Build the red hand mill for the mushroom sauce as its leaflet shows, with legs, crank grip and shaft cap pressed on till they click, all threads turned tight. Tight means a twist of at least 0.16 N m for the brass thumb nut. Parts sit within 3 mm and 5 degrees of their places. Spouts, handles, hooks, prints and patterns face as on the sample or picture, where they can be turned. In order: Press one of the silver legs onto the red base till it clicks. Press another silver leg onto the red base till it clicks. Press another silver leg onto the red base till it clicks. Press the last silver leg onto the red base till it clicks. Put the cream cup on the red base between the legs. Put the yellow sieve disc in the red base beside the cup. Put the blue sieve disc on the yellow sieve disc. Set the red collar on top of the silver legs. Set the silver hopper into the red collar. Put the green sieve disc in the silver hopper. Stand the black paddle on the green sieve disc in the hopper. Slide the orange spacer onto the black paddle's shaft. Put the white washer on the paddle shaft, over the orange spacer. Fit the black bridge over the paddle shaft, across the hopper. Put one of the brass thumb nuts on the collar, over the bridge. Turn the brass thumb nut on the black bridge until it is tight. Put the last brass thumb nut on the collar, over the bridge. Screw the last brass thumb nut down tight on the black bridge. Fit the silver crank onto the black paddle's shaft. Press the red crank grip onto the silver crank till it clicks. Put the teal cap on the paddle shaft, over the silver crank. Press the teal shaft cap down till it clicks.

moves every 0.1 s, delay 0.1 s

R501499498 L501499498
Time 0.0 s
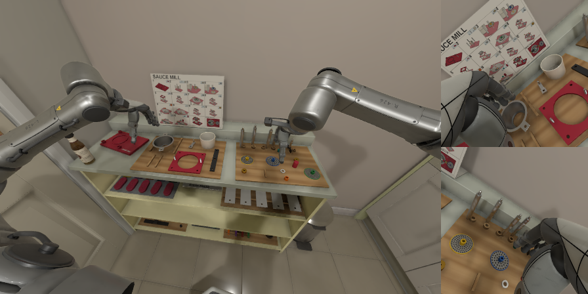C540 R552589356500600500526500597104t509490633i525612635m507613635r489613631e624547292 L425579369500600500474500403104t509510633i525388635m507387635r489387631e357567292 E515540

E509499
E532498
E565496
E599494
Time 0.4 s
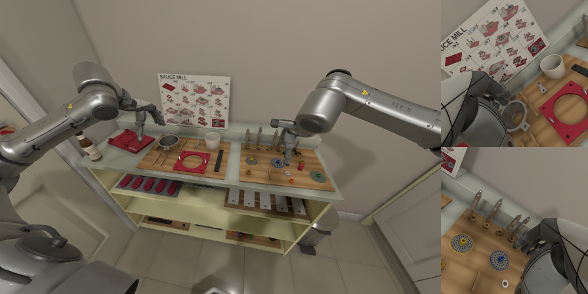C539 R565589349500600500535500593104t509490633i525612635m507613635r489613631e630548278 L440579376500600500465500407104t509510633i525388635m507387635r489387631e365568307 E521539

E626492
E640491
E639491
E624493
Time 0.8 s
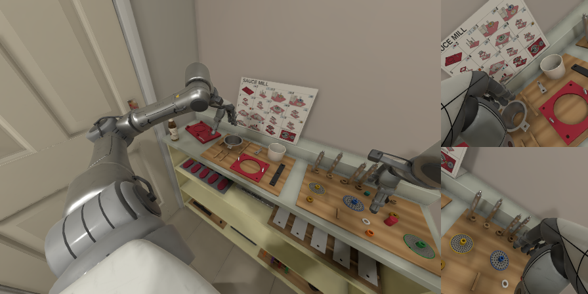C537 R618590296500600500579500561104t509490633i525612635m507613635r489613631e636548202 L525580384500600500421500439104t509510633i525388635m507387635r489387631e425568364 E553537

E595494
E559497
hold
hold
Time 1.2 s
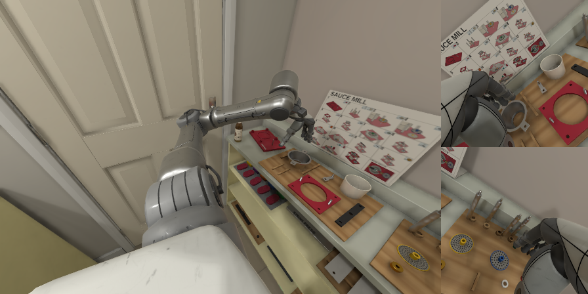C536 R633590254500600500595500533104t509490633i525612635m507613635r489613631e621549159 L574580367500600500405500467104t509510633i525388635m507387635r489387631e473569381 E571536

hold
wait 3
L499498499
R499494499e500496501 L499493499e502495500
R499486499e500488501 L499485499e502487500
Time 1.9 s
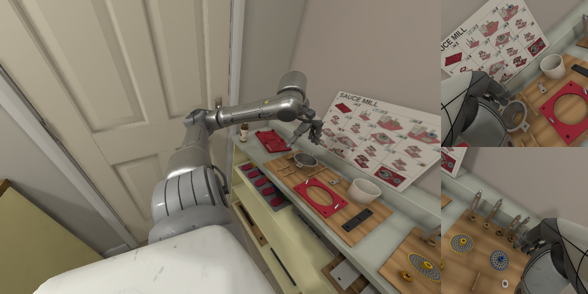C536 R634591252500600500595500531104t509490633i525612635m507613635r489613631e620548158 L576580366500600500405500469104t509510633i525388635m507387635r489387631e475568381 E572536

R499478499e500480501 L499478499e502479500
R499475498e500477501 L499475498e502476500
R499476498e500477501 L499475498e502477500
R500481499e500482501 L499480498e502482500
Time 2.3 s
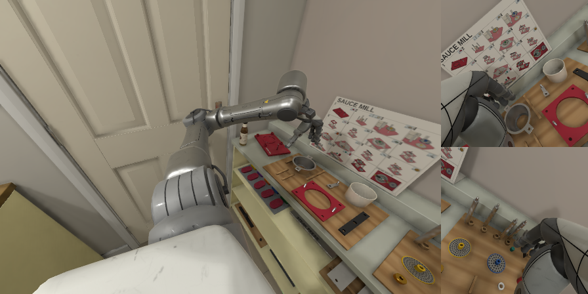C536 R634590252500600500595500531104t509490633i525612635m507613635r489613631e620547158 L576580366500600500405500469104t509510633i525388635m507387635r489387631e475567381 E572536

R500489499e500490501 L499489499e502490500
hold
hold
hold
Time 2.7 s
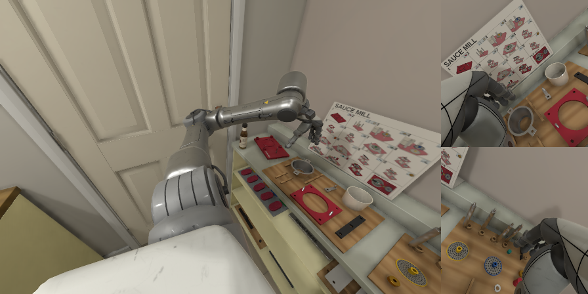C536 R634591252500600500595500531104t509490633i525612635m507613635r489613631e620549158 L576580366500600500405500469104t509510633i525388635m507387635r489387631e475569381 E572536

hold
hold
R498500499501500500500
R495502500502500502500
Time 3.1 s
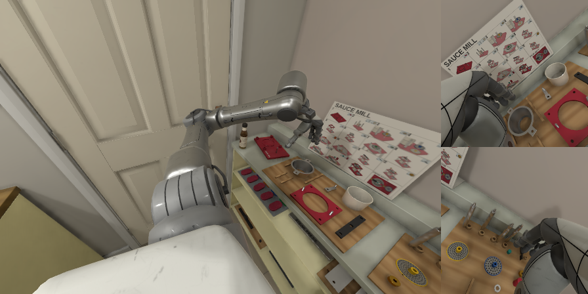C536 R634590253500600500595500531104t509490633i525612635m507613635r489613631e620549158 L576580366500600500405500469104t509510633i525388635m507387635r489387631e475569381 E572536

R490504501505500506500
R484507502508501510500
R478508504511501514500e498513490
R471508505513502519500e497515489
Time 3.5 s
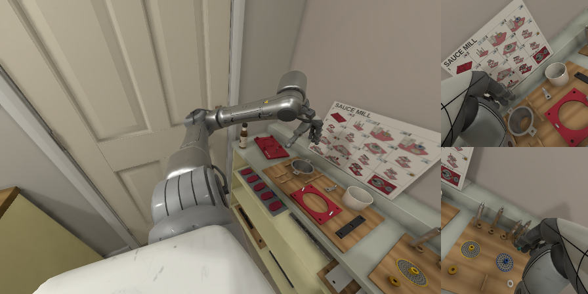C536 R627594254487599510595510531104t509490633i525612635m507613635r489613631e619553155 L576580366500600500405500469104t509510633i525388635m507387635r489387631e474569381 E572536

R465506507516504523500e496520487
R461502507519505527500e494526482
R458495507522507532500e491532479
R458486506523510537500e489533476
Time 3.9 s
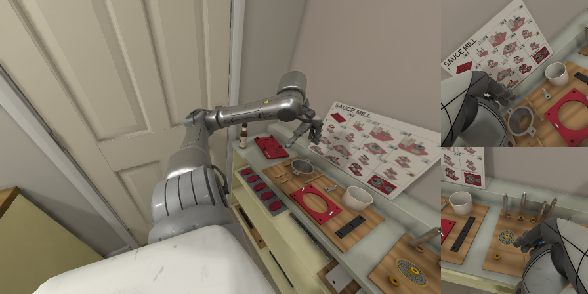C536 R610594259454581536588537530104t509490633i525612635m507613635r489613631e617563147 L576580366500600500405500469104t509510633i525388635m507387635r489387631e475569381 E572536

R459477504524513541500e486534474
R465467500525515545500e482536470
R476456496525518550500e479535469
R489448490525520555500e475536468
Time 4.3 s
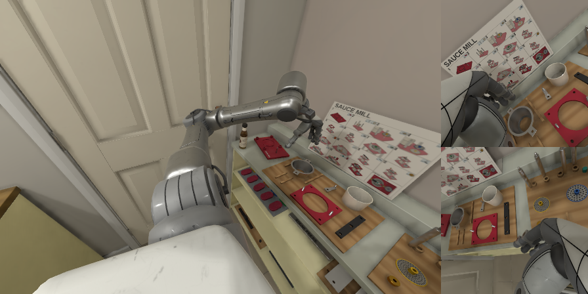C536 R595579261431524568559574533104t509490633i525612635m507613635r489613631e610576136 L576580366500600500405500469104t509510633i525388635m507387635r489387631e475569381 E572536

R505444482525522560500e470537466
R523445473524523563500e466536465
R542451463523524567500e462533465
R557463453522524570500e459530465
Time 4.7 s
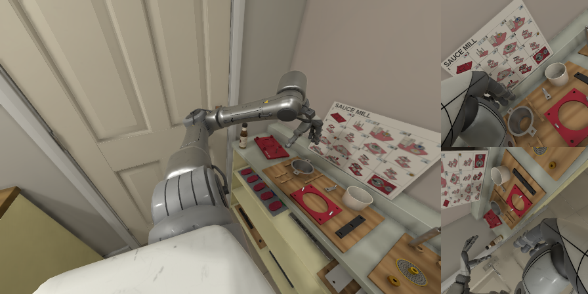C536 R605553252471451582497586551104t509490633i525612635m507613635r489613631e597588121 L576580366500600500405500469104t509510633i525388635m507387635r489387631e475569381 E572536

R569481444521525572500e456527465
R576501435521525573500e453525466
R576523427521525574500e451520468
R571545421521526574500e450514469
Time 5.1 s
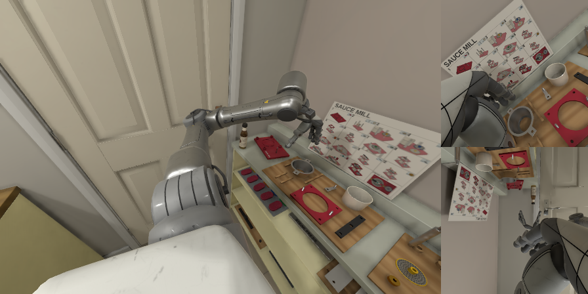C536 R640552226560447561451536579104t509490633i525612635m507613635r489613631e579595106 L576580366500600500405500469104t509510633i525388635m507387635r489387631e475569381 E572536

R560562416521528572500
R549572410520530568500
R538574402518532562500e455500476
R527569393515535555500e458496479
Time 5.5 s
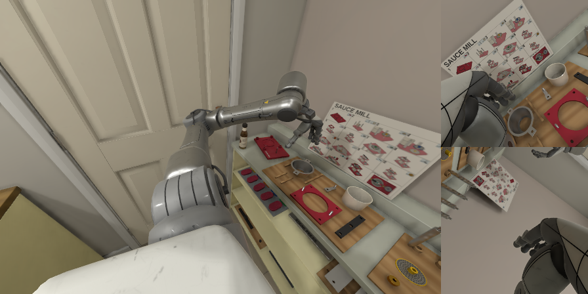C536 R664582188596519520485474595104t509490633i525612635m506613635r489613631e559595094 L576580366500600500405500469104t509510633i525388635m507387635r489387631e475569381 E572536

R515559386511536547500e461494482
R505543382508535540500e466492485
R493530386507532534500e470491487
R481519397506527530500e474490489
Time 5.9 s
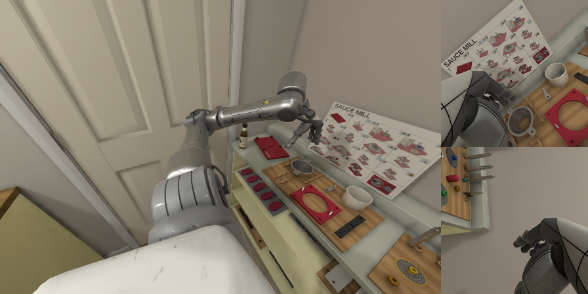C536 R666604139569571487547470583104t509490633i525612635m507613635r489613631e544590086 L576580366500600500405500469104t509510633i525388635m507387635r489387631e475569382 E572536

R472511411506523528500e477489491
R465504426507519526500e479488492
R460499440508515523500e480486492
R459494452509511521500e482484492
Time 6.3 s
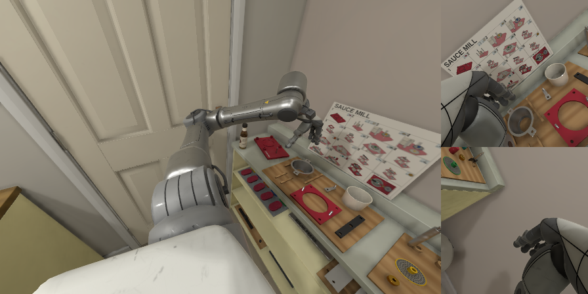C536 R652609107535592482575485564104t509490633i525612635m507613635r489613631e533586082 L576580366500600500405500469104t509510633i525388635m507387635r489387631e475569382 E572536

R460490462509508518500e484483493
R462487471508505516500
R465486478507503514500
R469485485507502511500
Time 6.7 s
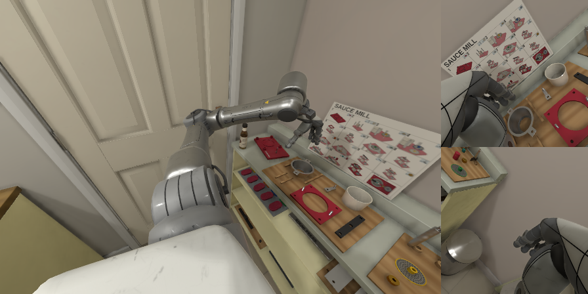C536 R635605095512599491582495557104t509490633i525612635m507613635r489613631e527580080 L576580366500600500405500469104t509510633i525388635m507387635r489387631e475569382 E572536

R473486489506501509500
R478488492505500507500
R484489494504500505500e496489497
R489492497502500504500e497492498
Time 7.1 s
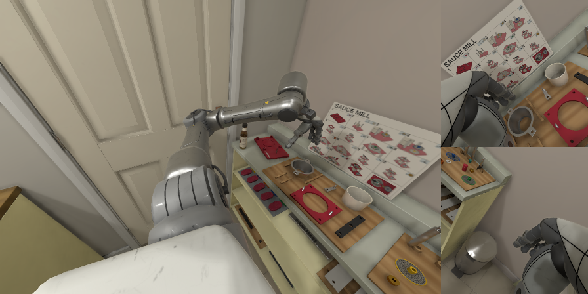C536 R626600091502600499583499556104t509490633i525612635m507613635r489613631e523577079 L576580366500600500405500469104t509510633i525388635m507387635r489387631e475569382 E572536

R494496499501500502500e500495499
R497498500
hold
hold
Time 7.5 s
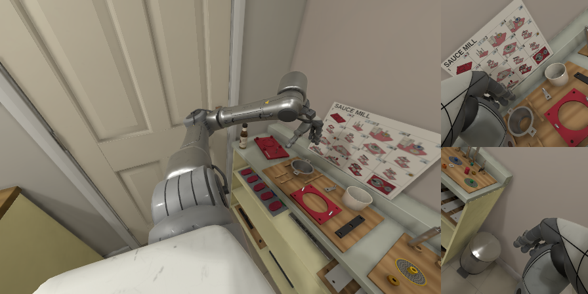C536 R625599091500600500583500556104t509490633i525612635m507613635r489613631e523576079 L576580366500600500405500469104t509510633i525388635m507387635r489387631e475569382 E572536

R499499500
hold
hold
R498498500
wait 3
L499500500
L501502501500498499500
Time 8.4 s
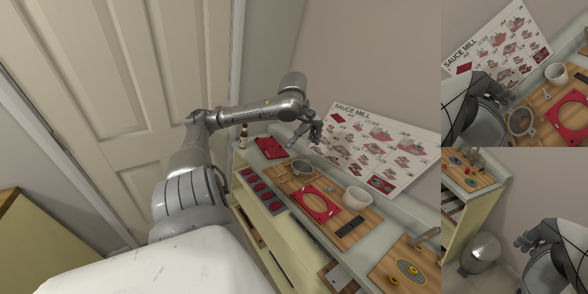C536 R624599091500600500583500556104t509490633i525612635m507613635r489613631e523576079 L576580366500600500405500469104t509510633i525388635m507387635r489387631e475569382 E572536

L504507502500495498500
L508513502499492498500
L513518502499489496500e508510499
R499499501 L517523502499486494500e507511499
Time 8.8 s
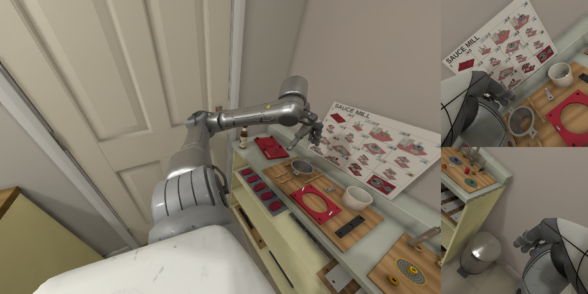C536 R624599091500600500583500556104t509490633i525612635m507613635r489613631e523576079 L579584367502600499408502461104t509510633i525388635m507387635r489387631e478572382 E572536

L519528499499484492500e508515498
L521532495498483490500e510518497
L523533489498484487500e511520496
L524534482498485485500e513523495
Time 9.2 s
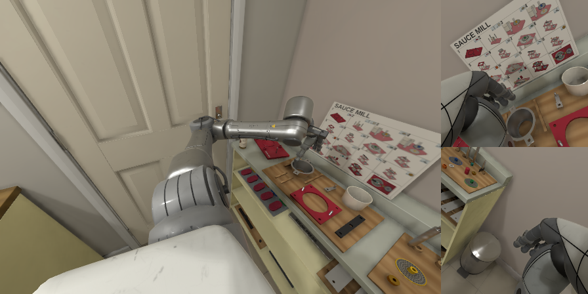C536 R624599091500600500583500556104t509490633i525612635m507613635r489613631e523576079 L589596366514599499421511440104t509510633i525388635m507387635r489387631e482579380 E572536

L524534473497487482500e515525493
L522532464496490480500e515526492
L519529453494493478500e515524492
L514525444491497477500e515524490
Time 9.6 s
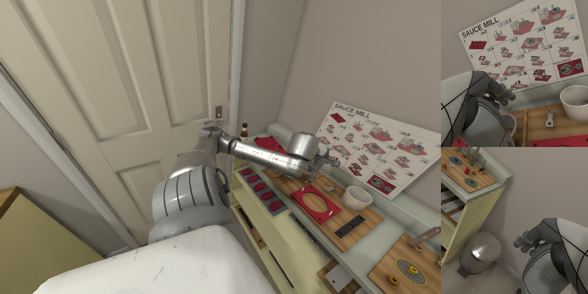C536 R624599091500600500583500556104t509490633i525612635m507613635r489613631e523576079 L600610354539592499437526427104t509510633i525388635m507387635r489387631e488589378 E572536

L509521435489501477500e514523491
L502518430487505478500e514521490
L494514426485508479500e512519491
L486509424483511480500e511517490
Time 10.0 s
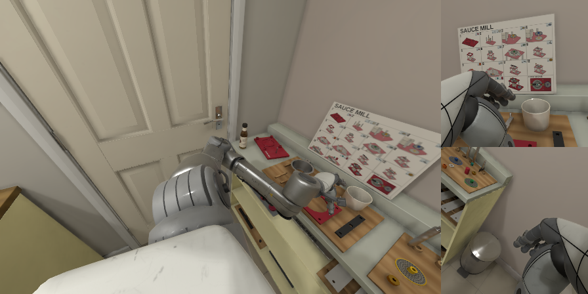C536 R624599091500600500583500556104t509490633i525612635m507613635r489613631e523576079 L604618325566573485445533423104t509510633i525388635m507387635r489387631e494598373 E572536

L479506426482513483500e510515491
L475503432482514486500e509512492
L472500440483514489500e508509494
L472498449485513491500e507507495
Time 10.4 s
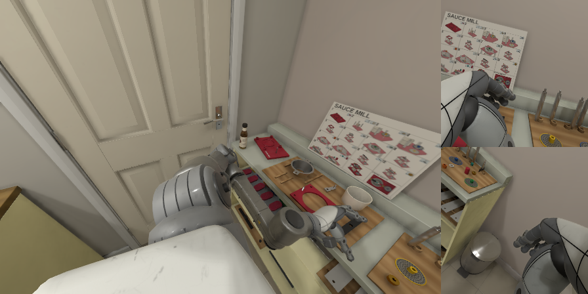C536 R624599091500600500583500556104t509490633i525612635m507613635r489613631e523576079 L596619294576549457440529425104t509510633i525388635m507387635r489387631e499605369 E572536

L475498459487512493500e506505496
L480498471490509495500e504502498
L486498482493506498500e502501499
L492498492497504499500e501499500
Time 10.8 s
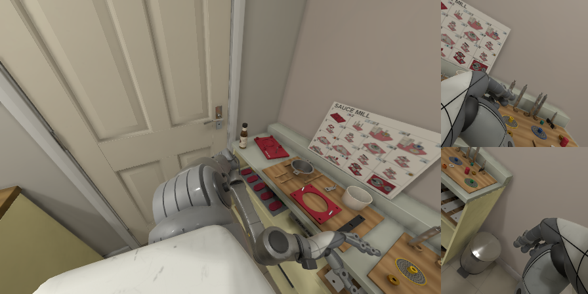C536 R624599091500600500583500556104t509490633i525612635m507613635r489613631e523576079 L586618276572533439432522430104t509510633i525388635m507387635r489387631e500607367 E572536

Le500498501
hold
hold
L499500501
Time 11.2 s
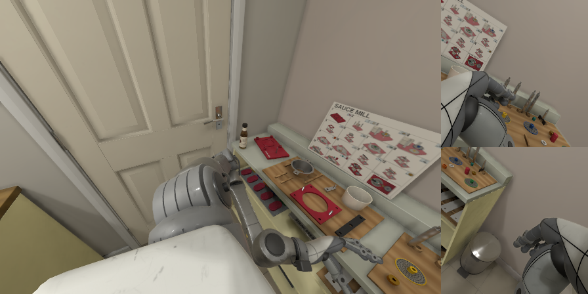C536 R624599091500600500583500556104t509490633i525612635m507613635r489613631e523576079 L586618275571532438431522431104t509510633i525388635m507387635r489387631e500607368 E572536

hold
hold
L498499501
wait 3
Le491508496
Le473523488
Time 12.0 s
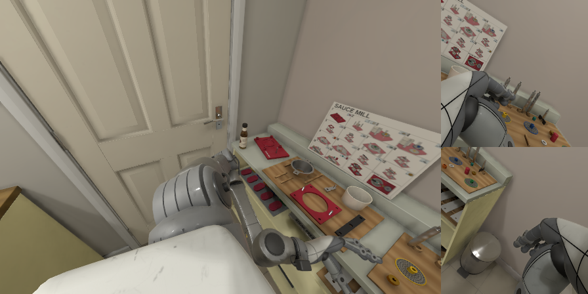C536 R624599091500600500583500556104t509490633i525612635m507613635r489613631e523576079 L586618275571532438430522432104t509510633i525388635m507387635r489387631e499608367 E572536

Le459534480
Le455538473
Le455539466
Le457538460
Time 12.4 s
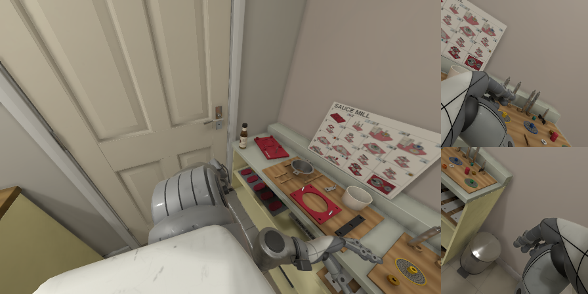C536 R624599091500600500583500556104t509490633i525612635m507613635r489613631e523576079 L586618275571533438430522432104t509510633i525388635m507387635r489387631e482622357 E572536

Le460537455
Le463534450
Le466531447
Le470528444
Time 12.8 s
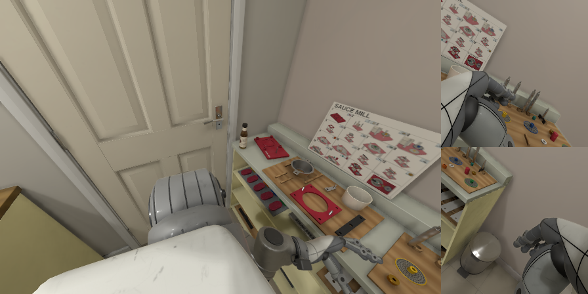C536 R625599091500600500583500556104t509490633i525612635m507613635r489613631e523576079 L586618275571533437430522432104t509510633i525388635m507387635r489387631e466636338 E572536

Le475525443
Le480521442
Le484517444
Le490510461
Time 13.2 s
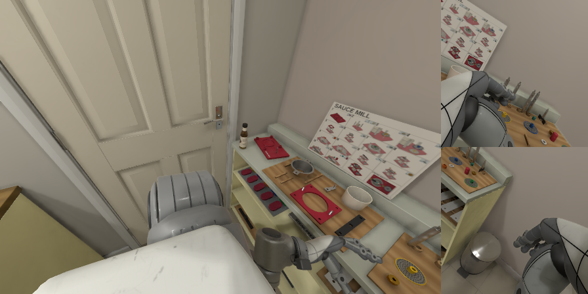C536 R625599091500600500583500556104t509490633i525612635m507613635r489613631e523576079 L586618276571532437430522432104t509510633i525388635m507387635r489387631e458645315 E572536

hold
hold
hold
B501503503
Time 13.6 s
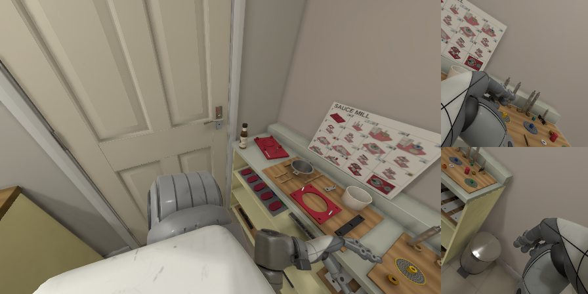C536 R625599091500600500583500556104t509490633i525612635m507613635r489613631e523576079 L586618276571532438430522432104t509510633i525388635m507387635r489387631e456646311 E572536

B504509509
B509518517
B513527525
B516536533
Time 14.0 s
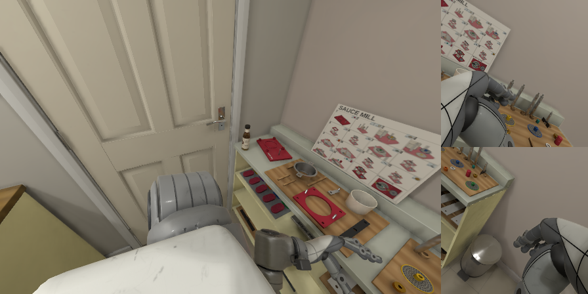C536 R625599092500600501583499556104t509490633i525612635m506613635r489613631e525576083 L586617277572532438431522432104t509510633i525388635m507387635r489387631e456646315 E572536

B518544541
B521550547
B523555552
B525560556
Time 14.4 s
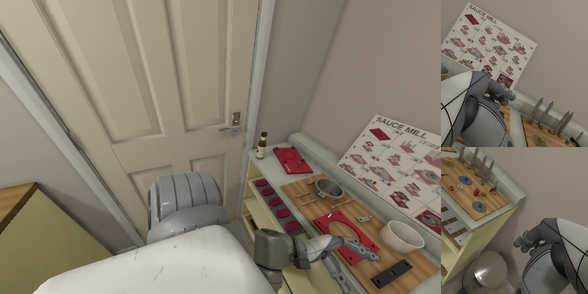C536 R624599092500600500583500556104t509490633i525612635m507613635r489613631e523576080 L586618276571532438431522431104t509510633i525388635m507387635r489387631e456646312 E572536

B526563559
B527566562
B527566562
B527566561
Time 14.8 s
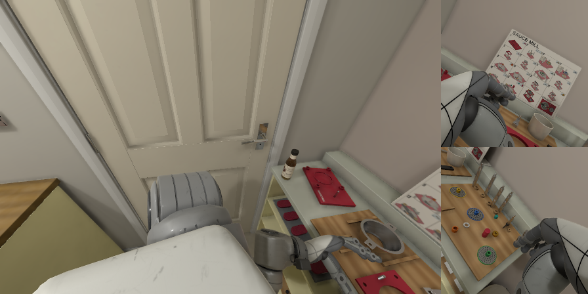C536 R624599092500600500583500556104t509490633i525612635m507613635r489613631e526576084 L586618276571532438430522431104t509510633i525388635m507387635r489387631e454646315 E572536

B526564560
B525561557
B523555553
B521550547
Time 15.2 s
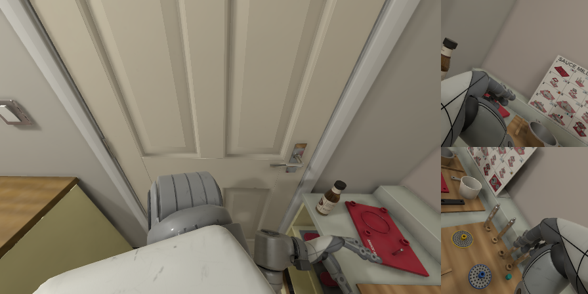C536 R624599091500600500583500556104t509490633i525612635m507613635r489613631e526576082 L586618275571532438430522431104t509510633i525388635m507387635r489387631e455646313 E572536

B518544541
B516537534
B513528527
B509519519
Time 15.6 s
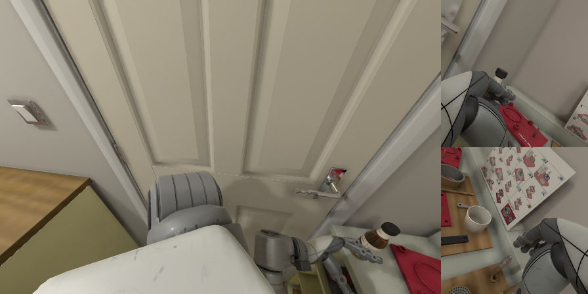C536 R624598091500600500583500556104t509490633i525612635m507613635r489613631e524576080 L586618275571532438430522432104t509510633i525388635m507387635r489387631e456646311 E572536

B505510510
hold
hold
hold
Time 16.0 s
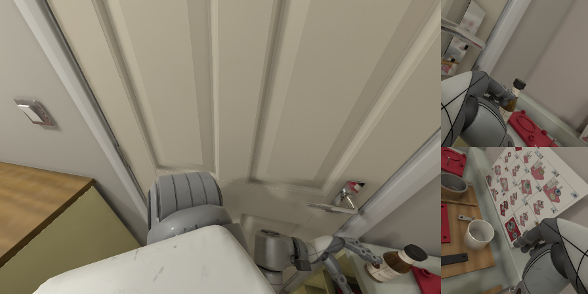C536 R624599091500600500583500556104t509490633i525612635m507613635r489613631e523576079 L586618275571532438430522432104t509510633i525388635m507387635r489387631e456646310 E572536

hold
hold
hold
hold
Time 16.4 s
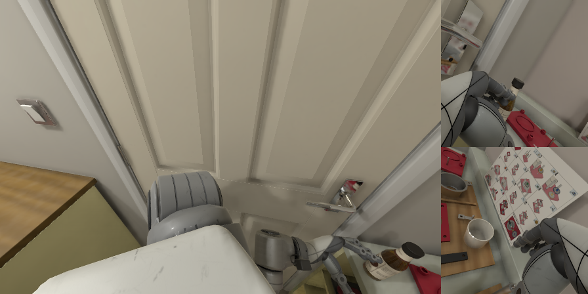C536 R625599091500600500583500556104t509490633i525612635m507613635r489613631e523576079 L586618276571532438430522431104t509510633i525388635m507387635r489387631e456646311 E572536

hold
hold
hold
E498500
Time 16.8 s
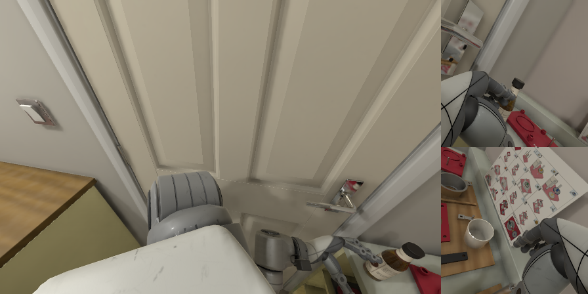C536 R625599091500600500583500556104t509490633i525612635m507613635r489613631e523576079 L586618276571532438430522431104t509510633i525388635m507387635r489387631e457646311 E572536

E488500
E467502
E439504
E409506
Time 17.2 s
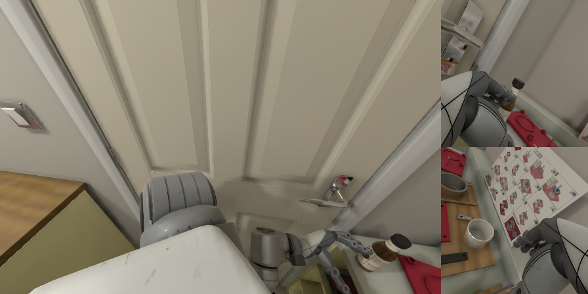C537 R644599112500600500573500568104t509490633i525612635m507613635r489613631e545576085 L578618288580532449442522422104t509510633i525388635m507387635r489387631e444645304 E563537

E382508
E359509
E342510
E331511
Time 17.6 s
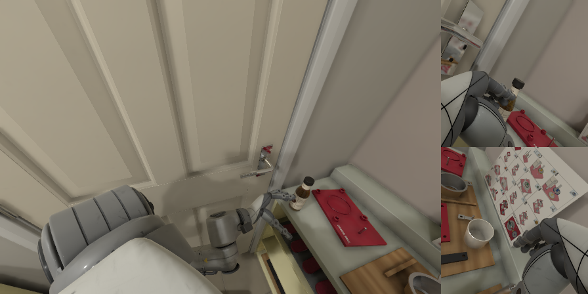C539 R684598213500600500523500597104t509490633i525612635m507613635r489613631e617575136 L531617323595532503495522403104t509510633i525388635m507387635r489387631e412645261 E529539

E326511
E329511
E338510
E354509
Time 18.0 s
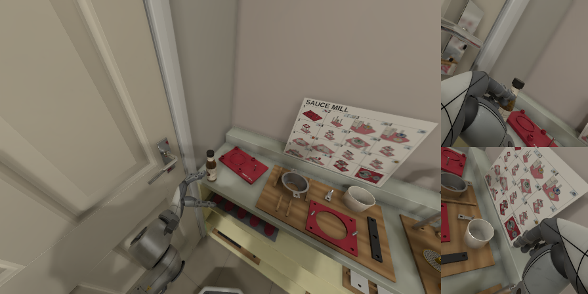C541 R657597327500600500461500592104t509490633i525612635m507613635r489613631e649574225 L469616324575532558554522419104t509510633i525388635m507387635r489387631e409644204 E493541

E376508
E402506
E433504
hold
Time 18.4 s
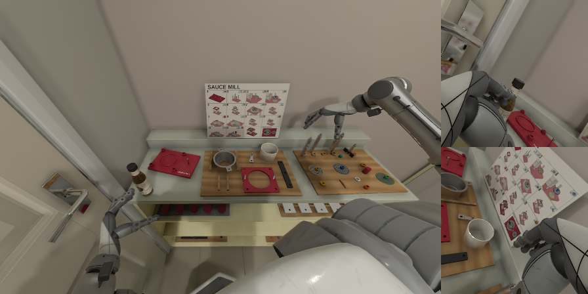C543 R596596388500600500424500565104t509490633i525612635m507613635r489613631e635573294 L429615301540532586585522452104t509510633i525388635m507387635r489387631e430643167 E466543

hold
hold
hold
hold
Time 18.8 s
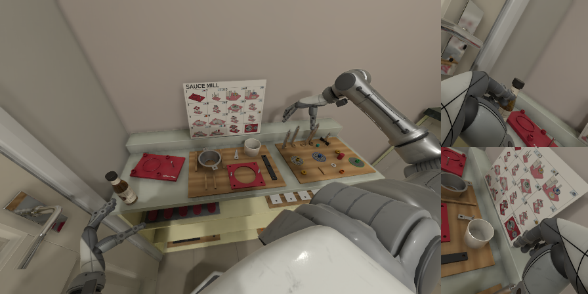C543 R587596394500600500420500560104t509490633i525612635m507613635r489613631e631573301 L425615297535532588587522457104t509510633i525388635m507387635r489387631e434643163 E463543

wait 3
Rr500495501
Rr499471498
Ri501500500r499437474
Rr501437447
Rr504464446
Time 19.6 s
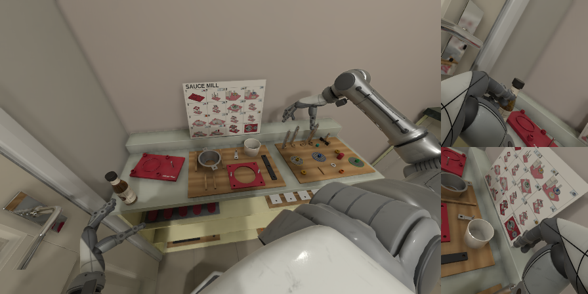C543 R587596394500600500420500560104t509490633i526612635m507613635r487552608e631573301 L425615297535532588587522457104t509510633i525388635m507387635r489387631e434643163 E463543

Rr503490468
Rr499500489
Rr500500495
R500497499t501505501i500497501m500497500
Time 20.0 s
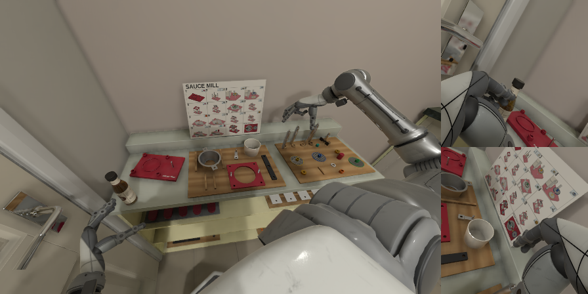C543 R587596394500600500420500560104t509490633i526612635m507613635r489543574e631573301 L425615297535532588587522457104t509510633i525388635m507387635r489387631e434643163 E463543

R500493500500499500500t501508501i500493501m500494500
R501497506500496500500t502510500i500490500m500491500
R502512516500490500500t502510500i500490500m500489500
R503526524500486500500t502510500i500491499m500489500
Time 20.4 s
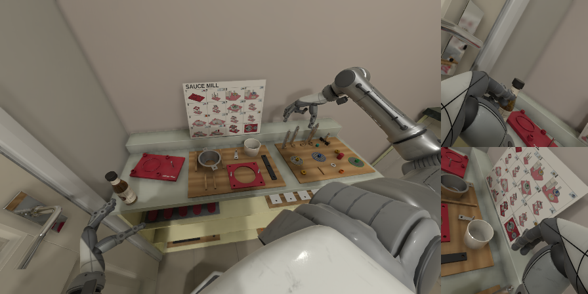C543 R587597397500600500416500554086t510501634i526602636m506604635r489544572e630572306 L425615297535532588587522457104t509510633i525388635m507387635r489387631e434643163 E463543

R503530525500486500500t502510500i500491500m500489500
R503526520501489500500t502511500i500490500m500489500
R502517513501492500500t502511500i500489500m500489500
R501508506501495499500t502510500i500489500m500489500
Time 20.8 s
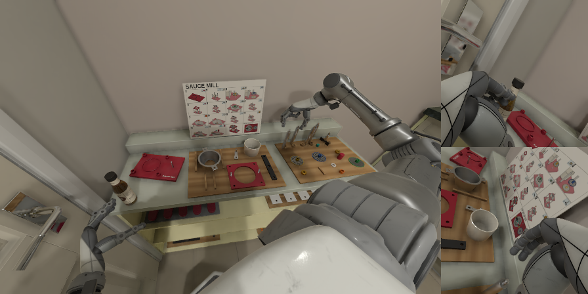C543 R588609406499600499408500539060t512513634i526590636m506590635r489544572e625573314 L425615297535532588587522457104t509510633i525388635m507387635r489387631e434643162 E463543

R500502501t502509500i500489500m500489500
Rt501509500i500489500m500489500
Rt501508500i500495500m500495500
Rt500502500i500495500m500495500
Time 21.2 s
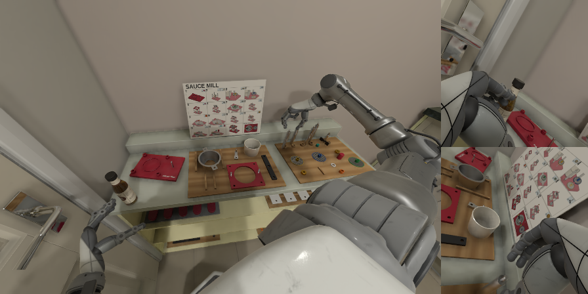C543 R588609407500600500407500538036t514524634i526577636m506577635r489544572e624573316 L425615297535532588587522457104t509510633i525388635m507387635r489387631e434643163 E463543

Rt500502500
Rt500502499i500497499m500497499r500500499
Rt501515497i499492498m500493498r500500497
R499502498t500501500i500499500m500499500r500499500
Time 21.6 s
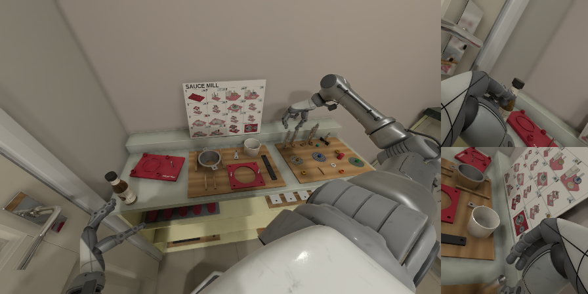C543 R588609407500600500407500538028t515529633i525573635m506573634r489544571e624573316 L425615297535532588587522457104t509510633i525388635m507387635r489387631e434643163 E463543

R499507499t500504500i500498500m500498500r500499500
R499513499501501501500t499494502i500504501m500503501r500500502
R500518499
R500521498500500500500
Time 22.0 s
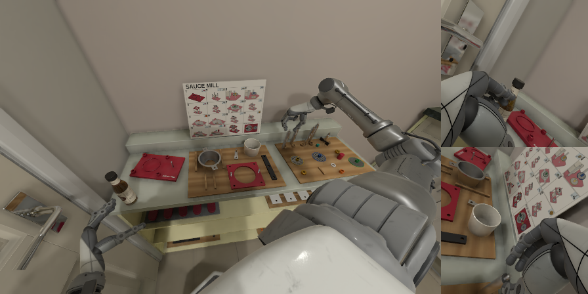C543 R588615407500600500408499539028t515529634i525573635m506573635r489543572e624576315 L425615297535532588587522457104t509510633i525388635m507387635r489387631e434643163 E463543

R500520499
R500514499t500499500
R500509498
R500504498
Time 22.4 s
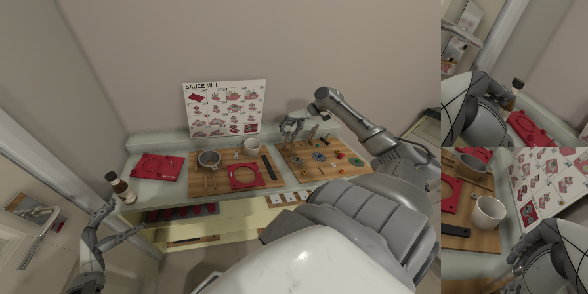C543 R588622407500600500408500538030t515528634i525574635m506574635r489544572e623579314 L425615297535532588587522457104t509510633i525388635m507387635r489387631e434643163 E463543

hold
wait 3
R499499498
hold
R499498498
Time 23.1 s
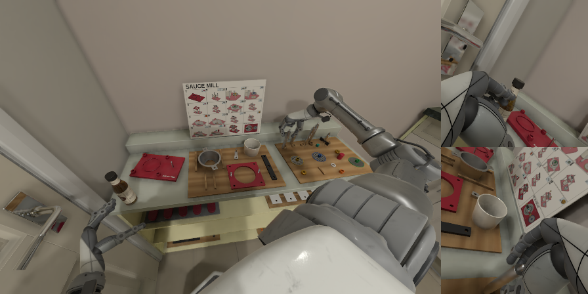C543 R588623407500600500408500538030t515527634i525574635m506574635r489544572e623579314 L425615297535532588587522457104t509510633i525388635m507387635r489387631e434643163 E463543

hold
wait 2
Rt501504500i500497500m500497500
Rt501505500i500496500m500496500
Rt501505500i500495500m500496500
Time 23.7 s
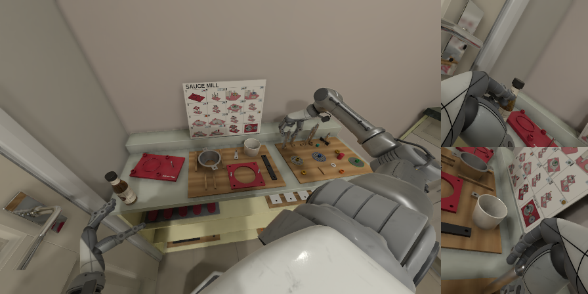C543 R588622407500600500408500538027t515529634i525573635m506572635r489544572e623579314 L425615297535532588587522457104t509510633i525388635m507387635r489387631e434643163 E463543

Rt501504500i500495500m500496500
Rt501504500i500495500m500496500
Rt501504500i500495500m500496500
Rt501504500i500495500m500496500
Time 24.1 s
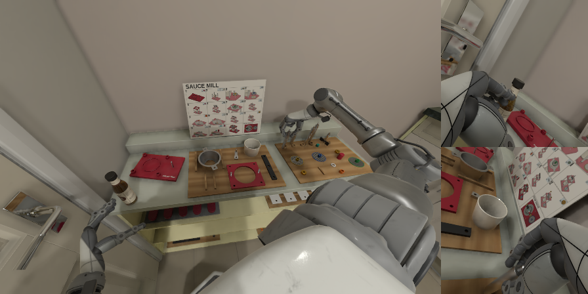C543 R588622407500600500408500538016t516535634i525566635m506567635r489544572e623579314 L425615297535532588587522457104t509510633i525388635m507387635r489387631e434643163 E463543

Rt501504500i500495500m500496500
Rt500502500i500495500m500496500
Rt500501500i500499500m501500500
Rt501506498i500498499m500499499r500500499
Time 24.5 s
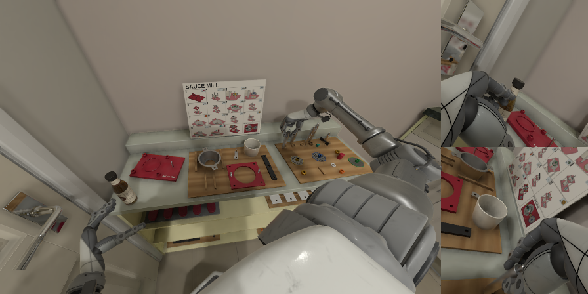C543 R588622407500600500408500538011t516536635i526562636m506564636r489544572e623579314 L425615297535532588587522457104t509510633i525388635m507387635r489387631e434643163 E463543

Rt501511497i499497498m500497498r500500497
Rt501513496i499494498m500495498
Rt501511497i499494498r500500497
R500495498t501511497i499493498m500494498r500500497
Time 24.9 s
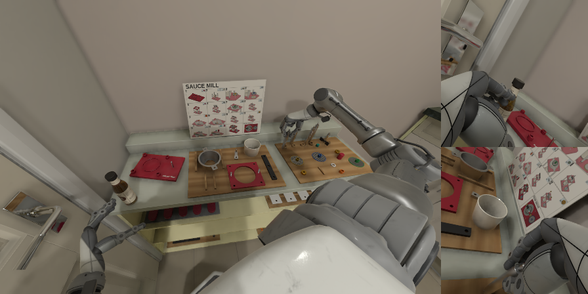C543 R588622407500600500408500538009t517538634i526563636m507564635r489544569e623579314 L425615297535532588587522457104t509510633i525388635m507387635r489387631e434643163 E463543

R500488498t501510497r500500497e502492501
R498475498t501511497r500500497e503486502
R493461498e503481503
R482456497t501511497r500501497
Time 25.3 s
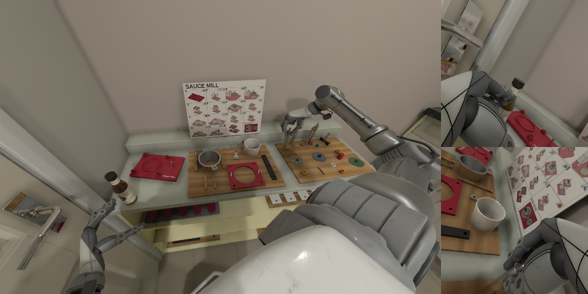C543 R587613406500600500408500538009t516538634i526562636m507564635r489544565e624574315 L425615297536532588587522457104t509510633i525388635m507387635r489387631e434643163 E463543

R468462496500499500500
R456472495
R448482494500498500500t501511496r500501497
R446489494500498501500
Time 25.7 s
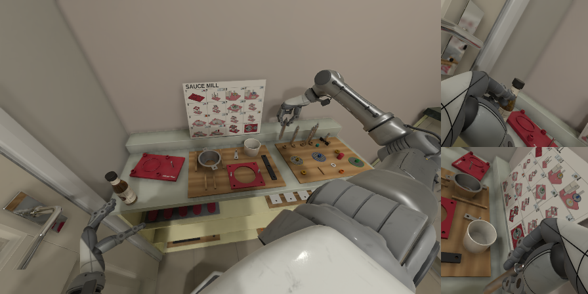C543 R573602405500600500407500537009t516538634i526562636m507564635r489545563e623569319 L425615297535532588587522457104t509510633i525388635m507387635r489387631e434643163 E463543

R445495494e492493514
R445499494500499501500t501511497r500501499e490491517
R444500493500498501500e489493517
R444501494e486494520
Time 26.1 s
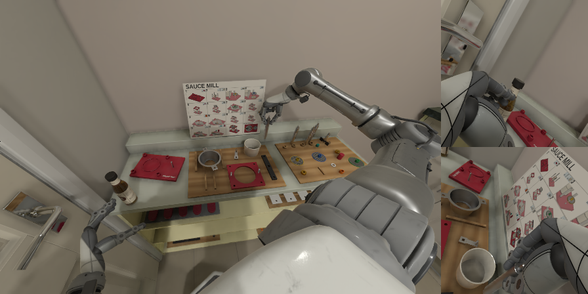C543 R550600403501600499406501535009t516538634i526562635m507564635r489546560e619565326 L425615297535532588587522457104t509510633i525388635m507387635r489387631e434643163 E463543

R444501494501499501500
R444502494501499501500
R444501494501498501500
R444501494
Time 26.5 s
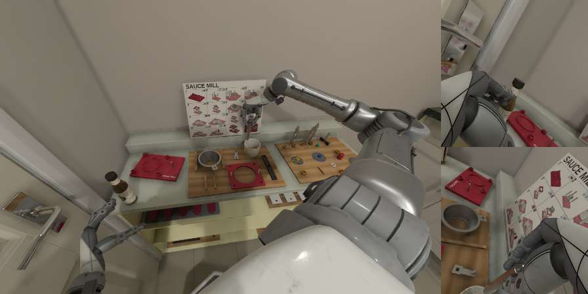C543 R524602401501600500406501533009t516538634i526562635m507564635r489546560e611563336 L425615297535532588587522457104t509510633i525388635m507387635r489387631e434643163 E463543

R444501494500498502500
R443501494
R443501494501499501500
R444501494501499501500
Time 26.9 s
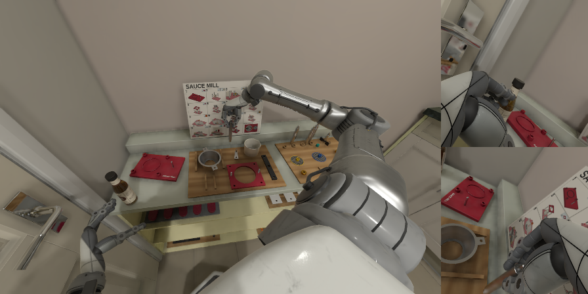C543 R504602399500600499405500531009t516538634i526562635m507564635r489546560e598570347 L425615297535532588587522457104t509510633i525388635m507387635r489387631e434643163 E463543

R443501493501498501500
R444501493
R444501494501498501500
R444501494
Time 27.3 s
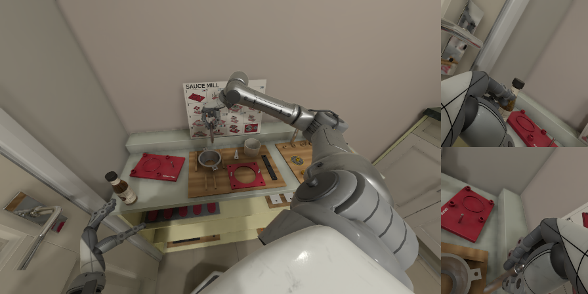C543 R481603397500600500404500529009t516538634i526562635m507564635r489546560e579577356 L425615297535532588587522457104t509510633i525388635m507387635r489387631e435643163 E463543

R445501493
R445501493500499500500
R445501494500498500500
R445501494
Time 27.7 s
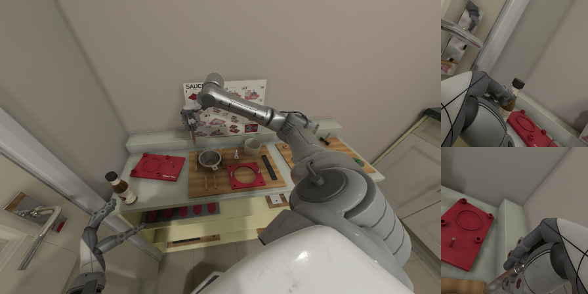C543 R457604394500600499404500527009t516538634i526562635m507564635r489546560e558581361 L426615297535532588587522457104t509510633i525388635m507387635r489387631e435643163 E463543

R445502494501499501500
R445502493501499501500
R445501493501498501500
R445501494
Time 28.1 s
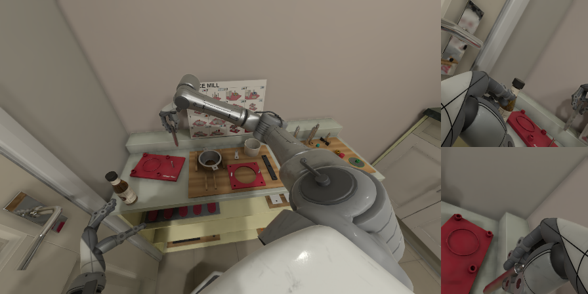C543 R434605392500600499403500525009t516538634i526562635m507564635r489546560e536582363 L426615297535532588587522457104t509510633i525388635m507387635r489387631e435643163 E463543

R445503495501499501500
R445505494501499501500
R446506494501498501500
R450509495
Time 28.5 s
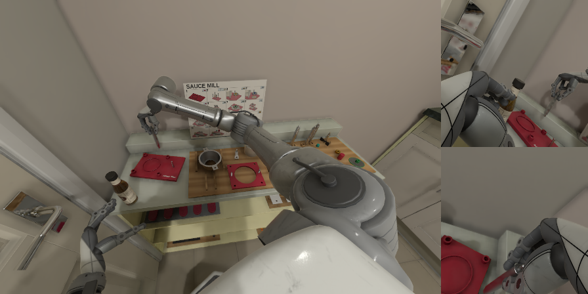C543 R411607390500600500403500523009t516538634i526562635m507564635r489546560e514580360 L426615297535532588587522457104t509510633i525388635m507387635r489387631e435643163 E463543

R458513496
R470515497
R484514498
R495509500500500501500
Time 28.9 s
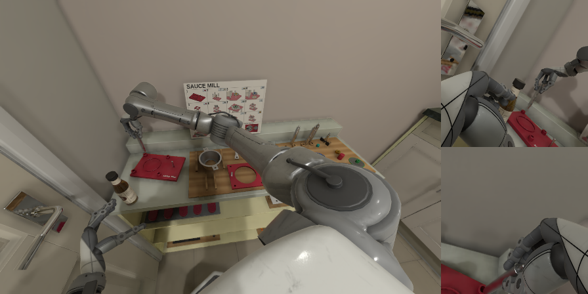C543 R395613389500600500402500522009t516538634i526562635m507564635r489546560e501580355 L426615297535532588588522457104t509510633i525388635m507387635r489387631e436643163 E463543

hold
R502501500
hold
hold
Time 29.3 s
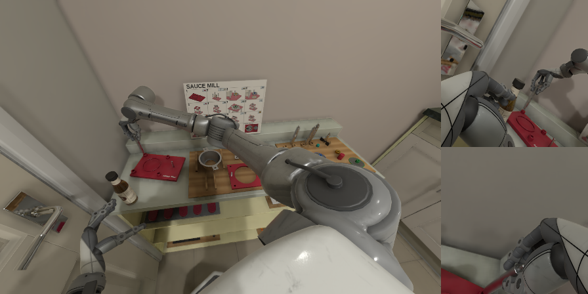C543 R394615389499600500402499522009t516538634i526562635m507564635r489546560e500580355 L426615296536532588587522457104t509510633i525388635m507387635r489387631e435643162 E463543

hold
hold
R503499500
hold
hold
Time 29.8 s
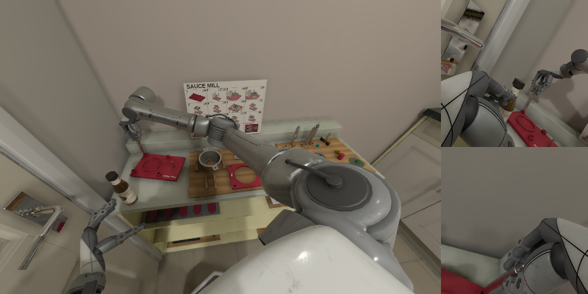C543 R395615389499600500402499522009t516538634i526562635m507564635r489546560e501580355 L426615296536532588587522457104t509510633i525388635m507387635r489387631e435643162 E463543

hold
R502502499
R503505499
R503510499
R502512499
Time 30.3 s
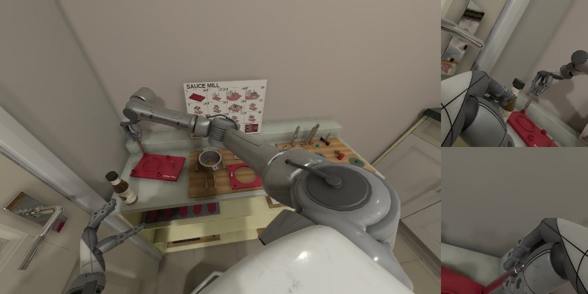C543 R395617389499600500402499522009t516538634i526562635m507564635r489546560e502582355 L426615296536532588587522457104t509510633i525388635m507387635r489387631e435643162 E463543

R501510499
R500505499
Rt503511496i499495498
hold
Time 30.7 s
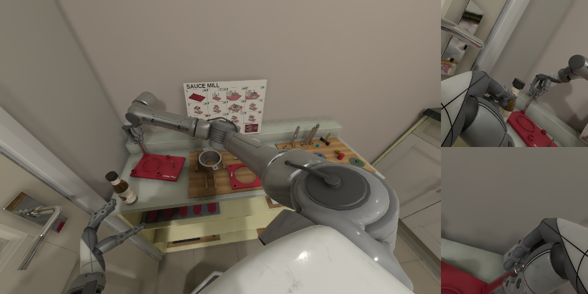C543 R395620389499600500402499522009t516538634i526562635m507564635r489546560e502583354 L426615297536532588587522457104t509510633i525388635m507387635r489387631e435643162 E463543

hold
R501500499
Rt503513496i498493498m499493497
R501501499t504517494i498491497m499492496
R501503500t504518494m499491496
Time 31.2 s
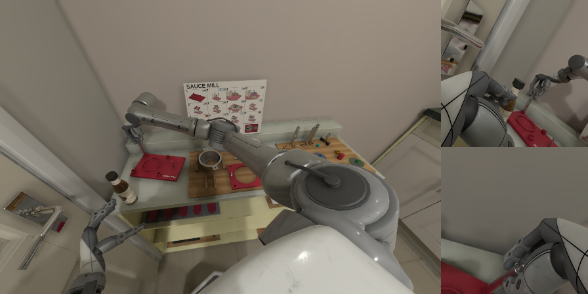C543 R395620389499600500402499522008t517538634i526562635m506563635r489546560e502583354 L426615297536532588587522457104t509510633i525388635m507387635r489387631e435643163 E463543

R501505500t504518494m500492496
R502507499
R502508499
hold
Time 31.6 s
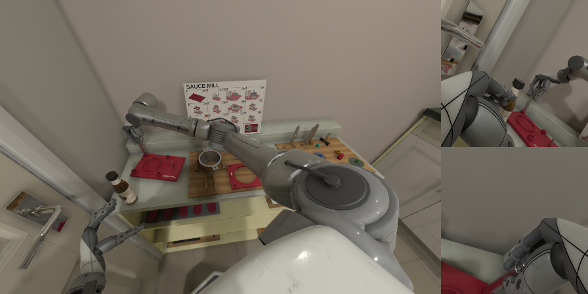C543 R395621389499600500402499522007t517539634i526562635m507563634r489546560e501584354 L426615297536532588587522457104t509510633i525388635m507387635r489387631e435643163 E463543

hold
R501508501t504523492i497489496m499490496
R501509501t505524491i497488496
R502511500i497488495m499489495
R502513500i498487495
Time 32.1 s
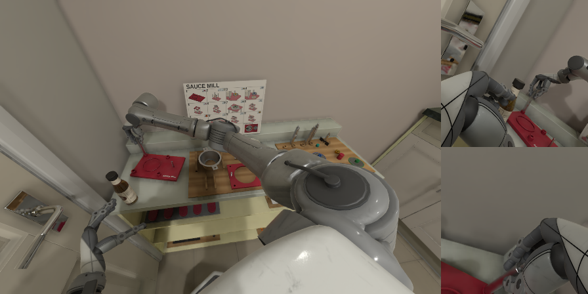C543 R394621390498600500402498522007t517540634i525562635m506563634r489546560e501584354 L426615297535532588587522457104t509510633i525388635m507387635r489387631e435643163 E463543

R502514500t502523490
Rt502523491m500490496
Rt502523491
Rt502523491
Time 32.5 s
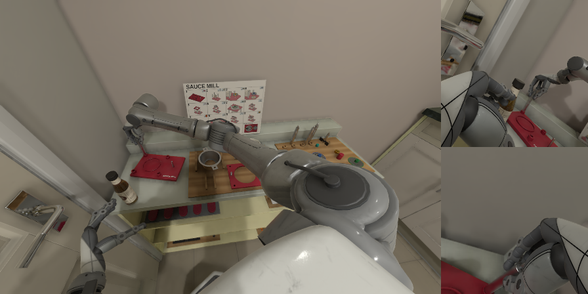C543 R394621390498600500402498522006t517540633i526562635m506563634r489546560e500584355 L425615297535532588587522457104t509510633i525388635m507387635r489387631e434643164 E463543

R501511500t502518494i498491497m500492497
R501505500t500506498i499497499m500497499
R501499500t500499500i500501500m500501500
R501498500
R502497500i500501500m500501500
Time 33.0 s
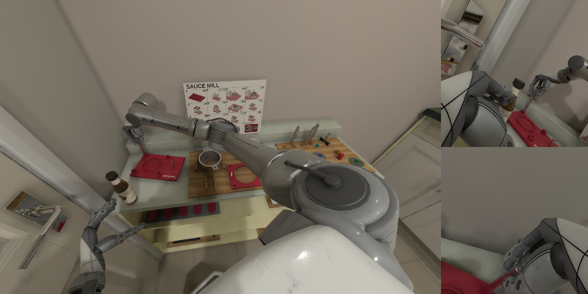C543 R395621389499600500402499522010t516537634i527563635m506563634r489546560e501584354 L426615297536532588587522457104t509510633i525388635m507387635r489387631e435643163 E463543

R502491500t500500499i500501500m500501500
R502482499t500498500i500503500m500503500
R501466499t499493500i500508499m500508500r500499503
R505456499t498490501i499511500m501510501r500498506
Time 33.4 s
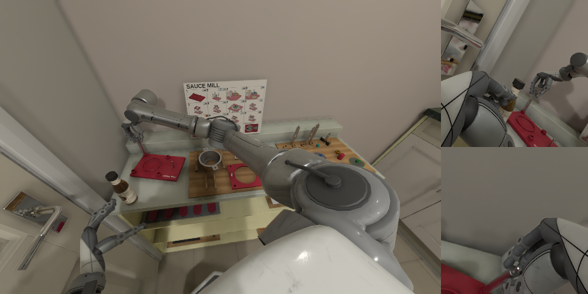C543 R395614389499600500402499522016t516535634i527567635m506567634r489546561e501580355 L426615296536532588587522457104t509510633i525388635m507387635r489387631e435643162 E463543

R521461502t499492500i499508500m501507501r500497507
R540474504500501500500r500498507
R553488506500503500500t500499500r500499505
R557497507500503500500e551507512
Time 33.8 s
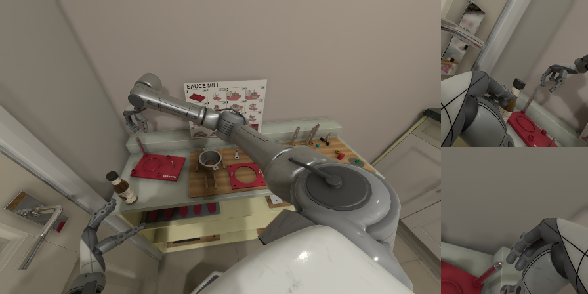C543 R409602391499600501403498524031t515527634i526575635m507574635r489543569e514579361 L426615296536532588587522457104t509510633i525388635m507387635r489387631e435643162 E463543

R558501507499503500500r500500502
R557502507499502499500
R557502506499502499500
R557502506499502499500
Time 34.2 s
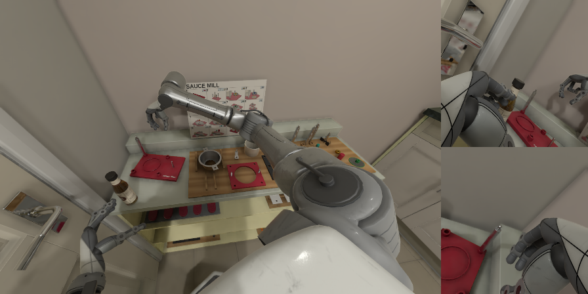C543 R432602394499600501404498527031t515527634i526575635m507574635r489543571e536581363 L426615296536532588587522457104t509510633i525388635m507387635r489387631e435643162 E463543

R558501506499503499500
R558501506499503499500
R557502506500503500500
R556502506500502500500
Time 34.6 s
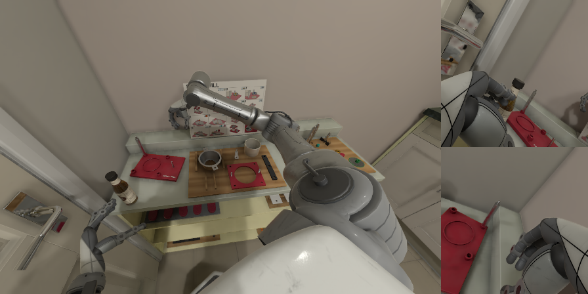C543 R456603397498600501405498532031t515527634i526575635m507574635r489543571e558582361 L426615297536532588587522457104t509510633i525388635m507387635r489387631e435643162 E463543

R556501506499502499500
R556501506499503499500
R557501507500503499500
R557501506500503499500
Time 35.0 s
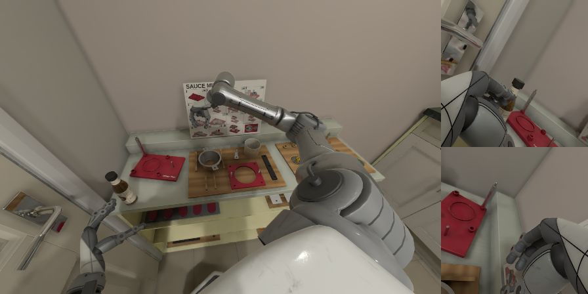C543 R479604400499600501406499535031t515527634i526575635m507574635r489543571e579578355 L426615297536532588587522457104t509510633i525388635m507387635r489387631e434643163 E463543

R556500506
R555501506499502499500
R555500506499503499500
R556500505500503500500
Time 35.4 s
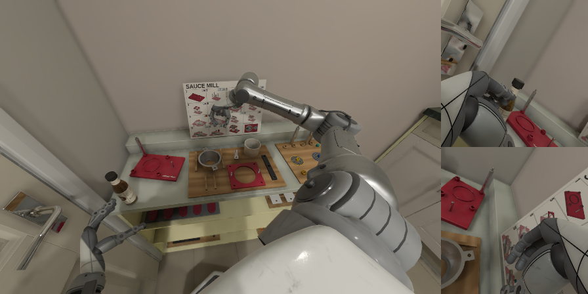C543 R503604404499600500408499538031t515527634i526575635m507574635r489543571e597572346 L425615297536532588587522457104t509510633i525388635m507387635r489387631e434643163 E463543

R556500505500503500500
R556501505500503499500
R555500506500503499500
R555500506500503499500
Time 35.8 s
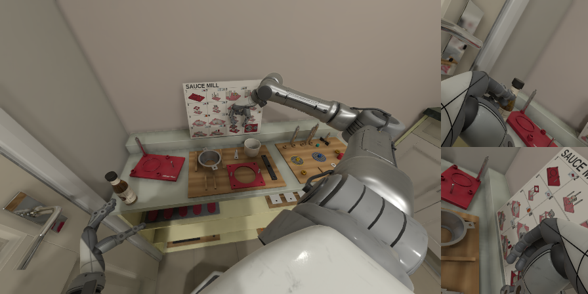C543 R526605407499600501409499542031t515527634i526575635m507574635r489543571e611564336 L425615297536532588587522457104t509510633i525388635m507387635r489387631e434643163 E463543

R555501506
R556501506500502499500
R556501506500503499500
R556501505499503499500
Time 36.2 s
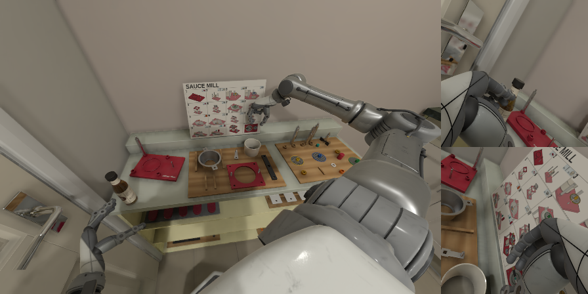C543 R550605410499600501411499545031t515527634i526575635m507574635r489543571e619562326 L425615297536532588587522457104t509510633i525388635m507387635r489387631e434643163 E463543

R555500505499503499500
R555500506500503499500
R556501506500503499500
R556501505500502499500
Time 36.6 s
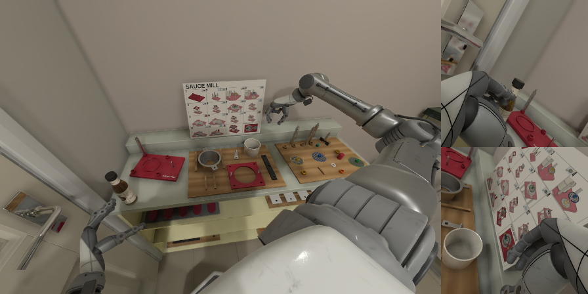C543 R573606413499600501413499549031t515527634i526575635m507574635r489543571e623565320 L425615297536532588587522457104t509510633i525388635m507387635r489387631e434643163 E463543

R555501505500502499500
R555502505499503499500
R550503505499503498500
R542504504500502498500
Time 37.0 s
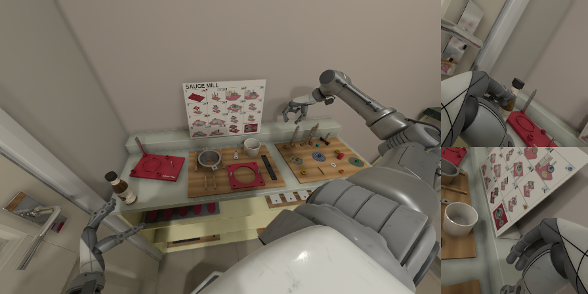C543 R596607416499600501415499552031t515527634i526575635m507574635r489543571e623566319 L425615297536532588587522457104t509510633i525388635m507387635r489387631e434643163 E463543

R528505502
R515506500500501499500
R505504499
hold
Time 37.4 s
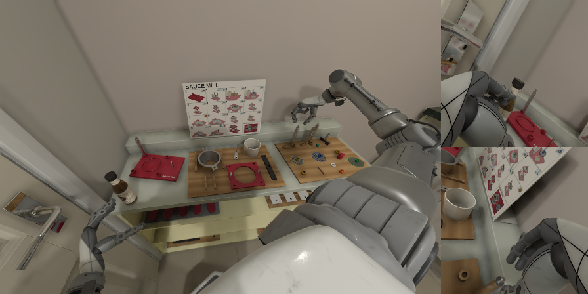C543 R604609417500600501415500553031t515527634i526575635m507574635r489543571e623567320 L425615297535532588587522457104t509510633i525388635m507387635r489387631e434643163 E463543

hold
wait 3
R499499498
hold
hold
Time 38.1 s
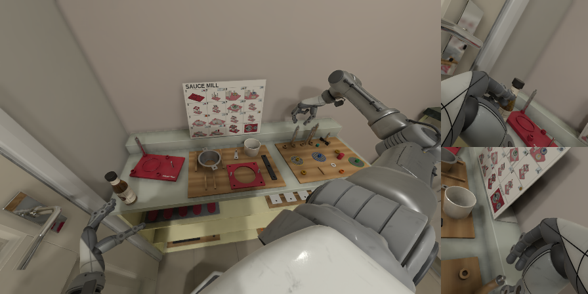C543 R604609417500600501415500553031t515527634i526575635m507574635r489543571e623567320 L425615297535532588587522457104t509510633i525388635m507387635r489387631e434643163 E463543

hold
R499504497e501498500
R499511496499500501500e500502499
R500517497
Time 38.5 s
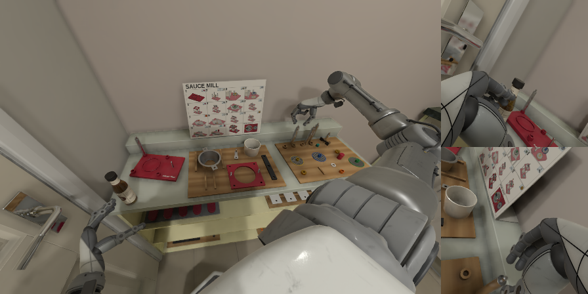C543 R603612417500600500415500553031t515527634i526575635m507574635r489543571e623567320 L425615297535532588587522457104t509510633i525388635m507387635r489387631e434643163 E463543

R500520498
R500521499
R500518499
R499512498
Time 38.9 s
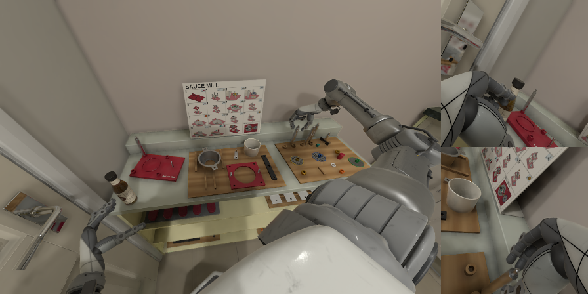C543 R604620417499600499415500553031t515527634i526575635m507574635r489543571e622572320 L425615297535532588587522457104t509510633i525388635m507387635r489387631e434643163 E463543

R499506498
hold
hold
hold
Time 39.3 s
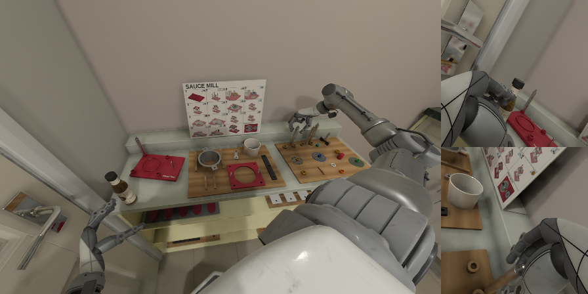C543 R603622417499600500415500553031t515527634i526574635m507574635r489543571e622573319 L425615297535532588587522457104t509510633i525388635m507387635r489387631e434643163 E463543

Rt500503500i500497500m500497500
R500499498t501504500i500495500m500496500
Rt501504500m500496500
Rt501504500i500495500m500495500
Ri500495500m500496500
Rt500503500i500495500m500495500
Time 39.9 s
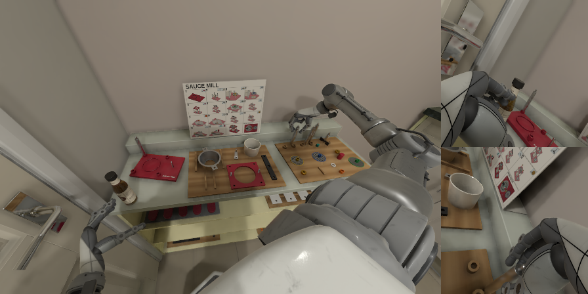C543 R604623417499600500415500553020t516532634i526569635m507568635r489543571e622573319 L425615297535532588587522457104t509510633i525388635m507387635r489387631e434643163 E463543

Rt500503500i500495500m500495500
Rt501503500i500495500m500495500
Rt501504500i500495500m500495500
Rt500499500i500495500m501500500
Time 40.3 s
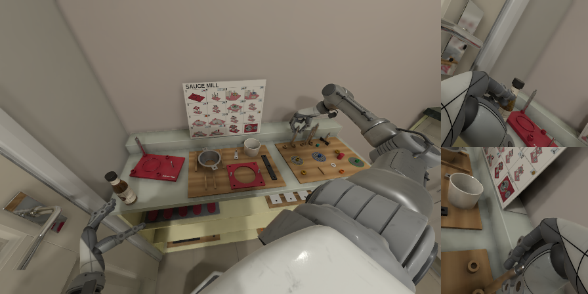C543 R604623417499600500415500553012t516535634i526563635m507563635r489543571e622573319 L425615297535532588587522457104t509510633i525388635m507387635r489387631e434643163 E463543

Ri500494500m500501500
Rt500504499i499498499m500498499
Rt501511497i499498498m499495498r500501498
Rt501510498i499500499m500496499r500500497
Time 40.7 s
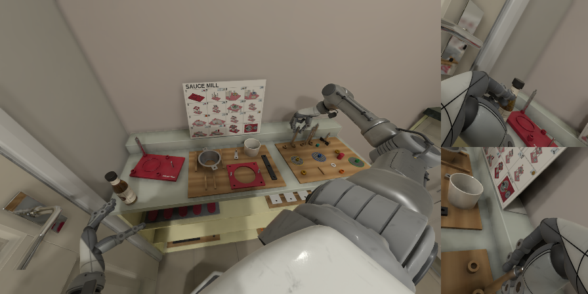C543 R604623417499600500415500553011t516534634i526559636m507562635r489543571e622573319 L425615297535532588587522457104t509510633i525388635m507387635r489387631e434643163 E463543

R499494499t501507498r500500497
R499487498t500506499i499497499r500500497
R496475497t500507498i499495498m500495498r500500497
R490463496t500507498r500500497
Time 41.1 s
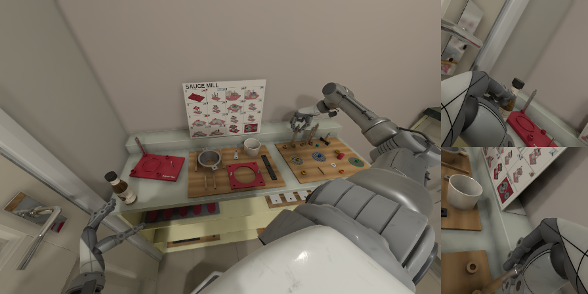C543 R603619416499600499415500553010t516536634i526561636m507562636r489543567e623571319 L425615297535532588587522457104t509510633i525388635m507387635r489387631e434643163 E463543

R478460493t501508498i499496499r500501497
R464466489500499500500t500508498i499497499r500501497
R453477486t501508498r500501497e505489494
R448485485500499500500t501509497i499496498r500501497
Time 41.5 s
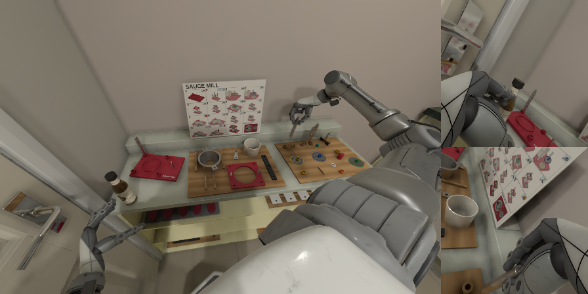C543 R592605414500600500415500553009t516536634i526561635m507562636r489544563e625565317 L425615297535532588587522457104t509510633i525388635m507387635r489387631e434643163 E463543

R446491485500498501500t501511497m499494497
R445495485t501511497i499495498r500501498
R445497485500499501500t501510497r500502499
R445498484500499501500t501510497
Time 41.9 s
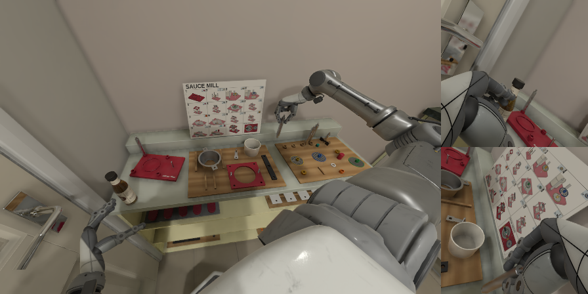C543 R567602407500600500414500551009t516536634i526561635m506562635r489546560e625563318 L425615297535532588587522457104t509510633i525388635m507387635r489387631e434643163 E463543

R445498484500498501500t500510497e494490511
R445498484t500510497e492487514
R445498485t500510497e491485515
R445498485500499501500t500510497
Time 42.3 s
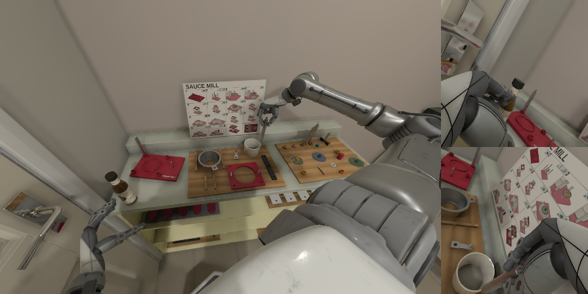C543 R544602401500600499413501550009t516536634i526561635m506562635r489547560e622557323 L425615297535532588587522457104t509510633i525388635m507387635r489387631e434643163 E463543

R445498485501498501500t500510497
R445498485t500510497
R445498485500499502500t500510497
R445497485500499502500t500510497e478511527
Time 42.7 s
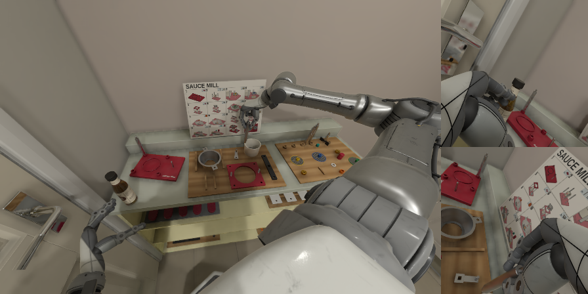C543 R521601395500600499412501548009t516536634i526561635m506562635r489547560e615551332 L425615297535532588587522457104t509510633i525388635m507387635r489387631e434643163 E463543

R445498485500498501500t500510497e473526529
R444498485t500510497e467534531
R444497485501499501500t500510497
R445498485501499501500t500510497
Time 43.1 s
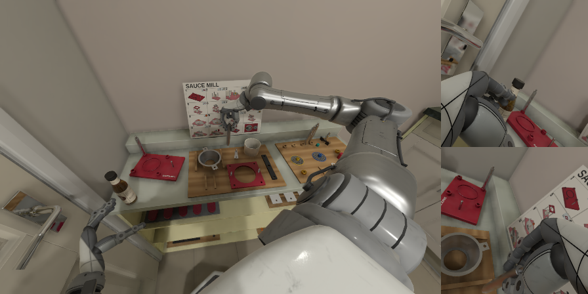C543 R501601389500600499411500546009t516536634i526561635m506562635r489547560e602563345 L425615297535532588587522457104t509510633i525388635m507387635r489387631e434643163 E463543

R445498484500498501500t500510497
R445498484500498501500t500510497
R445498484t499510497
R446498484501499501500t499510497
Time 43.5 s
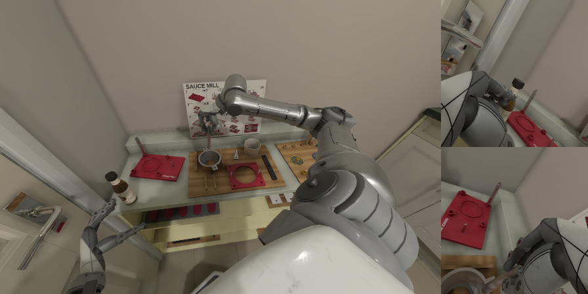C543 R478601383500600499410500544009t516536634i526561635m506562635r489547560e582574355 L425615297535532588587522457104t509510633i525388635m507387635r489387631e435643163 E463543

R446497484t499510497
R446498485500498501500t499510497
R446498485t499510497
R446498485t499510497
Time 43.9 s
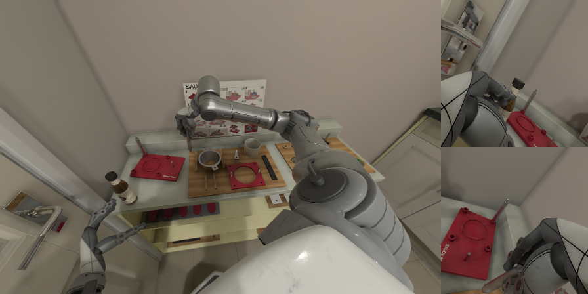C543 R456601377499600499409499543009t516536634i526561635m506562635r489547560e560580362 L426615297535532588587522457104t509510633i525388635m507387635r489387631e435643163 E463543

R446498484501499500500t499510497i499496499
R446498484501498500500t499510497
R446498484t499510497
R446498485500499501500t499510497
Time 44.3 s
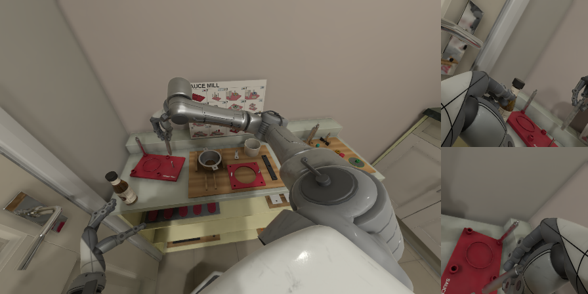C543 R433600371500600499409500541009t516536634i526561635m506562635r489547560e536581363 L426615297535532588587522457104t509510633i525388635m507387635r489387631e435643163 E463543

R446500485500499501500t499510497
R447502485t499510497m500494497
R448506485501499501500t499510497
R449512486501498502500t499510497
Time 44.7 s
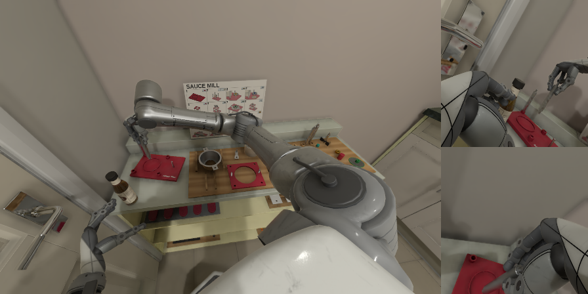C543 R410601365500600499408500540009t516536634i526561635m507562635r489547560e514581360 L426615297535532588587522457104t509510633i525388635m507387635r489387631e435643163 E463543

R456519488t498510497
R467526491t498510497
R480526495500500501500t498510497
R492521498t498510497
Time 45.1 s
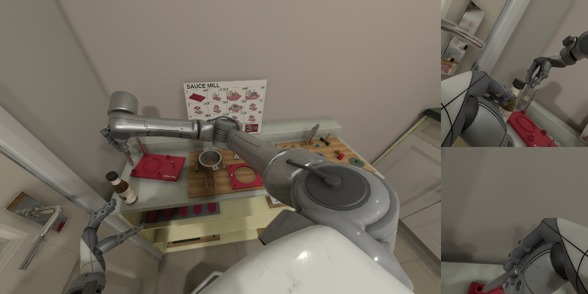C543 R393610360499600500407500538009t516536634i526561635m507562635r489547560e502584354 L426615297535532588588522457104t509510633i525388635m507387635r489387631e436643163 E463543

R499512500t498510497
R502505500t498510497
Rt498510497
Rt498510497
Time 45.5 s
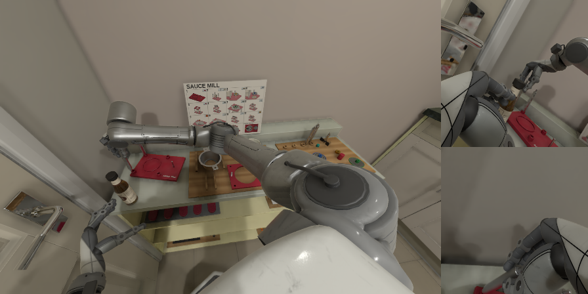C543 R391615360499600499407499538009t516536634i526561635m507562635r489547560e502586353 L426615297536532588587522457104t509510633i525388635m507387635r489387631e435643163 E463543

Rt498510497
Rt498510497
Rt498510497
R502499500t498510497
R502499501t498510497
R502499500t498510497
Rt498510497
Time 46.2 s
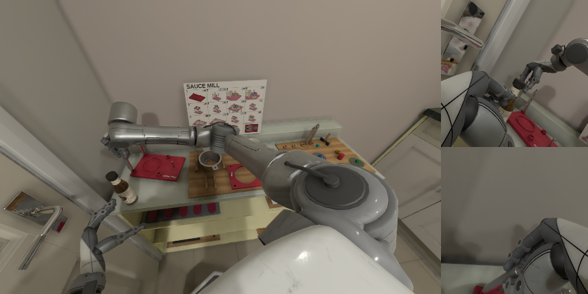C543 R392615361499600499408499538009t516536634i526561635m507562635r489547560e502586353 L426615297536532588587522457104t509510633i525388635m507387635r489387631e435643163 E463543

Rt498510497
R501500500t498510497
R501503500502500499500t498510497
R500505500504500498500t497510497
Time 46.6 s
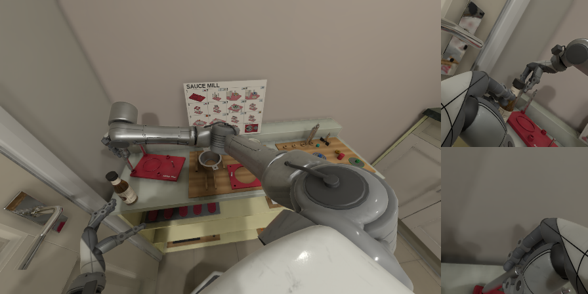C543 R392615361499600500408499538009t516536634i526561635m507562635r489547560e502586353 L426615297536532588587522457104t509510633i525388635m507387635r489387631e435643163 E463543

R500504499t497510497
R500501499t497510497
Rt497510497
Rt497510497
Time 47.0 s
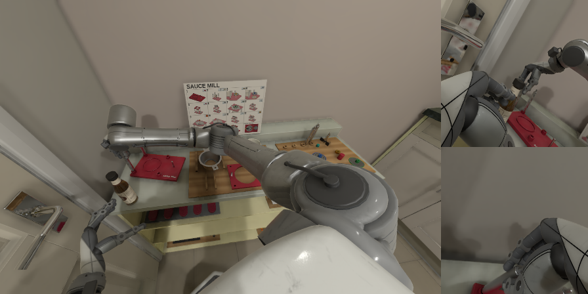C543 R391617361500600503408499538009t516536634i526561635m507562635r489547560e501587353 L426615297536532588587522457104t509510633i525388635m507387635r489387631e435643163 E463543

Rt497510497
Rt497510497
R501500498t497510497
R501505498501500500500t497510497
R501510499t497510497
R501510500t497510497
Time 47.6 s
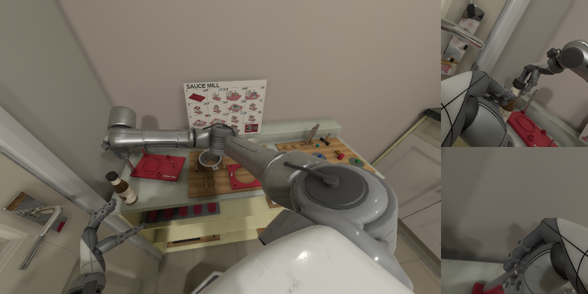C543 R391619361501600504408499538009t516536634i526561635m507562635r489547560e501588352 L426615297536532588587522457104t509510633i525388635m507387635r489387631e435643163 E463543

R501506500t497510497
Rt497510497
Rt497510497
Rt497510497
Rt497510497
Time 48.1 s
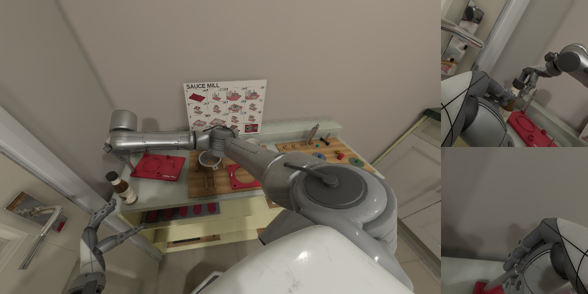C543 R391620361500600504407499538009t516536634i526561635m507562635r489547560e501589352 L426615297536532588587522457104t509510633i525388635m507387635r489387631e435643163 E463543

Rt497511496i499495498m500493497
R502502500t497516495i499493498m499491496
R502503500t497517494i499493497
R502505500t497517495
R501508500t497517495m500491496
R501508500t497516495
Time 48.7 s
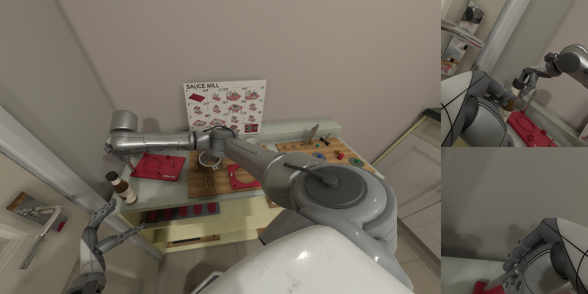C543 R391621361500600504407498538007t516537634i526560635m506561635r489547560e501589352 L426615297536532588587522457104t509510633i525388635m507387635r489387631e435643163 E463543

Rt497516495i498493498
Rt497516495
Rt497516495
Rt497518494i498492497m500490496
R502508501t498522492i497490496m499489495
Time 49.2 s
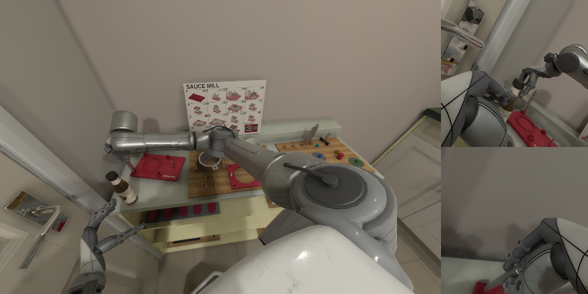C543 R391621361500600504407498538007t516537634i526560635m506561635r489547560e501589352 L426615297536532588587522457104t509510633i525388635m507387635r489387631e435643163 E463543

R503510501t498523491
R503512501t498523491m499488494
R502513501t502523491i498488496m500489495
R502514501t502523491
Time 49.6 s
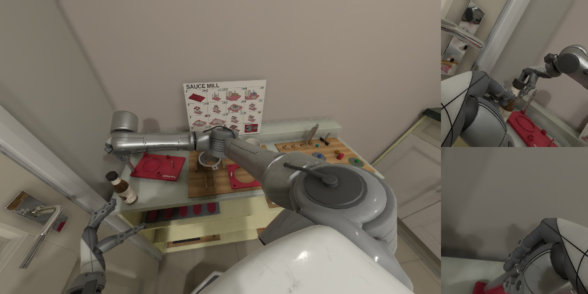C543 R391621362499600504407498538006t517538633i525560635m506561634r489547560e501590352 L425615297535532588587522457104t509510633i525388635m507387635r489387631e435643164 E463543

Rt502523491
Rt502523491i497489495
Rt502523491
R502512501t502519493i497491496m500491496
R502506501t501507498i499497499m500497499
R502499501t500499500i500500501m500501500
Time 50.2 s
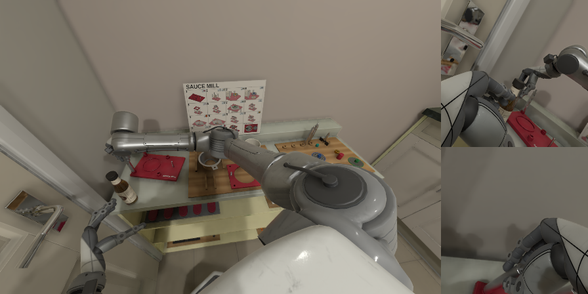C543 R391622362500600504407498538006t517538633i526560635m506561634r489547560e501590352 L425615297535532588587522457104t509510633i525388635m507387635r489387631e434643164 E463543

R502498501
R502498501i500501500m500501500e502495503
R502492500t500500499m500501500e500493503
R502484500t500499500i500503499m500503500
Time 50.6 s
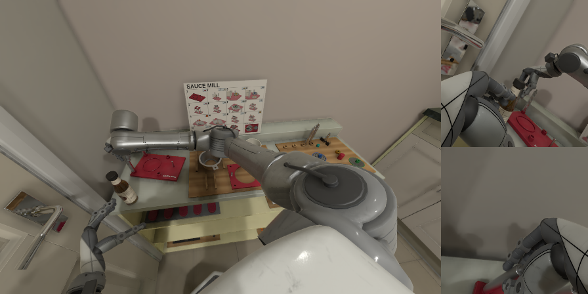C543 R392621361501600504407499538011t516535633i527562636m506562634r489547560e502588352 L426615297536532588587522457104t509510633i525388635m507387635r489387631e435643163 E463543

R502469499t499494500i500508499m500507500r500499503
R504458500t498489501i500514499m500511501r500499505
R517460503t499491501i499512500m501509501r500499506
R535470507499501500500t499496501i499505501r500499506
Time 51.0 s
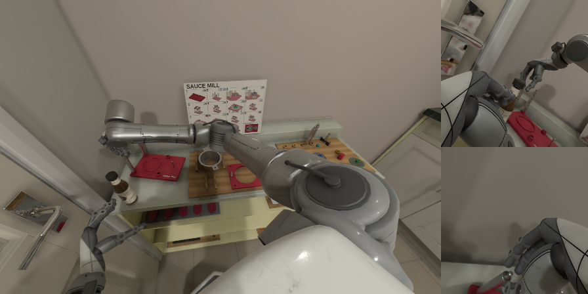C543 R394606362500600504408499538031t515526634i527574635m506572635r489546565e503581356 L426615297536532588587522457104t509510633i525388635m507387635r489387631e436643163 E463543

R548485510499502500500t500501500r500499505
R554495512499503500500r500498504
R556501512r500498503
R556502512500502499500e551502509
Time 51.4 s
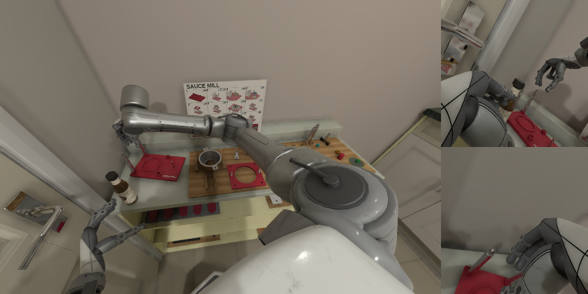C543 R412602366499600503409498541031t515527634i526574636m507574635r489544570e521583361 L426615297536532588587522457104t509510633i525388635m507387635r489387631e435643163 E463543

R555501512500502499500
R554501511499503499500
R555502511
R555501511499502499500
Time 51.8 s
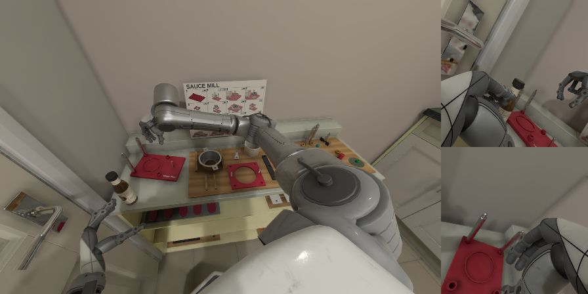C543 R434603371500600503410498544031t515527634i526574636m507574635r489543571e543583363 L426615297536532588587522457104t509510633i525388635m507387635r489387631e435643163 E463543

R555501512499502499500
R555501512500503499500
R555502511500503499500
R555501511
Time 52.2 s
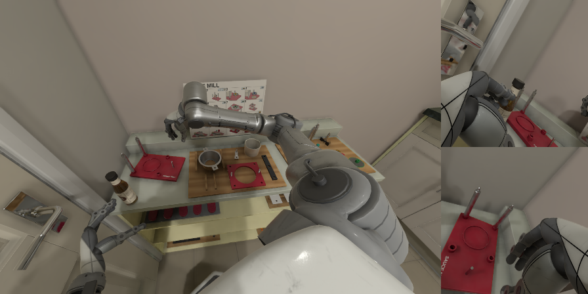C543 R457603376500600503412499547031t515527634i526574636m507574635r489543571e566581360 L426615297536532588587522457104t509510633i525388635m507387635r489387631e435643162 E463543

R554501511499502500500
R553500511499503500500
R553500511
R553500511500502499500
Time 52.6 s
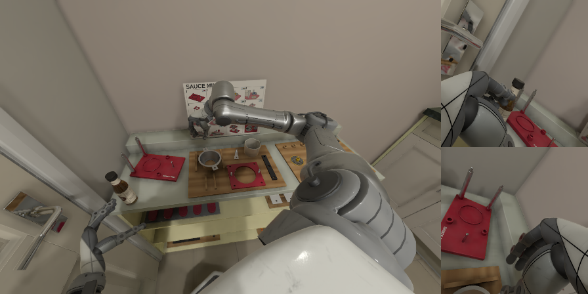C543 R479604382500600502413499550031t515527634i526574636m507574635r489543571e589573352 L426615297536532588587522457104t509510633i525388635m507387635r489387631e434643163 E463543

R553501510500503499500
R554501510
R554500511499502500500
R554500511499503500500
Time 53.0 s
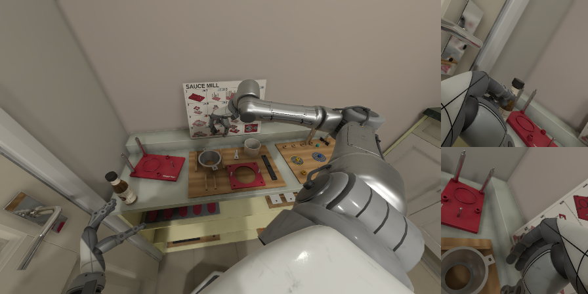C543 R502604387500600502415499552031t515527634i526574636m507574635r489543571e608559340 L425615297536532588587522457104t509510633i525388635m507387635r489387631e434643163 E463543

R553500511
R552500510500502499500e524479471
R553501510500503499500e523508471
R555502510
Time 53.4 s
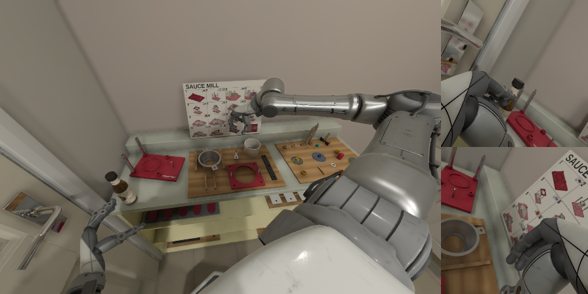C543 R524604392500600502416499555031t515527634i526574636m507574635r489543571e619550327 L425615297536532588587522457104t509510633i525388635m507387635r489387631e434643163 E463543

R556501511499503499500
R555501510499503499500
R554501510500503499500
R554501510500502499500
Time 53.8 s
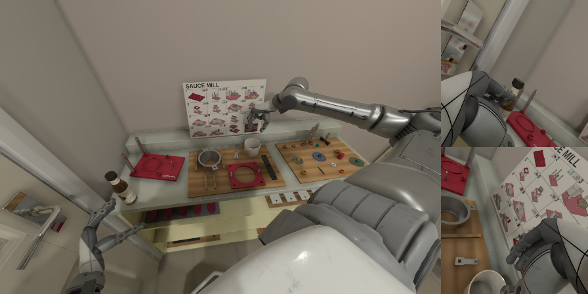C543 R549604398499600501419499558031t515527634i526574636m507574635r489543571e626559316 L425615297536532588587522457104t509510633i525388635m507387635r489387631e433643163 E463543

R554502510499502499500
R554502510499503499500e506508487
R555502510499503499500e505505489
R554502510500503499500
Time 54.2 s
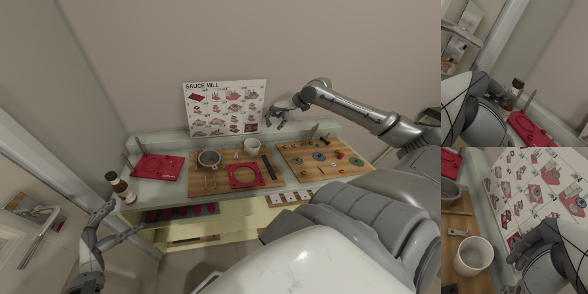C543 R572605403499600501421499561031t515527634i526574636m507574635r489543571e629564310 L425615297536532588587522457104t509510633i525388635m507387635r489387631e434643163 E463543

R554502510
R554501510499502499500
R554501510499503499500
R553502510
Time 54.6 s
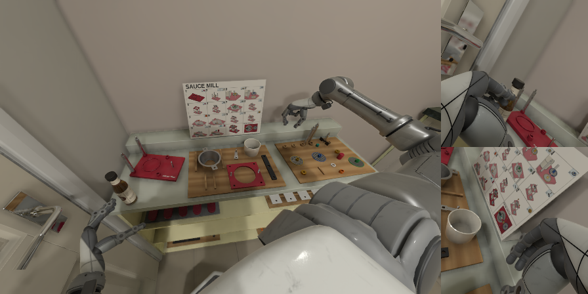C543 R592606408499600501423499563031t515527634i526574636m507574635r489543571e629566309 L425615297536532588587522457104t509510633i525388635m507387635r489387631e434643163 E463543

R553502510500503499500e497496508
R551501510
R534501505499502499500
R513501500
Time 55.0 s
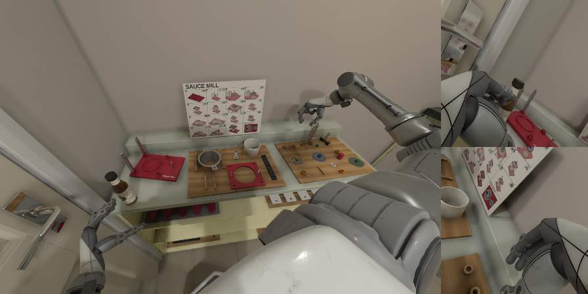C543 R613606413499600501425499566031t515527634i526574636m507574635r489543571e628564312 L425615297536532588587522457104t509510633i525388635m507387635r489387631e433643163 E463543

hold
hold
hold
hold
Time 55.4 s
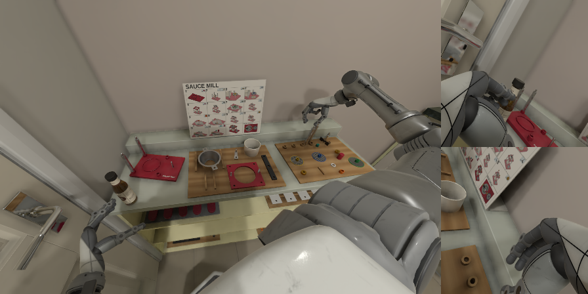C543 R614606413500600500425500566031t515527634i526574636m507574635r489543571e628564312 L425615297535532588587522457104t509510633i525388635m507387635r489387631e434643163 E463543

hold
R498500498
hold
hold
R500498498
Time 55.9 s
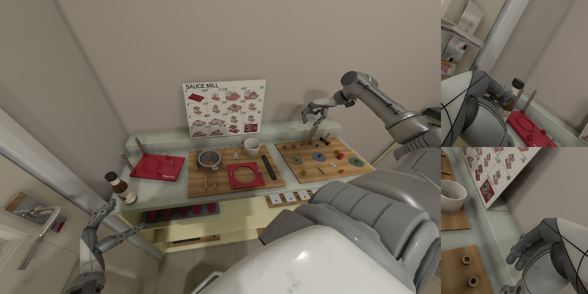C543 R614607413500600500425500566031t515527634i526574636m507574635r489543571e628565312 L425615297535532588587522457104t509510633i525388635m507387635r489387631e434643163 E463543

hold
R507499500
R522501503
R529503504501501500500
R522505503
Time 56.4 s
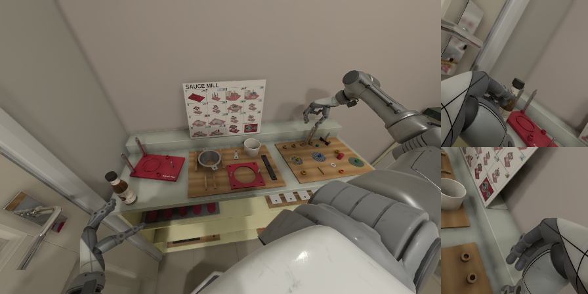C543 R620607414500600500425500566031t515527634i526574636m507574635r489543571e626564315 L425615297535532588587522457104t509510633i525388635m507387635r489387631e434643163 E463543

R511505500
hold
R500499498
hold
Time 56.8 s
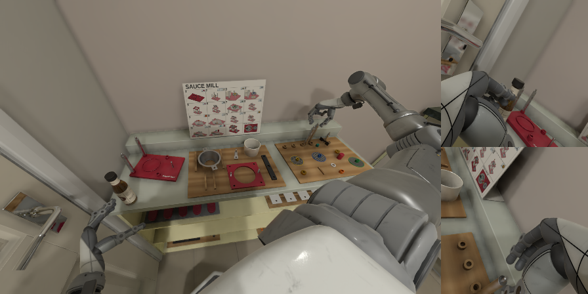C543 R624609415500600500426500567031t515527634i526574636m507574635r489543571e626565315 L425615297535532588587522457104t509510633i525388635m507387635r489387631e433643163 E463543

hold
hold
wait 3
R500503499500501500500
R500510499
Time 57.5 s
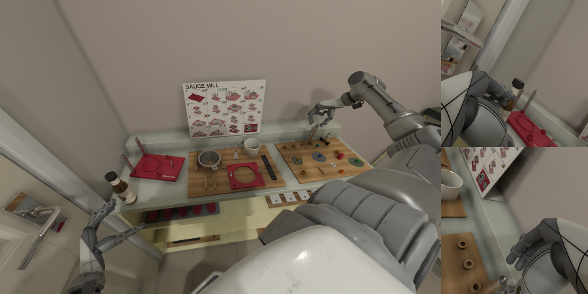C543 R624610415500600500426500567031t515527634i526574636m507574635r489543571e626565316 L425615297535532588587522457104t509510633i525388635m507387635r489387631e434643163 E463543

R500517499
R499520499
R499520499500500500500
R500518498
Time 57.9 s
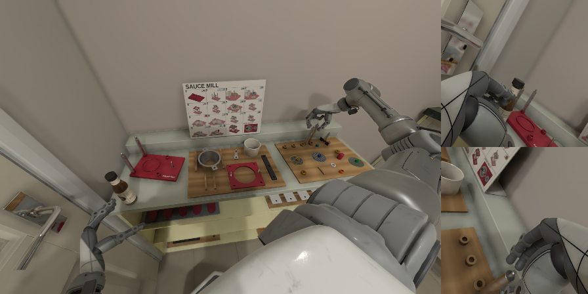C543 R624618415500600500426500568031t515527634i526574636m507574635r489543571e625570316 L425615297535532588587522457104t509510633i525388635m507387635r489387631e433643163 E463543

R500512498
R500506498e500499501
R500502498e500498502
hold
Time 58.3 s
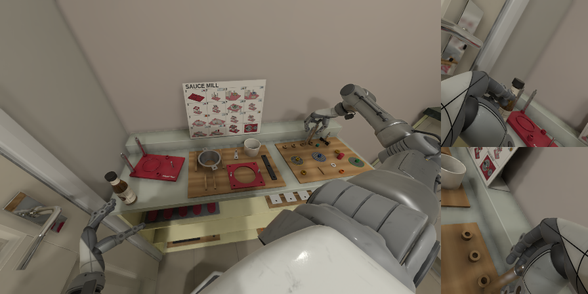C543 R624622415500600500426500568031t515527634i526574636m507574635r489543571e625570316 L425615297536532588587522457104t509510633i525388635m507387635r489387631e433643163 E463543

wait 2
Rt500501500i500497499m500498500
Rt501504500i500493499m500495500
Ri500494500
Ri500496500m500495500
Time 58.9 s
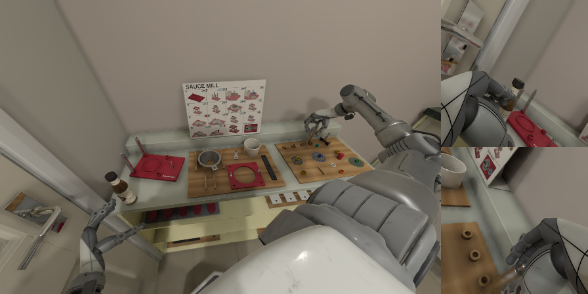C543 R624623415500600500426500568025t515529634i526570635m507571635r489543571e624571316 L425615297535532588587522457104t509510633i525388635m507387635r489387631e434643163 E463543

Rt500503500i500496500m500495500
Rt500503500i500495500m500495500
Rm500495500
Rt501503500i500495500m500495500
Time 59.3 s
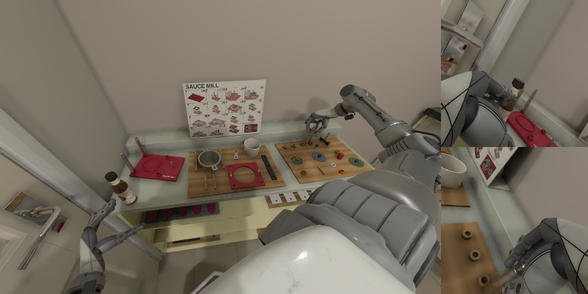C543 R624623415500600500426500568016t516532634i526565635m507565635r489543571e624571316 L425615297535532588587522457104t509510633i525388635m507387635r489387631e434643163 E463543

Rt501503500i500495500m500495500
Rt501504501i500495500m500495500
Rt500500501i500498500m500499500
Rt500505499i499498499m500498499r500500499
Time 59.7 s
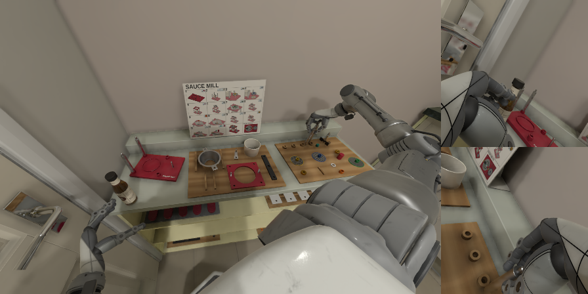C543 R624622415500600500426500568011t516533635i526560636m507560636r489543571e624571316 L425615297535532588587522457104t509510633i525388635m507387635r489387631e434643163 E463543

Rt501510496i499497498m500496497r500500497
Rt501513496i499495498m499495497
R499497499t501511496i499495498r500500497
R499490499t501512497i498493498m499493498r500500497
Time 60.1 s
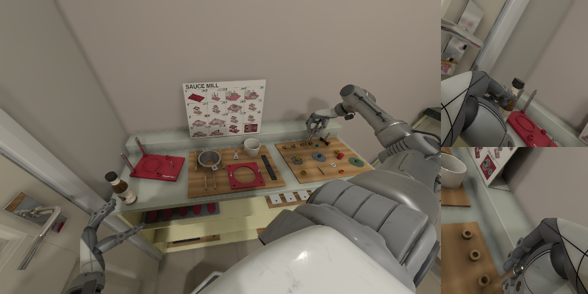C543 R624623415500600500426500568009t516535634i526560635m507560635r489543569e624571316 L425615297535532588587522457104t509510633i525388635m507387635r489387631e434643163 E463543

R498481498t501511497r500500497
R493469496t501511497r500500497
R485460494500499500500t501511497m500494497r500501497
R470462490500497500500t501512497r500501497
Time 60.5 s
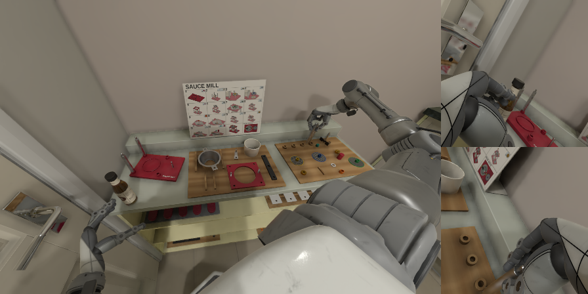C543 R621611414500600500426500567008t516535634i525560636m506559636r489543564e626566314 L425615297536532588587522457104t509510633i525388635m507387635r489387631e433643163 E463543

R456471486500496500500t501512497r500501497
R449482484500496500500t500512497i499494498e507497487
R446489484500496500500t500512497r500501498e505498491
R445494484500496501500t500512497e503499495
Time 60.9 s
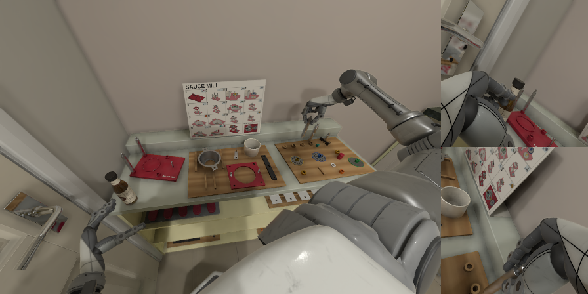C543 R605603409501600500423501564008t516535634i526560636m506560636r489544562e629564309 L425615297535532588587522457104t509510633i525388635m507387635r489387631e434643163 E463543

R444496483500496501500t500512497r500502499e502500496
R445498483500496501500t500512496e501499498
R445498483500496501500t500512496
R444499483500496501500t500512496
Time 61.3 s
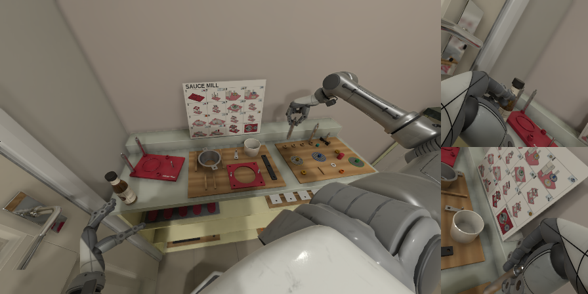C543 R582602403501600500419501559008t516535634i526560636m506560636r489546560e630562308 L425615297535532588587522457104t509510633i525388635m507387635r489387631e434643163 E463543

R444499484500496501500t500511497
R445499484500495501500t500511497
R444498483500495501500t500511497e493488515
R444498483500496501500t500512497e493484515
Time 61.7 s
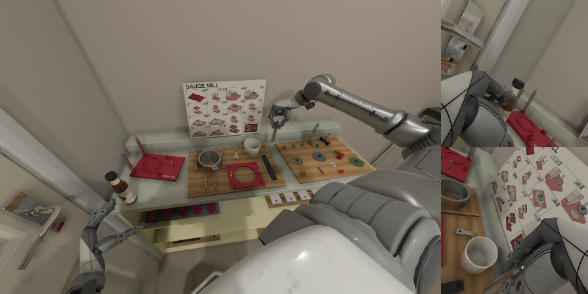C543 R556601396501600500415501553008t516535634i526560636m506560636r489547560e628559313 L425615297535532588587522457104t509510633i525388635m507387635r489387631e434643163 E463543

R444498483501496501500t500512497e490481518
R445498484501496501500t500512497
R445499484500496501500t500512497
R444498484500496501500t500512496
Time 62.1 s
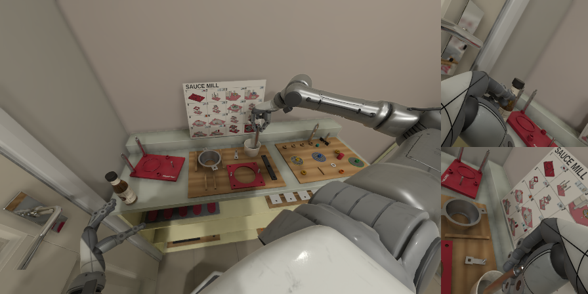C543 R533602389501600501413501549008t516535634i526560636m506560636r489547560e622549322 L425615297535532588587522457104t509510633i525388635m507387635r489387631e434643163 E463543

R445498484501496501500t500512496
R456498487501496501500t499512496
R469498490t499511497
R475498493500498501500t499511497
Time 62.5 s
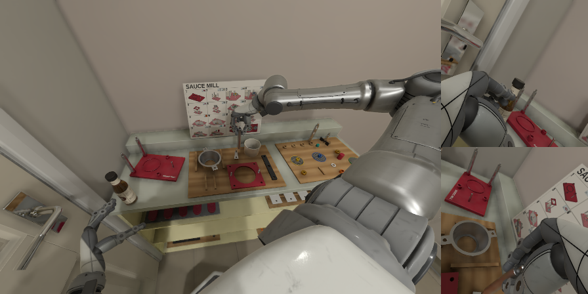C543 R516601384502600501410501544008t516535634i526560636m506560636r489547560e613533331 L425615297535532588588522457104t509510633i525388635m507387635r489387631e435643163 E463543

R474499493500498501500t499511497
R465499490500498501500t499512497
R453498486501497501500t499512497
R444497483501496501500t499512497
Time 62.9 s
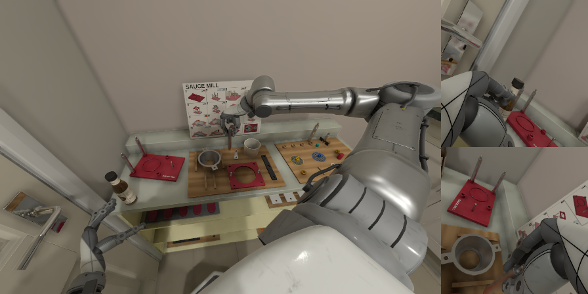C543 R502601380501600501409500542008t516535634i526560636m506560636r489547560e606553341 L425615297535532588587522457104t509510633i525388635m507387635r489387631e434643163 E463543

R443498483501495500500t499512497
R445498483500495500500t499512496
R446498483500496501500t499512496m500495498
R446498483501496501500t499512496
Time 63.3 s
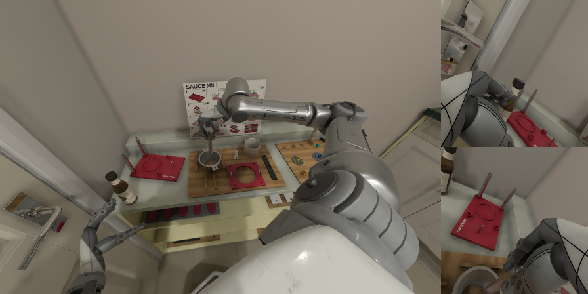C543 R479601374501600501407500536008t516535634i526560636m506560636r489547560e586569354 L425615297535532588587522457104t509510633i525388635m507387635r489387631e435643163 E463543

R446498483501496500500t499511497
R445498483501496500500t499511496
R445499484500496501500t499511496
R446501483500496501500t499511496
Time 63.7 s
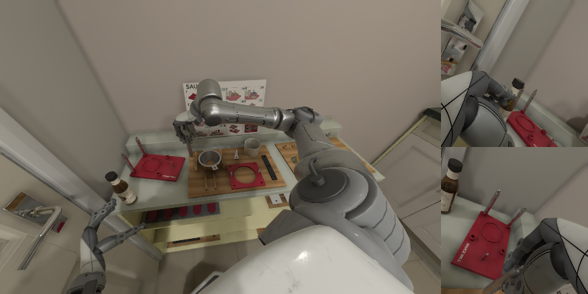C543 R456601367501600502405500530008t516535634i526560636m507560636r489547560e562577362 L426615297535532588587522457104t509510633i525388635m507387635r489387631e435643163 E463543

R446503483501496501500t499511497
R447507484501496501500t498511497
R449513484501496501500t498511497
R459522487500497501500t498511497
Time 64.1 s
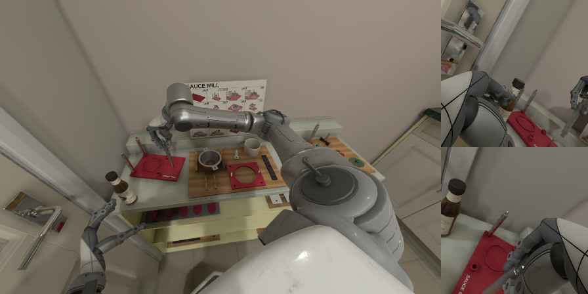C543 R434603361501600502403500525008t516535634i526560636m507560636r489547560e539581363 L426615297535532588587522457104t509510633i525388635m507387635r489387631e435643163 E463543

R470528490500498501500t498511497
R484526495t498511497
R494519498t498511497
R500510500t498511497
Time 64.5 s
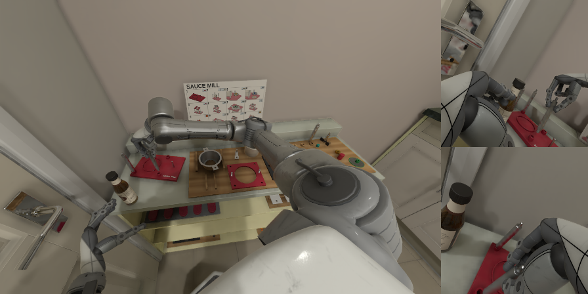C543 R423614357501600502402500522009t516535634i526560636m507560636r489547560e532588361 L426615297535532588587522457104t509510633i525388635m507387635r489387631e435643163 E463543

Rt498511497m500494497
Rt498511497
Rt498511497
Rt498512497
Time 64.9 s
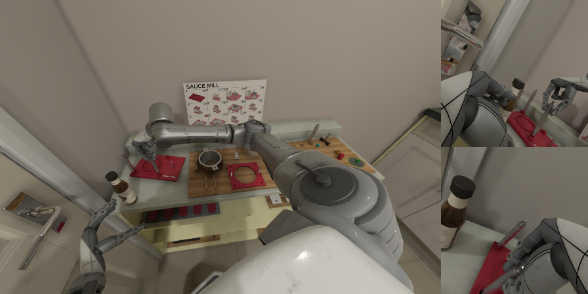C543 R422615358500600502402499522009t516535634i526560636m507560636r489547560e532589360 L426615297536532588587522457104t509510633i525388635m507387635r489387631e435643163 E463543

Rt498512497
Rt498512497
R502499499t498512496
Rt498512496
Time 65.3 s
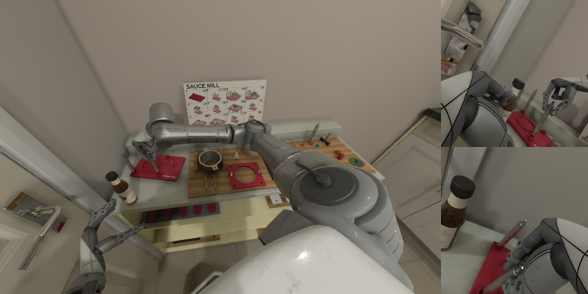C543 R422615358500600502402499522009t516535634i526560636m507560636r489547560e532589360 L426615297536532588587522457104t509510633i525388635m507387635r489387631e435643163 E463543

R501499500t498512496
Rt498512497
Rt498512497
Rt498512497
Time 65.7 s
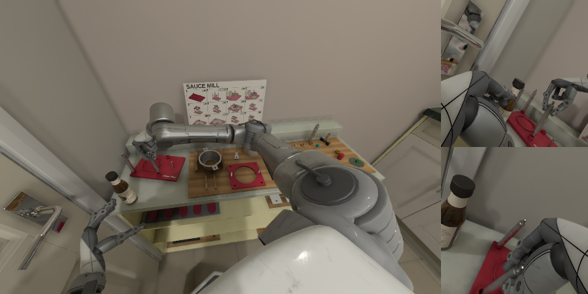C543 R423616358500600502402499522009t516535634i526560636m507560636r489547560e532589360 L426615297536532588587522457104t509510633i525388635m507387635r489387631e435643163 E463543

R501500498498499501500t498512496
R501501498497500503500t498512496
Rt498512496
Rt498512496
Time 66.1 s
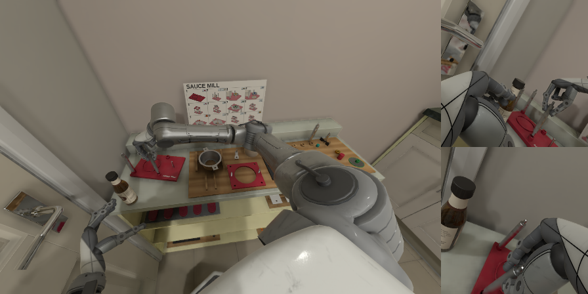C543 R423616357497600500403497522008t516535634i526560636m507560636r489547560e534590360 L426615297536532588587522457104t509510633i525388635m507387635r489387631e435643163 E463543

Rt498512496
Rt498512497
Rt498512497
Rt498512497
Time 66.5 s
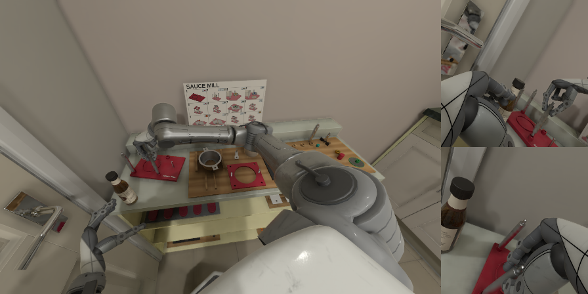C543 R423616357497600500403497522009t516535634i526560636m507560636r489547560e534590360 L426615297536532588587522457104t509510633i525388635m507387635r489387631e435643163 E463543

R501500498t498512496
R502502498t498512496
R502506498t498512496
R501510499t498512496
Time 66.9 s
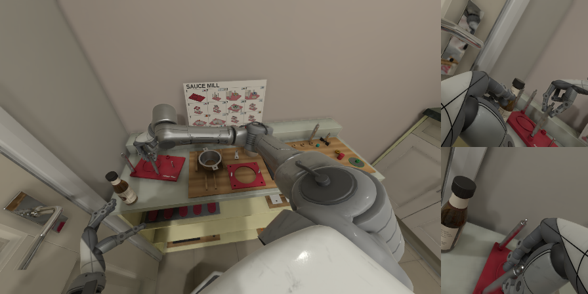C543 R423617357497600500403497522008t516535634i526560636m507560636r489547560e534591360 L426615297536532588587522457104t509510633i525388635m507387635r489387631e435643163 E463543

R500510499t498512496i499495498
R500506499t498512496
Rt498512497
R501501499t498511497m499495498
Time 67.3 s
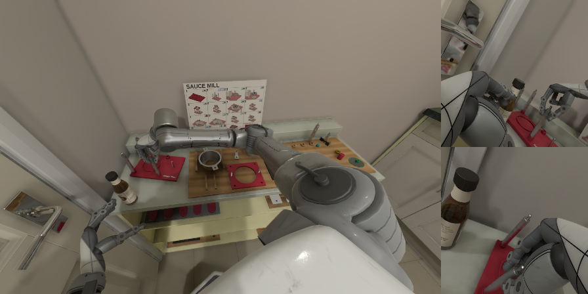C543 R423620357497600500403497522008t516535634i526560635m507560636r489547560e534592359 L426615297536532588587522457104t509510633i525388635m507387635r489387631e435643163 E463543

Rt498511497
Rt498512497
Rt498513496i499494498m500494497
R500502499t498518494i498492497m500492496
R500503499t498518494
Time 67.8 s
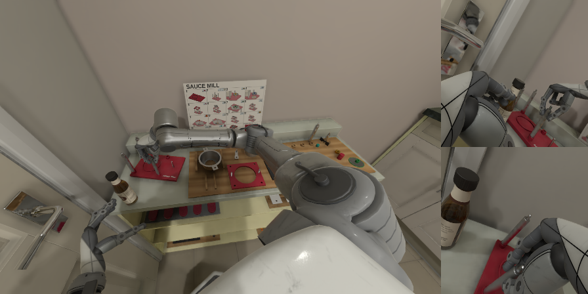C543 R423620357497600500403497522008t516536634i526560635m507559635r489547560e534592359 L426615297536532588587522457104t509510633i525388635m507387635r489387631e435643163 E463543

R500506499t498519494i498491497m499491496
R501508499t498518494
R501509499500499500500t498518494
Rt498518494
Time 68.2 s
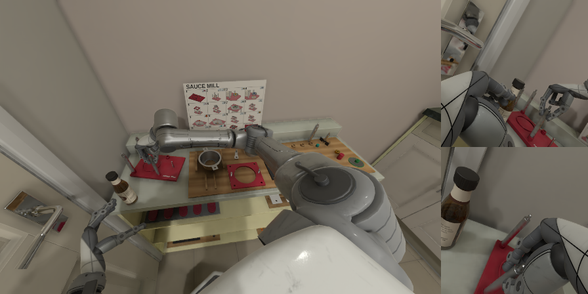C543 R422621358496600500402497522007t516536634i527559635m506559635r489547560e534593359 L426615297535532588587522457104t509510633i525388635m507387635r489387631e435643163 E463543

R501508499t498518494
Rt498517494
Rt498519494i497490497m500490496
R502509499t499523491i496488495m500488494
R503510499t499524491
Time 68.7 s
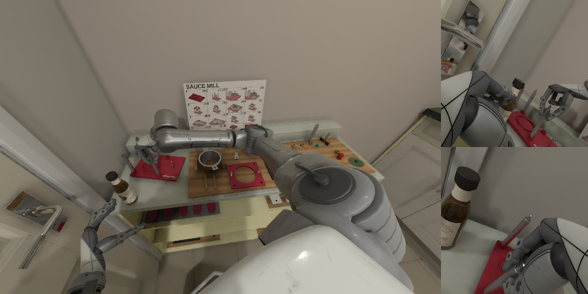C543 R422621358496600500402496521007t516537633i526559636m507559635r489547560e534593359 L425615297536532588587522457104t509510633i525388635m507387635r489387631e434643163 E463543

R503512499t502524491i497487494m499487494
R502514499t502524491
Rt502524491
R501513499t502524491i496488495
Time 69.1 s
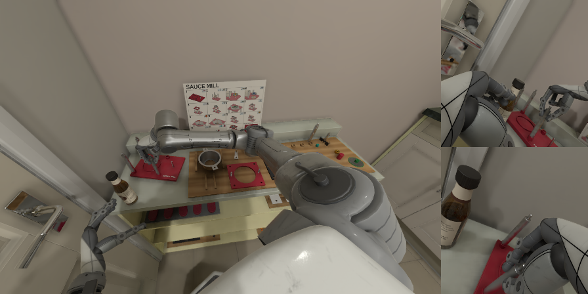C543 R422621358496600501402496521006t516537633i527559635m507559635r489547560e534593359 L425615297535532588587522457104t509510633i525388635m507387635r489387631e434643164 E463543

Rt502524491
R501513499t502524491
Rt502521493i497489496m499489495
R501507499t501509497i499495498m500495498
R501501499t500499500i501500500m501500500
R501499499i500501500m500501500
hold
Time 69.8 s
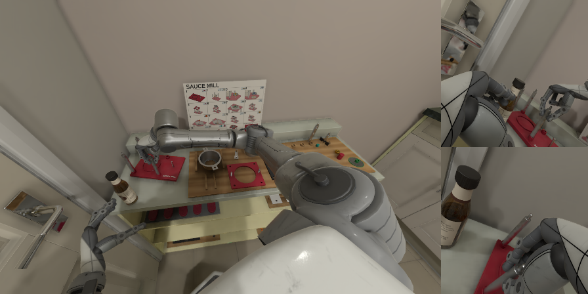C543 R423621357497600500402497521009t516534634i527560635m507560635r489547560e535593359 L426615297536532588587522457104t509510633i525388635m507387635r489387631e435643163 E463543

R502493498t500500499i499501500m500502500
R501485498t500499500i500502500m500503500
R501470499t499494500i500507499m500508500r500499502
R502458500t498491500i500514499m500514499r500499505
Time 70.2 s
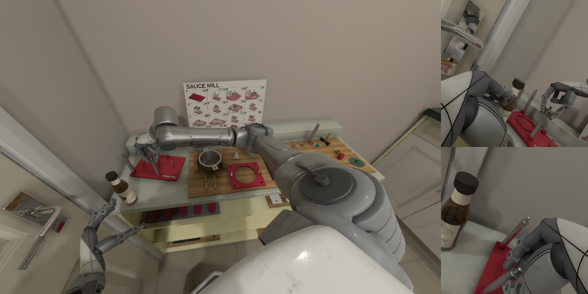C543 R423615357497600500402497521015t516533633i527563635m507564635r489546561e534590360 L426615297535532588587522457104t509510633i525388635m507387635r489387631e435643163 E463543

R516460504500502500500t499492501i499512500m500512500r500499506
R533470508500504500500t499496500i499507500m500506500r500499506
R547485513500506500500t500500501r500499505
R553495515500506500500t500502500m500499500r500498504
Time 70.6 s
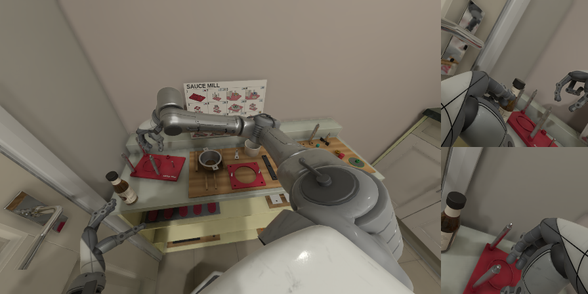C543 R435602361496600501404496527033t514526634i526574635m507575635r489545568e544583363 L426615297536532588587522457104t509510633i525388635m507387635r489387631e435643163 E463543

R554501516500506499500r500499503
R554502516500506499500
R554502515499506499500
R554502515499506499500
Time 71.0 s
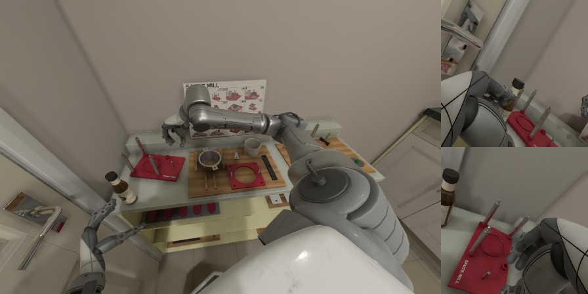C543 R457603368497600500406497535031t515527634i526574635m507575635r489544571e567580360 L426615297536532588587522457104t509510633i525388635m507387635r489387631e435643163 E463543

R553501515500507499500
R553501515500507499500e551477482
R553501515500506499500
R553501515500506499500
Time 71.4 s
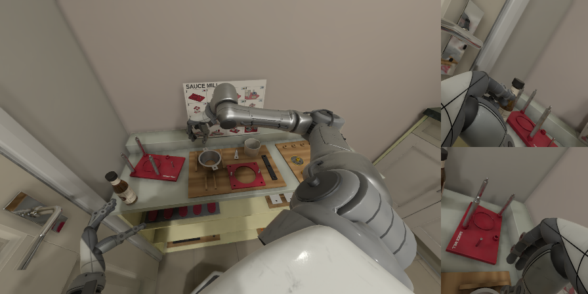C543 R479604375497600501410497544031t515527634i526574635m507575635r489544571e590571352 L426615297536532588587522457104t509510633i525388635m507387635r489387631e434643163 E463543

R552501515500506499500
R552501515500506499500
R553501515500507499500
R553501514500507499500
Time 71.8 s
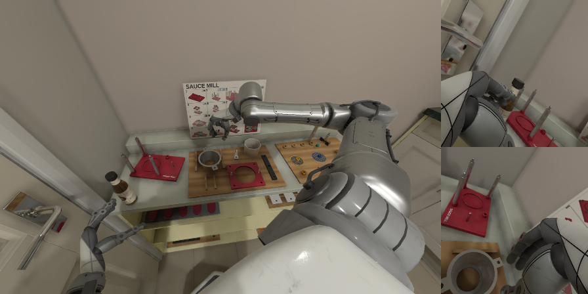C543 R501605382498600501414498552031t515527634i526574635m507575635r489544571e608555340 L425615297536532588587522457104t509510633i525388635m507387635r489387631e434643163 E463543

R545501512500505499500
R535501509500504499500e510451480
R528501507500504500500e505462484
R528500508500503500500e510493485
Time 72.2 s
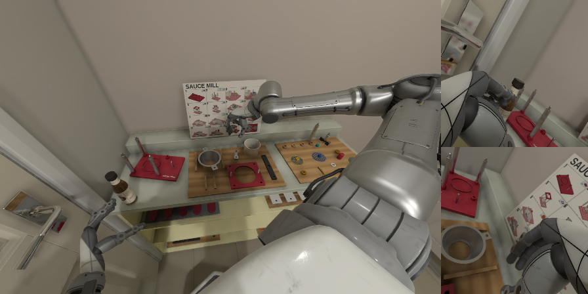C543 R517605387498600501418498557031t515527634i526574635m507575635r489544571e614535330 L425615297536532588587522457104t509510633i525388635m507387635r489387631e434643163 E463543

R538501510500504499500e522530480
R550501513500506499500e527542474
R555501514500507499500
R554501514500507499500
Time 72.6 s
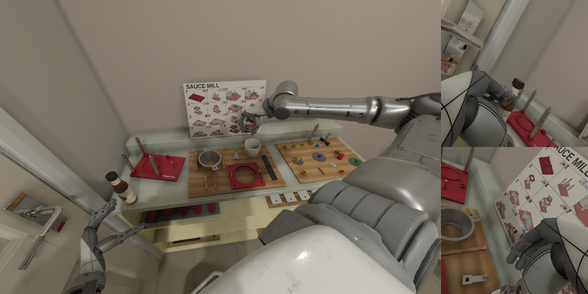C543 R536606393498600501422498563031t515527634i526574635m507575635r489544571e624550320 L425616297536532588587522457104t509510633i525388635m507387635r489387631e434643163 E463543

R553501514500506499500
R552501515500506499500
R553501515500507499500
R553501515500507498500
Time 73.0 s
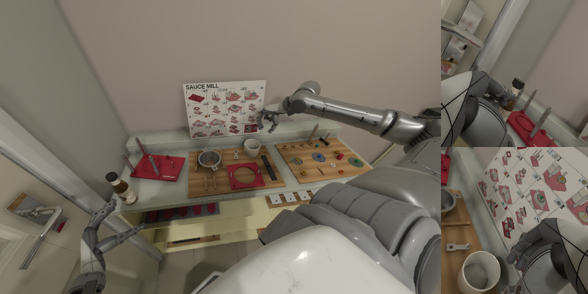C543 R561607401498600501430498571031t515527634i526574635m507575635r489544571e629558311 L425616297536532588587522457104t509510633i525388635m507387635r489387631e434643163 E463543

R553501515500506498500
R553501515500506499500e504505491
R553502515500506499500e503502494
R552501514500506499500
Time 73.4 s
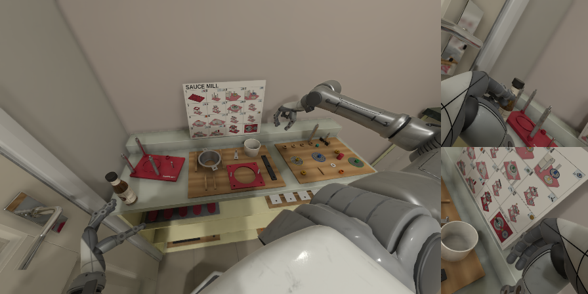C543 R581607407499600501435499576031t515527634i526574635m507575635r489544571e631560307 L425615297536532588587522457104t509510633i525388635m507387635r489387631e434643163 E463543

R552500515500507499500
R552500515500507499500
R553501515500506499500
R553502515500506499500e496498509
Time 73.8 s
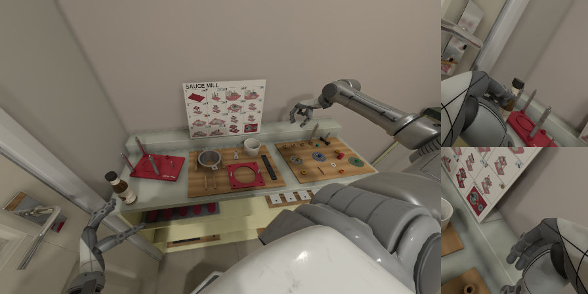C543 R603608414499600500442499582031t515527634i526574635m507575635r489544571e630562308 L425615297536532588587522457104t509510633i525388635m507387635r489387631e433643163 E463543

R552501515500507499500
R551500514500507499500
R546500513500506499500
R540501511500505498500
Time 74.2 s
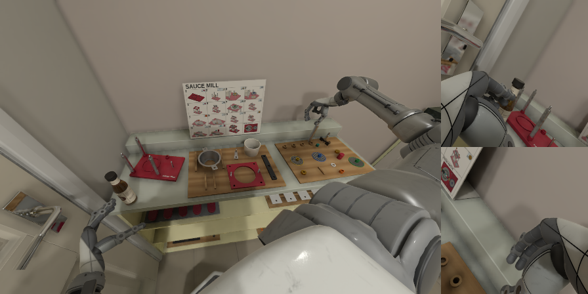C543 R624609420499600500450499587031t515527634i526574635m507575635r489544571e627561313 L425615297535532588587522457104t509510633i525388635m507387635r489387631e433643163 E463543

R528500508
R517498504501502499500
R507498501
hold
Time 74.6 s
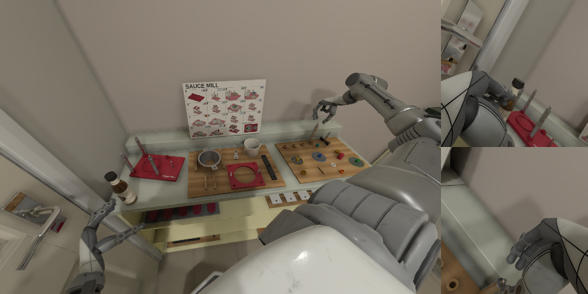C543 R633609423499600500453499588031t515527634i526574635m507575635r489544571e625561317 L425615297535532588587522457104t509510633i525388635m507387635r489387631e433643163 E463543

R499499498500500499500
hold
hold
R500500497
R500502496
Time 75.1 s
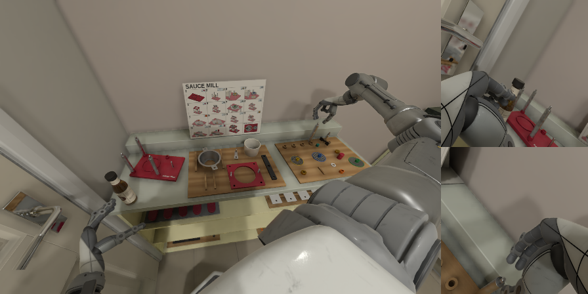C543 R633609423500600500453500588031t515527634i526575635m507575635r489544571e625561317 L425615297535532588587522457104t509510633i525388635m507387635r489387631e433643163 E463543

R499505496
R499508498
R499515498
R500521499e498507502
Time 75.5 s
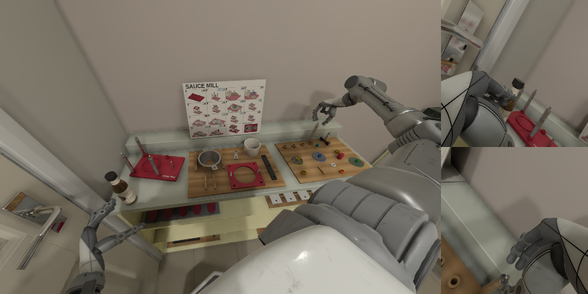C543 R633612423500600500453500588031t515527634i526575635m507575635r489544571e625563317 L425615297535532588587522457104t509510633i525388635m507387635r489387631e433643163 E463543

R500522498e498509501
R500518498
R499512498
R500506498
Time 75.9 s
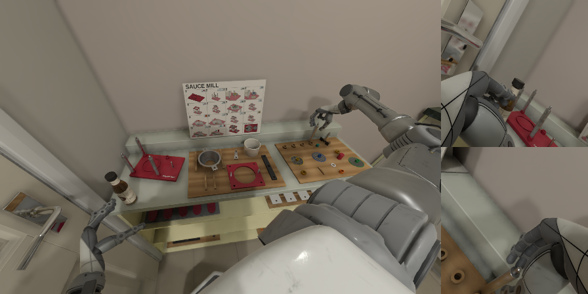C543 R633622422500600500453500588031t515527634i526574635m507575635r489544571e624567317 L425615297535532588587522457104t509510633i525388635m507387635r489387631e433643163 E463543

R500502498
hold
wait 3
R499498498
R498498497
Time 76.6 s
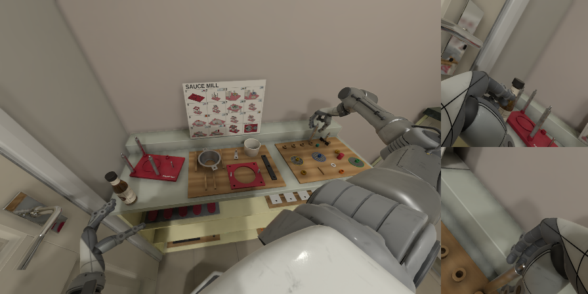C543 R633623422500600500453500588031t515527634i526574635m507575635r489544571e624567317 L425615297535532588587522457104t509510633i525388635m507387635r489387631e434643163 E463543

hold
hold
R500498498499501500500
hold
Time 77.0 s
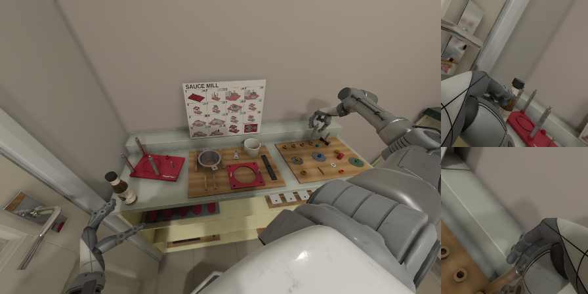C543 R633623422500600500453500588031t515527634i526574635m507575635r489544571e625567317 L425615297535532588587522457104t509510633i525388635m507387635r489387631e434643163 E463543

R500498499500500500500t500503500i500498500m500497500
Rt501504500i500497500m500496500
Rm500496500
Rt501504500i500497500m500496500
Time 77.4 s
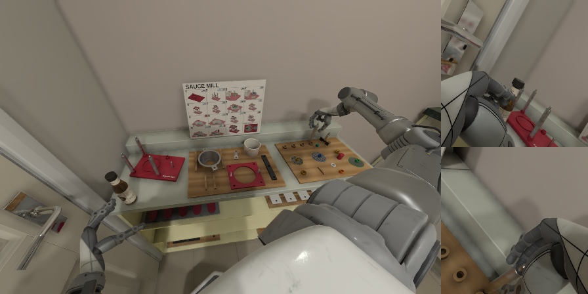C543 R633623422500600500454500589026t515530634i526572635m507572635r489544571e624567317 L425615297535532588587522457104t509510633i525388635m507387635r489387631e434643163 E463543

Ri500497500m500496500
Rt500503500i500497500m500496500
Rt500503500i500497500m500496500
Rt501503500i500497500m500496500
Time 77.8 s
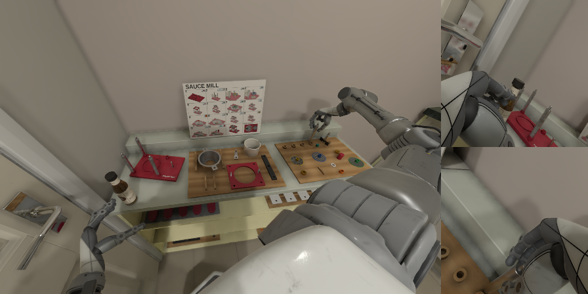C543 R633623422500600500454500589018t516533634i526569635m507567635r489544571e624567317 L425615297535532588587522457104t509510633i525388635m507387635r489387631e434643163 E463543

Rt501503500i500497500m500496500
Rt501503500i500496500m500496500
Rt500499500m500501500
Ri500496500m500501500
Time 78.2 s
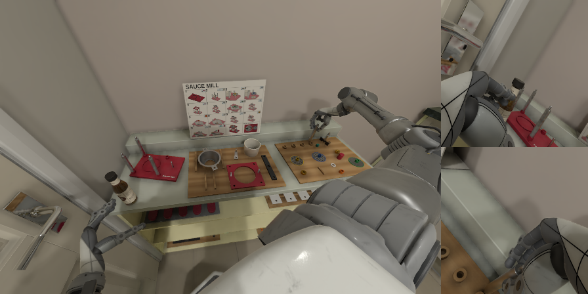C543 R633623422500600500454500589012t516536634i526565635m507564636r489544571e624567317 L425615297535532588587522457104t509510633i525388635m507387635r489387631e434643163 E463543

Ri500496501
hold
Ri500495500
Ri500493499
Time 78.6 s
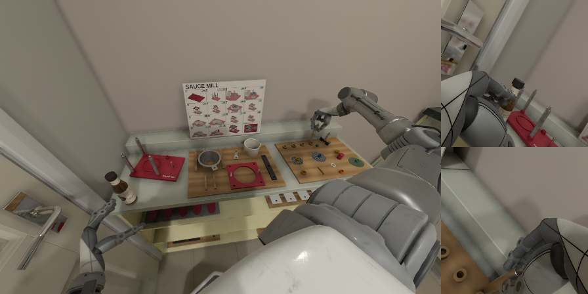C543 R633623422500600500454500589013t516534634i526561636m507565635r489544571e624567317 L425615297535532588587522457104t509510633i525388635m507387635r489387631e434643163 E463543

Rt500505499i499497499m500498499
Rt501507499m500497499r500500497
Rt501507498e498507501
Ri499497499r500500497e496517501
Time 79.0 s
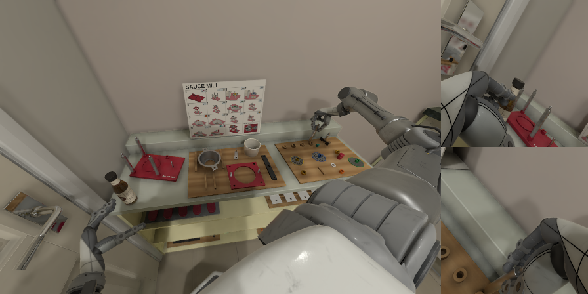C543 R633623422500600500454501589010t516535634i526560636m507563635r489544570e624568317 L425615297535532588587522457104t509510633i525388635m507387635r489387631e434643163 E463543

Rt500506498i499495498m500497499r500500497e493524502
Rt500507499i499494498m500496499r500500497e491525504
R499493498t500507499r500500497e491520505
R499486498t500508498m500497499r500501497e495509504
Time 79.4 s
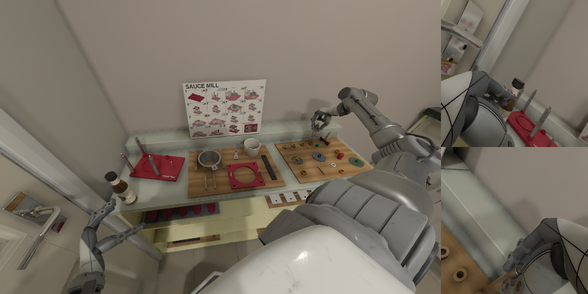C543 R633622422500600500454500589009t516535634i526560636m507563635r489544566e622577318 L425615297535532588587522457104t509510633i525388635m507387635r489387631e433643163 E463543

R494472498t500508498r500501497
R487460496500498499500t500508498
R474459493500496499500t500508498r500501498
R459469491500495500500t500509497
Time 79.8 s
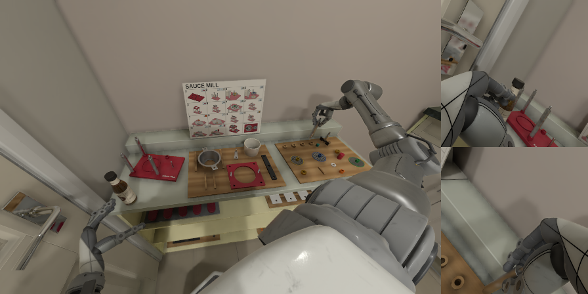C543 R629610421501600500452500588009t516536634i526560636m507563635r489545563e623574317 L425615297535532588587522457104t509510633i525388635m507387635r489387631e433643163 E463543

R449480490500494501500t501510497m500496498r500501498
R445488490500494501500t501511497i499494498r500501499
R444493489500493501500t500511497m499495498
R443496488500493501500t500511497
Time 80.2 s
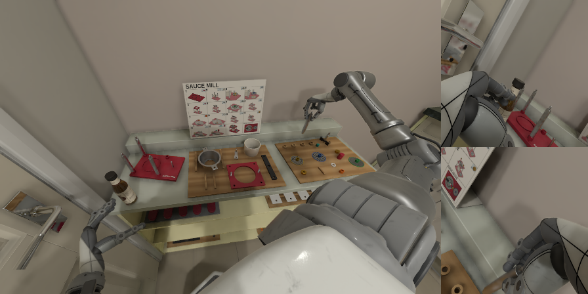C543 R608602418501600500445500584009t516536634i526560636m507563635r489546561e625576314 L425615297535532588587522457104t509510633i525388635m507387635r489387631e433643163 E463543

R443498488500493501500t500511497
R443499489500493502500t500510497
R442499489499493502500t500510497e496499507
R443500489499493501500t500510497e495498509
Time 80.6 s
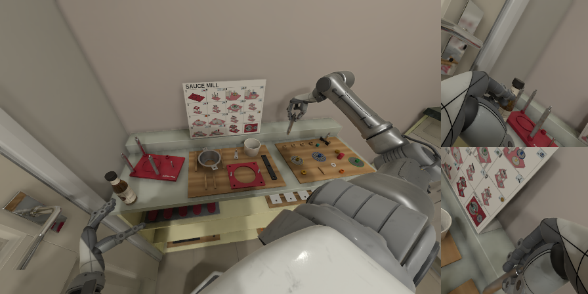C543 R585602414501600501437500578008t516537634i526559636m506563635r489546561e623577315 L425615297535532588587522457104t509510633i525388635m507387635r489387631e434643163 E463543

R443499489500493501500t500510497
R442499489500493502500t500510497
R442499489500493502500t500510497m500495497
R443499489500492501500t500510497
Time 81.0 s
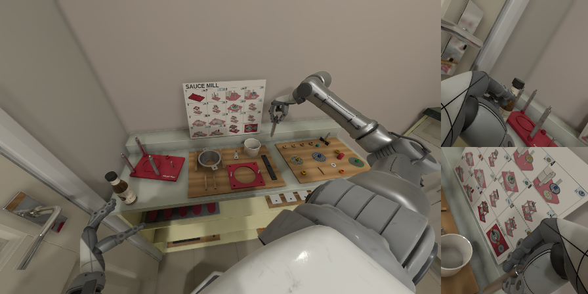C543 R561602409500600500430500571008t516537634i526559636m506563635r489546561e620577321 L425615297535532588587522457104t509510633i525388635m507387635r489387631e434643163 E463543

R443499489500492501500t500510497
R442498488500493501500t500510497
R443498488500493502500t500510497m500495498
R443499489500493502500t500510497
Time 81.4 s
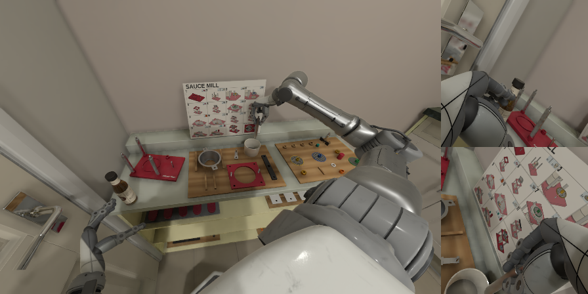C543 R538602405501600500423500564008t516537634i526559636m506563634r489546561e614575329 L425615297535532588587522457104t509510633i525388635m507387635r489387631e434643163 E463543

R443499489500493501500t500510497
R443498489500493501500t499510497
R442498489500493502500t499510497
R442499489501493502500t499510497
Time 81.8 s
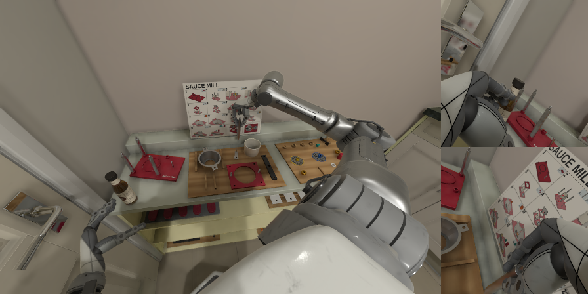C543 R514602401500600500417500556008t516537634i526559636m506563635r489546561e603576340 L425615297535532588587522457104t509510633i525388635m507387635r489387631e434643163 E463543

R442499489501493501500t499510497
R443499489500493501500t499510497
R443498489500493501500t499510497
R443499489500493501500t499510497e452516521
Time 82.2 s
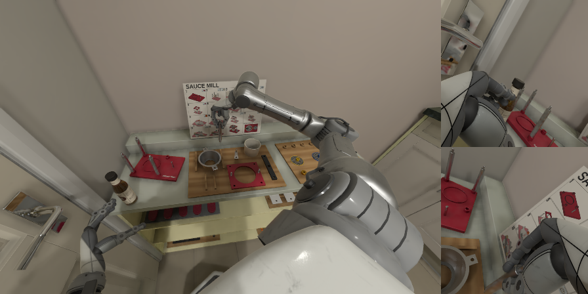C543 R491602397499600500412499547008t516537634i526559636m506563635r489546561e586581351 L425615297535532588587522457104t509510633i525388635m507387635r489387631e434643163 E463543

R443498489500493501500t499510497
R444499488500493501500t499509497
R444498488501493501500t499509497
R444498489501493501500t499510497
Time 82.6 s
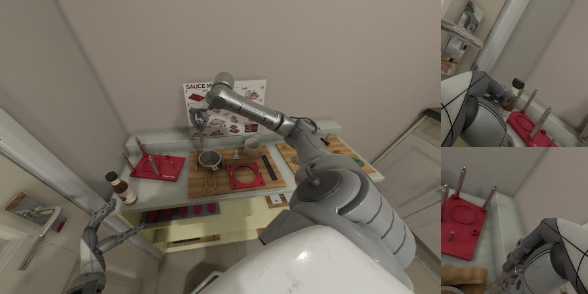C543 R467602392499600499407499538008t516537634i526559636m506563635r489546561e566585358 L426615297535532588587522457104t509510633i525388635m507387635r489387631e435643163 E463543

R444500489500494501500t499510497
R444503489500494501500t499510497
R445507489501493501500t499510497
R447513489501493501500t499510497
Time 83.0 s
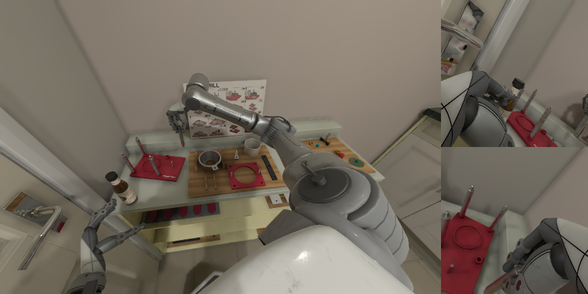C543 R444603388499600499404499529008t516537634i526559636m506563635r489546561e544587361 L426615297535532588587522457104t509510633i525388635m507387635r489387631e435643163 E463543

R456521491500495501500t499510497
R468528493500496501500t499510497
R482526496t499510497
R493519498t498510497
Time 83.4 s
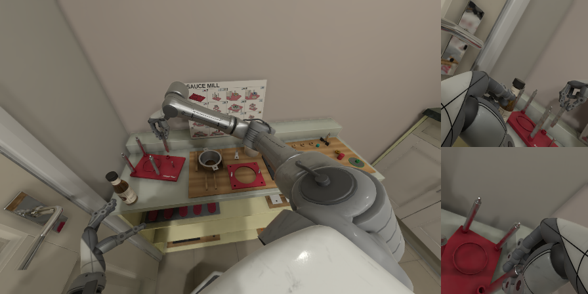C543 R427612385499600499402499521008t516537634i526559636m506563635r489546561e532591359 L426615297535532588587522457104t509510633i525388635m507387635r489387631e435643162 E463543

R499511499t498509497
Rt498507498i499496499m500497499
Rt498507498
Rt498507498
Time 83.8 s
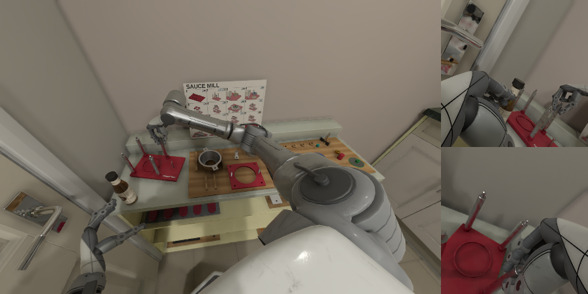C543 R425617385498600499402498521008t516536634i526559636m506563635r489546561e532592359 L426615297535532588587522457104t509510633i525388635m507387635r489387631e435643162 E463543

Rt498507498
Rt498507498
Rt498507498
R502499500t498507498
Rt498507498m500496498
Rt498507498
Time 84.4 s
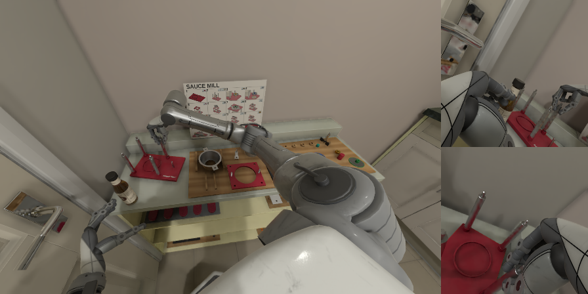C543 R426617385498600499402498522008t516536634i526559636m506563635r489546561e533592359 L426615297536532588587522457104t509510633i525388635m507387635r489387631e435643162 E463543

Rt498507498
Rt498507498
Rt498507498
R501499499499500501500t498507498
R502499499t498507498
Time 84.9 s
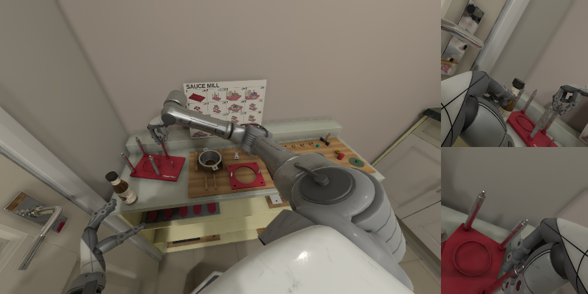C543 R426617385498600499402498521008t516536634i526559636m506563635r489546561e533593358 L426615297536532588587522457104t509510633i525388635m507387635r489387631e435643162 E463543

Rt497507498
Rt497507498
Rt497507498
Rt497507498m500497499
R500498499499500500500t497507498
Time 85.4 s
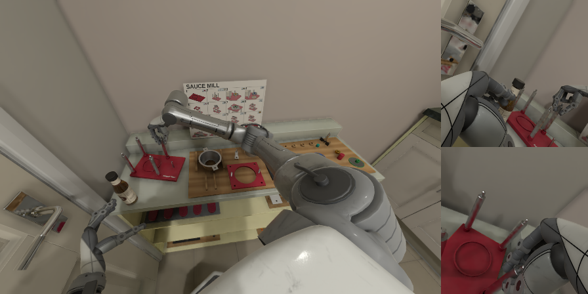C543 R426617385497600498402497522009t516536634i526559636m506563635r489546561e533593358 L426615297536532588587522457104t509510633i525388635m507387635r489387631e435643162 E463543

Rt497507498
R500498498499500499500t497507498
R500499498t497507498
R500502499t497507498
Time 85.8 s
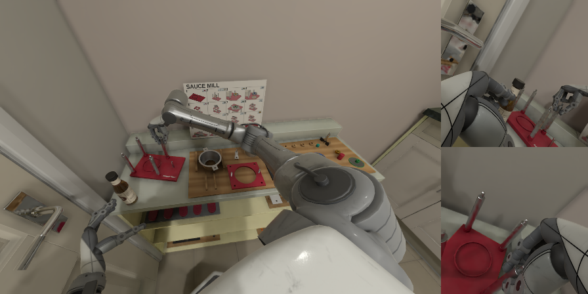C543 R426616385498600497402499522009t516536634i526559636m506563635r489546561e532592359 L426615297535532588587522457104t509510633i525388635m507387635r489387631e435643162 E463543

R501507499t497507498
R501510498t497507498
R501510498t497508497m500496498
R500509499t497509497
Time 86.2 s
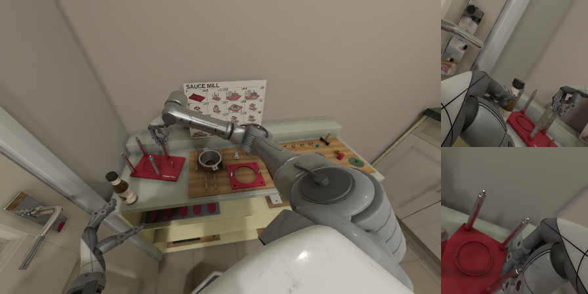C543 R426619385498600497402498522008t516536634i526558636m506563635r489546561e533594358 L426615297535532588587522457104t509510633i525388635m507387635r489387631e435643163 E463543

Rt497510497i499497498m500495498
R501506499t497510497
Rt497510498
Rt497510497
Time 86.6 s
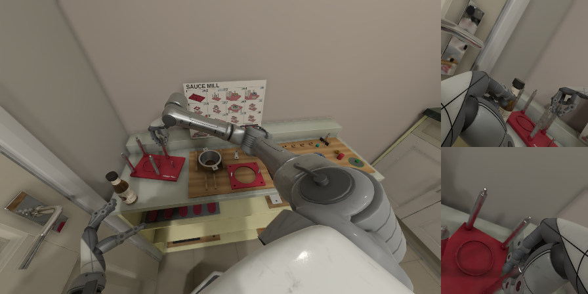C543 R426619385497600497402498522007t516537634i526558635m507563634r489546561e532594358 L426615297536532588587522457104t509510633i525388635m507387635r489387631e435643163 E463543

R501504499t497510497
R501501499t497510497
R500498499t497510497
R500495499t497510497
R500494498t497509497i499497499
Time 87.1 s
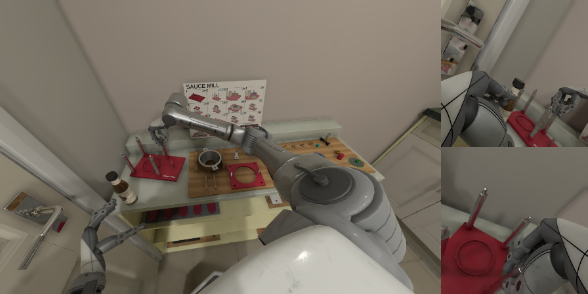C543 R426619385498600497402499522008t516537634i526558635m507563634r489546561e532593358 L426615297536532588587522457104t509510633i525388635m507387635r489387631e435643163 E463543

R501494498t497506498i499498500m500496499
Rt497506499
Rt497506498
Rt497507498
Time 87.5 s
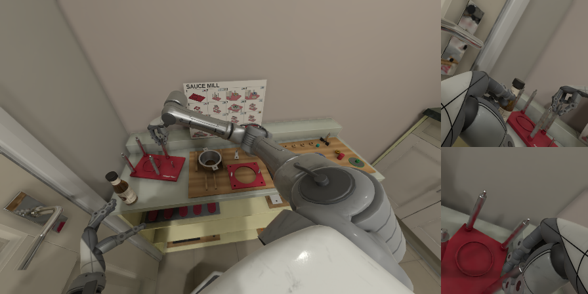C543 R426617384498600497402499522008t516536634i526558636m507563635r489546561e532593358 L426615297536532588587522457104t509510633i525388635m507387635r489387631e435643163 E463543

R500500499501500501500t497507498
R501500498504500503500t497507498
R503501498506500505500t497507498
Rt497507498
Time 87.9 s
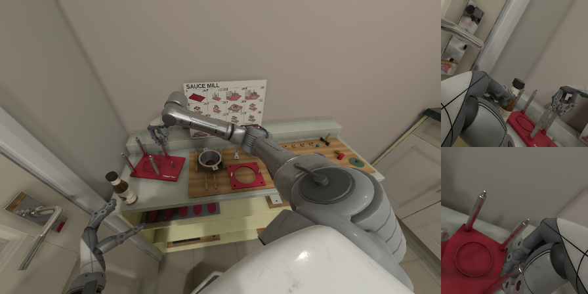C543 R426618384495600500402495521008t516536634i525558636m507563635r489546561e535595357 L426615297536532588587522457104t509510633i525388635m507387635r489387631e435643162 E463543

Rt497507498
Rt497507498
Rt497507498
Rt497507498m500495498
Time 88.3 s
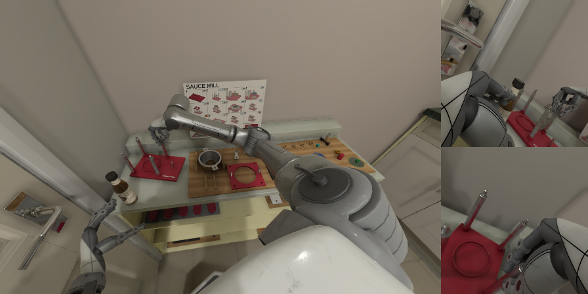C543 R426618385493600502403493521008t516536634i525558636m507563635r489546561e535596357 L426615297536532588587522457104t509510633i525388635m507387635r489387631e435643162 E463543

Rt497507498i500498499
Rt497507498
R500500499t497507498
R500505499t497507498
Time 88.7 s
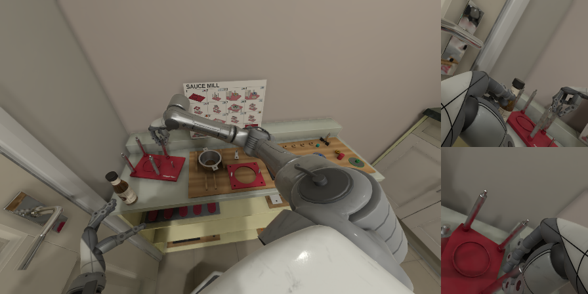C543 R426618385493600502403493521008t516536634i526558635m507563635r489546561e535596357 L426615297536532588587522457104t509510633i525388635m507387635r489387631e435643162 E463543

R500510499t497507498
R501510499t496507498
R501511499500500499500t497508497
R500509499t497510497m500495498
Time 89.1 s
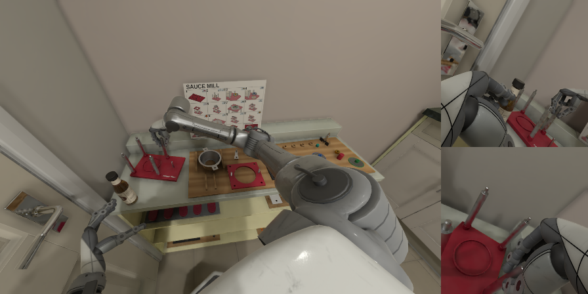C543 R426621385493600503403493521008t516536634i526558635m507563634r489546561e535597357 L426615297535532588587522457104t509510633i525388635m507387635r489387631e435643163 E463543

Rt497510497i499498499m500494498
Rt497510497
Rt497510497
Rt497510498
R501501499t497510498
R500496499t496510498
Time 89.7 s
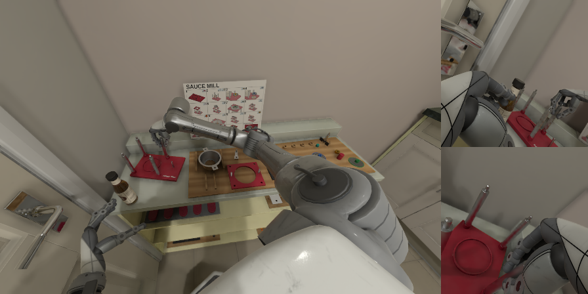C543 R426621385493600503403493521008t516537634i526558635m507563634r489546561e535597357 L426615297535532588587522457104t509510633i525388635m507387635r489387631e435643163 E463543

R500495499t496510497
Rt496509497
Rt497506498i499498500m499495498
Rt497506498
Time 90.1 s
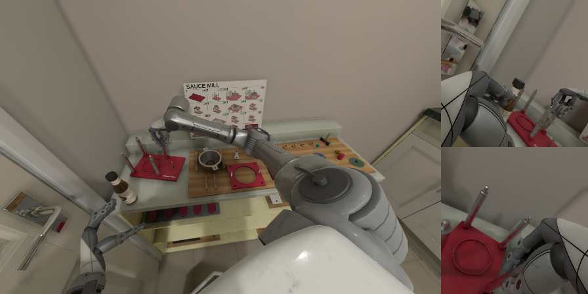C543 R426620385494600502403493521008t516537634i526559635m507563635r489546561e535596357 L426615297536532588587522457104t509510633i525388635m507387635r489387631e435643162 E463543

Rt497506498
R500499499502500499500t497506498
R500499498505500496500t497507498i500498499
R500499497505500496500t497507498
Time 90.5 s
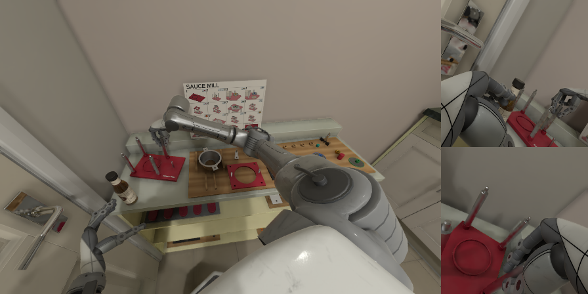C543 R426620385495600504402494521008t516536634i525559636m506563635r489546561e535596357 L426615297535532588587522457104t509510633i525388635m507387635r489387631e435643162 E463543

R500499497503500498500t497507498
Rt497507498
R501499499t497507498
Rt497507498
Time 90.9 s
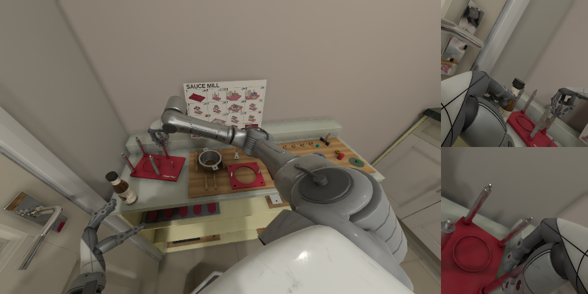C543 R426620384498600508402496521008t516536634i526559635m506563635r489546561e534595357 L426615297536532588587522457104t509510633i525388635m507387635r489387631e435643162 E463543

Rt497507498
R501500500499500500500t497507498
R501505500498500500500t497507498
R501510499t497507498
R500510499t497507498
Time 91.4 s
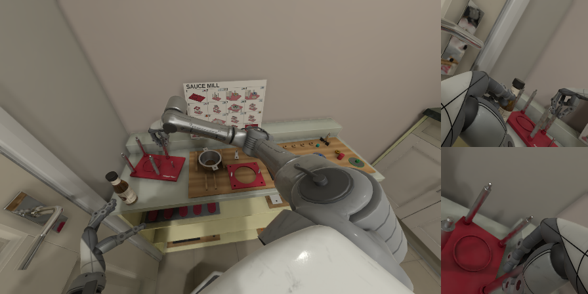C543 R427622385498600506402497521008t516536634i526559635m506563635r489546561e534596357 L426615297536532588587522457104t509510633i525388635m507387635r489387631e435643163 E463543

R500506499t497507498
Rt497507498
Rt497507498
R501501499t497507498
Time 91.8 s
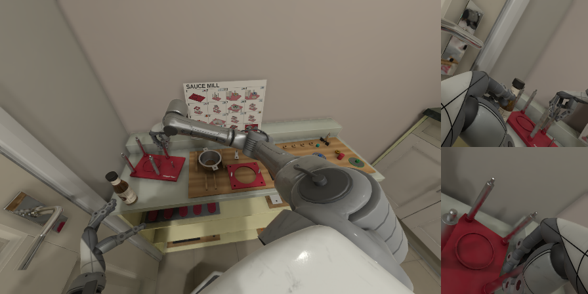C543 R426624385498600506402496521008t516536634i526559635m506563635r489546561e534597356 L426615297536532588587522457104t509510633i525388635m507387635r489387631e435643163 E463543

Rt497507498
Rt497508497m500495497
R500501499t497514495i499495498m500492496
R500502500t498517494i498494498m500491496
R500505500t498517494
R501507499t497516494
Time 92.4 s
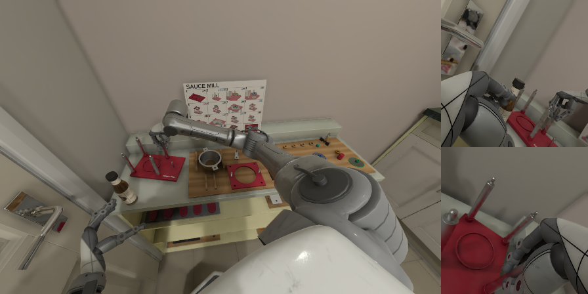C543 R426624385497600506402496521007t516538633i525558635m506563634r489546561e534597357 L426615297536532588587522457104t509510633i525388635m507387635r489387631e435643163 E463543

R501508499500500500500t497516495m500490496
Rt497516495
Rt497516495
Rt497516495
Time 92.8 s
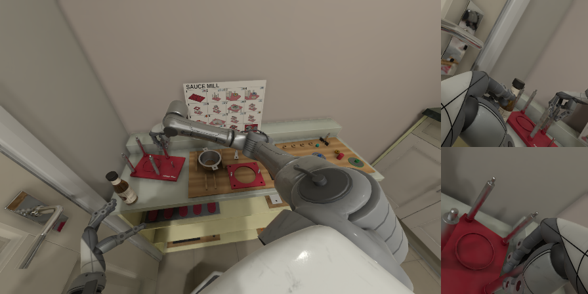C543 R426624385497600507402496521007t516538633i525558635m507563634r489546561e534598357 L425615297536532588587522457104t509510633i525388635m507387635r489387631e435643163 E463543

Rt497517494i499494498
Rt498522492i498491497m499488495
R502509500t498523491i498491496
R502511500t498523491m499487494
R502513500t498522491
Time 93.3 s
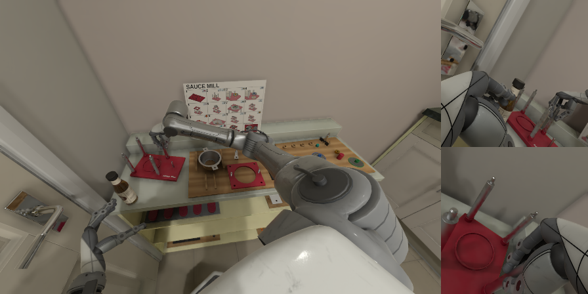C543 R426625385497600507402495521006t517538633i525558635m507563634r489546561e534598357 L425615297535532588587522457104t509510633i525388635m507387635r489387631e435643163 E463543

R501514499t502523491i497489495m499489495
Rt502523492m499489496
Rt502523492
Rt502523492
R502512500t502521492i498490496m500491496
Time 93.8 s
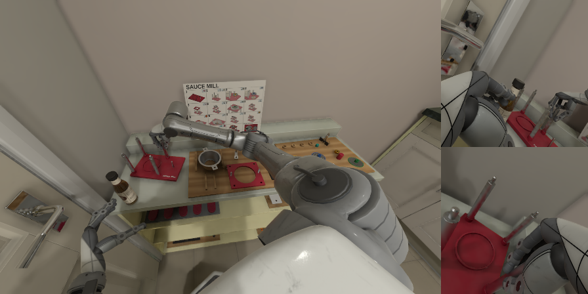C543 R425625385497600507402495521006t517538633i525557634m506562634r489546561e533598357 L425615297535532588587522457104t509510633i525388635m507387635r489387631e434643164 E463543

R502507500t501510497i499496498m500496498
R502501500t500500499i500501500m500500501
R501499500t500499500m500501500
R501499500
R502494500t500499500i500501500m500501499
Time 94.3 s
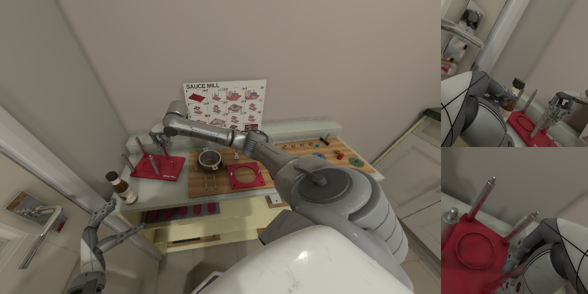C543 R426625385498600506402496521010t516535633i525558635m506564634r489546561e534597356 L426615297536532588587522457104t509510633i525388635m507387635r489387631e435643163 E463543

R502487500i500502500m500502500
R501473500t499495500i500507500m500506500r500499502
R502460499t498490500i501515499m500510501r500498505
R511456500t498488500i501521499m501513501r500497507
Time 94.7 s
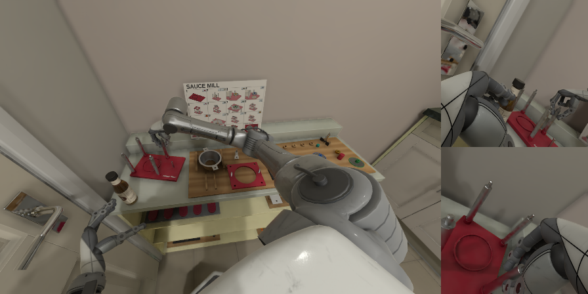C543 R426617385497600507402496521017t516533633i525563635m506567634r489546562e534593358 L426615297536532588587522457104t509510633i525388635m507387635r489387631e435643162 E463543

R525460502t498488500i500517500m501513501r500498507
R539475504499500500500t498489501i499511501m501512501r500499505
R548491505t498489500i499508501m500512500r500500503
R552504506t498489500i500509501m500512500r500500502
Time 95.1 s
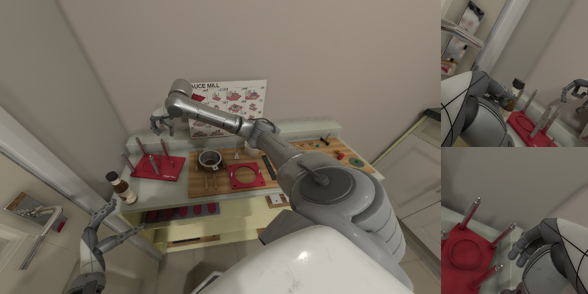C543 R441604387497600506402496521052t513516634i525585635m507585635r489543570e546588361 L426615297536532588587522457104t509510633i525388635m507387635r489387631e435643162 E463543

R553509506498500499500t498489500i500511500m500512500
R553511505t498489500i500511500m500511500
R552511505t498489500i500511500m500511500
R552511505499500499500t498489500i500511500m500511500
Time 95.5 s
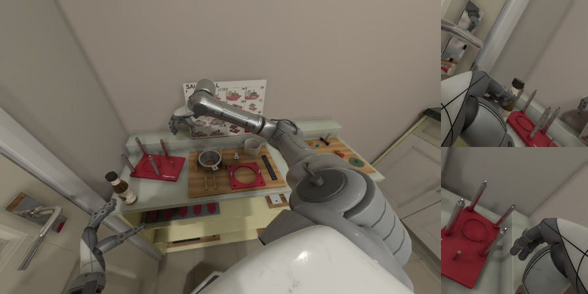C543 R460608389497600505402496521076t511505634i525597635m507598635r489543571e567588357 L426615297536532588587522457104t509510633i525388635m507387635r489387631e435643162 E463543

R552511506t498489500i500510500m500511500
R552511505499500499500t499494500i500507500m500506500
R552511505
R552510505499500499500
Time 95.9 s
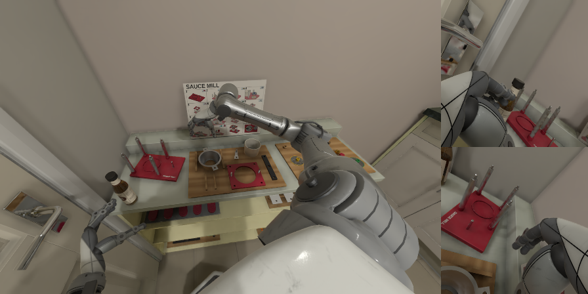C543 R482613392498600504402497521100t509493634i526609635m507609635r489543571e586585349 L426615297536532588587522457104t509510633i525388635m507387635r489387631e434643163 E463543

R551510505498500499500
R551510505
R551510505e531490479
R551510505499500499500
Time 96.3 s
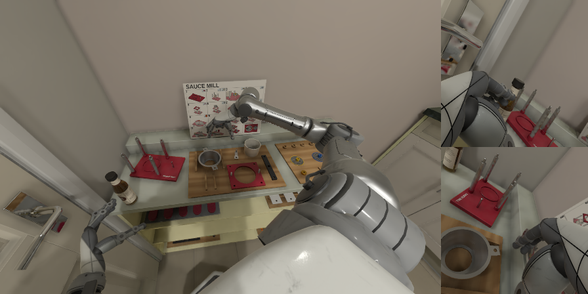C543 R503617395498600502402498521100t509493634i526609636m507609635r489543571e602580340 L425615297536532588587522457104t509510633i525388635m507387635r489387631e434643163 E463543

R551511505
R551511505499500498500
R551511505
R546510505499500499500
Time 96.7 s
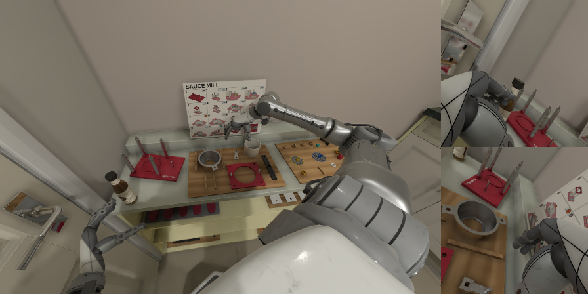C543 R527622398499600501402499521100t509493634i526609636m507609635r489543571e613575331 L425615297536532588587522457104t509510633i525388635m507387635r489387631e434643163 E463543

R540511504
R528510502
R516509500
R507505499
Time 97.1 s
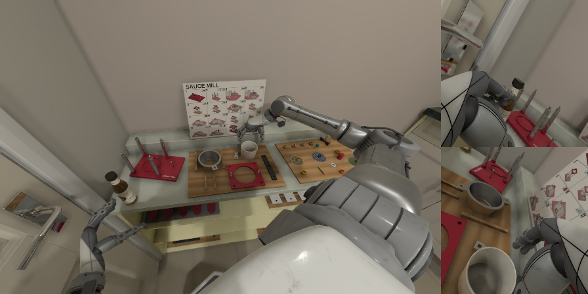C543 R539627399499600500402499521100t509493634i525609636m507609635r489543571e616575326 L425615297536532588587522457104t509510633i525388635m507387635r489387631e434643163 E463543

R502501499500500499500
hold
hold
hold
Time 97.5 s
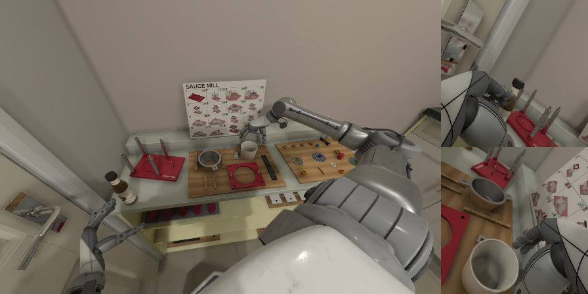C543 R541628399500600500402500521100t509493634i525609636m507609635r489543571e617575326 L425615297535532588587522457104t509510633i525388635m507387635r489387631e434643163 E463543

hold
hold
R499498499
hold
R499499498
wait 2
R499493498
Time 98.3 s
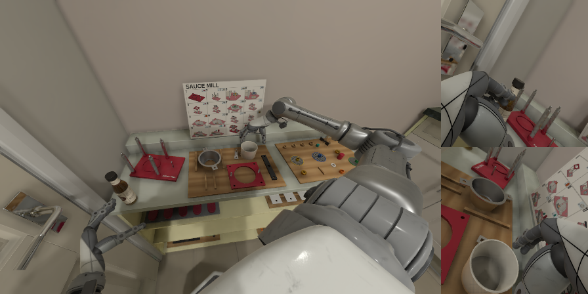C543 R540628399500600500402500521100t509493634i525609636m507609635r489543571e617575326 L425615297535532588587522457104t509510633i525388635m507387635r489387631e434643163 E463543

R498489496
R492494490
R487502484
R487505484
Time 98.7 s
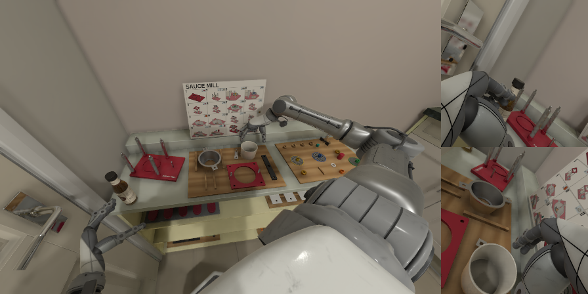C543 R538626397500600500402500521100t509493634i525609636m507609635r489543571e617575326 L425615297535532588587522457104t509510633i525388635m507387635r489387631e434643163 E463543

R492505489
R496502494
hold
hold
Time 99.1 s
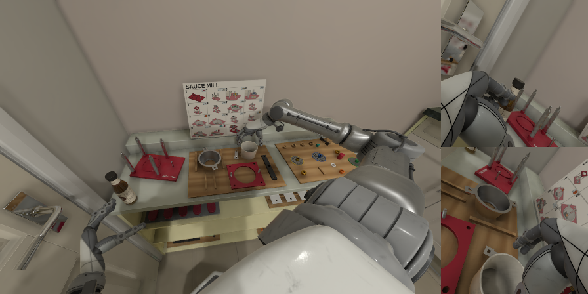C543 R535628394500600500402500521100t509493634i525609636m507609635r489543571e618575325 L425615297535532588587522457104t509510633i525388635m507387635r489387631e434643163 E463543

R500506499
R500513499
R500517499
R500517499
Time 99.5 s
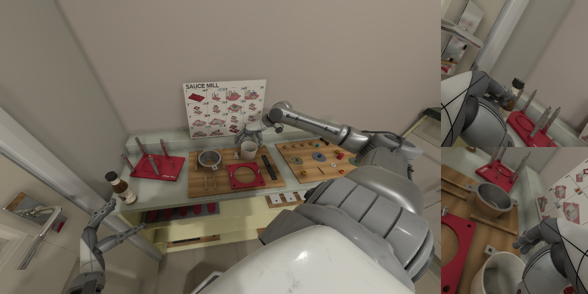C543 R535631394500600500402500521100t509493634i525609636m507609635r489543571e617578325 L425615297535532588587522457104t509510633i525388635m507387635r489387631e434643163 E463543

R500513498
R500507498500500500500
hold
hold
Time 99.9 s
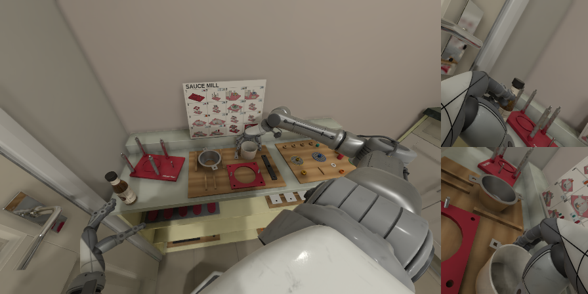C543 R535636394500600500402500521100t509493634i525609636m507609635r489543571e616580324 L425615297535532588587522457104t509510633i525388635m507387635r489387631e434643163 E463543

hold
Rt500503500i500497500m500496500
Rt501504500i500495500m500495500
Rm500495500
Rt501503500i500496500m500495500
Rt501504500i500496500m500495500
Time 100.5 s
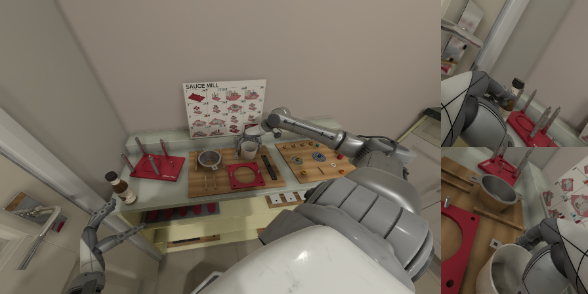C543 R535636394500600500402500521091t510497634i525604636m507604635r489543571e616580324 L425615297535532588587522457104t509510633i525388635m507387635r489387631e434643163 E463543

Ri500496500m500495500
Rt501504500i500496500m500495500
Rt501504500i500496500m500495500
Rt500499500i500496500m501500500
Ri500501500m500501500
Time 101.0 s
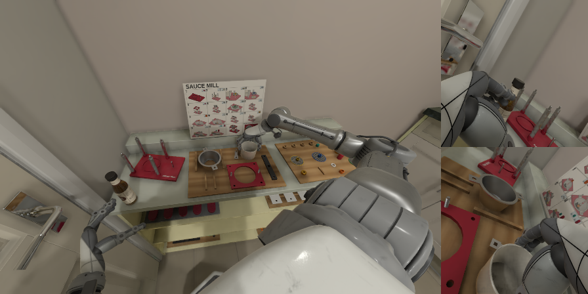C543 R535636394500600500402500521081t510501634i525598636m507599635r489543571e616580324 L425615297535532588587522457104t509510633i525388635m507387635r489387631e434643163 E463543

Rt500505501i500499500m500498500
Rt501512501i500498500m500495500r500501498
Rt501514501i500495501m500493500r500500497
Rt500512500i500494500r500500497
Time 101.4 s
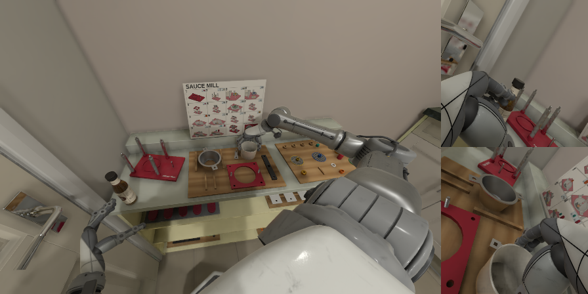C543 R535636394500600500402500521080t511502634i526599635m507599635r489544570e616580324 L425615297535532588587522457104t509510633i525388635m507387635r489387631e434643163 E463543

R499495499t500511500r500500497
R499489499t500510500r500500497
R497477498t500511500r500500497
R492464497t500511501r500500497
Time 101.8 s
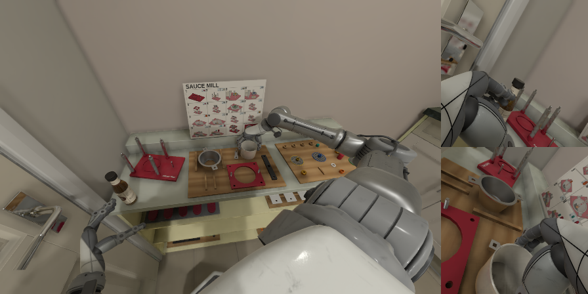C543 R535634394500600500402500521080t511502634i526598635m507598635r489544566e617578325 L425615297535532588587522457104t509510633i525388635m507387635r489387631e434643163 E463543

R480460495t500511501r500501497
R463467493t500511501r500501497
R452477491t500511500r500501497
R448482491t500511500r500501498
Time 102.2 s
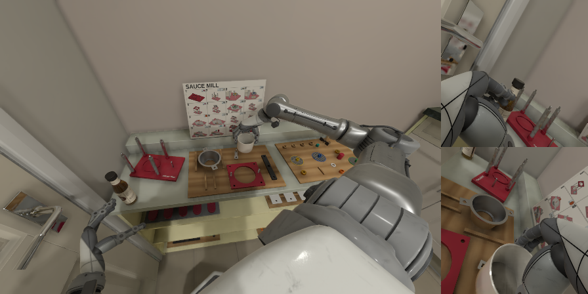C543 R524620392500600500402500521080t511502634i526598635m507598636r489544562e612573332 L425615297535532588587522457104t509510633i525388635m507387635r489387631e434643163 E463543

R448483490t500511500
R448483490t500511501r500502499
R448483490t500511501
R448483490t500511501
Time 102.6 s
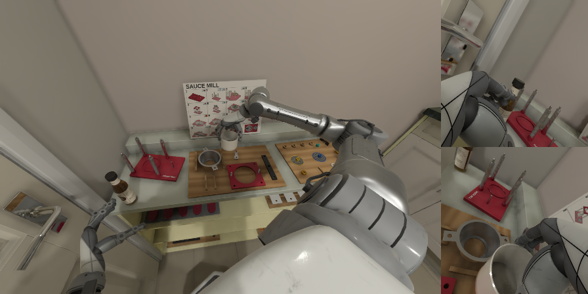C543 R503613388501600500402501521080t511502634i526598635m507598636r489546561e600577343 L425615297535532588587522457104t509510633i525388635m507387635r489387631e434643163 E463543

R447483490t500511500
R447483490t500511500
R448483490t500511500
R449483490t500511501
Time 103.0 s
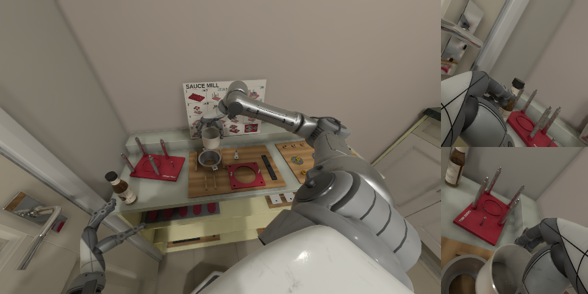C543 R481607384501600500402501521079t511502634i526598635m507598636r489547560e582580353 L425615297535532588587522457104t509510633i525388635m507387635r489387631e434643163 E463543

R449483490t500511501
R448483490t500511501
R448483490t500511500
R448482490t500511500
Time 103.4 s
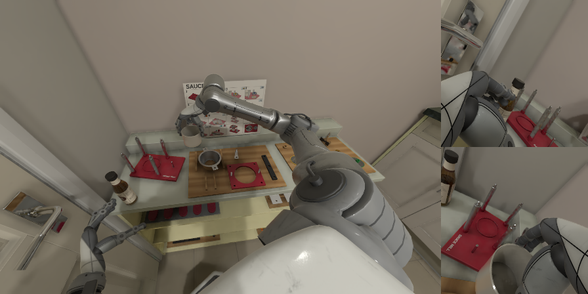C543 R459601381501600500402501521080t511502634i526598635m507598636r489547560e561581361 L426615297535532588587522457104t509510633i525388635m507387635r489387631e435643163 E463543

R448483490t499511500
R448483490t499511501i499495501
R448483490t499511501
R448483490t499511501
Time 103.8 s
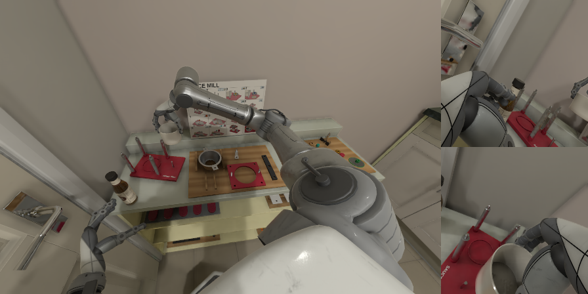C543 R437594377501600499402501521080t511502634i526598636m507598636r489547560e539578364 L426615297535532588587522457104t509510633i525388635m507387635r489387631e435643163 E463543

R448484490t499511500
R449485490t499511500
R456498491t499511500
R468519494t499511500
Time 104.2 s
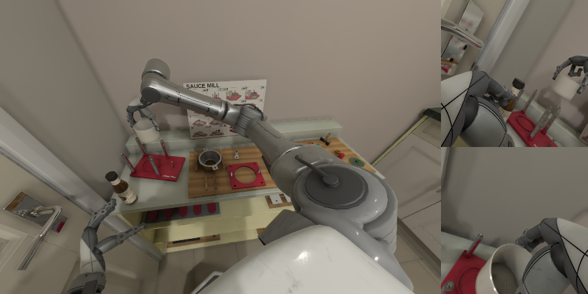C543 R415588373501600500402501521080t511502634i526598636m507598636r489547560e518574363 L426615297535532588587522457104t509510633i525388635m507387635r489387631e435643163 E463543

R482539497t499511500
R495550499t499511500
R501555500t499511500
R502555500t499511500
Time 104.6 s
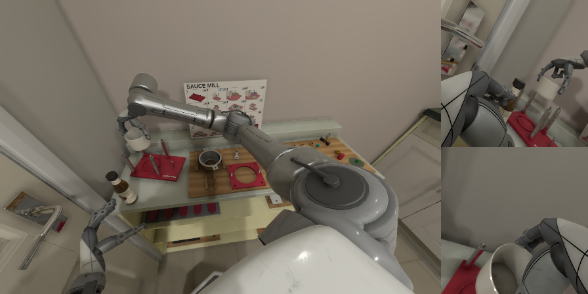C543 R408605372501600500402501521080t511502634i526598636m507598636r489547560e516584359 L426615297535532588587522457104t509510633i525388635m507387635r489387631e435643163 E463543

R501551499t499511500
R501545499t499511501
R502535499t499511501
R501522499t499511501
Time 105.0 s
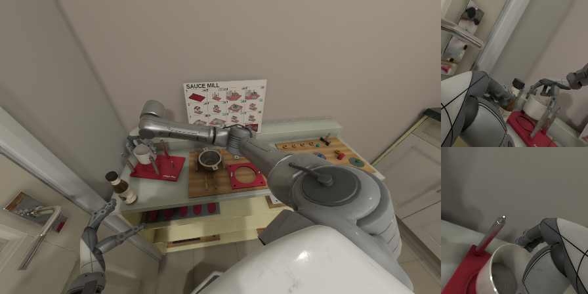C543 R408627372500600500402500521080t511502634i526598636m507598636r489547560e518595355 L426615297536532588587522457104t509510633i525388635m507387635r489387631e435643162 E463543

R501511499t499511500
Rt499511500
Rt499511500
R501498499t499511500
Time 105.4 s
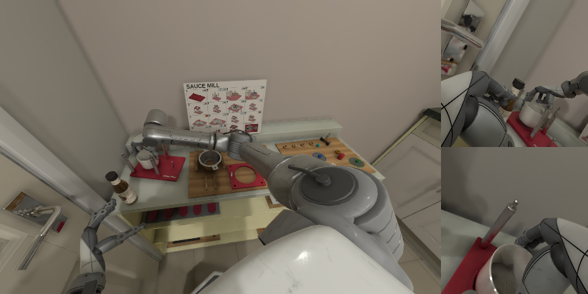C543 R408630372500600500402500521079t511502634i526598636m507598636r489547560e519596354 L426615297536532588587522457104t509510633i525388635m507387635r489387631e435643163 E463543

Rt499511500
Rt499511500
Rt498511500
R501499500t498511501
R502499500t498511501
Rt498511501
Rt498511500
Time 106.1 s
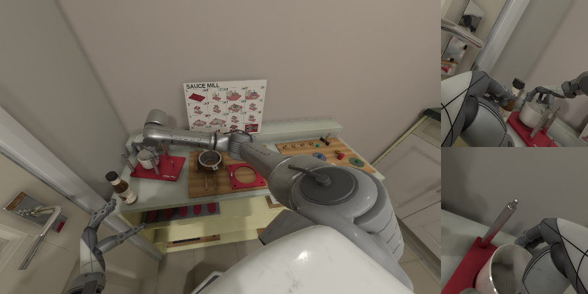C543 R409631372500600500402500521080t511502634i526598636m507598636r489547560e519596354 L426615297536532588587522457104t509510633i525388635m507387635r489387631e435643163 E463543

Rt498511500
R500499499t498511500
R500503499500500501500t498511500
R500506500t498511500
R501507500t498511500
R501505500t498511500
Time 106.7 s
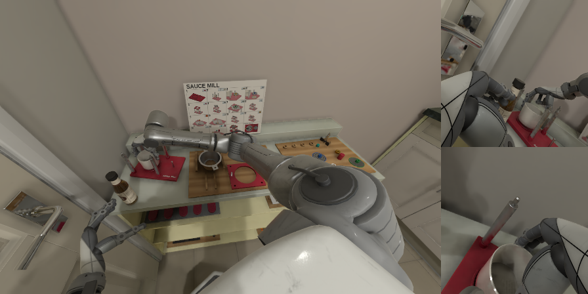C543 R408632373499600500402499521080t511502634i526598636m507598636r489547560e519598354 L426615297536532588587522457104t509510633i525388635m507387635r489387631e435643163 E463543

R501504499t498511500
R501502499t498511500
R501501499t498511500
Rt498511500
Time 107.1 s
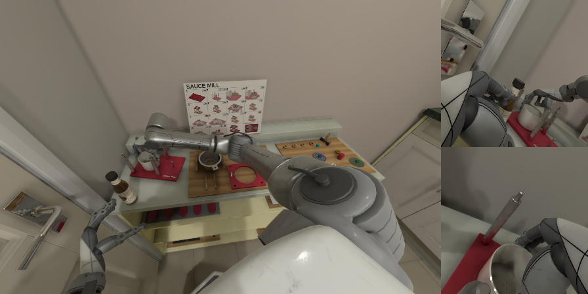C543 R409634373499600500402499521080t511502634i526598636m507598636r489547560e519598353 L426615297536532588587522457104t509510633i525388635m507387635r489387631e435643163 E463543

Rt498511500
Rt498511501
Rt498509500i500496500m500496499
Rt499503500i500499500m500498500
Rt500500499i500501500m500501500
Rt500499500
Ri500501500m500501500
Rt500499500i500501500m500501500
Rt500497500i500503500m500503500
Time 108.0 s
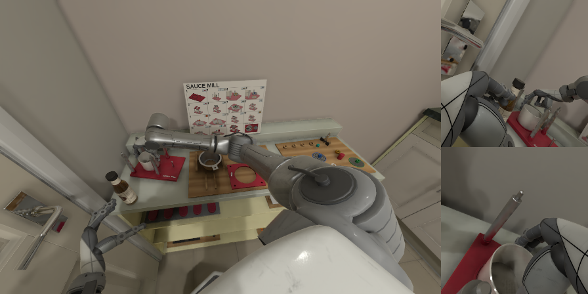C543 R409635373499600500402499521083t510500633i526599636m507600635r489547560e519598353 L426615297536532588587522457104t509510633i525388635m507387635r489387631e435643163 E463543

Rt499496500i500506500m500506500r500499503
Ri500505500m500505500r500499506
hold
R500498499r500499506
R500492499r500498505
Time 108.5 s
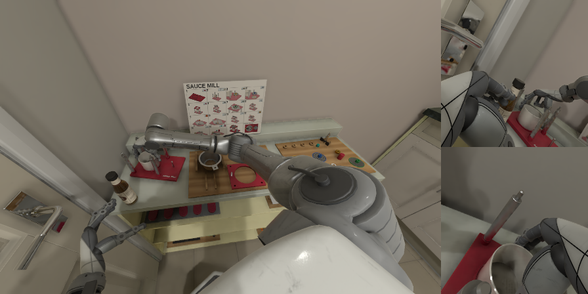C543 R409634373499600500402499521093t510496633i526605636m507605635r489545566e519598353 L426615297536532588587522457104t509510633i525388635m507387635r489387631e435643163 E463543

R501483499r500498504
R502469499r500499503
R503457499
R508450499
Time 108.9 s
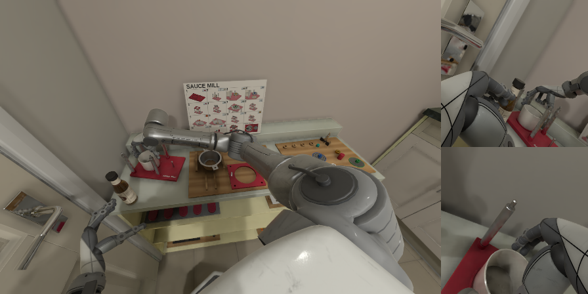C543 R409626373499600500402499521093t510496633i526605636m507605635r489544571e519593356 L426615297536532588587522457104t509510633i525388635m507387635r489387631e435643162 E463543

R516450500
R530460501
R543471501
R552484502
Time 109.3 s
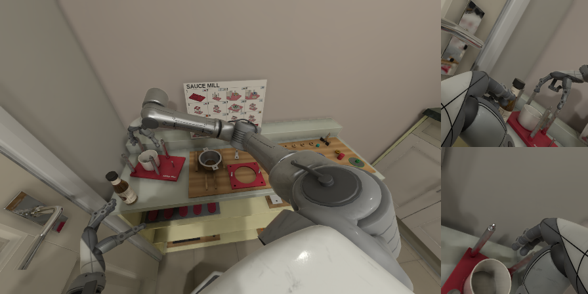C543 R418607373499600500402499521093t510496633i526605636m507605635r489544571e528586361 L426615297536532588587522457104t509510633i525388635m507387635r489387631e435643163 E463543

R555495502
R555504502
R555508502
R555510502
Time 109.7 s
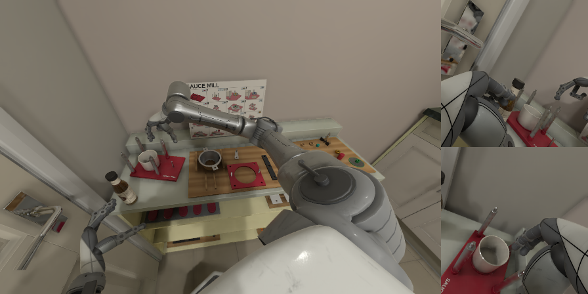C543 R439606374498600500402498521093t510496633i526605636m507605635r489544571e549587361 L426615297536532588587522457104t509510633i525388635m507387635r489387631e435643163 E463543

R554511502
R554512501
R554512501
R554511502
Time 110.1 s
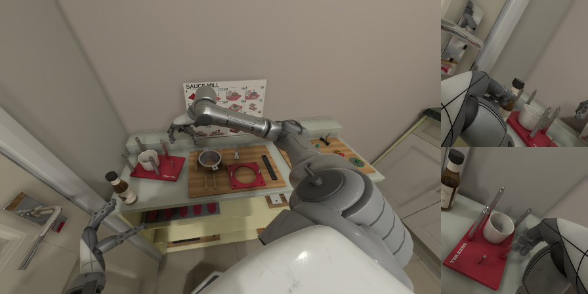C543 R462610376499600500402498521093t510496633i526605636m507605635r489544571e573587355 L426615297536532588587522457104t509510633i525388635m507387635r489387631e434643163 E463543

R554511501
R554511501
R553511501
R553510502
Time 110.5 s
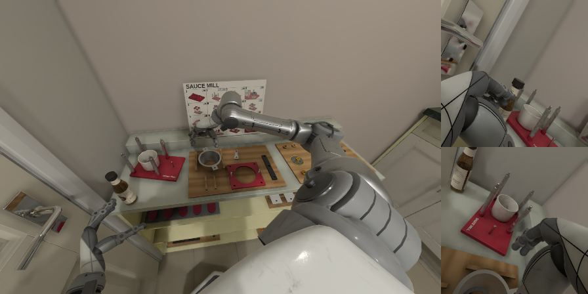C543 R484615377498600500402498521093t510496633i526605636m507605635r489544571e595581346 L425615297536532588587522457104t509510633i525388635m507387635r489387631e434643163 E463543

R553510501
R553510501
R552511501
R553511501
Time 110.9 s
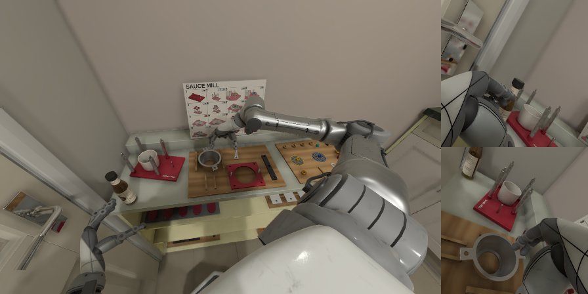C543 R507620378498600500402498521093t510496633i526605636m507605635r489544571e612570333 L425615297536532588587522457104t509510633i525388635m507387635r489387631e434643163 E463543

R553510501e528480470
R553510501
R553511502
R553511501
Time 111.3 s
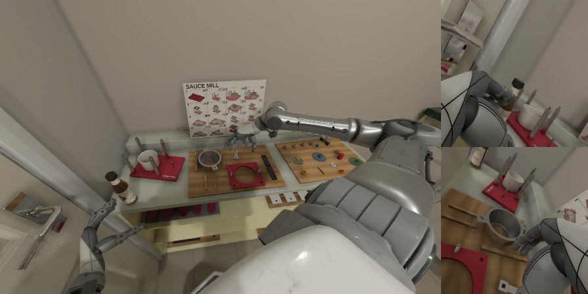C543 R529625379498600500402498521093t510496633i526605636m507605635r489544571e623564320 L425615297536532588587522457104t509510633i525388635m507387635r489387631e434643163 E463543

R553511501
R554511501
R553511501
R553511501
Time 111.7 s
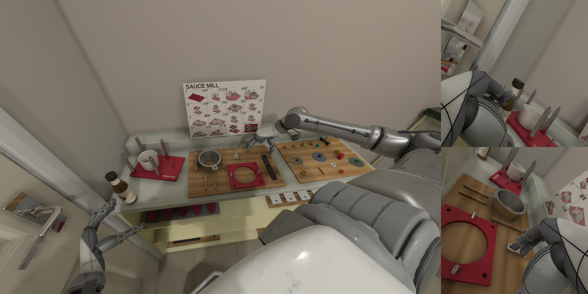C543 R551629381498600500402498521093t510496633i526605636m507605635r489544571e630567308 L425615297536532588587522457104t509510633i525388635m507387635r489387631e434643163 E463543

R553511501500501498500
R553511501
R553511501
R553511501
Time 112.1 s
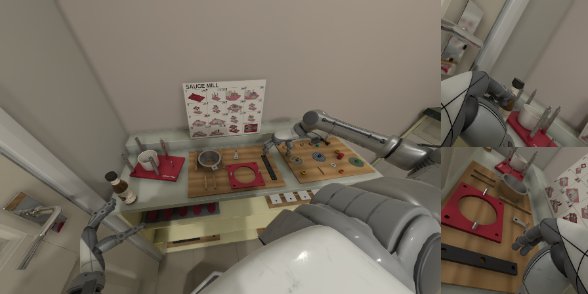C543 R573634382499600501402499522093t510496633i526605636m507605635r489544571e633572299 L425615297536532588587522457104t509510633i525388635m507387635r489387631e434643163 E463543

R552511501e502505492
R547510501e501503496
R539509500
R527506500
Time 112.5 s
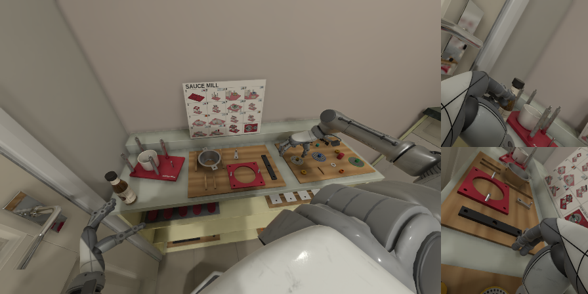C543 R594638383499600501402499522093t510496633i526605636m507605635r489544571e633573296 L425615297536532588587522457104t509510633i525388635m507387635r489387631e433643163 E463543

R517504499
R508501499
hold
hold
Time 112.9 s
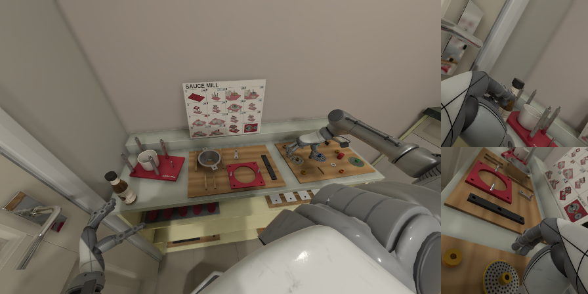C543 R601640383499600500402499522093t510496633i526605636m507605635r489544571e633574296 L425615297535532588587522457104t509510633i525388635m507387635r489387631e433643163 E463543

hold
hold
hold
R498499498
hold
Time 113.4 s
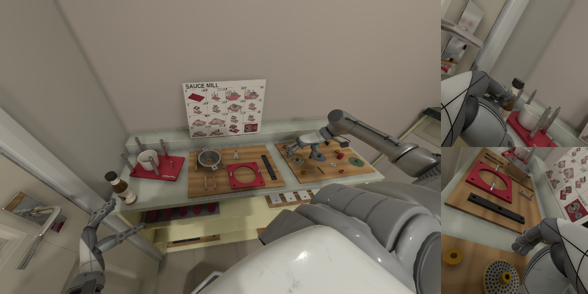C543 R600640383500600500402500522093t510496633i526605636m507605635r489544571e633574296 L425615297535532588587522457104t509510633i525388635m507387635r489387631e433643163 E463543

hold
R500499499
hold
Rt501503501m500498500
Rt501507501i500496500m500495500
Rt502510501i500493500m500492500
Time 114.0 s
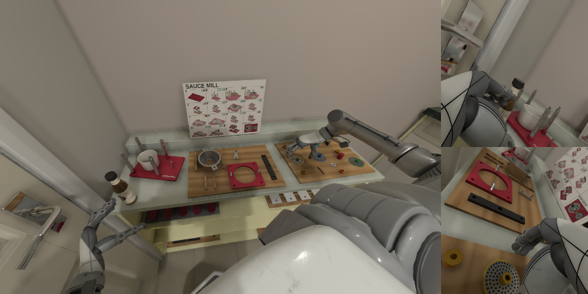C543 R600640383500600500402500522089t510499634i526604636m507603635r489544571e633574296 L425615297535532588587522457104t509510633i525388635m507387635r489387631e433643163 E463543

Rt502511500i500490500m500490500
Rt502509500i500490500m500489500
Rt501509500i500490500m500489500
Rt502509500i500490500m500489500
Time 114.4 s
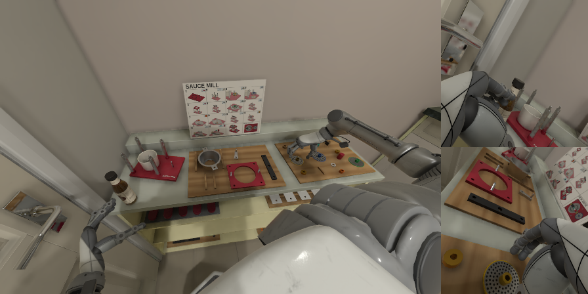C543 R600640383500600500402500522064t512511634i526592636m507591635r489544571e633574296 L425615297535532588587522457104t509510633i525388635m507387635r489387631e433643163 E463543

Rt502509500i500490500m500489500
Rt502509500i500489500m500488500
Rt502509500i500489500m500495500
Rt501508500i500494500m500495500
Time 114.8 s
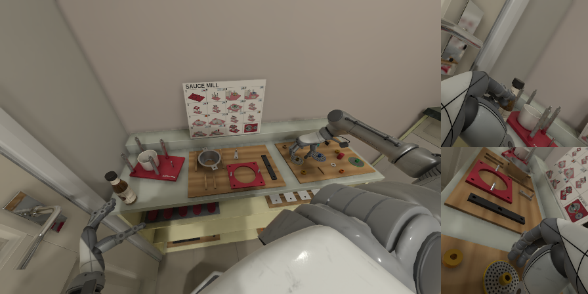C543 R600640383500600500402500522040t514522634i526578636m507577635r489544571e633574296 L425615297535532588587522457104t509510633i525388635m507387635r489387631e433643163 E463543

Rt500503500i500495500m500497500
Rt501503500
Rt500503499i500496499m500498499r500500499
R500500499t500501500i500500499m500499500r500499500
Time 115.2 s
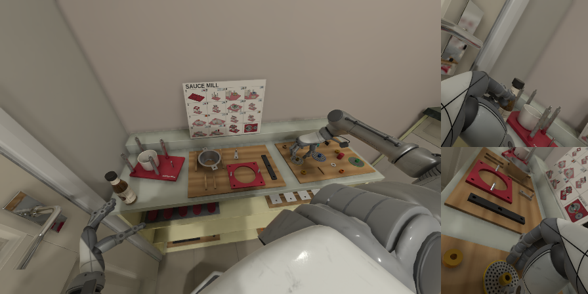C543 R600640383500600500402500522031t515527634i526573636m507574635r489544571e633574296 L425615297535532588587522457104t509510633i525388635m507387635r489387631e433643163 E463543

R500505500t500501500r500499500
R500510500500499500500r500500501
R500510500
R499506499
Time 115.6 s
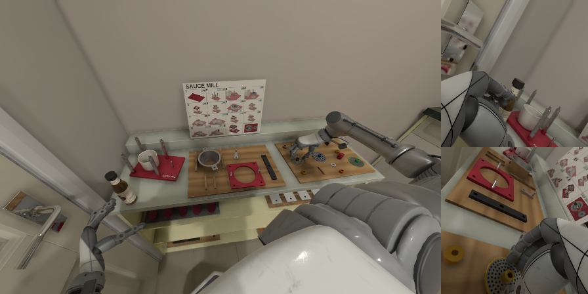C543 R601643384500600500402500521031t515527634i526574635m507574635r489543572e632576297 L425615297535532588587522457104t509510633i525388635m507387635r489387631e433643163 E463543

R499502499
hold
hold
Rt500502500m500498500
Rt501505500i500497500m500495500
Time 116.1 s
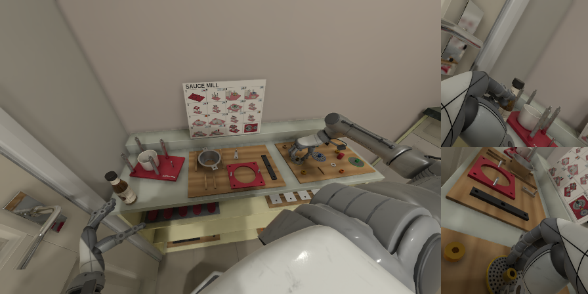C543 R600644384500600500402500521030t515528634i526574635m507574635r489543572e632577297 L425615297535532588587522457104t509510633i525388635m507387635r489387631e433643163 E463543

Rm500495500
Rt501504500i500496500m500495500
Rt501504500i500496500m500495500
Rm500495500
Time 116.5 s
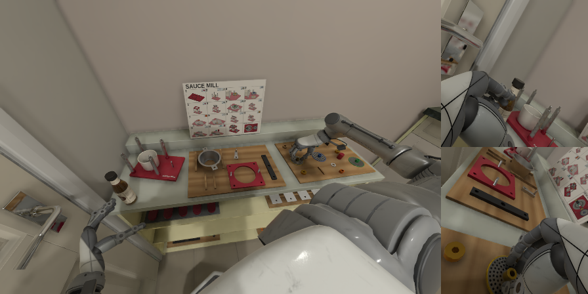C543 R600644384500600500402500521019t516533634i526570635m507567636r489543572e632577297 L425615297535532588587522457104t509510633i525388635m507387635r489387631e433643163 E463543

Rt501503500i500496500m500495499
Rt501503500i500496500m500495499
Rt501504500m500495500
Rt500499500i500496500m500501500
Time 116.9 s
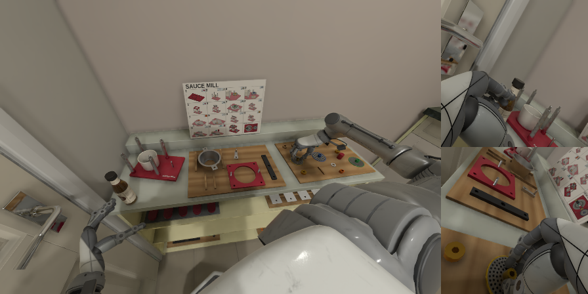C543 R600644384500600500402500521012t516536634i526565635m507562635r489543572e632577297 L425615297535532588587522457104t509510633i525388635m507387635r489387631e433643163 E463543

Ri500496500m500501500
hold
Rt500504499i499500499m500497499r500500499
Rt501506499i499500499r500500497
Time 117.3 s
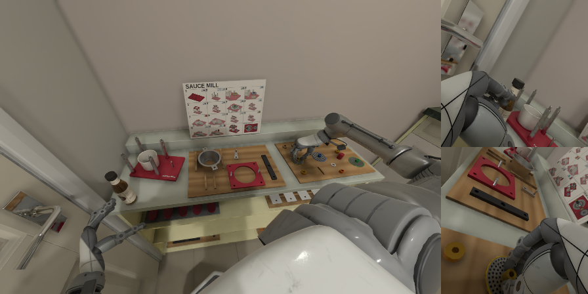C543 R600644384500600500402500521012t516534634i526563635m507563635r489543572e632577297 L425615297535532588587522457104t509510633i525388635m507387635r489387631e433643163 E463543

R500498499
R499492499r500500497
R495485498i500498500r500500497
R480483497500498500500t500503499
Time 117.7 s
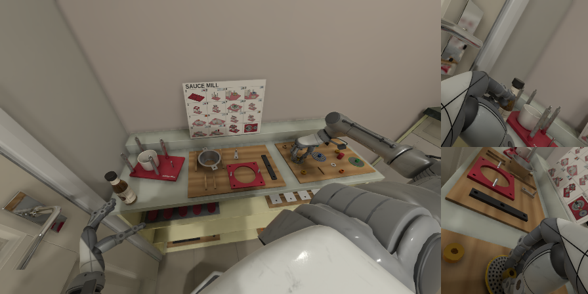C543 R600641383500600500402500521010t516537634i525564635m507562635r489543568e632575297 L425615297535532588587522457104t509510633i525388635m507387635r489387631e433643163 E463543

R464484496500497500500t500503499r500501498e500491506
R452486495500496500500e499490509
R447488494500495500500t500504499i499497499m500497499r500501498e498492510
R446490495500495501500t500505499e496495514
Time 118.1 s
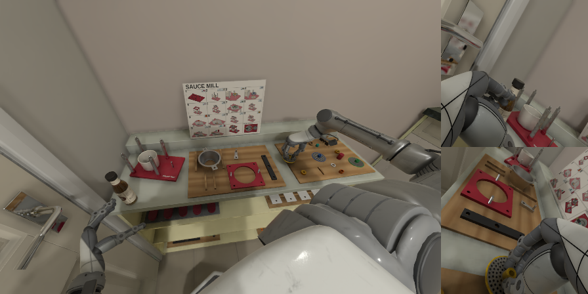C543 R582636382501600500401501515010t516537634i526564635m507561635r489544566e632572300 L425615297535532588587522457104t509510633i525388635m507387635r489387631e434643163 E463543

R447491495500495501500t500505499r500501498
R446492495500495501500t500506499r500501498
R446492495500495501500t500506498
R446492494500495501500t499505498i500497499
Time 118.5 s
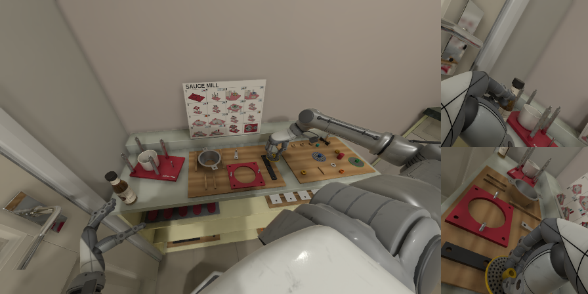C543 R559633380500600499400500508009t516537634i525564635m507561635r489546563e629570308 L425615297535532588587522457104t509510633i525388635m507387635r489387631e434643163 E463543

R446492494501495501500t499505498
R446492495501495501500t499505499
R446491495500495501500t499505499e482496531
R446491495500495501500t499505499
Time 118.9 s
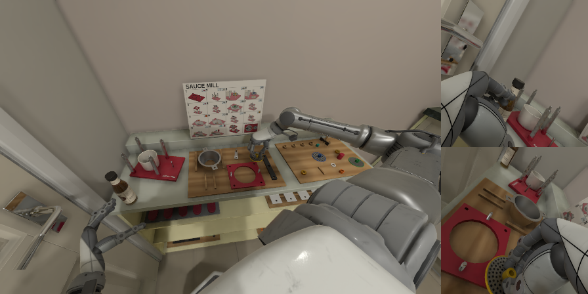C543 R537631378500600499400500501009t516537634i526564635m507561635r489546563e623568320 L425615297535532588587522457104t509510633i525388635m507387635r489387631e434643163 E463543

R446492495501495501500t499505498
R446492495501495501500t499505498
R445492495500495501500t499505498
R445492495500495501500t499505499
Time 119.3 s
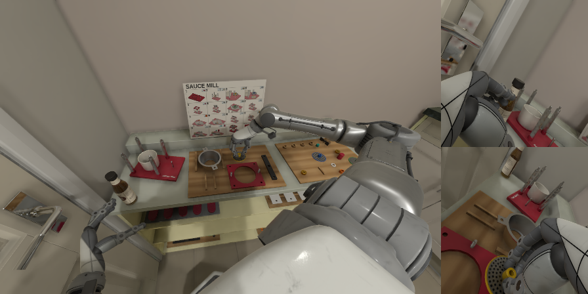C543 R515628376501600499400501493009t516537634i526564635m507561635r489546563e612572333 L425615297535532588587522457104t509510633i525388635m507387635r489387631e434643163 E463543

R445491495501496501500t499505499
R446491494501496501500t499505499
R446492494500495501500t499505499
R446492494500495501500t499505499
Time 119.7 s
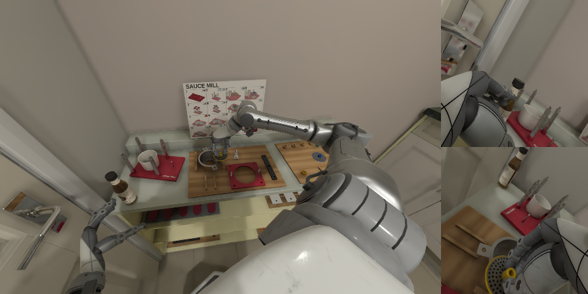C543 R492625374500600499401500487009t516537634i526564635m507561635r489546563e595582345 L425615297535532588587522457104t509510633i525388635m507387635r489387631e434643163 E463543

R446492494501495501500t499505498
R447492494501495501500t499505498
R447492494500495501500t499505498
R447493495500495500500t498505499
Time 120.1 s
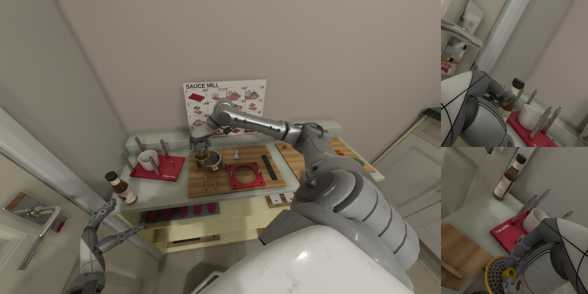C543 R470622372500600499402500479009t516537634i526564635m507561635r489546563e575588354 L426615297535532588587522457104t509510633i525388635m507387635r489387631e434643163 E463543

R447495494500495500500t498505499
R446498494501495501500t498505499
R448503494501496501500t498505498i500498499
R456510495501496501500t498505498
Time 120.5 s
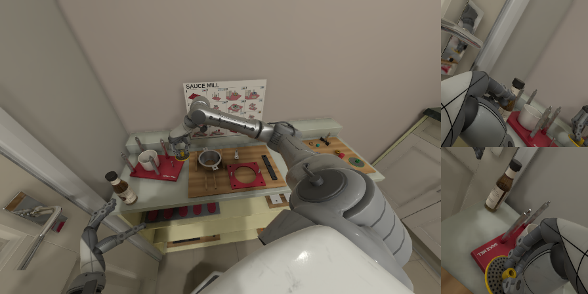C543 R445623370501600499404500472009t516537634i526564635m507561635r489546563e553591359 L426615297535532588587522457104t509510633i525388635m507387635r489387631e435643163 E463543

R467516496t498505498
R482517497500498501500t498505499
R493513498t498505499
R500507499t498505499
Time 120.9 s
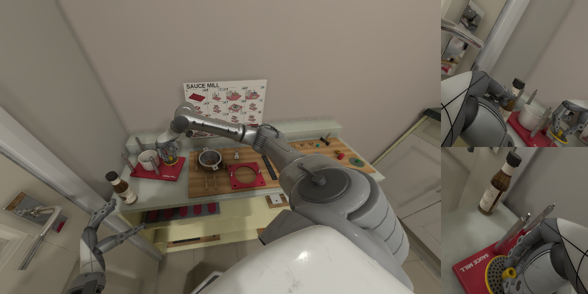C543 R438629369500600499405500469009t516537634i526564635m507561635r489546563e544594358 L426615297535532588587522457104t509510633i525388635m507387635r489387631e435643163 E463543

Rt498505499
Rt498505499
Rt498505499
Rt498505499
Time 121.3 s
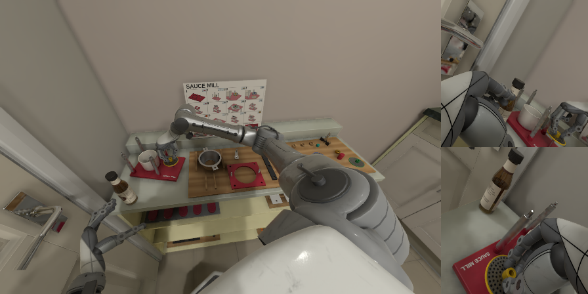C543 R438629369500600499405500469009t516537634i526564635m507561635r489546563e544594358 L426615297536532588587522457104t509510633i525388635m507387635r489387631e435643163 E463543

R500500500502500501500t498505499m500497499
R501501502503500501500t498505498
R501503501t498505498
R501504500t498506498
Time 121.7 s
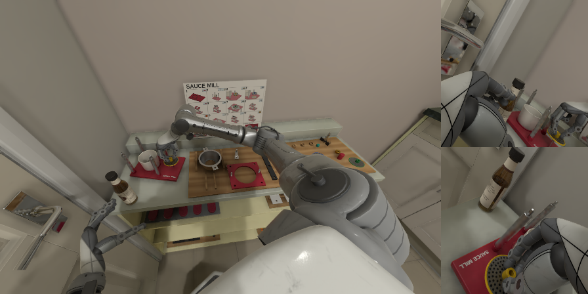C543 R438630370499600502405500469009t516537634i526564635m507561635r489546563e544595358 L426615297536532588587522457104t509510633i525388635m507387635r489387631e435643163 E463543

R500505499t498505499
R500506499t498505499
R500509499t498505499
R500510499t498506498
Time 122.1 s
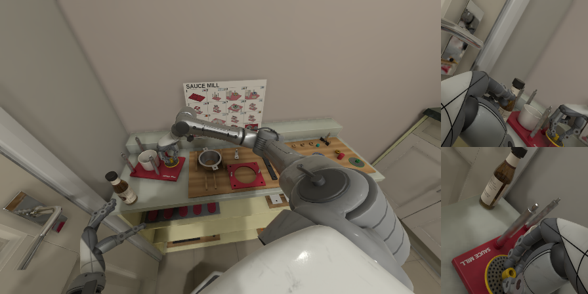C543 R438634370499600502405500469009t516537634i526564635m507560635r489546563e544596357 L426615297535532588587522457104t509510633i525388635m507387635r489387631e435643163 E463543

R500513499t498506498
R501515499t498506498
R501514499t498505499
R500512499t498505499
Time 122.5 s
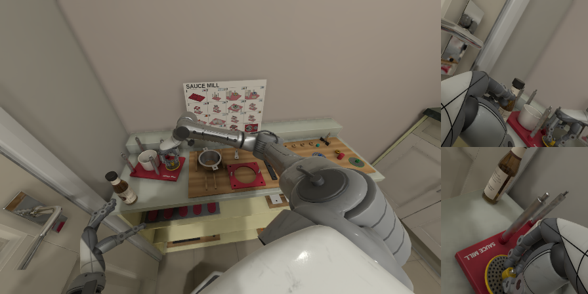C543 R438640370499600502405500469009t516537634i526564635m507560635r489546563e545599355 L426615297535532588587522457104t509510633i525388635m507387635r489387631e435643163 E463543

R500508498t498505499
R500504498t498506498
Rt498506498
Rt498505498
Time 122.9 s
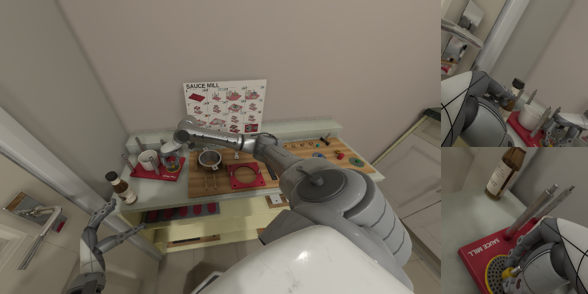C543 R438642370499600502405500469010t516536634i526564635m507560635r489546563e544600355 L426615297536532588587522457104t509510633i525388635m507387635r489387631e435643163 E463543

Rt498505499
Rt497505499
Rt498504499i499498500m500498499
Rt499501499i500499500m500499500
Rt500500499i500501500m500501500
Rt500499500
Ri500502500m500502500
Rt500499500
Rt500497500i500503500m500504500
Rt499493500i500507500m500509500r500499502
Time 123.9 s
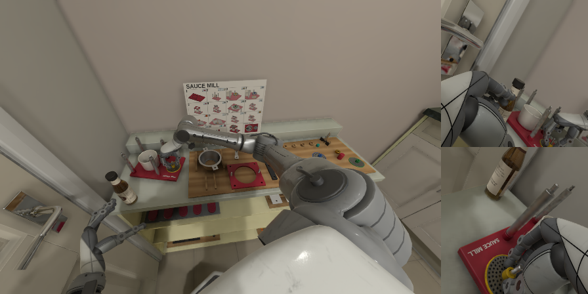C543 R438642370499600502405500469013t516535634i526566635m507562635r489546563e544600355 L426615297536532588587522457104t509510633i525388635m507387635r489387631e435643163 E463543

Rt499492500i500508500m500511500r500498505
Rr500499506
Rr500499505
Ri499500500r500500504
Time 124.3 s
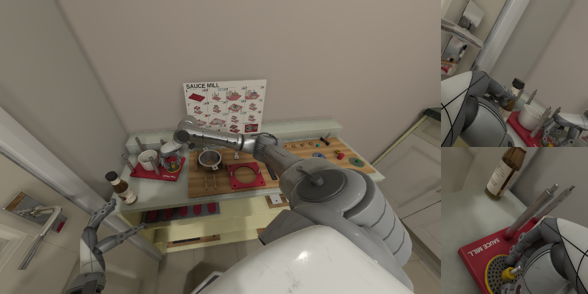C543 R438642370499600502405500469030t515528634i526574635m507573635r489544568e544600355 L426615297536532588587522457104t509510633i525388635m507387635r489387631e435643163 E463543

R500498499
R500492499
R501482499
R501467499
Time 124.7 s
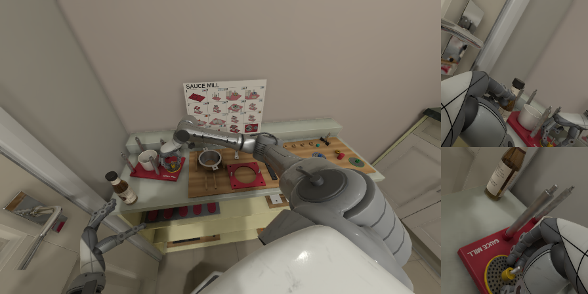C543 R438640370499600502405500469030t515527634i525573635m507574635r489544571e545599355 L426615297536532588587522457104t509510633i525388635m507387635r489387631e435643163 E463543

R505457499500501500500
R521463501500502500500
R539475503500503500500
R551490504499504500500
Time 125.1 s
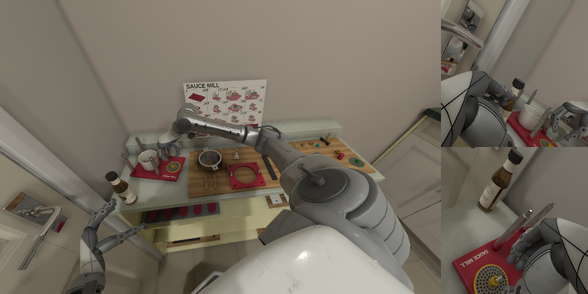C543 R444626371499600502404499471030t515527634i525573635m507574635r489544571e553592358 L426615297536532588587522457104t509510633i525388635m507387635r489387631e435643163 E463543

R556499504499504500500
R557504504499504500500
R556505504499504499500
R556504504500504499500
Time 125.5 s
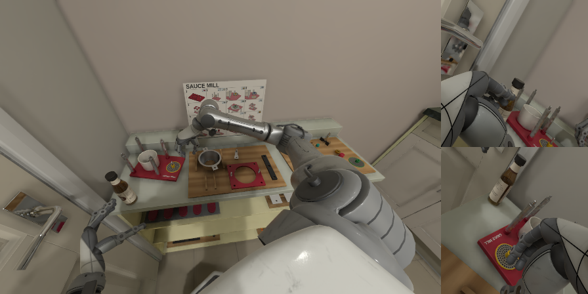C543 R466625373498600502403499477030t515527634i525573635m507574635r489544571e575589353 L426615297536532588587522457104t509510633i525388635m507387635r489387631e434643163 E463543

R556504504500504499500e549488480
R556503504499504499500
R556504504499504499500
R555503504500505499500
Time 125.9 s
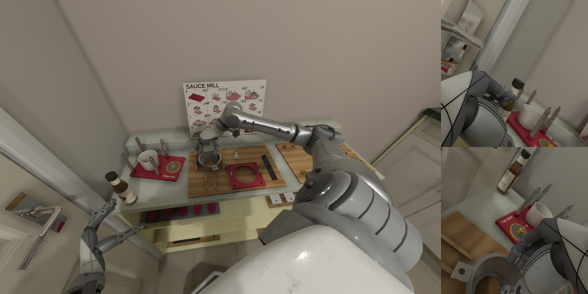C543 R489627375499600502402499483030t515527634i525573635m507574635r489544571e596582344 L425615297536532588587522457104t509510633i525388635m507387635r489387631e434643163 E463543

R555503504500505500500
R555503504500504500500
R555503504499504499500
R555503504499504499500
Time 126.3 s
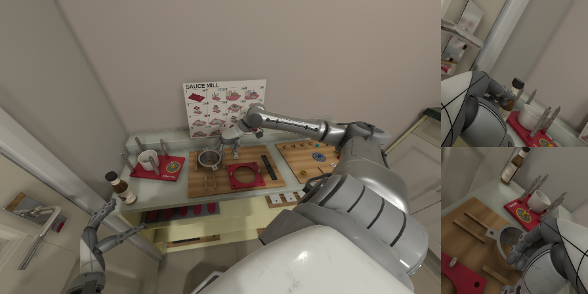C543 R512628378498600502401498489030t515527634i525573635m507574635r489544571e612571333 L425615297536532588587522457104t509510633i525388635m507387635r489387631e434643163 E463543

R555503504500504499500e526480473
R555504504500504499500
R555504504500505499500
R555503504499505499500
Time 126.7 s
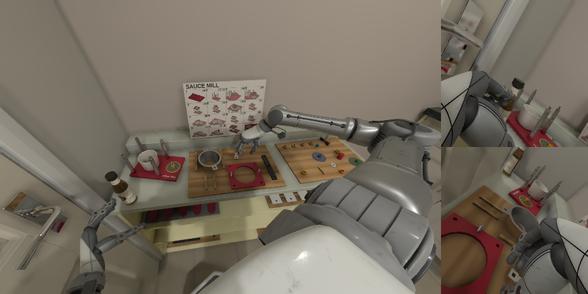C543 R536630380498600502400499495030t515527634i525573635m507574635r489544571e623564321 L425615297536532588587522457104t509510633i525388635m507387635r489387631e434643163 E463543

R556503503499504499500
R556504504500504499500
R556504504500504499500
R555503504499504499500
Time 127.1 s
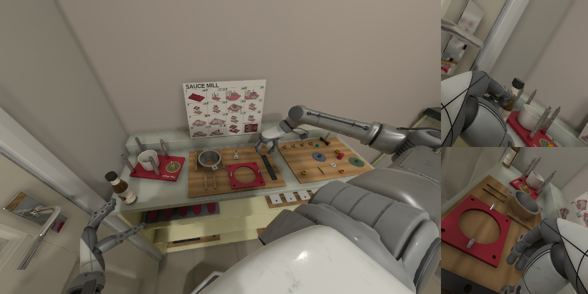C543 R562632383498600502400498502030t515527634i525573635m507574635r489544571e629566310 L425615297536532588587522457104t509510633i525388635m507387635r489387631e434643163 E463543

R556503504499504499500e507503484
R556504504500505499500e506502486
R556504503500505498500
R555504503499504499500
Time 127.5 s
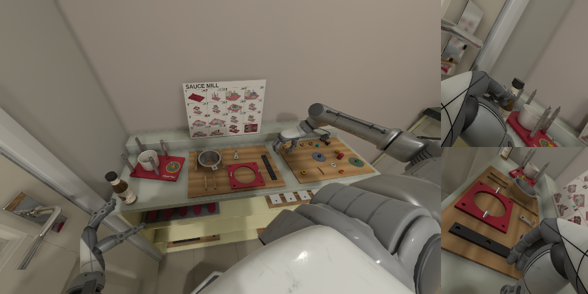C543 R582633385499600501400498508030t515527634i525573635m507574635r489544571e632568303 L425615297536532588587522457104t509510633i525388635m507387635r489387631e434643163 E463543

R555504504499504499500
R555504504500504499500
R555505504500504499500e499501501
R555504504499505499500
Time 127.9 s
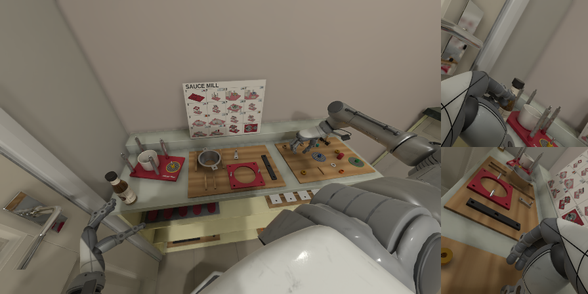C543 R606635387499600501401499514030t515527634i525573635m507574635r489544571e632570302 L425615297536532588587522457104t509510633i525388635m507387635r489387631e433643163 E463543

R555504504499505499500
R549505503499504499500
R541507502500503499500
R527508501
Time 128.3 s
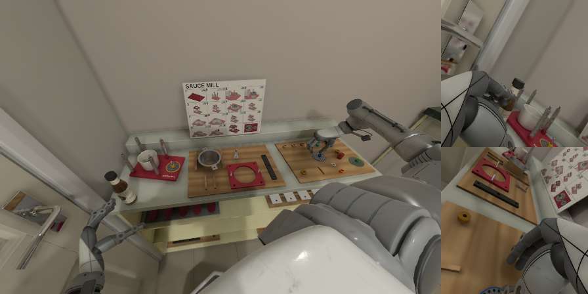C543 R627636389499600501402499520030t515527634i525573635m507574635r489544571e629571307 L425615297535532588587522457104t509510633i525388635m507387635r489387631e433643163 E463543

R514508500499501499500
R505505499
hold
R499500498500500499500
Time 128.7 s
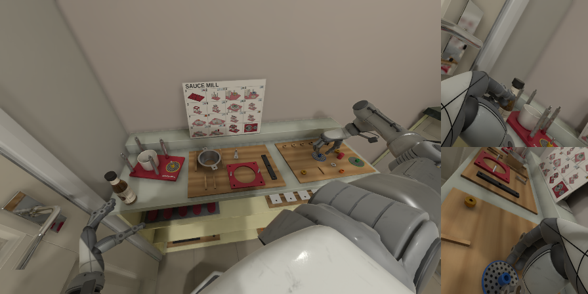C543 R633639390499600500402499521030t515527634i525573635m507574635r489544571e628572309 L425615297535532588587522457104t509510633i525388635m507387635r489387631e433643163 E463543

hold
hold
R499505500
R499511500
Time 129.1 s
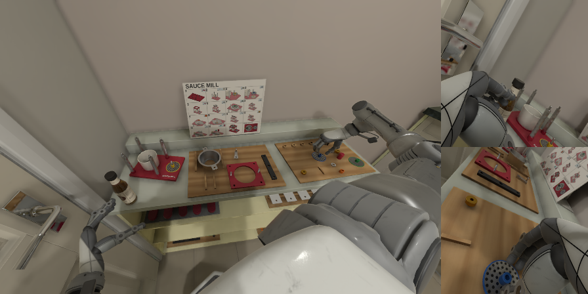C543 R633639390500600500402500521030t515527634i525573635m507574635r489544571e627573310 L425615297535532588587522457104t509510633i525388635m507387635r489387631e433643163 E463543

R499511500
R500507499
hold
R499500498
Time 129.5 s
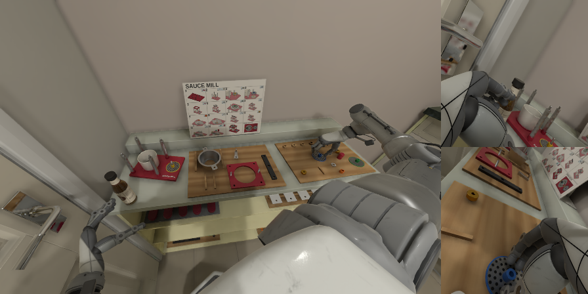C543 R633644390500600500402500521030t515527634i525573635m507574635r489544571e626575311 L425615297535532588587522457104t509510633i525388635m507387635r489387631e433643163 E463543

hold
hold
Rt500502500m500499500
Rt501505500i500497500m500496500
hold
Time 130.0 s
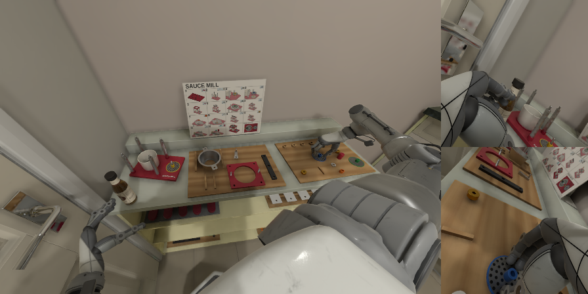C543 R633644390500600500402500522028t515529634i525573635m507573635r489544571e626575311 L425615297535532588587522457104t509510633i525388635m507387635r489387631e433643163 E463543

Rt501504500i500497500m500496500
Rt501503500i500497500m500496500
Rt500503500i500497500m500496500
Rt500503500i500497500m500496500
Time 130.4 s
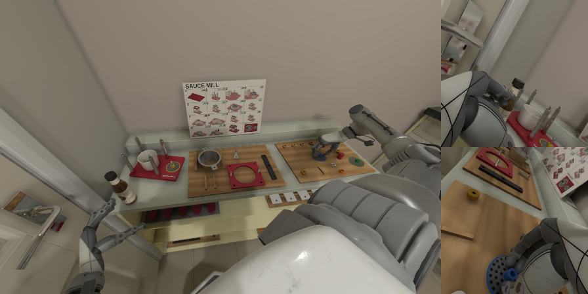C543 R633644390500600500402500522018t516533634i525569635m507567635r489544571e626575311 L425615297535532588587522457104t509510633i525388635m507387635r489387631e433643163 E463543

Rt501503500i500496500m500496500
Rt501503500m500496500
Rt501503500i500496500m500495500
Rt500499500i500496500m499500500
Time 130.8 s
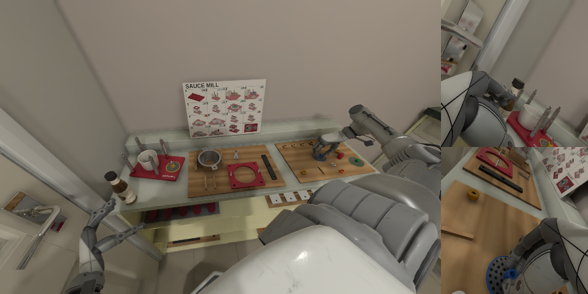C543 R633644390500600500402500522012t516536634i525565635m507564636r489544571e626575311 L425615297535532588587522457104t509510633i525388635m507387635r489387631e433643163 E463543

Ri500496500m500501500
Ri500496500
Ri500499500m500499500
Rt500505499i500499499m500497499r500500499
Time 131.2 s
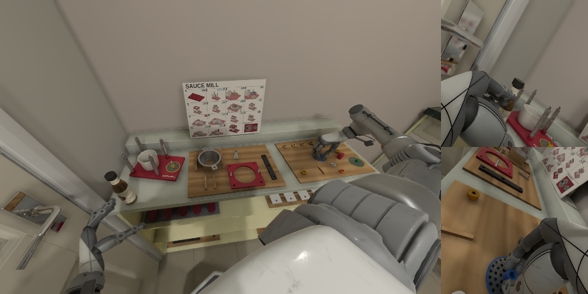C543 R633644390500600500402500522012t516534634i526561635m507564636r489544571e626575311 L425615297535532588587522457104t509510633i525388635m507387635r489387631e433643163 E463543

Rr500500497
R500497499
R499491499t500504499r500500497
R494485498t500503499r500500497e504490496
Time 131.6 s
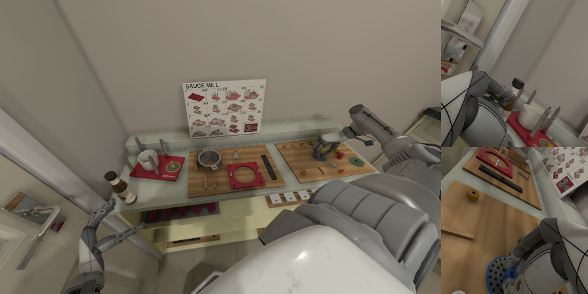C543 R633643390500600500402500522010t516536634i526562635m507563635r489544568e627575310 L425615297535532588587522457104t509510633i525388635m507387635r489387631e433643163 E463543

R477483496500498500500i499498500e508487488
R460484494500497500500t500503499r500501498
R448487493500496500500t500504499m500498499
R445489493500496500500t500505499m500497499r500501499
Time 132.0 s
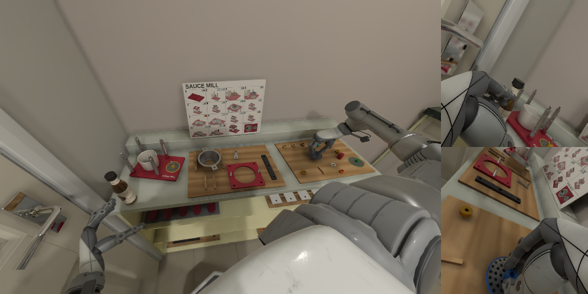C543 R619637389501600500402501518010t516536634i525562635m507563635r489545565e630570304 L425615297535532588587522457104t509510633i525388635m507387635r489387631e433643163 E463543

R444492494501496501500t500505499i500497499r500500498e504494493
R443493494501496501500t500505499r500500498e502495498
R443493493500495501500t500505499
R442492493500495501500t500506499
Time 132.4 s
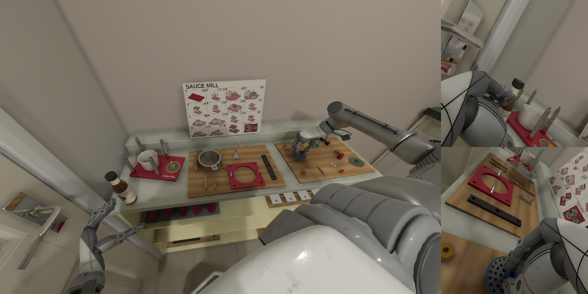C543 R596635386501600500401501512010t516536634i526562635m507563635r489545564e632568303 L425615297535532588587522457104t509510633i525388635m507387635r489387631e433643163 E463543

R443492494500496501500t500506499r500501499
R443493494500496501500e495496513
R443493494501496501500e494492516
R443493494501496501500
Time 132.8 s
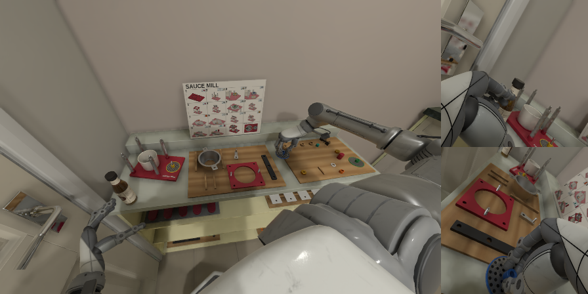C543 R572632384501600501400501506009t516537634i526562635m507563635r489546563e630565308 L425615297535532588587522457104t509510633i525388635m507387635r489387631e434643163 E463543

R443493493500495501500
R443493493500495501500
R443493494501496501500
R443493494501496501500
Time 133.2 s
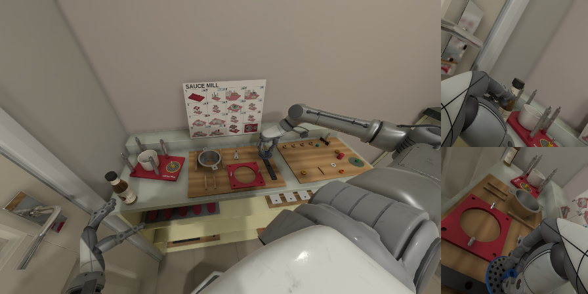C543 R548630382501600500400501499009t516537634i526562635m507563635r489546563e625563317 L425615297535532588587522457104t509510633i525388635m507387635r489387631e434643163 E463543

R443492494501496501500e481498529
R443492494501496501500e479504529
R443492494501496501500e476511530
R442493494500495501500
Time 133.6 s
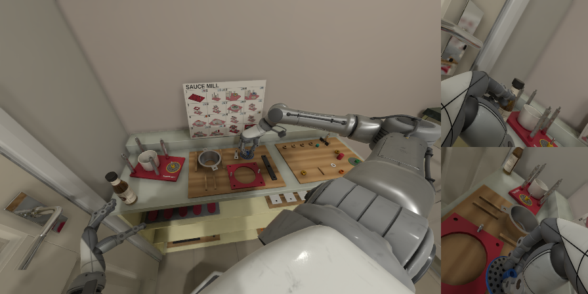C543 R525628379501600501400501493009t516537634i526562635m507563635r489546563e616564330 L425615297535532588587522457104t509510633i525388635m507387635r489387631e434643163 E463543

R442492494500495501500
R442492494501496501500
R443493494501496501500
R444493494501496501500
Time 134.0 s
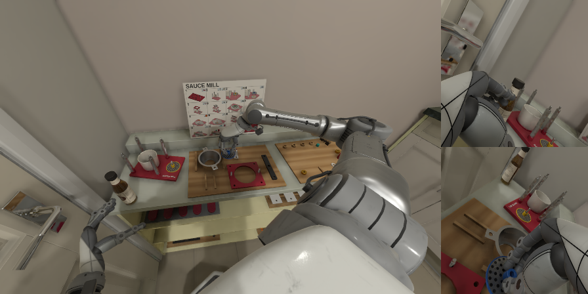C543 R501625377501600501401501486009t516537634i526562635m507563635r489546563e602575342 L425615297535532588587522457104t509510633i525388635m507387635r489387631e434643163 E463543

R444492494501496501500
R444492493501496501500
R443493493500496501500
R443493493500496501500
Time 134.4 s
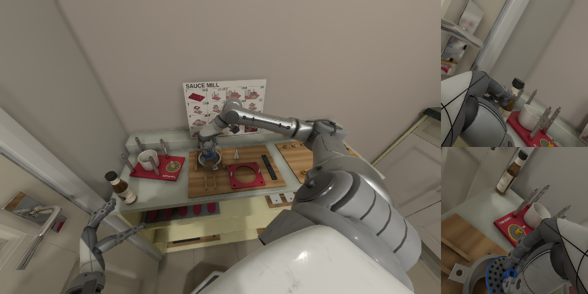C543 R478623375500600501402500480009t516537634i526562635m507563635r489546563e583584352 L425615297535532588587522457104t509510633i525388635m507387635r489387631e434643163 E463543

R444494493501495501500
R444496493501495501500
R444499493501496501500
R446503493501496501500
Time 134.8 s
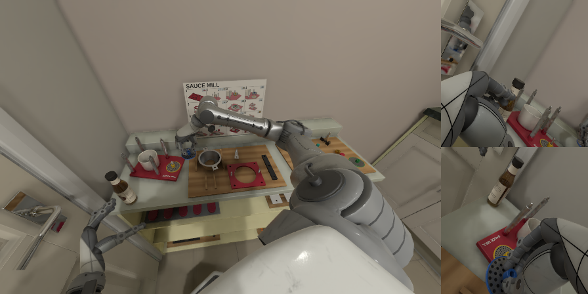C543 R454622372500600501403500474009t516537634i526562635m507563635r489546563e560588358 L426615297535532588587522457104t509510633i525388635m507387635r489387631e434643163 E463543

R453510494501497501500
R463517495500498501500
R479518497500498501500
R492514498t500506498
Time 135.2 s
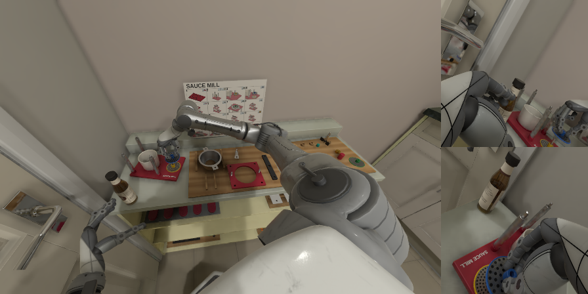C543 R438628370500600501405500470009t516537634i526562635m507563635r489546563e545592359 L426615297535532588587522457104t509510633i525388635m507387635r489387631e435643163 E463543

R500507499
hold
R501499500t500505498i499497499
Rt500505499
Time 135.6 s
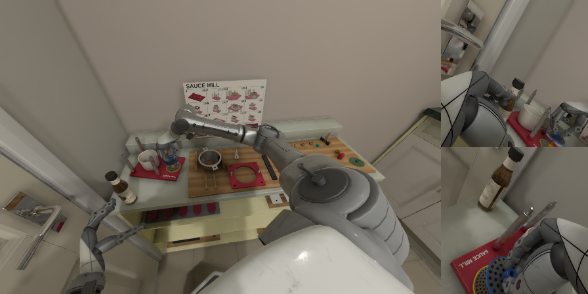C543 R438630370499600501405499469009t516537634i526562635m507563635r489546563e544593358 L426615297535532588587522457104t509510633i525388635m507387635r489387631e434643163 E463543

Rt500505499
Rt500506499
R501499499t500506498
Rt500506498
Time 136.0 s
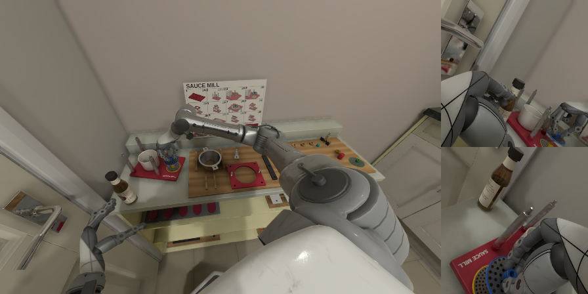C543 R438630370499600501405499470009t516537634i526562635m507563635r489546563e545594358 L426615297536532588587522457104t509510633i525388635m507387635r489387631e435643163 E463543

Rt500506498
Rt500505499
Rt500505499
Rt500505499
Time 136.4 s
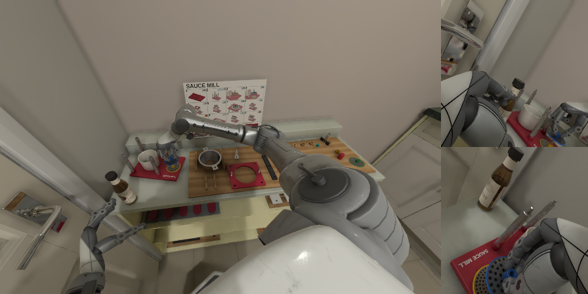C543 R438630370499600501405499470009t516537634i526562635m507562635r489546563e545594358 L426615297536532588587522457104t509510633i525388635m507387635r489387631e435643163 E463543

R501499498t500506498
R501500497499500500500t500506498
R501500496t500506498
R500501497t499505499
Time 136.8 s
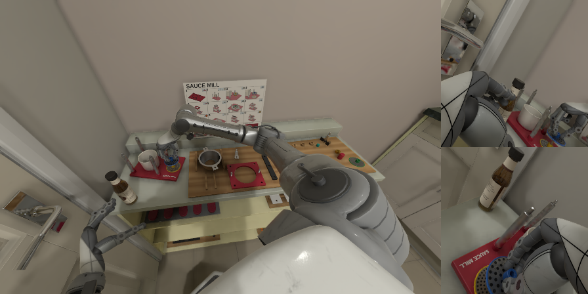C543 R438630370499600500405499470009t516537634i526562635m507563635r489546563e545594358 L426615297536532588587522457104t509510633i525388635m507387635r489387631e435643163 E463543

R500504498t499505499
R500510499t499505499
R501513499t500506498
R501513499t499506498
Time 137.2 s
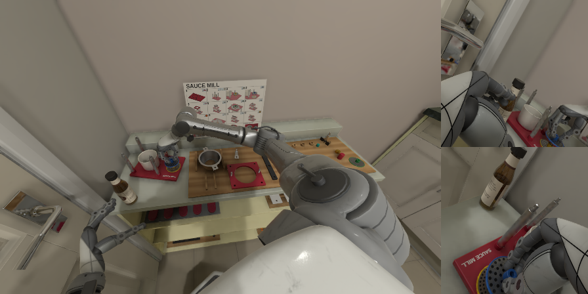C543 R438635370499600500405499470009t516537634i526562635m507563635r489546563e545596357 L426615297535532588587522457104t509510633i525388635m507387635r489387631e435643163 E463543

R500509499t499506498
R500505499t499505499
R500502499t499505499
Rt499505499
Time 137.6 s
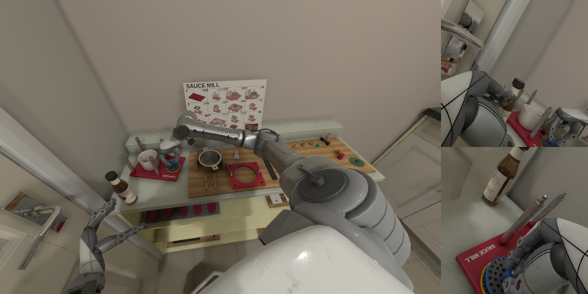C543 R438637370499600500405499469009t516537634i526562635m507562635r489546563e545597356 L426615297535532588587522457104t509510633i525388635m507387635r489387631e435643163 E463543

Rt499506498
R501499499t499506498
Rt499506498
Rt500503499i500498499m500499499
Rt500500501i500499500m500499500
Rt500499500i500501500m500501500
Rt500499500
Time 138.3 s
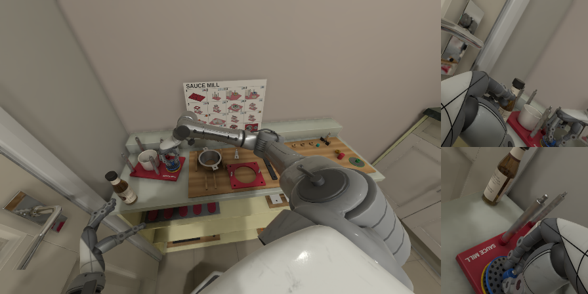C543 R438637370499600500405499470011t516536635i526562635m507563635r489546563e545597357 L426615297536532588587522457104t509510633i525388635m507387635r489387631e435643163 E463543

Rt500499500i500502500m500501500
Rt500498500m500502500
Rt499495500i500506500m500506500
Rt499492500i500509500m500509500r500499504
Rt498490500i500511500m500511500r500499505
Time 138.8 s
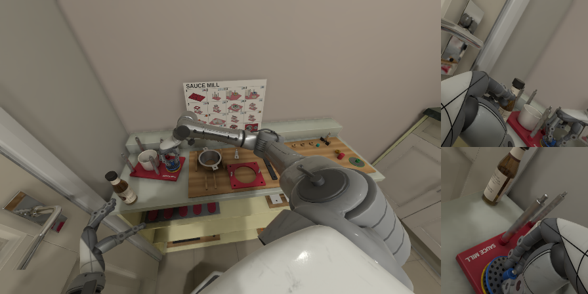C543 R438637370499600500405499470018t516533634i526566635m507567635r489546563e545597356 L426615297535532588587522457104t509510633i525388635m507387635r489387631e434643163 E463543

Rt498489500i500512500m500511500r500498507
Rt498489500i500511500m500511500
Rt498489499i500511500m500511500r500499503
Rt498489499i500511500m500511500r500500502
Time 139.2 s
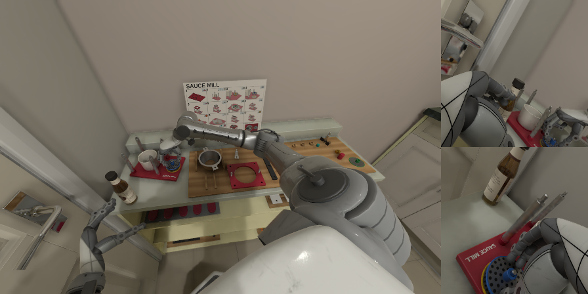C543 R438637370499600500405499470045t513520635i526581635m507581635r489544570e545597356 L426615297535532588587522457104t509510633i525388635m507387635r489387631e434643163 E463543

Rt498489500i500511500m500511500
Rt498489500i500512500m500511500
Rt498489500i500512500m500511500
Rt498489500i500511500m500511500
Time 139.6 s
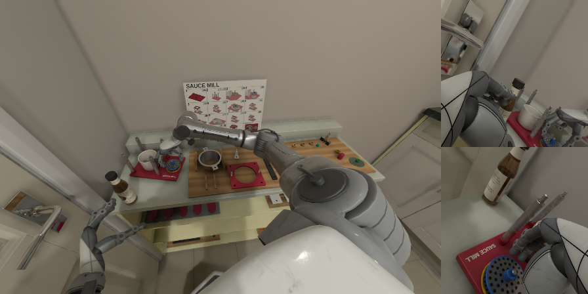C543 R438637370499600500405499470073t511506634i526595636m507595635r489544571e545597356 L426615297535532588587522457104t509510633i525388635m507387635r489387631e435643163 E463543

Rt499493500
hold
hold
R500496499
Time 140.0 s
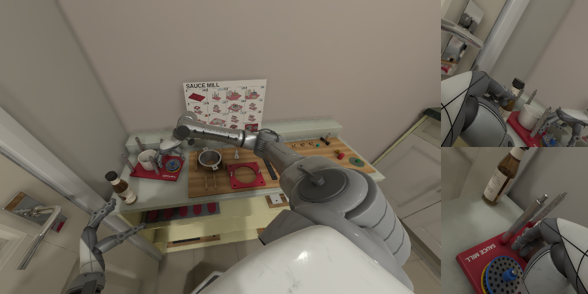C543 R438637370499600500405499470090t510498634i526604636m507604635r489544571e545597356 L426615297535532588587522457104t509510633i525388635m507387635r489387631e434643163 E463543

R500490499
R502478498
R504465498
R515464496500501500500
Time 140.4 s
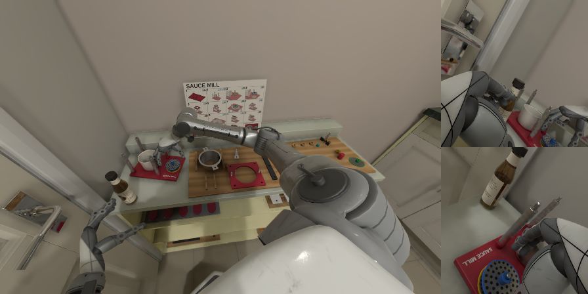C543 R439629369499600500405499470090t510498634i526604636m507604635r489544571e546593358 L426615297536532588587522457104t509510633i525388635m507387635r489387631e435643163 E463543

R533475494499502500500
R547488492499503500500
R553496492
R553500491500502499500
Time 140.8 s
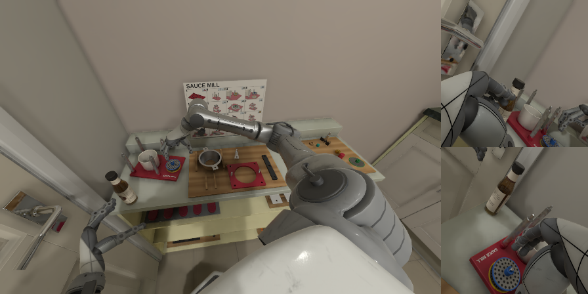C543 R455622367498600500404498473090t510498634i526604636m507604635r489544571e563590357 L426615297536532588587522457104t509510633i525388635m507387635r489387631e434643163 E463543

R553501491500503499500
R552501491499503499500
R553501491499502499500
R553501491500502499500
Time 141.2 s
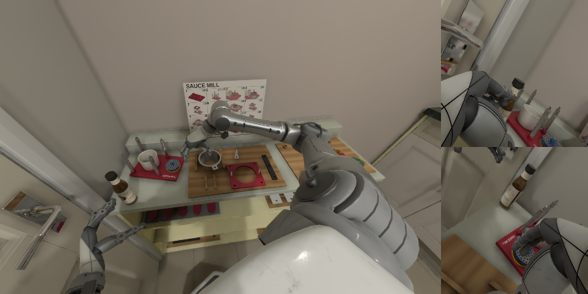C543 R477622364499600500403499477090t510498634i526604636m507604635r489544571e585584350 L426615297536532588587522457104t509510633i525388635m507387635r489387631e434643163 E463543

R553502491500503499500
R553501491499503499500
R552501491499503499500e544470471
R552501491
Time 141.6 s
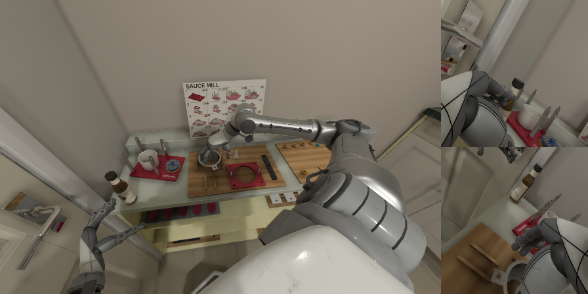C543 R499623361499600500402499481090t510498634i526604636m507604635r489544571e606573339 L425615297536532588587522456104t509510633i525388635m507387635r489387631e434643163 E463543

R552501491500502499500
R551502491500503499500
R550505491500503499500e530468465
R541513492e521488471
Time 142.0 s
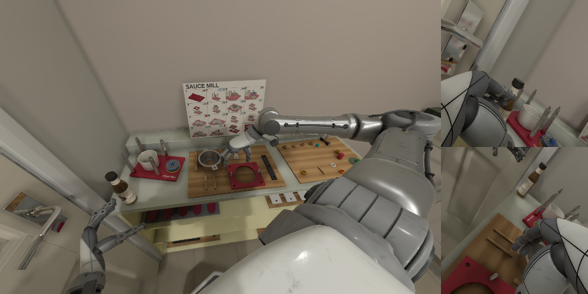C543 R520625358499600501401499484090t510498634i526604636m507604635r489544571e621557325 L425615297536532588587522457104t509510633i525388635m507387635r489387631e434643163 E463543

R526524495500501499500
R512526498
R504520500
R500510499
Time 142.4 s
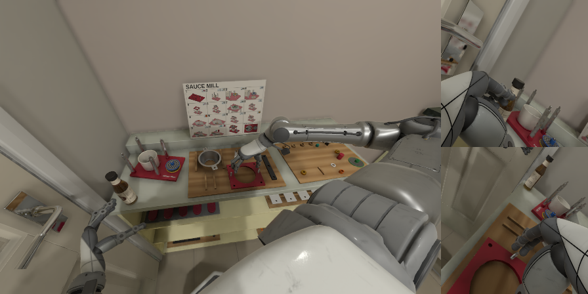C543 R528635357500600500401500485090t510498634i526604636m507604635r489544571e624560320 L425615297536532588587522457104t509510633i525388635m507387635r489387631e434643163 E463543

R499503498
hold
hold
hold
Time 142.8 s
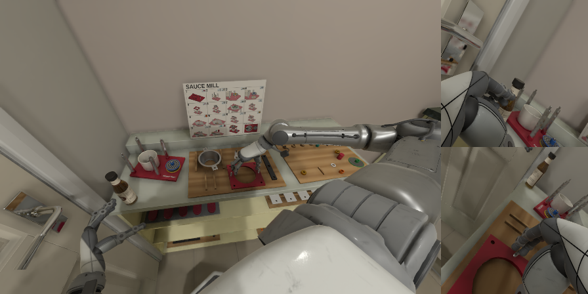C543 R528635357500600501401500485090t510498634i526604636m507604635r489544571e624561320 L425615297535532588587522457104t509510633i525388635m507387635r489387631e434643163 E463543

Rt500499500i500503499
Rt499490498i500513495m500507497r500500506
Rt497478493i499524488m499515493r498510529
Rt496468484i499530482m499531483r496548549
Rt497472482i499526481m499530481r496585536
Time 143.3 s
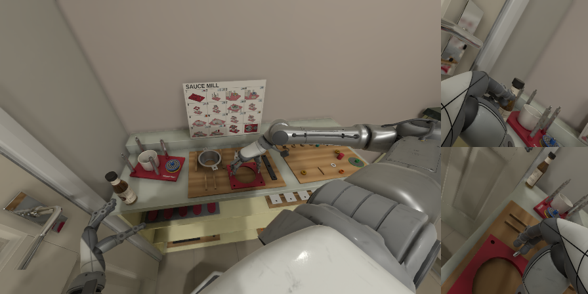C543 R528635357500600501401500485104t508483630i525621628m507614631r489546589e624561320 L425615297535532588587522457104t509510633i525388635m507387635r489387631e434643163 E463543

Rm500520486r498587509
Rt499484488m500511491r503551491
Rt498480488r504518492
Rm500503498r503509494
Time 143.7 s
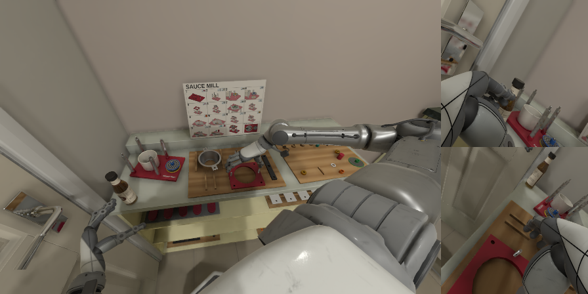C543 R528635357500600501401500485104t508483626i525642612m506642613r488636612e624561320 L425615297535532588587522457104t509510633i525388635m507387635r489387631e434643163 E463543

hold
hold
hold
hold
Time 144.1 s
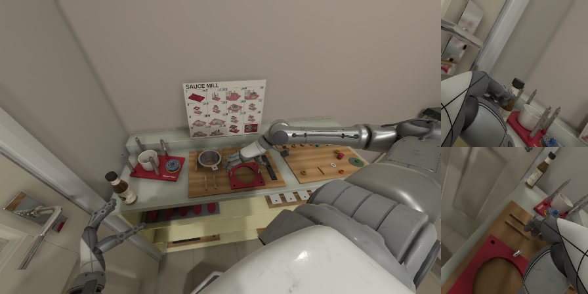C543 R528635357500600501401500485104t506461614i525642612m506643612r489643608e624561320 L425615297535532588587522457104t509510633i525388635m507387635r489387631e434643163 E463543

Rt500502501i500497504m500496504r500496504
Rt500503502i500496505m500495505r500495505
Rt500503503i500495505m500495505
Rt500503502i500497501m500498501r500498503
Rt500501501i500499501m500499501r500499501
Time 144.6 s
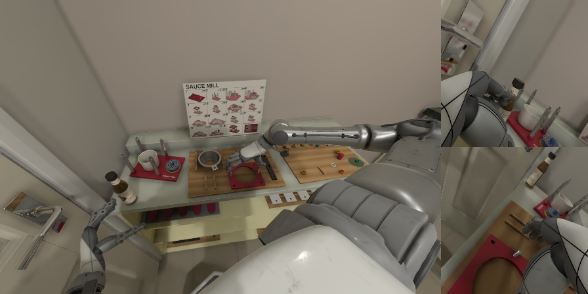C543 R528635357500600501401500485104t506464618i525637617m506638617r489638613e624561320 L425615297535532588587522457104t509510633i525388635m507387635r489387631e434643163 E463543

hold
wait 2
R501507499499501500500
R502515499
R501518500
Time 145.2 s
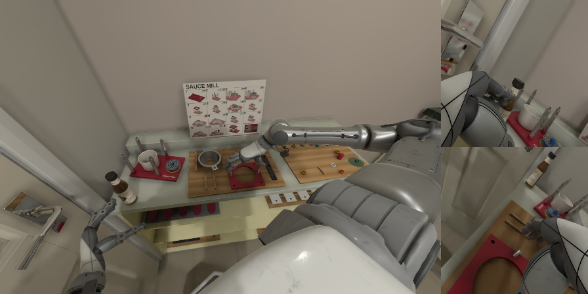C543 R528638357500600499401500486104t506464617i525637617m506637618r489638613e624563320 L425615297535532588587522457104t509510633i525388635m507387635r489387631e434643163 E463543

R500517499
R500512498
R500507499
hold
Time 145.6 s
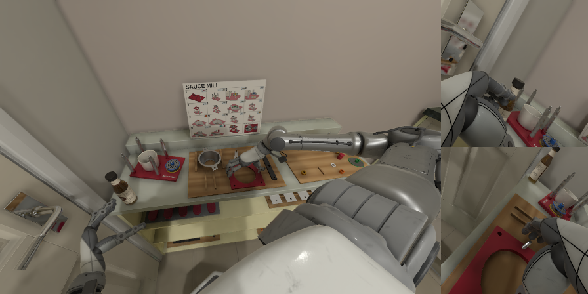C543 R528644357500600499401500486104t506464617i525637617m506637618r489638613e623568320 L425615297535532588587522457104t509510633i525388635m507387635r489387631e434643163 E463543

hold
Rt500501500
hold
Rt500499499i500497502m500498501r500499502
Ri500494505m500495505r500495505
Ri500494505m500491507r500492507
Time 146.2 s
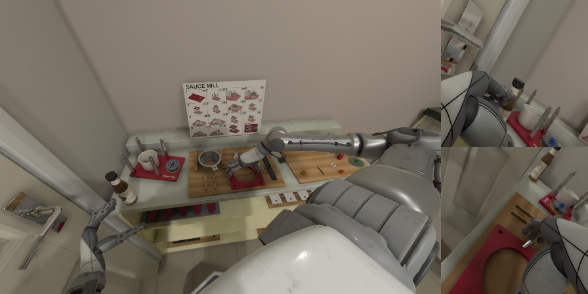C543 R528645357500600500401500486104t506463616i525635619m506636619r489637615e623568320 L425615297535532588587522457104t509510633i525388635m507387635r489387631e434643163 E463543

Ri500495504m500495504r500494505
Ri500494504m500494504r500494504
Rt500501501i500499500m500499500r500495504
Rt500504503i500499500m500498500
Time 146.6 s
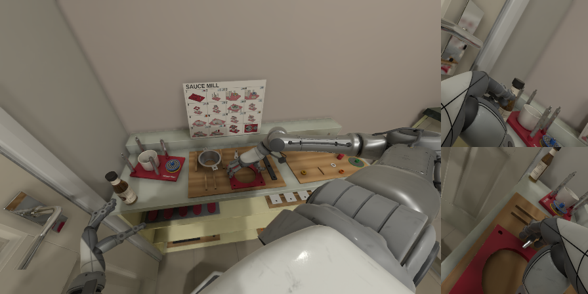C543 R528645357500600500401500486104t506462616i525628624m506631624r489628622e623568320 L425615297535532588587522457104t509510633i525388635m507387635r489387631e434643163 E463543

R500500498t499505504
Rt499504503i500499501m500498501
R500498499500500502500t499503502
R501496499499500505500t499505503i500496503m500495504r500498501
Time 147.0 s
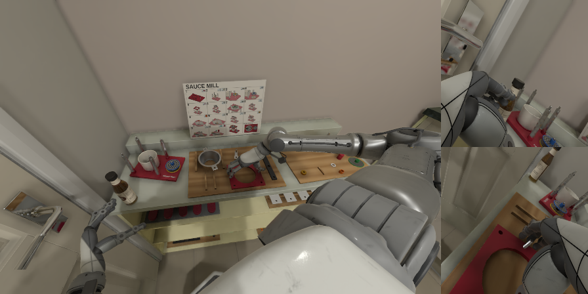C543 R528644357499600500401499486104t506464618i525628624m506632623r489626624e623568319 L425615297535532588587522457104t509510633i525388635m507387635r489387631e434643163 E463543

R502495497499499507500t499506503m500494503r500497502
R503495496499499507500t499506503r500496502
R502496497500499505500t499505503
Rt499504502m501494502
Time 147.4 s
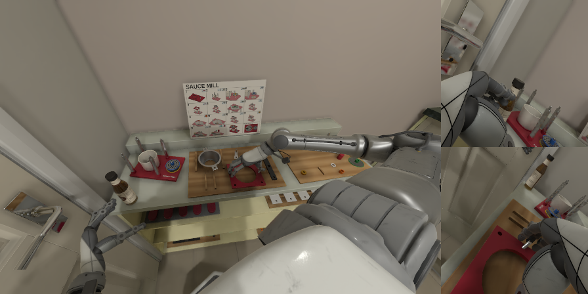C543 R529643357491600499402491485104t506466618i525625626m506631625r489622626e625568316 L425615297536532588587522457104t509510633i525388635m507387635r489387631e434643163 E463543

Rt499504502
Rt499504502
R500500498t499504502
R500499495499497503500t499504502
R498498491499495504500t499504502
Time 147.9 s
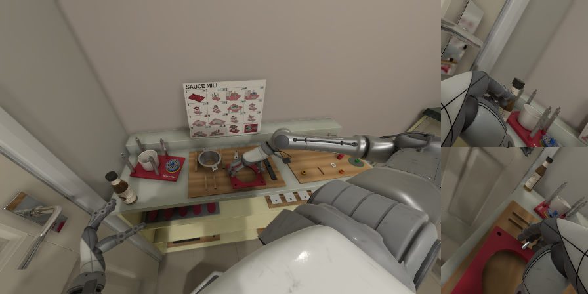C543 R529643356491600499402490485104t506466618i525625626m506630625r489622626e626569315 L425615297535532588587522457104t509510633i525388635m507387635r489387631e434643163 E463543

R492498487499494504500t499504502e499503501
R485499485499494502500t499504502e495505507
R477498486500494501500t499504503i500499501r500505497e491509512
R472498488500494501500t499503502m500499501
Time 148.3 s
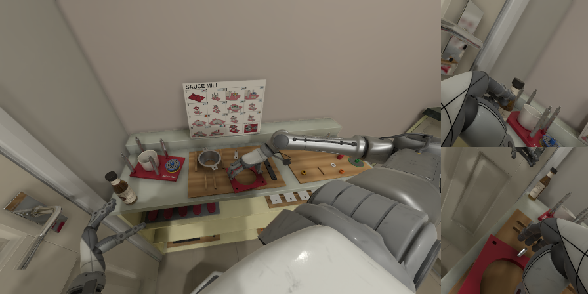C543 R523642351487599496404487476104t507470621i525625627m507625627r489623625e624571318 L425615297535532588587522457104t509510633i525388635m507387635r489387631e434643163 E463543

R471499491500496501500t500499501i500501500m500501500
R481499495t500502503
R493499497t500502503
Rt500503502
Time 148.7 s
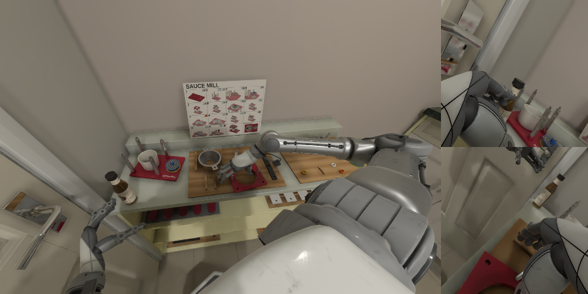C543 R515642349487599496405486472104t507473625i525625627m507626627r489627623e620575322 L425615297535532588587522457104t509510633i525388635m507387635r489387631e434643163 E463543

hold
Rt499503502i500498501m500498501
R499497499t500502500i500501499m499500500
R499492499
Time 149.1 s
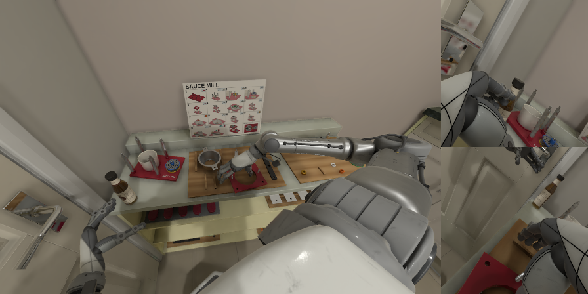C543 R515642349486599496405486472104t507476627i525624627m507625627r489627623e620575322 L425615297535532588587522457104t509510633i525388635m507387635r489387631e434643163 E463543

R500486498t500500499i500501499m500501500
R501482498
R500482498
R499488499
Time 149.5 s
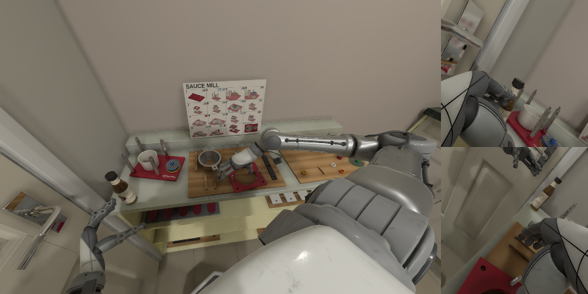C543 R515636348486599496405486472104t507477626i525626626m506626627r489627623e621570322 L425615297536532588587522457104t509510633i525388635m507387635r489387631e434643163 E463543

hold
hold
hold
hold
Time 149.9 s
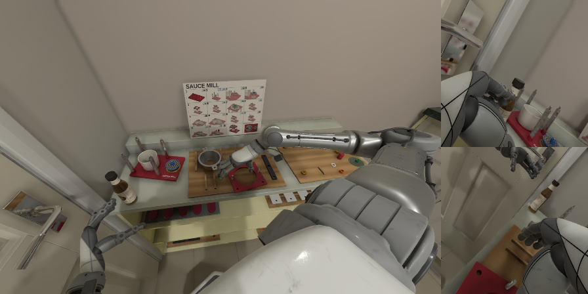C543 R515634348486599496405486472104t507476626i525626626m507626627r489627623e621570322 L425615297535532588587522457104t509510633i525388635m507387635r489387631e434643163 E463543

Rt500502502i500498503m500499501r499496501
Rt501506503i501498503m500495503r498471504
Rt501510505i501490507m500491506r498429485
Rt501512505i501489506m500490506r500426460
Rm500493505r503449447
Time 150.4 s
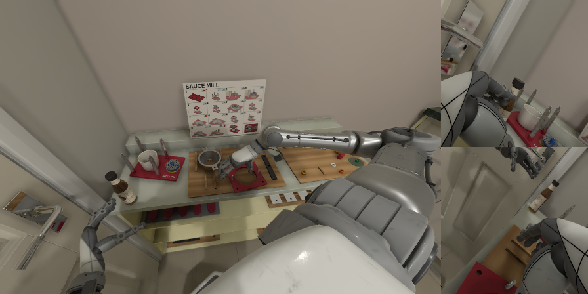C543 R515634349486599496405486472104t508483630i526621631m507620631r486575621e621570322 L425615297535532588587522457104t509510633i525388635m507387635r489387631e434643163 E463543

Rt501506503i500494503m500494503
hold
Rt500501501i500498501r500500495
R500497499t501504501i500496501m500497500
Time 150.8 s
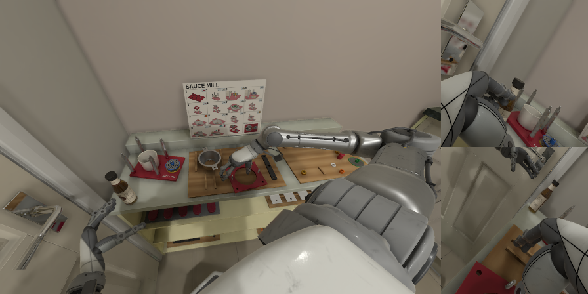C543 R515634349486599496405486472104t509490633i526611635m506613635r489543573e621570322 L425615297535532588587522457104t509510633i525388635m507387635r489387631e434643163 E463543

R500492499500499499500t501507500i500495500m500494500
R498490500501497498500t502510500i500491500m500491500
R495495503502492496500t502510500i500490500m500490500
R492502506503487493500t502510500i500490500m500489500
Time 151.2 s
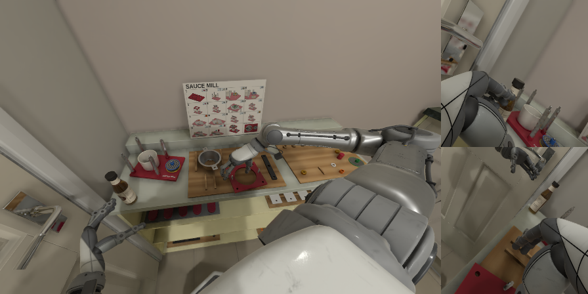C543 R515632349488599496406488469089t510500634i525603636m506605635r489544572e619568326 L425615297535532588587522457104t509510633i525388635m507387635r489387631e434643163 E463543

R491505507503486492500t502510500i500490500m500489500
R492505505503488494500t502511500i500490500m500489500
R496503503502492496500t502511500i500490500m500489500
R498502500502495497500t502511500i500489500m500489500
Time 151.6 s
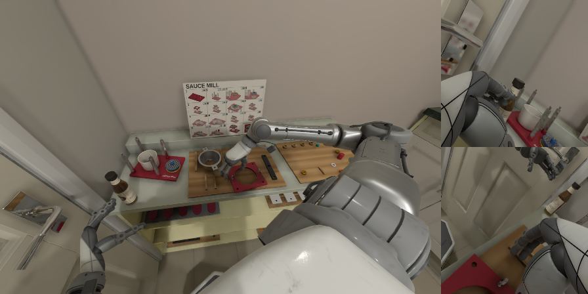C543 R512634352498600499412498452063t512512634i525591636m506592635r489544572e612572333 L425615297535532588587522457104t509510633i525388635m507387635r489387631e434643163 E463543

R499500499t502510500i500489500m500489500
Rt501509501i500489500m500489500
Rt501509501m500489500
Rt501507500i500494500m500495500
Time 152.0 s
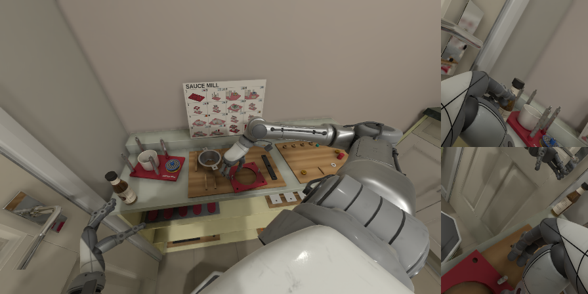C543 R512635352500600500414500449038t514524634i526577636m506578635r489544572e611573334 L425615297535532588587522457104t509510633i525388635m507387635r489387631e434643163 E463543

Rt501503500i500495500m500495500
Rt500502499i500497499m500499499r500500499
Rt500506499i500496499m500496499r500500497
R499499498t500501500i500499500m501499500r500499500
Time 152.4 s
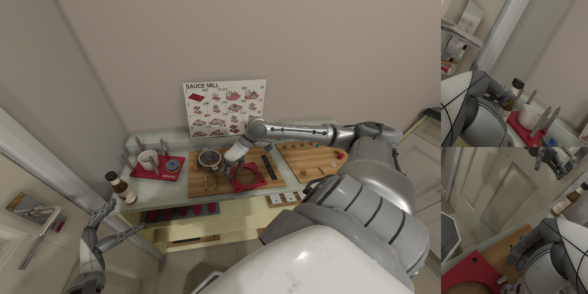C543 R512635352500600500414500450025t515530634i525571635m506572635r489544571e611573334 L425615297535532588587522457104t509510633i525388635m507387635r489387631e434643163 E463543

hold
Ri500501500r500500501
hold
hold
R500503499
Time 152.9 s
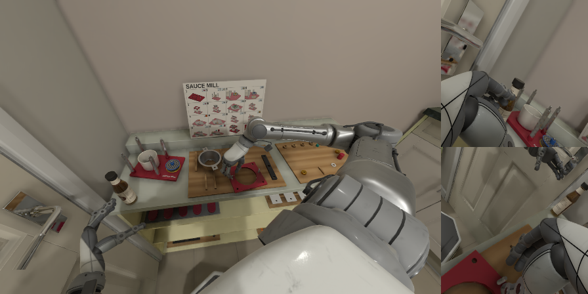C543 R512635352500600500414500450025t515530634i526571635m507571635r489544571e611573334 L425615297535532588587522457104t509510633i525388635m507387635r489387631e434643163 E463543

R500509499
R500514499
R500516499500500501500
R500512499
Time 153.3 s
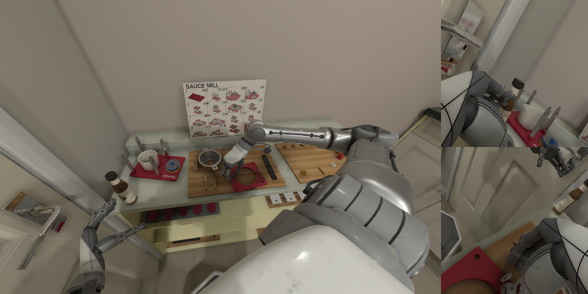C543 R512640352500600500414500450025t515530634i526571635m507571635r489544571e610577333 L425615297535532588587522457104t509510633i525388635m507387635r489387631e434643163 E463543

R500508498
R500504498
hold
R500499499
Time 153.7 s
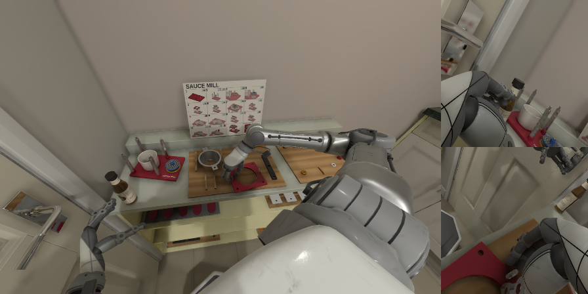C543 R512643352499600500414499450025t515530634i526571635m507571635r489544571e610578333 L425615297535532588587522457104t509510633i525388635m507387635r489387631e434643163 E463543

hold
Rt500501500m500499500
Rt501505500i500497500m500496500
Ri500496500m500495500
Rt501505500m500495500
Rt501505500i500496500m500495500
Rt501504500i500496500m500495500
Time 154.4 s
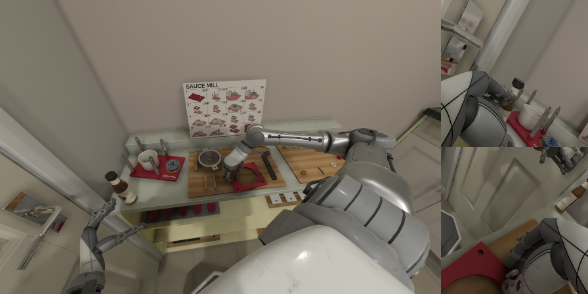C543 R512643352499600500414499450014t516536634i526567635m507566635r489544571e610578333 L425615297535532588587522457104t509510633i525388635m507387635r489387631e434643163 E463543

Rt501504500i500496500m500495500
Rt501504500i500496500m500495500
Rt501504500i500496500m500495500
Rt501504500i500496500m500495500
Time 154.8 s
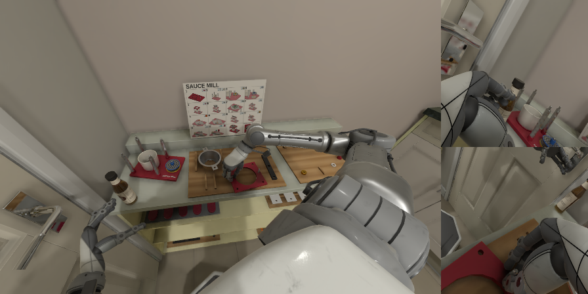C543 R512643352499600500414499450004t517541634i526562635m507559635r489544571e610578333 L425615297535532588587522457104t509510633i525388635m507387635r489387631e434643163 E463543

Rt501504500i500496500m500495500
Rt500499500i500496500
Ri500495500m499499499
Rt500503499i500499500m499498499
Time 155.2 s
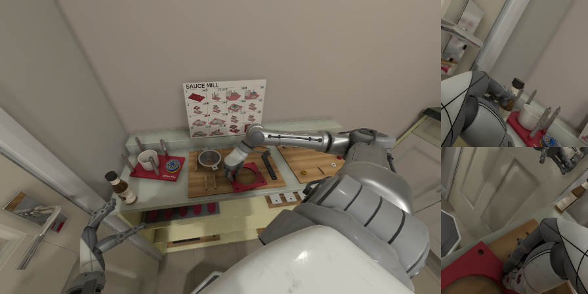C543 R512643352499600500414499450000t517541635i526558636m507556636r489544571e610578333 L425615297535532588587522457104t509510633i525388635m507387635r489387631e434643163 E463543

Rt501509498i499499499m499496498r500500499
Rt501510497i499499498m500495498r500500497
Rt501507498i499499499m500497499
R501497499500500501500t500504499m500499500r500500497
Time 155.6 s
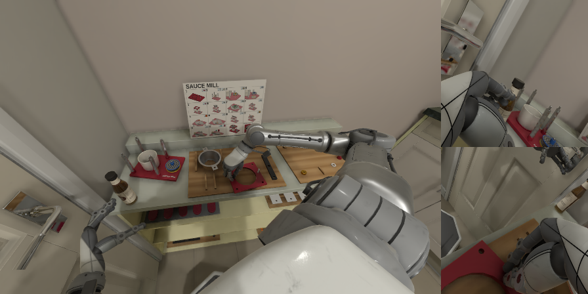C543 R512643352499600500414499450000t518545634i526559635m507553634r489544569e610578333 L425615297535532588587522457104t509510633i525388635m507387635r489387631e434643163 E463543

R501493499499500504500t500504499r500500497
R503490498498500506500t500505498m500499499r500500497
R504489497498500508500t500506498i499496499r500501497
R503491497498500506500t500506498m500498499r500501497
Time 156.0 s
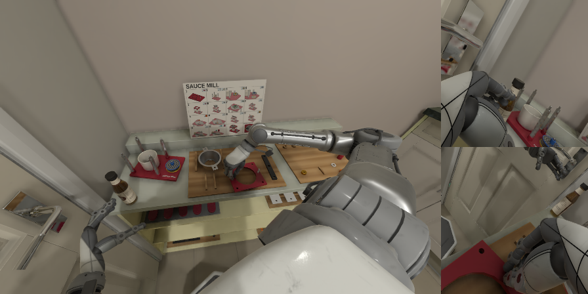C543 R512640352492600498414491450000t518545634i525560635m507553634r489544565e613576330 L425615297536532588587522457104t509510633i525388635m507387635r489387631e434643163 E463543

R501495498t500507498
Rt501508497i499495498m500497499r500501497
Rt501508497
Rt501508497r500501498
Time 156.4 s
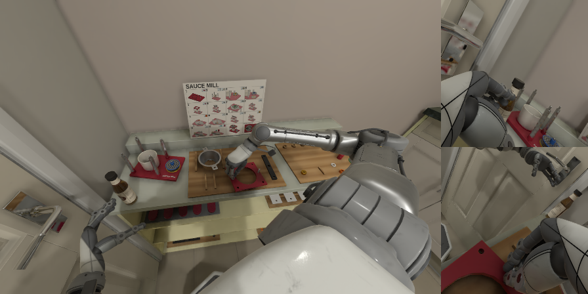C543 R513639352489599496414489450000t518546634i525559635m507552634r489545562e614576330 L425615297536532588587522457104t509510633i525388635m507387635r489387631e434643163 E463543

R499498496t501508497r500501499
R497498492500501500500t501508497r500501499
R491499490
R485499490
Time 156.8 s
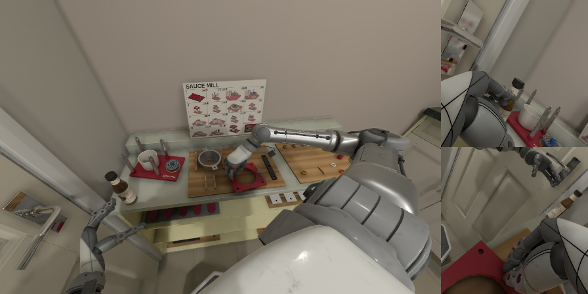C543 R511639350489599497414489451000t518546634i525559635m507552634r489546560e613577330 L425615297535532588587522457104t509510633i525388635m507387635r489387631e434643163 E463543

R478499490
R473499491501499501500
R472498492
R473498493500499500500
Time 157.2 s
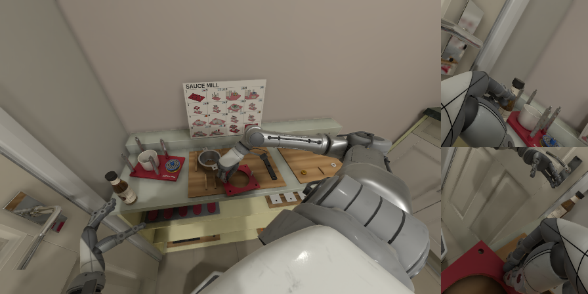C543 R501639347489599497414489450000t518546634i526559635m507552634r489546560e608583334 L425615297535532588587522457104t509510633i525388635m507387635r489387631e434643163 E463543

R476499494
R481499496
R488500497501500499500
R493502497501500498500
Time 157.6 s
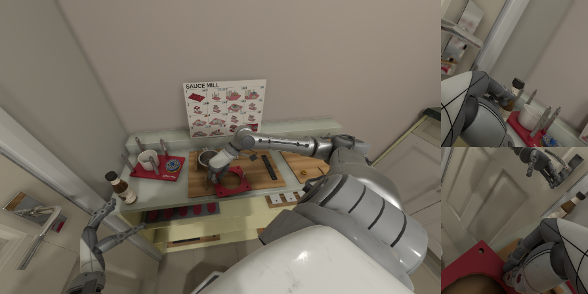C543 R493639345490599497415490449000t518546634i526559635m507552634r489546560e601588337 L425615297535532588587522457104t509510633i525388635m507387635r489387631e434643163 E463543

R497502498501500498500
R499500499
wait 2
Rt500507498i499496499m500499499
Rt498495501i500506501m500511502r500499503
Rt496476501i502519501m501523502r500499506
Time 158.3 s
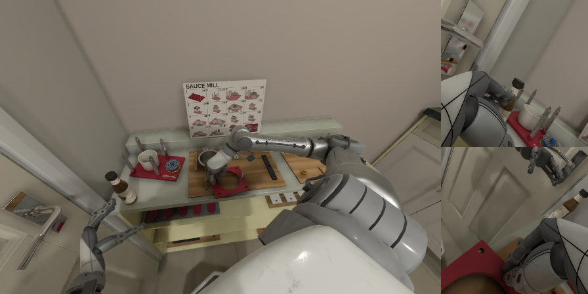C543 R492640345492600498414492449000t518546634i526560636m507552634r489546560e600589338 L425615297535532588587522457104t509510633i525388635m507387635r489387631e434643163 E463543

Rt495467500i501524500m501533502r500496508
Rt495471499i499522499m500526499r500498508
Ri499515499m499518499
hold
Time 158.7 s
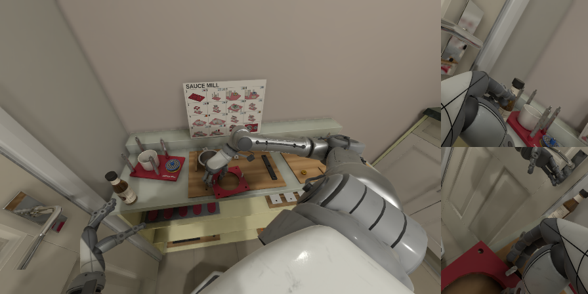C543 R492640345492600498414492449054t513515634i526585636m508584635r489543570e600589338 L425615297535532588587522457104t509510633i525388635m507387635r489387631e434643163 E463543

hold
Rm500501500
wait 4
R500498498
R500496498
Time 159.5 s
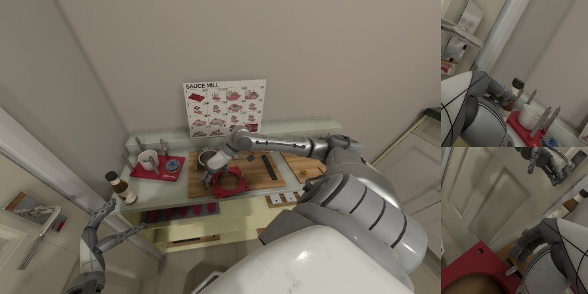C543 R492640345492600498414492449063t512511633i526590635m507590635r489544571e600589338 L425615297535532588587522457104t509510633i525388635m507387635r489387631e434643163 E463543

R500492499
R500488499
R500485499
R500485498
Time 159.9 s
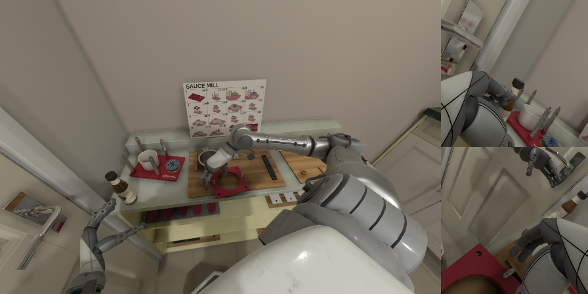C543 R492636345492600498414492449063t512511633i526590635m507590635r489544571e600586339 L425615297535532588587522457104t509510633i525388635m507387635r489387631e434643163 E463543

R501489496500497500500
R502495493501494500500
R504498488501489500500
R506499483501484500500
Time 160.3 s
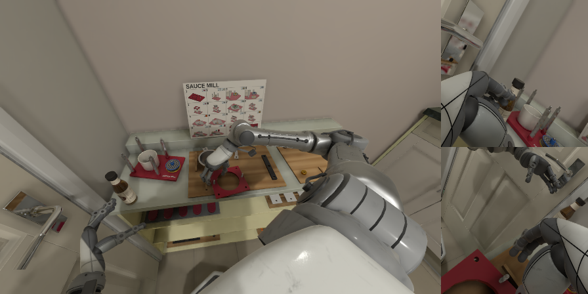C543 R493633343492600498418492444063t512511633i526590635m507590635r489544571e600584340 L425615297535532588587522457104t509510633i525388635m507387635r489387631e434643163 E463543

R508499480501481500500
R508500480501480500500
R507500482501482500500
R505499486500486500500
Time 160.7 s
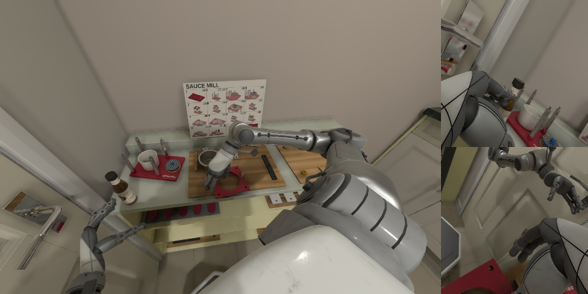C543 R496633336492600498436493424063t512511633i526590635m507590635r489544571e598584342 L425615297535532588587522457104t509510633i525388635m507387635r489387631e434643163 E463543

R503499491500491500500
R502499494500495500500
R501499496500498500500
hold
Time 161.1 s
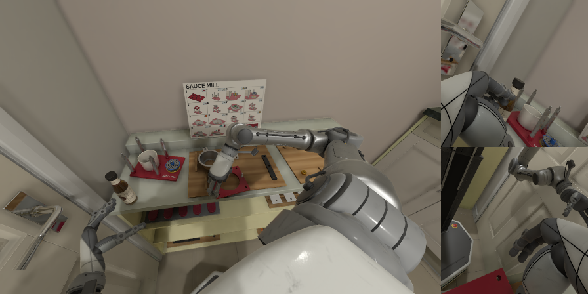C543 R498633333492600497445493417063t512511633i526590635m507590635r489544571e598584342 L425615297535532588587522457104t509510633i525388635m507387635r489387631e434643163 E463543

hold
R499505498501499498500
R498511497502499497500
R498515498
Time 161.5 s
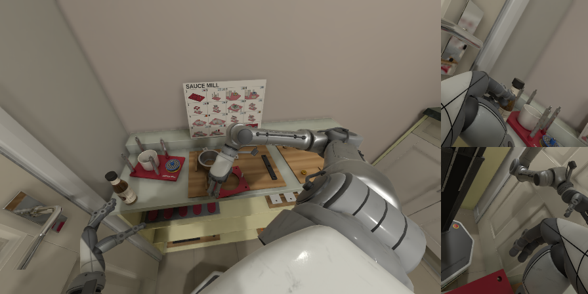C543 R497635332494600498446495416063t512511633i526590635m507590635r489544571e596585343 L425615297535532588587522457104t509510633i525388635m507387635r489387631e434643163 E463543

R499516498
R500517499
R500517498
R500513498
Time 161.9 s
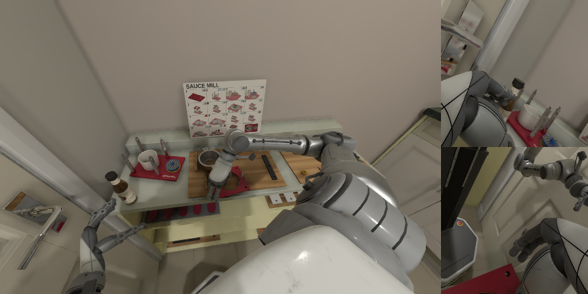C543 R497642332494600498446496416063t512511633i526590635m507590635r489544571e596590341 L425615297535532588587522457104t509510633i525388635m507387635r489387631e434643163 E463543

R500507499
hold
R500500499
hold
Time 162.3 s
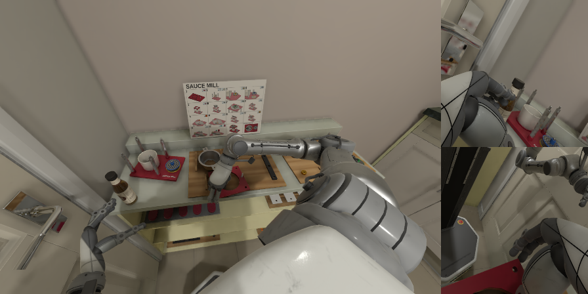C543 R497645332494600499446496416063t512511633i526590635m507590635r489544571e596591341 L425615297535532588587522457104t509510633i525388635m507387635r489387631e434643163 E463543

hold
Rt500503501i500498500m500498500
Rt501506501i500495500m500495500
hold
Ri500495500m500495500
Rt501504500i500495500m500495500
Rt501504500i500495500m500495500
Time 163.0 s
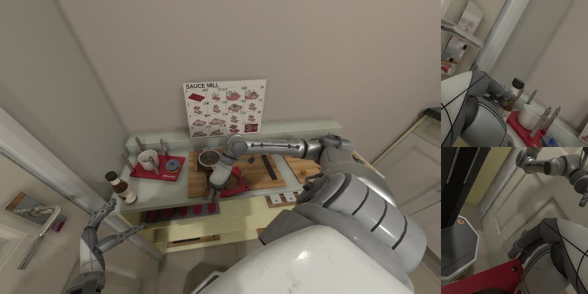C543 R497645333495600499446496416053t513515634i526584635m507585635r489544571e596591341 L425615297535532588587522457104t509510633i525388635m507387635r489387631e434643163 E463543

Ri500495500m500495500
Rt501505500i500495500m500499500
Ri500495500m500501500
Rt501506500i500495500
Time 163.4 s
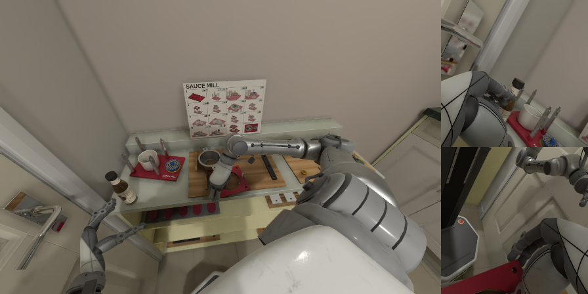C543 R497645333495600499446496416046t513517634i526577636m507581635r489544571e596591341 L425615297535532588587522457104t509510633i525388635m507387635r489387631e434643163 E463543

Rt500504500i500498500m500498500
Rt501512498i499496499m500494499r500500498
Rt501520496i499492498m500490498r500500497
Rt502522495i499491497m500491497r500500497
Rt502522495i499489497m500489497r500500497
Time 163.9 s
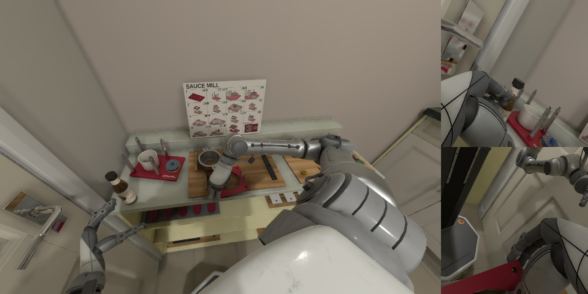C543 R497645333495600499446496416041t514520634i526576635m507579635r489544568e596591341 L425615297535532588587522457104t509510633i525388635m507387635r489387631e434643163 E463543

R500498498t501521496i498489498r500500497
R500495498t501521496r500500497
R499493498t501521496r500501497
R499491499t501521496r500501497
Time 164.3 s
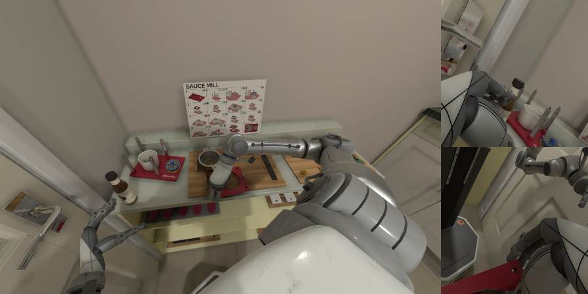C543 R497644332494600498446496416041t514520634i526575636m507578635r489544565e596590341 L425615297535532588587522457104t509510633i525388635m507387635r489387631e434643163 E463543

R500491499t501522495r500501497
R500492499t501522495r500501497
R500495499t501522495
Rt501522495r500501498
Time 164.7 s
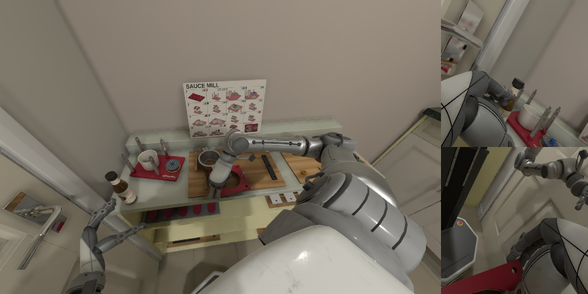C543 R497641332494600498446496416041t514520634i526575636m507578635r489545561e596589342 L425615297535532588587522457104t509510633i525388635m507387635r489387631e434643163 E463543

Rt501522495r500501499
Rt501522495
R501499498t501522495r500501500
R506498498t501522495
R512498498t501522495
R523498499t501522495
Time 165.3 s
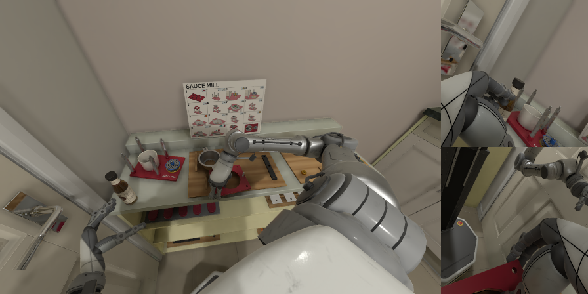C543 R499641332494600498446495416041t514520634i526575636m507578635r489547560e598587340 L425615297536532588587522457104t509510633i525388635m507387635r489387631e434643163 E463543

R531498500t501522495
R532495500501500499500t501522495
R528492501t501522495
R516488501t501522495
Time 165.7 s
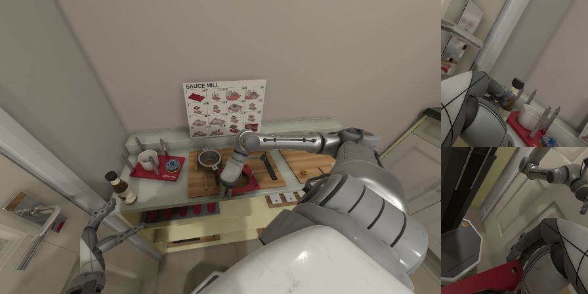C543 R511640333494600499446496416041t514520634i526575636m507578635r489547560e608576336 L425615297536532588587522457104t509510633i525388635m507387635r489387631e434643163 E463543

R505482500t501522495
R496471499t501522495
R489460501t501522495
R476459504501502499500t501522495
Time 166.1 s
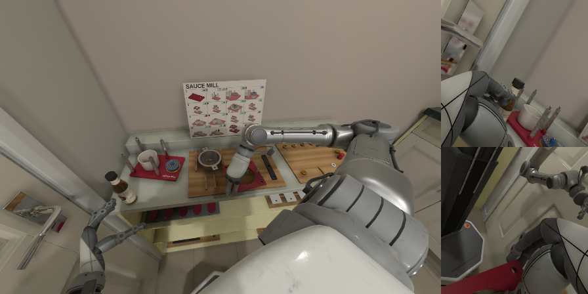C543 R512631333495600499446496416041t514520634i526575636m507578635r489547560e608569338 L425615297536532588587522457104t509510633i525388635m507387635r489387631e434643163 E463543

R463465507500504499500t501522495
R452473509500505499500t500522495
R448479510500505499500t500522495
R446483511501505499500t500522495
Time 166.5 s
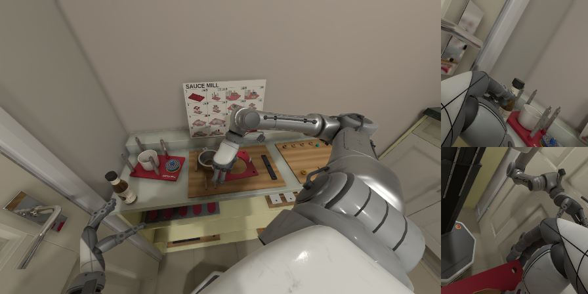C543 R496617337496600499441497419041t514520634i526575636m507578635r489547560e593575349 L425615297535532588587522457104t509510633i525388635m507387635r489387631e434643163 E463543

R446485511501506500500t500522495
R446487510501506500500t500522495
R446489510501506500500t500522495
R445489511501506500500t500522495
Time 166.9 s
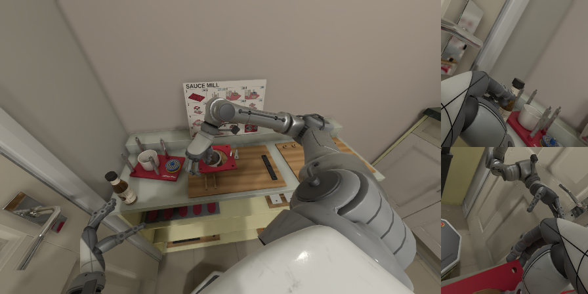C543 R471611342498600500434498424041t514520634i526575636m507578635r489547560e570581358 L426615297535532588587522457104t509510633i525388635m507387635r489387631e434643163 E463543

R445489512501506500500t500522495
R446489512501505499500t500521495
R446490511501505499500t500521495
R446490511501506500500t500521495
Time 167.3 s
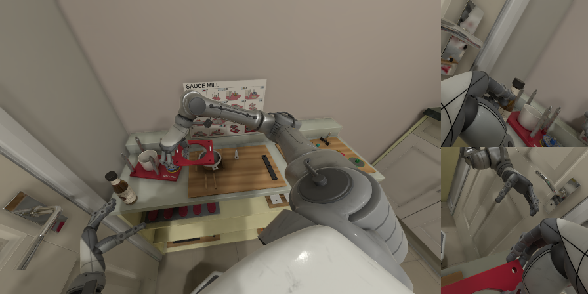C543 R451608347500600500430500429041t514520634i526575636m507578635r489547560e547581363 L426615297535532588587522457104t509510633i525388635m507387635r489387631e435643163 E463543

R446489512501506500500t500522496
R446489513501506500500t500521496
R446490513501506500500t500521496
R446491513501506500500t500522495
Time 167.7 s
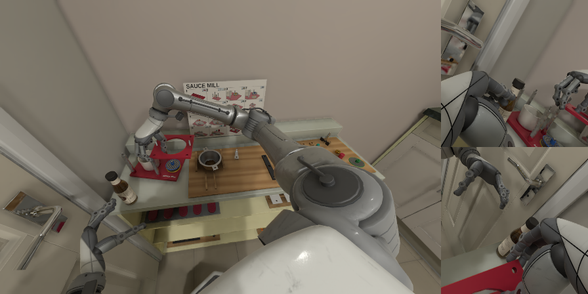C543 R428603352501600499424501435041t514520634i526575636m507578635r489547560e525577363 L426615297535532588587522457104t509510633i525388635m507387635r489387631e435643163 E463543

R446492513501506500500t500522495
R446496513501506500500t500522495
R448501513501506500500t500522495
R456509511502505500500t500522495
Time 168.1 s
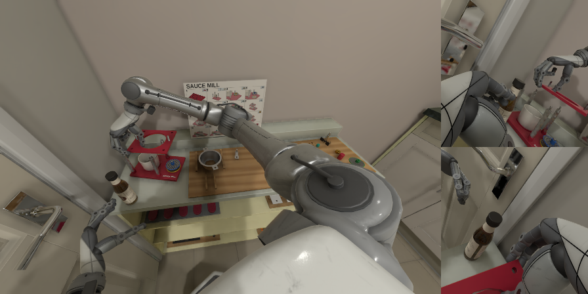C543 R405601358503600499419501441041t514520634i526575636m507578635r489547560e502571358 L426615297535532588588522457104t509510633i525388635m507387635r489387631e435643163 E463543

R467515509502504500500t500522495
R481516506t500522495
R494514503t500522495
R501508502t500522495
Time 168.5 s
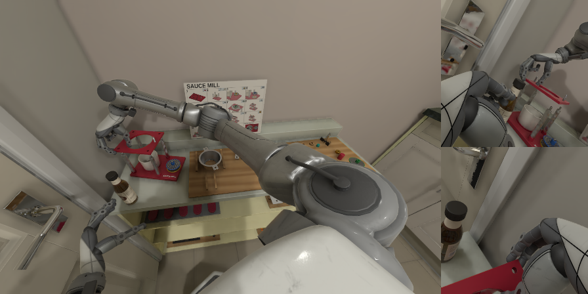C543 R393607360504600500417503445041t514520634i526575636m507578635r489547560e493571354 L426615296535532588588522457104t509510633i525388635m507387635r489387631e436643163 E463543

Rt499522495
Rt499522495
Rt499522495
Rt499522495
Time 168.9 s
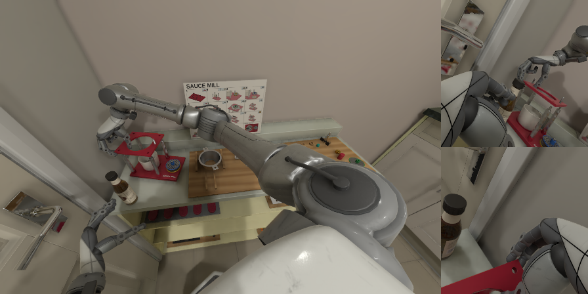C543 R393608361503600500416502445041t514520634i526575636m507578635r489547560e493571354 L426615296536532588587522457104t509510633i525388635m507387635r489387631e435643163 E463543

Rt499522495
R502499500t499522495
R503499500t499522495
R503499500500500500500t499522495
Rt499522495
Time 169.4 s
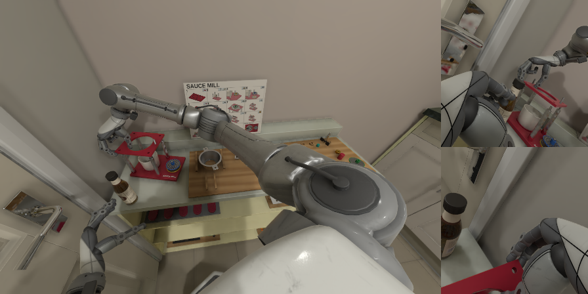C543 R393608361503600500416502445041t514520634i526575636m507578635r489547560e494572354 L426615296536532588587522457104t509510633i525388635m507387635r489387631e435643163 E463543

Rt499522495m500491498
Rt499522495
R501500499t499521495
R501503500499501500500t499521495
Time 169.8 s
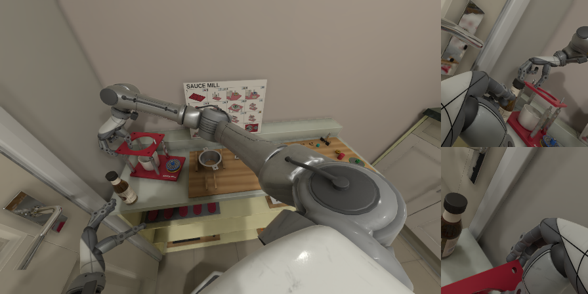C543 R393609361503600500416502445041t514520634i526575636m507578635r489547560e494572354 L426615296536532588587522457104t509510633i525388635m507387635r489387631e435643163 E463543

R502507500t499521495i498489497
R502510500t499521495
R501510499t499521495
R501507499t499521495
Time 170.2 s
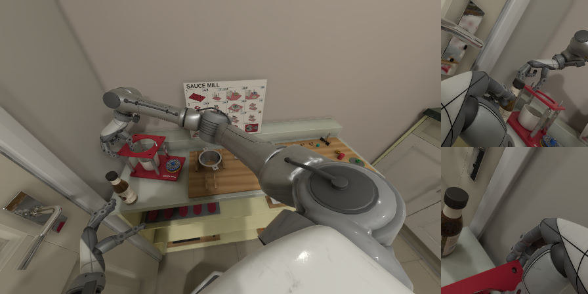C543 R393613362502600499416501446041t514520634i526575635m507578635r489547560e494574353 L426615296536532588587522457104t509510633i525388635m507387635r489387631e435643162 E463543

Rt499522495
R501500499t499522496
Rt499522496
Rt499522496
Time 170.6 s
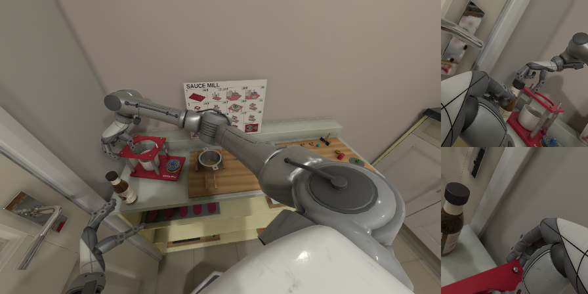C543 R393614362502600499416501446042t513518634i526575635m507578635r489547560e494575353 L426615297536532588587522457104t509510633i525388635m507387635r489387631e435643163 E463543

Rt499522495
Rt499511498i499495499m500495499
Rt500500499i500499500m500499500
Rt500499500i500501500m500501500
hold
Rt500501500i500501500m500502500
Rt500499500i500501500
Rt499496500i500506500m500505500
Rt499494500i499512500m500508500r500498505
Rt500497500i499510500m500506500
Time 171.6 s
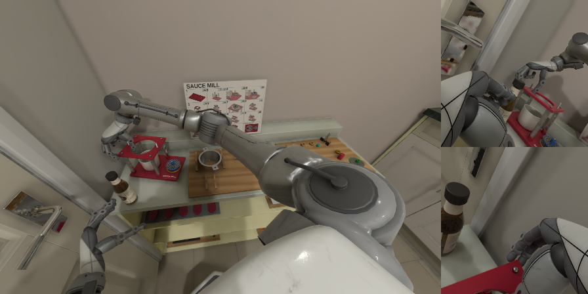C543 R393614362503600499416502446053t513514634i526582636m507584635r489546561e494575353 L426615297536532588587522457104t509510633i525388635m507387635r489387631e435643163 E463543

Rt500501500i500505500r500499506
Rr500499506
Ri500499500r500499505
R502495499r500499504
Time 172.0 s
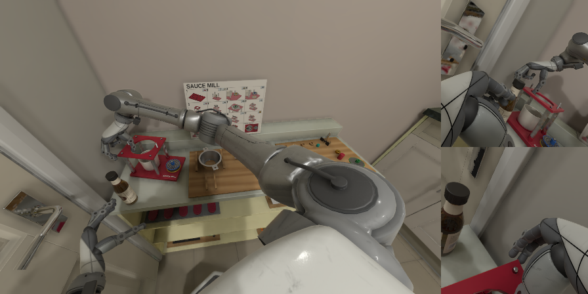C543 R393614362503600499416502446056t513515634i526587636m507587635r489544569e494575353 L426615297536532588587522457104t509510633i525388635m507387635r489387631e435643163 E463543

R502489499
R505477500
R510464500501501498500
R520459502502503496500e512478511
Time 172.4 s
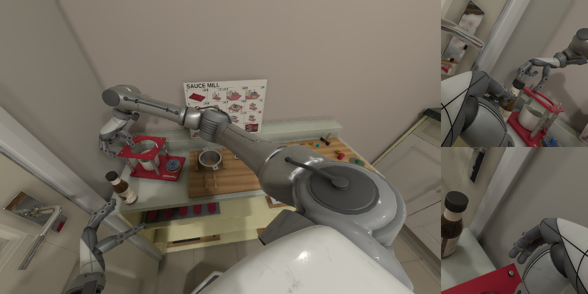C543 R395605362504600499416503446056t513515634i526587636m507587635r489544571e495571355 L426615296536532588587522457104t509510633i525388635m507387635r489387631e435643162 E463543

R532463503504505494500e522479515
R543473506505506492500e530485516
R549484507505507491500e533490515
R552494507505508490500e536493514
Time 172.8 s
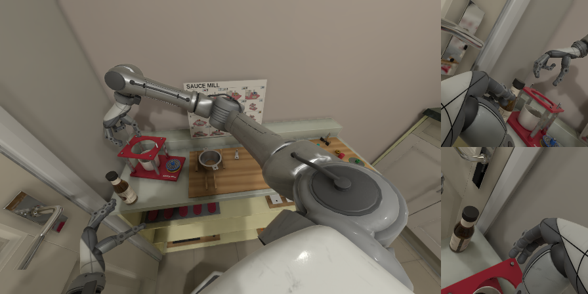C543 R411594364513599506412515454056t513515634i526587636m507587635r489544571e507564362 L426615297536532588587522457104t509510633i525388635m507387635r489387631e435643163 E463543

R553500507504509489500
R553505507504508488500
R553507507504508488500
R552508507504508489500
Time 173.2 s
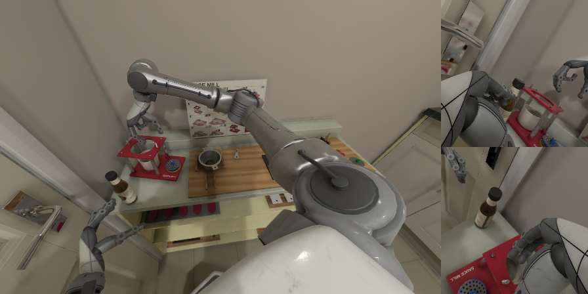C543 R433595368529595510411531466056t513515634i526587636m507587635r489544571e523562366 L426615297536532588587522457104t509510633i525388635m507387635r489387631e435643163 E463543

R552509507504508489500
R552512508503508488500
R551516507503508488500
R547523507502508489500
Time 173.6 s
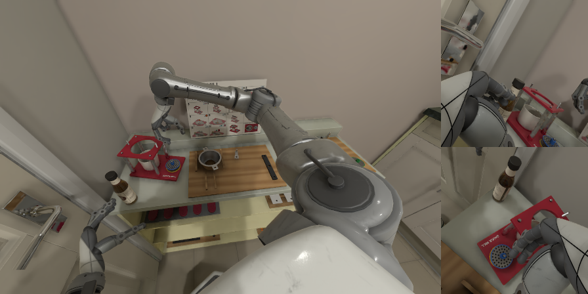C543 R455599371545589511414546479056t513515634i525587636m507587635r489544571e538562368 L426615297536532588587522457104t509510633i525388635m507387635r489387631e434643163 E463543

R542531506502507490500
R534538504501505492500
R524545503501503494500
R514547501501502496500
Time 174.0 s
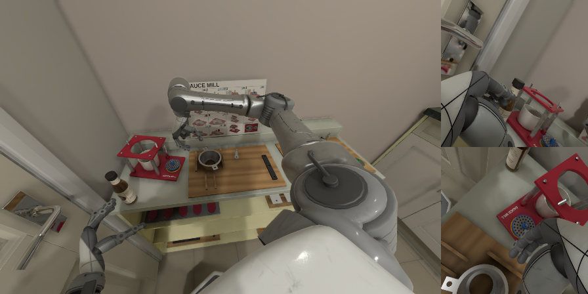C543 R470615374555583509418556487056t513515634i525587636m507587635r489544571e548568366 L426615297536532588587522457104t509510633i525388635m507387635r489387631e434643163 E463543

R506543500
R501533499
R500522498
R500511498
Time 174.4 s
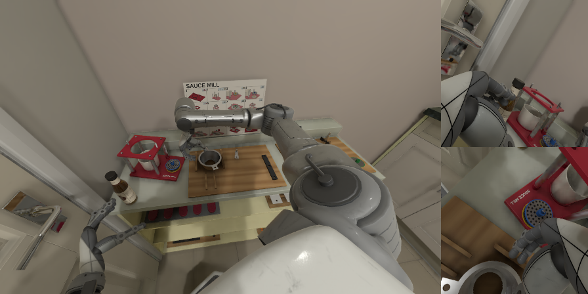C543 R471630374557582508419557488056t513515634i525587636m507587635r489544571e549575365 L426615297535532588587522457104t509510633i525388635m507387635r489387631e434643163 E463543

hold
hold
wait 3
R499498498
hold
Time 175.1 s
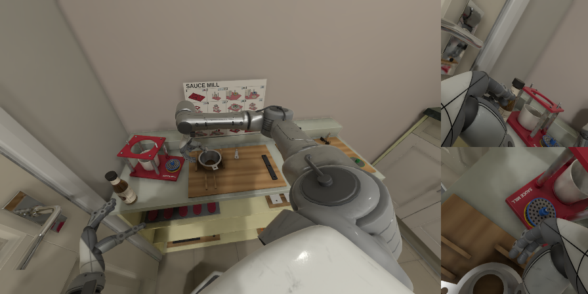C543 R471631374557582509419557488056t513515634i525587636m507587635r489544571e549576364 L426615297535532588587522457104t509510633i525388635m507387635r489387631e434643163 E463543

hold
hold
Rt501503500i500497500m500496500
Rt501507500i500493500m500493500
Rt502510500i500490500m500490500
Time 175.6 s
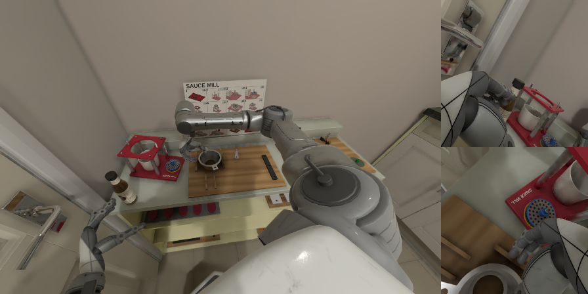C543 R471631374557582509419557488053t513516634i525585636m507585635r489544571e549576365 L426615297535532588587522457104t509510633i525388635m507387635r489387631e434643163 E463543

Rt501507500i500493500
Rt500505499i500497499m500497499
Rt500499500i500499500m500499500
Rt500501500i500496500m500497500
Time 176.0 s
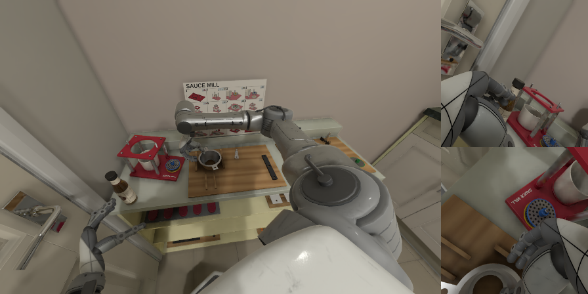C543 R471631374557582509419557488036t514525634i525577635m507577635r489544571e549576365 L426615297535532588587522457104t509510633i525388635m507387635r489387631e434643163 E463543

Rt500503500
Rt500501500i500499500m500499500
R500499499t501509499i500497499m500496499r500500499
Rt500500501i500499500m500499500r500500501
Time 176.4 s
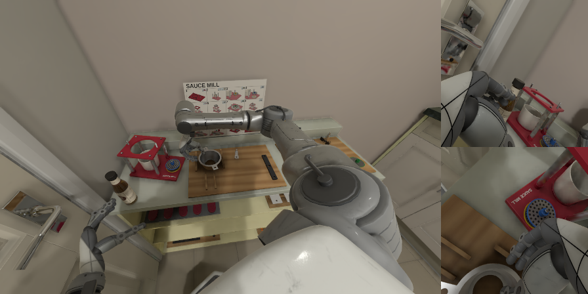C543 R471631374557582509419557488028t515529634i525573635m507573635r489544571e549576365 L426615297535532588587522457104t509510633i525388635m507387635r489387631e434643163 E463543

Rt500501500
R500502499t500507498i500496499m500496499r500500499
R501508500t500499500i500501500m500501500r500499500
R501513500t500499500
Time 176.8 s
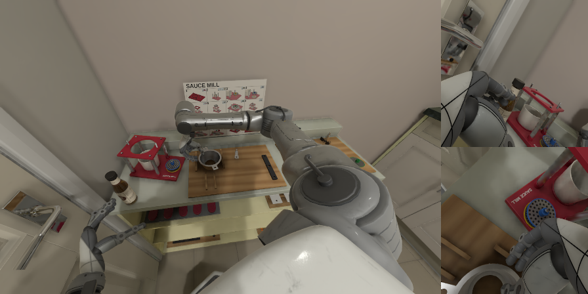C543 R471632374557582509419557488022t516532633i525570634m507571634r489544570e549576364 L426615297535532588587522457104t509510633i525388635m507387635r489387631e434643163 E463543

R501516499r500500501
R500514498
R500510498
R500505499
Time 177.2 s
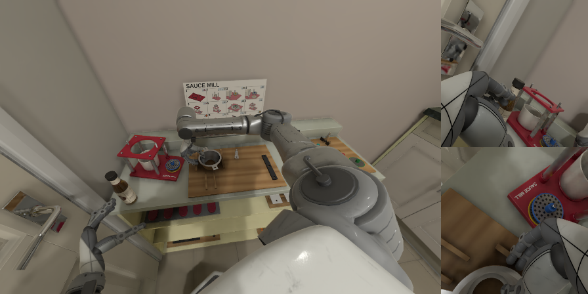C543 R471638374557582508419557488029t515528634i525573635m507574635r489544571e549579363 L426615297535532588587522457104t509510633i525388635m507387635r489387631e434643163 E463543

hold
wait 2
Rt500502500i500497500m500497500
Rt501504500i500496500m500496500
Ri500496500m500496500
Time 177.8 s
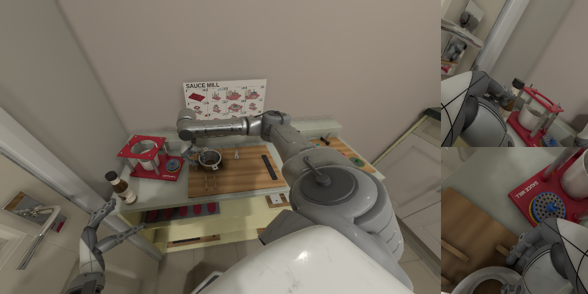C543 R471639374557582509419557488025t515530634i526571635m507572635r489544571e549580363 L426615297535532588587522457104t509510633i525388635m507387635r489387631e434643163 E463543

Ri500496500m500496500
Rt500502500i500496500m500496500
Rt500502500i500496500m500496500
Rt500503500i500496500m500496500
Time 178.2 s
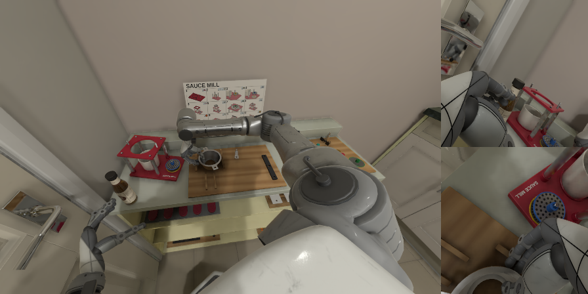C543 R471639374557582509419557488017t516533634i526566635m507567635r489544571e549580363 L426615297535532588587522457104t509510633i525388635m507387635r489387631e434643163 E463543

Ri500496500m500496500
Rt500503500i500495500m500496500
Rt500503500i500495500m500496500
Ri500495500m500496500
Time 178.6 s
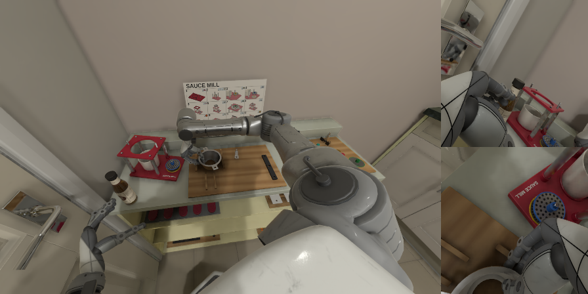C543 R471639374557582509419557488009t516536634i526561635m507562635r489544571e549580363 L426615297535532588587522457104t509510633i525388635m507387635r489387631e434643163 E463543

Rt500503500i500495500m500496500
Rt500503501i500495500m500496500
Rt500503501m500495500
Rt501504500
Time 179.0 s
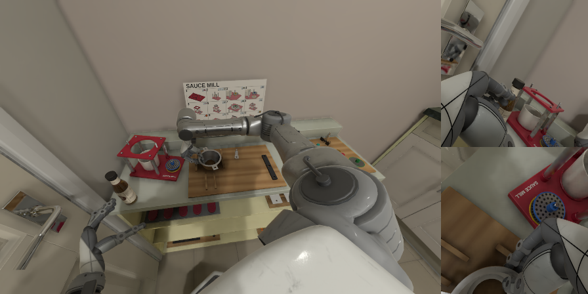C543 R471639374557582509419557488002t516538635i526556636m507557635r489544571e549580363 L426615297535532588587522457104t509510633i525388635m507387635r489387631e434643163 E463543

Rt500505498i499497499m500499499r500500499
Rt501510496i498495498m500498498r500500497
Rt501515495i498493497m500496497
R500495499t501514495r500500497
R500487499t501514495i498493497m499494497r500500497
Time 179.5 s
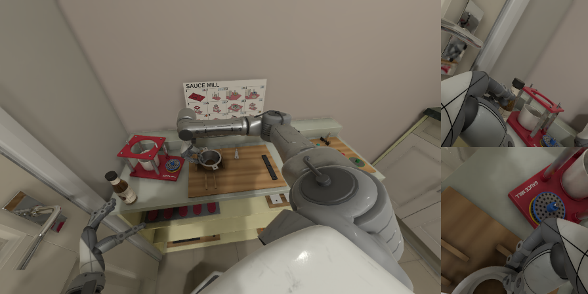C543 R471638374557582509419557488000t517540634i526555635m507557635r489544568e549580363 L426615297535532588587522457104t509510633i525388635m507387635r489387631e434643163 E463543

R500473499t501513496r500500497
R500459498t501513496i498492497r500500497
R500448498t501513496r500501497
R500442499t501513495r500501497
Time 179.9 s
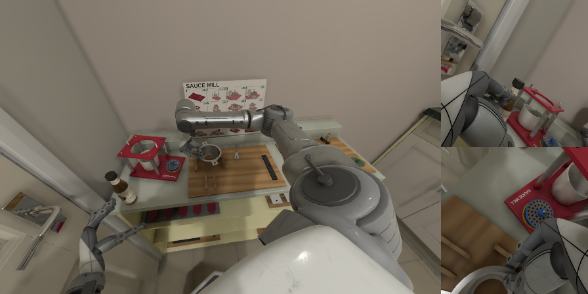C543 R471623374556582509419557488000t517540634i525556636m506556635r489544565e549572365 L426615297536532588587522457104t509510633i525388635m507387635r489387631e434643163 E463543

R498442499500502499500t501513495r500501497
R494443501499505499500t501513495r500501497e488467506
R488450504499509499500t500513495e482471505
R481462507499515500500t500513495r500501498
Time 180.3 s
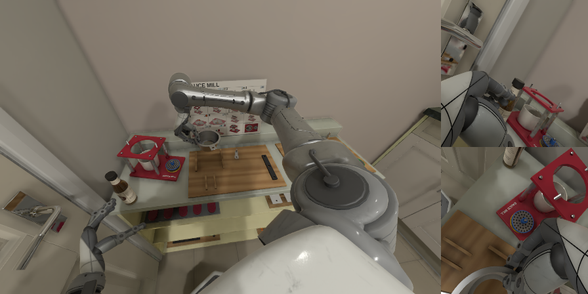C543 R469601375557582505418557493000t517540634i525555635m506556635r489545561e546560368 L426615297535532588587522457104t509510633i525388635m507387635r489387631e434643163 E463543

R477475508500519500500t500513495r500501499e476485502
R476484509500520500500t500513496e476480502
R477489509500520500500t500514496m500495498e477483501
R478492508500520501500t500514496
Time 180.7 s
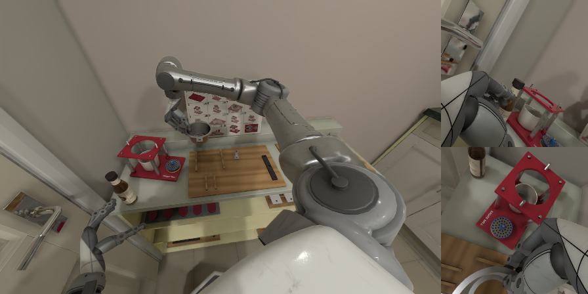C543 R459594378555582488419557515000t517540634i525555635m506556635r489546560e537553368 L426615297535532588588522457104t509510633i525388635m507387635r489387631e435643163 E463543

R479493508501519501500t500514495i498493497
R480496508501519501500t500513495m500494497
R481495508500520501500t500513495
R481495507500520501500t500513495
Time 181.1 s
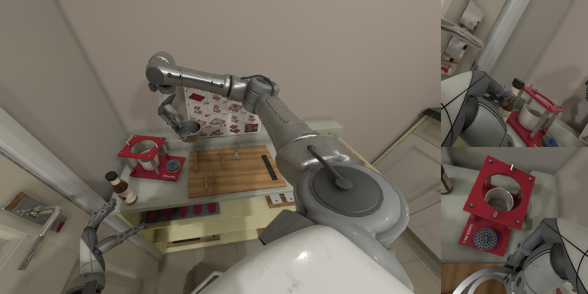C543 R450592382548583472426556538000t517540634i525555635m507556635r489546560e529552368 L426615296535532588587522457104t509510633i525388635m507387635r489387631e435643162 E463543

R482494507501520500500t500513495
R483495506501519500500t500513495
R483495505500519501500t500513495
R484495505500520501500t500513496
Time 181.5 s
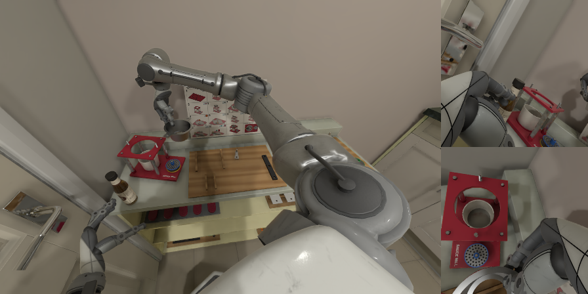C543 R442591384538583460440555558000t517540634i525555635m507556635r489546560e523551367 L426615296535532588587522457104t509510633i525388635m507387635r489387631e435643162 E463543

R484494504501520501500t500513496
R485495504501520501500t500513496
R485495503501519501500t500514495
R486495502501519500500t500513495
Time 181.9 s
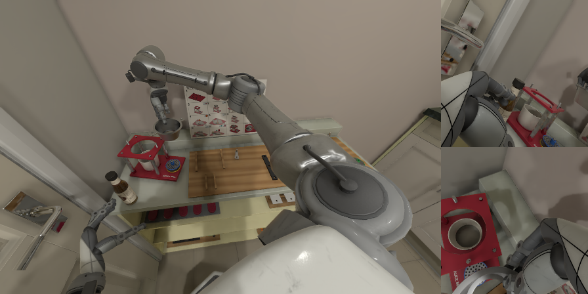C543 R434589386523584451458554573000t517540634i525555635m507556635r489546560e517551366 L426615296535532588587522457104t509510633i525388635m507387635r489387631e435643162 E463543

R486494501500520500500t500513495
R486495501500520501500t499513495
R486495501501520501500t499513496i499494498
R486494499501520500500t499513496e486495496
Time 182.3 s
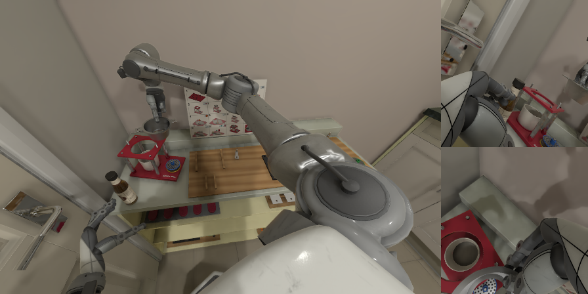C543 R427587387506585447484553583000t517540634i526555635m507556635r489546560e512550364 L426615296535532588587522457104t509510633i525388635m507387635r489387631e435643162 E463543

R486494498501519500500t499513496e487495496
R487495498501519500500t499514495e487498496
R487498497500520501500t499513495e486500495
R486500496500520501500t499513495e485500495
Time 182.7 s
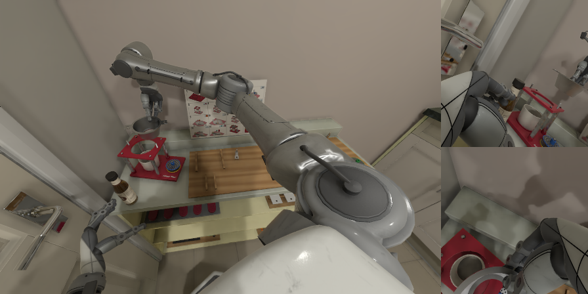C543 R421586387492585448505552585000t517540634i526555635m507556635r489546560e507549363 L426615296535532588587522457104t509510633i525388635m507387635r489387631e435643162 E463543

R486506496500519500500t499513495
R486515495501519500500t499513495
R489527495501516500500t499513496
R494535497500509500500t499513496
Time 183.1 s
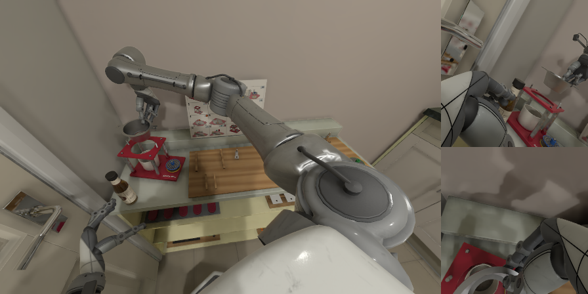C543 R414593386479586453528551581000t517540634i526555635m507556635r489546560e503552361 L426615296535532588587522457104t509510633i525388635m507387635r489387631e435643163 E463543

R499533499t499513495
R501524499500501501500t499513495
R501512498t499514495
Rt499513496
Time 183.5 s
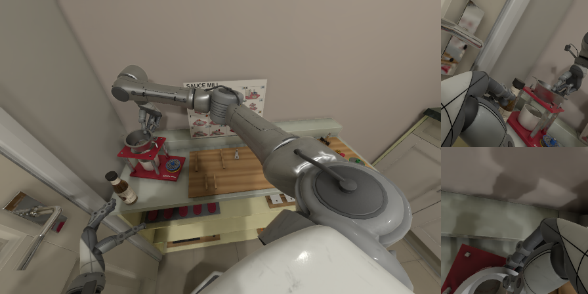C543 R413604385477586454530551580000t517540634i526555635m507556635r489546560e503559360 L426615296536532588587522457104t509510633i525388635m507387635r489387631e435643162 E463543

Rt499513496
Rt499513496
Rt499514495
Rt499513495
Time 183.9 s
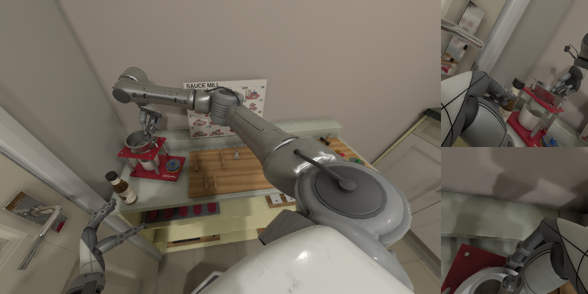C543 R413604385477586454530551580000t517540634i526555635m507556635r489546560e503559361 L426615296536532588587522457104t509510633i525388635m507387635r489387631e435643162 E463543

Rt499513495
R502499499t499513495
Rt499513495
Rt499513496
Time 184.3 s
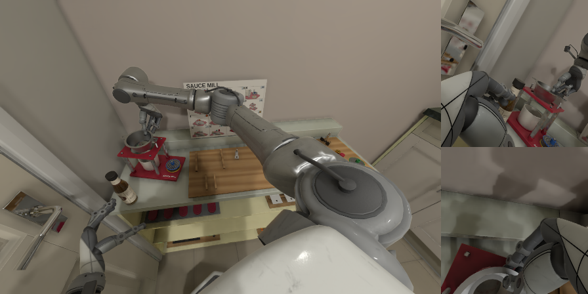C543 R414604385477586454530551580000t517540634i526555635m507556635r489546560e503559361 L426615296536532588587522457104t509510633i525388635m507387635r489387631e435643162 E463543

Rt499513496
Rt499513496
R502498499500500500500t499513495
R503497498504503497500t499513495
R503498497508505495500t499513495
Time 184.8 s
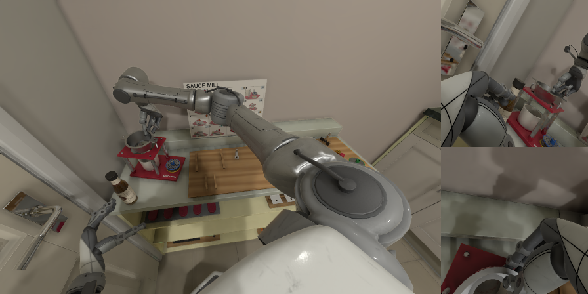C543 R414604385477586455530551581000t517540634i526555635m507556635r489546560e503559361 L426615296536532588587522457104t509510633i525388635m507387635r489387631e435643162 E463543

R502502497507504496500t499513496
R501506498t499513496
R501509499t499513495
R502510499t500514495
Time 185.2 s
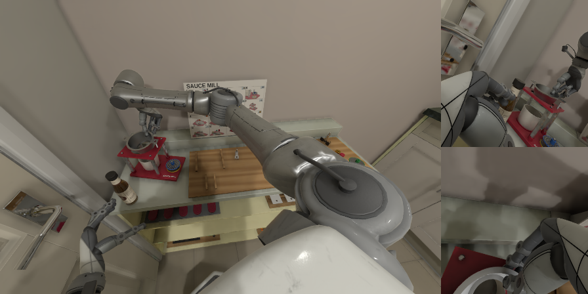C543 R414607385479590463537542583000t517540634i526555635m507556635r489546560e502560360 L426615296536532588587522457104t509510633i525388635m507387635r489387631e435643163 E463543

R502507499t499513495e498501500
R502503499t499513495
R501500499t499513496
Rt499513496
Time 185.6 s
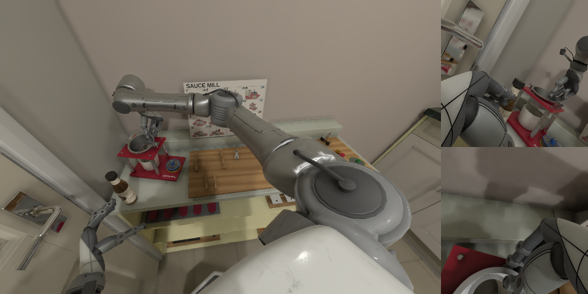C543 R415609385479590463536543583000t517540634i526555635m507556635r489546560e503560360 L426615296536532588587522457104t509510633i525388635m507387635r489387631e435643162 E463543

Rt499513496
Rt500513495
Rt500510497i498496498m499496498
Rt500503499i499499499m500498499
R501498499t500499500i500501500m500501500
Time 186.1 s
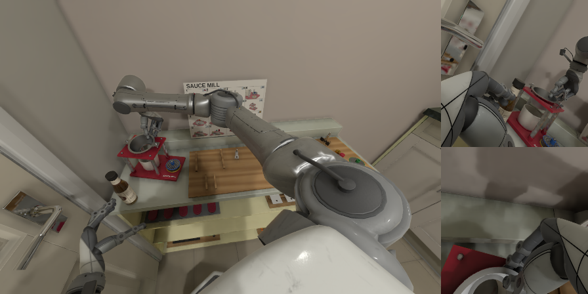C543 R415610385479590463536543583000t517540634i526555635m507556635r489546560e503560360 L426615296536532588587522457104t509510633i525388635m507387635r489387631e435643163 E463543

hold
Ri501501500m500501500
Rt500499500i500501500m500501500
Rt500497500i500503500m500503500
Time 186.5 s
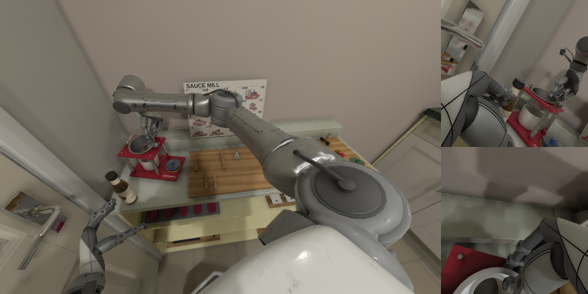C543 R414609385479590462536543583003t517538634i526556635m507558635r489546560e503560360 L426615296536532588587522457104t509510633i525388635m507387635r489387631e435643163 E463543

Rt499494500i500510500m500508500r500499503
Rt499491500i501516500m500511500r500499506
Rt498489500i499520499m500515500r500499507
Rt499493500i500520499m500514501r500499506
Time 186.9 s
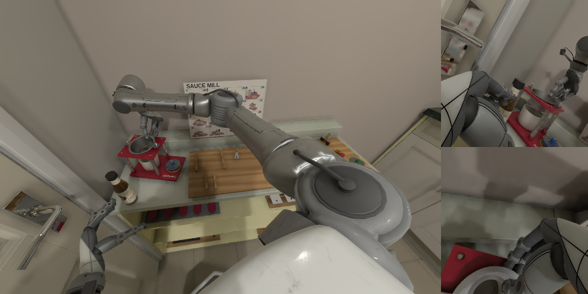C543 R414609385479590462536543583017t515531634i526565634m507565634r489545564e503560361 L426615297536532588587522457104t509510633i525388635m507387635r489387631e435643163 E463543

Ri499517499m500513501r500499505
Rt500501500i499513501m500511502r500499504
R502502501
R502501501i500506502
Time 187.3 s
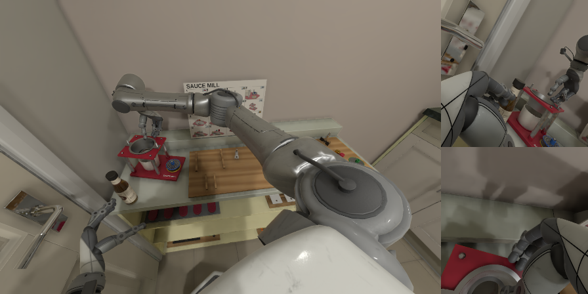C543 R414608385479590463536543583033t515527634i524577632m507574633r489544570e502560361 L426615297536532588587522457104t509510633i525388635m507387635r489387631e435643163 E463543

R502501500i500506503m500507503
R502499500m500505503
R503493500i501504503
R506486500500500500500i501503502m500503502
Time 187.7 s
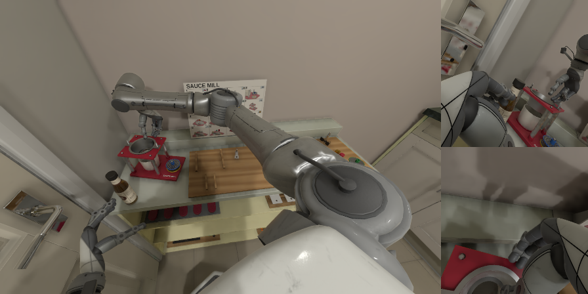C543 R414607385479590463536543583035t515528634i524580635m507578636r489544571e503559361 L426615297536532588587522457104t509510633i525388635m507387635r489387631e435643163 E463543

R518478499501499500500i502496501m500498500
R534475498502498499500i501492500m500494499e530487512
R548483498502497499500i501493499m500494498e545483515
R555495497501496499500e555488513
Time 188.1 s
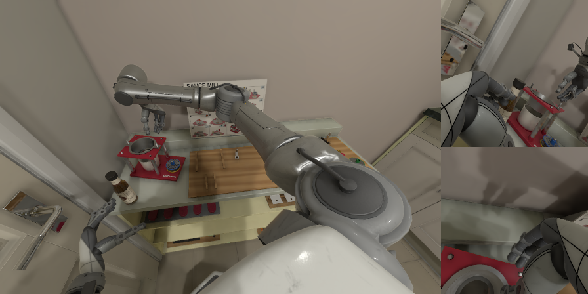C543 R427599385481592465535540585032t515528634i526575636m507575636r489544571e516554365 L426614296536532588587522457104t509510633i525388635m507387635r489387631e435643163 E463543

R558503498501496499500i500498499e556496510
R558507498502497498500e555500506
R557508498502497498500
R557506498502496498500
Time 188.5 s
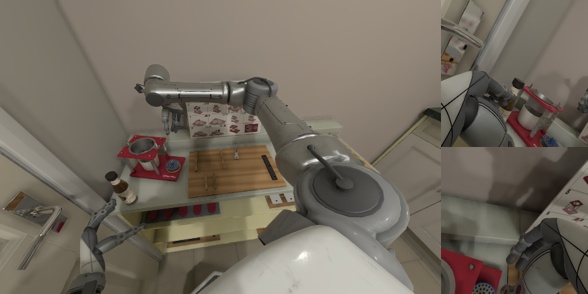C543 R447601385483593467532537587030t515528634i526573635m507574635r489544571e539553368 L426615296536532588587522457104t509510633i525388635m507387635r489387631e434643163 E463543

R557506497501496498500
R557506497501496498500
R557507497502497498500
R557507497502497499500
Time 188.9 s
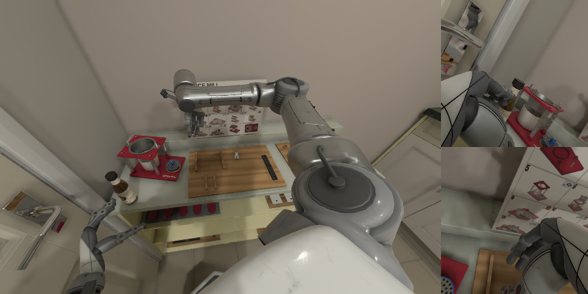C543 R471604384487594469528534590030t515528634i526573635m507574635r489544571e562552365 L426615297536532588587522457104t509510633i525388635m507387635r489387631e434643163 E463543

R556506497502496499500
R556506497502496499500
R556506497502497498500
R556506497502497498500
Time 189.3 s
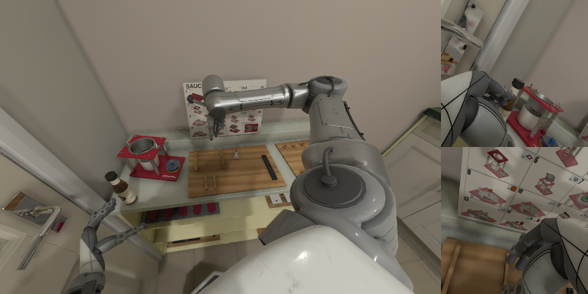C543 R495607384490595471523530592030t515528634i526573635m507574635r489544571e585546356 L426615297536532588587522457104t509510633i525388635m507387635r489387631e434643163 E463543

R555506497502497499500
R555506497503496499500
R556506497503496499500
R556506497502497499500
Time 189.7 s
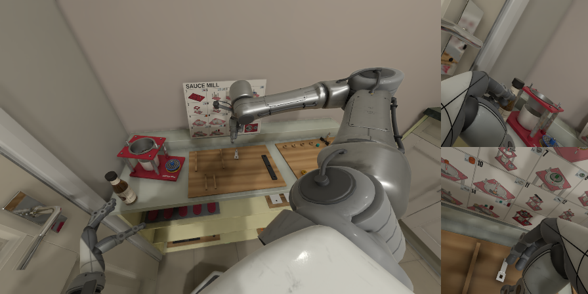C543 R518610384492596475519526595030t515528634i526573635m507574635r489544571e603535342 L425615297536532588587522457104t509510633i525388635m507387635r489387631e434643163 E463543

R556506497502497499500
R555506497503497499500
R555506497503497499500
R556506497503497499500
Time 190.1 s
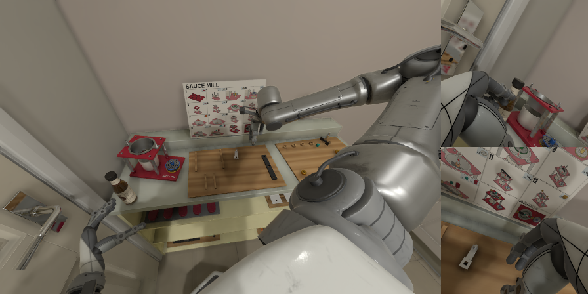C543 R541614383495597478515523596030t515528634i526573635m507574635r489544571e612519326 L425615297536532588587522457104t509510633i525388635m507387635r489387631e434643163 E463543

R556506497503497499500
R556506497503497500500
R556506497503497500500
R556506497503497499500
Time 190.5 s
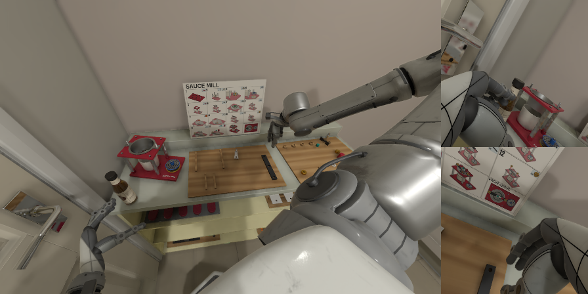C543 R565617383496598481510519598030t515528634i526573635m507574635r489544571e613506314 L425615297536532588587522457104t509510633i525388635m507387635r489387631e434643163 E463543

R556506497502497499500e503489482
R555506497503497500500
R555506497503497500500
R556506497503496499500
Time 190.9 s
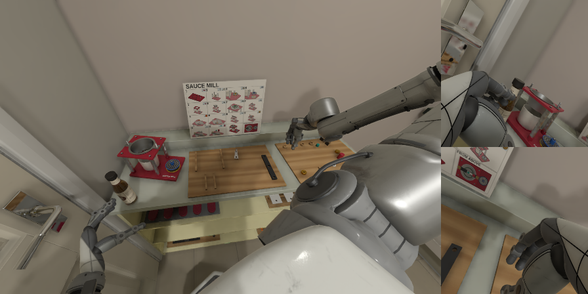C543 R589620383497599485505515599030t515528634i526573635m507574635r489544571e615503307 L425615297536532588587522457104t509510633i525388635m507387635r489387631e433643163 E463543

R556506497503496499500
R556506497503497500500
R556506497503497500500
R556506497503497499500
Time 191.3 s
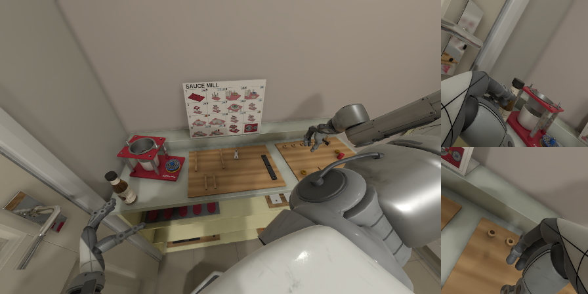C543 R612623382498599489500511599030t515528634i526573635m507574635r489544571e620508301 L425615297536532588587522457104t509510633i525388635m507387635r489387631e433643163 E463543

R556506496503497499500
R555506496503497499500
R555506497503497499500
R552505497502497500500
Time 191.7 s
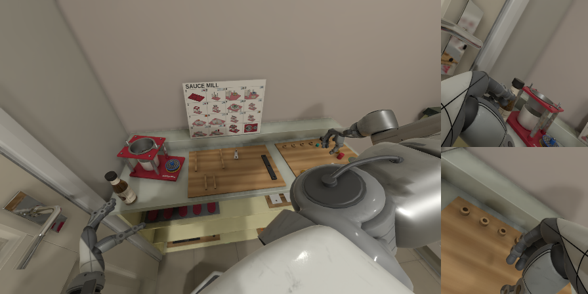C543 R636626382499600493495507600030t515528634i526573635m507574635r489544571e625517298 L425615297536532588587522457104t509510633i525388635m507387635r489387631e433643163 E463543

R533502498
R511500499501500499500
hold
hold
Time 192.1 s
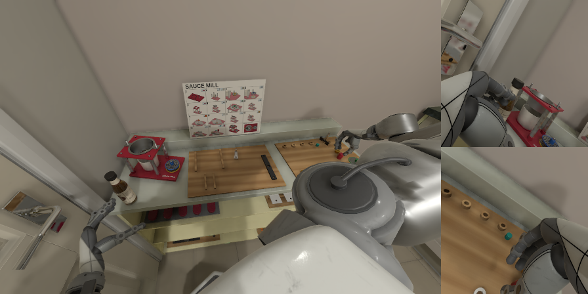C543 R647627381499600495493505600030t515528634i526573635m507574635r489544571e625519298 L425615297535532588587522457104t509510633i525388635m507387635r489387631e433643163 E463543

hold
hold
hold
R499499499
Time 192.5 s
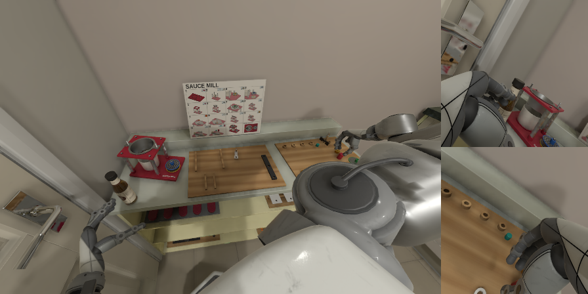C543 R647627382500600495493505600030t515528634i526573635m507574635r489544571e626519298 L425615297535532588587522457104t509510633i525388635m507387635r489387631e433643163 E463543

R498499499
hold
hold
hold
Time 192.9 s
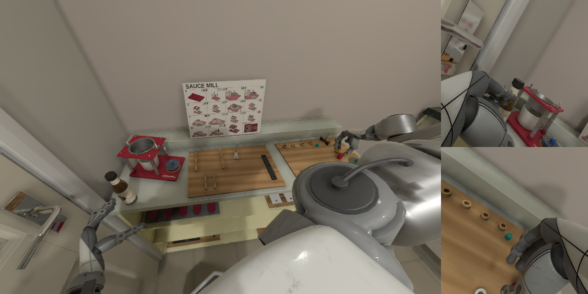C543 R647627382500600495493505600030t515528634i526573635m507574635r489544571e626519298 L425615297535532588587522457104t509510633i525388635m507387635r489387631e433643163 E463543

R517501498501499500500e499504509
R534504497501498500500e492502527
R544506498502497500500e483503549
R547508499503497500500e477514563
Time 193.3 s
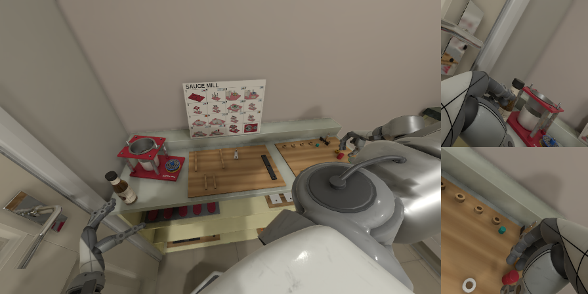C543 R658629382499600496491504599030t515528634i526573635m507574635r489544571e622520309 L425615297535532588587522457104t509510633i525388635m507387635r489387631e433643163 E463543

R548510499503498499500
R543516498502498499500
R534520497502498499500
R520520496e498544514
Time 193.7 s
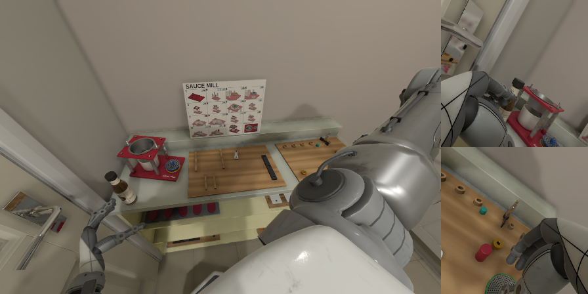C543 R676635381499600500487500599030t515528634i526573635m507574635r489544571e615539330 L425615297536532588587522457104t509510633i525388635m507387635r489387631e433643163 E463543

R509514496
R502505496500500499500
R499501498
R499499499
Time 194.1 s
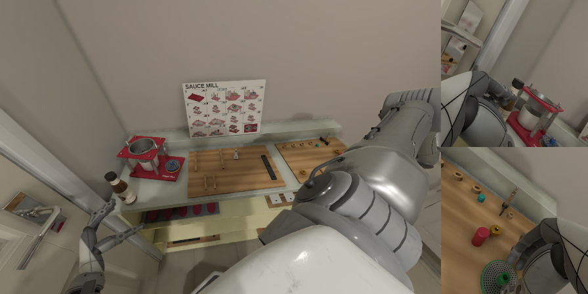C543 R678639381499600500486500599030t515528634i526573635m507574635r489544571e615545331 L425615297536532588587522457104t509510633i525388635m507387635r489387631e433643163 E463543

hold
R499501499
R499507498
R498512498500500499500e502509499
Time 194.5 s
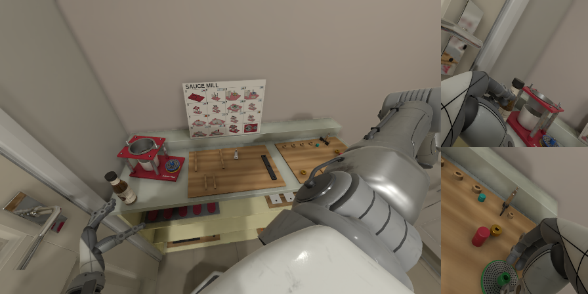C543 R678641381500600500486500599030t515528634i526573635m507574635r489544571e615546331 L425615297535532588587522457104t509510633i525388635m507387635r489387631e433643163 E463543

R499511499e504509497
R500506499
hold
hold
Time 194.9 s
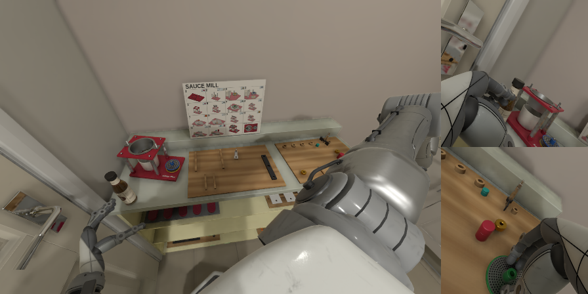C543 R678644381500600500486500599030t515528634i526573635m507574635r489544571e616548330 L425615297535532588587522457104t509510633i525388635m507387635r489387631e433643163 E463543

hold
hold
hold
R499498498
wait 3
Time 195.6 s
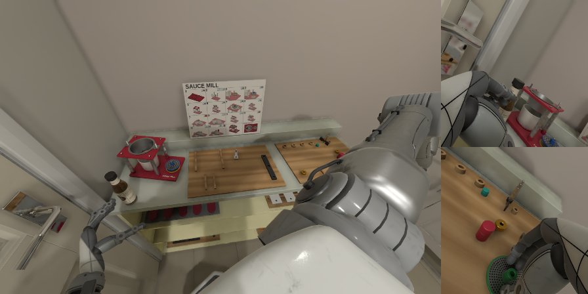C543 R678644381500600500486500599030t515528634i526573635m507574635r489544571e616547330 L425615297535532588587522457104t509510633i525388635m507387635r489387631e433643163 E463543

Rt500502500i500498500m500498500
Rt501505500i500496500m500495500
Ri500496500
Rt501505500i500496500m500495500
Rt501504500i500496500m500495500
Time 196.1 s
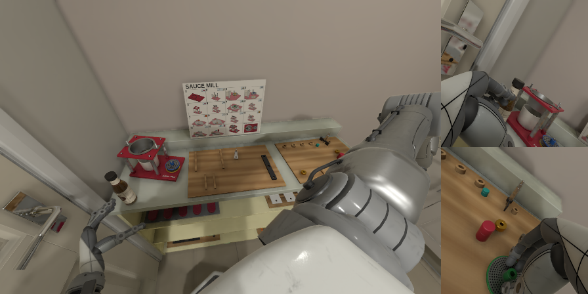C543 R678644381500600500486500599020t516533634i526569635m507569635r489544571e616547330 L425615297535532588587522457104t509510633i525388635m507387635r489387631e433643163 E463543

Rt501504500i500496500m500495500
Rt501504500i500495500m500495500
Rt501504500i500495500m500495500
Rt501504500i500495500m500495500
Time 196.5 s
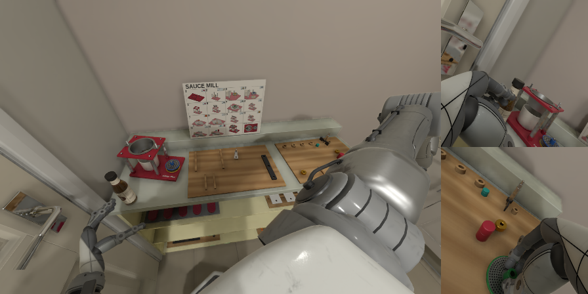C543 R678644381500600500486500599011t516537635i526563635m507563636r489544571e616547330 L425615297535532588587522457104t509510633i525388635m507387635r489387631e433643163 E463543

Rt500499500i500495500m500501500
Rt500503499i499499500m500498499
Rt501508498i499498499m500497498r500500497
R499497499t501507498i499500499m500497499
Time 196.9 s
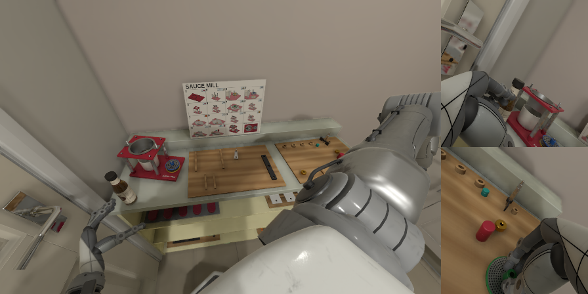C543 R678644381500600500486500599010t516537634i525562636m507563635r489544571e616547330 L425615297535532588587522457104t509510633i525388635m507387635r489387631e433643163 E463543

R499490499i500498499r500500497
R500479498m500497499r500500497e504482492
R500464498t500505499e506469486
R495454498t500505499i499497499r500501498
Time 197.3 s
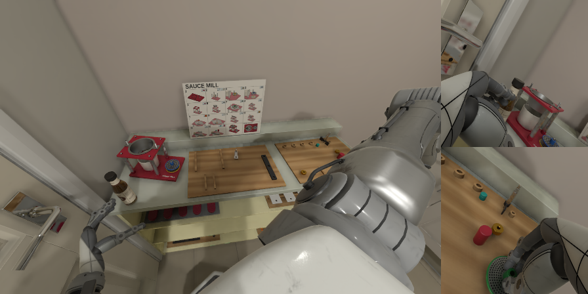C543 R678636381501600500487500599009t516538634i526563636m507563636r489544566e617539327 L425615297535532588587522457104t509510633i525388635m507387635r489387631e433643163 E463543

R481455498500497500500t500506499m500496499r500501498
R466464498500493501500t501507498i499496499
R454477499500490501500t501507498r500501498
R447487498500489501500t501507498
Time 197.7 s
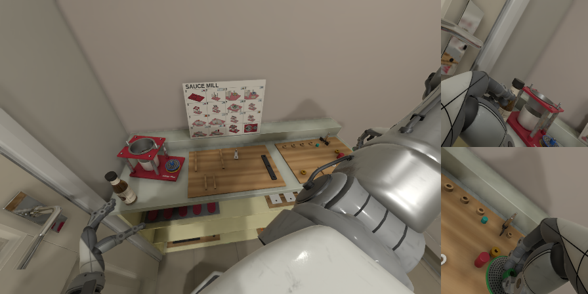C543 R663621381501600500477500597008t516538634i526562636m507563636r489545564e616519319 L425615297535532588587522457104t509510633i525388635m507387635r489387631e433643163 E463543

R444492498500489501500t500507498m500496498
R443493498500488501500t500507498r500500499
R443494497500488501500
R444494497500488501500
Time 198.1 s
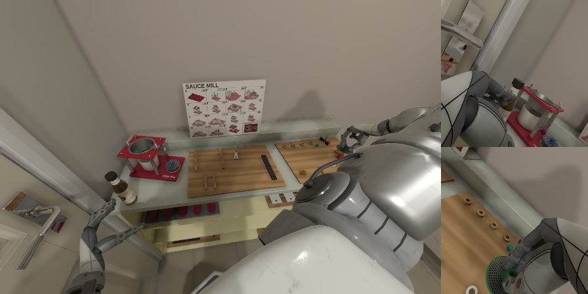C543 R643619380501600500463500593008t516538634i526562636m507562636r489546563e614507312 L425615297535532588587522457104t509510633i525388635m507387635r489387631e433643163 E463543

R444493497500489501500
R443493498500489501500
R443494498499488501500
R444494497499488501500
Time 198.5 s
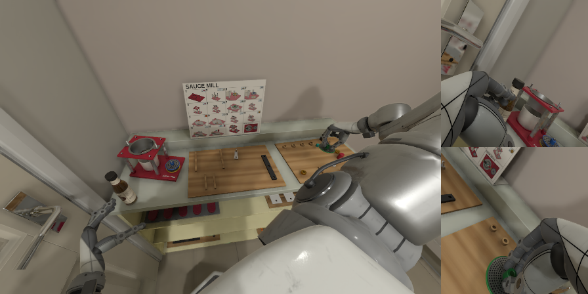C543 R617616379501600500446501584008t516538634i526562636m507562636r489546563e612500307 L425615297535532588587522457104t509510633i525388635m507387635r489387631e433643163 E463543

R445493497500489501500
R444493498500489501500
R444493497500489501500
R445494497500489501500
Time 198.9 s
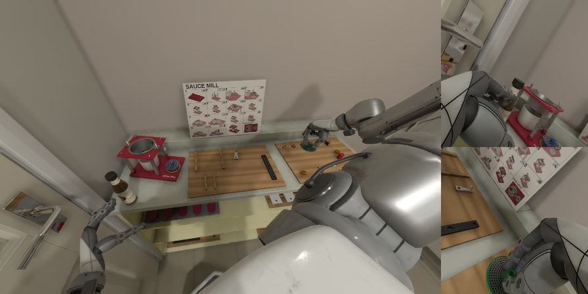C543 R596614379501600500435501576008t516538634i526562636m507562636r489546563e611497305 L425615297535532588587522457104t509510633i525388635m507387635r489387631e434643163 E463543

R445493497500488501500
R445493497500488501500
R445493498500489501500
R444493498500489501500
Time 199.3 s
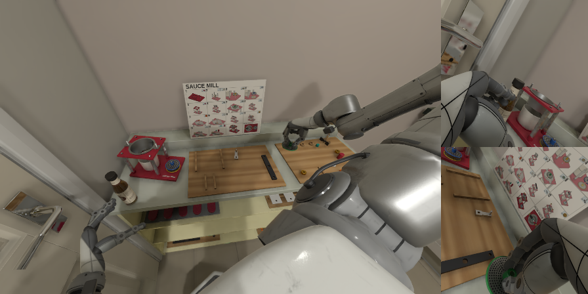C543 R570612378501600500422501562008t516538634i526562636m507562636r489546563e609497308 L425615297535532588587522457104t509510633i525388635m507387635r489387631e434643163 E463543

R445493497500489500500
R445493497500488500500
R445493497500488501500
R444493497500489501500
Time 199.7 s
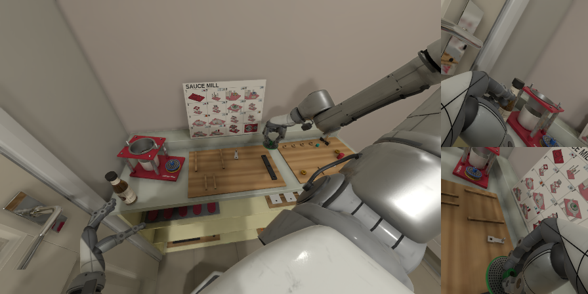C543 R547609377501600500412501548008t516538634i526562636m507562636r489546563e605497315 L425615297535532588587522457104t509510633i525388635m507387635r489387631e434643163 E463543

R445492498500489501500
R445492498500489501500
R445492498500489501500
R445492498500489501500
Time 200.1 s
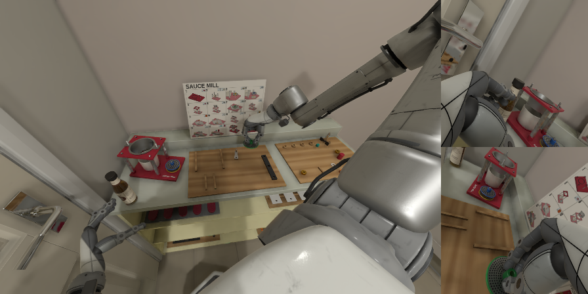C543 R527607376502600500406502535008t516538634i526562636m507562636r489546563e595496325 L425615297535532588587522457104t509510633i525388635m507387635r489387631e434643163 E463543

R445492499500489501500
R445492498501489501500
R444492498501489501500
R444492498500488502500
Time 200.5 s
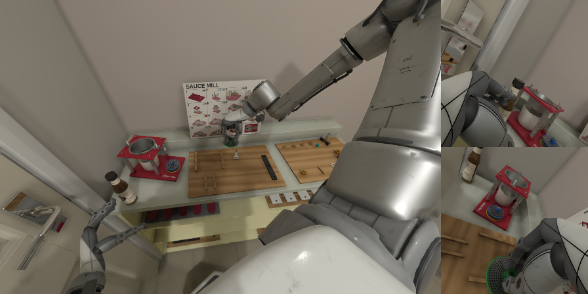C543 R500604376502600500402502518008t516538634i526562636m507562636r489546563e579495334 L425615297535532588587522457104t509510633i525388635m507387635r489387631e434643163 E463543

R444492498500488502500
R445492498500489501500
R444492498500489501500e464511517
R443492497501488501500e479527523
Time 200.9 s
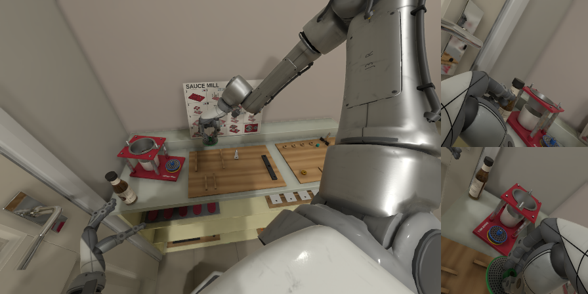C543 R480602375501600499400502503008t516538634i526562636m507562636r489546563e560495341 L426615297535532588588522457104t509510633i525388635m507387635r489387631e435643163 E463543

R445492498501488501500e488541528
R454492500500491501500e492544527
R476495502500496501500e497531517
R494497501
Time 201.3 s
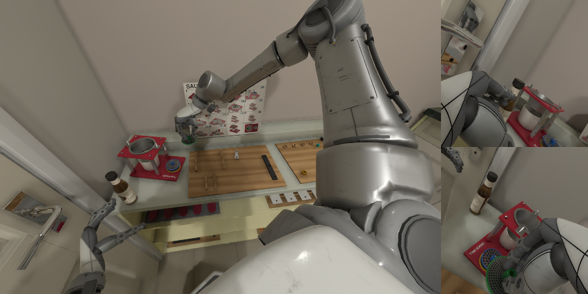C543 R462600374502600500401502490008t516538634i526562636m507562636r489546563e556509350 L426615297535532588587522457104t509510633i525388635m507387635r489387631e435643162 E463543

hold
R501498498500500501500
hold
hold
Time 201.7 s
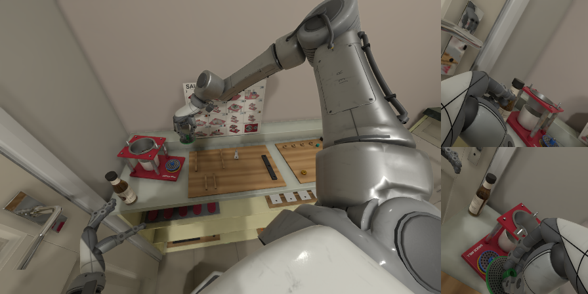C543 R462599375500600500401500490008t516538634i526562636m507562636r489546563e557510351 L426615297535532588587522457104t509510633i525388635m507387635r489387631e434643163 E463543

hold
hold
R501499498
hold
hold
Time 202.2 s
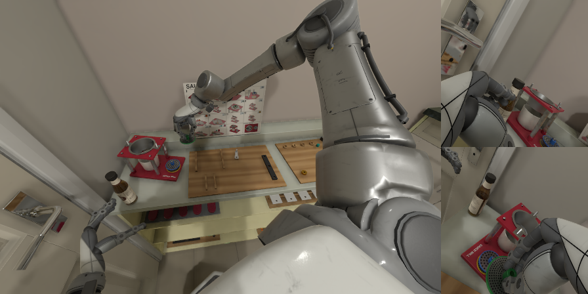C543 R462600375500600500401500490008t516538634i526562636m507562636r489546563e557510350 L426615297535532588587522457104t509510633i525388635m507387635r489387631e434643163 E463543

R519505499500505500500
R537511499500509500500
R547513498500511500500
R547513498500511500500
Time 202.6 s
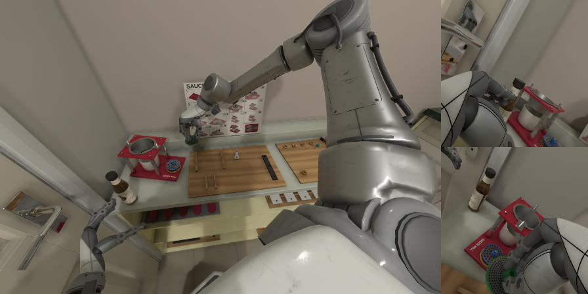C543 R472603375500600500400500498008t516538634i526562636m507562636r489546563e568510348 L426615297536532588587522457104t509510633i525388635m507387635r489387631e435643163 E463543

R546514499500512500500
R545514499500512500500
R544514498500511499500
R545514498500511499500
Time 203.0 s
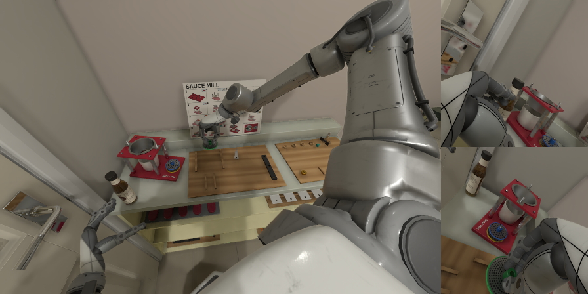C543 R491609375500600500401500515008t516538634i526562636m507562636r489546563e583511343 L425615297536532588587522457104t509510633i525388635m507387635r489387631e434643163 E463543

R545514499500511499500
R545513499500511500500
R545513499500511500500
R544513499500511499500e532511482
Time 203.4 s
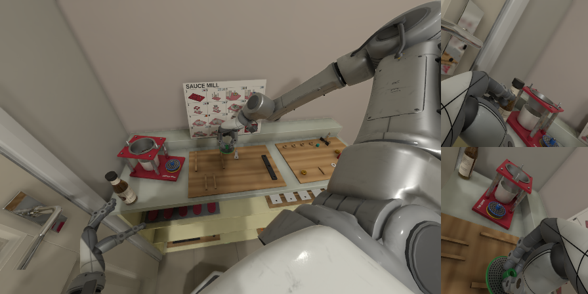C543 R510615375499600500405499531008t516538634i526562636m507562636r489546563e598515336 L425615297536532588587522457104t509510633i525388635m507387635r489387631e434643163 E463543

R534510498500509499500
R524506499500506499500
R518504499500505499500
R518504499500504499500
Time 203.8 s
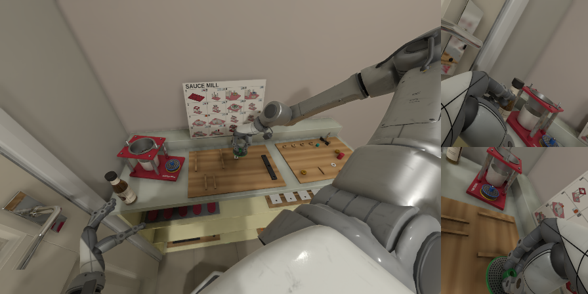C543 R523620375499600500409500542008t516538634i526562636m507562636r489546563e607519331 L425615297536532588587522457104t509510633i525388635m507387635r489387631e433643163 E463543

R518504498500504499500
R520505498500505499500
R523506498500506499500
R525506498500506500500
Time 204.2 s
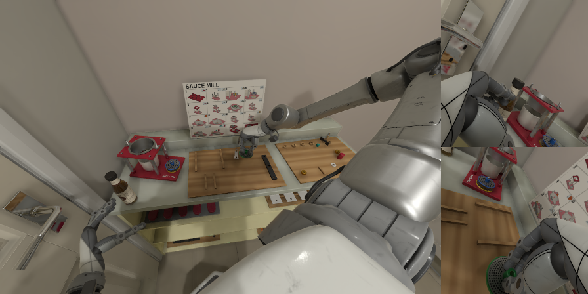C543 R531623375500600500412500548008t516538634i526562636m507562636r489546563e610518327 L425615297536532588587522457104t509510633i525388635m507387635r489387631e434643163 E463543

R526506498500506500500
R526506498501506499500
R525507498501506499500
R524507498500506499500
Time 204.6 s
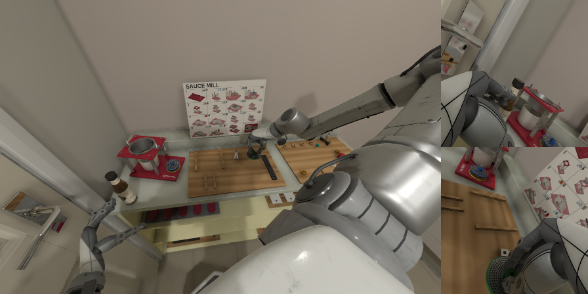C543 R542626375500600500418500557008t516538634i526562636m507562636r489546563e614518322 L425615297536532588587522457104t509510633i525388635m507387635r489387631e434643163 E463543

R525507498500506500500
R529509498500507500500
R532510498500508500500
R536511498500509499500
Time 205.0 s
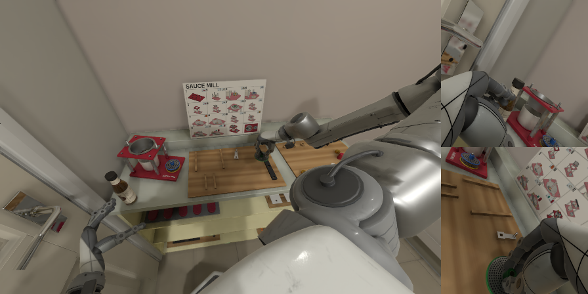C543 R552629376500600500423500563008t516538634i526562636m507562636r489546563e620522315 L425615297536532588587522457104t509510633i525388635m507387635r489387631e434643163 E463543

R540513498500510499500
R526509498500508500500
R492499499500502500500
R465490500500497499500
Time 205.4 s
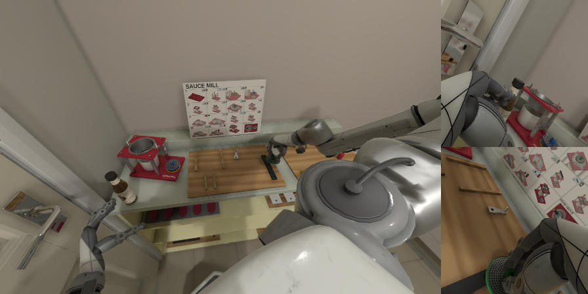C543 R564633376499600500431500572008t516538634i526562636m507562636r489546563e622525311 L425615297536532588587522457104t509510633i525388635m507387635r489387631e433643163 E463543

R454489500500494499500
R455489500500494500500
R455488500501495500500
R455487499501495500500
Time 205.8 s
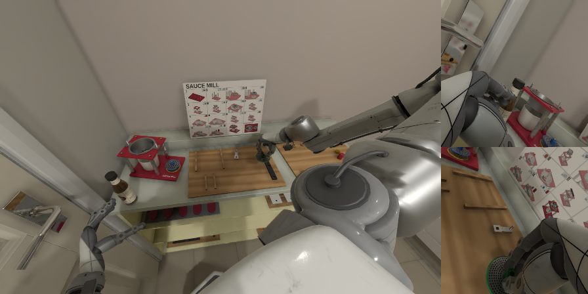C543 R546629376500600500425500567008t516538634i526562636m507562636r489546563e616521321 L425615297535532588587522457104t509510633i525388635m507387635r489387631e434643163 E463543

R453486499500494500500
R452485500500494501500
R452486500500494500500
R452486501501494500500
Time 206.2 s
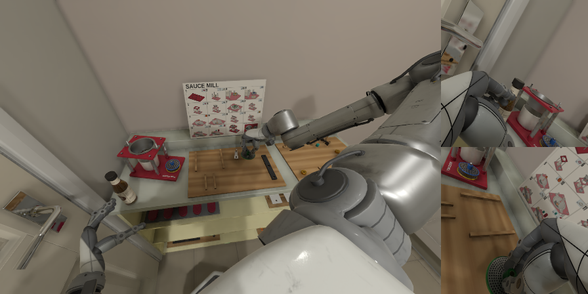C543 R527624376500600500420500560008t516538634i526562636m507562636r489546563e611526330 L425615297535532588587522457104t509510633i525388635m507387635r489387631e434643163 E463543

R452486500501494500500
R456487500501494500500
R472491499
hold
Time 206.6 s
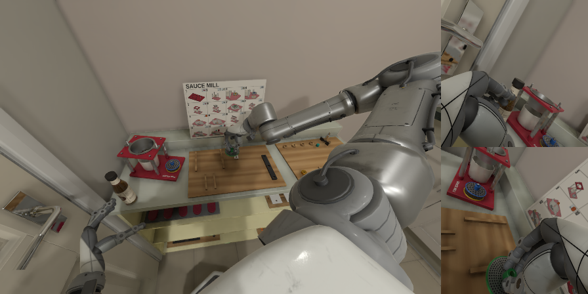C543 R508619377501600500415501553008t516538634i526562636m507562636r489546563e606533339 L425615297535532588587522457104t509510633i525388635m507387635r489387631e434643163 E463543

R499498498500500501500
hold
hold
hold
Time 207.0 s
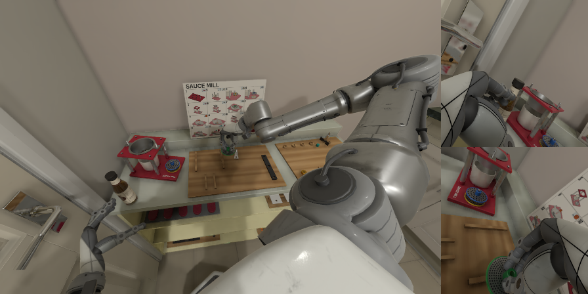C543 R507619377500600500415500553008t516538634i526562636m507562636r489546563e605533339 L425615297535532588587522457104t509510633i525388635m507387635r489387631e434643163 E463543

hold
hold
R499499499
hold
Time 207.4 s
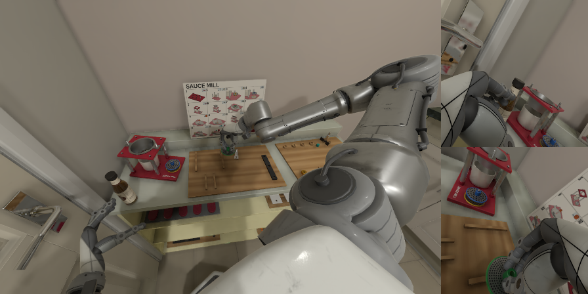C543 R507619377500600500415500553008t516538634i526562636m507562636r489546563e605533339 L425615297535532588587522457104t509510633i525388635m507387635r489387631e434643163 E463543

hold
hold
R494495498501498500500
R485492498501496500500
R470488497500493500500
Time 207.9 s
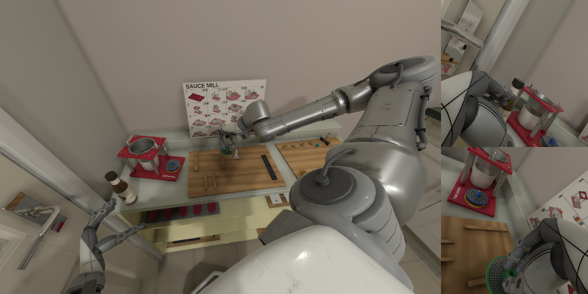C543 R504618377500600501414500551008t516538634i526562636m507562636r489546563e604534341 L425615297535532588587522457104t509510633i525388635m507387635r489387631e434643163 E463543

R457485497500490500500e475508524
R450482497500487500500
R447481497501486500500
R447481496501487500500
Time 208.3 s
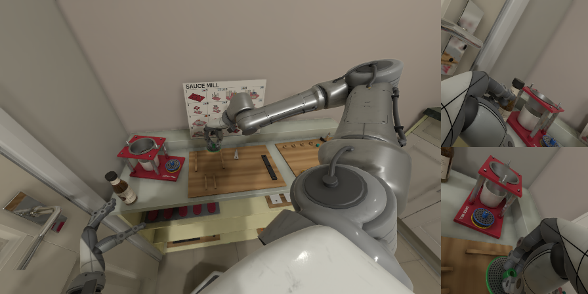C543 R484612376500600500406500535008t516538634i526562636m507562636r489546563e592537351 L425615297535532588587522457104t509510633i525388635m507387635r489387631e434643163 E463543

R447481496501487500500
R447481497500487501500
R446481497500486501500e453499521
R447481497501486501500e452496518
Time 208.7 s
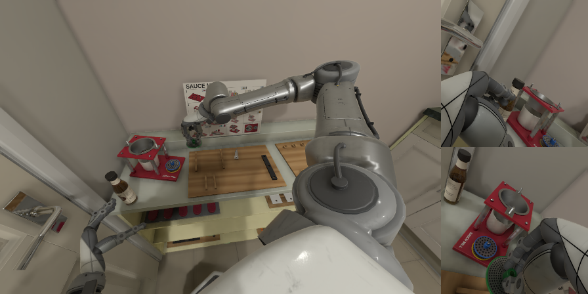C543 R462604375500600500401500516008t516538634i526562636m507562636r489546563e573538361 L425615297535532588587522457104t509510633i525388635m507387635r489387631e434643163 E463543

R447481496501487501500
R447481496500487500500
R447481497500487500500
R447481497501487501500
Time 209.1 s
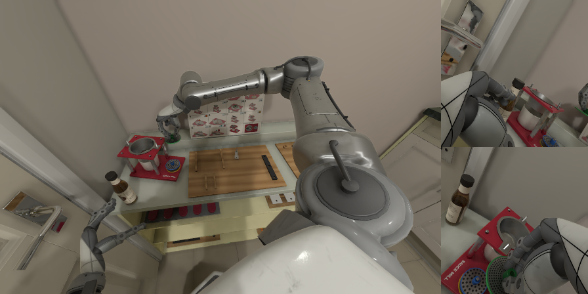C543 R440597374500600500400500496008t516538634i526562636m507562636r489546563e552537367 L426615297535532588587522457104t509510633i525388635m507387635r489387631e435643163 E463543

R447482497501487501500
R446486497501486501500
R448493496501487501500
R458512497501489501500e452513496
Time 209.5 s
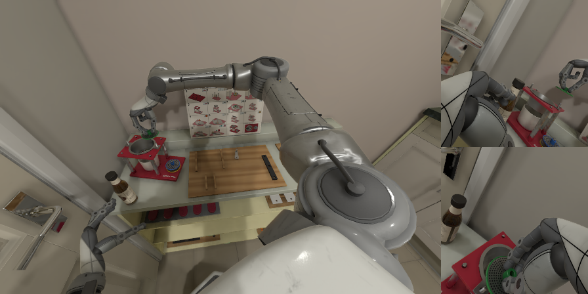C543 R417592373499600500403499477008t516538634i526562636m507562636r489546563e528539367 L426615297535532588587522457104t509510633i525388635m507387635r489387631e435643163 E463543

R470531498500492501500
R486542499
R497540500
R503530500
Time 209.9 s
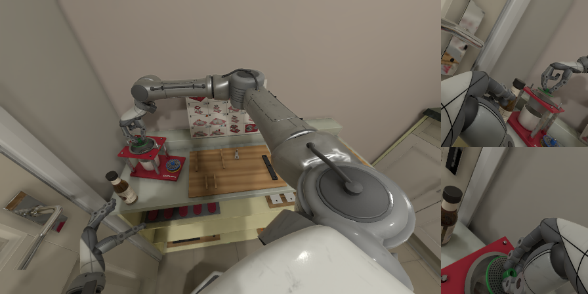C543 R409607373499600500405499469008t516538634i526562636m507562636r489546563e519548366 L426615296535532588587522457104t509510633i525388635m507387635r489387631e435643162 E463543

R502518499
R501508498501500500500
hold
hold
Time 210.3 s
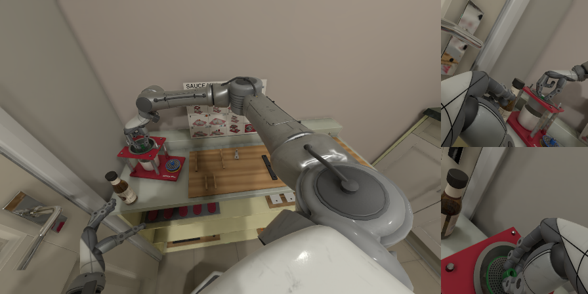C543 R409612373499600501405499470008t516538634i526562636m507562636r489546563e519551366 L426615296536532588587522457104t509510633i525388635m507387635r489387631e435643163 E463543

hold
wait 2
R502499499
hold
hold
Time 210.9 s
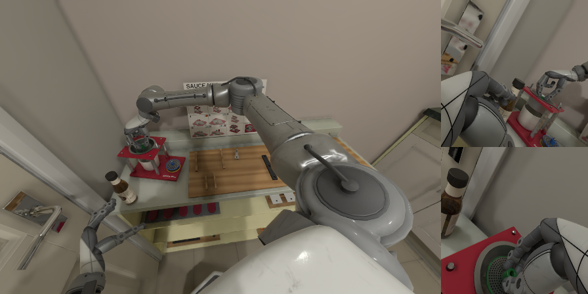C543 R409612373499600501405499470008t516538634i526562636m507562636r489546563e519551366 L426615296536532588587522457104t509510633i525388635m507387635r489387631e435643163 E463543

R501498499
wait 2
R501503500
R501507500
R501510499e498505499
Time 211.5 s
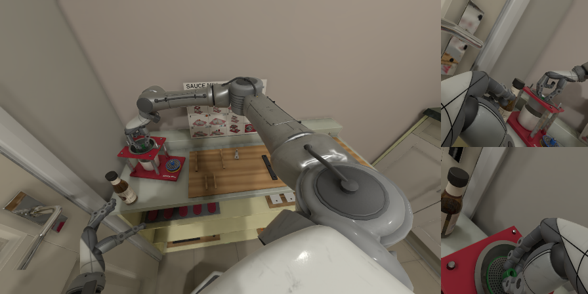C543 R410613373499600501405499470008t516538634i526562636m507562636r489546563e519552366 L426615297536532588587522457104t509510633i525388635m507387635r489387631e435643163 E463543

R500511499e497505499 Le499500502
R500511499500500501500e498506499
R500511498
R501507499
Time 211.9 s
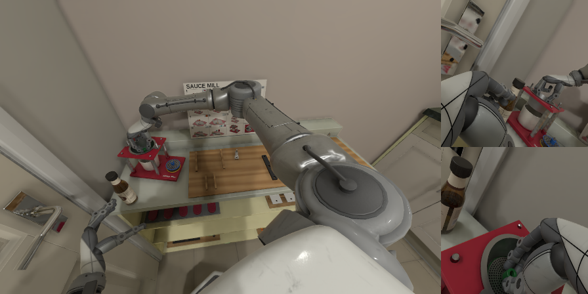C543 R409619373498600501405498470008t516538634i526562636m507562636r489546563e519555366 L426615297536532588587522457104t509510633i525388635m507387635r489387631e435643162 E463543

R502505499
R503501500
R504500500
hold
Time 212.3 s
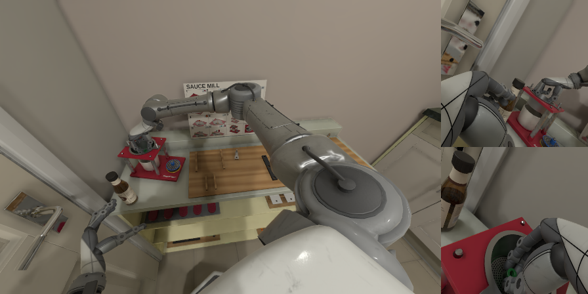C543 R410621373498600501405498470008t516538634i526562636m507562636r489546563e519556366 L426615296536532588587522457104t509510633i525388635m507387635r489387631e435643162 E463543

R502499499
R500499499
R499499499
hold
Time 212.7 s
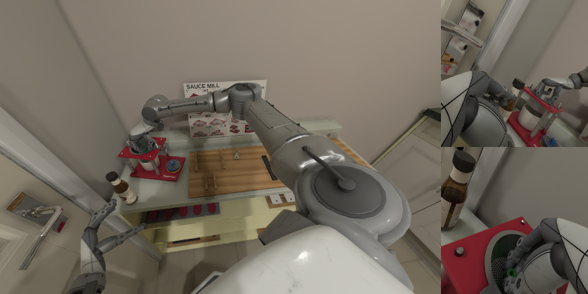C543 R410621373498600501405498470008t516538634i526562636m507562636r489546563e519556366 L426615297536532588587522457104t509510633i525388635m507387635r489387631e435643162 E463543

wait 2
R500498499t500503499i500498499m500498499
Rt500501500i500499500m500499500
R500497499t500499500i500501500m500501500
R501497499
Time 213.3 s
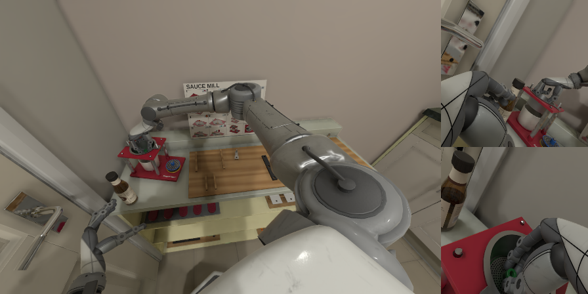C543 R410620373498600501405498470010t516537635i526563636m507563636r489546563e519556366 L426615297536532588587522457104t509510633i525388635m507387635r489387631e435643162 E463543

R501496499t500499500i500502500m500502500
R501494499i500502500
R501489499t500498500i500503500m500503500
R501482499r500499501
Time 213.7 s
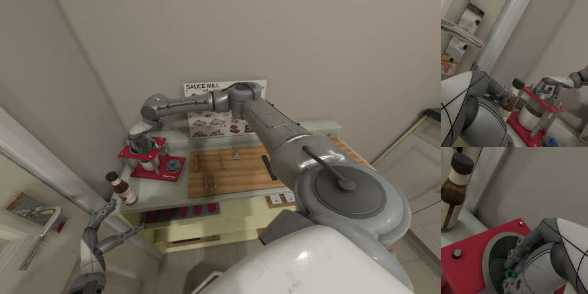C543 R410619373498600501405498470013t516536635i526565636m507565636r489546563e519555366 L426615297536532588587522457104t509510633i525388635m507387635r489387631e435643162 E463543

R501468499t500499500r500499505
R504456499500501500500r500499506e503477501
R516455501500504500500r500499506e515473503
R531462504500507499500r500499504e532475503
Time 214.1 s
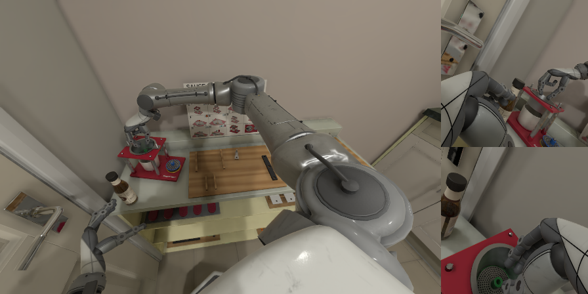C543 R411604374498600501404498471016t516534635i526567636m507567636r489544568e523545367 L426615296536532588587522457104t509510633i525388635m507387635r489387631e435643162 E463543

R545478507499509500500e545481503
R553492509499510500500e551491502
R555501510499511500500r500500501e554494499
R555505509499511499500
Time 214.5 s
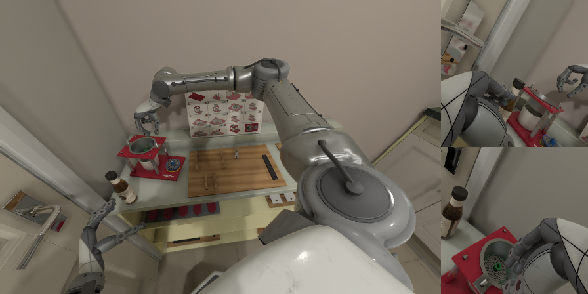C543 R429596377498600501401498484016t516534635i526567636m507567636r489543571e544539368 L426615297536532588587522457104t509510633i525388635m507387635r489387631e435643163 E463543

R554506509500510499500
R554506509500510499500
R554505508500510500500
R555505508499510499500
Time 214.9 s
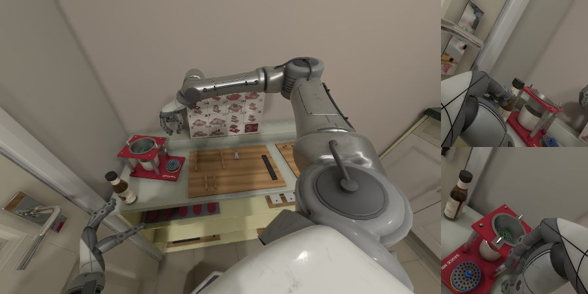C543 R452599382498600501400498500016t516534635i526567636m507567636r489543571e566537363 L426615297536532588587522457104t509510633i525388635m507387635r489387631e434643163 E463543

R555505509499510499500
R554506509500510499500e542490480
R553505508500511500500e539489478
R553505508500511500500e538489476
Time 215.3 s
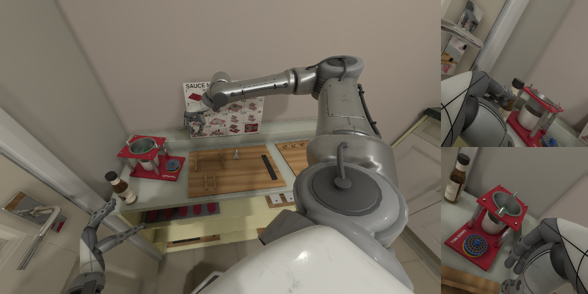C543 R475602386498600501401498514016t516534635i526567636m507567636r489543571e585534355 L426615297536532588587522457104t509510633i525388635m507387635r489387631e434643163 E463543

R553505508500511499500
R554505509500511499500
R554505509499511499500
R554505508499511499500
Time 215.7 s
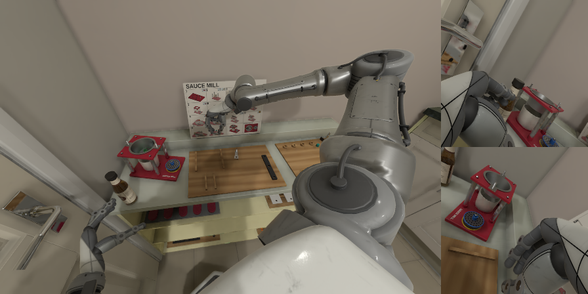C543 R498604390499600501405498531016t516534635i526567636m507567636r489543571e600529344 L425615297536532588587522457104t509510633i525388635m507387635r489387631e434643163 E463543

R553505508500512499500
R553505508500512500500
R554505509500512500500
R554505509500512499500
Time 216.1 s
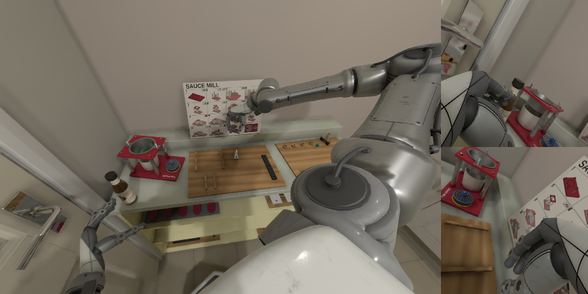C543 R520607395499600500411499546016t516534635i526567636m507567636r489543571e609524332 L425615297536532588587522457104t509510633i525388635m507387635r489387631e434643163 E463543

R553505508500512499500
R553505508500513499500
R554504509500513500500
R554504509500513500500
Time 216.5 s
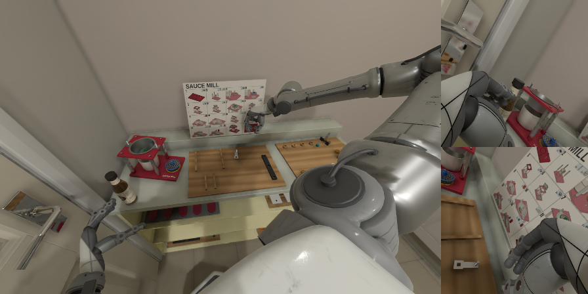C543 R543609399499600500421499562016t516534635i526567636m507567636r489543571e614519323 L425615297536532588587522457104t509510633i525388635m507387635r489387631e434643163 E463543

R554504509500513499500
R553505508500513499500
R553505508500513499500e506498489
R554505509500513499500
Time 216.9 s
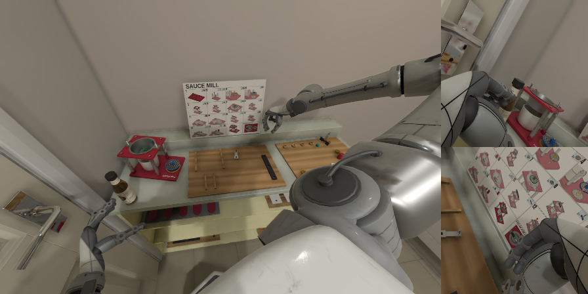C543 R566612403499600500434499575016t516534635i526567636m507567636r489543571e617516317 L425615297536532588587522457104t509510633i525388635m507387635r489387631e434643163 E463543

R554504509501513500500
R555505508500513499500
R555504508500513499500
R554504509500513499500
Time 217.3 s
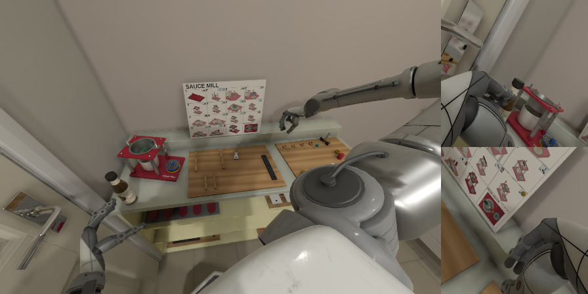C543 R588615408499600500450500587016t516534635i526567636m507567636r489543571e618517314 L425615297536532588587522457104t509510633i525388635m507387635r489387631e434643163 E463543

R554504509500514499500
R554504509500514499500
R554504509500513499500
R550504508500512499500
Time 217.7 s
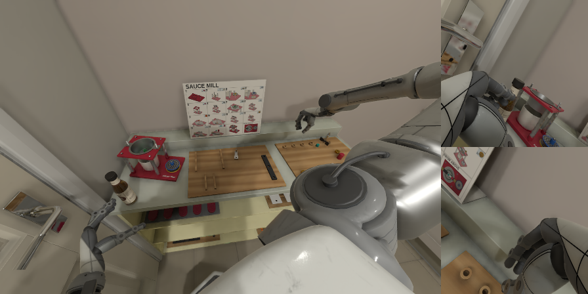C543 R611617412499600500468500595016t516534635i526567636m507567636r489543571e618519316 L425615297536532588587522457104t509510633i525388635m507387635r489387631e434643163 E463543

R531502505501508499500
R511500501
hold
R499498498500500500500
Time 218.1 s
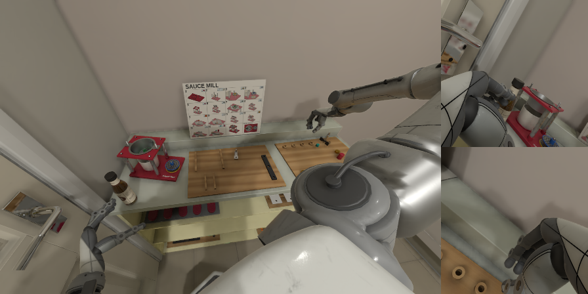C543 R622618414500600500477500597016t516534635i526567636m507567636r489543571e617520317 L425615297535532588587522457104t509510633i525388635m507387635r489387631e433643163 E463543

hold
hold
hold
hold
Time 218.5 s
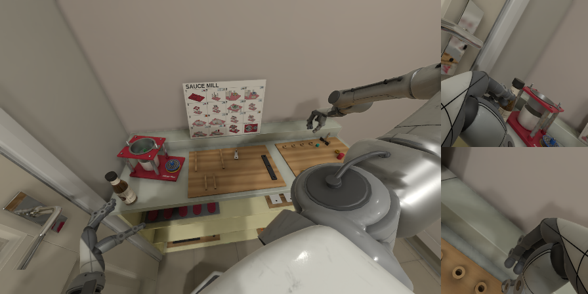C543 R622618414500600500477500597016t516534635i526567636m507567636r489543571e617520318 L425615297535532588587522457104t509510633i525388635m507387635r489387631e434643163 E463543

R498498498
hold
hold
R499499498
hold
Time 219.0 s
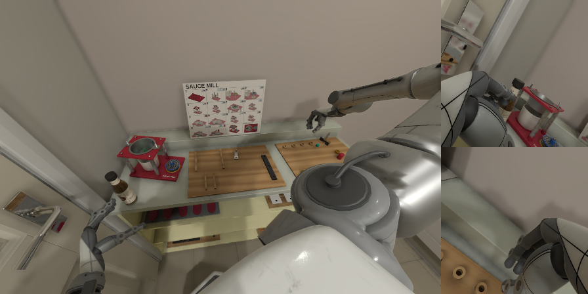C543 R622618414500600500477500597016t516534635i526567636m507567636r489543571e618520318 L425615297535532588587522457104t509510633i525388635m507387635r489387631e434643163 E463543

hold
R521499502500506500500
R543501506500511499500
R555504508500513499500
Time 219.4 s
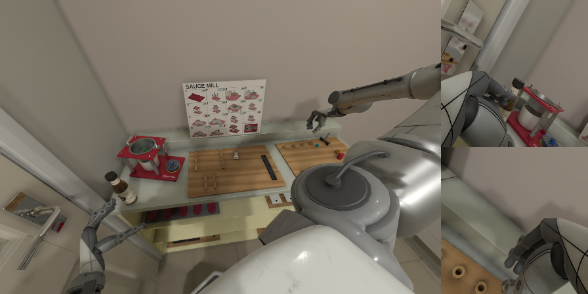C543 R628619415500600500482500598016t516534635i526567636m507567636r489543571e617522320 L425615297536532588587522457104t509510633i525388635m507387635r489387631e434643163 E463543

R552504509500512500500
R535502506500508500500
R517500503500504499500
R508499499500503499500
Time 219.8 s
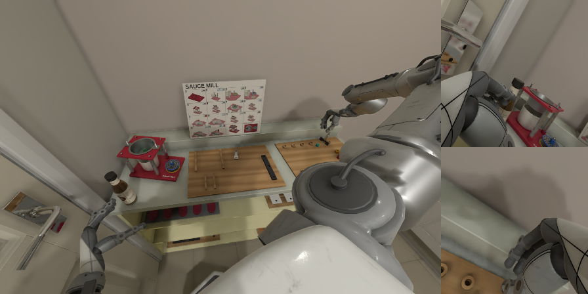C543 R645621418499600500496500600016t516534635i526567636m507567636r489543571e613526328 L425615297535532588587522457104t509510633i525388635m507387635r489387631e433643162 E463543

R507498499501502499500
R507498500501502499500
R507500501e499505504
R506501500500502500500e500507504
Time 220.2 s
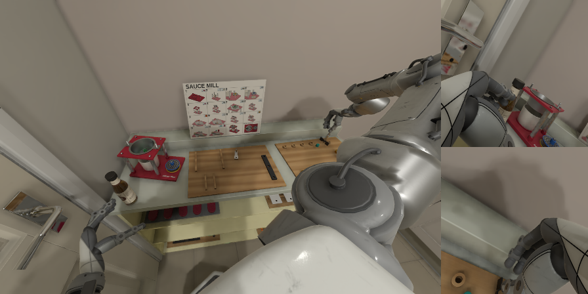C543 R648621419500600500499500600016t516534635i526567636m507567636r489543571e612527330 L425615297535532588587522457104t509510633i525388635m507387635r489387631e433643163 E463543

R507502499e501509503
R507501499500502500500e502509502
R508500499500502500500e502509501
R509502499500502500500e501511502
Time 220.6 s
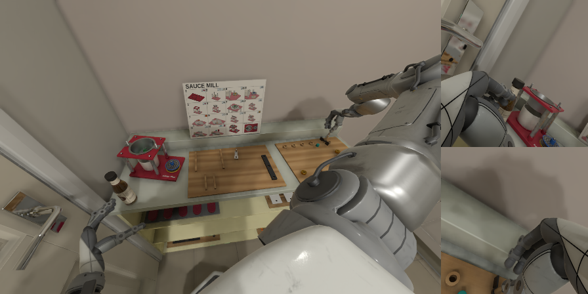C543 R651622420500600500502500600016t516534635i526567636m507567636r489543571e613530330 L425615297536532588587522457104t509510633i525388635m507387635r489387631e433643163 E463543

R509505500500502500500e501514503
R506504500
hold
R500499498
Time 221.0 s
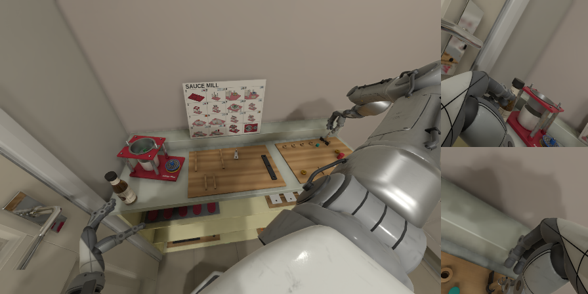C543 R655624420500600499504501600016t516534635i526567636m507567636r489543571e613534331 L425615297536532588587522457104t509510633i525388635m507387635r489387631e433643163 E463543

hold
Rt500501500i500499500m500499500
Rt500498500i500503500m500503500
Rt499496500i500505500m500505500
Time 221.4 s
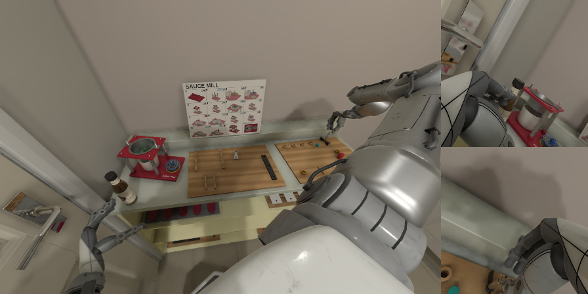C543 R655623420500600500504500600016t516535635i526567636m507567636r489543571e613533331 L425615297535532588587522457104t509510633i525388635m507387635r489387631e433643163 E463543

hold
hold
hold
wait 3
R500502499
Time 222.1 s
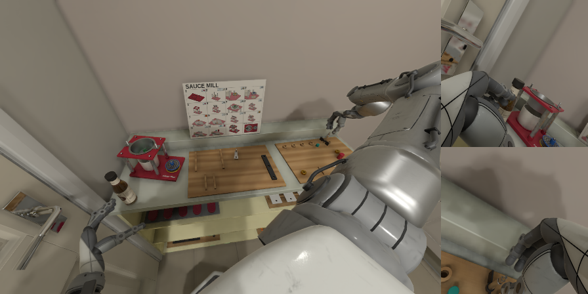C543 R655624420500600500504500600025t515530635i526572636m507572636r489543571e613533331 L425615297535532588587522457104t509510633i525388635m507387635r489387631e433643163 E463543

R500508498501500500500
R500513498
R500516498e504516500
R500517499e504518499
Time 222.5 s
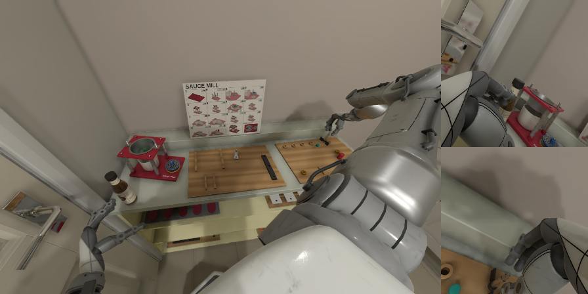C543 R655629420500600500504500600025t515530635i526572636m507572636r489543571e614537331 L425615297535532588587522457104t509510633i525388635m507387635r489387631e433643163 E463543

R500518498e503518501
R499513499e503515501
R499509498e504512499
R500504498e502508499
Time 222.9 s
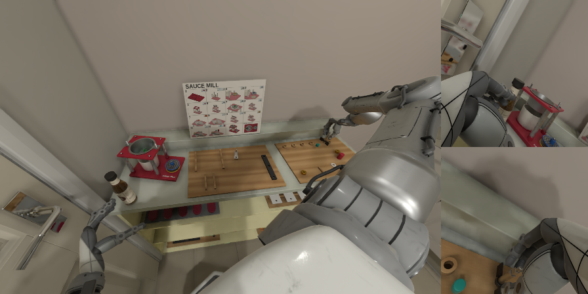C543 R655635420500600500504500600025t515530635i526572636m507572636r489543571e615543331 L425615297536532588587522457104t509510633i525388635m507387635r489387631e433643163 E463543

hold
hold
Rt500502500i500498500m500498500
Rt501506500i500495500m500495500
Rt501507500i500494500m500494500
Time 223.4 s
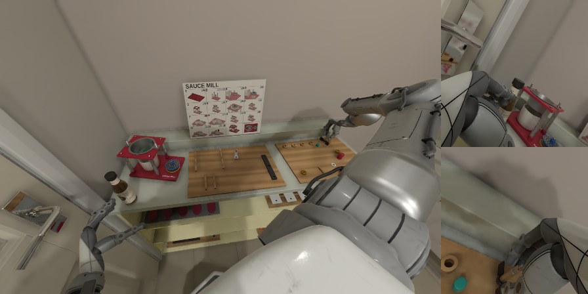C543 R655636420500600500504500600021t515532635i526570636m507570636r489543571e615543331 L425615297535532588587522457104t509510633i525388635m507387635r489387631e433643163 E463543

Rt501506500i500494500m500493500
Rt501506500i500493500m500493500
Rt501505500i500494500m500493500
Rt501505499i500493499m499493499
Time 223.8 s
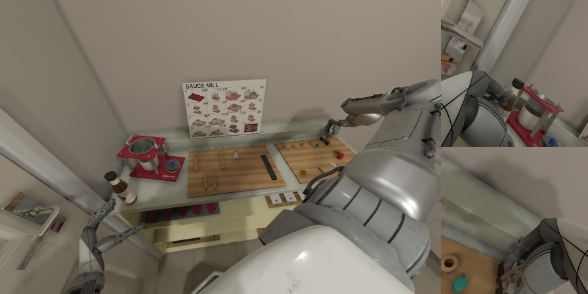C543 R655636420500600500504500600006t517540635i526562636m507561636r489543571e615543331 L425615297535532588587522457104t509510633i525388635m507387635r489387631e433643163 E463543

Rt500501499m499493499
Rt501506498i499497499m500498498r500500499
Rt501508498i498497499r500500497
Rt501509498m500500499
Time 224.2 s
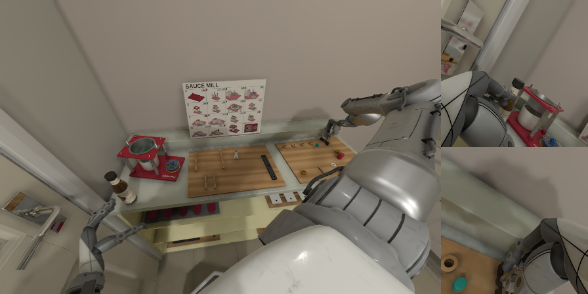C543 R655636420500600500504500600003t517540634i526560636m507558635r489543570e615543331 L425615297535532588587522457104t509510633i525388635m507387635r489387631e433643163 E463543

Rt501507498r500500497
Rt500506498i499495498r500500497e504505497
Re507506491
Rt500506498m500498499r500501497e508507490
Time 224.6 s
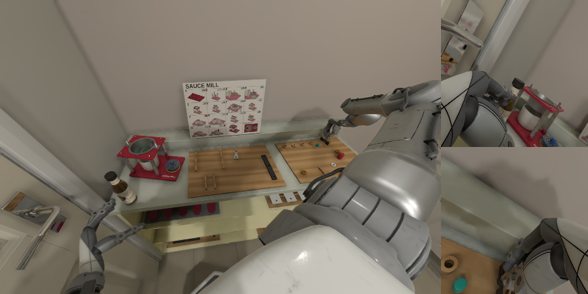C543 R655636420500600500504500600002t517541634i526560636m507559635r489543567e616544329 L425615297536532588587522457104t509510633i525388635m507387635r489387631e433643163 E463543

Re508508491
Re508510492
Rt500506498r500501499e509511490
Rt500506498r500501499e510513489
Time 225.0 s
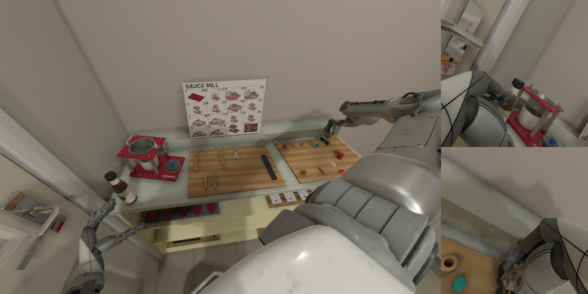C543 R655635420500600500504500600002t517541634i526560636m507558635r489545564e620546325 L425615297536532588587522457104t509510633i525388635m507387635r489387631e433643163 E463543

Rt500506498e509513488
Rt500506499e510517489
Rt500506499e509519487
R499499498t500507498e508523487
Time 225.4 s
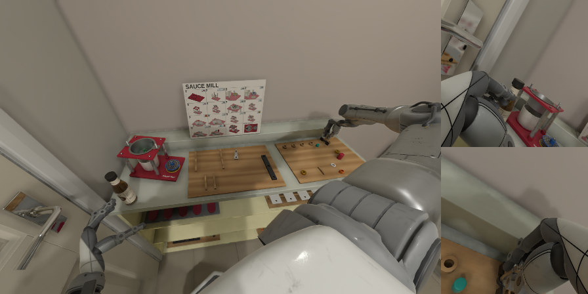C543 R655636420500600500504500600002t517541635i526560636m507558635r489545564e624553320 L425615297536532588587522457104t509510633i525388635m507387635r489387631e433643163 E463543

Rt499507498e508528488
Rt499506498e506532488
Rt499506498e503534490
Rt499506498m500499500e499536491
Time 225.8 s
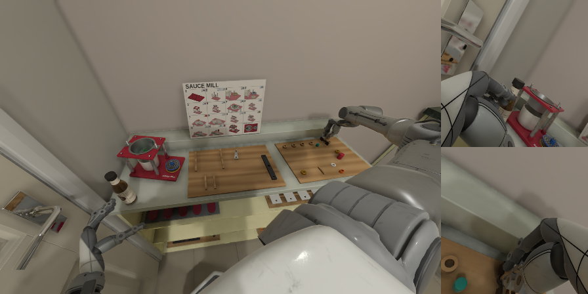C543 R655636420500600500504500600002t517541635i526560636m507558635r489545564e626564315 L425615297536532588587522457104t509510633i525388635m507387635r489387631e433643163 E463543

Rt499506498e496537495
Rt499506498e492538499
R499498499t499506498e489536503
R499493499t499506498e492521504
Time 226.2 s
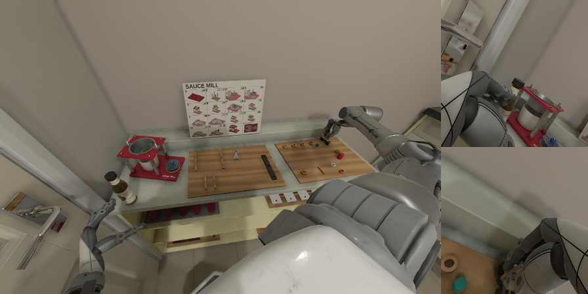C543 R655636420500600500504500600002t517541634i526560636m507559636r489545564e624579313 L425615297535532588587522457104t509510633i525388635m507387635r489387631e433643163 E463543

R499486498t499506498e498504501
R493473497500499500500t499506498
R485464495500498500500t499506498
R470467493500496500500t499506498
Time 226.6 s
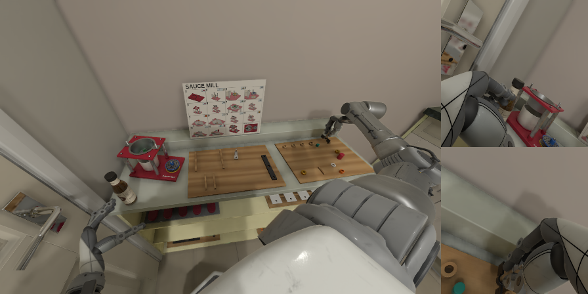C543 R652626420500600500503500600002t517541634i526560636m507559636r489545564e625578311 L425615297536532588587522457104t509510633i525388635m507387635r489387631e433643163 E463543

R456478490500493500500t498506498
R448488489500492500500t498506498
R446491489500491501500t498506498
R446492489500491501500t498506498
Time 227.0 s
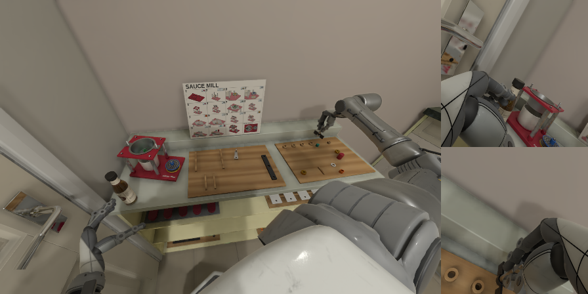C543 R632620416501600501492499600002t517541634i526560636m507559636r489545564e629579303 L425615297535532588587522457104t509510633i525388635m507387635r489387631e433643163 E463543

R445491489500490501500t498506498
R445491489499490501500t498506498
R445491489499490501500t498506498e501498500
R445491489500490501500t498506498e500498502
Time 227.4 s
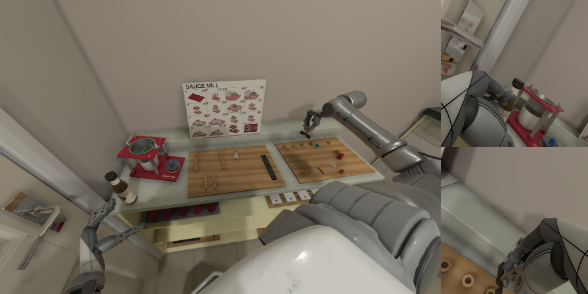C543 R610616412501600501479499598002t517541634i526560636m507559636r489545564e630579301 L425615297535532588587522457104t509510633i525388635m507387635r489387631e433643163 E463543

R445492489500491501500t498506498e499498504
R445492489499491501500t498506498
R445491489499490501500t498506498
R445491489500490501500t498506498
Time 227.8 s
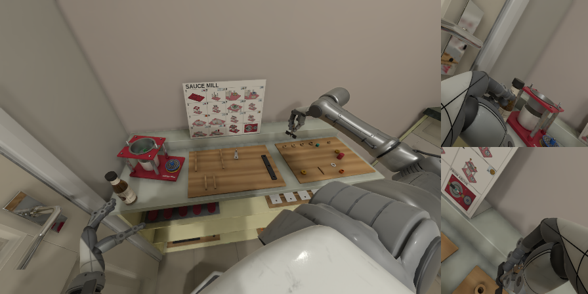C543 R587613407501600501466500594002t517541634i526560636m507559636r489545564e629578304 L425615297535532588587522457104t509510633i525388635m507387635r489387631e433643163 E463543

R445491489500490501500t498506498
R446491489499491501500t498506498
R446491489499491501500t498506498
R446491489500491501500t498506498
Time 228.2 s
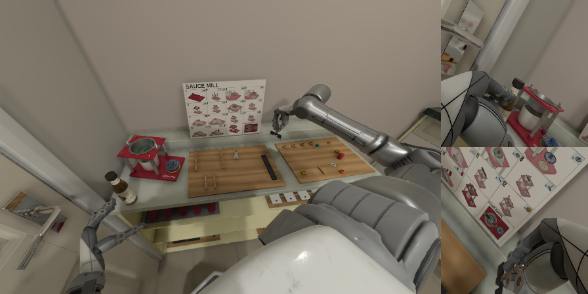C543 R565610403501600500454500589002t517541634i526560636m507559636r489545564e627576310 L425615297535532588587522457104t509510633i525388635m507387635r489387631e434643163 E463543

R446491489500491501500t498506498
R445490489500491501500t498506498
R446490489500491501500t498506498
R446491489500491501500t498506498
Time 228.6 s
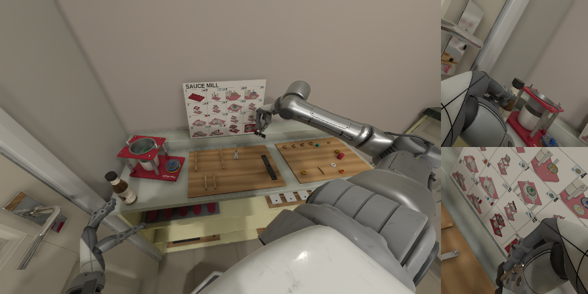C543 R540606398501600501442500581002t517541634i526560636m507559636r489545564e622572320 L425615297535532588587522457104t509510633i525388635m507387635r489387631e434643163 E463543

R446491489500492501500t498506498
R445490489500492501500t498506498
R445490489500492501500t498506498
R446490489500492501500t498506498
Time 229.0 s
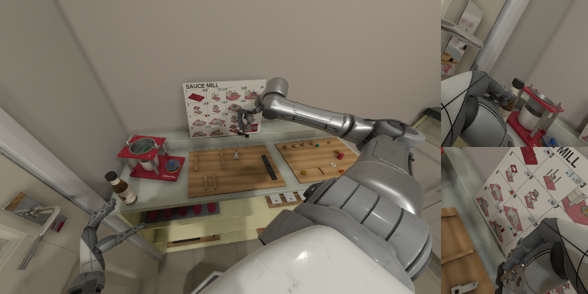C543 R520603394501600500434500575002t517541634i526560636m507559636r489545564e613568333 L425615297535532588587522457104t509510633i525388635m507387635r489387631e434643163 E463543

R446490489500493501500t498506498
R445490489500493501500t498506498
R445490489500493501500t498506498
R446490489500493501500t498506498
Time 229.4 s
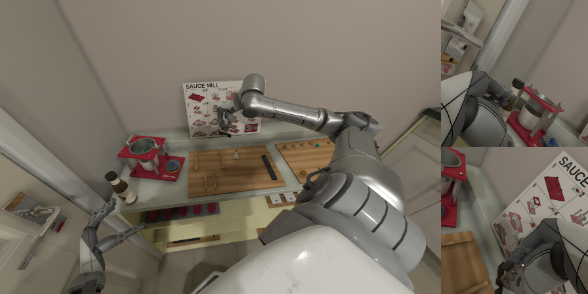C543 R497599390501600500427500568002t517541634i526560636m507559636r489545564e597571346 L425615297535532588587522457104t509510633i525388635m507387635r489387631e434643163 E463543

R446491489500494501500t498506498
R446491489500495501500t498506498
R447490488500495500500t498506498
R447490488500495500500t498506498
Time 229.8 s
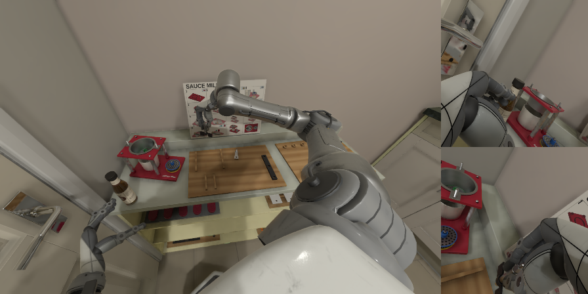C543 R475596386501600500421501562002t517541634i526560636m507559636r489545564e577576357 L425615297535532588587522457104t509510633i525388635m507387635r489387631e434643163 E463543

R446490488501495501500t498506498
R446490489501495501500t498506498
R447490489500496501500t498506498
R447491489500496501500t498506498
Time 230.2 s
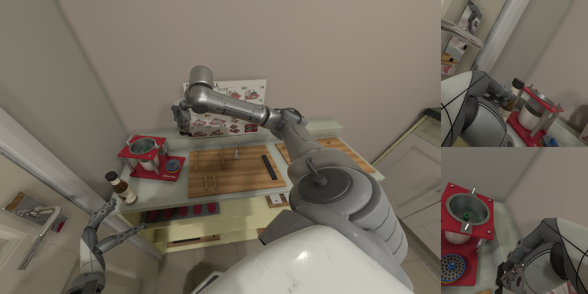C543 R450592381500600500417500556002t517541634i526560636m507559636r489545564e554577363 L426615297535532588587522457104t509510633i525388635m507387635r489387631e435643163 E463543

R447491488501496501500t498506499
R447491488501495500500t498506499
R447490489500495500500t498506498
R447491489500495501500t498506498
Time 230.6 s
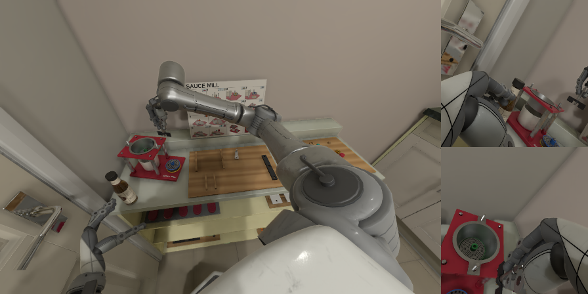C543 R430589377501600500414501551002t517541635i526560636m507559636r489545564e532575365 L426615297535532588587522457104t509510633i525388635m507387635r489387631e435643163 E463543

R449492489501494501500t498506498
R465494492501495501500t498506498
R486497496t498506498
Rt498506498
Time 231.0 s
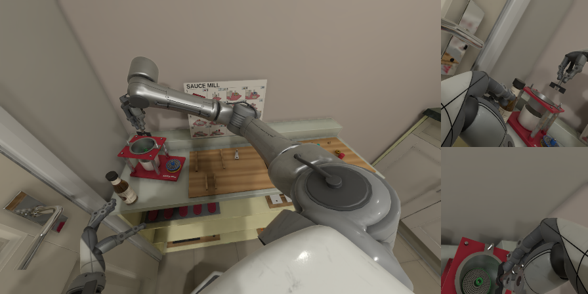C543 R415587374501600501411501545002t517541634i526560636m507559636r489545564e519573363 L426615297535532588588522457104t509510633i525388635m507387635r489387631e436643163 E463543

Rt498506498
Rt498506498
Rt498506498
R500499500t498506498
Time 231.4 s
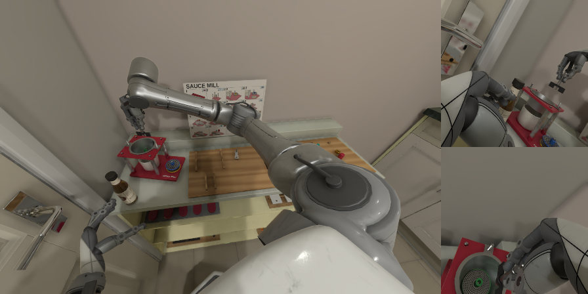C543 R415587374500600501411500545002t517541634i526560636m507559636r489545564e519573363 L426615297536532588587522457104t509510633i525388635m507387635r489387631e435643163 E463543

R501499500t498506498
R502499500t498506498
Rt498506498
Rt498506498
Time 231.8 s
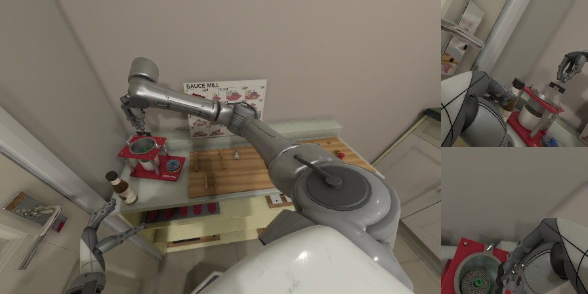C543 R415587375500600501411500545002t517541634i526560636m507559636r489545564e519573363 L426615297536532588587522457104t509510633i525388635m507387635r489387631e435643163 E463543

Rt498506498
R496504498t498506498
R486517495499498501500t498506498
R481530494499497501500t498506498
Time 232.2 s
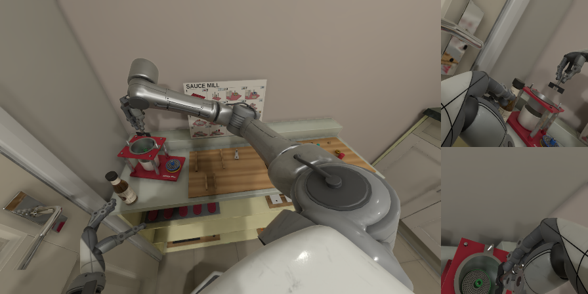C543 R412592374500600500410500544002t517541634i526560636m507559636r489545564e517575363 L426615297535532588587522457104t509510633i525388635m507387635r489387631e435643163 E463543

R487538495t498506498
R497535498t498506498
R502525499t498506499
R502513499t498506499
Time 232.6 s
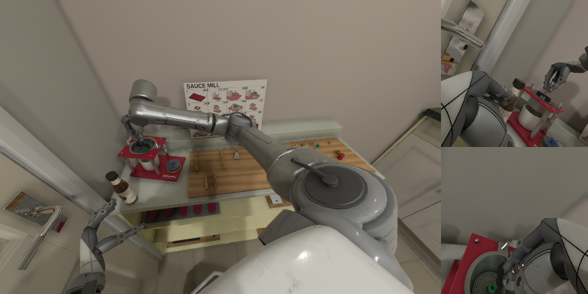C543 R410604373500600500410500543002t517541634i526560636m507559636r489545564e517583360 L426615297536532588587522457104t509510633i525388635m507387635r489387631e435643163 E463543

Rt498506498
Rt498506498
Rt498506498
Rt498506498
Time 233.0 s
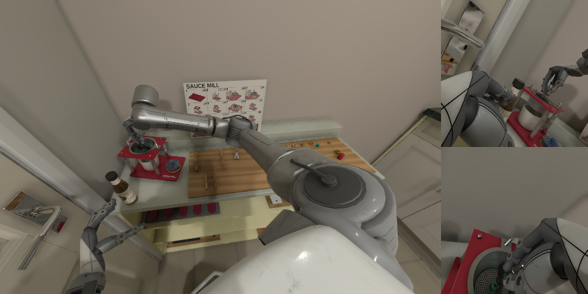C543 R410606373500600500410500543002t517541634i526560636m507559636r489545564e517584360 L426615297536532588587522457104t509510633i525388635m507387635r489387631e435643163 E463543

R501499499t498506498
Rt498506498
R501499499t498506498
Rt498506498
Rt498506498
Rt498506498
Rt498506498
Rt498506498
R503499499502498501500t498506498
R504500499503497502500t498506498
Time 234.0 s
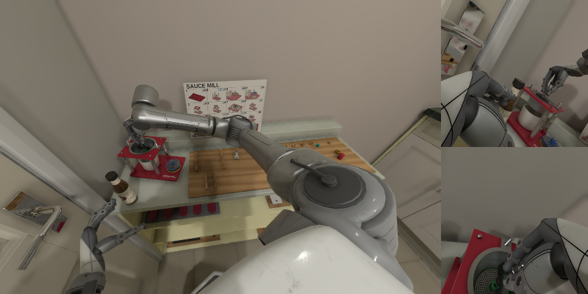C543 R410606373499600500410499543002t517541634i526560636m507559636r489545564e518584360 L426615297536532588587522457104t509510633i525388635m507387635r489387631e435643163 E463543

R503501499503497502500t498506498
R502503499t498506498
R500506499t498506498
R500510498t498506498
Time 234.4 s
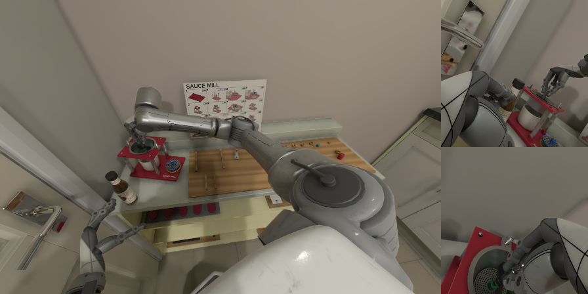C543 R410607373497600503408496540002t517541634i526560636m507559636r489545564e519585359 L426615297536532588587522457104t509510633i525388635m507387635r489387631e435643163 E463543

R500509498t498506498
R500506499t498506498
R501502500t498506498
Rt498506499m500498499
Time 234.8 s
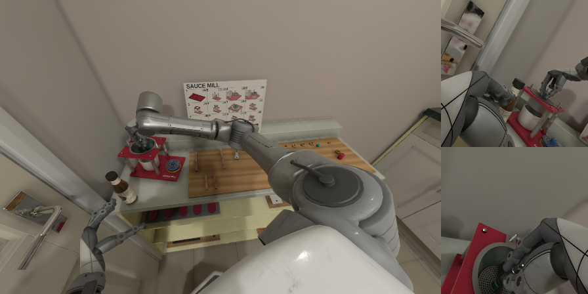C543 R410611373497600503408496539002t517541634i526560636m507559636r489545564e519587359 L426615297536532588587522457104t509510633i525388635m507387635r489387631e435643163 E463543

Rt498506499
Rt498506498
Rt498505498i499496499m500499499
Rt499502499i500498499
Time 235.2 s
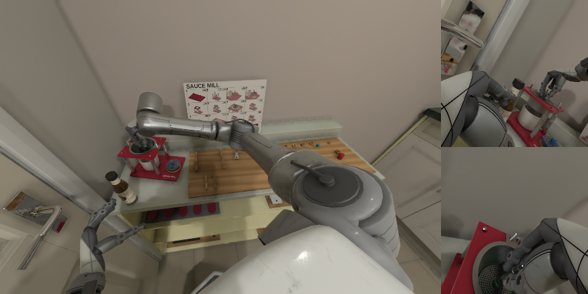C543 R410611373497600503408496539002t517541635i526560636m507558635r489545564e520587359 L426615297536532588587522457104t509510633i525388635m507387635r489387631e435643163 E463543

Rt500499500i500501500m500501500
hold
Rt500499500m500501500
Rt500499500i500501500m500502500
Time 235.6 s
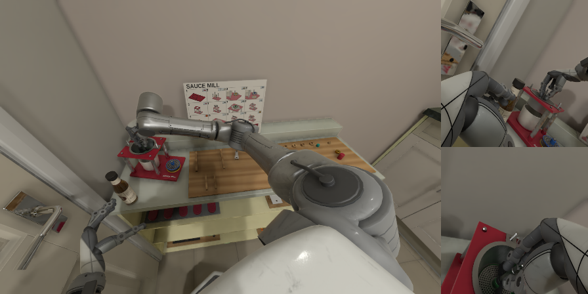C543 R410611373497600503408496540005t517539635i526562636m507559635r489545564e520587359 L426615297536532588587522457104t509510633i525388635m507387635r489387631e435643163 E463543

Rt500498500i500503500m500503500
Rt499495500i500507500m500508500r500499502
Rt499492500i499509500m500510500r500499504
Rt498490500i500510500m500511500r500499505
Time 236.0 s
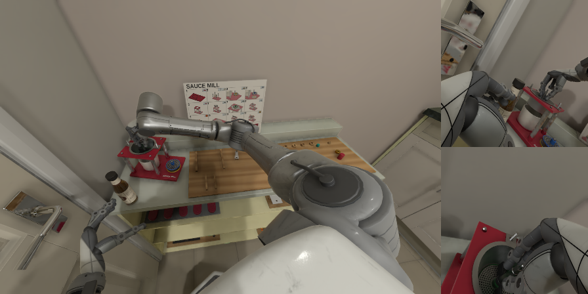C543 R410611373497600503408496540013t516536635i526566636m507565635r489545565e520587359 L426615297536532588587522457104t509510633i525388635m507387635r489387631e435643163 E463543

Rt499491500i500507500m500509500r500499505
Rm500505500
hold
Rr500500501
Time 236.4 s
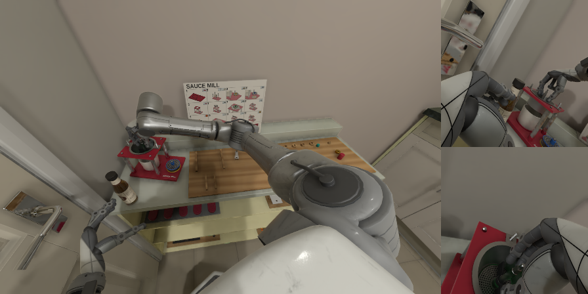C543 R410611373497600503408496540032t515526635i526575636m507575635r489544570e520587359 L426615297536532588587522457104t509510633i525388635m507387635r489387631e435643163 E463543

hold
R500493499r500500501
R501485499
R501470499
R502458498
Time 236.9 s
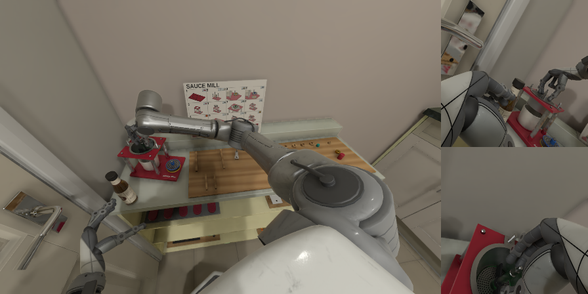C543 R410607373497600503408496540033t514526635i526575636m507575635r489544571e519584360 L426615297536532588587522457104t509510633i525388635m507387635r489387631e435643163 E463543

R517462498
R536476499500499500500
R550493501
R555504501499499500500
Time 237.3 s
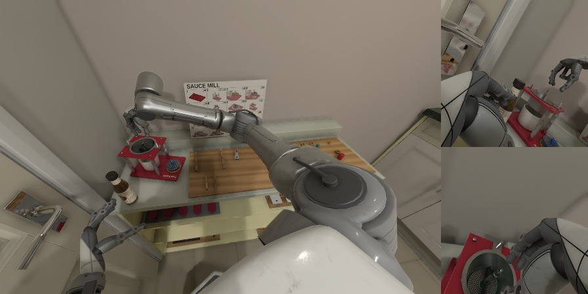C543 R420594373497600504408496539033t514526635i526575636m507575635r489544571e529580363 L426615297536532588587522457104t509510633i525388635m507387635r489387631e435643163 E463543

R556510500499498499500e555505501
R556510500499498499500
R555510499
R555510499499499499500
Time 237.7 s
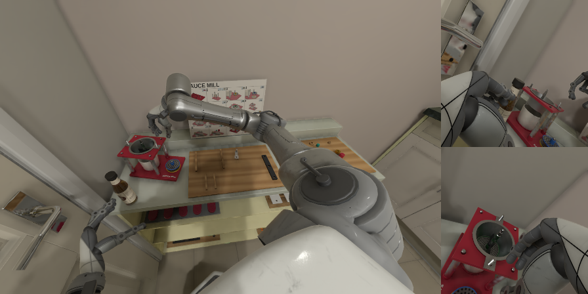C543 R442597374497600503407496537033t514526635i526575636m507575635r489544571e552582362 L426615297536532588587522457104t509510633i525388635m507387635r489387631e434643163 E463543

R556511498499498499500
R556511498
R556511499500499499500
R556510499500499499500
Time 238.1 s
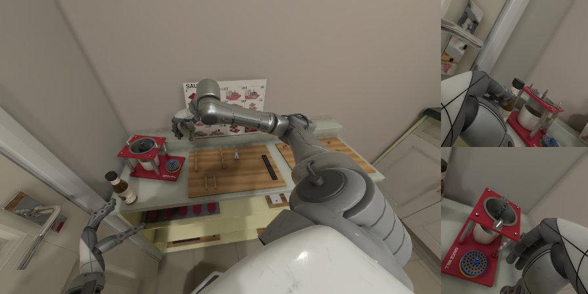C543 R465602373497600503407496536033t514526635i526575636m507575635r489544571e577580356 L426615297536532588587522457104t509510633i525388635m507387635r489387631e434643163 E463543

R555510498499498499500
R555510497
R554510497
R554510497500499499500
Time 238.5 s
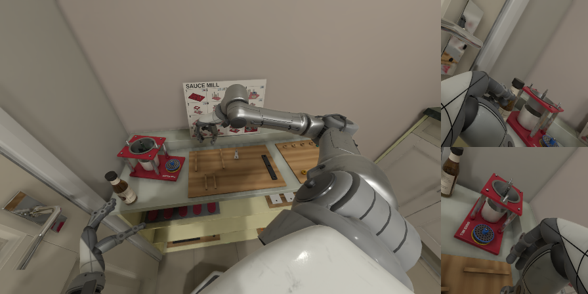C543 R488606373497600502406497534033t514526635i526575636m507575635r489544571e601571344 L425615297536532588587522456104t509510633i525388635m507387635r489387631e434643163 E463543

R555510498
R554509497499498499500e539464463
R554510496e534472462
R554511496e532491459
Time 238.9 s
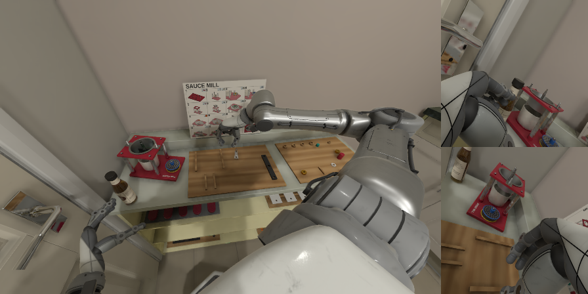C543 R514611373497600502405497531033t514526635i526575636m507575635r489544571e618557328 L425615297536532588587522456104t509510633i525388635m507387635r489387631e434643163 E463543

R555511497500499499500e527510459
R555510497
R556510496499499498500
R556510496499499498500
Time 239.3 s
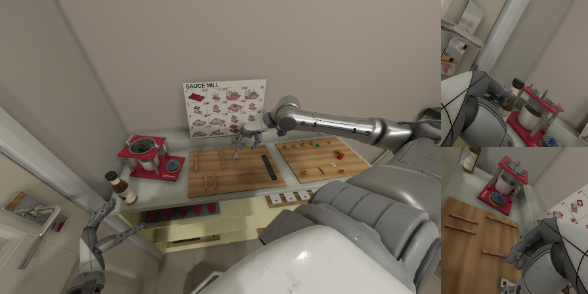C543 R533615372497600502405497530033t514526635i526575636m507575635r489544571e629563310 L425615297536532588587522456104t509510633i525388635m507387635r489387631e433643163 E463543

R556510496
R555511495499499499500
R555511495499498499500
R555511495
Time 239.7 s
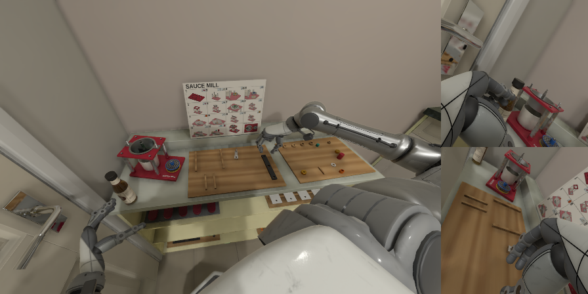C543 R557619371498600501404497529033t514526635i526575636m507575635r489544571e635570294 L425615297536532588587522457104t509510633i525388635m507387635r489387631e433643163 E463543

R556511495499499498500
R556511495499499498500e505505475
R555511495e503504481
R555511494499499499500e502505483
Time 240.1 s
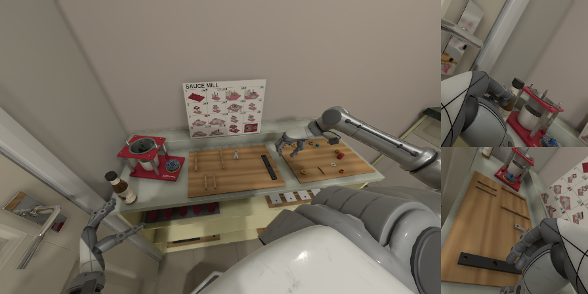C543 R580623370499600502404498527033t514526635i526575636m507575635r489544571e637572284 L425615297536532588587522457104t509510633i525388635m507387635r489387631e433643163 E463543

R555512494499499499500e501506486
R555512494499498499500e501503489
R555512494
R555511493499499499500
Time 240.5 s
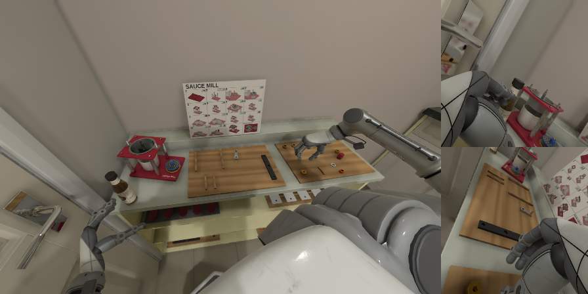C543 R603628369499600501403499525033t514526635i526575636m507575635r489544571e637574279 L425615297536532588587522457104t509510633i525388635m507387635r489387631e433643163 E463543

R555511493499499499500
R555512493499499499500
R554512493499499499500
R553512493499499499500
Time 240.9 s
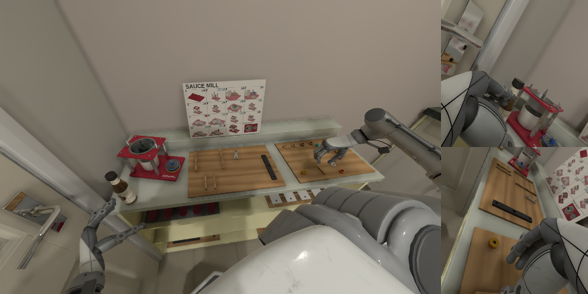C543 R626632367499600501403499523033t514526635i526575636m507575635r489544571e637575280 L425615297536532588587522457104t509510633i525388635m507387635r489387631e433643163 E463543

R549512493499498499500
R542513493
R526510494e498498513
R509505496e499499505
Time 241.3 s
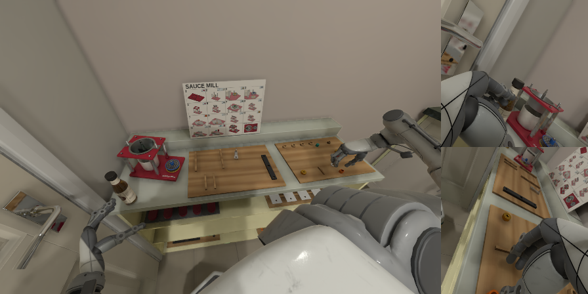C543 R646636365499600501402499522033t514526635i526575636m507575635r489544571e635575286 L425615297536532588587522457104t509510633i525388635m507387635r489387631e433643163 E463543

Re500499502
hold
R499500499
R501505499499500500500
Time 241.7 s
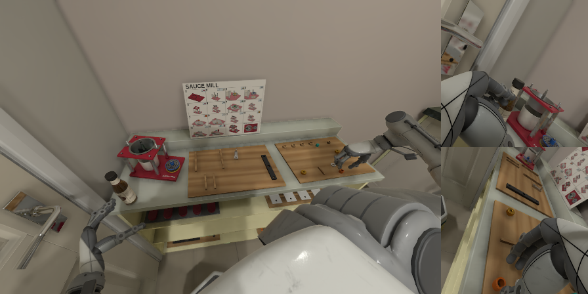C543 R647637365500600501402500521033t514526635i526575636m507575635r489544571e636575286 L425615297535532588587522457104t509510633i525388635m507387635r489387631e433643163 E463543

R504510498499500499500
R503509498499500499500
hold
hold
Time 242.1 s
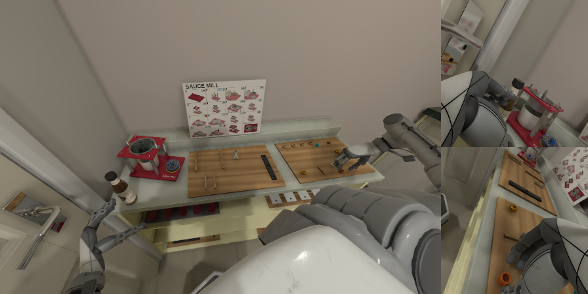C543 R648640364501600499402501521033t514526635i526575636m507575635r489544571e635576287 L425615297535532588587522457104t509510633i525388635m507387635r489387631e433643163 E463543

hold
hold
hold
R498499499
hold
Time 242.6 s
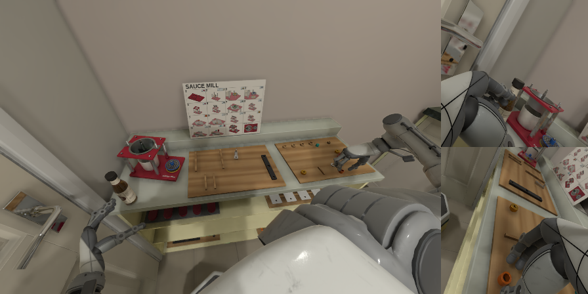C543 R648640364501600499402501521033t514526635i526575636m507575635r489544571e635576287 L425615297535532588587522457104t509510633i525388635m507387635r489387631e433643163 E463543

hold
hold
R500505499
R501511499501500501500
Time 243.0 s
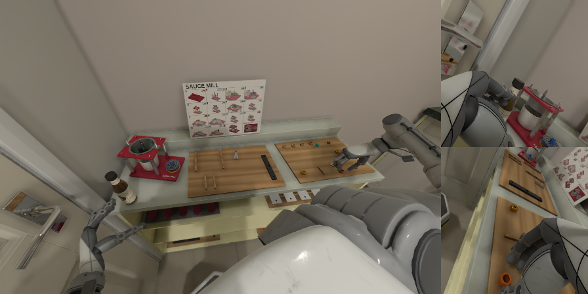C543 R648641364501600499402501521033t514526635i526575636m507575635r489544571e635577287 L425615297535532588587522457104t509510633i525388635m507387635r489387631e433643163 E463543

R500512499
R500507499
R499502499
hold
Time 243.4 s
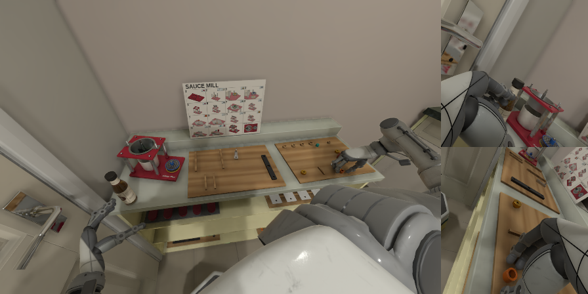C543 R648645364500600500402500521033t514526635i526575636m507575635r489544571e634579288 L425615297535532588587522457104t509510633i525388635m507387635r489387631e433643163 E463543

hold
hold
Rt501505500i500495500m500497500
Rt501506500i500494500m500495500
Rt501506500i500493500m500495500
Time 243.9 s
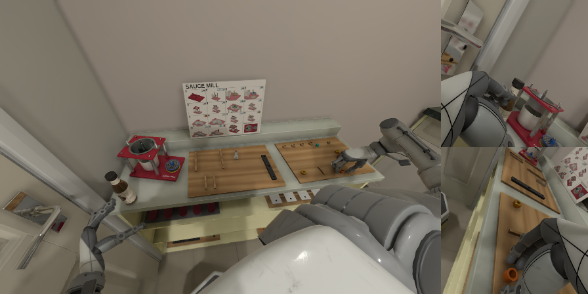C543 R648645364500600500402500521026t515529635i526571636m507573635r489544571e634579288 L425615297535532588587522457104t509510633i525388635m507387635r489387631e433643163 E463543

Rt501505500i500493500m500495500
Rt501505500i500493500m500495500
Rt501505500i500493500m500495500
Rt501505500i500493500m500495500
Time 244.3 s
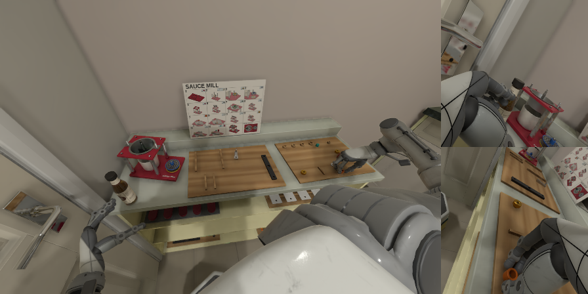C543 R648645364500600500402500521013t516535635i526563636m507566635r489544571e634579288 L425615297535532588587522457104t509510633i525388635m507387635r489387631e433643163 E463543

Rt500501500i500493500m500495500
Rt500504499i499497499m500499499
Rt501508498i498497498m500498499r500500497
R499496499t501509497
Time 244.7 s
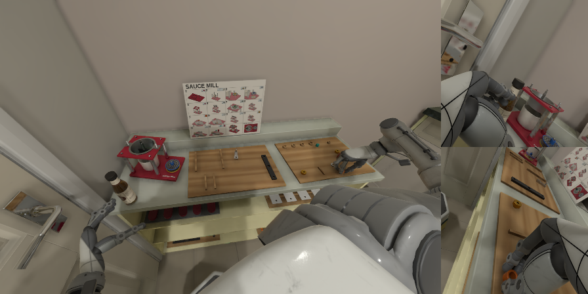C543 R648645364500600500402500521011t516536635i526561636m507565635r489544570e634579288 L425615297535532588587522457104t509510633i525388635m507387635r489387631e433643163 E463543

R499488499t501510498i499495499m500496499r500500497
R488482500t501508498r500500497
R470480501500499500500
R456482501500497500500t501508498i499494498r500500497
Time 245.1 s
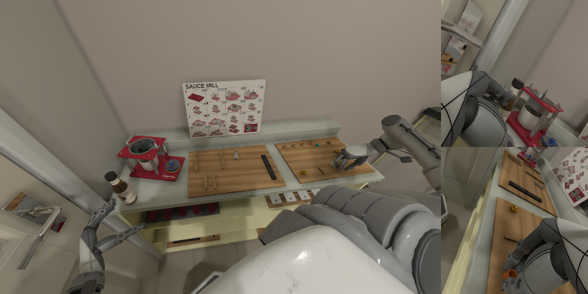C543 R642639364500600500402500521010t516536635i526561637m507565636r489544567e635577284 L425615297535532588587522457104t509510633i525388635m507387635r489387631e433643163 E463543

R448484501500496500500e503496487
R445487501500497501500t501508498i499495498r500501498e503495491
R444489502500497501500e501499494
R445489502500496501500
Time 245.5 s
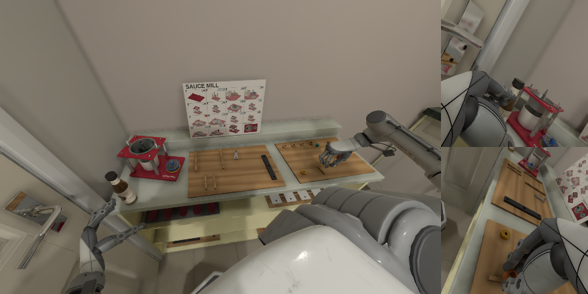C543 R621633365501600500401501516010t516536635i526560636m507565636r489544564e637575280 L425615297535532588587522457104t509510633i525388635m507387635r489387631e433643163 E463543

R444488502500496501500
R444489502500497501500e500496506
R444489502500497501500
R445488502500496501500
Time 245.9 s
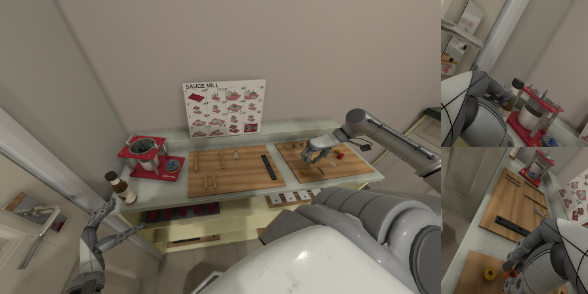C543 R595629366501600500401501510010t516536635i526560636m507565636r489545564e637573282 L425615297535532588587522457104t509510633i525388635m507387635r489387631e433643163 E463543

R444488502500496501500
R444488502500497501500
R444489502500497501500
R444488502500496501500e494493528
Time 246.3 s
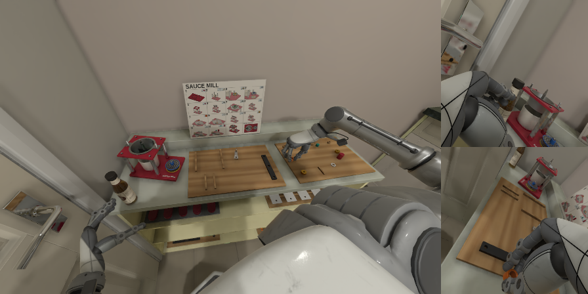C543 R574625367501600499400501506010t516536635i526560636m507565636r489545564e635572291 L425615297535532588587522457104t509510633i525388635m507387635r489387631e433643163 E463543

R444488502501496501500e493490530
R445488502501497501500
R445488502501497501500
R444488502500497501500
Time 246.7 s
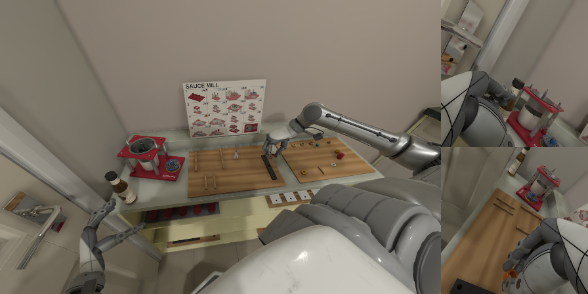C543 R551620368501600500400501500010t516536635i526560636m507565636r489545564e631567304 L425615297535532588587522457104t509510633i525388635m507387635r489387631e433643163 E463543

R444488502500497501500
R444488502501496501500
R444488502501496501500
R444487502501497501500
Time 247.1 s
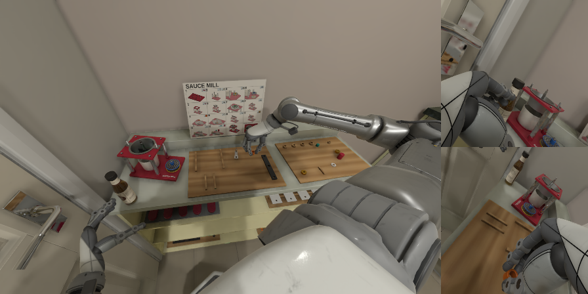C543 R528616369501600499400501495010t516536635i526560636m507565636r489545564e623559322 L425615297535532588587522457104t509510633i525388635m507387635r489387631e434643163 E463543

R445487503500497501500
R445487503500497501500
R445487503501497502500
R444488502501497502500
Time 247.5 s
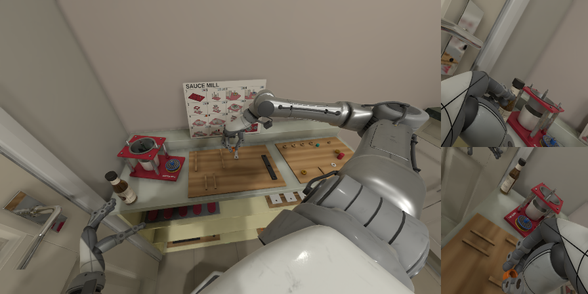C543 R506611370501600499400501490010t516536635i526560636m507565636r489545564e609560338 L425615297535532588588522457104t509510633i525388635m507387635r489387631e434643163 E463543

R444488502501497501500
R444487502501496501500
R444487501500496501500
R444488501500497501500
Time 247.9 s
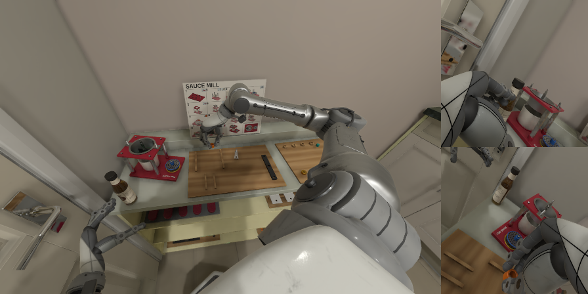C543 R482607371500600499401500485010t516536635i526560636m507565636r489545564e588572352 L425615297535532588587522457104t509510633i525388635m507387635r489387631e434643163 E463543

R445488501501497500500
R446488501501497500500
R446488501501497501500
R445488501501497501500
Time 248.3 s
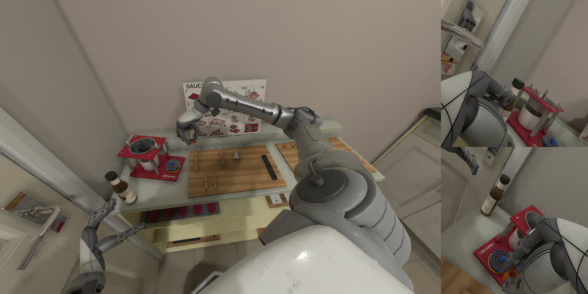C543 R459602371501600499402501481010t516536635i526560636m507565636r489545564e565576361 L426615297535532588587522457104t509510633i525388635m507387635r489387631e434643163 E463543

R446488501501496501500
R445488501500496501500
R446489502500497501500
R446489502501497501500
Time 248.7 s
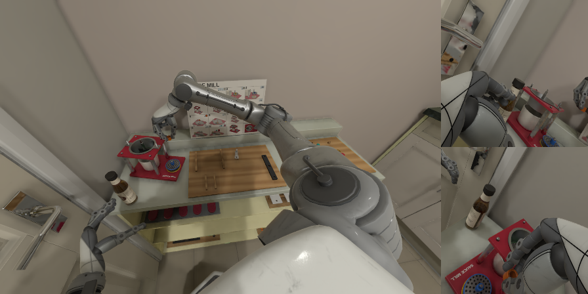C543 R436598372501600499403501475010t516536635i526560636m507565636r489545564e541575365 L426615297535532588587522457104t509510633i525388635m507387635r489387631e435643163 E463543

R446489502501497501500
R449492501501497501500
R455497501501497501500
R467503501
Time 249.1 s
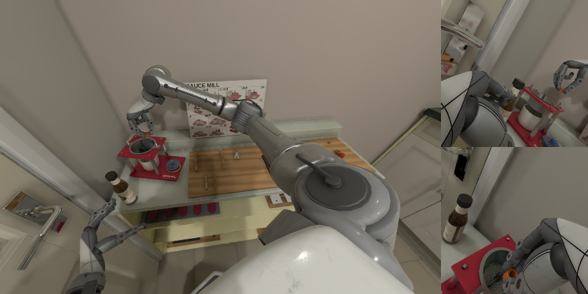C543 R415595373501600499405501470010t516536635i526560636m507565636r489545564e519571364 L426615297535532588588522457104t509510633i525388635m507387635r489387631e435643163 E463543

R481507501
R493507501
hold
hold
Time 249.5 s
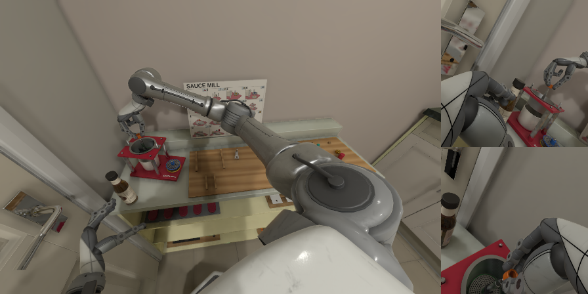C543 R409597373501600500405500470010t516536635i526560636m507565636r489545564e513571362 L426615296535532588587522457104t509510633i525388635m507387635r489387631e435643163 E463543

R501500499
hold
hold
hold
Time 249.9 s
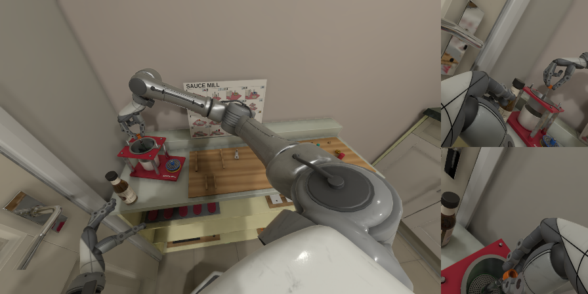C543 R409598373500600500405500470010t516536635i526560636m507565636r489545564e514571362 L426615297536532588587522457104t509510633i525388635m507387635r489387631e435643163 E463543

R502498499
hold
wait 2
R501500499499499499500
R501501498498499499500
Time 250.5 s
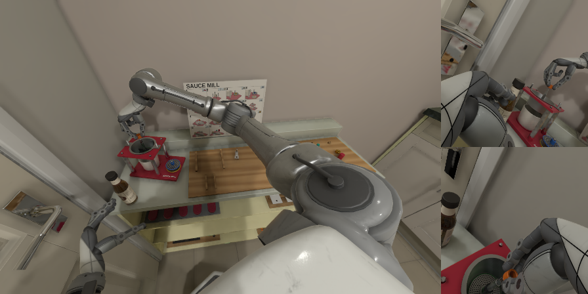C543 R410598373500600500405500470010t516536635i526560636m507565636r489545564e513571362 L426615297536532588587522457104t509510633i525388635m507387635r489387631e435643163 E463543

R501502498
R501504498
R501507498
R501512499
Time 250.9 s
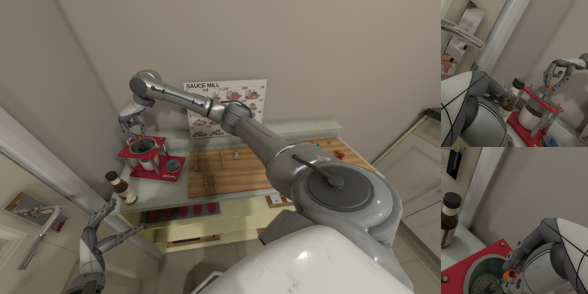C543 R410599373501600498405500469010t516536635i526560636m507565636r489545564e513572362 L426615297536532588587522457104t509510633i525388635m507387635r489387631e435643163 E463543

R501518499
R501521499
R501520499
R501518499
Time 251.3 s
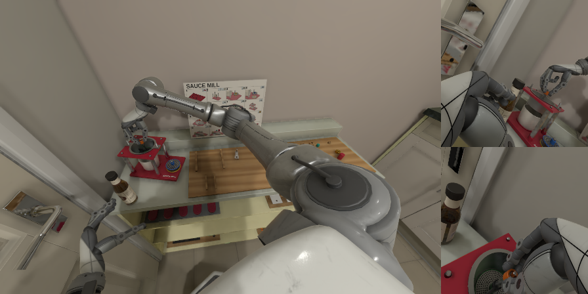C543 R410607373501600498405501469010t516536635i526560636m507565636r489545564e514577361 L426615297536532588587522457104t509510633i525388635m507387635r489387631e435643163 E463543

R500515499
R500512499
R501508499
R501505499
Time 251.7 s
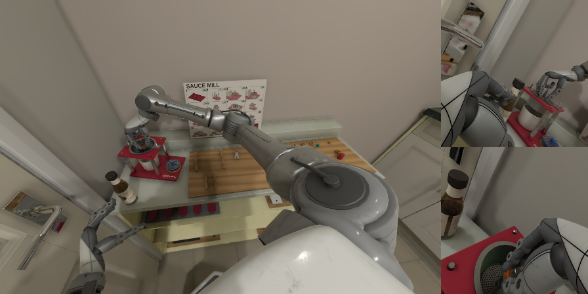C543 R410613373501600498405501469010t516536635i526560636m507565636r489545564e514580360 L426615297536532588587522457104t509510633i525388635m507387635r489387631e435643163 E463543

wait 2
Rt502506499i499497499
Rt501502500i500499500m500499500
Rt500499500i500501500m500501500
hold
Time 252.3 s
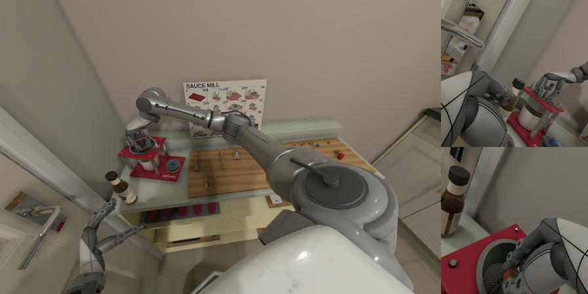C543 R410614373501600498405500469013t516534635i526561636m507565636r489545564e514580360 L426615297536532588587522457104t509510633i525388635m507387635r489387631e435643163 E463543

Ri500501500m500501500
Rt500499500i500501500m500501500
Rt500497500i500504500m500504500
Rt499494499i499508499m500507499r500499502
Rt499492499i499512499m500509499r500499504
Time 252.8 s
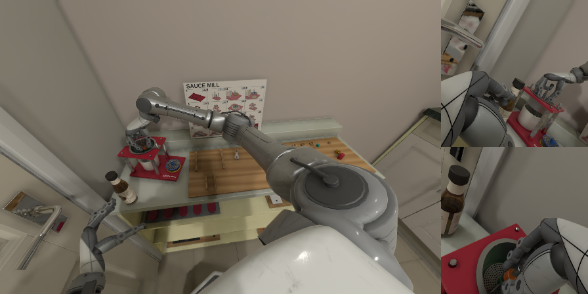C543 R410614373501600498405500469019t515532635i526565636m507569636r489544565e514580360 L426615297536532588587522457104t509510633i525388635m507387635r489387631e435643163 E463543

Rt499491499i499512499m500510500r500499505
Rt499495500m500506501r500500505
Ri500504500m500502500
R500498499
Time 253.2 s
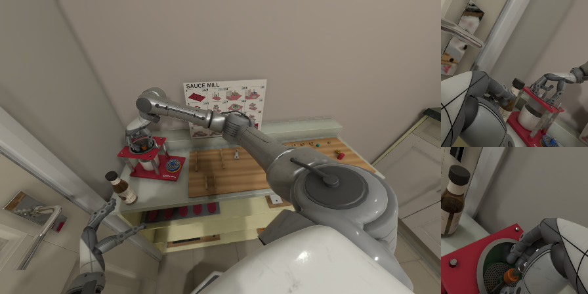C543 R410614373501600498405500469036t514524634i525576635m507577635r489544570e514580360 L426615297536532588587522457104t509510633i525388635m507387635r489387631e435643163 E463543

R500491499
R500482498m499501500
R501467498
R503456499
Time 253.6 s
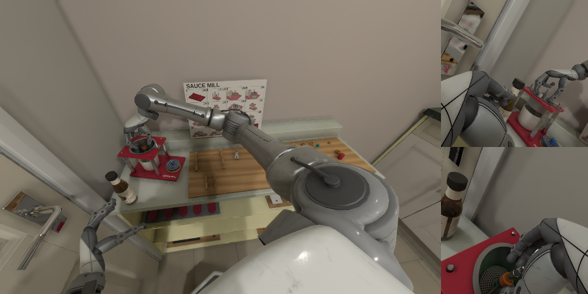C543 R410607373501600498405500469037t514524634i525577635m506577635r489544571e514577361 L426615296536532588587522457104t509510633i525388635m507387635r489387631e435643163 E463543

R512453500500501500500
R525462499500502500500m501500500
R540481500500503500500
R551500500500503500500
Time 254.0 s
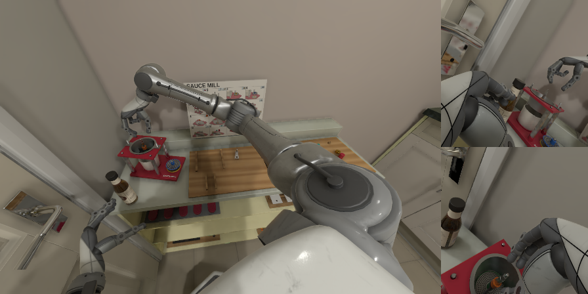C543 R419592373501600499404500472037t514524634i525577635m507577635r489544571e522571365 L426615297536532588587522457104t509510633i525388635m507387635r489387631e435643163 E463543

R557510500500503500500
R557512500499503499500e556507501
R556512500499503499500
R556512499499503499500
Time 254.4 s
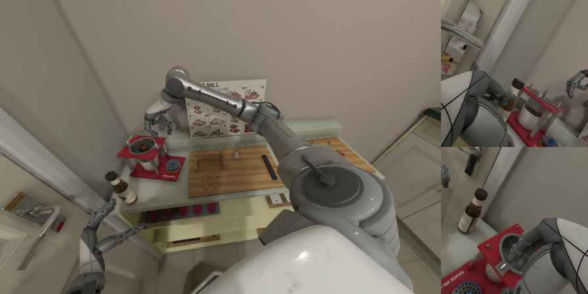C543 R442597373500600499403500477037t514524634i525577635m507577635r489544571e546575365 L426615297536532588587522457104t509510633i525388635m507387635r489387631e434643162 E463543

R556512499499504500500
R556512500500504500500
R556512500500503499500
R556512499499503499500
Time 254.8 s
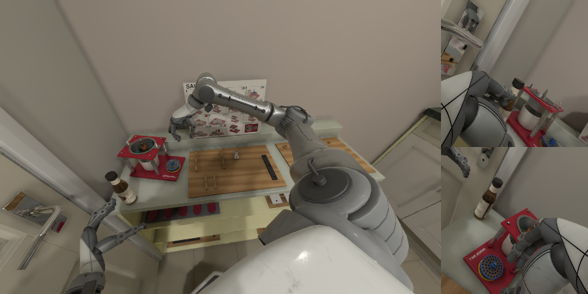C543 R465602374500600499402500482037t514524634i525577635m507577635r489544571e570575360 L426615297536532588587522457104t509510633i525388635m507387635r489387631e434643163 E463543

R556512499499503499500
R555512499500503499500
R555511499500503500500
R555511500500504500500
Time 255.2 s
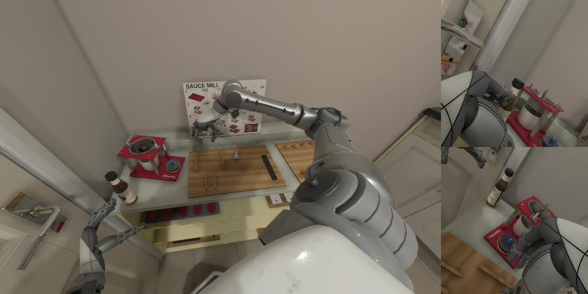C543 R488607374500600499401500486037t514524634i525577635m507577635r489544571e593570350 L426615297536532588587522457104t509510633i525388635m507387635r489387631e434643163 E463543

R555511500500504499500
R555511499500503499500
R555511499500503499500
R554511499500504499500e533470468
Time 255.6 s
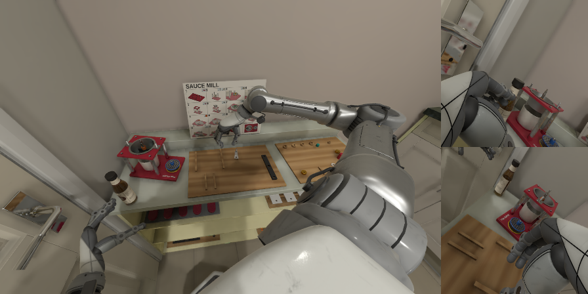C543 R511612375500600499400500492037t514524634i525577635m507577635r489544571e611558336 L425615297536532588587522457104t509510633i525388635m507387635r489387631e434643163 E463543

R555511499499504499500e528478467 Le499500501
R555512499499503499500e526492466 Le499500501
R556512499500503499500
R556512499500503499500
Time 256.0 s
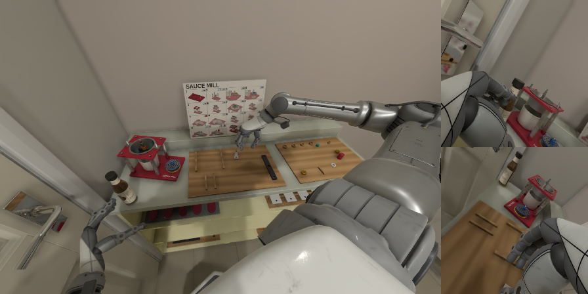C543 R534617375499600499400499497037t514524634i525577635m507577635r489544571e623554322 L425615297536532588587522457104t509510633i525388635m507387635r489387631e433643163 E463543

R556511498500504499500
R556512499500504499500
R555512499499503499500
R555512499499503499500e511512473
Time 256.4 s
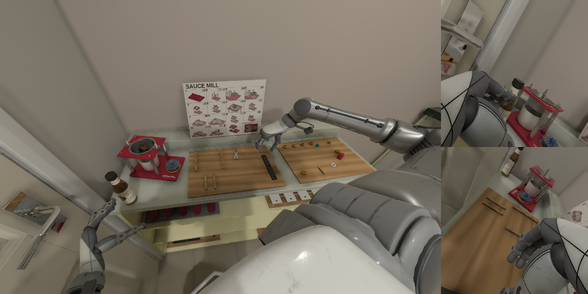C543 R557621376499600499400499502037t514524634i525577635m507577635r489544571e631563307 L425615297536532588587522457104t509510633i525388635m507387635r489387631e433643163 E463543

R555512499500504499500
R555512498500504499500
R555512498500504499500
R555512499500503499500e504507484
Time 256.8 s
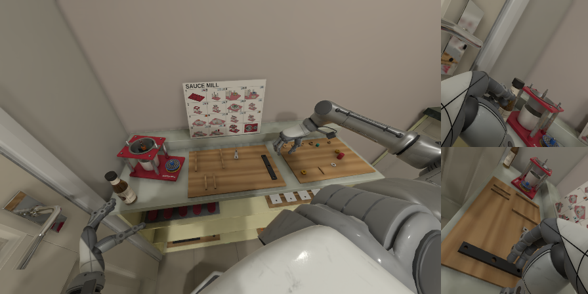C543 R580626376499600500400499507037t514524634i525577635m507577635r489544571e634568296 L425615297536532588587522457104t509510633i525388635m507387635r489387631e433643163 E463543

R556512499499503498500
R556513499499504498500
R555513498499504499500
R555513498500503500500
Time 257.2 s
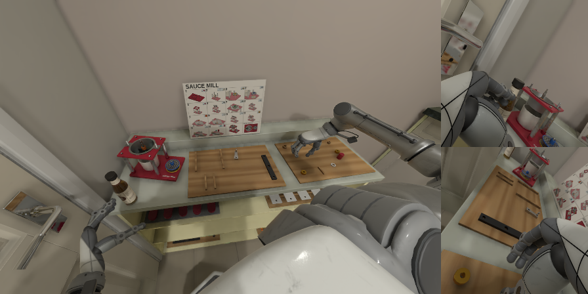C543 R606632377499600500401499513037t514524634i525577635m507577635r489544571e635571292 L425615297536532588587522457104t509510633i525388635m507387635r489387631e433643163 E463543

R555513499500503499500e499504501
R555513499500504499500e498503505
R554512499499504499500e496504510
R553513498499504499500e495505516
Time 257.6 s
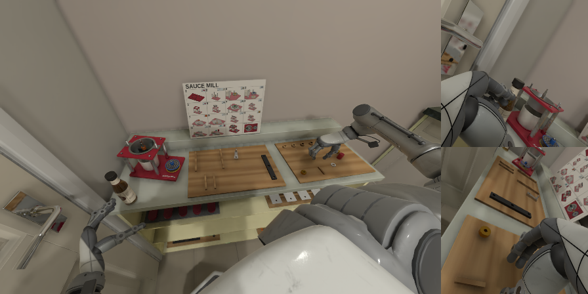C543 R627636377499600500401499517037t514524634i525577635m507577635r489544571e634572293 L425615297536532588587522457104t509510633i525388635m507387635r489387631e433643163 E463543

R548514498499503499500
R540512499500502499500
R522508499
R507504498499501499500
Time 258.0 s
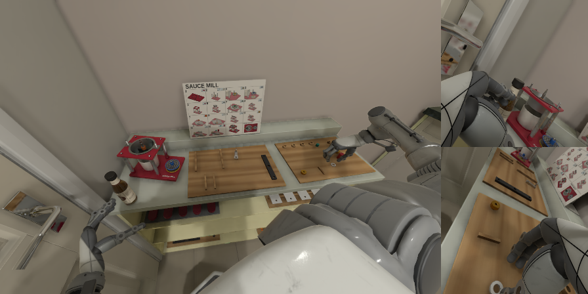C543 R643640377499600501402499520037t514524634i525577635m507577635r489544571e631574300 L425615297535532588587522457104t509510633i525388635m507387635r489387631e433643163 E463543

hold
hold
hold
hold
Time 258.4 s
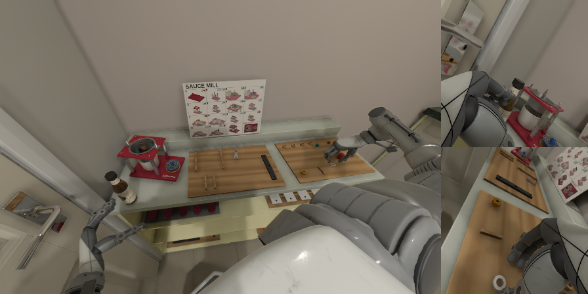C543 R643640377500600500402500521037t514524634i525577635m507577635r489544571e632574300 L425615297535532588587522457104t509510633i525388635m507387635r489387631e433643163 E463543

R499500498
R498500498
R498500498
hold
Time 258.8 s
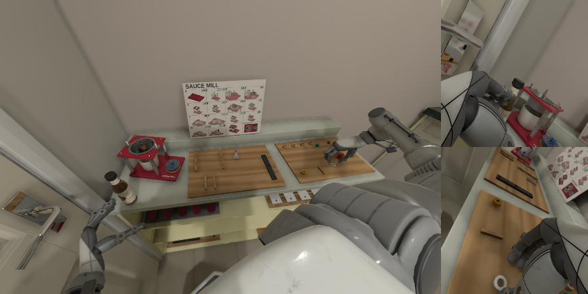C543 R643641377500600500402500521037t514524634i525577635m507577635r489544571e632574299 L425615297535532588587522457104t509510633i525388635m507387635r489387631e433643163 E463543

hold
hold
R502502497
R505504495
R505503496
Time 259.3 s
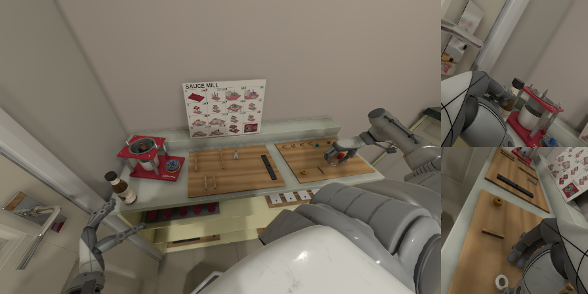C543 R644642376500600500402500521037t514524634i525577635m507577635r489544571e631575300 L425615297535532588587522457104t509510633i525388635m507387635r489387631e433643163 E463543

R502501498501500499500
hold
hold
hold
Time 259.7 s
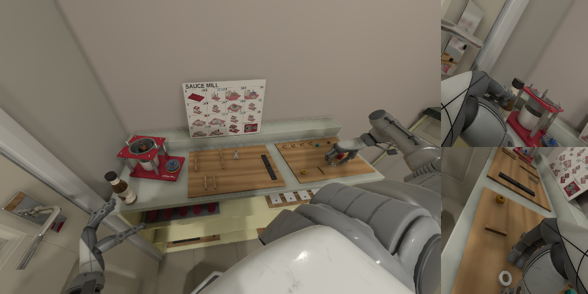C543 R645643376500600500402500521037t514524634i525577635m507577635r489544571e632575299 L425615297535532588587522457104t509510633i525388635m507387635r489387631e433643163 E463543

hold
R500498499
R500497499
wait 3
Rt500499500i500502501m500499500
Rt499492501i499511502m499491496
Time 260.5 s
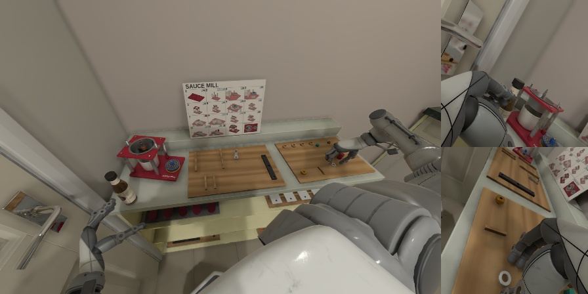C543 R645642376500600500402500521037t514524634i525577636m507577635r489544571e632575299 L425615297535532588587522457104t509510633i525388635m507387635r489387631e433643163 E463543

Rt497480502i496523502m498477477
Rt495471499i493528499m499471456
Rt496474497i492524496m501480456
hold
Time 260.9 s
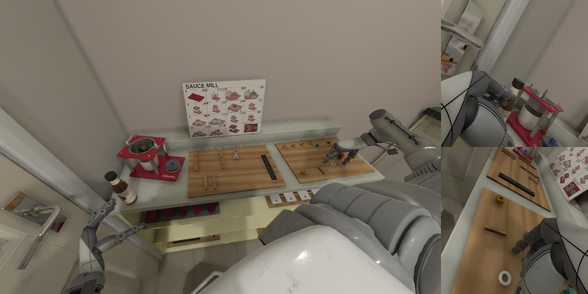C543 R645642376500600500402500521063t510497635i519606636m506547594r489544571e632575299 L425615297535532588587522457104t509510633i525388635m507387635r489387631e433643163 E463543

Ri497506498m501500487
Rm500500494
Rt500499500
Rm500500498
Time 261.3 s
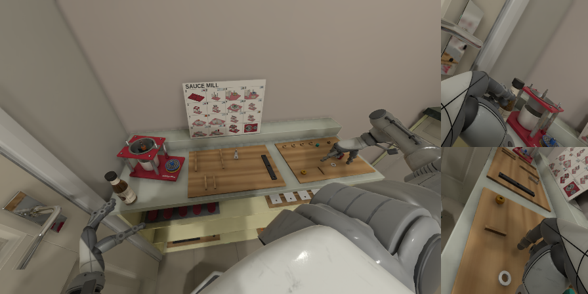C543 R645642376500600500402500521073t509490633i516612634m507547581r489544571e632575299 L425615297535532588587522457104t509510633i525388635m507387635r489387631e433643163 E463543

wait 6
Rt500503501i500497501
Rt501507501i500491502
Rt501510501i500488502
Rt502511500i500487500
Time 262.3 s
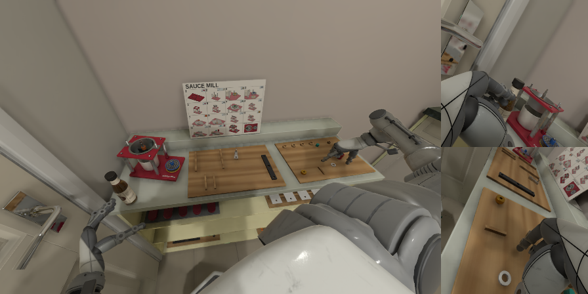C543 R645642376500600500402500521063t510497634i516604636m507547580r489544571e632575299 L425615297535532588587522457104t509510633i525388635m507387635r489387631e433643163 E463543

Rt502510500i500490499
Rt502509498i500491496
Rt502509495i500491493
Rt502510491i500490490
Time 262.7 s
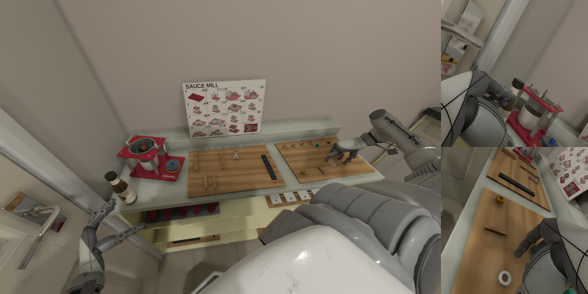C543 R645642376500600500402500521043t512509632i516590632m507547580r489544571e632575299 L425615297535532588587522457104t509510633i525388635m507387635r489387631e433643163 E463543

Rt502510490i500490492
Rt503510493i501491495
Rt502509496i501497498
Ri500498499
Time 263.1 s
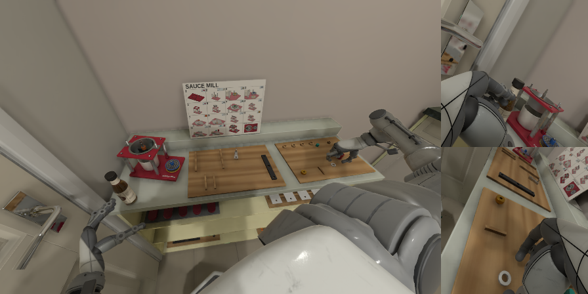C543 R645642376500600500402500521025t515522623i517579624m507547580r489544571e632575299 L425615297535532588587522457104t509510633i525388635m507387635r489387631e433643163 E463543

Rt499497503i500498499
Rt498491504i499500500
Rt499496499i500498500
Rt501502497
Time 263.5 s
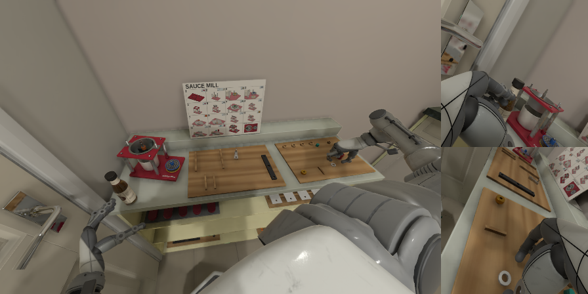C543 R645642376500600500402500521029t514517625i517578623m507547580r489544571e632575299 L425615297535532588587522457104t509510633i525388635m507387635r489387631e433643163 E463543

hold
Rt501504499
Rt500501500i500499500
Rt500504500i501496499m500500498r500500498
Rt500501500i500501500m499500500r500500501
R499503499t500501500i500499500m500500501r500500501
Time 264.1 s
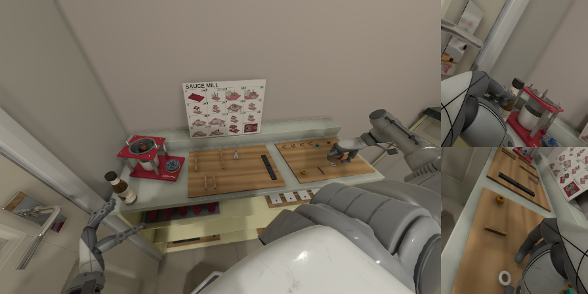C543 R645642376500600500402500521021t515524622i518574623m507547579r489544570e632575299 L425615297535532588587522457104t509510633i525388635m507387635r489387631e433643163 E463543

R499508499499501501500t500501500i499502501m500500501
R499512498
R499512499
R499509499
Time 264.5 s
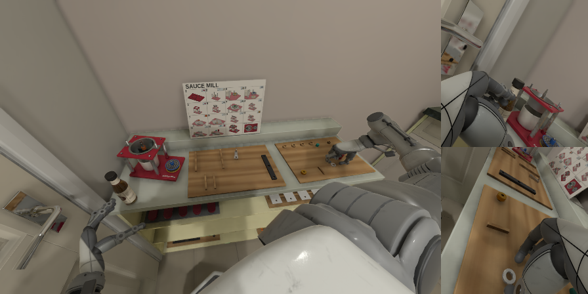C543 R645647376499600499402500522021t515524622i517576624m507547580r489544572e630578301 L425615297535532588587522457104t509510633i525388635m507387635r489387631e433643163 E463543

R499506499
R499503498
Ri500501500
hold
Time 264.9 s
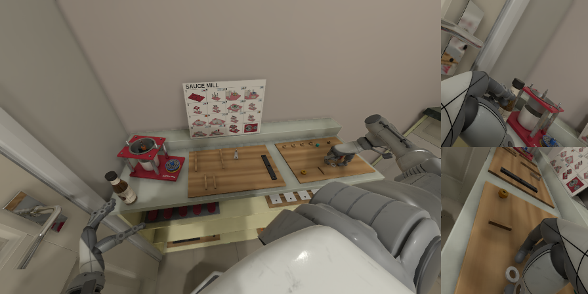C543 R645648376499600500402499522021t515525622i517576623m507547580r489544572e630579301 L425615297535532588587522457104t509510633i525388635m507387635r489387631e433643163 E463543

hold
Rt500502501i500499501
Rt500504501i500496501
Rt501505500
Rt501505500i501496500
Rt501505500i501495500
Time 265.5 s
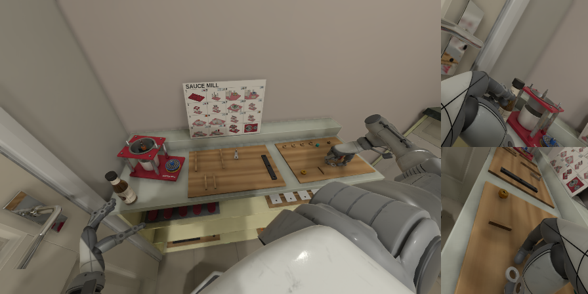C543 R645648376499600500402499522015t516529622i517574623m507547580r489544572e630579301 L425615297535532588587522457104t509510633i525388635m507387635r489387631e433643163 E463543

Rt501505500
Rt501505500
Rt501505500i500496501
Rt501505500i500496501
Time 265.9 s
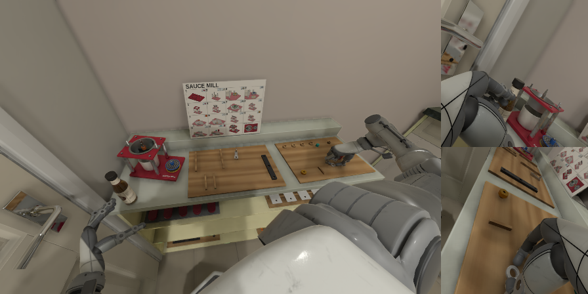C543 R644648376499600500402499522008t517534622i518570623m507547580r489544572e630579301 L425615297535532588587522457104t509510633i525388635m507387635r489387631e433643163 E463543

Rt501505500
Rt500502499i500499499r500500499
Rt500503498i500497498m500500497r500500497
R501500498t500502499
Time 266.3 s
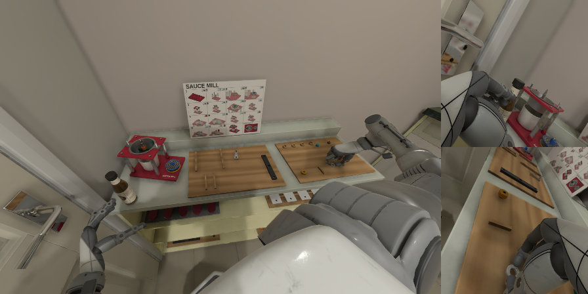C543 R645648376499600500402499522005t517536622i518569623m507547579r489544570e630579301 L425615297535532588587522457104t509510633i525388635m507387635r489387631e433643163 E463543

R499493499t500504499i501495499m500500496r500500497
R493485499t500503500m500500497r500500497
R476481499501499500500t500503500m500500497r500500497e509488484
R460480498501498500500i500497499m500500497r500500497e510489478
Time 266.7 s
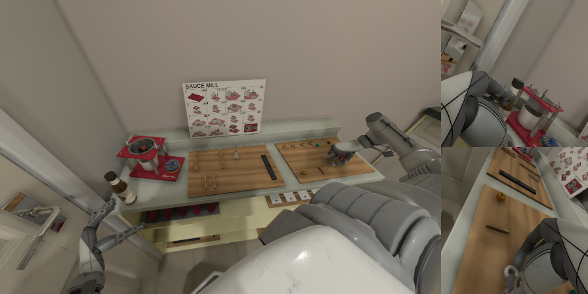C543 R640644376500600500402500521004t517537622i519567623m507547575r489544567e632576297 L425615297535532588587522457104t509510633i525388635m507387635r489387631e433643163 E463543

R450482497500498500500t500504499m500500497r500501498
R446484498500498500500i500497499r500501498
R445487499500498501500
R445487500500497501500
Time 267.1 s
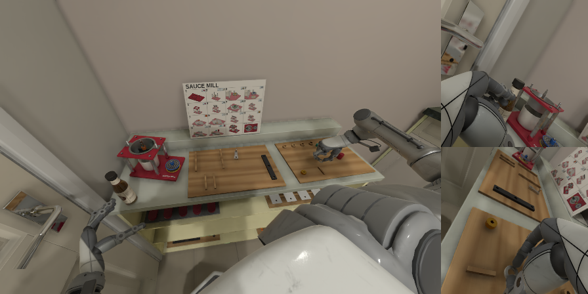C543 R619638376501600500402501518004t517537622i518567623m507547572r489545564e635573290 L425615297535532588587522457104t509510633i525388635m507387635r489387631e433643163 E463543

R445487500t500504499i501496499e501495501
R445487499500498501500e501492502
R445488499500498501500
R445488499500497501500
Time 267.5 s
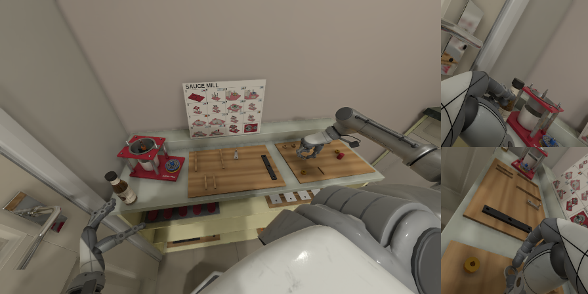C543 R594632375501600499401501514004t517537623i519567624m507547572r489545564e635570291 L425615297535532588587522457104t509510633i525388635m507387635r489387631e433643163 E463543

R444488499
R445487500501498501500e496495516
R445487499501498501500e495492519
R445487499500497501500e494491522
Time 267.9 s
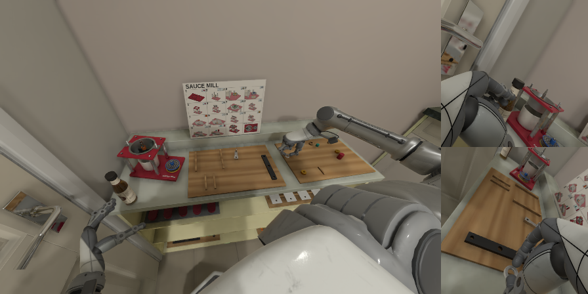C543 R573628375501600500401501512004t517537623i519567624m507547572r489545564e634567297 L425615297535532588587522457104t509510633i525388635m507387635r489387631e433643163 E463543

R445488499500497501500e492489526
R445487500
R445487500501498501500
R445487499501498501500
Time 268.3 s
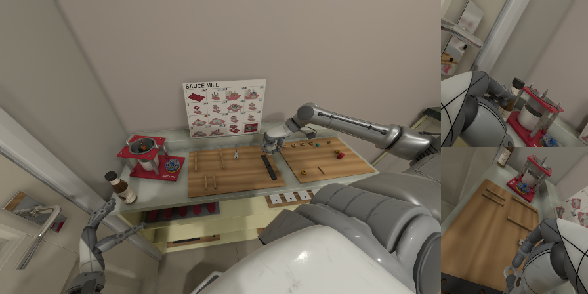C543 R551624375501600499400501508004t517537623i519567624m507547572r489545564e630562309 L425615297535532588587522457104t509510633i525388635m507387635r489387631e433643163 E463543

R445487499501498501500
R445487499500498501500
R445487500500497501500
R445487500
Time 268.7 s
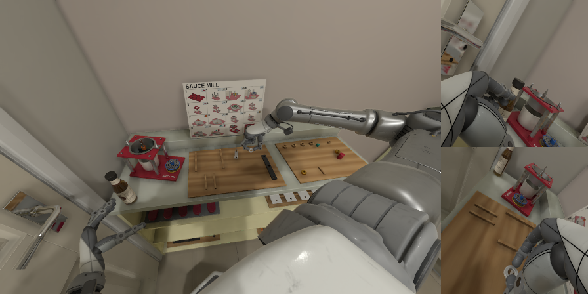C543 R528619375501600499400501504004t517537623i519567624m507547572r489545564e621554325 L425615297535532588587522457104t509510633i525388635m507387635r489387631e433643163 E463543

R446486500501498501500
R445486500501498501500
R445487500501498501500
R445487500501498501500
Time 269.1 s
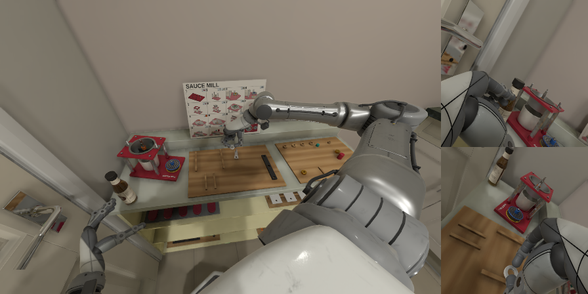C543 R506614375501600499400501501004t517537623i519567624m507547572r489545564e609560339 L425615297535532588587522457104t509510633i525388635m507387635r489387631e433643163 E463543

R445487499501498501500
R445487499500497501500
R445487498
R446487498501498501500
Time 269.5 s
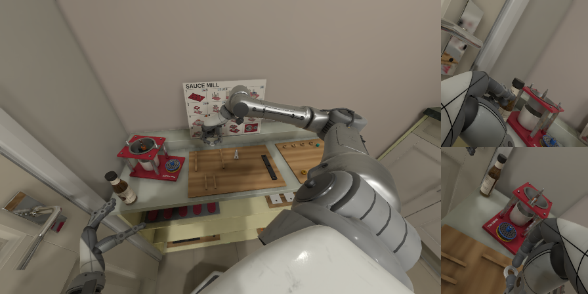C543 R483609375500600499400500498004t517537623i519567624m507547572r489545564e590572352 L425615297535532588587522457104t509510633i525388635m507387635r489387631e434643163 E463543

R446487498501498501500
R446487498501498501500
R446488498501498501500
R446488499501498500500
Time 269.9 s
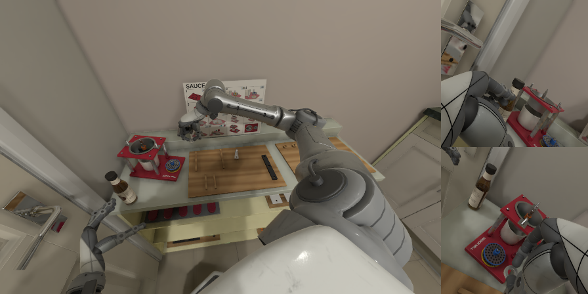C543 R460605374500600500400500495004t517537623i519567624m507547572r489545564e567577360 L426615297535532588587522457104t509510633i525388635m507387635r489387631e434643163 E463543

R446487499500497500500
R446487499
R446488498501498501500
R447490498501498501500
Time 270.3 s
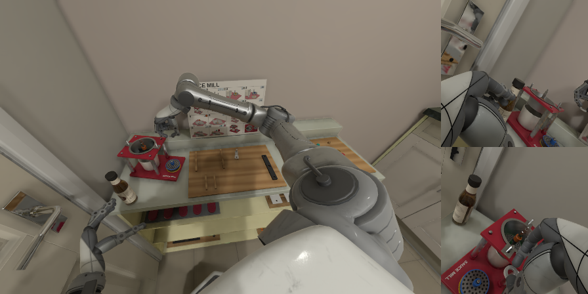C543 R437600374501600499400501491004t517537623i519567624m507547572r489545564e543576365 L426615297535532588587522457104t509510633i525388635m507387635r489387631e434643163 E463543

R446492499501498501500
R448495499501498501500
R454500499501498501500
R464505499
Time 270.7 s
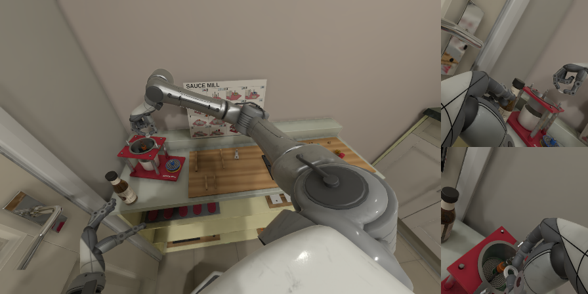C543 R416598374501600500401501488004t517537623i519567624m507547572r489545564e522573364 L426615297535532588588522457104t509510633i525388635m507387635r489387631e435643163 E463543

R479508500500499502500
R491509500
R499506500
hold
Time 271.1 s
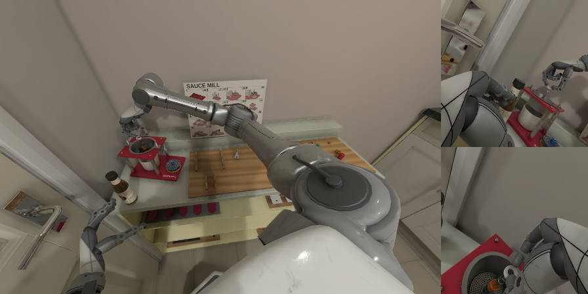C543 R409601374500600499401500487004t517537623i519567624m507547572r489545564e516575362 L426615296535532588587522457104t509510633i525388635m507387635r489387631e435643163 E463543

hold
R501499500
R501499500499500500500
R502499500496500500500
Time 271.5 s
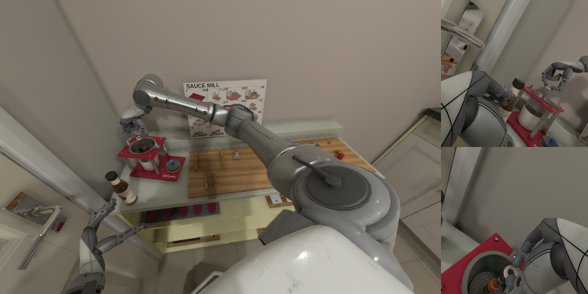C543 R409601374500600499401499487004t517537623i519567624m507547572r489545564e516575362 L426615297536532588587522457104t509510633i525388635m507387635r489387631e434643163 E463543

R503499500494500500500
hold
R502501499
R501504499
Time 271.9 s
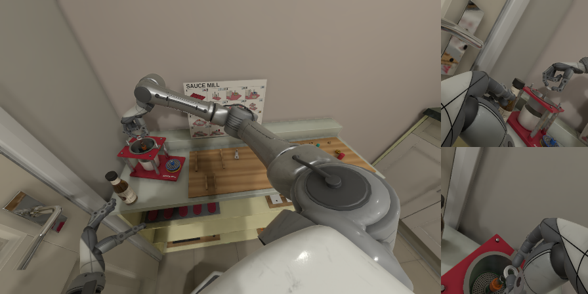C543 R410602374500600494401499487004t517537623i519567624m507547572r489545564e516575362 L426615297536532588587522457104t509510633i525388635m507387635r489387631e434643163 E463543

R501507499
R501509499
R501511499
R500514499
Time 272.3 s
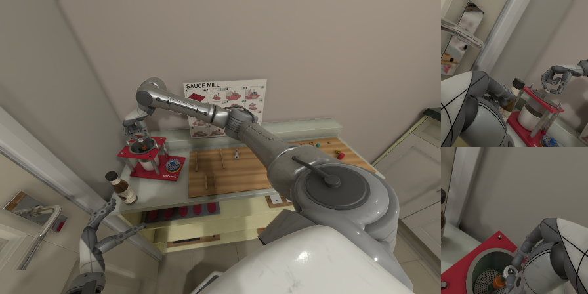C543 R410606374500600494401499487004t517537623i519567624m507547572r489545564e517577362 L426615297536532588587522457104t509510633i525388635m507387635r489387631e434643163 E463543

R500516499
R500515499
R500511498t500504499i500497499
R500506498500500501500t500504499r500500501
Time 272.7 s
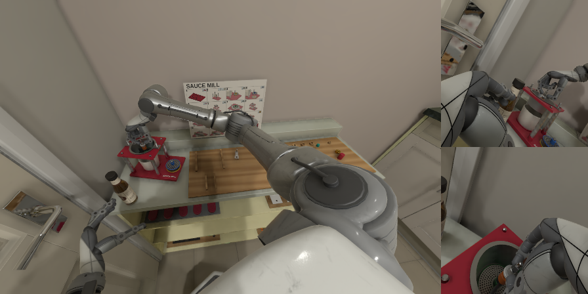C543 R410612374500600494401499487004t517537623i519567624m507547572r489545564e517581361 L426615297536532588587522457104t509510633i525388635m507387635r489387631e434643163 E463543

R501503499t500504499m500500501
R501501499t500503499
Rt500503499
hold
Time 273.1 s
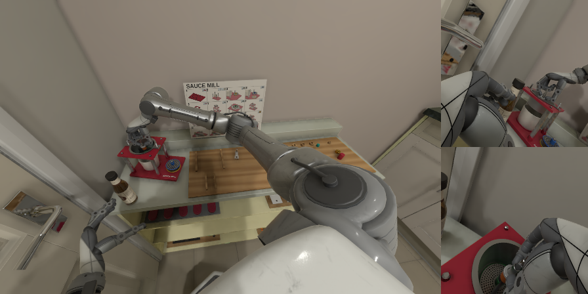C543 R410613374499600493401498487003t517538623i518567624m507547573r489545565e517581360 L426615297536532588587522457104t509510633i525388635m507387635r489387631e434643163 E463543

hold
hold
hold
R502500499
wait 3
Rt500502499i501498499
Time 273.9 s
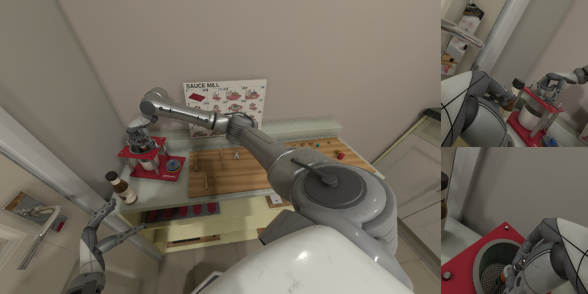C543 R410613374499600493401498487003t517538623i518567624m507547573r489545565e518582361 L426615297536532588587522457104t509510633i525388635m507387635r489387631e434643163 E463543

Rt500501500i500499500
Rt500499500i500501500
hold
Rt500498500i500502500
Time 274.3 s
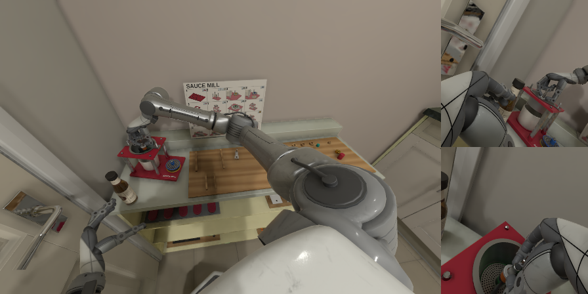C543 R410613374499600493401498487004t517537623i518568623m507547573r489545565e518582360 L426615297536532588587522457104t509510633i525388635m507387635r489387631e434643163 E463543

hold
Rt499496500i499504500
Rt499491500i499507500m500500503r500499502
Rt498489500i498510500m500500505r500499504
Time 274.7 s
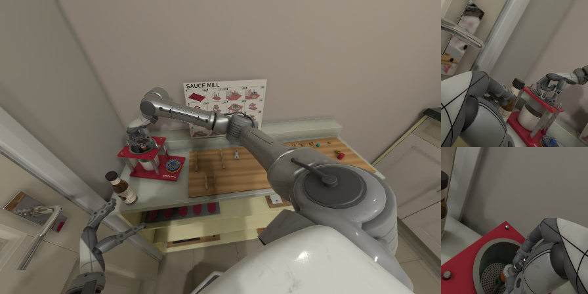C543 R410613374499600493401498487011t517533623i518572624m507547573r489545565e518582360 L426615297536532588587522457104t509510633i525388635m507387635r489387631e434643163 E463543

Rt498491500i499507500m500500505r500499505
Ri500503500m500500504r500500504
Ri500499500r500500503
R501497499i500499500m500500502
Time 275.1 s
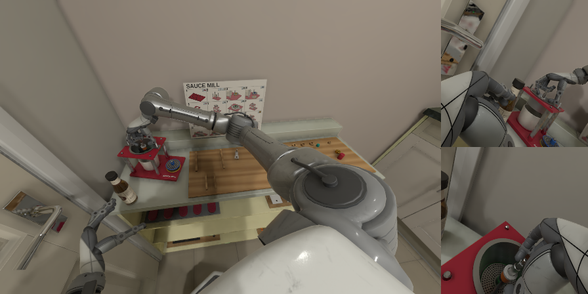C543 R410613374499600493401498487022t515524623i517579624m507547579r489544570e518582360 L426615297536532588587522457104t509510633i525388635m507387635r489387631e434643163 E463543

R501491499
R502482499
R506468499
R514462499
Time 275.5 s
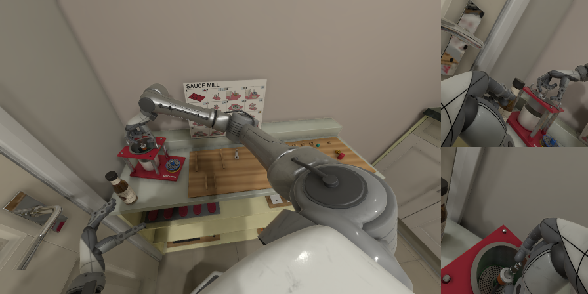C543 R411606374499600494401498487022t515524623i517578624m507547580r489544571e518578362 L426615296536532588587522457104t509510633i525388635m507387635r489387631e435643163 E463543

R531470498
R546487498
R554501499500500499500
R554510499
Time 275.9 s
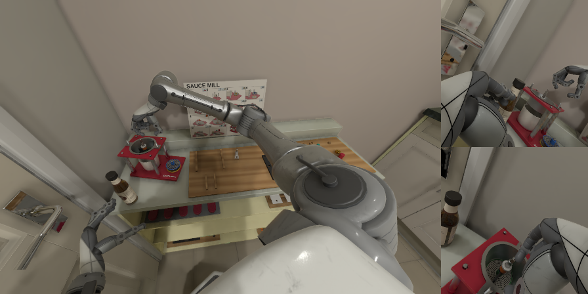C543 R427599374499600494401498487022t515524623i517578624m507547580r489544571e533577364 L426615296536532588587522457104t509510633i525388635m507387635r489387631e434643163 E463543

R553514499500500499500
R552515498
R552515498500500500500
R553514498
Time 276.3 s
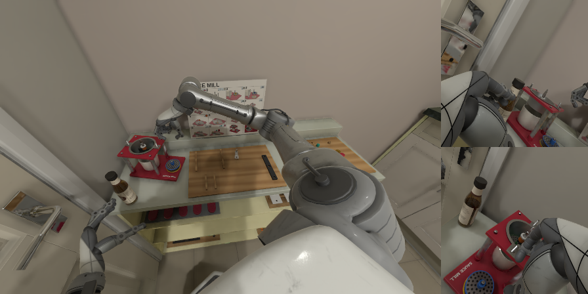C543 R449605374499600495401498487022t515524623i517578624m507547580r489544571e556580362 L426615297536532588587522457104t509510633i525388635m507387635r489387631e434643163 E463543

R553514498500499499500
R553515498501499499500
R552515498
R552514498e549489481
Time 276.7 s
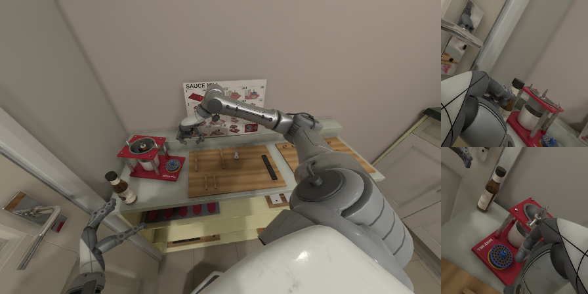C543 R471611374499600497401499487022t515524623i517578624m507547580r489544571e577580356 L426615297536532588587522457104t509510633i525388635m507387635r489387631e434643163 E463543

R552514498500500499500
R552514498
R552514498
R552514498501500499500
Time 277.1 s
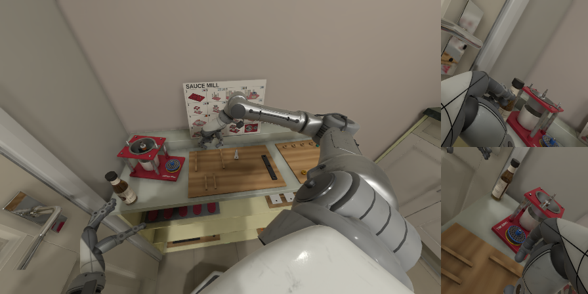C543 R493618373499600497401499487022t515524623i517578624m507547580r489544571e597573346 L425615297536532588587522457104t509510633i525388635m507387635r489387631e434643163 E463543

R551514498
R551514498
R551513498
R552513498501500500500
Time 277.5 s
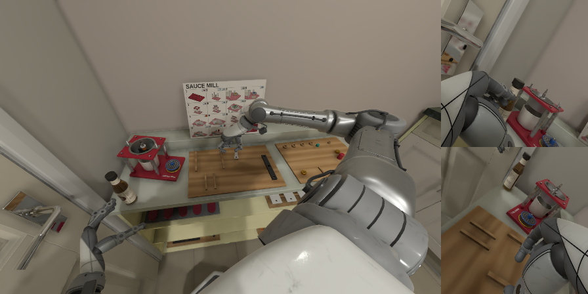C543 R514624373499600498401499487022t515524623i517578624m507547580r489544571e612562335 L425615297536532588587522457104t509510633i525388635m507387635r489387631e433643163 E463543

R552514498
R552514498
R551514498
R552515498500500498500
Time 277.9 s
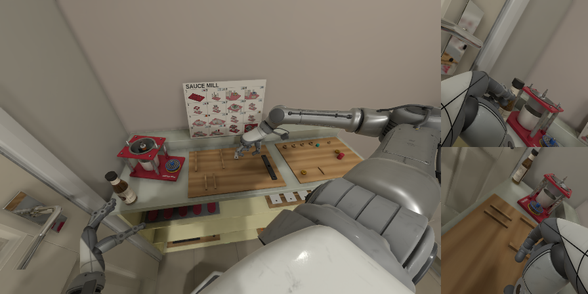C543 R536630374498600499401498487022t515524623i517578624m507547580r489544571e622554323 L425615297536532588587522457104t509510633i525388635m507387635r489387631e433643163 E463543

R551517497501500498500
R548519497
R539523497
R528524498
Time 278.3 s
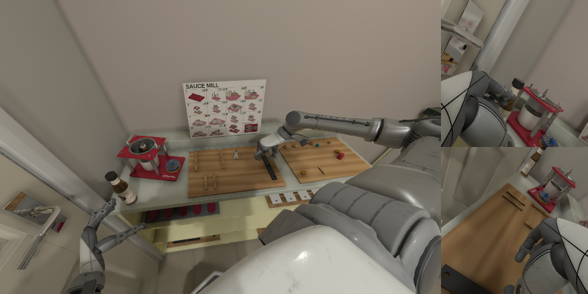C543 R555638373499600501401499487022t515524623i517578624m507547580r489544571e628559313 L425615297536532588587522457104t509510633i525388635m507387635r489387631e433643163 E463543

R515519499
R506512499
R501506498
hold
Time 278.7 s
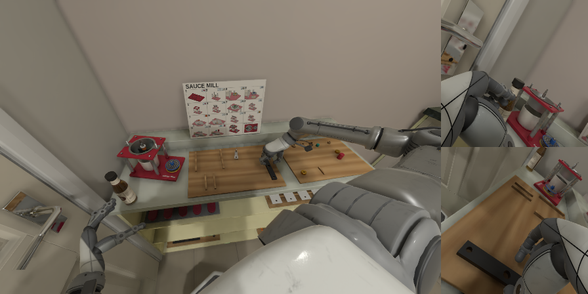C543 R560645373500600500401500487022t515524623i517578624m507547580r489544571e628563312 L425615297535532588587522457104t509510633i525388635m507387635r489387631e433643163 E463543

hold
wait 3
R499498499
hold
hold
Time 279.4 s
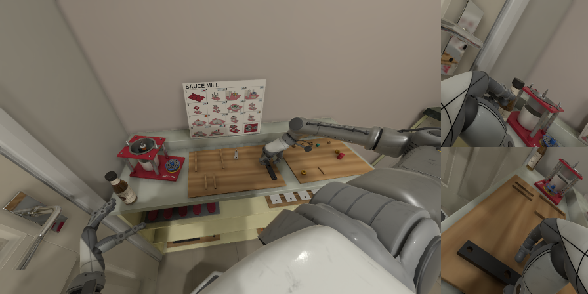C543 R559644373500600500401500487022t515524623i517578624m507547580r489544571e628563312 L425615297535532588587522457104t509510633i525388635m507387635r489387631e433643163 E463543

R499505498
R499512498500499500500e499506501
R500512498e498507502
R500507499e499504501
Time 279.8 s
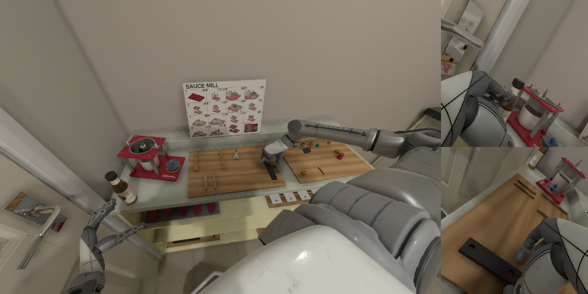C543 R559648373500600500401500486022t515524623i517578624m507547580r489544571e628565313 L425615297535532588587522457104t509510633i525388635m507387635r489387631e433643163 E463543

hold
hold
hold
Rt500502500i500499501
Rt501505500i501496501
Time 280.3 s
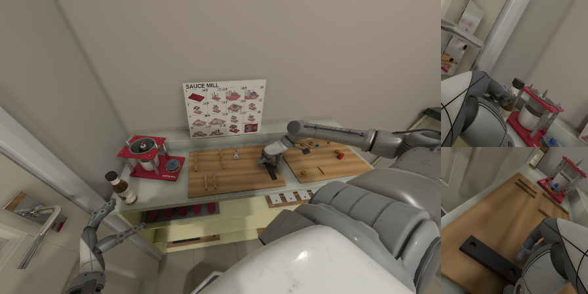C543 R559648373500600500401500486022t515524622i517577623m507547580r489544571e627565313 L425615297535532588587522457104t509510633i525388635m507387635r489387631e433643163 E463543

hold
Rt501505500i501495500
Rt501505500i500495500
Rt501505500i500495500
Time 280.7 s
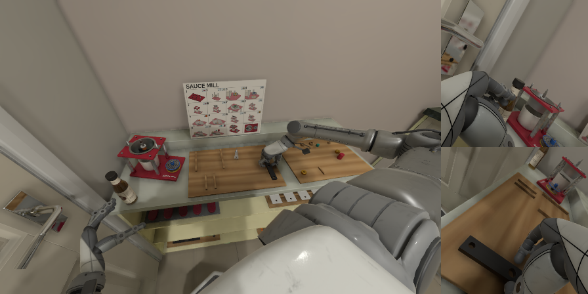C543 R559648373500600500401500486014t516530622i518573623m507547580r489544571e628565313 L425615297535532588587522457104t509510633i525388635m507387635r489387631e433643163 E463543

Rt501505500i500496501
Rt501505500i501496501
Rt500501500i500500501
Rt500503499i500497499m500500499r500500499
R501502498500500500500t500505498i500495498m500500496r500500497
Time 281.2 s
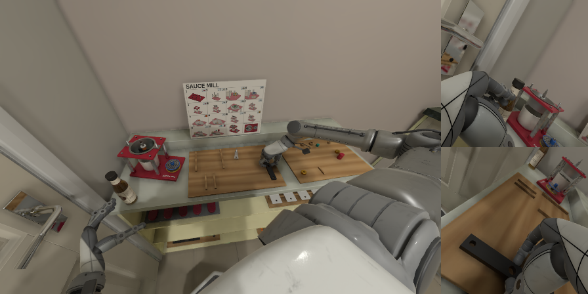C543 R559648373500600500401500486010t517533623i518571624m507547580r489544571e628565313 L425615297535532588587522457104t509510633i525388635m507387635r489387631e433643163 E463543

Ri501495498
Rt500506499i501494499m500500496r500500497
R501499498t500506499m500500497r500500497
R501496498t500505499m500500497r500500497
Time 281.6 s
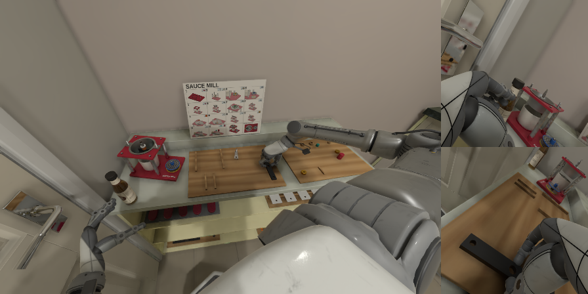C543 R559648373500600500401500486009t517534622i518570623m507547576r489544568e628565313 L425615297535532588587522457104t509510633i525388635m507387635r489387631e433643163 E463543

R500493498t500505498m500500497r500500497
R499489498
R499486498m500500497r500501497
R500487498
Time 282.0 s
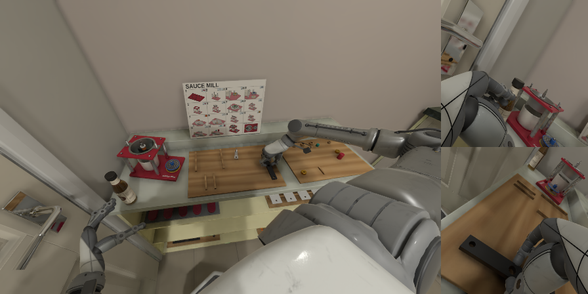C543 R559645373500600500401500486009t517534622i518570624m507547572r489544564e628563312 L425615297535532588587522457104t509510633i525388635m507387635r489387631e433643163 E463543

R500492499t500505499m500500497r500501497
R500496499
Rt500505499i501494498m500501498r500501498
hold
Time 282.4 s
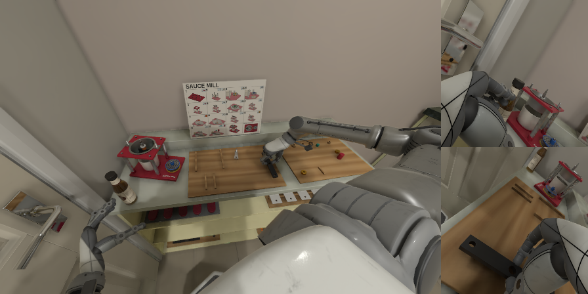C543 R559643373500600500401500486009t517534622i518570624m507547569r489545561e628562312 L425615297535532588587522457104t509510633i525388635m507387635r489387631e433643163 E463543

R499498499
R495494499500502500500
R488489500500504500500
R474483501500509500500e497484508
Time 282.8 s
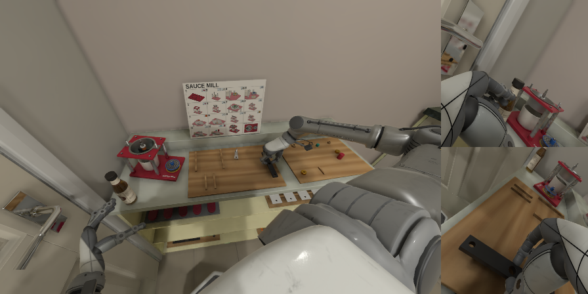C543 R558642373500600500401500488009t517534622i518570624m507548568r489546560e628560313 L425615297535532588587522457104t509510633i525388635m507387635r489387631e433643163 E463543

R461479502500514500500e493477514
R453478503500516500500e490471518
R449479504501518501500e484467524
R447479503501519501500e479467527
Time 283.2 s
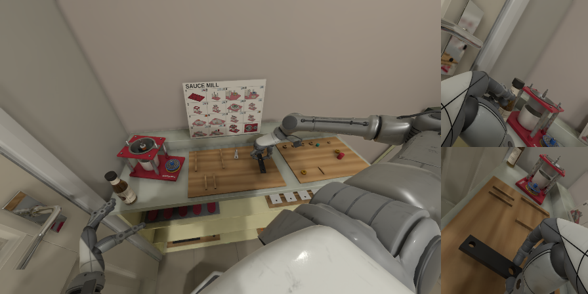C543 R539633375501600500401501511009t517534622i518570624m507548568r489546560e623548321 L425615297535532588587522457104t509510633i525388635m507387635r489387631e433643163 E463543

R447479502500518502500e483485523
R448479501500518502500e490519517
R448480501501518502500e490549516 Le501500500
R447480501501519502500
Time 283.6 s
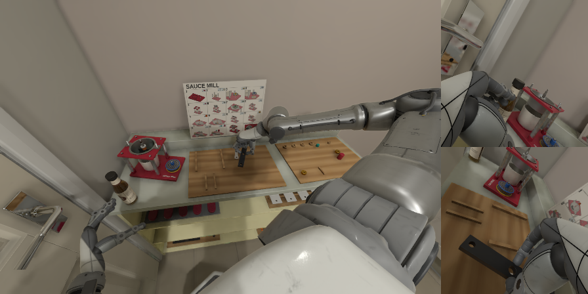C543 R520626376500600499406500533009t517534622i518570624m507548568r489546560e618553329 L425615297535532588587522457104t509510633i525388635m507387635r489387631e434643163 E463543

R446479501501519501500
R446480501501519501500
R446480500501518501500
R447479499501518501500
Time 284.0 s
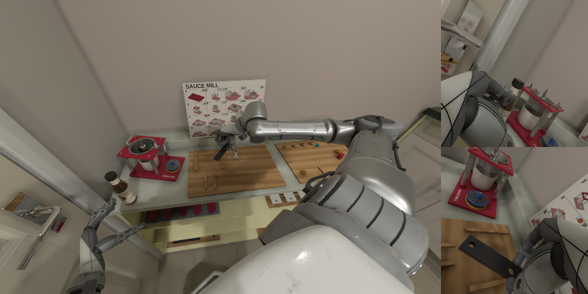C543 R498618377499600500418499558009t517534622i518570624m507548568r489546560e602576341 L425615297535532588587522457104t509510633i525388635m507387635r489387631e434643163 E463543

R448479498501518501500
R448480497501518501500
R448480497500518501500
R448480497500518500500
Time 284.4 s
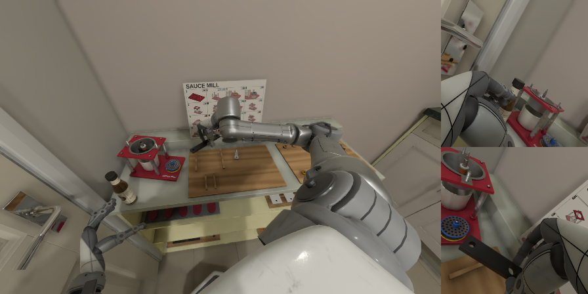C543 R473609376497600501439498579009t517534622i518570624m507548568r489546560e575587354 L425615297535532588587522457104t509510633i525388635m507387635r489387631e434643163 E463543

R448480497501518500500
R448480497501518500500
R448480496501518500500e430482516
R448480495501518500500e437463516
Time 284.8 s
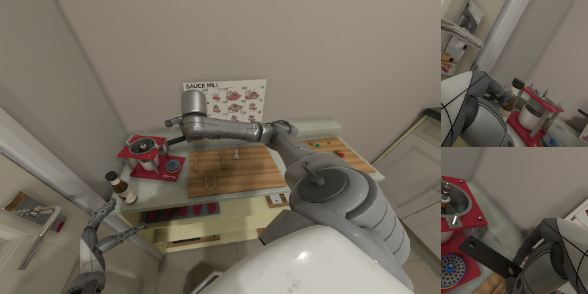C543 R454602376498600501459498591009t517534622i518570624m507548568r489546560e544585362 L426615297535532588587522457104t509510633i525388635m507387635r489387631e434643163 E463543

R449480496501518501500e440455512
R449481495500518501500e439453506
R449484495500519501500e439453500
R447488495501519501500e438454493
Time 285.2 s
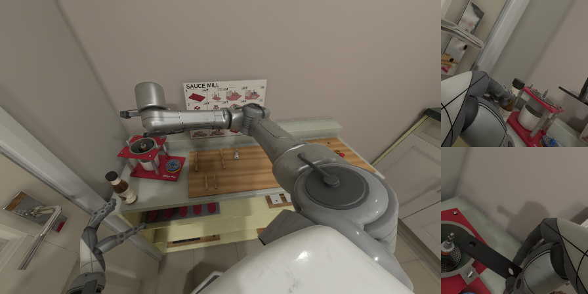C543 R432595374498600502485498599009t517534622i518570624m507548568r489546560e518566365 L426615297535532588587522457104t509510633i525388635m507387635r489387631e435643163 E463543

R448495495501518501500e441458487
R457507495500515501500e451468485
R470518496500511501500e464482486
R485519498500506501500e481492492 Le499500502
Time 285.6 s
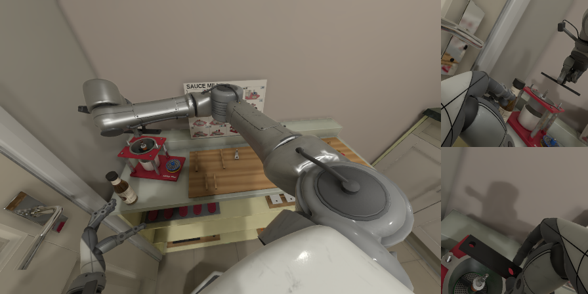C543 R413595373499600503509497599009t517534622i518570624m507548568r489546560e498552359 L426615297535532588588522457104t509510633i525388635m507387635r489387631e436643163 E463543

R496515499e493497497
R501509500500500501500e499500500
R502502500 Le498500502
hold
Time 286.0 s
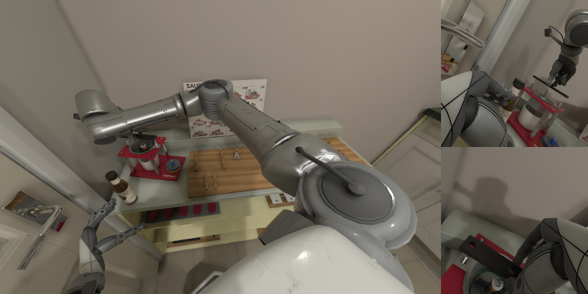C543 R410599372498600504513496599009t517534622i518570624m507548568r489546560e496549358 L426613296535532588587522457104t509510633i525388635m507387635r489387631e434643163 E463543

R501498499
hold
R503502500
R504505501499500501500
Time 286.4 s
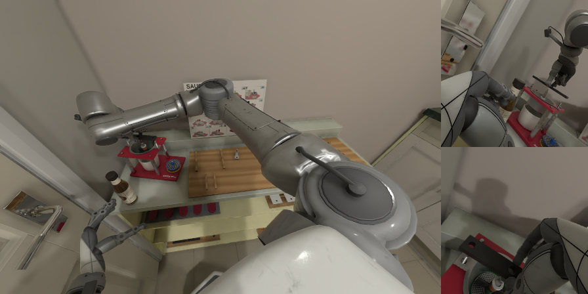C543 R410601372498600504513497599009t517534622i518570624m507548568r489546560e496550358 L426615297536532588587522457104t509510633i525388635m507387635r489387631e435643163 E463543

R504508501
R502508500
R501507499
R500505498
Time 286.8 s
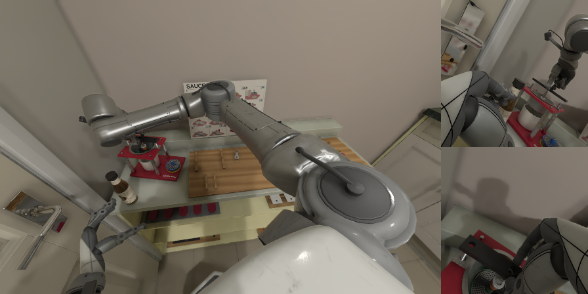C543 R411604373498600503513498599009t517534622i518570624m507548568r489546560e497553359 L426615297536532588587522457104t509510633i525388635m507387635r489387631e435643163 E463543

R500503499
hold
R501500499
R501501499
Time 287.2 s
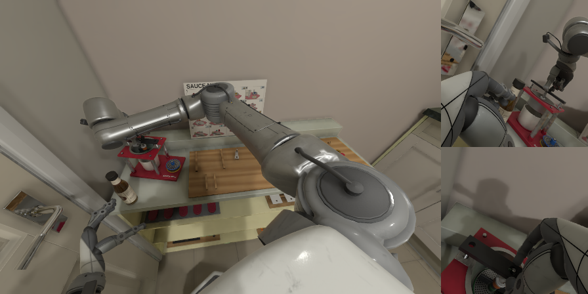C543 R410606373497600503513498599009t517534622i518570624m507548568r489546560e497554359 L426615297536532588587522457104t509510633i525388635m507387635r489387631e435643163 E463543

R501502499
R501502500
R502502500
R503501499
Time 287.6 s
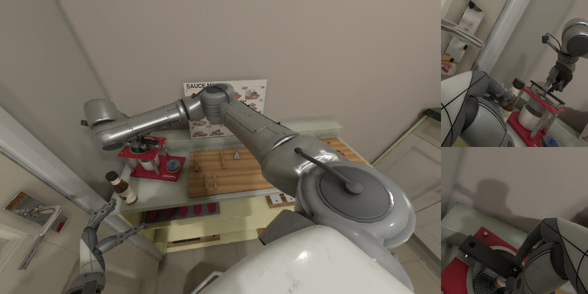C543 R410607373497600503513498599009t517534622i518570624m507548568r489546560e497554358 L426615297536532588587522457104t509510633i525388635m507387635r489387631e435643163 E463543

hold
R502500499
R501502499
R501503499
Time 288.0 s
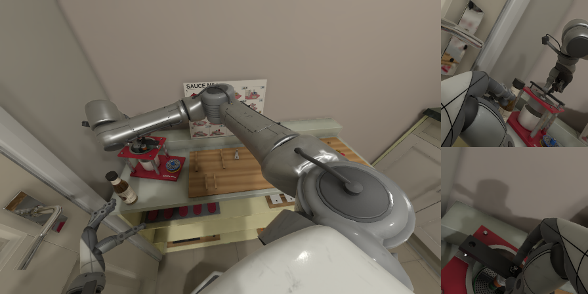C543 R411608373497600503513498599009t517534622i518570624m507548568r489546560e497555359 L426615297536532588587522457104t509510633i525388635m507387635r489387631e435643163 E463543

R500504500
R500505500
R499506500
R500505499
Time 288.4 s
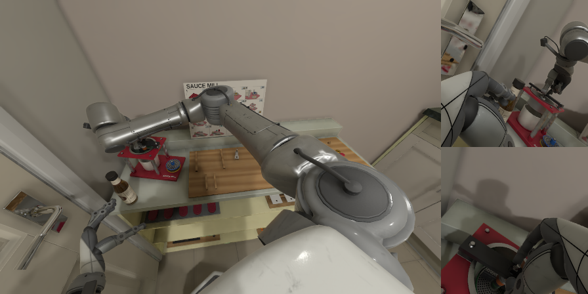C543 R410610373498600503513498599009t517534622i518570624m507548568r489546560e497556358 L426615297536532588587522457104t509510633i525388635m507387635r489387631e435643163 E463543

R500504499
R501503499
R501502499
hold
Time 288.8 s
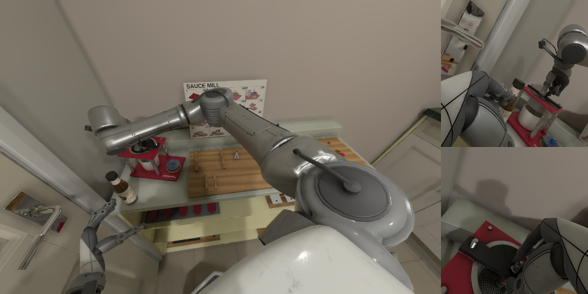C543 R410612373498600503513497599009t517534622i518570624m507548568r489546560e497557358 L426615297536532588587522457104t509510633i525388635m507387635r489387631e435643163 E463543

hold
hold
Ri501494497m500501499r500501500
hold
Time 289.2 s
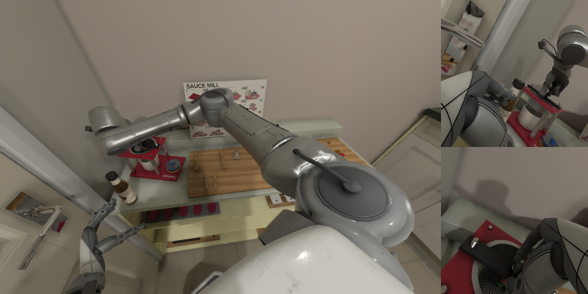C543 R410612373497600503513497599009t517534622i518570624m507548568r489546560e497558358 L426615297536532588587522457104t509510633i525388635m507387635r489387631e435643163 E463543

R502499500
hold
hold
hold
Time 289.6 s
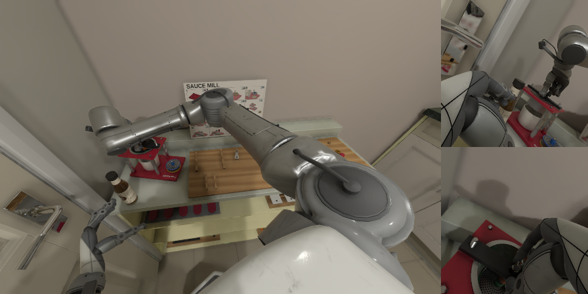C543 R410612373497600503513498599010t517534622i518570623m507549567r489547560e497558358 L426615297536532588587522457104t509510633i525388635m507387635r489387631e435643163 E463543

Rt500503500i500497499
Rt500501500i500499500
Rt500499500i500501500
hold
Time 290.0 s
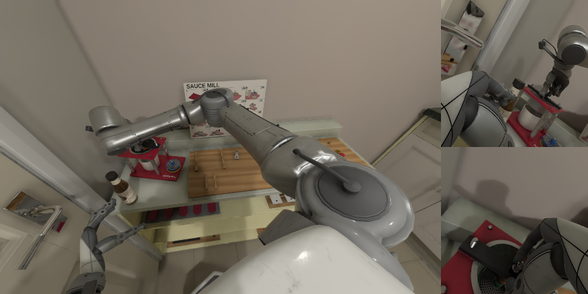C543 R410612373497600503513498599011t517533623i518571623m507549567r489547560e497558358 L426615297536532588587522457104t509510633i525388635m507387635r489387631e435643163 E463543

R501500499t500499500i500501500
Rt500499500i500501500
Rt499494500i499505500m500500501
Rt499491500i499508500m500499506r500498505
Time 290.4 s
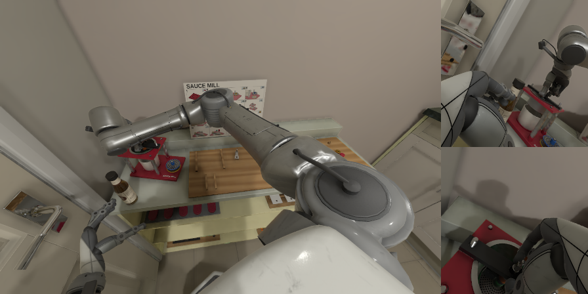C543 R410612373497600503513498599013t517532623i518572623m507549567r489547560e497558358 L426615297536532588587522457104t509510633i525388635m507387635r489387631e435643163 E463543

Ri499506500r500497507
Ri500502500m500500506r500498508
Rm500500506r500499506
Rm500499506
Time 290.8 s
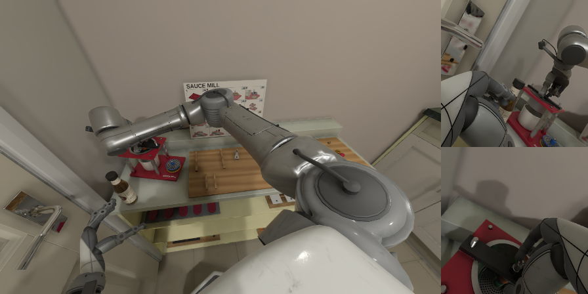C543 R410612373497600503513498599024t515523623i517578623m507548574r489544568e497558358 L426615297536532588587522457104t509510633i525388635m507387635r489387631e435643163 E463543

R502495499m500499505r500500502
R502487499r500500501
R507477502500498500500r500500501
R518469506500496500500
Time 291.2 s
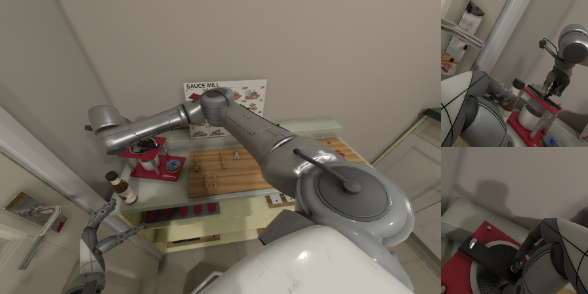C543 R411609373497600503512498599023t515523623i517578623m507547580r489544571e498555359 L426615297536532588587522457104t509510633i525388635m507387635r489387631e435643163 E463543

R532472510500493500500
R545486514500490500500e550491518
R552500516499486500500e564495517
R554508515499482500500e569498514
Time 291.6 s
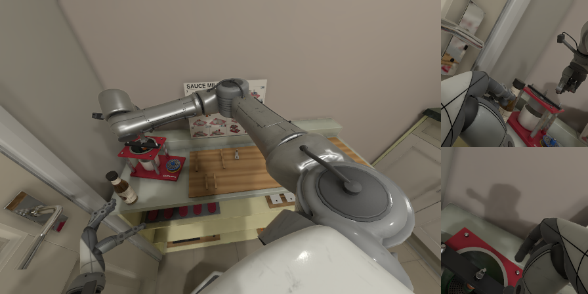C543 R425601378497600503500497600023t515523623i517578623m507547580r489544571e519551366 L426615297536532588587522457104t509510633i525388635m507387635r489387631e435643163 E463543

R554511513499479500500
R554512511500477499500
R554511510500476499500
R554511508499476500500
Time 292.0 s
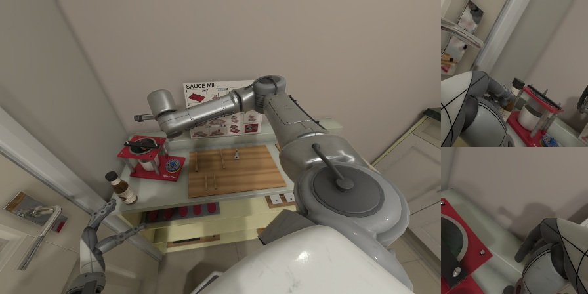C543 R447606383497600502469497595023t515523623i517578623m507547580r489544571e549551368 L426615297536532588587522457104t509510633i525388635m507387635r489387631e435643162 E463543

R554511507499476500500e572491485
R553512506500477500500e567486481
R553512504500477500500 Le499501502
R553512503499478500500
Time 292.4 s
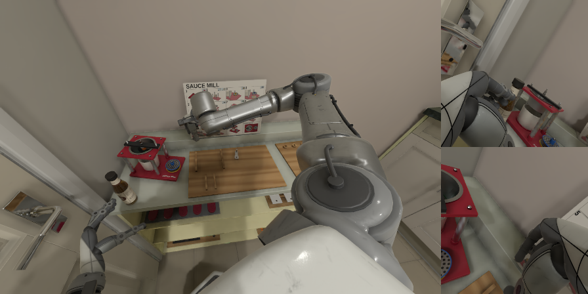C543 R469612386497600501439498579023t515523623i517578623m507547580r489544571e578546360 L426615297536532588587522457104t509510633i525388635m507387635r489387631e435643162 E463543

R554512502499479500500
R554511501499481500500
R554512499500483500500
R554512497500484500500
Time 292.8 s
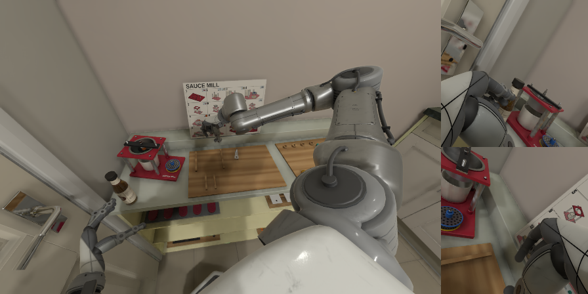C543 R492616387497600500418498557023t515523623i517578623m507547580r489544571e597538348 L425615297536532588587522457104t509510633i525388635m507387635r489387631e434643163 E463543

R554511496500485499500
R555511495499487499500
R555512493499490499500
R555512491500492499500
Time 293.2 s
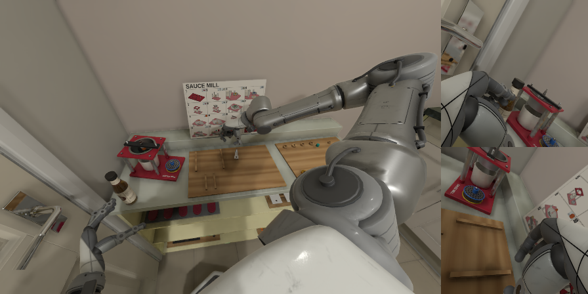C543 R515621386498600499408498540023t515523623i517578623m507547580r489544571e607529337 L425615297536532588587522457104t509510633i525388635m507387635r489387631e434643163 E463543

R555511490500494499500
R555511488
R555511487
R555512486500501499500
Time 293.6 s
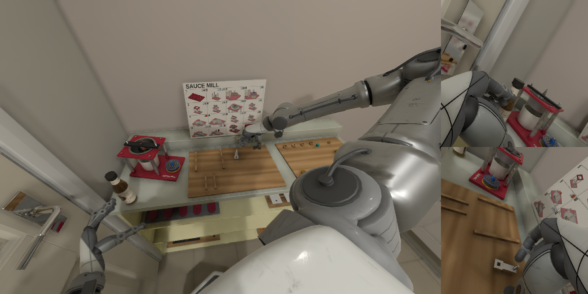C543 R538627382498600500406498534023t515523623i517578623m507547580r489544571e613522326 L425615297536532588587522457104t509510633i525388635m507387635r489387631e434643163 E463543

R555512485500502499500
R556512483499503498500
R557511482499504498500e513497476
R557511480499505499500
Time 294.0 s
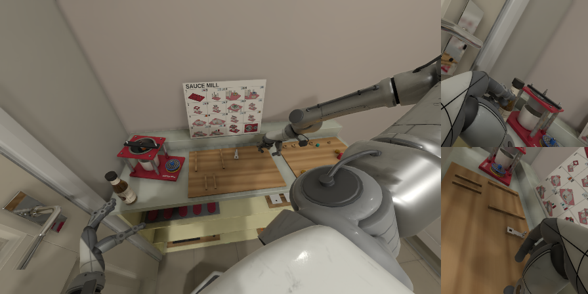C543 R562632377499600500407499538023t515523623i517578623m507547580r489544571e618519316 L425615297536532588587522457104t509510633i525388635m507387635r489387631e434643163 E463543

R557511478500504499500
R557512477500503499500e516509471
R553511478e516513471
R548510479499497499500
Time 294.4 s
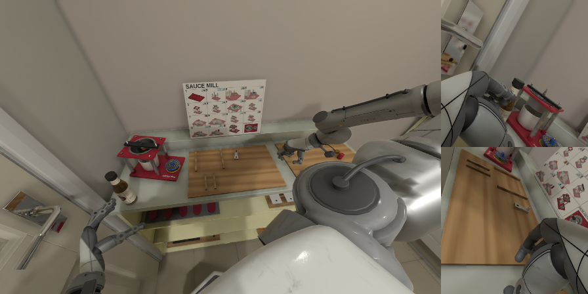C543 R586637368499600501410499543023t515523623i517578623m507547580r489544571e625522304 L425615297536532588587522457104t509510633i525388635m507387635r489387631e434643163 E463543

R538507483499496499500
R525504488499496499500
R512502493
R504500496500499500500
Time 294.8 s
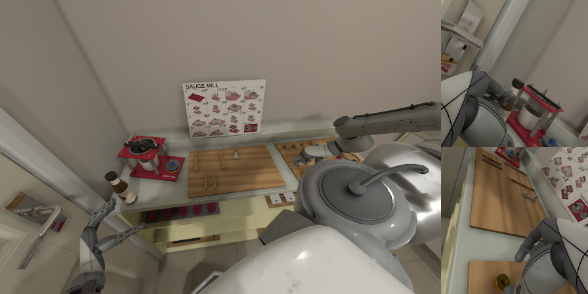C543 R600640362500600500408500538023t515523623i517578623m507547580r489544571e627525299 L425615297536532588587522457104t509510633i525388635m507387635r489387631e433643163 E463543

hold
hold
R500499499
Ri500501502m500500501
Rt499495506i500509508m499501512
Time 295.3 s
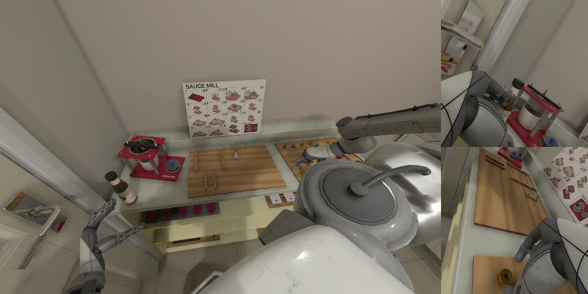C543 R600641362499600500408499538023t515523623i517578623m507547580r489544571e627526298 L425615297535532588587522457104t509510633i525388635m507387635r489387631e434643163 E463543

Rt496483511i502522512m498515537
Rt494472510i504529509m499539550
Rt495474505i505524503m501561541
Ri507512499m502546519
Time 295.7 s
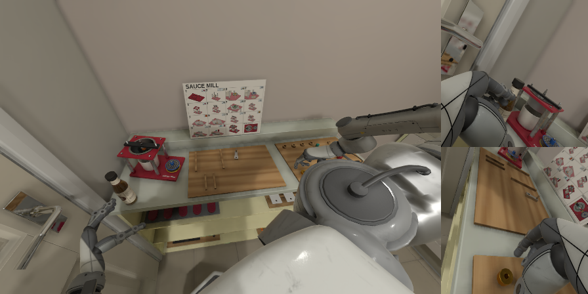C543 R600641362499600500408500538069t511502634i520605636m505570625r489544571e627526298 L425615297535532588587522457104t509510633i525388635m507387635r489387631e434643163 E463543

Rt499493499m501528503
Rt500497499i503501500m500512500
Rm500507500
Rt500501500i500497501m500497500
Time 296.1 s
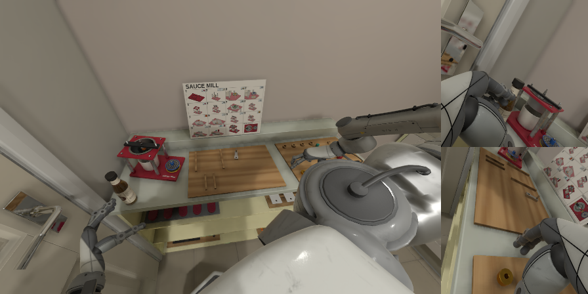C543 R600641362499600500408500538104t509491633i525613635m506611635r489544571e627526298 L425615297535532588587522457104t509510633i525388635m507387635r489387631e434643163 E463543

Rt501505501i500492501m500491500
Rt501508500i500489500m500488500
Rt502510500i500489499m500489500
Rt502510500i500490500m500489500
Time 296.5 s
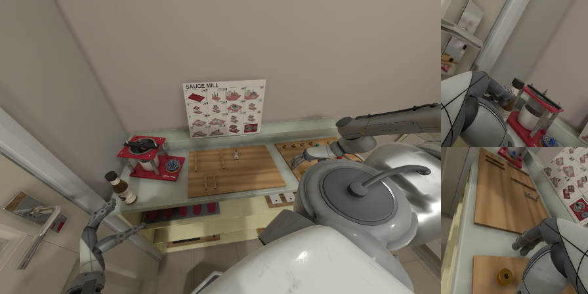C543 R600641362499600500408500538089t510497634i525603636m506602635r489544571e627526298 L425615297535532588587522457104t509510633i525388635m507387635r489387631e434643163 E463543

Rt502511500i500490500m500489500
Rt502511500i500490500m500489500
Rt502511500i500489500m500489500
Rt502511500i500489500m500489500
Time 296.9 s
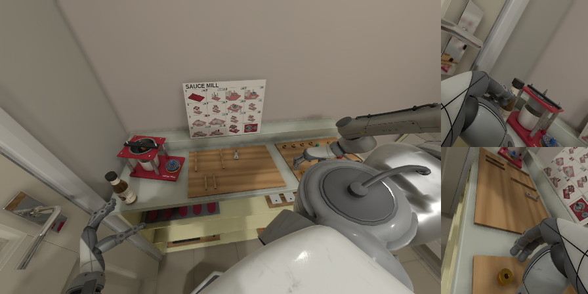C543 R600641362499600500408500538063t512510634i525590635m506588635r489544571e627526298 L425615297535532588587522457104t509510633i525388635m507387635r489387631e434643163 E463543

Rt502511500i500490500m500495500
Rt501509500i500495500m500495500
Rt500502500i500496500
Rt500502500
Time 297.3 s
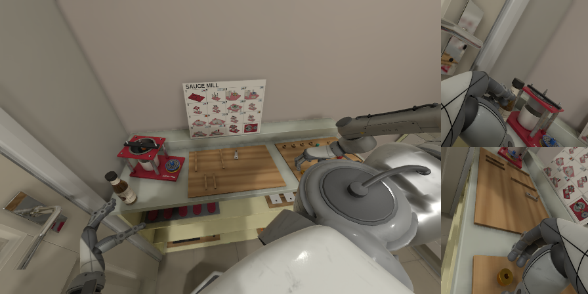C543 R600641362499600500408500538041t514522634i525579635m506579635r489544571e627526298 L425615297535532588587522457104t509510633i525388635m507387635r489387631e434643163 E463543

hold
Rt500499500
Rt500499500
Rt500504500i500498500m500498500r500500499
R499504499500500499500t500500501i501500500m501500500r500499500
R498510498t500501500
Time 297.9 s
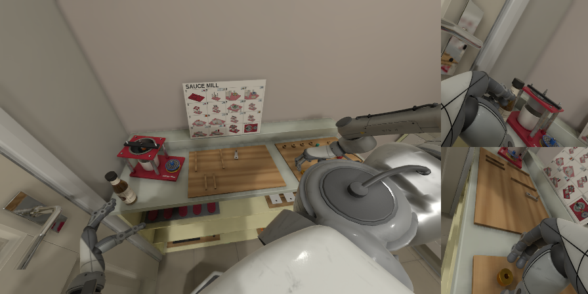C543 R600641362500600500408500538037t514523634i525577635m506577635r489544571e627526299 L425615297535532588587522457104t509510633i525388635m507387635r489387631e434643163 E463543

R498510498i500501500m500501500r500500501
R499507499t500501500
R500503499
hold
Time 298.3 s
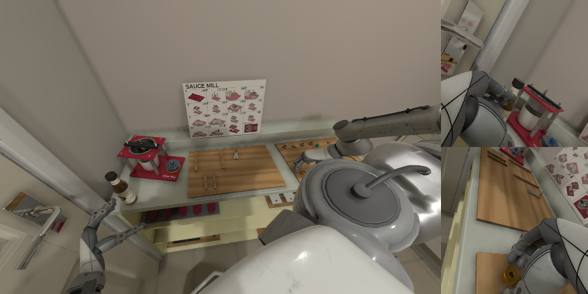C543 R600645362500600500408500538038t514523634i525577635m507578635r489543572e627528301 L425615297535532588587522457104t509510633i525388635m507387635r489387631e434643163 E463543

hold
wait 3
R498498498
hold
R499499499
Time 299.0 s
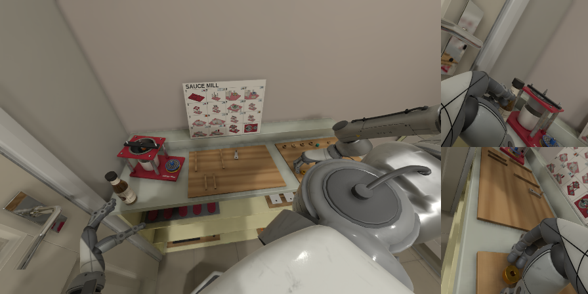C543 R599645362500600500407500538038t514524634i525577635m507578635r489543572e627527301 L425615297535532588587522457104t509510633i525388635m507387635r489387631e434643163 E463543

hold
R500499499
Rt501503500i500497500m500497500
Rt501505500i500495500m500495500
Rt501505500
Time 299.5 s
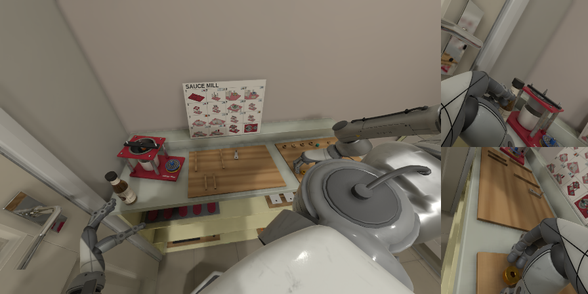C543 R600645362500600500408500538035t514525634i525576635m507576635r489543572e627527301 L425615297535532588587522457104t509510633i525388635m507387635r489387631e434643163 E463543

Rt501505500i500495500m500495500
Rt501504500i500495500m500495500
Rt501504500i500495500m500495500
Rt501504500i500495500m500495500
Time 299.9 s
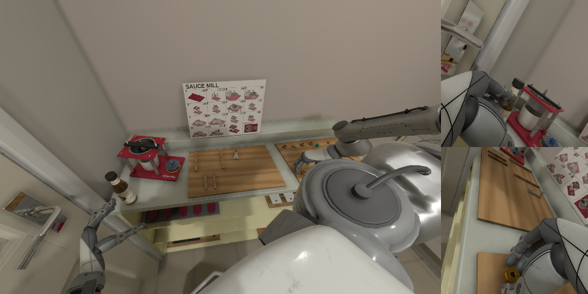C543 R600645362500600500408500538023t515531634i525570635m507570635r489543572e627527301 L425615297535532588587522457104t509510633i525388635m507387635r489387631e434643163 E463543

Rt501504500i500495500m500495500
Rt500499500i500495500m501500500
Rt500504499i500499499m500499499r500500499
Rt501509497i499498498m500497498r500500497
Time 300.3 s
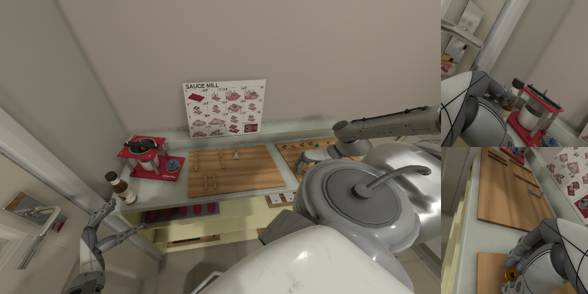C543 R600645362500600500408500538020t515531635i526565636m507568636r489543572e627527301 L425615297535532588587522457104t509510633i525388635m507387635r489387631e434643163 E463543

Rt501508498i500500499m500498499
R499496499i500498499m500497499r500500497
R498489499i500497500r500500497
R491483499500499500500r500500497
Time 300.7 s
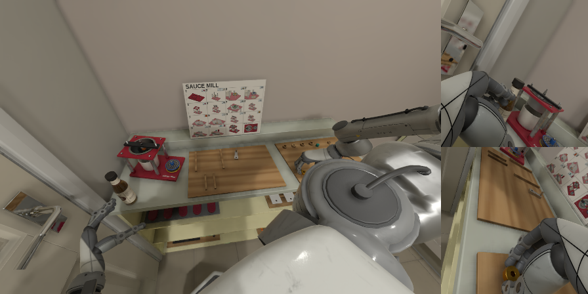C543 R599644362500600500407500538018t516533634i526567635m507568635r489544568e627526300 L425615297535532588587522457104t509510633i525388635m507387635r489387631e434643163 E463543

R475480500500497500500
R459480501500495500500i499496499m500496499r500501498
R450482503500494500500r500501498
R447484503500494500500
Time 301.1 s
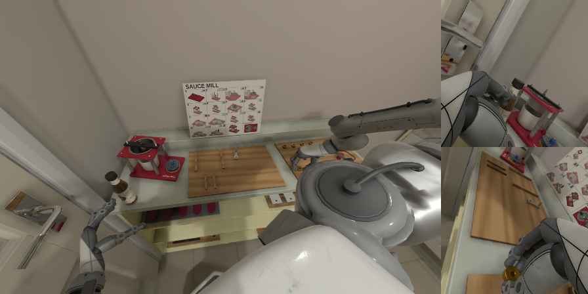C543 R587636362500600500406501533018t516533634i526566636m507568635r489544565e625521302 L425615297535532588587522457104t509510633i525388635m507387635r489387631e434643163 E463543

R446485503500493500500t501506499r500501499
R446485502500493500500t501507499r500501499
R446485502500494500500
R446485502501494501500
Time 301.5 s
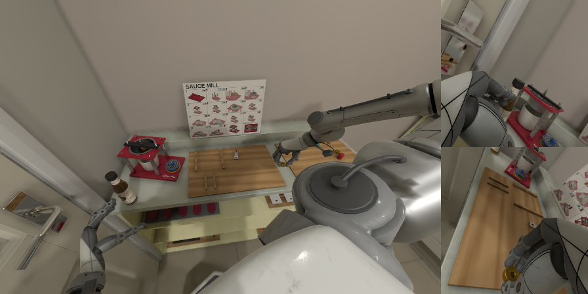C543 R565631364501600499403502524018t516533634i526566636m507567636r489545564e620517310 L425615297535532588587522457104t509510633i525388635m507387635r489387631e434643163 E463543

R445486502501493501500t501508498r500500499
R446486502500493501500m499496498
R446486502500494501500
R446486503500494501500
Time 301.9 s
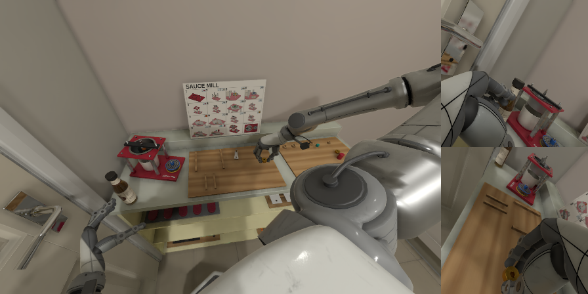C543 R543625365501600499401501514018t516533634i526566636m507567635r489545563e616519320 L425615297535532588587522457104t509510633i525388635m507387635r489387631e434643163 E463543

R446486502501494500500
R446485502501494500500
R446485502500494501500
R446486502500494501500
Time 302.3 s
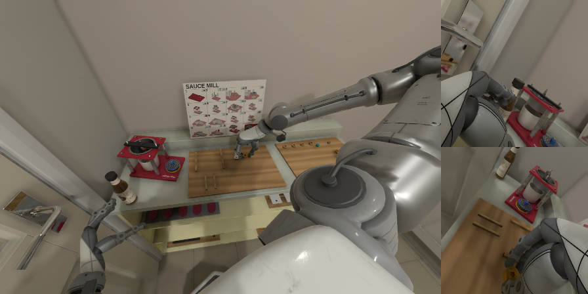C543 R520619367502600500400502505017t516533634i526566636m506567635r489545563e609525333 L425615297535532588587522457104t509510633i525388635m507387635r489387631e434643163 E463543

R446487502500494501500
R446486502500494501500e470514533
R447485503501493501500e466511532
R447485502501493500500e463509531
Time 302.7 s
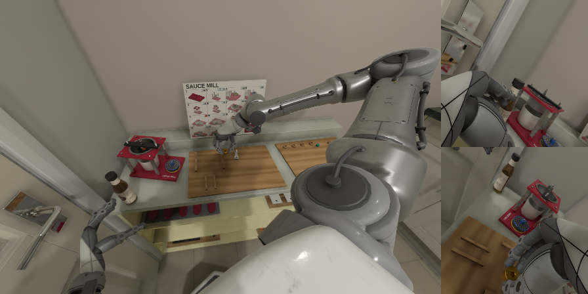C543 R497614368501600499400501496017t516533634i526566636m506567635r489545563e596531346 L425615297535532588587522457104t509510633i525388635m507387635r489387631e434643163 E463543

R446486502500494500500
R446486502500494501500
R446486502500494501500
R446485502501494500500
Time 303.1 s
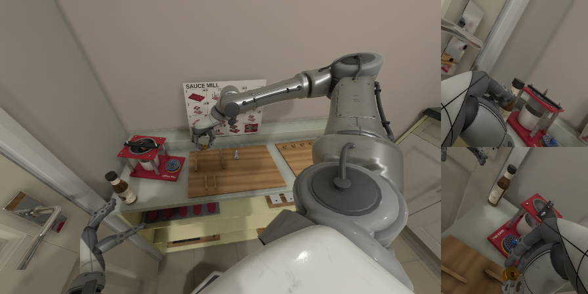C543 R475608370501600499401501486017t516533634i526566636m506567635r489545563e579535358 L425615297535532588587522457104t509510633i525388635m507387635r489387631e434643163 E463543

R446485502501493500500
R447486502500493501500e449503517
R447485502500494501500
R447485502501494501500
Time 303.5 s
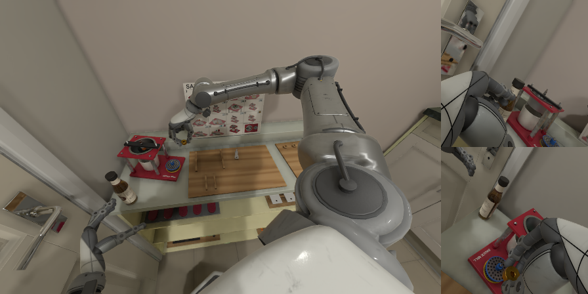C543 R452603371501600499403501477017t516533634i526566636m506567635r489545563e558537365 L426615297535532588587522457104t509510633i525388635m507387635r489387631e435643163 E463543

R446485502501494501500
R446486502501494500500
R446486503501494500500
R447487502501494501500e440503498
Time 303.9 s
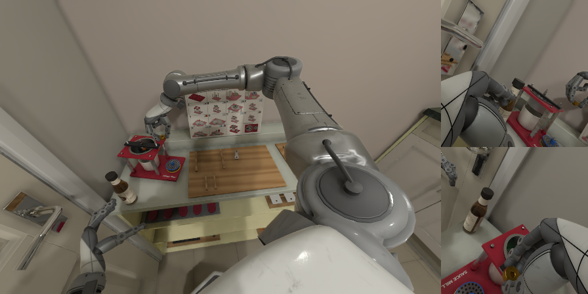C543 R429597372502600499405501468017t516533634i526566636m506567635r489545563e534539367 L426615297535532588587522457104t509510633i525388635m507387635r489387631e435643163 E463543

R446488502501494501500e439502493
R446491502501493501500e435505489
R446497503501493501500e432509484
R451505503500494501500
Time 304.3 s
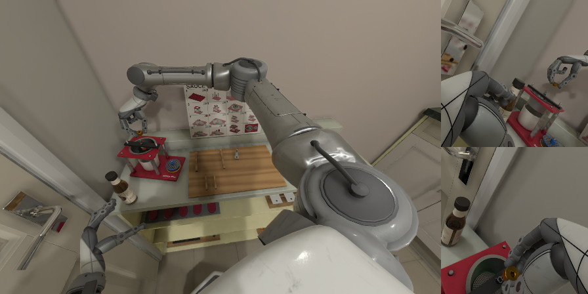C543 R407594374501600499409501459017t516533634i526566636m506567635r489545563e508541363 L426615297535532588587522457104t509510633i525388635m507387635r489387631e435643162 E463543

R462517502501496500500
R475522501501497500500t500508498i499496498m501497499r500501499
R488520501
R498513501501500501500
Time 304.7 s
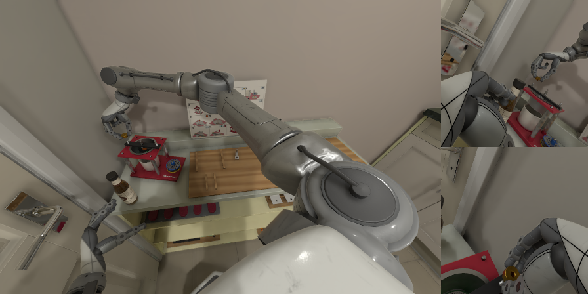C543 R392601375502600499412501453017t516533634i526566635m507567635r489546562e492547356 L426615296535532588588522457104t509510633i525388635m507387635r489387631e436643162 E463543

R502505500
hold
hold
hold
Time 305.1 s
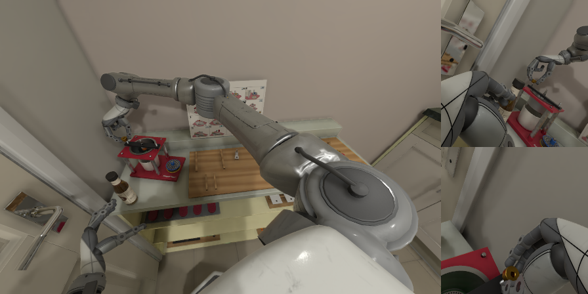C543 R391603375501600500412501453018t516533634i526566635m507567635r489546562e492548356 L426615296535532588587522457104t509510633i525388635m507387635r489387631e435643162 E463543

hold
hold
R503499500
hold
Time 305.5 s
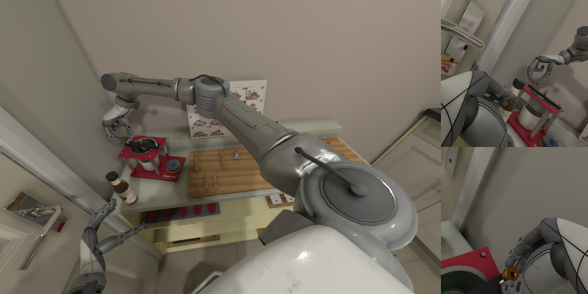C543 R392603375501600500412501453018t516533634i526566635m507567635r489546562e492548356 L426615296536532588587522457104t509510633i525388635m507387635r489387631e436643162 E463543

hold
hold
R503498499503500501500
R504497498506500501500
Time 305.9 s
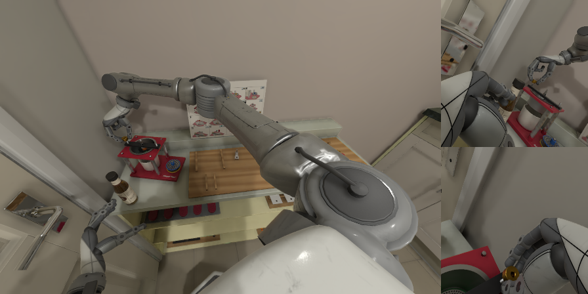C543 R392603375501600501412501453018t516533634i526566635m507567635r489546562e494548357 L426615296536532588587522457104t509510633i525388635m507387635r489387631e436643162 E463543

hold
R502499498
R501504499
R501507499
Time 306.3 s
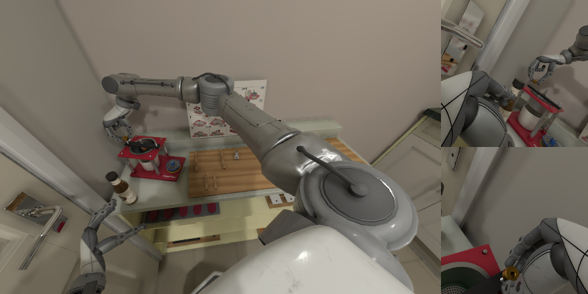C543 R392604375500600505412502453018t516533634i526566635m507567635r489546562e495547358 L426615296536532588587522457104t509510633i525388635m507387635r489387631e435643162 E463543

R501507499
R502504499
hold
hold
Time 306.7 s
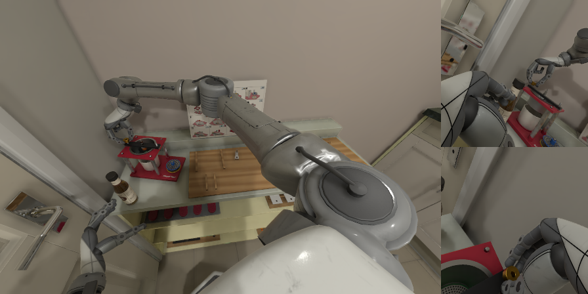C543 R392606375500600505412502453018t516533634i526566635m507568635r489546562e495549358 L426615296536532588587522457104t509510633i525388635m507387635r489387631e436643162 E463543

hold
R501500499500501500500t501509497m499495498
R501501499500504501500t501512497i499494499m499494498
R502500499501512501500t501512497r500500499e509493505
R502500500501521501500t501512497m500495499
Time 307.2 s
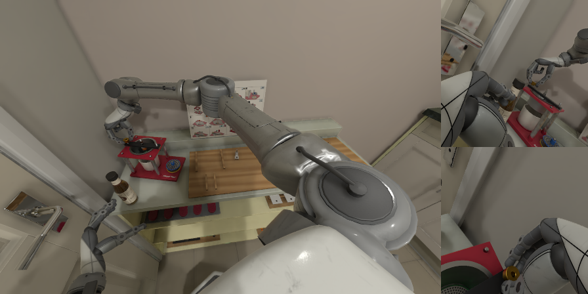C543 R392606375500600505408502460017t516534634i526566635m506567635r489546561e498547359 L426615297536532588587522457104t509510633i525388635m507387635r489387631e435643162 E463543

R501500500500531501500t501512497
R501501499500538502500t501511497
R502501499500542503500t501511497e512489504
R502501499500544503500t501512497e505502502
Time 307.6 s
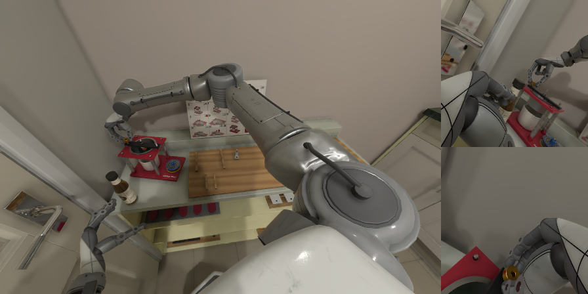C543 R392605375501600505401500510017t516534634i526566636m507567636r489546561e504540361 L426615297536532588587522457104t509510633i525388635m507387635r489387631e435643163 E463543

R501501499500546503500t501511497
R501501499500549503500t501511497
R501501499501549503500t501511497
R501501499501542502500t501511497
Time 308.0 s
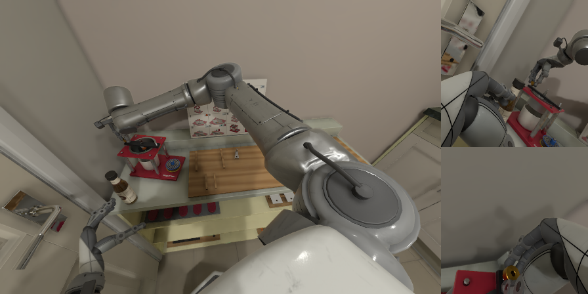C543 R392605375500600504429497571016t516534634i526567636m507567636r489546561e500542360 L426614297536532588587522457104t509510633i525388635m507387635r489387631e434643163 E463543

R501500499501532501500t501511497
R501500499501517501500t501511497
Rt501511497
R502500500500501500500t501511497
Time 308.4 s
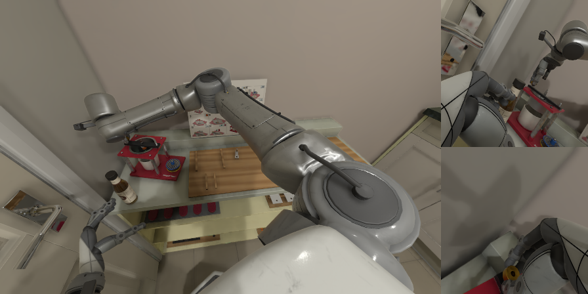C543 R392605375499600505453495588016t516534634i526566636m507567636r489546561e495544357 L426614297536532588587522457104t509510633i525388635m507387635r489387631e435643163 E463543

Rt501511497
Rt501511497
Rt500507498i499496499m500496499
Rt500502500i500499500m500499500
Rt500499500i500501500m500501500
hold
Rt500499500i500501500m500501500
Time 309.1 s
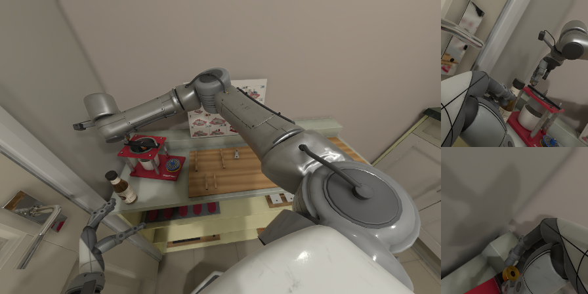C543 R392605375499600505453495588019t516532634i526568636m507568636r489546561e494544357 L426614297536532588587522457104t509510633i525388635m507387635r489387631e435643163 E463543

Ri500501500m500501500
Rt499497500i500504500m500504500
Rt499492499i499509499m500507499r500498504
Rt498490499i499511499m500510499r500498507
R501499499t498490500i500510500m500510500r500497507
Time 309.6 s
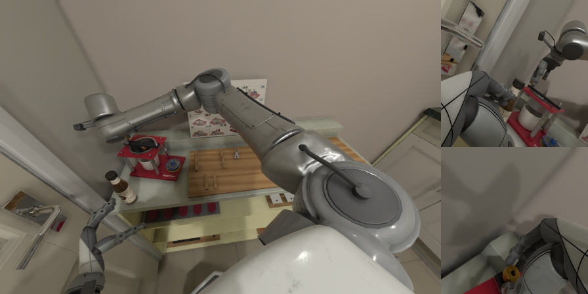C543 R392605375500600505453495588034t514526634i525576635m507575635r489545564e494544357 L426614297536532588587522457104t509510633i525388635m507387635r489387631e435643163 E463543

Rt499494500r500499506
Rm500503500r500500504
Rr500500503
hold
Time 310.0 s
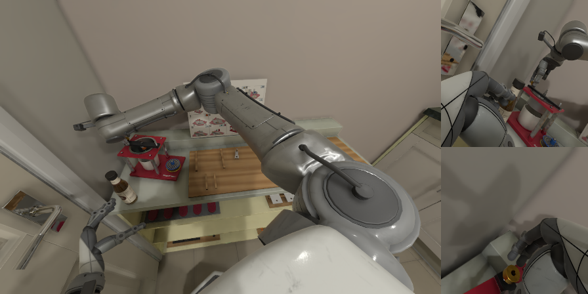C543 R392605375500600505453495588045t514520634i526581636m507582635r489544570e494544357 L426614297536532588587522457104t509510633i525388635m507387635r489387631e435643163 E463543

R499499501
R490498505
R483497508e482500490
R483497506
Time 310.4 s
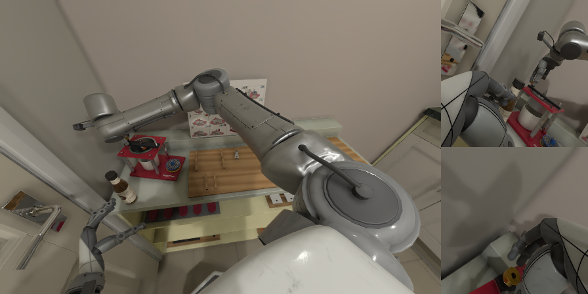C543 R389605377500600505453496588046t514520634i526582636m507582635r489543571e490544355 L426614297535532588587522457104t509510633i525388635m507387635r489387631e435643163 E463543

R488498505
R492499507t501503500
R494499511t501504500
R498499513
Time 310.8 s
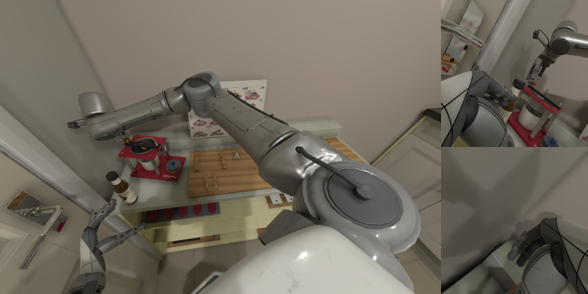C543 R384605380500600505453496588048t513517634i526582636m507582635r489543571e486546352 L426615297536532588587522457104t509510633i525388635m507387635r489387631e435643163 E463543

R502499513t501504500
R507499513
R511499511t500501500
R514499508
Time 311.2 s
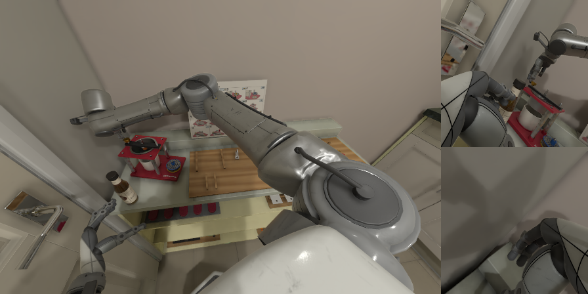C543 R384605385500600505453495588042t514523634i526582636m507582635r489543571e487546353 L426615297536532588587522457104t509510633i525388635m507387635r489387631e436643163 E463543

R515500503t500498500
R515500498t499496500
R514500495t499494501
R511500491t499493501e507497504
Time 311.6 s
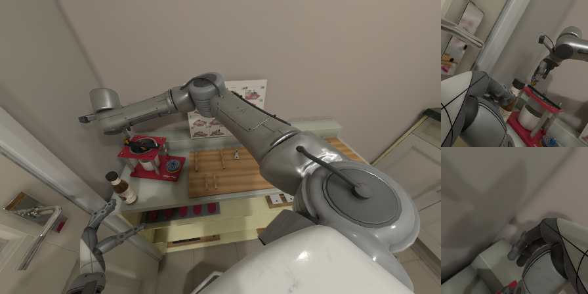C543 R390606386499600505453495588040t514525633i526582636m507582635r489543571e493546356 L426615296536532588587522457104t509510633i525388635m507387635r489387631e435643162 E463543

R508499488t499493501e503497502
R504499486t499494500e500496500
R500499486e496499498
R496499487
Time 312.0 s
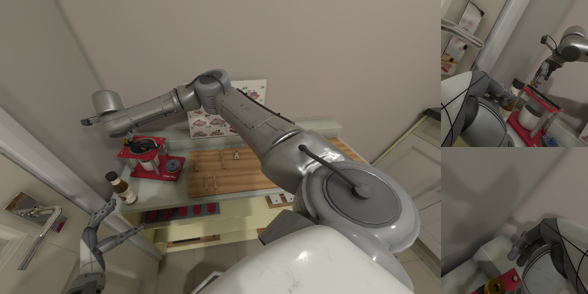C543 R392606381499600505453495588047t513518634i526582636m507582635r489543571e494544357 L426615296536532588587522457104t509510633i525388635m507387635r489387631e435643163 E463543

R493499489
R490498492t500501500
R489499495t500502500
R489499500t501503500
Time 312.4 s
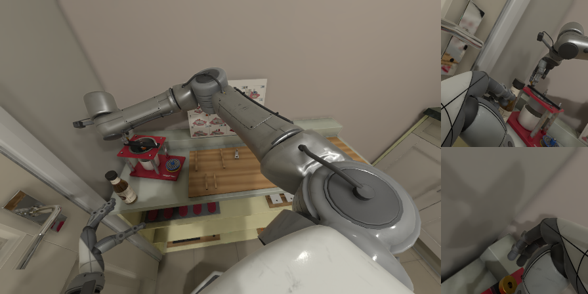C543 R389605378500600505453495588050t513515634i526582636m507582635r489543571e490544355 L426614297536532588587522457104t509510633i525388635m507387635r489387631e435643163 E463543

R489499504t501505500
R491499507
R494499510t501506500
R498499512
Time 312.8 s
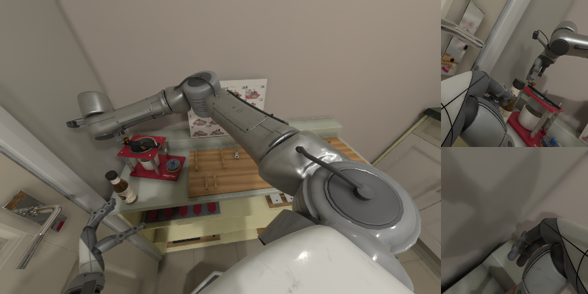C543 R384605379500600505453496588048t513517634i526582636m507582635r489543571e486545352 L426614297535532588587522457104t509510633i525388635m507387635r489387631e435643163 E463543

R503499514t501505500
R508499514
R511499511
R513499507t500500499
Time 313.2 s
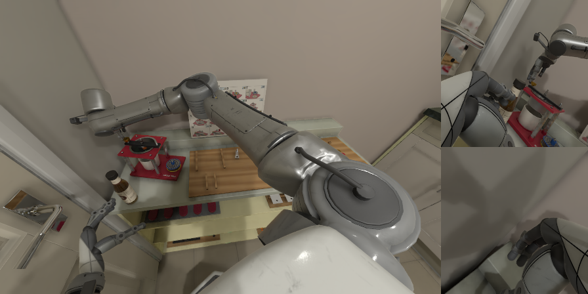C543 R384605385500600505453495588042t514523634i526582636m507582635r489543571e487546353 L426614297536532588587522457104t509510633i525388635m507387635r489387631e435643163 E463543

R514500503t500498500
R515500499t499496500e512497507
R514500495t499494500
R512499491t499493500
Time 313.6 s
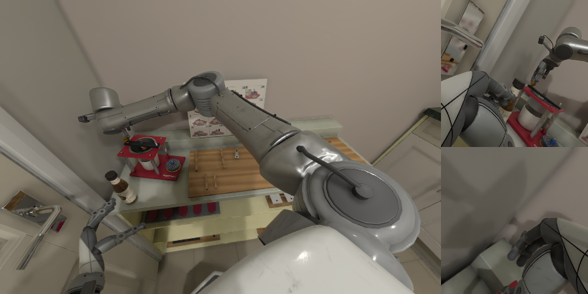C543 R390606386499600505453495588040t515526634i526582636m507582635r489543571e493545356 L426615296536532588587522457104t509510633i525388635m507387635r489387631e435643162 E463543

R509500488t499492500
R504499486t499493501
R500499487
R496499487
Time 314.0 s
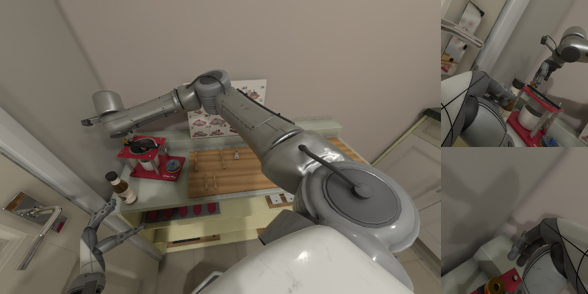C543 R392606381499600505453495588048t513518634i526582636m507582635r489543571e494545357 L426615296536532588587522457104t509510633i525388635m507387635r489387631e435643162 E463543

R493499487
R493499487t500501500
R494499489t500503500
R497499493t501503500
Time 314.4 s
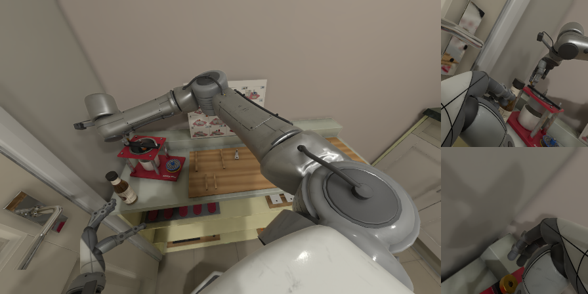C543 R389606376499600505453495588049t513516634i526582636m507582635r489543571e491545355 L426615297536532588587522457104t509510633i525388635m507387635r489387631e435643163 E463543

hold
Rt500502500
hold
R500499501
R495498505
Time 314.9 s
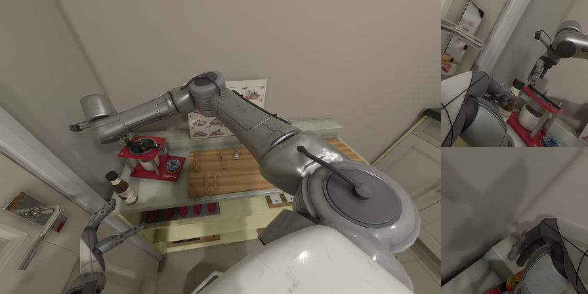C543 R389606375499600505453495588046t513519634i526582636m507582635r489543571e491545355 L426615297536532588587522457104t509510633i525388635m507387635r489387631e435643163 E463543

R490498509
R489498509e487500492
R492498510
R495499511t501503499
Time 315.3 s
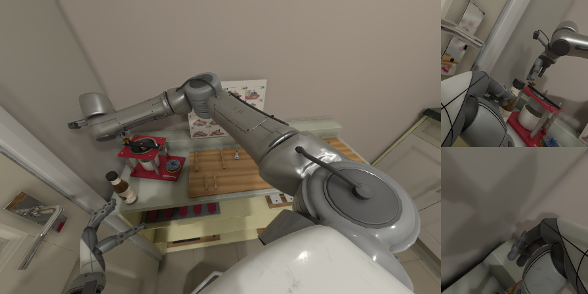C543 R385606379500600505453496588048t513517635i526582636m507582635r489543571e487546353 L426615297536532588587522457104t509510633i525388635m507387635r489387631e436643163 E463543

R500499513t501504499
R504499514
R509499513
R512499509
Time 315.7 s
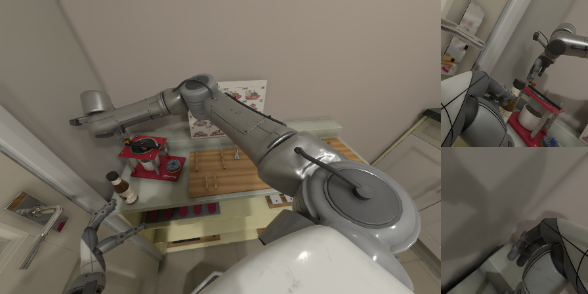C543 R384606384500600505453496588044t514522633i526582636m507582635r489543571e487546353 L426615297536532588587522457104t509510633i525388635m507387635r489387631e436643163 E463543

R514499506
R515500501t500497501
R515500497t499496501
R513500493t499495501
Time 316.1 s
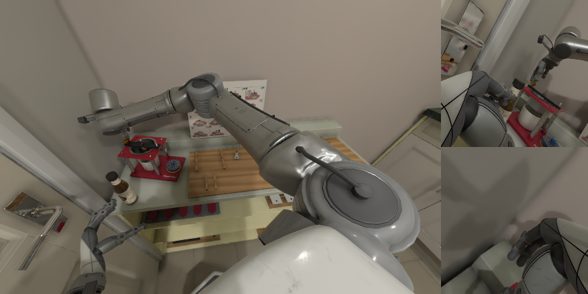C543 R389606386499600505453495588041t514524634i526582636m507582635r489543571e492546356 L426615296536532588587522457104t509510633i525388635m507387635r489387631e436643162 E463543

R510499490t499494501
R506499487t499494501e502495501
R503499486t499494500e498495499
R499499486e496501498
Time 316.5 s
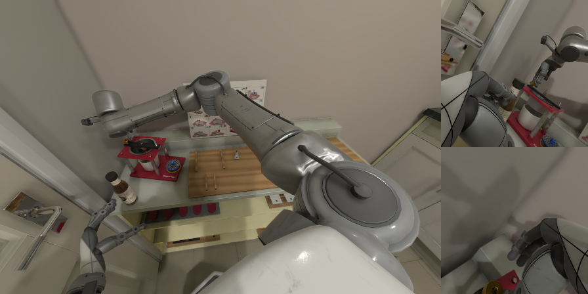C543 R392606382499600505453495588045t513520635i526582636m507582635r489543571e494544357 L426615296536532588587522457104t509510633i525388635m507387635r489387631e435643162 E463543

R495499487e492502496
R491499490
R489499494t500501500
R488499497t500502500
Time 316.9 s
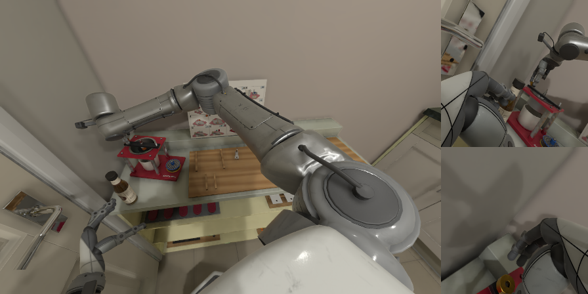C543 R389606378499600505453495588050t513516634i526582636m507582635r489543571e491544355 L426615297535532588587522457104t509510633i525388635m507387635r489387631e435643163 E463543

R489499501t501504500
R490499505t501505500
R493499509t501506500
R496499511t501506500
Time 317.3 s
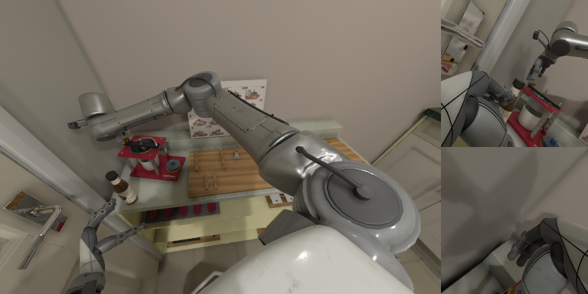C543 R384606379500600505453496588049t513516634i526582636m507582635r489543571e486545353 L426615297535532588587522457104t509510633i525388635m507387635r489387631e435643163 E463543

R500499513t501506500
R504499514
R509499514t501503499
R513499510
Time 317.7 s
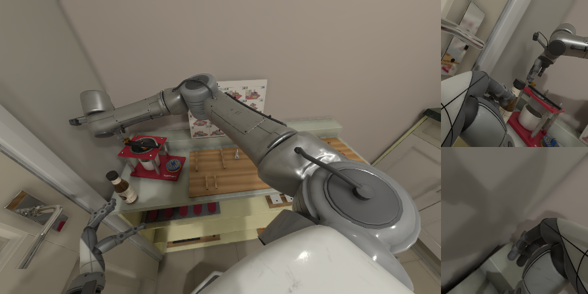C543 R384606384500600505453496588043t514522634i526582636m507582635r489543571e487546353 L426615297536532588587522457104t509510633i525388635m507387635r489387631e435643163 E463543

R514499506
R514500501t500497500
R514500498t499496501
R513499493t499494501e508497505
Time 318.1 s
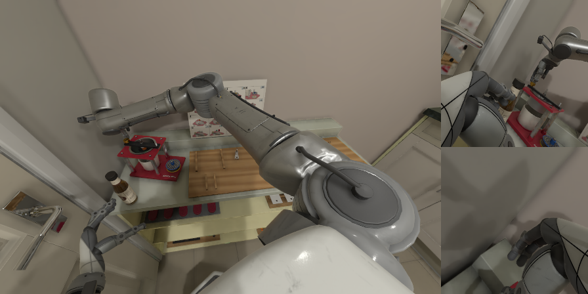C543 R389606386499600505453495588040t515525633i526582636m507582635r489543571e492546356 L426615296536532588587522457104t509510633i525388635m507387635r489387631e435643163 E463543

R511499490t499493501e507497504
R507499487t499493501e504497502
R503499486t499494501
R498499486t499496500
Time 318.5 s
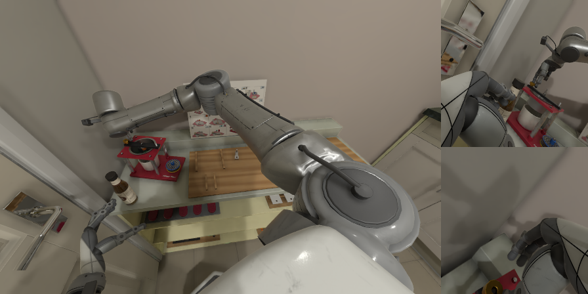C543 R392606382499600505453495588046t514520634i526582636m507582635r489543571e494545357 L426615296536532588587522457104t509510633i525388635m507387635r489387631e435643162 E463543

R494499487
R491499490
R490499492t500501500
R489499492t500503500
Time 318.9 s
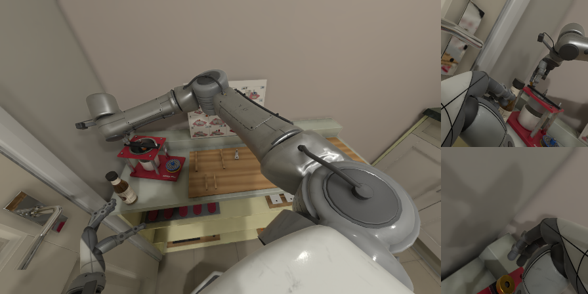C543 R389606378499600505453495588050t513515634i526582636m507582635r489543571e491545355 L426615297536532588587522457104t509510633i525388635m507387635r489387631e435643163 E463543

R488499495t501504500
R486499503
R486499512
R491499519t500501500
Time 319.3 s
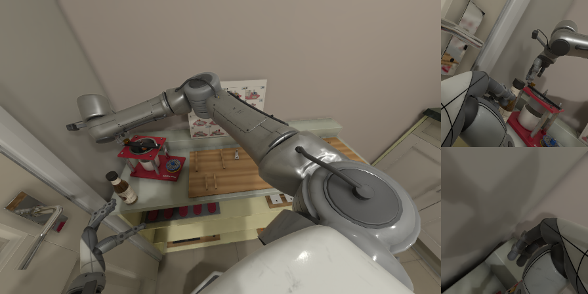C543 R383606378500600505453496588047t513519634i526582636m507582635r489543571e485546352 L426615297535532588587522457104t509510633i525388635m507387635r489387631e435643163 E463543

R499499522
R509499521e505499503
R515499517
R511498509
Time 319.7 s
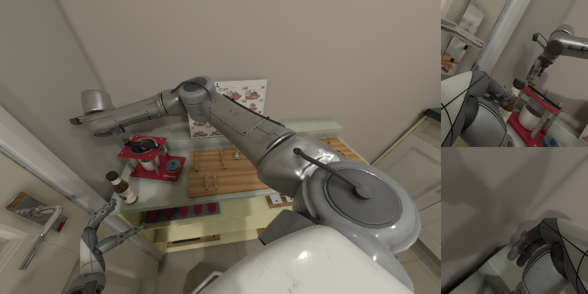C543 R384606386500600505453495588046t513519634i526582636m507582635r489543571e487546352 L426615296536532588587522457104t509510633i525388635m507387635r489387631e435643163 E463543

hold
hold
hold
hold
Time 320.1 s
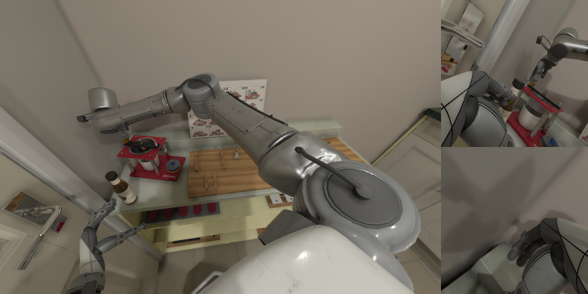C543 R385606388499600505453495588046t513519634i526582636m507582635r489543571e487546353 L426615297536532588587522457104t509510633i525388635m507387635r489387631e435643163 E463543

R509500495
R515500492
R517499492
R514499491
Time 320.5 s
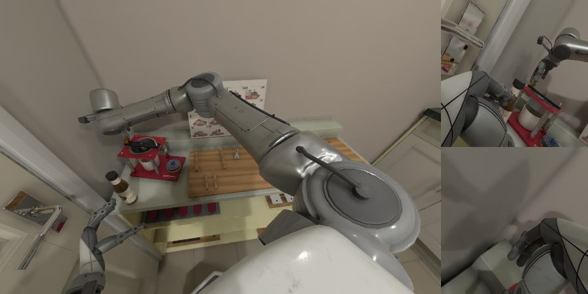C543 R389606386499600505453495588042t514524634i526582636m507582635r489543571e492545355 L426615296536532588587522457104t509510633i525388635m507387635r489387631e435643163 E463543

R510499488t499495500
R506499486t499495500
R501499486t499495500
R498499485t499496500
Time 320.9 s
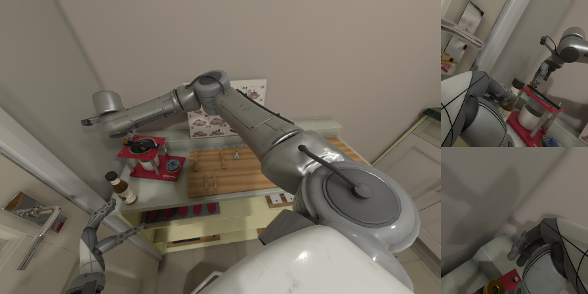C543 R392606382499600505453495588045t514520634i526582636m507582635r489543571e494545357 L426615296536532588587522457104t509510633i525388635m507387635r489387631e435643163 E463543

R497499484
R498499486
R500499491t500501500
Rt500502500
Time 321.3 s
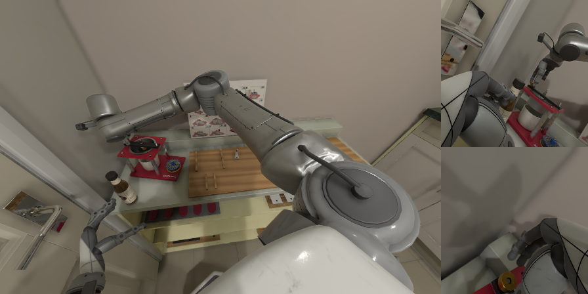C543 R391606377499600505453495588048t513517634i526582636m507582635r489543571e493545357 L426615297536532588587522457104t509510633i525388635m507387635r489387631e435643163 E463543

Rt500503500
hold
R501499499500499500500i500498500m500499500
R503498498497492499500t501504500i500494500m500495500
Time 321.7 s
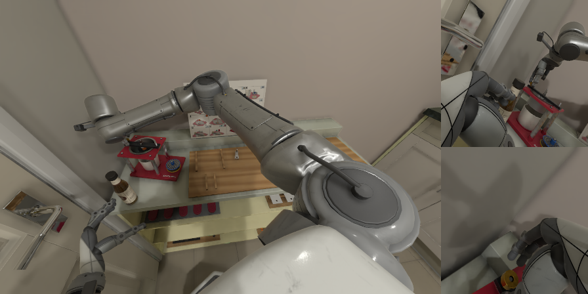C543 R391606376499600505453495588046t513520634i526582636m507582635r489543571e493545357 L426615297536532588587522457104t509510633i525388635m507387635r489387631e435643163 E463543

R505497497495484499500t501505500e515495507
R505497498496470499500m500495500e521496510
R503498499498457500500t500501500m501500500e525498511
R502499500499451500500t500504499i499497499m500498499r500500499
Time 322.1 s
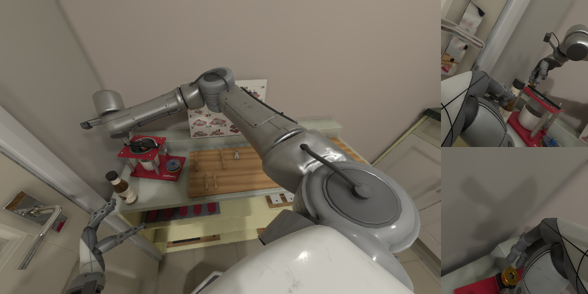C543 R392606375501600500428500569036t514524634i526576636m507576635r489543571e501543360 L426615297536532588587522457104t509510633i525388635m507387635r489387631e435643163 E463543

R502499500499451501500t500501500i499500500m500499500r500500501
R501499500499453501500i500499500m500499500r500500501
R500499500500455501500t500504500i500498500m500498500r500500499
R500498500500455501500t500501500i500501500m500500501r500500499
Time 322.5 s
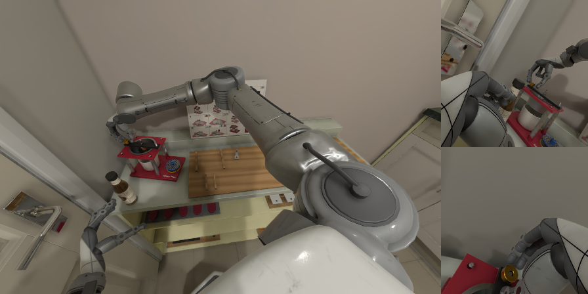C543 R392606375501600501400501499033t515526634i525574635m507575635r489543572e503545361 L426615297535532588587522457104t509510633i525388635m507387635r489387631e435643163 E463543

R500498499500453500500i500501500r500500499
R501499498499456500500m500501500r500500501
R500500497499462500500
R501500497499474499500
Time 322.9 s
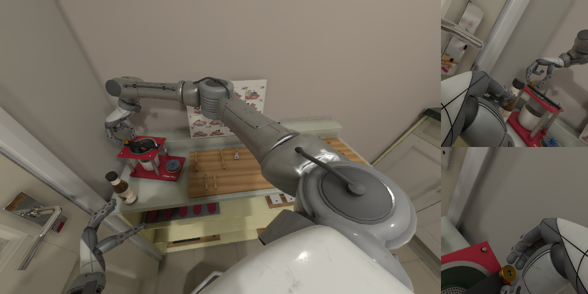C543 R392606376499600500416500446032t515527634i525575635m507575635r489543571e488551353 L426615296535532588587522457104t509510633i525388635m507387635r489387631e435643162 E463543

R502500496500487499500
hold
hold
hold
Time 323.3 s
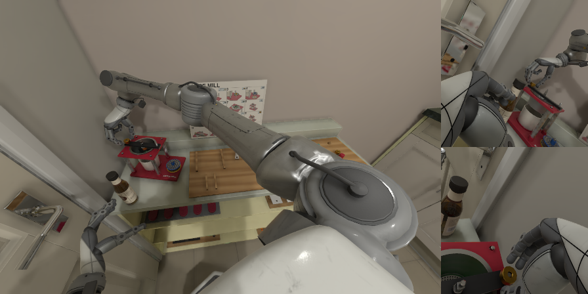C543 R392606375500600500427500432033t515526634i525575635m507575635r489543571e482551350 L426615296536532588587522457104t509510633i525388635m507387635r489387631e436643163 E463543

hold
hold
hold
R503499498
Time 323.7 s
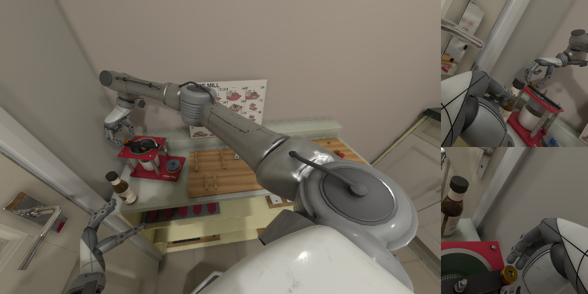C543 R392606375500600500426500432033t515526634i525575635m507575635r489543571e482551349 L426615296536532588587522457104t509510633i525388635m507387635r489387631e435643162 E463543

R503499498
hold
hold
R502499498500501500500t500501500i500499500m500499500
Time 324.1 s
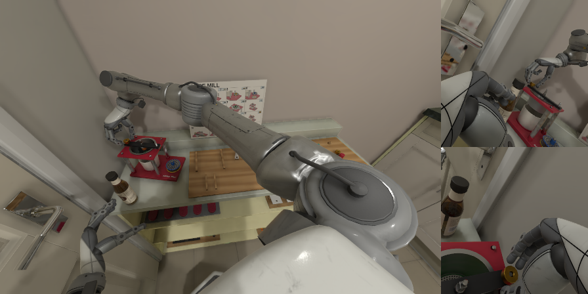C543 R392606375500600500426500432033t515526634i525575635m507575635r489543571e482551350 L426615296536532588587522457104t509510633i525388635m507387635r489387631e435643162 E463543

R502500498500502500500t501504500i500495500m500496500
R502500498500502500500
R502499499500503500500t501504500i500495500m500495500
Rt500503500i500495500m500495500
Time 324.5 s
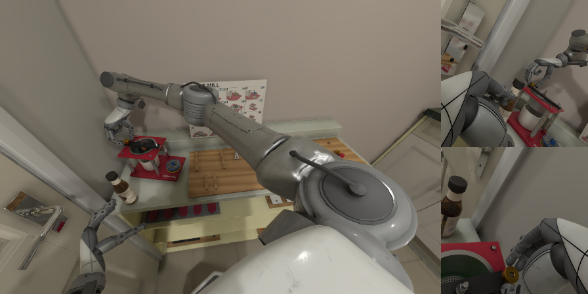C543 R392607375500600500424500435024t515530634i525570635m507571635r489543571e484552351 L426615296536532588587522457104t509510633i525388635m507387635r489387631e435643162 E463543

R502499499500504500500t500503500i500495500
R502499499500513500500t500503500i500495500m500495500e519497512
R502499499500523500500t500498500i500499500m500495500
R502499499500534501500t499500500i500499500m500499500
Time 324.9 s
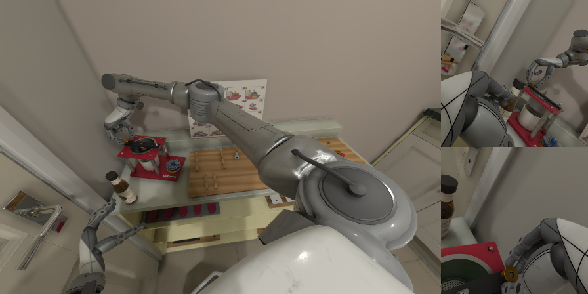C543 R392606375501600500414501449020t515531634i526567636m507567636r489543571e492550356 L426614296536532588587522457104t509510633i525388635m507387635r489387631e435643163 E463543

R502499500501541501500t500505499i499497499m500499499r500500499e534478517
R503499499500543501500t501510498i499495498m500497498r500500497
R502499498500542501500t501512497i499493498m500495498
R501500497500542501500t501510498r500500497e508490502
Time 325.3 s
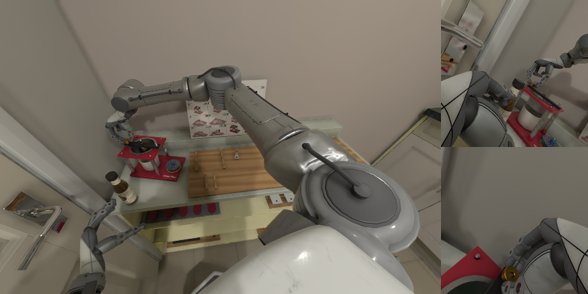C543 R392607375501600500400501507018t516533634i526567635m507567635r489543569e503540361 L426615296536532588587522457104t509510633i525388635m507387635r489387631e435643162 E463543

R501499497500546501500t500509498m499494498r500500497e502507501
R501499498500552501500t500509498r500500497
R501499499501555501500t500508498r500500497
R500499498501556500500t500508498r500501497
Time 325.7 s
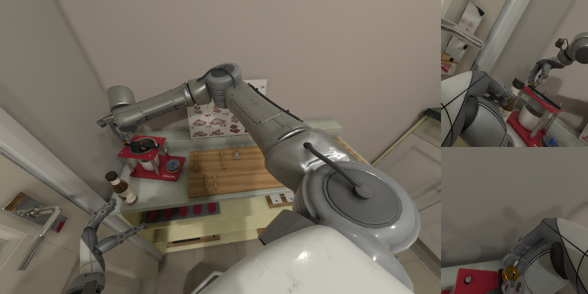C543 R392606375500600499429501571017t516534634i526567636m506567635r489543566e500542359 L426615296536532588587522457104t509510633i525388635m507387635r489387631e435643162 E463543

R500499499501549500500t500508498i498492498r500501497e461503481
R500499499501539499500t500508498r500501497
R501499499501524499500t500509497i498493498r500501497
R502499499501510499500t500509497m501496498
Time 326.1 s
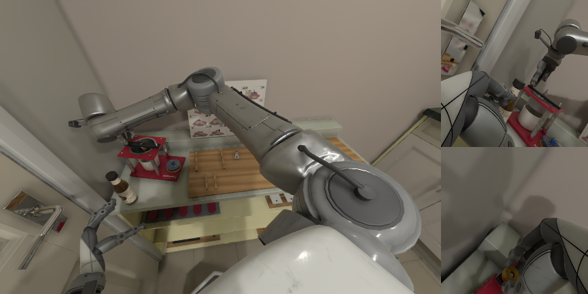C543 R392606375500600499478501597017t516533634i526566636m506566635r489545562e488543354 L426615297535532588587522457104t509510633i525388635m507387635r489387631e435643163 E463543

Rt500509497r500501499
Rt500509497r500502499
Rt500508498i499494498m500497499r500501499
Rt500503499i500498499m500499499r499500500
Rt500500501i500501500m499500500r500499501
Rt500499500m500501500
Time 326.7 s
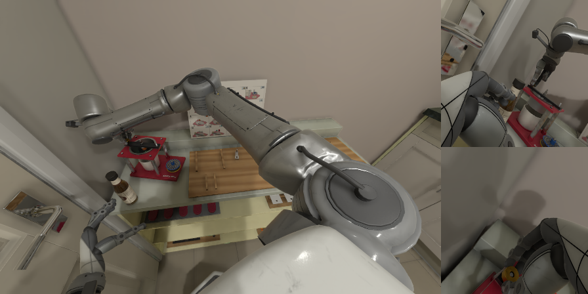C543 R392606375500600500479500598020t515532634i526568636m507568635r489546561e487543353 L426615297536532588587522457104t509510633i525388635m507387635r489387631e435643163 E463543

Rt500499500i499501500
Rm500501500
Rt500498500i500502500m500502500
Rt499494500i500507500m500507500r500499502
Rt499494500i500510499m500509500r500499505
Ri500507499m500506500r500498507
Rt500499500i500502500m500502500r500499506
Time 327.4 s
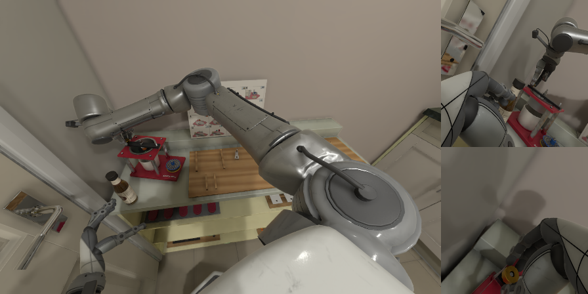C543 R392606375500600500479500598033t515526634i526576635m507575635r489544564e487543353 L426615297536532588587522457104t509510633i525388635m507387635r489387631e435643163 E463543

Rr500499505
Rr500500503
R501498499500495500500i500499500r500500502
R501497500500487500500
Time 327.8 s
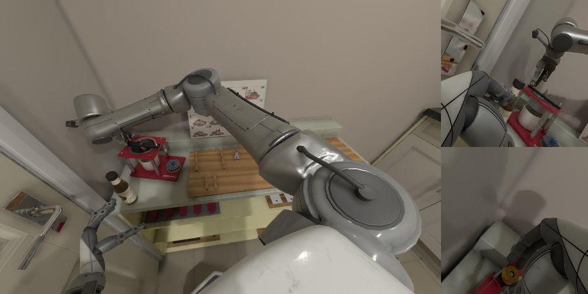C543 R392606375500600500479500598034t515526634i526576636m507576635r489543570e488543353 L426615297536532588587522457104t509510633i525388635m507387635r489387631e435643163 E463543

R502497500500473501500
R502498500500461501500e530497516
R502498500500454501500
R502498500499452500500
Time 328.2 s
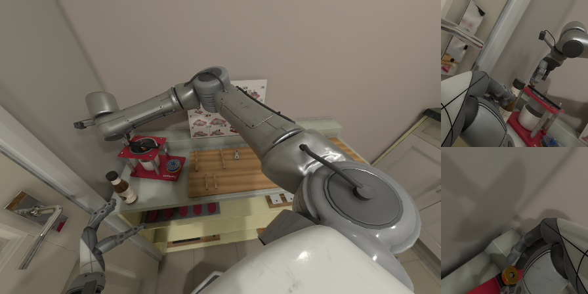C543 R392606375501600500440500580034t515526634i526576636m507576635r489543571e498542359 L426615297536532588587522457104t509510633i525388635m507387635r489387631e435643163 E463543

R502499499499452500500
R501498500499453501500
R500498500500455501500
R500498500500457501500
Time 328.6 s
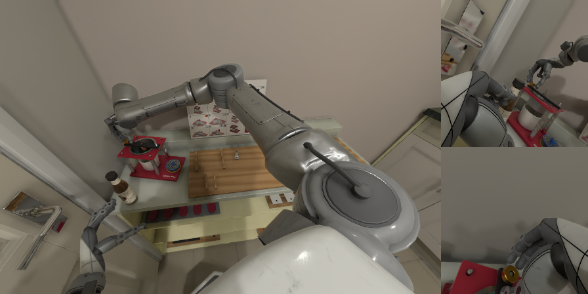C543 R392606375501600500403501524034t515526634i526576636m507576635r489543571e504542361 L426615297536532588587522457104t509510633i525388635m507387635r489387631e435643163 E463543

R500498499499457501500
R500499499499455500500
R501499499499456500500
R501499497499462500500
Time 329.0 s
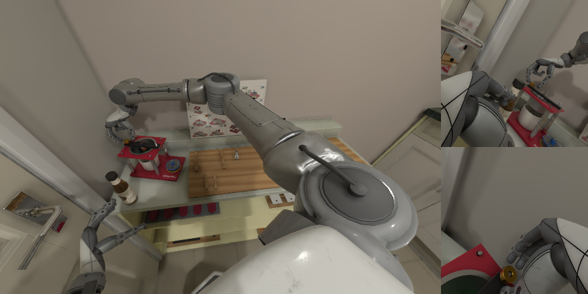C543 R392606375500600501408501461034t515526634i526576636m507576635r489543571e494550357 L426615296535532588587522457104t509510633i525388635m507387635r489387631e435643163 E463543

R501499496500473500500
R502499497500487499500
hold
hold
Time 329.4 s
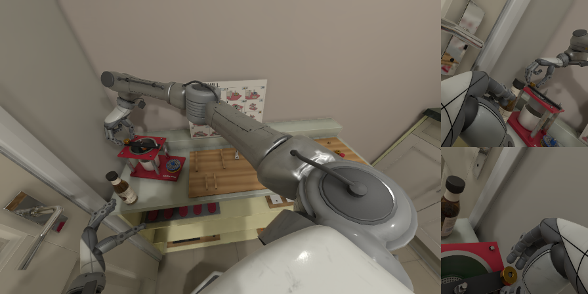C543 R392606375500600500425500434034t515526634i526576636m507576635r489543571e485551351 L426615296535532588587522457104t509510633i525388635m507387635r489387631e436643163 E463543

R502499499500500500500
hold
hold
R502501498500501500500t500502500i500496500m500497500
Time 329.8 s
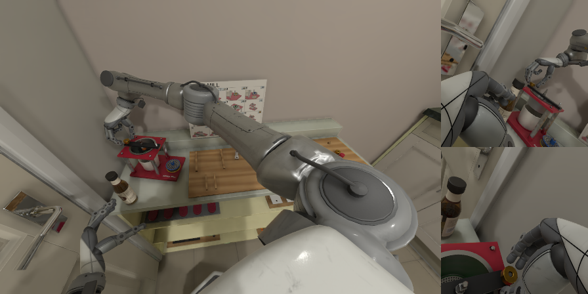C543 R392606375500600500425500434034t515526634i526576636m507576635r489543571e484551351 L426615296536532588587522457104t509510633i525388635m507387635r489387631e435643162 E463543

R502502497500502500500t501504500i500494500m500495500
R503501498500503500500i500494500m500495500
Rt501504500i500494500m500495500
R502499499500502500500i500494500m500495500
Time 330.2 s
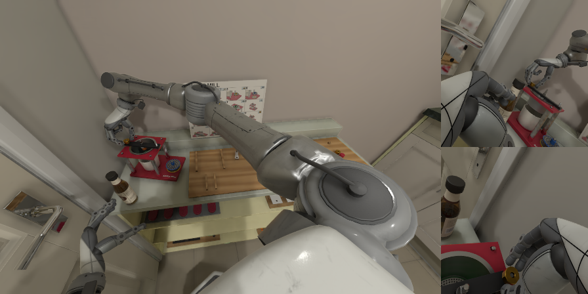C543 R392607375500600500423500437025t515529634i526570636m507571635r489543571e486552352 L426615296536532588587522457104t509510633i525388635m507387635r489387631e435643162 E463543

R501499499500504500500t500503501i500494500m500495500e504496502
R501499499501512500500t500503501i500498500m500495500
R502499500501522500500t500499500m500495500
R503499500500533500500t501503499i499497499m500499499
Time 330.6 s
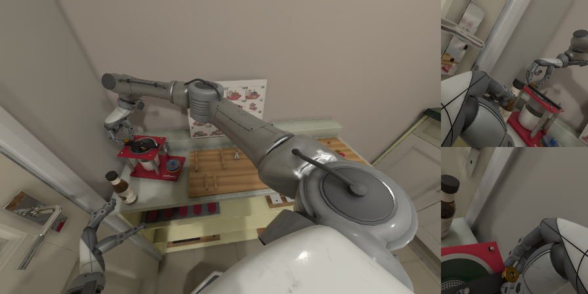C543 R392606375501600501415501447019t515530635i526566636m507566636r489543571e493549356 L426615296536532588587522457104t509510633i525388635m507387635r489387631e435643163 E463543

R503499500500540501500t501508498i499494498m500497498
R502499499500543501500t501512497i499493498m500495497r500500497
R502500498500542501500t501513497i499492498m499491497
R502499498500540501500t501511497m499491496r500500497e508494503
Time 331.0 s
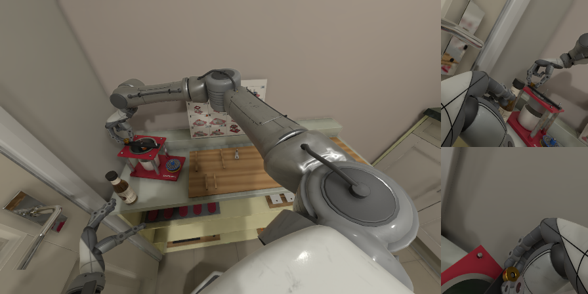C543 R392606375501600500400501501017t516533634i526564636m507568636r489543569e503541361 L426615296536532588587522457104t509510633i525388635m507387635r489387631e435643163 E463543

R501499499500536501500t501511497m499490496r500500497
R501499500501530501500t501511497r500500497
R502499500501517501500t500511497r500500497
Rt500511497m500492497r500501497
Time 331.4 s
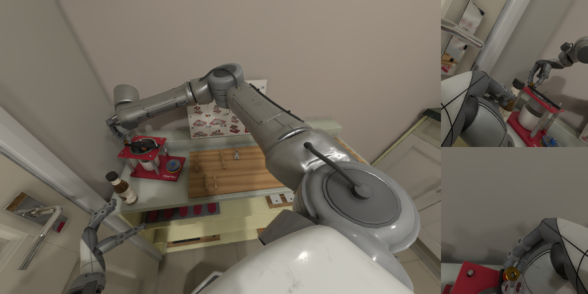C543 R392607375500600500411500546016t516533634i526564636m506567636r489544566e504542361 L426615296536532588587522457104t509510633i525388635m507387635r489387631e435643162 E463543

Rt500511497r500501497
Rt500511497r500501497
R502499500500503500500t501515496i498491497m500489496r500501498
R502499500500510499500t502524491i497487495m499485493r500501499
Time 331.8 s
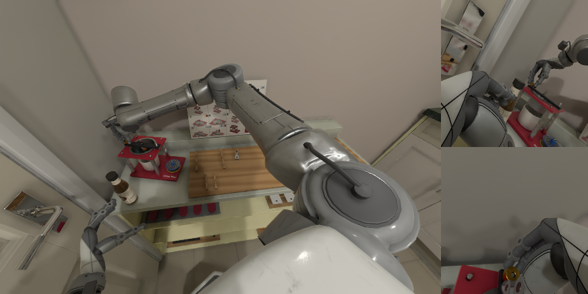C543 R392607375499600500412500547016t516533634i527564636m507567636r489545562e504542361 L426615296536532588587522457104t509510633i525388635m507387635r489387631e435643162 E463543

R502499500500517499500t502528489i496485494m499483492r500502499
R502499500501520500500t502527490
R502499500501519500500t502527490
Rt502527490
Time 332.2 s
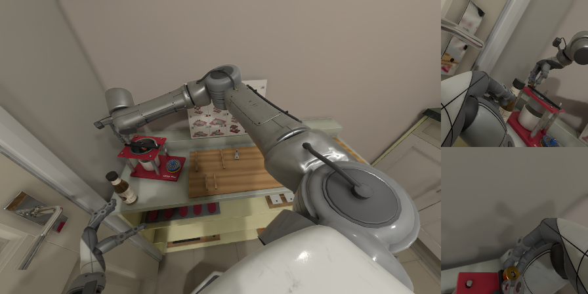C543 R392607375500600500425500566014t516534634i526564636m506566635r489547561e501543360 L426615297536532588587522457104t509510633i525388635m507387635r489387631e436643163 E463543

R502499500500504500500t502527490
Rt502527489
Rt502527489
R502499500500503499500t502527490
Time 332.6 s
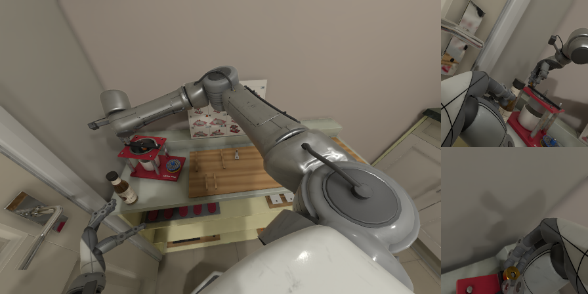C543 R392607375499600500429500571014t516534634i526564636m506566635r489547561e500543360 L426615297536532588587522457104t509510633i525388635m507387635r489387631e435643162 E463543

R502499500500510499500t502527490r500500499e492498496
R502499500500519500500t501526490
R502499500500527500500t501527490
R502499499501527499500t501527490
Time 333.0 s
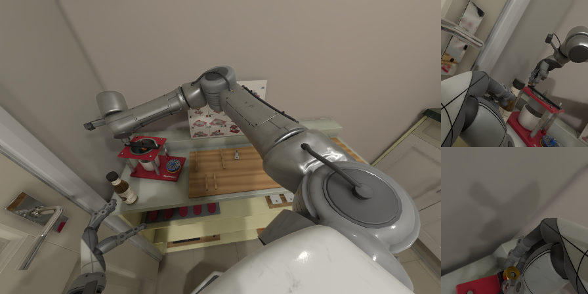C543 R392607375499600499443500582014t516534634i526564636m506566635r489547560e496544358 L426616296536532588587522457104t509510633i525388635m507387635r489387631e436643162 E463543

R503499499501517499500t501527490
Rt501527490
R503499500500502500500t501527490
Rt501527490
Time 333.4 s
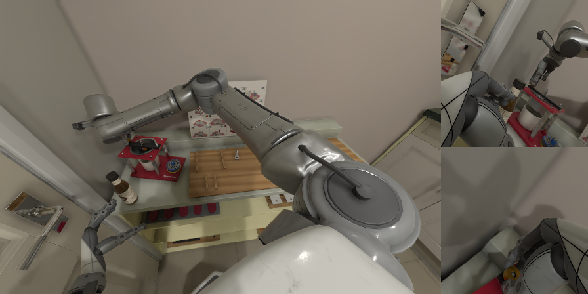C543 R392607375500600500461500592015t516534634i526563636m506567636r489547560e493544356 L426616296536532588587522457104t509510633i525388635m507387635r489387631e436643162 E463543

R503499499500500500500t501527490
Rt501527490
Rt501527489
Rt501527489
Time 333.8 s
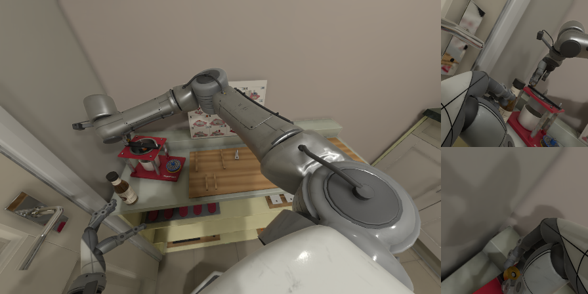C543 R392607375499600500460499592015t516534634i527563636m506567636r489547560e493544356 L426616296536532588587522457104t509510633i525388635m507387635r489387631e436643162 E463543

Rt500520493i497489496m500487494
Rt500507498i499496499m500495498
Rt500499500i500501500m499500500
Rm499500500
R502499500t500499500m500500499
Rt500499500i499501500
Rt500497500i499503500m500502500
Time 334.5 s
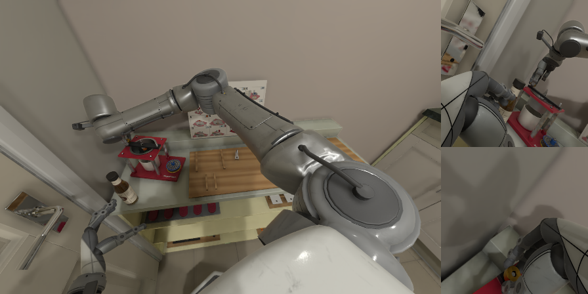C543 R392607375499600500461499592019t516532634i527565636m506569636r489547560e492544356 L426616297536532588587522457104t509510633i525388635m507387635r489387631e436643162 E463543

Rt499494500i500509500m500506500r500499503
Rt499493500i500512499m501508500r500497506
Rt499496500i499510499m501505499r500497508
Ri499503499m501501499r500498507
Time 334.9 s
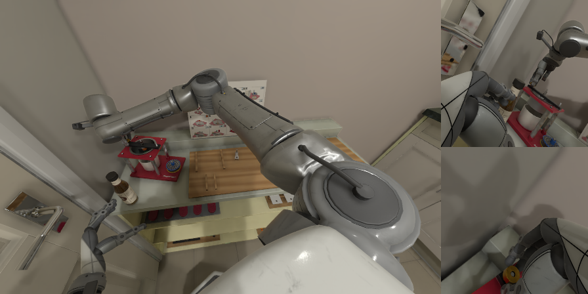C543 R392607375500600500461500592035t514526634i527577635m507577636r489544565e492544356 L426616297536532588587522457104t509510633i525388635m507387635r489387631e436643162 E463543

R501499499i499499500m500499500r500500505
R501499499500499500500r500500503
R503498500500494500500r500500502
R504497501500485500500
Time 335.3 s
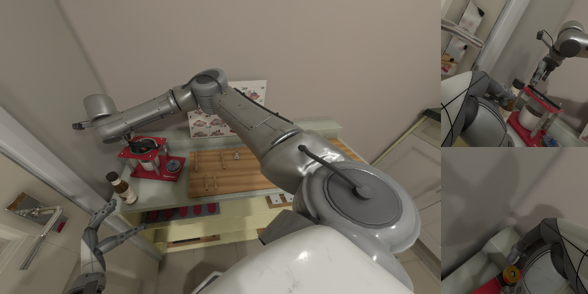C543 R392607375500600500458500591034t514526634i526576635m507576636r489543570e493544356 L426616297536532588587522457104t509510633i525388635m507387635r489387631e436643162 E463543

R504497501500472500500
R503498501500462500500e523498511
R502499500500457500500
R501498500499456500500
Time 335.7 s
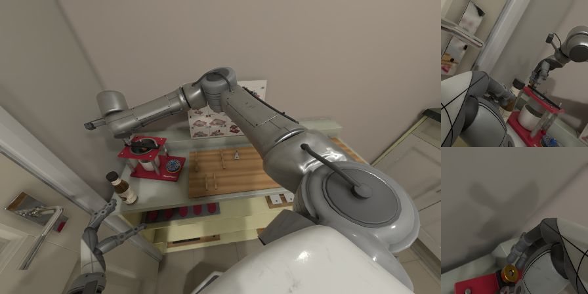C543 R393607375501600501425500566034t514526634i526576635m507576636r489543571e502543361 L426615297536532588587522457104t509510633i525388635m507387635r489387631e435643162 E463543

R501498500499456501500
R501498500499458501500
R501498500500463501500
R500498499500470501500
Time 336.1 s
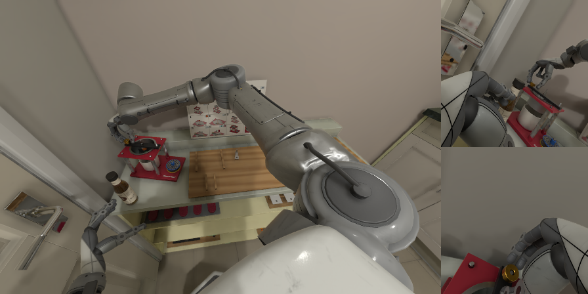C543 R393607375501600500401501510034t514526634i526576635m507576636r489543571e504543362 L426615297536532588587522457104t509510633i525388635m507387635r489387631e435643162 E463543

R500499498500482500500
hold
R502499499500499500500
hold
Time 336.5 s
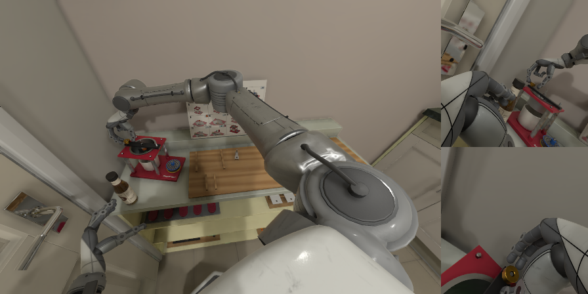C543 R393607375500600500401500488034t514526634i526576635m507576636r489543571e503546361 L426615296536532588587522457104t509510633i525388635m507387635r489387631e436643162 E463543

hold
R500500499
R500501500
hold
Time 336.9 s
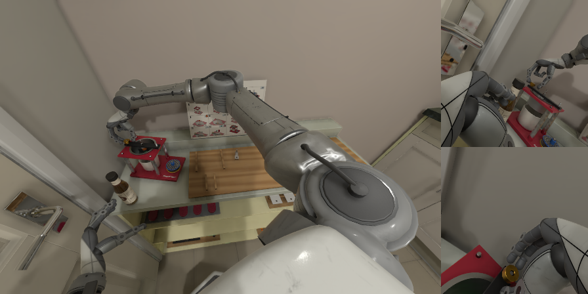C543 R393607375500600500401500488034t514526634i526576635m507576636r489543571e503546361 L426615296536532588587522457104t509510633i525388635m507387635r489387631e435643162 E463543

hold
R501499499
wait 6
Rt500503500i500498500m500496500
Rt501505500i500496500m500495500
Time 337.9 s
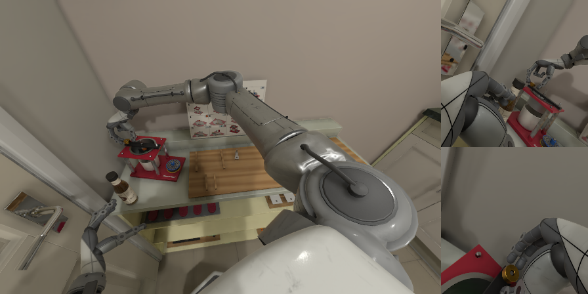C543 R393607375500600500401500488033t515526634i526575635m507575636r489543571e503546361 L426615296536532588587522457104t509510633i525388635m507387635r489387631e435643162 E463543

Ri500496500m500494500
Rt501504500i500496500m500494500
Rt501504500i500496500m500494500
Ri500496500m500499499
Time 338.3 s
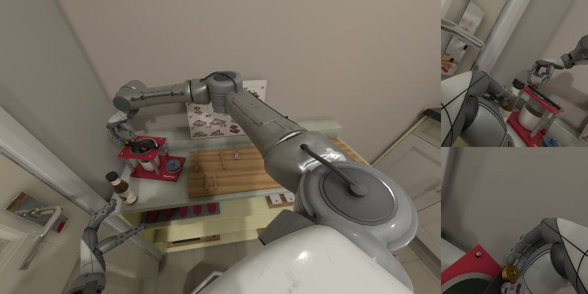C543 R393607375500600500401500488022t515532634i526570635m507569636r489543571e503546361 L426615296536532588587522457104t509510633i525388635m507387635r489387631e435643162 E463543

R501499499t501503500i500495500m500500499
Rt500499500i500495500
Rt500503499i500499499m500496499
Rt501508498i499498499m500493499r500500497
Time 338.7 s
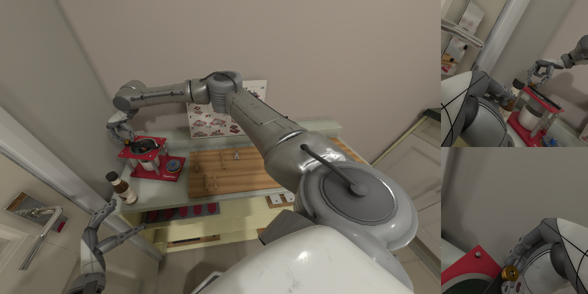C543 R392607375500600500401500488020t515532634i526568636m507569635r489543571e503546361 L426615296536532588587522457104t509510633i525388635m507387635r489387631e435643162 E463543

Rt500505499i499499499m500495499
Rt500506499r500500497
Rt500506498i500497499r500500497
Rt500507498r500500497
Rt500507498m500495498r500500497
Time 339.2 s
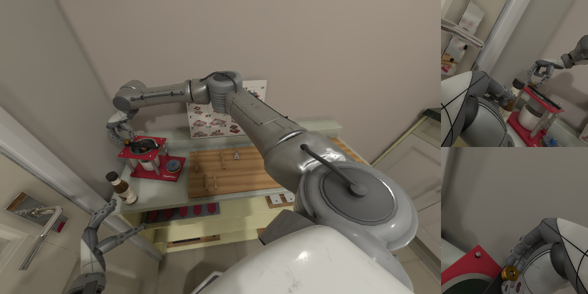C543 R393607375500600500401500488019t516533634i526568635m507568636r489543566e503546361 L426615296536532588587522457104t509510633i525388635m507387635r489387631e435643162 E463543

R501499499500504500500t501512496i499494498m500493497r500501497
R501499499500511500500t502520494i498491498m499489496e501492500
R501498498500519500500t502522493i498490497m499489495r500501497
R501498499500524500500t502522493i498490497m499488495r500501498
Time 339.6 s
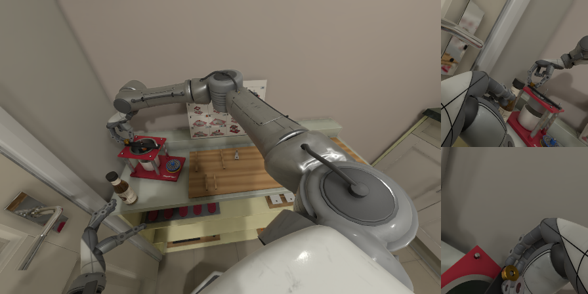C543 R393607376500600500400500499016t516535634i526568635m506566635r489544563e504543361 L426615296536532588587522457104t509510633i525388635m507387635r489387631e435643162 E463543

R501498499500522501500t501518494i498491497m500491496r500501498
R501498499500512501500t501520493i498489497m500489496
Rt502523491i498488496m500488495r500501499
R501499499500501500500t502526490i497487496m500486494
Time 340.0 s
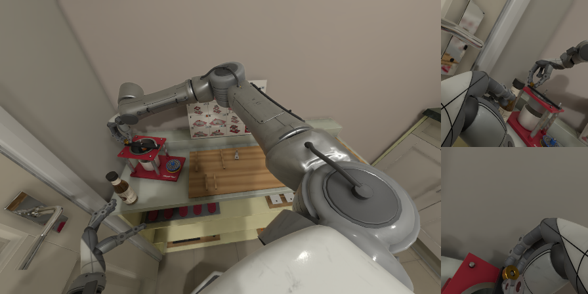C543 R392607375500600500403500523015t516535634i527567635m507566635r489546561e505541361 L426615296536532588587522457104t509510633i525388635m507387635r489387631e435643162 E463543

Rt502526490
Rt502526490i497488495
R501499499500503500500t502526490
R501499499500509500500t502526490
R501498499500513500500t502526490
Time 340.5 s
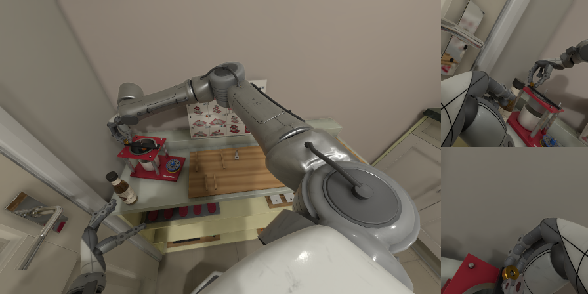C543 R392607375500600500405500530015t516535634i527566635m507567635r489546561e505541361 L426615296536532588587522457104t509510633i525388635m507387635r489387631e435643162 E463543

R501498499500515500500t502526490
R501499499500513500500t502526490
Rt502526490
Rt503527489
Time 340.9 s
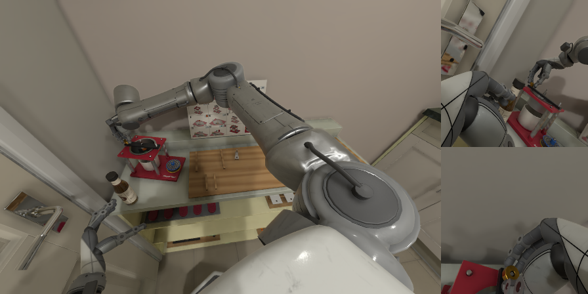C543 R392607375500600500409500542016t516535634i527566635m508567636r489546561e504541361 L426615296536532588587522457104t509510633i525388635m507387635r489387631e435643162 E463543

Rt503527489
Rt503527489
Rt501515495i498493498m499492497
Rt500501500i500499500m500499500
Rt500499500i500501500m500501500
hold
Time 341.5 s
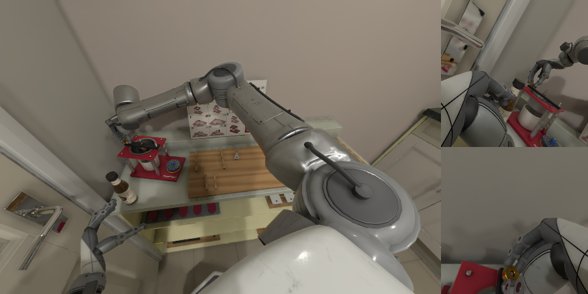C543 R392607375500600500409500542019t516533634i528568635m508568636r489546561e504541361 L426615296536532588587522457104t509510633i525388635m507387635r489387631e435643162 E463543

R502499499t500500499i500501500m500501500
Rt500499500
Rt499496500i500504500m500504500
Rt499492500i500509500m500509499r500498505
Rt499493500i498510500m499509499r500499506
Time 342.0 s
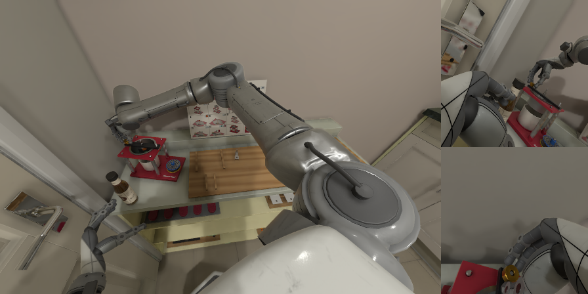C543 R393607375500600500410500543027t515529634i528572635m508573636r489546561e504541361 L426615297536532588587522457104t509510633i525388635m507387635r489387631e435643162 E463543

Ri498505500m499505499r500499506
Ri498500500m499500500r500499506
hold
Rr500499503
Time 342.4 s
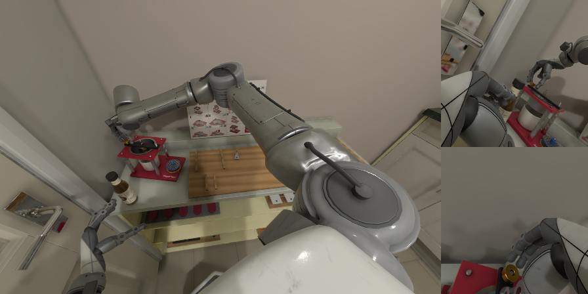C543 R393607375500600500410500543036t514525634i525577635m507577635r489544570e504541361 L426615297536532588587522457104t509510633i525388635m507387635r489387631e435643162 E463543

hold
Rr500500501
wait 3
R500499499e499519501
Re501536502 Le500500501
Re502544500
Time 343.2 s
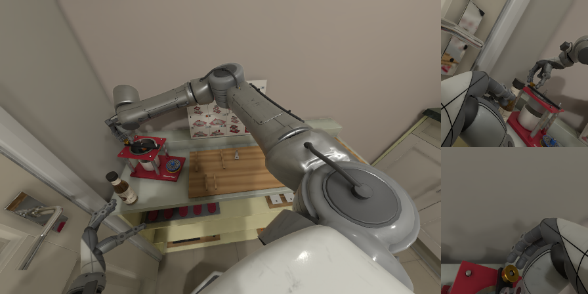C543 R392607375500600500410500543036t514524634i525577635m507577635r489544571e505548362 L426616297536532588587522457104t509510633i525388635m507387635r489387631e436643162 E463543

Re499542498 Le498500502
Re497541495
Re493542492
Re492538490
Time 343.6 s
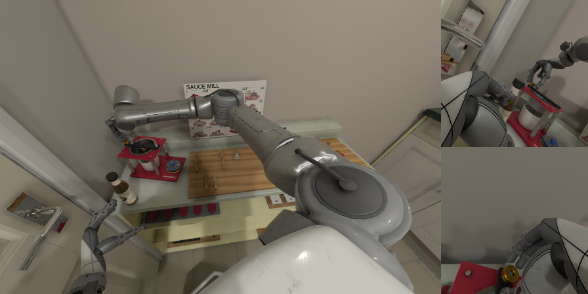C543 R392607375500600499410500543036t514524634i525577635m507577635r489544571e504566360 L426616297536532588587522457104t509510633i525388635m507387635r489387631e435643162 E463543

Re491536488
Re492525490
hold
hold
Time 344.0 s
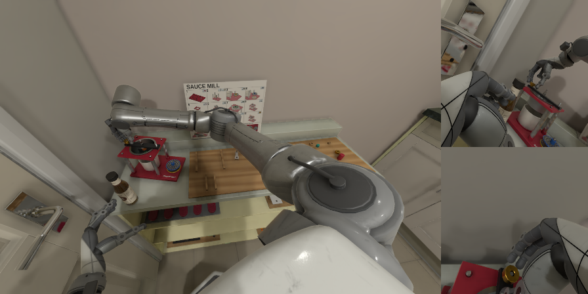C543 R392607375500600499410500543036t514525634i525577635m507577635r489544571e502576357 L426616297536532588587522457104t509510633i525388635m507387635r489387631e436643162 E463543

R502499499
hold
R501497499t500499500i500501500m500501500
R501491499
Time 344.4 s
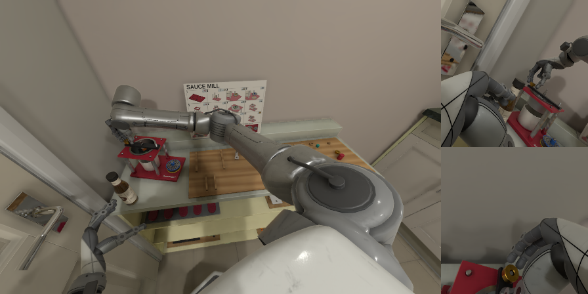C543 R393607375500600500410500543036t514524634i525577635m507577635r489544571e502576357 L426616297536532588587522457104t509510633i525388635m507387635r489387631e436643162 E463543

R502482499
R506469500
R513462500500501500500
R531474501500503500500
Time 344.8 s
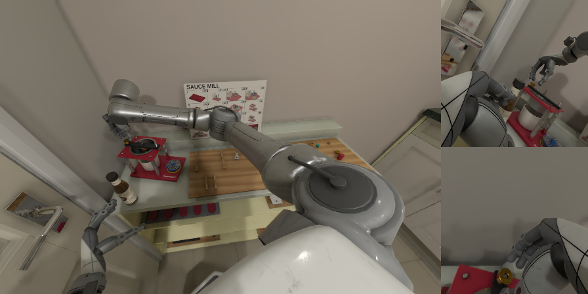C543 R395596375500600500410500543038t514524634i525577635m507578635r489544571e503570359 L426616297536532588587522457104t509510633i525388635m507387635r489387631e436643162 E463543

R547491503500503500500
R556503505500503500500
R557507505500504500500
R556509503
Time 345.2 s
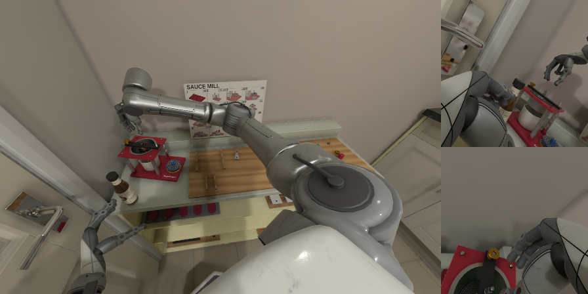C543 R413595377499600501412499547038t514524634i525577635m507578635r489544571e522574364 L426616296536532588587522457104t509510633i525388635m507387635r489387631e435643162 E463543

R555508503
R555508503e554503502
R556508503499498499500e555498500
R556509503499496499500
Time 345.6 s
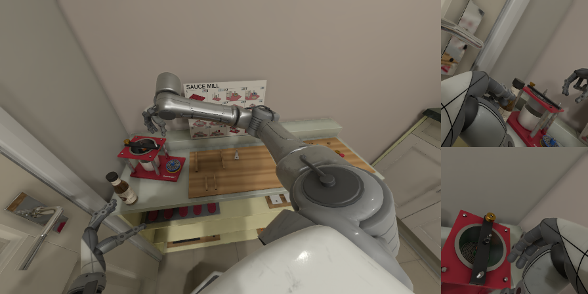C543 R435598379499600501413499548038t514524634i525577635m507578635r489544571e546576365 L426616297536532588587522457104t509510633i525388635m507387635r489387631e435643162 E463543

R556509504499495499500
R555508504500496499500
R555508503500496499500
R555508502499496499500
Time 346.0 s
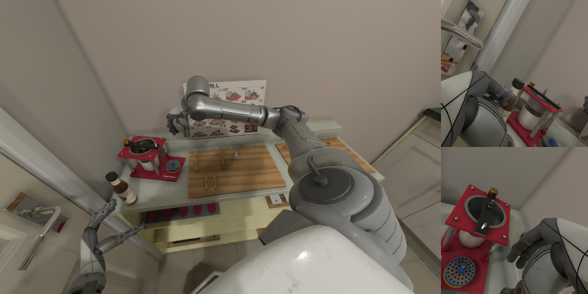C543 R458602381499600501410499543038t514524634i525577635m507578635r489544571e570574360 L426615297536532588587522457104t509510633i525388635m507387635r489387631e435643162 E463543

R555508503499496499500
R555508503500497500500
R554508503500498500500
R554507502
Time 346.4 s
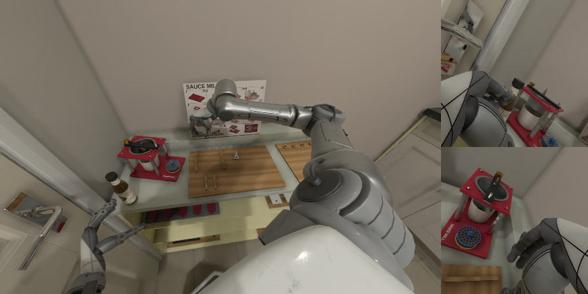C543 R481605383499600501408499538038t514524634i525577635m507578635r489544571e593566351 L426615297536532588587522457104t509510633i525388635m507387635r489387631e435643162 E463543

R554507503499499499500
R554507503499500499500
R554508503500501499500
R554508502500503500500
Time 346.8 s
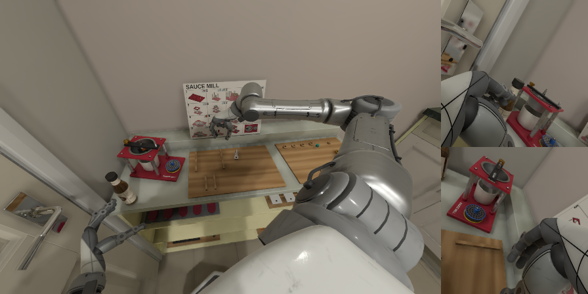C543 R504609385500600500407500538038t514524634i525577635m507578635r489544571e609549338 L425615297536532588587522457104t509510633i525388635m507387635r489387631e434643162 E463543

R554507502500504500500
R553507502500504499500
R552507502500504499500e479422483
R553506504500505499500e484449485
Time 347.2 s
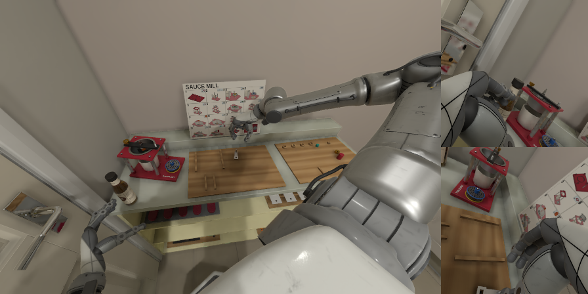C543 R526613386500600500409500542038t514524634i525577635m507578635r489544571e607515328 L425615297536532588587522457104t509510633i525388635m507387635r489387631e434643163 E463543

R555506505500506500500
R556507503500506500500
R556507502500507499500
R555507502499507499500
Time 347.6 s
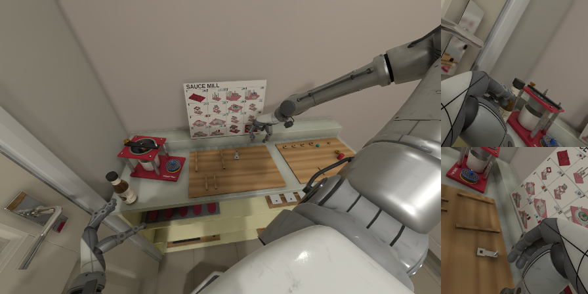C543 R549616389499600501414498550038t514524634i525577635m507578635r489544571e609508321 L425615297536532588587522457104t509510633i525388635m507387635r489387631e434643163 E463543

R553507502499507499500
R552507502499507499500
R553508502499507499500e513509489
R554508502499507500500e514512489
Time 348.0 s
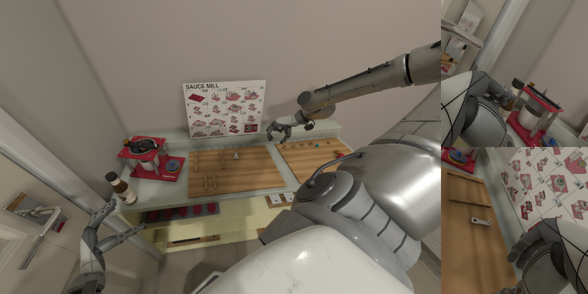C543 R572619391500600501420499560038t514524634i525577635m507578635r489544571e614510316 L425615297536532588587522457104t509510633i525388635m507387635r489387631e434643163 E463543

R554508502500507500500e514514489
R554507502500508499500e512514490
R553507502500509499500e511514491
R554507502499509499500e511517493
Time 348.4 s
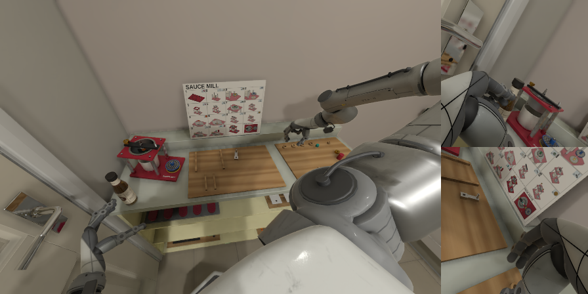C543 R595622392499600501427499568038t514524634i525577635m507578635r489544571e619516311 L425615297536532588587522457104t509510633i525388635m507387635r489387631e434643163 E463543

R554507503500509499500e510518494
R554508503500509499500e509520495
R554507502500509500500e508521495
R554507502500509500500e508525497
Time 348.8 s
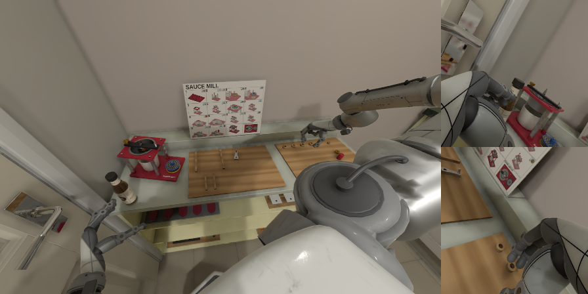C543 R618626394500600500436500577038t514524634i525577635m507578635r489544571e623524309 L425616297536532588587522457104t509510633i525388635m507387635r489387631e434643163 E463543

R552507503500508499500e506527498
R543504502501506499500e508530495
R534502501501505499500e512540484
R529503501500505499500e512551478
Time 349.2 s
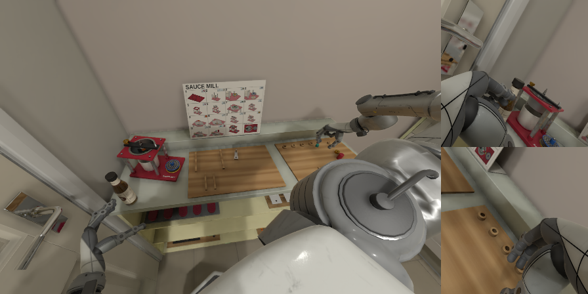C543 R638629396499600501445499583038t514524634i525577635m507578635r489544571e627538305 L425616297536532588587522457104t509510633i525388635m507387635r489387631e433643162 E463543

R522504500500504499500e506546486
R511502500
hold
hold
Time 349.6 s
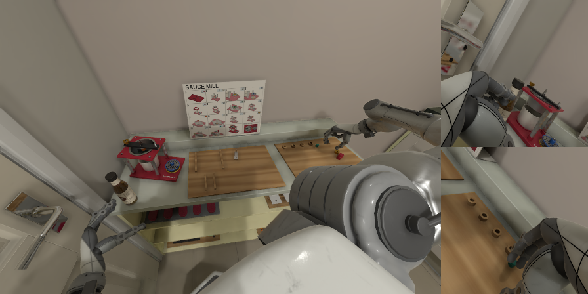C543 R645631396500600500448500586038t514524634i525577635m507578635r489544571e628549302 L425616297535532588587522457104t509510633i525388635m507387635r489387631e433643163 E463543

hold
hold
hold
R499498498
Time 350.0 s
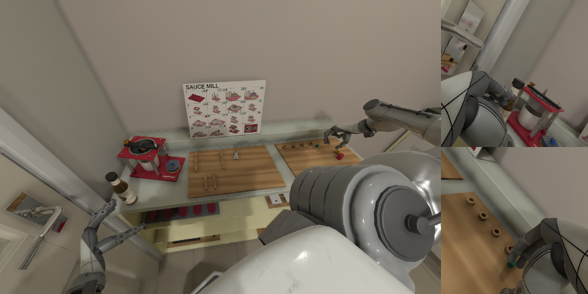C543 R645631396500600500448500586038t514524634i525577635m507578635r489544571e628549302 L425616297535532588587522457104t509510633i525388635m507387635r489387631e434643163 E463543

hold
hold
hold
R521501502500503500500e496525507
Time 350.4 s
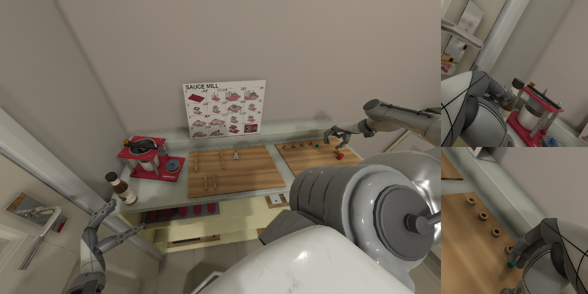C543 R645630396500600500448500586038t514524634i525577635m507578635r489544571e629549302 L425616297535532588587522457104t509510633i525388635m507387635r489387631e434643163 E463543

R541506505500505500500e488546519
R541515504500505501500e480547529
R531520502500503500500e473536538
R517519500e475521536
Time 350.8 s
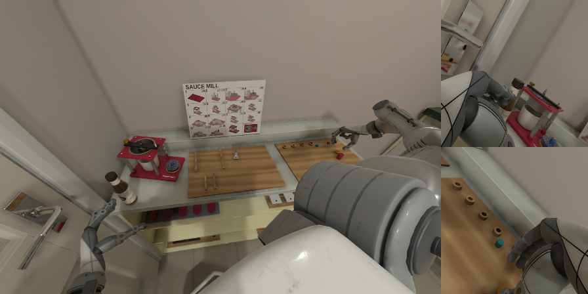C543 R660635398499600501453499588038t514524634i525577635m507578635r489544571e621566312 L425615297535532588587522457104t509510633i525388635m507387635r489387631e433643163 E463543

R504516498e482512527
R500508498
hold
hold
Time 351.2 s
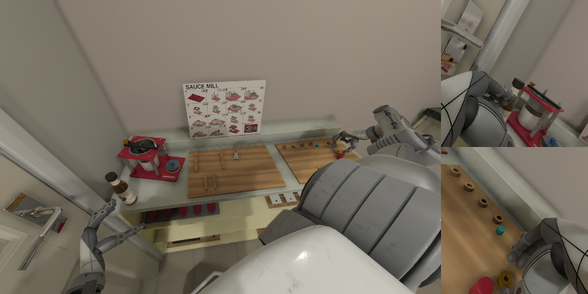C543 R662640398500600500453499589038t514524634i525577635m507578635r489544571e616569319 L425616297535532588587522457104t509510633i525388635m507387635r489387631e434643162 E463543

hold
R499506498
R497512497
R496511497500501500500
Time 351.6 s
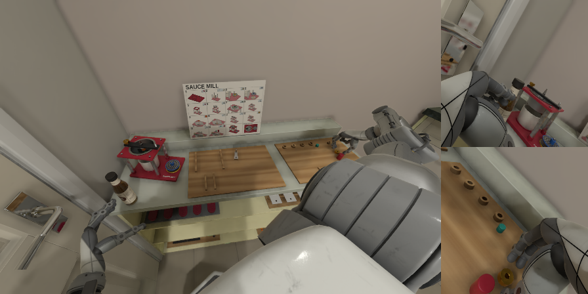C543 R662643398500600501454499589038t514524634i525577635m507578635r489544571e614569322 L425616297535532588587522457104t509510633i525388635m507387635r489387631e433643163 E463543

R498506497
R499502497500500499500
hold
R498499498500500500500
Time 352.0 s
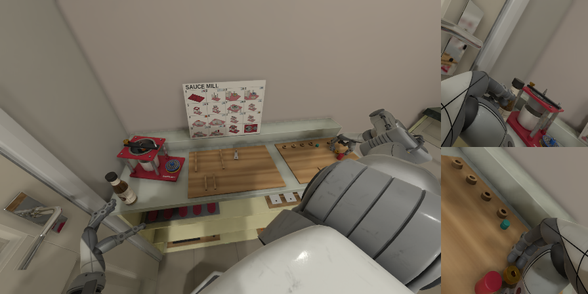C543 R662646398501600500454500589038t514524634i525577635m507578635r489544571e614570322 L425616297535532588587522457104t509510633i525388635m507387635r489387631e433643163 E463543

R498498498
hold
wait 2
Rt500503500i500497500m500497500
Rt501505500i500496500m500495500
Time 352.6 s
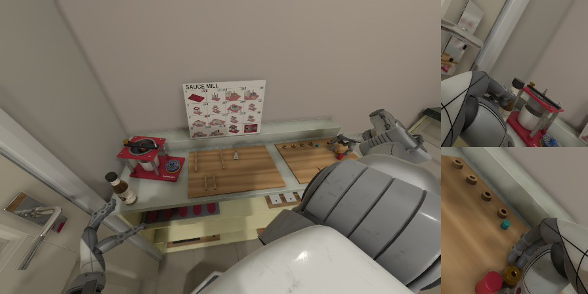C543 R662645398500600500454500589037t514524634i525577635m507577635r489544571e614570322 L425616297535532588587522457104t509510633i525388635m507387635r489387631e433643163 E463543

Ri500496500
Rt501504500i500496500m500495500
Rt500503500i500496500m500495500
Rt500503500i500496500m500495500
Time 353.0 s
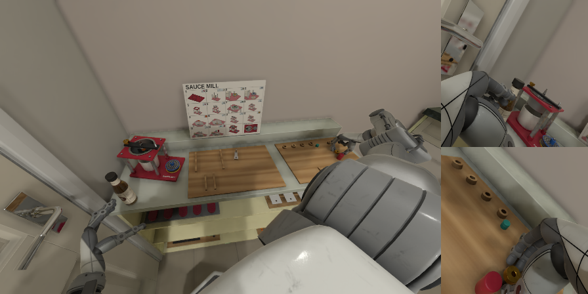C543 R662645398500600500454500589026t515529634i525572635m506571635r489544571e614570322 L425616297535532588587522457104t509510633i525388635m507387635r489387631e433643163 E463543

Rt500503500i500496500m500495500
Rt501503500i500496500m500495500
Rt500499500i500496500m500499500
Ri500495500
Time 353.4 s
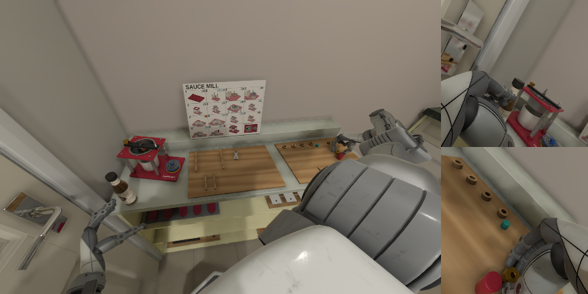C543 R662645398500600500454500589020t515531634i525567635m507567636r489544571e614570322 L425616297535532588587522457104t509510633i525388635m507387635r489387631e434643163 E463543

Ri500495500m500501499
Ri500495500
Rt500503500i500500499m500498500
Rt501506499i500500499m500497499r500500498
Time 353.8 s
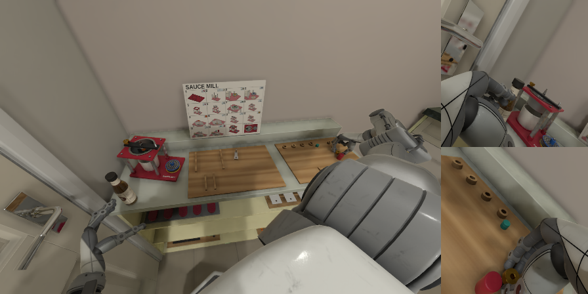C543 R662645398500600500454500589020t515529634i526563636m507567635r489544571e614570322 L425616297535532588587522457104t509510633i525388635m507387635r489387631e434643163 E463543

R499495498t501507499r500500497
R500488499i499498500r500500497
R497479499t500504499r500500497
R490473497500499500500t500504499i499497499m500497499r500501497
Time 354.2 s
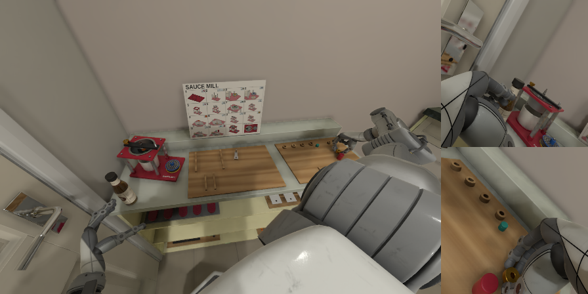C543 R662641398500600500454500589019t515531634i525565636m507567635r489544568e617570317 L425616297536532588587522457104t509510633i525388635m507387635r489387631e433643162 E463543

R484471494t500505499
R480469496t500506499i500496499m500496499r500501498e518491467
R468467495500499500500t500507498r500501498e518485464
R455463495501498500500t500507498r500501497e520468463
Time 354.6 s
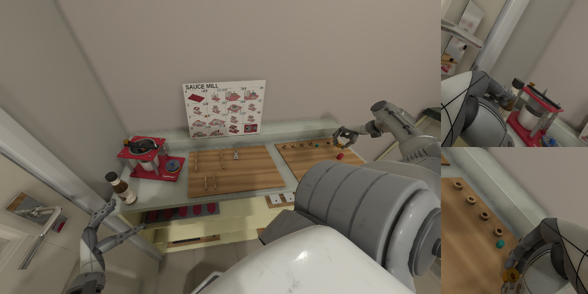C543 R650627397501600500453501588018t515531634i526564635m507566635r489545565e626567300 L425616297535532588587522457104t509510633i525388635m507387635r489387631e433643162 E463543

R446465493t500507498e518451470
R442469492500498501500t500507499e511441481 Le501500502
R442472493t500507499r500500499e504439492
R443474494500498501500e498441498
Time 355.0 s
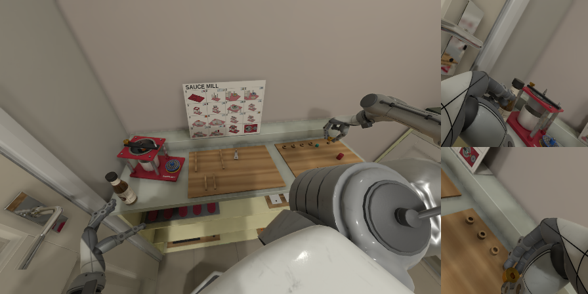C543 R630616395502600500451501587018t515531634i526564635m507566635r489546563e632543291 L425616297535532588587522457104t509510633i525388635m507387635r489387631e434643163 E463543

R443476494500498501500e495452500
R443476493500498501500
R444476494
R444476493500498500500
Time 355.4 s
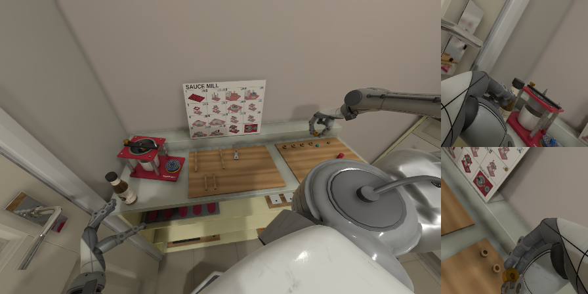C543 R607606392502600500449501586018t515531634i526564635m507566635r489546562e630527289 L425616297535532588587522457104t509510633i525388635m507387635r489387631e434643163 E463543

R444477493
R444478494500498500500e497492504
R444479494e498496506
R444480493500498501500e497497510
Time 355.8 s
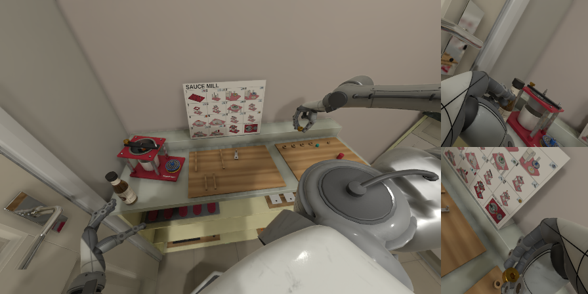C543 R583597390503600500447502585018t515531634i526564635m507566635r489546562e628522291 L425615297535532588587522457104t509510633i525388635m507387635r489387631e434643163 E463543

R444481493e497497513
R444482493e495498518
R444483493500498500500e494500523
R445485493
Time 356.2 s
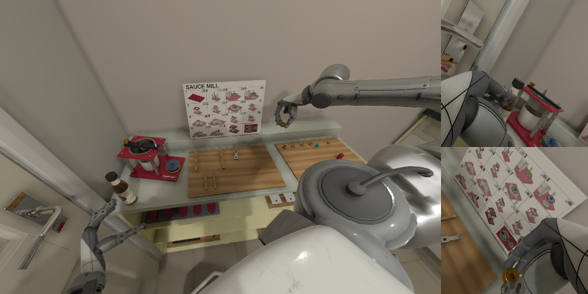C543 R560590387503600500445502584018t515531634i526564635m507566635r489546562e626521298 L425615297535532588587522457104t509510633i525388635m507387635r489387631e434643163 E463543

R444485498
R443486502501499500500
R442486504501498500500
R443487504500498500500
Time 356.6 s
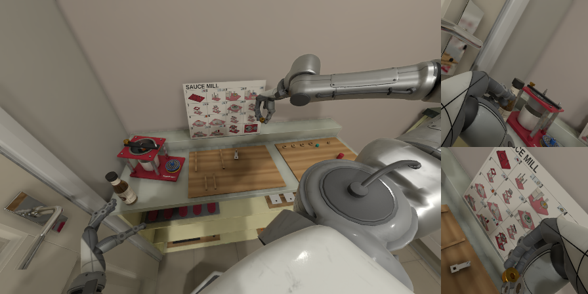C543 R536584388503600500444502583018t515531634i526564635m507566635r489546562e620521314 L425616297535532588587522457104t509510633i525388635m507387635r489387631e434643163 E463543

R444488502500498500500
R444489498500497500500
R445490491501491500500
R446491484501484501500
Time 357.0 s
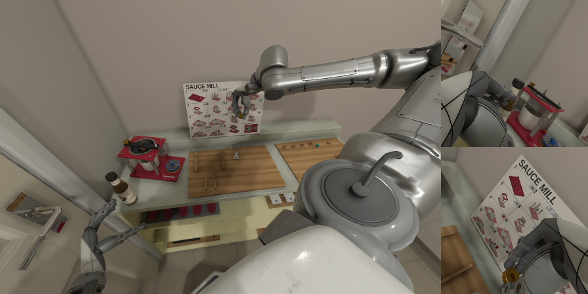C543 R513580387504600500439502579018t515531634i526564635m507566635r489546562e608521331 L425616297535532588587522457104t509510633i525388635m507387635r489387631e434643163 E463543

R447494478500477501500
R447496477500472500500e471496527
R446499482500470500500
R444500488500470501500
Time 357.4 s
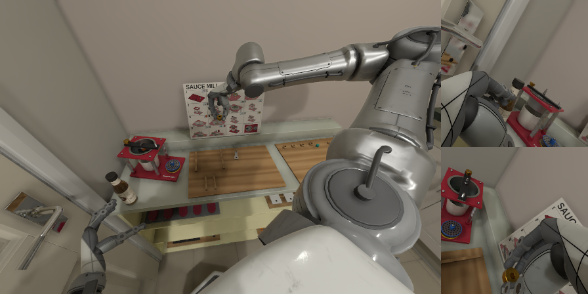C543 R490579379504600502414502551018t515531634i526564635m507566635r489546562e596520343 L425616297535532588587522457104t509510633i525388635m507387635r489387631e434643163 E463543

R444504492500471501500
R445506493500471500500
R445509493500470500500
R445511492501470501500e445506526
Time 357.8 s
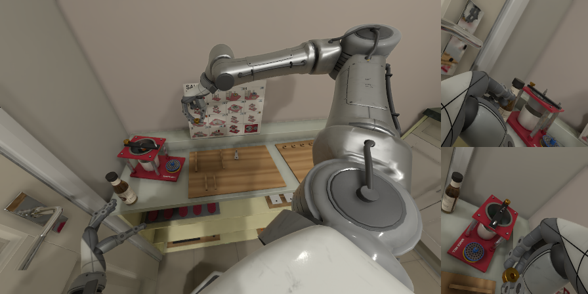C543 R467582376503600503401503510018t515531634i526564635m507566635r489546562e576521356 L425616297535532588587522457104t509510633i525388635m507387635r489387631e435643162 E463543

R445514492501471501500e443508523
R445516493501471501500
R445520493500471501500
R446524493500471501500
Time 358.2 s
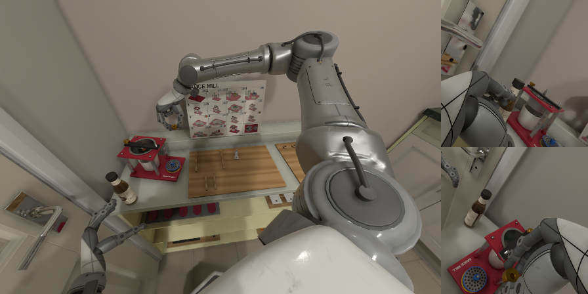C543 R444589374501600504405502468018t515531634i526564635m507566635r489546562e551526365 L426616297535532588587522457104t509510633i525388635m507387635r489387631e435643163 E463543

R451526493501474501500
R459527494501478501500
R474522495501486501500
R488515497501494500500e481510499
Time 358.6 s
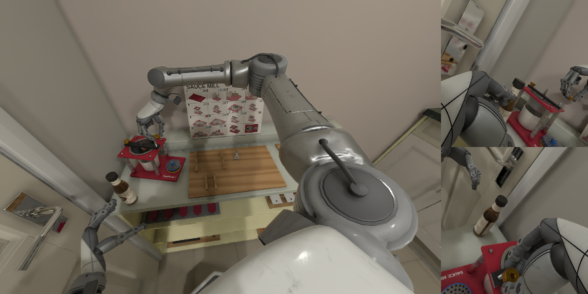C543 R427600371499600504420502440018t515531634i526564635m507566635r489546562e530538367 L426616296535532588588522457104t509510633i525388635m507387635r489387631e436643162 E463543

R497505498
hold
hold
hold
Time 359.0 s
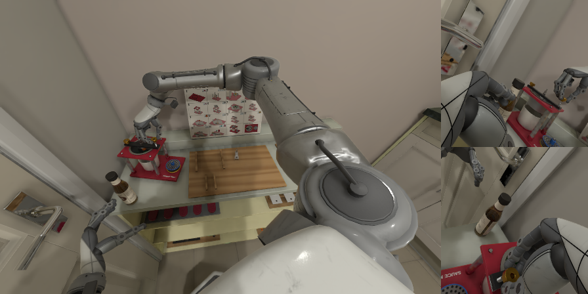C543 R425602371499600505421502439018t515531634i526564635m507566635r489546562e528538367 L426615297535532588587522457104t509510633i525388635m507387635r489387631e435643162 E463543

hold
hold
R501499500
R502499500
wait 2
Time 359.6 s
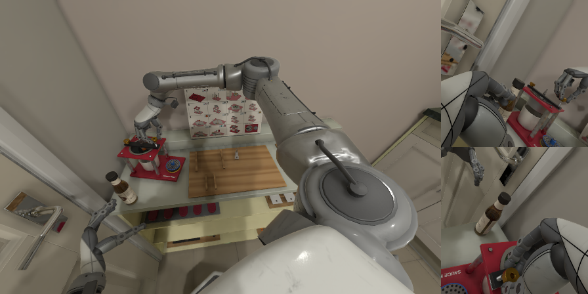C543 R426602372499600505420502439018t515531634i526564635m507566635r489546562e528538367 L426615297536532588587522457104t509510633i525388635m507387635r489387631e435643162 E463543

hold
R500500496498500499500
R500501494497500498500
R500502496498500498500
R500503498
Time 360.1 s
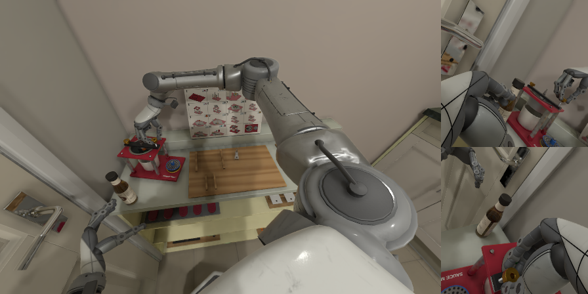C543 R426602370501600502421502439018t515531634i526564635m507566635r489546562e527539367 L426615297535532588587522457104t509510633i525388635m507387635r489387631e435643162 E463543

R500505499
R500507499
R500507499
R501505499
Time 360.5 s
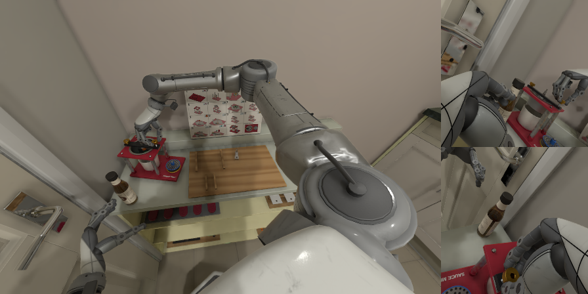C543 R426605370502600502421502439018t515531634i526564635m507566635r489546562e526541367 L426615297535532588587522457104t509510633i525388635m507387635r489387631e435643162 E463543

hold
hold
Rt501509497i499496498
R500502499500503500500t501512497i499495498m500496499r500501499
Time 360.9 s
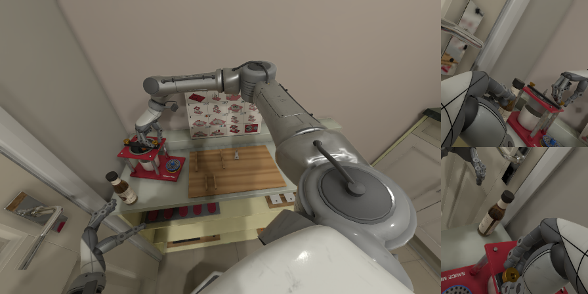C543 R426606371502600502420502439017t515531634i526563635m507566635r489546562e526541367 L426615297536532588587522457104t509510633i525388635m507387635r489387631e435643163 E463543

R501502499500511500500t501512497
R501501499500520500500t501512497m500496499r500501498e511487500
R501501500501529500500t501512497
R501501500501537500500t501512497m500495498
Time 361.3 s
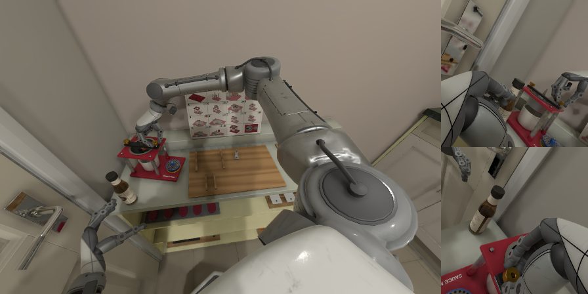C543 R425606371502600502407503462017t515531634i526563635m507566635r489547560e531536367 L426616297536532588587522457104t509510633i525388635m507387635r489387631e435643162 E463543

R501501499501540501500t501511497
R501502498501539501500t501511497e511497500
R501501498501539501500t501511497
R501501498501543502500t501511497
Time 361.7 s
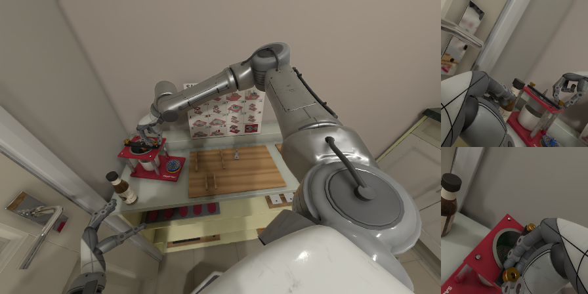C543 R425606371503600501403503525017t516532634i526564635m507566635r489547560e535532367 L426616297536532588587522457104t509510633i525388635m507387635r489387631e435643162 E463543

R501501498501546502500t501511497
R501501498501547502500t501511497
R501501498502544501500t501510497
R500501497502537500500t501510497i498494498
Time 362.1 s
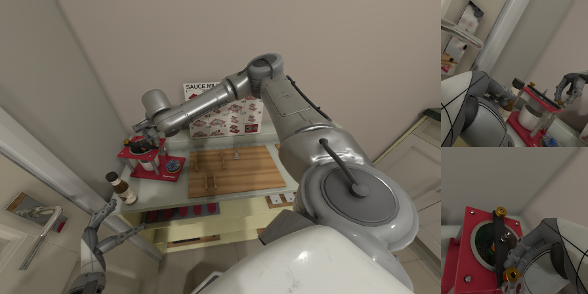C543 R426606371501600501433500574017t516533634i526564635m507567635r489547560e529538367 L426616297535532588587522457104t509510633i525388635m507387635r489387631e435643162 E463543

R500500498501527500500t501510498
R501500498500514500500
Rt501510498
Rt501510497
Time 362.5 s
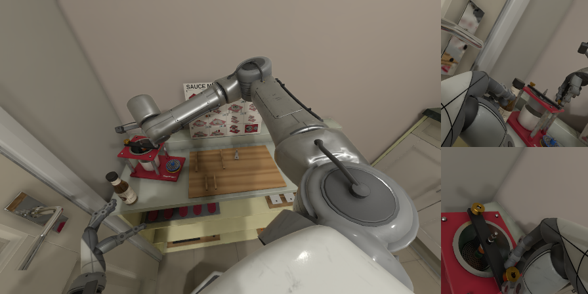C543 R426606371501600501453499588017t516533634i525564635m507567635r489547560e524539366 L426616297536532588587522457104t509510633i525388635m507387635r489387631e435643162 E463543

Rt500510497
R501499499500500500500t500510497
Rt500510498m499493498
Rt500510498
Rt500510498
R501499499t500510497
Rt500510497
Rt500510497
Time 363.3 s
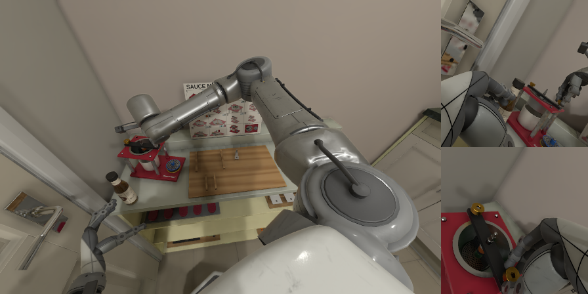C543 R426606371502600501453499588019t515531634i526565635m506567636r489547560e524539366 L426616297536532588587522457104t509510633i525388635m507387635r489387631e435643162 E463543

Rt500510497
Rt500508498i499495499m500495498
Rt500503499i500498499m500498499
Rt500499500i500501500m500501500
hold
Rt500499500i500501500m500501500
Rt500499500i500501500m500501500
Rt500497500i500503500m500503500
Rt499494500i500509500m500508500r500499503
Rt499491500i500512500m500510499r500497506
Rt498490500i500512500m500511499r500497507
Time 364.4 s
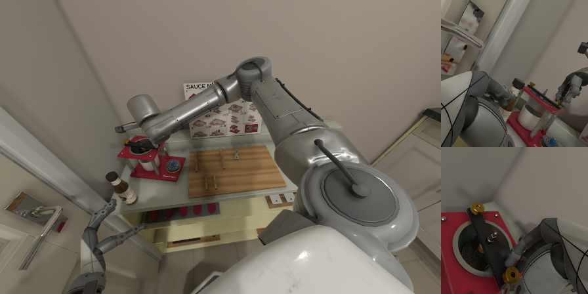C543 R426606371502600501453500588033t514525634i526574635m506575636r489545563e524539367 L426616297536532588587522457104t509510633i525388635m507387635r489387631e435643162 E463543

Rt499494500r500498507
Rr500500505
Rr500500504
hold
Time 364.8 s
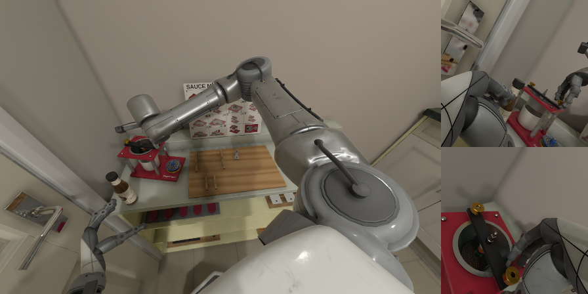C543 R426606371502600501453500588046t513519634i526581635m506582635r489544570e524539367 L426616297536532588587522457104t509510633i525388635m507387635r489387631e435643162 E463543

R499499499t500501500
R492500503
R484500507
R483500507
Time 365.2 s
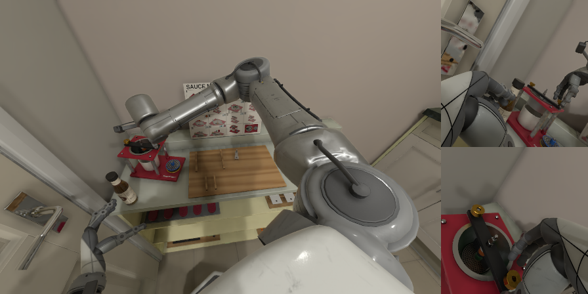C543 R422606372502600501452500588046t514520634i526581635m506582635r489543571e521539366 L426615297535532588587522457104t509510633i525388635m507387635r489387631e435643162 E463543

R486499506
R490499507501500500500
R494499509
R497500511t500503500
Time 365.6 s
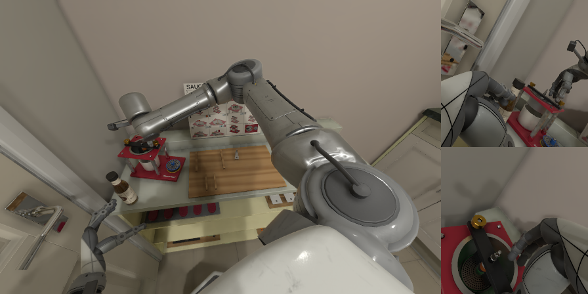C543 R417606376502600502453500588047t513518634i526581635m506582635r489543571e517540365 L426616297535532588587522457104t509510633i525388635m507387635r489387631e435643163 E463543

R501500513
R505499512
R510499511t500502500
R513499507
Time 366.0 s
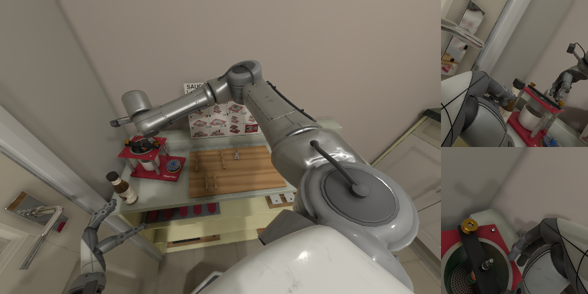C543 R418606381502600502453499588042t514523634i526581635m506582635r489543571e519541366 L426616297536532588587522457104t509510633i525388635m507387635r489387631e436643162 E463543

R515500504t500498500e511498502
R515500500t499495500e512497502
R514500495t499493501
R512500490t499492501
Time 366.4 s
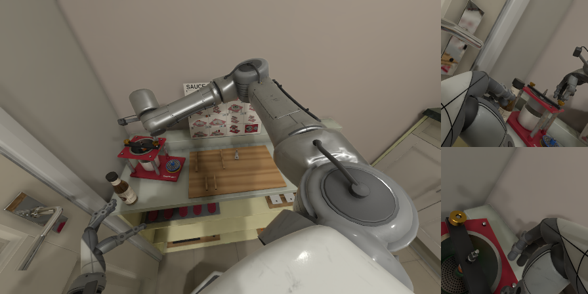C543 R423606381502600502453499588039t515526633i526581635m506582635r489543571e523540366 L426616296536532588587522457104t509510633i525388635m507387635r489387631e435643162 E463543

R509500487t498490501
R505500484t498490501
R500500483
R495499484t499495500
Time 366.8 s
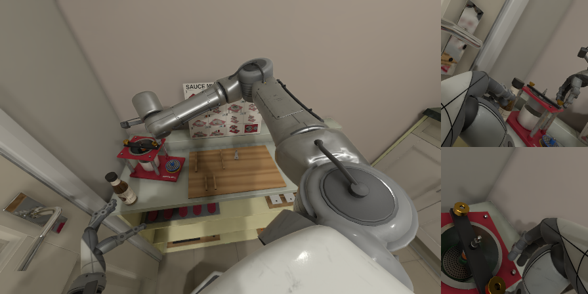C543 R426607377502600502452499588049t513516635i526581635m506582635r489543571e525540367 L426616296535532588587522457104t509510633i525388635m507387635r489387631e435643162 E463543

R492499487t500499500
R490500492t500503499
R489500495t501505499
R489499499t501504500
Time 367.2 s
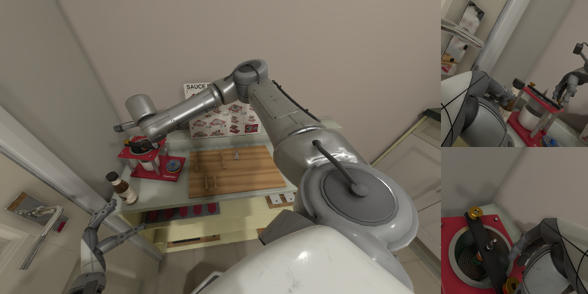C543 R422607373502600502453499588049t513517634i526581635m506582635r489543571e520541366 L426616297535532588587522457104t509510633i525388635m507387635r489387631e435643162 E463543

R489499502t501504500
R491499507e491499498
R493499510t501505500e492499498
R497499512e496500499
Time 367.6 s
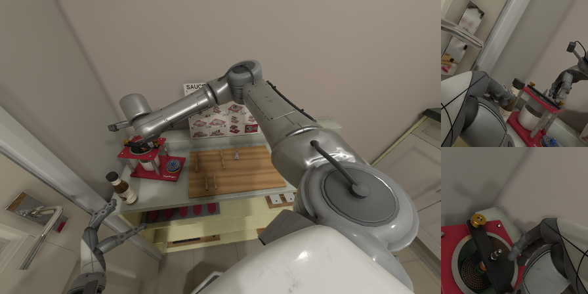C543 R417607376502600502453500588047t513518634i526581635m506582635r489543571e517540365 L426616297535532588587522457104t509510633i525388635m507387635r489387631e435643163 E463543

R501499512
R505499512t501503500
R510499511
R513500507t500499500
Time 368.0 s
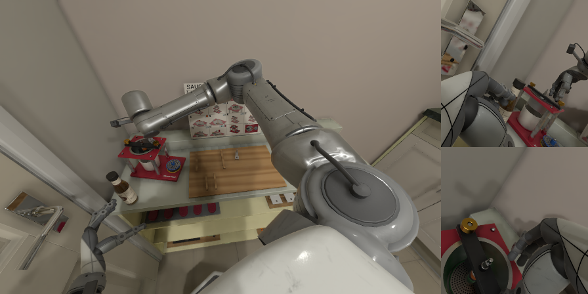C543 R418607381502600502453499588041t514524634i526581635m506582635r489543571e519540366 L426616297536532588587522457104t509510633i525388635m507387635r489387631e435643162 E463543

R514500503
R515500499t499495500
R514500495t499493500
R512500491t499492500
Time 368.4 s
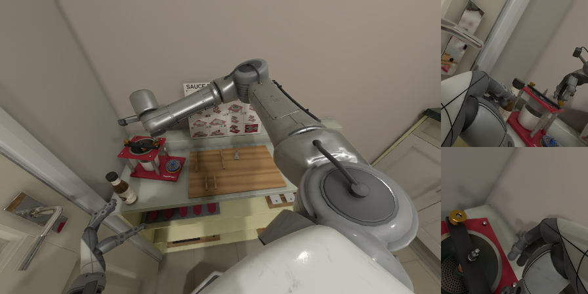C543 R423607381502600502453499588039t515527633i526581635m506582635r489543571e523540366 L426616296536532588587522457104t509510633i525388635m507387635r489387631e435643162 E463543

R509500487t498490501
R504500484t498490501
R500500483t498491501
R495499485
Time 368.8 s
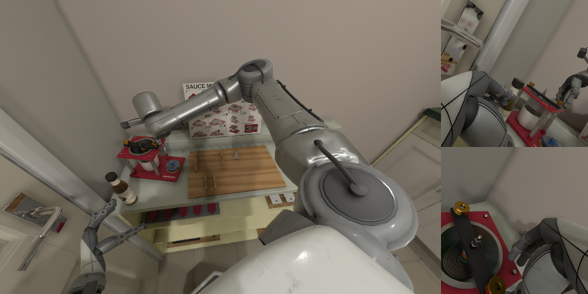C543 R426607377502600502452499588049t513516634i526581635m506582635r489543571e525540367 L426615296535532588587522457104t509510633i525388635m507387635r489387631e435643162 E463543

R492499487e489497498
R492499488t500503500
R493499488t501505500
R496499491
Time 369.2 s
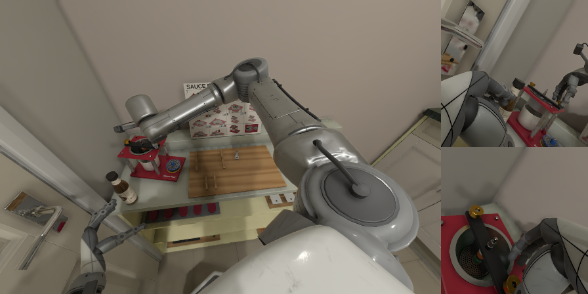C543 R423607372502600502453499588049t513517634i526581635m506582635r489543571e521539366 L426615297536532588587522457104t509510633i525388635m507387635r489387631e435643162 E463543

hold
hold
hold
R495498505
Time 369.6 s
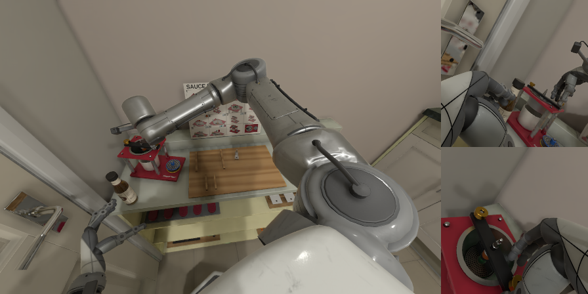C543 R422607371502600502453499588046t513519634i526581635m506582635r489543571e520540366 L426615297536532588587522457104t509510633i525388635m507387635r489387631e435643162 E463543

R490496511
R489497512
R492498511
R495499511t501503499
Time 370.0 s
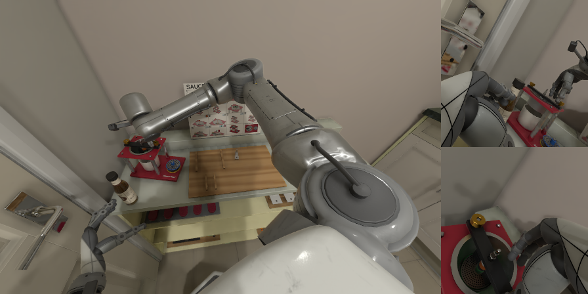C543 R418606376502600502453500588048t513517635i526581635m506582635r489543571e517540365 L426615297535532588587522457104t509510633i525388635m507387635r489387631e435643163 E463543

R499499513
R504500513t501504499
R509500512
R512499509
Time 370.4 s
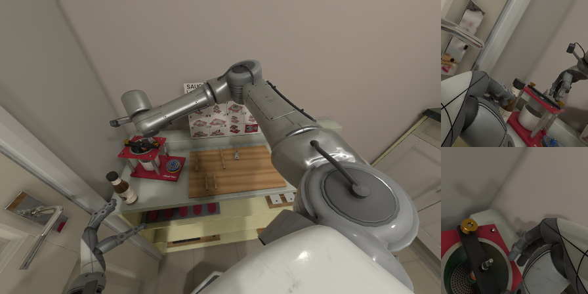C543 R418606381502600502453499588043t514523633i526581635m506582635r489543571e518541366 L426615297536532588587522457104t509510633i525388635m507387635r489387631e435643162 E463543

R513499505t500498501
R514499501
R514500497t499496501e511498502
R512500492t499495501e508496501
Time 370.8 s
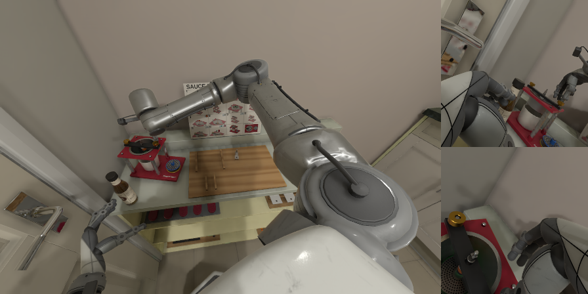C543 R423606382502600502453499588042t514524634i526581635m506582635r489543571e523540366 L426616296536532588587522457104t509510633i525388635m507387635r489387631e435643162 E463543

R510500489t499494500
R506500486t499493500
R502499485t499493500
R497499485
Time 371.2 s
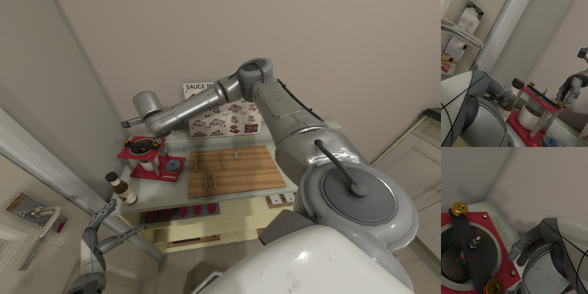C543 R426607377502600502452499588047t513518634i526581635m506582635r489543571e525540367 L426616296536532588587522457104t509510633i525388635m507387635r489387631e435643162 E463543

R493499487
R490499490
R489499493t500501500
R488499497t500503500
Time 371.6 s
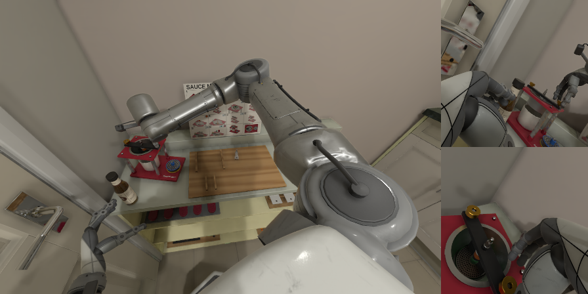C543 R422607374502600502452499588051t513515634i526581635m506582635r489543571e521540366 L426616297535532588587522457104t509510633i525388635m507387635r489387631e435643162 E463543

R488499501t501504500
R489499505t501505500
R492499508
R495499511t501506500
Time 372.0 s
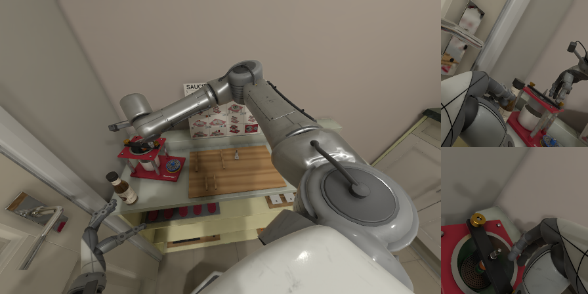C543 R418607375502600502453500588049t513517634i526581635m506582635r489543571e517541366 L426616297535532588587522457104t509510633i525388635m507387635r489387631e435643163 E463543

R499499513t501506500
R504499513
R509499513t501504500e506497501
R512499509t500501500
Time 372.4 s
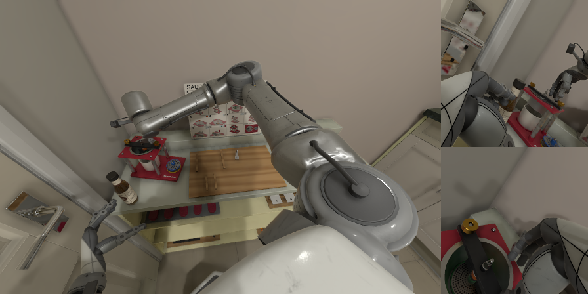C543 R418607381502600502453499588042t514523634i526581635m506582635r489543571e518541366 L426616297536532588587522457104t509510633i525388635m507387635r489387631e435643162 E463543

R513499505t500499500
R514499501t499497500
R513499497t499496500
R512500493t499495500
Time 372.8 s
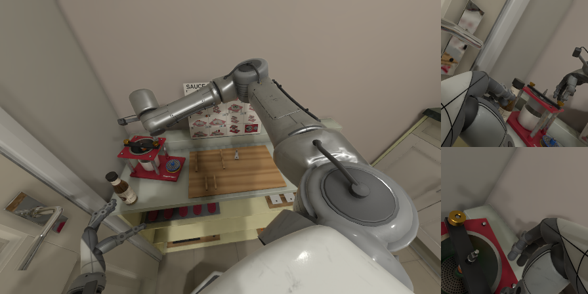C543 R423606382502600502453499588041t514525634i526581635m506582635r489543571e523540366 L426615296536532588587522457104t509510633i525388635m507387635r489387631e435643162 E463543

R510500490t499494500
R506500486t499493500
R502499485t499493501
R497499485t499494501
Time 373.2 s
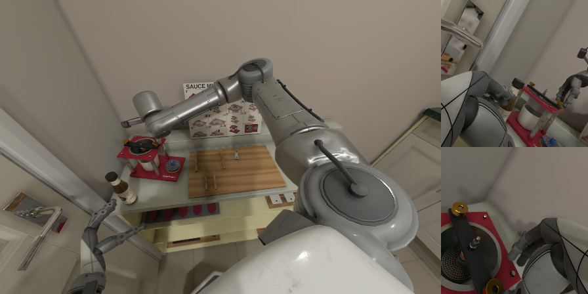C543 R426607378502600502452499588046t513519634i526581635m506582635r489543571e525540367 L426615296536532588587522457104t509510633i525388635m507387635r489387631e435643162 E463543

R493499486
R490499489
R489499492t500501500
R488499493t501503499
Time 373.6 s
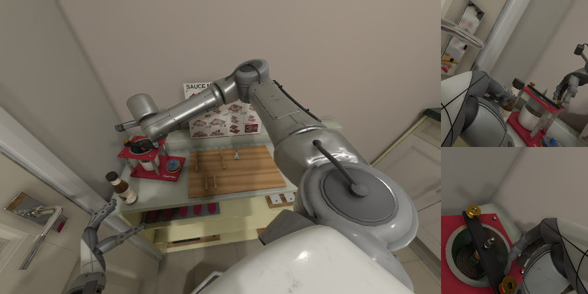C543 R422607374502600502452499588050t513515635i526581635m506582635r489543571e521540366 L426615297535532588587522457104t509510633i525388635m507387635r489387631e435643163 E463543

R488499494t501504499e485500497
R486499501e486499497
R486499511e487500497
R491499518
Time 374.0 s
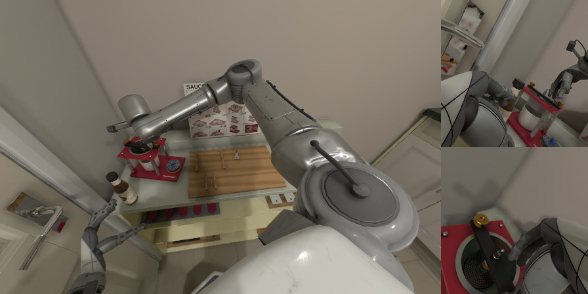C543 R416607374502600502452500588046t513519634i526581635m506582635r489543571e516540365 L426616297535532588587522457104t509510633i525388635m507387635r489387631e435643162 E463543

R498499522
R508499521
R515499517
R512499509
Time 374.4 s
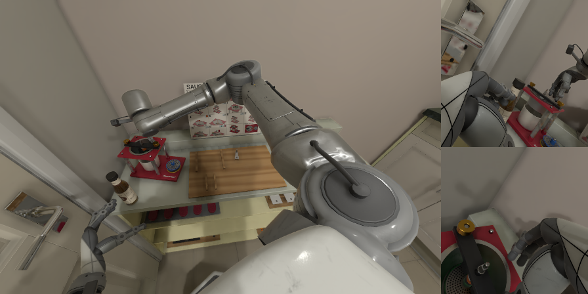C543 R418607383502600502453500588046t513519634i526581635m506582635r489543571e519541366 L426616297536532588587522457104t509510633i525388635m507387635r489387631e435643162 E463543

R505499502
hold
hold
hold
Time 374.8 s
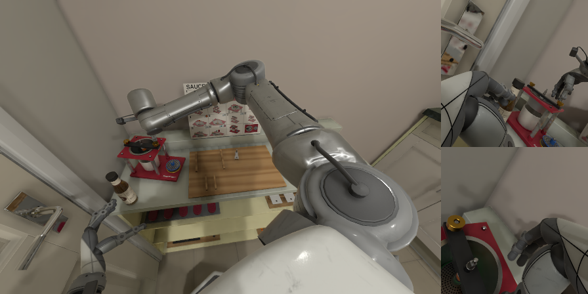C543 R419607384502600502452499588046t513519634i526581635m506582635r489543571e520541366 L426616297536532588587522457104t509510633i525388635m507387635r489387631e435643162 E463543

hold
R508499496
R514499492
R516499490
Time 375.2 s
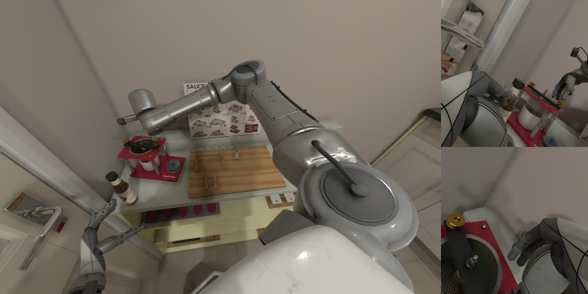C543 R422607383502600502453499588044t514521633i526581635m506582635r489543571e522541366 L426616297536532588587522457104t509510633i525388635m507387635r489387631e435643162 E463543

R513500490
R509500488t499496501e503496500
R505499487e502496500
R501499486t499496501
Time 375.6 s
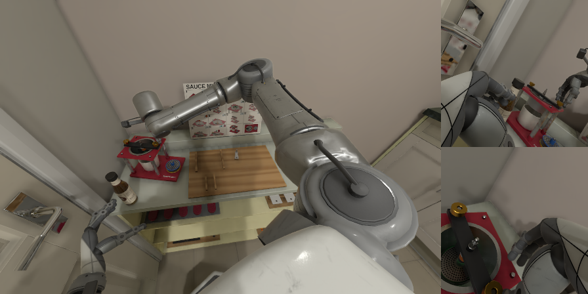C543 R426607379502600502452499588045t514521634i526581635m506582635r489543571e525539367 L426616296536532588587522457104t509510633i525388635m507387635r489387631e435643162 E463543

R497499486
R493499487t500498500
R490499490
R487499493t500501500
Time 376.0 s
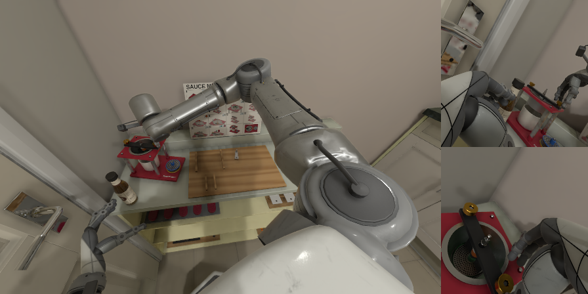C543 R424607374502600502452499588049t513516634i526581635m506582635r489543571e522540366 L426616297535532588587522457104t509510633i525388635m507387635r489387631e435643162 E463543

R487499497t500503500
R488499502t501504500
R490499506t501505499
R492499509
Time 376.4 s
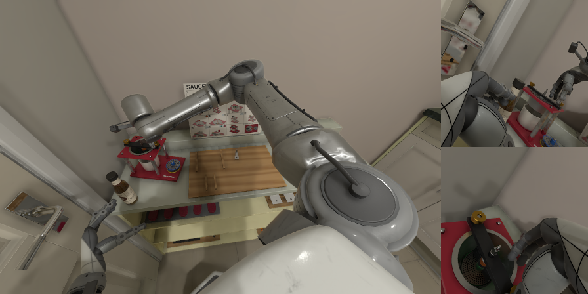C543 R419607375502600502452499588049t513517634i526581635m506582635r489543571e518541366 L426616297535532588587522457104t509510633i525388635m507387635r489387631e435643163 E463543

R495499511t501506499
R500499513t501505500
R504499513
R506499514
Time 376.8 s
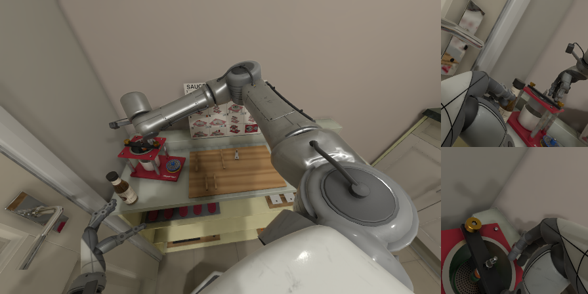C543 R417607380502600502453499588043t514523634i526581635m506582635r489543571e518541366 L426616297536532588587522457104t509510633i525388635m507387635r489387631e435643162 E463543

R505499513
R502499508t500498500e501498500
R501499502t500498500
Rt500498500
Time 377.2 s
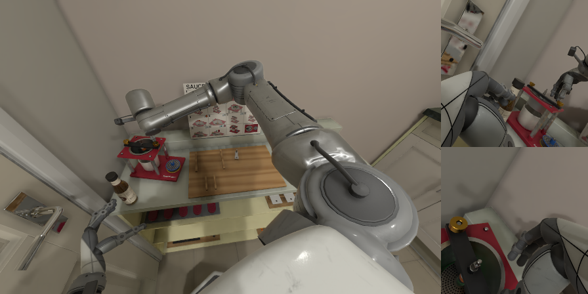C543 R418607383502600502453499588044t514522634i526581635m506582635r489543571e518541366 L426616297535532588587522457104t509510633i525388635m507387635r489387631e435643162 E463543

Rt500498500
R501498499500499500500t500501500i500498500m500499500
R501491499499493501500t501504500i500495500m500496500
R502485498498486502500
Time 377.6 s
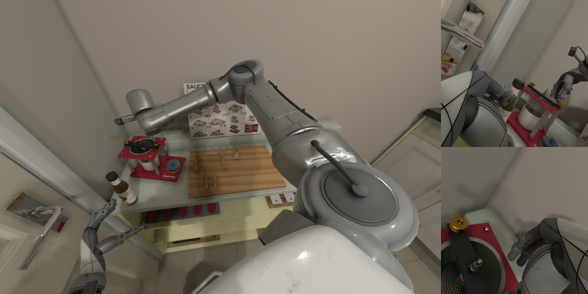C543 R418606383501600501449500586042t514522634i526579635m506581635r489543571e520540366 L426616297536532588587522457104t509510633i525388635m507387635r489387631e435643162 E463543

R509486488499483502500t501504500i500496500m500496500
R516492476499482501500t499500500i500499500m501500500
R519497470500482501500t500504500i500497500m500498500r500500499
R518501472500482500500t500499500i500499500m500499500r500500501e525498502
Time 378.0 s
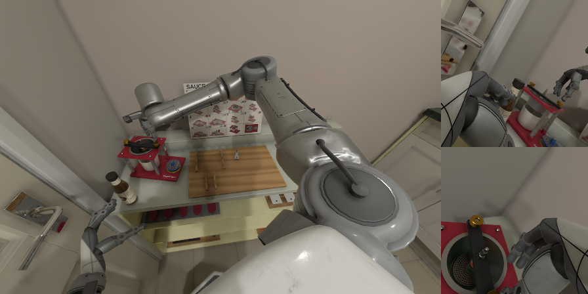C543 R423602376499600501429499570036t514525634i526576635m507578635r489543571e530538367 L426615297536532588587522457104t509510633i525388635m507387635r489387631e435643162 E463543

R511507482499482500500t500501500m500499500r500500501e517499501
R504511493499482500500t500505499i500498499m500497499r500500499
R501510499499482500500t500501500i500501500m500499500r500500499
R500506499500481500500
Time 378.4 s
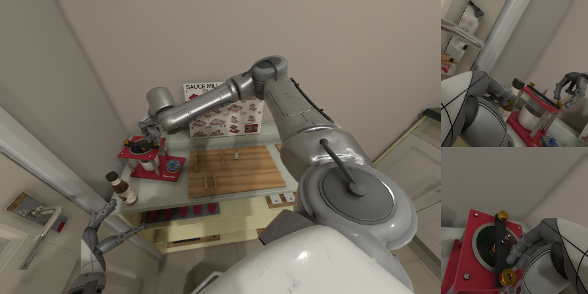C543 R426606371499600500413499549030t515528634i526573635m507575634r489543571e536538368 L426616297536532588587522457104t509510633i525388635m507387635r489387631e435643162 E463543

R501502498500472500500m500500501r500500501
R501500499500463499500
R501498500500460500500
R500498500500461500500e489500500
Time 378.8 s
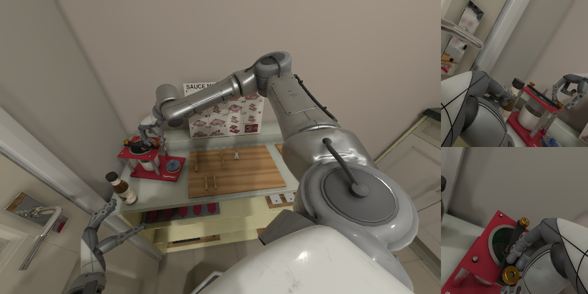C543 R426607371500600500400500503033t515526634i526575635m507575635r489543571e536534367 L426616297535532588587522457104t509510633i525388635m507387635r489387631e435643162 E463543

R499499499500461500500e489528503
R500499499500456500500
R501500499500451500500
R500498498500449500500
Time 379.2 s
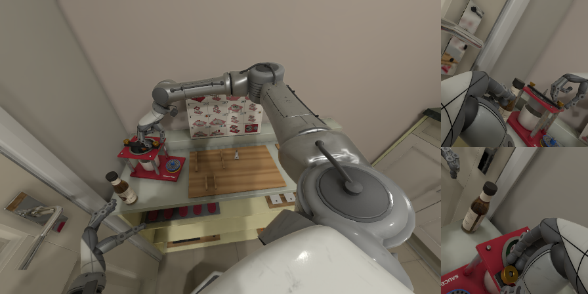C543 R426607372499600501417500445033t515526634i526575635m507575635r489543572e529545367 L426615297535532588587522457104t509510633i525388635m507387635r489387631e435643162 E463543

R500499497499450499500
R500499497500457498500
R501499497500466498500
R502499498500480499500
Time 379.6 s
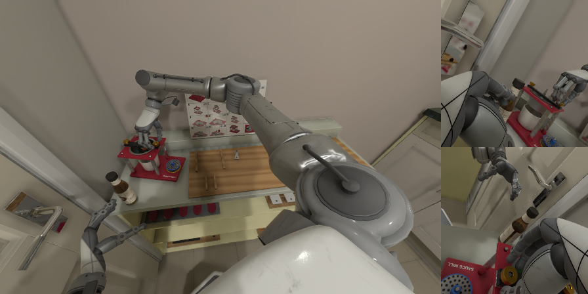C543 R426607371499600500464499407033t515526634i526575635m507575635r489543572e512551364 L426616296535532588587522457104t509510633i525388635m507387635r489387631e435643162 E463543

hold
hold
hold
R501499499
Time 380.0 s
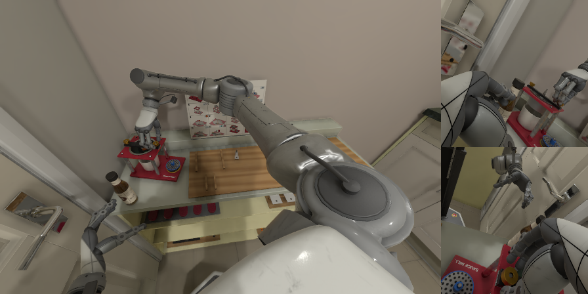C543 R426607371499600499471499404033t515526634i526575635m507575635r489543572e510551364 L426615296535532588587522457104t509510633i525388635m507387635r489387631e435643162 E463543

hold
Rt500503500i500497500m500496500
R501501499501502500500t501505500i500495500m500495500
Rm500495500
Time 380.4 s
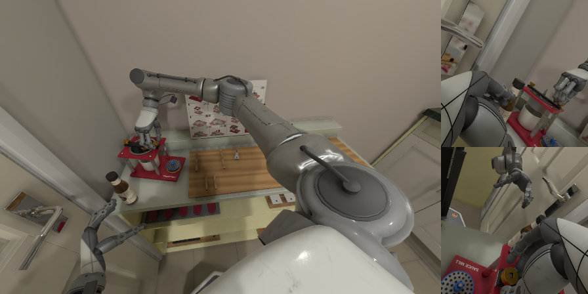C543 R426607371499600500469500405026t515529634i526572635m507571635r489543572e510551364 L426615296536532588587522457104t509510633i525388635m507387635r489387631e435643162 E463543

R501500499500502500500t501504500i500495500m500495500
R501499499500503500500t501503500i500495500m500495500
Rt501503500i500495500m500495500
R501499499500507500500t500498500i500495500m500495500
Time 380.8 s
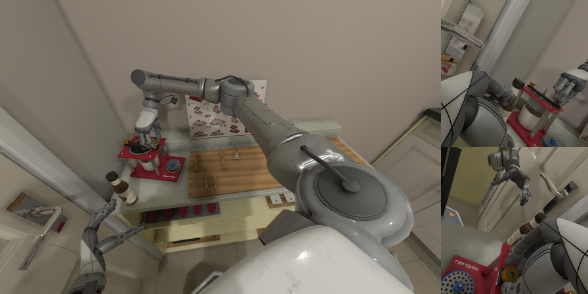C543 R426607371499600500466500406019t515531634i526568636m507567636r489543572e511551364 L426615296536532588587522457104t509510633i525388635m507387635r489387631e435643162 E463543

R501499499500516500500i499500500m500497500e516496505
R501499499500528500500t500505499i499498499m500499499r500500499
R502499500500540500500t501511498i499497499m500498498r500500497
R502499500500548501500t501513497i499494498m500495497e543486508
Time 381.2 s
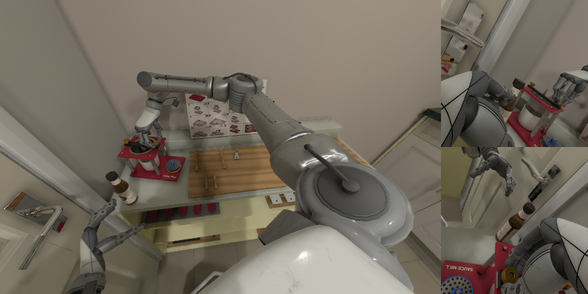C543 R426607371501600501434501425018t515532634i525567635m507566635r489544570e523549367 L426615296536532588587522457104t509510633i525388635m507387635r489387631e435643162 E463543

R502499500500551501500t501511497r500500497
R501499499500549501500t500510498i499492498m500493498r500500497
R501499498500545501500t500509498r500500497
R501499497500543501500t500509498r500500497e516496500
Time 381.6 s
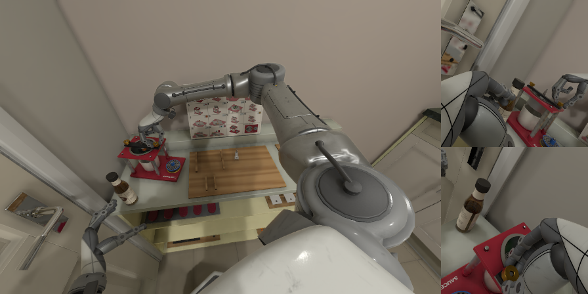C543 R426608372501600500401501485017t516533634i525566636m507565635r489544566e536540368 L426616297536532588587522457104t509510633i525388635m507387635r489387631e435643162 E463543

R501499498500544502500t500510497i499493498r500501497e510514501
R501499498500547502500t500511497r500501497
R500499498501549501500t500511497m499495498r500501497
R500499498501550500500t500511497r500501497
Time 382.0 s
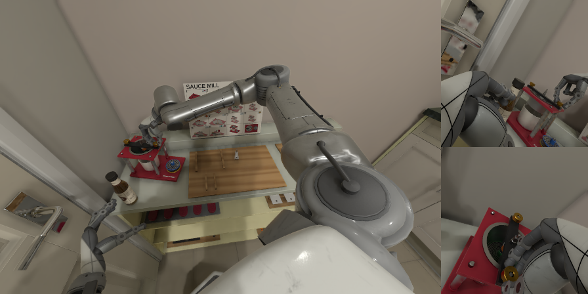C543 R426607371500600499417500557017t516532634i526566636m507565636r489545562e537546368 L426615297536532588587522457104t509510633i525388635m507387635r489387631e435643162 E463543

R499499498501551500500t500511497
R499499499501549500500t500511497r500501498e462506498
R499498499501542500500t500511497r500501499
R500498499501533500500t500512497
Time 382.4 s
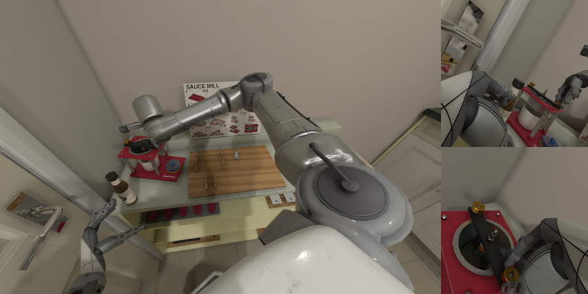C543 R426607371499600499463500593017t515532634i526566636m506564635r489546560e524549367 L426616297535532588587522457104t509510633i525388635m507387635r489387631e435643163 E463543

R500498499501520500500t500512497i499495498
Rt500512497
Rt500512497
Rt500512497
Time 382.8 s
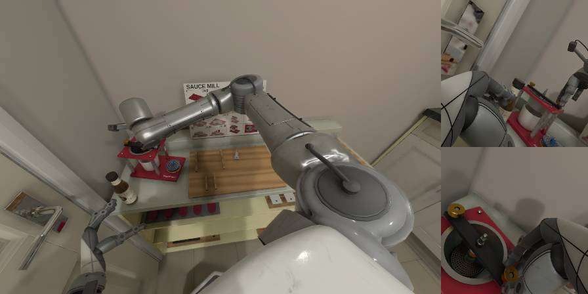C543 R426607371499600500479500598017t515532634i526566635m506564635r489546560e519550366 L426616297535532588587522457104t509510633i525388635m507387635r489387631e435643162 E463543

Rt500512497
Rt500512497
Rt500506499i500497499m500498499
Rt500501500i501500500m500499500
Rt500499500i500501500m500501500
hold
Rt500499500i499501500m500501500
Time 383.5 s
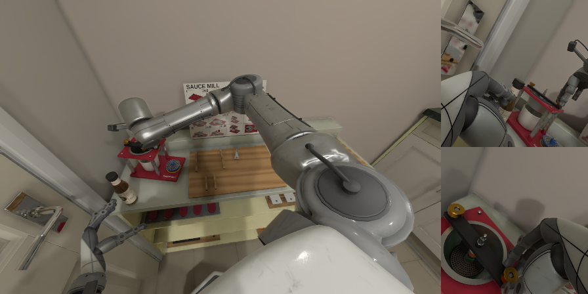C543 R426607371499600500479500598021t515529635i526567635m506566636r489546560e519550366 L426616297536532588587522457104t509510633i525388635m507387635r489387631e435643162 E463543

Ri500502500m500502500
Rt499496500i500505500m500505500
Rt499494499i500508500m500509499r500498505
Rt499495499
Rt500499500m500505500r500499506
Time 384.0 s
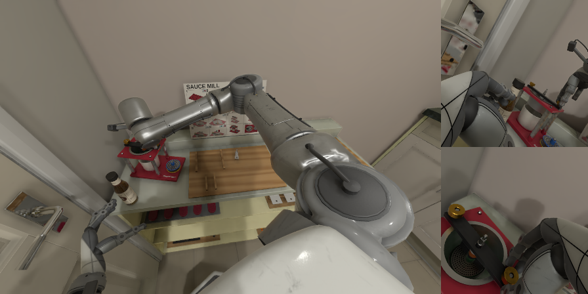C543 R426607371499600500479499598031t514525634i526573635m506572635r489545562e519550366 L426616297536532588587522457104t509510633i525388635m507387635r489387631e435643162 E463543

Rr500499506
Rt500502500r500499506
R501499499500496500500
R500497499500489500500
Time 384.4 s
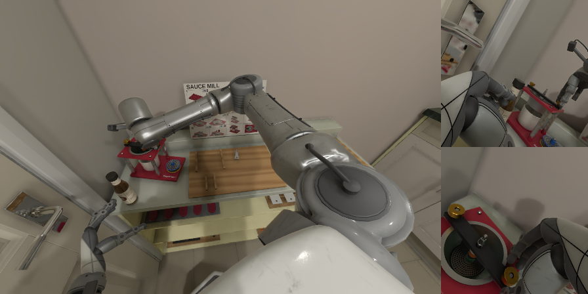C543 R426607371499600500479500598034t514525634i526575635m506576635r489543570e520550366 L426616297536532588587522457104t509510633i525388635m507387635r489387631e435643162 E463543

R501497500500477500500e520494504
R501498499500461500500 Le499501502
R502498500500451500500
R502499499500447500500
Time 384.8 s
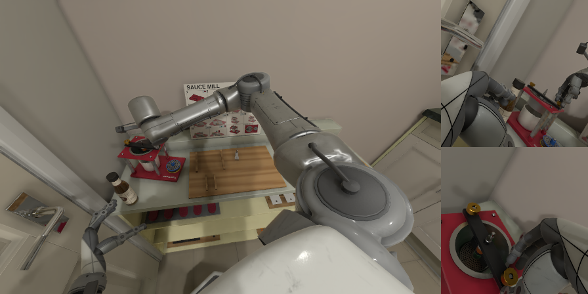C543 R426607371500600500441500581033t515526634i526575635m506576635r489543571e531548368 L426616297536532588587522457104t509510633i525388635m507387635r489387631e435643162 E463543

R501498500500447501500e528488501
R500499499499448501500 Le499500501
R500498500499451501500e502475498
R500498500499455501500
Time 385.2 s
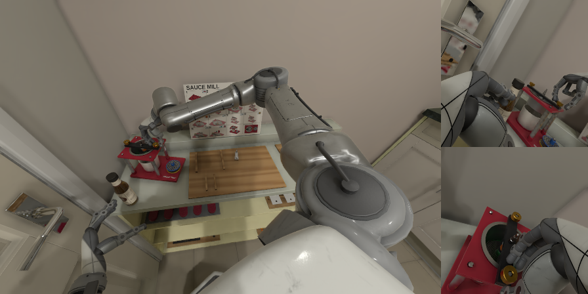C543 R426607371501600500402501518033t515526634i526575635m506576635r489543571e538541368 L426616297535532588587522457104t509510633i525388635m507387635r489387631e435643162 E463543

R499496501500457501500
R499498499500454500500e476513500
R499498497499451500500
R499497497499449500500
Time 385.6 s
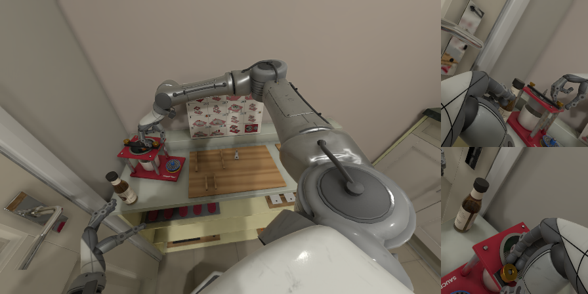C543 R426607372500600501415501447033t515526634i526575635m506576635r489543571e530544368 L426615297535532588587522457104t509510633i525388635m507387635r489387631e435643162 E463543

R500498497499447500500e446518493
R500499497499446499500
R499498497500447499500
R500499497500453499500e441504480
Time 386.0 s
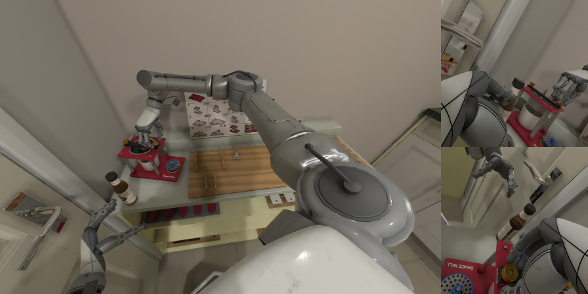C543 R426606372499600500467500406033t515526634i526575635m506576635r489543571e508550363 L426615296535532588587522457104t509510633i525388635m507387635r489387631e435643162 E463543

R501498497500462499500
R502498497500477498500
hold
R501499499501498499500
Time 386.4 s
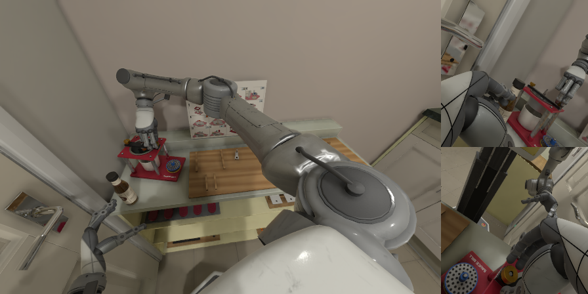C543 R426606371499600500511500401033t515526634i526575635m506576635r489543571e496550358 L426616296535532588587522457104t509510633i525388635m507387635r489387631e436643162 E463543

hold
hold
R502501498500501500500i500499500m500499500
R502503497500502500500t501504500i500496500m500495500
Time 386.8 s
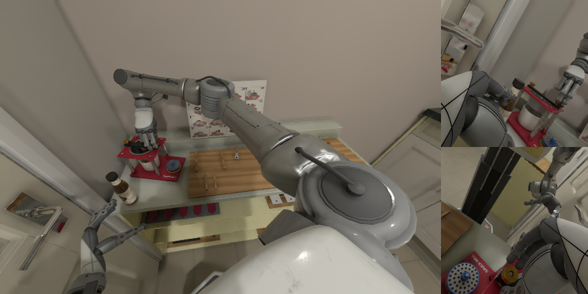C543 R426607371500600500512500401033t515526634i526575635m506575635r489543571e496550358 L426616296536532588587522457104t509510633i525388635m507387635r489387631e435643162 E463543

R502502498500503500500i500495500
Rt501504500i500495500m500495500
R501499499500502500500t501504500i500495500m500495500
R501499499500504500500i500495500m500495500
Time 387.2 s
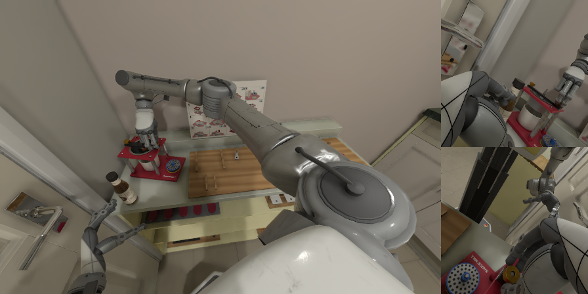C543 R426608371500600500509500400024t515530634i526570635m506570635r489543571e497551358 L426616296536532588587522457104t509510633i525388635m507387635r489387631e435643162 E463543

R501499499500511500500t500503500i500495500m500495500
R501499499500520500500t500499500i500499500m500499499e519498509
R502499499500531501500t500504499i499499499m500498498
R502499500500541501500t501509498i499497499m500496498r500500497
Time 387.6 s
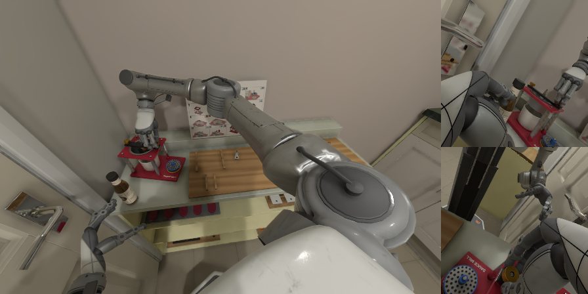C543 R426607371500600501488501401020t515531634i526567636m506568636r489543571e506550362 L426616297536532588587522457104t509510633i525388635m507387635r489387631e435643162 E463543

R502499500499546501500t501511497i499495498m500494498e550496515
R501498500499546501500t500509497i499494498r500500497
R501499499500546501500t500509498i499493498m500494498r500500497e546485507
R501499499500546501500t500509498r500500497
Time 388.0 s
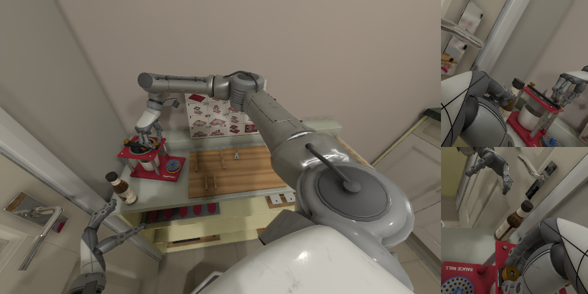C543 R426607371501600500425501434018t516533634i526567635m507566635r489543567e525546367 L426615296536532588587522457104t509510633i525388635m507387635r489387631e435643162 E463543

R502499499500545501500t500510497r500500497
R501499500500543501500t501510497r500501497
R501498499500538502500t500510498i499496499r500501497e514476498
R500498499501531502500t500510498r500501497
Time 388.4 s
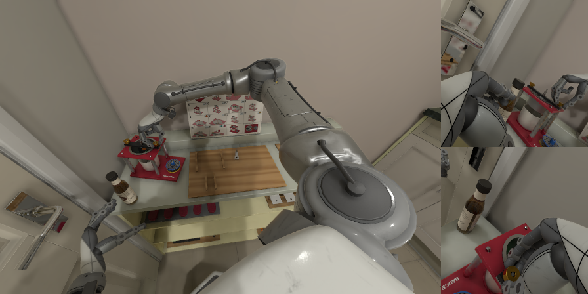C543 R426607371501600500401501483017t516533634i526565635m507567635r489544564e535536367 L426615297536532588587522457104t509510633i525388635m507387635r489387631e435643163 E463543

R500498499501520501500t500510498m500493497
R500499500500509501500t501510497r500501498
Rt501511497i499497499
Rt501511497r500502499
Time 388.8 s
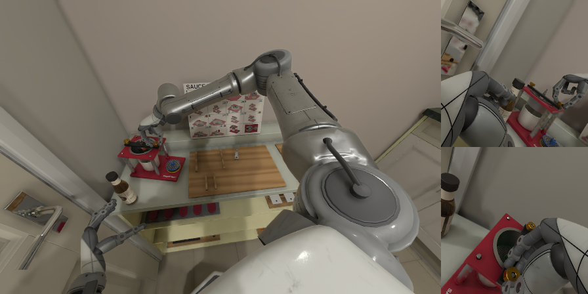C543 R426607371500600500400500507018t516532634i526565635m507567635r489545561e537535367 L426616297536532588587522457104t509510633i525388635m507387635r489387631e435643163 E463543

Rt501513496
R501499500500507500500t502521493i498491497m499489495r500501501
R501498500500515500500t503528489i497488495m499485493
R500498500500519500500t503528489i497487495r499500500
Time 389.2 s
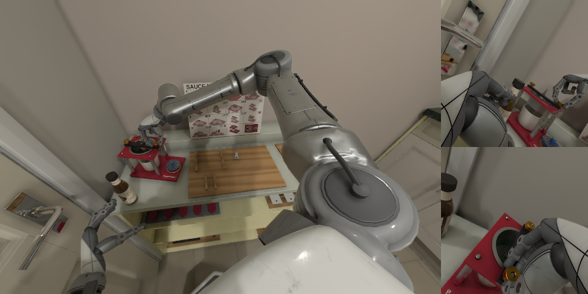C543 R426607371499600500401500513017t516533634i526565635m507567635r489547561e537536367 L426616297536532588587522457104t509510633i525388635m507387635r489387631e435643162 E463543

R500498500501520500500t503528489m499484493r500500499
R500498501501514500500t503528490
R501498501500507500500t503527490
R501498501500502500500t503528490i498490497
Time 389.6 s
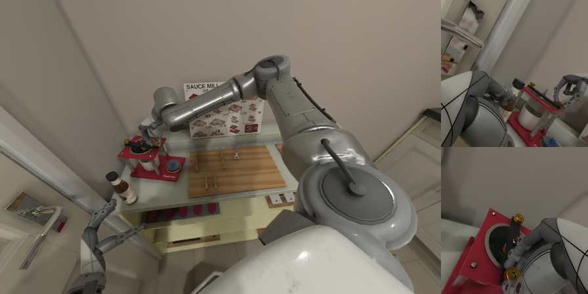C543 R426607371499600500406499535015t516534634i526563634m508567635r489547560e537538368 L426615297536532588587522457104t509510633i525388635m507387635r489387631e435643163 E463543

Rt503527489m498483492
Rt503527489
R501498501500506500500t503527489
R501498501500513500500t503527489
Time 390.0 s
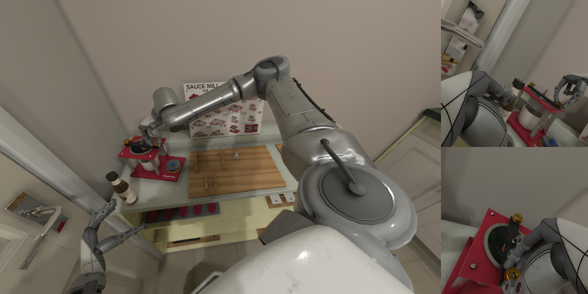C543 R426607371499600500407499538015t516534634i526563635m507567635r489547560e537539368 L426616297536532588587522457104t509510633i525388635m507387635r489387631e435643163 E463543

R501499501500516500500t503527490
R501499501500517500500t503527490
R502498501501512500500t503527490i498491497m498482492
Rt503527490i498492497
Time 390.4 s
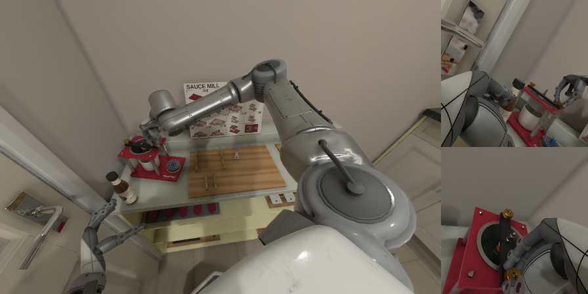C543 R426607371499600500417499556014t516534634i526562635m507567636r489547560e535541368 L426616297536532588587522457104t509510633i525388635m507387635r489387631e435643163 E463543

R502499501500502499500t503527490
Rt503527489
Rt503527489
Rt503528489m500481491
R502498501500505500500t503529489e495497499
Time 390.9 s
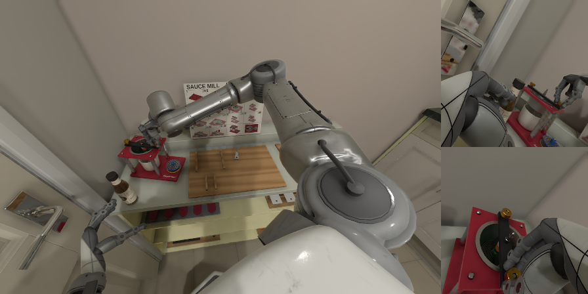C543 R426607371499600500417499556014t516534634i526562635m506567636r489547560e535541368 L426616297536532588587522457104t509510633i525388635m507387635r489387631e435643163 E463543

R502498501500509500500t503529489
R502499500500512500500t503529488
R502499500500513499500t503529488m497480490
R502499500500509499500t503529488
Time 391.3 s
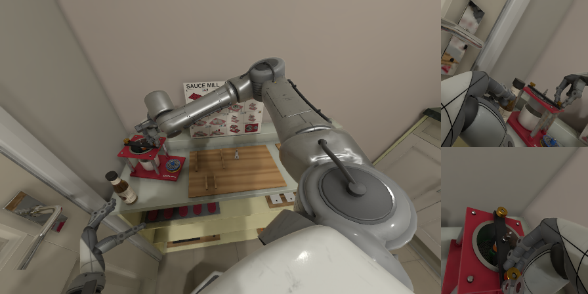C543 R426607371499600500425499566014t516534634i526562635m509568636r489547560e533540368 L426615297536532588587522457104t509510633i525388635m507387635r489387631e435643163 E463543

Rt503529488
Rt503529488
R502499501t503529488
R501499499500500500500t503529489
Rt503529488
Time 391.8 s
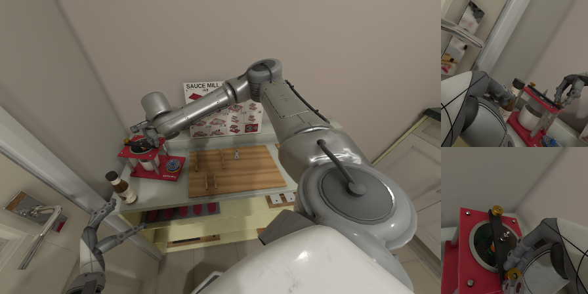C543 R426607370499600500428499569014t516534634i526561634m507568636r489547560e532540368 L426615297536532588587522457104t509510633i525388635m507387635r489387631e435643163 E463543

Rt503529488
Rt503529488
R501499499500500500500t503529488i498493497
Rt503529488
Rt503529488m499479489
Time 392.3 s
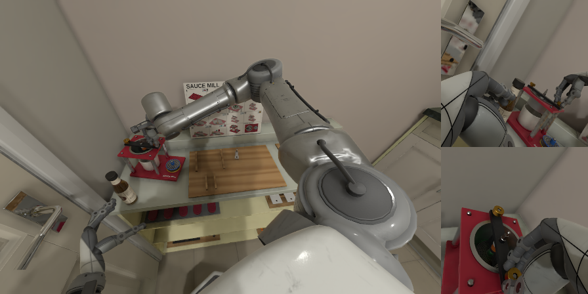C543 R426607370499600500427499568014t516534634i526561634m507568636r489547560e532540368 L426615297536532588587522457104t509510633i525388635m507387635r489387631e435643163 E463543

Rt503529488
Rt503529488
Rt502516495i499496499m498488495
Rt500502500i500499500m499499500
Rt500499500i500501500m499500500
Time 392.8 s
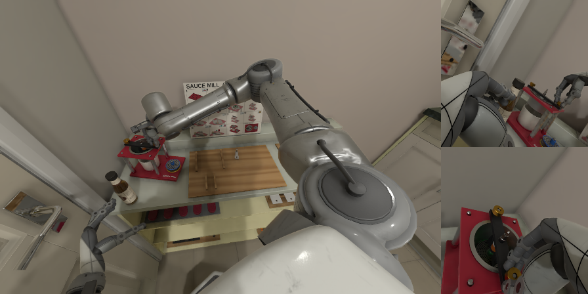C543 R426607370499600500427499568016t516533634i526562635m509569636r489547560e532540368 L426615297536532588587522457104t509510633i525388635m507387635r489387631e435643163 E463543

Rm499500500
Rt500500499i500501500m499500500
Rt500500499i500501500m499501500
Rt499496500i500505500m500504500
Rt499492500i500512500m499508499r500498505
Rt499491500i500513500m499508499
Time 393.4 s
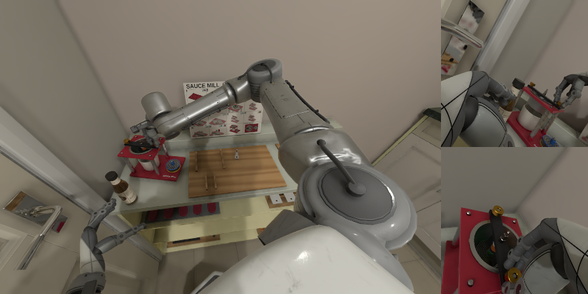C543 R426607370499600500427499569023t515530634i526566635m508572636r489546560e532540368 L426615297536532588587522457104t509510633i525388635m507387635r489387631e435643163 E463543

Rt499495500m499505499r500499506
Rr500499506
Rr500499505
Rm500499500r500499504
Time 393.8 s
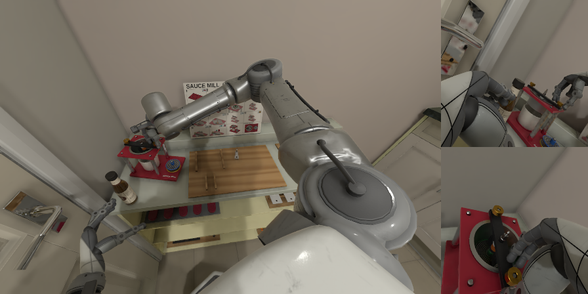C543 R426607370499600500427499569038t514524634i526577635m507578635r489544568e532540368 L426615297536532588587522457104t509510633i525388635m507387635r489387631e435643163 E463543

hold
hold
R500499499500501500500e499510501
R500499499500502499500e500525502
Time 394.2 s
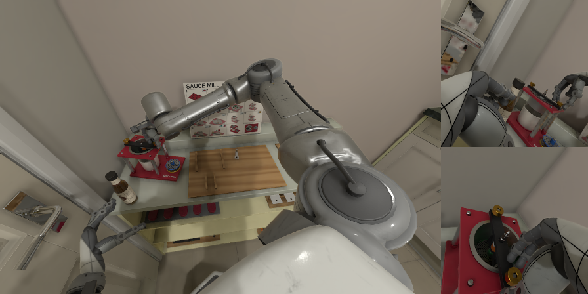C543 R425607370499600500428499569038t514524634i526577635m507578635r489544571e532542368 L426615297536532588587522457104t509510633i525388635m507387635r489387631e435643163 E463543

Re500541501 Le498502501
Re499551499
R500499499e499551497 Le499500502
Re496551494
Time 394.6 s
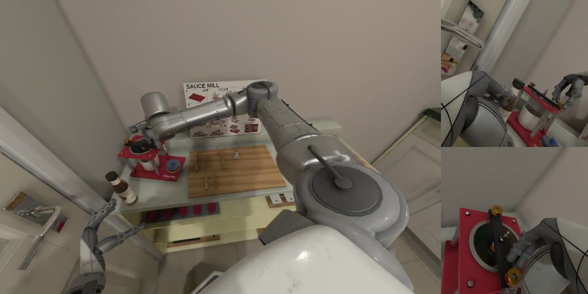C543 R425607370500600500429500570038t514524634i526577635m507577635r489544571e532560367 L426615297536532588587522457104t509510633i525388635m507387635r489387631e435643162 E463543

Re493552491
Re490553487
Re487551484
Re484550481
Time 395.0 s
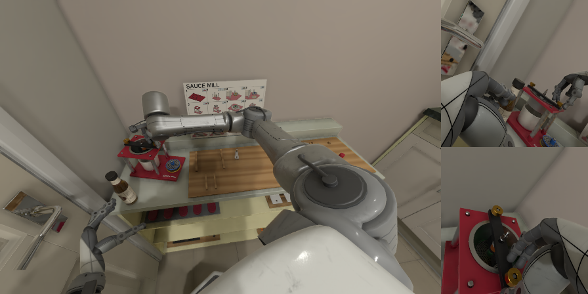C543 R425607370500600499429500570038t514524634i526577635m507577635r489544571e529582363 L426615297536532588587522457104t509510633i525388635m507387635r489387631e435643163 E463543

R501500499e486537484
Re492516492
hold
hold
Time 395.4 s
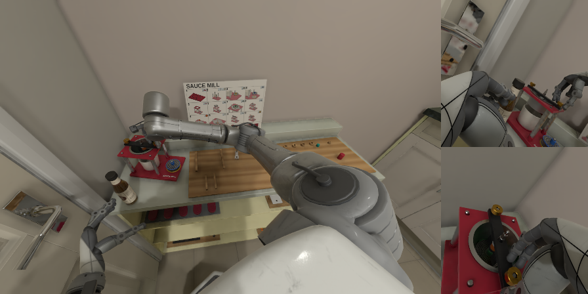C543 R426607370500600500429500570038t514524634i526577635m507577635r489544571e526591359 L426615297536532588587522457104t509510633i525388635m507387635r489387631e435643163 E463543

hold
Rt500499501i499502501
Rt499493502i498509503m499491495
Rt497482502i496521502m498477479
Rt495473500i493525500m499470457
Rt496473497i494525497m501478456
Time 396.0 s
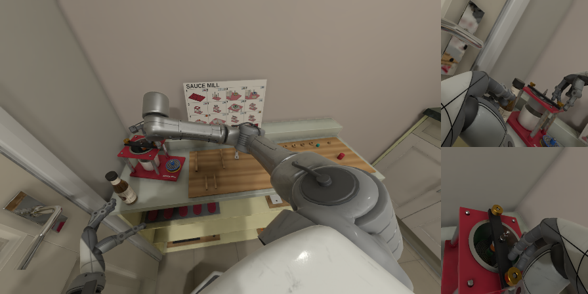C543 R425607370500600500429500570051t512512636i523592638m505566626r489544571e526591359 L426615297536532588587522457104t509510633i525388635m507387635r489387631e435643163 E463543

Ri494515497m502481462
Rt499493498m501498484
Ri498502499m500500493
hold
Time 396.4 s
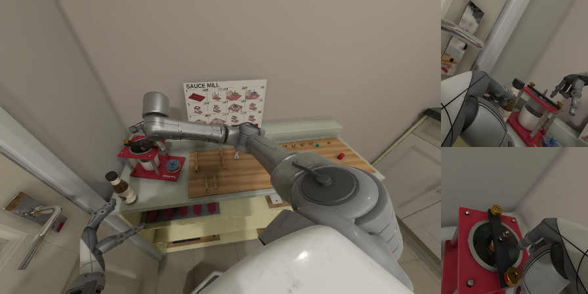C543 R426607370500600500429500570073t509490633i516612634m507547583r489544571e526591359 L426615297535532588587522457104t509510633i525388635m507387635r489387631e435643163 E463543

R500497500t501505501i500498501
R501490501t501508501i500496501
R509484502500499500500t502511500i500493500
R522483504500496500500t502510500i500490500
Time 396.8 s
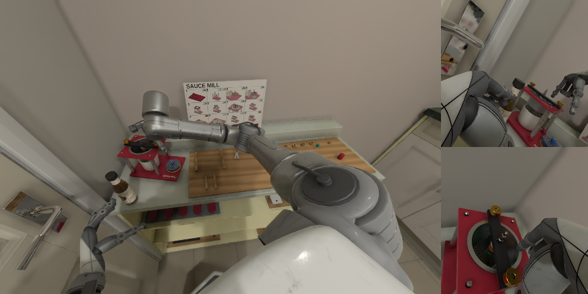C543 R426604371500600500428500570065t510496634i516607636m506547581r489544571e527589359 L426615297536532588587522457104t509510633i525388635m507387635r489387631e435643163 E463543

R534491507500493500500t502509499i500490499
R544504509500491500500t502509496i500490497
R548514510500490500500t502510493i500490494
R549518510500489500500t503510490i500490491
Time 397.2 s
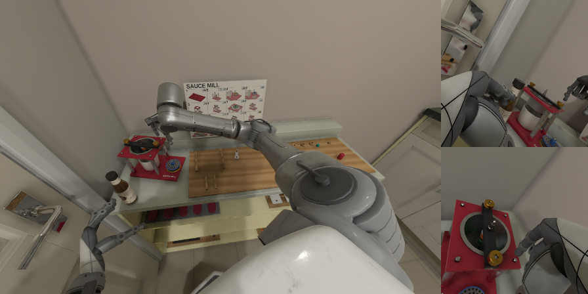C543 R441603374500600500421500562045t512509632i516593634m506547581r489544571e545589360 L426615297536532588587522457104t509510633i525388635m507387635r489387631e435643163 E463543

R548518510500489500500t502510492i500490491
R548518510500490500500t502510495i500490494
R548518510500490500500t502509498i501490497
R548518510500490500500i501492499
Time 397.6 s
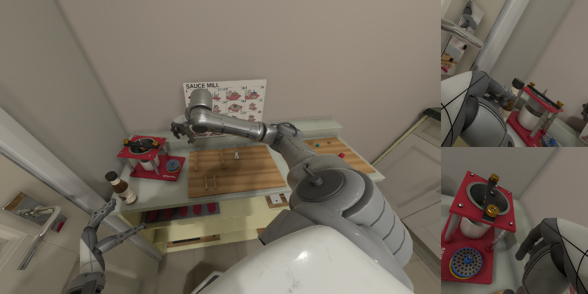C543 R461611379499600501413499549026t515522623i517580624m506547581r489544571e569590355 L426615297536532588587522457104t509510633i525388635m507387635r489387631e434643163 E463543

R548517510500490500500
R547517510500490499500t500502500
R547517510500489499500t498494502i500498500
R547518510500489500500t499503499i501491498m500500498r500500499
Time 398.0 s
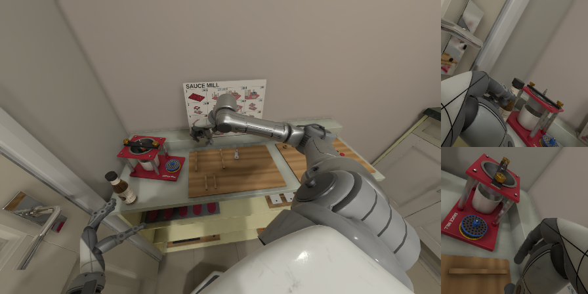C543 R480619384500600501406499535018t516526622i517574623m506547580r489544571e589584348 L425615297536532588587522457104t509510633i525388635m507387635r489387631e434643163 E463543

R548518510499490500500t500503499i500499500m501500500r500500501
R548517509500490499500t501509498i501496499m500500499r500500499
R548517509500490499500t500502500i499504501m500500501r500500501
R547518509500490499500
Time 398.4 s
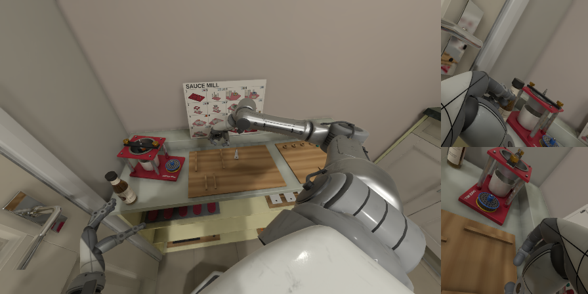C543 R501627388500600501402500520013t516530622i518570623m507547579r489544571e603576341 L425615297536532588587522457104t509510633i525388635m507387635r489387631e434643163 E463543

R543518509500491500500
R535520507500492500500
R524519504500494499500
R512516501
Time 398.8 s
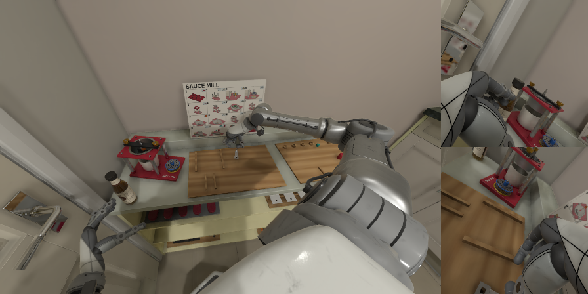C543 R517635392499600500400499508015t516529622i517573624m507546580r489544571e608574336 L425615297536532588587522457104t509510633i525388635m507387635r489387631e434643163 E463543

R504509500
hold
R500500498
hold
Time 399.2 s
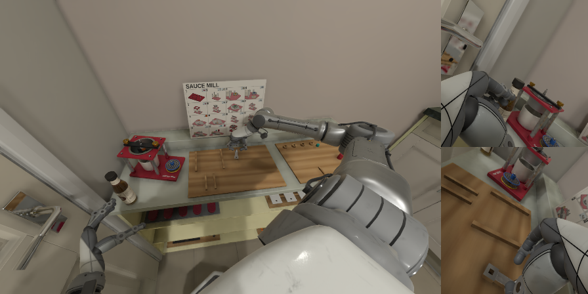C543 R519639393500600500400500507015t516529622i517573624m507546580r489544571e608575336 L425615297535532588587522457104t509510633i525388635m507387635r489387631e434643163 E463543

hold
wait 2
R499498499
R498498499
hold
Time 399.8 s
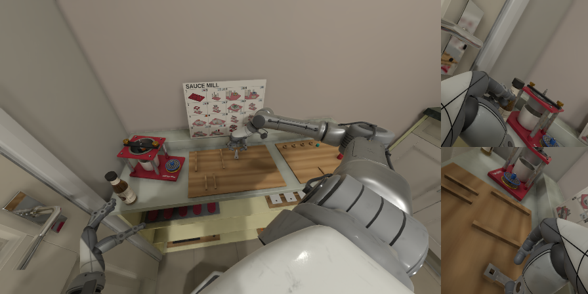C543 R519639393500600500400500507015t516529622i517573624m507546580r489544571e608575336 L425615297535532588587522457104t509510633i525388635m507387635r489387631e434643163 E463543

hold
hold
R500507497500499500500
R500516496
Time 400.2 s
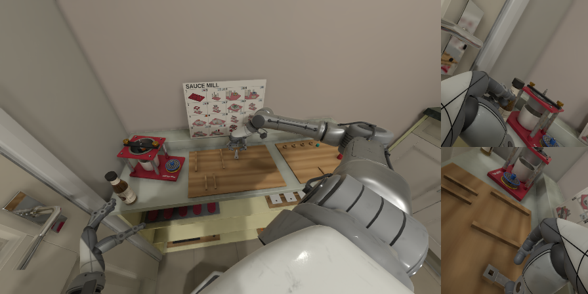C543 R519640393500600500400500506015t516529622i517573624m507546580r489544571e608576336 L425615297535532588587522457104t509510633i525388635m507387635r489387631e434643163 E463543

R500519497
R500517498
R500513499
R500507499
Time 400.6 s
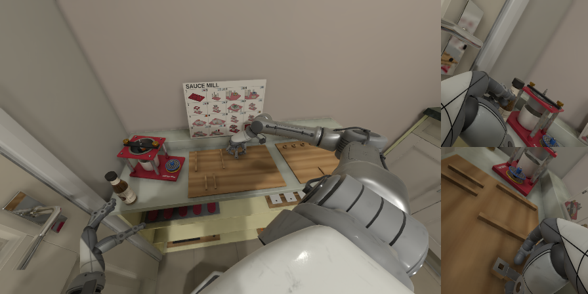C543 R519648392500600500400500506015t516529622i517573624m507547580r489544571e607581335 L425615297535532588587522457104t509510633i525388635m507387635r489387631e434643163 E463543

R500502499
hold
R501501498500500500500
Ri500501501
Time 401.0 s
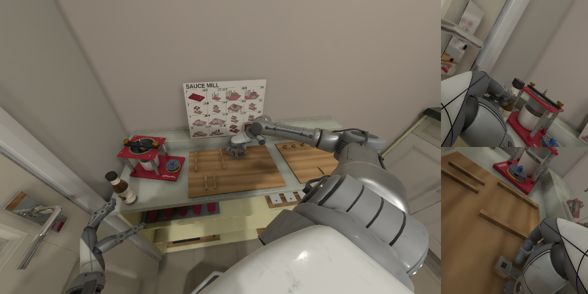C543 R519648393500600500400500506015t516529622i518573623m507546580r489544571e607581335 L425615297535532588587522457104t509510633i525388635m507387635r489387631e434643163 E463543

Rt500502500i500499501
Rt501505500i501496501
hold
Rt501505500i501495500
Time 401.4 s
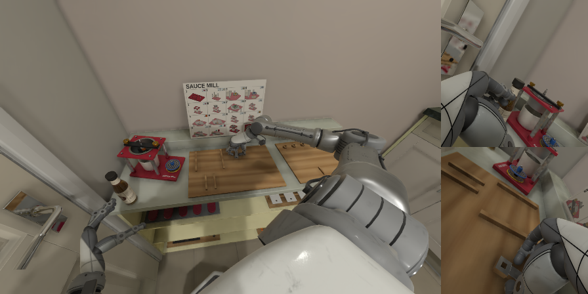C543 R519648393499600500400499506010t517532622i518571624m507546580r489544571e607581335 L425615297535532588587522457104t509510633i525388635m507387635r489387631e434643163 E463543

Rt501505500i500495500
Rt501505500
Rt501505500i500496500
Rt501505500i501496501
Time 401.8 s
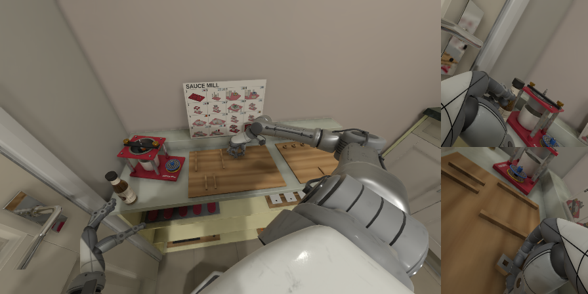C543 R519648392499600500400499506003t517537622i518567623m507546580r489544571e607581335 L425615297535532588587522457104t509510633i525388635m507387635r489387631e434643163 E463543

Rt500501500i500501500
Rt500502499i500498499m500501500r500500499
Rt500505498i500495498m500500497r500500497
Rt500505498m500500496
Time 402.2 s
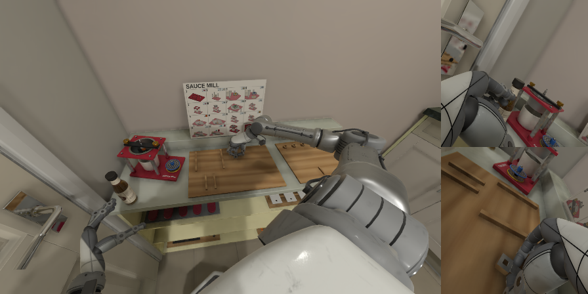C543 R519648392500600500400499506002t518539622i518567623m507547579r489544570e607581335 L425615297535532588587522457104t509510633i525388635m507387635r489387631e434643163 E463543

R500500499r500500497
R500498499m500500497r500500497
R500496498m500500497r500500497
R500492498t500505499m500500497r500500497
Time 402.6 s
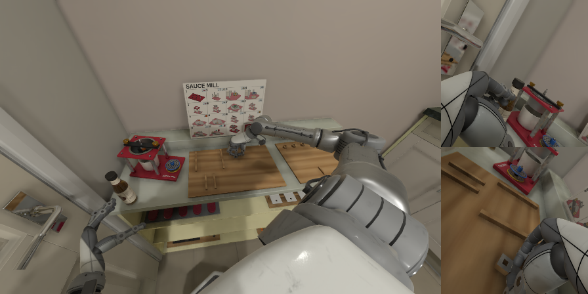C543 R519648392500600500400500506001t518539622i518566623m507547574r489544566e607581335 L425615297535532588587522457104t509510633i525388635m507387635r489387631e434643163 E463543

R500488498i501495498m500500497r500501497
R500486499m500500497r500501497
R500487499
R500492499t500506498i501494498m500500497r500501497
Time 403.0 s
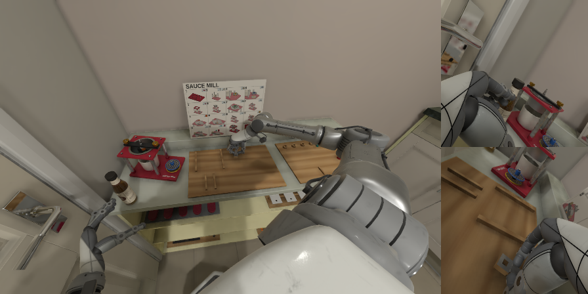C543 R519643392500600500400500506001t518539622i519566623m507547571r489545563e608578336 L425615297535532588587522457104t509510633i525388635m507387635r489387631e434643163 E463543

R500496498
hold
Rt500506498m500502499r500501499
R499498499
R497492499500501500500
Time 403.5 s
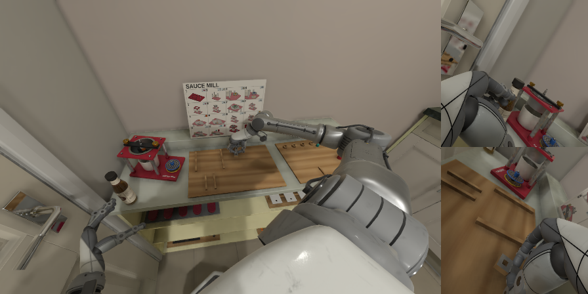C543 R519643392500600500400500506002t518539622i519566623m507548568r489546560e608577335 L425615297535532588587522457104t509510633i525388635m507387635r489387631e434643163 E463543

R493484498500503500500
R482475496500508500500
R470470494501513500500
R461470492501517500500
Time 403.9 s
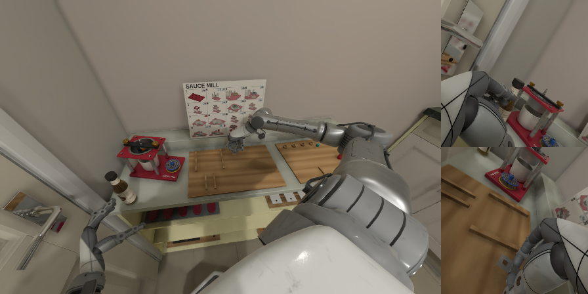C543 R514636392500600500401500514002t518539622i519566623m507549568r489546560e607575337 L425615297535532588587522457104t509510633i525388635m507387635r489387631e434643163 E463543

R456472491500519501500
R454475490500520501500e475524514
R454477490501520501500
R454479490501520501500
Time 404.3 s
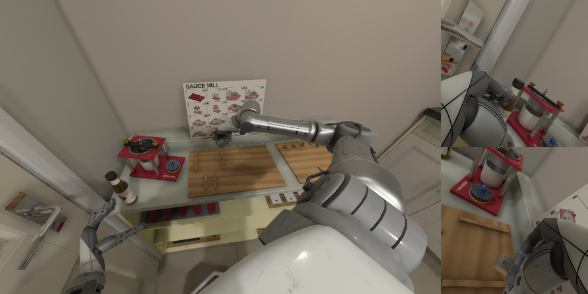C543 R496624388500600500408500540002t518539622i519566623m507549568r489546560e597582343 L425615297535532588587522457104t509510633i525388635m507387635r489387631e434643163 E463543

R453479490501520501500
R453479489500520500500
R453479489500520500500
R453479489501520500500
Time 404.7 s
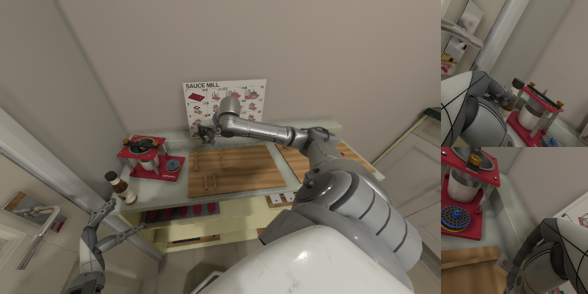C543 R476616384500600501424499565002t518539622i519566623m507549568r489546560e577591352 L425615297535532588587522457104t509510633i525388635m507387635r489387631e434643163 E463543

R452479489501520500500
R452479489501520500500
R452479489501520500500
R452479489501520500500
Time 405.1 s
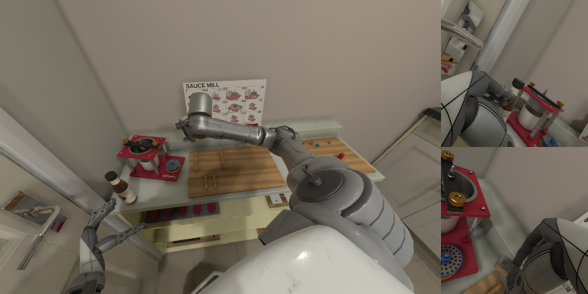C543 R457608380500600502446498584002t518539622i519566623m507549568r489546560e548593358 L426615297535532588587522457104t509510633i525388635m507387635r489387631e434643163 E463543

R452479488500520500500e431484507
R452480488500520500500e437469508
R452481488501520500500e442457508
R452485489501520500500e444453504
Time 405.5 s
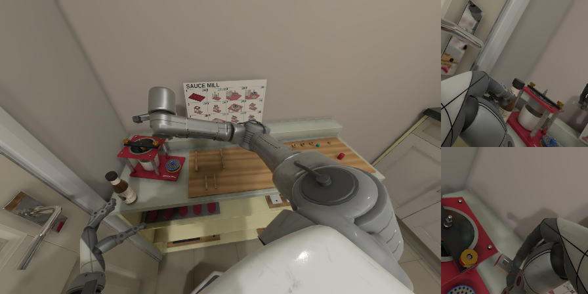C543 R436600376501600502473499596002t518539622i519566623m507549568r489546560e521582361 L426615297535532588587522457104t509510633i525388635m507387635r489387631e435643163 E463543

R453489490501519500500e445455498
R458498491500517500500e452463493
R466506492500514500500e460474490
R480511495500509501500e477485493
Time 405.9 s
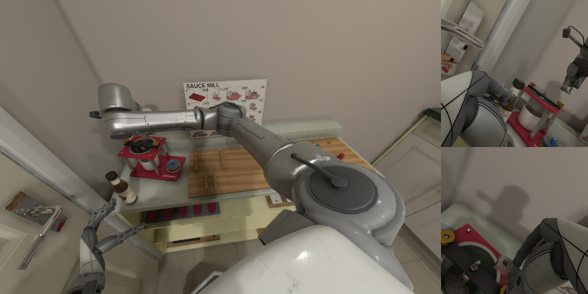C543 R418598372502600502500498600002t518539622i519566623m507549568r489546560e501566359 L426615297535532588588522457104t509510633i525388635m507387635r489387631e435643163 E463543

R492511498e491495497
R500506499500501501500e500498500
hold
R502499500
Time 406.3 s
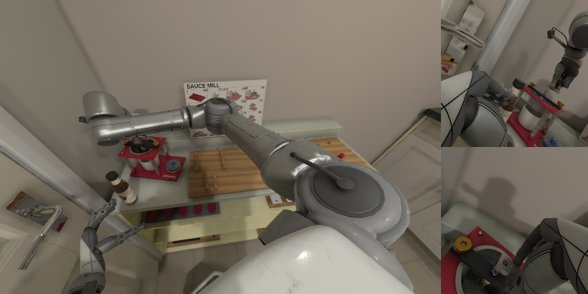C543 R414601371502600502506498600002t518539622i519566623m507549568r489546560e499565358 L426615297535532588587522457104t509510633i525388635m507387635r489387631e435643163 E463543

hold
hold
R501499499
R502499499
hold
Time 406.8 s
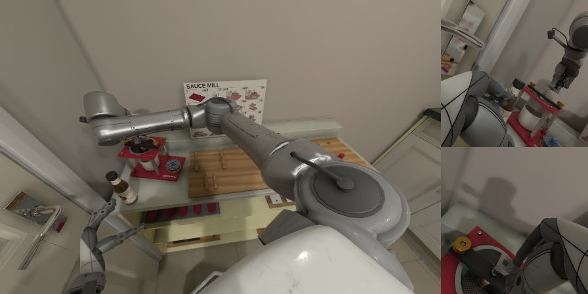C543 R414601371502600502506498600002t518539622i519566623m507549568r489546560e499565358 L426615297536532588587522457104t509510633i525388635m507387635r489387631e435643163 E463543

R502500500
hold
hold
hold
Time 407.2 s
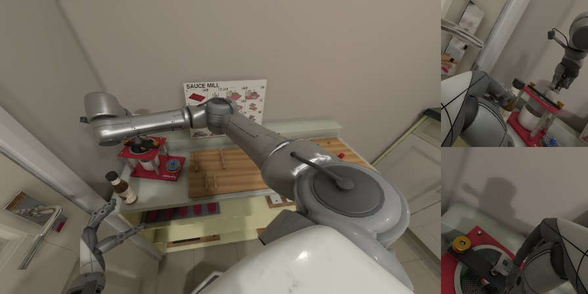C543 R414602372502600502506498600002t518539622i519566623m507549568r489546560e499565358 L426615297536532588587522457104t509510633i525388635m507387635r489387631e435643163 E463543

R502500499
R502502500499499501500e503497502
R502506500e504494503
R501508500e503494502
R501510500e501496501
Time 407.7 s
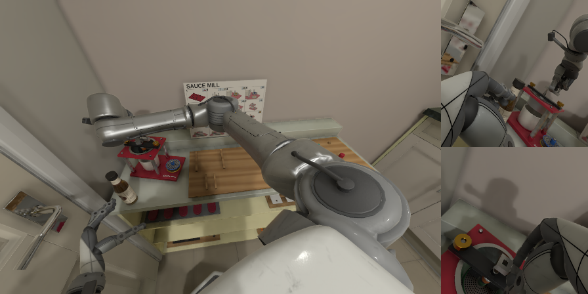C543 R414604372501600501505499600002t518539622i519566623m507549568r489546560e500563359 L426615297536532588587522457104t509510633i525388635m507387635r489387631e435643163 E463543

R501509499e502496501
R501507499e502496501
R501504499e501494501
hold
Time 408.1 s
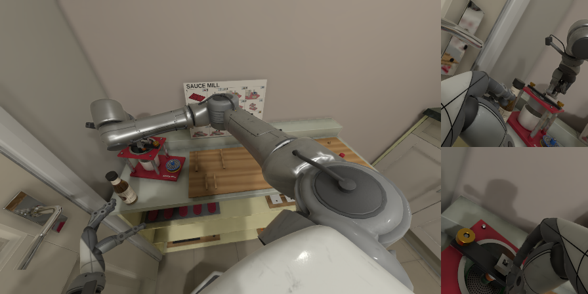C543 R414608372501600501505499600002t518539622i519566623m507549568r489546560e501561360 L426615297535532588587522457104t509510633i525388635m507387635r489387631e435643163 E463543

hold
hold
Rt500503499i500497499
Rt500499500i500499500
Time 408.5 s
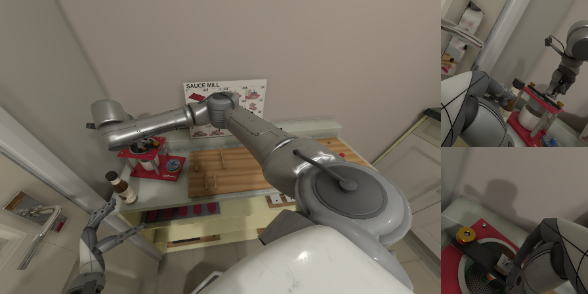C543 R414608372501600501505499600002t518539622i518566623m507549568r489546560e501561360 L426615297536532588587522457104t509510633i525388635m507387635r489387631e435643163 E463543

Ri500501500
hold
Rt500499500i500501500
Ri500501500
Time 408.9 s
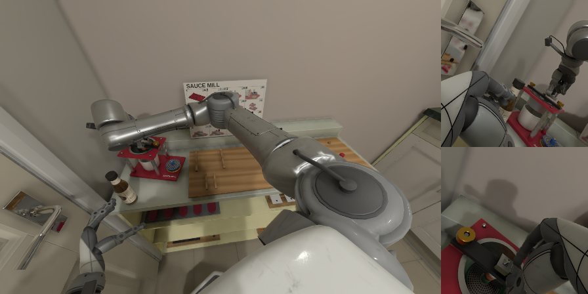C543 R414608372501600501505499600005t517537623i518568624m507549568r489546560e501561360 L426615297536532588587522457104t509510633i525388635m507387635r489387631e435643163 E463543

Rt499495500i499505500m500500501r500500501
Rt499491500i499508500m500499505r500498505
Ri499506500m500498508r500499506
Rm500498508r500499506
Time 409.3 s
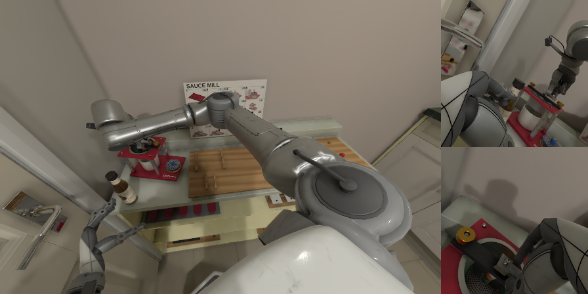C543 R414608372501600501505499600015t516530623i517574624m507547573r489545564e501561360 L426615297536532588587522457104t509510633i525388635m507387635r489387631e435643163 E463543

Ri500499500m500500506r500499506
Ri500499500m500500504
R501496499r500499503e499495500
R501489499m500500502r500500502e499485501
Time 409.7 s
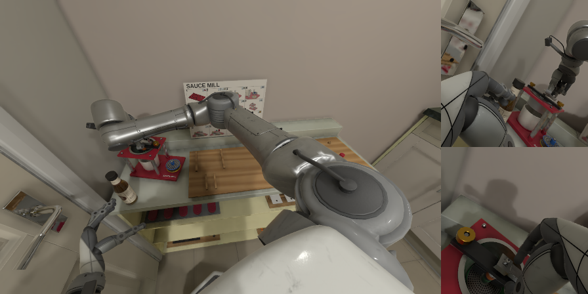C543 R414608372501600501505499600016t516528623i517574624m507547579r489544570e501560360 L426615297536532588587522457104t509510633i525388635m507387635r489387631e435643163 E463543

R503476500500499500500r500500501e504475503
R507464500500496500500e509464505
R517466502500488500500e525464510
R530482505500479500500e547478515 Le498501502
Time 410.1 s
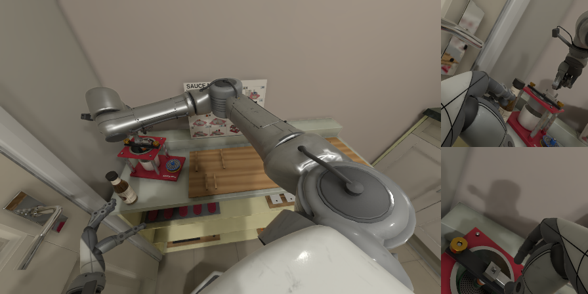C543 R417597372501600502497498600016t516528623i517574624m507547580r489544571e506548363 L426615297536532588587522457104t509510633i525388635m507387635r489387631e436643163 E463543

R540499506499472500500e561496516
R544507507499470500500e569510514
R543508508499470500500e571509510
R542509507499470500500
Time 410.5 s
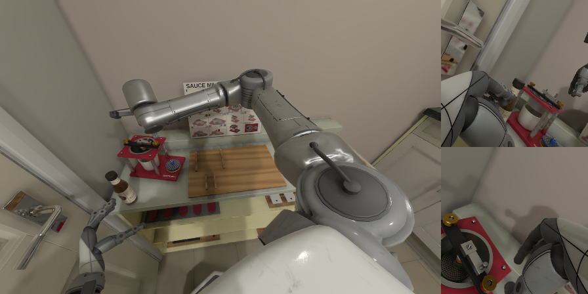C543 R435598375500600501452499588016t516528623i517574624m507547580r489544571e533548368 L426615296536532588587522457104t509510633i525388635m507387635r489387631e435643162 E463543

R542509506499469500500
R542510506499469500500
R539509506499472500500
R534508506499475500500
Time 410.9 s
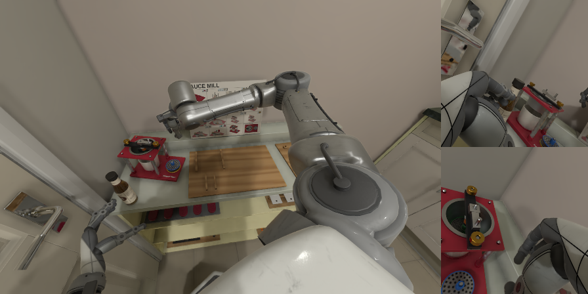C543 R450602378500600501423500564016t516528623i517574624m507547580r489544571e559547366 L426615297536532588587522457104t509510633i525388635m507387635r489387631e435643162 E463543

R527505505500480501500
R518503503500487501500
R509501500500493500500
R503500499
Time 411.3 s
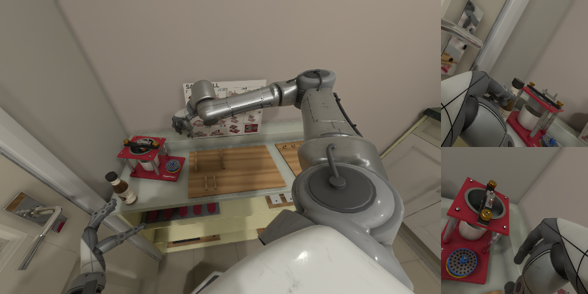C543 R458603380499600501411499546016t516528623i517574624m507547580r489544571e570545363 L426615297536532588587522457104t509510633i525388635m507387635r489387631e434643163 E463543

hold
hold
R500499499
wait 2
R499499498
hold
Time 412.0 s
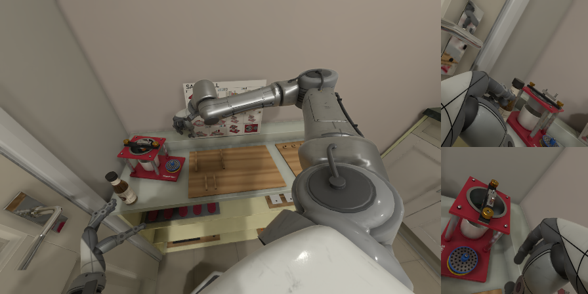C543 R458604380500600501411499546016t516528623i517574624m507547580r489544571e570545363 L426615297535532588587522457104t509510633i525388635m507387635r489387631e435643163 E463543

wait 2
Rt500499501i500501502m500500501
Rt498493506i499510508m499501512
Rt496480511i503523512m498514535
Rt494468510i504529509m498545550
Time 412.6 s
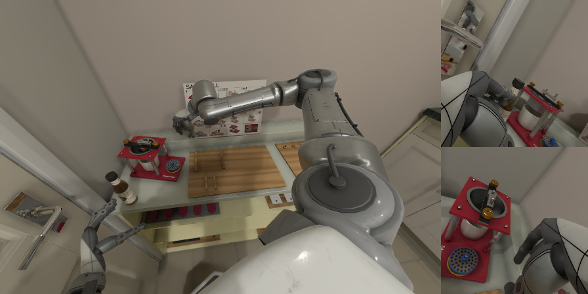C543 R458604380500600501411499546023t515524626i517580629m506547587r489544571e570545363 L426615297535532588587522457104t509510633i525388635m507387635r489387631e435643163 E463543

Rt495471505i508526503m499560542
Ri506512500m502546520
Rt499491498i504507499m502526503
Rm502511500
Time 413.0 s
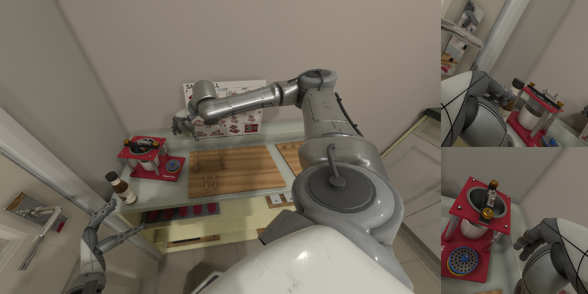C543 R458604380500600501411499546098t509493634i524609635m506604636r489544571e570545363 L426615297535532588587522457104t509510633i525388635m507387635r489387631e435643163 E463543

hold
hold
Re500510501
Re499524501 Le497502502
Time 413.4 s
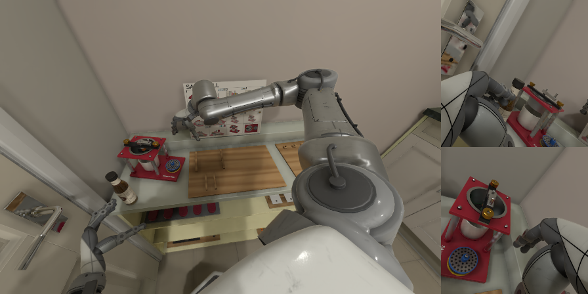C543 R458604380500600501411499546104t509490633i525612635m507612636r489544571e570547363 L426616297536532588587522457104t509510633i525388635m507387635r489387631e435643162 E463543

R500500498e499536500
Re497541500 Le496505503
R500498499500500500500e496543498
Re492546497
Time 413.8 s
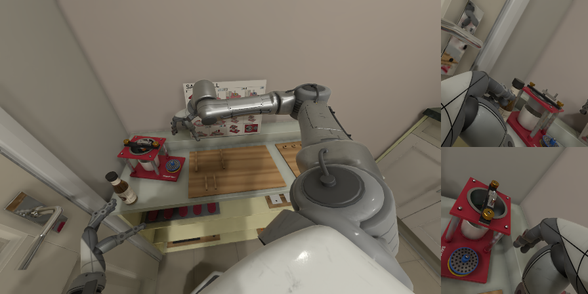C543 R458603380500600501411499546104t509490633i525612635m507612636r489544571e569562363 L426615297535532588587522457104t509510633i525388635m507387635r489387631e434643163 E463543

Re490547495
Re485547494
Re481550491
Re476550489
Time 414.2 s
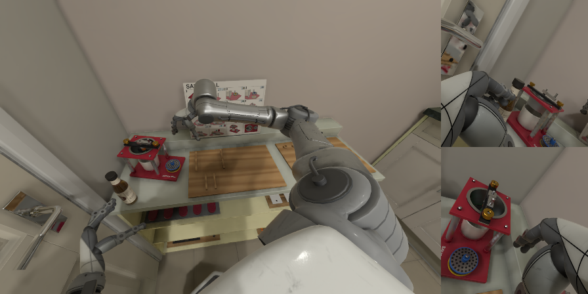C543 R458603380499600500411499546104t509490633i525612635m507612636r489544571e564581360 L426615297535532588587522457104t509510633i525388635m507387635r489387631e434643163 E463543

Re474545488
Re481528492
hold
hold
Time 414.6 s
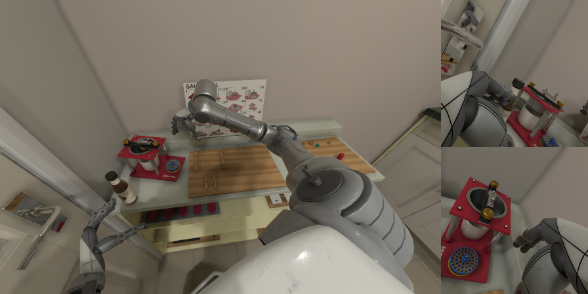C543 R458603380499600500411500546104t509490633i525612635m507612636r489544571e558594356 L426615297536532588587522457104t509510633i525388635m507387635r489387631e434643163 E463543

R503494499t501504501i500497501
R510490499t501507501i500494501m500496500
R527493500500501500500t502510501i500491501m500493500
R543500500t502510500i501490500m500490500
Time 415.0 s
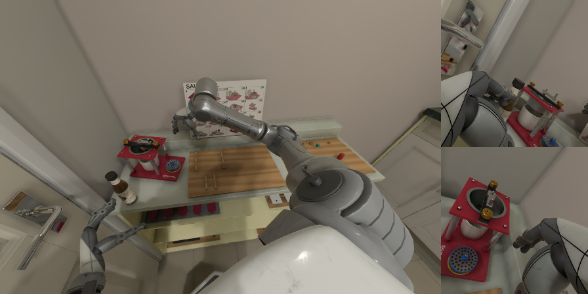C543 R461601380500600501411499546098t509495634i525607636m507610636r489544571e563593356 L426615297536532588587522457104t509510633i525388635m507387635r489387631e434643163 E463543

R554505500500498500500t502510500i501491500m500489500
R557507501500495500500t502510500i500491500m500489500
R556509501500494499500t502510500i500491500m500489500e553496475
R555509501499493499500t502511500i500491499m500489499e550494473
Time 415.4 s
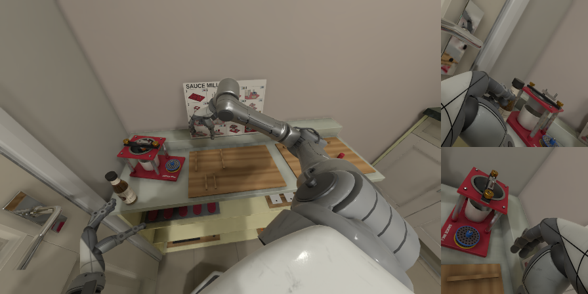C543 R483603381499600501410499543072t512507634i526595636m507597636r489544571e585591347 L426615297536532588587522457104t509510633i525388635m507387635r489387631e434643163 E463543

R555509501499494499500t502510500i500491499m500489499e548492471
R556509501t502510500i500491500m500489500e546492468
R556509500t501509500i500490500m500489500e541495466
R556509500500501499500t500499500i500499500m500499500e537496465
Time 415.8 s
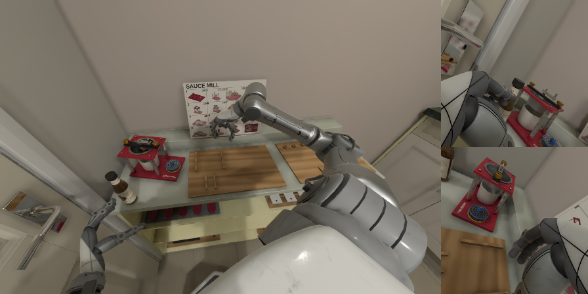C543 R507608382499600500407499537048t514520634i526584635m507583635r489544571e605589333 L425615297536532588587522456104t509510633i525388635m507387635r489387631e434643163 E463543

R556509501500503499500t500504499i500496499m500498499r500500498e532499464
R556509501500504499500t500499500i500498500m500498500r500499500e528502463
R556509501500505499500t501503500i500496500m500496500r500500501e524504464
R556509501500505499500i500500501m500500501r500500501
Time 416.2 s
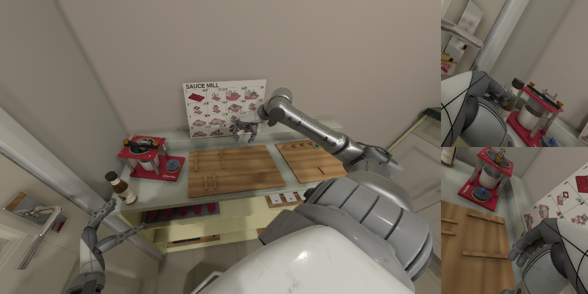C543 R530612383499600501408499540041t514522634i526579635m507579635r489543570e618589318 L425615297536532588587522457104t509510633i525388635m507387635r489387631e433643163 E463543

R556509501500505499500t500506500i500498500m500498500r500501499
R556509501500506499500t500501500m500499500r499500500
R556510501499506499500t500502500m500498500r500499500
R556510501499506499500t500499500r500500501
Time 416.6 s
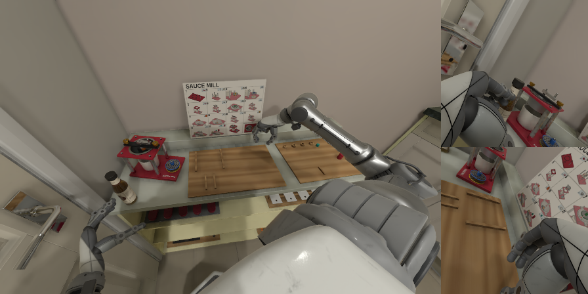C543 R554615384499600501412499547036t514525634i526577635m507577635r489544571e624591303 L425615297536532588587522457104t509510633i525388635m507387635r489387631e433643163 E463543

R556510501500507499500
R556510501500507499500
R556510500500507499500
R556510501500507499500
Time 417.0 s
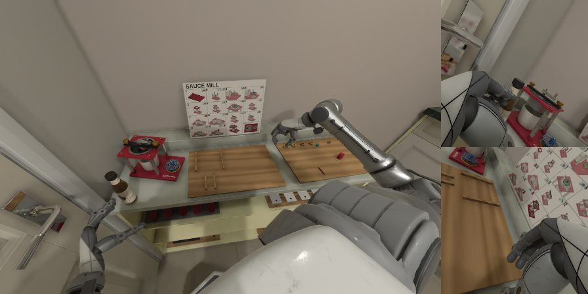C543 R580620385500600501417499556036t514525634i526577635m507577635r489544572e628592293 L425615297536532588587522457104t509510633i525388635m507387635r489387631e433643163 E463543

R557510501499507499500
R556510501499507499500
R556510501500507499500
R556509501500508499500
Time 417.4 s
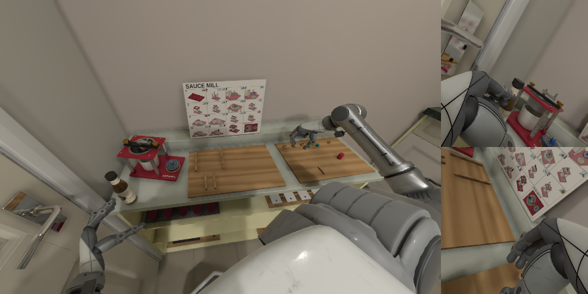C543 R601624386500600500422500563036t514525634i526577635m507577635r489544572e629592287 L425615297536532588587522457104t509510633i525388635m507387635r489387631e433643163 E463543

R556509500500508499500
R555510500500507499500
R555510501500507499500
R555510502500507499500
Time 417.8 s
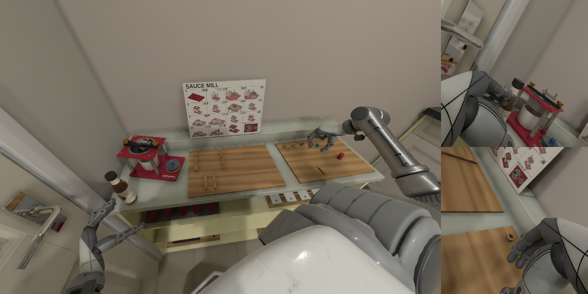C543 R625628387500600500429500571036t514525634i526577635m507577635r489544572e630590287 L425615297536532588587522457104t509510633i525388635m507387635r489387631e433643163 E463543

R556509502500507499500
R554509501500507499500
R549509500500505499500
R542508500500504499500
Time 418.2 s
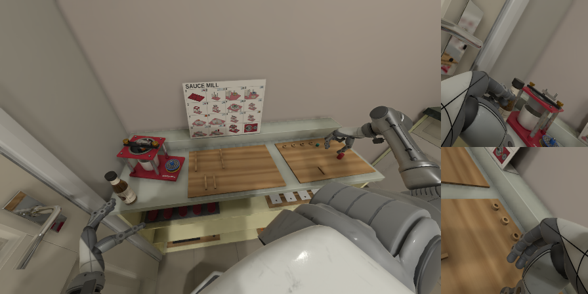C543 R648632388500600501436499577036t514525634i526577635m507577635r489544572e630587293 L425615297536532588587522457104t509510633i525388635m507387635r489387631e433643163 E463543

R530505501
R519503500
R508501500499501499500
R502500499
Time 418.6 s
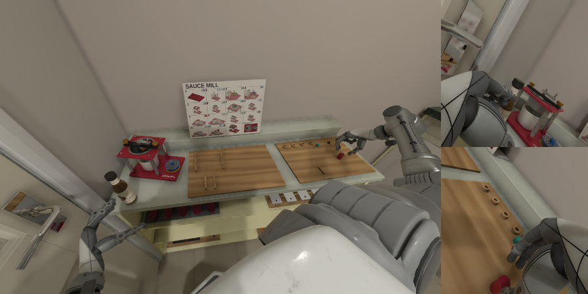C543 R660634388500600501438499579036t514525634i526577635m507577635r489544572e629584299 L425615297535532588587522457104t509510633i525388635m507387635r489387631e433643163 E463543

hold
hold
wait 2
R498499499
hold
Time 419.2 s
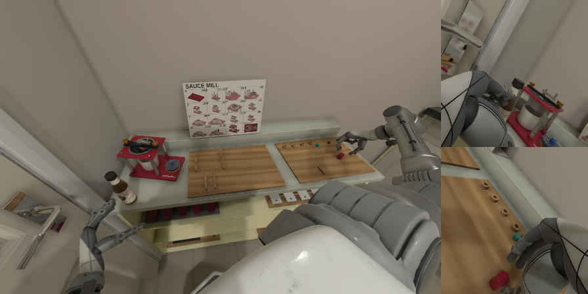C543 R660634388500600500439500579036t514525634i526577635m507577635r489544572e629584299 L425615297535532588587522457104t509510633i525388635m507387635r489387631e433643163 E463543

hold
hold
R499504498501500500500
R499510498
R499513498
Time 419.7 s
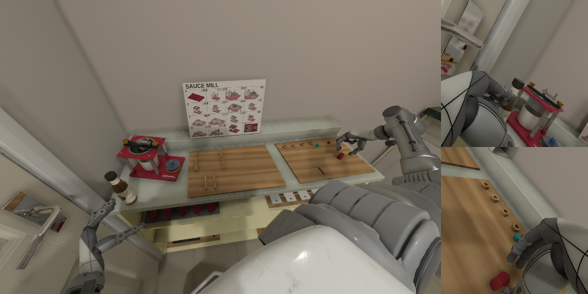C543 R659636388500600500439500579036t514525634i526577635m507577635r489544572e629585298 L425615297535532588587522457104t509510633i525388635m507387635r489387631e433643163 E463543

R499512499
R499510499
R499506498
R499502498
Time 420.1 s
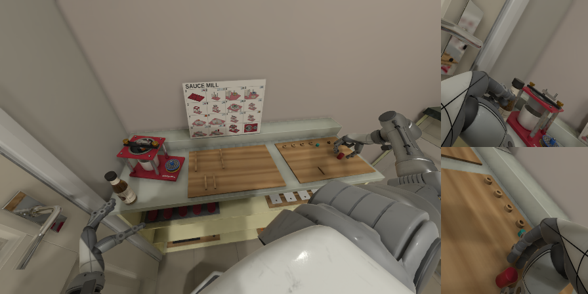C543 R659641388500600501439500579036t514525634i526577635m507577635r489544572e628587299 L425615297535532588587522457104t509510633i525388635m507387635r489387631e433643163 E463543

hold
hold
Rt500503500i500497500m500496500
Rt501504500i500495500m500495500
Rm500495500
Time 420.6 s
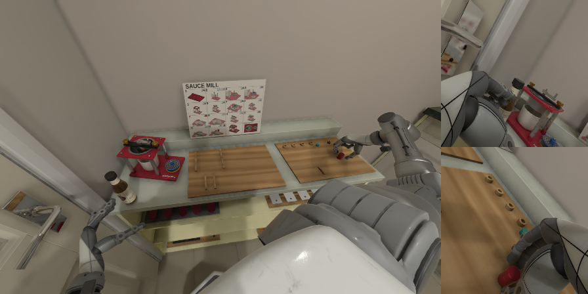C543 R659641388500600501439500579029t515528634i526573635m507573635r489544572e628587299 L425615297535532588587522457104t509510633i525388635m507387635r489387631e433643163 E463543

Rt501504500i500495500m500495500
Ri500495500m500495500
Rt500503500i500495500m500495500
Rt501503500i500495500m500495500
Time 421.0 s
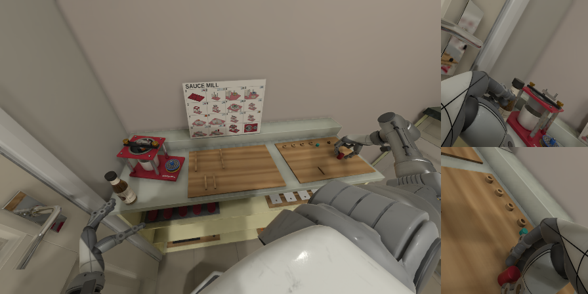C543 R659641388500600501439500579021t515531634i526568635m507568635r489544572e628587299 L425615297535532588587522457104t509510633i525388635m507387635r489387631e433643163 E463543

Rt501503500i500495500m500495500
Rt501504500i500495500m500495500
Rt500499500i500495500m500500499
Rt500503499i500499499m500498499
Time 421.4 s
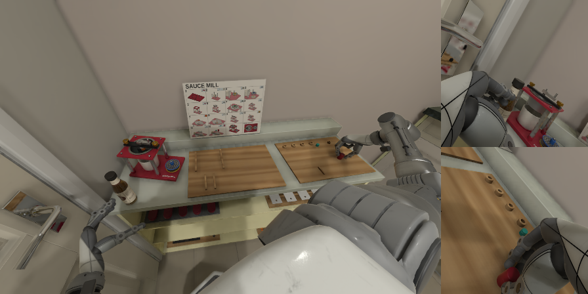C543 R659641388500600501439500579017t515531635i526564636m507564636r489544572e628587299 L425615297535532588587522457104t509510633i525388635m507387635r489387631e433643163 E463543

Rt501508498i499498499m500496498r500500497
R499495499t501509498i499499499m500496499
R498488499t501506499m500497499r500500497
R488482498500499500500r500500497
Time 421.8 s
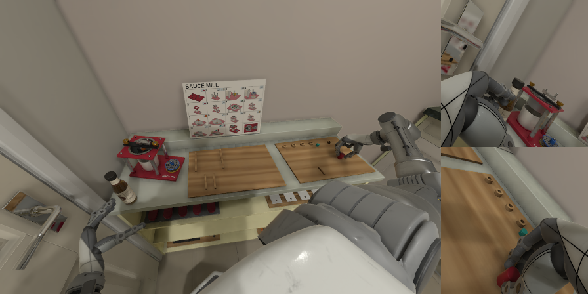C543 R659639388500600500439500579016t516532634i526564635m507564636r489544569e628587298 L425615297535532588587522457104t509510633i525388635m507387635r489387631e433643163 E463543

R470481497500496501500r500500497
R454482496500494501500r500500497
R447484495500493500500t501507498i500497499m499496498r500501497
R445485495500493500500t501507498
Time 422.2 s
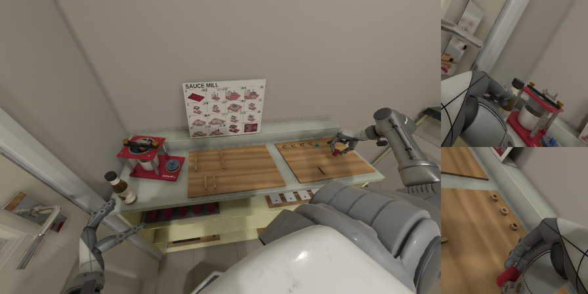C543 R643632387501600500433500575016t516532634i526564635m507564635r489544565e630589290 L425615297535532588587522457104t509510633i525388635m507387635r489387631e433643163 E463543

R445487496500493501500t501507498r500501498
R444488496500493501500t500507499i499497499r500501498e500504491
R444489496500493501500t500507499
R444488496500493501500
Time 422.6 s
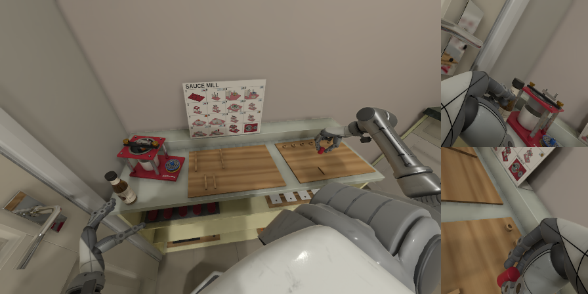C543 R620627385501600501426500568016t516532634i526564635m506564635r489546562e630592286 L425615297535532588587522457104t509510633i525388635m507387635r489387631e433643163 E463543

R443488496500493501500
R443488496500493501500
R444489496500493502500
R444488496500493501500
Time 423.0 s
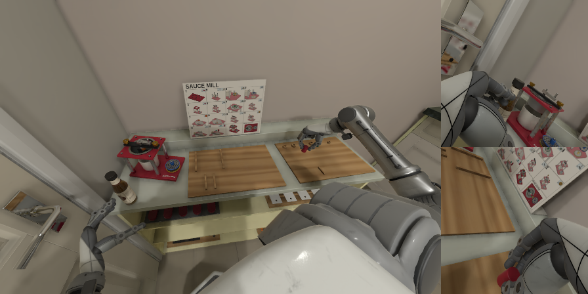C543 R597623384501600501420500560016t516532634i526564635m506564635r489546562e629593287 L425615297535532588587522457104t509510633i525388635m507387635r489387631e433643163 E463543

R444488496500493501500t500507498
R444488496500493501500
R444488496500493501500t500507498
R445488496500493501500t500507498
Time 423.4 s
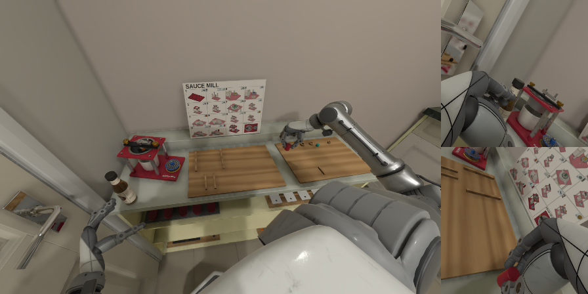C543 R574618382501600500414500552016t516532634i526564635m506564635r489546562e628592294 L425615297535532588587522457104t509510633i525388635m507387635r489387631e433643163 E463543

R445487496500493501500t500507498
R444487496500493501500t500507498
R444487496500493501500t500507498
R445488495500493501500t500507498
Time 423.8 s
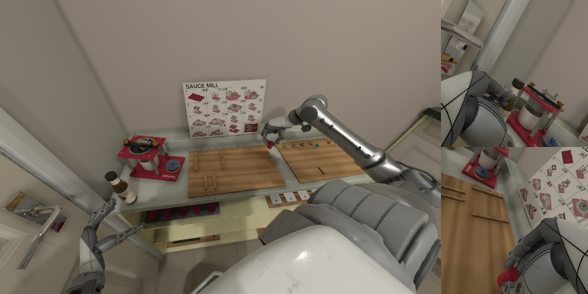C543 R550614381501600500410501543016t516532634i526564635m506564635r489546562e624589306 L425615297535532588587522457104t509510633i525388635m507387635r489387631e433643163 E463543

R445488495501493501500t500507498
R444487496501493501500t499507498
R445487496500493501500t499507499
R444487496500493501500t499507499
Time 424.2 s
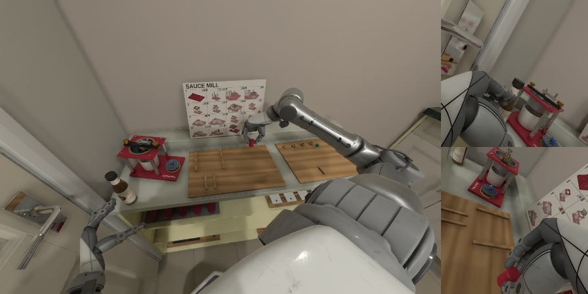C543 R527609379501600500406501533016t516532634i526564635m506564635r489546562e617585322 L425615297535532588587522457104t509510633i525388635m507387635r489387631e433643163 E463543

R444488496500493501500t499507499e471496539
R444487496501493501500t499507498e466499539
R445487496501493501500t499507498e463501537
R445487496500493501500t499507498e457502537
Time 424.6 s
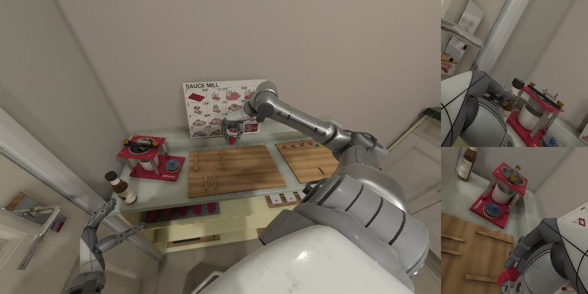C543 R505605377501600501403501524016t516532634i526564635m506564635r489546562e603583338 L425615297535532588587522457104t509510633i525388635m507387635r489387631e434643163 E463543

R444487496500493501500t499507498
R443487496500493502500t499507498
R444487495500493501500t499507498
R444487495501493501500t499507498
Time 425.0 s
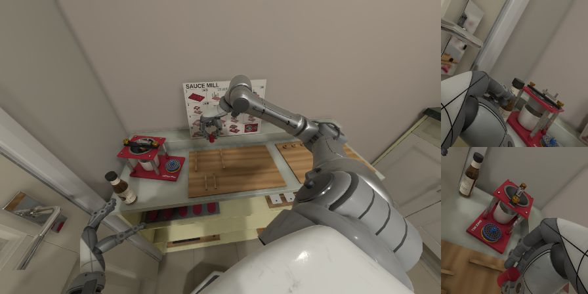C543 R482600376501600500401501514016t516532634i526564635m506564635r489546562e583584352 L425615297535532588587522457104t509510633i525388635m507387635r489387631e434643163 E463543

R444487496501493501500t499507498
R444488495500493501500t499507498
R444488495500494501500t499507498
R444488496501494501500t499507498
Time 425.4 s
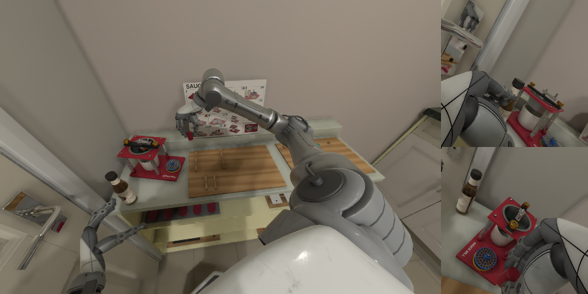C543 R458596374501600500400501504016t516532634i526564635m506564635r489546562e560583360 L426615297535532588587522457104t509510633i525388635m507387635r489387631e434643163 E463543

R445487496501493501500t498507498
R444488495501493501500t498507498
R444490495500493501500t498507498
R447493496500493501500t498507498
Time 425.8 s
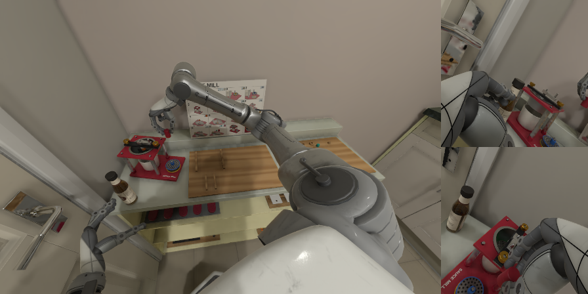C543 R435591372501600500400501494016t516532634i526564635m506564635r489546562e537580364 L426615297535532588587522457104t509510633i525388635m507387635r489387631e435643163 E463543

R453496496501494501500t498507498
R464500497501496501500t498507499
R478505498501498501500t498507499
R490505499t498507498
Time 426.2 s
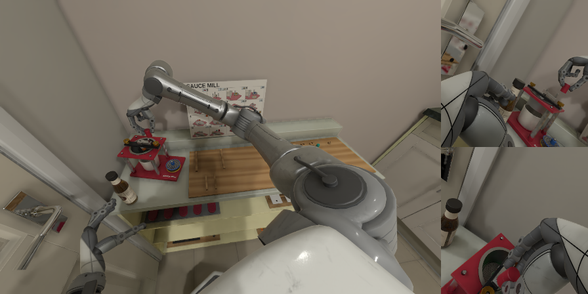C543 R419592371501600501401501487016t516532634i526564635m506564635r489546562e522578363 L426615297535532588587522457104t509510633i525388635m507387635r489387631e435643163 E463543

R498503499t498507498
Rt498507498
Rt498507498
Rt498507498
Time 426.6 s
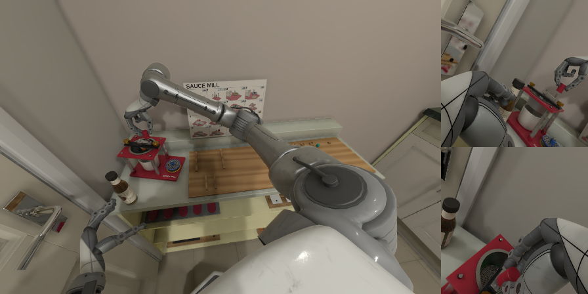C543 R419592371500600501401500487016t516532634i526564635m506564635r489546562e522578362 L426615297536532588587522457104t509510633i525388635m507387635r489387631e435643163 E463543

Rt498507498
Rt498507498
R502499499t498507498
Rt497507498
Rt497507498
Rt497507498
Rt497507498
R501499499500499501500t497507498
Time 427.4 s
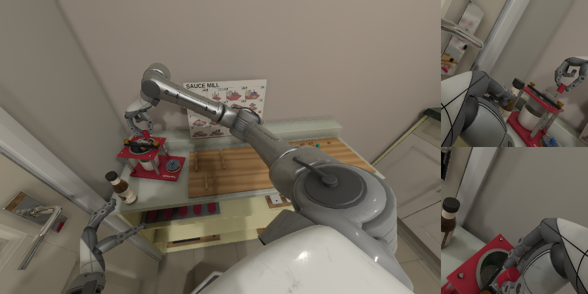C543 R419592371500600501401500487016t516532634i526564635m506564635r489546562e522578362 L426615297536532588587522457104t509510633i525388635m507387635r489387631e435643163 E463543

R503500499500499505500t497507498
R504501499501500508500t497507498
R503502499501500506500t497507498
R501503499t497507498
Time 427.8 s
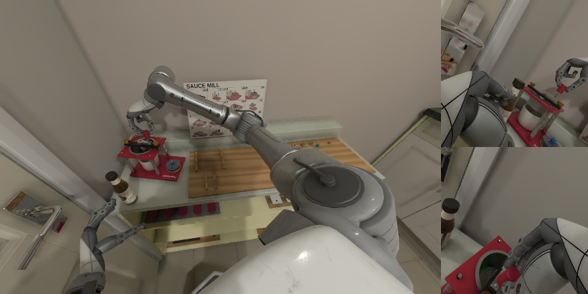C543 R420593372492600502401493487016t516532634i526564635m506564635r489546562e526582362 L426615297536532588587522457104t509510633i525388635m507387635r489387631e434643163 E463543

R500505498t497507498
R499508498t497507498
R500509499t497507498
R500509499t497507498
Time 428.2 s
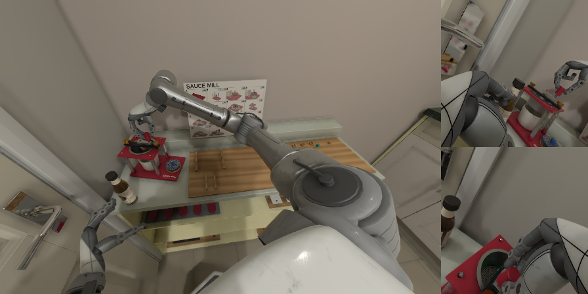C543 R420597371492600501401492486016t516532634i526564635m506564635r489546562e526584361 L426615297536532588587522457104t509510633i525388635m507387635r489387631e435643163 E463543

R500507499t497507498
R500505499t497507498
Rt497507499
Rt497507498
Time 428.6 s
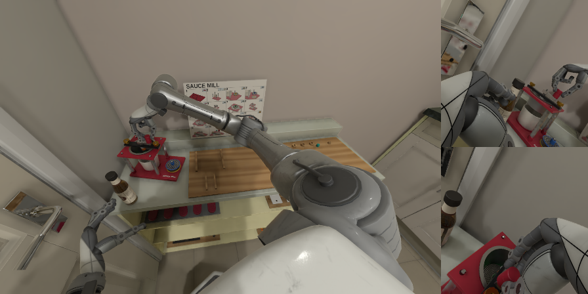C543 R419599371492600501401492486016t516532634i525564635m506564635r489546562e526585361 L426615297536532588587522457104t509510633i525388635m507387635r489387631e435643163 E463543

Rt497507498
Rt497507498
Rt497510498i499496499m500496499
R501501499t499520494i499491497m500491496r500500501
R501503499t500530489i498486495m500486494r499500500
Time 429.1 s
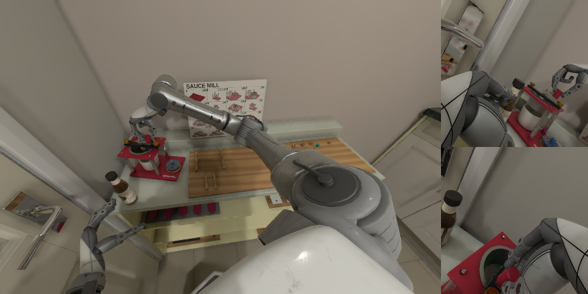C543 R419599371492600501401492486015t516532634i525564635m506564635r489546562e526585361 L426615297536532588587522457104t509510633i525388635m507387635r489387631e435643163 E463543

R501507499t500530488m499486493r500500499
R500511499t500530488i497486495r500501498
R500514499t500530488i497487495
R499517499t500530488
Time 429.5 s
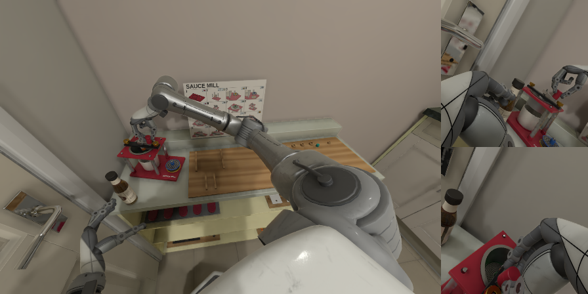C543 R419601372491600502401492486013t516532634i526562635m506562634r489546561e526587361 L426615297535532588587522457104t509510633i525388635m507387635r489387631e434643163 E463543

R499518500t503532488
R499520500t504532488m500487495
Rt504532488
Rt504532488
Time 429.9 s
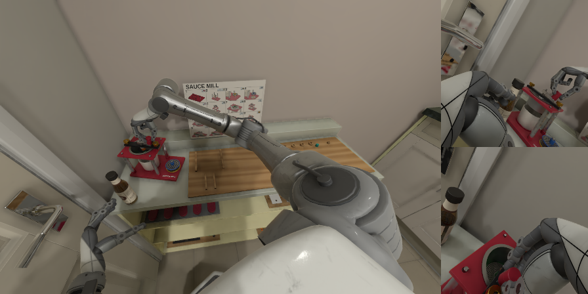C543 R418602373490600502401491486013t516532634i526561634m505562634r489547561e526588361 L425615297535532588587522457104t509510633i525388635m507387635r489387631e433643164 E463543

Rt503532488
Rt503532488
R499516500t503529489i497489496m501488495r500500499
R499505500499501498500t503525492i498491497m501490496
R498494500499502498500t502522493i498492497m501491496
R495490500499502499500t502520494i498492497m500491496
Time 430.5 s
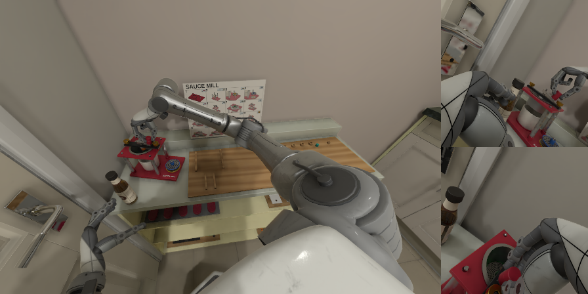C543 R419601372492600502401492487014t516532634i526562635m507563635r489547560e526586361 L425615297535532588587522457104t509510633i525388635m507387635r489387631e434643164 E463543

R494491499t502519495i498493498m500492497
R495493498t502517495
Rt502516496
R500499498t501515496
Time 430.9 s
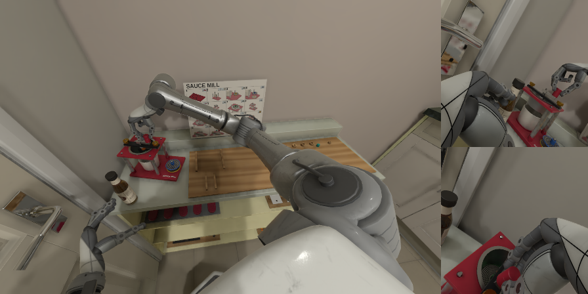C543 R418598372493600501401493489014t516533634i526564636m507564636r489547560e524584361 L426615297535532588587522457104t509510633i525388635m507387635r489387631e434643163 E463543

R503501498t501514497
R503501498t501514496i498492497
hold
Rt502514496m499492496
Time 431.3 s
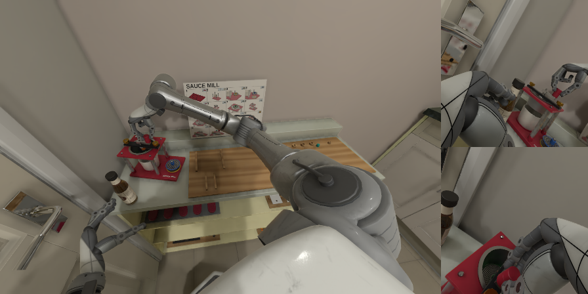C543 R419599372493600501401493489014t516533634i526563636m507563636r489547560e525585361 L426615297536532588587522457104t509510633i525388635m507387635r489387631e434643163 E463543

Rt502514496
R501499499t501510497i499494498m499494497
Rt500503499i500498499m500498499
Rt500499500i500501500m501500500
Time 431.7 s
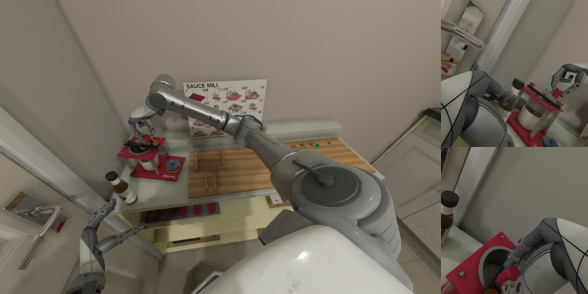C543 R419599372493600501401493489014t516533634i526563636m506563636r489547560e526585361 L426615297536532588587522457104t509510633i525388635m507387635r489387631e435643163 E463543

Rm501501500
Rt500499500i500501500m501501500
Ri500501500m500501500
Rt500497500i500503500m500503500
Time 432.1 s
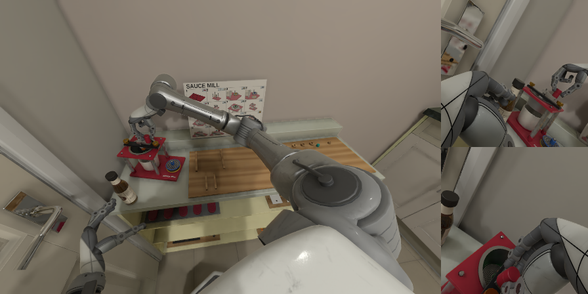C543 R419599372492600501401493489018t515531634i526565636m507565636r489547560e526585361 L426615297536532588587522457104t509510633i525388635m507387635r489387631e435643163 E463543

Rt499494500i499508500m500509499r500499503
Rt499494500i500508500m500509499r500497506
Rt499497500i500506500r500498508
Rm500502500r500498507
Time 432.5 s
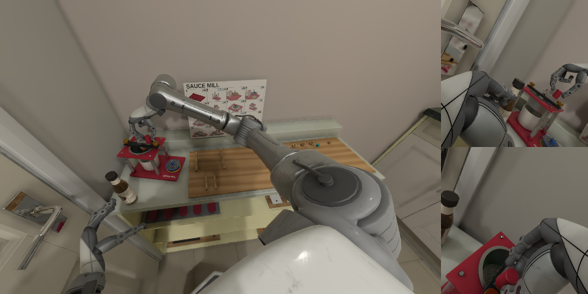C543 R419599372492600501401493489032t514525634i526573636m507573635r489544564e526585361 L426615297536532588587522457104t509510633i525388635m507387635r489387631e435643163 E463543

Rt500502500r500499505
R501498499r500500503
R501492499r500500502
R502484499t500501500
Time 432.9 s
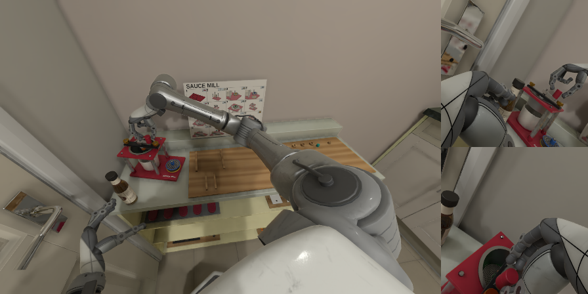C543 R419598372492600501401493489031t515527634i526574636m507574635r489543570e526585361 L426615297536532588587522457104t509510633i525388635m507387635r489387631e435643163 E463543

R511476501500503500500
R524474503500506500500e515494504
R539485506500508500500
R549500508500508499500
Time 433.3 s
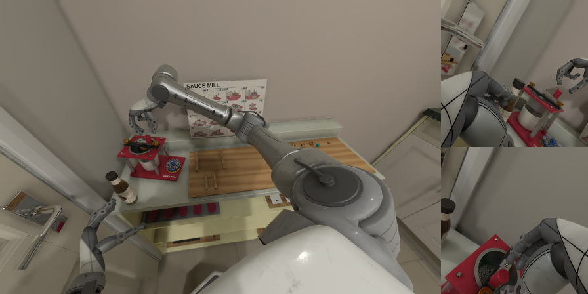C543 R425590373492600502400492494031t515527634i526574636m507574635r489543571e533582363 L426615297536532588587522457104t509510633i525388635m507387635r489387631e435643163 E463543

R554509509500507499500
R554511509499506499500
R553511508499505499500
R553510508500505499500
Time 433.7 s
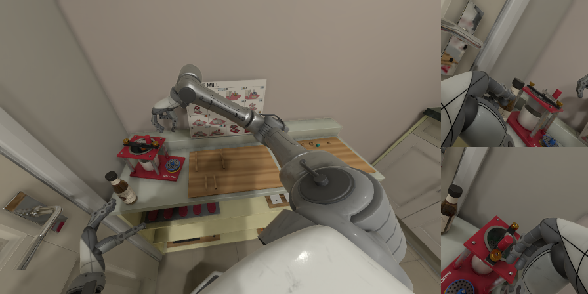C543 R447593377493600502400493504031t515527634i526574636m507574635r489543571e554586361 L426615297536532588587522457104t509510633i525388635m507387635r489387631e434643162 E463543

R553510508500505499500
R554511509499505499500
R554511509499505499500
R553510508499505499500
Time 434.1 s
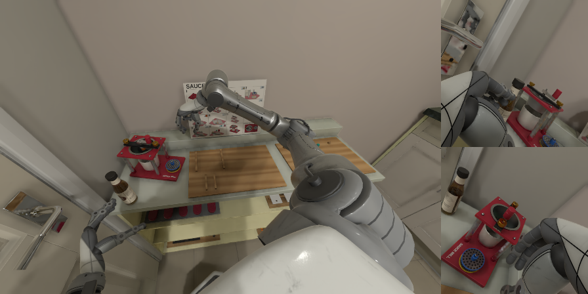C543 R469598381493600503401493512031t515527634i526574636m507574635r489543571e576586354 L426615297536532588587522457104t509510633i525388635m507387635r489387631e434643163 E463543

R552510508500507498500e543498479
R552510508500508498500
R552510508499509499500
R552509508499510499500
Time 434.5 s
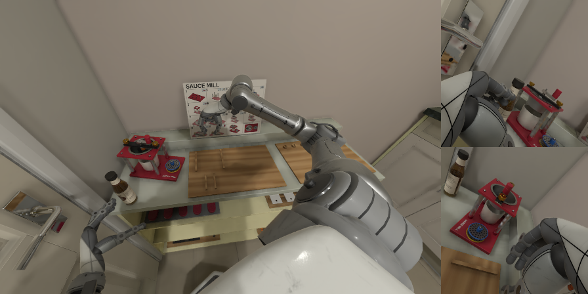C543 R491602385495600503403494522031t515527634i526574636m507574635r489543571e595585344 L425615297536532588587522457104t509510633i525388635m507387635r489387631e434643163 E463543

R552510508500511499500
R552510508500512498500e533499470
R552510508500514498500
R552510508500515499500
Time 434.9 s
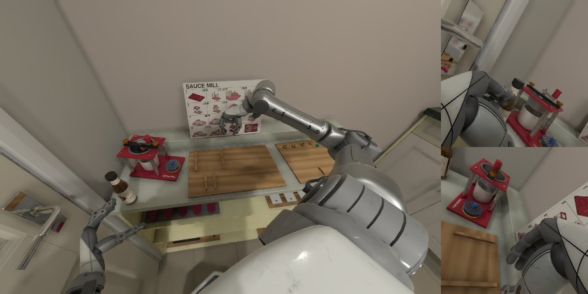C543 R513607389496600503407495538031t515527634i526574636m507574635r489543571e609584331 L425615297536532588587522457104t509510633i525388635m507387635r489387631e434643163 E463543

R553510508500515499500
R553510509499516499500
R552510509499517499500
R552511509499518499500
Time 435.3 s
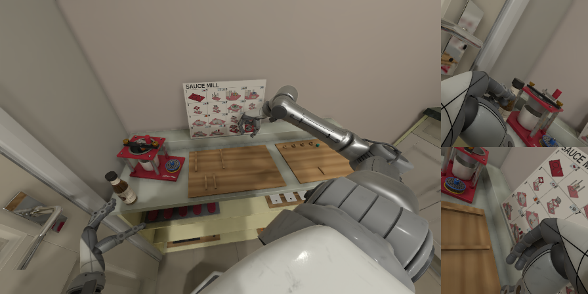C543 R538611394497600503420496560031t515527634i526574636m507574635r489543571e619586318 L425615297536532588587522457104t509510633i525388635m507387635r489387631e433643163 E463543

R553511508500519498500
R553510508500519498500
R553510508500519499500
R552511509499520499500
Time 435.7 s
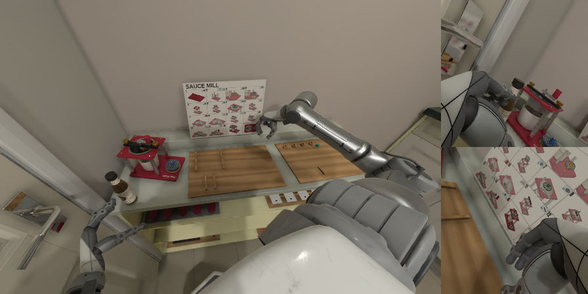C543 R558615398498600503436497577031t515527634i526574636m507574635r489543571e624589307 L425615297536532588587522457104t509510633i525388635m507387635r489387631e433643163 E463543

R552511509499521499500e503512482
R553510509500521499500
R553511508500521499500
R553511508499521499500
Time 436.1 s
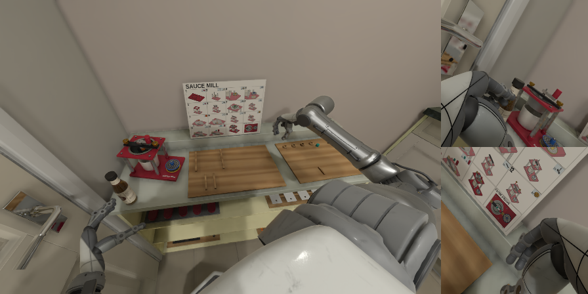C543 R580620402499600502461498592031t515527634i526574636m507574635r489543571e625593300 L425615297536532588587522457104t509510633i525388635m507387635r489387631e433643163 E463543

R552511508499521500500
R552511509500521499500
R552511509500521499500
R552511509500522499500
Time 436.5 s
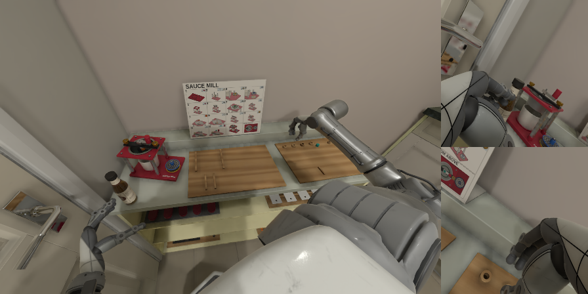C543 R602624406500600501490499600031t515527634i526574636m507574635r489543571e625595297 L425615297536532588587522457104t509510633i525388635m507387635r489387631e433643163 E463543

R553511508500521500500
R552511508499520500500
R552511509499520499500
R550512509500518499500
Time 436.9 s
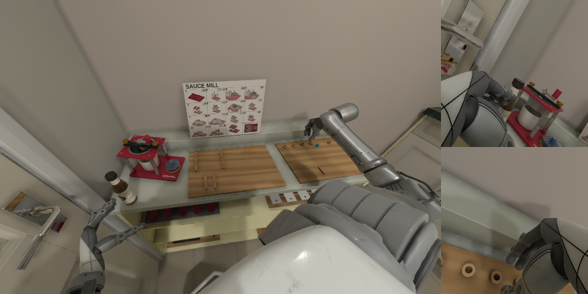C543 R625629410499600500520500598031t515527634i526574636m507574635r489543571e623596300 L425615297536532588587522457104t509510633i525388635m507387635r489387631e433643163 E463543

R541518507500514499500
R529523504500509499500
R515522502500505499500
R504516500
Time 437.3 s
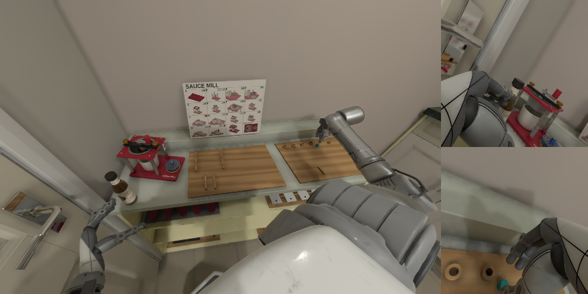C543 R641637413499600499537501593031t515527634i526574636m507574635r489543571e621598303 L425615297535532588587522457104t509510633i525388635m507387635r489387631e433643163 E463543

R499508499
hold
R499500499
hold
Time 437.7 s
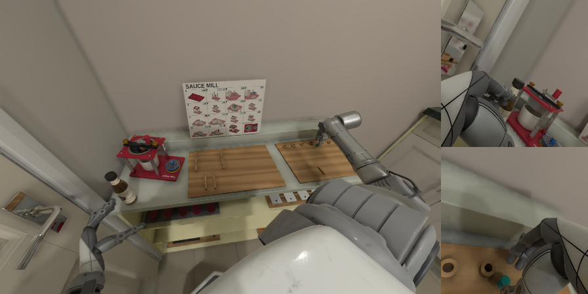C543 R641640414500600500537500593031t515527634i526574636m507574635r489543571e620599303 L425615297535532588587522457104t509510633i525388635m507387635r489387631e433643163 E463543

hold
R500500496
R500502494501501500500
R500507495
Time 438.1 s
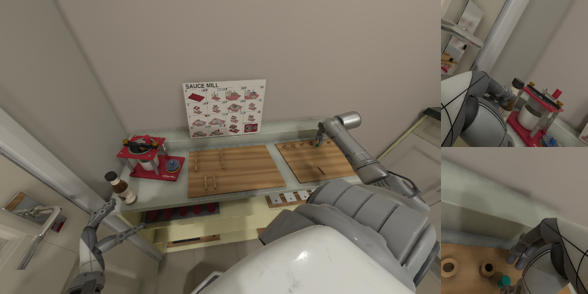C543 R641640413500600500537500593031t515527634i526574636m507574635r489543571e620600302 L425615297535532588587522457104t509510633i525388635m507387635r489387631e433643163 E463543

R500510497
R500510498
R499506499
R499502499
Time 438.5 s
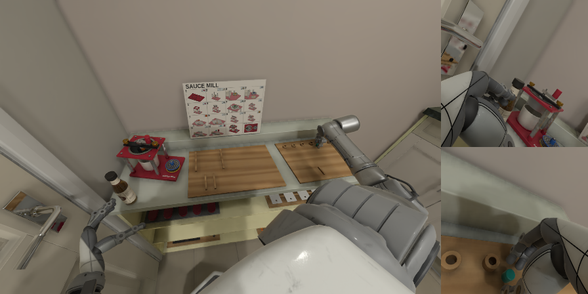C543 R641645412500600500538500592031t515527634i526574636m507574635r489543571e619602301 L425615297535532588587522457104t509510633i525388635m507387635r489387631e433643163 E463543

hold
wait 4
R499498498
hold
hold
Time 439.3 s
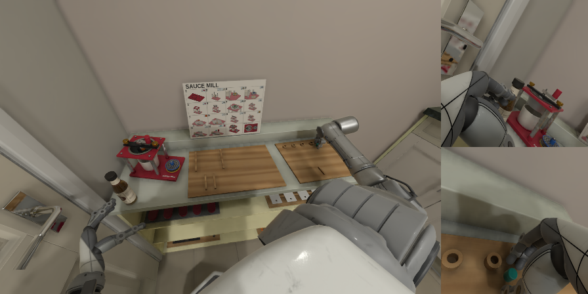C543 R641645412500600500538500592031t515527634i526574636m507574635r489543571e619602301 L425615297535532588587522457104t509510633i525388635m507387635r489387631e433643163 E463543

hold
Rt501503500i500495500m500497500
Rt501505500i500494500m500495500
Ri500494500
Rt501504500i500494500m500495500
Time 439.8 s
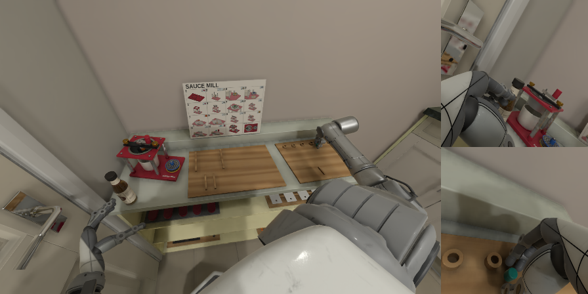C543 R641645412500600500538500592021t515532634i526568636m507570635r489543571e619602301 L425615297535532588587522457104t509510633i525388635m507387635r489387631e433643163 E463543

Rt501504500i500494500m500495500
Ri500494500m500495500
Rt501504500i500493499m500495500
Rt501504500i500493499m500495500
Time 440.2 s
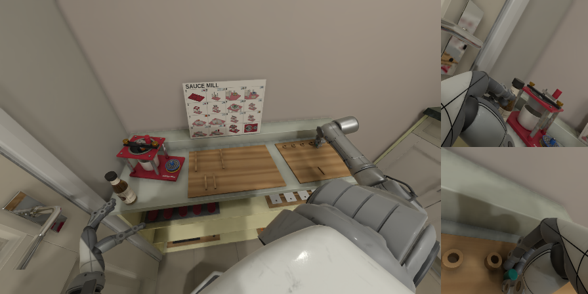C543 R641645412500600500538500592012t516535634i526562636m507564635r489543571e619602301 L425615297535532588587522457104t509510633i525388635m507387635r489387631e433643163 E463543

Rt500499500i500497500m500495500
Rt500502499m500499499
Rt501507498i498498499m499498499r500500498
Ri499498499m499500499r500500497
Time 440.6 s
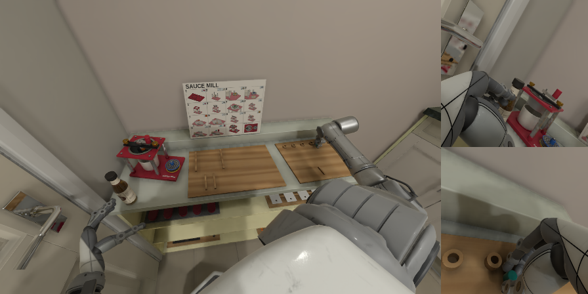C543 R641645412500600500538500592011t516534634i526560636m507562635r489543571e619602301 L425615297535532588587522457104t509510633i525388635m507387635r489387631e433643163 E463543

R500495499m500499500r500500497
R499488499t500505499m500498499r500500497
R491480497500497500500t500504499i499496499r500501498
R477474494500492500500t500504499r500501498
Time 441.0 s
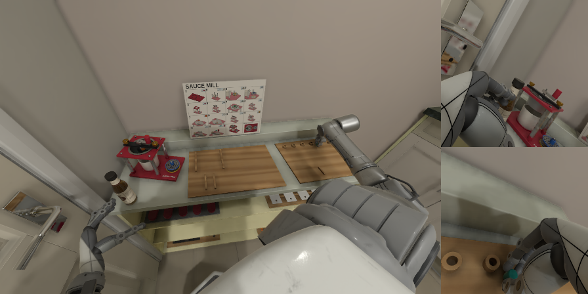C543 R639641412500600500537500593010t516536634i526560636m507563635r489544567e620600301 L425615297535532588587522457104t509510633i525388635m507387635r489387631e433643163 E463543

R463473492500488500500
R454478491500485500500t500506499
R448483491500483500500t500506498r500500499
R446486491500483500500t500507498r500501498e505495495
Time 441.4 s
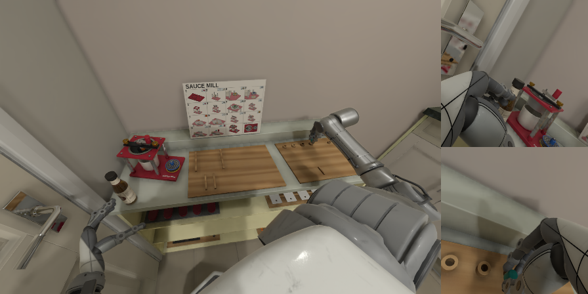C543 R622632409501600501518499598010t516535634i526560636m507563635r489544566e623599297 L425615297535532588587522457104t509510633i525388635m507387635r489387631e433643163 E463543

R447487490500483501500t500506498
R447487490499483501500t500506499m500497499
R446487490499482501500
R446487490499482501500t500506499i499496498
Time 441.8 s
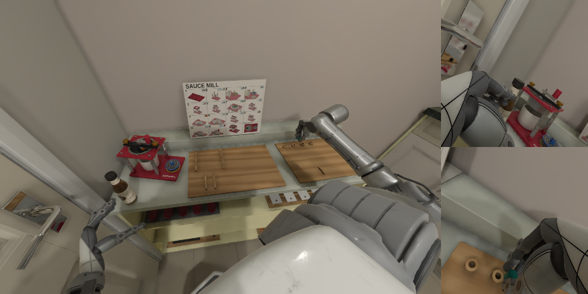C543 R600627405501600500493500600009t516536634i526560636m507562635r489545564e624596297 L425615297535532588587522457104t509510633i525388635m507387635r489387631e433643163 E463543

R446486490500482501500t500506498m500498499
R446486490500482501500t500506498
R446487490500483501500t500506498
R446487490500483501500t500506498
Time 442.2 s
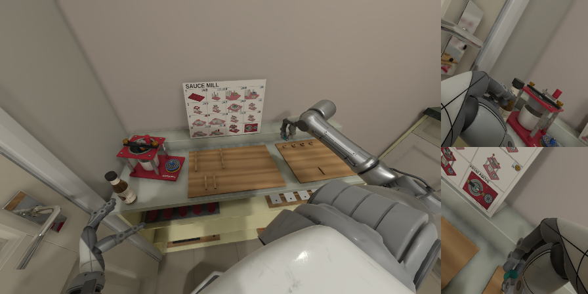C543 R577622401501600501469500595009t516535634i526560635m507562635r489545564e624594301 L425615297535532588587522457104t509510633i525388635m507387635r489387631e433643163 E463543

R446487491500482501500t500506498
R446486490499482500500t499506498
R447486490499483500500t499506498
R447486490500483501500t499506499
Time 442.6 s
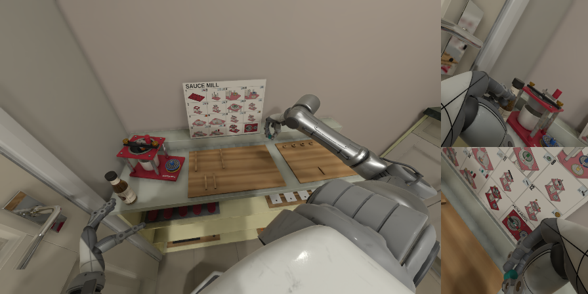C543 R555617398501600500446501584009t516535634i526559635m507562635r489545564e621590310 L425615297535532588587522457104t509510633i525388635m507387635r489387631e433643163 E463543

R446487490500482501500t499506499i499497499
R446486491500482501500t499507499
R446486491500483501500t499507498
R446486491500483501500t499507498
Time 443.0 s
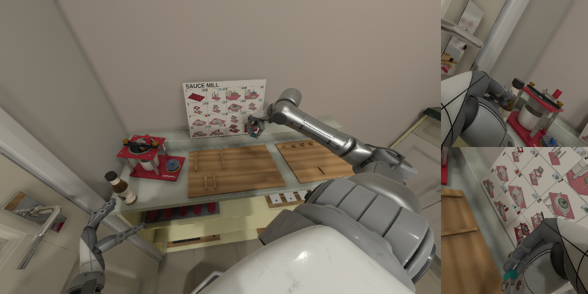C543 R533612394501600500427501568009t516536634i525560635m507562635r489545564e616586322 L425615297535532588587522457104t509510633i525388635m507387635r489387631e433643163 E463543

R446486490500483501500t499506498
R446486490500482501500t499506498e473496533
R446486490500482501500t499506498e468499533
R445486490500482501500t499506498
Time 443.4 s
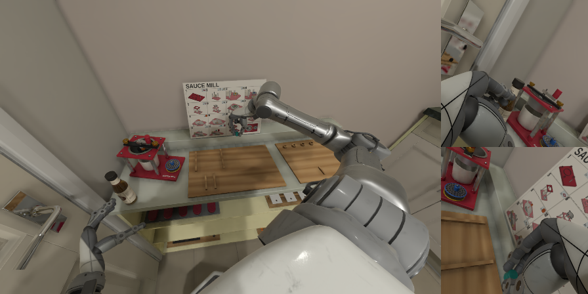C543 R511607390501600500412501548009t516536634i525560635m507562635r489545564e605583336 L425615297535532588587522457104t509510633i525388635m507387635r489387631e434643163 E463543

R445486490500483501500t499506499
R446486491500483501500t498506499
R446486490500483501500t498506499
R446486490500483501500t498506498i500497499
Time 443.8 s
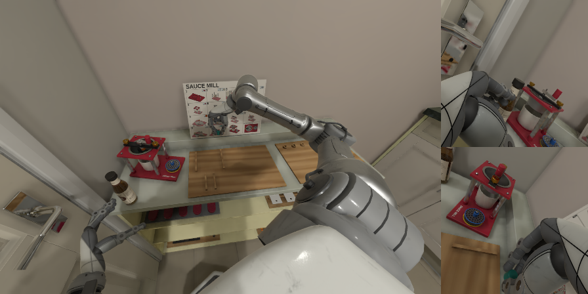C543 R489602386501600500403501525009t516535634i525560635m507562635r489545564e588583349 L425615297535532588587522457104t509510633i525388635m507387635r489387631e434643163 E463543

R446486490500483501500t498506498
R446486490500483501500t498506498
R447487490500483501500t498506498
R447487490500483501500t498506498
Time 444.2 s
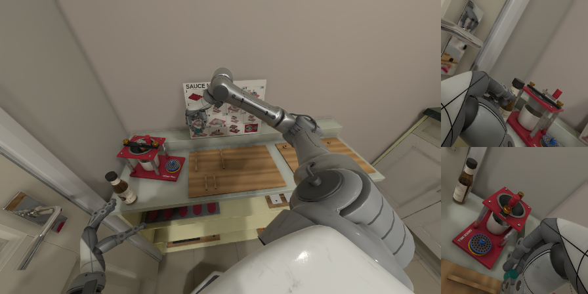C543 R467597383501600500400501500009t516536634i526560635m507563635r489545564e566582359 L426615297535532588587522457104t509510633i525388635m507387635r489387631e434643163 E463543

R447486490500483501500t498506498
R447486490500483501500t498506498
R447486490501483501500t498506499
R448487490501483500500t498506499
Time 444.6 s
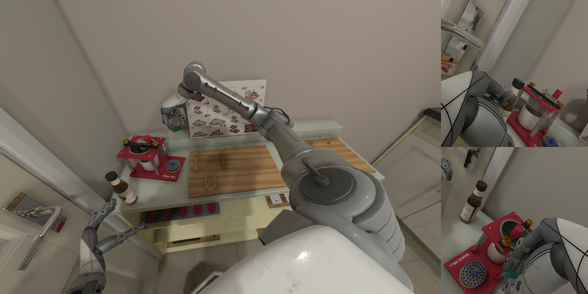C543 R444592379500600500403500475009t516536634i526560635m507562635r489545564e543578364 L426615297535532588587522457104t509510633i525388635m507387635r489387631e435643163 E463543

R448486490500483500500t498506499
R447487490500483501500t498506498
R447491490501484501500t498506498
R448499490501484501500t498506498
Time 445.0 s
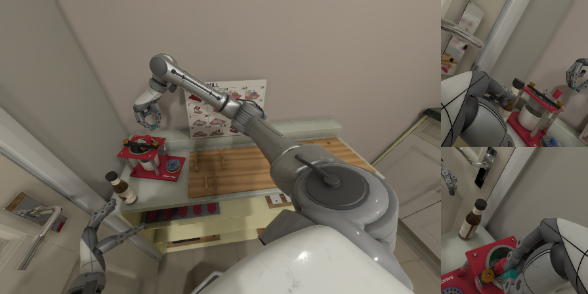C543 R422587375501600500412501452009t516536634i526560635m507563635r489545564e517571363 L426615297535532588587522457104t509510633i525388635m507387635r489387631e435643162 E463543

R457510491501486501500t498506498
R472523494500491501500t498506498
R487524497500496501500t498506498
R497514499t498506499
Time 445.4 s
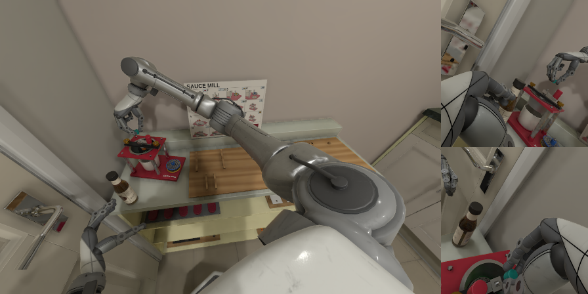C543 R409595373500600500421500439009t516536634i526560635m507563635r489545564e503570359 L426615297535532588588522457104t509510633i525388635m507387635r489387631e435643163 E463543

R502503500501500500500t498506499
R502499500501500500500t498506499
Rt498506498
Rt498506498
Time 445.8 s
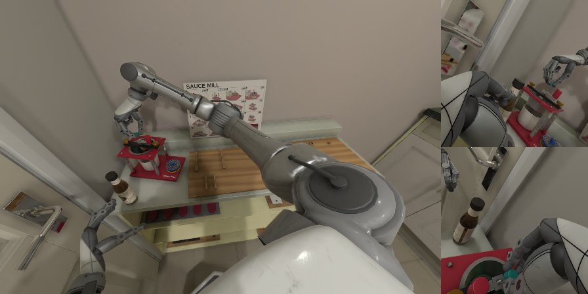C543 R408596373500600500421500439009t516536634i526560635m507563635r489545564e503570359 L426615296535532588587522457104t509510633i525388635m507387635r489387631e435643162 E463543

Rt498506498
Rt498506498
R503499500t498506498
Rt498506499
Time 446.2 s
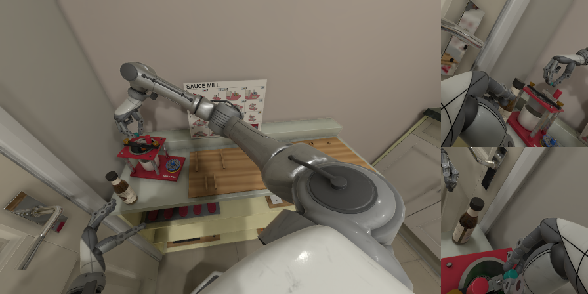C543 R409596373500600500421500439009t516536634i526560635m507563635r489545564e503570359 L426615296536532588587522457104t509510633i525388635m507387635r489387631e435643162 E463543

Rt498506499
Rt498506499
Rt498506498
R501500499t498506498
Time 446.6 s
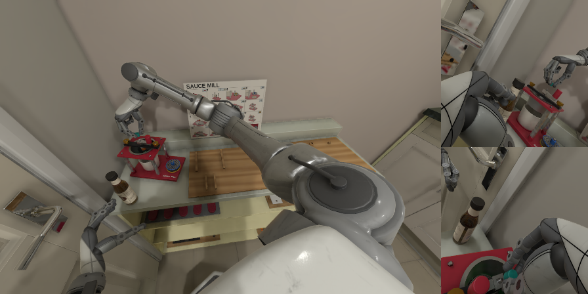C543 R409596373500600500421500439009t516536635i526560635m507563635r489545564e503570359 L426615296536532588587522457104t509510633i525388635m507387635r489387631e435643162 E463543

R501503498t498506498
R501506498t498506498
Rt498506498
R501501499t498506498
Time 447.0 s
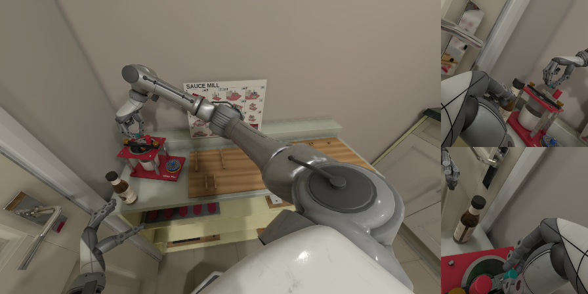C543 R409598373500600500421500439009t516536634i526560635m507563635r489545564e503572359 L426615296536532588587522457104t509510633i525388635m507387635r489387631e435643162 E463543

Rt498506499
Rt498506499
R502499499499500501500t498506499
R502500499497500500500t498506498
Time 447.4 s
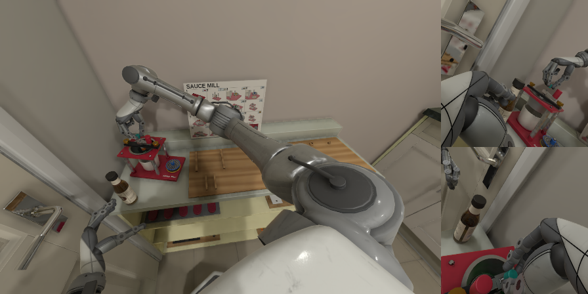C543 R409598373500600500421500439009t516536635i526560635m507563635r489545564e504572359 L426615297536532588587522457104t509510633i525388635m507387635r489387631e435643162 E463543

R502502500496500500500t498506498
R501503499t498506498
R501504499t498506498
R501505499t498506498
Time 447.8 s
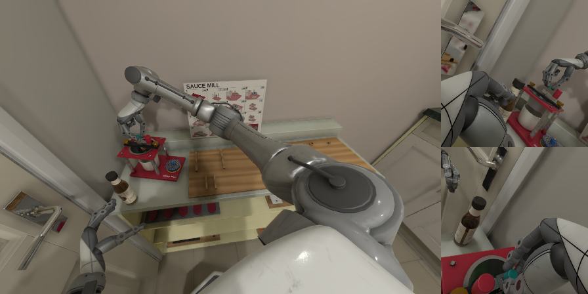C543 R409599373500600496421498439009t516536634i526560635m507563635r489545564e503573358 L426615296536532588587522457104t509510633i525388635m507387635r489387631e435643162 E463543

R501507499t498506498
R501507498t498506498
R501505499t498506499
Rt498506499
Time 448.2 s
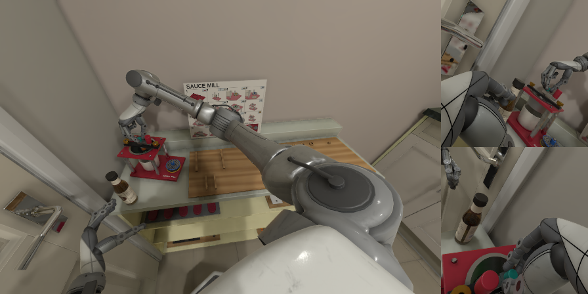C543 R409602373500600496421498439009t516536634i526560635m507562635r489545564e504574358 L426615296536532588587522457104t509510633i525388635m507387635r489387631e435643162 E463543

R501500499t498506499
Rt498506498
Rt498506498m500498500
Rt498504499m500499500
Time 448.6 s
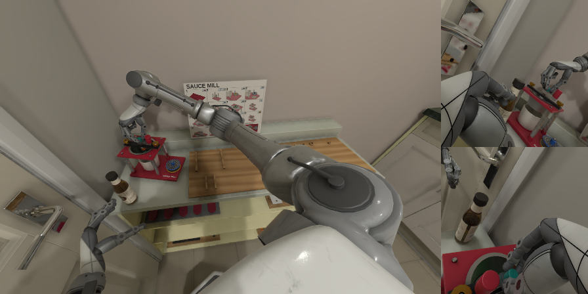C543 R409602373500600496421498439009t516536634i526560635m507563635r489545564e504574358 L426615297536532588587522457104t509510633i525388635m507387635r489387631e435643163 E463543

Rt499501500i500499500
Rt500499500i500501500m500500499
Rm500501500
Rt500499500i500501500
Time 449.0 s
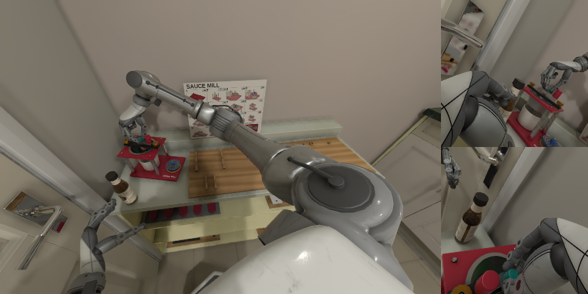C543 R409602373500600496421498439011t516535634i526561636m507563635r489545564e504574358 L426615297536532588587522457104t509510633i525388635m507387635r489387631e435643163 E463543

Rt500499500i500501500m500502500
Rt499497500i500504500m500504500
Rt499495500i500508500m500508500r500499502
Rt499497500i500508500m500506500r500499505
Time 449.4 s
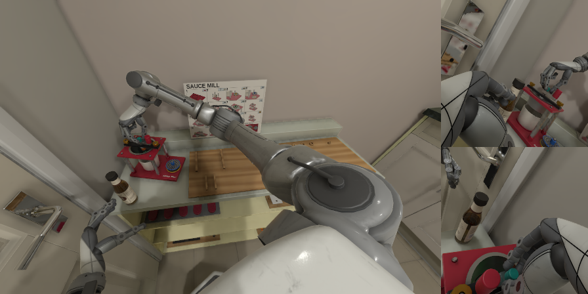C543 R409602373500600496421498439018t516532634i526565636m507567635r489545564e504574358 L426615297536532588587522457104t509510633i525388635m507387635r489387631e435643162 E463543

Rt500499500i499505500m500503500r500499505
R501498499r500499505
R501494499
R501489499
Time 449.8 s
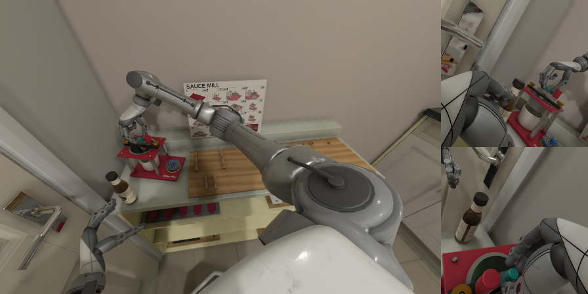C543 R409602373500600496421498439023t515531634i525570636m507570635r489544570e504574358 L426615296536532588587522457104t509510633i525388635m507387635r489387631e435643162 E463543

R501487499
R499488498
R492491493
R486495489
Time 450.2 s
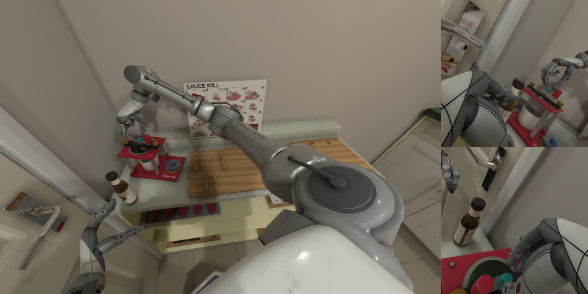C543 R408597372500600496421498439023t515531634i525570636m507570635r489543571e502572358 L426615296535532588587522457104t509510633i525388635m507387635r489387631e435643162 E463543

R489498491
R496499496
hold
hold
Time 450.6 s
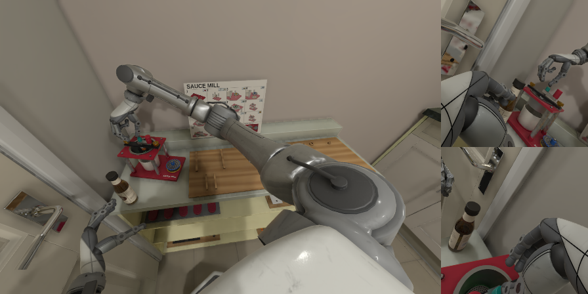C543 R405597370500600496421498439023t515531634i525570636m507570635r489543571e500571357 L426615297536532588587522457104t509510633i525388635m507387635r489387631e435643163 E463543

R501500499
R500502499
R500504499
R501505499
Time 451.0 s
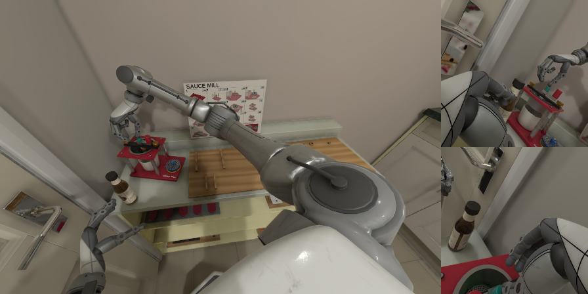C543 R405598370500600496421498439022t515531634i525570636m507570635r489543571e499571357 L426615297536532588587522457104t509510633i525388635m507387635r489387631e435643162 E463543

R502507499
R502510499
R501514499
R500517499
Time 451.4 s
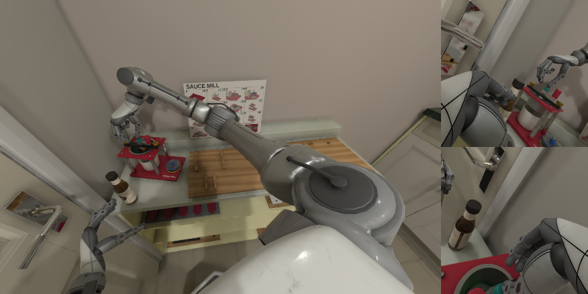C543 R404599370500600497421498439020t516534633i525570636m507570635r489543571e499572357 L426615297535532588587522457104t509510633i525388635m507387635r489387631e434643163 E463543

R500518499t499497501
R500520499t499496501
Rt499495502
hold
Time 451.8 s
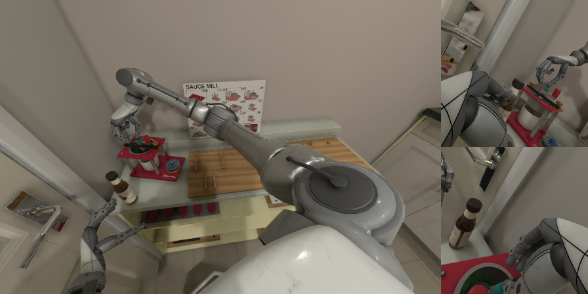C543 R404599371500600498421499439020t516534633i525570636m507570635r489543571e498572358 L425615297535532588587522457104t509510633i525388635m507387635r489387631e434643164 E463543

Rt499494503
hold
R501518500t499493503
R501509500
R501500500t499493503
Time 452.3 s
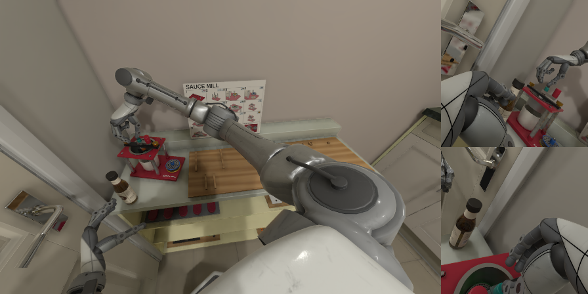C543 R404599371501600498421500439020t516534634i525570636m507570635r489543571e497571358 L425615297535532588587522457104t509510633i525388635m507387635r489387631e434643164 E463543

R501494500t499493502
R502489499t499494501
R503482498t500499500
R502480497t501503499
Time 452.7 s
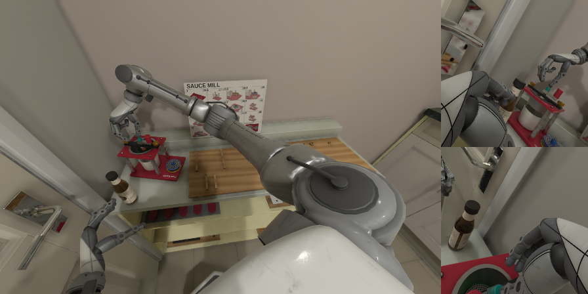C543 R405596370501600496421498439028t514526636i525570636m507570635r489543571e499570357 L426615296536532588587522457104t509510633i525388635m507387635r489387631e435643162 E463543

R501487498t501505498
hold
R501499500
hold
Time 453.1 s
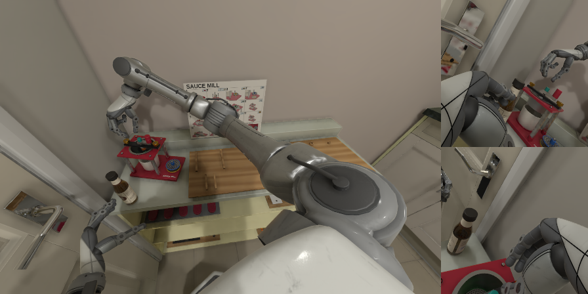C543 R405592370500600496421498439023t515531634i525570636m507570635r489543571e499568357 L426615297536532588587522457104t509510633i525388635m507387635r489387631e435643163 E463543

hold
hold
hold
R501500498
hold
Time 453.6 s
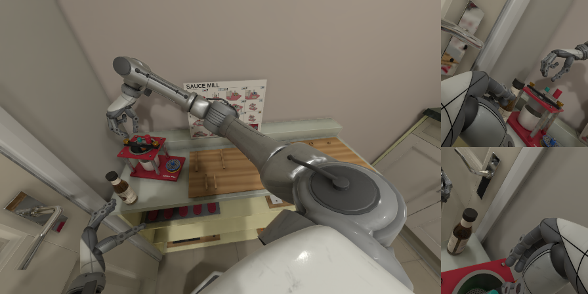C543 R405591370500600496421498439023t515531634i525570636m507570635r489543571e499568357 L426615296536532588587522457104t509510633i525388635m507387635r489387631e435643163 E463543

hold
hold
R502494499500501500500t499496500i500505500m500504500
R504489500500505500500t499493500i500507500m500507500
R509488500500515500500t499494500m500506500
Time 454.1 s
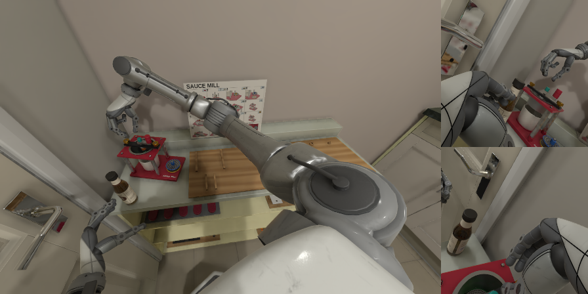C543 R405589370500600496419498441029t515528634i525573636m507574635r489543571e500568358 L426615296536532588587522457104t509510633i525388635m507387635r489387631e435643162 E463543

R515493501501525500500
R519496501501531500500
R520498501501532500500
R519500500501533499500
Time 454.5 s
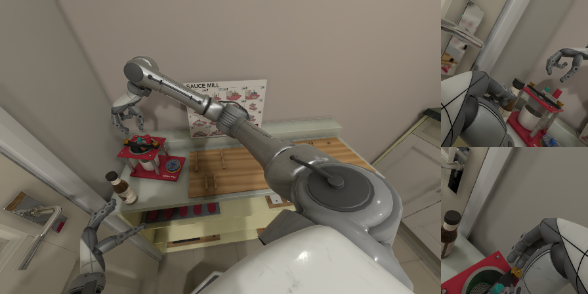C543 R412587371499600498402499479036t514525634i525576636m507577635r489543571e513574361 L426615296536532588587522457104t509510633i525388635m507387635r489387631e435643162 E463543

R518502500501533499500
R516505500501530499500
R514508501500525500500
R509510500500516500500
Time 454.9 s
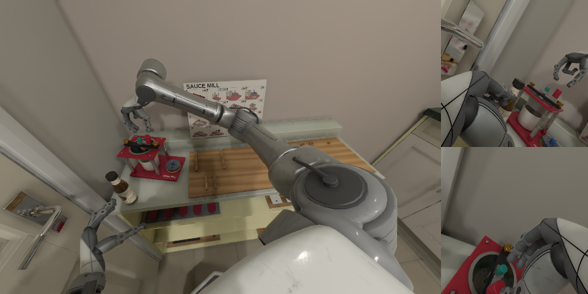C543 R418589371499600500402499522036t514525634i525576636m507577635r489543571e521579362 L426615297536532588587522457104t509510633i525388635m507387635r489387631e435643163 E463543

R505510499500509499500
R502506499
hold
hold
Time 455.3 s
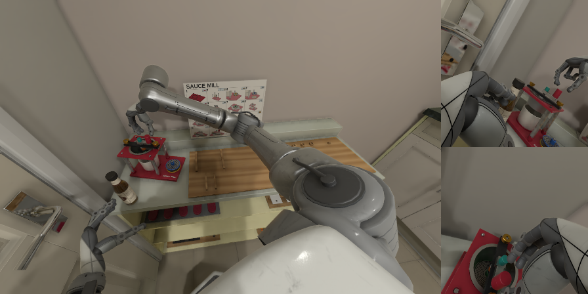C543 R420593372500600500404500529036t514525634i525576636m507577635r489543571e523582362 L426615297536532588587522457104t509510633i525388635m507387635r489387631e435643163 E463543

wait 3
R500499499
hold
R500499499
hold
hold
R501505498
R501510498
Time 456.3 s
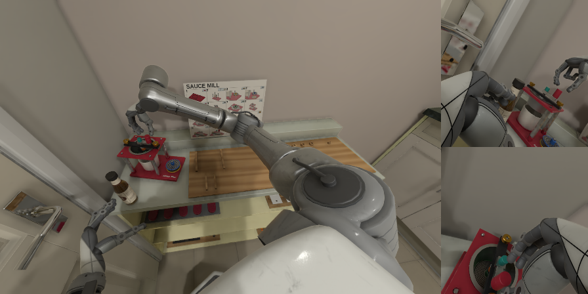C543 R419593372500600500404500529036t514525634i525576636m507577635r489543571e523582361 L426615297536532588587522457104t509510633i525388635m507387635r489387631e435643163 E463543

R501512498501500500500
R501510499
R500508499
R500505499
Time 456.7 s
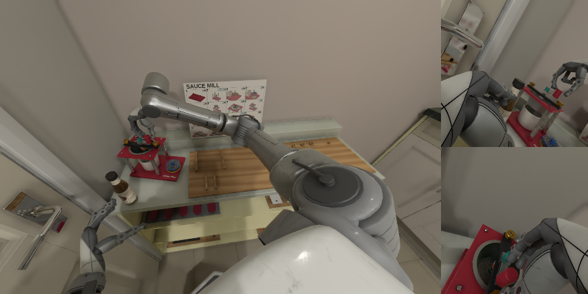C543 R419598371500600500404500529036t514525634i525576636m507577635r489543571e523585361 L426615297536532588587522457104t509510633i525388635m507387635r489387631e435643163 E463543

R501503499
hold
R501499499
hold
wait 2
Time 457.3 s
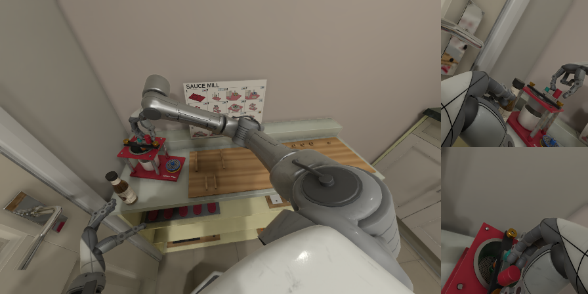C543 R420599371500600500404500529036t514525634i525576636m507577635r489543571e524585360 L426615297536532588587522457104t509510633i525388635m507387635r489387631e435643163 E463543

Rt501504500i500496500m500497500
Rt501505500i500495500m500495500
Rt501505500i500495500
Rt501504500i500494500m500495500
Rt501503500i500495500m500495500
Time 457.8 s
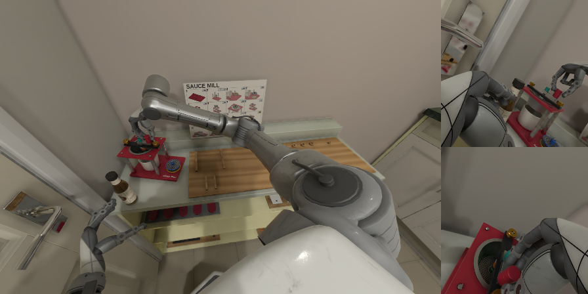C543 R420599371500600500404500529025t515530634i525571636m507572635r489543571e524585360 L426615297536532588587522457104t509510633i525388635m507387635r489387631e435643163 E463543

Rt500503500i500494500m500495500
Rt500503500i500494500m500495500
Rt501503500i500494500m500495500
Rt500499500i500499499m500495500
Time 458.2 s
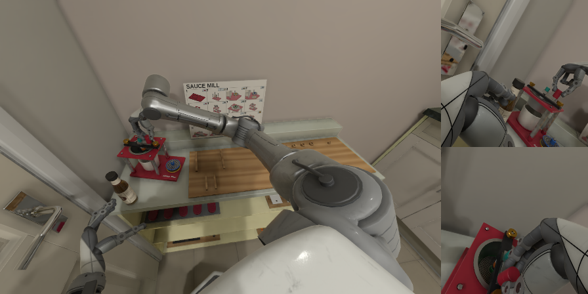C543 R420599371500600500404500529017t515532634i526565636m507566635r489543571e524585360 L426615297536532588587522457104t509510633i525388635m507387635r489387631e435643163 E463543

Rt500503499i500497499m500499499
Rt501509498i499495498m500498498r500500498
Rt501512497i499494498m500497498r500500497
Rt501511497r500500497
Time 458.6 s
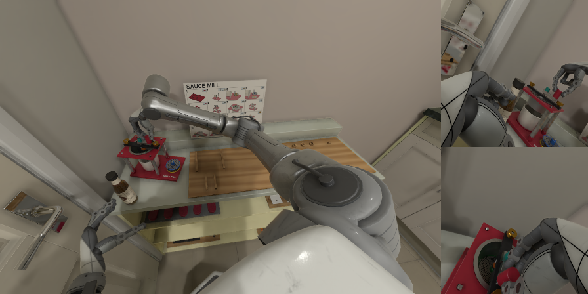C543 R420599371500600500404500529016t516533634i526564636m507566635r489543569e524585360 L426615297536532588587522457104t509510633i525388635m507387635r489387631e435643163 E463543

Rt501510497i499494498m500495498r500500497
Rt501510497r500500497
Rt501510497i499493498r500500497
Rt501510497m499495498r500501497
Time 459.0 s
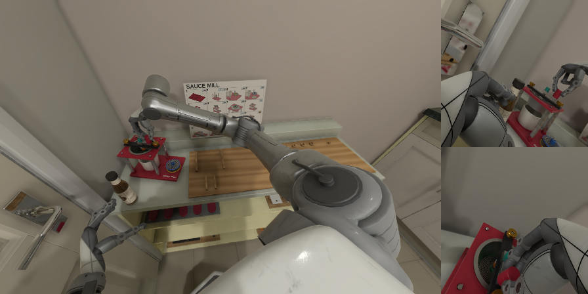C543 R420599371500600500404500529015t516534634i526564635m507566635r489544566e524585360 L426615297536532588587522457104t509510633i525388635m507387635r489387631e435643163 E463543

R498498500499501498500t501511497r500501497
R495496501499502495500t501511497i498493498r500501497
R492494501499501494500t501511497m500495498r500501497
R492493500499501493500t501511497
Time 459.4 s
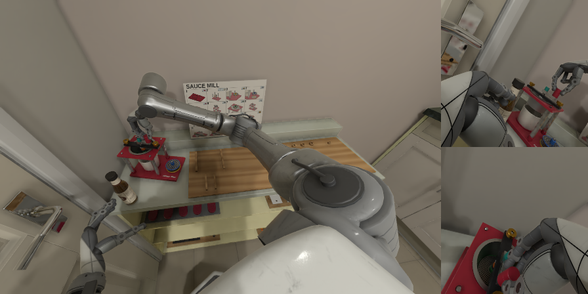C543 R418598372506600499405506531015t516534634i526564636m506565635r489545562e519582361 L426615297535532588587522457104t509510633i525388635m507387635r489387631e435643163 E463543

R494495499499500495500t501512497r500501499
R497497499500500498500t501513497i499492498m500494498r500502499
R502499499501500501500t501514496
R507502499501500505500t501514496
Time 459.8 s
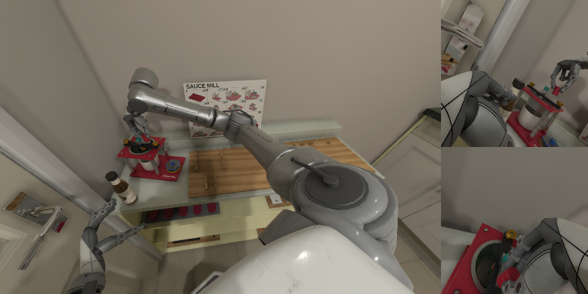C543 R417597372510599498405510531015t516533634i526563636m507565635r489547560e516580361 L426615297535532588587522457104t509510633i525388635m507387635r489387631e435643163 E463543

R508503498501500506500t501514496
Rt501514496i498492497
R502499499500500501500t501514496
R500499499t501514496
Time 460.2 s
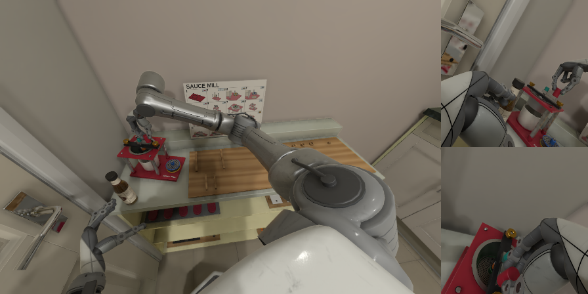C543 R418598372505600499405505531015t516534634i526564636m507565635r489547560e520583361 L426615297536532588587522457104t509510633i525388635m507387635r489387631e435643163 E463543

Rt501514496
Rt501514496
Rt501514496
Rt501509497i499495498m500496498
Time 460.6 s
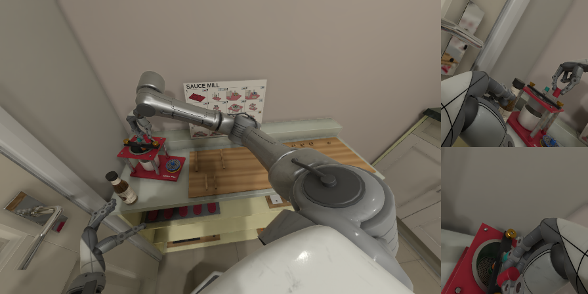C543 R418598372505600499405505531015t516534634i526564636m507565635r489547560e520583361 L426615297536532588587522457104t509510633i525388635m507387635r489387631e435643163 E463543

Rt500502500i500499500m500499500
Rt500499500i500501500m500501500
hold
Rt500500499i500501500m500501500
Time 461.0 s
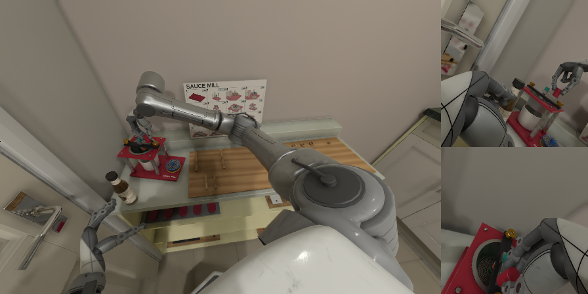C543 R418598372505600499405505531018t515532634i526565636m507566635r489547560e520583361 L426615297536532588587522457104t509510633i525388635m507387635r489387631e435643163 E463543

Rt500499500i500501500m500501500
Rt499497500i500504500m500504500
Rt499493500i499510499m500509499r500498504
Rt498490500i499513500m500511500r500497507
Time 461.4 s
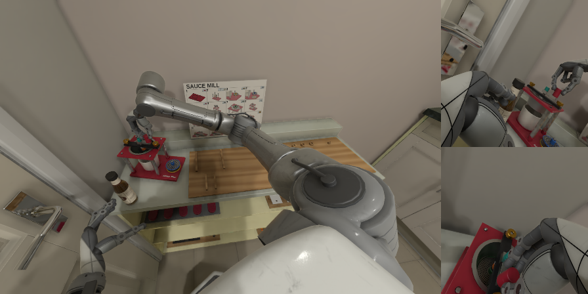C543 R418598372505600499405505531025t515529634i526569636m507570635r489547561e520583361 L426615297536532588587522457104t509510633i525388635m507387635r489387631e435643163 E463543

Rt498489500i499513500m500512500r500497507
Rt498491500i500510500m500509500r500498507
Rt499495500
Rt500499500r500500503
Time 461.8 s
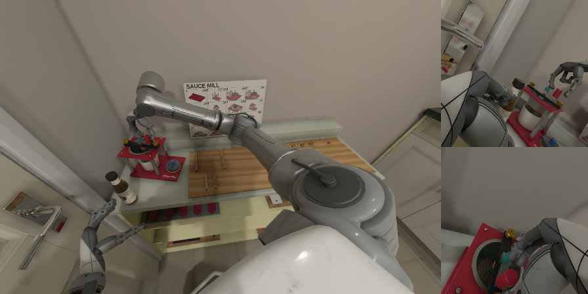C543 R418598372505600499405505531049t513517634i526583636m507583635r489543570e520583361 L426615297536532588587522457104t509510633i525388635m507387635r489387631e435643163 E463543

hold
R501497499r500500501
R501491499
R504482499
R512472500500502501500
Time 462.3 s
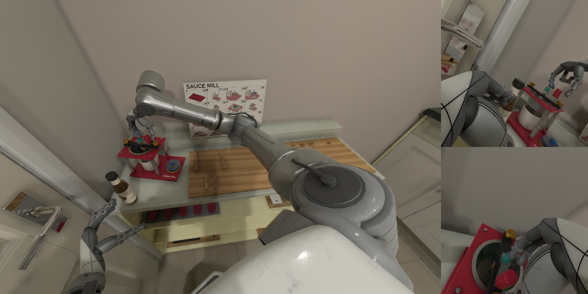C543 R419595372505600499405505531050t513518634i526584635m507583635r489543571e520581361 L426615297536532588587522457104t509510633i525388635m507387635r489387631e435643162 E463543

R524468502500505501500
R539477504500507501500
R550487506501509501500
R555493507501510502500
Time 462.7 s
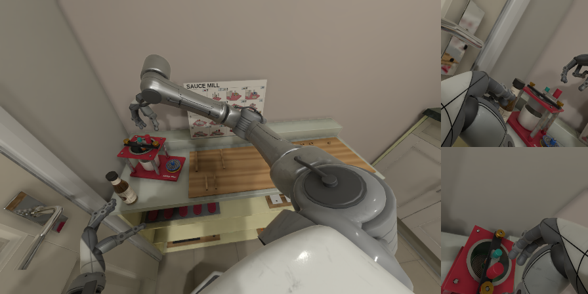C543 R430586373503600499408503538050t513518634i526584635m507583635r489543571e532578364 L426615297536532588587522457104t509510633i525388635m507387635r489387631e435643163 E463543

R553495506500509501500
R547497505500508501500
R538497504500507500500
R526498502500505500500
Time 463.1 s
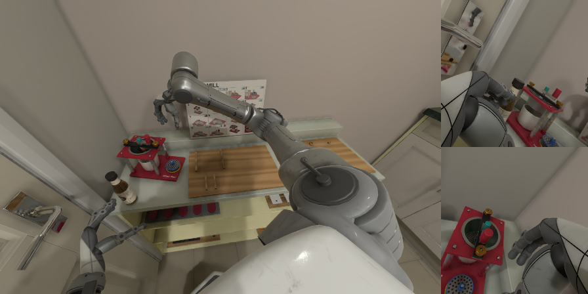C543 R450584376500600500413500550050t513518634i526584635m507583635r489543571e549580363 L426615297536532588587522457104t509510633i525388635m507387635r489387631e434643163 E463543

R515498501500503500500
R507499500
hold
hold
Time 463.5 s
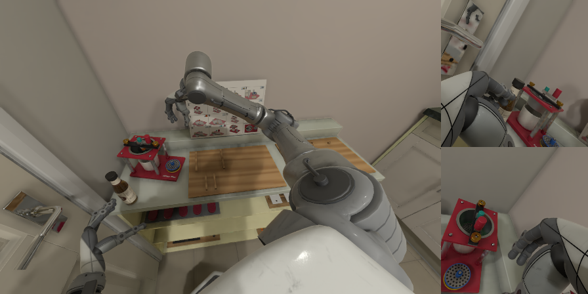C543 R456583377499600500415499553050t513518634i526584635m507583635r489543571e553580363 L426615297536532588587522457104t509510633i525388635m507387635r489387631e434643163 E463543

hold
hold
hold
R500499498
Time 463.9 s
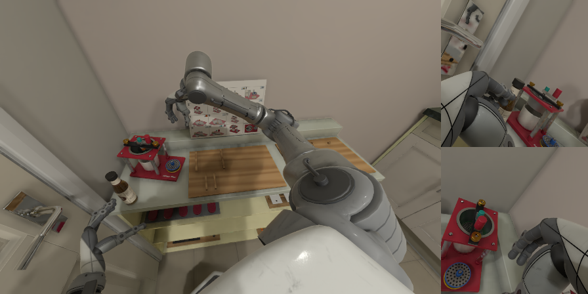C543 R456583377500600500415500553050t513518634i526584635m507583635r489543571e553580363 L426615297535532588587522457104t509510633i525388635m507387635r489387631e434643163 E463543

hold
hold
hold
hold
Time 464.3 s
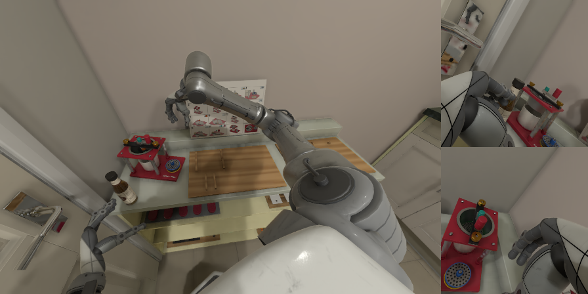C543 R456583377500600500415500553050t513518634i526584635m507583635r489543571e553580363 L426615297535532588587522457104t509510633i525388635m507387635r489387631e434643163 E463543

done
